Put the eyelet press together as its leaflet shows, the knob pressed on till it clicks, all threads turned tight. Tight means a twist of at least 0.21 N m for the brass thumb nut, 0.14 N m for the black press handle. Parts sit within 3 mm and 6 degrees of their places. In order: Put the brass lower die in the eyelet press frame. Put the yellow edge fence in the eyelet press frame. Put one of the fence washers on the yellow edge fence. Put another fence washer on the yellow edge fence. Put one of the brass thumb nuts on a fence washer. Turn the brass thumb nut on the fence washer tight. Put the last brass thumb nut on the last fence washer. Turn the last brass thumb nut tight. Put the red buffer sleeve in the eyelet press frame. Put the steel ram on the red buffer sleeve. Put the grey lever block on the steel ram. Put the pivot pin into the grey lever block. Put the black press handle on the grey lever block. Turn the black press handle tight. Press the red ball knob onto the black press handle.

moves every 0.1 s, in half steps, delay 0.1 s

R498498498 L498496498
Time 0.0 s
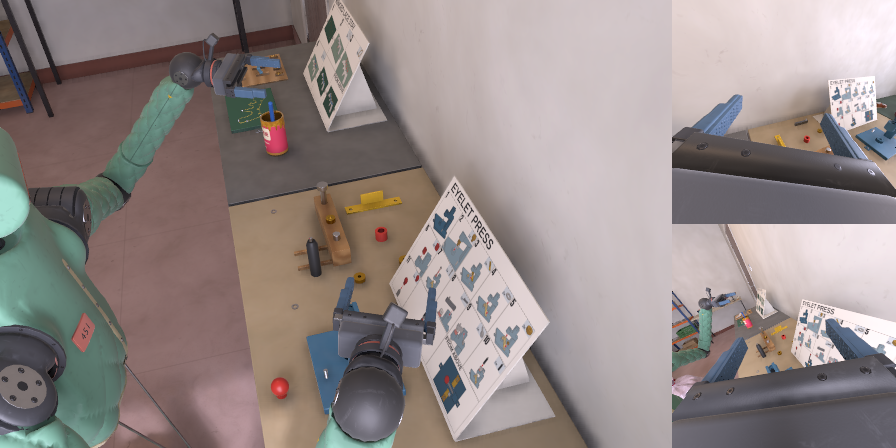C539 R504677428518507598598509481110e438775326 L446681614597507477476515404110e310770639

hold
L500498496
L500498494
L502498492
L504500490498502502500e510496504
L508502488e514498504
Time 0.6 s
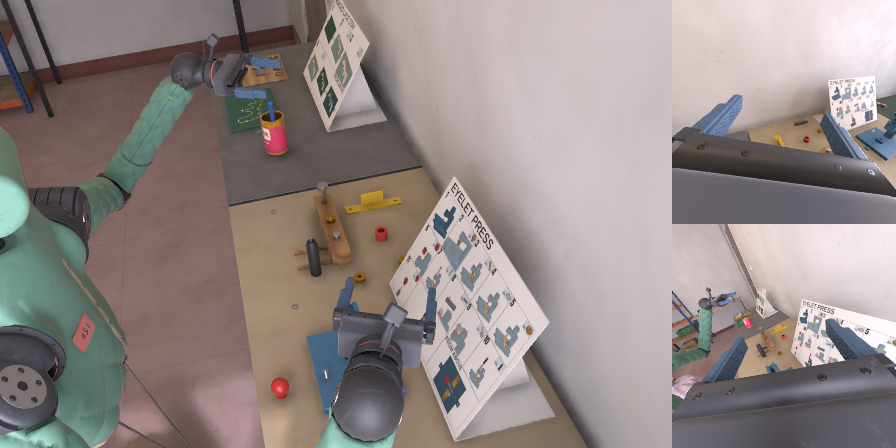C539 R504677428518507598598509481110e438775326 L446681613597507477476515404110e311770639

L508502486496502502500e516498504
L510502484496502504500e516496506
L511504482496504504500e518496505
L513504480496504504500e520496505
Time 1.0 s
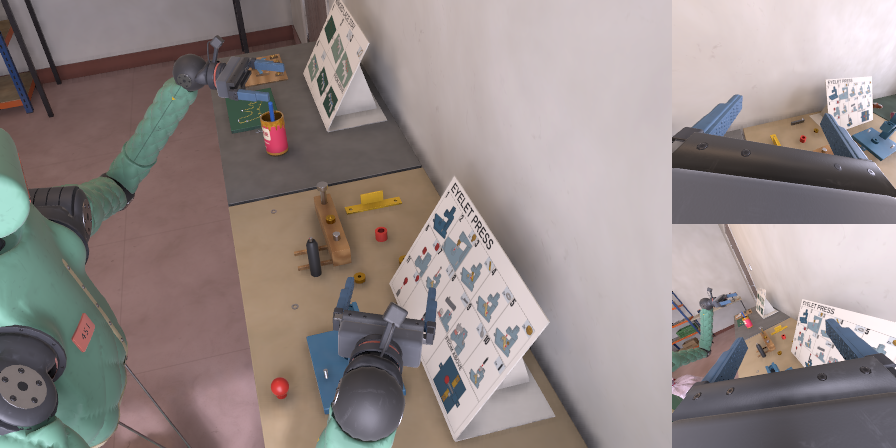C539 R504678428518507598598509481110e438775326 L448682611597509475475512404110e313771640

L513506476494504504500e520496505
L515506474494504506500e520494507
L517506473496504506500e524494507
L517508471496504506500e528496505
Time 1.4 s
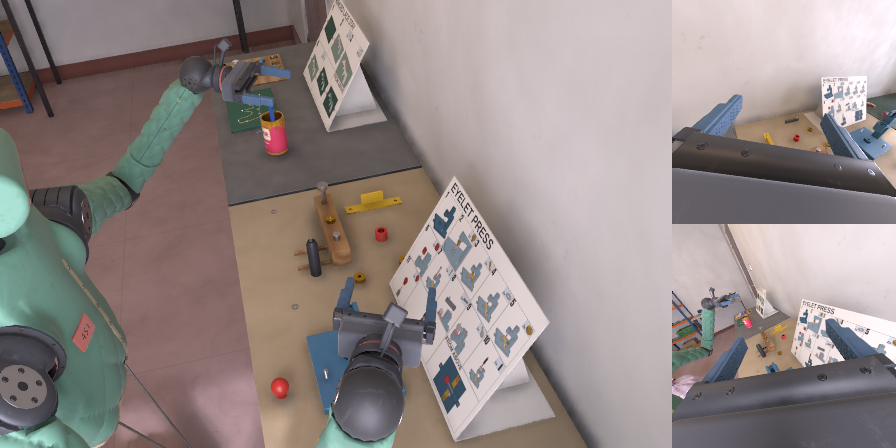C539 R504677428518507598598509481110e438775326 L452684606595512472471507405110e318770641

L519508467494504506500e530496505
L521510465494504508500e532494507
L519508463494504508500e532492507
L519508461494504508500e534492507
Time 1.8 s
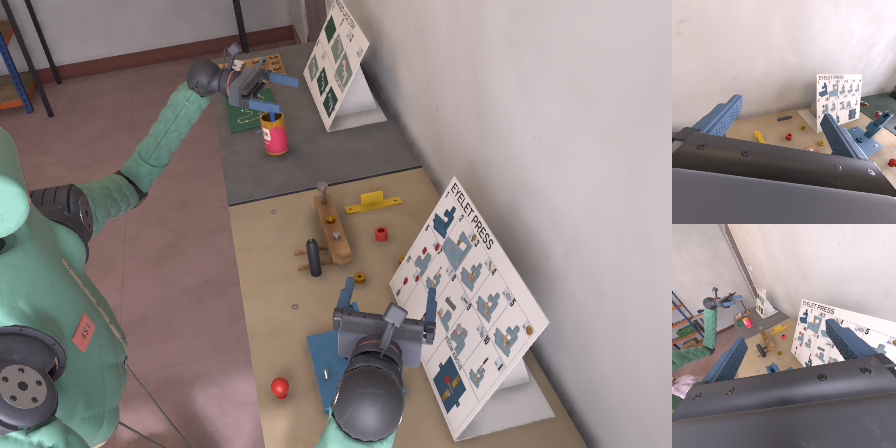C539 R504678428518507598598509481110e438775326 L457687599594516469468502405110e324770641

L521510459494504510500e536490507
L523512457494504510500e536490507
L523512455494504510500e538490507
L521512453494506510500e540488507
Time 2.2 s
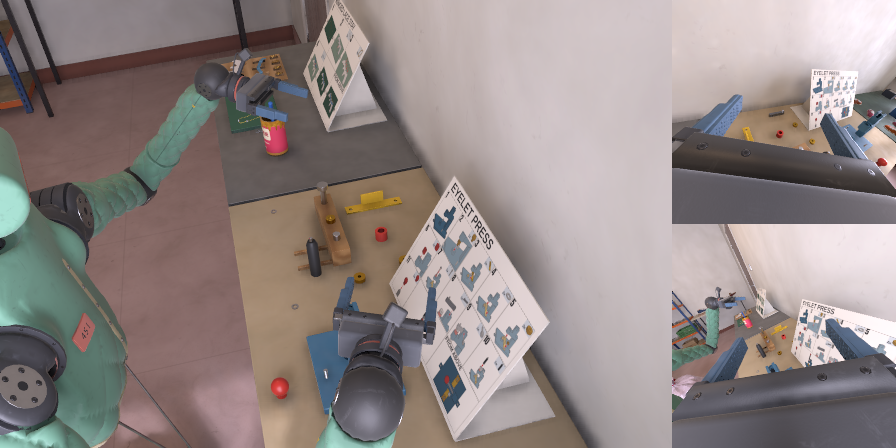C539 R504678428518507598598509481110e438775326 L462690591591521465465495406110e332768642

L521510453494504510500e540486507
L521510451494504512500e542486507
L519512451494504512500e544484505
L518514449494504514500e544484507
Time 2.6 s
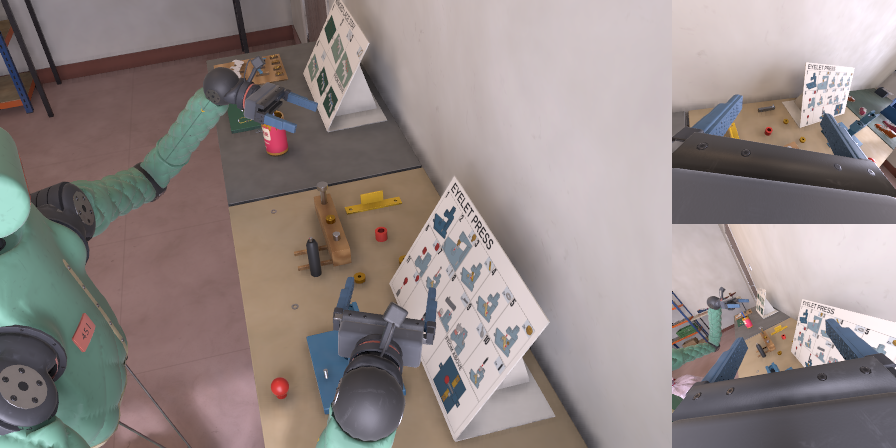C539 R504677428518507598598509481110e438775326 L467693581588527461463488408110e340766643

L518514447496502514500e546482507
L516512447496502514500e548480505
L516514449496502512500e542478505
L514516450498502514500e542476507
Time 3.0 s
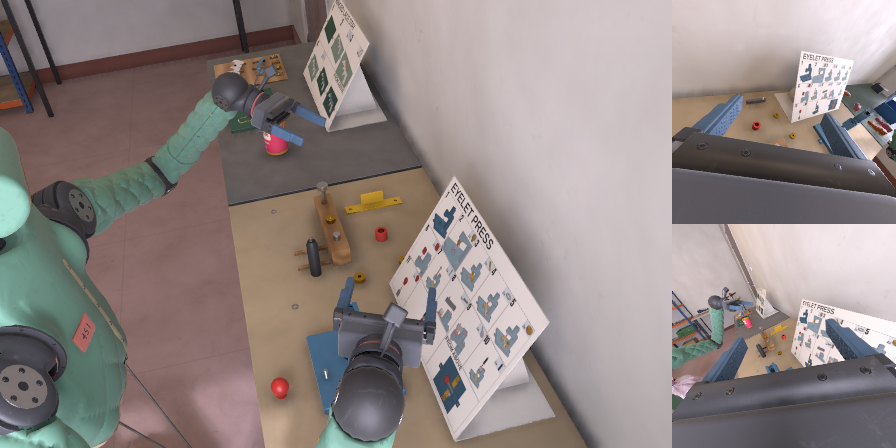C539 R504678428518507598598509481110e438775326 L471697571584535459463481409110e348761645

L513516452498500514500e546478503
L513514452498500514500e546476503
L511516452498498514500e546474503
L509516456500498514500e544474503
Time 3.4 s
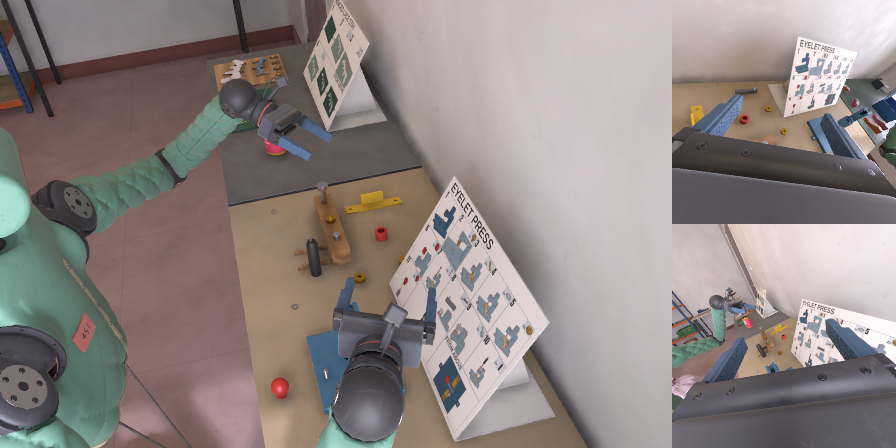C539 R504678428518507598598509481110e438775326 L474700562581542458465477409110e355757646

L509518456500498514500e544474501
L507518458500496514500e544470499
L505518460502496514500e542468501
L503518462502494514500e540468501
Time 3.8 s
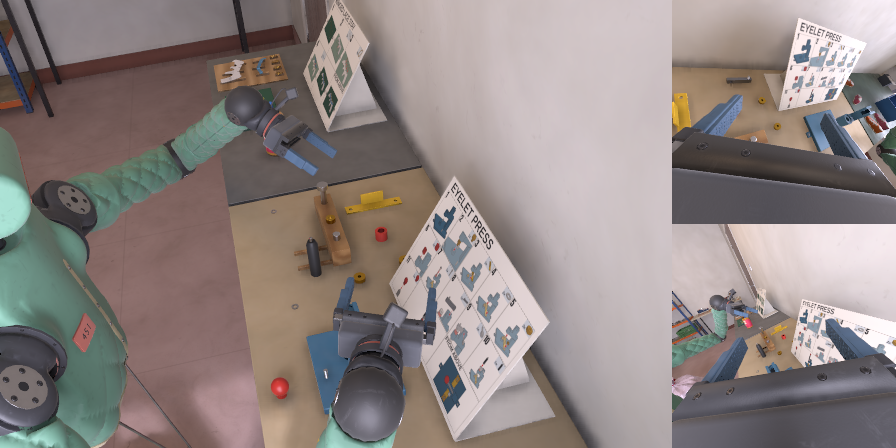C539 R504678427518507598598509481110e438775326 L476705551577551461471474408110e365749647

L503520466502494514500e538468501
L501520470504492514500e536466501
L501520472504492514500e536464501
L501518476504490512500e532464501
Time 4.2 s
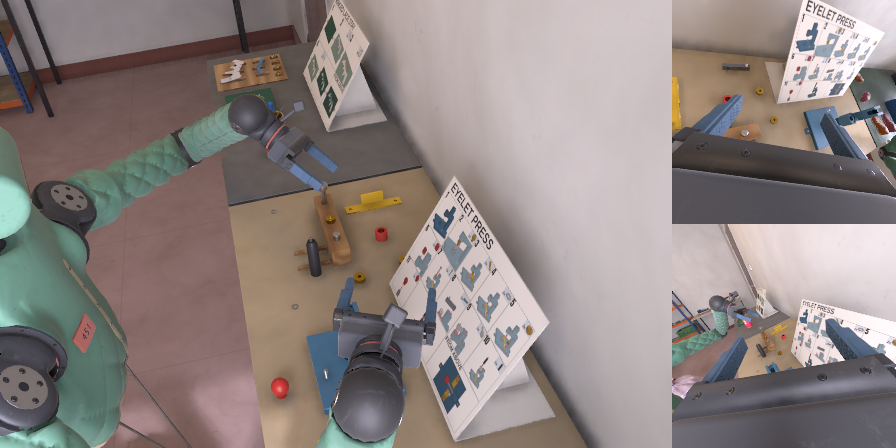C539 R504678427518507598598509481110e438775326 L477710544573560466478473406110e371740647

L499520480504490512500e528466501
L497520482504490512500e526464501
L498520486504488512500e526462501
L496520490506486510500e526462499
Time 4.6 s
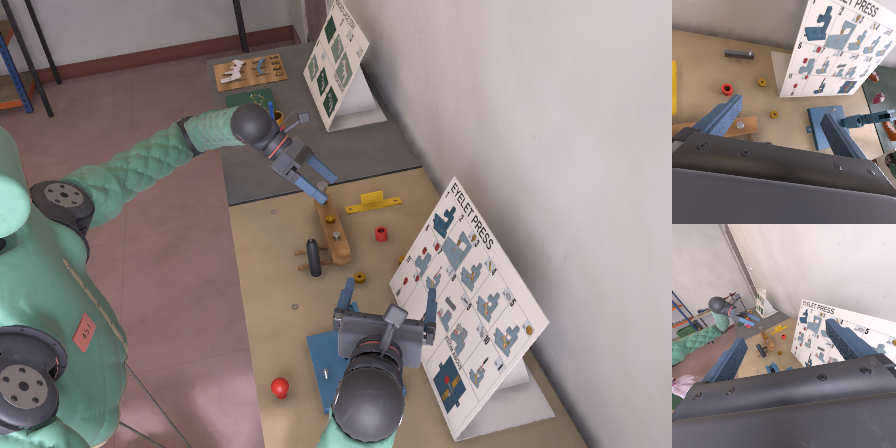C539 R504678427518507598598509481110e438775326 L477715540570567474488475404110e376732648

L496518492506486508500e522462499
L496518496506486508500e520462499
L494518500506486508500e518464499
L494518502506486508500e516462500
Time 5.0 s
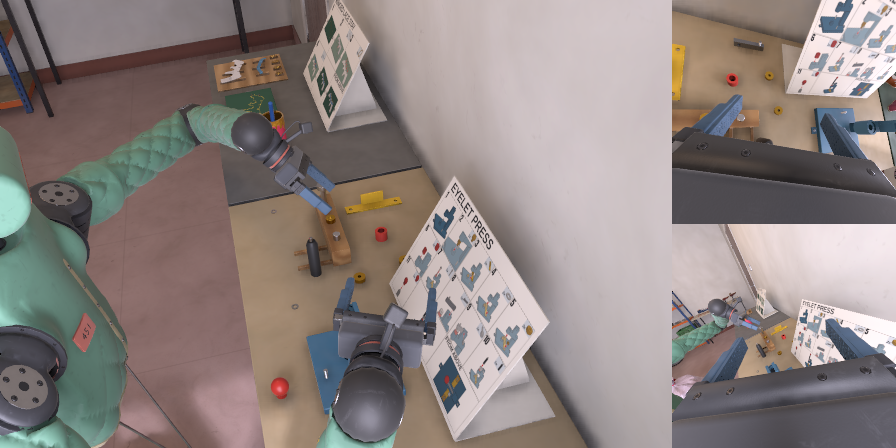C539 R504678427518507598598509481110e438775326 L477719539568571483498478402110e379725648

L494516506506484508500e514458500
L494514508506484506500e514460498
L492514510506484506500e512468500
L492514512506484504500e510464498
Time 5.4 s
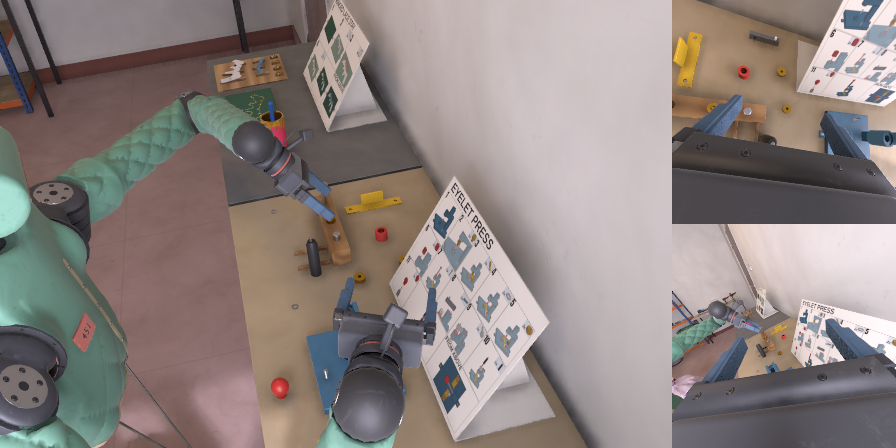C539 R504678427518507598598509481110e438775326 L476724541565576495512484402110e381714649

L492512516508484504500e508466500
L493510518508482502500e508466500
L491512518506482502500e506466500
L493508520506484502500e504468498
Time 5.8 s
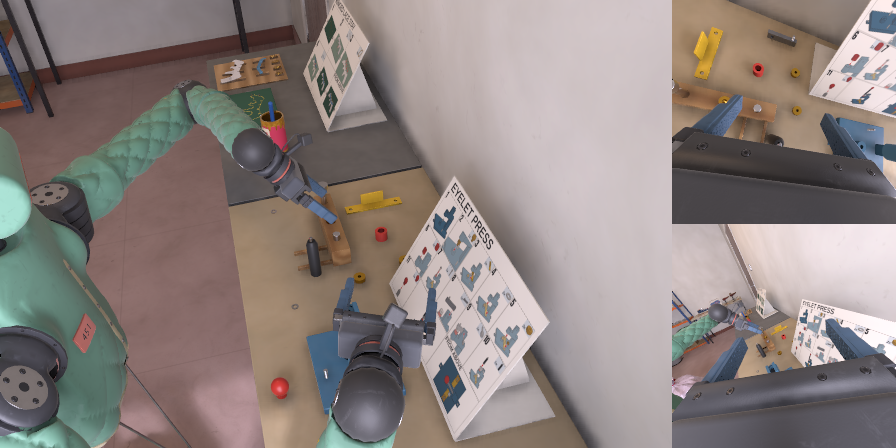C539 R504678427518507598598509481110e439776326 L475727544564577507524489404110e381706649

Re498500506 L491506522506484502500e502468498
L491508522506484502500e502470500
L491506522506484500500e502468498
L491506522506484500500e502470498
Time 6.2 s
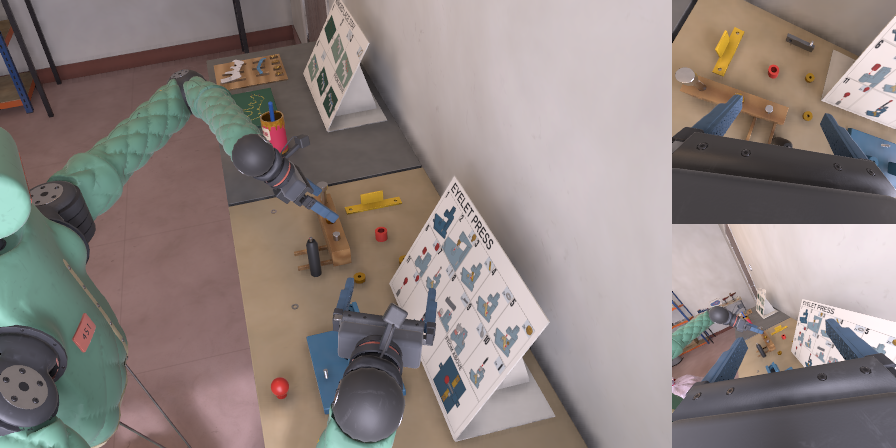C539 R504678427518507598598509481110e438775326 L474729549561577518535493407110e380699649

L489504522504484500500e500474498
L491502522504486500500e500476498
L491502524506486498500e500476498
L491502522506486498500e502478498
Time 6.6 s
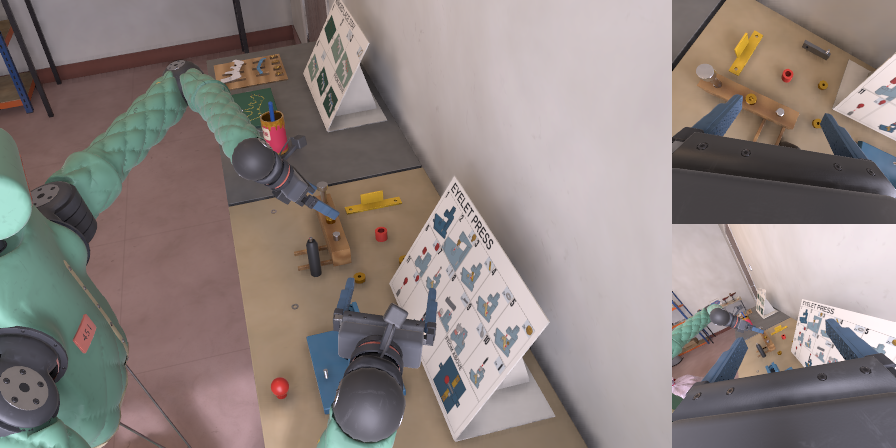C539 R504677427518507598598509481110e438775326 L472731554559576527545496411110e379693649

L491500520504488498500e500482498
L491500520504488498500e500482498
L491500522504488498500e498486500
L491500520504490498500e500482496
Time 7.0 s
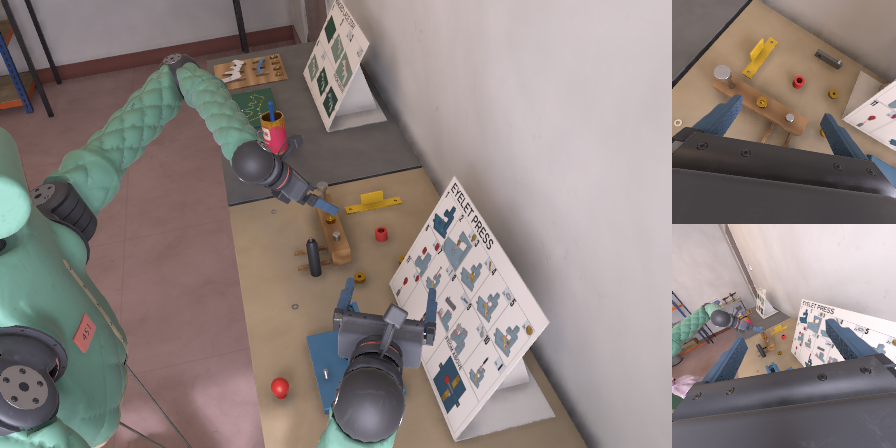C539 R504678427518507598598509481110e438775326 L471732559558574535553498416110e377689649

L490500516502490500500e500482498
L492496514502490498500e502486498
L492498514504492498500e502488498
L492498514504494498500e502488496
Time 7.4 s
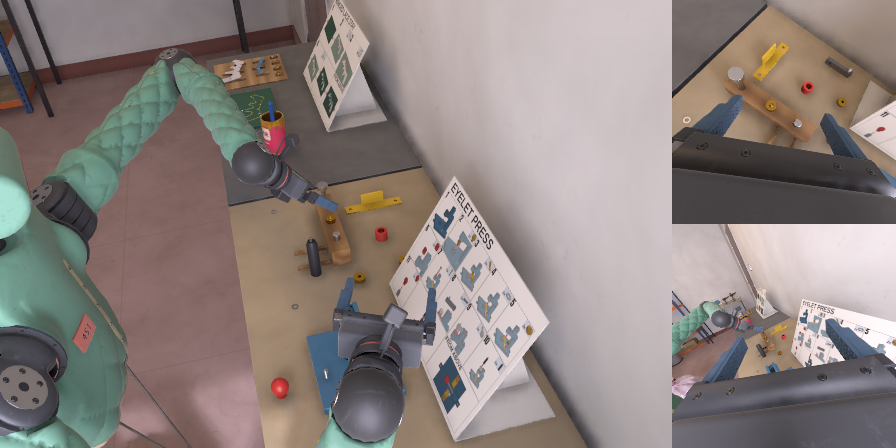C539 R504678427518507598598509481110e438775326 L469732562556572540559499419110e376686649

L494498512502494500500e502494500
L494496510502494500500e504496500
L494498508502494498500e506496498
L496498506e504494498
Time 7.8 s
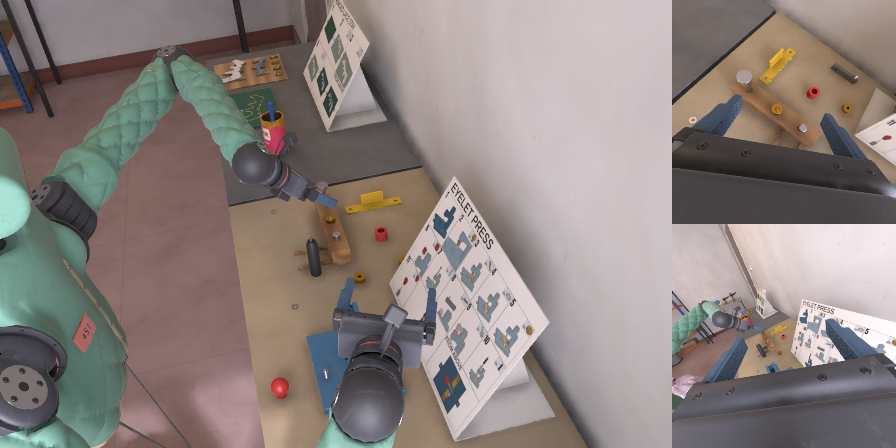C539 R504678427518507598598509481110e438775326 L468732565555571544563500422110e375684649

L496498504
L496496504500498500500
hold
hold
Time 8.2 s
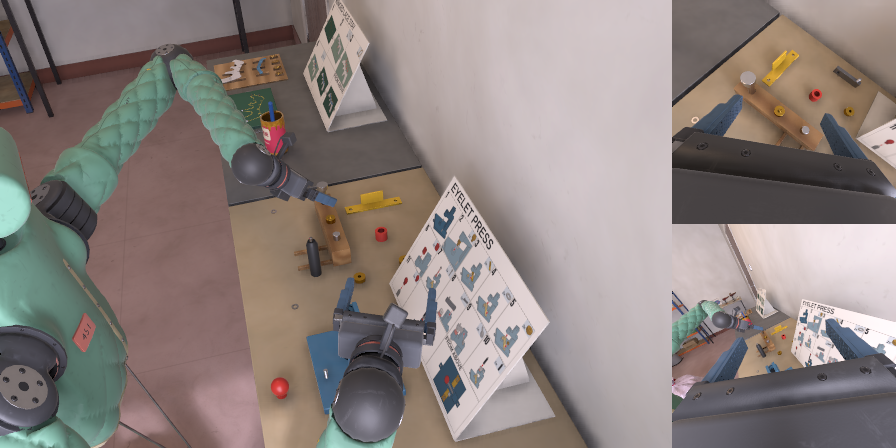C539 R504678427518507598598509481110e438775326 L468732566554571545564500423110e375684649

hold
hold
L498496498
L496494498
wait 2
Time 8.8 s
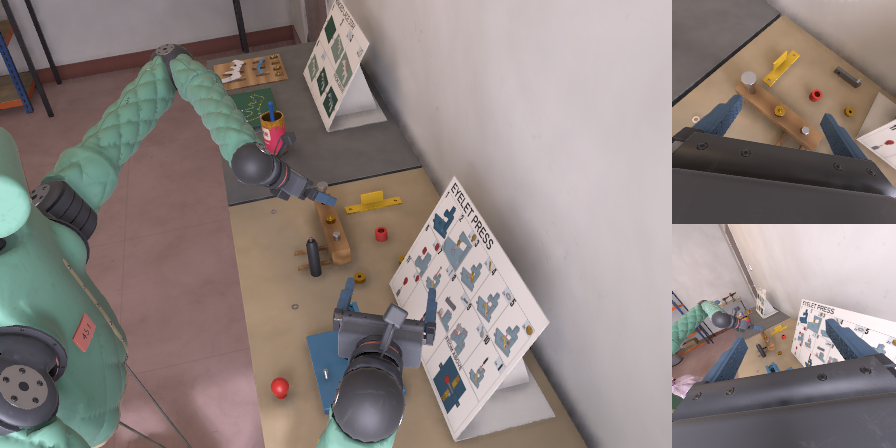C539 R504678427518507598598509481110e438775326 L468732566554571545564500423110e374683649

hold
L502520502500500500460
L506544506500500500460
L510564510500500500460e514522498
L512570512500500498460
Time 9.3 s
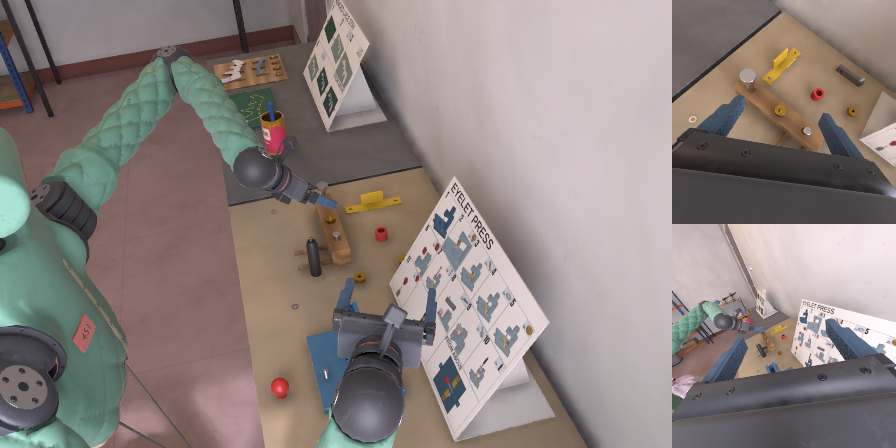C539 R504678427518507598598509481110e438775326 L469738567554571545564500423082e375687650

L510558510502500498470
L504542506
L500520502
hold
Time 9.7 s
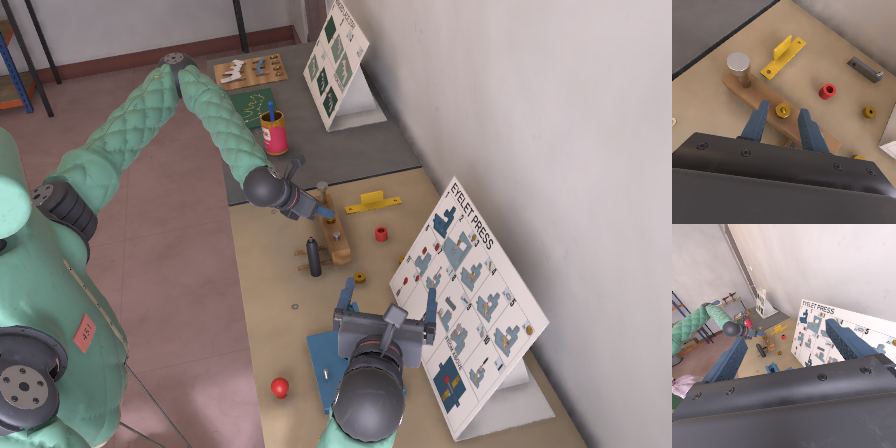C539 R504678427518507598598509481110e438775326 L471750569554570546564500423042e377691650

hold
hold
hold
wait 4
L506508506
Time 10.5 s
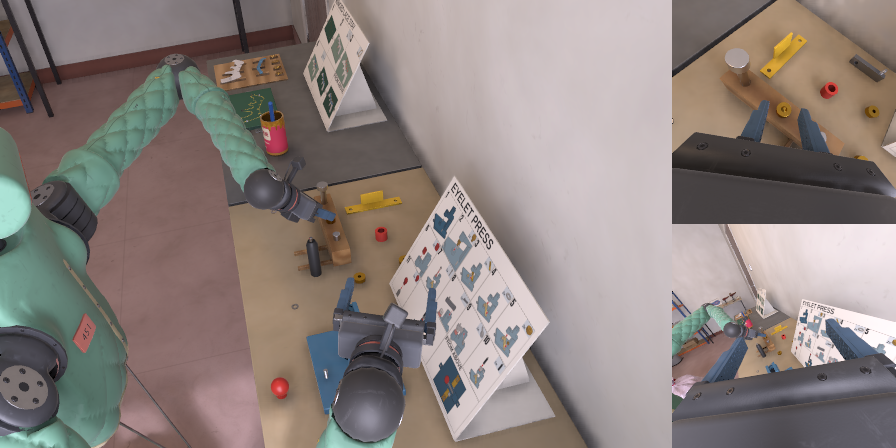C539 R504678427518507598598509481110e438775326 L471750569555570546564500423042e377691650

L514518510498500500500
L516522512
L512518510
L506508506
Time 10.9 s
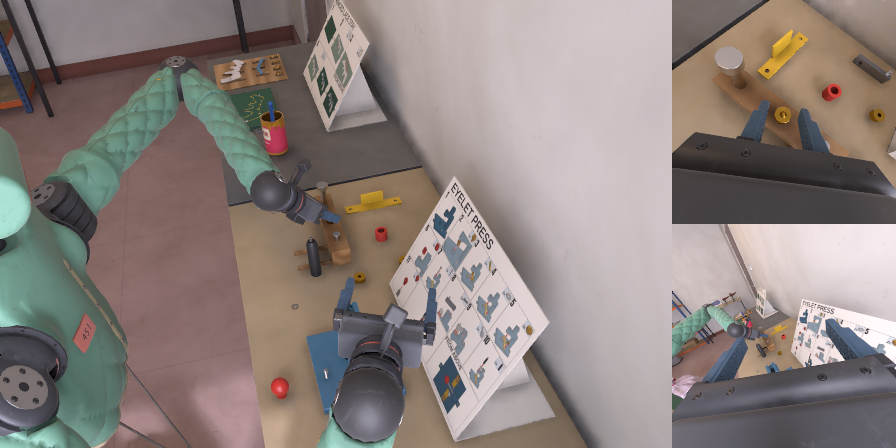C539 R504678427518507598598509481110e438775326 L474755571554571545564500423042e377693650

hold
hold
L498498498500500500460
L498498498500500502460
L498498500500500500460e510494496
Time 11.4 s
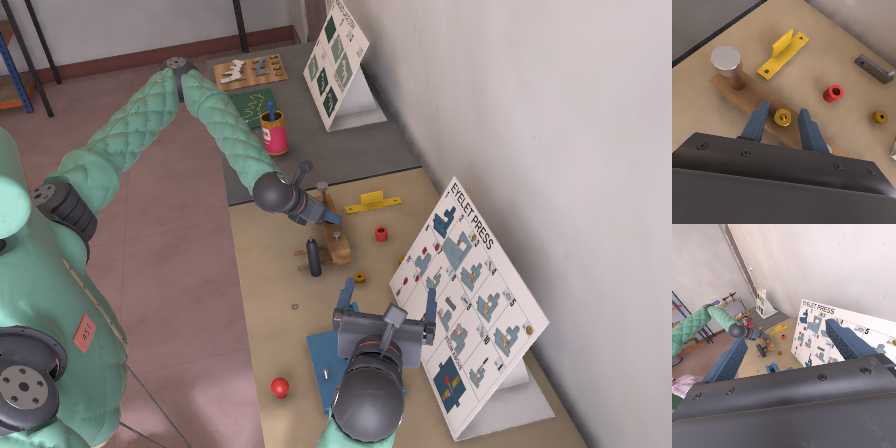C539 R504678427518507598598509481110e438775326 L475755571554571545564500423042e377693650

L498496500500500500464
hold
hold
hold
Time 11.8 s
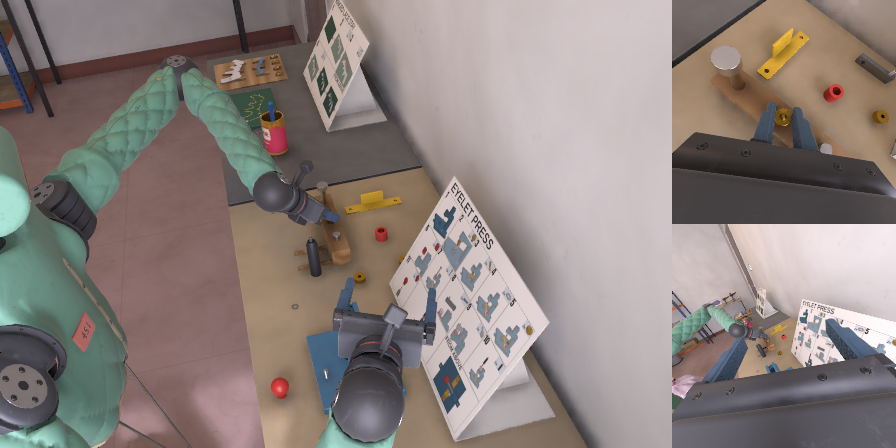C539 R504678427518507598598509481110e438775326 L475755571554571545564500423023e377692650

hold
L498472500
L498446494
L497430474500504500500
L496426448500508500500e537464479
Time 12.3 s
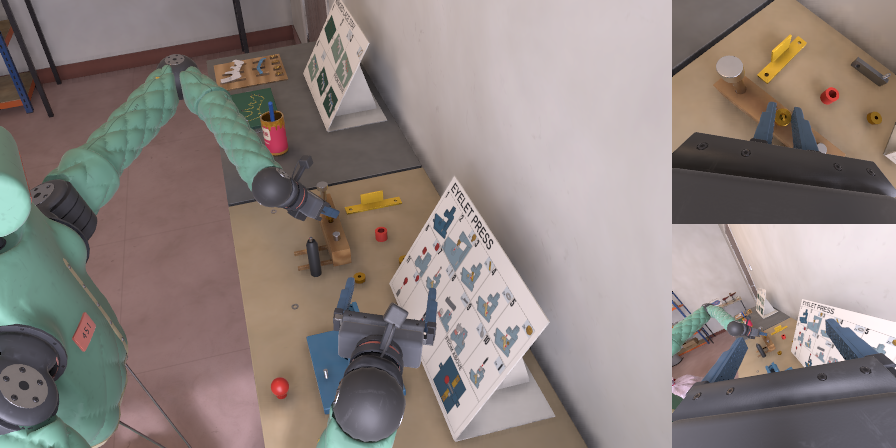C539 R504677427518507598598509481110e438775326 L475748570554571545564500423023e377689650

L498420420500510500500e559452470
L497418400500512500500e575446460
L497426386500514500500e587448453
L494440378500516500500e594448443
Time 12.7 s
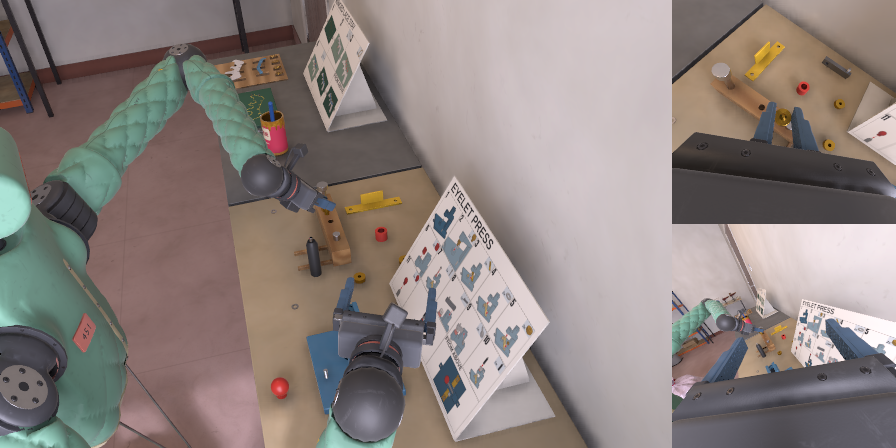C539 R504677427518507598598509481110e438775326 L474734556557571541558500419023e386681645

L494472374500518500500e604460431
L496504372500518500500e612476423
L496534370500518500500e619496414
L496548374500516500500e617510412
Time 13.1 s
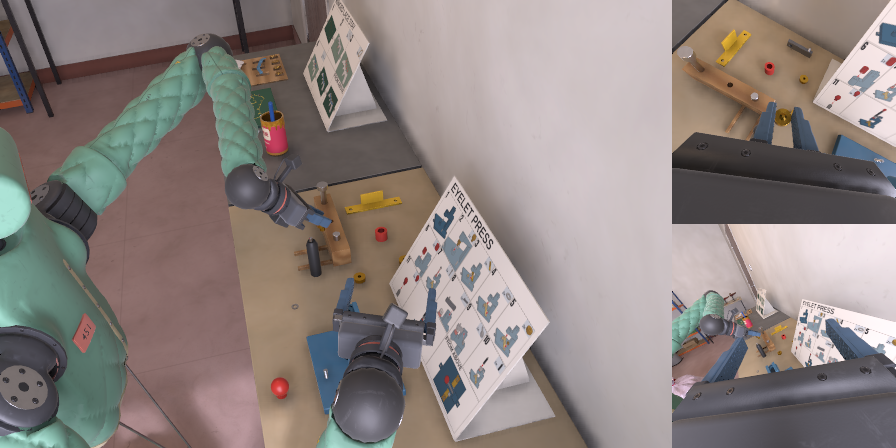C539 R504678427518507598598509481110e438775326 L473729526562571533547500412023e413671626

L494552374500518500500e613516407
L494548378498518500500e601518407
L492544376498518500500e597522401
L492540374498518500500e593524391
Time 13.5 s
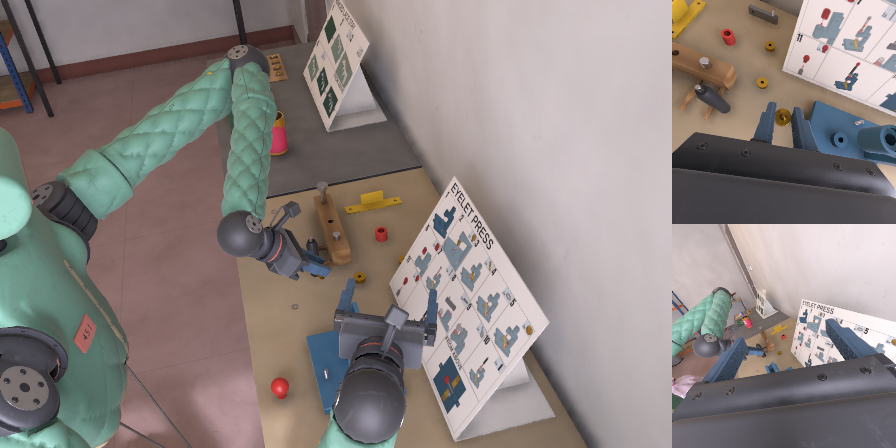C539 R504678427518507598598509481110e438775326 L472740499565571525535500406023e436674604

L492536376500516500500e587526387
L496534380500516500500e575522394
L515530413498514500500
L537524451498510498500
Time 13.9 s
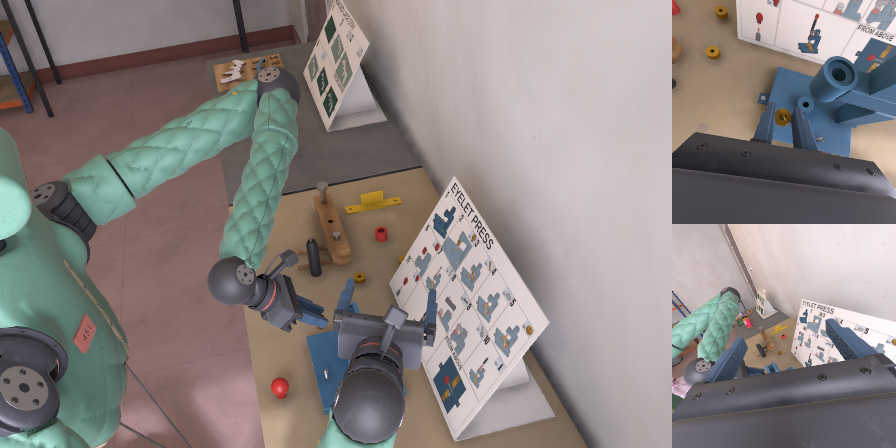C539 R504678427518507598598509481110e439775327 L471748472568572517524501403023e450677583

L542518485
L538512503
L522504509500500500500
L506498506
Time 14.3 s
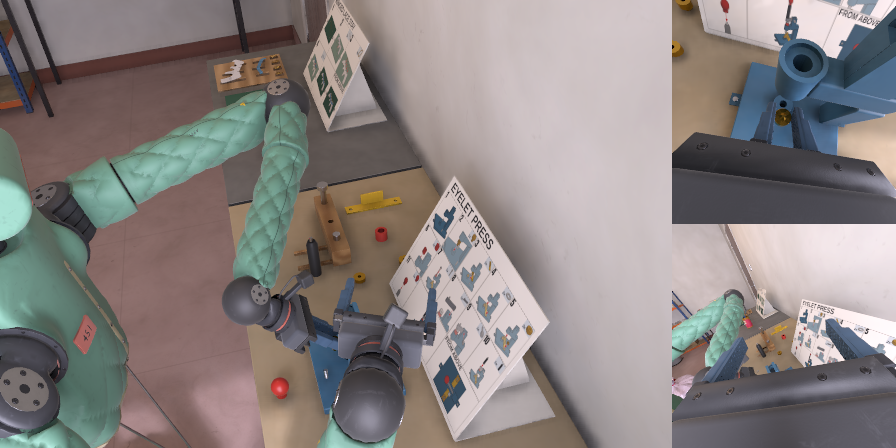C539 R504678427518507598598509481110e439775326 L480752469568571515521500402023e451681582

hold
hold
hold
hold
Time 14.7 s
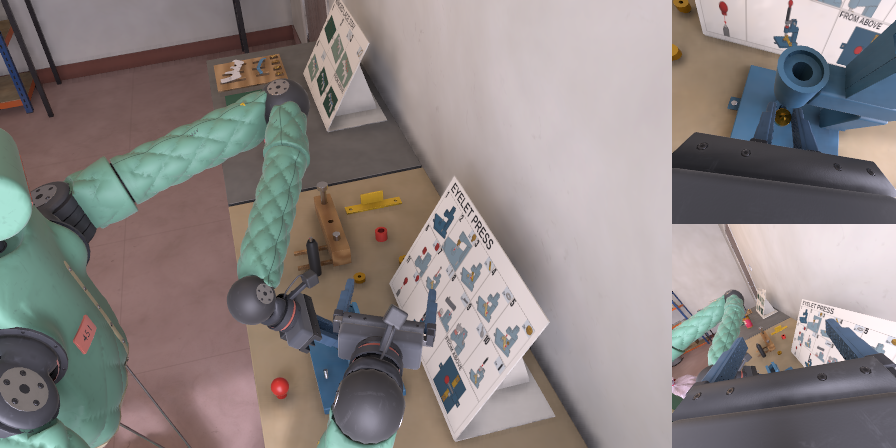C539 R504678427518507598598509481110e439775326 L480752469568571515521500402023e451681582

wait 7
L500498502
L504498504
L506500504
L506500504
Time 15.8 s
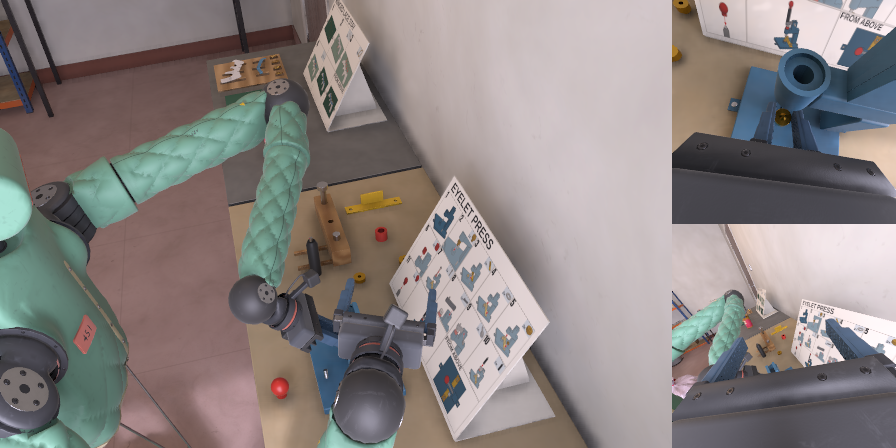C539 R504678427518507598598509481110e439775326 L481752470568571515521500402023e451681582

L508500502e502502498
L508500502
L506500502
L506502504
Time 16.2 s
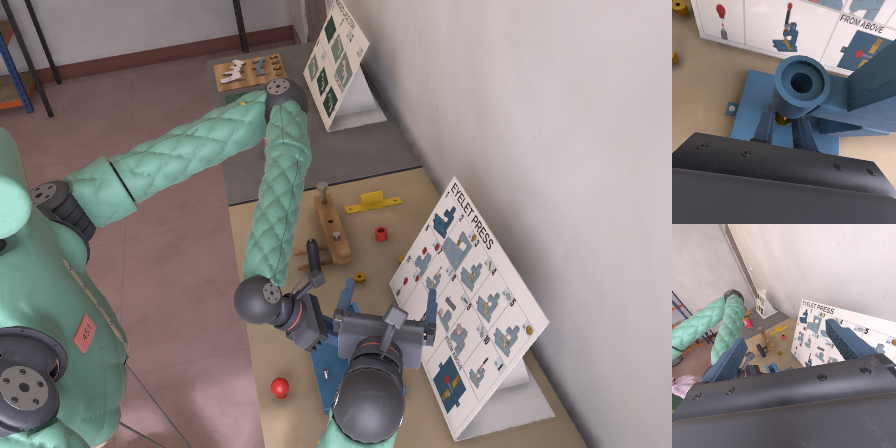C539 R504678427518507598598509481110e438775326 L483753470568571515521500402023e451681583

L508500504
L508502504
L506504502
L502504502
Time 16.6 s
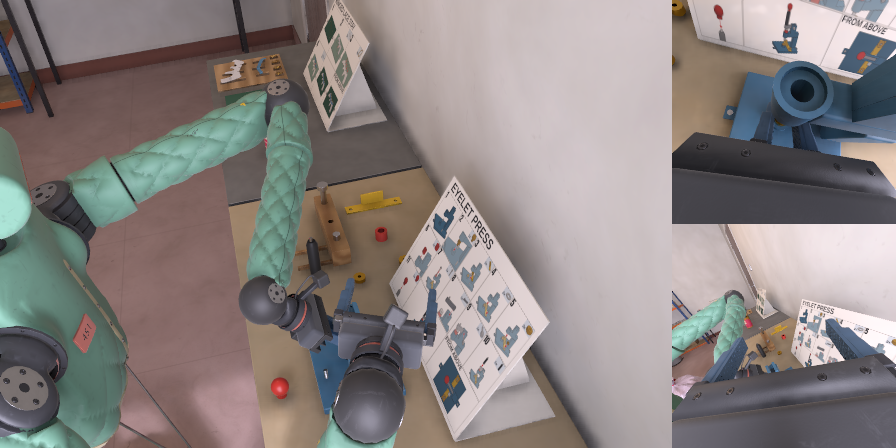C539 R504678427518507598598509481110e438775326 L485754470568571515521500402023e451681583

L500506500
L498508502
L498508502
L498508502
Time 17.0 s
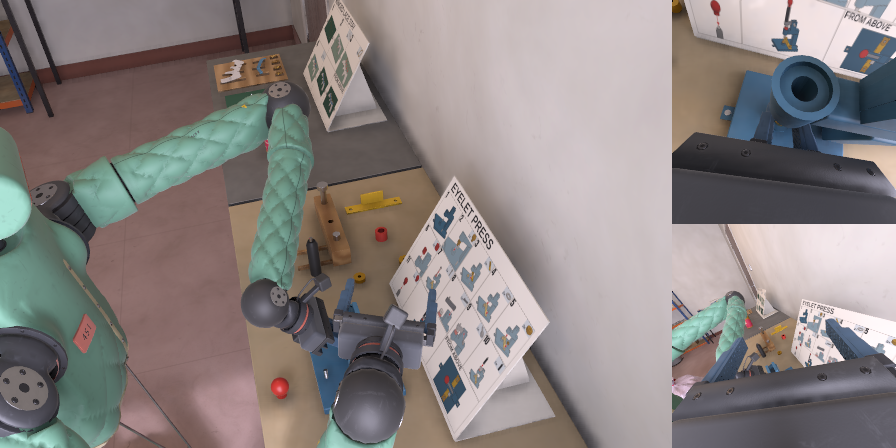C539 R504678427518507598598509481110e438775326 L485756470568571515521500402023e451683583

L498508502
L498508502
L498504502
L498496502
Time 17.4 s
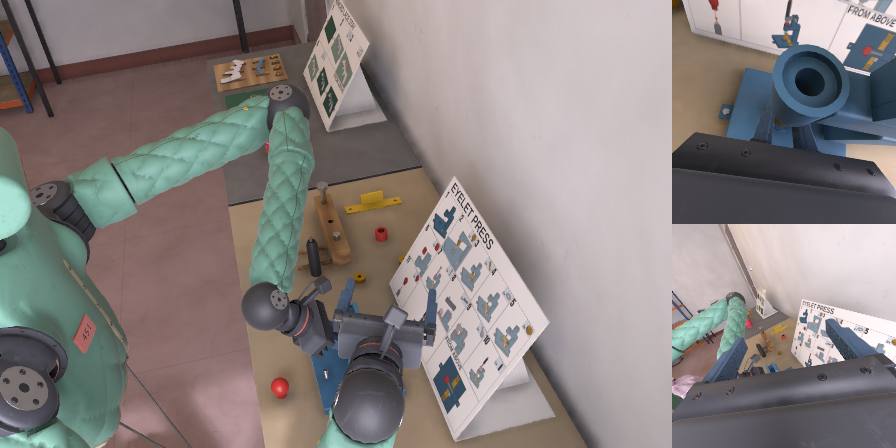C539 R504678427518507598598509481110e438775326 L485758470569571515521500402023e452684583

hold
hold
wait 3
L498498502
L498500502500500498500
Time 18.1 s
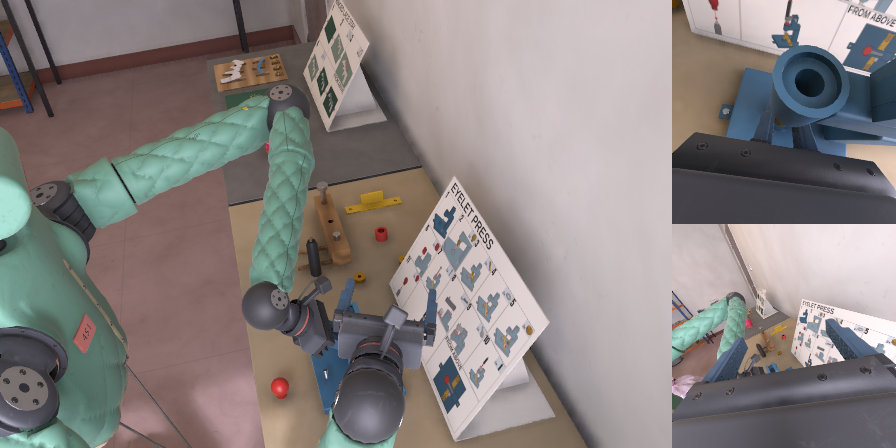C539 R504678427518507598598509481110e438775326 L485758470568572515521500402023e452684583

L498504502
hold
L498498502500500500500
hold
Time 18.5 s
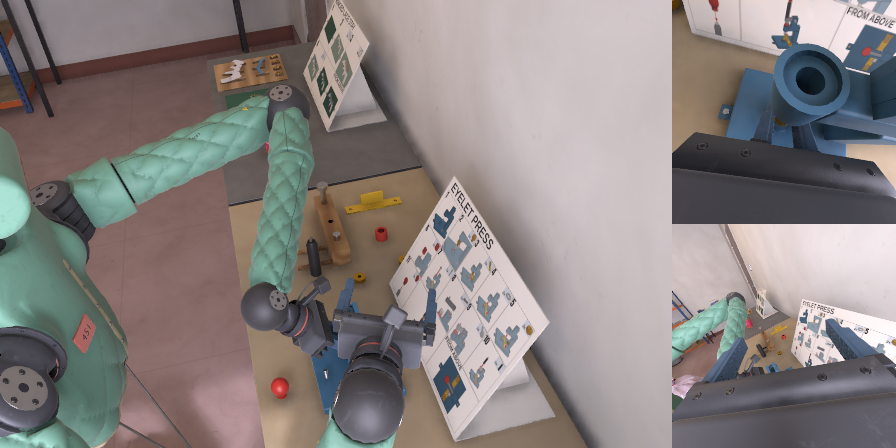C539 R504678427518507598598509481110e438775326 L485758470569571515521500402023e452684583

hold
hold
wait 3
L498496502500500502500
L502496502
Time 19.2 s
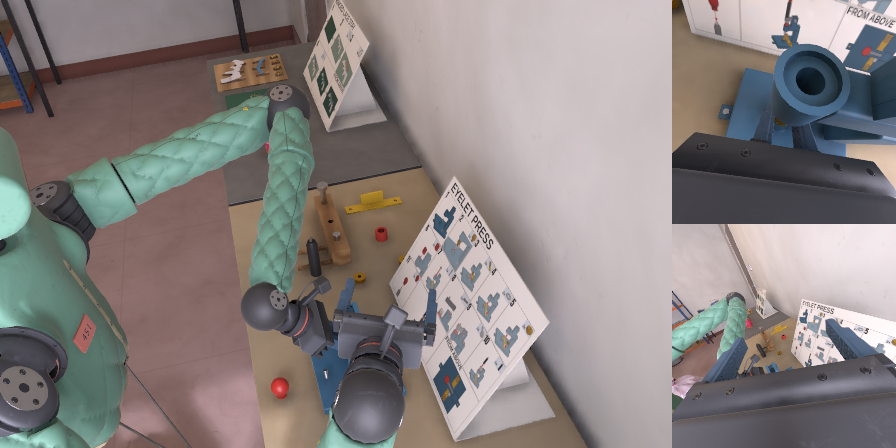C539 R504678427518507598598509481110e438775326 L485758470569571515521500402023e452684583

L504494502500500504500
L504494504
L506494504500500502500
L508494504
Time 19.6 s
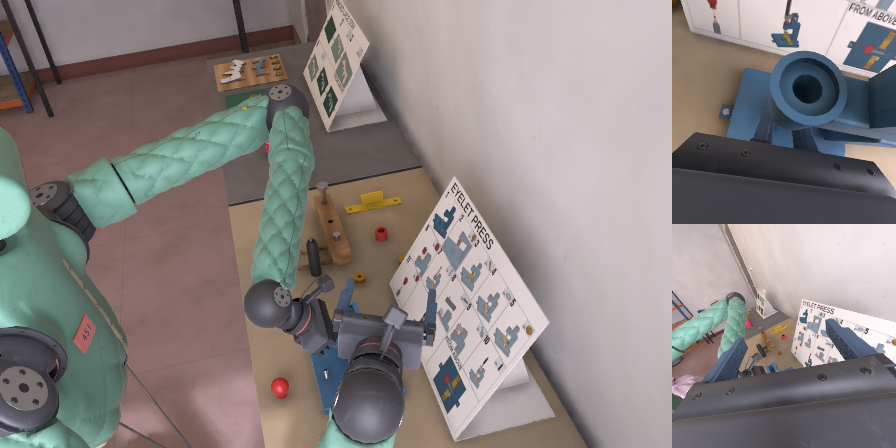C539 R504678427518507598598509481110e438775326 L486757470566574514521500402023e451684584

L498498502500500500500
L498498502500500496500
hold
hold
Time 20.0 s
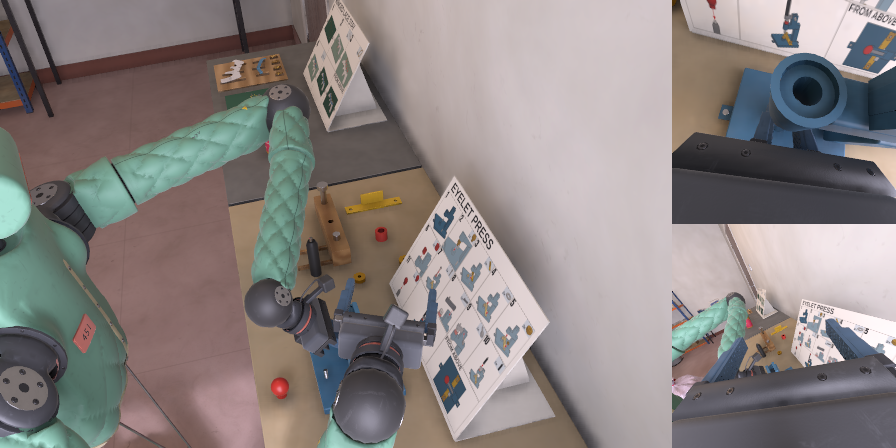C539 R504678427518507598598509481110e438775326 L486757470567573514521500402023e451685584

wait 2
L498498502500500500511
hold
L500498502500498498500
hold
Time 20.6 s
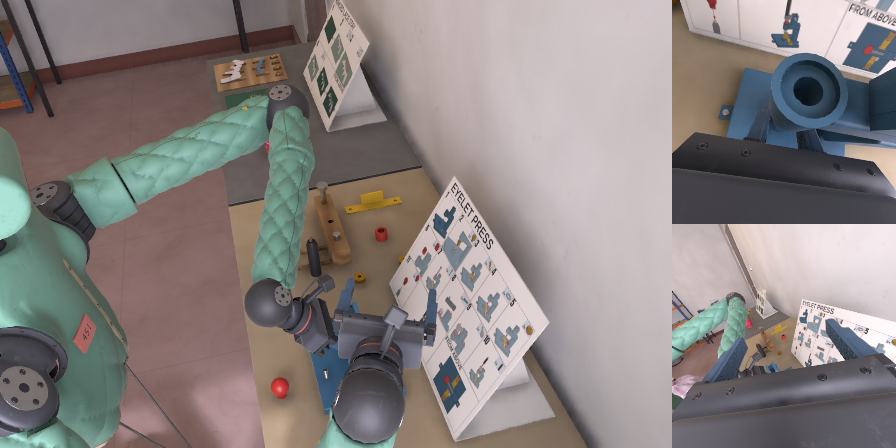C539 R504678427518507598598509481110e438775326 L486758470567573514521500402034e451685584

hold
hold
L478482497
L458466493
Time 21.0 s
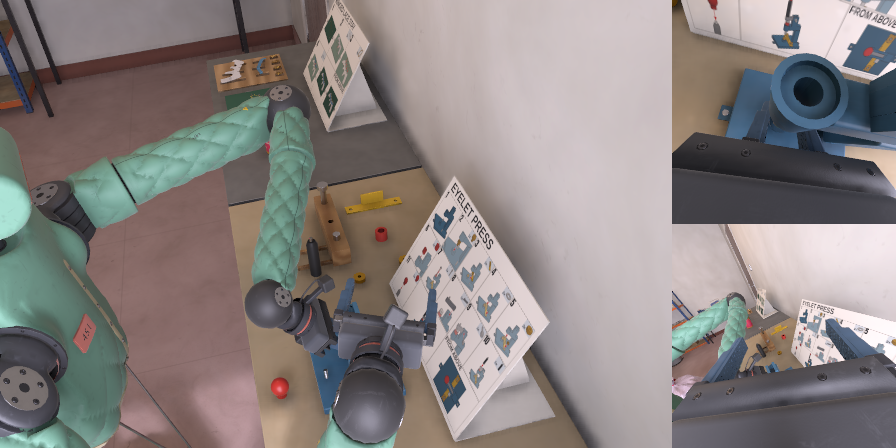C539 R504678427518507598598509481110e438775326 L486757470567573515522499402034e451684584

L434454494500500502500e500480496
L420448502500500506500e494472504
L419430524498500510500e475462531
L425416550496500514500e452458563
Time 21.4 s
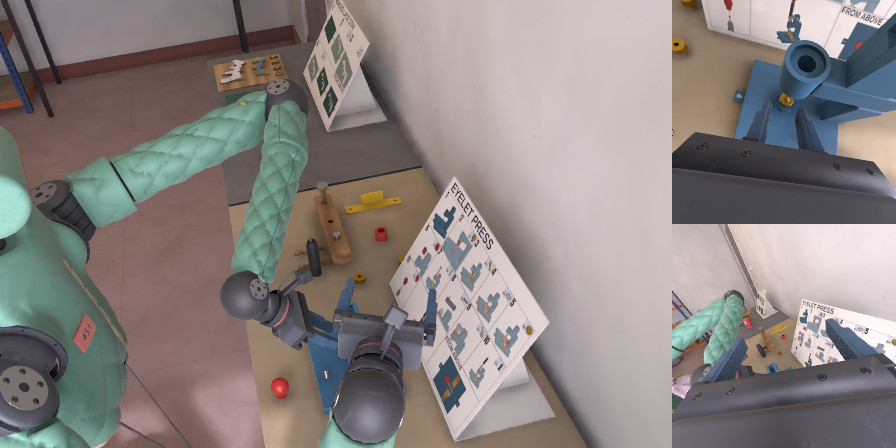C539 R504678427518507598598509481110e438775326 L474749469566574514521500402034e451680583

L448420584496500514500e427466600
L473436609498500512500e408482623
L496454624498500508500e392500635
L508466628498500506500e384512630
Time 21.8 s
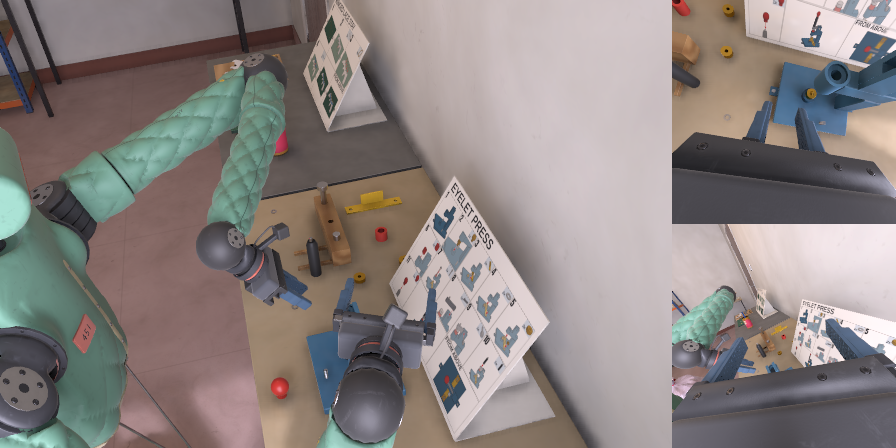C539 R504677427518507598598509481110e438775326 L463734485559580513521500402034e436672603

L514472632e378522622
L514472632500500504500e375528608
L514472630500500504500e373528598
L514472632498500504500e369530588
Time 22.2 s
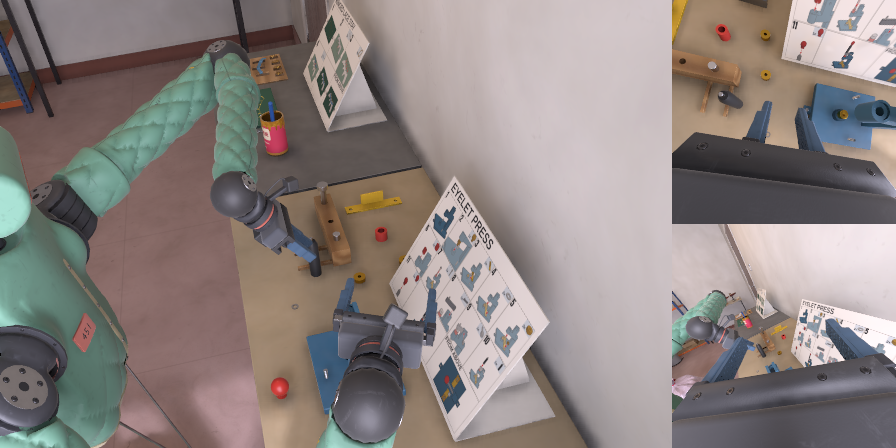C539 R504678427518507598598509481110e438775326 L466728512556582512520500402034e411675629

L514472632498500504500e374532574
L514472630500500504500e384532560
L514472630500500504500e389532549
L516472632500498504500e397532541
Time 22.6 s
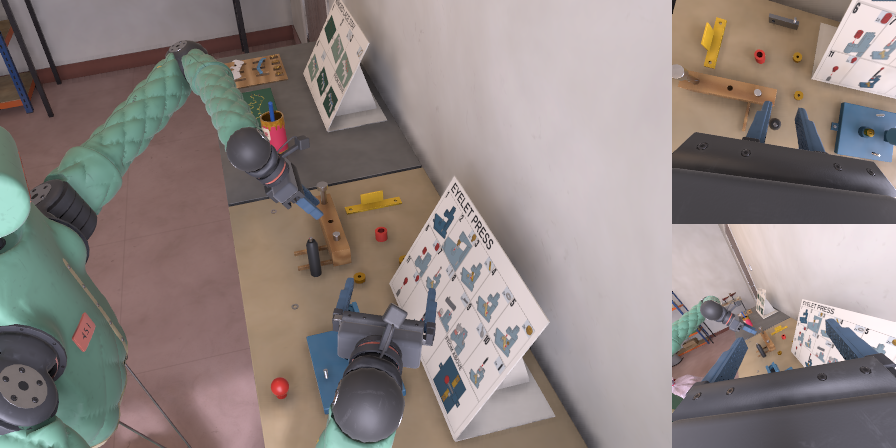C539 R504678427518507598598509481110e438775326 L471722543553584511520500402034e377682649

L514472626500500504500e411528531
L516476626500500504500e419524524
L520492627498500506500
L526516619498500506500
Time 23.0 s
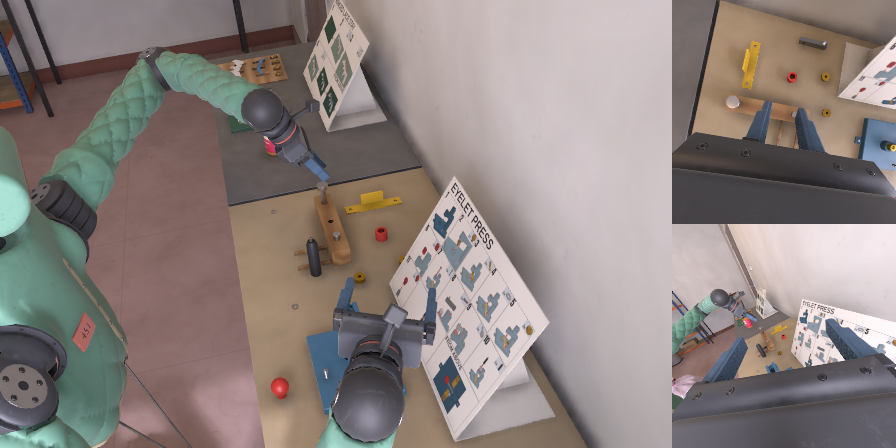C539 R504678427518507598598509481110e438775326 L475717571550586510520500402034e358688655

L533554595498500506500
L540588569500500508500
L541610549500500508500e518520499
L541616539500500506500
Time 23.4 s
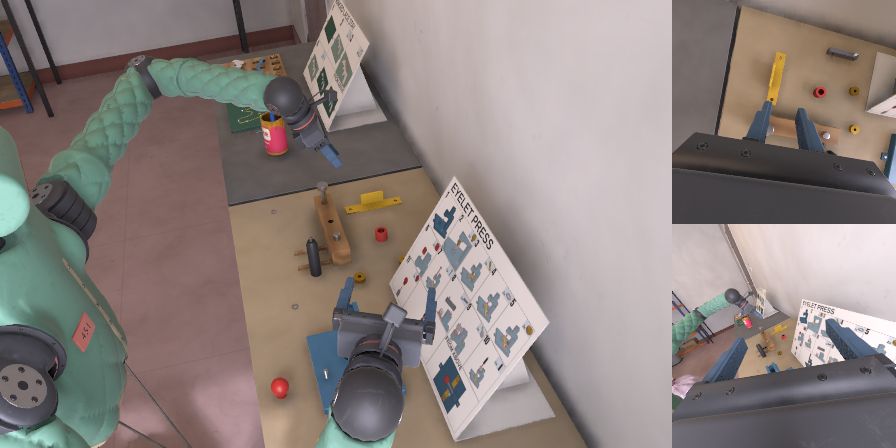C539 R504677428518507598598509481110e438775326 L483731590545589509520500402034e355694656

L535600531500498506500
L529590525500500506500
L523566517500500504500
L514540510
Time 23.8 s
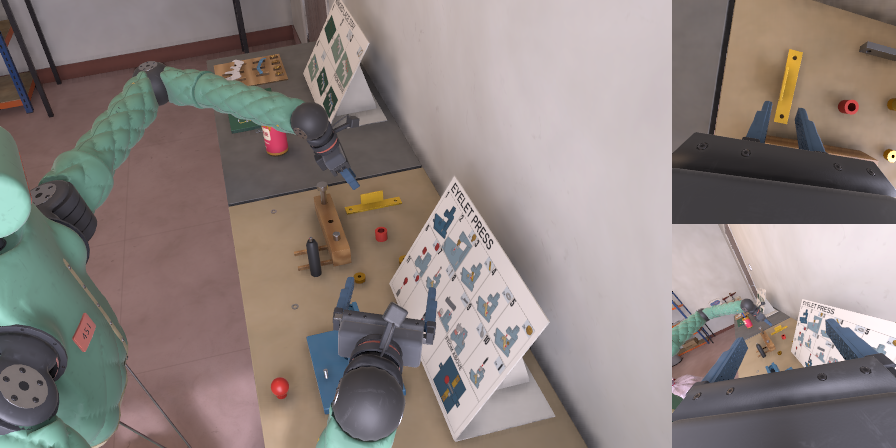C539 R504678428518507598598509481110e438775326 L490753597540591509520500402034e359698655

L506518504500500500500
hold
hold
hold
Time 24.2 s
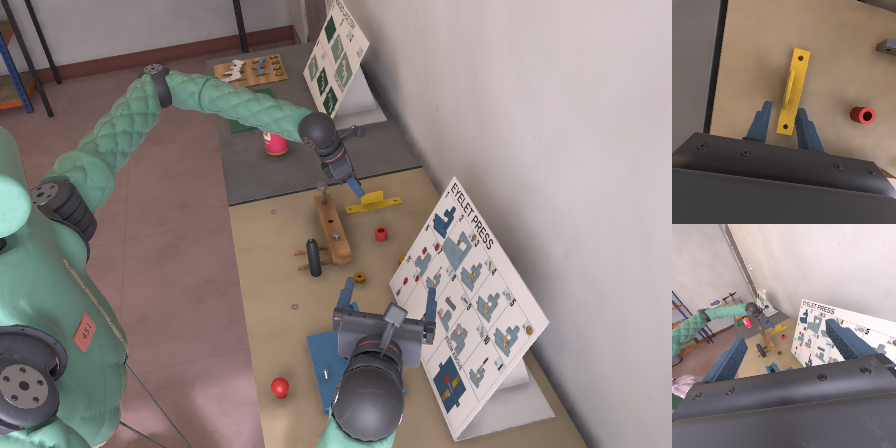C539 R504678428518507598598509481110e438775326 L492757598540591508520500402034e359699655

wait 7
L500496496
hold
hold
hold
L506514500
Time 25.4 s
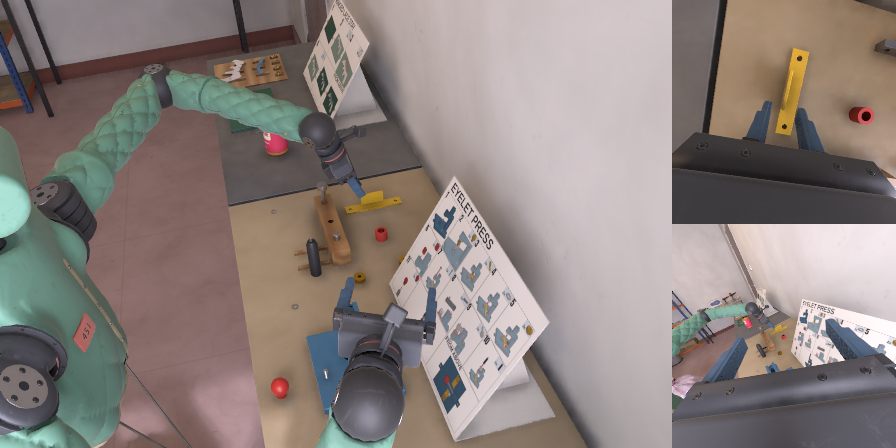C539 R504678428518507598598509481110e438775326 L492757598540591508520500402034e360699655

L514530500e526504495
L518536499e532500493
L516528498498502500500
L508516500
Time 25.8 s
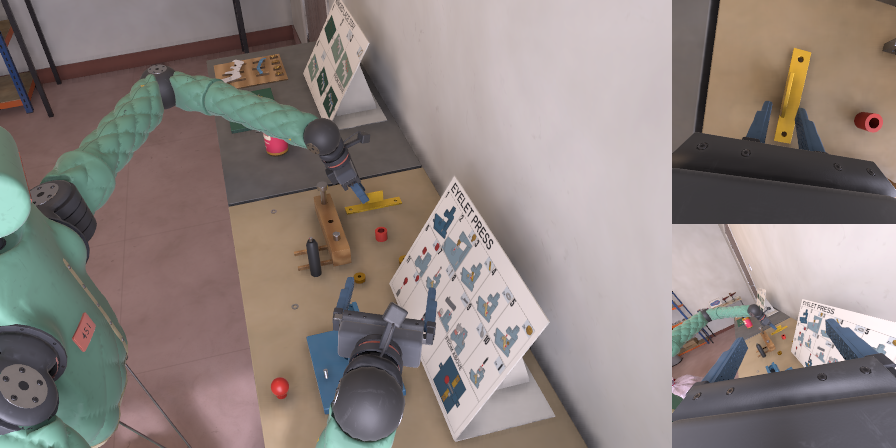C539 R504678428518507598598509481110e438775326 L495763598540591508520500402034e363699654

L500504500500500500500
hold
L498494498500500500466
hold
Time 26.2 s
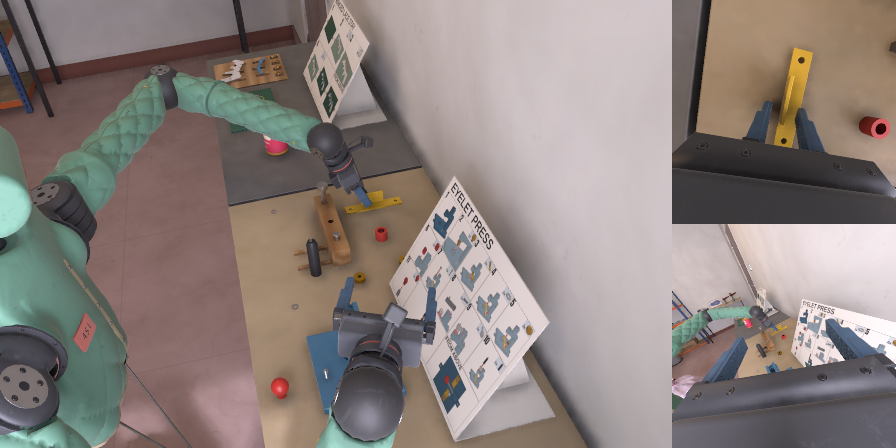C539 R504677428518507598598509481110e438775326 L496765598540591508519500402034e363700654

L500496498
hold
hold
hold
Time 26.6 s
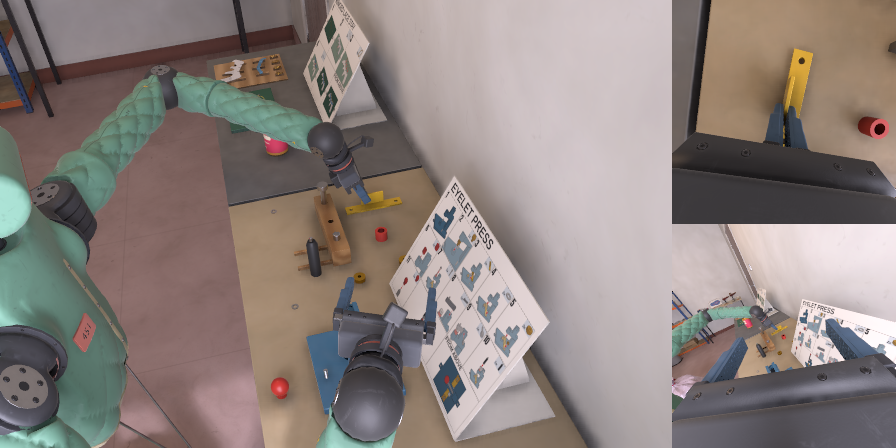C539 R504678428518507598598509481110e438775326 L496765598540591507519499402004e364700654

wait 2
L498472498
L496444494
L491420478
L487408460
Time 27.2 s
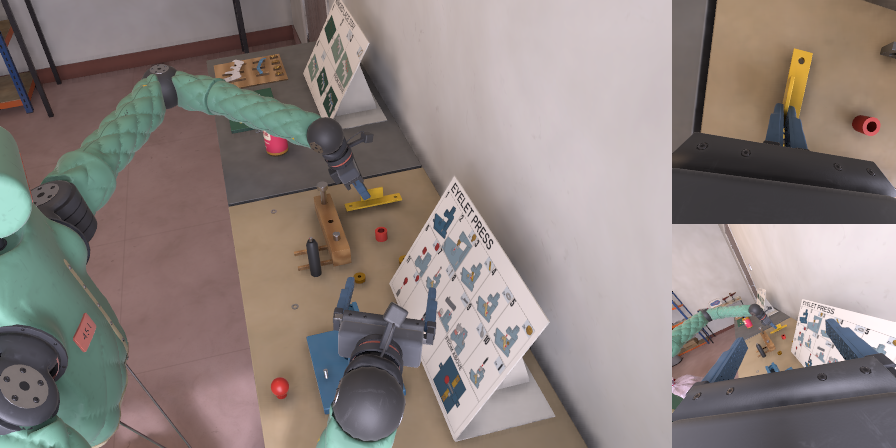C539 R504678428518507598598509481110e438775326 L496758597540591507519499402004e363698654

L480404435e528468491
L473406415
L467422395502498500500
L462442381
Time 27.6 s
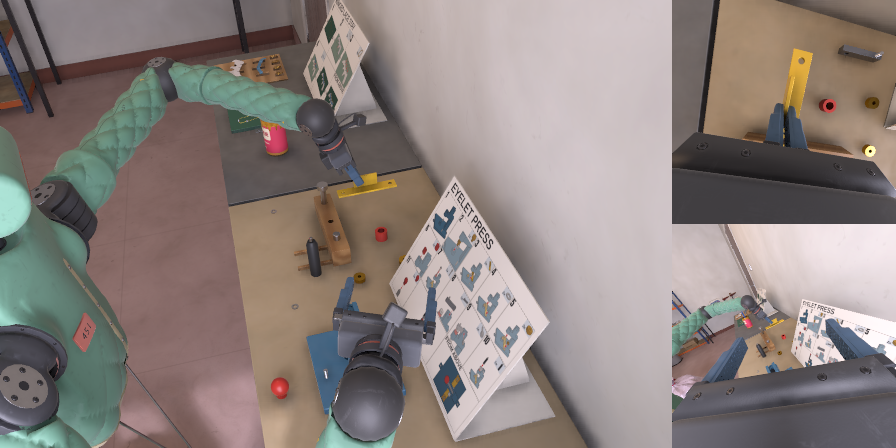C539 R504678427518507598598509481110e438775326 L491739583540591508520500402004e368691653

L460456371e563470480
L460464373e569464474
L458464371e579466468
L460466373e585466461
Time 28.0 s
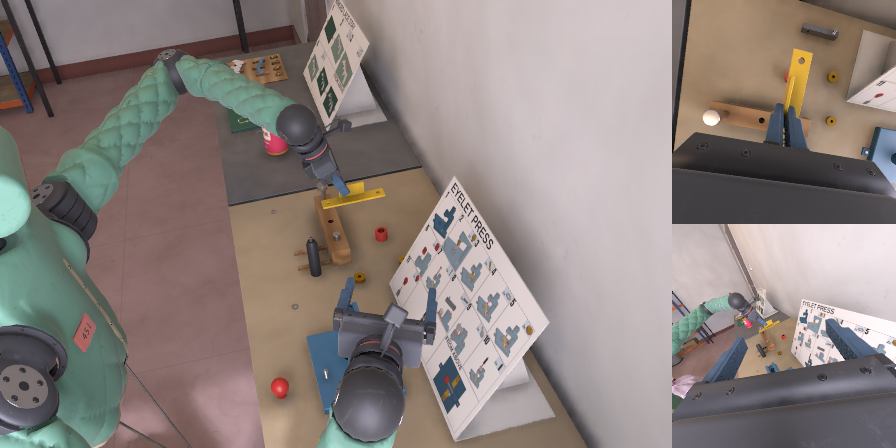C539 R504678427518507598598509481110e438775326 L483731560540591509520500402004e377686649

L460466373e589462455
L460466373e591456449
L460466373e596456439
L458464371e598452431
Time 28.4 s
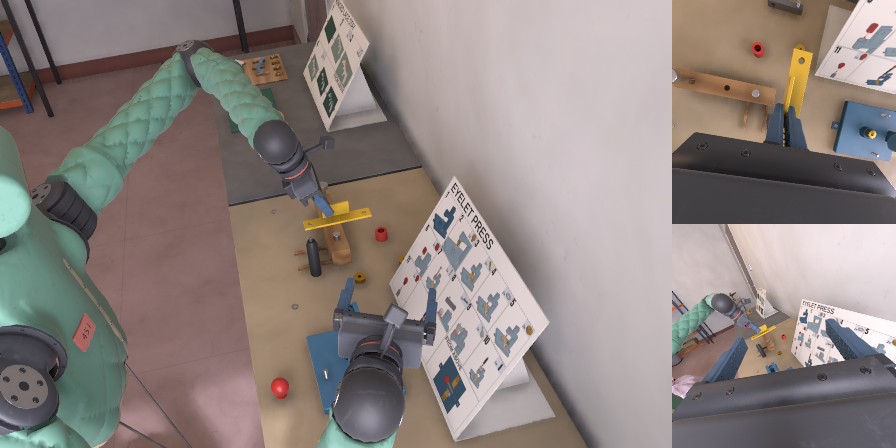C539 R504678427518507598598509481110e438775326 L474724530540591509520500402004e399674636

L458464375e596452423
L458464373e595450415
L460466375e591450407
L460466377e587450399
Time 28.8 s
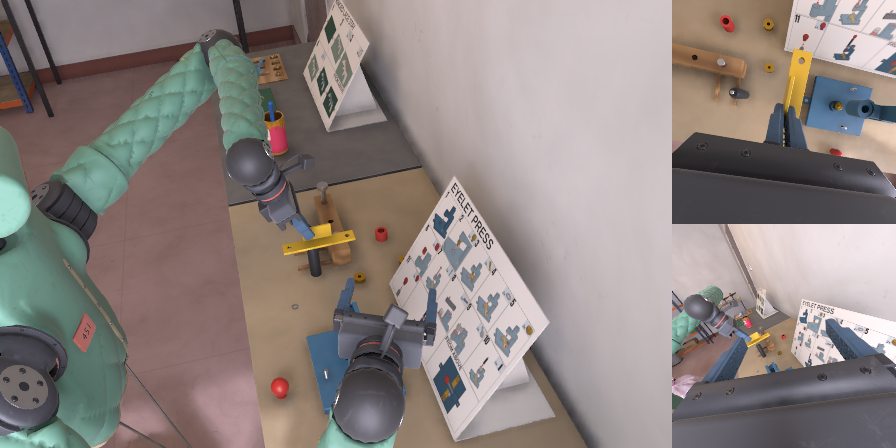C539 R504678427518507598598509481110e438775326 L465716503540591509520500402004e418662618

L458464375e583448391
L458470377e579454386
L458496379e576468382
L463528389498498500500e575490386
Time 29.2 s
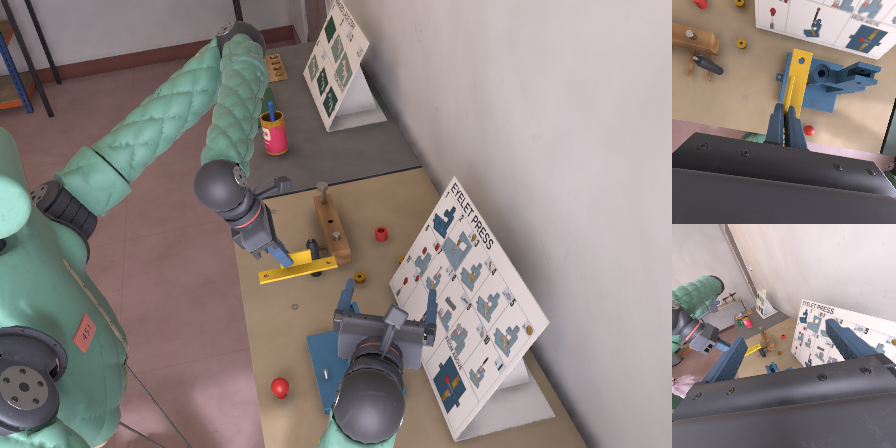C539 R504678427518507598598509481110e438775326 L456711476540591509520501402004e435651593

L471572417e569522406
L480606443e564550426
L485622460e558566440
L487622468e554574446
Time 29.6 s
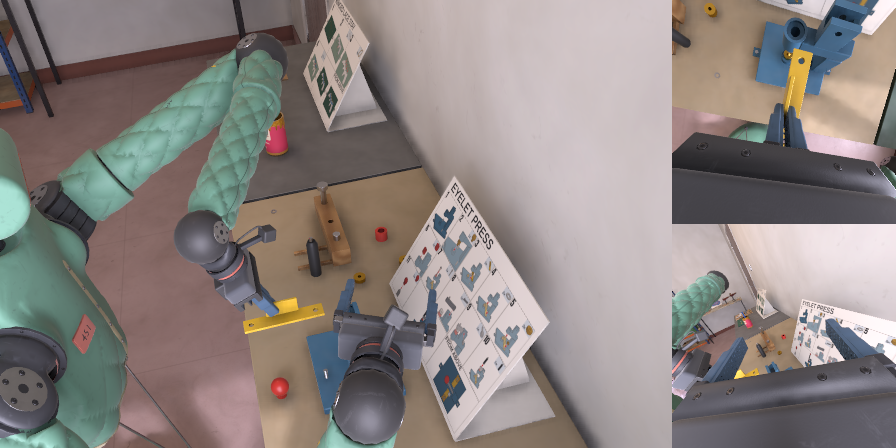C539 R504678427518507598598509481110e438775327 L451725460539592509522500402004e445654578

L499606476e543568461
L514582486
L526552497
L530528507
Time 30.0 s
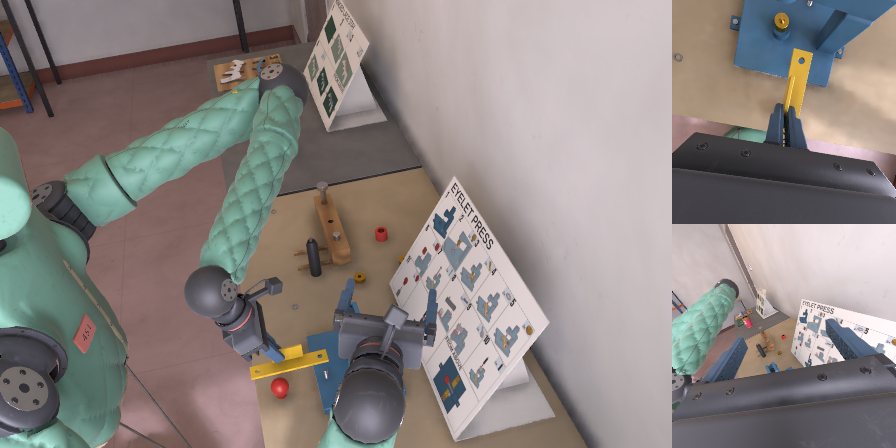C539 R504678427518507598598509481110e438775326 L452749454539592509521500402004e454669569

L520508509
hold
L498496500
hold
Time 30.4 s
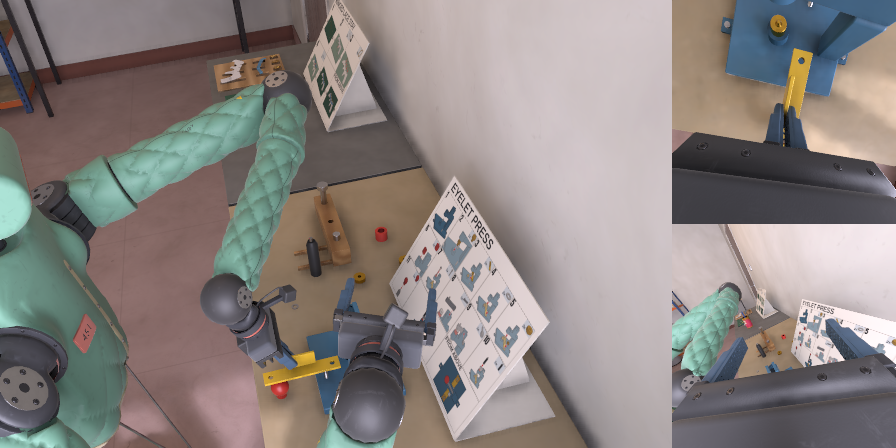C539 R504678427518507598598509481110e438775326 L456752455539592508521500402004e454670571

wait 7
L498498502
hold
hold
L496496502
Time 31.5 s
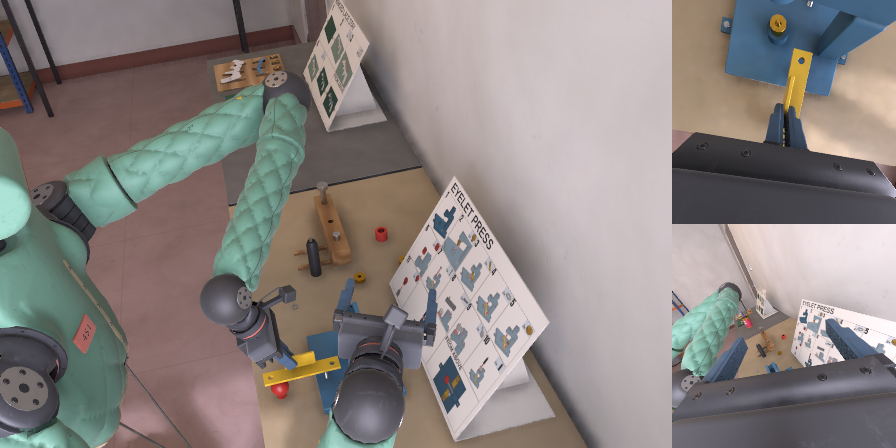C539 R504678427518507598598509481110e438775326 L456752455539592508521500402004e454670571

hold
L502496502
L522498507
L544498513
L563498518e493512522
L571498520e493510520
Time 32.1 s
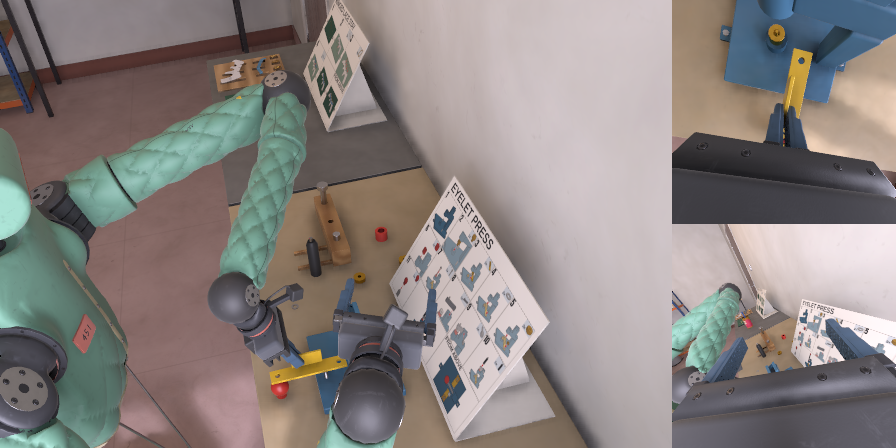C539 R504678427518507598598509481110e438775326 L462752457539592508521500402004e453671574

L575498520500500498500e493510522
L571498518e495512520
L555502516
L534504511
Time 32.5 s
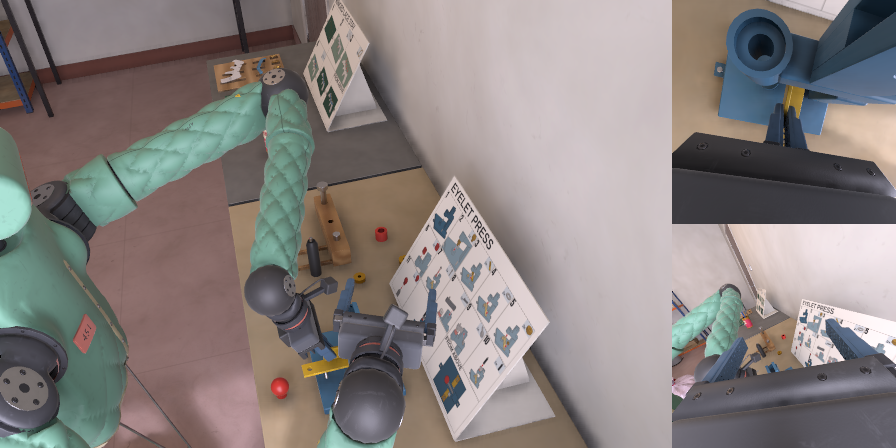C539 R504678427518507598598509481110e438775326 L478752460539592508521500402004e451672578

L514504506
hold
hold
hold
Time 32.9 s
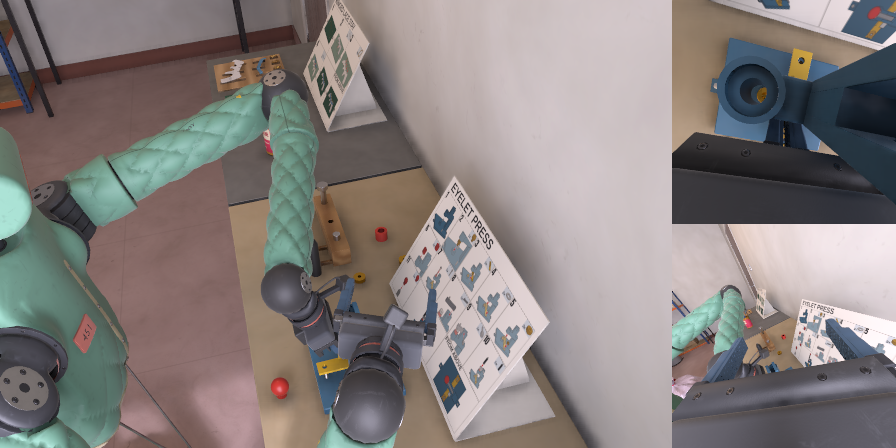C539 R504678427518507598598509481110e438775326 L481754461540591508521500402004e451673579

L498498500
L498502500
L498506502
L498508502
L498506502
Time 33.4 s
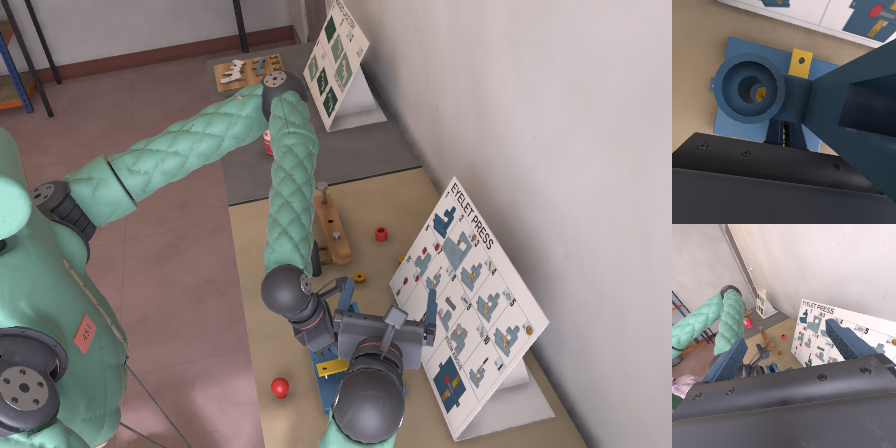C539 R504678427518507598598509481110e438775326 L481755461540591508521500402004e452674579

L498508502
L498508502
L498508500
L498506500
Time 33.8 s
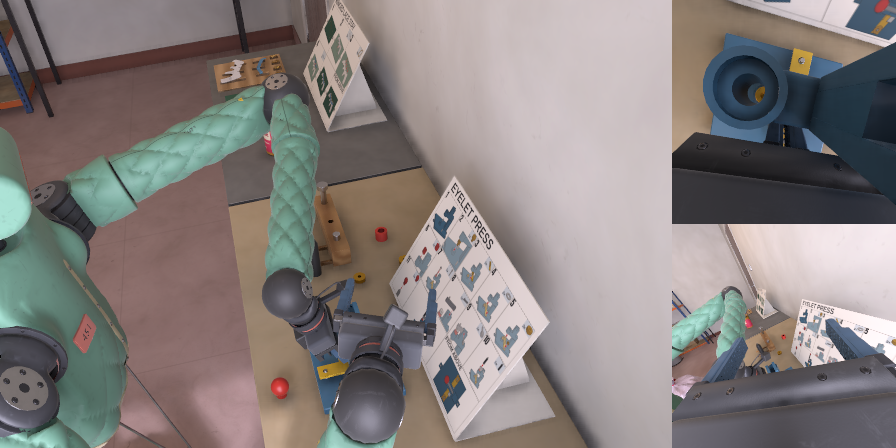C539 R504678427518507598598509481110e438775326 L481757461540591508521500402004e452676579

L498506502
L496508502
L496508502
L498508502
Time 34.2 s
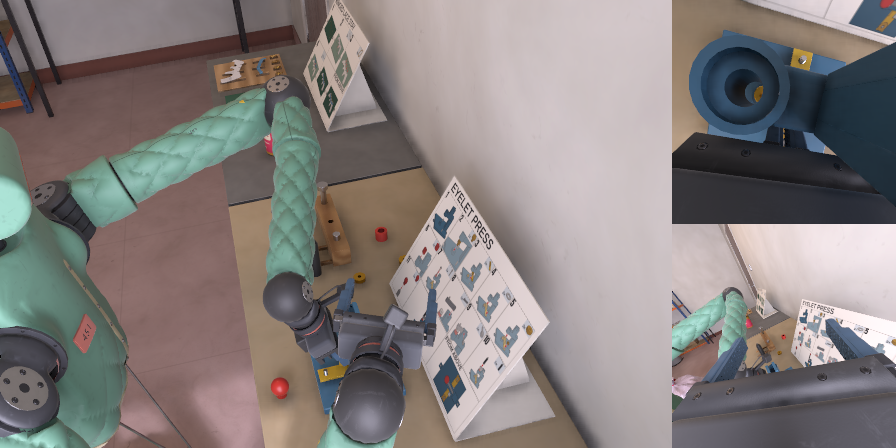C539 R504678427518507598598509481110e438775326 L481759461540591508521500402004e452677578

hold
hold
L498496502
hold
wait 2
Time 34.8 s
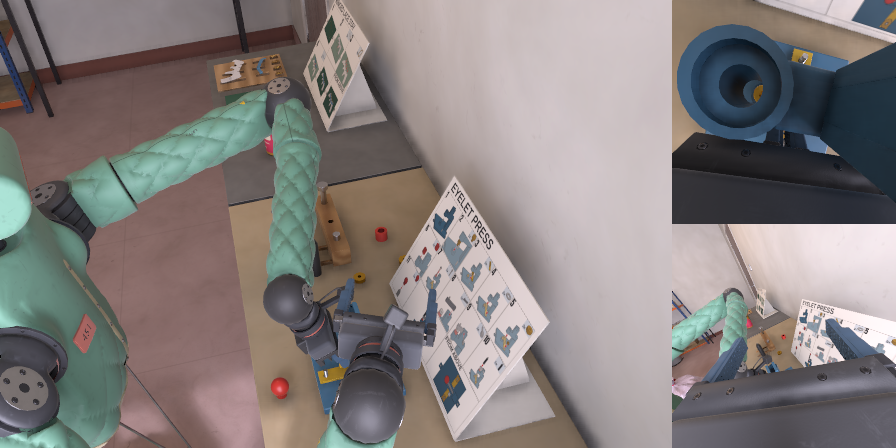C539 R504678427518507598598509481110e438775326 L481760461540591508521500402004e453678579

hold
hold
L498498500500500500510
L498498500500500500508
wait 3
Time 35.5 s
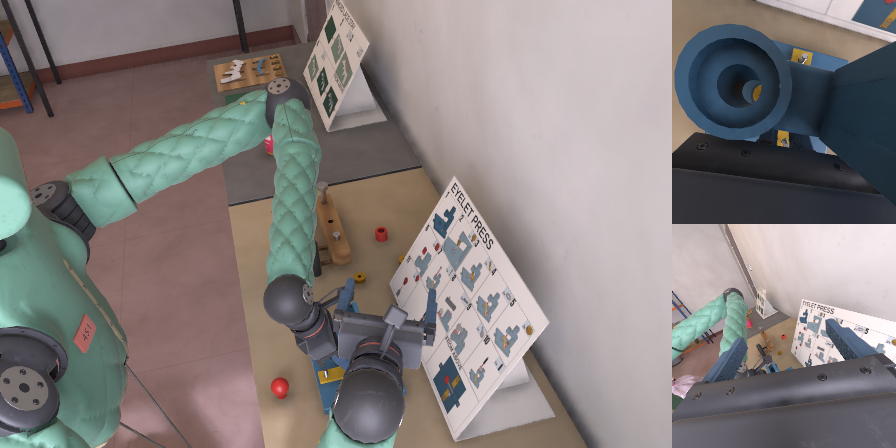C539 R504678427518507598598509481110e438775326 L481760461539592508521500402012e453678578

hold
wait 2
L488476500
L478456501500500500516
L464448511502496500500
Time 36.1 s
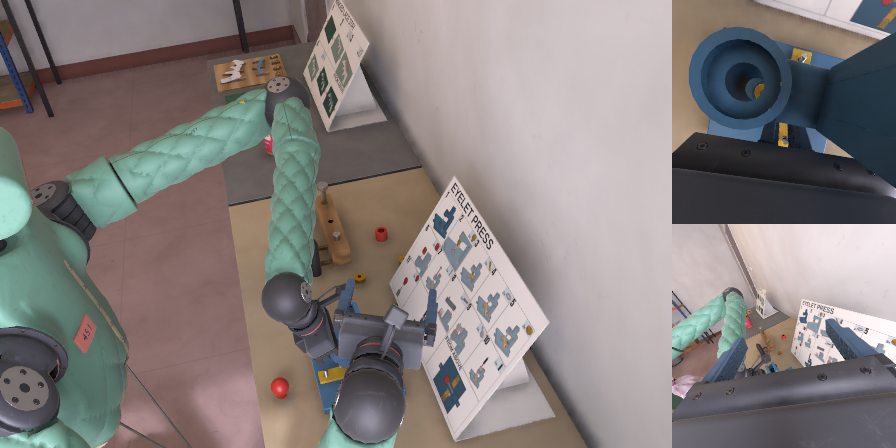C539 R504678427518507598598509481110e438775326 L479756461540591508521500402012e452676579

L451456527502492500500
L438486558504486500500e477484539
L429516588506480500500
L427526606508478502500
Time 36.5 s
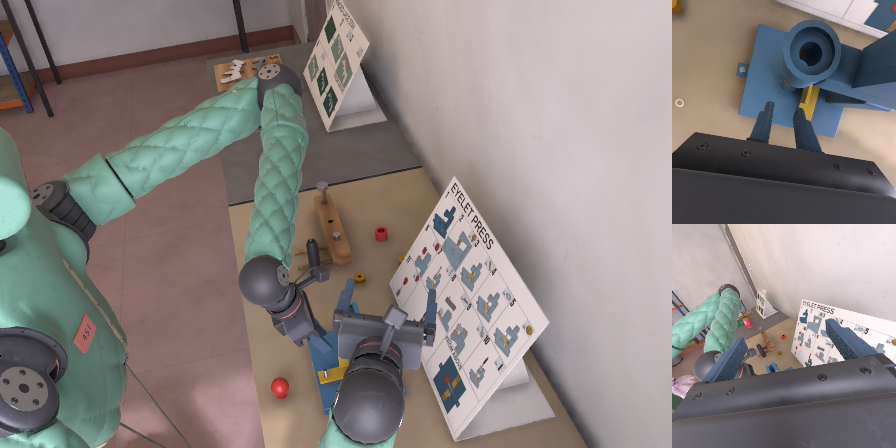C539 R504678427518507598598509481110e438775326 L468753473539591515530502405028e447672587

L429520612506478504500e454514577
L435508616504478508500e441508590
L444496620504480510500e427506598
L452484622502482512500e411506605
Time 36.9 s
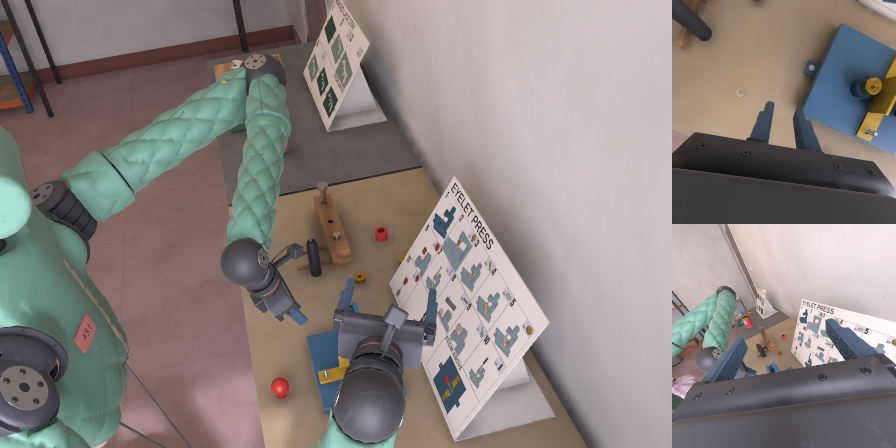C539 R504678427518507598598509481110e438775326 L455756496532592523544507410028e435673605

L454478623500484512500e393504613
L456476625500484512500e383508612
L458474625500482512500e377514604
L460474623500482514500e373520596
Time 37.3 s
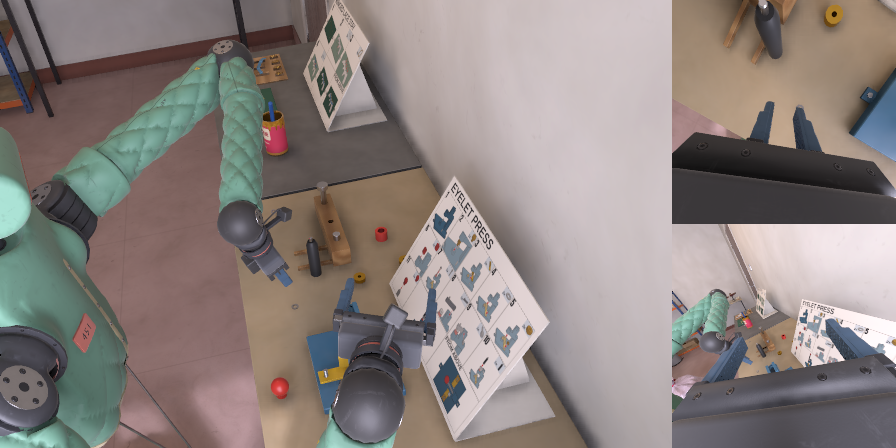C539 R504678427518507598598509481110e438775326 L446751522522594526553511416028e410674629

L460474621498484514500e366520584
L458476621500484512500e362528580
L460478623500482510500e362532566
L464490625504474504500e368540558
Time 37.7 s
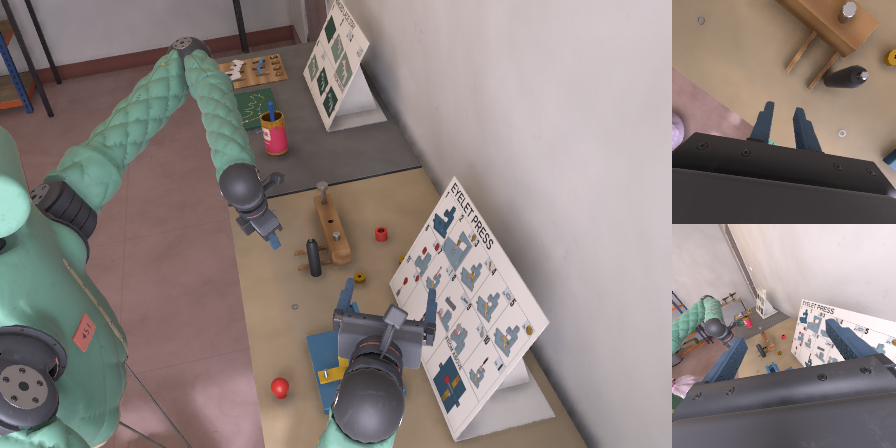C539 R504678427518507598598509481110e438775326 L438746548510596527562516423028e380679646

L472504625508468498500e377544548
L480524621512460488500e397552533
L488538616515454480500e411552525
L491548608519450475500e432546516
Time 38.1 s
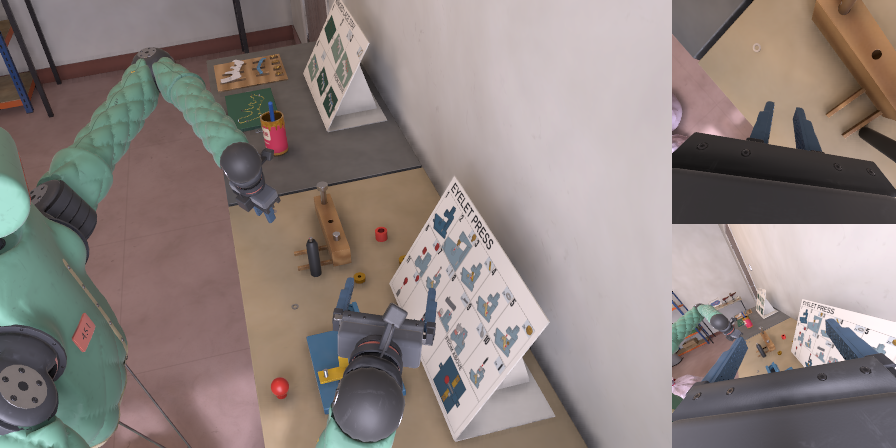C539 R504677427518507598598509481110e438775326 L434750570508594534579515440028e361687654

L493548600519452475500e442540512
L495544590519456475500
L496536574515464480500
L498524554512474484500
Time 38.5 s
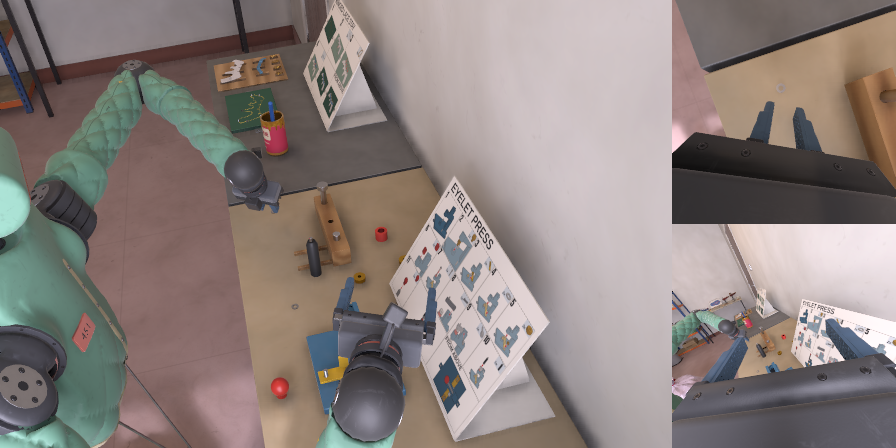C539 R504677428518507598598509481110e438775326 L433760590510587548595506471028e346696657

L497516538508482490500
L499506518506490494500
hold
hold
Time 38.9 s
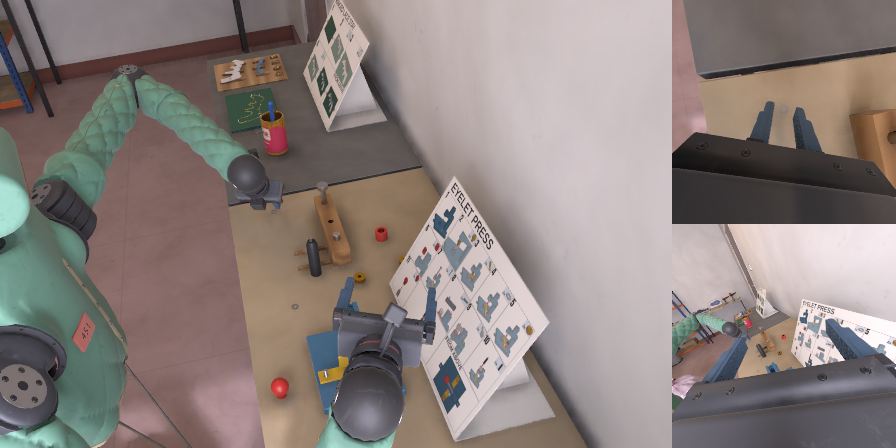C539 R504677428518507598598509481110e438775326 L433763598510584554598500482028e341699658

L498498498
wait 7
L500496498
hold
hold
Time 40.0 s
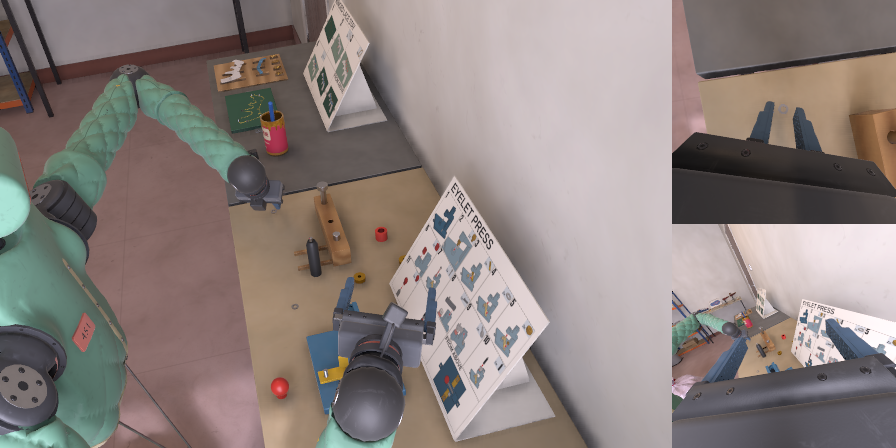C539 R504677428518507598598509481110e438775326 L434763597510584554598500482028e341699658

hold
L500506504
L500514510
L502518512
L502514510
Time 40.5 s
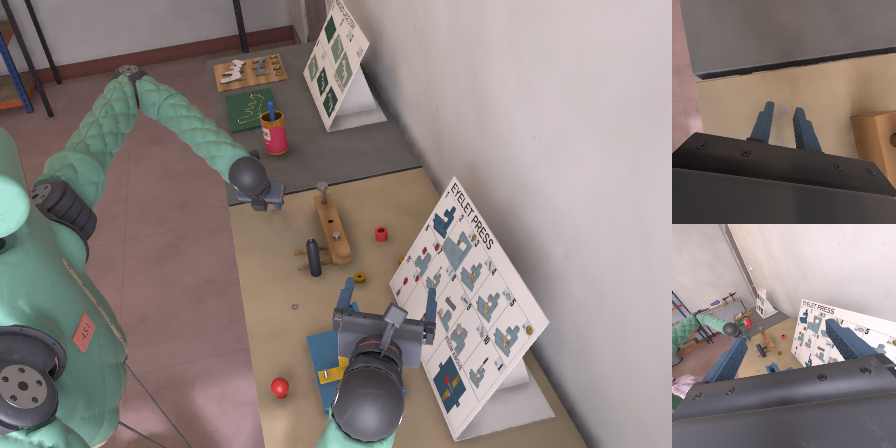C539 R504678427518507598598509481110e438775326 L434765599510584554598500482028e341700658

L502510506
L498504502
L498500500
hold
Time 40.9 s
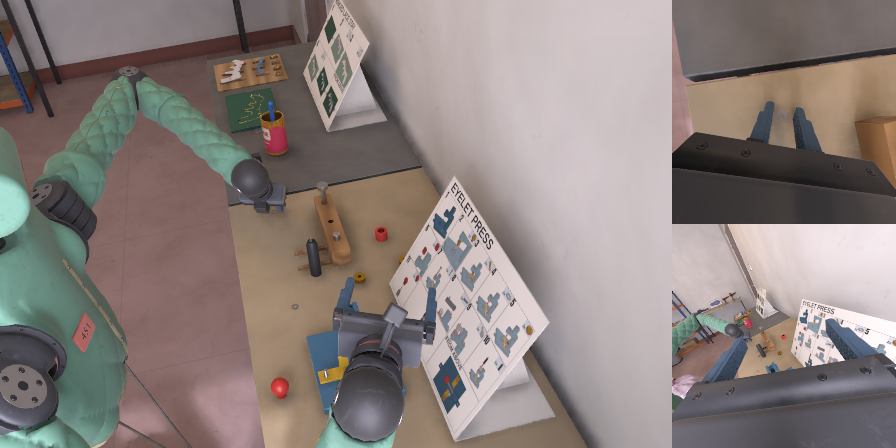C539 R504677427518507598598509481110e438775326 L434768600510584554598500482028e340700658

hold
L498500498500500500497
hold
hold
L498500500498500500497
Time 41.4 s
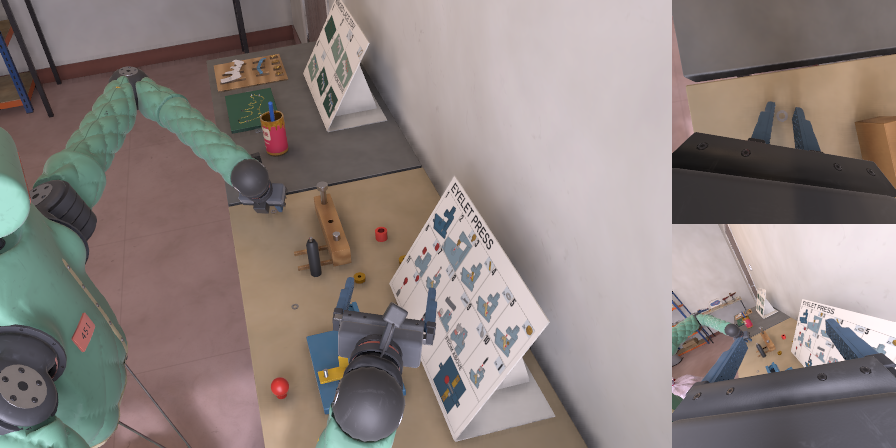C539 R504678428518507598598509481110e438775326 L434768600510584554598500482025e340700658

hold
L498500500500500500497
hold
L500500498500500500497
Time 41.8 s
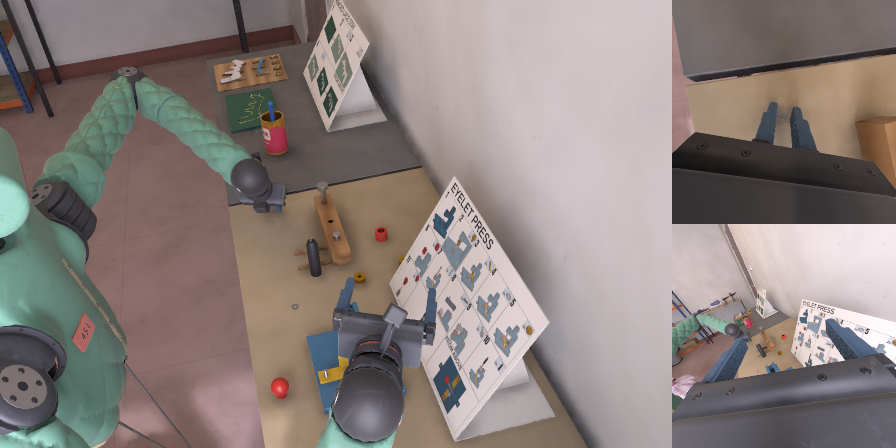C539 R504678427518507598598509481110e438775326 L434768600510584553598500482020e340700658

hold
L498500500500500500497
hold
L498500500500500500497
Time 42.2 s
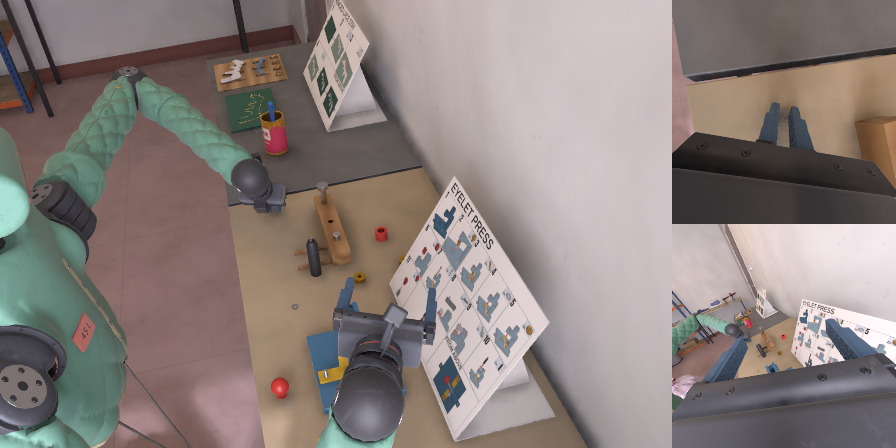C539 R504678427518507598598509481110e438775326 L434768600510584553598500482015e340700658

hold
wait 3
L500480490500502500500
L505460474500504500500
L514452438500512500500e564466494
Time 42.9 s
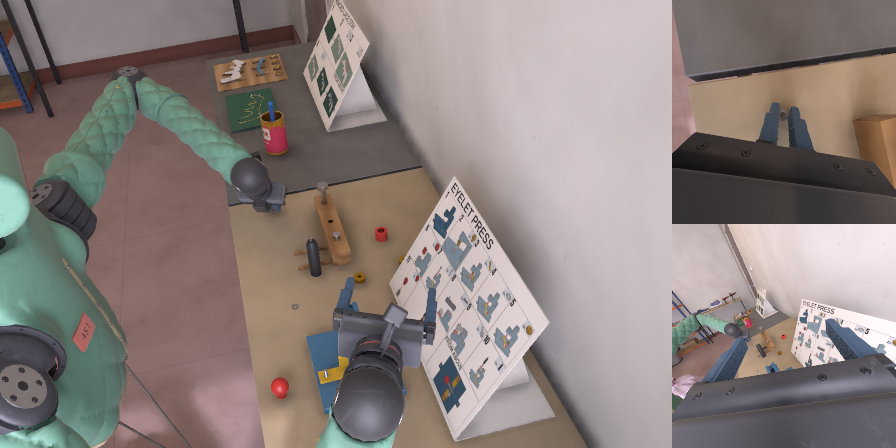C539 R504678428518507598598509481110e438775326 L435765599510584553598500481014e340700658

L523458403500518500500e604454487
L528462381502524500500e633450476
L528466377500524500500e637452468
L528468375500524500500e641450460
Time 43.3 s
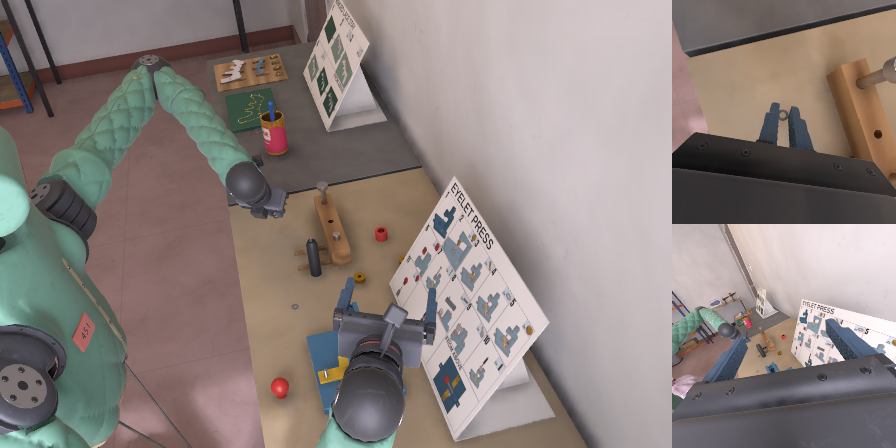C539 R504678427518507598598509481110e438775326 L440756575519584551594500466014e365690653

L530468377500524500500e643454450
L530472373500526500500e646456436
L528478373498524500500e638460430
L526480371498526500500e634462422
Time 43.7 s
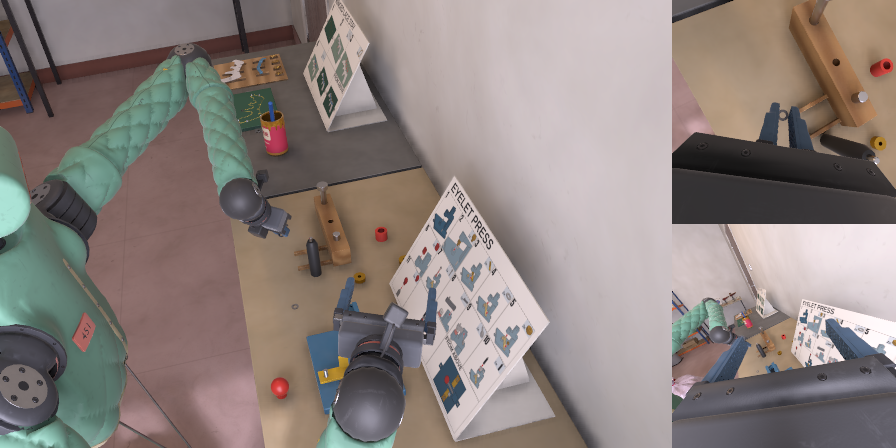C539 R504678427518507598598509481110e438775326 L446751549527584547586500450014e394680640

L528482371498526500500e629468414
L528486371500526500500e627476406
L528488373500526500500e617482402
L530488371500526500500e611482397
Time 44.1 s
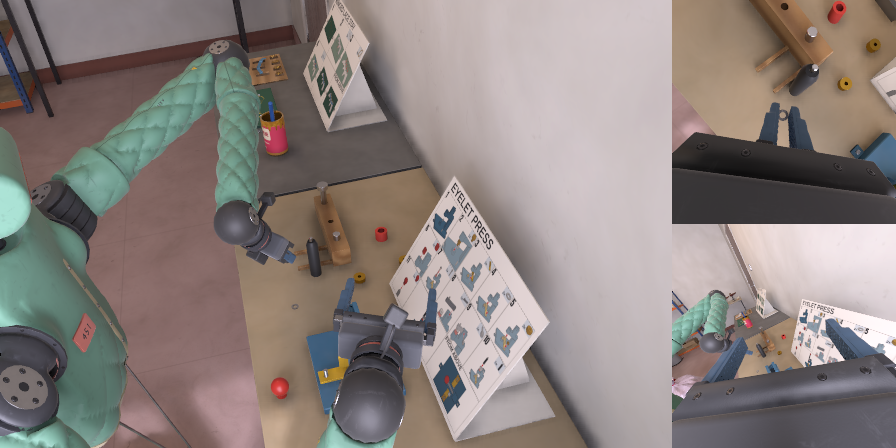C539 R504678427518507598598509481110e438775326 L452748522536584542575501434014e420673620

L528488373498524500500e599488395
L528492373498526500500e591494393
L528496375498526500500e581498396
L528500373498526498500e575500394
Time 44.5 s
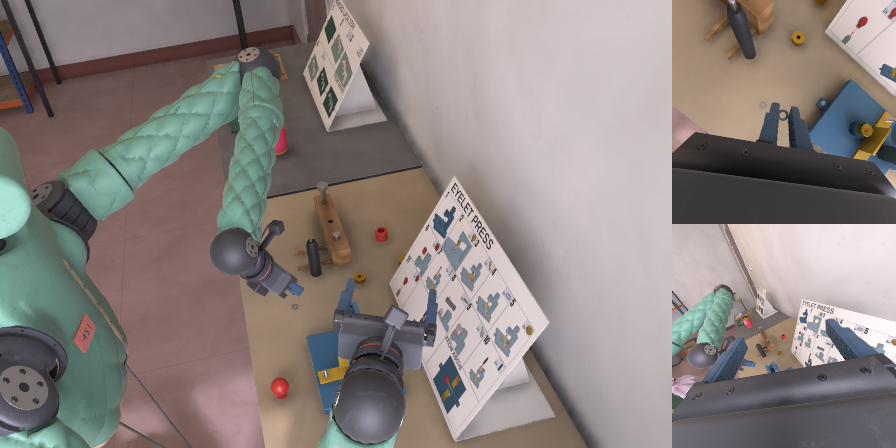C539 R504678427518507598598509481110e438775326 L458747494542584534562501422014e440669597

L528504373498526498500e569506392
L528508373500526500500e563510392
L528508379500524500500e555516398
L527514393498522498500e543520413
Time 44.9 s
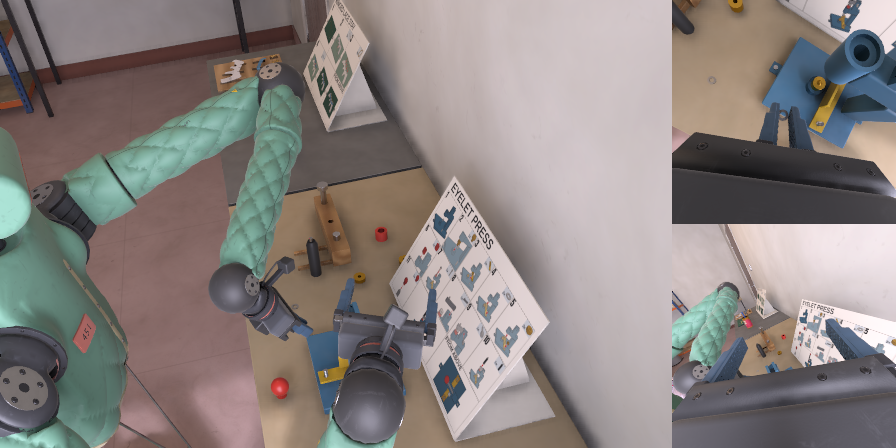C539 R504678427518507598598509481110e438775326 L464749467547584526547501412014e453670573

L523518413498518498500e534520431
L519526451498512500500
L513528482
L506520500
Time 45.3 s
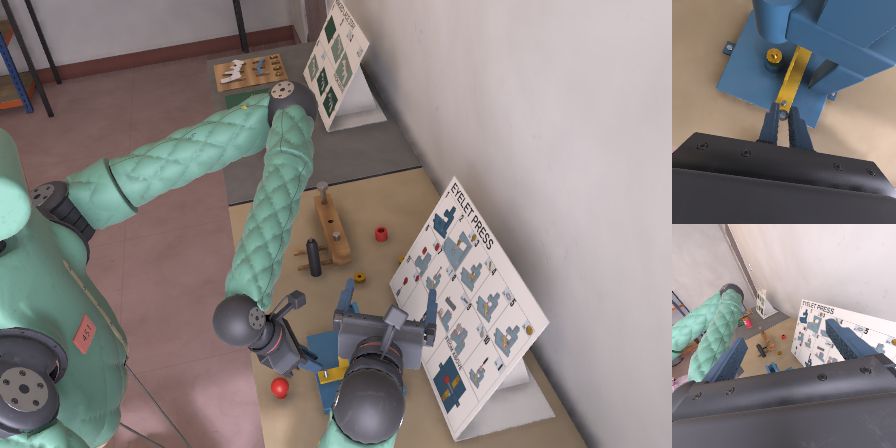C539 R504678427518507598598509481110e438775326 L468754454550584521539501408014e457672563

L502504502500502498500
hold
hold
hold
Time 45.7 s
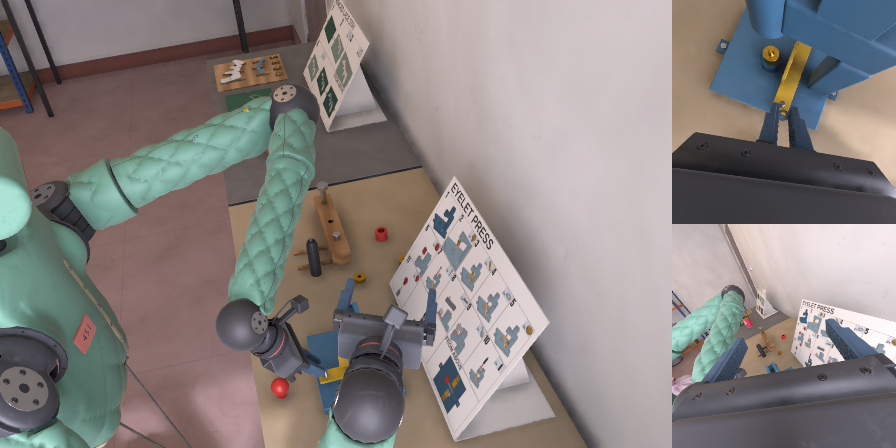C539 R504678427518507598598509481110e438775326 L468755454550584521538500407014e458674562

hold
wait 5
L496498504
hold
hold
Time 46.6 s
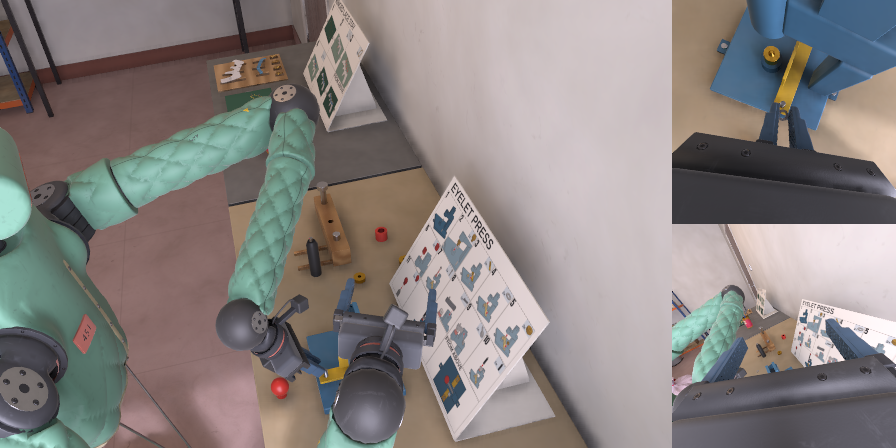C539 R504678427518507598598509481110e438775326 L468756455550584521538500407014e458674563

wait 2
L502498504
L506500506
L508502508
L506502506498500500500
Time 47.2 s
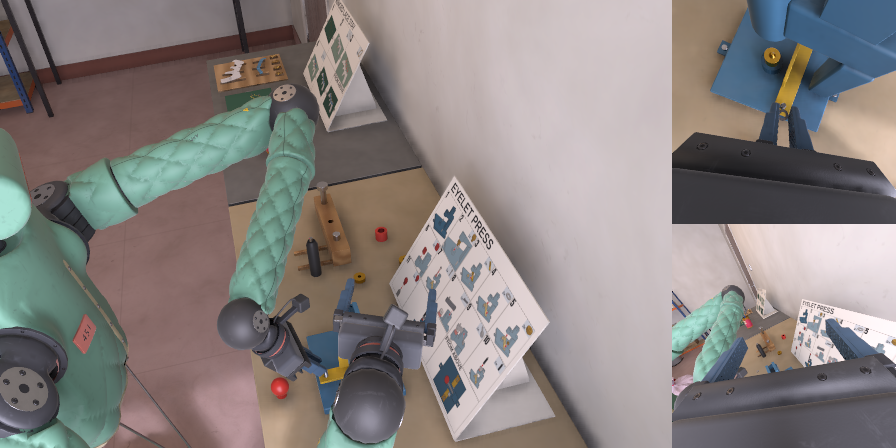C539 R504678427518507598598509481110e438775326 L469756455550584521538500407014e458675564

L506500506
L508500506
L506502506
L504504506
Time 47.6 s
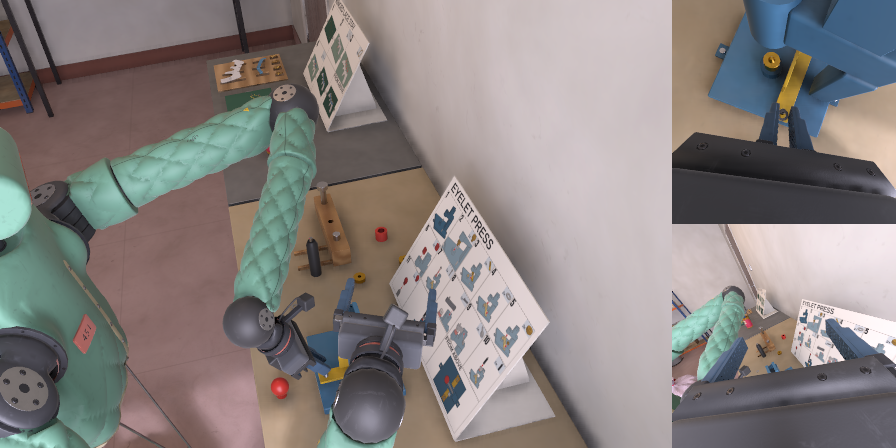C539 R504678427518507598598509481110e438775326 L471757456550584520538500407014e457676565

L502506504
L500508504
L498508502
L498510502
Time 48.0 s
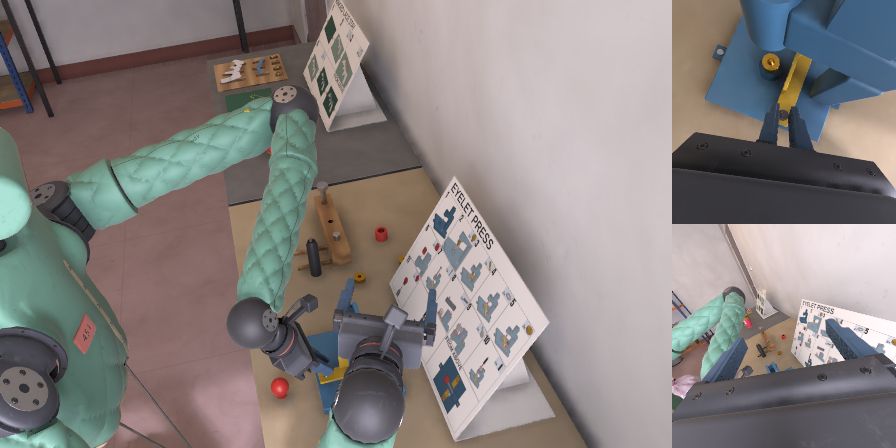C539 R504678427518507598598509481110e438775326 L472759457550584520538499407014e458677566

L498494502
hold
hold
hold
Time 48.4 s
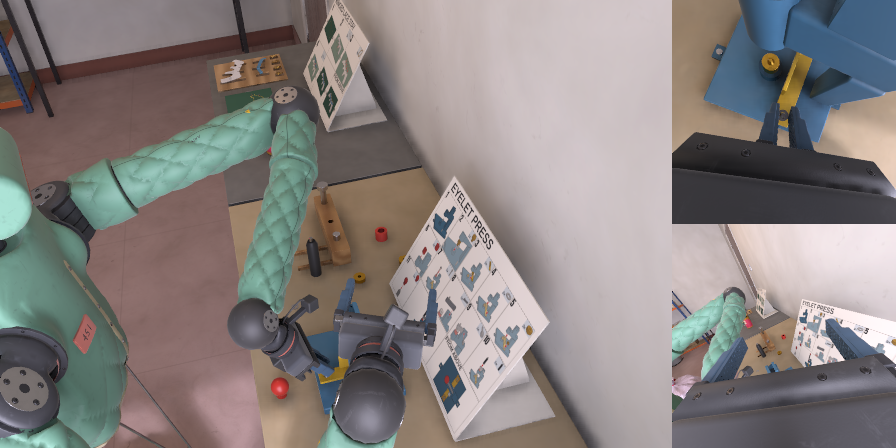C539 R504678427518507598598509481110e438775326 L472758457550584520538499407014e457677566

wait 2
L496500502
L496502502
L496506504
L496508504
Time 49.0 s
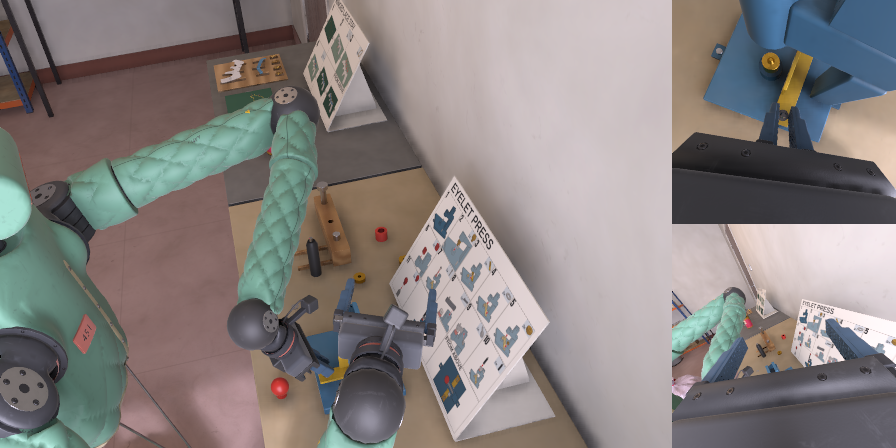C539 R504678427518507598598509481110e438775326 L472759457550584520538499407014e458677566

L498498502500500500500
hold
hold
hold
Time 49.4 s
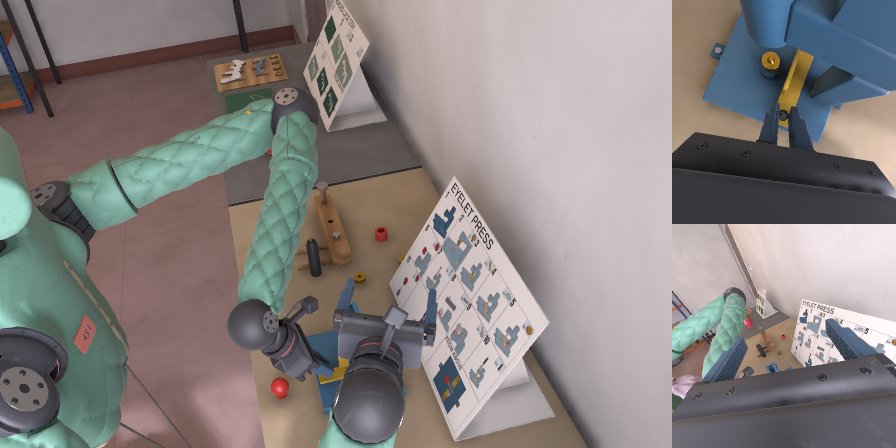C539 R504678427518507598598509481110e438775326 L472759457550584520538499407014e458678566

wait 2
L496496502502498500500
L494496504
L492498504
L492498502
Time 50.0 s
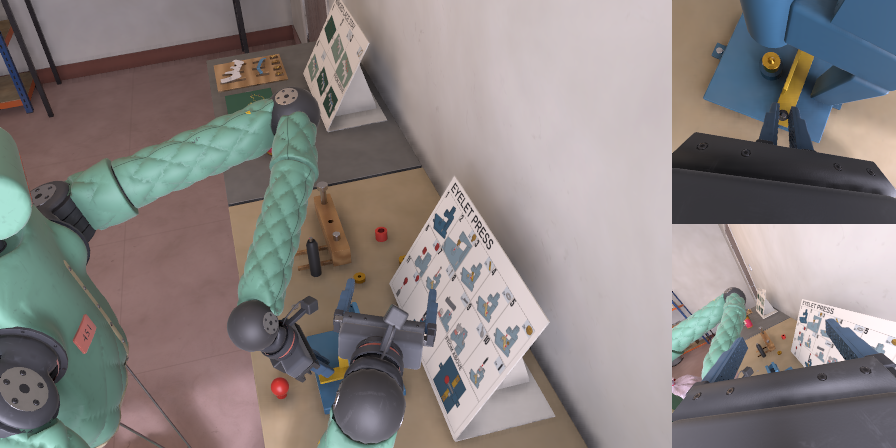C539 R504678427518507598598509481110e438775326 L472759457551584521538500408014e458677565

L494498500
L498500500
hold
L500498500
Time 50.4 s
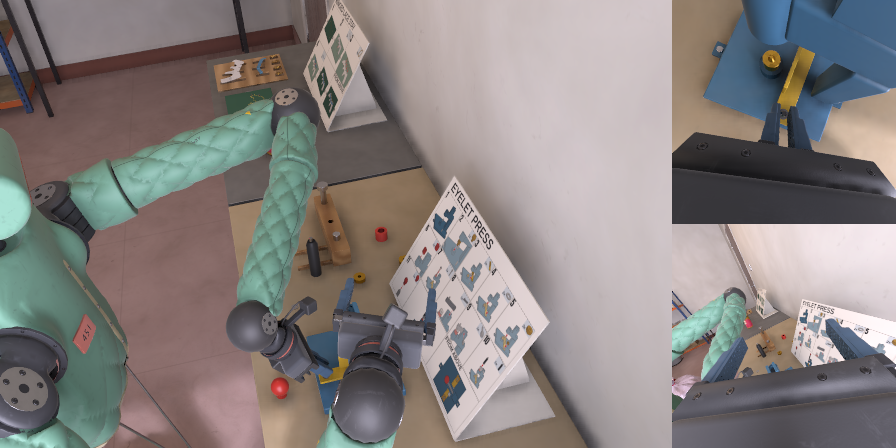C539 R504678427518507598598509481110e438775326 L472759457550584521538500408012e458678565

hold
L498498500
L496502502
L498506502
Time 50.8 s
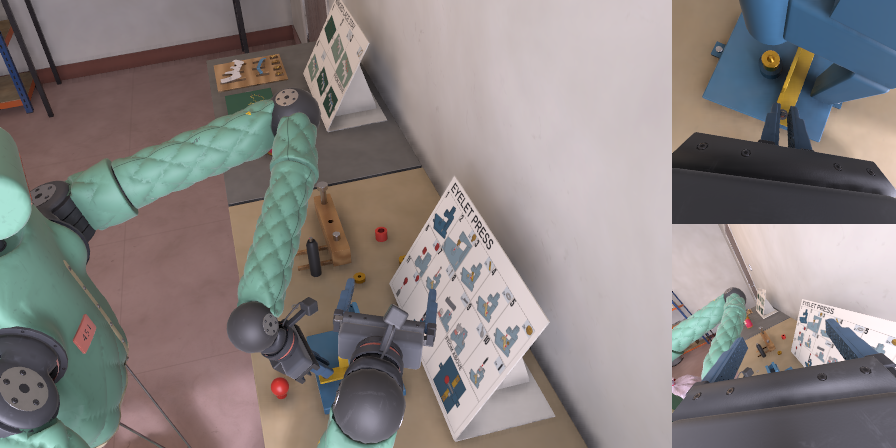C539 R504678427518507598598509481110e438775326 L472760456550584521538500408012e458678565

L498506502
L498506502
L498506502
L498504500500502500500
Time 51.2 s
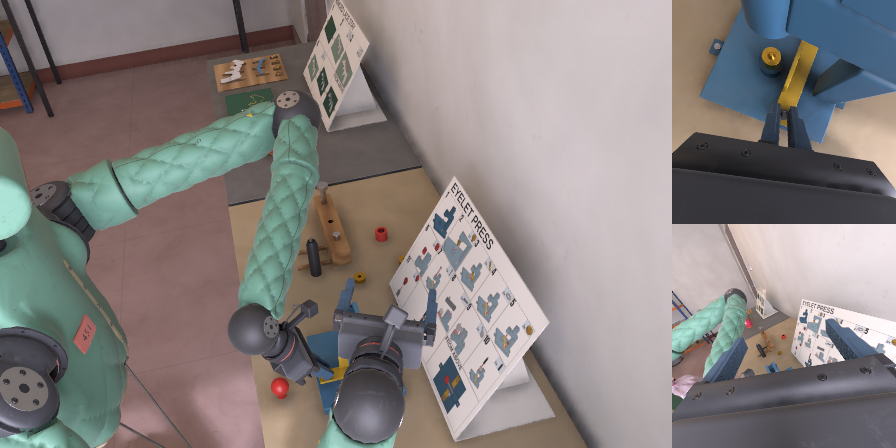C539 R504678427518507598598509481110e438775326 L472762457550584521538500408011e458679565

L498498502500500500500
hold
hold
hold
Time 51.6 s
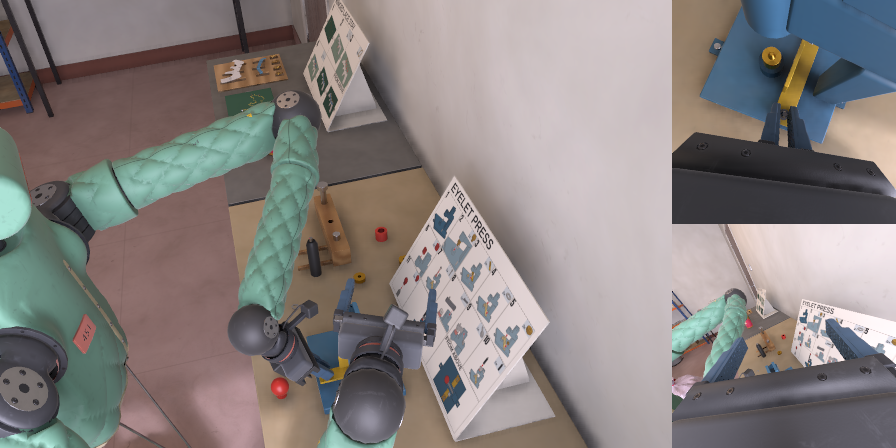C539 R504678427518507598598509481110e438775326 L472762457550584521539500408012e458679565

hold
hold
L498498500500500500513
hold
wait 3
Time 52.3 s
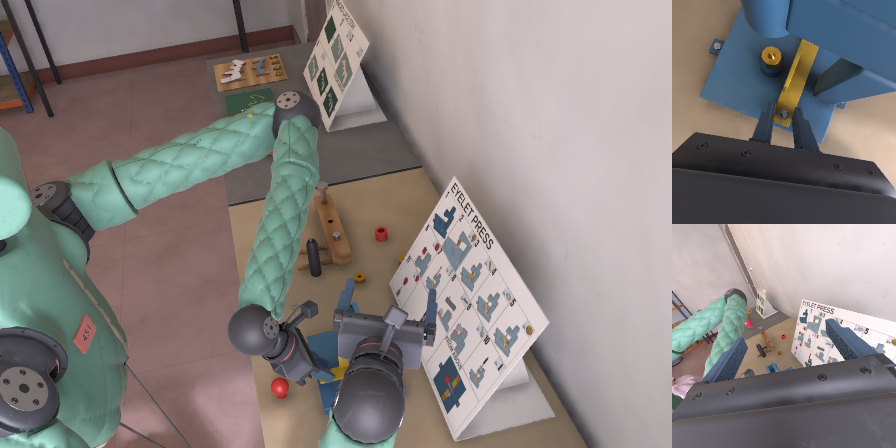C539 R504678427518507598598509481110e438775326 L472762457550584521539500408025e458679565

hold
L496472500
L492448502500504500503
L482434513498514498500
L473434529498526498500
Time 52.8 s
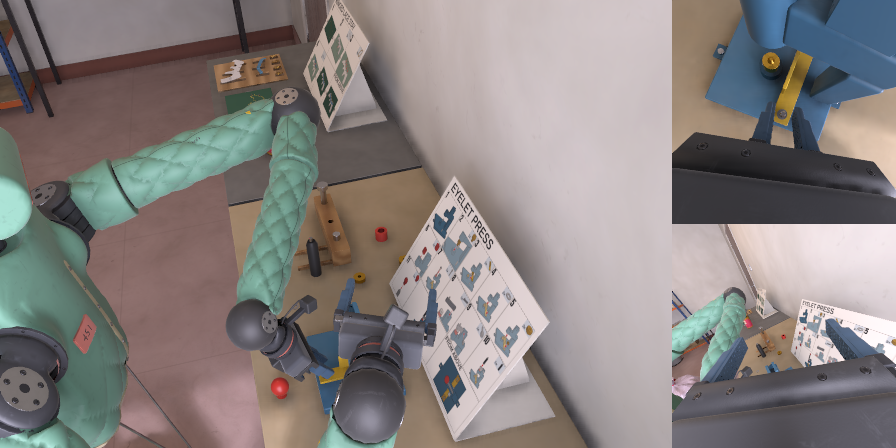C539 R504678427518507598598509481110e438775326 L471757457550584521538500407025e457676565

L472442555498540498500e447468600
L474458573500554498500e428482632
L474484579500558496500e418510645
L474508579498558496500e408532647
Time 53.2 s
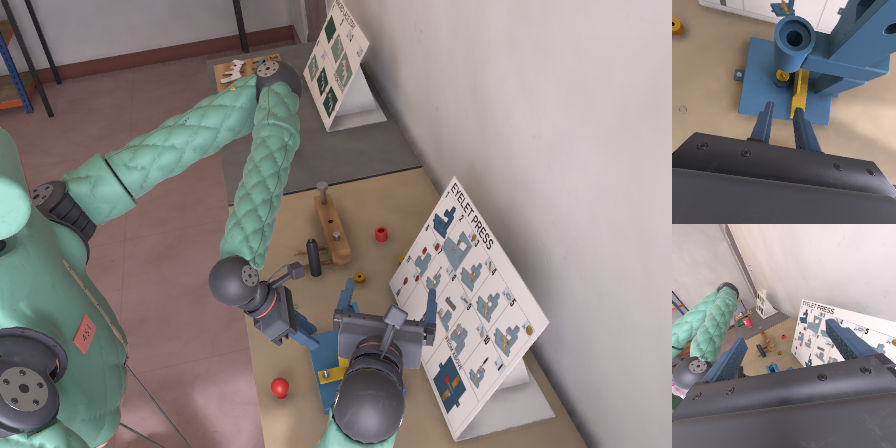C539 R504678427518507598598509481110e438775326 L466745469556583502505499400028e442670593

L474530579498560498500e398550647
L472546579498562498500e386564643
L470552579498560496500e376562634
L468550579498560496500e366552622
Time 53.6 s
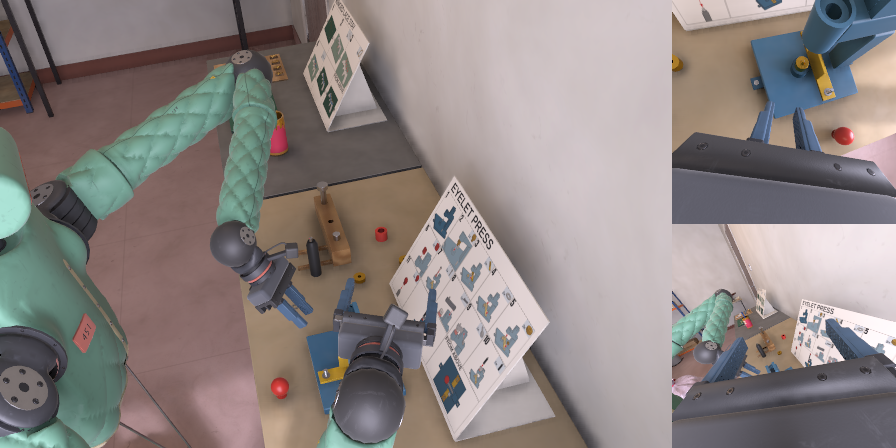C539 R504678427518507598598509481110e438775326 L461752485553581476462498408028e419680623

L468542579498560496500e359536606
L468534579498558498500
L472524571500552498500
L476514563500546498500
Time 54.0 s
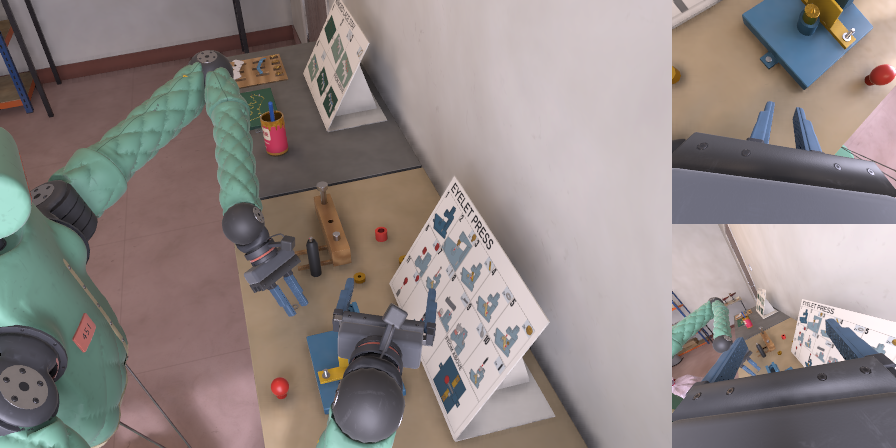C539 R504678427518507598598509481110e438775326 L455761502540580455427498432028e391686643

L481508547500536498500e433498528
L487504530500524498500e460496515
L492502516500514500500
hold
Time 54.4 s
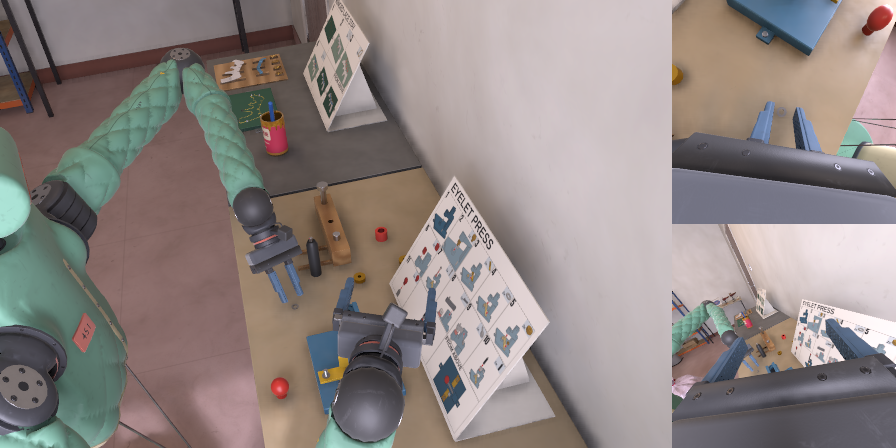C539 R504678427518507598598509481110e438775326 L451763511531579447413500450028e379686648

hold
hold
hold
hold
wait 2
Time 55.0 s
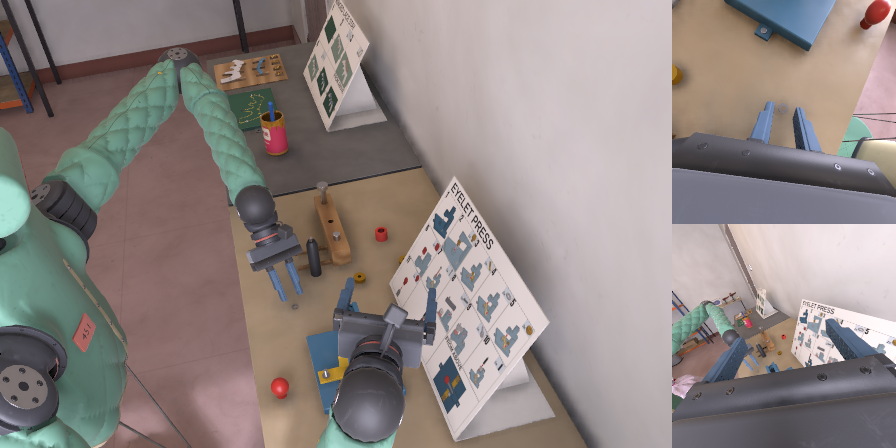C539 R504678427518507598598509481110e438775326 L451763511530579446413499451028e379686648

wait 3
L498498498
hold
L498498498
hold
hold
L502506492500500498500
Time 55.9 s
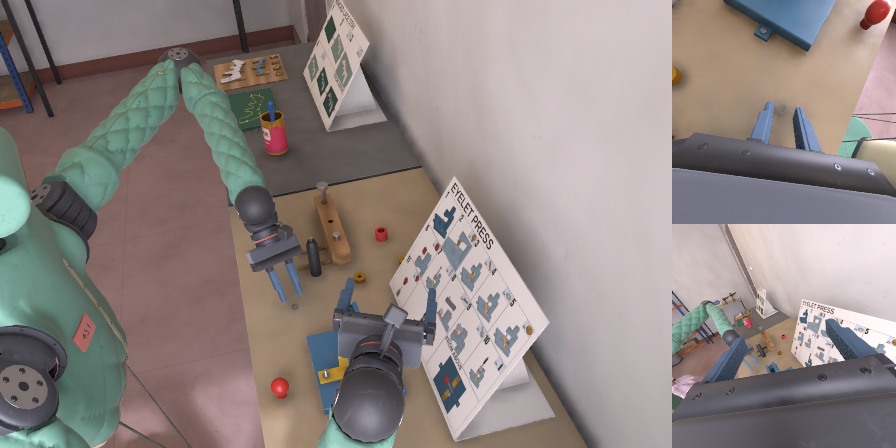C539 R504678427518507598598509481110e438775326 L451763511530579446413499451028e379686648

L504514486
L506518486
L506514488500498500500
L502510492
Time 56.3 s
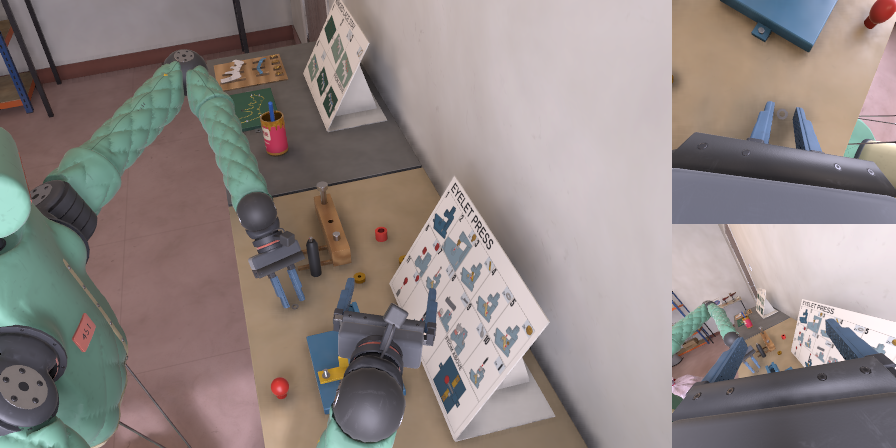C539 R504678427518507598598509481110e438775326 L453766509530579446413500451028e383687647

L500506496
hold
hold
hold
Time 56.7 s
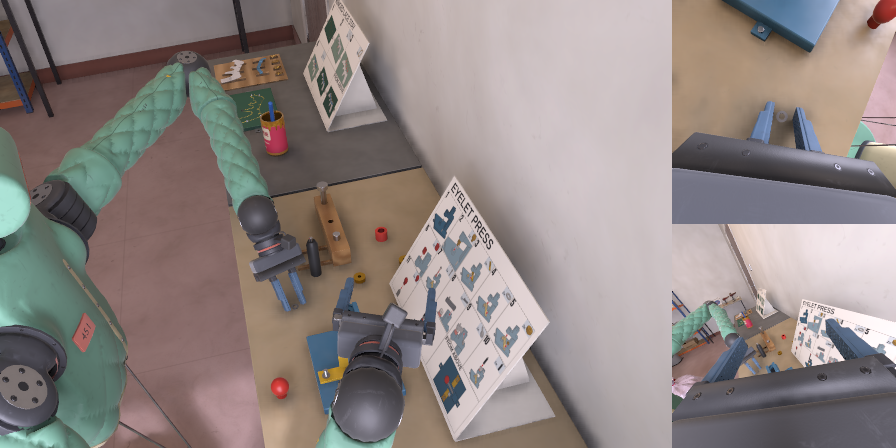C539 R504678427518507598598509481110e438775326 L453767508530579446413500450028e385688646

L498502500500500498497
hold
L500502500500500500497
hold
L502502500502500500497
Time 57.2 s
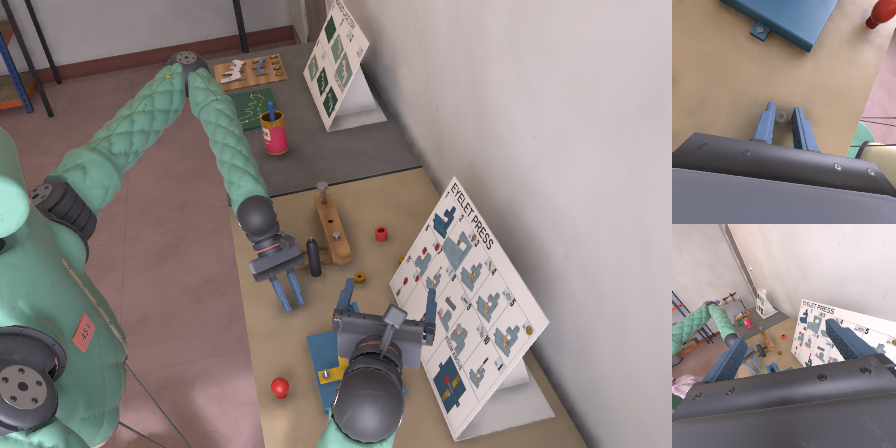C539 R504678427518507598598509481110e438775326 L453767508530578446413500450022e384688646

hold
L500502500500500500497
hold
L500502500500500498497
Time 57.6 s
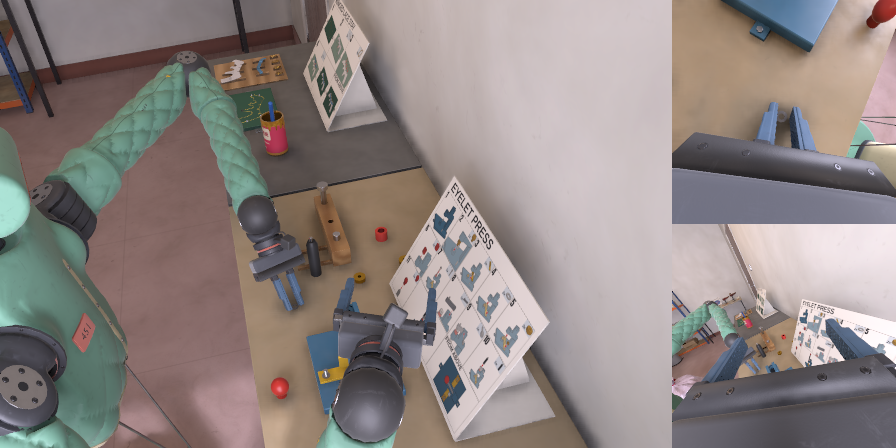C539 R504678427518507598598509481110e438775326 L453767508530579446413500450017e384688646

hold
L498502498500500500497
hold
hold
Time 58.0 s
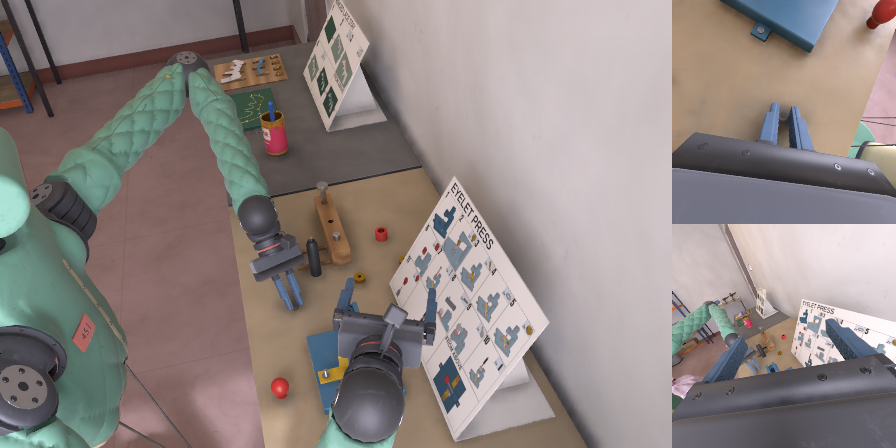C539 R504678427518507598598509481110e438775326 L453767508531578446413500451014e384688647

hold
L500480498502502500500e508482496
L502456496502508500500e508468490
L510432488500524500500e510456490
L519426479500540500500
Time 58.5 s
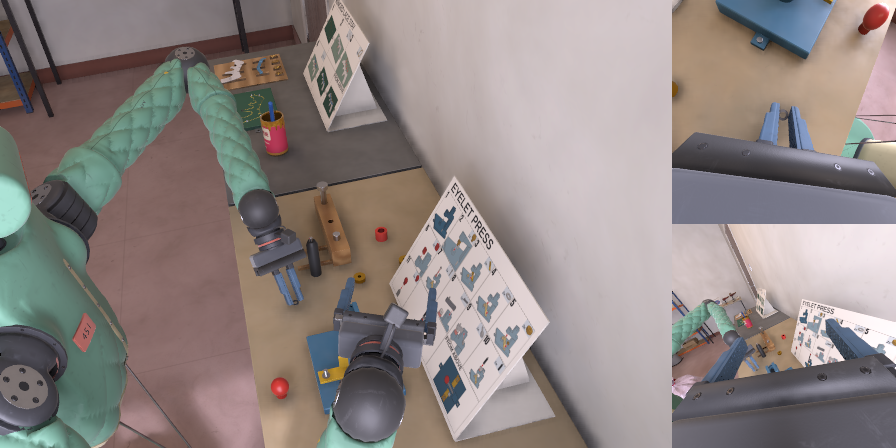C539 R504678427518507598598509481110e438775326 L454762507528579445411500455014e384685646

L547434463500546500500
L570456444500546500500
L588478433498540500500
L594492431498532500500e620516430
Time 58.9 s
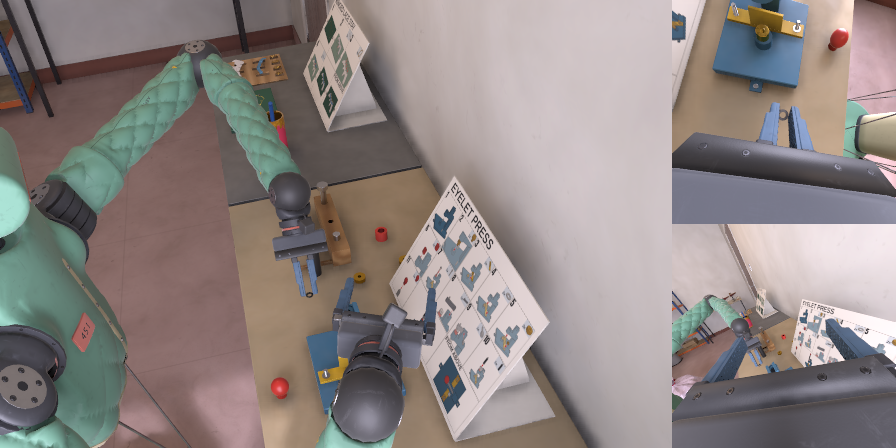C539 R505678427518507598598509481110e438775326 L468750496507579439401500488014e401679636

L596498431498528500500e616520426
L596500431500528498500e614530421
L594502435500530498500e608538417
L590500437500534498500e603540411
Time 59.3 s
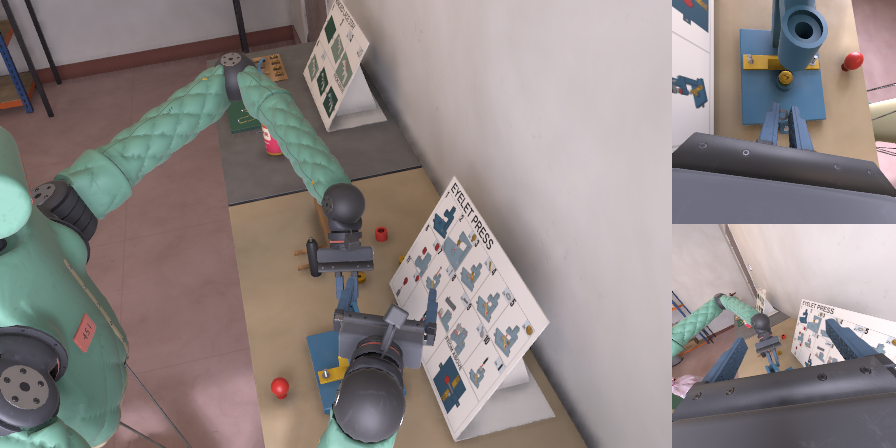C539 R504678427518507598598509481110e438775326 L488751481493579439401500510014e424683620

L572498448498540500500e590548417
L551496460498546500500e574546426
L531504465498542498500
L513514466500530498500
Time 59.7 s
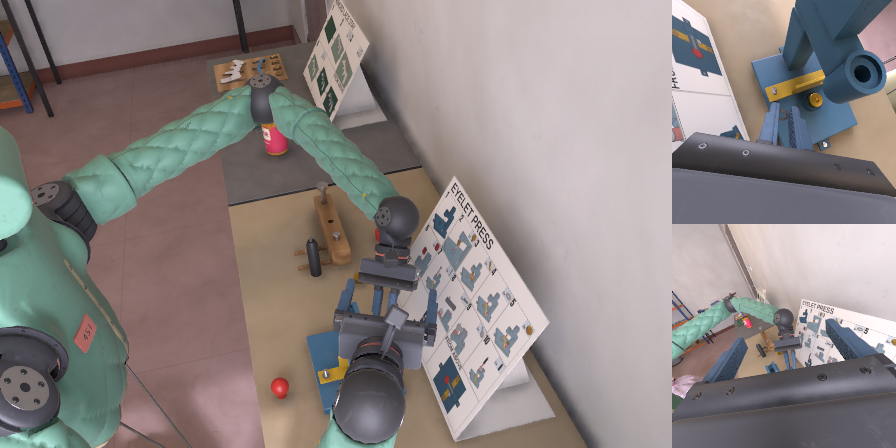C539 R504678427518507598598509481110e438775326 L500751472476578442407500537014e437689607

L503522468500516500500
L501520472
L500510486
hold
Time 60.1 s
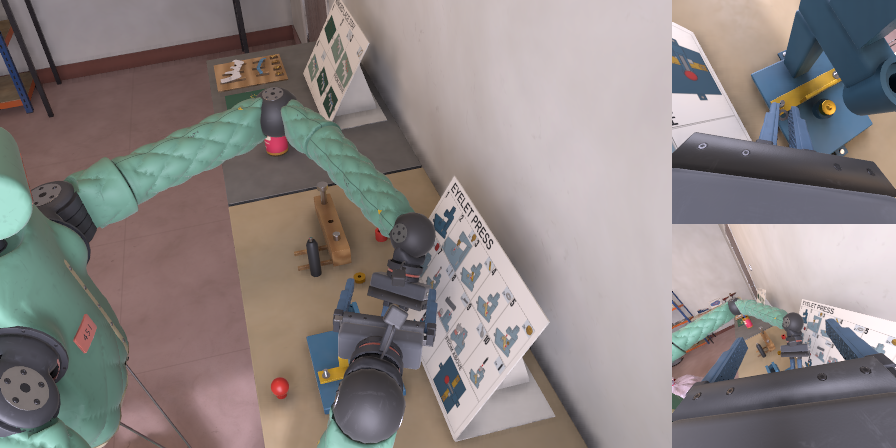C539 R504678427518507598598509481110e438775326 L501755466471578445412500547014e444694598

hold
L498498500
hold
hold
hold
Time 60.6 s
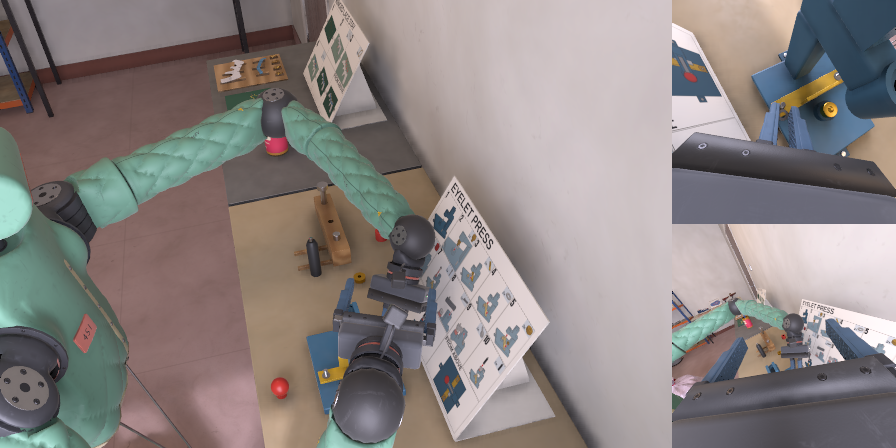C539 R504678427518507598598509481110e438775326 L501756465471578445411500546014e444694598

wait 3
L498496502
L498496504
hold
hold
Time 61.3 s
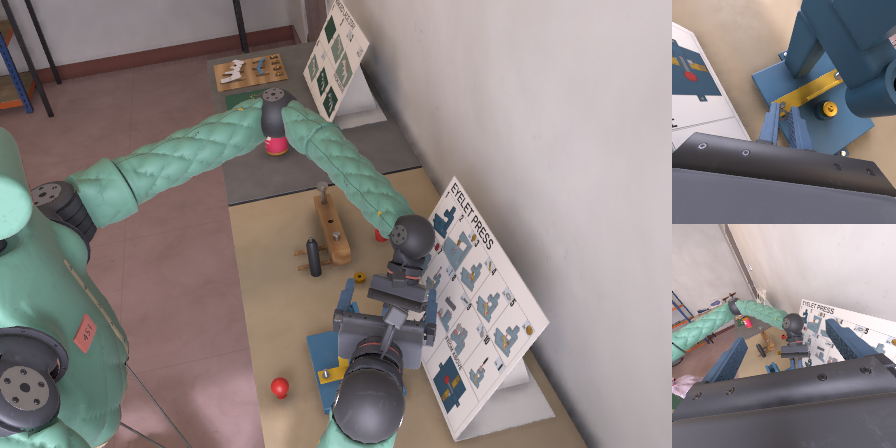C539 R504678427518507598598509481110e438775326 L501755466471578445411500546014e444694598

hold
L496498498
L494498494
L494500492
L494500492
L494500492
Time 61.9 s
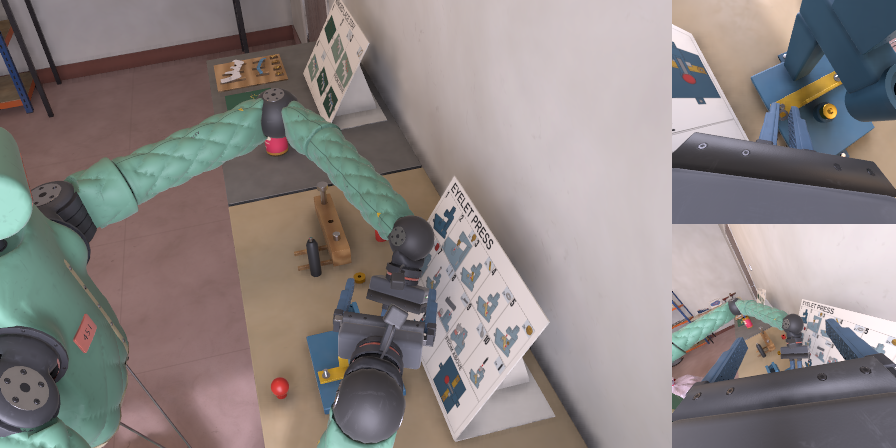C539 R504678427518507598598509481110e438775326 L501756464471578445411500546014e445694597

L494500492500500498500
L494502492
L494502492
L496504494
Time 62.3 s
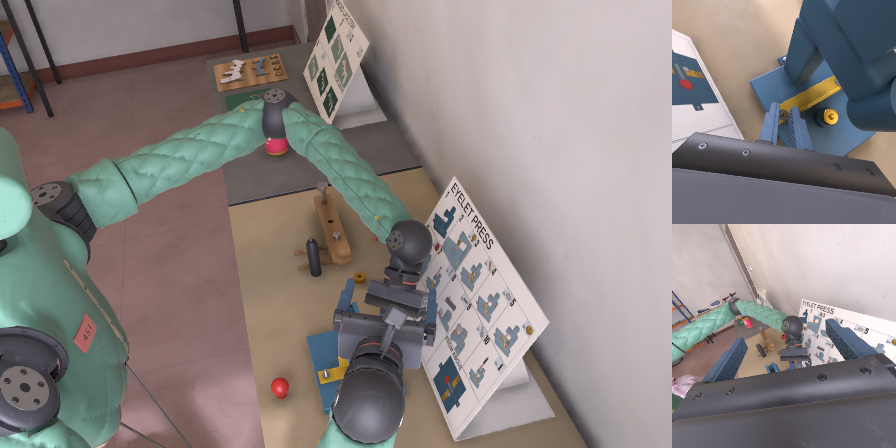C539 R504678427518507598598509481110e438775326 L500757462471578445411500546014e445694596

L498506498
L498508502
L498508502
L498508502e508508490
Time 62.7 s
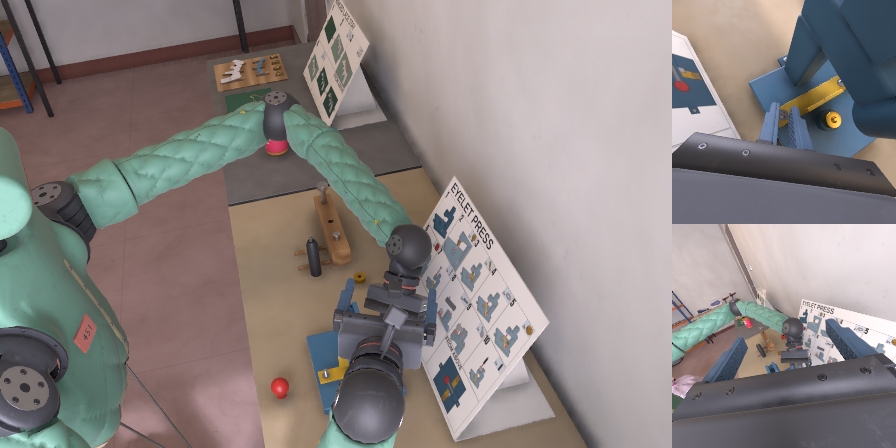C539 R504678427518507598598509481110e438775326 L500759462471578445411500546014e446695596

L496508502
L498508502
hold
hold
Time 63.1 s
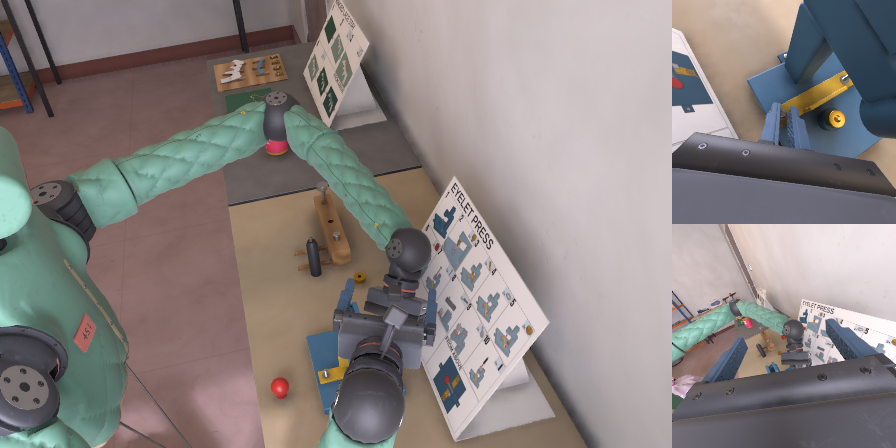C539 R504678427518507598598509481110e438775326 L500761462471578445411500546012e446696596

hold
L498498502500500500513
hold
hold
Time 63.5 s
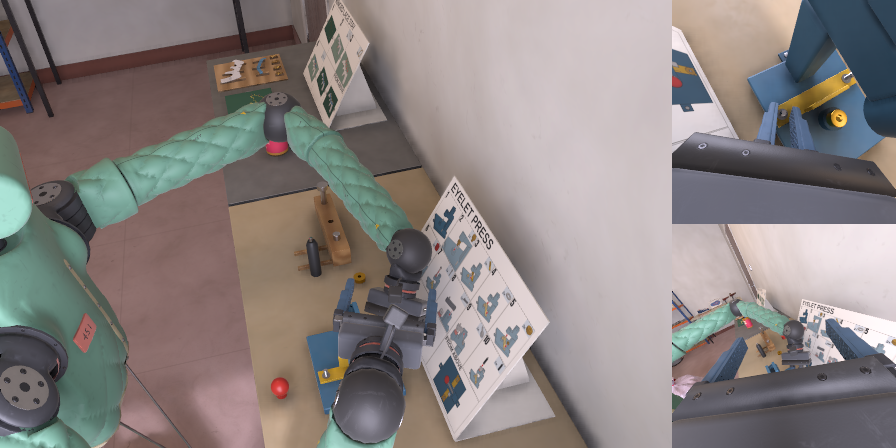C539 R504678427518507598598509481110e438775326 L500761462471578445411500546025e446696596

L498496500
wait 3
L498472504
L500446510500498500519
L507422520500486500500
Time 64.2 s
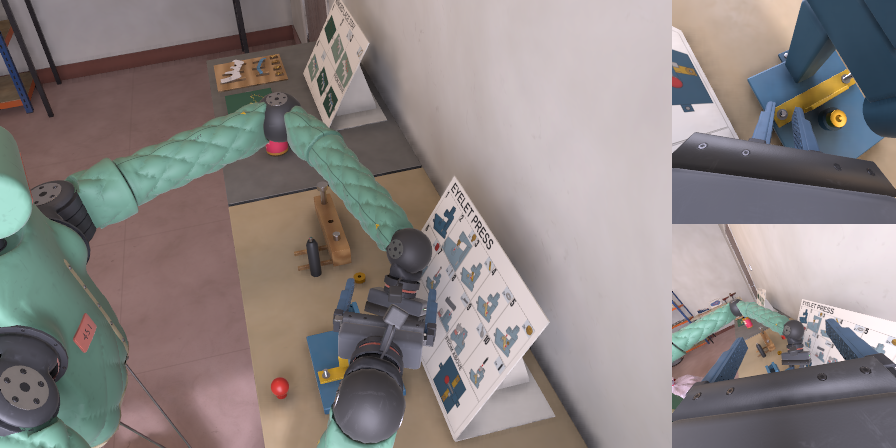C539 R504678427518507598598509481110e438775326 L500758462471578445411500546025e445693597

L511414532500472500500e475452527
L513406542500456500500
L512412552500446500500
L512424580502444500500
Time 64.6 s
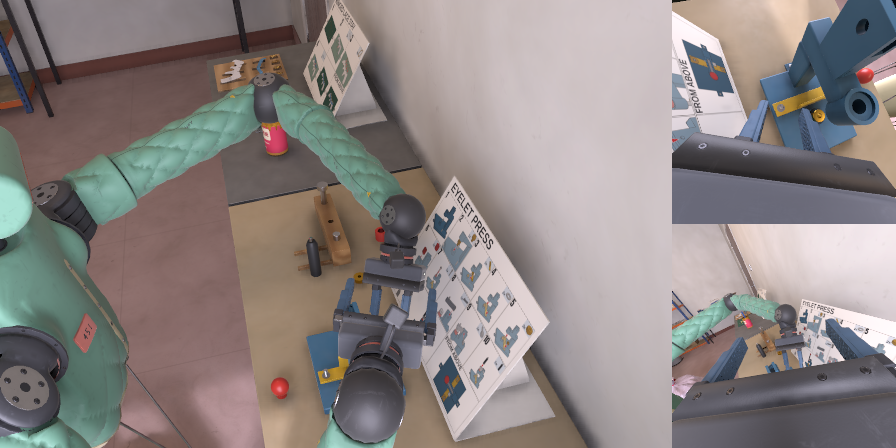C539 R504678427518507598598509481110e438775326 L503740469485578440403500524044e436680606

L515438608502450500500e424452568
L518450628500458500500e420470570
L516460634500464500500e422486566
L514466636500466500500e424496562
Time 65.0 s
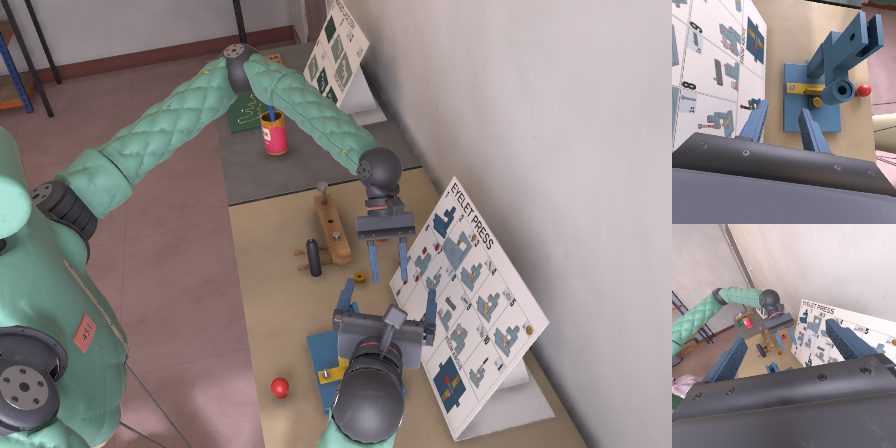C539 R504678427518507598598509481110e438775326 L507728492507579439401500489044e417672623

L514468630502468500500e428496554
L516472634502466500500e429498548
L516486632502464500500e433504544
L513530612500460500500e447512536
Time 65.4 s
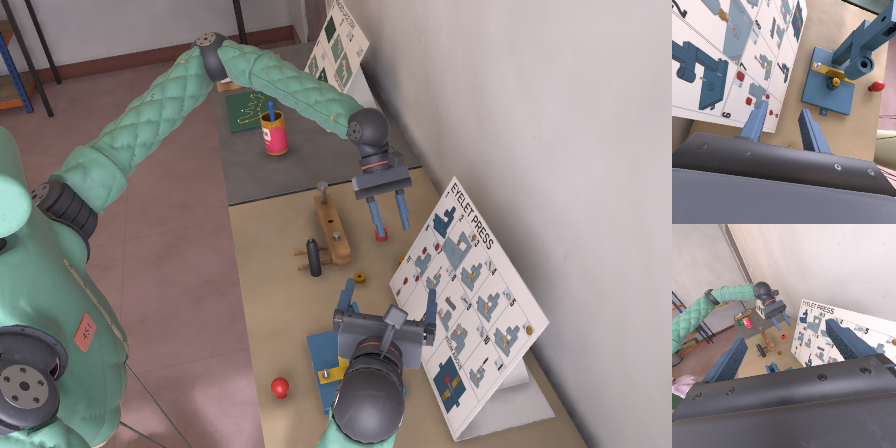C539 R504678427518507598598509481110e438775326 L511723520521579443406500465044e400670635

L513578590502456500500
L510612558502458502500
L507624534502462500500e508518500
L505620520502466500500e520514493
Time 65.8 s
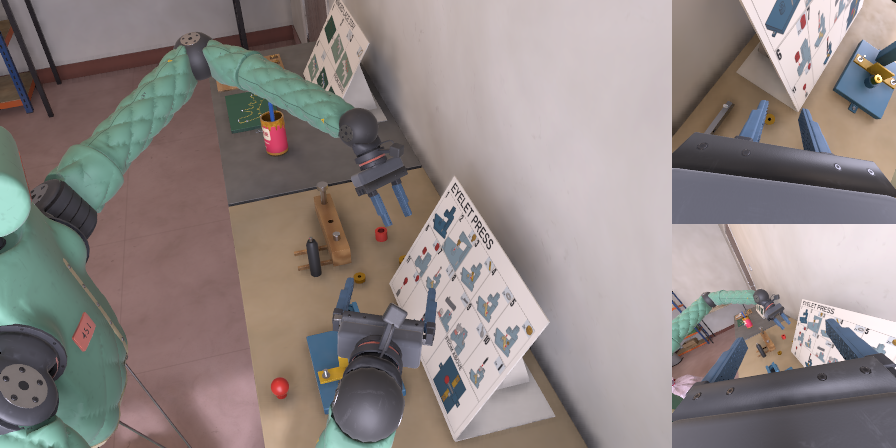C539 R504678427518507598598509481110e438775326 L514740536537580452421499439044e395674639

L500600514502472500500e526512489
L500574510500480500500e526512489
L498550508500486498500
L498524504
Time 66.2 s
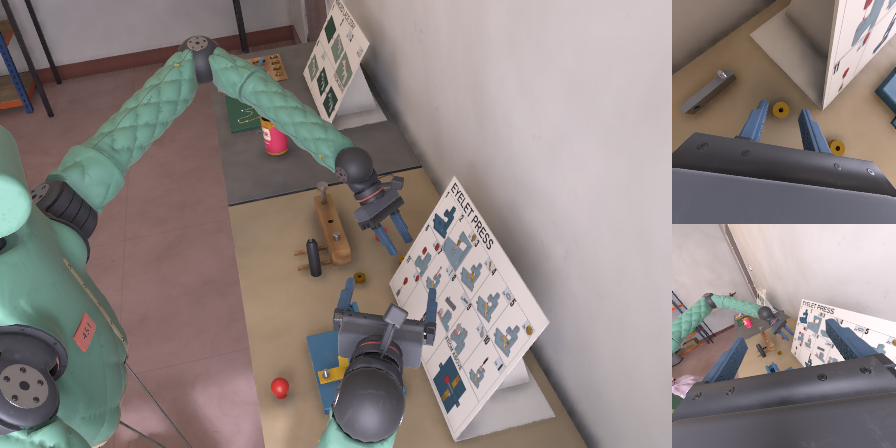C539 R504678427518507598598509481110e438775326 L515759539544580459433499426044e396675638

L498506500502496500500
hold
L498496500500500500500
hold
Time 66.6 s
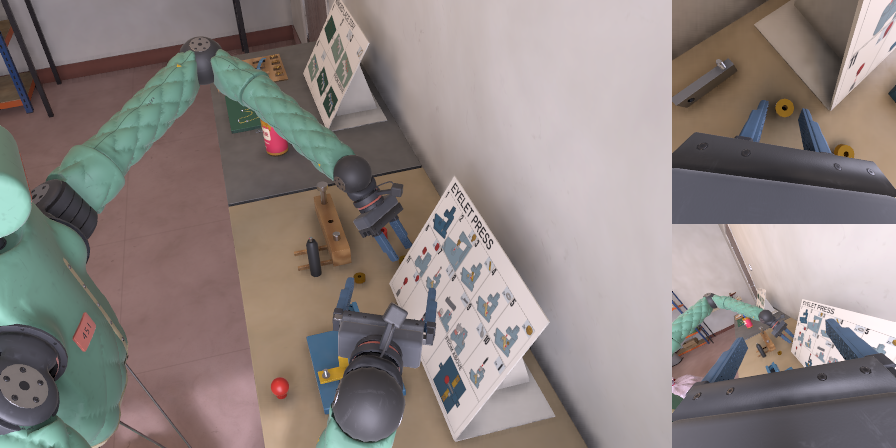C539 R504678427518507598598509481110e438775326 L515762540546580461436500423044e397675638

hold
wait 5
L498498498
hold
L498496498
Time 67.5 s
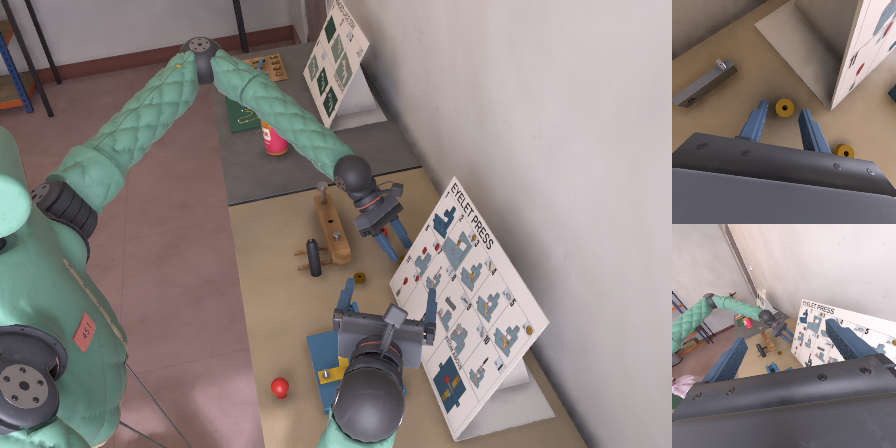C539 R504678427518507598598509481110e438775326 L515762540546580461435500424044e397676638

hold
hold
L504508494
L510518488
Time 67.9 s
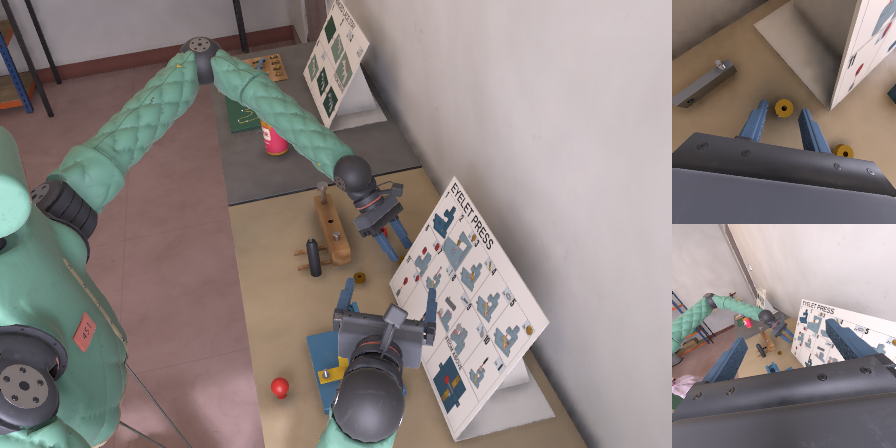C539 R504678427518507598598509481110e438775326 L515762540546580461436500424044e398676637

L512520486
L510516488
L504508494
hold
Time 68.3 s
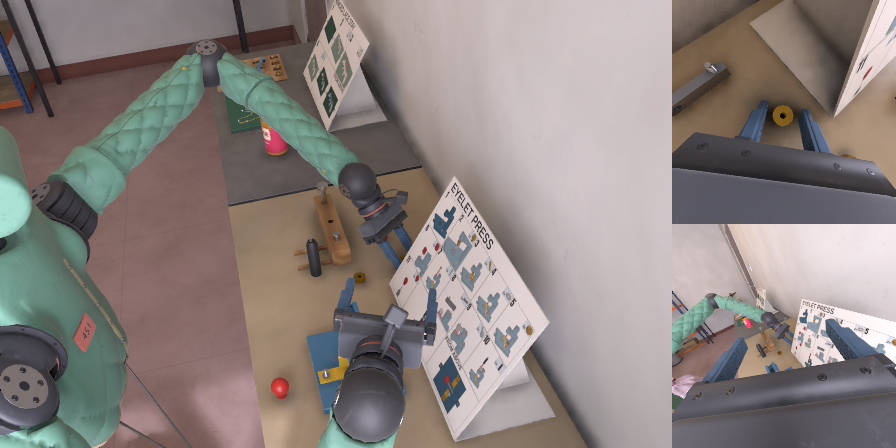C539 R504678427518507598598509481110e438775326 L517767537546580461435500424044e402677636

L498496500
L498496500502500500460
R498498500 L498498500502500500460
L498498500500500500462
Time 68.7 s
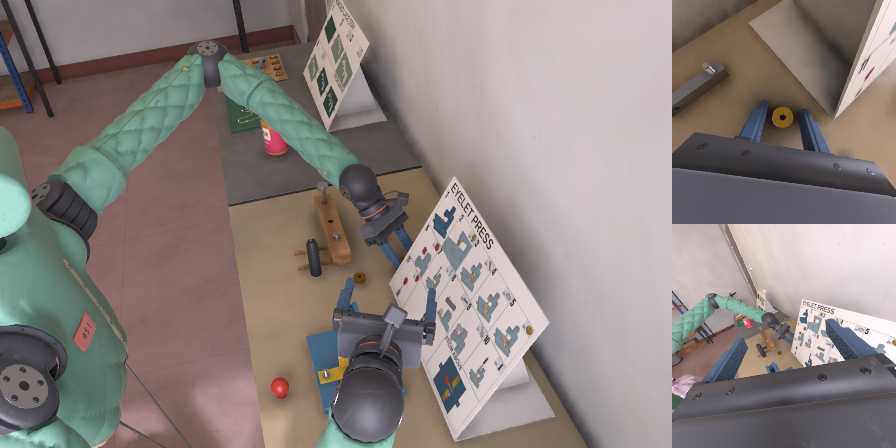C539 R504678427518507598598509481110e438775326 L517767537546580462435500424028e402677635

hold
hold
hold
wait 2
L494474500500498500500e504492496
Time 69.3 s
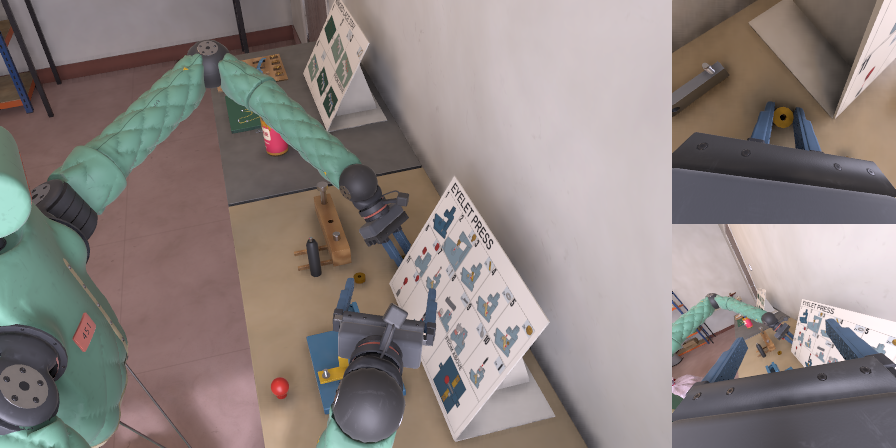C539 R504678427518507598598509481110e438775326 L517767537546580461435500424027e402677635

L484452500500492500500e490484502
L454440501500478500500e467498519
L422442498500466500500e451504527
L407448477500462500500e466494515
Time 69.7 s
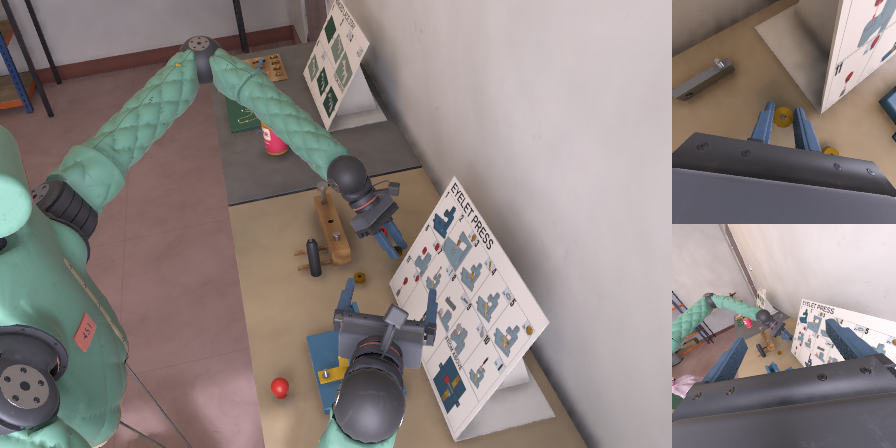C539 R504678427518507598598509481110e438775326 L511758537550580467445500417027e397675638

L406460447500464500500e496482498
L417472416500472500500
L427480398500480500500
L435484392500484502500e577478450
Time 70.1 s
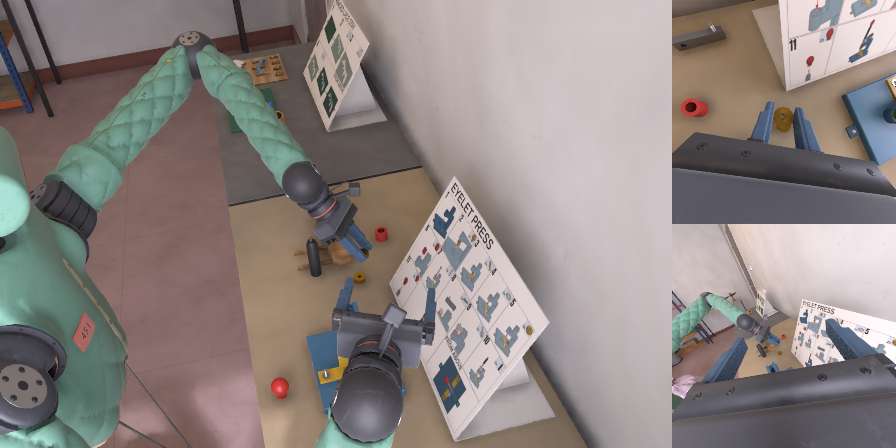C539 R504677427518507598598509481110e438775326 L492750525557580479465500406027e393672639

L435484392500484500500e586470437
L433482392500484500500e592470427
L431484390500484500500e598472419
L433484392500486500500e599472407
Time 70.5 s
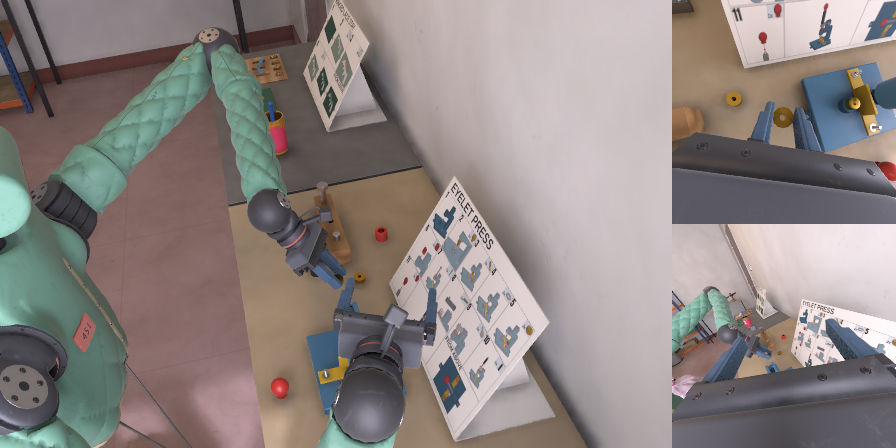C539 R504678427518507598598509481110e438775326 L476747500559580487479500402027e414664623

L433484392500486500500e599468397
L435484392500484500500e600468379
L441488394500480500500e600474367
L461498393500474500500e602484351
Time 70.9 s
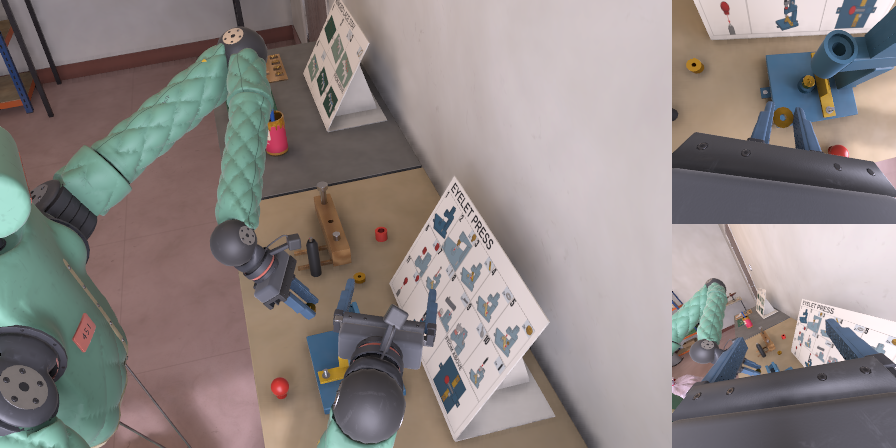C539 R504678427518507598598509481110e438775326 L463744477560580495491500400027e434657597

L485510398500468500500e595498347
L509524412500464500500e584516357
L528534433500466500500e565530384
L531540459498474500500e544536425
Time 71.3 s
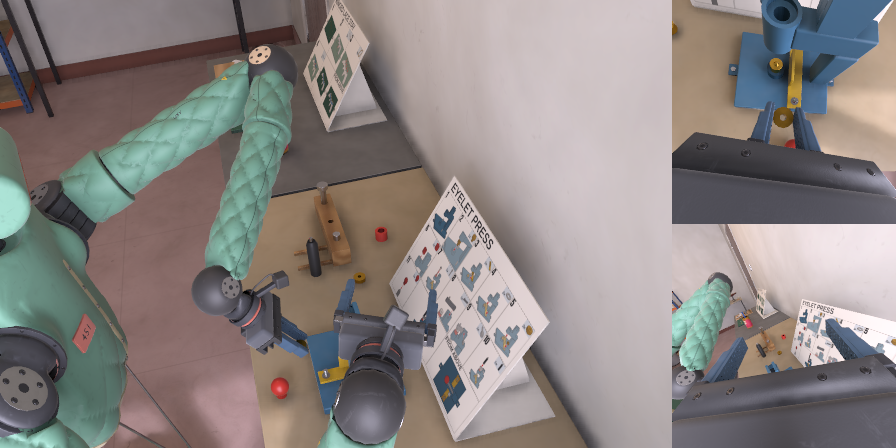C539 R504678427518507598598509481110e438775326 L464749458559580510515501401027e451658568

L521536481
L508522498498496498500
L500508502
hold
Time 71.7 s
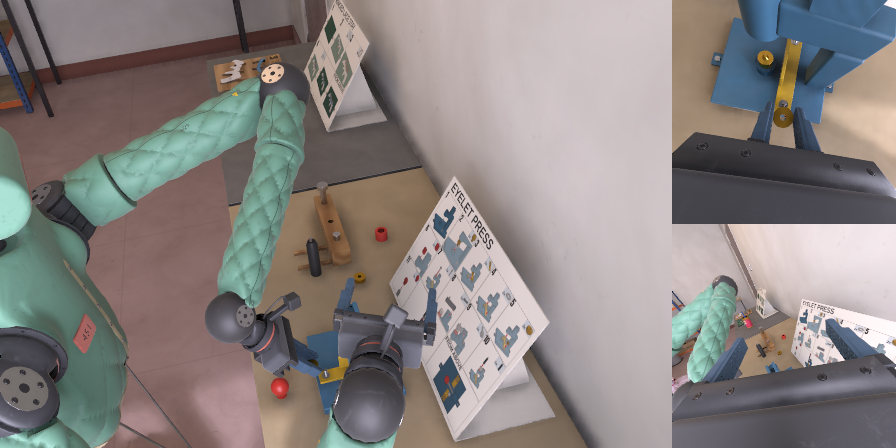C539 R504678427518507598598509481110e438775326 L467755455559580512521500402027e454662563

hold
hold
hold
hold
hold
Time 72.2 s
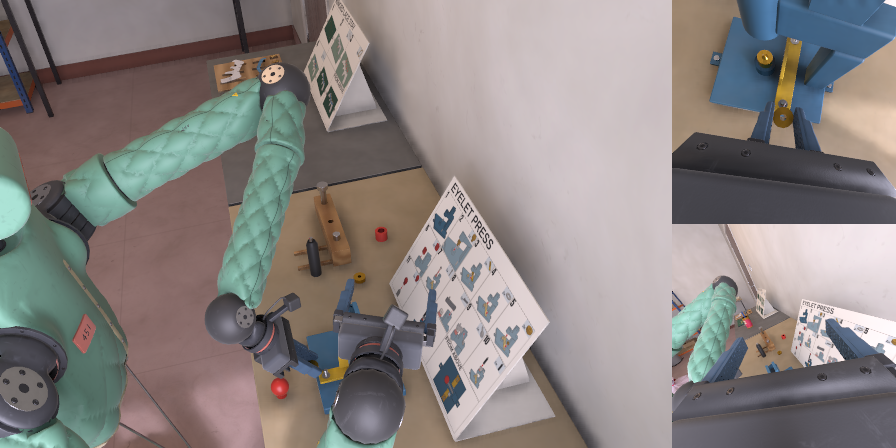C539 R504678427518507598598509481110e438775326 L467755455559580512521500402027e454662563

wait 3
L502498502
L506498502
L508498504
L508498504
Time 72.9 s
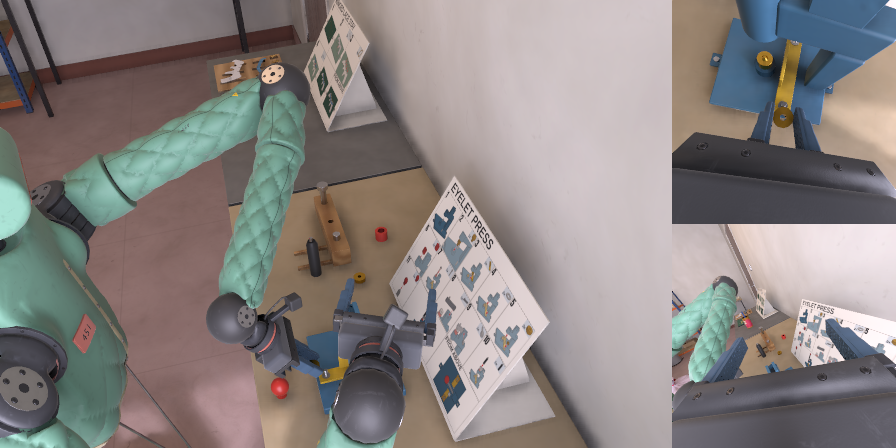C539 R504678427518507598598509481110e438775326 L468755455559580512521500402027e454662563

L506500504
L506500504502500500500
L508498504
L508498504
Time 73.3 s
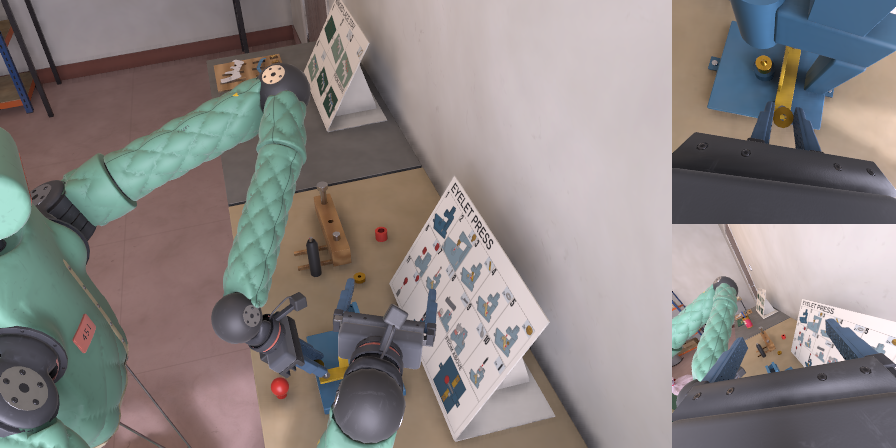C539 R504678427518507598598509481110e438775326 L470756456558580513521500402027e454663564

L508500504
L508500504
L506500502
L506502502
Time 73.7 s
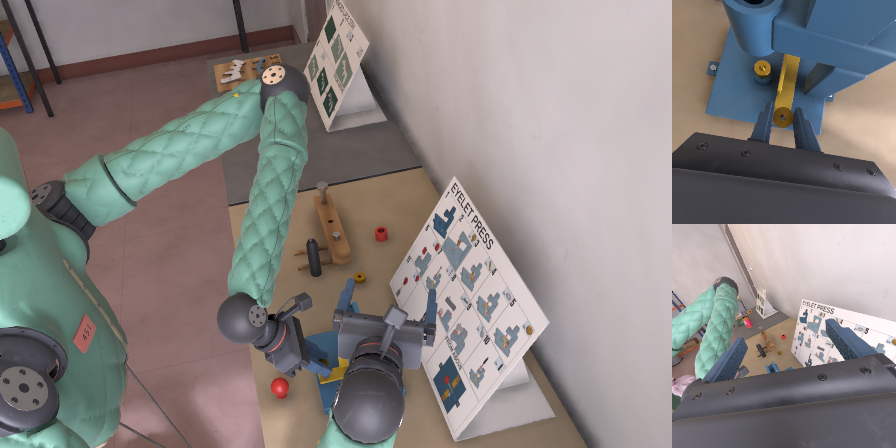C539 R504678427518507598598509481110e438775326 L472756456558580513521501402027e454663564

L502504502
L500506502
L498506502e504508498
L498508502e504508498
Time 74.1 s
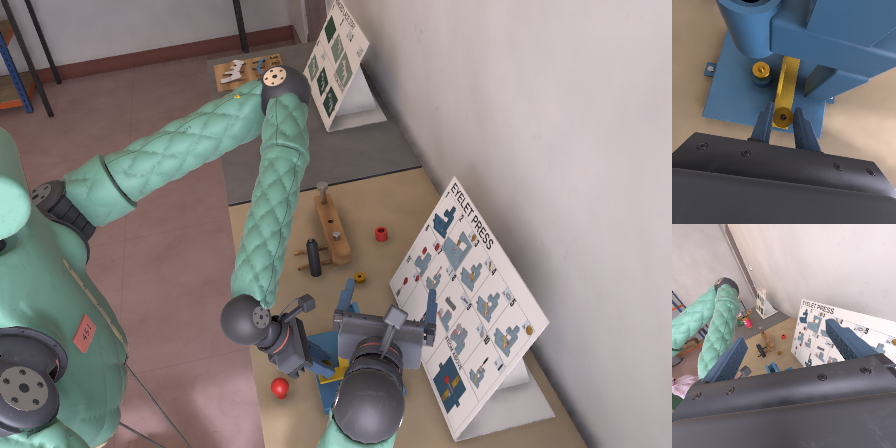C539 R504678427518507598598509481110e438775326 L473758456558580513521500402027e455664564

L498508500e506512498
L498508500e506514498
L498504502e504510500
hold
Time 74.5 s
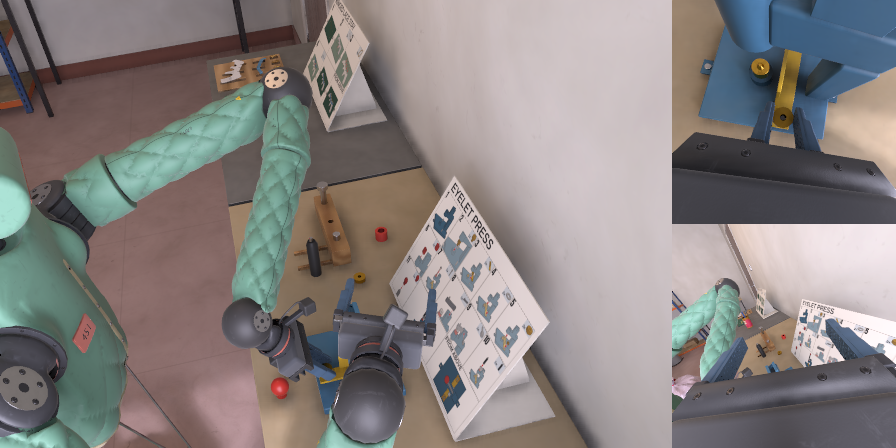C539 R504678427518507598598509481110e438775326 L473760456559580513521500402027e455665564

L498498502
hold
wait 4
L498498500500508500500
L498498500500516500500
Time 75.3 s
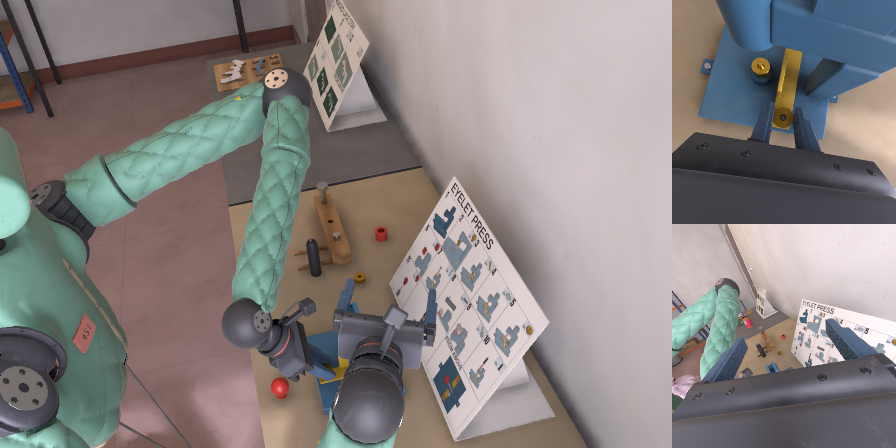C539 R504678427518507598598509481110e438775326 L473760456559580513521501402027e455665564

L498500500500522500500
L498500500500526500500
L498500500500528500500
L498500500500528500500
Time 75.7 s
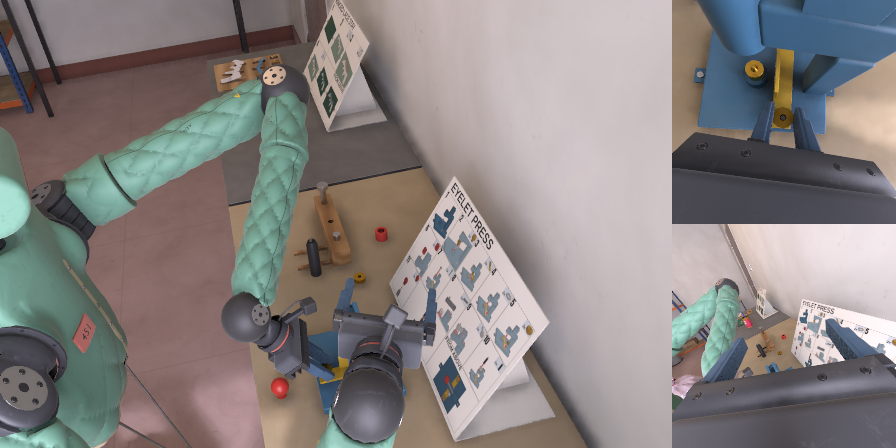C539 R504678427518507598598509481110e438775326 L473760456560580503504500400027e453665570

L498500500500524500500e491502524
L498500500500518500500
L498500500500510500500
L498500500500504502510
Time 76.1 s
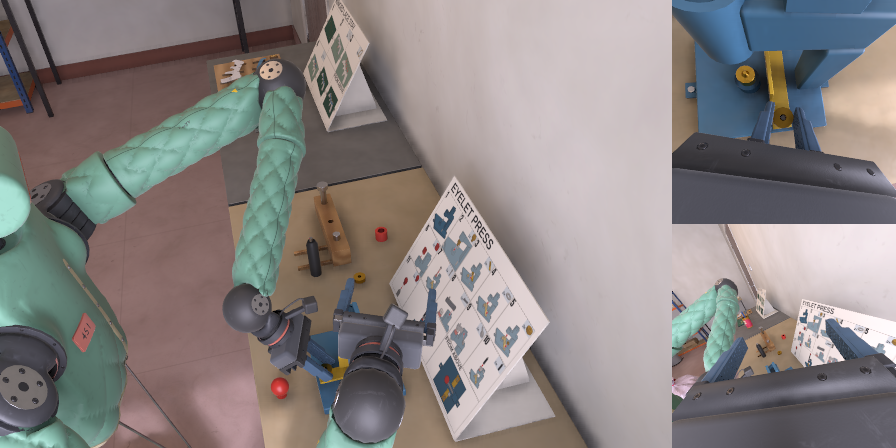C539 R504678427518507598598509481110e438775326 L473760456560580493489500401027e451665574

hold
L498500502500500500500
L498500502500498500500
L498498502500492500500
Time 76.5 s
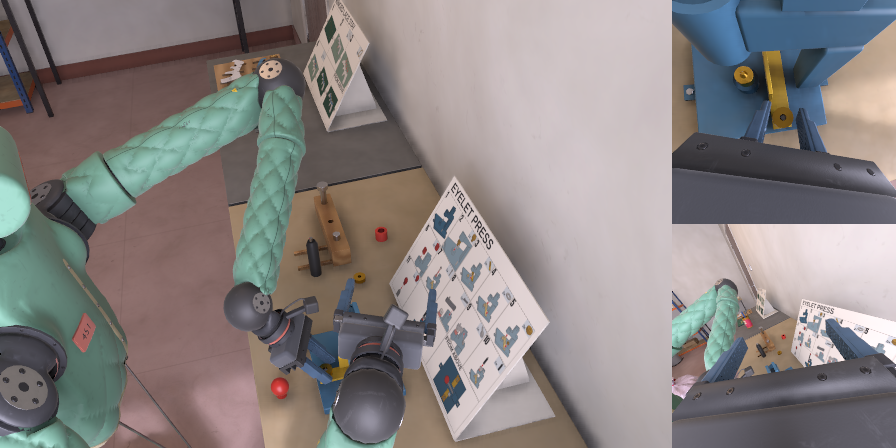C539 R504678427518507598598509481110e438775326 L473760456559580493488500401037e451665574

L498498502500484500493
L498498502500476500500
L498498502500472500500e515508470
L498500502500472498500
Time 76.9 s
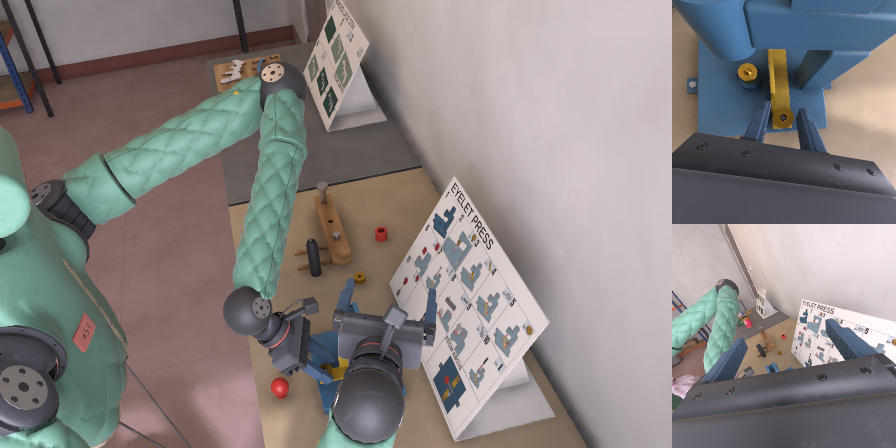C539 R504678427518507598598509481110e438775326 L473760456559580501501500400037e453666569

L496498504498472498500
L494498502498474500500
L484498494500484500500e513508472
L478498487e511502472
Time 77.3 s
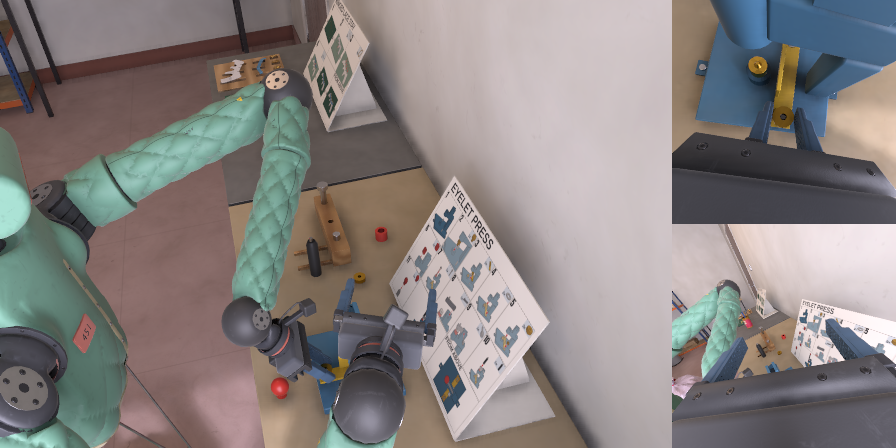C539 R504678427518507598598509481110e438775326 L473760456558580512520499402030e456667564

L502498494e504502490
L528496503
L526496513
L507496518
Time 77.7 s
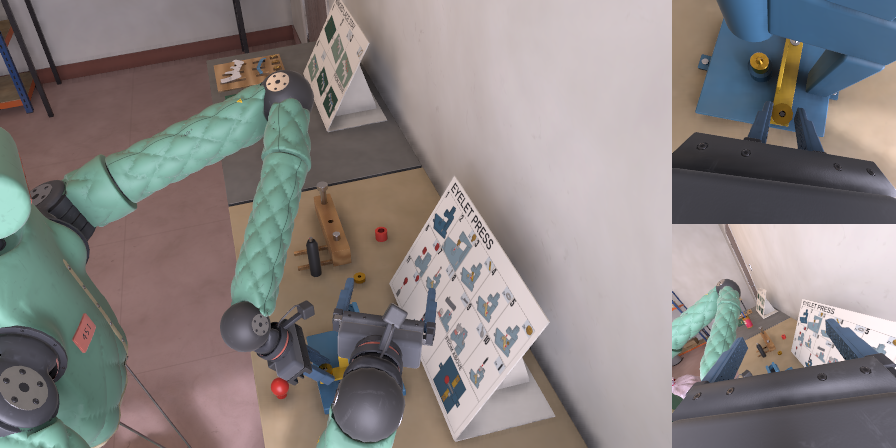C539 R504678427518507598598509481110e438775326 L474761456558580513522500402031e455667564

L476498509
L456498497e506504490
L466498487e509502478
L492496484
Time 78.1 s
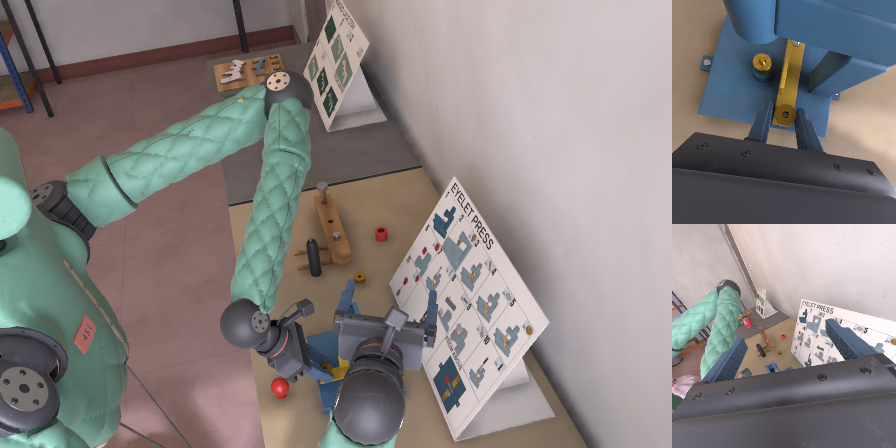C539 R504678427518507598598509481110e438775326 L470761456559580512521500402030e456666563

L522498491
L540498507
L532498515
L507498518
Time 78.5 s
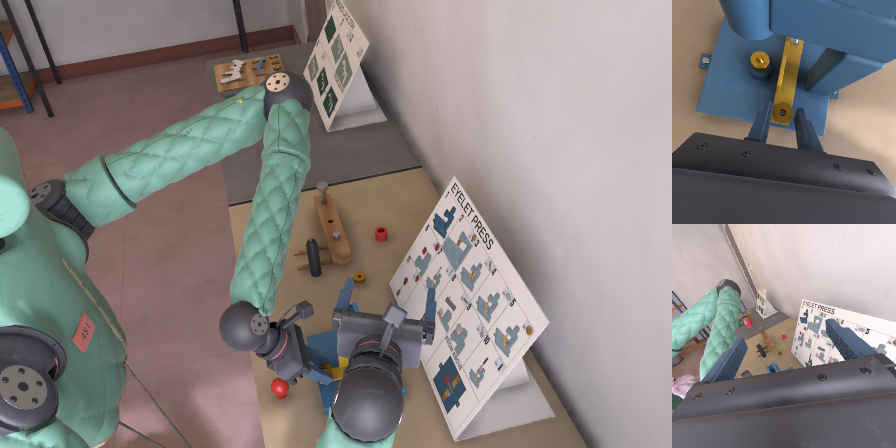C539 R504678428518507598598509481110e438775327 L473761456558580513521500402031e456667563

L474496509e498502506
L456496497e504500490
L466496487e507502480
L490496484
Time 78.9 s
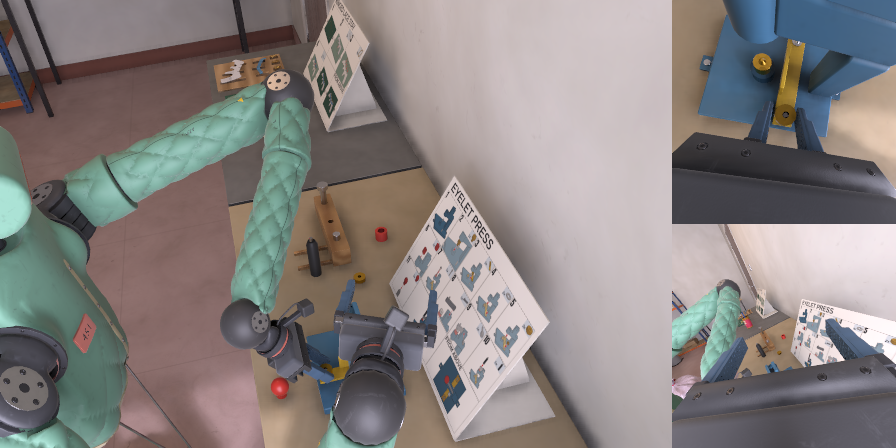C539 R504678427518507598598509481110e438775326 L470761456559580512521500402030e456666563

L522496493
L540498507
L530498515
L507496518
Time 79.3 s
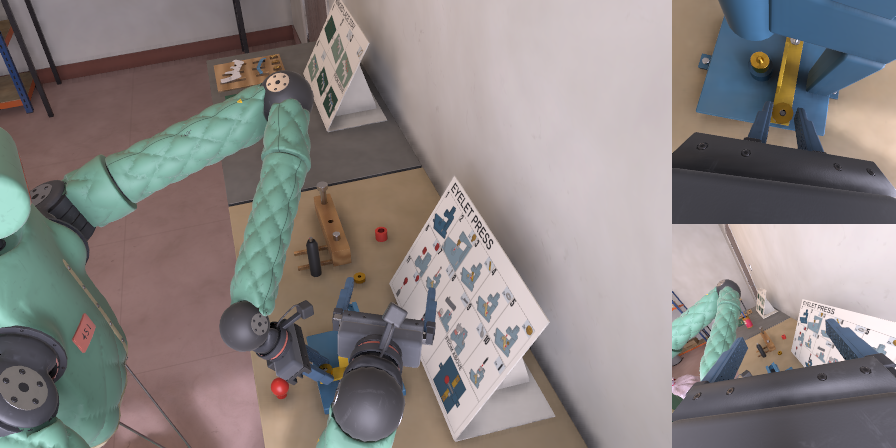C539 R504678427518507598598509481110e438775327 L474761456558580513522500402030e455667565

L474496509e498500506
L456496499e504498490
L462496499
hold
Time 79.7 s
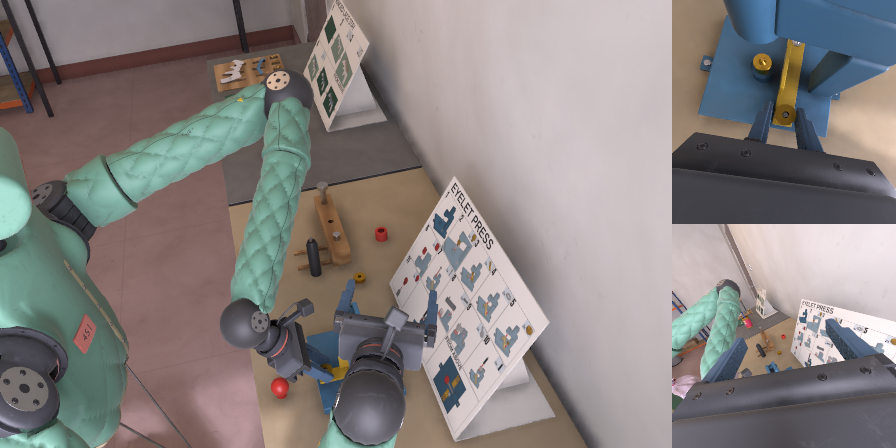C539 R504678427518507598598509481110e438775326 L471761456559580512521499402031e455666564

hold
hold
L500498494
L506498486
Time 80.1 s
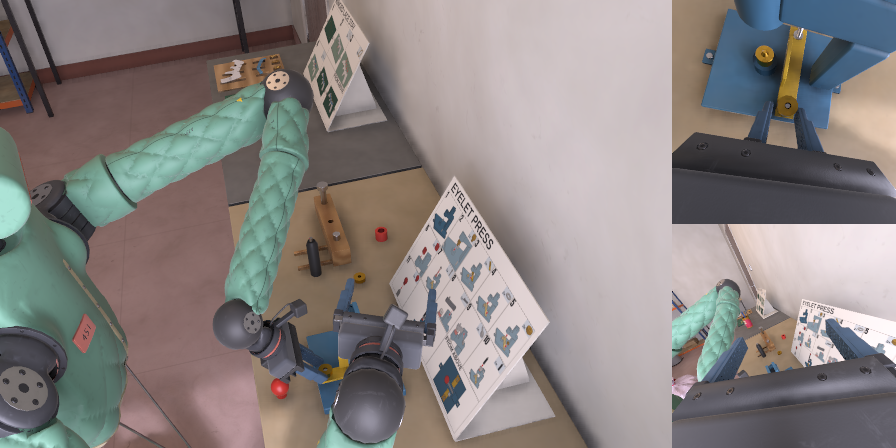C539 R504678427518507598598509481110e438775326 L469760456559580512520499402031e456666563

L524498493
L540498507
L532496515e495504520
L507496518e493500518
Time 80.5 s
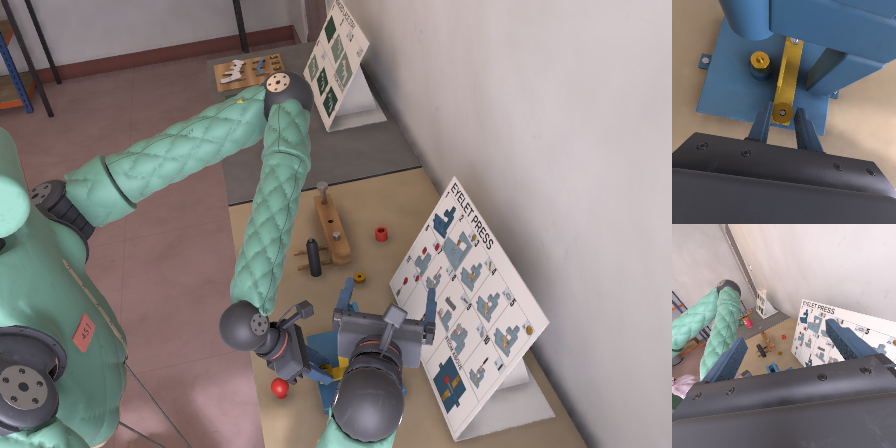C539 R504678427518507598598509481110e438775327 L473761456558580513521500402031e456667564

L474498509e498502506
L456498497
L466498487
L490498484
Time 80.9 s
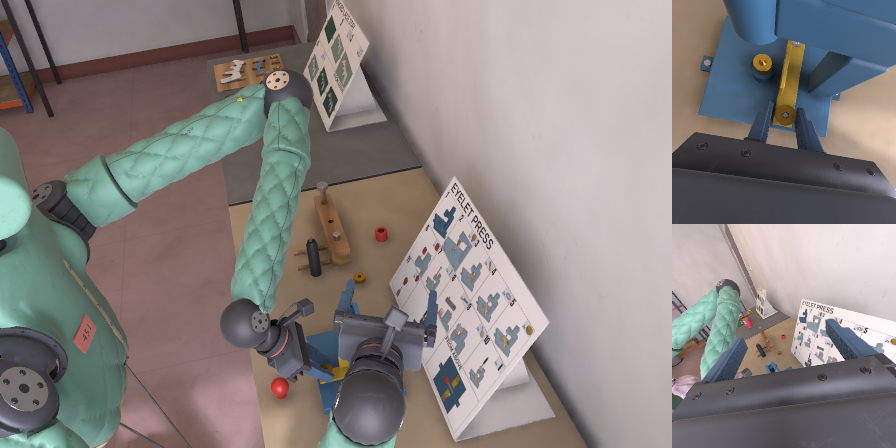C539 R504678427518507598598509481110e438775326 L470761456559580512521499402030e456667563

L520496493
L538496505
L530496515e495504520
L507498518e493498518
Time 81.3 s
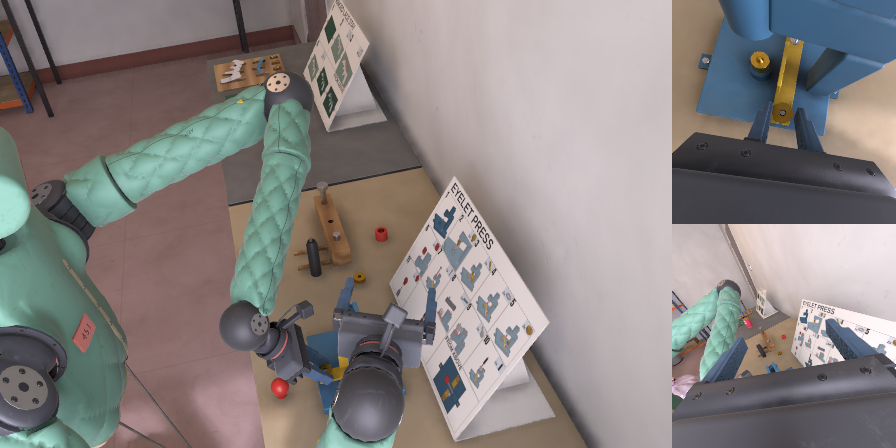C539 R504678427518507598598509481110e438775326 L474761456558580513521500402030e455667565

L474498509
L456496497
L466496489
L492496484
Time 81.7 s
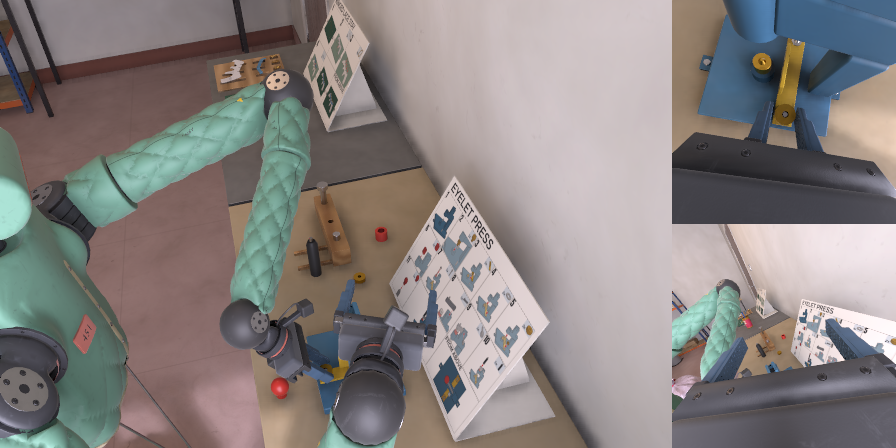C539 R504678427518507598598509481110e438775326 L470760456559580512521499402031e456666563

L522498491
L540498505e500508510
L532498515e495504520
L507498518
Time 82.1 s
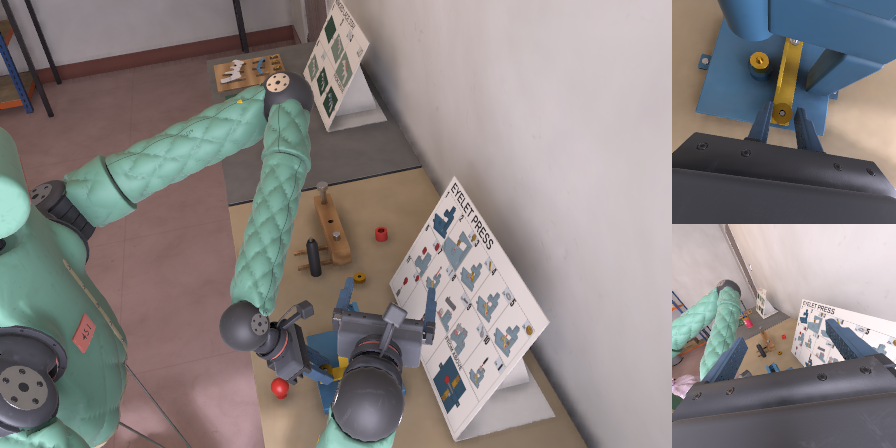C539 R504678427518507598598509481110e438775327 L474761456558580513522500402030e455667564

L474498509
L456496497
L466496487
L490496484e509504478
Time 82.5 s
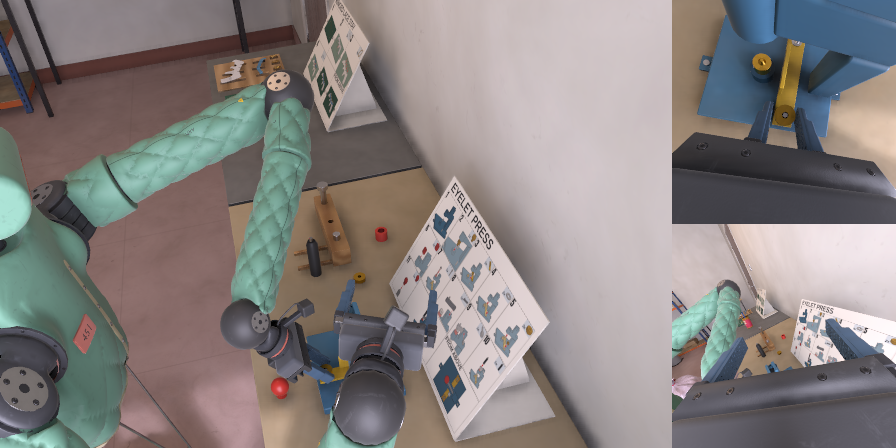C539 R504678427518507598598509481110e438775326 L470761456559580512521500402031e456667563

L520496493e504502492
L540496505e498506510
L532496513e495508520
L507496518e495508520
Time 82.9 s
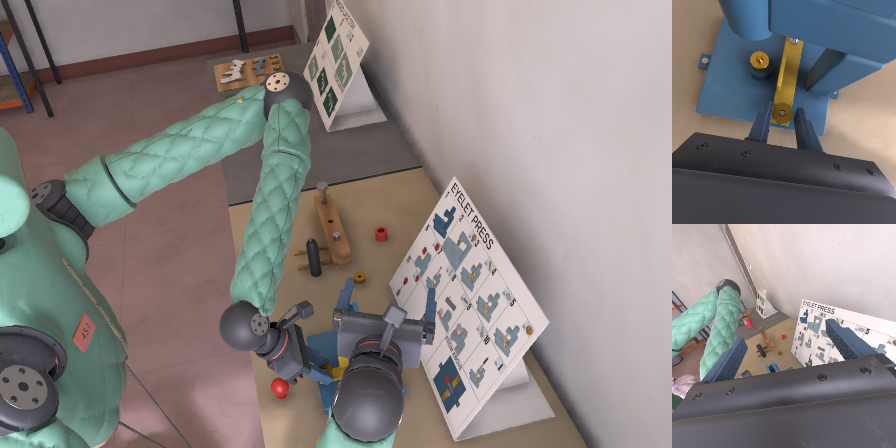C539 R504678427518507598598509481110e438775327 L473761456558580513521500402032e456667563

L474498509e498502508
L456496497
L466496487
L490496484
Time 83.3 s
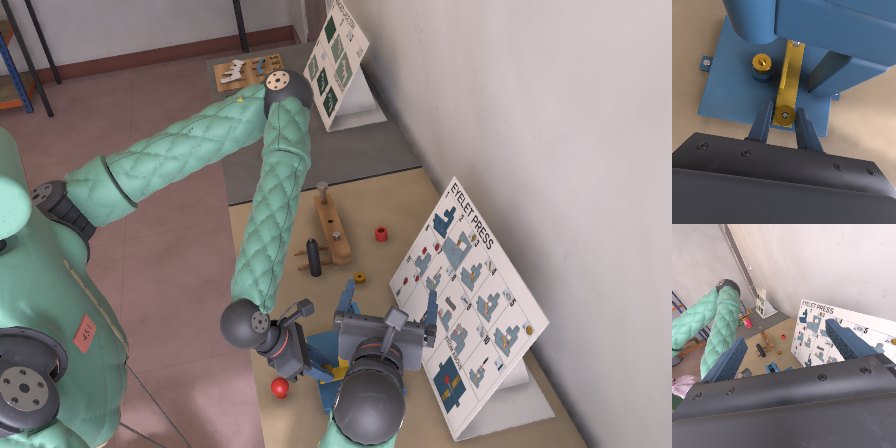C539 R504678427518507598598509481110e438775326 L471761456559580512521499402031e455666564

L522498493
L540498505
L532498515
L505498518e495502520
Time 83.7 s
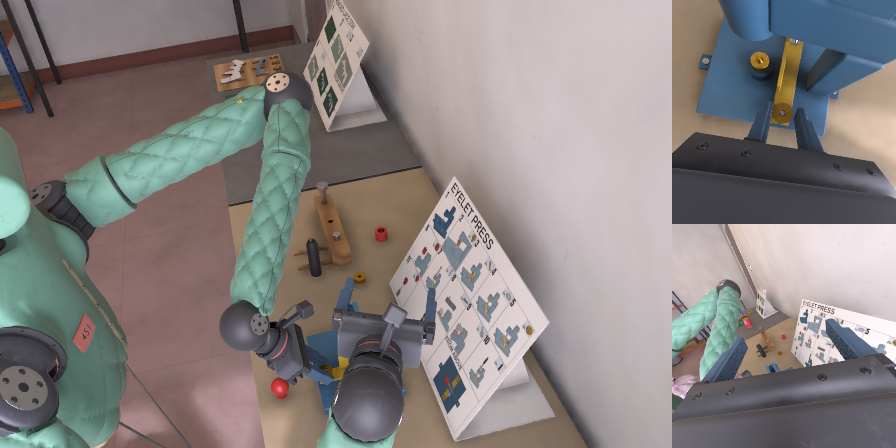C539 R504678427518507598598509481110e438775327 L474761456558580513522500402030e455667565

L474498509e498500506
L456496497e504502490
L466496489e507504480
L492496484
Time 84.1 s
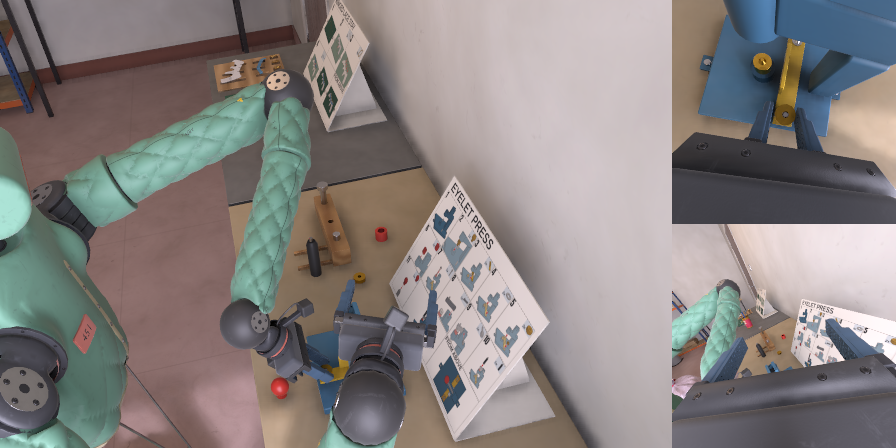C539 R504678427518507598598509481110e438775326 L471761456559580512521500402031e455666564

L520498493
L540500503
L534498505
hold
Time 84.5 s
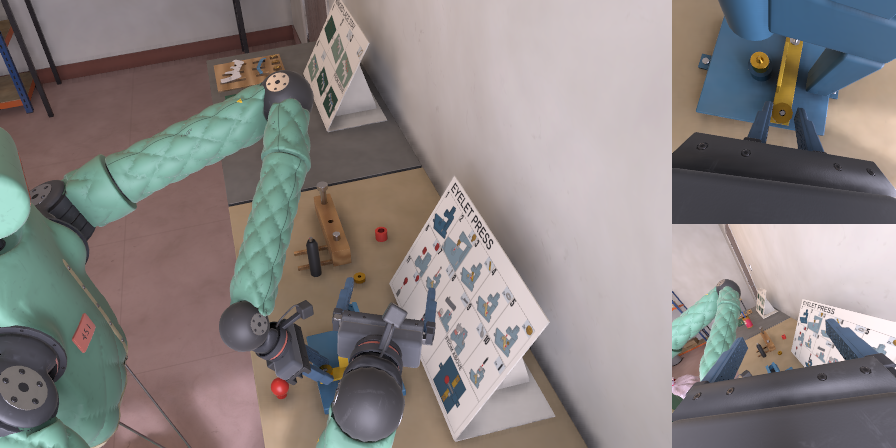C539 R504678428518507598598509481110e438775327 L474761456558580513522500402031e456667564

hold
hold
L498496508
L492496514
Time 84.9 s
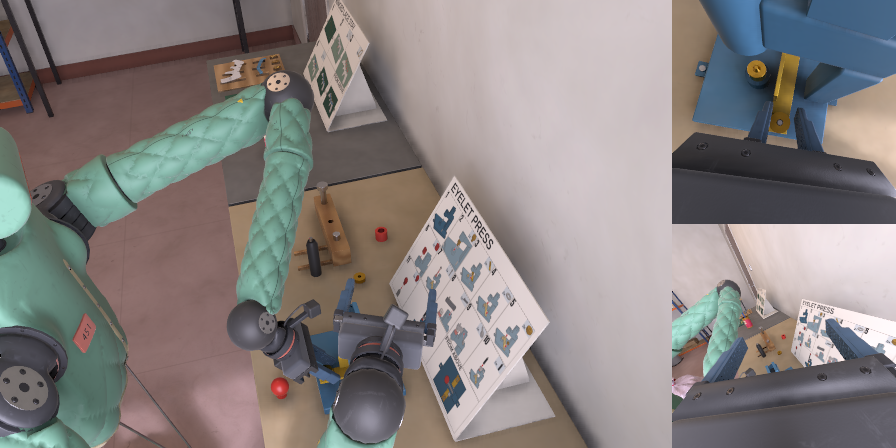C539 R504678427518507598598509481110e438775326 L475761456558580513521501402031e455667565

L472498509e500504506
L458498497e504498488
L466498487e509504478
L488496484e509508480
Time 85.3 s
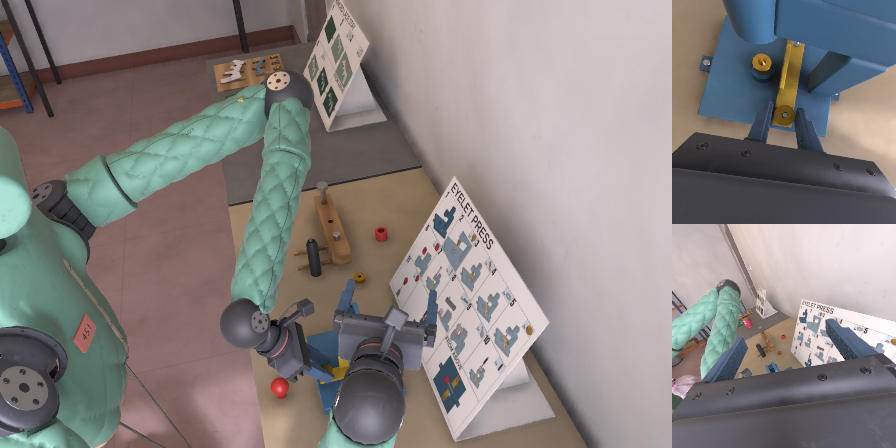C539 R504678427518507598598509481110e438775326 L470761456559580512521499402030e456666563

L520496493e504506494
L540498505
L532500515
L509500518
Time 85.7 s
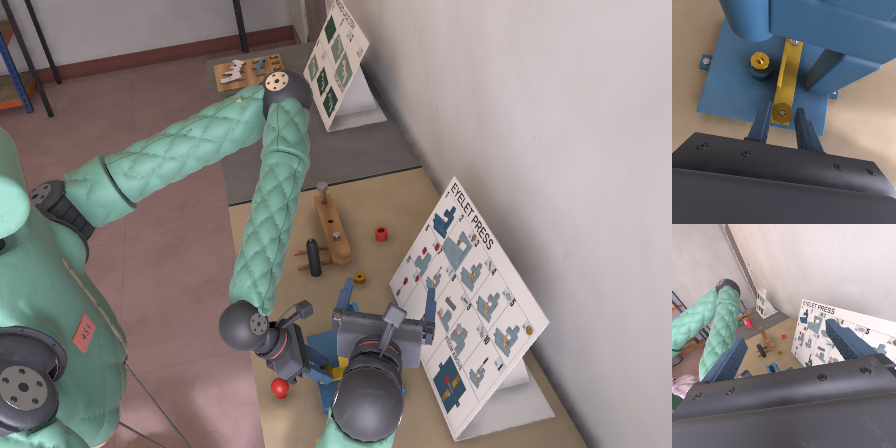C539 R504678427518507598598509481110e438775327 L474760456558580513522500402030e455667564

L476500511
L456496497
L464496487
L487496482e509502476
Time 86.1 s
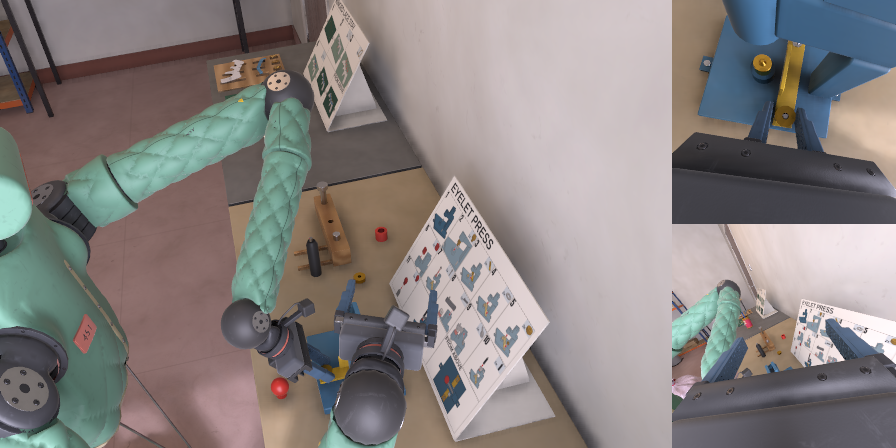C539 R505678427518507598598509481110e438775326 L470761456558580512521500402030e456667564

L522496491e504502492
L540498505e498504510
L537498517
L511498520
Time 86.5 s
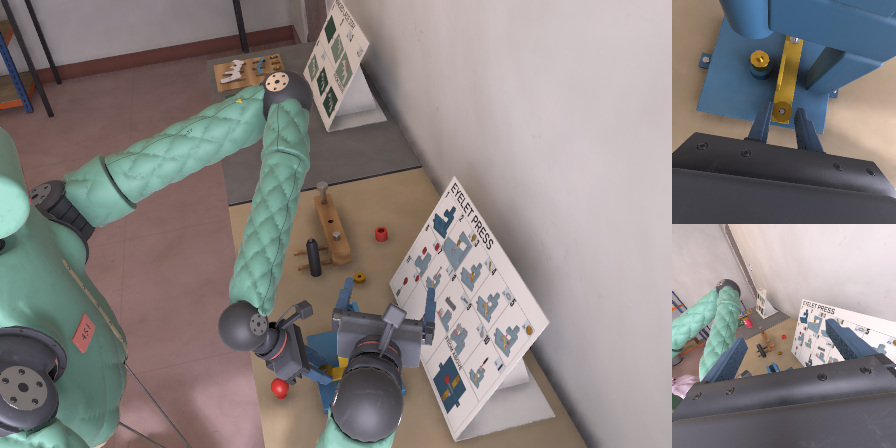C539 R504678427518507598598509481110e438775327 L474760456558580513522500402030e455666564

L476498509
L456496495
L462496487
L485496482
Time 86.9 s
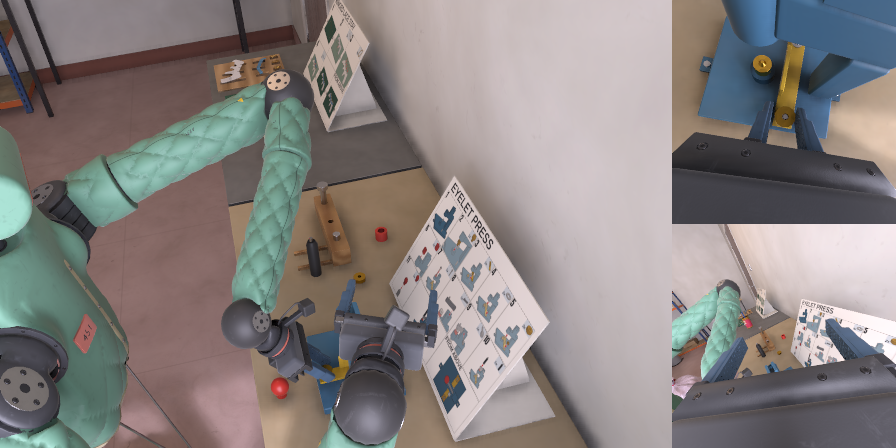C539 R504678427518507598598509481110e438775326 L470761456559580512521500402030e456667563

L522496491e504504492
L542498507e498506510
L534498515e495506522
L509500520e495508522
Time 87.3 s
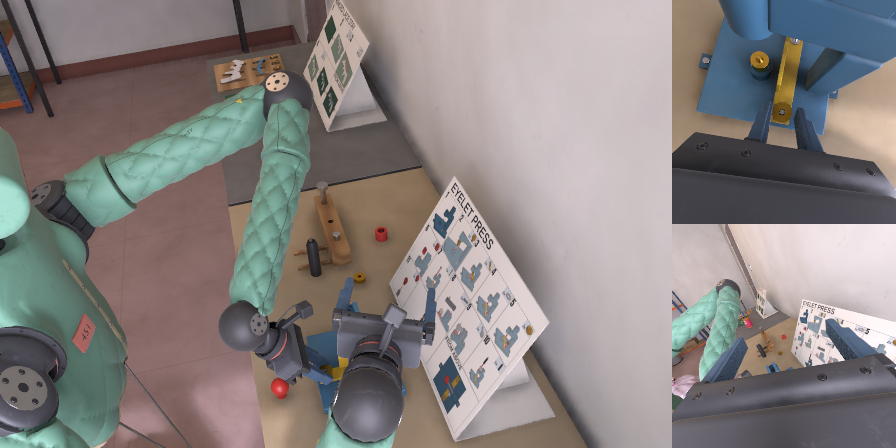C539 R504678427518507598598509481110e438775327 L473760456558580513521500402031e456667563

L476498511e498506508
L456496497e504502490
L464496487
L487496482
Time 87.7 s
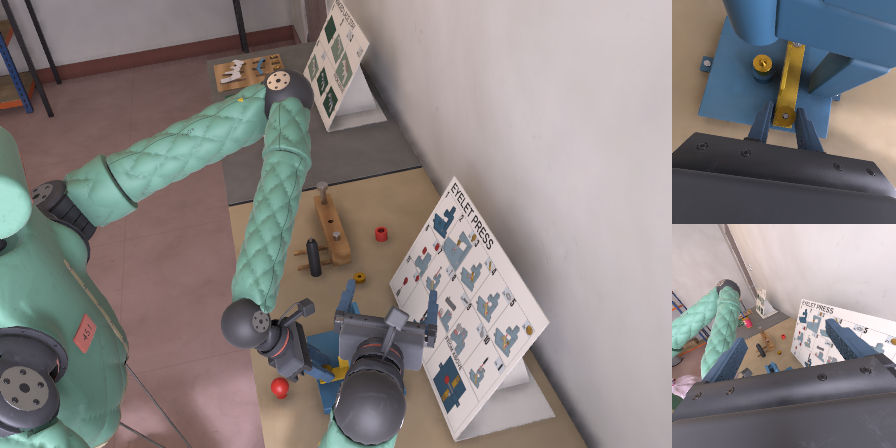C539 R505678427518507598598509481110e438775326 L470761456558580512521500402030e456666563

L520496491
L540498505
L535498517
L511500520
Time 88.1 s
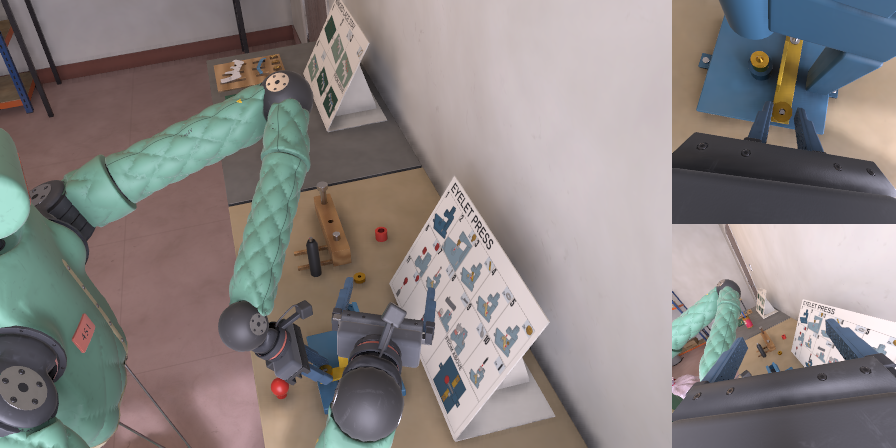C539 R504677427518507598598509481110e438775327 L473760456558580513521500402031e456667563

L474498509e498498506
L458496497
L476496495
L508496498
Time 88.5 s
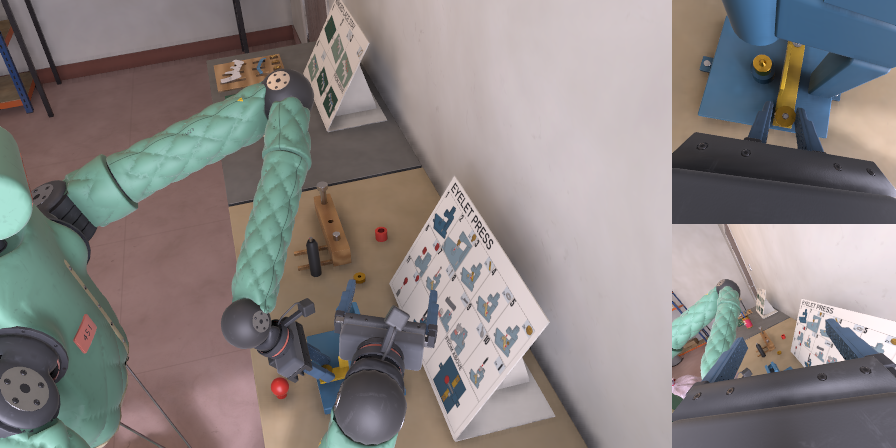C539 R504678427518507598598509481110e438775326 L470761456559580512521500402030e455666564

L518496501
hold
hold
L498498500500500500470
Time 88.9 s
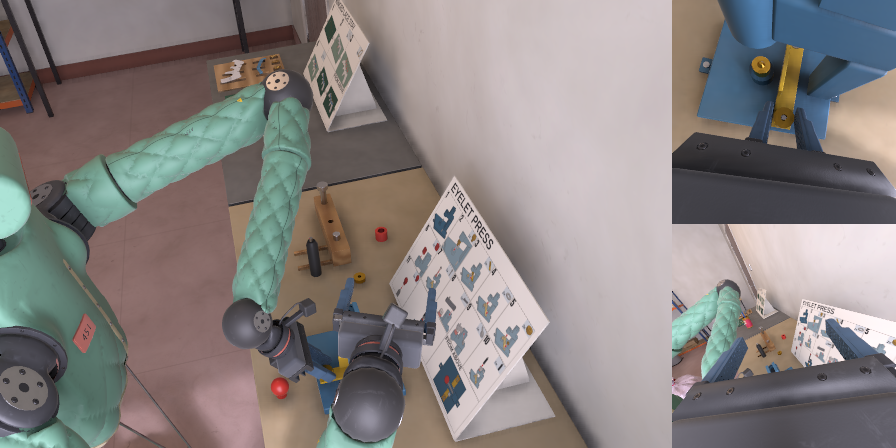C539 R504678427518507598598509481110e438775326 L473761457558580512521500402030e455667565

hold
hold
hold
hold
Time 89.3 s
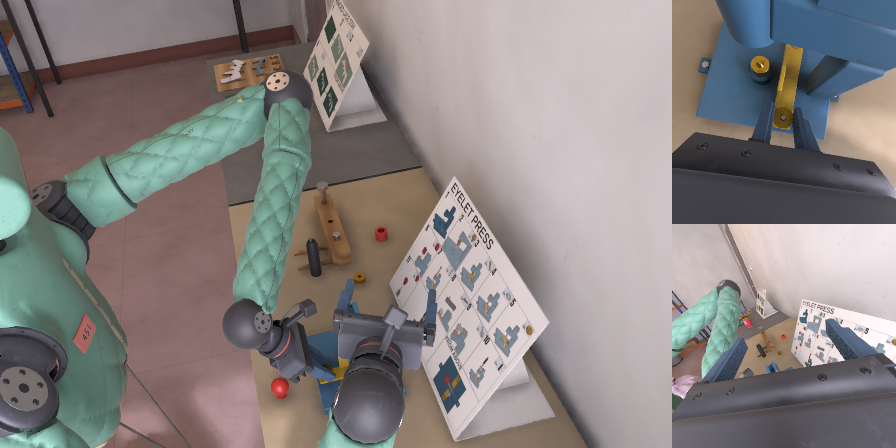C539 R504678427518507598598509481110e438775326 L473761456558580513521500402025e455667565

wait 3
L498496500500514500500
L498496498500526500500
L498496498500522500500
L498496500500512500500
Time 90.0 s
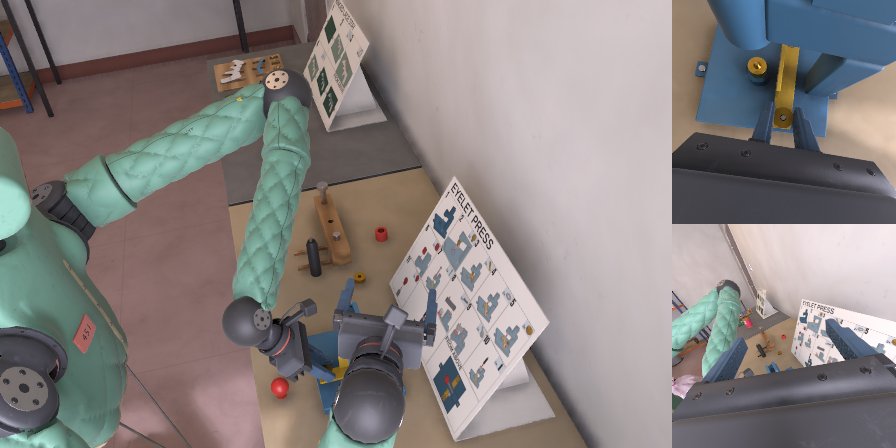C539 R504678427518507598598509481110e438775326 L473761456559580507511500401025e454667568

hold
hold
hold
L496496500498502498510
L496496500498502498509e500500500
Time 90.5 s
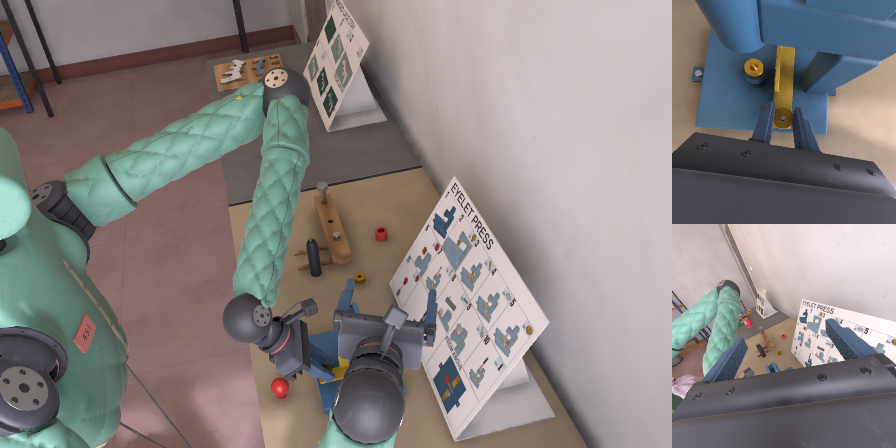C539 R504678427518507598598509481110e438775326 L473761456559580506509500400025e454667568

hold
L498498500500502500500
hold
L498498502
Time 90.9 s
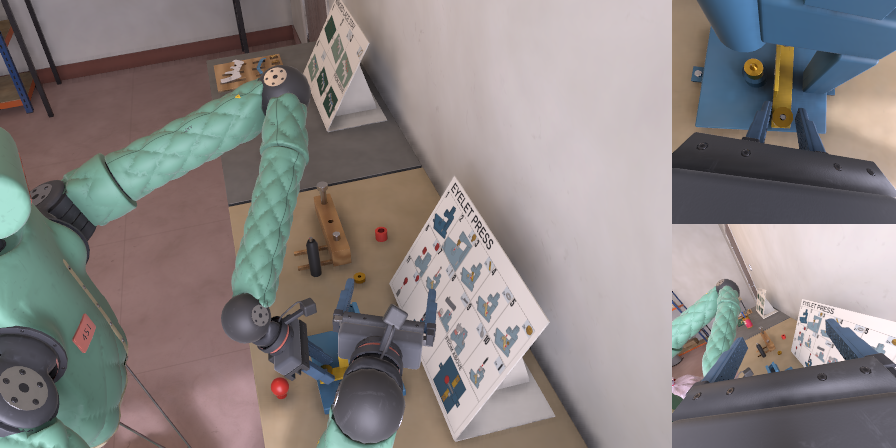C539 R504678427518507598598509481110e438775326 L473761456560580505509500400034e454666568

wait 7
L498498502
hold
hold
hold
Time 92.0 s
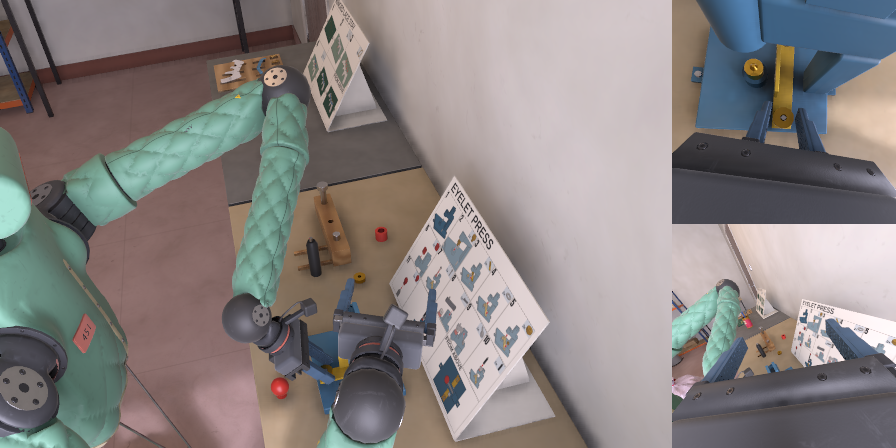C539 R504678427518507598598509481110e438775326 L473761456560580505508500400034e454666568

R480484493490506502500 L496476502
R459470479478514503500 L490452504500500502510
R435456462466522503500 L477440521498500506500
R420460446458528505500 L465444543498498512500e466474559
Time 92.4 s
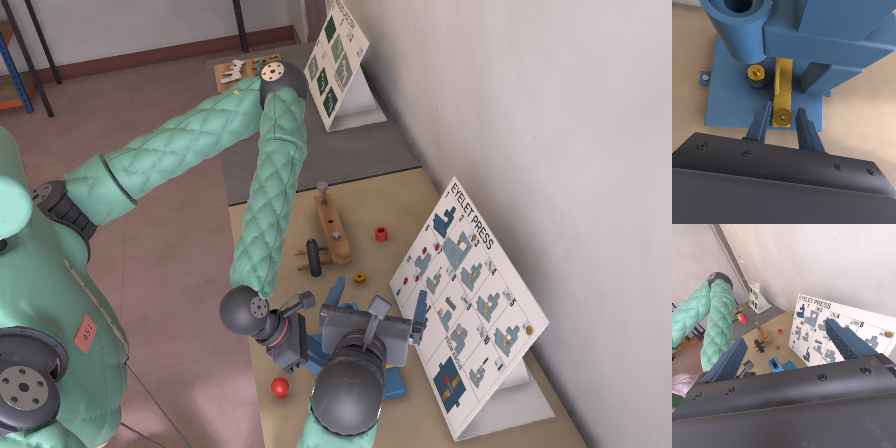C539 R497673423527521594595508471110e436762314 L471753458558581505508500400040e451662572

R422490426456534507500 L460458579497498522500e447484598
R435532412458534507500e403422389 L461476607495498530500e430504628
R471576417458530511500e399452411 L474492621493496534500e418524641
R506604428461528517500e416462433 L488500624493496538500e414534635
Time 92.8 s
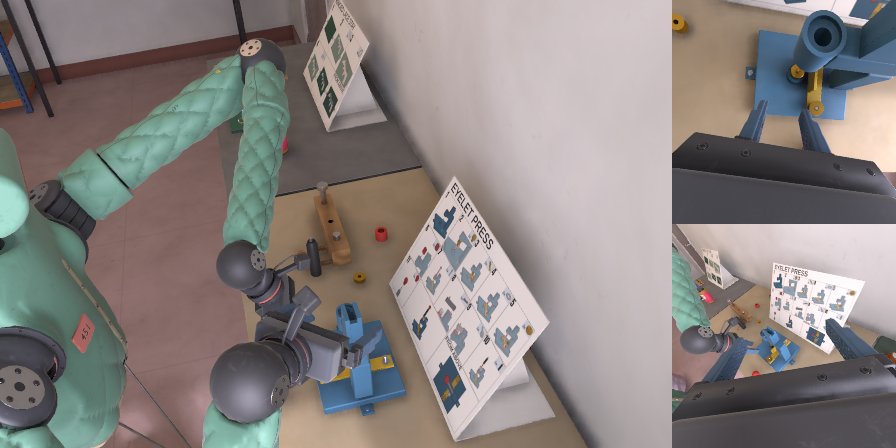C539 R484678406545549575585501448110e418743292 L464747478542591503510498401044e437661597

R532610447463524523500e451466461 L504510626495496540500e416542621
R541594469467518523500e494474488 L518516622495496540500e425548600
R538568483475514519500 L531522615495496540500e440550578
R526546489482510513500 L543528609493496540500e456548555
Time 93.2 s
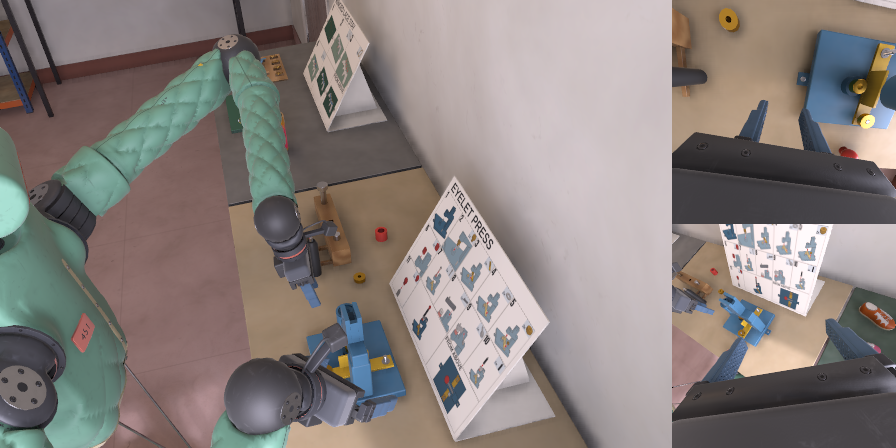C539 R492699398545571554577500436110e412737286 L468751503514599500513498401044e420669620

R510520494490504506500 L555532594495496536500e481548531
L563534582495498532500e498546514
L562534568497498528500
L556530556497498522500
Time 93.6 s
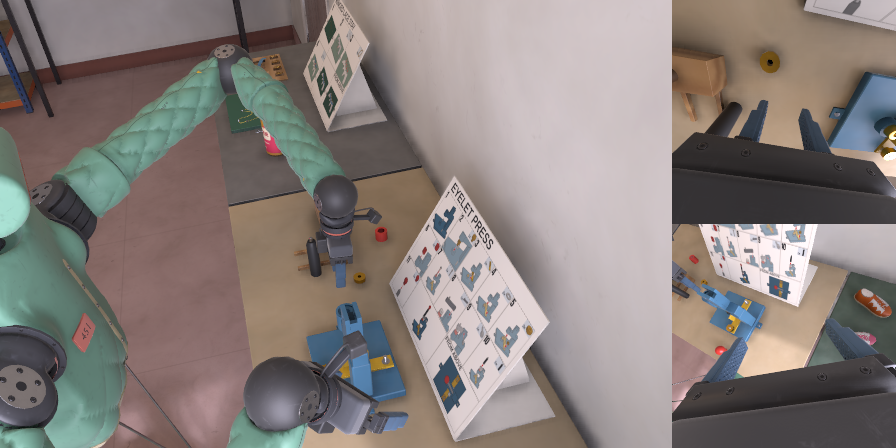C539 R494702397544575550576500435110e413737287 L480758519491600497515498401044e417676625

L543522541498498516500
L529514529498498510500
R496496502 L512504512500500504500
hold
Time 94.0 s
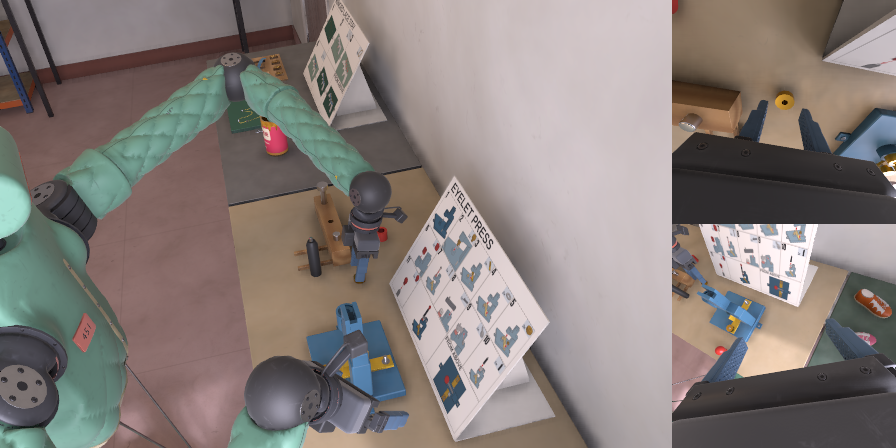C539 R494702397544575550576500435110e413737287 L488762527480598495517498401044e419682624

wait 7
L498498502
hold
R496494502
R494494502
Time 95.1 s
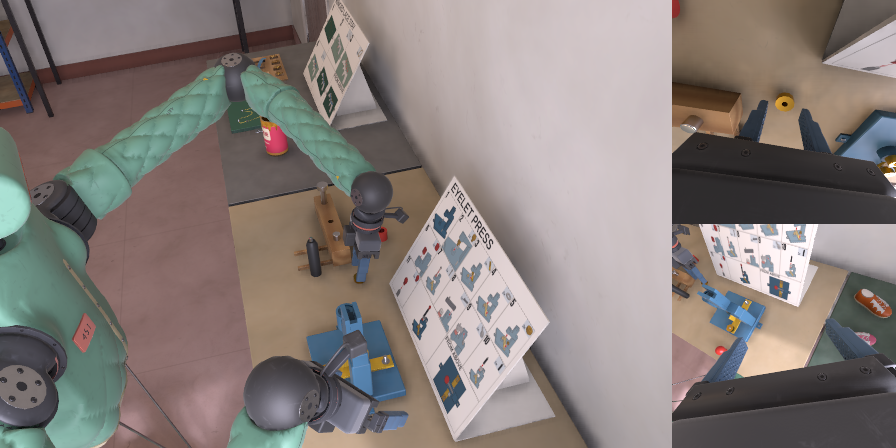C539 R494702397544575550576500435110e413737287 L488762527480598496516499401044e419682624

hold
hold
hold
L498510500
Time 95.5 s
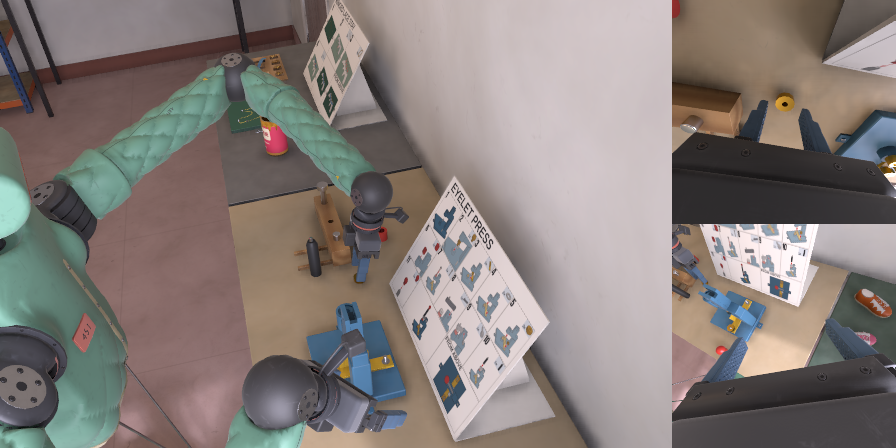C539 R493702397544575550576500435110e413736287 L488762527480598496516499401044e419682624

L496520500500498502500
L496524500
R498496502 L496520500
L496510500502500500500
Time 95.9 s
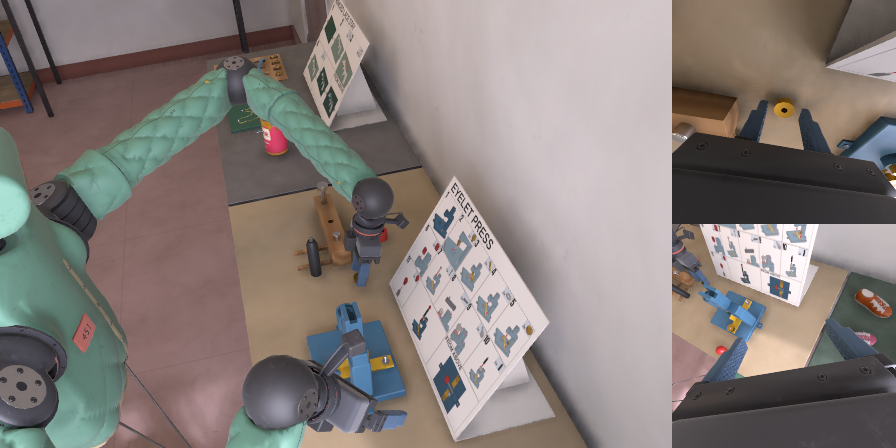C539 R493702397544575550576500435110e413736287 L488767526479598496517499401044e420684624

hold
hold
L498498502500500500460
L498498502498500500460
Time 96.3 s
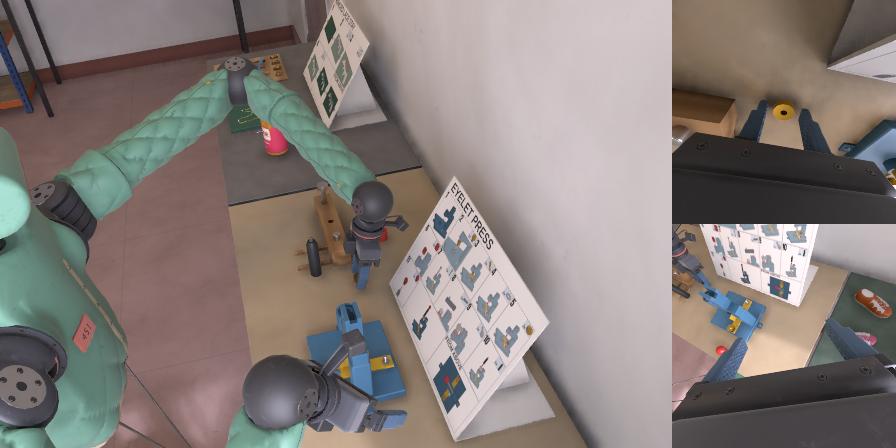C539 R493701397544575550576500435110e413736287 L488767526479598497517500401044e421684623

L498498502498500500460
L498498502500500500470
hold
hold
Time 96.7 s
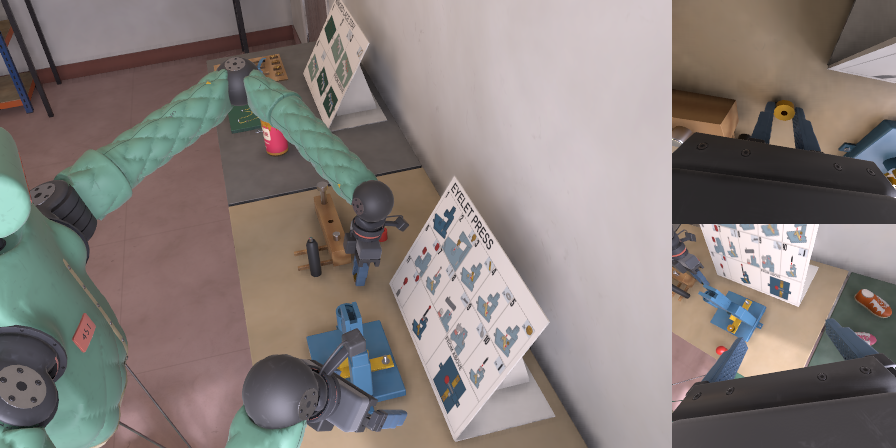C539 R493701397544575550576500435110e414736287 L488768526479598496517500401026e420684623

hold
hold
L498476498e506490494
L500454492e508480490
L505438470e521472475
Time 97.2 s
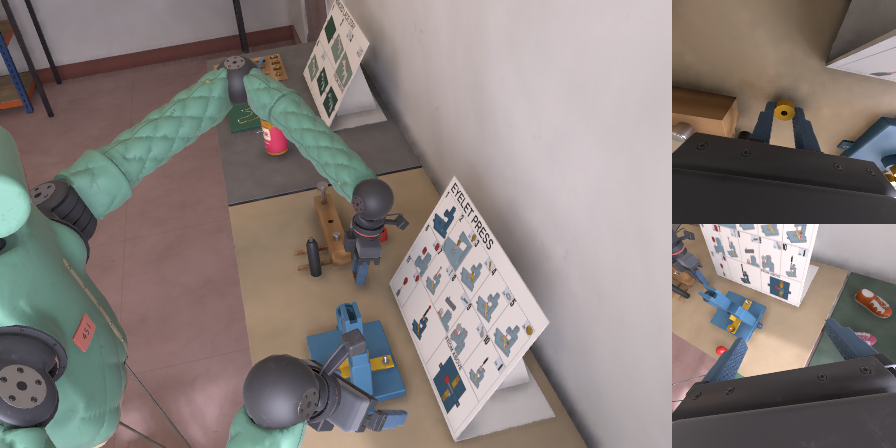C539 R493701397544575550576500435110e413736287 L488763526479598496517500401026e420682623

L510432446500498500500
L516430419
L519440405500498500500
L521464395500498500500e570484420
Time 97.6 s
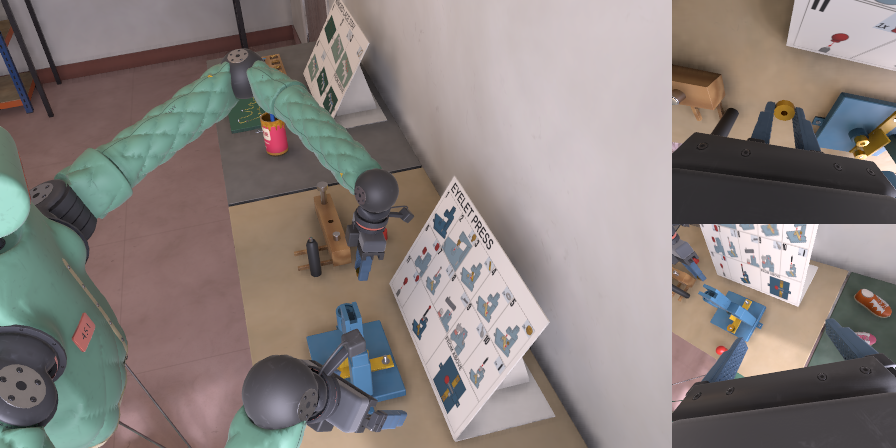C539 R493701397544575550576500435110e413736287 L491751513479598496518500402026e426676616

L523490389e573492412
L523510387498498500500e573506410
L523516389e569514410
L523510387500498498500
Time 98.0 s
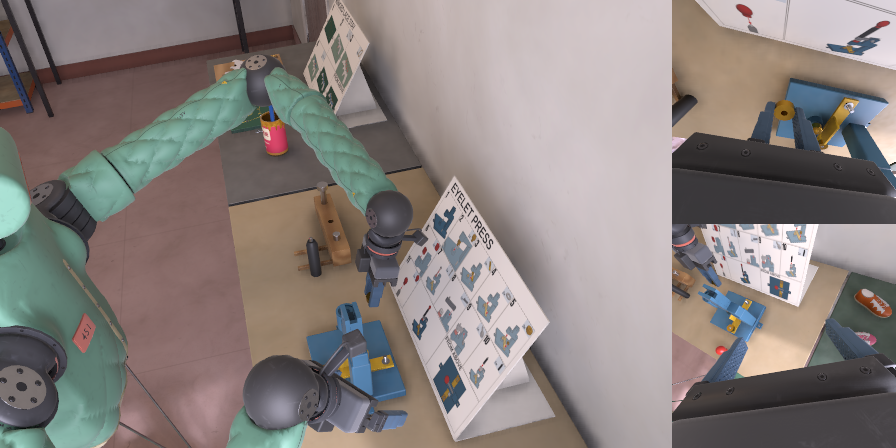C539 R493702397544575550576500435110e414736287 L496751486478597496520500402026e443674595

L523500389500498498500
L517498401
L512504424498498500500
L507514456
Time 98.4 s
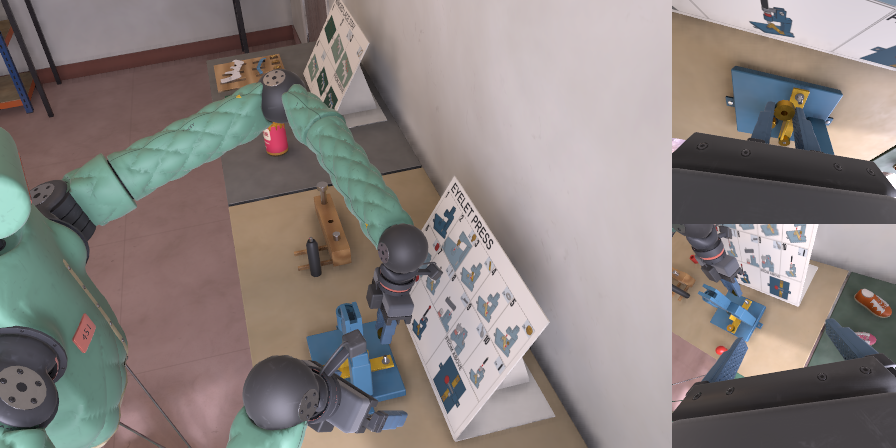C539 R493702397544575550576500435110e414736287 L500752465478598496521500402026e452675577

L500522484
L496516496
L496504500
hold
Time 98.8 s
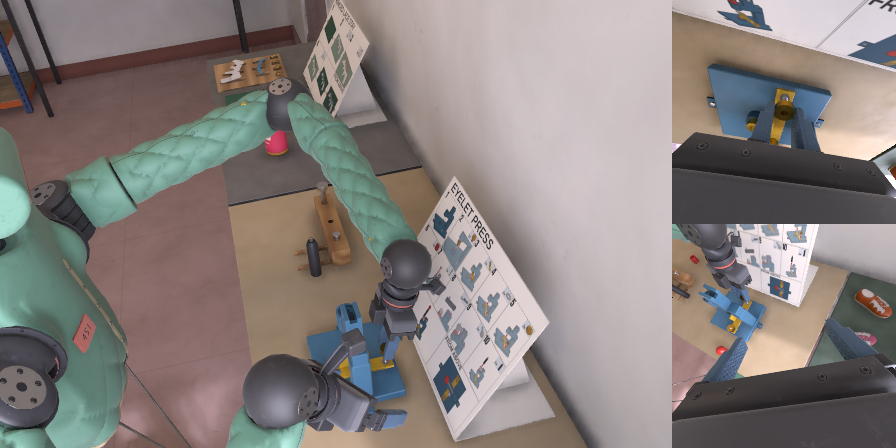C539 R493701397544575550576500435110e414736287 L500756462479598495521500402026e454677575

hold
hold
hold
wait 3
L496498500
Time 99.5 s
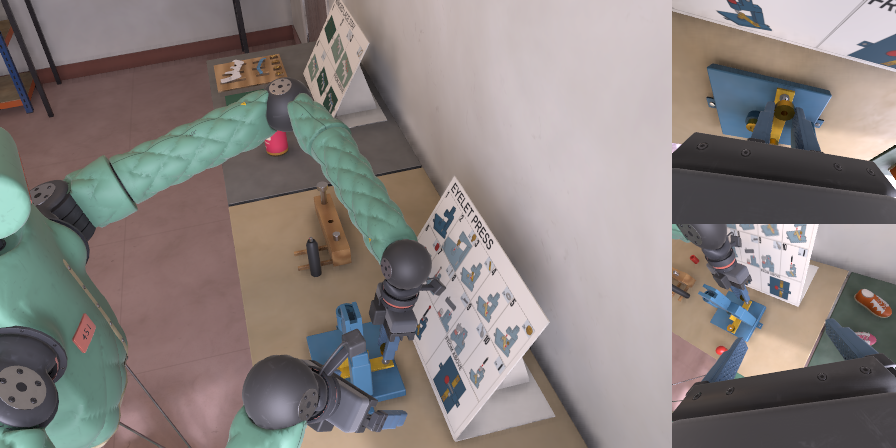C539 R493701397544575550576500435110e414736287 L500756462478598495521500402026e454677575

L494502500500498498500
L492506500
L492506502
L494508500502500500500
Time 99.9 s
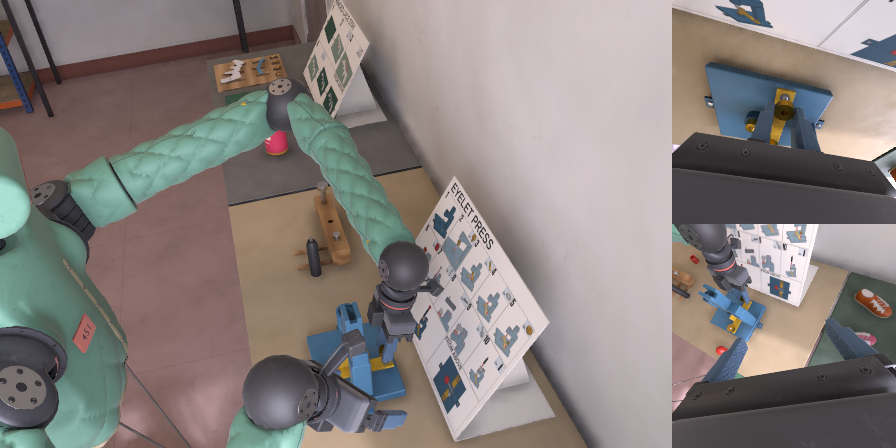C539 R493701397544575550576500435110e414736287 L499757462479598495522500402026e454677576

L496508500
L496508500
L498508502
L498508502
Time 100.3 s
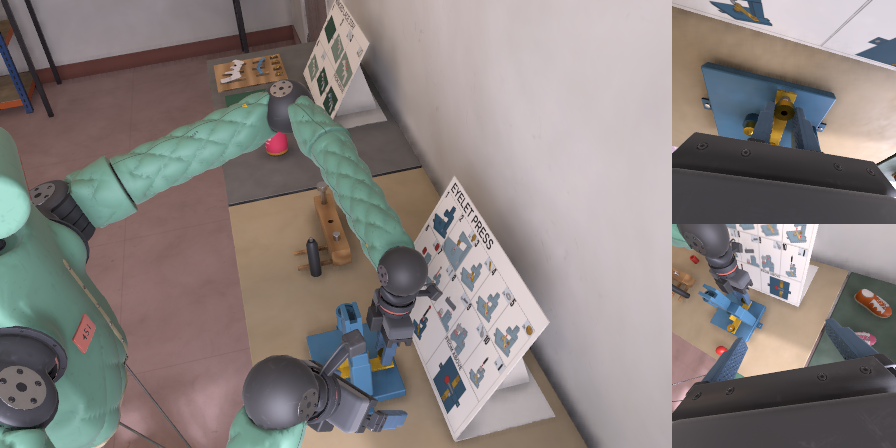C539 R493701397544575550576500435110e414736287 L499759462479598496522501402026e454678575

L498508502
hold
L498496502
hold
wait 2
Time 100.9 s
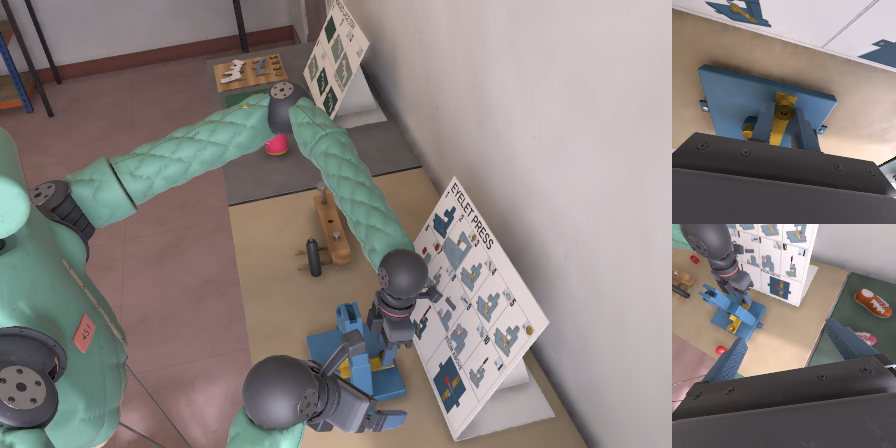C539 R493701397544575550576500435110e414736287 L499760462479598496522500402026e454679575

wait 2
L496498502500508500500
L496498502500516500500
L496498502500522500500
L496498502500526500500
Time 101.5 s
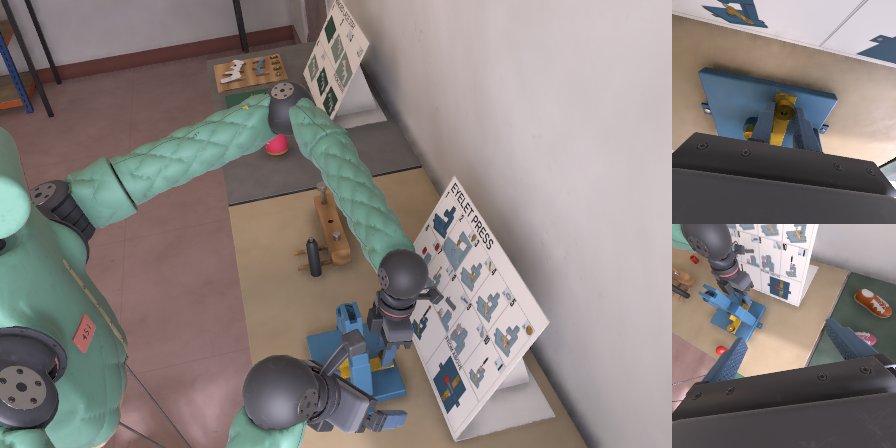C539 R493701397544575550576500435110e414736287 L499760462479598497515500401026e455679575

L496498502500528500500
L496498504500528500500
L496498504500524500500
L496498504500520500500
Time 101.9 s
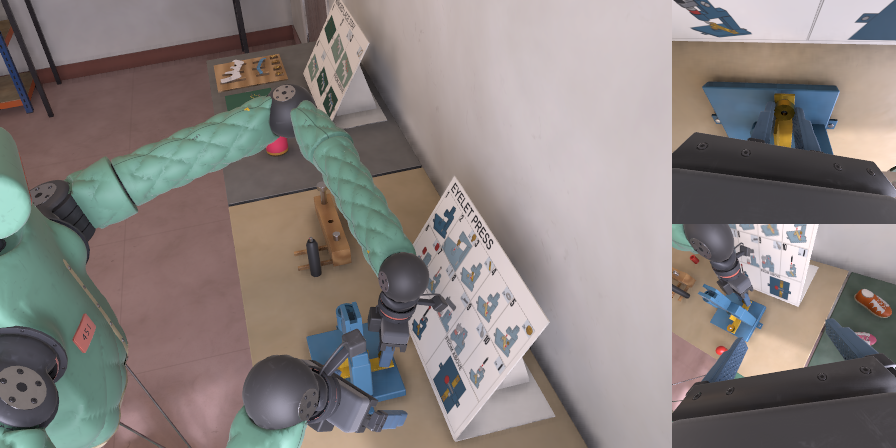C539 R493702397544575550576500435110e414736287 L499760462479598501497500400026e455680573

L496498502500512500500
L496498502500504500510
L496498502500500500503
hold
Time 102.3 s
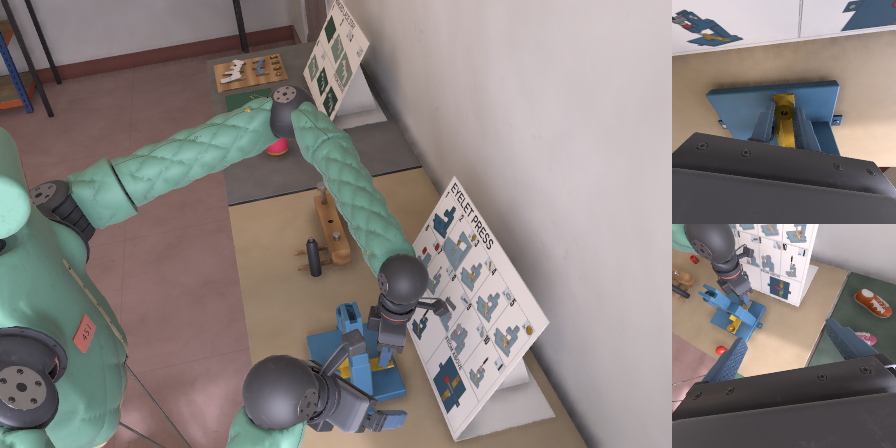C539 R493701397544575550576500435110e414736287 L499761463479598503488500401036e456680573

L498498502500496500500
L500500500500492500500
L498500500500484500500
L498500500500476500500
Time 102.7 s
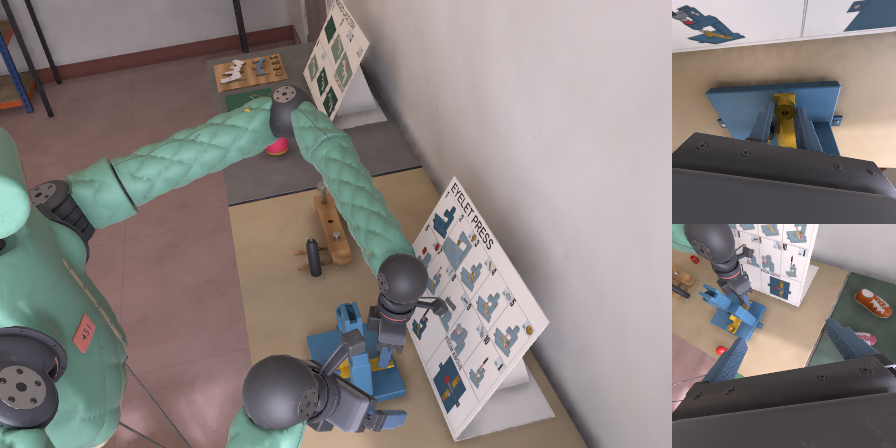C539 R493701397544575550576500435110e414736287 L499761463479598502492500400029e456680573

L498500502498474500500
L498500502498474500500
L498500500500474500500
L498498498500474500500
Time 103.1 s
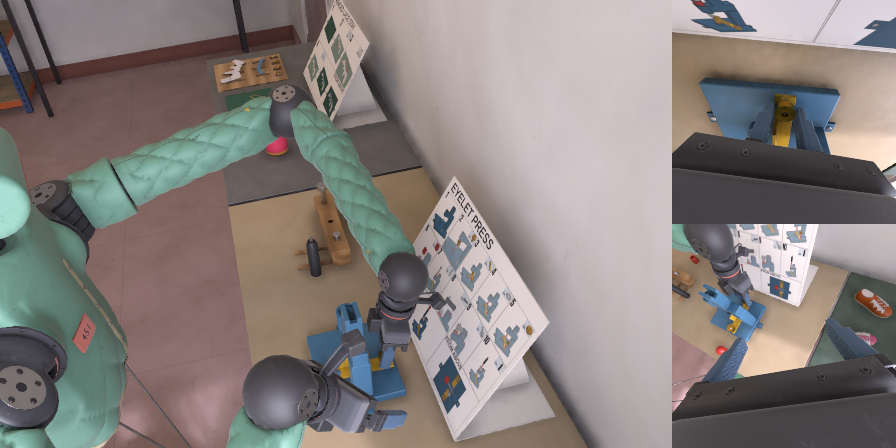C539 R493701397544575550576500435110e414736287 L499761462479598497511500401029e455680575

L492498492500482500500
L492498490
L510498496
L528498503
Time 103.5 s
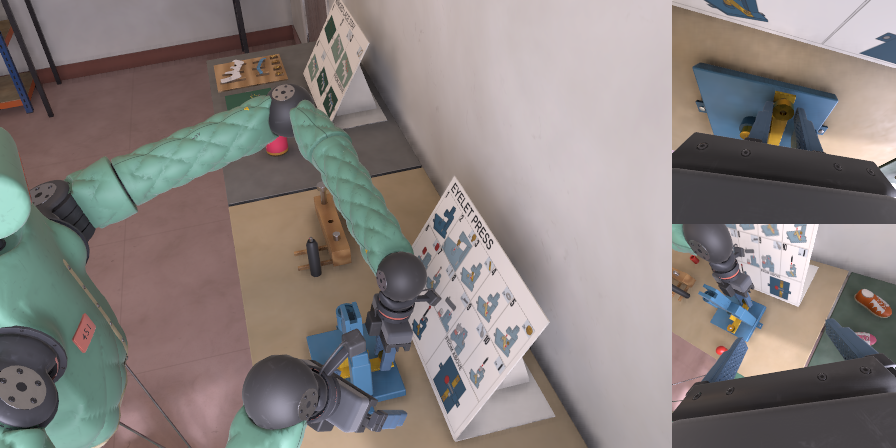C539 R493701397544575550576500435110e414736287 L498762461479598496522500402030e455680575

L524496513
L504496516e498500504
L476496511e496498508
L462496499
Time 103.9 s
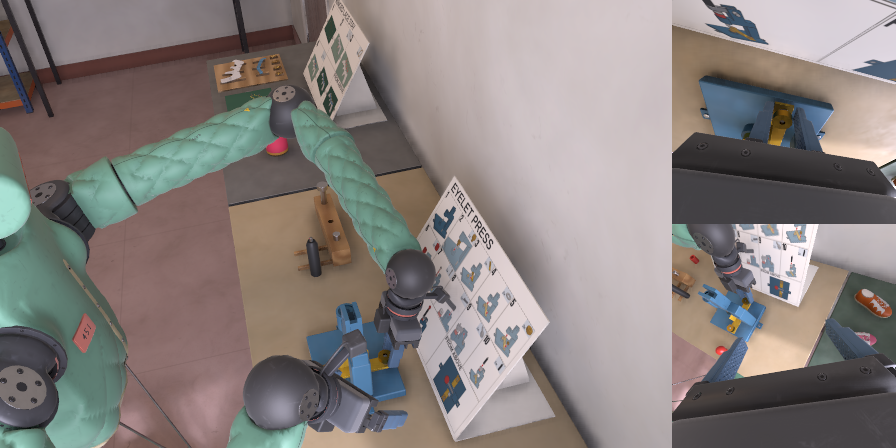C539 R493702397544575550576500435110e414736287 L502762463479598495522500402031e454680576

L470496491
L492496484
L518496491
L536496503
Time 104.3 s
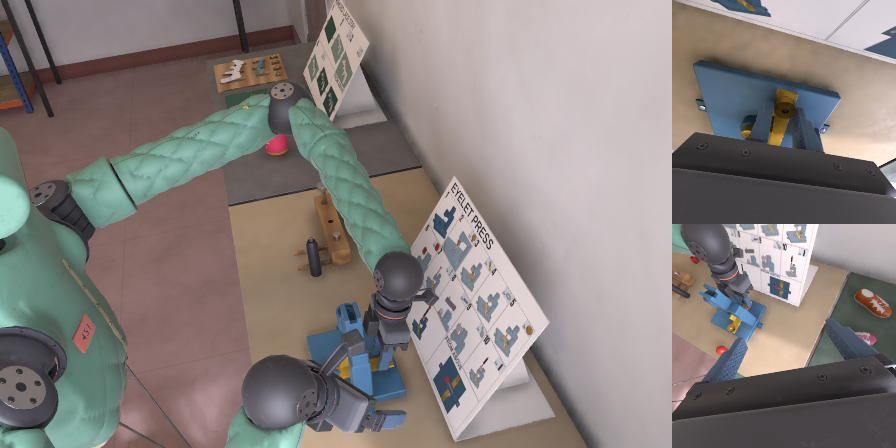C539 R493701397544575550576500435110e414736287 L498762461479598496522500402031e455680575

L526496513
L505496518
L476496511
L460496499
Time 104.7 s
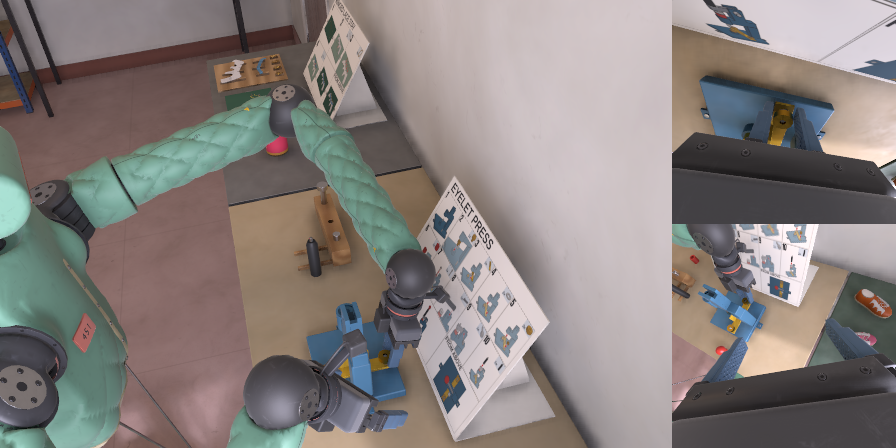C539 R493702397544575550576500435110e413736287 L502762463479598495522500402031e454680576

L472496491
L492498486
L518498493
L534498503
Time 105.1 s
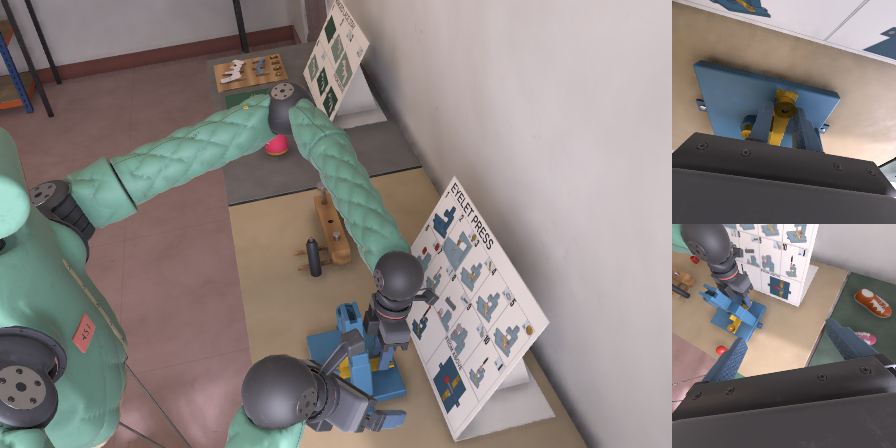C539 R493701397544575550576500435110e414736287 L498761461479598495522500402030e455680576

L526498513
L505498518
L476498513
L460496499
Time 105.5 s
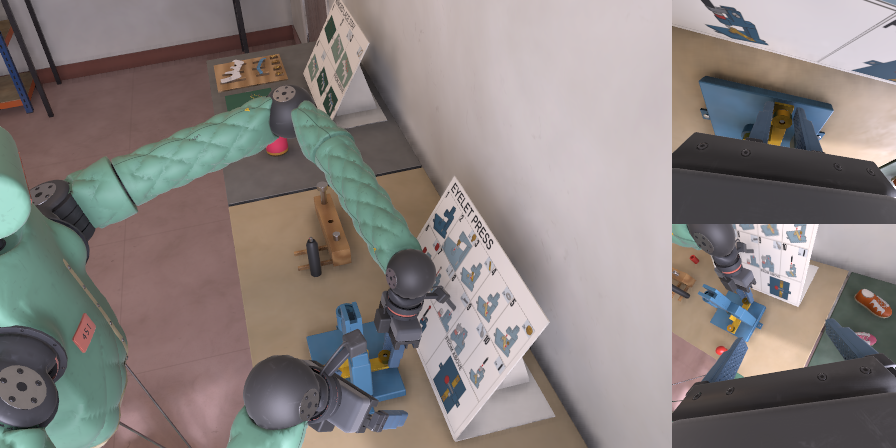C539 R493702397544575550576500435110e414736287 L502762463479598495522500402031e454681576

L468496489
L488496484
L500498488
hold
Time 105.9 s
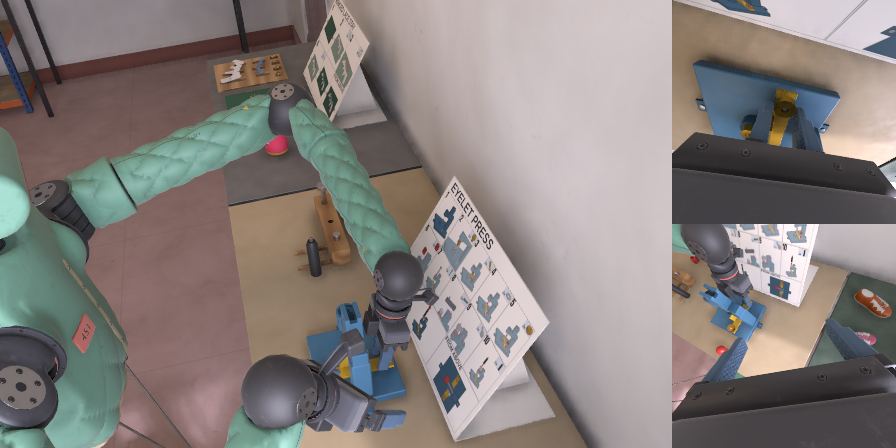C539 R493701397544575550576500435110e414736287 L497761461479598495522500402030e455680576

hold
hold
L518498501
L534498507e509508482
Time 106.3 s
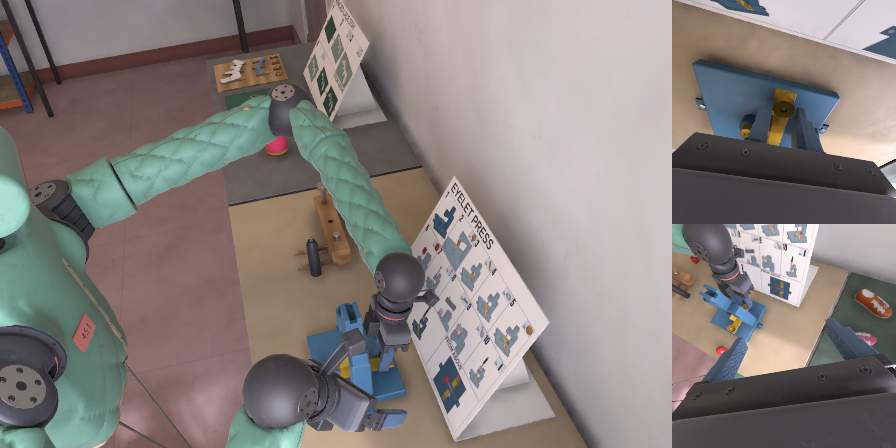C539 R493701397544575550576500435110e414736287 L498762461479598496522501402031e455680575

L526498513
L505496518
L478496509
L462496499
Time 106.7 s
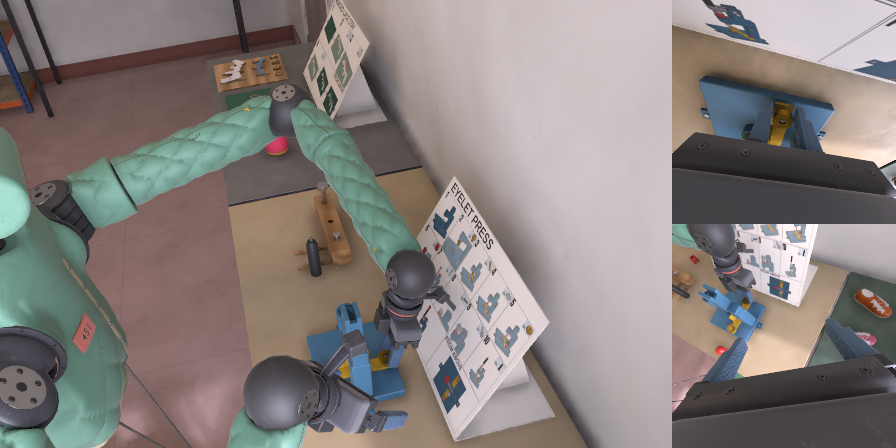C539 R493702397544575550576500435110e414736287 L502762463479598495522500402031e454680576

L470496489
L490496486
L520496491
L534498503
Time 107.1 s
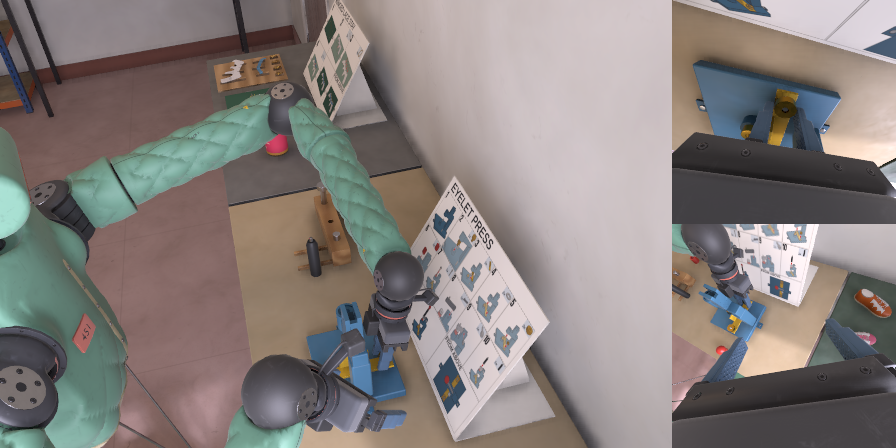C539 R493701397544575550576500435110e414736287 L498762461479598495521500402031e455680575

L526496513
L505496518
L476496511
L460496499
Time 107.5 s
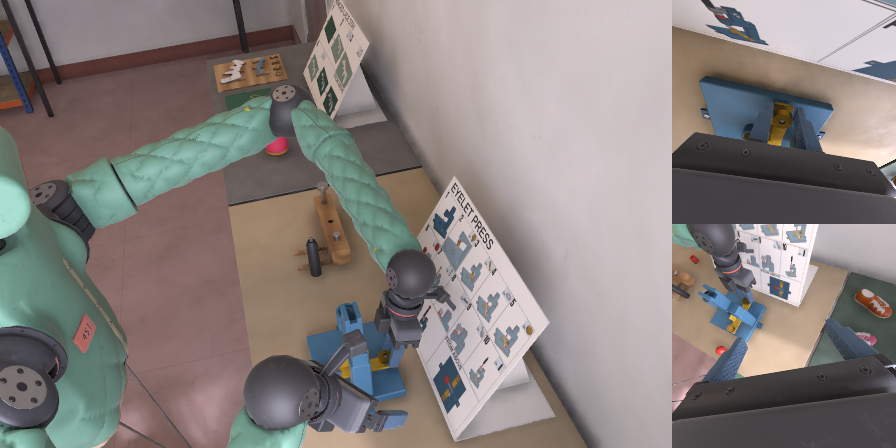C539 R493702397544575550576500435110e414736287 L502762463479598495522500402031e454680576

L470496491
L490496484
L518498493
L534498503
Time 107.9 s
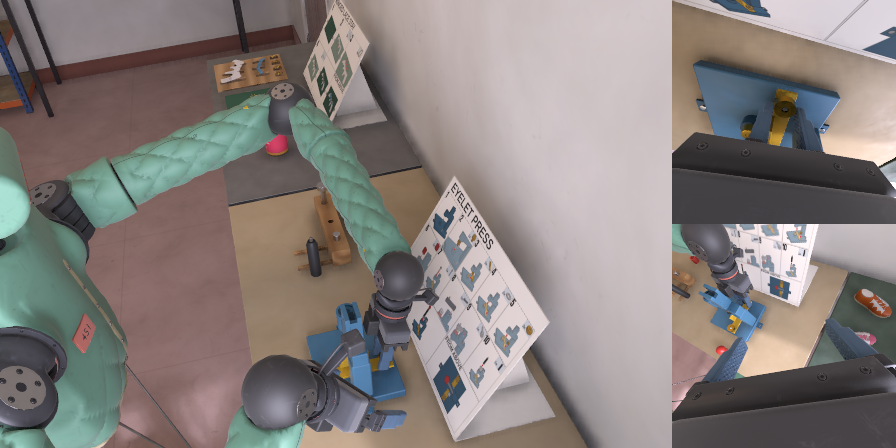C539 R493701397544575550576500435110e414736287 L498761461479598495522500402031e454680575

L524498513
L505498518
L476498511
L462496499
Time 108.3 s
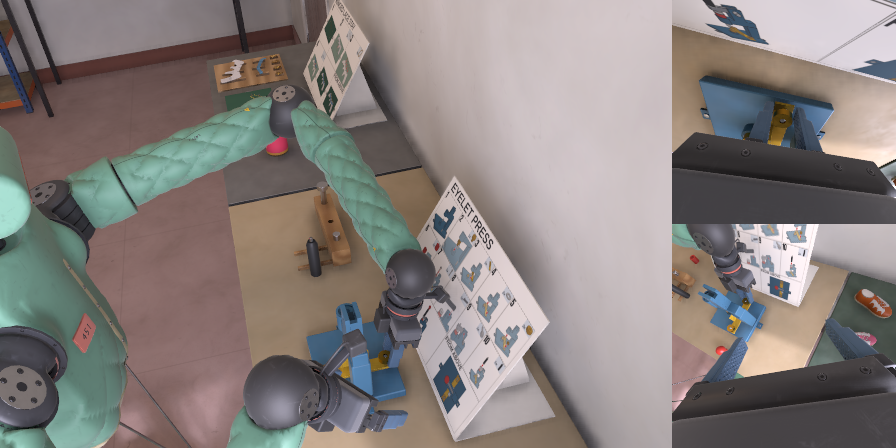C539 R493702397544575550576500435110e414736287 L502762463479598495522500402031e454681576

L470496491
L492496486
L520498491
L534500503e511508478
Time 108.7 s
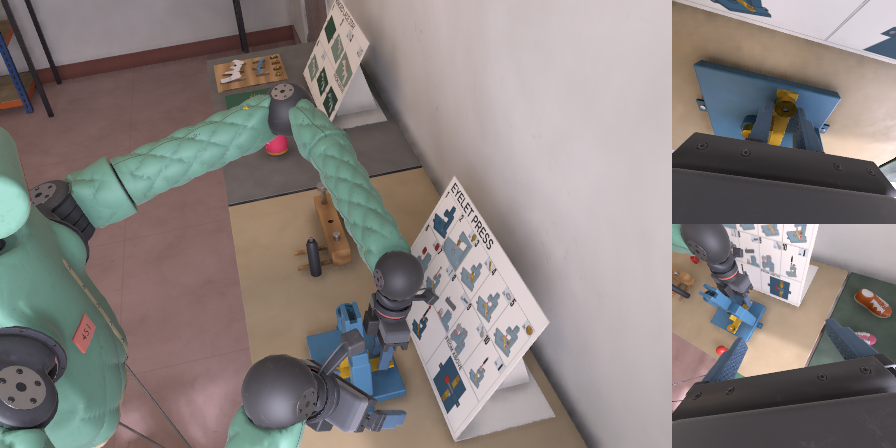C539 R493701397544575550576500435110e414736287 L498761461479598495521500402031e455680575

L526498513
L503498518
L476496511
L460496499
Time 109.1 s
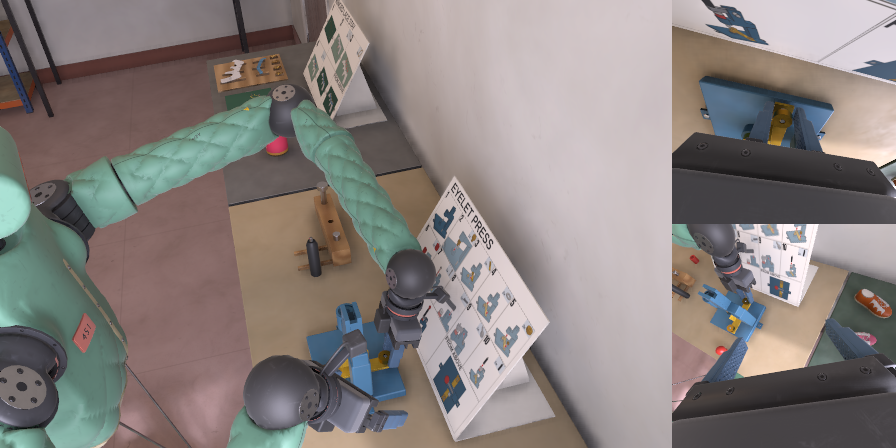C539 R493702397544575550576500435110e413736287 L502762463479598495522500402031e454680576

L470496491
L492496484
L518496491
L534496503
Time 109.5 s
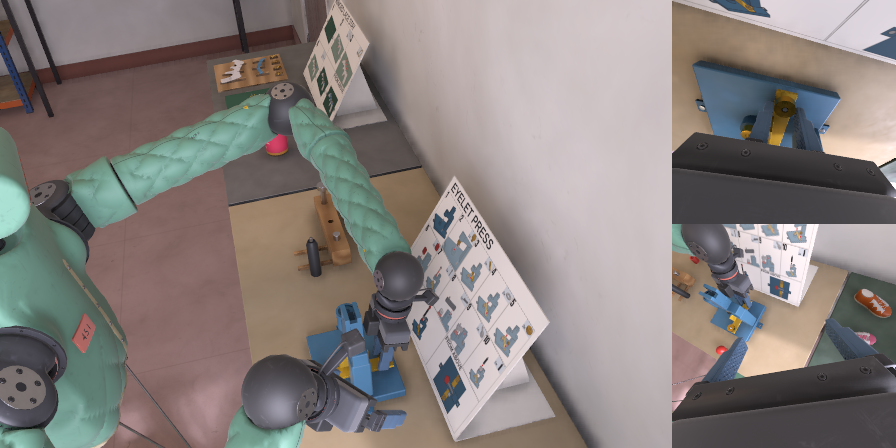C539 R493701397544575550576500435110e414736287 L498762461479598495522500402031e455680575

L524496513
L505496518
L476498513
L460496499
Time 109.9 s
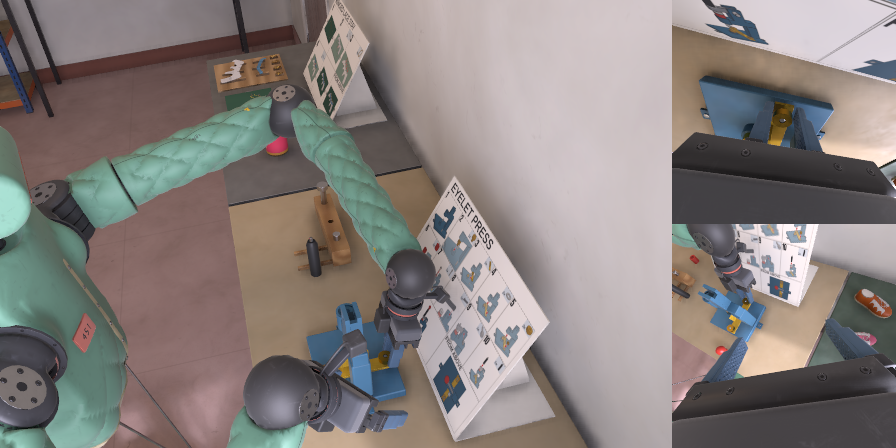C539 R493702397544575550576500435110e414736287 L502762463479598496521500402030e455680575

L468496489
L492496484
L520498493
L536498503
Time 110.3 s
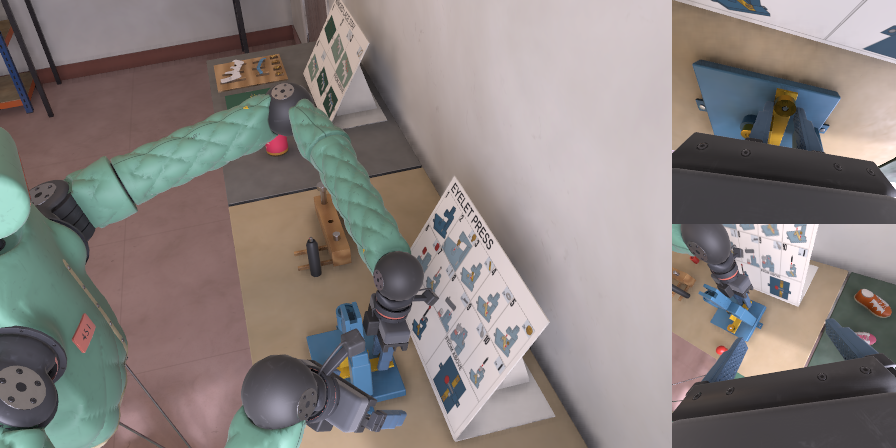C539 R493701397544575550576500435110e414736287 L497761461479598495522500402031e455680576

L526498513
L505498518
L476498511
L460496501e498496502
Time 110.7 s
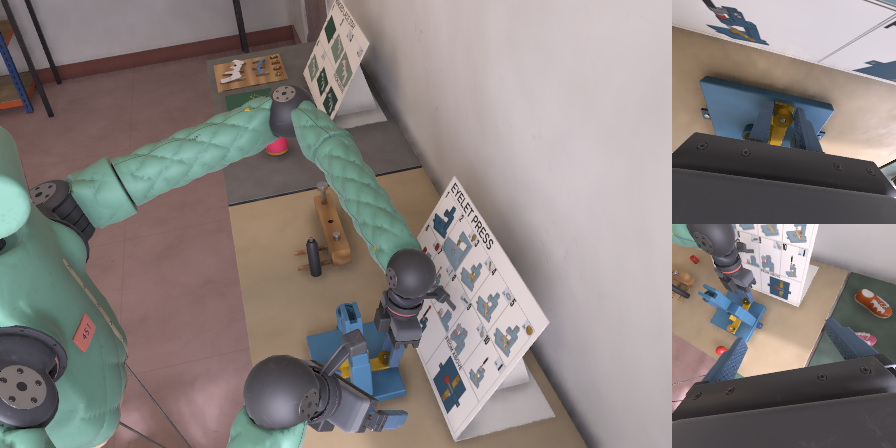C539 R493702397544575550576500435110e414736287 L502762463479598496521500402030e455681575

L466496499
hold
hold
hold
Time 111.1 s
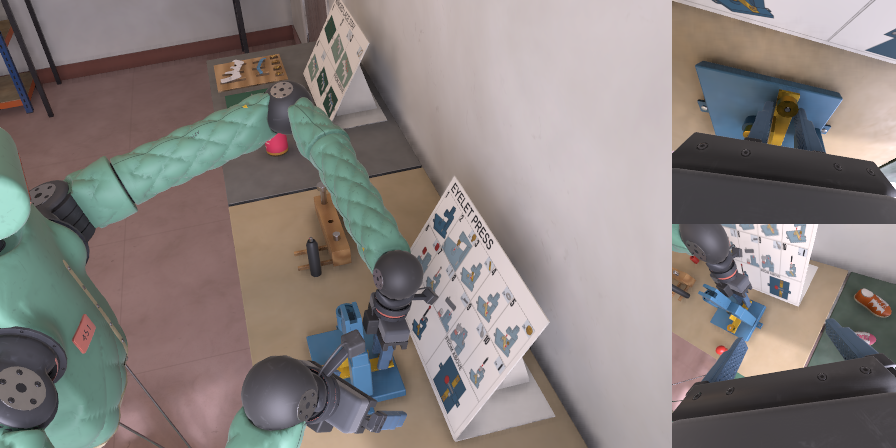C539 R493701397544575550576500435110e414736287 L497762462479598495521499402031e454679577

L500498496
L504498488
L520496493
L534496503
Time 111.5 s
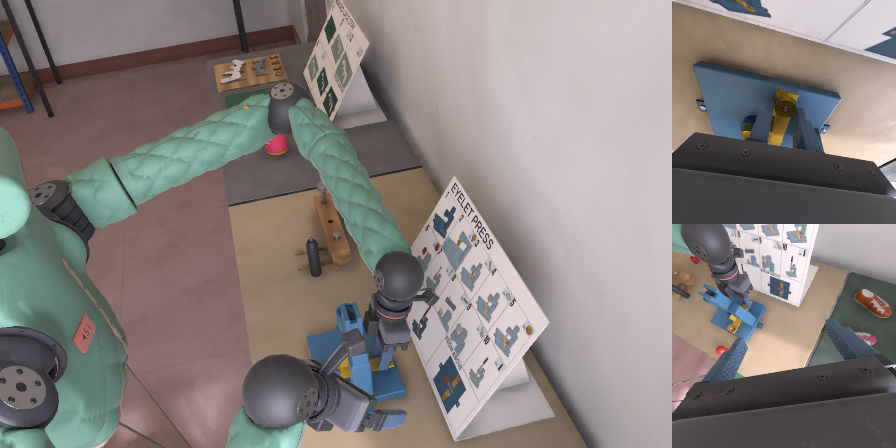C539 R493701397544575550576500435110e414736287 L498762461479598495521500402031e455680575

L526496513
L505496518
L478496511
L460496499
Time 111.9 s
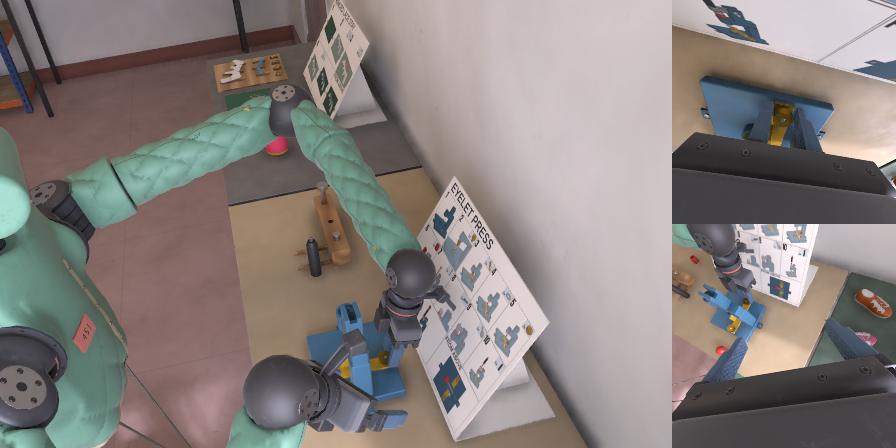C539 R493702397544575550576500435110e414736287 L502762463479598495522500402030e455680575

L468498489
L490498484
L518498491
L534498505
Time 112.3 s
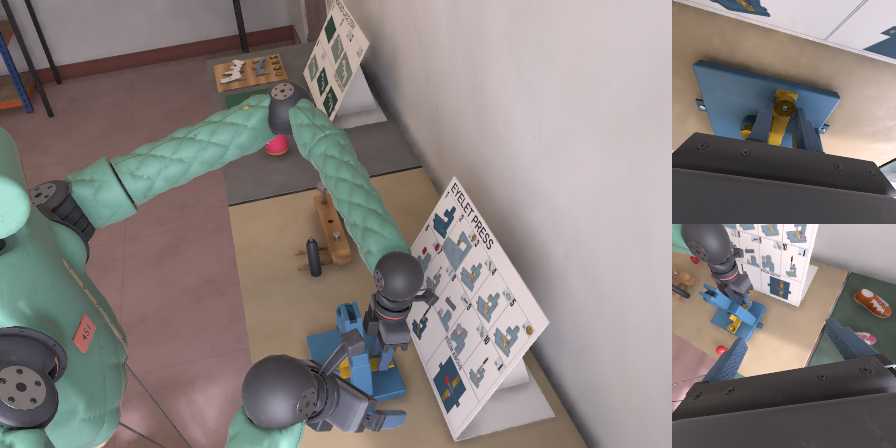C539 R493701397544575550576500435110e414736287 L498762461479598495521500402031e455680575

L528496515
L509498518
L476496511
L460496499
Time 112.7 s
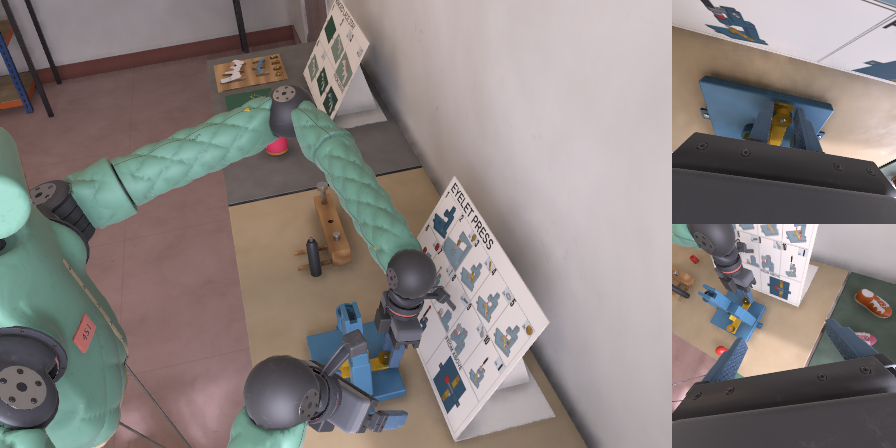C539 R494702397544575550576500435110e414736287 L502762463479598495522500402031e454680576

L468496489
L490498484
L518498491
L534498505
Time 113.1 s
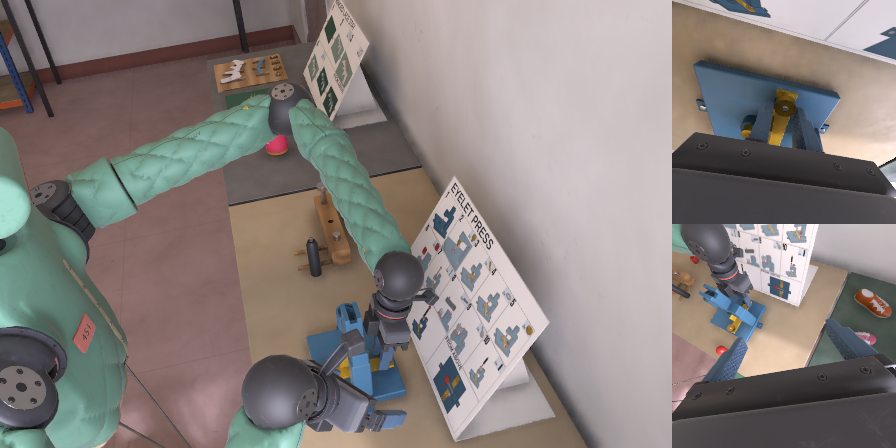C539 R493701397544574550576500435110e414736287 L498761461479598496521500402031e455680575

L526498513
L507498518
L478498513
L460496499e498494502
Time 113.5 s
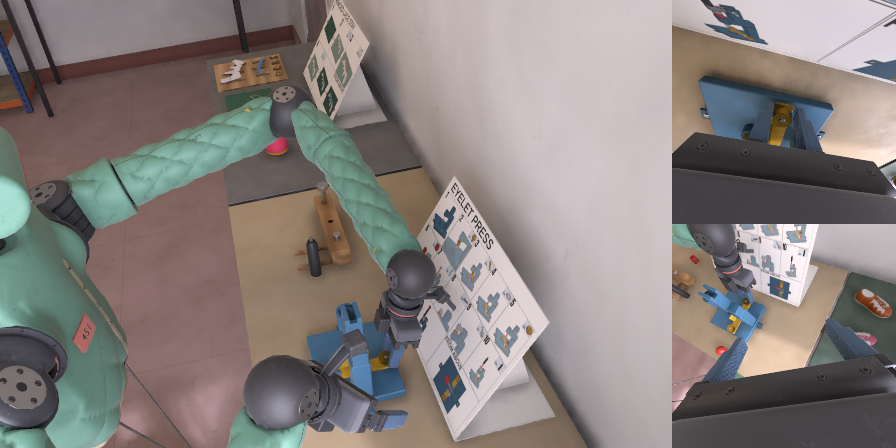C539 R494702397544575550576500435110e414736287 L502762463479598495522500402031e454681576

L466496489e506496486
L486496484e511508478
L518496491e515518474
L534498503e513512476
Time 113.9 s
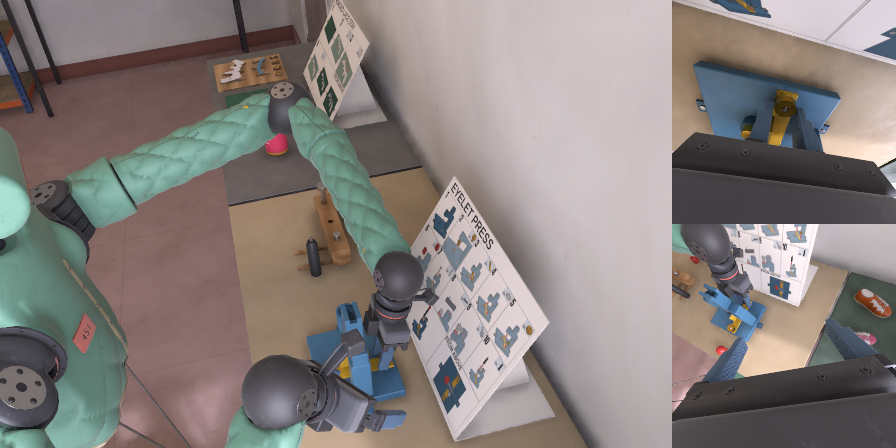C539 R493701397544574550576500435110e414736287 L498762461479598495522500402031e455680575

L528498515e506510492
L509496518
L478496511
L460496499
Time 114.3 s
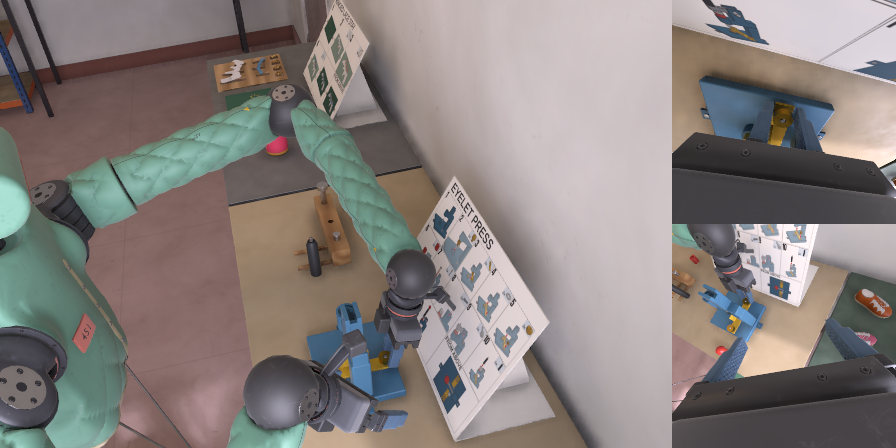C539 R494702397544575550576500435110e414736287 L502762463479598496522500402030e455680575

L468496489
L490496484
L516496492
L534498505
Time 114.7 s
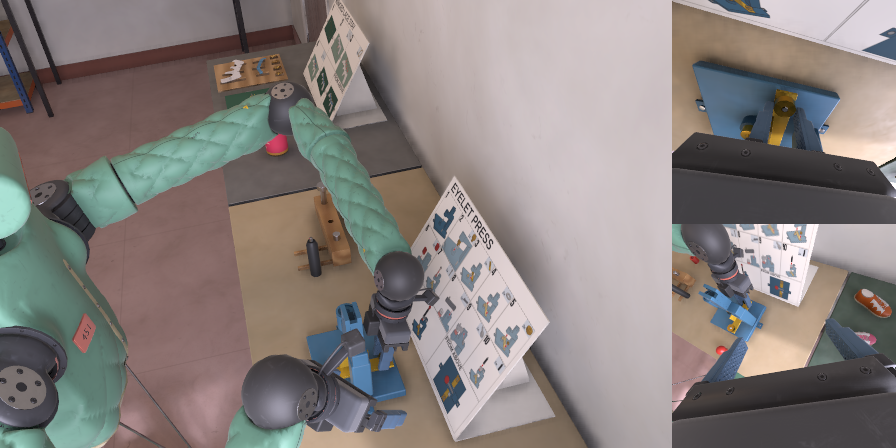C539 R493701397544574550576500435110e414736287 L498762461479598495522500402031e455680575

L526498513
L507498518
L476496513
L462496501
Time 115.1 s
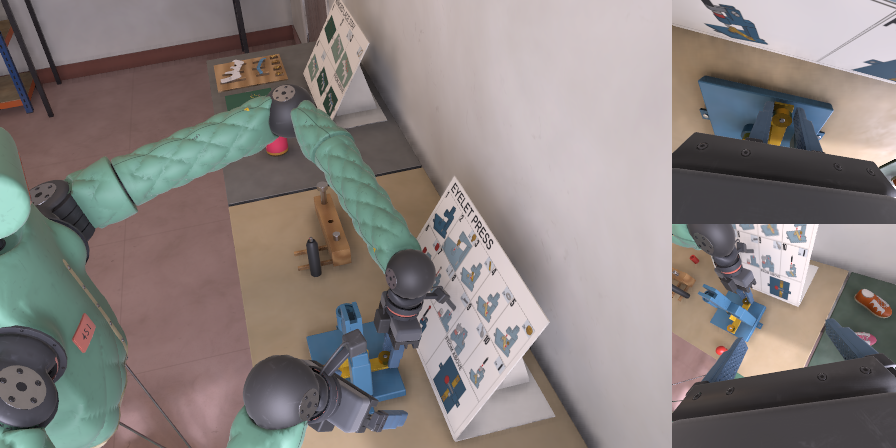C539 R494702397544575550576500435110e414736287 L502762463479598495522500402031e454680576

L472496495500494500500
L496496496500488500500
L504498498500490500470
L504498500
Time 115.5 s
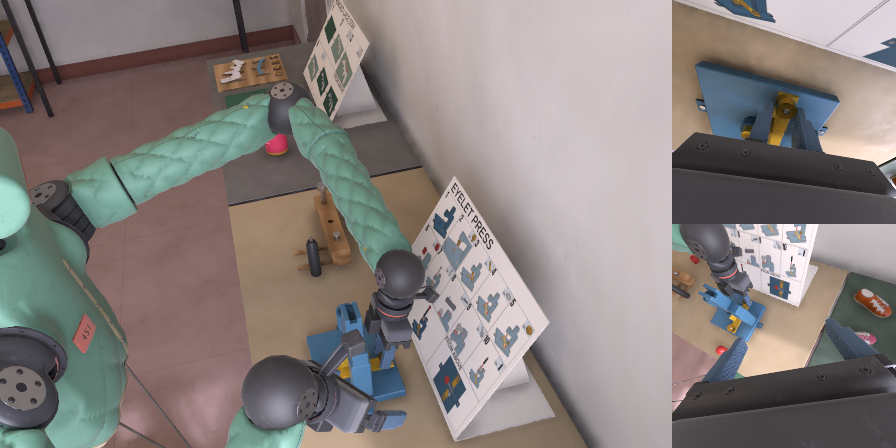C539 R493701397544574550576500435110e414736287 L499761462480598494527499404029e454680577

L500498500
hold
hold
hold
L498496502500514500500
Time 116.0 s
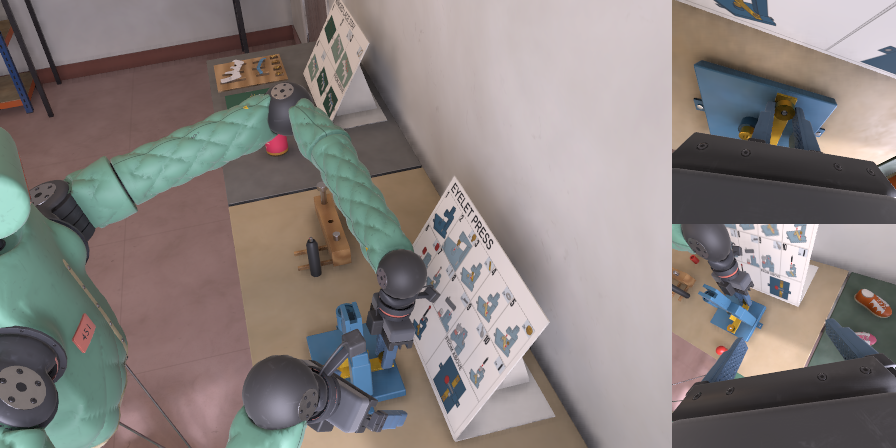C539 R493701397544575550576500435110e414736287 L499762462480598494527499404026e454680576

L498496502500526500500
L496496502500520500500
hold
hold
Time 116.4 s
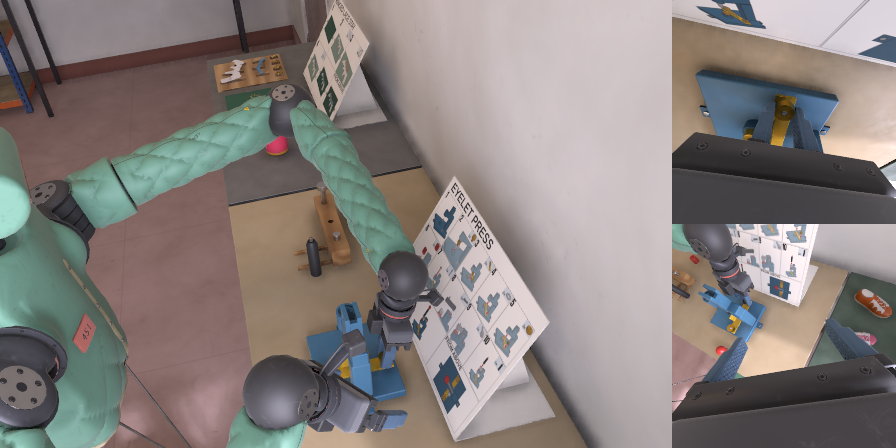C539 R493702397544575550576500435110e414736287 L499762462479598496517500401025e455680575

L496496502500504500510
L496496502500502500509
hold
hold
hold
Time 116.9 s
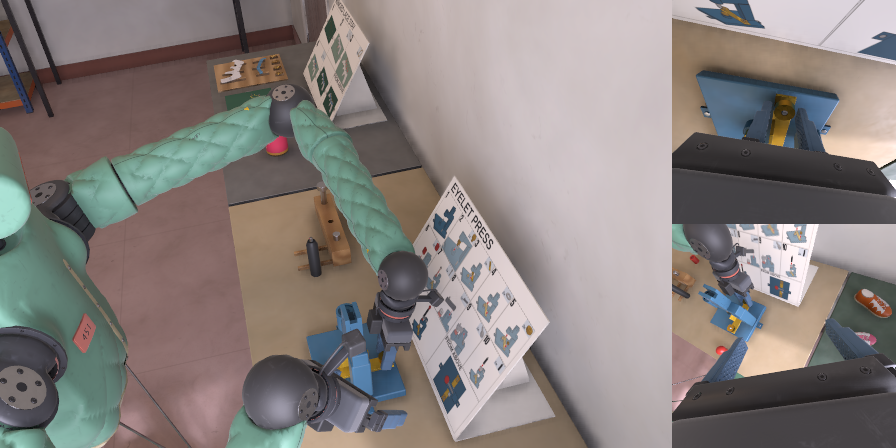C539 R493701397544575550576500435110e414736287 L499761462479598496516500401034e455680575

hold
L500474500
L500448506500502498512
L503428528500504494500
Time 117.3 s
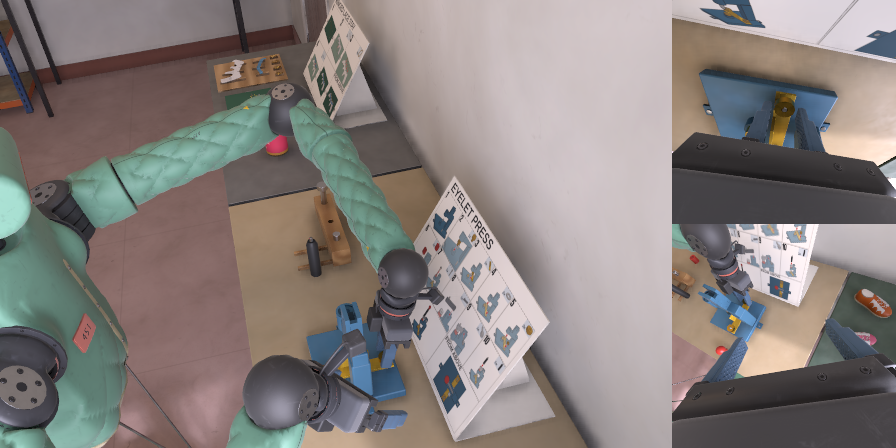C539 R493702397544575550576500435110e414736287 L499757463479598496515500401034e454678576

L504426558500508488500e471462541
L503434592497512478500e452462571
L500444618497516472500
L498460630497516470500
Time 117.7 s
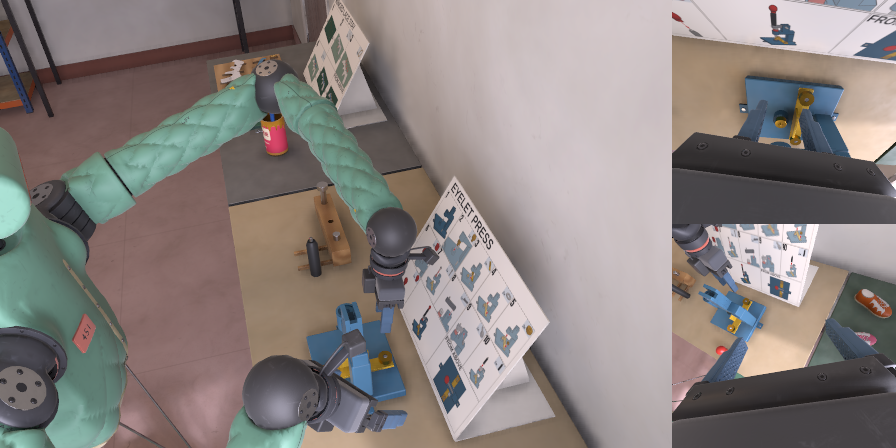C539 R493701397544574551576500435110e414736287 L500743480493600496507497400046e443669592

L498470634499518468500
L498484636499518466500e409508611
L498496632497518468500e405520607
L498506634497518468500e399534605
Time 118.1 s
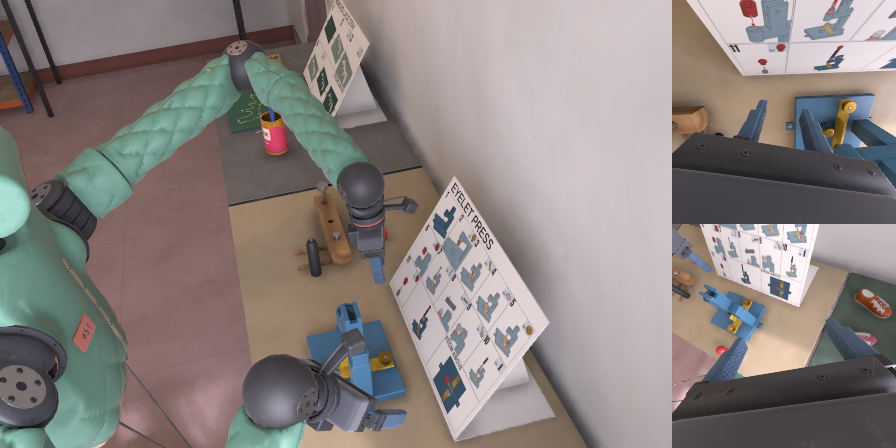C539 R493701397544574551576500435110e413736287 L501740508516598493492494400046e423670617

L498512636499518468500e393542601
L498524632499518468500e393552591
L498532628497518468500e390558581
L496546622497516470500e392564571
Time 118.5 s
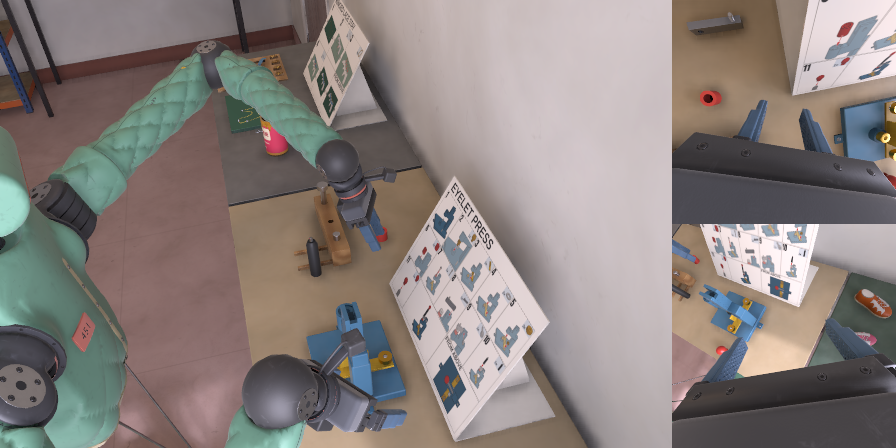C539 R493701397544574550576500435110e413736287 L501745536538592488478496403046e399680638

L498554618497516470500e398566559
L497554606499514474500e407562549
L497548592499512476500e423550534
L496538566499508482500e443534524
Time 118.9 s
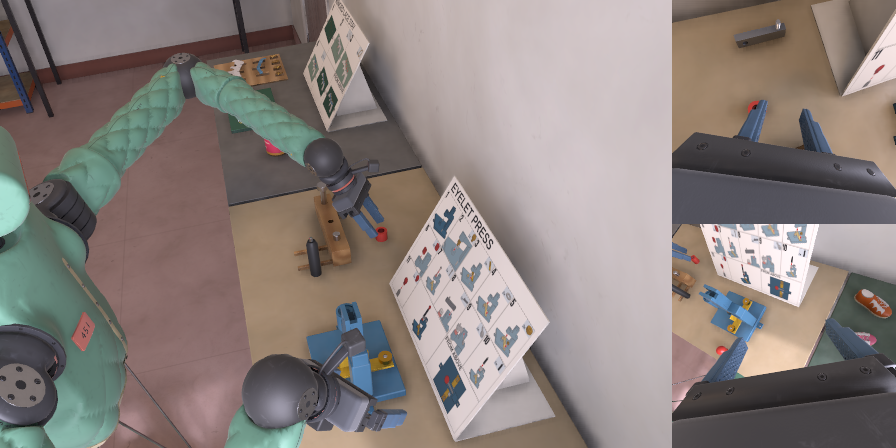C539 R493701397544575550576500435110e413736287 L501756558553583482467500405046e377692650

L497524546498506488500
L499510522
L500500508
hold
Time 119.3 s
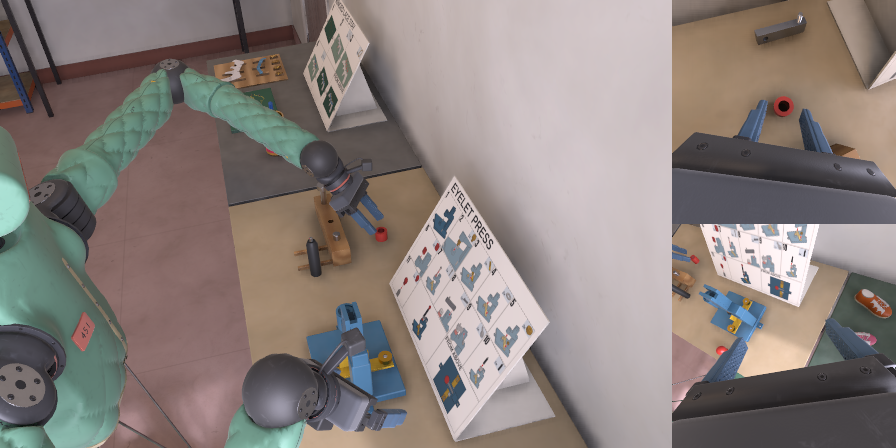C539 R493701397544575550576500435110e413736287 L501760564556580479465501406046e371695652

hold
hold
hold
L498498500
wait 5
L498496498
hold
hold
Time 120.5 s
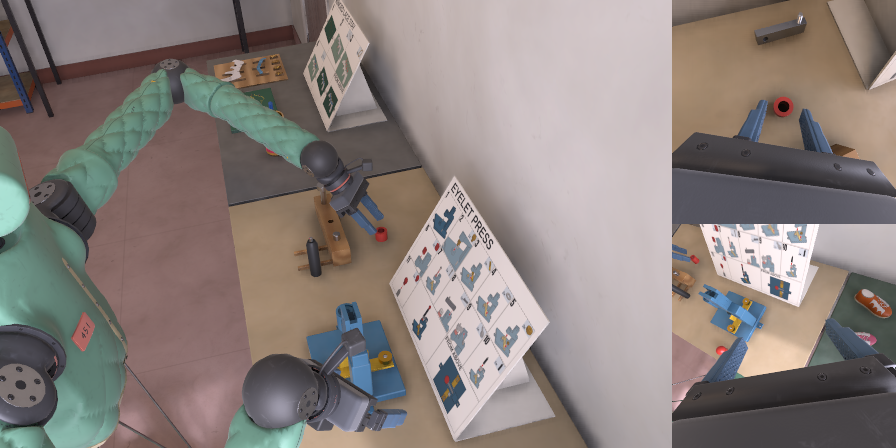C539 R493701397544575550576500435110e413736287 L501760564556580479465501406046e372695652

L498498500
hold
L500500500
L508512498
L516524494
L518526493
L516522494
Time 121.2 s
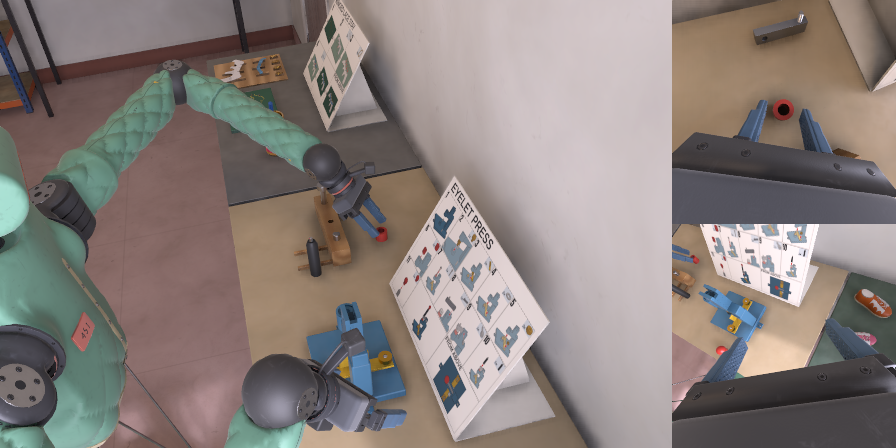C539 R493701397544575550576500435110e413736287 L504763563556580479465501406046e375696651

L508512498
hold
hold
L498496500498500498460
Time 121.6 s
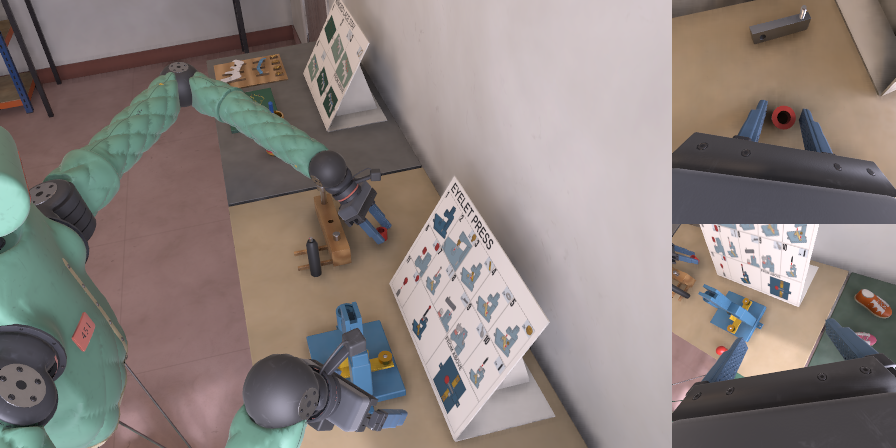C539 R493701397544575550576500435110e413736287 L506766563556580480465501406046e377697650

L500498500498500500460
L498498500500500500460
L498496500502500500471
hold
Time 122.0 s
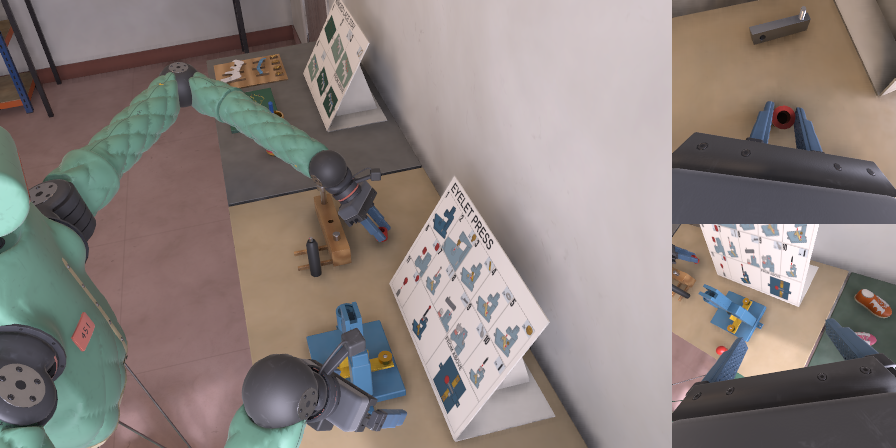C539 R493701397544575550576500435110e413736287 L506766563556580479465500406028e377697650

hold
L498498500
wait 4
L498476498
L496452492e508482496
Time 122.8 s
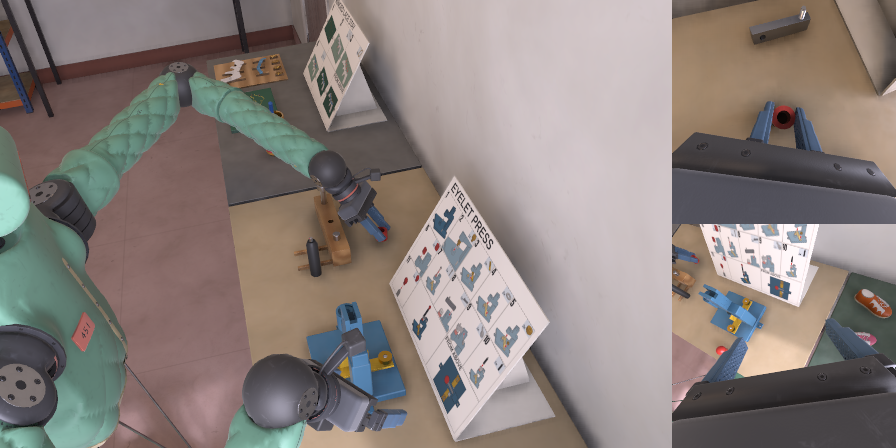C539 R493701397544575550576500435110e413736287 L506766563556580480465501406028e377696650

L489436470500504500500e510474496
L482434443500508500500e522474491
L476430419500512500500e532474487
L471430405500516500500e539472483
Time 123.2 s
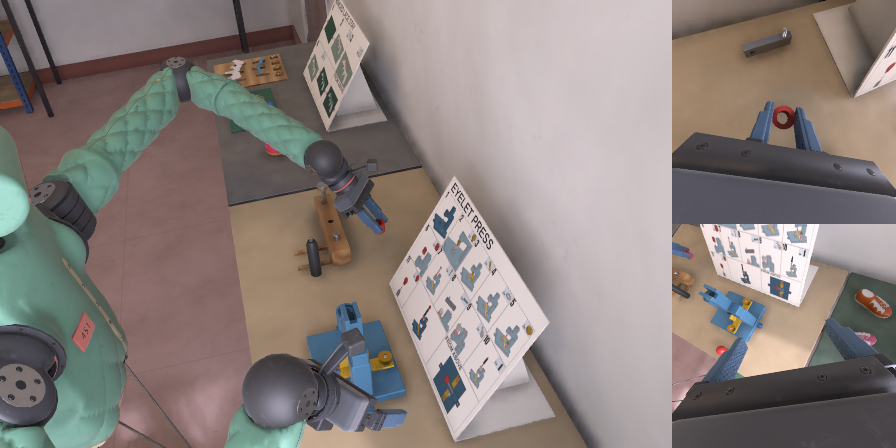C539 R493701397544575550576500435110e413736287 L503753554556580477461501408028e379691649

L469432397498518500500e545470479
L469436393498516500500e553468474
L467442391500516500500e559468470
L467446389500518500500e563464464
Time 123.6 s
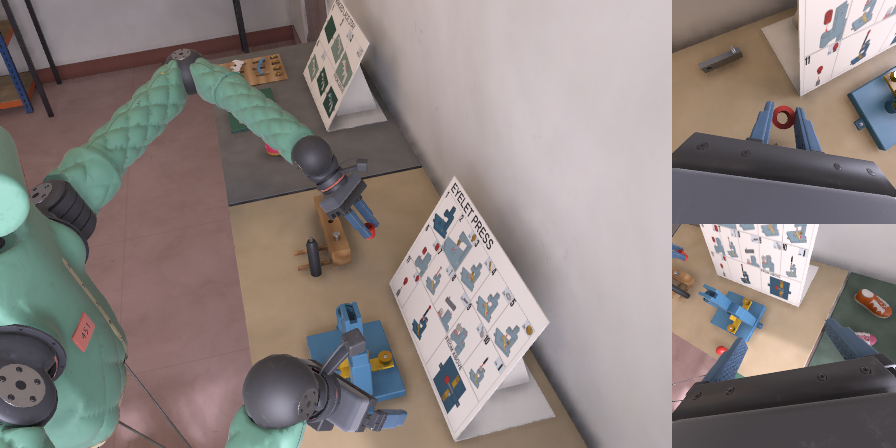C539 R493701397544575550576500435110e413736287 L497741535553580471452500412028e385685646

L467450387500518500500e565464462
L465450385500518500500e569466458
L465456385500518500500e573466452
L463464385498520500500e572470448
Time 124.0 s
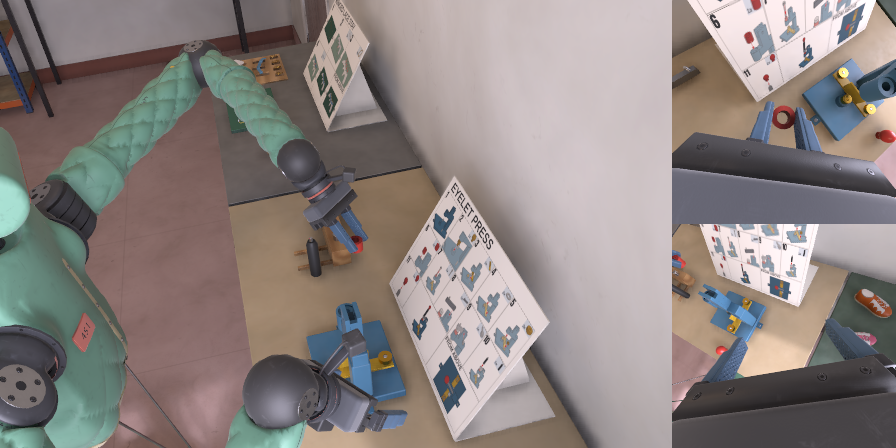C539 R493701397544575550576500435110e413736287 L490730511549580465441501419028e398677638

L463472385498520500500e572474446
L465478385498518500500e576476438
L471490397500516500500e574484438
L477500415500514500500e564492444
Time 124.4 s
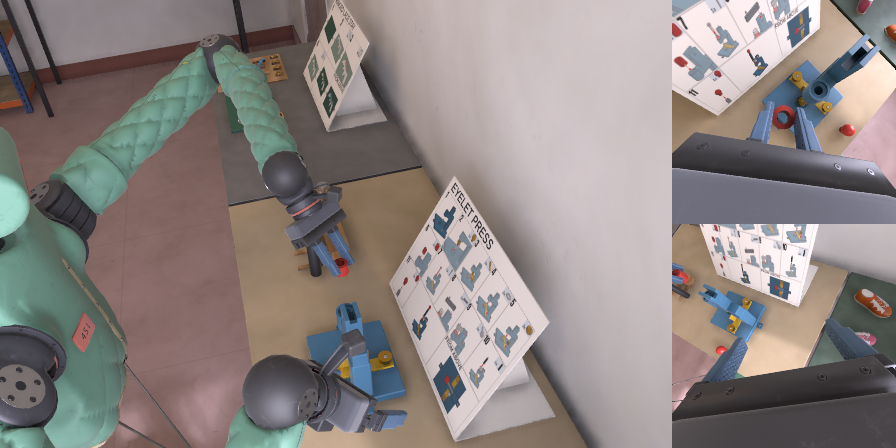C539 R493701397544575550576500435110e413736287 L483724486544580459431500428028e413670626

L486516444e547504463
L497524474498504500500
L500516492
hold
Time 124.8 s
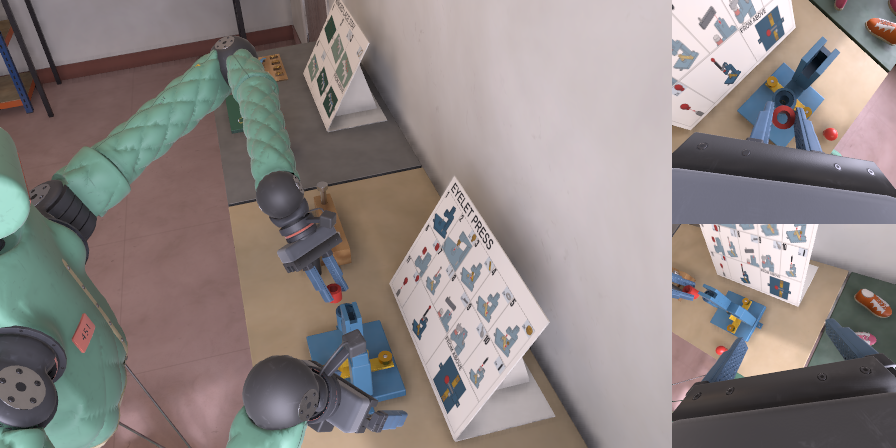C539 R493701397544575550576500435110e414736287 L480728473540580456426500433028e422670618

hold
hold
hold
L498498502
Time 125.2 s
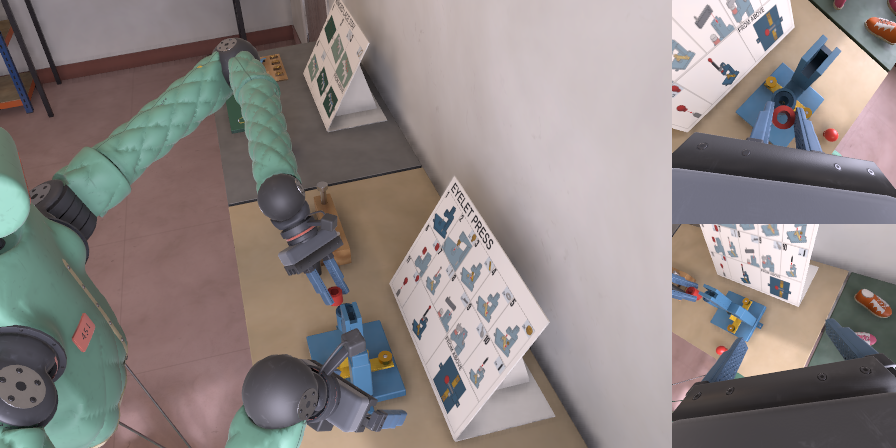C539 R493701397544575550576500435110e413736287 L480728473540580455426500433028e422670618

hold
hold
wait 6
L502498498
L504500496
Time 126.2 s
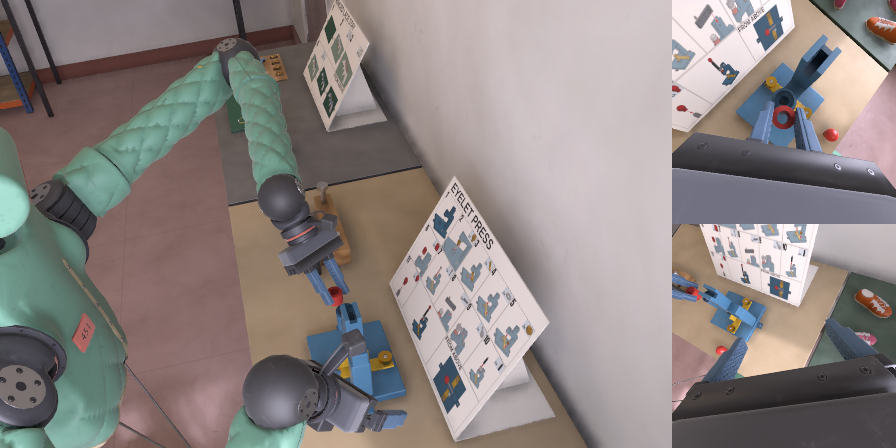C539 R493701397544575550576500435110e414736287 L480728473540580455426500433028e423670617

L506500494
L506498494
L506498494
L504498494
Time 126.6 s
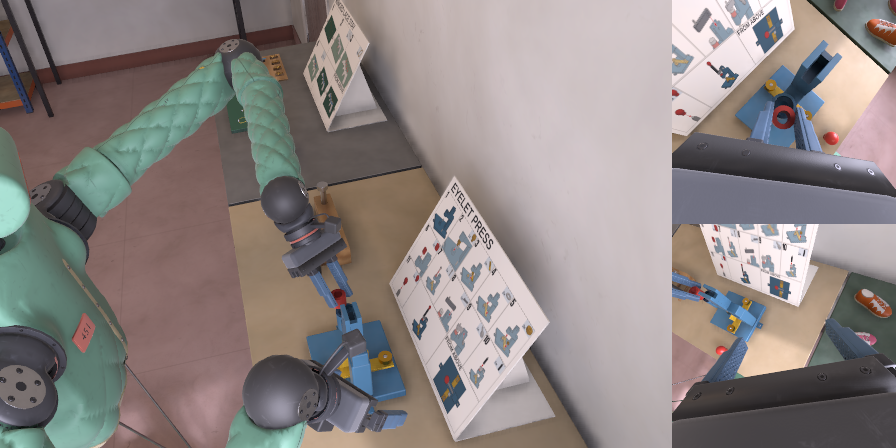C539 R493701397544575550576500435110e414736287 L482728471540580455426500433028e424670616

L504498494
L504498494
L504500494
L506500494
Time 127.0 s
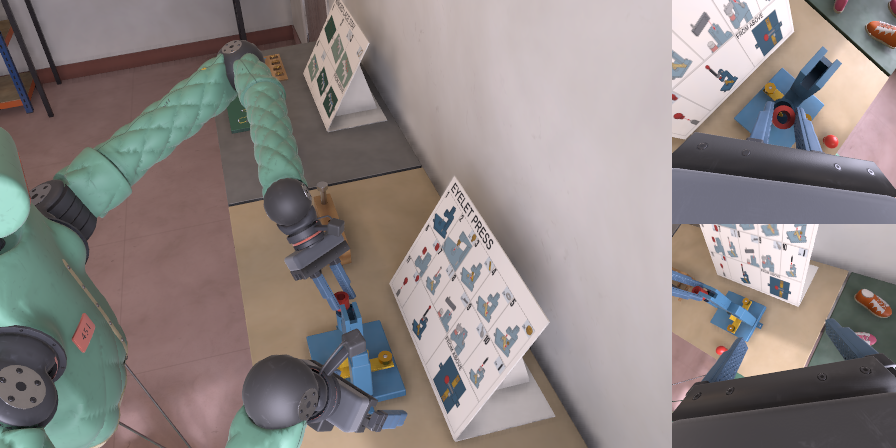C539 R493701397544575550576500435110e414736287 L483729469540580455426500433028e426670614

L506500494
L504500496
L502502496
L500506498
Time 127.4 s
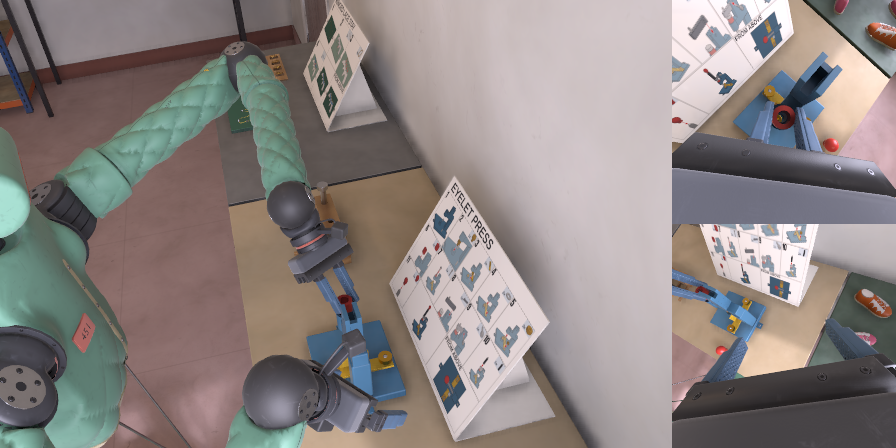C539 R493701397544575550576500435110e414736287 L485730468540580455426500433028e427671613

L498508500
L498504502
L498500502
hold
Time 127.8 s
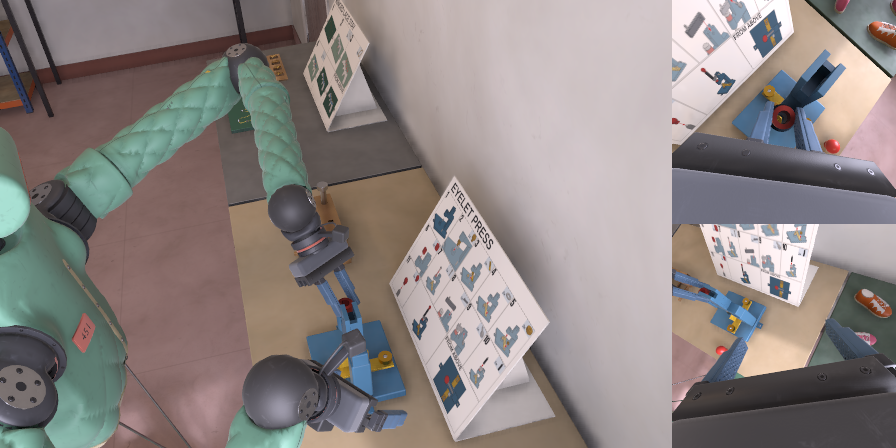C539 R493701397544575550576500435110e414736287 L485731468540580455426500433028e428672613

hold
L498500502500500500513
hold
L498498502
hold
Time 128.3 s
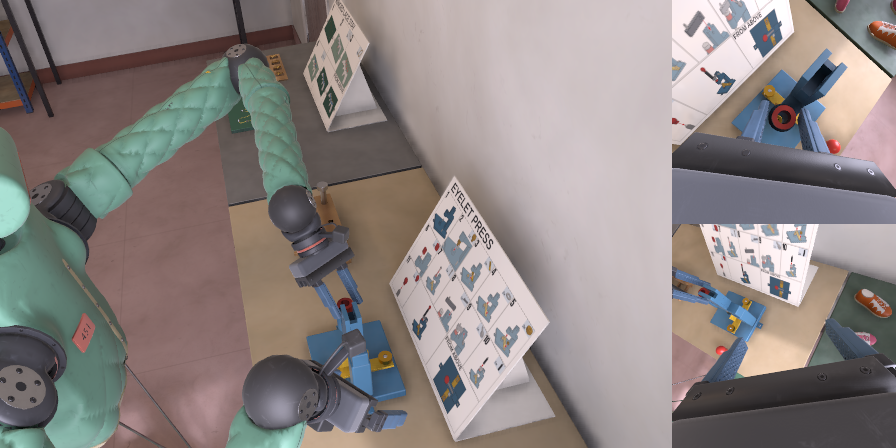C539 R493702397544575550576500435110e414736287 L485731468540580455426500433041e428672613

hold
hold
L488478512e490488506
L477460525500498500503
L469452547500496500500
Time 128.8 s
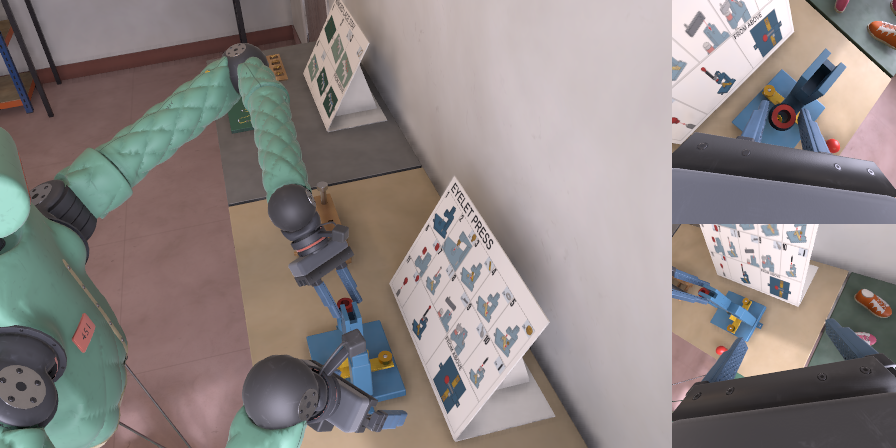C539 R493702397544575550576500435110e414736287 L484729469541580455426500433041e425669615

L468460569500492500500
L475484599500486500500e424510568
L480508621500482500500e410524577
L484516633500480500500e400534577
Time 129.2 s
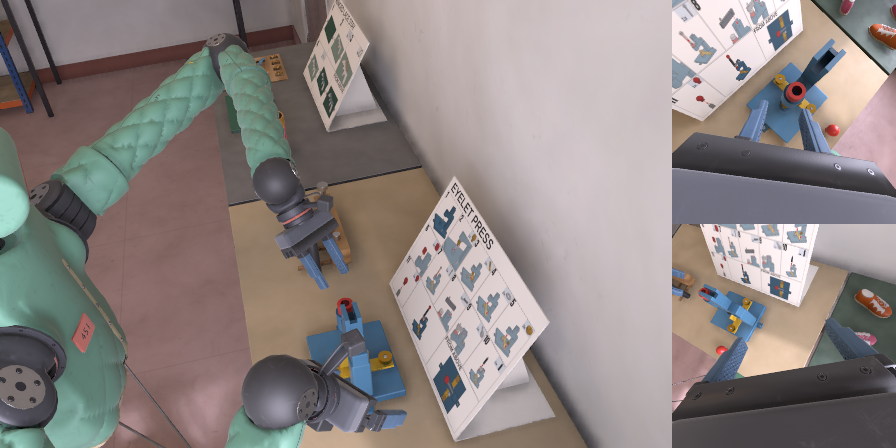C539 R493701397544574551576500435110e414736287 L479723483543580458430500428044e413669625

L482514635500478502500e394538575
L482504633500478502500e394538565
L482498637500478500500e386534559
L482492635500478500500e385532551
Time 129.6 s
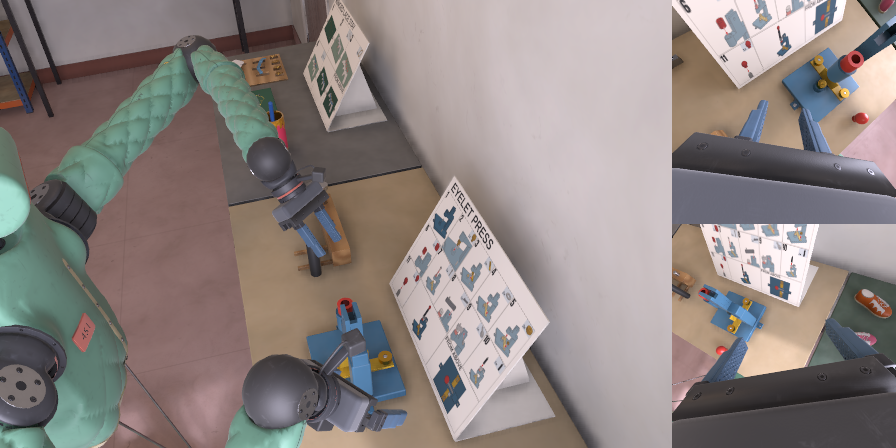C539 R493701397544574550576500435110e413736287 L476726515549580466444499417044e384678645

L482488635502478500500e387536545
L482488635502478500500e391540537
L482494635500478500500e393542529
L482508631500478502500e401542523
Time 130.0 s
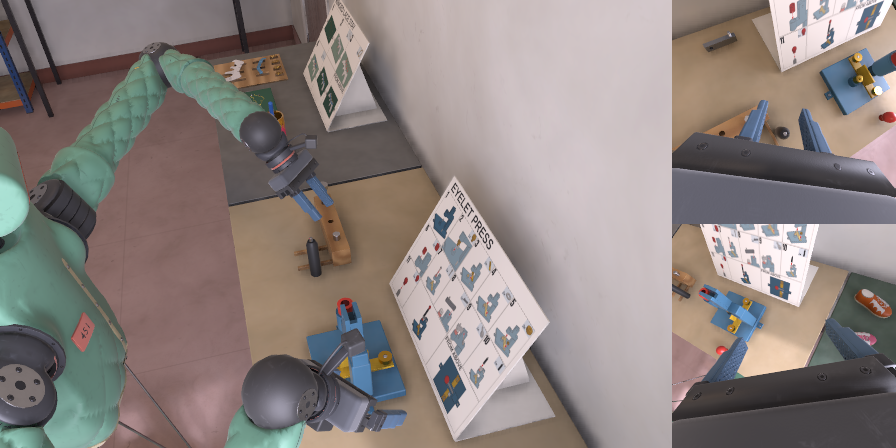C539 R493701397544574550576500435110e413736287 L472724543555580474458500409044e358686654

L484524629500478500500e404542517
L484542629500478500500
L484552621502480500500
L485552604502484500500
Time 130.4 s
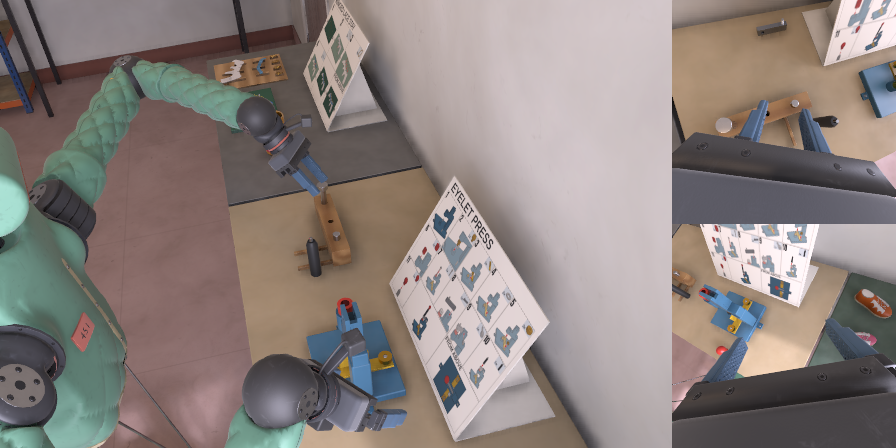C539 R493701397544574550576500435110e413736287 L470731571558580483472499404044e336696658

L487544590500484500500
L490532566500488500500
L491520544502492500500
L497510522
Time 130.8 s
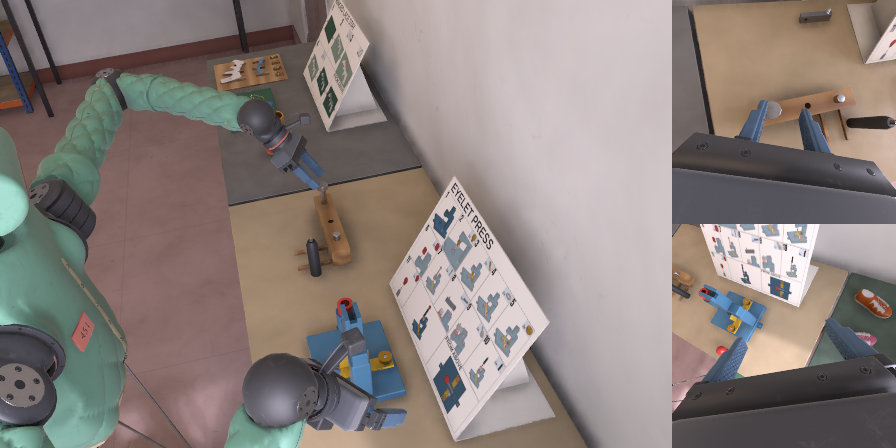C539 R493701398544575550576500435110e414737287 L468740588559580488481499402044e326702658

hold
hold
L498496498
hold
hold
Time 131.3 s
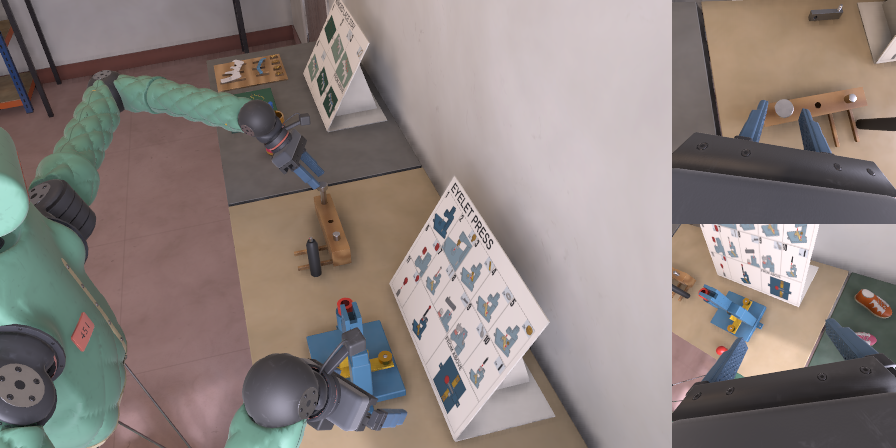C539 R493701398544575550576500435110e414737287 L467741590559580490483500402044e325702658

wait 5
L498496498
hold
hold
hold
L508508498
L516516496
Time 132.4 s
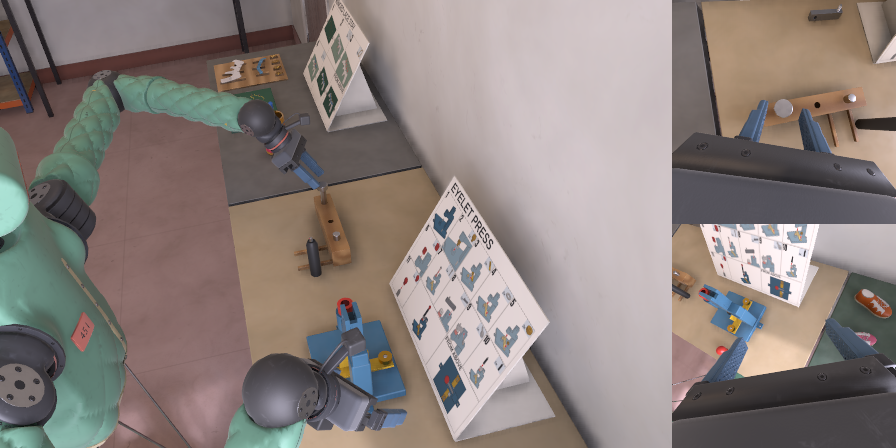C539 R493701397544575550576500435110e414736287 L468740589559580490483500402044e325702658

L516518494
L512514494
L506506496
hold
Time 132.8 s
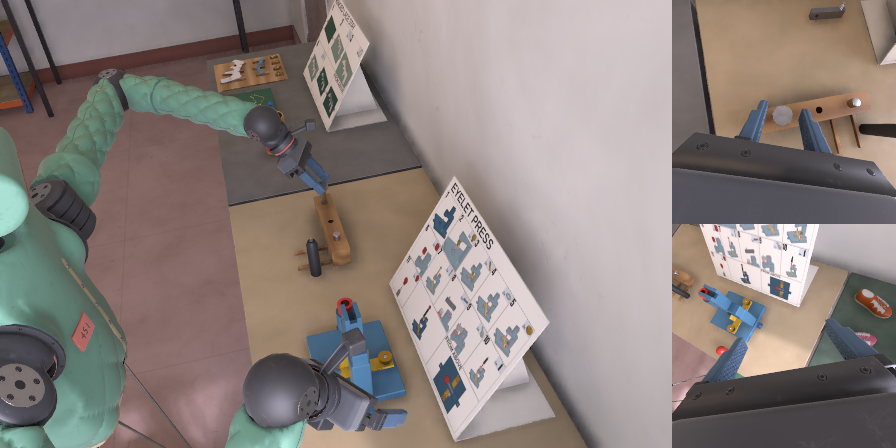C539 R493701398544575550576500435110e414736287 L471745588559580490483500402044e330701658

L498496500
L498496500498500500460
L498498500498500500460
L498498500500500500460
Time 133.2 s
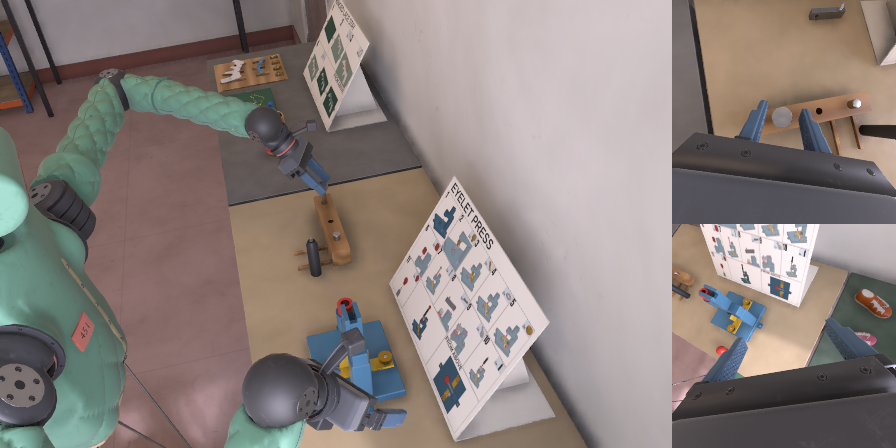C539 R493701397544575550576500435110e414736287 L471745588559580489483499402041e330701658

L498496500502500500470
hold
L498496498500500500500
hold
hold
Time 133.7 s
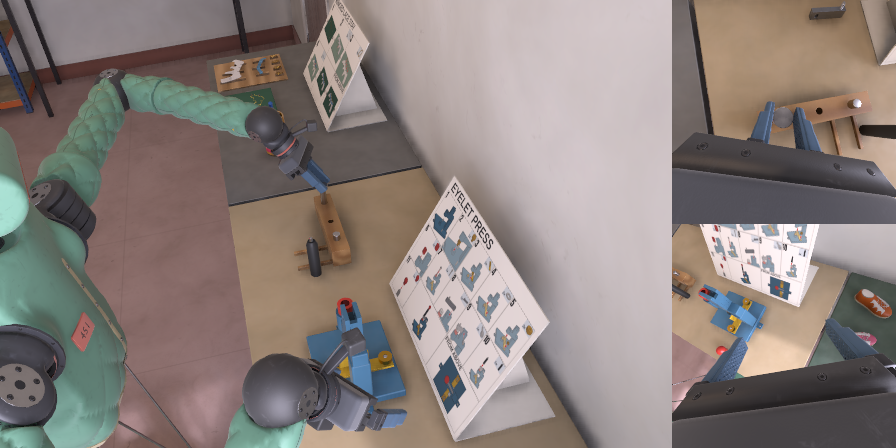C539 R493701398544575550576500435110e414736287 L471745588559580489483499402027e330701658

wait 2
L498474500
L498450500
L498432500
L498424496
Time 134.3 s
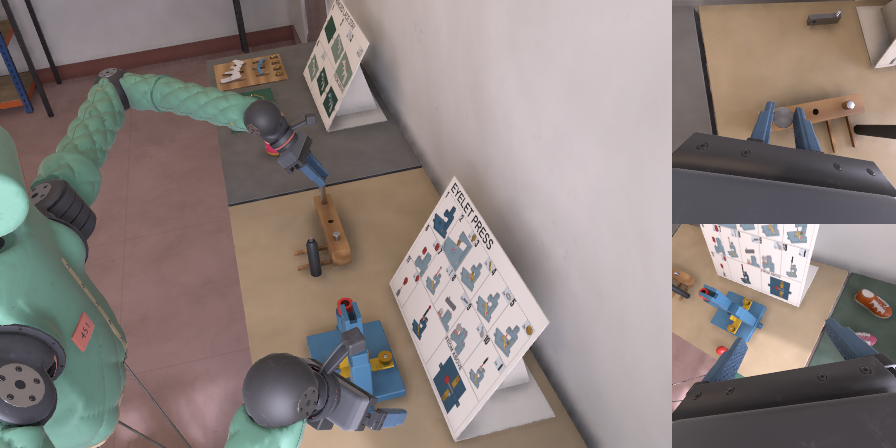C539 R493701398544575550576500435110e414736287 L471739589559580489483499402027e330701658

L500428484e526476497
L503438464500502500500
L506448430
L507462396500504500500
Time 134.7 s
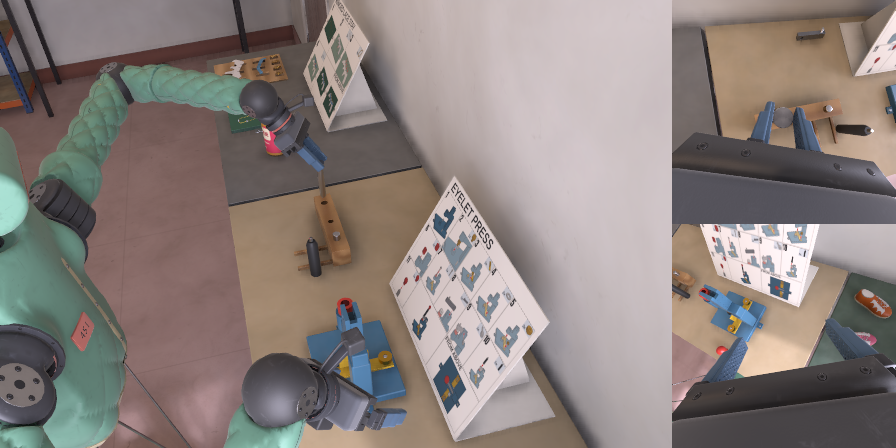C539 R493701398544575550576500435110e413736287 L472724581559580489482499402027e336695658

L506466380e596450489
L508466376500504500500
L506464374500504498500
L506466376500506500500e613444471
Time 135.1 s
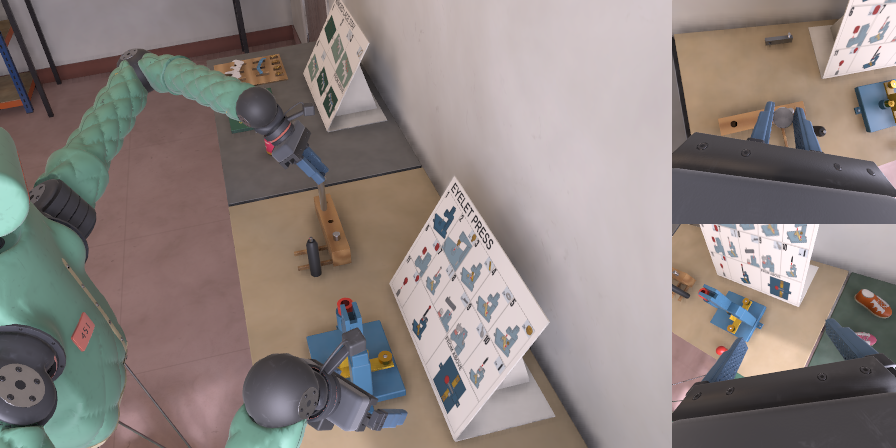C539 R493701397544575550576500435110e414736287 L473718555558580487479500402027e356685655

L506464376e615440465
L508464376500504500500e617438456
L508466378500504498500e615440449
L508464378500504498500e614440441
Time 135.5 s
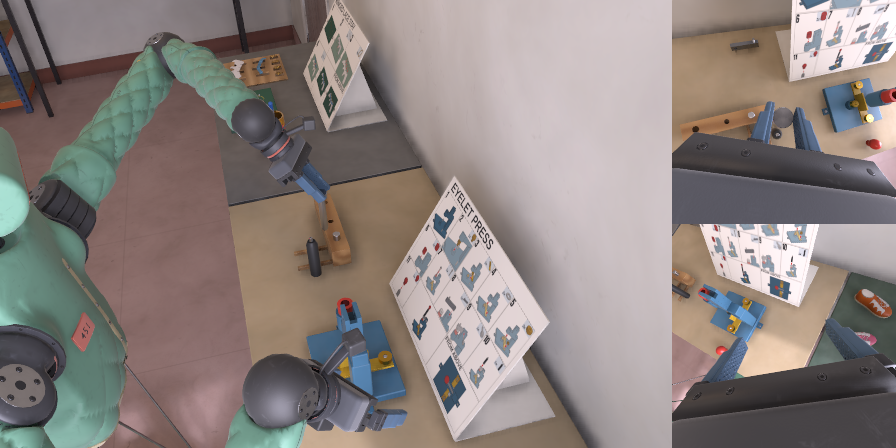C539 R493701397544575550576500435110e414736287 L475711529558580486476500403027e379671645

L506466380500504500500e610440435
L506466378500506500500e608442427
L506464380e604444421
L506466382498504500500e597448415
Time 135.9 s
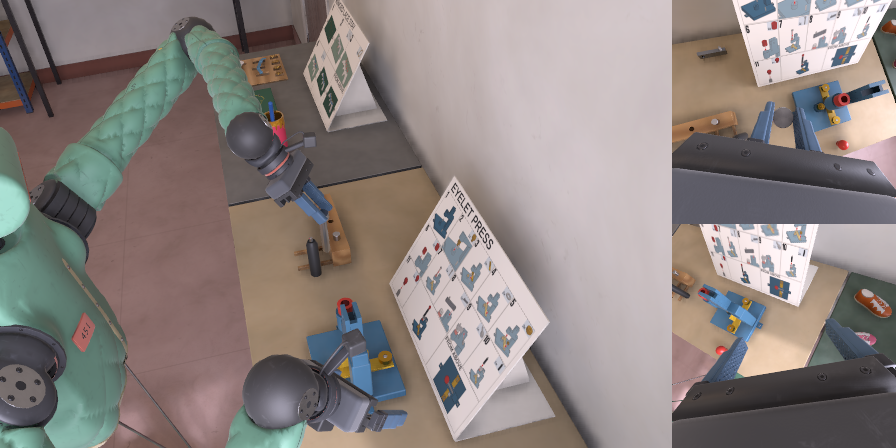C539 R493702397544575550576500435110e413736287 L477704503557580484473500404027e401658630

L506466380498504500500e593450409
L506466382500504500500e589454405
L507476394500504498500e577464412
L507488412e564476424
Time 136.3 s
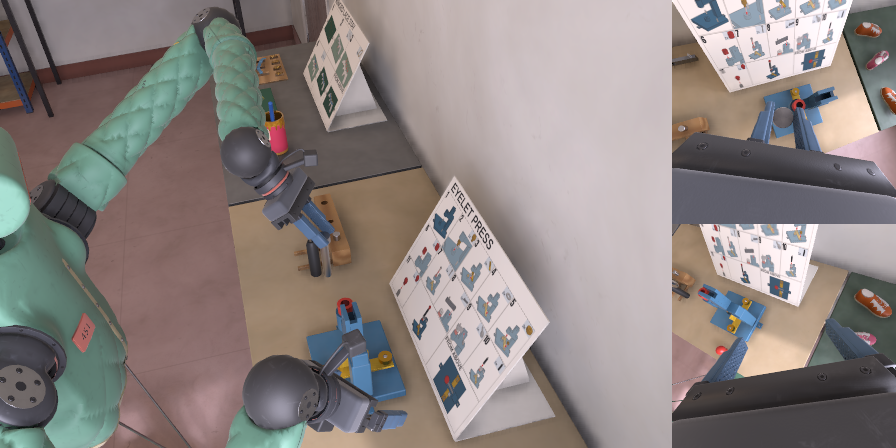C539 R493701397544575550576500435110e414736287 L478699478557581483471500404027e419647610

L508506448498502498500
L509518476
L504514498
hold
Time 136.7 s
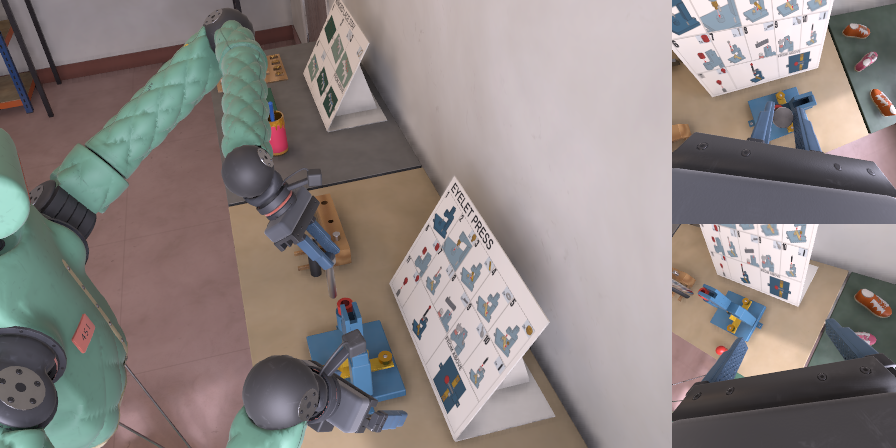C539 R493701397544575550576500435110e414736287 L480702470557580482470499405027e424647604

hold
hold
hold
hold
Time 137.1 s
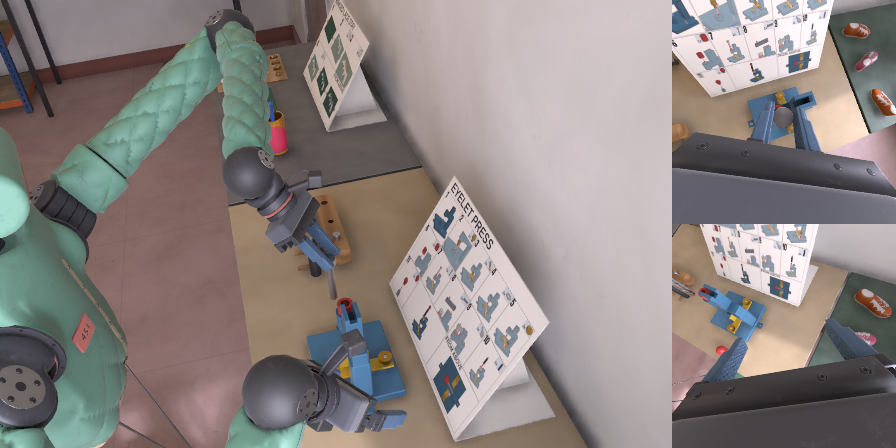C539 R493701397544575550576500435110e414736287 L480702470557580482470499405027e425647604

hold
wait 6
L496496504
hold
hold
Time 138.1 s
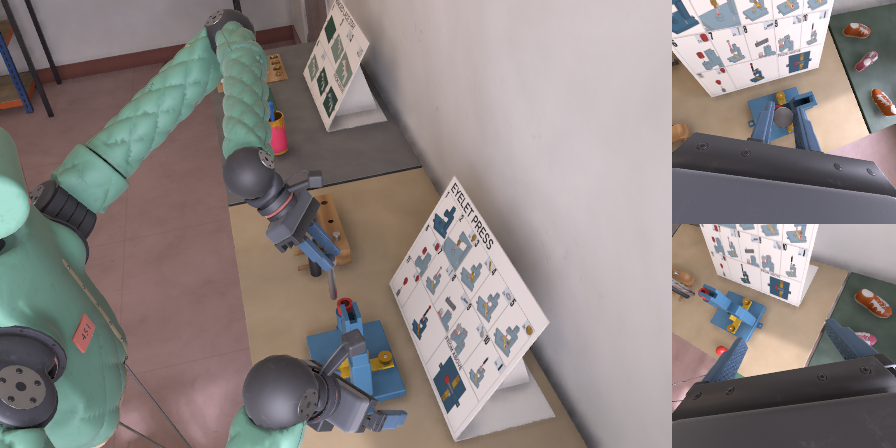C539 R493701397544575550576500435110e414736287 L480702470557580482470499405027e424647604

hold
L500498500
L504498500
L508498498
L508498498
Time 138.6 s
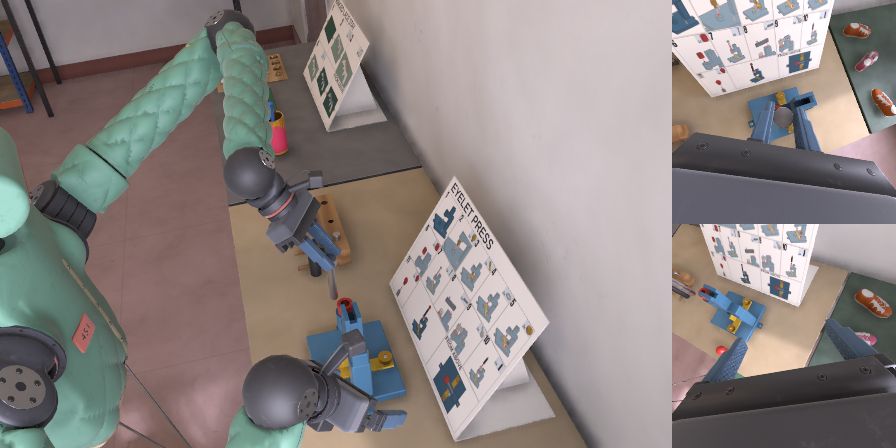C539 R493701397544575550576500435110e414736287 L481702470557580482470499405027e425648604

L508500500
L508500500
L508498500
L508498498502502500500
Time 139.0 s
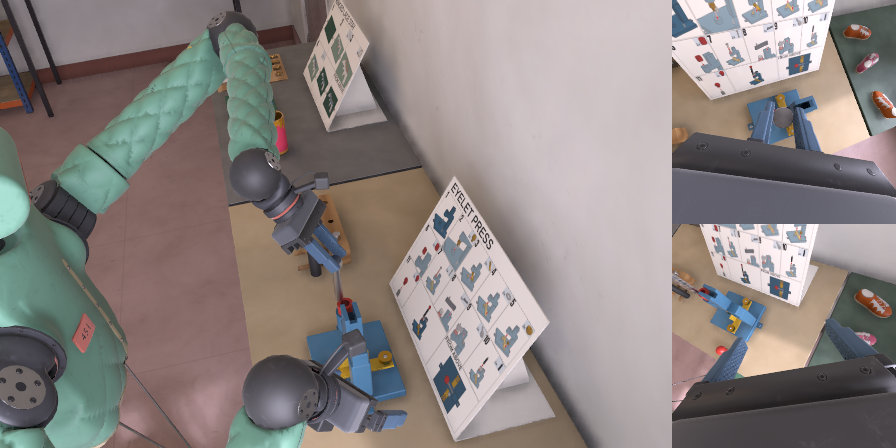C539 R493701397544575550576500435110e414736287 L484703469557580482470499405027e426648603

L506500498
L506502500500500500500
L504504502
L500506502
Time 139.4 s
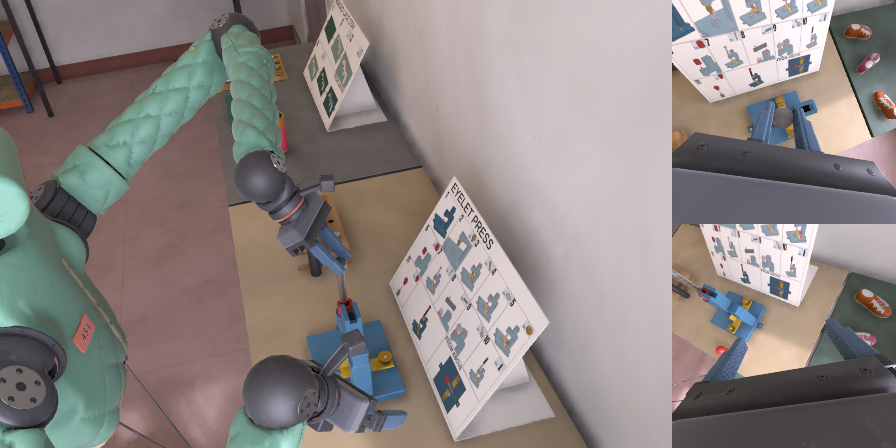C539 R493701397544575550576500435110e414736287 L486704469557580482469500405027e427649602

L496508502
L496508502e508506496
L498508502e508506494
L498506502e508508496
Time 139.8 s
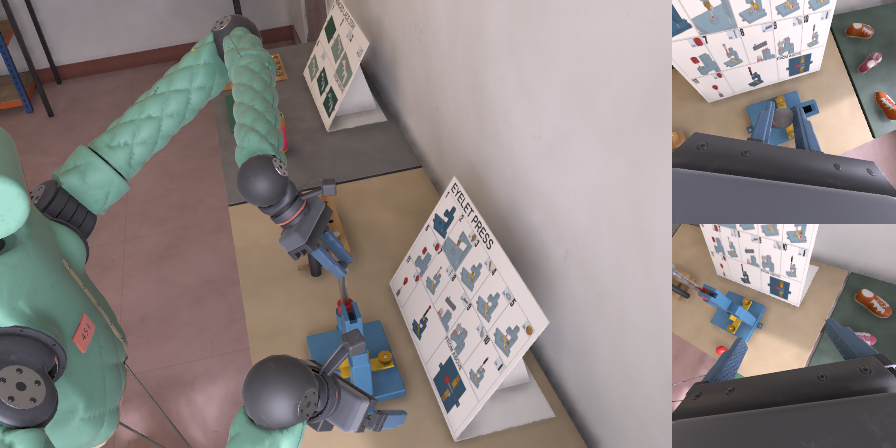C539 R493701397544575550576500435110e414736287 L486706469557580482469500405027e428650602

L496508502e508510496
L496508502
L496508502
L498508502
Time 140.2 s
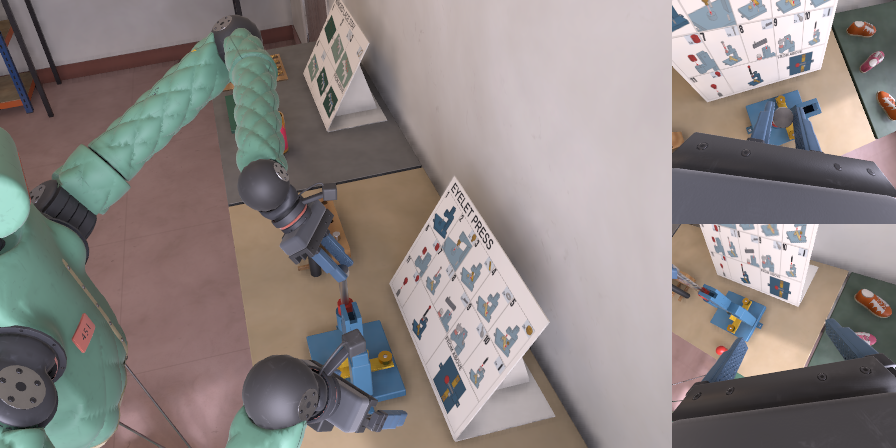C539 R493701397544575550576500435110e414736287 L486708469557580482469500405027e428651602

L498508502
L498508502
L496508502
L496508502
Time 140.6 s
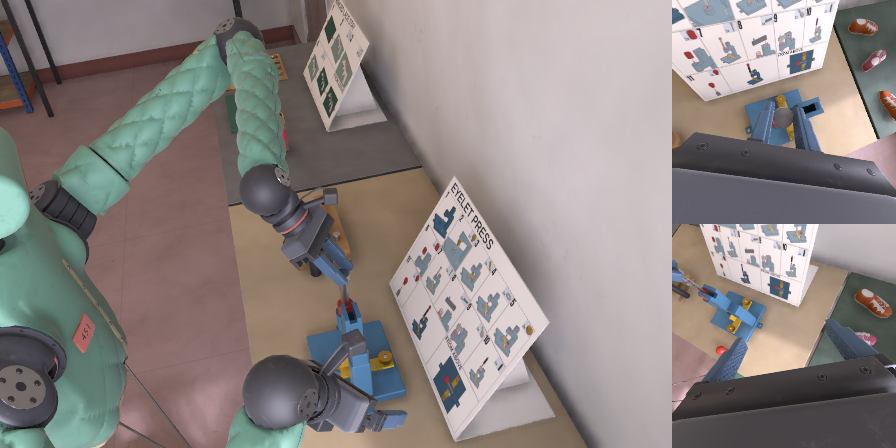C539 R493701397544575550576500435110e414736287 L486711469557580481469499405027e429652602

L498506502
hold
hold
hold
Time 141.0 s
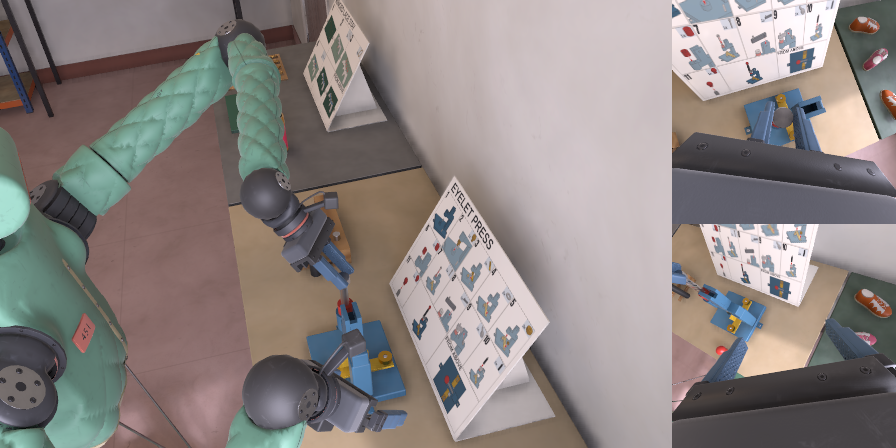C539 R493701397544575550576500435110e414736287 L486712469556580481469499405027e429653602

L496514502
L496532502
L498544504e516524496
L498542502e516522494
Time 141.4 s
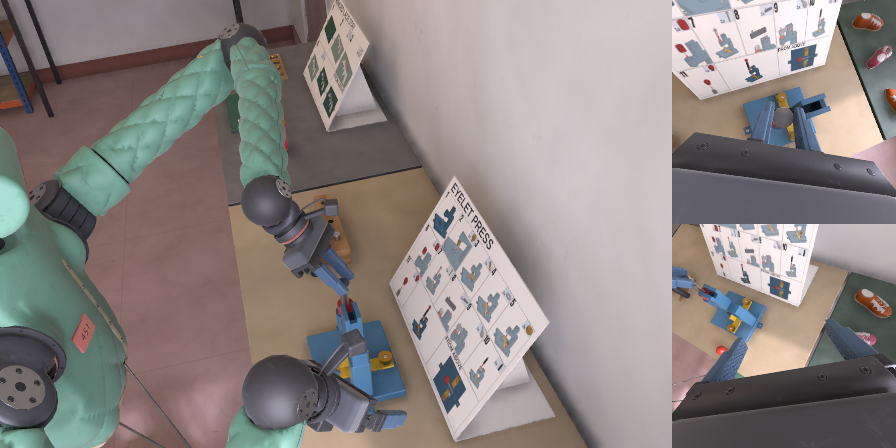C539 R493701397544575550576500435110e414736287 L486719469557580481469499405027e431656602

L498534502e516522494
L498528502e514520496
L496520502
L496512502
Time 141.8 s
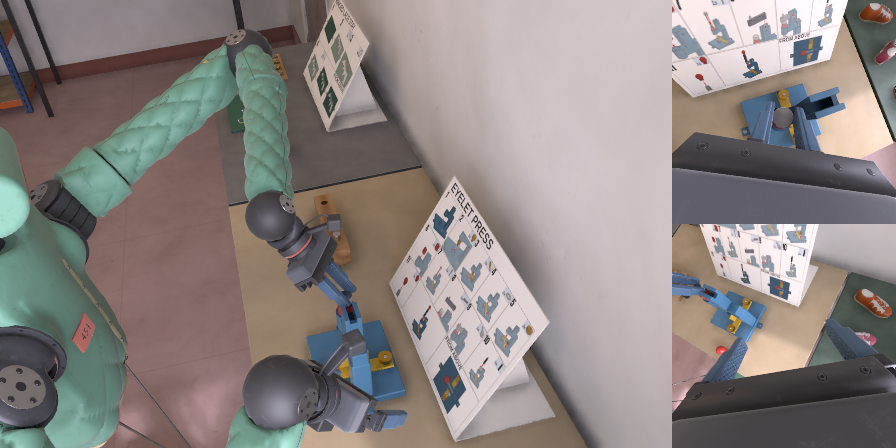C539 R493701397544575550576500435110e414736287 L486726469557580481469500405027e433659601

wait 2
L498498502
hold
L498498502500500500513
hold
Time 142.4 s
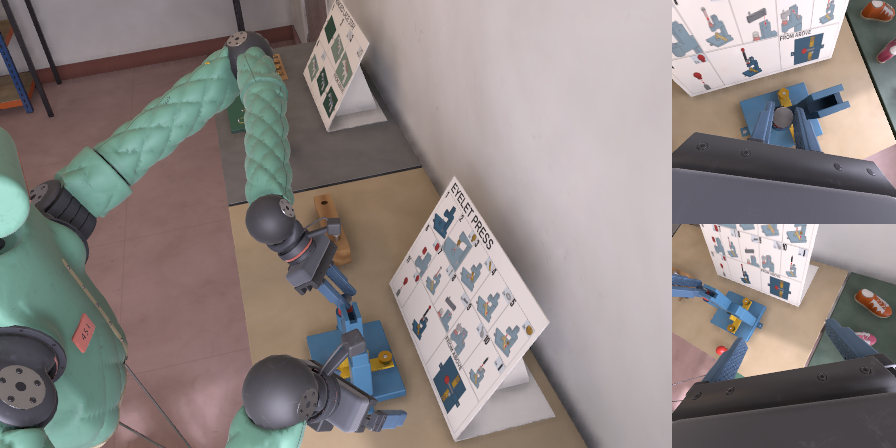C539 R493701397544575550576500435110e414736287 L486726469557580481469500405031e433660601

hold
hold
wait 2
L484478506
L470460513500498500496
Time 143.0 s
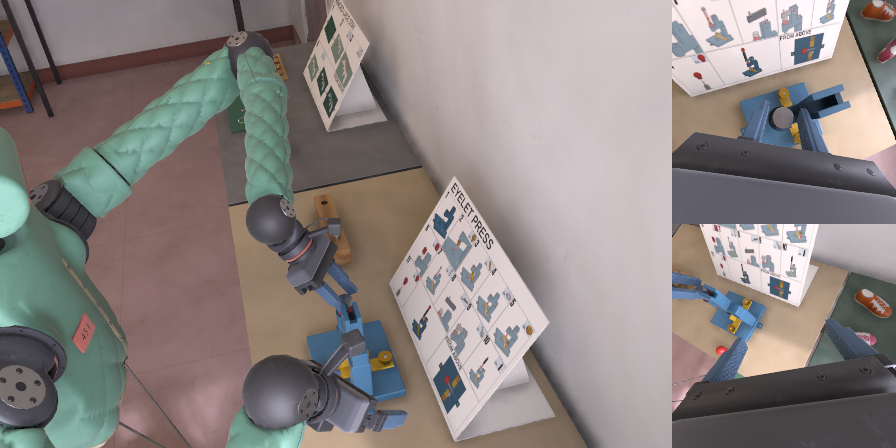C539 R493702397544575550576500435110e414736287 L485725469556580482469500405040e432659602

L471450533498488502500
L482454557494476504500e463484533
L505474588490462506500e457498545
L525494609488448508500e461516547
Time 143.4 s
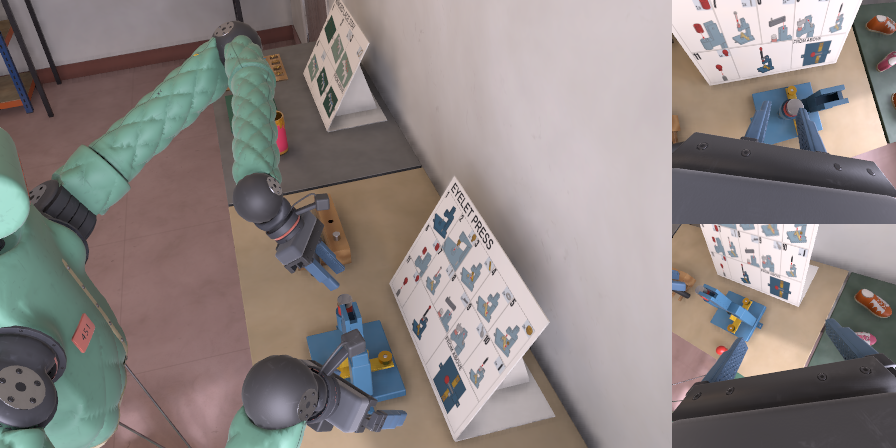C539 R493701397544574550576500435110e414736287 L482717480557581488485495401036e424655609

L538506619488442510500e465524547
L540510619486440510500e467526543
L544510617486442510500e469528539
L548514619484440512500e471532539
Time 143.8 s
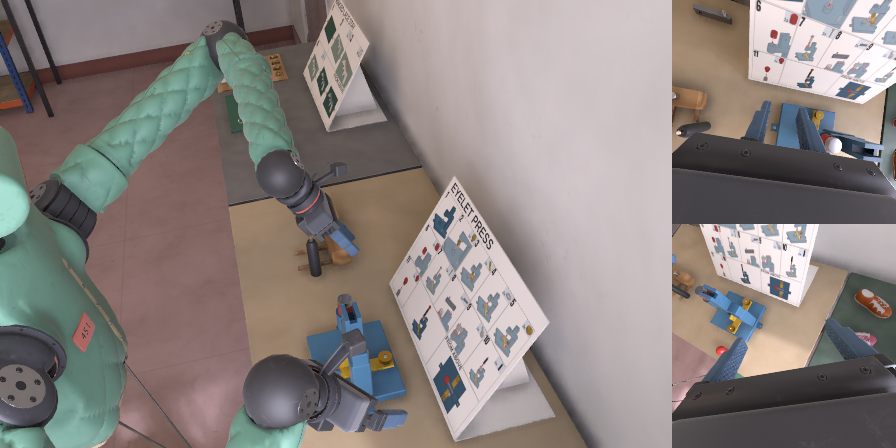C539 R493701397544574550576500435110e414736287 L491719505552585503528486405036e415660620

L552518616482442513500e479536531
L558520616482442513500e481534531
L560524618482442513500e487534522
L559526614480444513500e492532516
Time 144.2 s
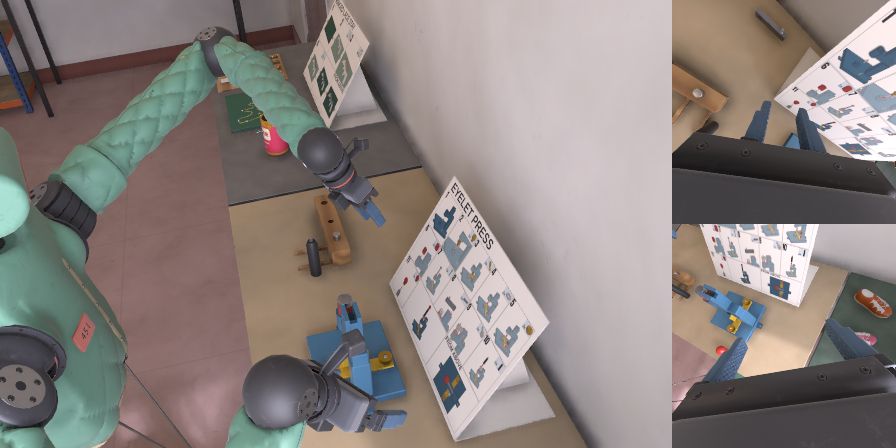C539 R493701397544575550576500435110e413736287 L502723526541590510562480424036e411665626

L559532604482444513500
L559538588482444513500
L562554568484442514500
L564568550484442516500
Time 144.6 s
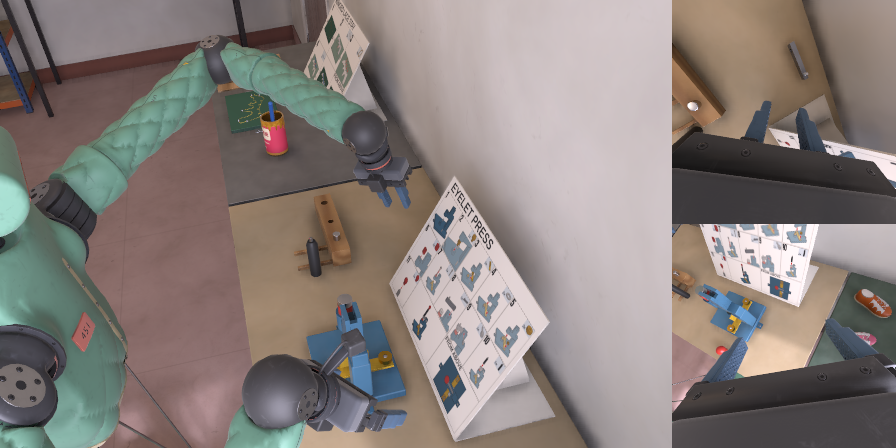C539 R493701397544575550576500435110e413736287 L516732547527596512589480459036e410672629

L563580532487444518500e567540458
L563584524487446518500e571542452
L557576518488450516500e567542452
L548564515490458514500e557538456
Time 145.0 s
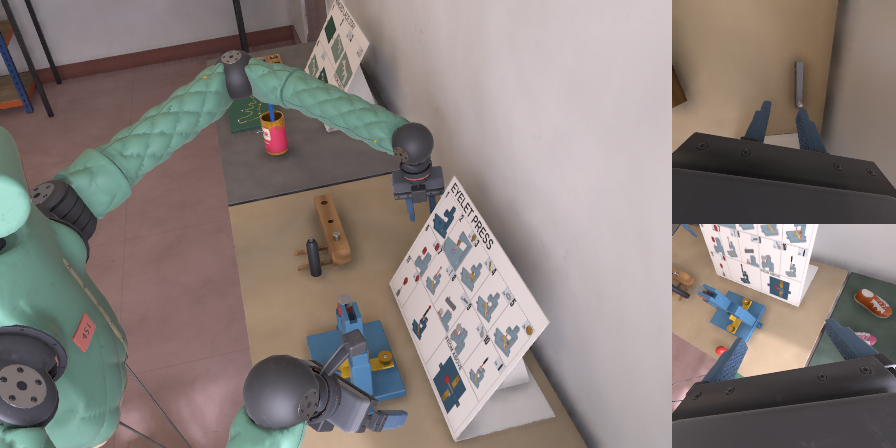C539 R493702397544575550576500435110e413736287 L531751554506599509600494504036e423681620

L536548511492468510500e545536465
L522530507494478506500e531530475
L510514506e520518483
hold
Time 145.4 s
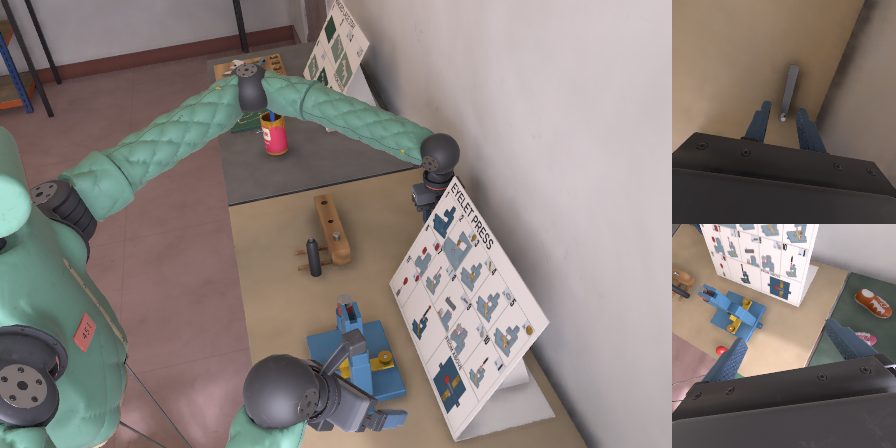C539 R493701397544575550576500435110e413736287 L537759556498600505598501522036e428686616

hold
L498496500
hold
hold
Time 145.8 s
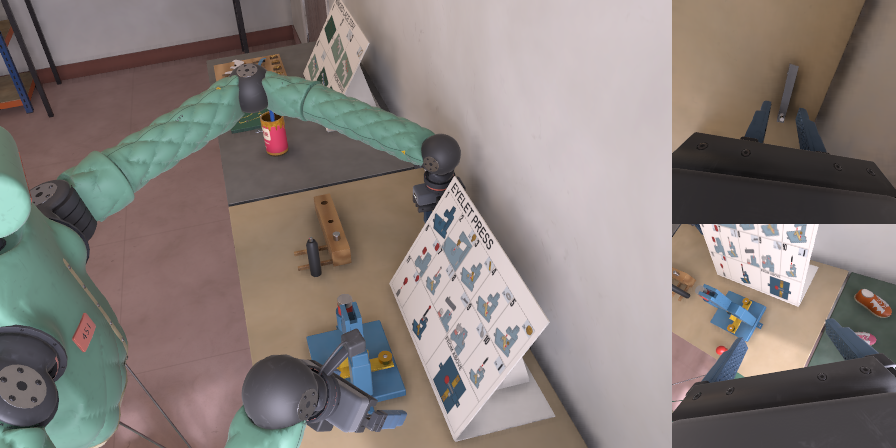C539 R493701397544575550576500435110e413736287 L537759555499600505598500522036e429686616

hold
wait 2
L498516502
L498536504500498500500
L498544504
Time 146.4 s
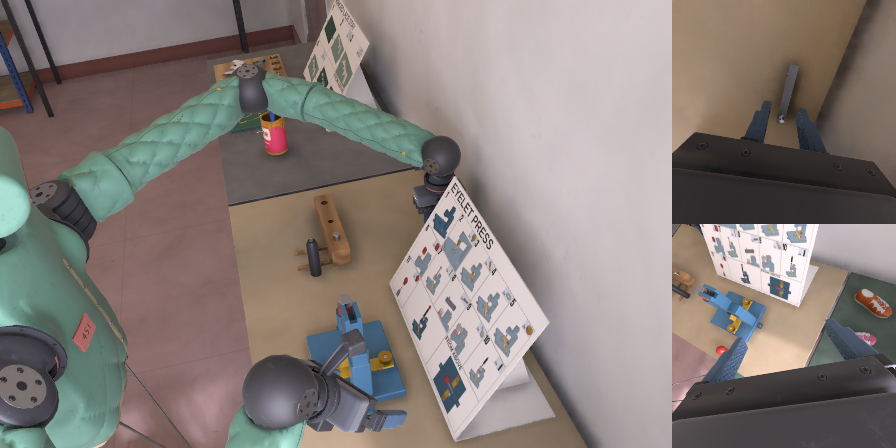C539 R493701397544574550576500435110e413736287 L537762555499600505598500522036e429686616

L498536504
L496522502
hold
hold
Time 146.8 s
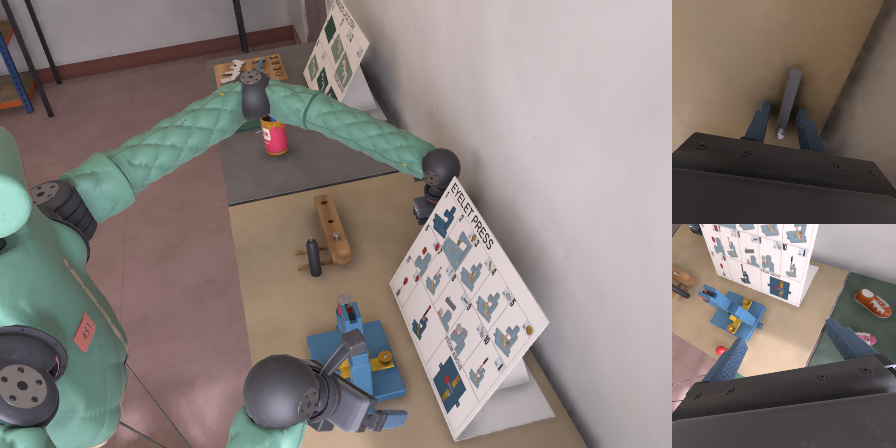C539 R493701397544575550576500435110e413736287 L537768556498600505597500523036e429690616

L498496502500500498464
hold
L498496502500500500500
hold
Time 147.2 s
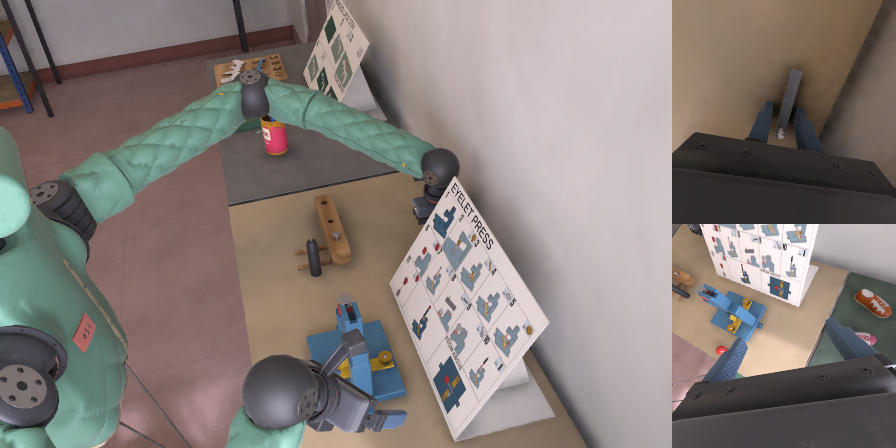C539 R493701397544575550576500435110e413736287 L537768556499600505597500522019e429690616

hold
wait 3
L498474500
L494448498500504500500
L482428493500516500500
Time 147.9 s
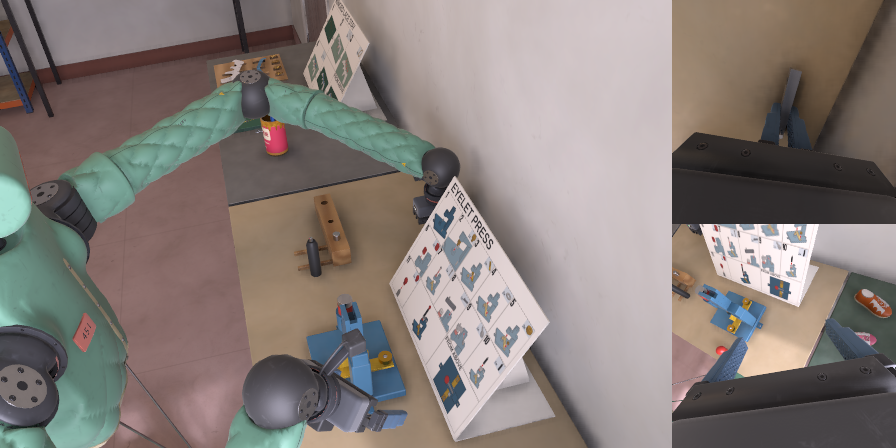C539 R493701397544575550576500435110e413736287 L537767556499600505597500522011e429689616

L467422483500528500500
L453412471500544500500
L441412466500554500500e482462509
L437410464500558500500
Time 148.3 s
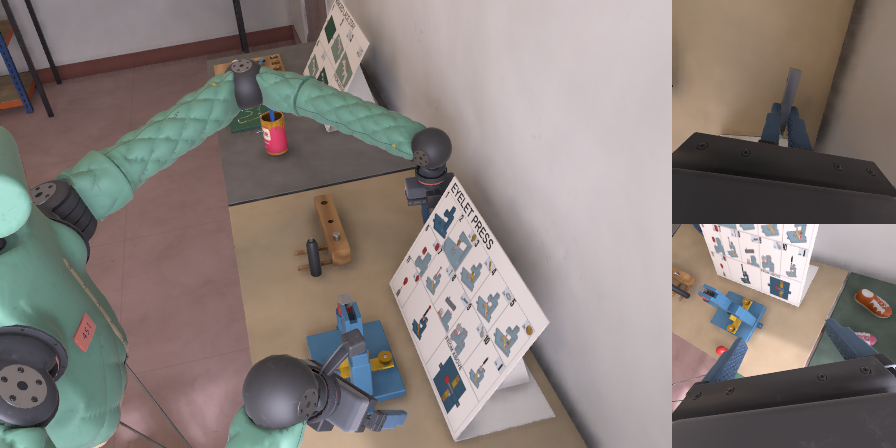C539 R493701397544575550576500435110e413736287 L530749551501600505600500498011e423680620

L435410464500560502500
L435410462500560502500
L437414462500560502500
L441424458498560502500
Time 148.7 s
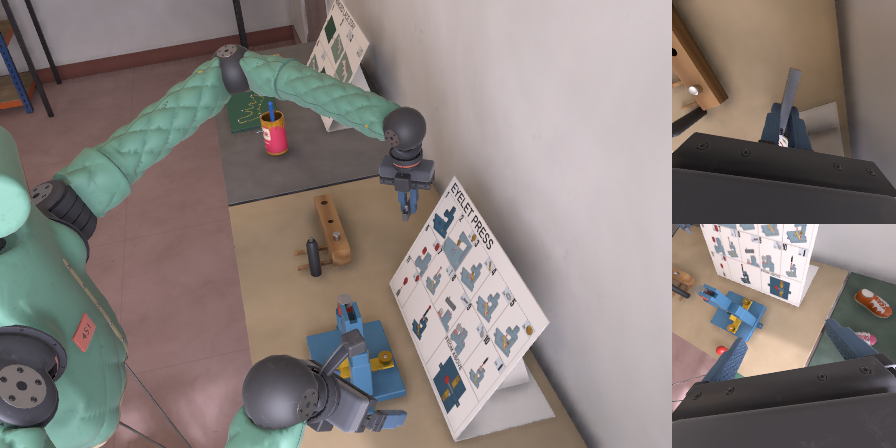C539 R493701397544575550576500435110e413736287 L516731544503600505590500456011e417673623

L445438454498560502500
L453458451500560500500e504488494
L458474449500560500500e510492490
L460486445500560500500e516500488
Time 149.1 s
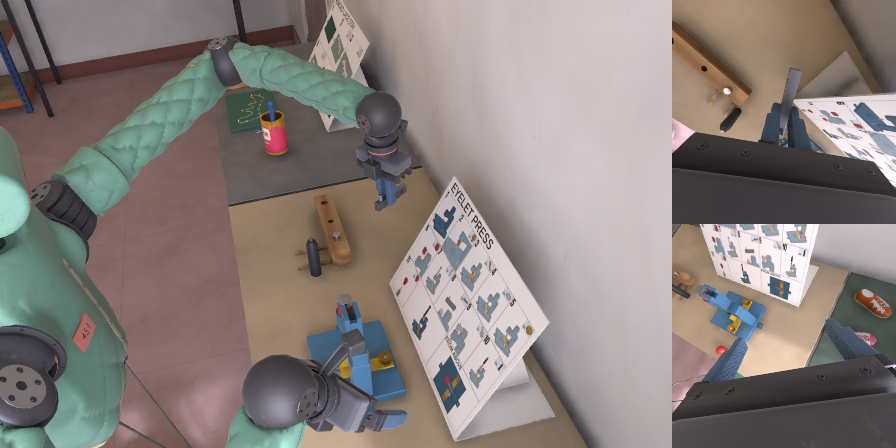C539 R493701397544575550576500435110e413736287 L506720534504600503562500422011e416670623

L462492447500558500500e520506485
L464494445500560500500e522506483
L464492445498560500500e522506483
L462494445498560502500e522504483
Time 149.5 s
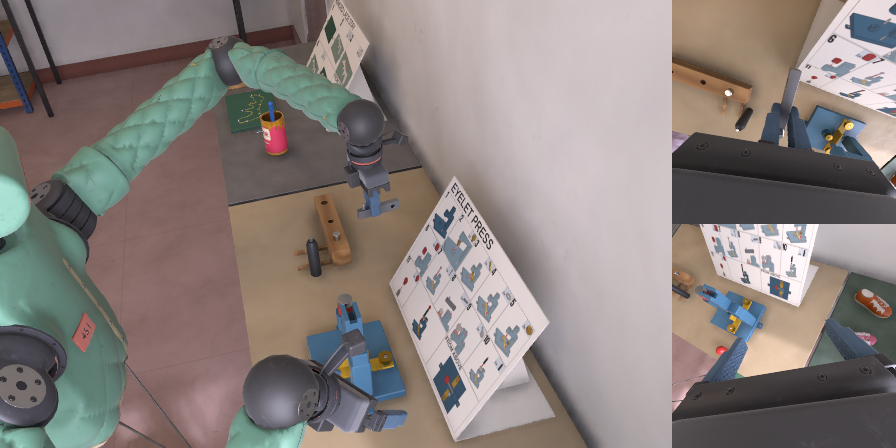C539 R493702397544575550576500435110e413736287 L498719522505600502523500403011e418670621

L462492445500558500500e523504481
L464492445500558500500
L466492445500558500500
L470490441500558500500
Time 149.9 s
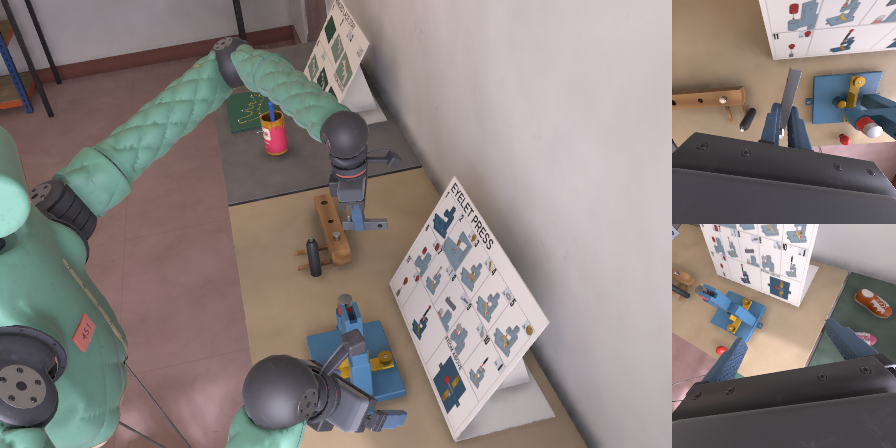C539 R493701397544575550576500435110e413736287 L491717510505600499480500402011e422670618

L476488439500558500500
L482486435498558502500
L486482432498558500500e543500455
L488482430500558500500e546500449
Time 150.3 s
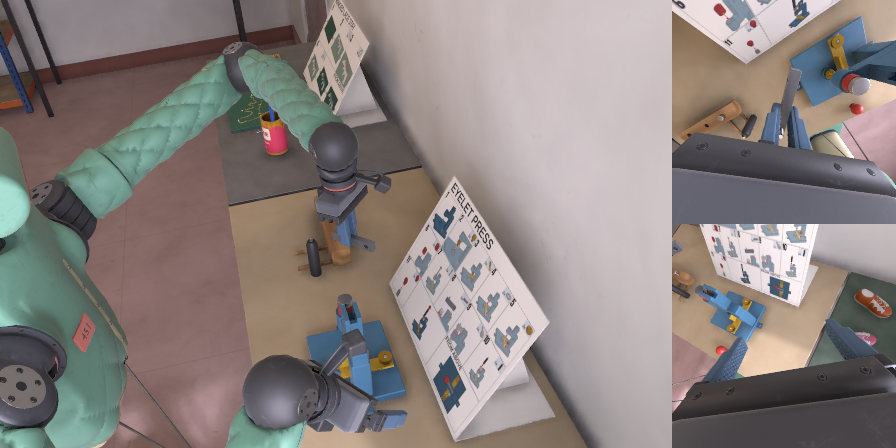C539 R493701397544575550576500435110e413736287 L486716496504600497441500420011e430671610

L490480426500560500500e548500445
L492482428500558500500e548504443
L492482432498556500500e544506445
L490488438498552500500
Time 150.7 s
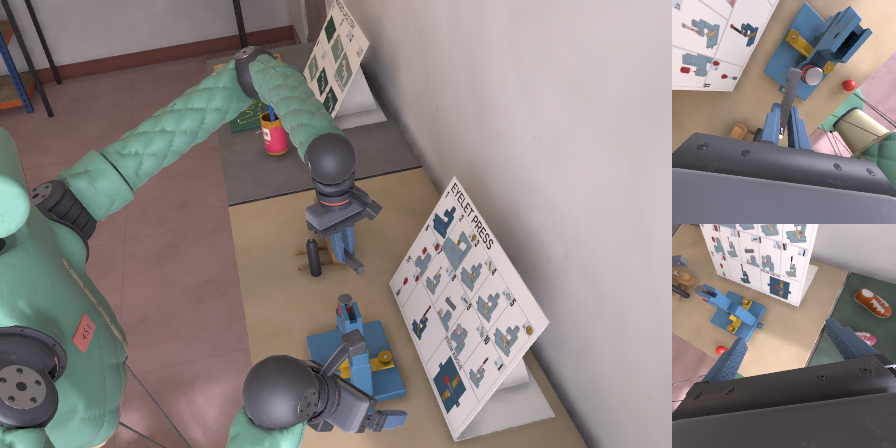C539 R493702397544575550576500435110e414736287 L484712481502600496412500452011e439670599

L490500450500542500500
L493514468500528500500
L496524486498512500500
L498518496498504500500
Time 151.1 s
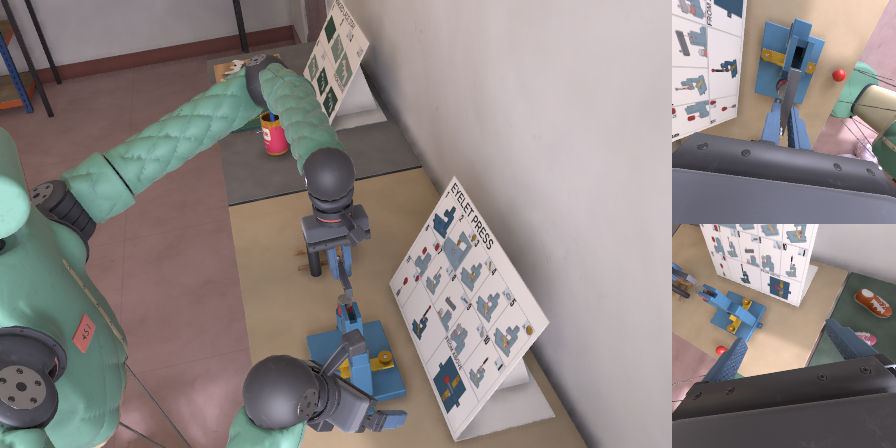C539 R493702397544575550576500435110e414736287 L483714471501600495403500478011e443672593

L498506500
hold
hold
hold
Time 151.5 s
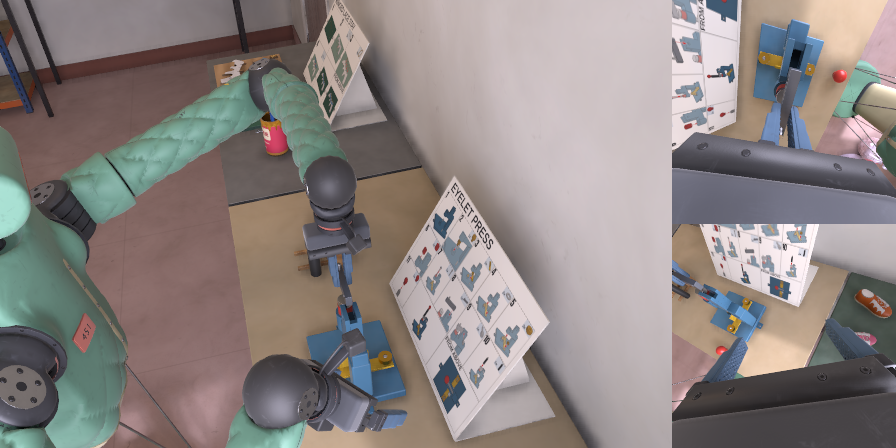C539 R493701397544575550576500435110e414736287 L483716471501600495402499479011e444673593

hold
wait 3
L498496500
L500498496
L500498492500500498500
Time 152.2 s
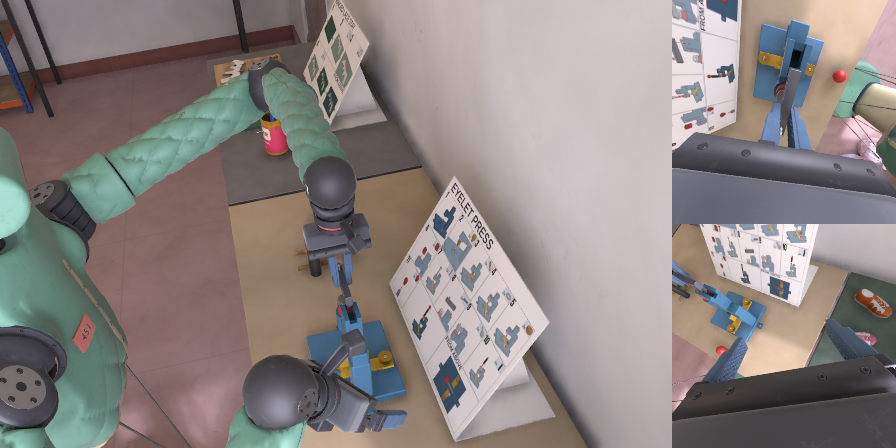C539 R493701397544575550576500435110e414736287 L483716470501600495402499478011e444673593

L500500492
L500498492
L500498492
L500500490
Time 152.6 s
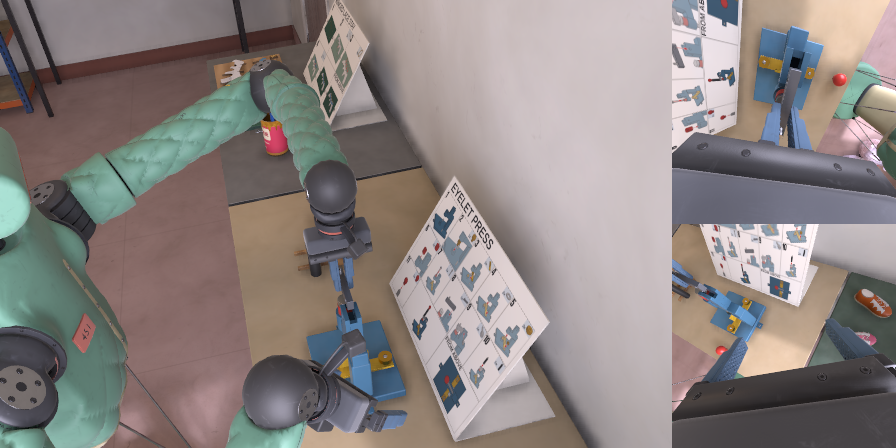C539 R493701397544575550576500435110e414736287 L484717468501600495402500478011e445673591

L500500490
L500502492
L498504496
L498506500
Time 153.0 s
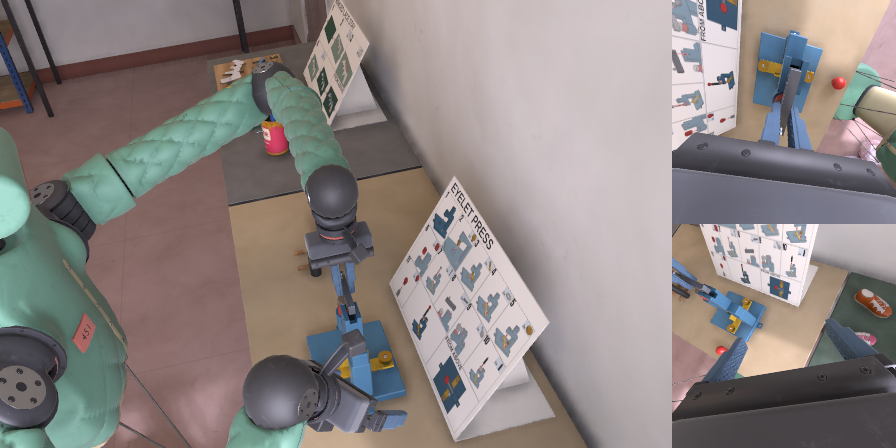C539 R493701397544575550576500435110e414736287 L484718466501600495402500478011e446674589

L498496502
hold
hold
hold
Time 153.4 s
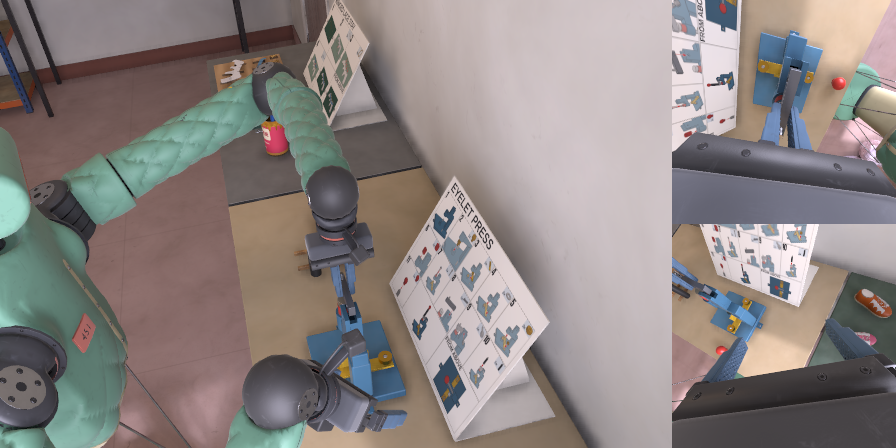C539 R493701397544575550576500435110e414736287 L484718466501600495402500478011e446674589

hold
L496496502
hold
L496500502
L498504502
L498506502
L498506500
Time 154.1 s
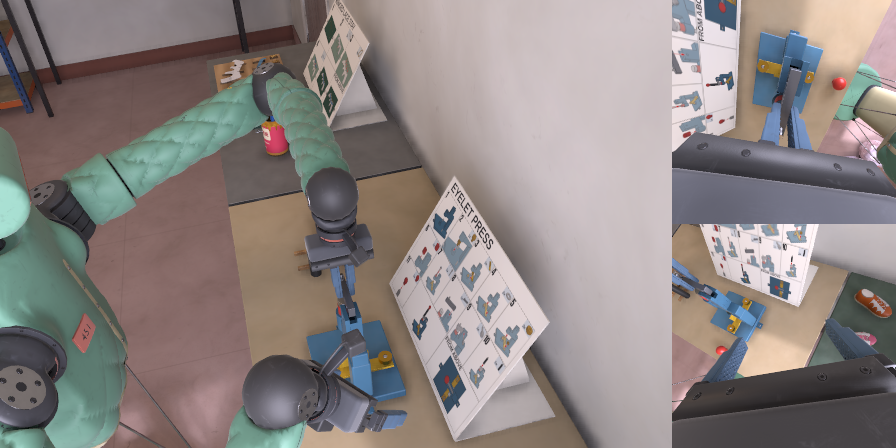C539 R493701397544575550576500435110e414736287 L484719466501600495402500478011e446674590

L498506500
L498508502
L498508502
L498508502
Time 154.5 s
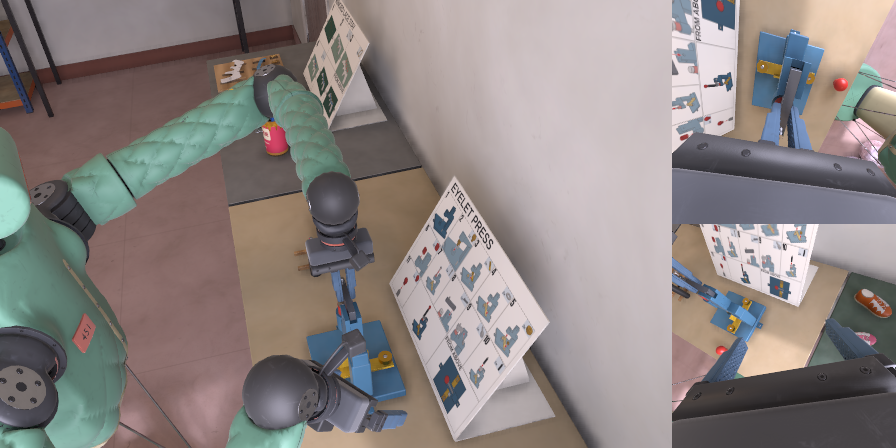C539 R493701397544575550576500435110e414736287 L484721466501600495402500478011e446676590

L498506500
L498506500
L498506502
L498506502
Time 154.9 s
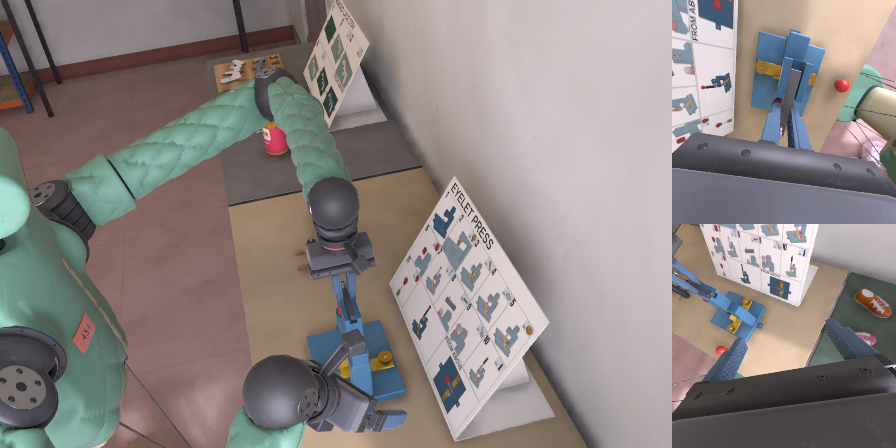C539 R493701397544575550576500435110e414736287 L484724466501600495402500478011e447677590

L498504502
hold
hold
L498496502500500500500
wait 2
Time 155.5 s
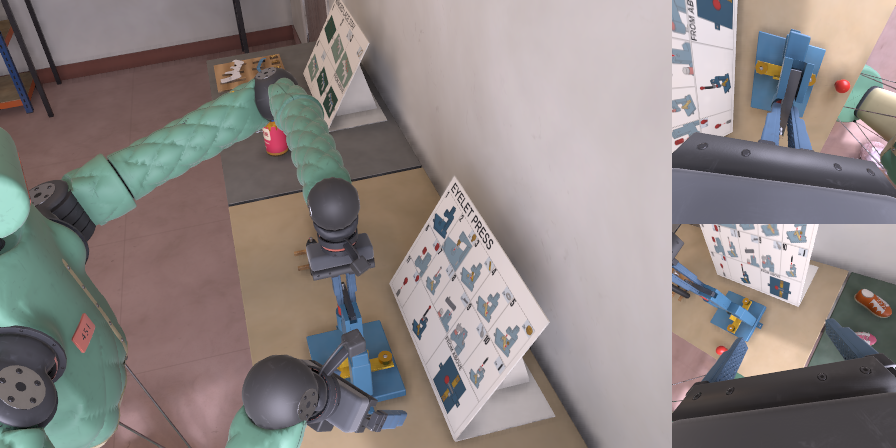C539 R493702397544575550576500435110e414736287 L484724466501600494402500479011e447678590

hold
L498498502500500498513
hold
L498498502500500500500
hold
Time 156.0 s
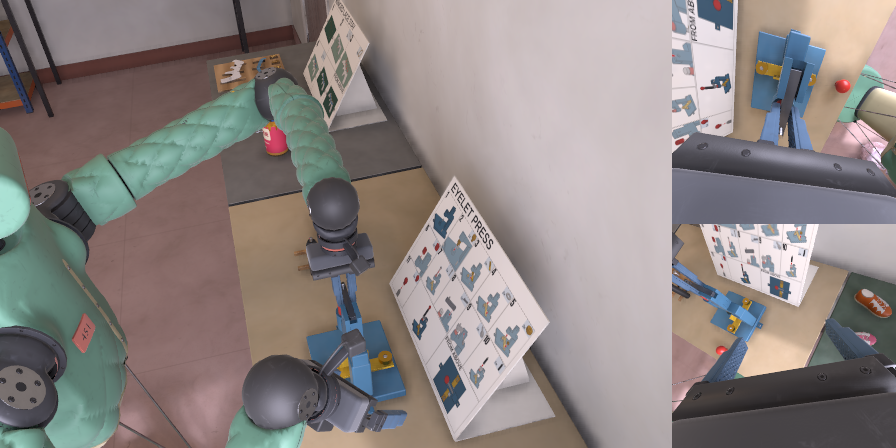C539 R493701397544575550576500435110e414736287 L484724466502600494402500479024e447678590

hold
hold
L496476502
L496452506500500500511
L495432520496498498500
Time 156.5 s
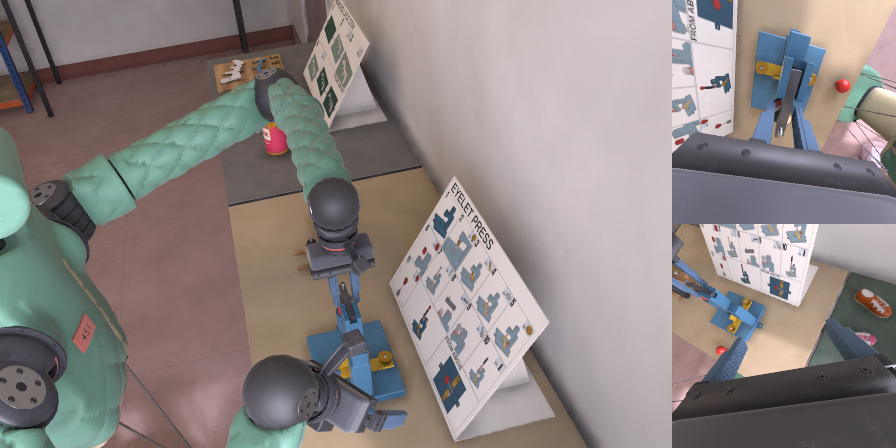C539 R493702397544575550576500435110e414736287 L484721467501600494402500479024e446675590

L491426540492496496500
L486430572484494492500
L485440600476490489500e423518608
L484458619470488489500e404538625
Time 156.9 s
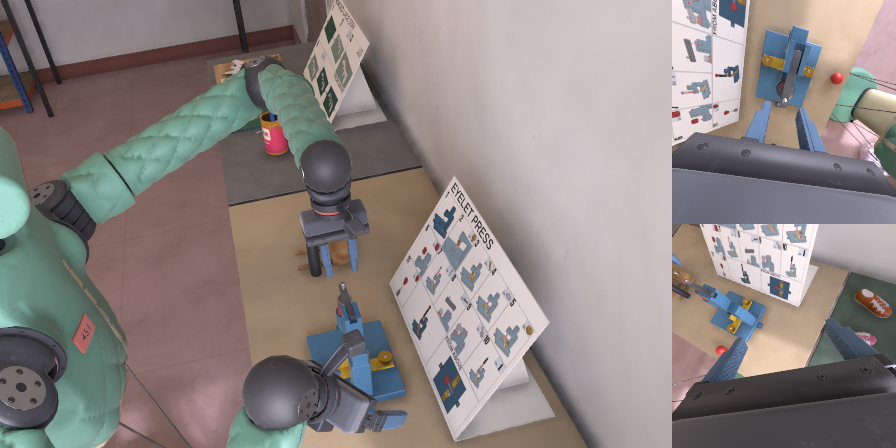C539 R493702397544574551576500435110e414736287 L483707477506599486403502475035e435674606

L482474623470490489500e396552621
L484500619470490489500e389570615
L484522617470490489500e379574608
L483538615472490489500
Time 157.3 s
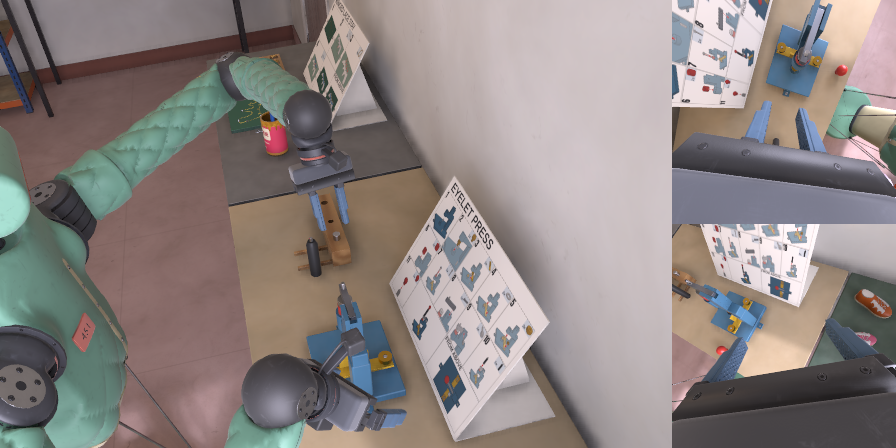C539 R493701397544574550576500435110e413736287 L480704503516592465406503467035e410687632

L485546612472490489500
L485558612472490491500
L485566602476490491500
L487580592478492491500e377552544
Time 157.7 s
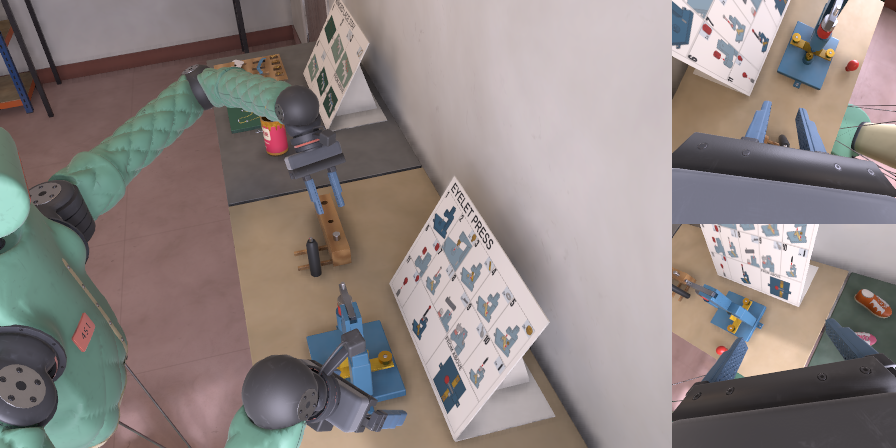C539 R493701397544574550576500435110e413736287 L478715526525582448409502459035e381702649

L489592586478492491500e383544534
L490594578480492493500e393536527
L490596576482492493500
L490586568484494492500
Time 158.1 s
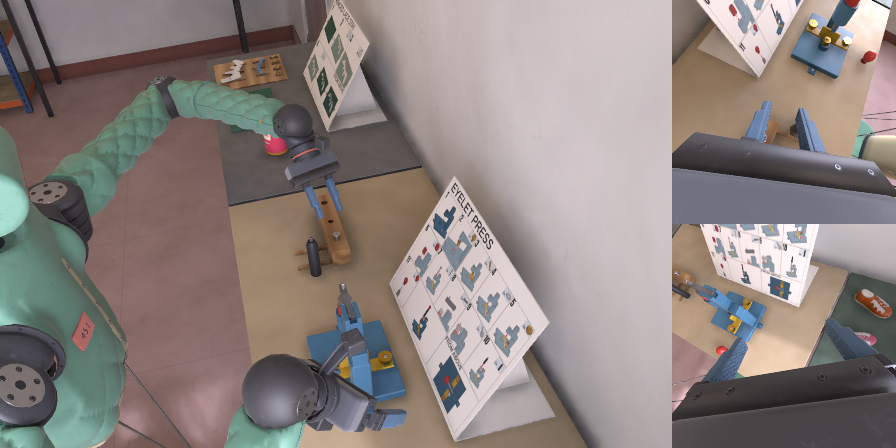C539 R493701397544574550576500435110e413737287 L476735544533571438411501453035e356709656

L490576560486496494500
L493556544490496496500
L495536528494496496500
L498516514
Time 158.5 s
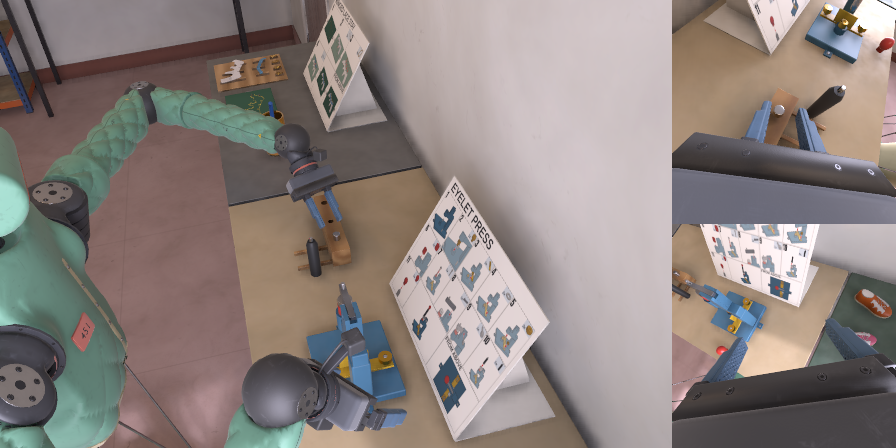C539 R493701398544575550576500435110e413737287 L475748555537564433413500451035e346712657

L498504502
hold
hold
L498496500
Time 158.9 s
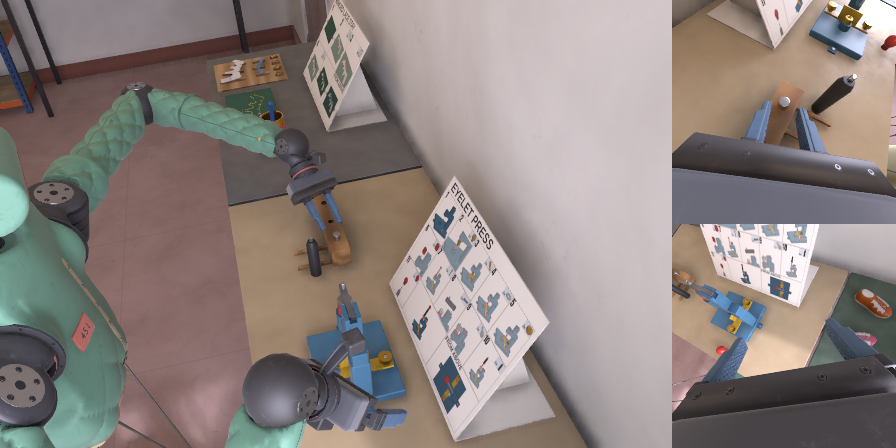C539 R493701397544575550576500435110e414737287 L474751557539563433413500450035e344712657

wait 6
L500496498
hold
hold
L498498498
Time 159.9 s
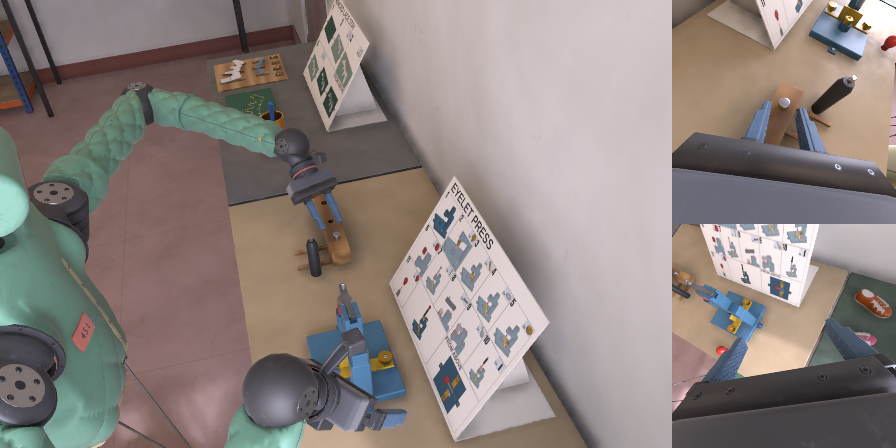C539 R493701397544575550576500435110e414737287 L475751557539563433413500450035e344712657

hold
L500500498
L506508488498500500500
L511516476
L513520472
L511516478500502500500
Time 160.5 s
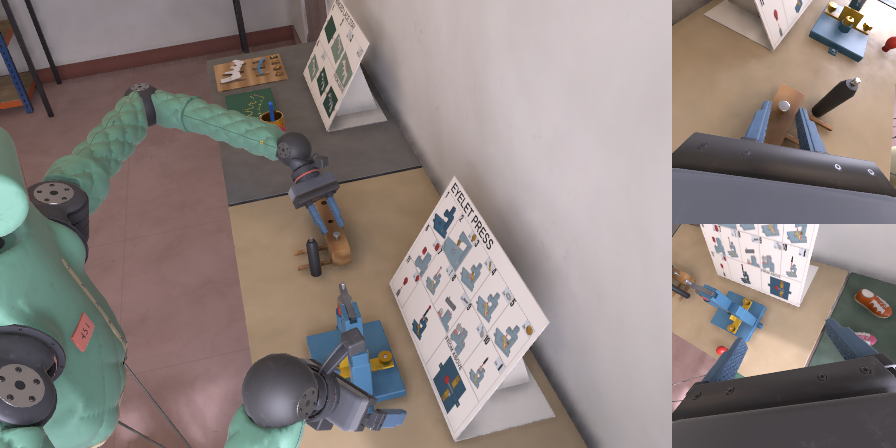C539 R493701397544575550576500435110e414737287 L476754553539563432413500450035e349714657

L506508486
hold
hold
L498498500500500500465
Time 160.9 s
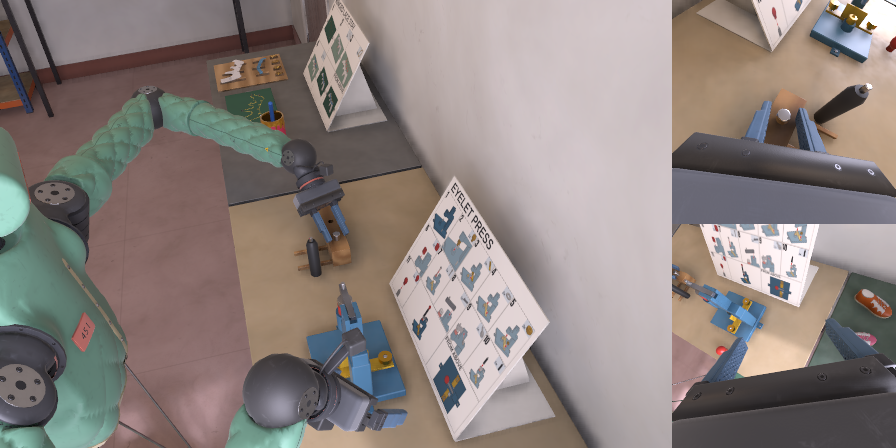C539 R493701397544575550576500435110e414736287 L478756551538563432413500451035e351715656

L498498500
hold
hold
hold
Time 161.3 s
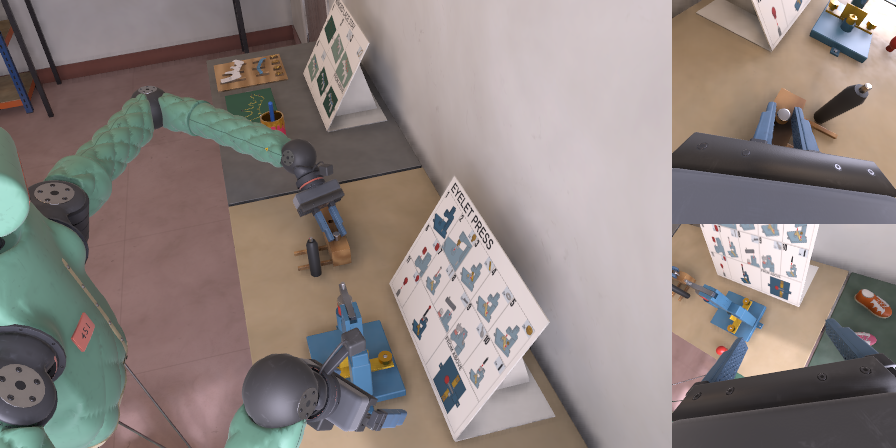C539 R493701397544575550576500435110e414737287 L478756551538563432413499451017e351715656

hold
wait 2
L498472500
L498446500
L498428500
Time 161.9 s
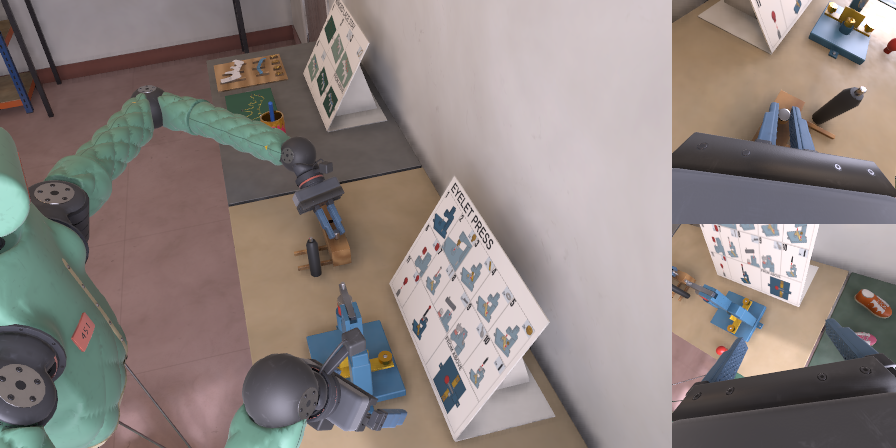C539 R493701397544575550576500435110e414736287 L478751551538563432413500451016e350714657

L498424494502502500500e516478500
L493434472512512496500e538484495
L488450446526522491500e564492490
L486462424536532489500e592492483
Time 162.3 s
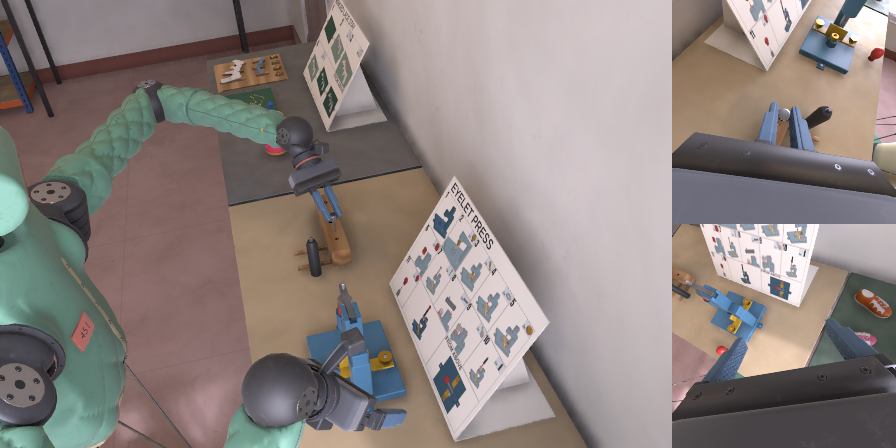C539 R493701397544575550576500435110e413736287 L476738546535568435409506458016e356710656

L483462412542538487500e609482477
L481464411544540487500
L479462409546540485500
L481460411546540485500
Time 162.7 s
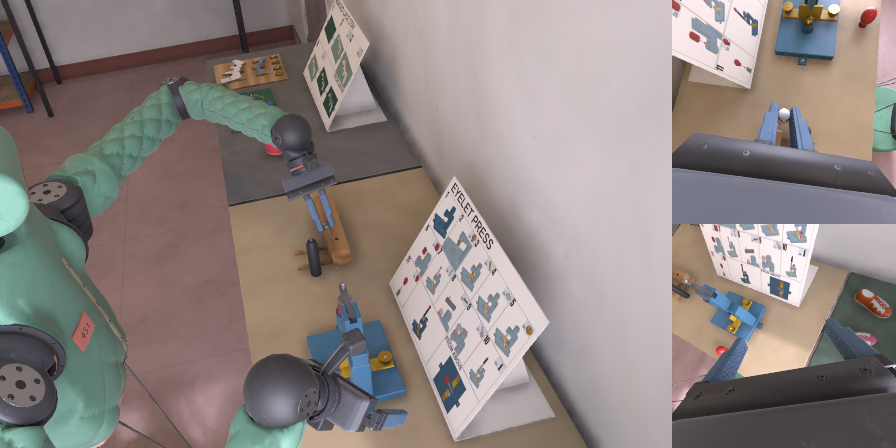C539 R493701397544575550576500435110e413736287 L473731527526583450404525490016e379706650

L481456411546540485500
L485452412544540487500e632442432
L485448412544540487500e628432424
L483444414544540487500e621426414
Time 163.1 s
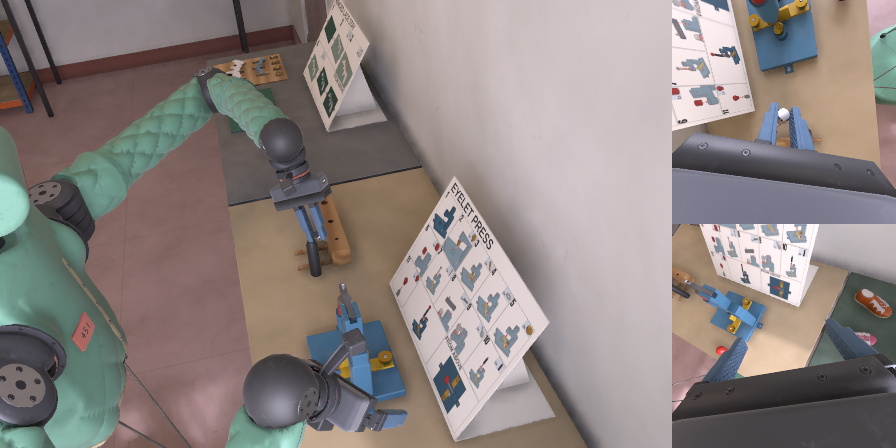C539 R493701397544575550576500435110e413736287 L470721508524593472410532528016e405694636

L483444414544540485500e615424404
L485444414544540485500e607416395
L485450414544540485500e599418387
L487466414544538485500e589424385
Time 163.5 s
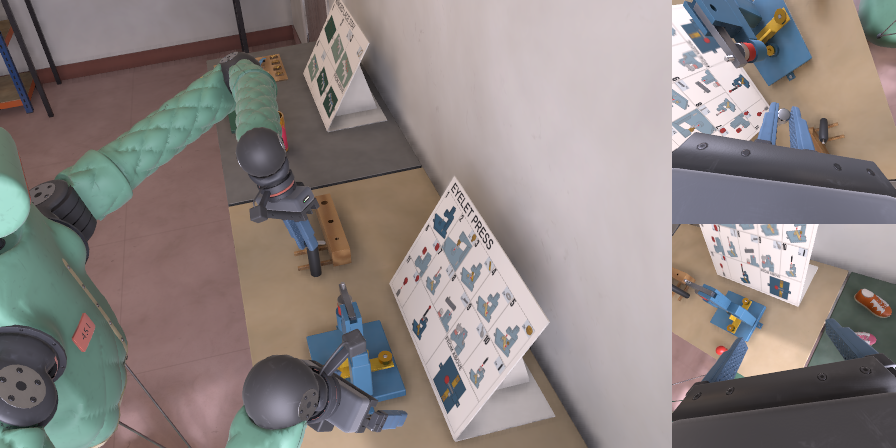C539 R493702397544575550576500435110e413736287 L467710489530595495427527563016e427675615

L487484414544538485500e580428380
L487508414544540487500e576446376
L487530412544540485500e564434370
L489546412544540485500e550418360
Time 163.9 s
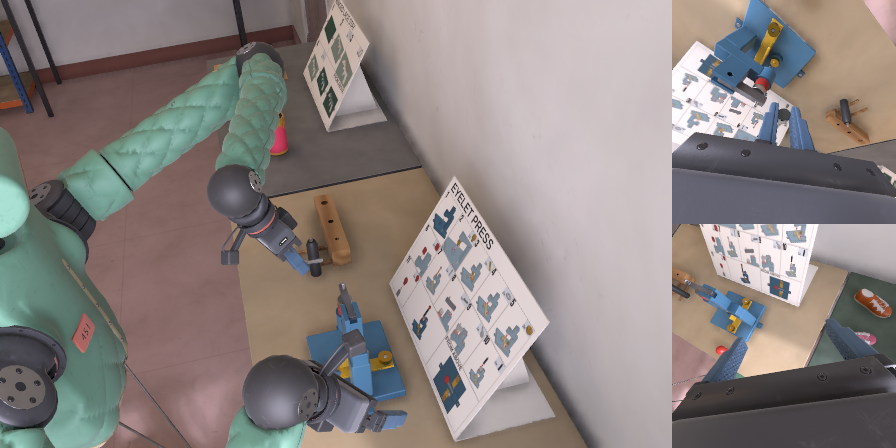C539 R493702397544575550576500435110e414736287 L464712470542590515451509587016e442660588

L491546414542538485500e544432359
R496496502 L496546420540536487500e532432359
L506542436534530489500e518442379
L519526467520520493500e510474432
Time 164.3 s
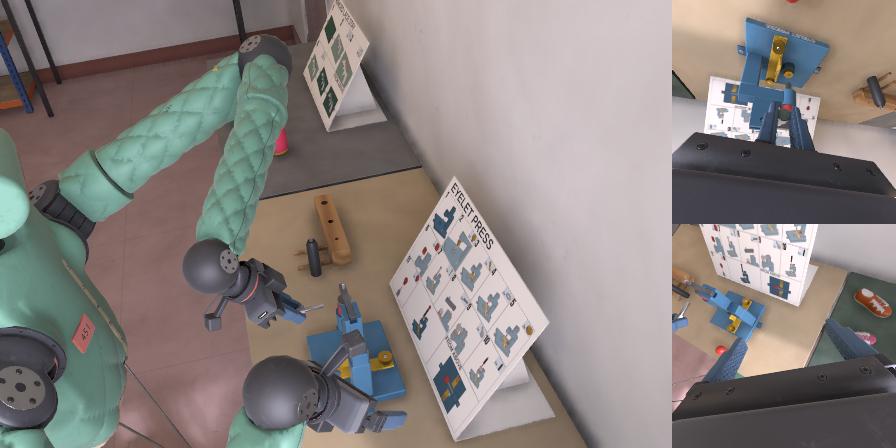C539 R493702397544575550576500435110e414736287 L464722454556578527474486596016e448644559

L528514493508510498500
L522504505
L506500504
hold
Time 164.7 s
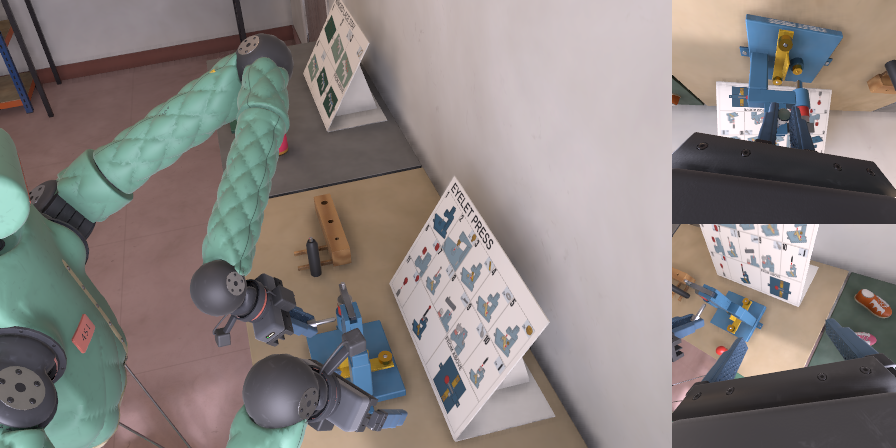C539 R493701398544575550576500435110e414736287 L469725453558577527478482596016e448644557

hold
hold
hold
hold
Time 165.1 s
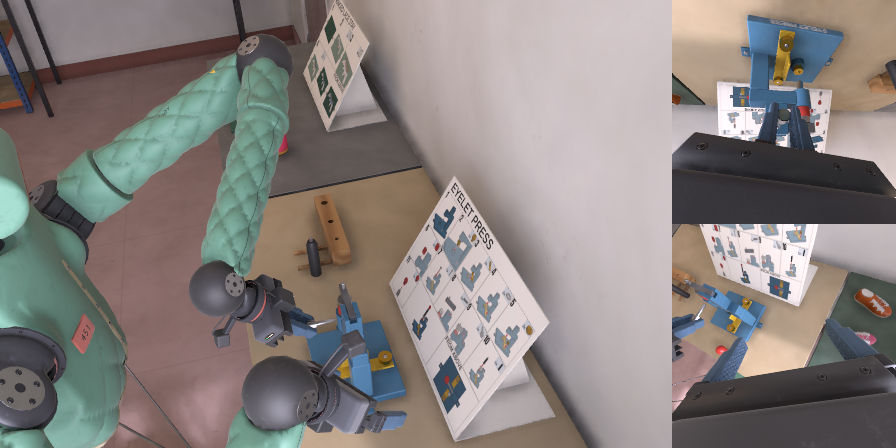C539 R493702397544575550576500435110e414736287 L468725452558577527479482596016e448644557

hold
hold
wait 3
L496498504
hold
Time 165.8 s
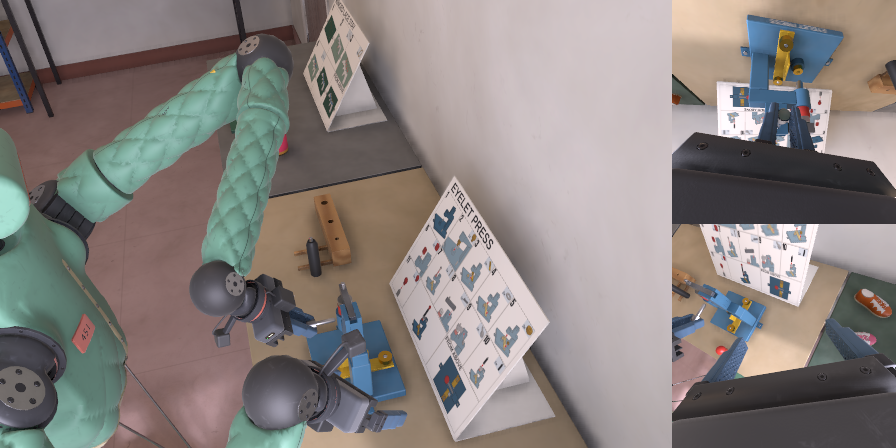C539 R493702397544575550576500435110e414736287 L468725452558577527478482596016e448644557

hold
hold
L500496500
L504496502
L508498504
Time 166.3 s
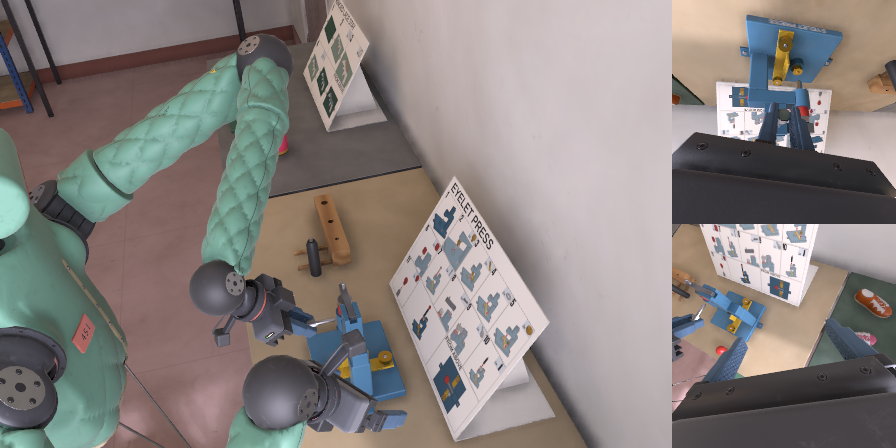C539 R493702397544575550576500435110e414736287 L469725453558577527478482596016e448644557

L510498504
L510496504
L508496504
L508498504500502500500
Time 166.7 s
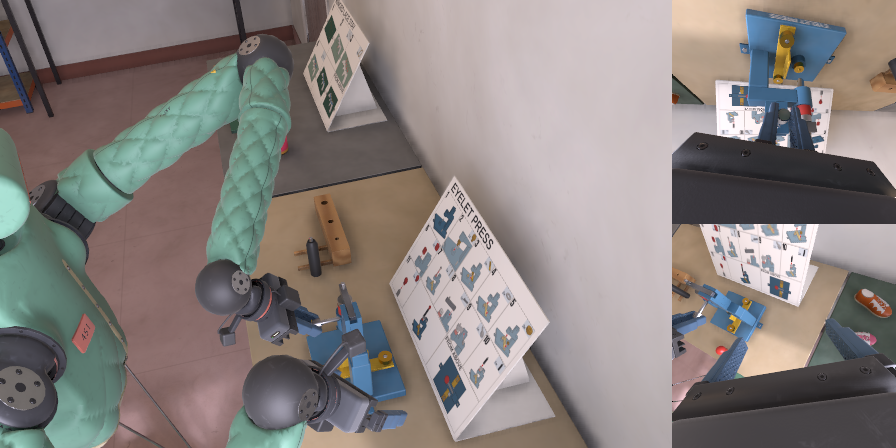C539 R493702397544575550576500435110e414736287 L471725453558577527478482596016e448644558

L508498504
L508496506
L510496506
L510498504
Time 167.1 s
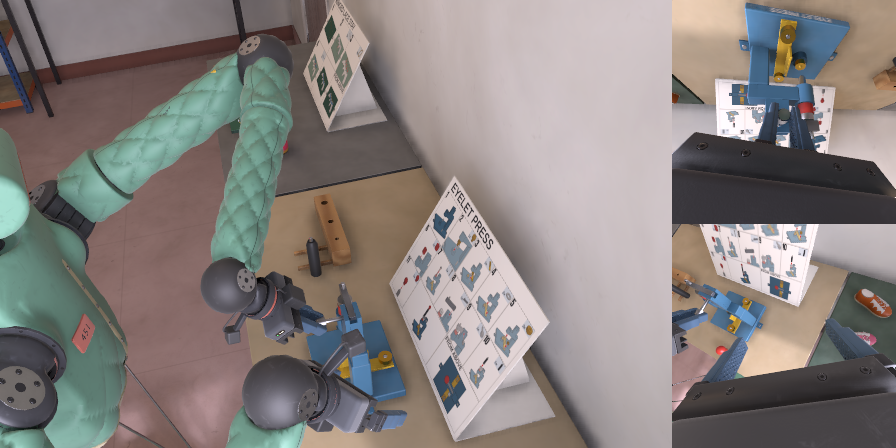C539 R493702397544575550576500435110e414736287 L473725454558577527479482596016e448645560

L508498504
L508496504
L510496506
L510498506
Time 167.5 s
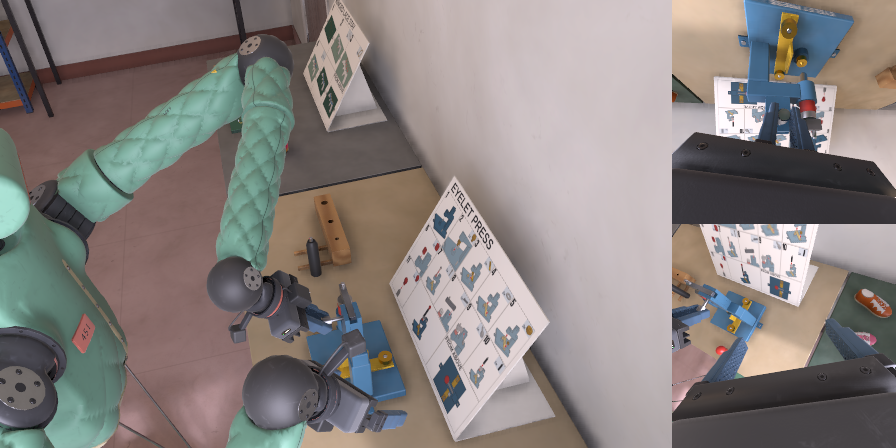C539 R493702397544575550576500435110e414736287 L475725454558577527479482596016e448645560

L508498504
L508496504
L508496504
L508498504
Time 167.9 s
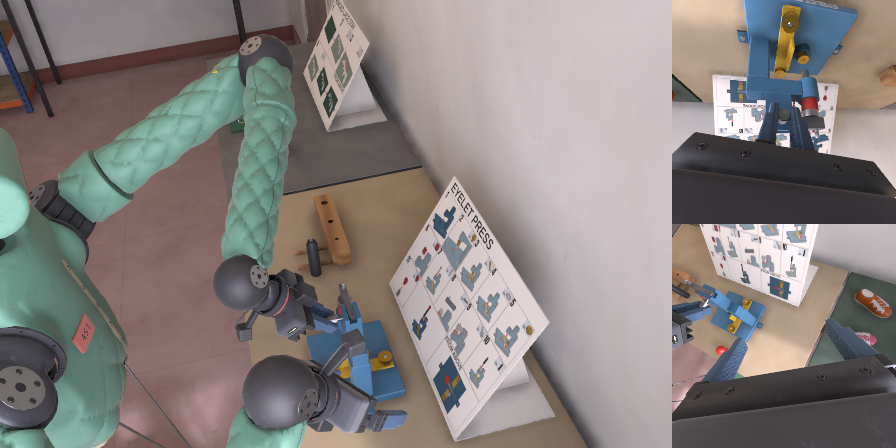C539 R493702397544575550576500435110e414736287 L478725455558577527479482596016e448646561

L508498504
L506496504
hold
hold
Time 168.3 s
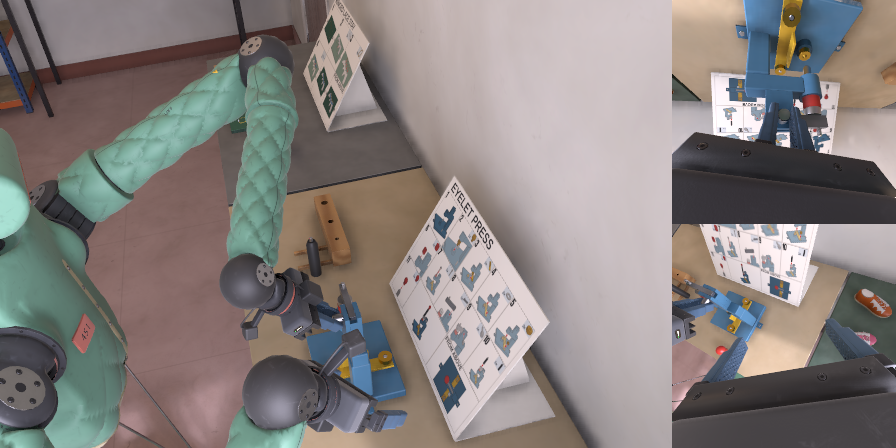C539 R493702397544575550576500435110e414736287 L480725455558577527479482596016e448646562

hold
L498498502500500500512
hold
hold
hold
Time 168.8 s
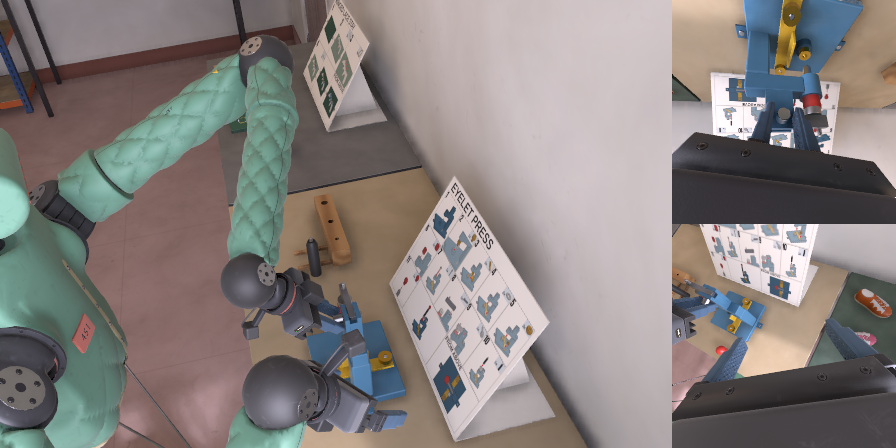C539 R493702397544575550576500435110e414736287 L480725455558577527479482596028e448646562

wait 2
L474494495
L450488490498498500518
L446462494490486500500
L458436501480472503500
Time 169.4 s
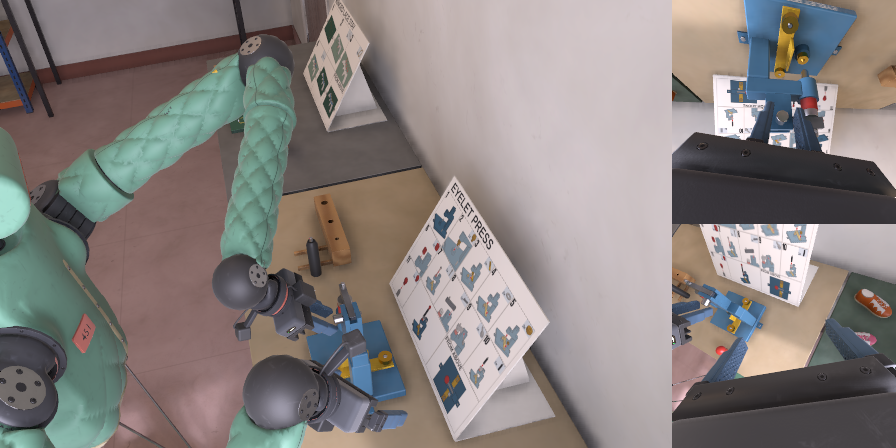C539 R493702397544575550576500435110e414736287 L475724454558577526479483596036e448645560

L476416511472460505500
L491406518466452507500e479486535
L497402522464448507500
L497402520464448507500
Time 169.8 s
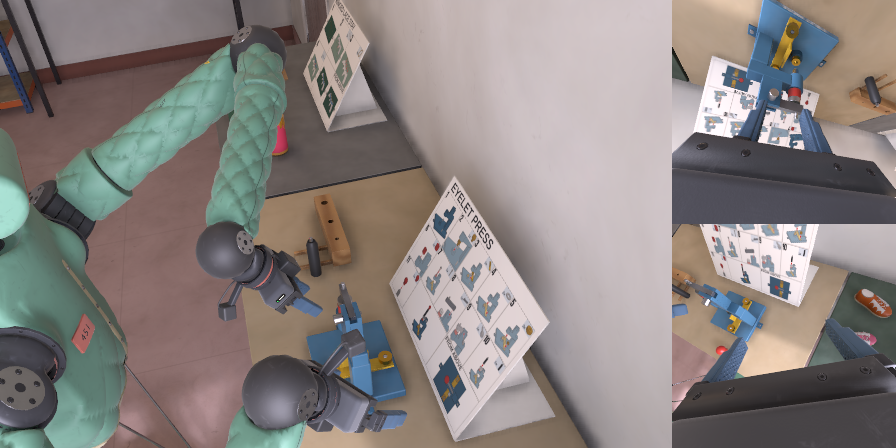C539 R493702397544575550576500435110e414736287 L470706456546585525450501587046e442640568

L497404518466450507500
L499402520466448507500
L497408526464448505500e471490541
L493424538464452505500e468498555
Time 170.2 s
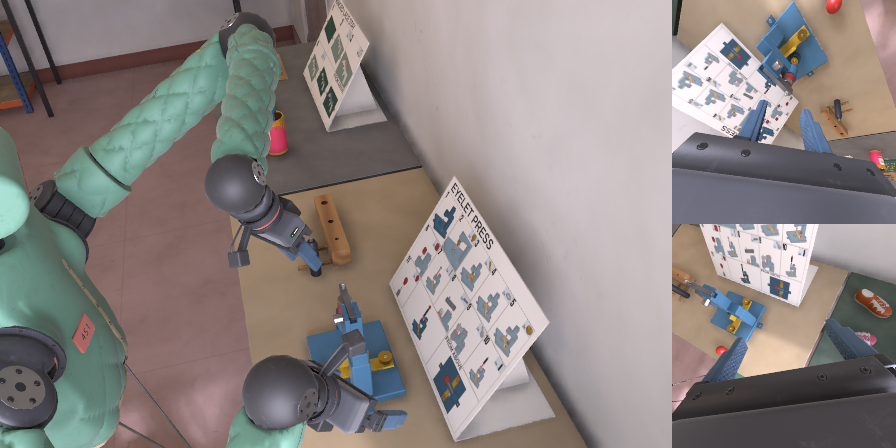C539 R493702397544574550576500435110e414736287 L470686460533593518421517560046e436637577

L484464571466460503500e463524587
L479512601472472501500e458554617
L476548617476482501500e448574630
L475562613480490501500e444580620
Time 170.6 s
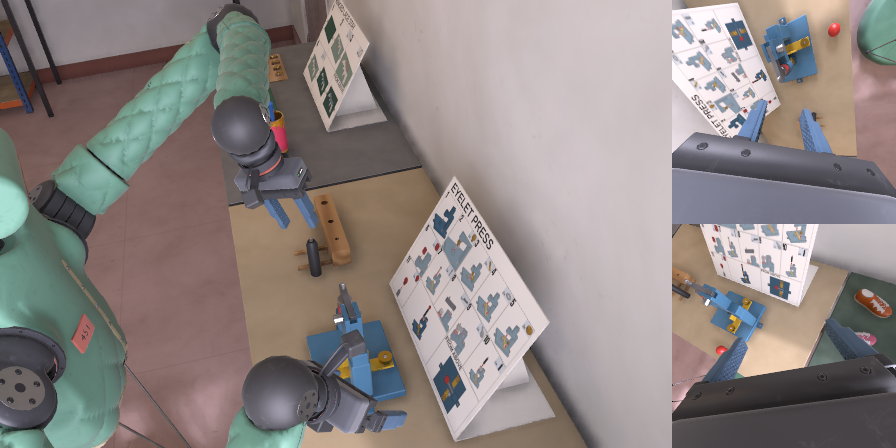C539 R493701397544574550576500435110e414736287 L467682476528596503409525532046e426645601

L473566611484492498500e436586618
L473564609484492498500e425588612
L473566611484492498500e411588609
L475566611484492498500e401588603
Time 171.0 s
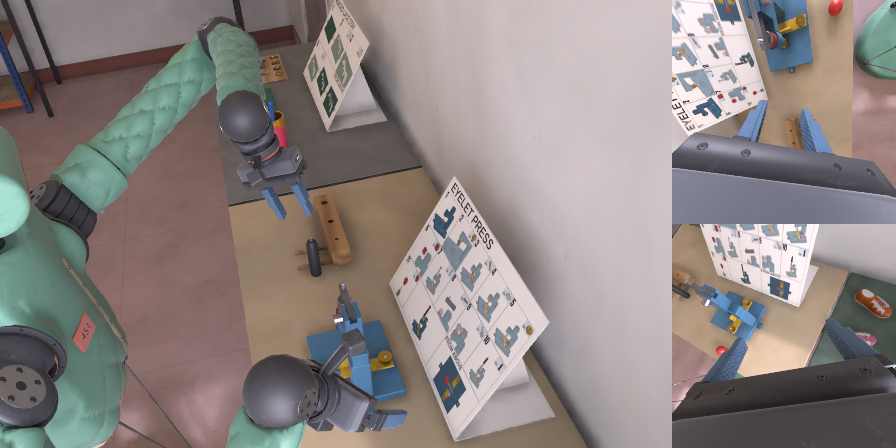C539 R493701397544574551576500435110e413736287 L463696500529596493407530522046e408663627

L475566613484492498500e391590595
L473566615484492498500e379590588
L473568615484492498500e368588578
L475566611484492498500e364582566
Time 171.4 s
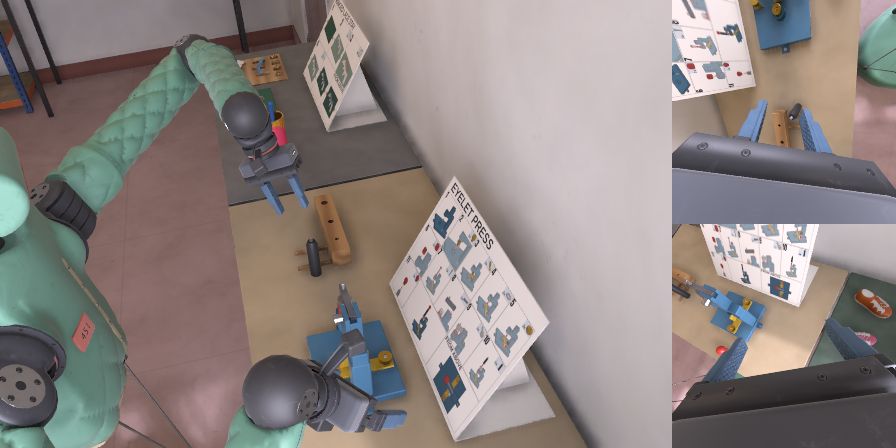C539 R493701397544574550576500435110e413736287 L458711524531594483407533513046e382681646

L477572611480486499500e356580554
L481576601476480501500e359570542
L490576562472468505500e401552525
L503572524470456507500
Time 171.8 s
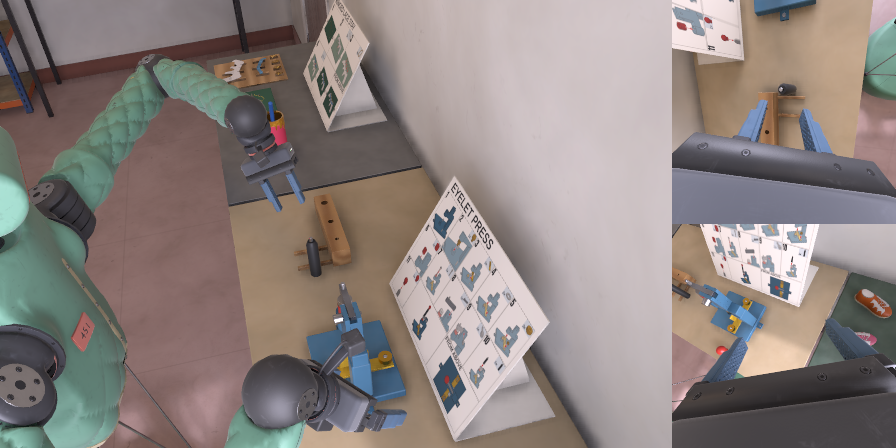C539 R493701397544574550576500435110e413736287 L454727545533590472406534496046e354695656

L512566494468450509500
L515560480468448511500
L515556476468448511500
L515554476468448509500
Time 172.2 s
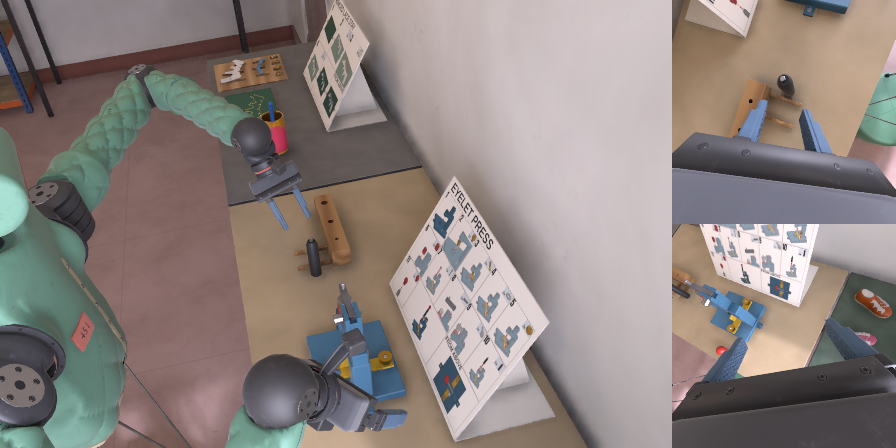C539 R493702397544575550576500435110e413736287 L457741544538586465413521456046e352701657

L513550478470454509500
L511542480476460507500
L510532486482470505500e518510499
L506520490488480502500e514502498
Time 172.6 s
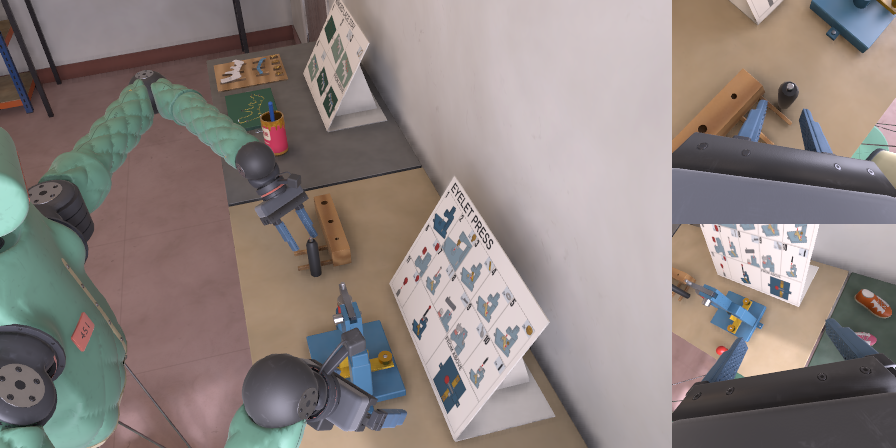C539 R493701397544575550576500435110e413736287 L460751540544581462429505430046e353704656

L502508494492490502500
hold
hold
hold
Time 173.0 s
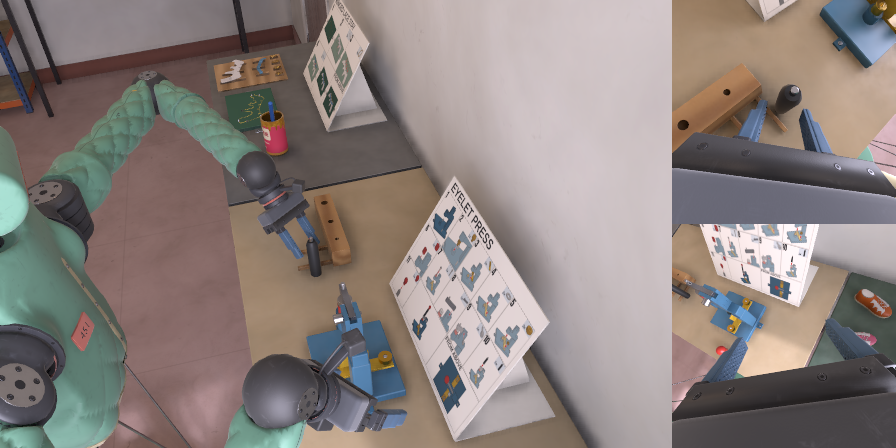C539 R493701397544575550576500435110e413736287 L461753538546580461435499424046e354704656

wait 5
L504510496
L512522490
L516528486
L516530484502498498500
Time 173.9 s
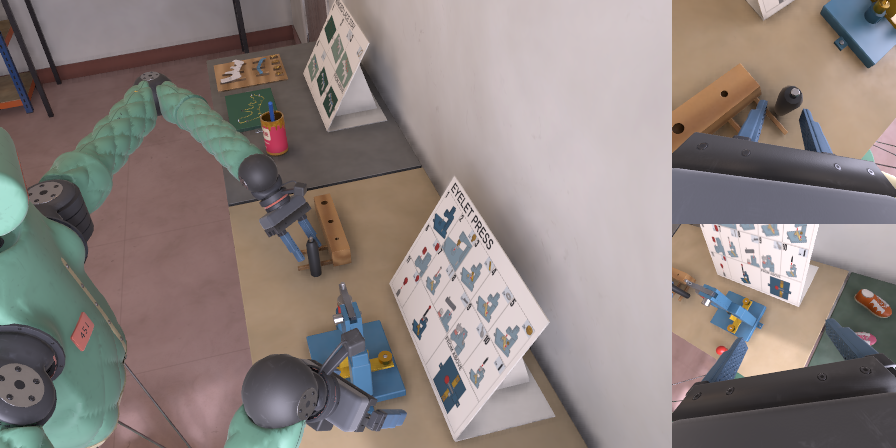C539 R493701397544575550576500435110e413736287 L463757537545580461435499424046e358706655

L514526486
L510520490
L504508494
hold
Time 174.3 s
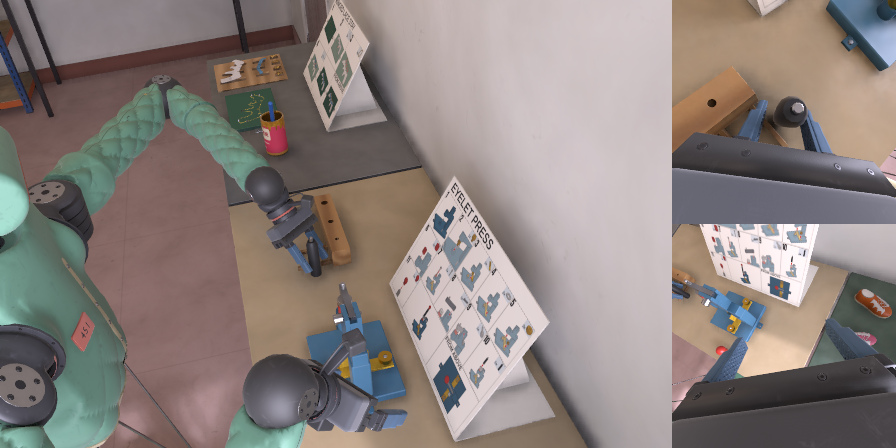C539 R493701397544575550576500435110e413736287 L466762534546580462436500423046e363707654

hold
L498498502500500500460
L498498500500500500460
L498498500500500500460
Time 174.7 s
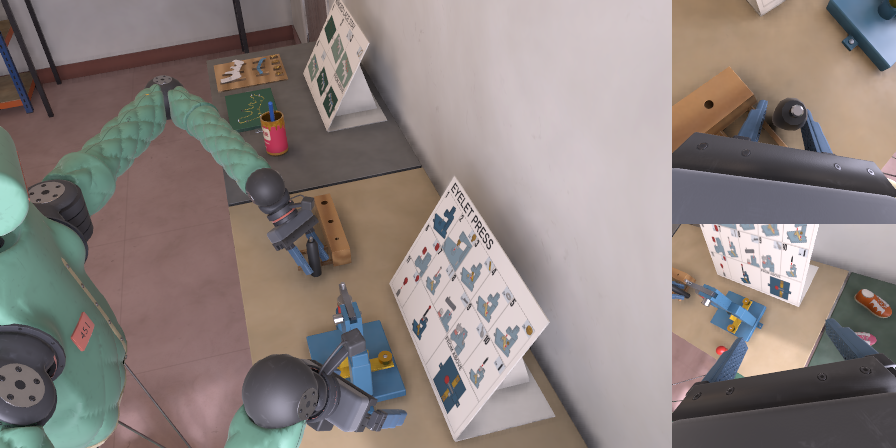C539 R493701397544575550576500435110e413736287 L465762534546580462436500423038e363707654

L498498500500500500462
hold
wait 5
L500474498
L502448492
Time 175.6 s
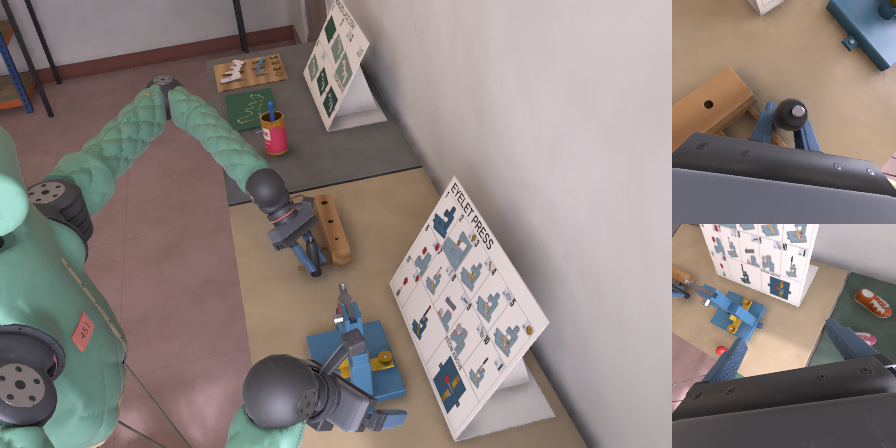C539 R493701397544575550576500435110e413736287 L465762534546580462436500423026e363707654

L505428468e544476491
L512420442e573466480
Re508506506 L518412417500498500500
L521412405
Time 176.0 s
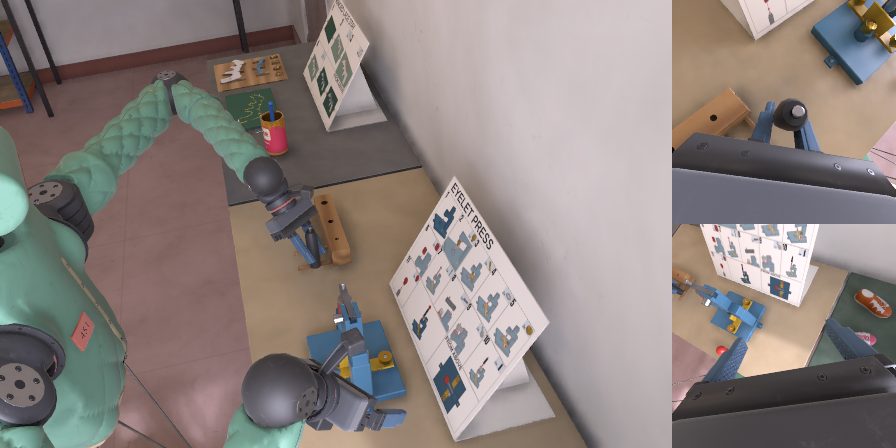C539 R493701397544575550576500435110e413737287 L467749528546580462436500423026e371702652

L521410401500498500500
L519412401
L521408401
L521410401498498498500
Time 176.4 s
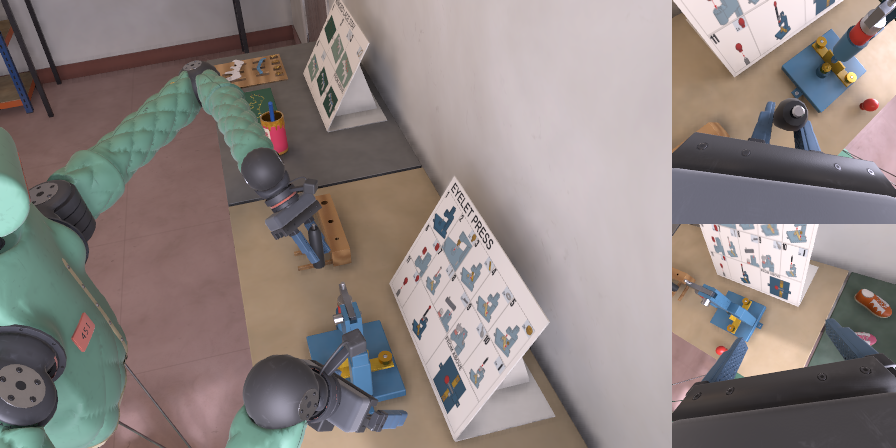C539 R493702397544575550576500435110e413736287 L471731507547580463437500422026e394693642

L521410403e600442425
L519414405500498500500e592436423
L519420411500498500500e584442421
L518438423e570458428
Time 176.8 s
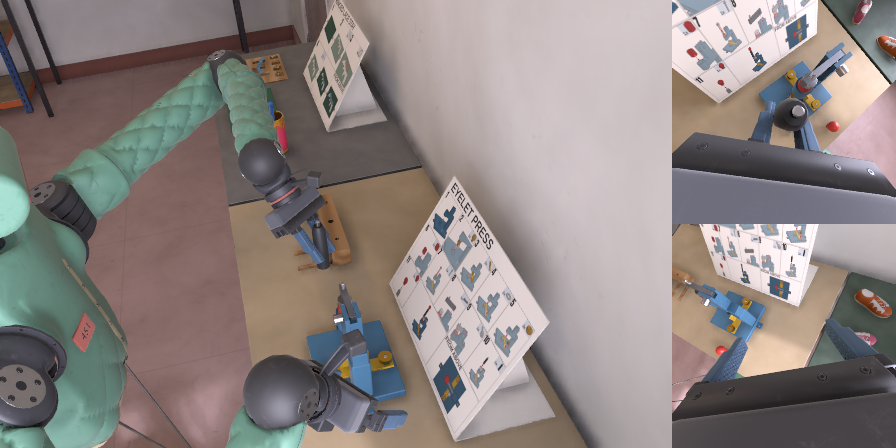C539 R493702397544575550576500435110e413736287 L476713486547580463438500421026e415680627

L514476450
L511508472
L506512490
L500504500
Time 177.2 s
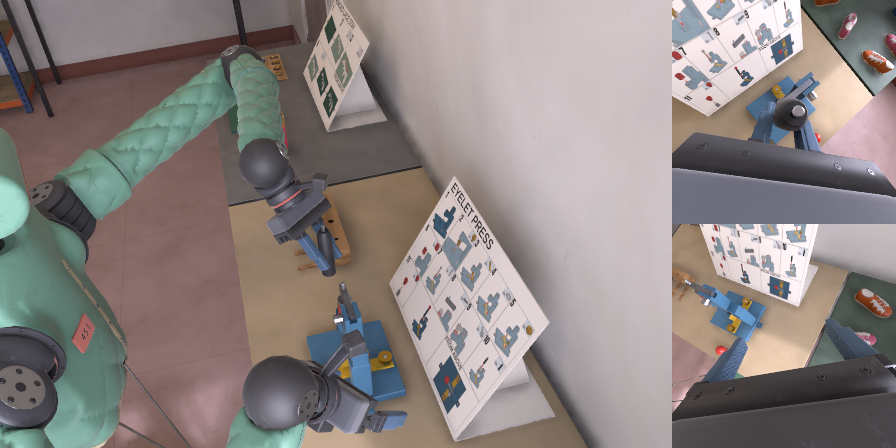C539 R493702397544575550576500435110e414736287 L480708473547580463439500421026e426675616

L496498502
hold
hold
L498498502500498500500
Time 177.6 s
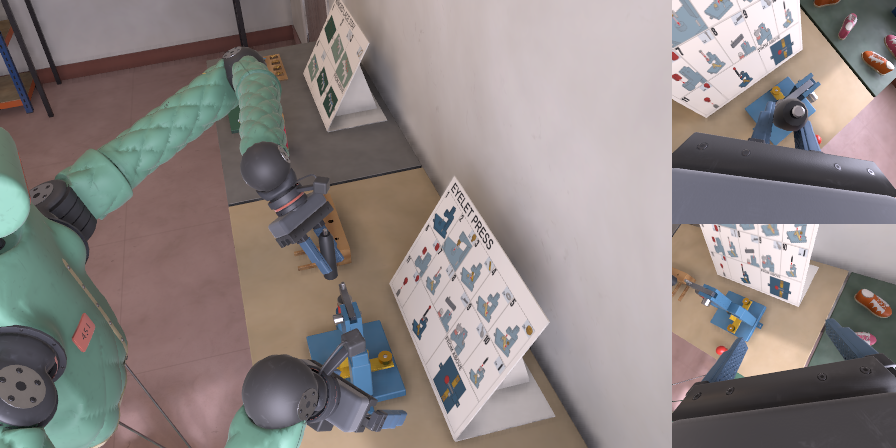C539 R493701397544575550576500435110e413736287 L480708473547580463439500421026e426675616

hold
hold
hold
L500496500
L504498498
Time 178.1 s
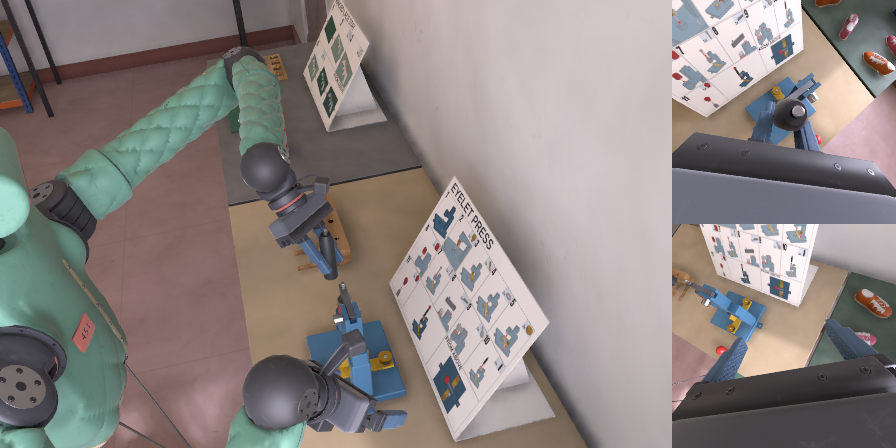C539 R493701397544575550576500435110e413736287 L480708473548580464439500420026e426675616

L506500496
L506500494
L508498494
L508498496500502500500
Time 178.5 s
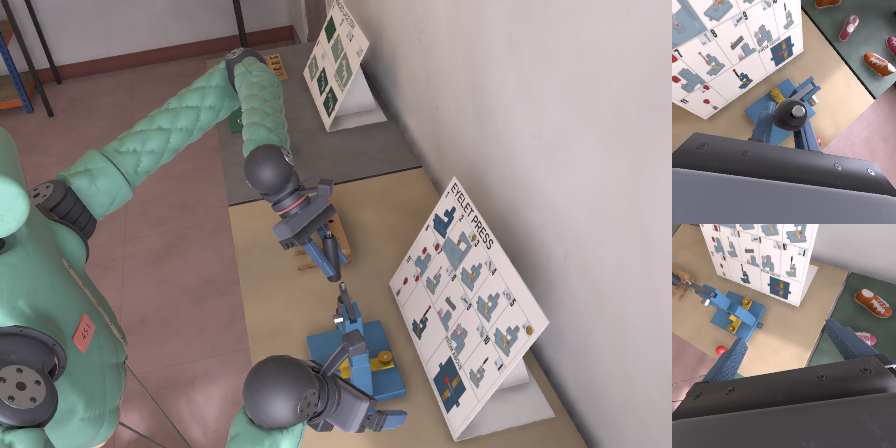C539 R493702397544575550576500435110e413736287 L482708472548580464439500420026e427675614

L508498496
L506498496
L506498496
L506500496
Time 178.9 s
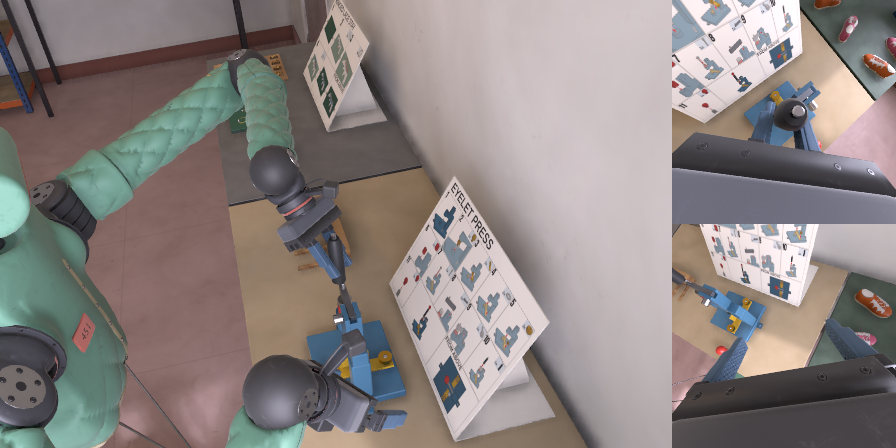C539 R493702397544575550576500435110e413736287 L484709471547580463439500421026e429675613

L506502498
L502504498
L500506500
L498508502
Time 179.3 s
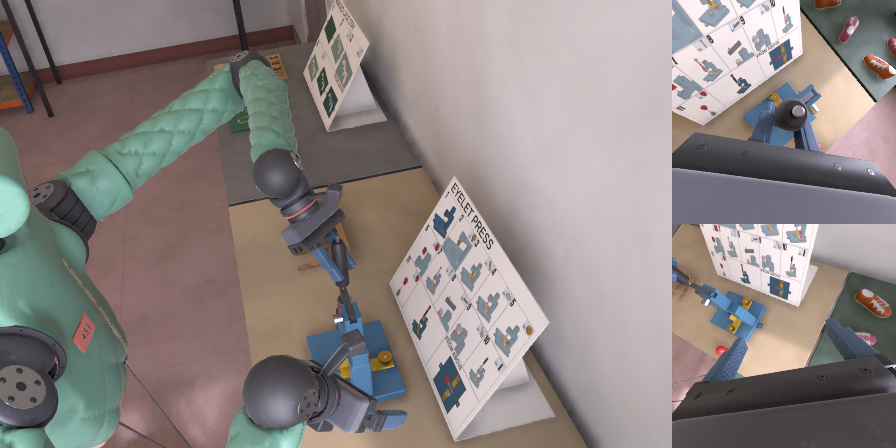C539 R493702397544575550576500435110e413736287 L485710470547580463439500421026e430676612

L498508502
L498508502
L496506500
hold
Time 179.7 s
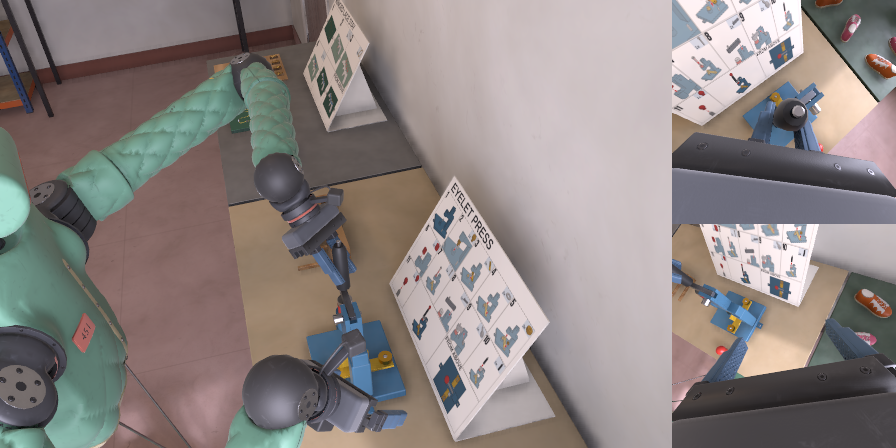C539 R493701397544575550576500435110e413736287 L485712470547580463439500421026e430678612

hold
L498498502
hold
L498498502500504500500
L498500502500512500500e498506504
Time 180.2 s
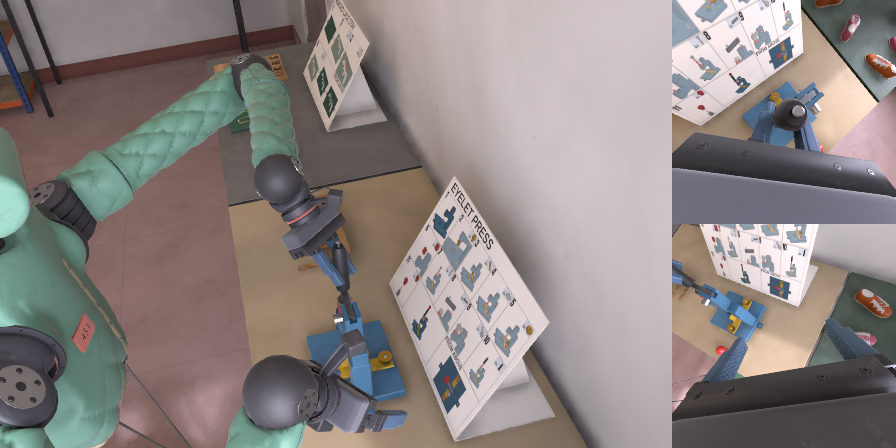C539 R493702397544575550576500435110e413736287 L485712470547580463438500422026e430678612

L496500500500518500500
L496500500502524500500
L496500500502528500500
L496500500500528500500
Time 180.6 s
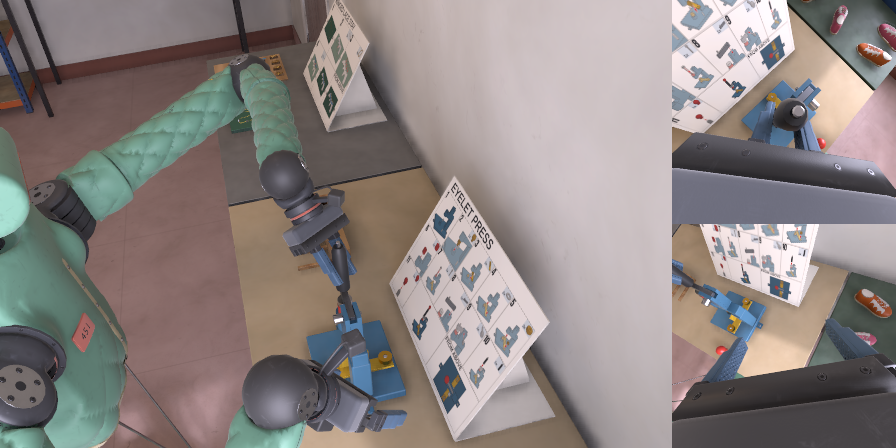C539 R493701397544575550576500435110e413736287 L485712469542580456428500431026e429679614

L496500500502526500500
L496500500502522500500
L496500500500516500500
hold
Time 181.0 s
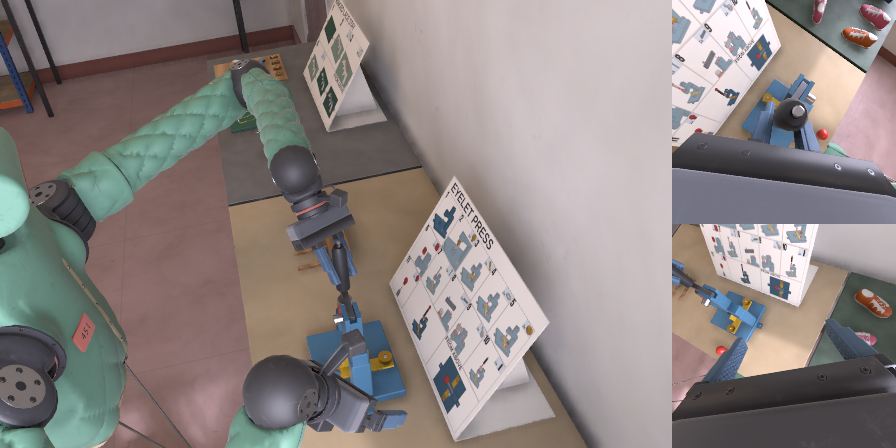C539 R493702397544575550576500435110e413736287 L485712469533580449416500445026e428684616

L498500502502502500510
L498500502502500500503
hold
L498498502500496500500
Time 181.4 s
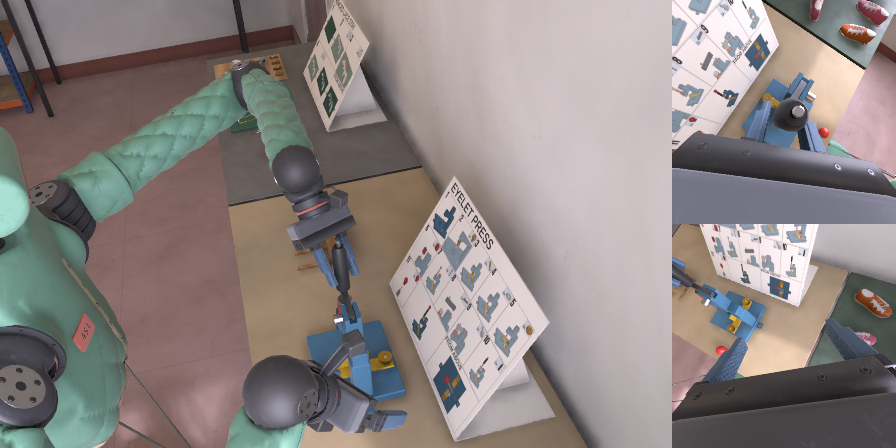C539 R493702397544575550576500435110e413736287 L485713469533580450416500446029e428684616

L498498502500488500500
L498498502500478500500
L500496502500472500500e508480488
L500496504500472500500
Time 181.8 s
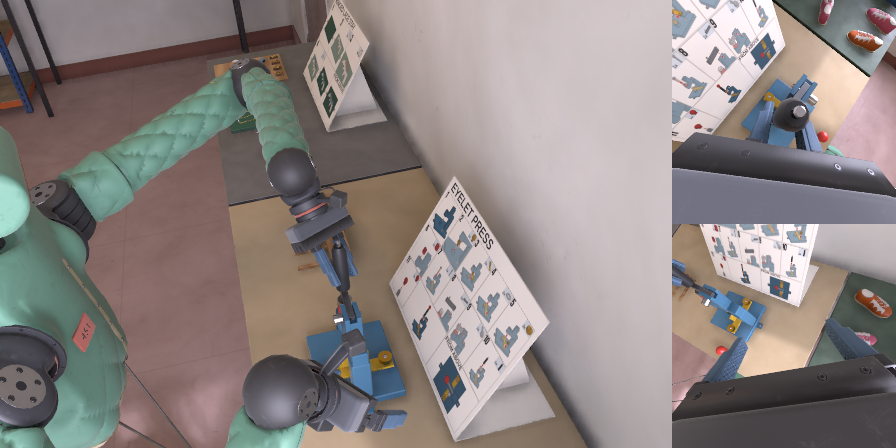C539 R493701397544575550576500435110e413736287 L485713469538580453423500437029e428682615

L498498504500472500500
L498500504500472500500
L488498506500478500500
L470498513
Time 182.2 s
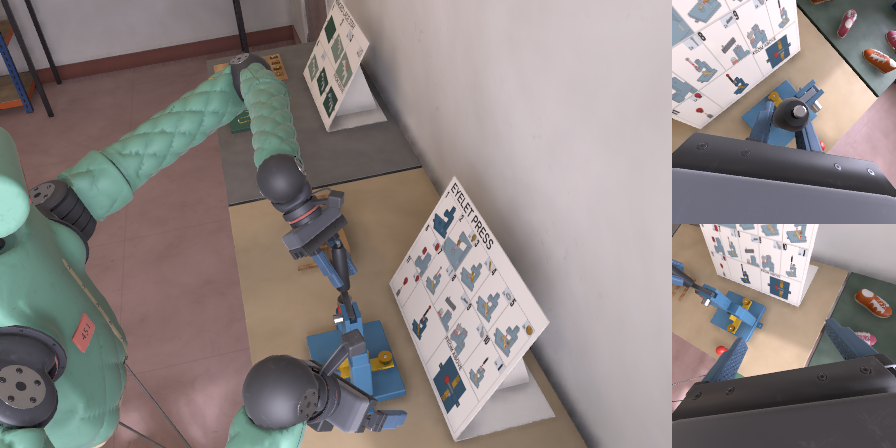C539 R493702397544575550576500435110e413736287 L485713470547580463438500422029e430677613

L480496503
L517496479e525498471
L541498473
L536498493
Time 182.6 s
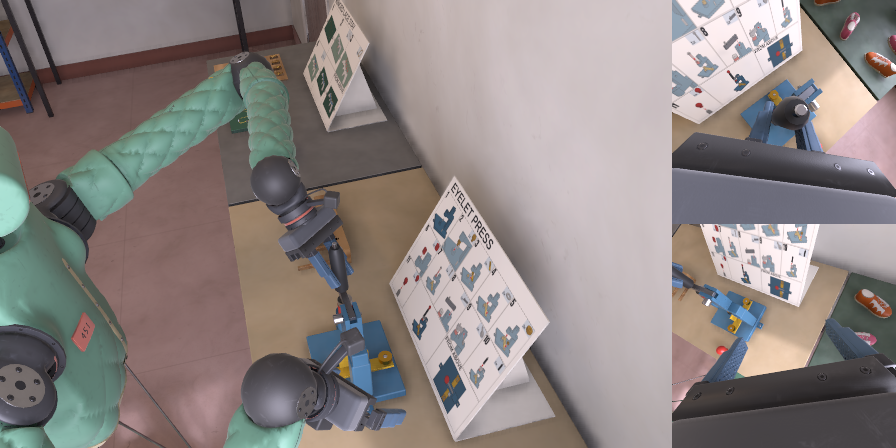C539 R493701397544575550576500435110e413736287 L486713468547580463439500421029e432676610

L505498522500500500500
L465496543
L449496536
L460496513
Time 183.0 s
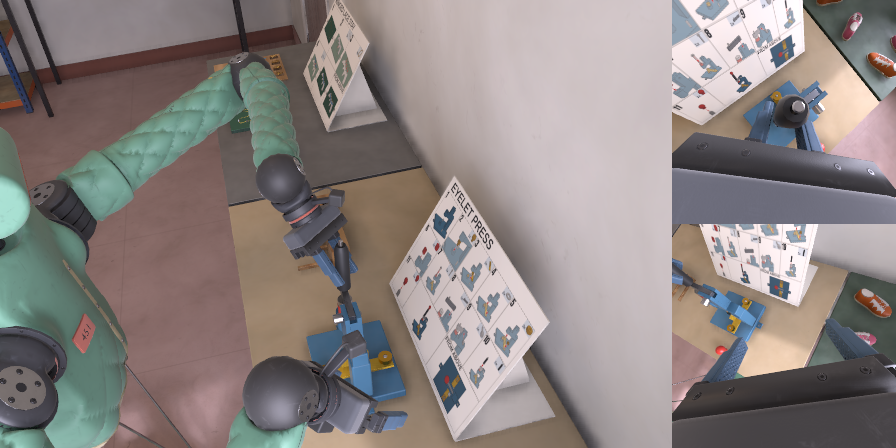C539 R493701397544574550576500435110e414736287 L483713473547580463439500421029e427678615

L493498482e517494481
L531500459
L545500467
L532498493
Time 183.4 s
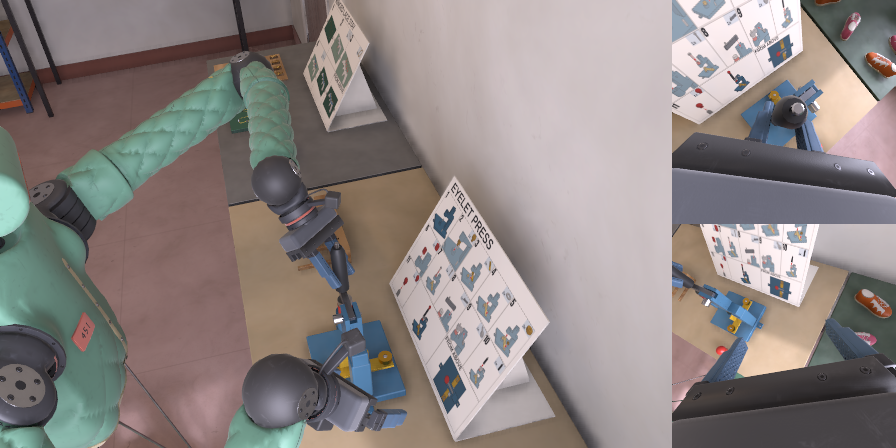C539 R494702397544575550576500435110e413736287 L487713468547581464439500421029e432676610

L501496524
L463496543
L449496536
L462498511e492498506
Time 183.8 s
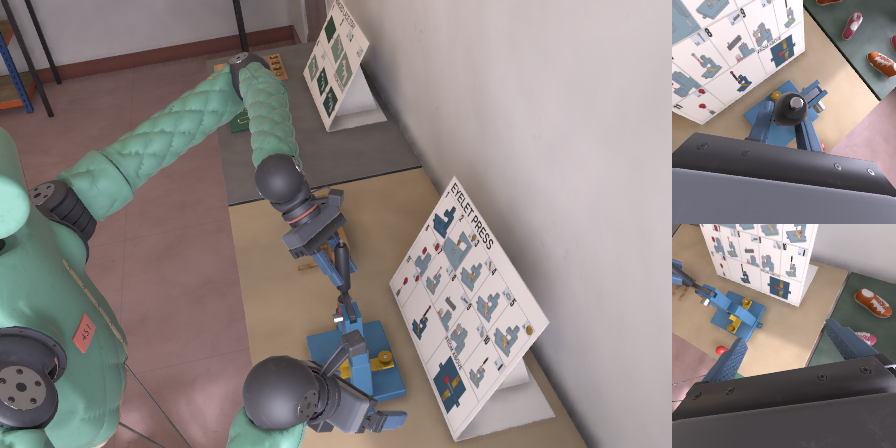C539 R493701397544574550576500435110e414736287 L484713472547580463439500421030e429678614

L495498480e519496479
L531498459e541498457
L545498467e537506463
L534498493e516508486
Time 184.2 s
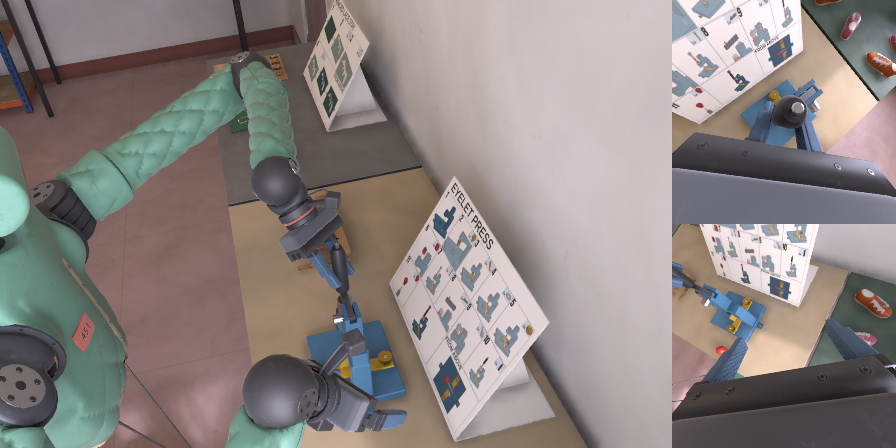C539 R494702397544575550576500435110e413736287 L487713468547581464439500421029e432676610

L501498524
L463496543
L449496536
L462496511
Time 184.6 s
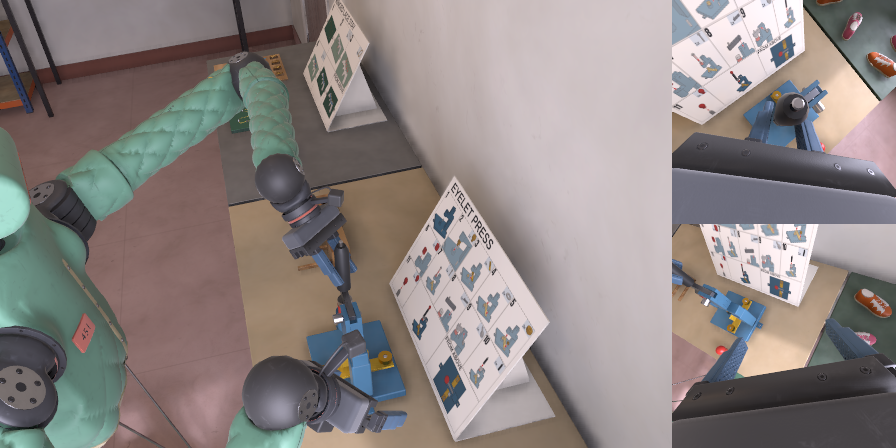C539 R493701397544574550576500435110e413736287 L483713473547580463439500421029e427678615

L495498480
L531498459e539496459
L541500461
L521498477
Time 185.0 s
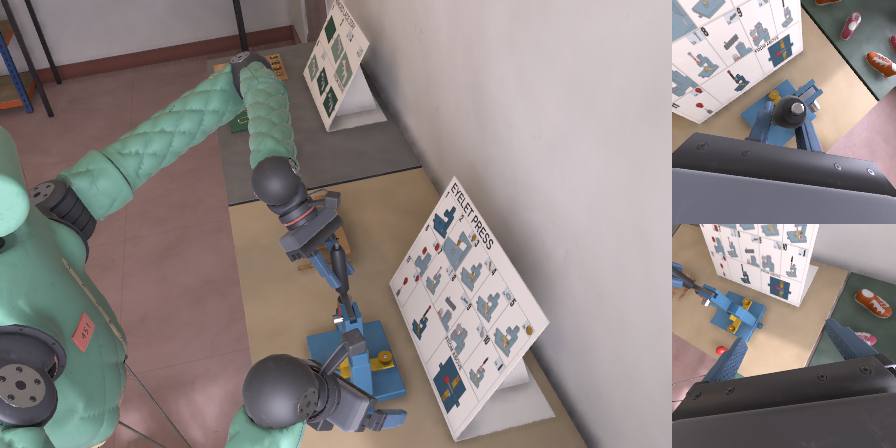C539 R493702397544575550576500435110e413736287 L486713468547580464439500421030e430677612

L502498494
hold
hold
hold
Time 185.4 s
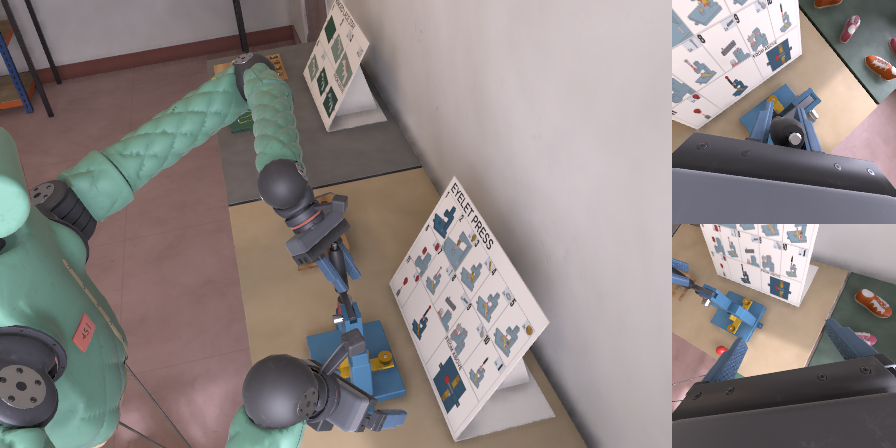C539 R493701397544575550576500435110e413736287 L487713467547580463439500421029e433676609

L506498510
L509498522
L483498537
L453496541
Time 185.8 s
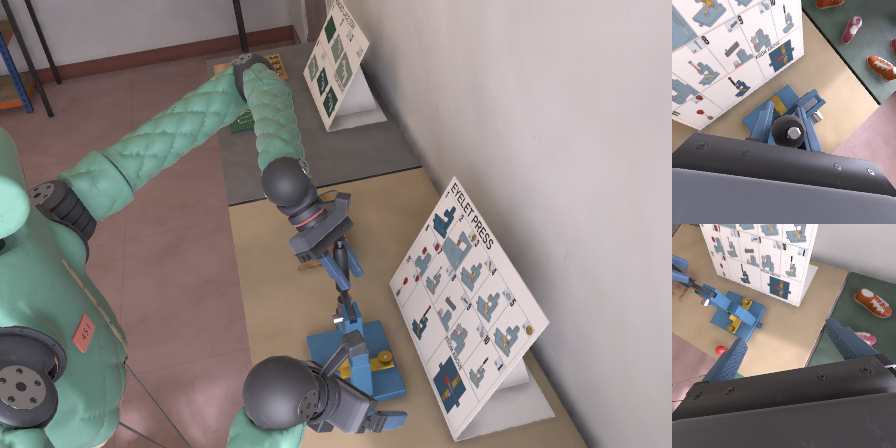C539 R493702397544575550576500435110e413736287 L487713470547580463439500421030e430677612

L453498523
L474498497
L513498470e531496467
L543498461e539494459
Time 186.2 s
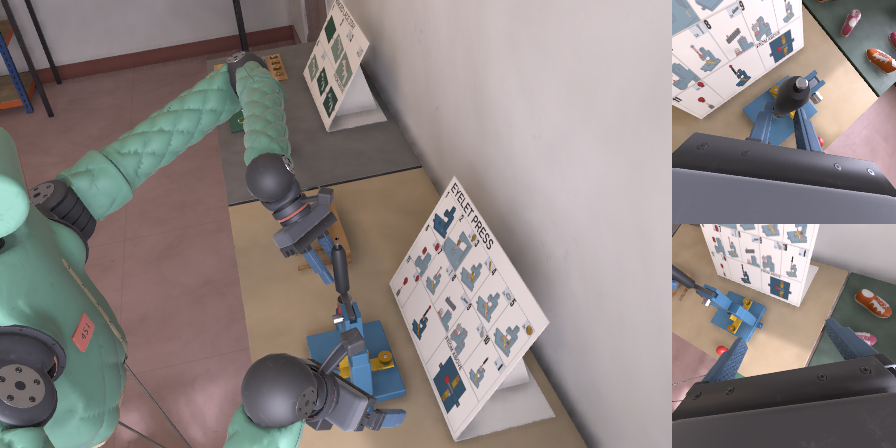C539 R493701397544575550576500435110e413736287 L481713472547580463439500421029e428678615

L541498479
L520498507
L481496535
L451496543
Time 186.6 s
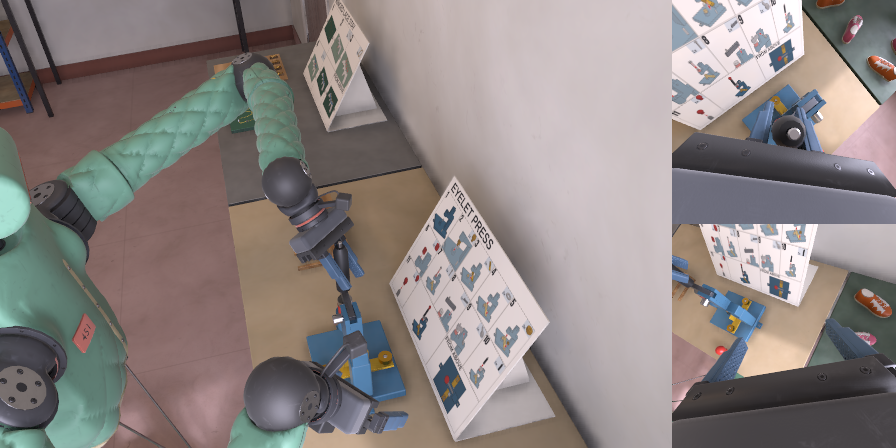C539 R493702397544575551576500435110e414736287 L487713470547580463439500421030e430677612

L455496525
L476496497
L513498468
L541498459e541498457
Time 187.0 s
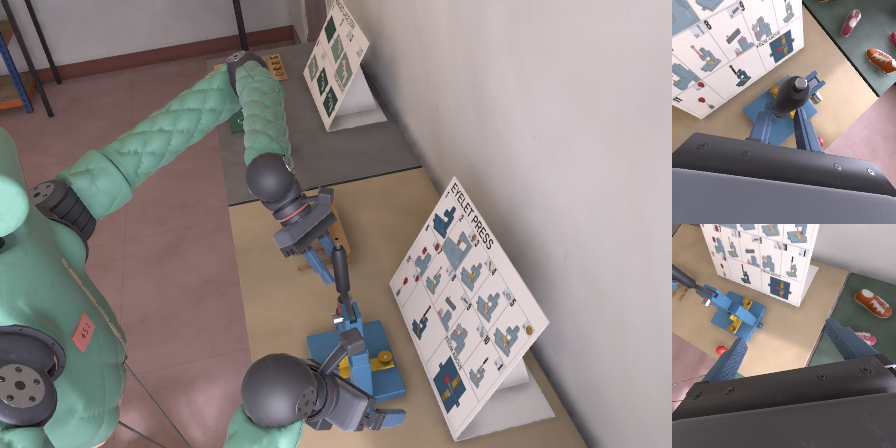C539 R493701397544575550576500435110e413736287 L483713471547580463439500421030e429677613

L539500479
L520498507
L483498535
L453496543
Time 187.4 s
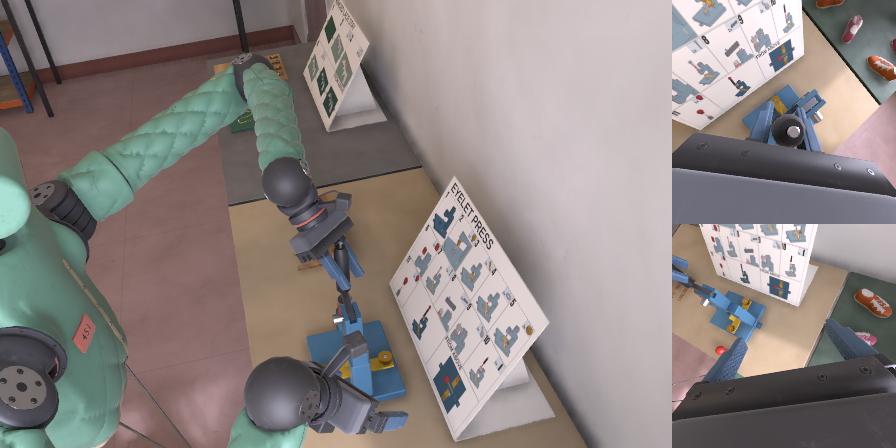C539 R493702397544575551576500435110e413736287 L488713469547581463439500421030e432677610

L451496527
L468494503
L509494474e529492467
L543498459e543496455
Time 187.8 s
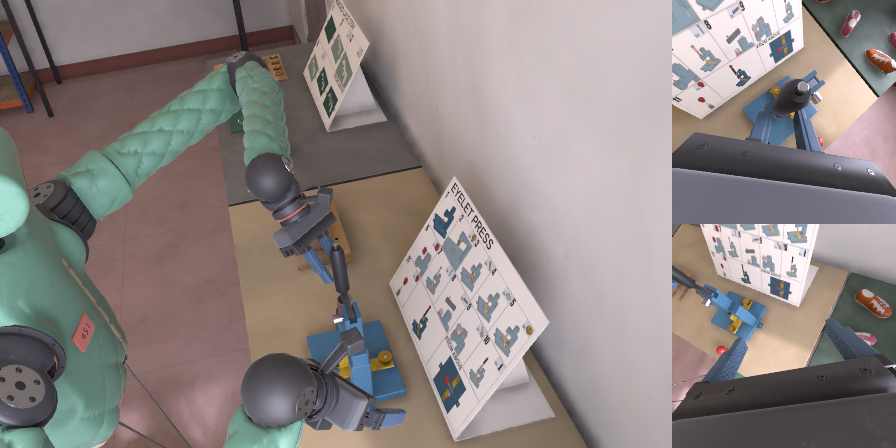C539 R493701398544575550576499435110e414736287 L481713472547580463439499421029e427678615

L543500477e529504469
L522502503
L483498535
L451496543
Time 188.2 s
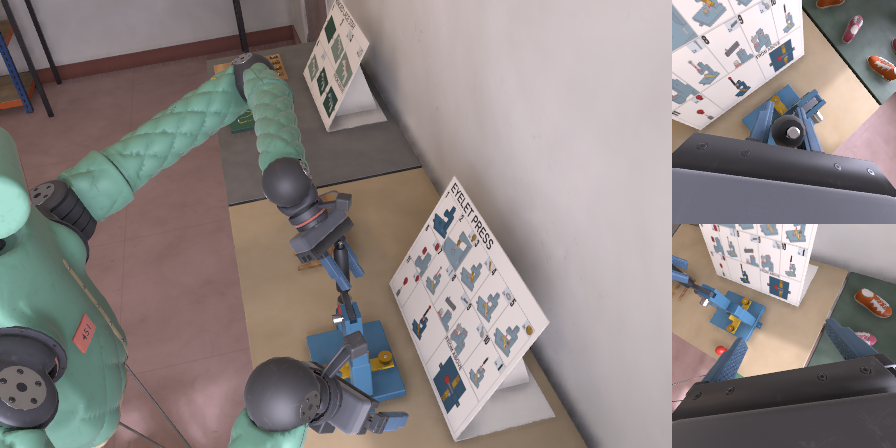C539 R493702397544575551576500435110e414736287 L487714470547580463439500421031e430677612

L453496527
L474494499
L513498470
L543498459e543498453
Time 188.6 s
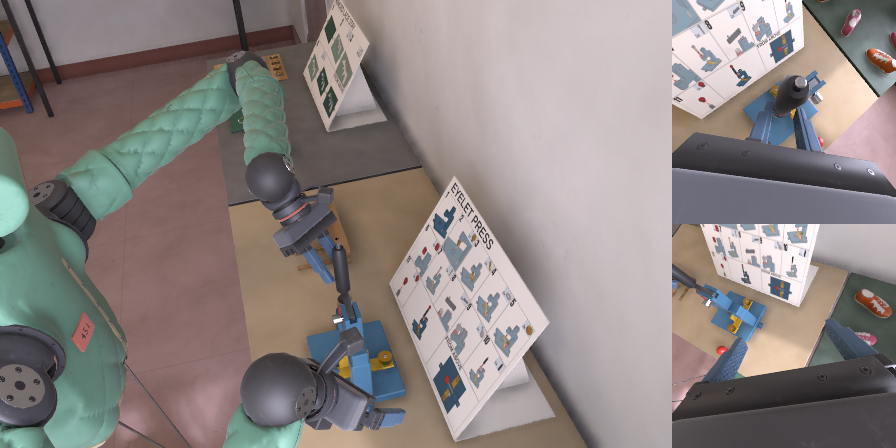C539 R493701398544575550576499435110e413736287 L483713471547580464439500421030e429677613

L541502475e527502471
L522500501
L483500531
L453496543
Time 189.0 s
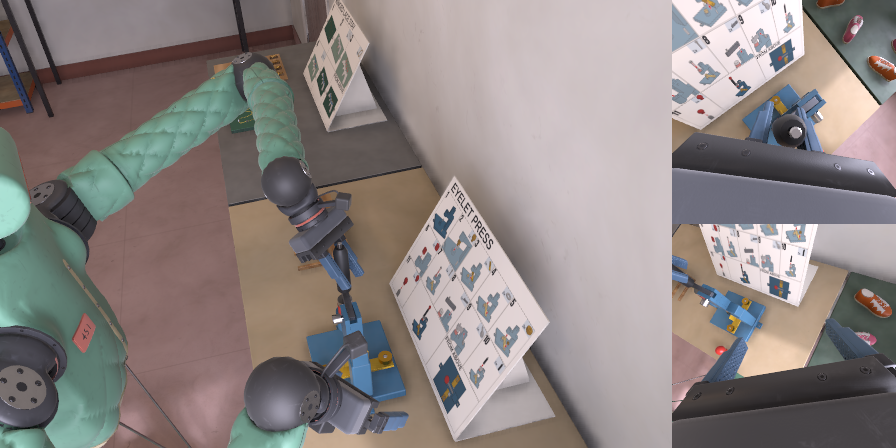C539 R493702397544574551576500435110e413736287 L488713469547581464439500421030e432676610

L453496527
L470494503
L509498472
L541498459e543498453
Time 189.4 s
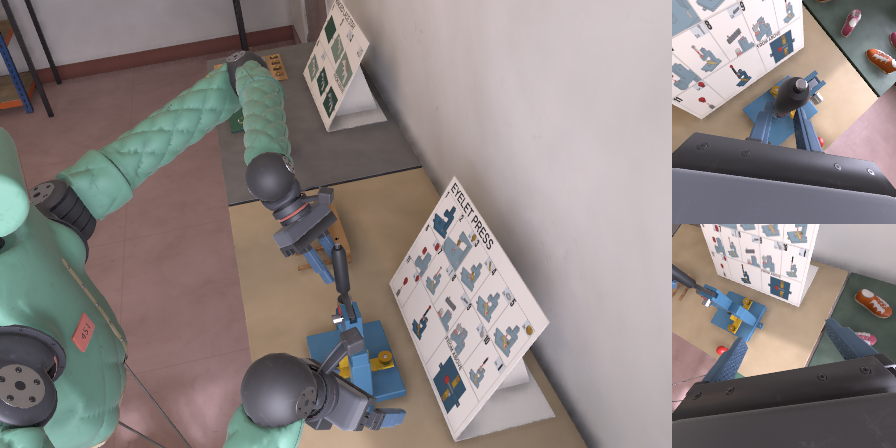C539 R493701398544575550576499435110e414736287 L481713472547580463439500421029e427677615

L543500475e527500471
L524502499
L485502528
L455496543
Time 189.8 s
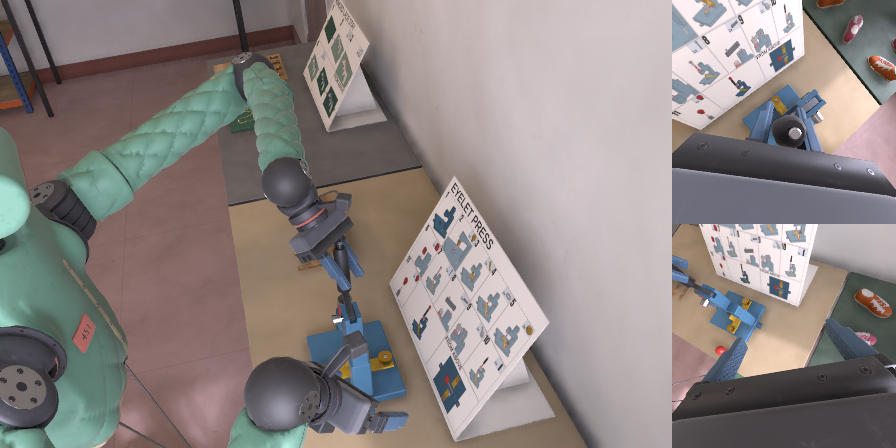C539 R494702397544575551576500435110e413736287 L488713469547581464439500421029e432676610

L471496521
L498494494
L511496482
hold
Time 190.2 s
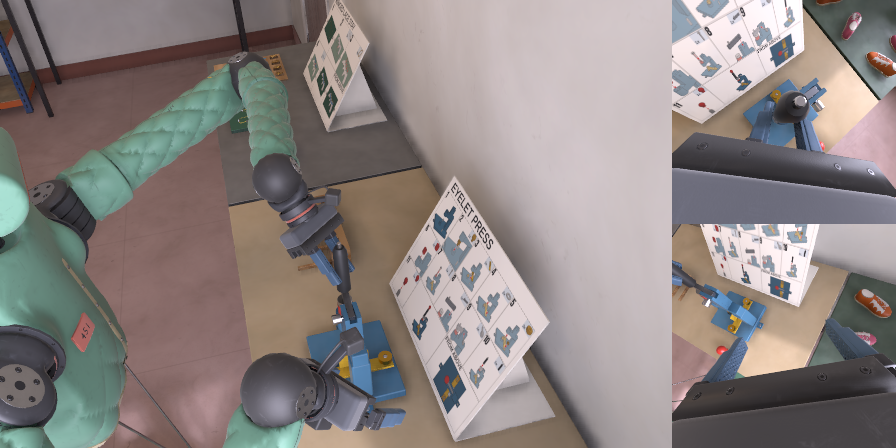C539 R493701397544575550576499435110e414736287 L485713471547580463439500421029e429677613

L500498498
L496496502500500500471
hold
hold
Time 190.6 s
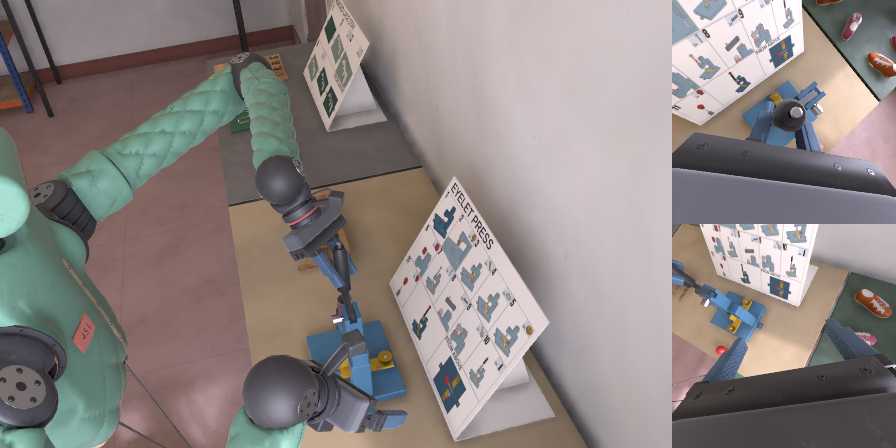C539 R493701397544575550576500435110e413736287 L485713470547581463439500421026e430677612

L498498500
hold
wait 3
L496498500500516498500
L496498500500528498500
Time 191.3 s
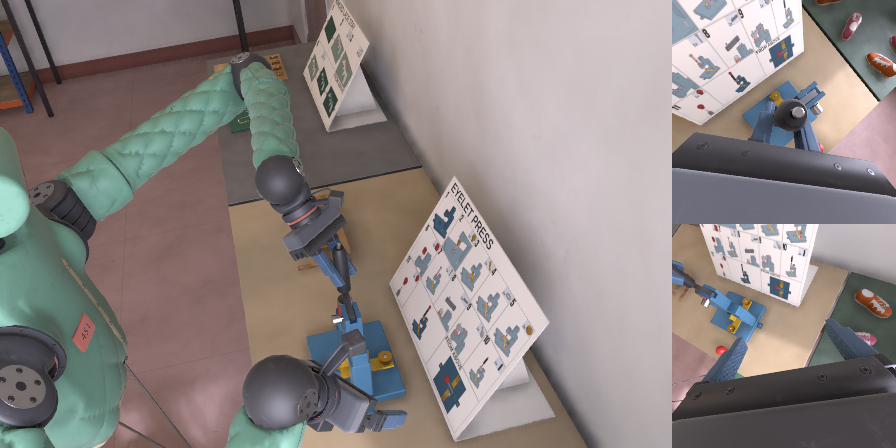C539 R493702397544575550576500435110e413736287 L485713470547580463438500422026e430678613

L496498500498524500500
hold
hold
hold
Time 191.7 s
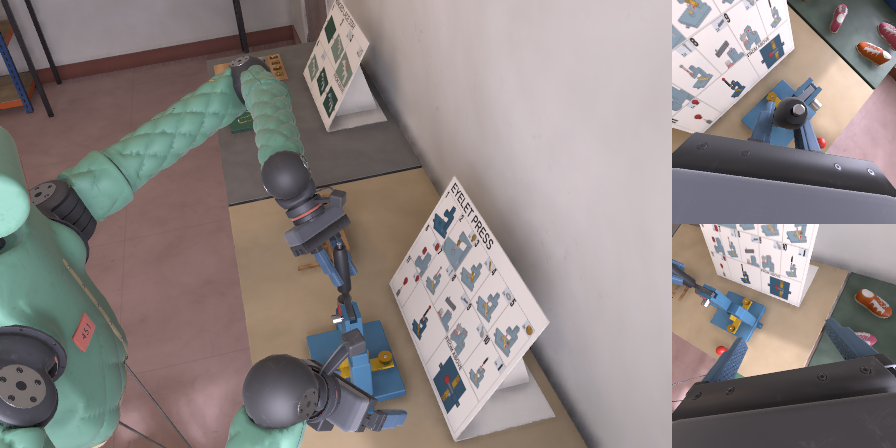C539 R493701397544575550576500435110e413736287 L485713470542580457429499429026e429680614

L496498500502498500500e504494496
L496498500502494500500
L496498500
L496498500500498500500
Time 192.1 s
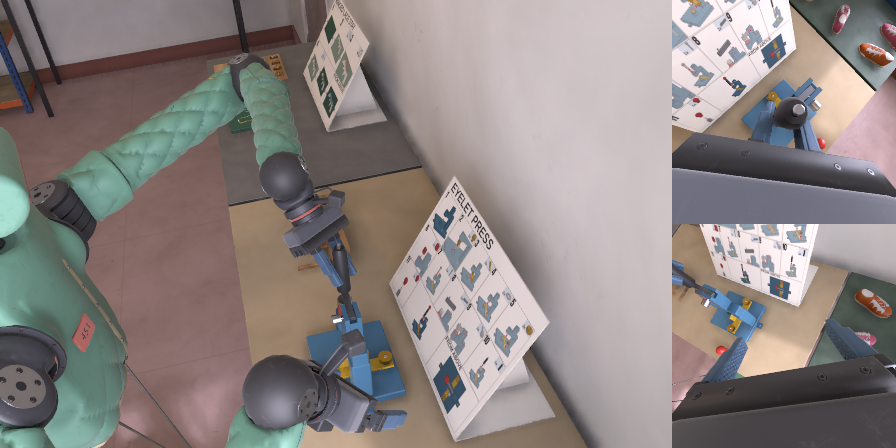C539 R493701397544575550576500435110e413736287 L485713470543580459431500427026e429678614

hold
hold
L498498502500500500512
hold
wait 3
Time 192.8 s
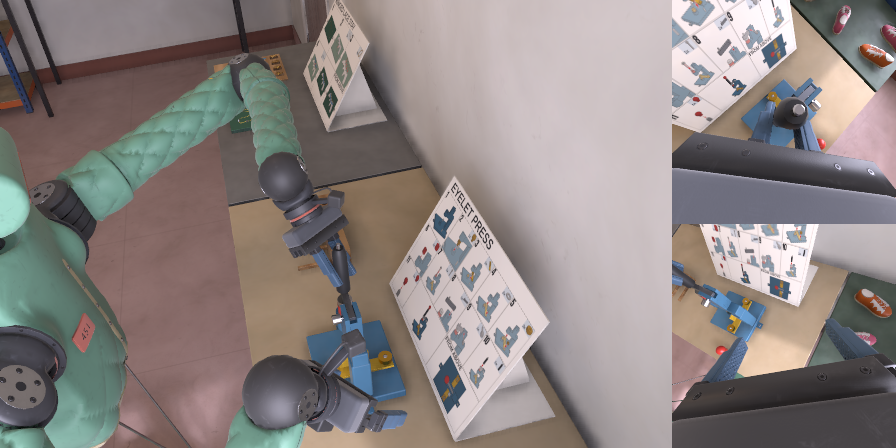C539 R493701397544575550576500435110e413736287 L485713470543580459431500427026e429678614

hold
hold
hold
L482498515
L465494531
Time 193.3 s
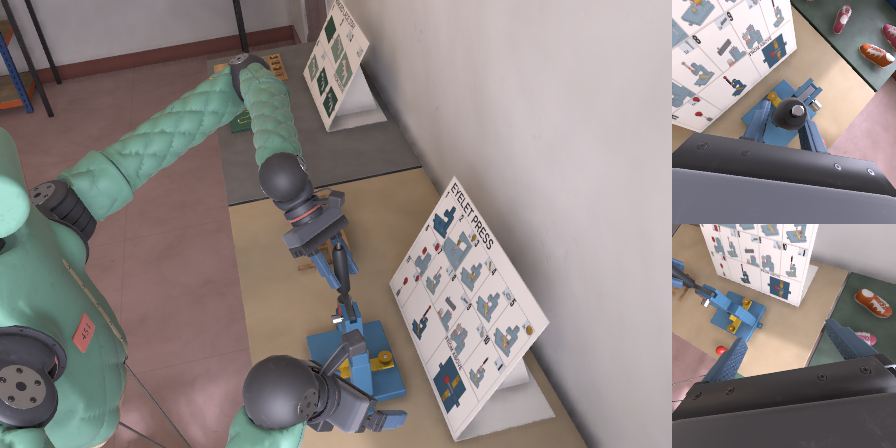C539 R493702397544575550576500435110e413736287 L485713470543580459431500427038e428678615

L453480541
L449468540500502500516
L440484512500512500500e477496519
L431512480500522500500
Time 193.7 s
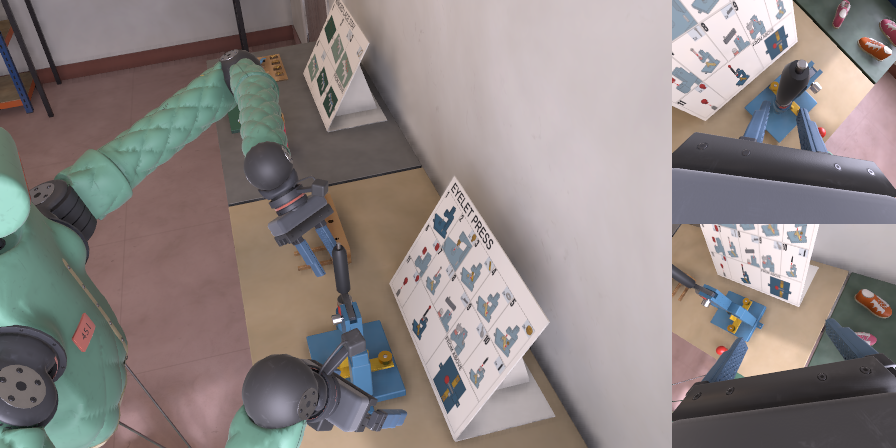C539 R493701397544574550576500435110e413736287 L475709477543580458431500428044e420678622

L431550454500528502500
L436578446500530502500
L440596448500530500500e537558477
L447598454500526500500e535560479
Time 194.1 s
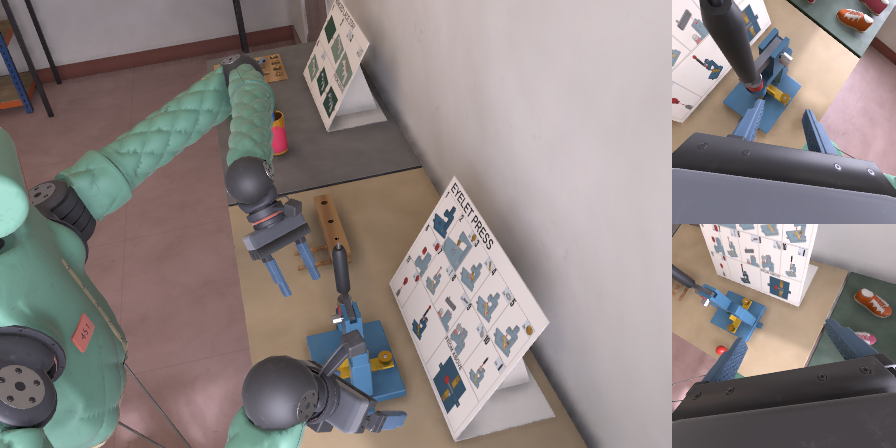C539 R493702397544575550576500435110e413736287 L462722468533580451417500444054e426686619

L447602456500524500500e537566473
L453602459500524500500e533568475
L461592467498520500500e525566477
Re506508506 L467576475498514500500e519558481
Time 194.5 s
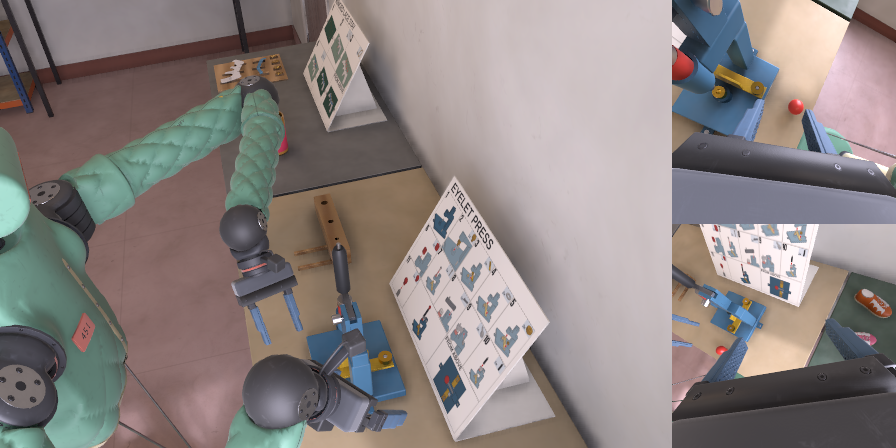C539 R493702397544575550576500435110e413736287 L451744459524580446409500459054e432699614

L475556483500510500500
L482540489500508500500
L492516494
hold
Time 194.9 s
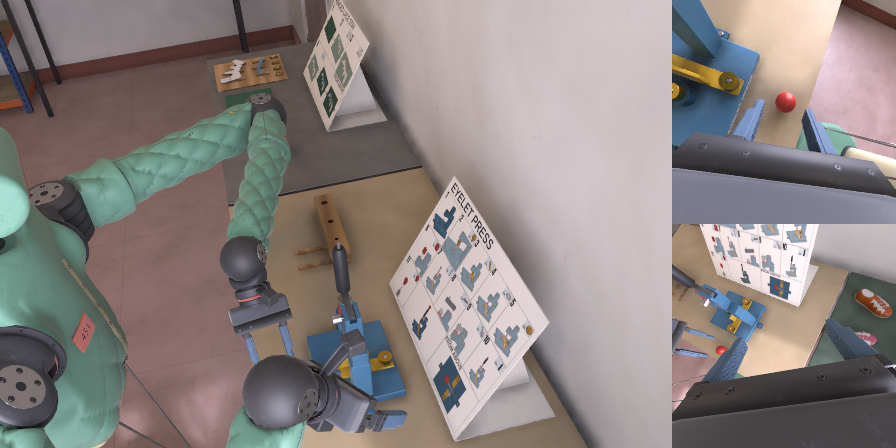C539 R493702397544575550576500435110e414736287 L447755455520580444406500466054e434705611

L498498500
hold
hold
hold
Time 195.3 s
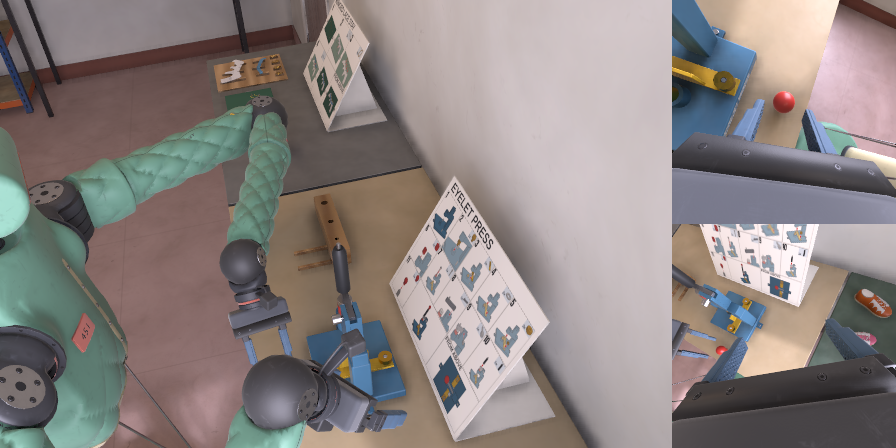C539 R493702397544575550576500435110e414736287 L447756455520580444406500466054e435706611

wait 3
L500508494
L504520484
L505528478
L505528478
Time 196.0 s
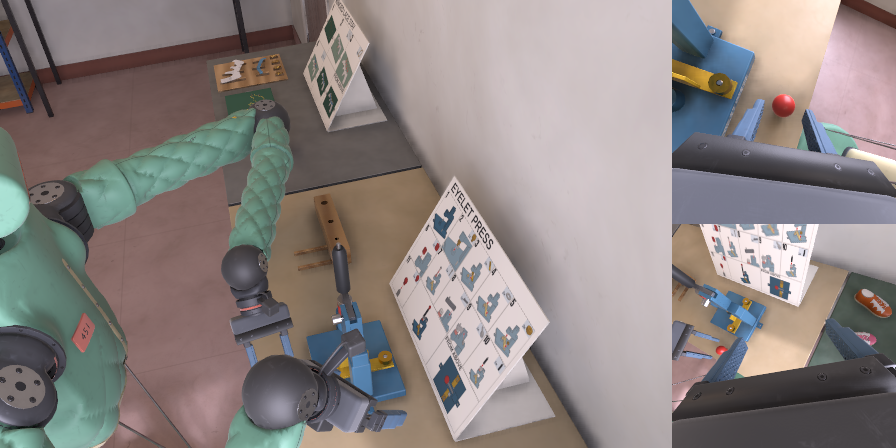C539 R493702397544575550576500435110e414736287 L448759452520580444406499466054e437709608

L505526482e517516475
L504518488500500498500e512510486
L500508492e508510490
hold
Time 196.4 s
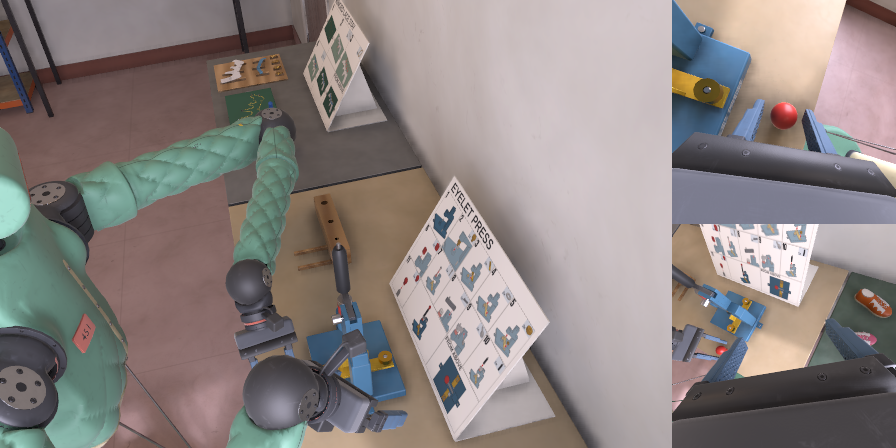C539 R493701397544575550576500435110e414736287 L449764448520580444406500466054e440711605

hold
L498496502500500500460
L498498502500500500460
L498498502500500500460
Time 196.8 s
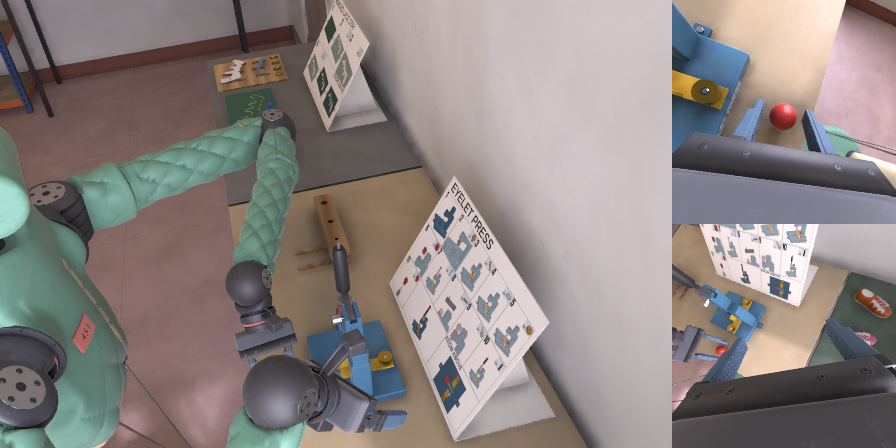C539 R493701397544575550576500435110e414736287 L449764448520580444406500466053e440711605

L498498500500500500460
L498496500500500500490
L498496500500500500490
L498498502500500500490
L498498502
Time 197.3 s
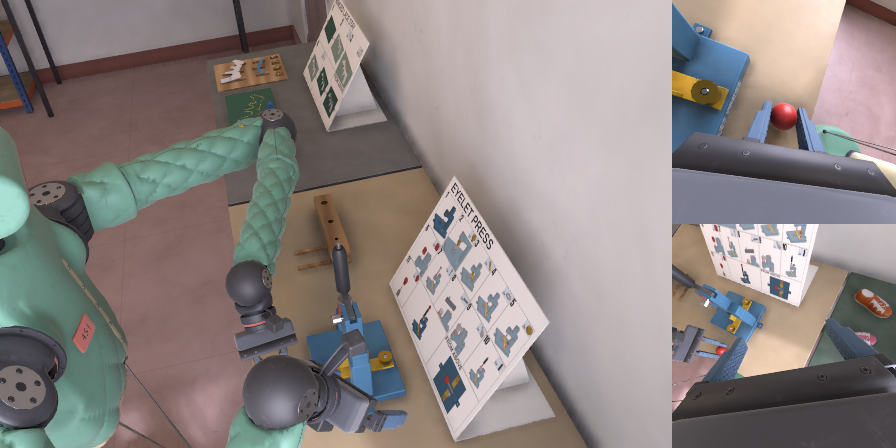C539 R493702397544575550576500435110e414736287 L449764448520580444406500466033e440711605

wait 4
L498472502
L500444504
L508418512500498500500e494446512
L519404521500496500500e485432520
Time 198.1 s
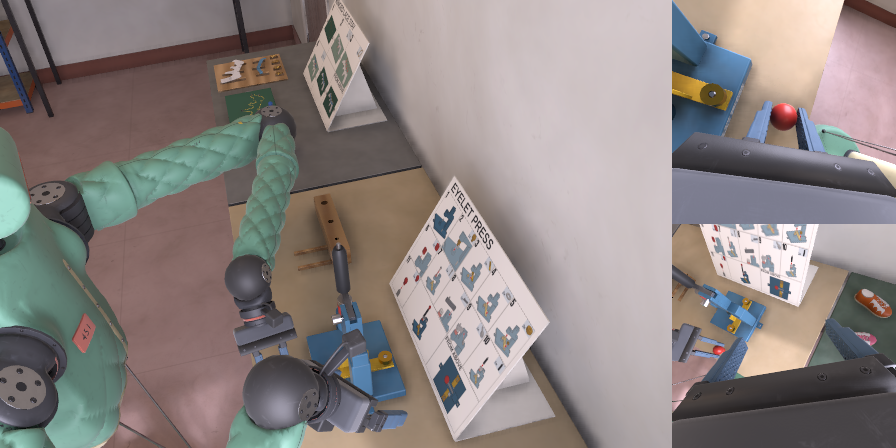C539 R493702397544575550576500435110e414736287 L449758449520580444406500466033e440708605

L527386529500494498500e479428523
L533376535500494500500e473430525
L533368535500492500500e471428527
L531376535500492500500e471438523
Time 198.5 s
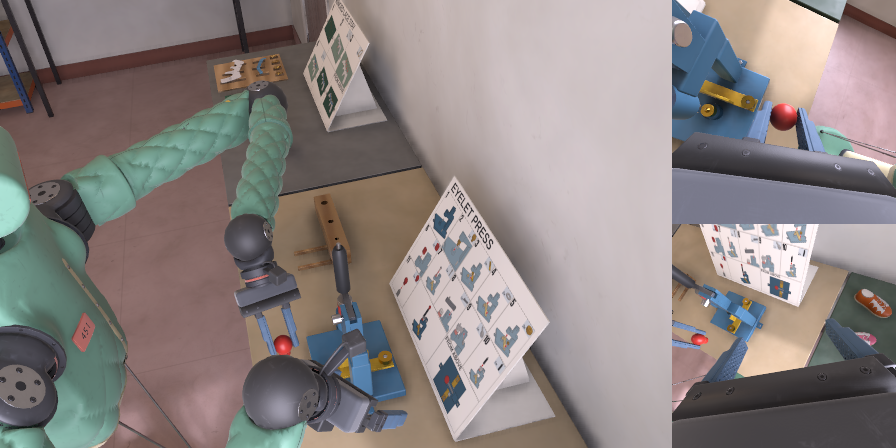C539 R493701397544574550576500435110e413736287 L456733455523580445408500462033e433689611

L533368533500494500500e472436517
L531368531500494500500
L529370531500492500500
L529370533500492500500
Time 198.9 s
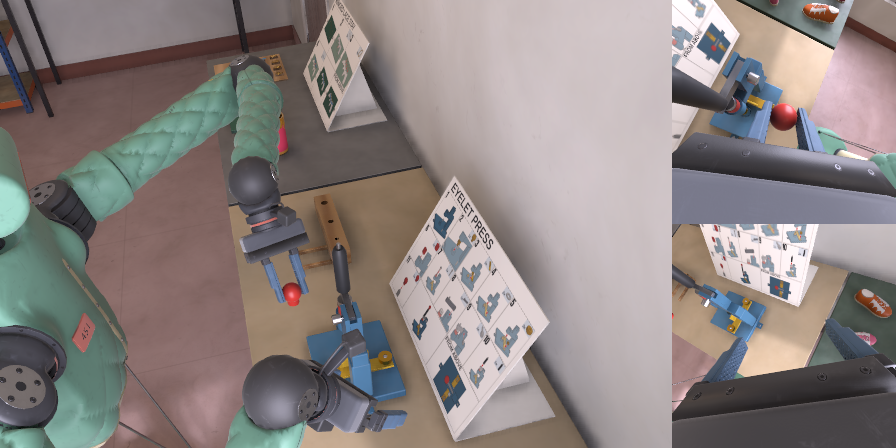C539 R493701397544575550576500435110e414736287 L463706462526580446410500457033e427675615

L535372539500492500500e480454505
L541384545500492498500e478460507
L552432550500490498500e482484511
L558480554500488500500
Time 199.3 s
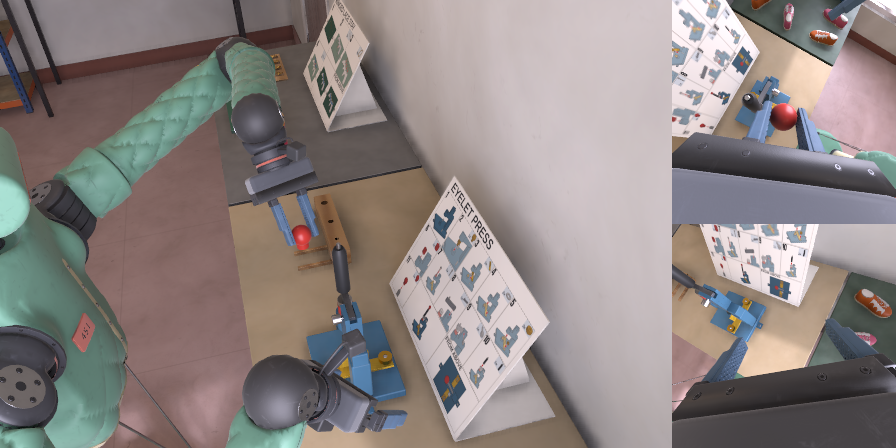C539 R493702397544574550576500435110e414736287 L472681470529580448412500452033e422667617

L545516539500490500500
L524530513
L508522500
hold
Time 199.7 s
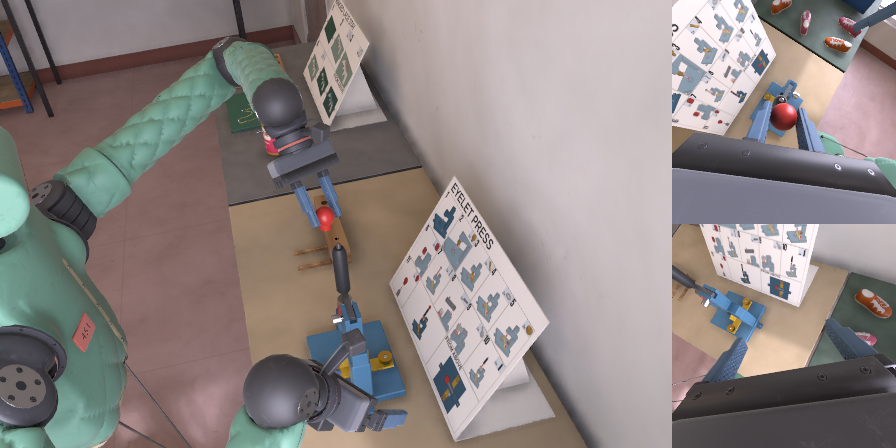C539 R493702397544575550576500435110e414736287 L480684476531580449415500447033e421670619

hold
hold
hold
hold
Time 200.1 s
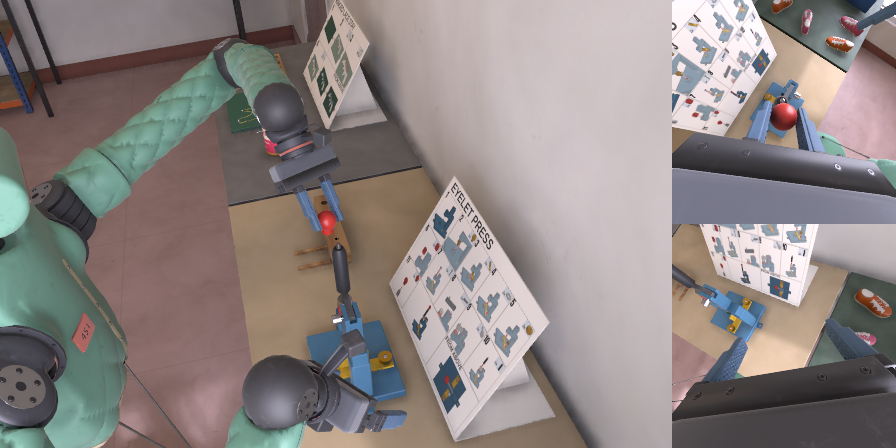C539 R493701397544575550576500435110e414736287 L480685476532580450415500447033e422670619

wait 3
L498498500
L502498496
L504498494
L504498492
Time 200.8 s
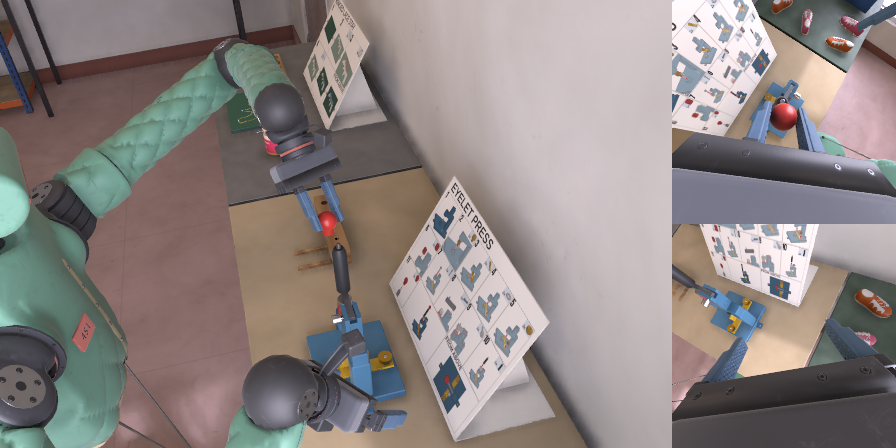C539 R493701397544575550576500435110e413736287 L481685475532580450415500447033e423670618

L504500492498498500500
L504500492
L504498494
L504498494
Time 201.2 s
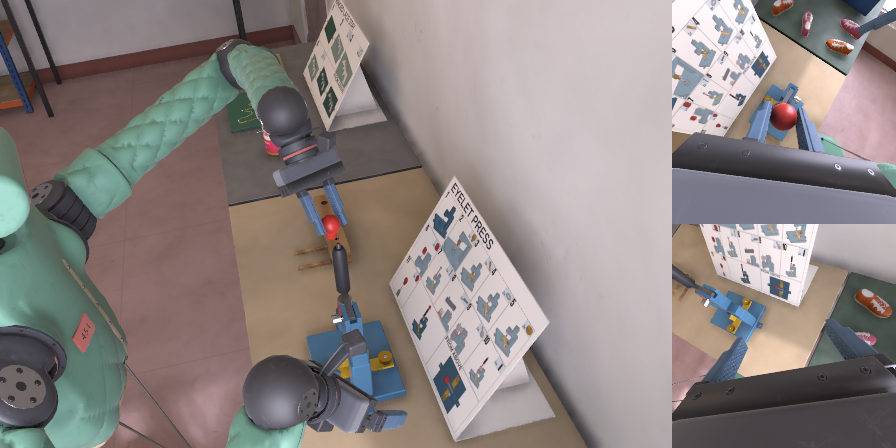C539 R493702397544575550576500435110e414736287 L482686473532580449416500446033e424670616

L504498494
L504500492
L504500492
L504500492
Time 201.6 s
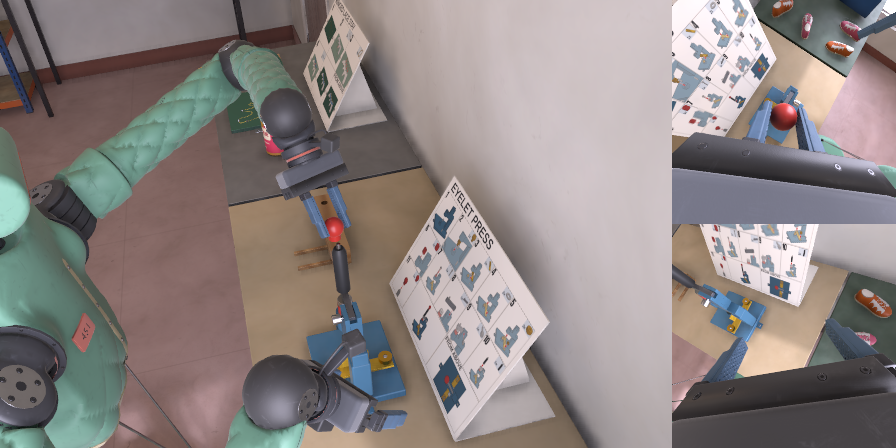C539 R493702397544575550576500435110e414736287 L484686471532580449416500446033e426670614

L502502494
L500504498
L498506502
L498508502
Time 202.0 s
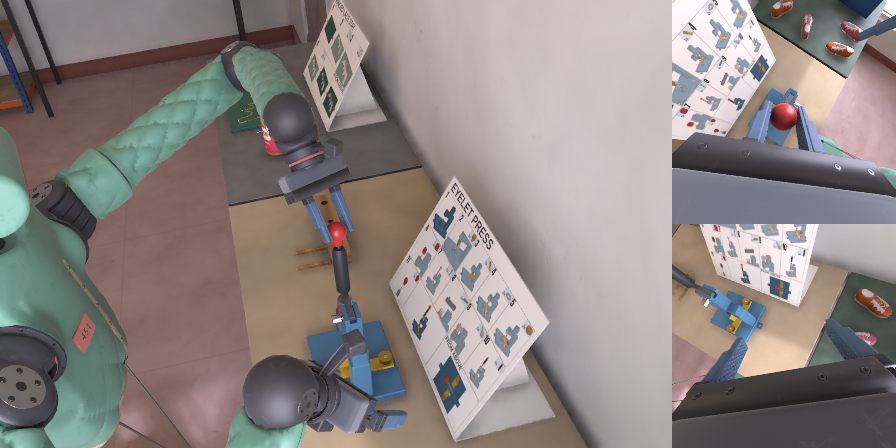C539 R493702397544575550576500435110e414736287 L485687470532580449416500446033e427671614

L496506502
hold
hold
hold
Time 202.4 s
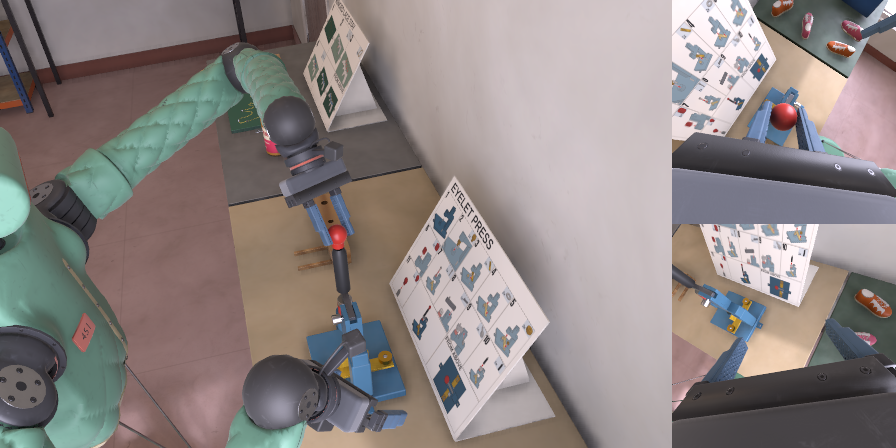C539 R493701397544575550576500435110e414736287 L484689470532580449416500446033e427671614

L498500500
L498504500
L498506500
L498506502
L498506502
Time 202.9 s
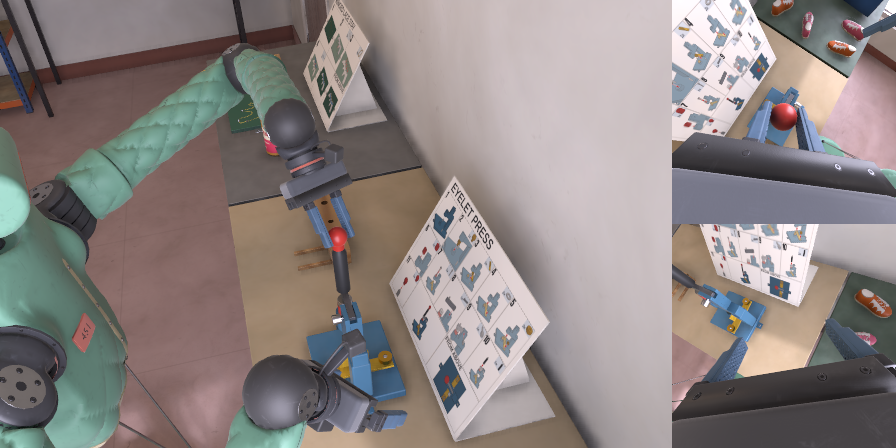C539 R493701397544575550576500435110e414736287 L485690469532580449416500446033e427672614

L500510500
L500514500e506506496
L500518498
L500518498
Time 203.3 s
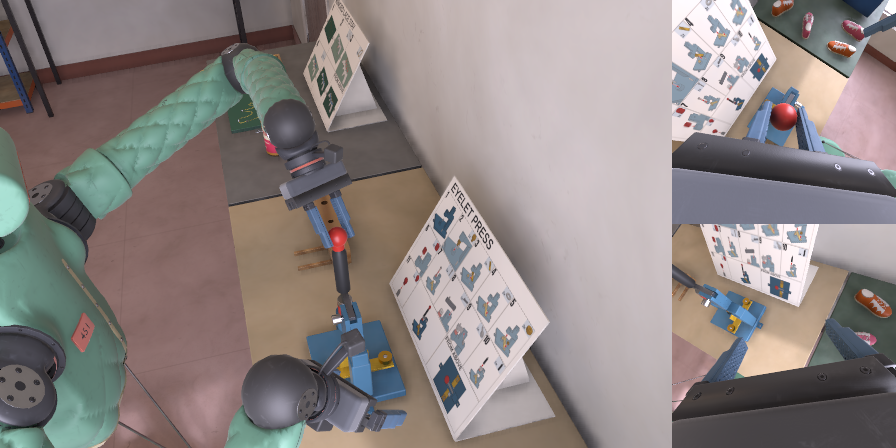C539 R493701397544574550576500435110e414736287 L484690470532580449416500446033e426672614

hold
hold
L500512498
L500506498
L498500498
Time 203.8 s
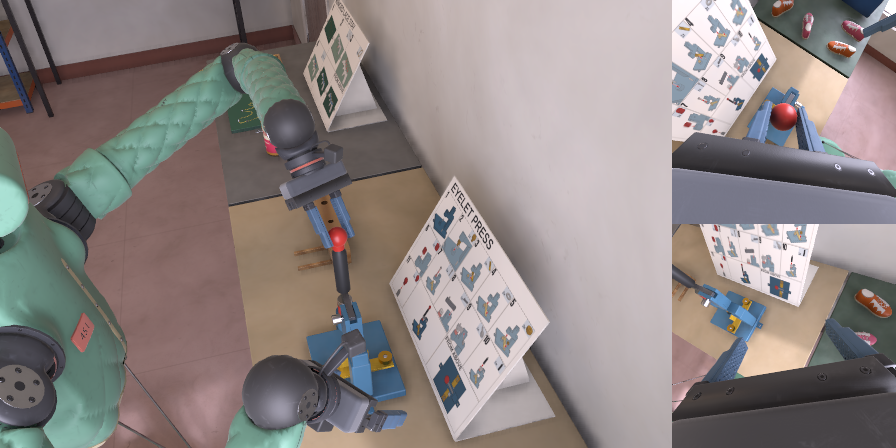C539 R493702397544575550576500435110e414737287 L485690470532580449416500446033e427672614

L498494500
hold
hold
hold
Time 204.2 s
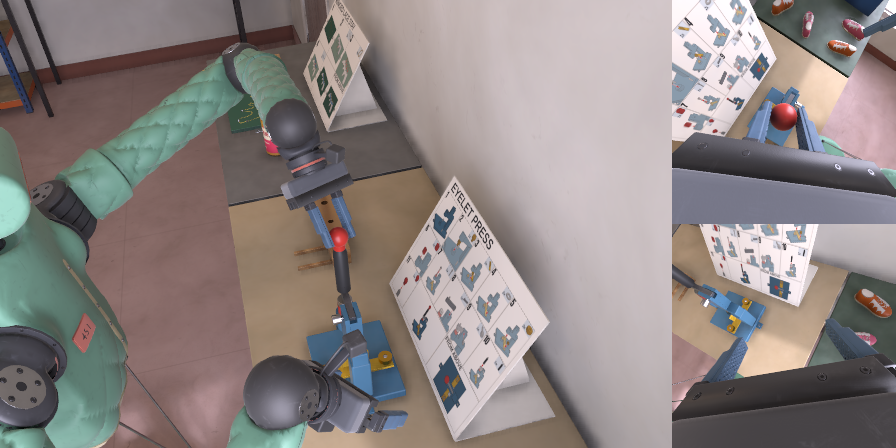C539 R493702397544575550576500435110e414736287 L485690469532580450416500446033e427671614

hold
L496496502500500500517
hold
hold
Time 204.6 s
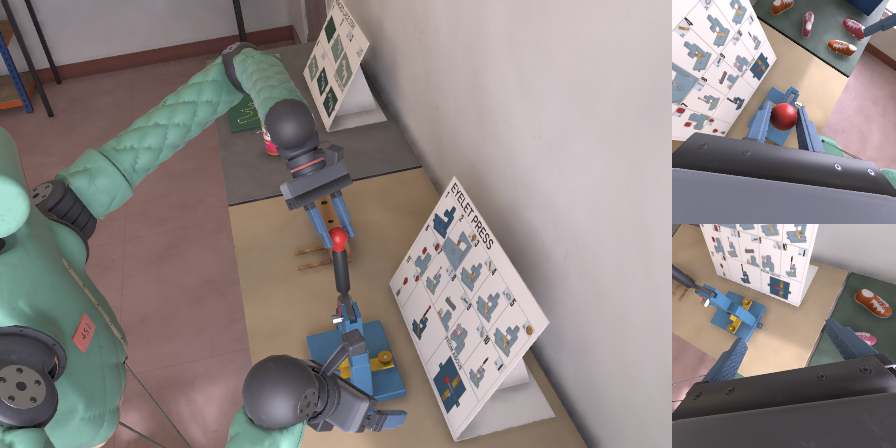C539 R493701397544575550576500435110e414736287 L485690469532580450416500446050e427671614

hold
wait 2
L490480512
L481460525
L465448531500492498500
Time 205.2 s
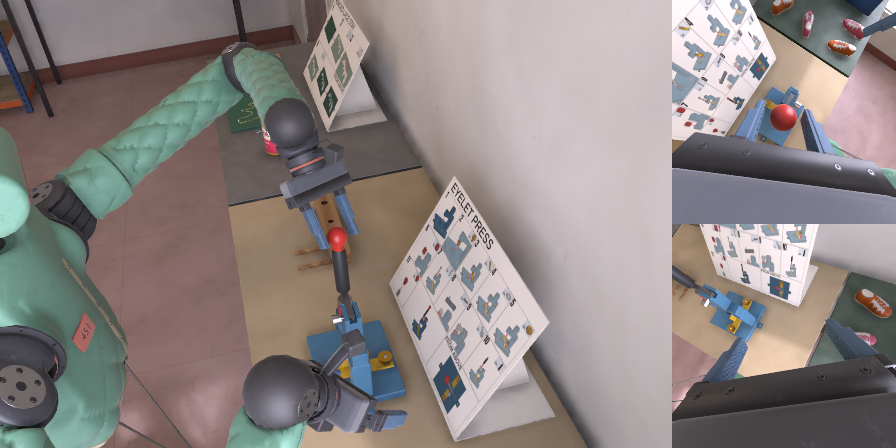C539 R493702397544575550576500435110e414736287 L484689470532580450416500446050e426671614

L451452527498482498500
L434474516498466498500
L424504500500452496460e476444499
L430536486500444496460e493442480
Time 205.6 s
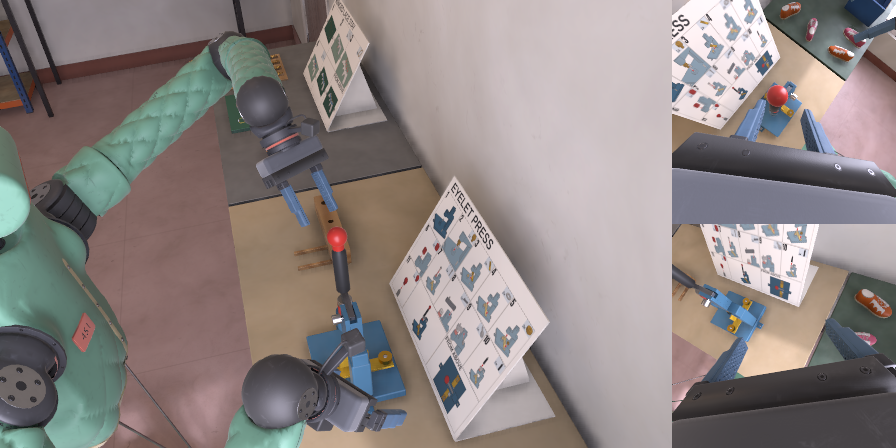C539 R493701397544575550576500435110e413736287 L473681475542579456427500432050e418661618

L445560480498442496460
L463588473498442496470
L477602469498444496500
L489610460498442496500e589484391
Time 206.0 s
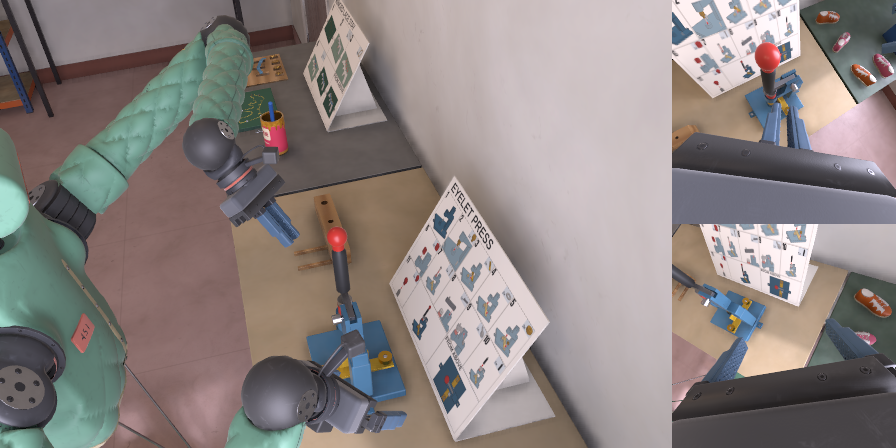C539 R493701397544575550576500435110e414737287 L463696470559577476461501408009e425653606

L501602454498442496500e596488371
L514588446500444494500e598498357
L528574441500448494500e590512357
L537554451498458496500e567518386
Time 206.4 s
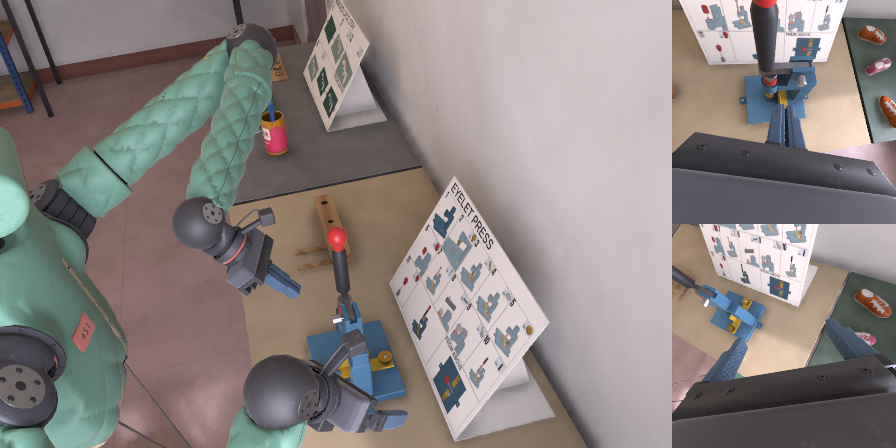C539 R493702397544575550576500435110e414736287 L464715461566575498497501400002e440651585

L537536467498468498500
L536516491500482500500
L530504503
L518498505
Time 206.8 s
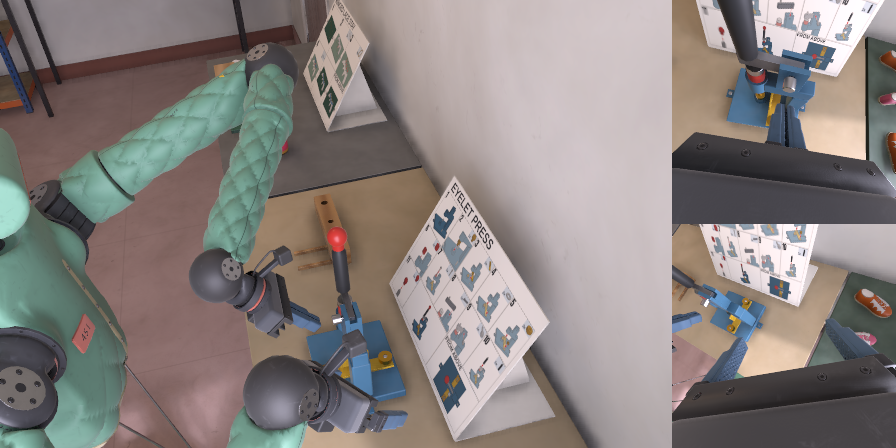C539 R493702397544575550576500435110e414736287 L473724454565575514521500402002e449654568

L506498502498500498500
hold
L498496500500500500500
L498496502
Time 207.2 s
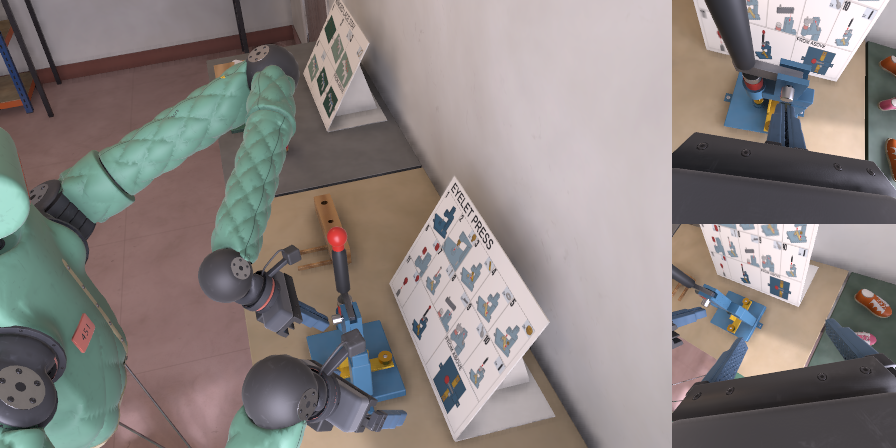C539 R493702397544575550576500435110e414736287 L474724454565574514521500402002e450654568

hold
hold
hold
hold
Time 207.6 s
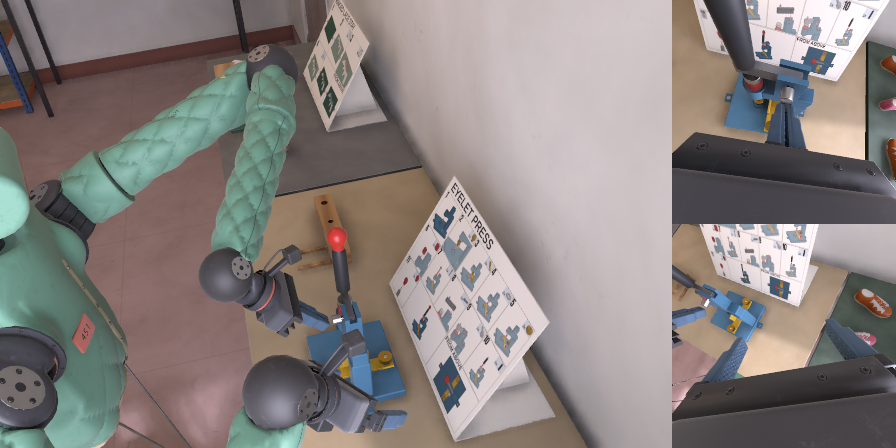C539 R493702397544575550576500435110e414736287 L475724454565574514521500402002e450654568

L502498502
L504498504
L506496504
L506496504
L504498504
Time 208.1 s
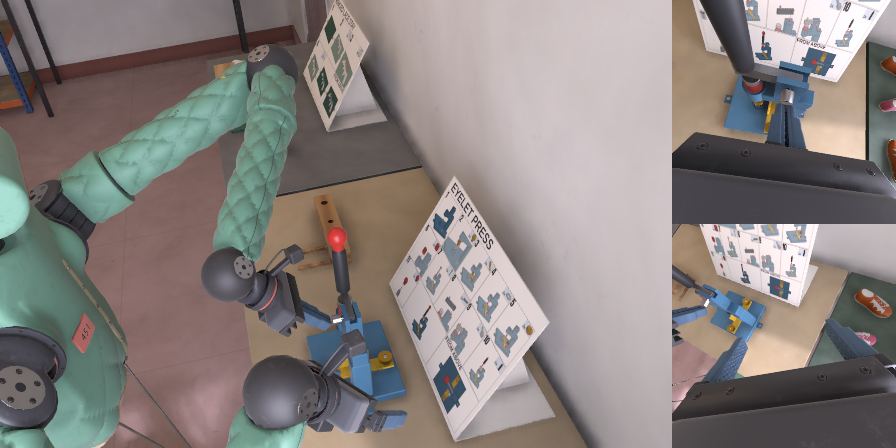C539 R493702397544575550576500435110e414736287 L476724454565575514521500402002e449654569

L504498504
L506496502
L504496502
L498498502
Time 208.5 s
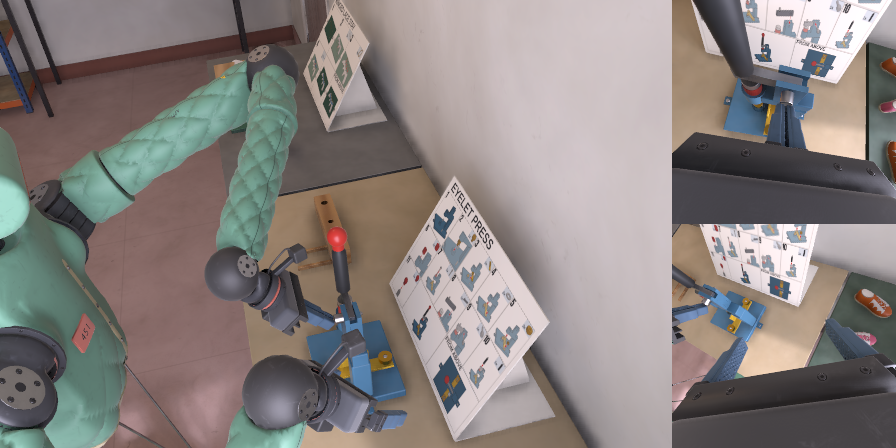C539 R493701397544574550576500435110e414736287 L477724454565575514521500402002e449655569

hold
hold
hold
hold
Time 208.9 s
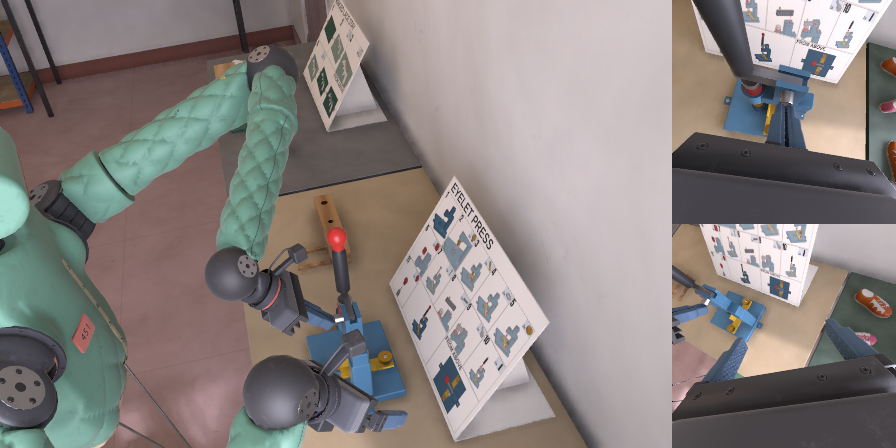C539 R493702397544575550576500435110e414736287 L477724454565575514521500402002e449655569

hold
L476492497500500500540
L452484491500500500540
L429466484500500498540
L413450481500500498540e497464466
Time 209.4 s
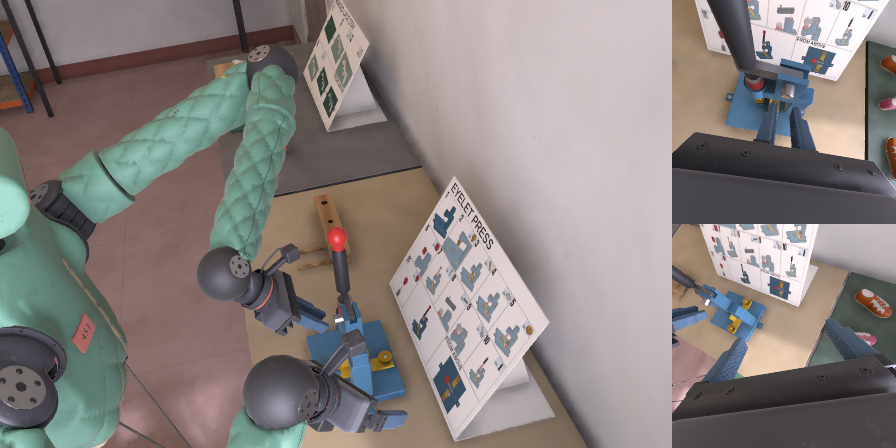C539 R493702397544575550576500435110e414736287 L471722453565575514521500402040e449652566

L397446477500500500500e495454458
L389448475e494456450
L395454477e496462448
L407460481e493462452
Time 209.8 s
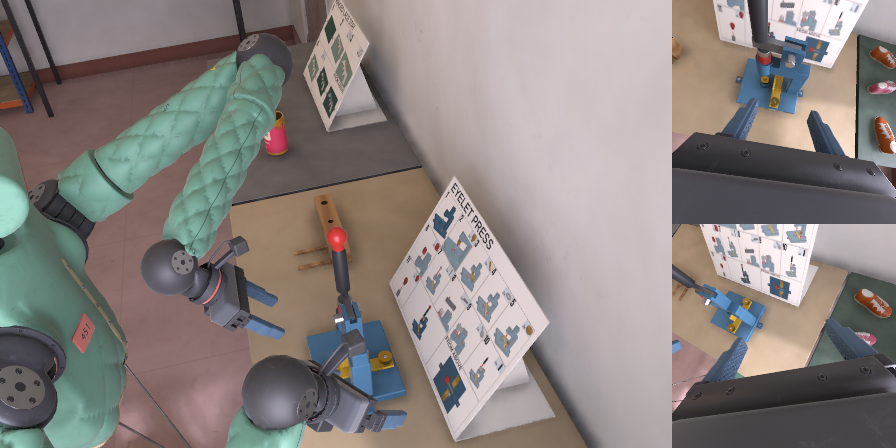C539 R493701397544574550576500435110e414736287 L452713449566574514521500402069e448644559

L430470486e481448461
L452480491e471440471
L474488497e480460485
hold
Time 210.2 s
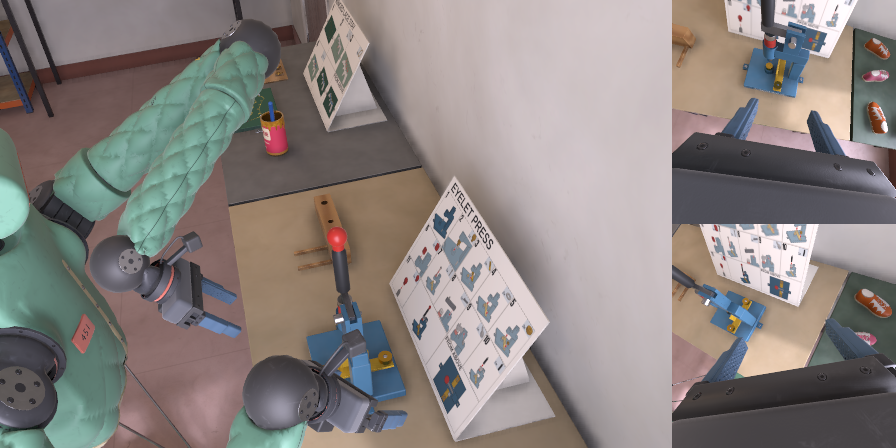C539 R493702397544575550576500435110e414736287 L437707446566574514521500402069e443632551

L498498502
hold
hold
hold
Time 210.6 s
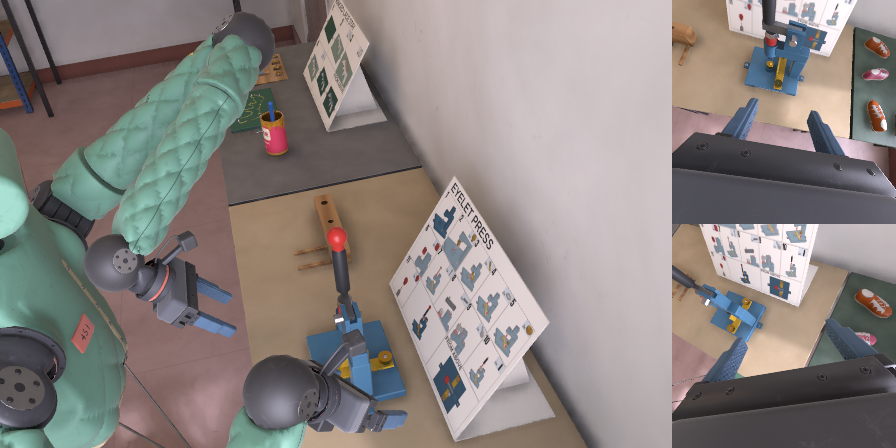C539 R493702397544575550576500435110e414736287 L436706446565574514521500402069e442630551

hold
hold
hold
hold
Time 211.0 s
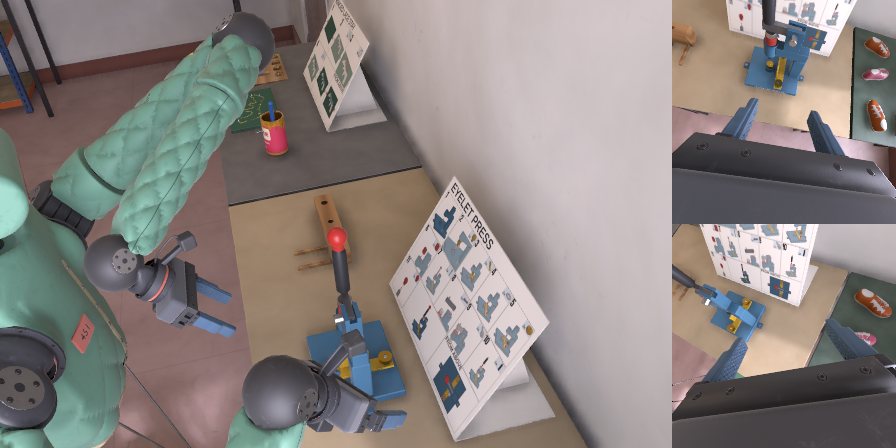C539 R493701397544575550576500435110e414736287 L436706445565574514521500402069e442630551

hold
hold
hold
hold
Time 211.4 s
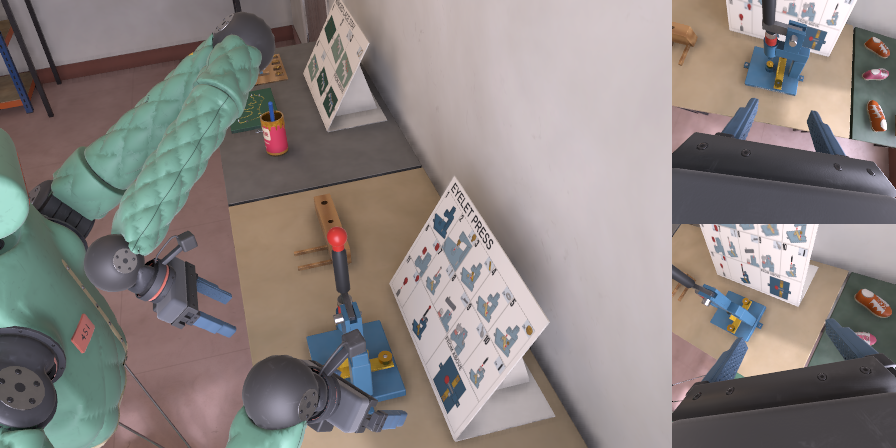C539 R493702397544575550576500435110e414736287 L436706445565574514521500402069e442630551

hold
hold
hold
hold
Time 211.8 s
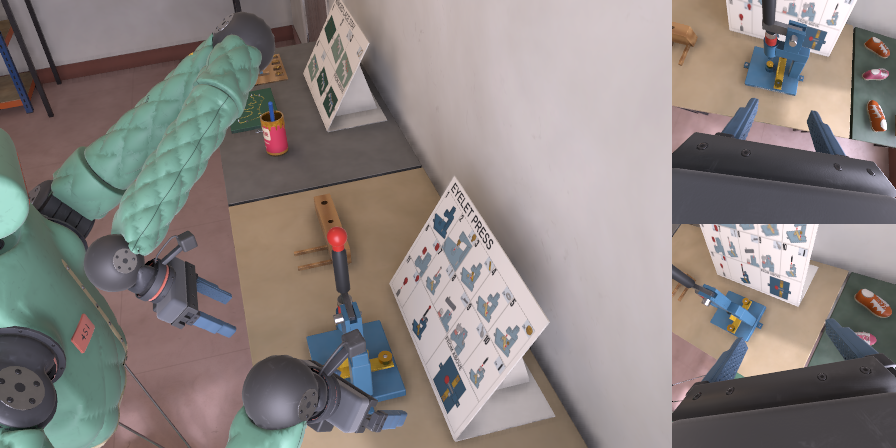C539 R493702397544575550576500435110e414736287 L436706445565574514521500402069e442630551

done
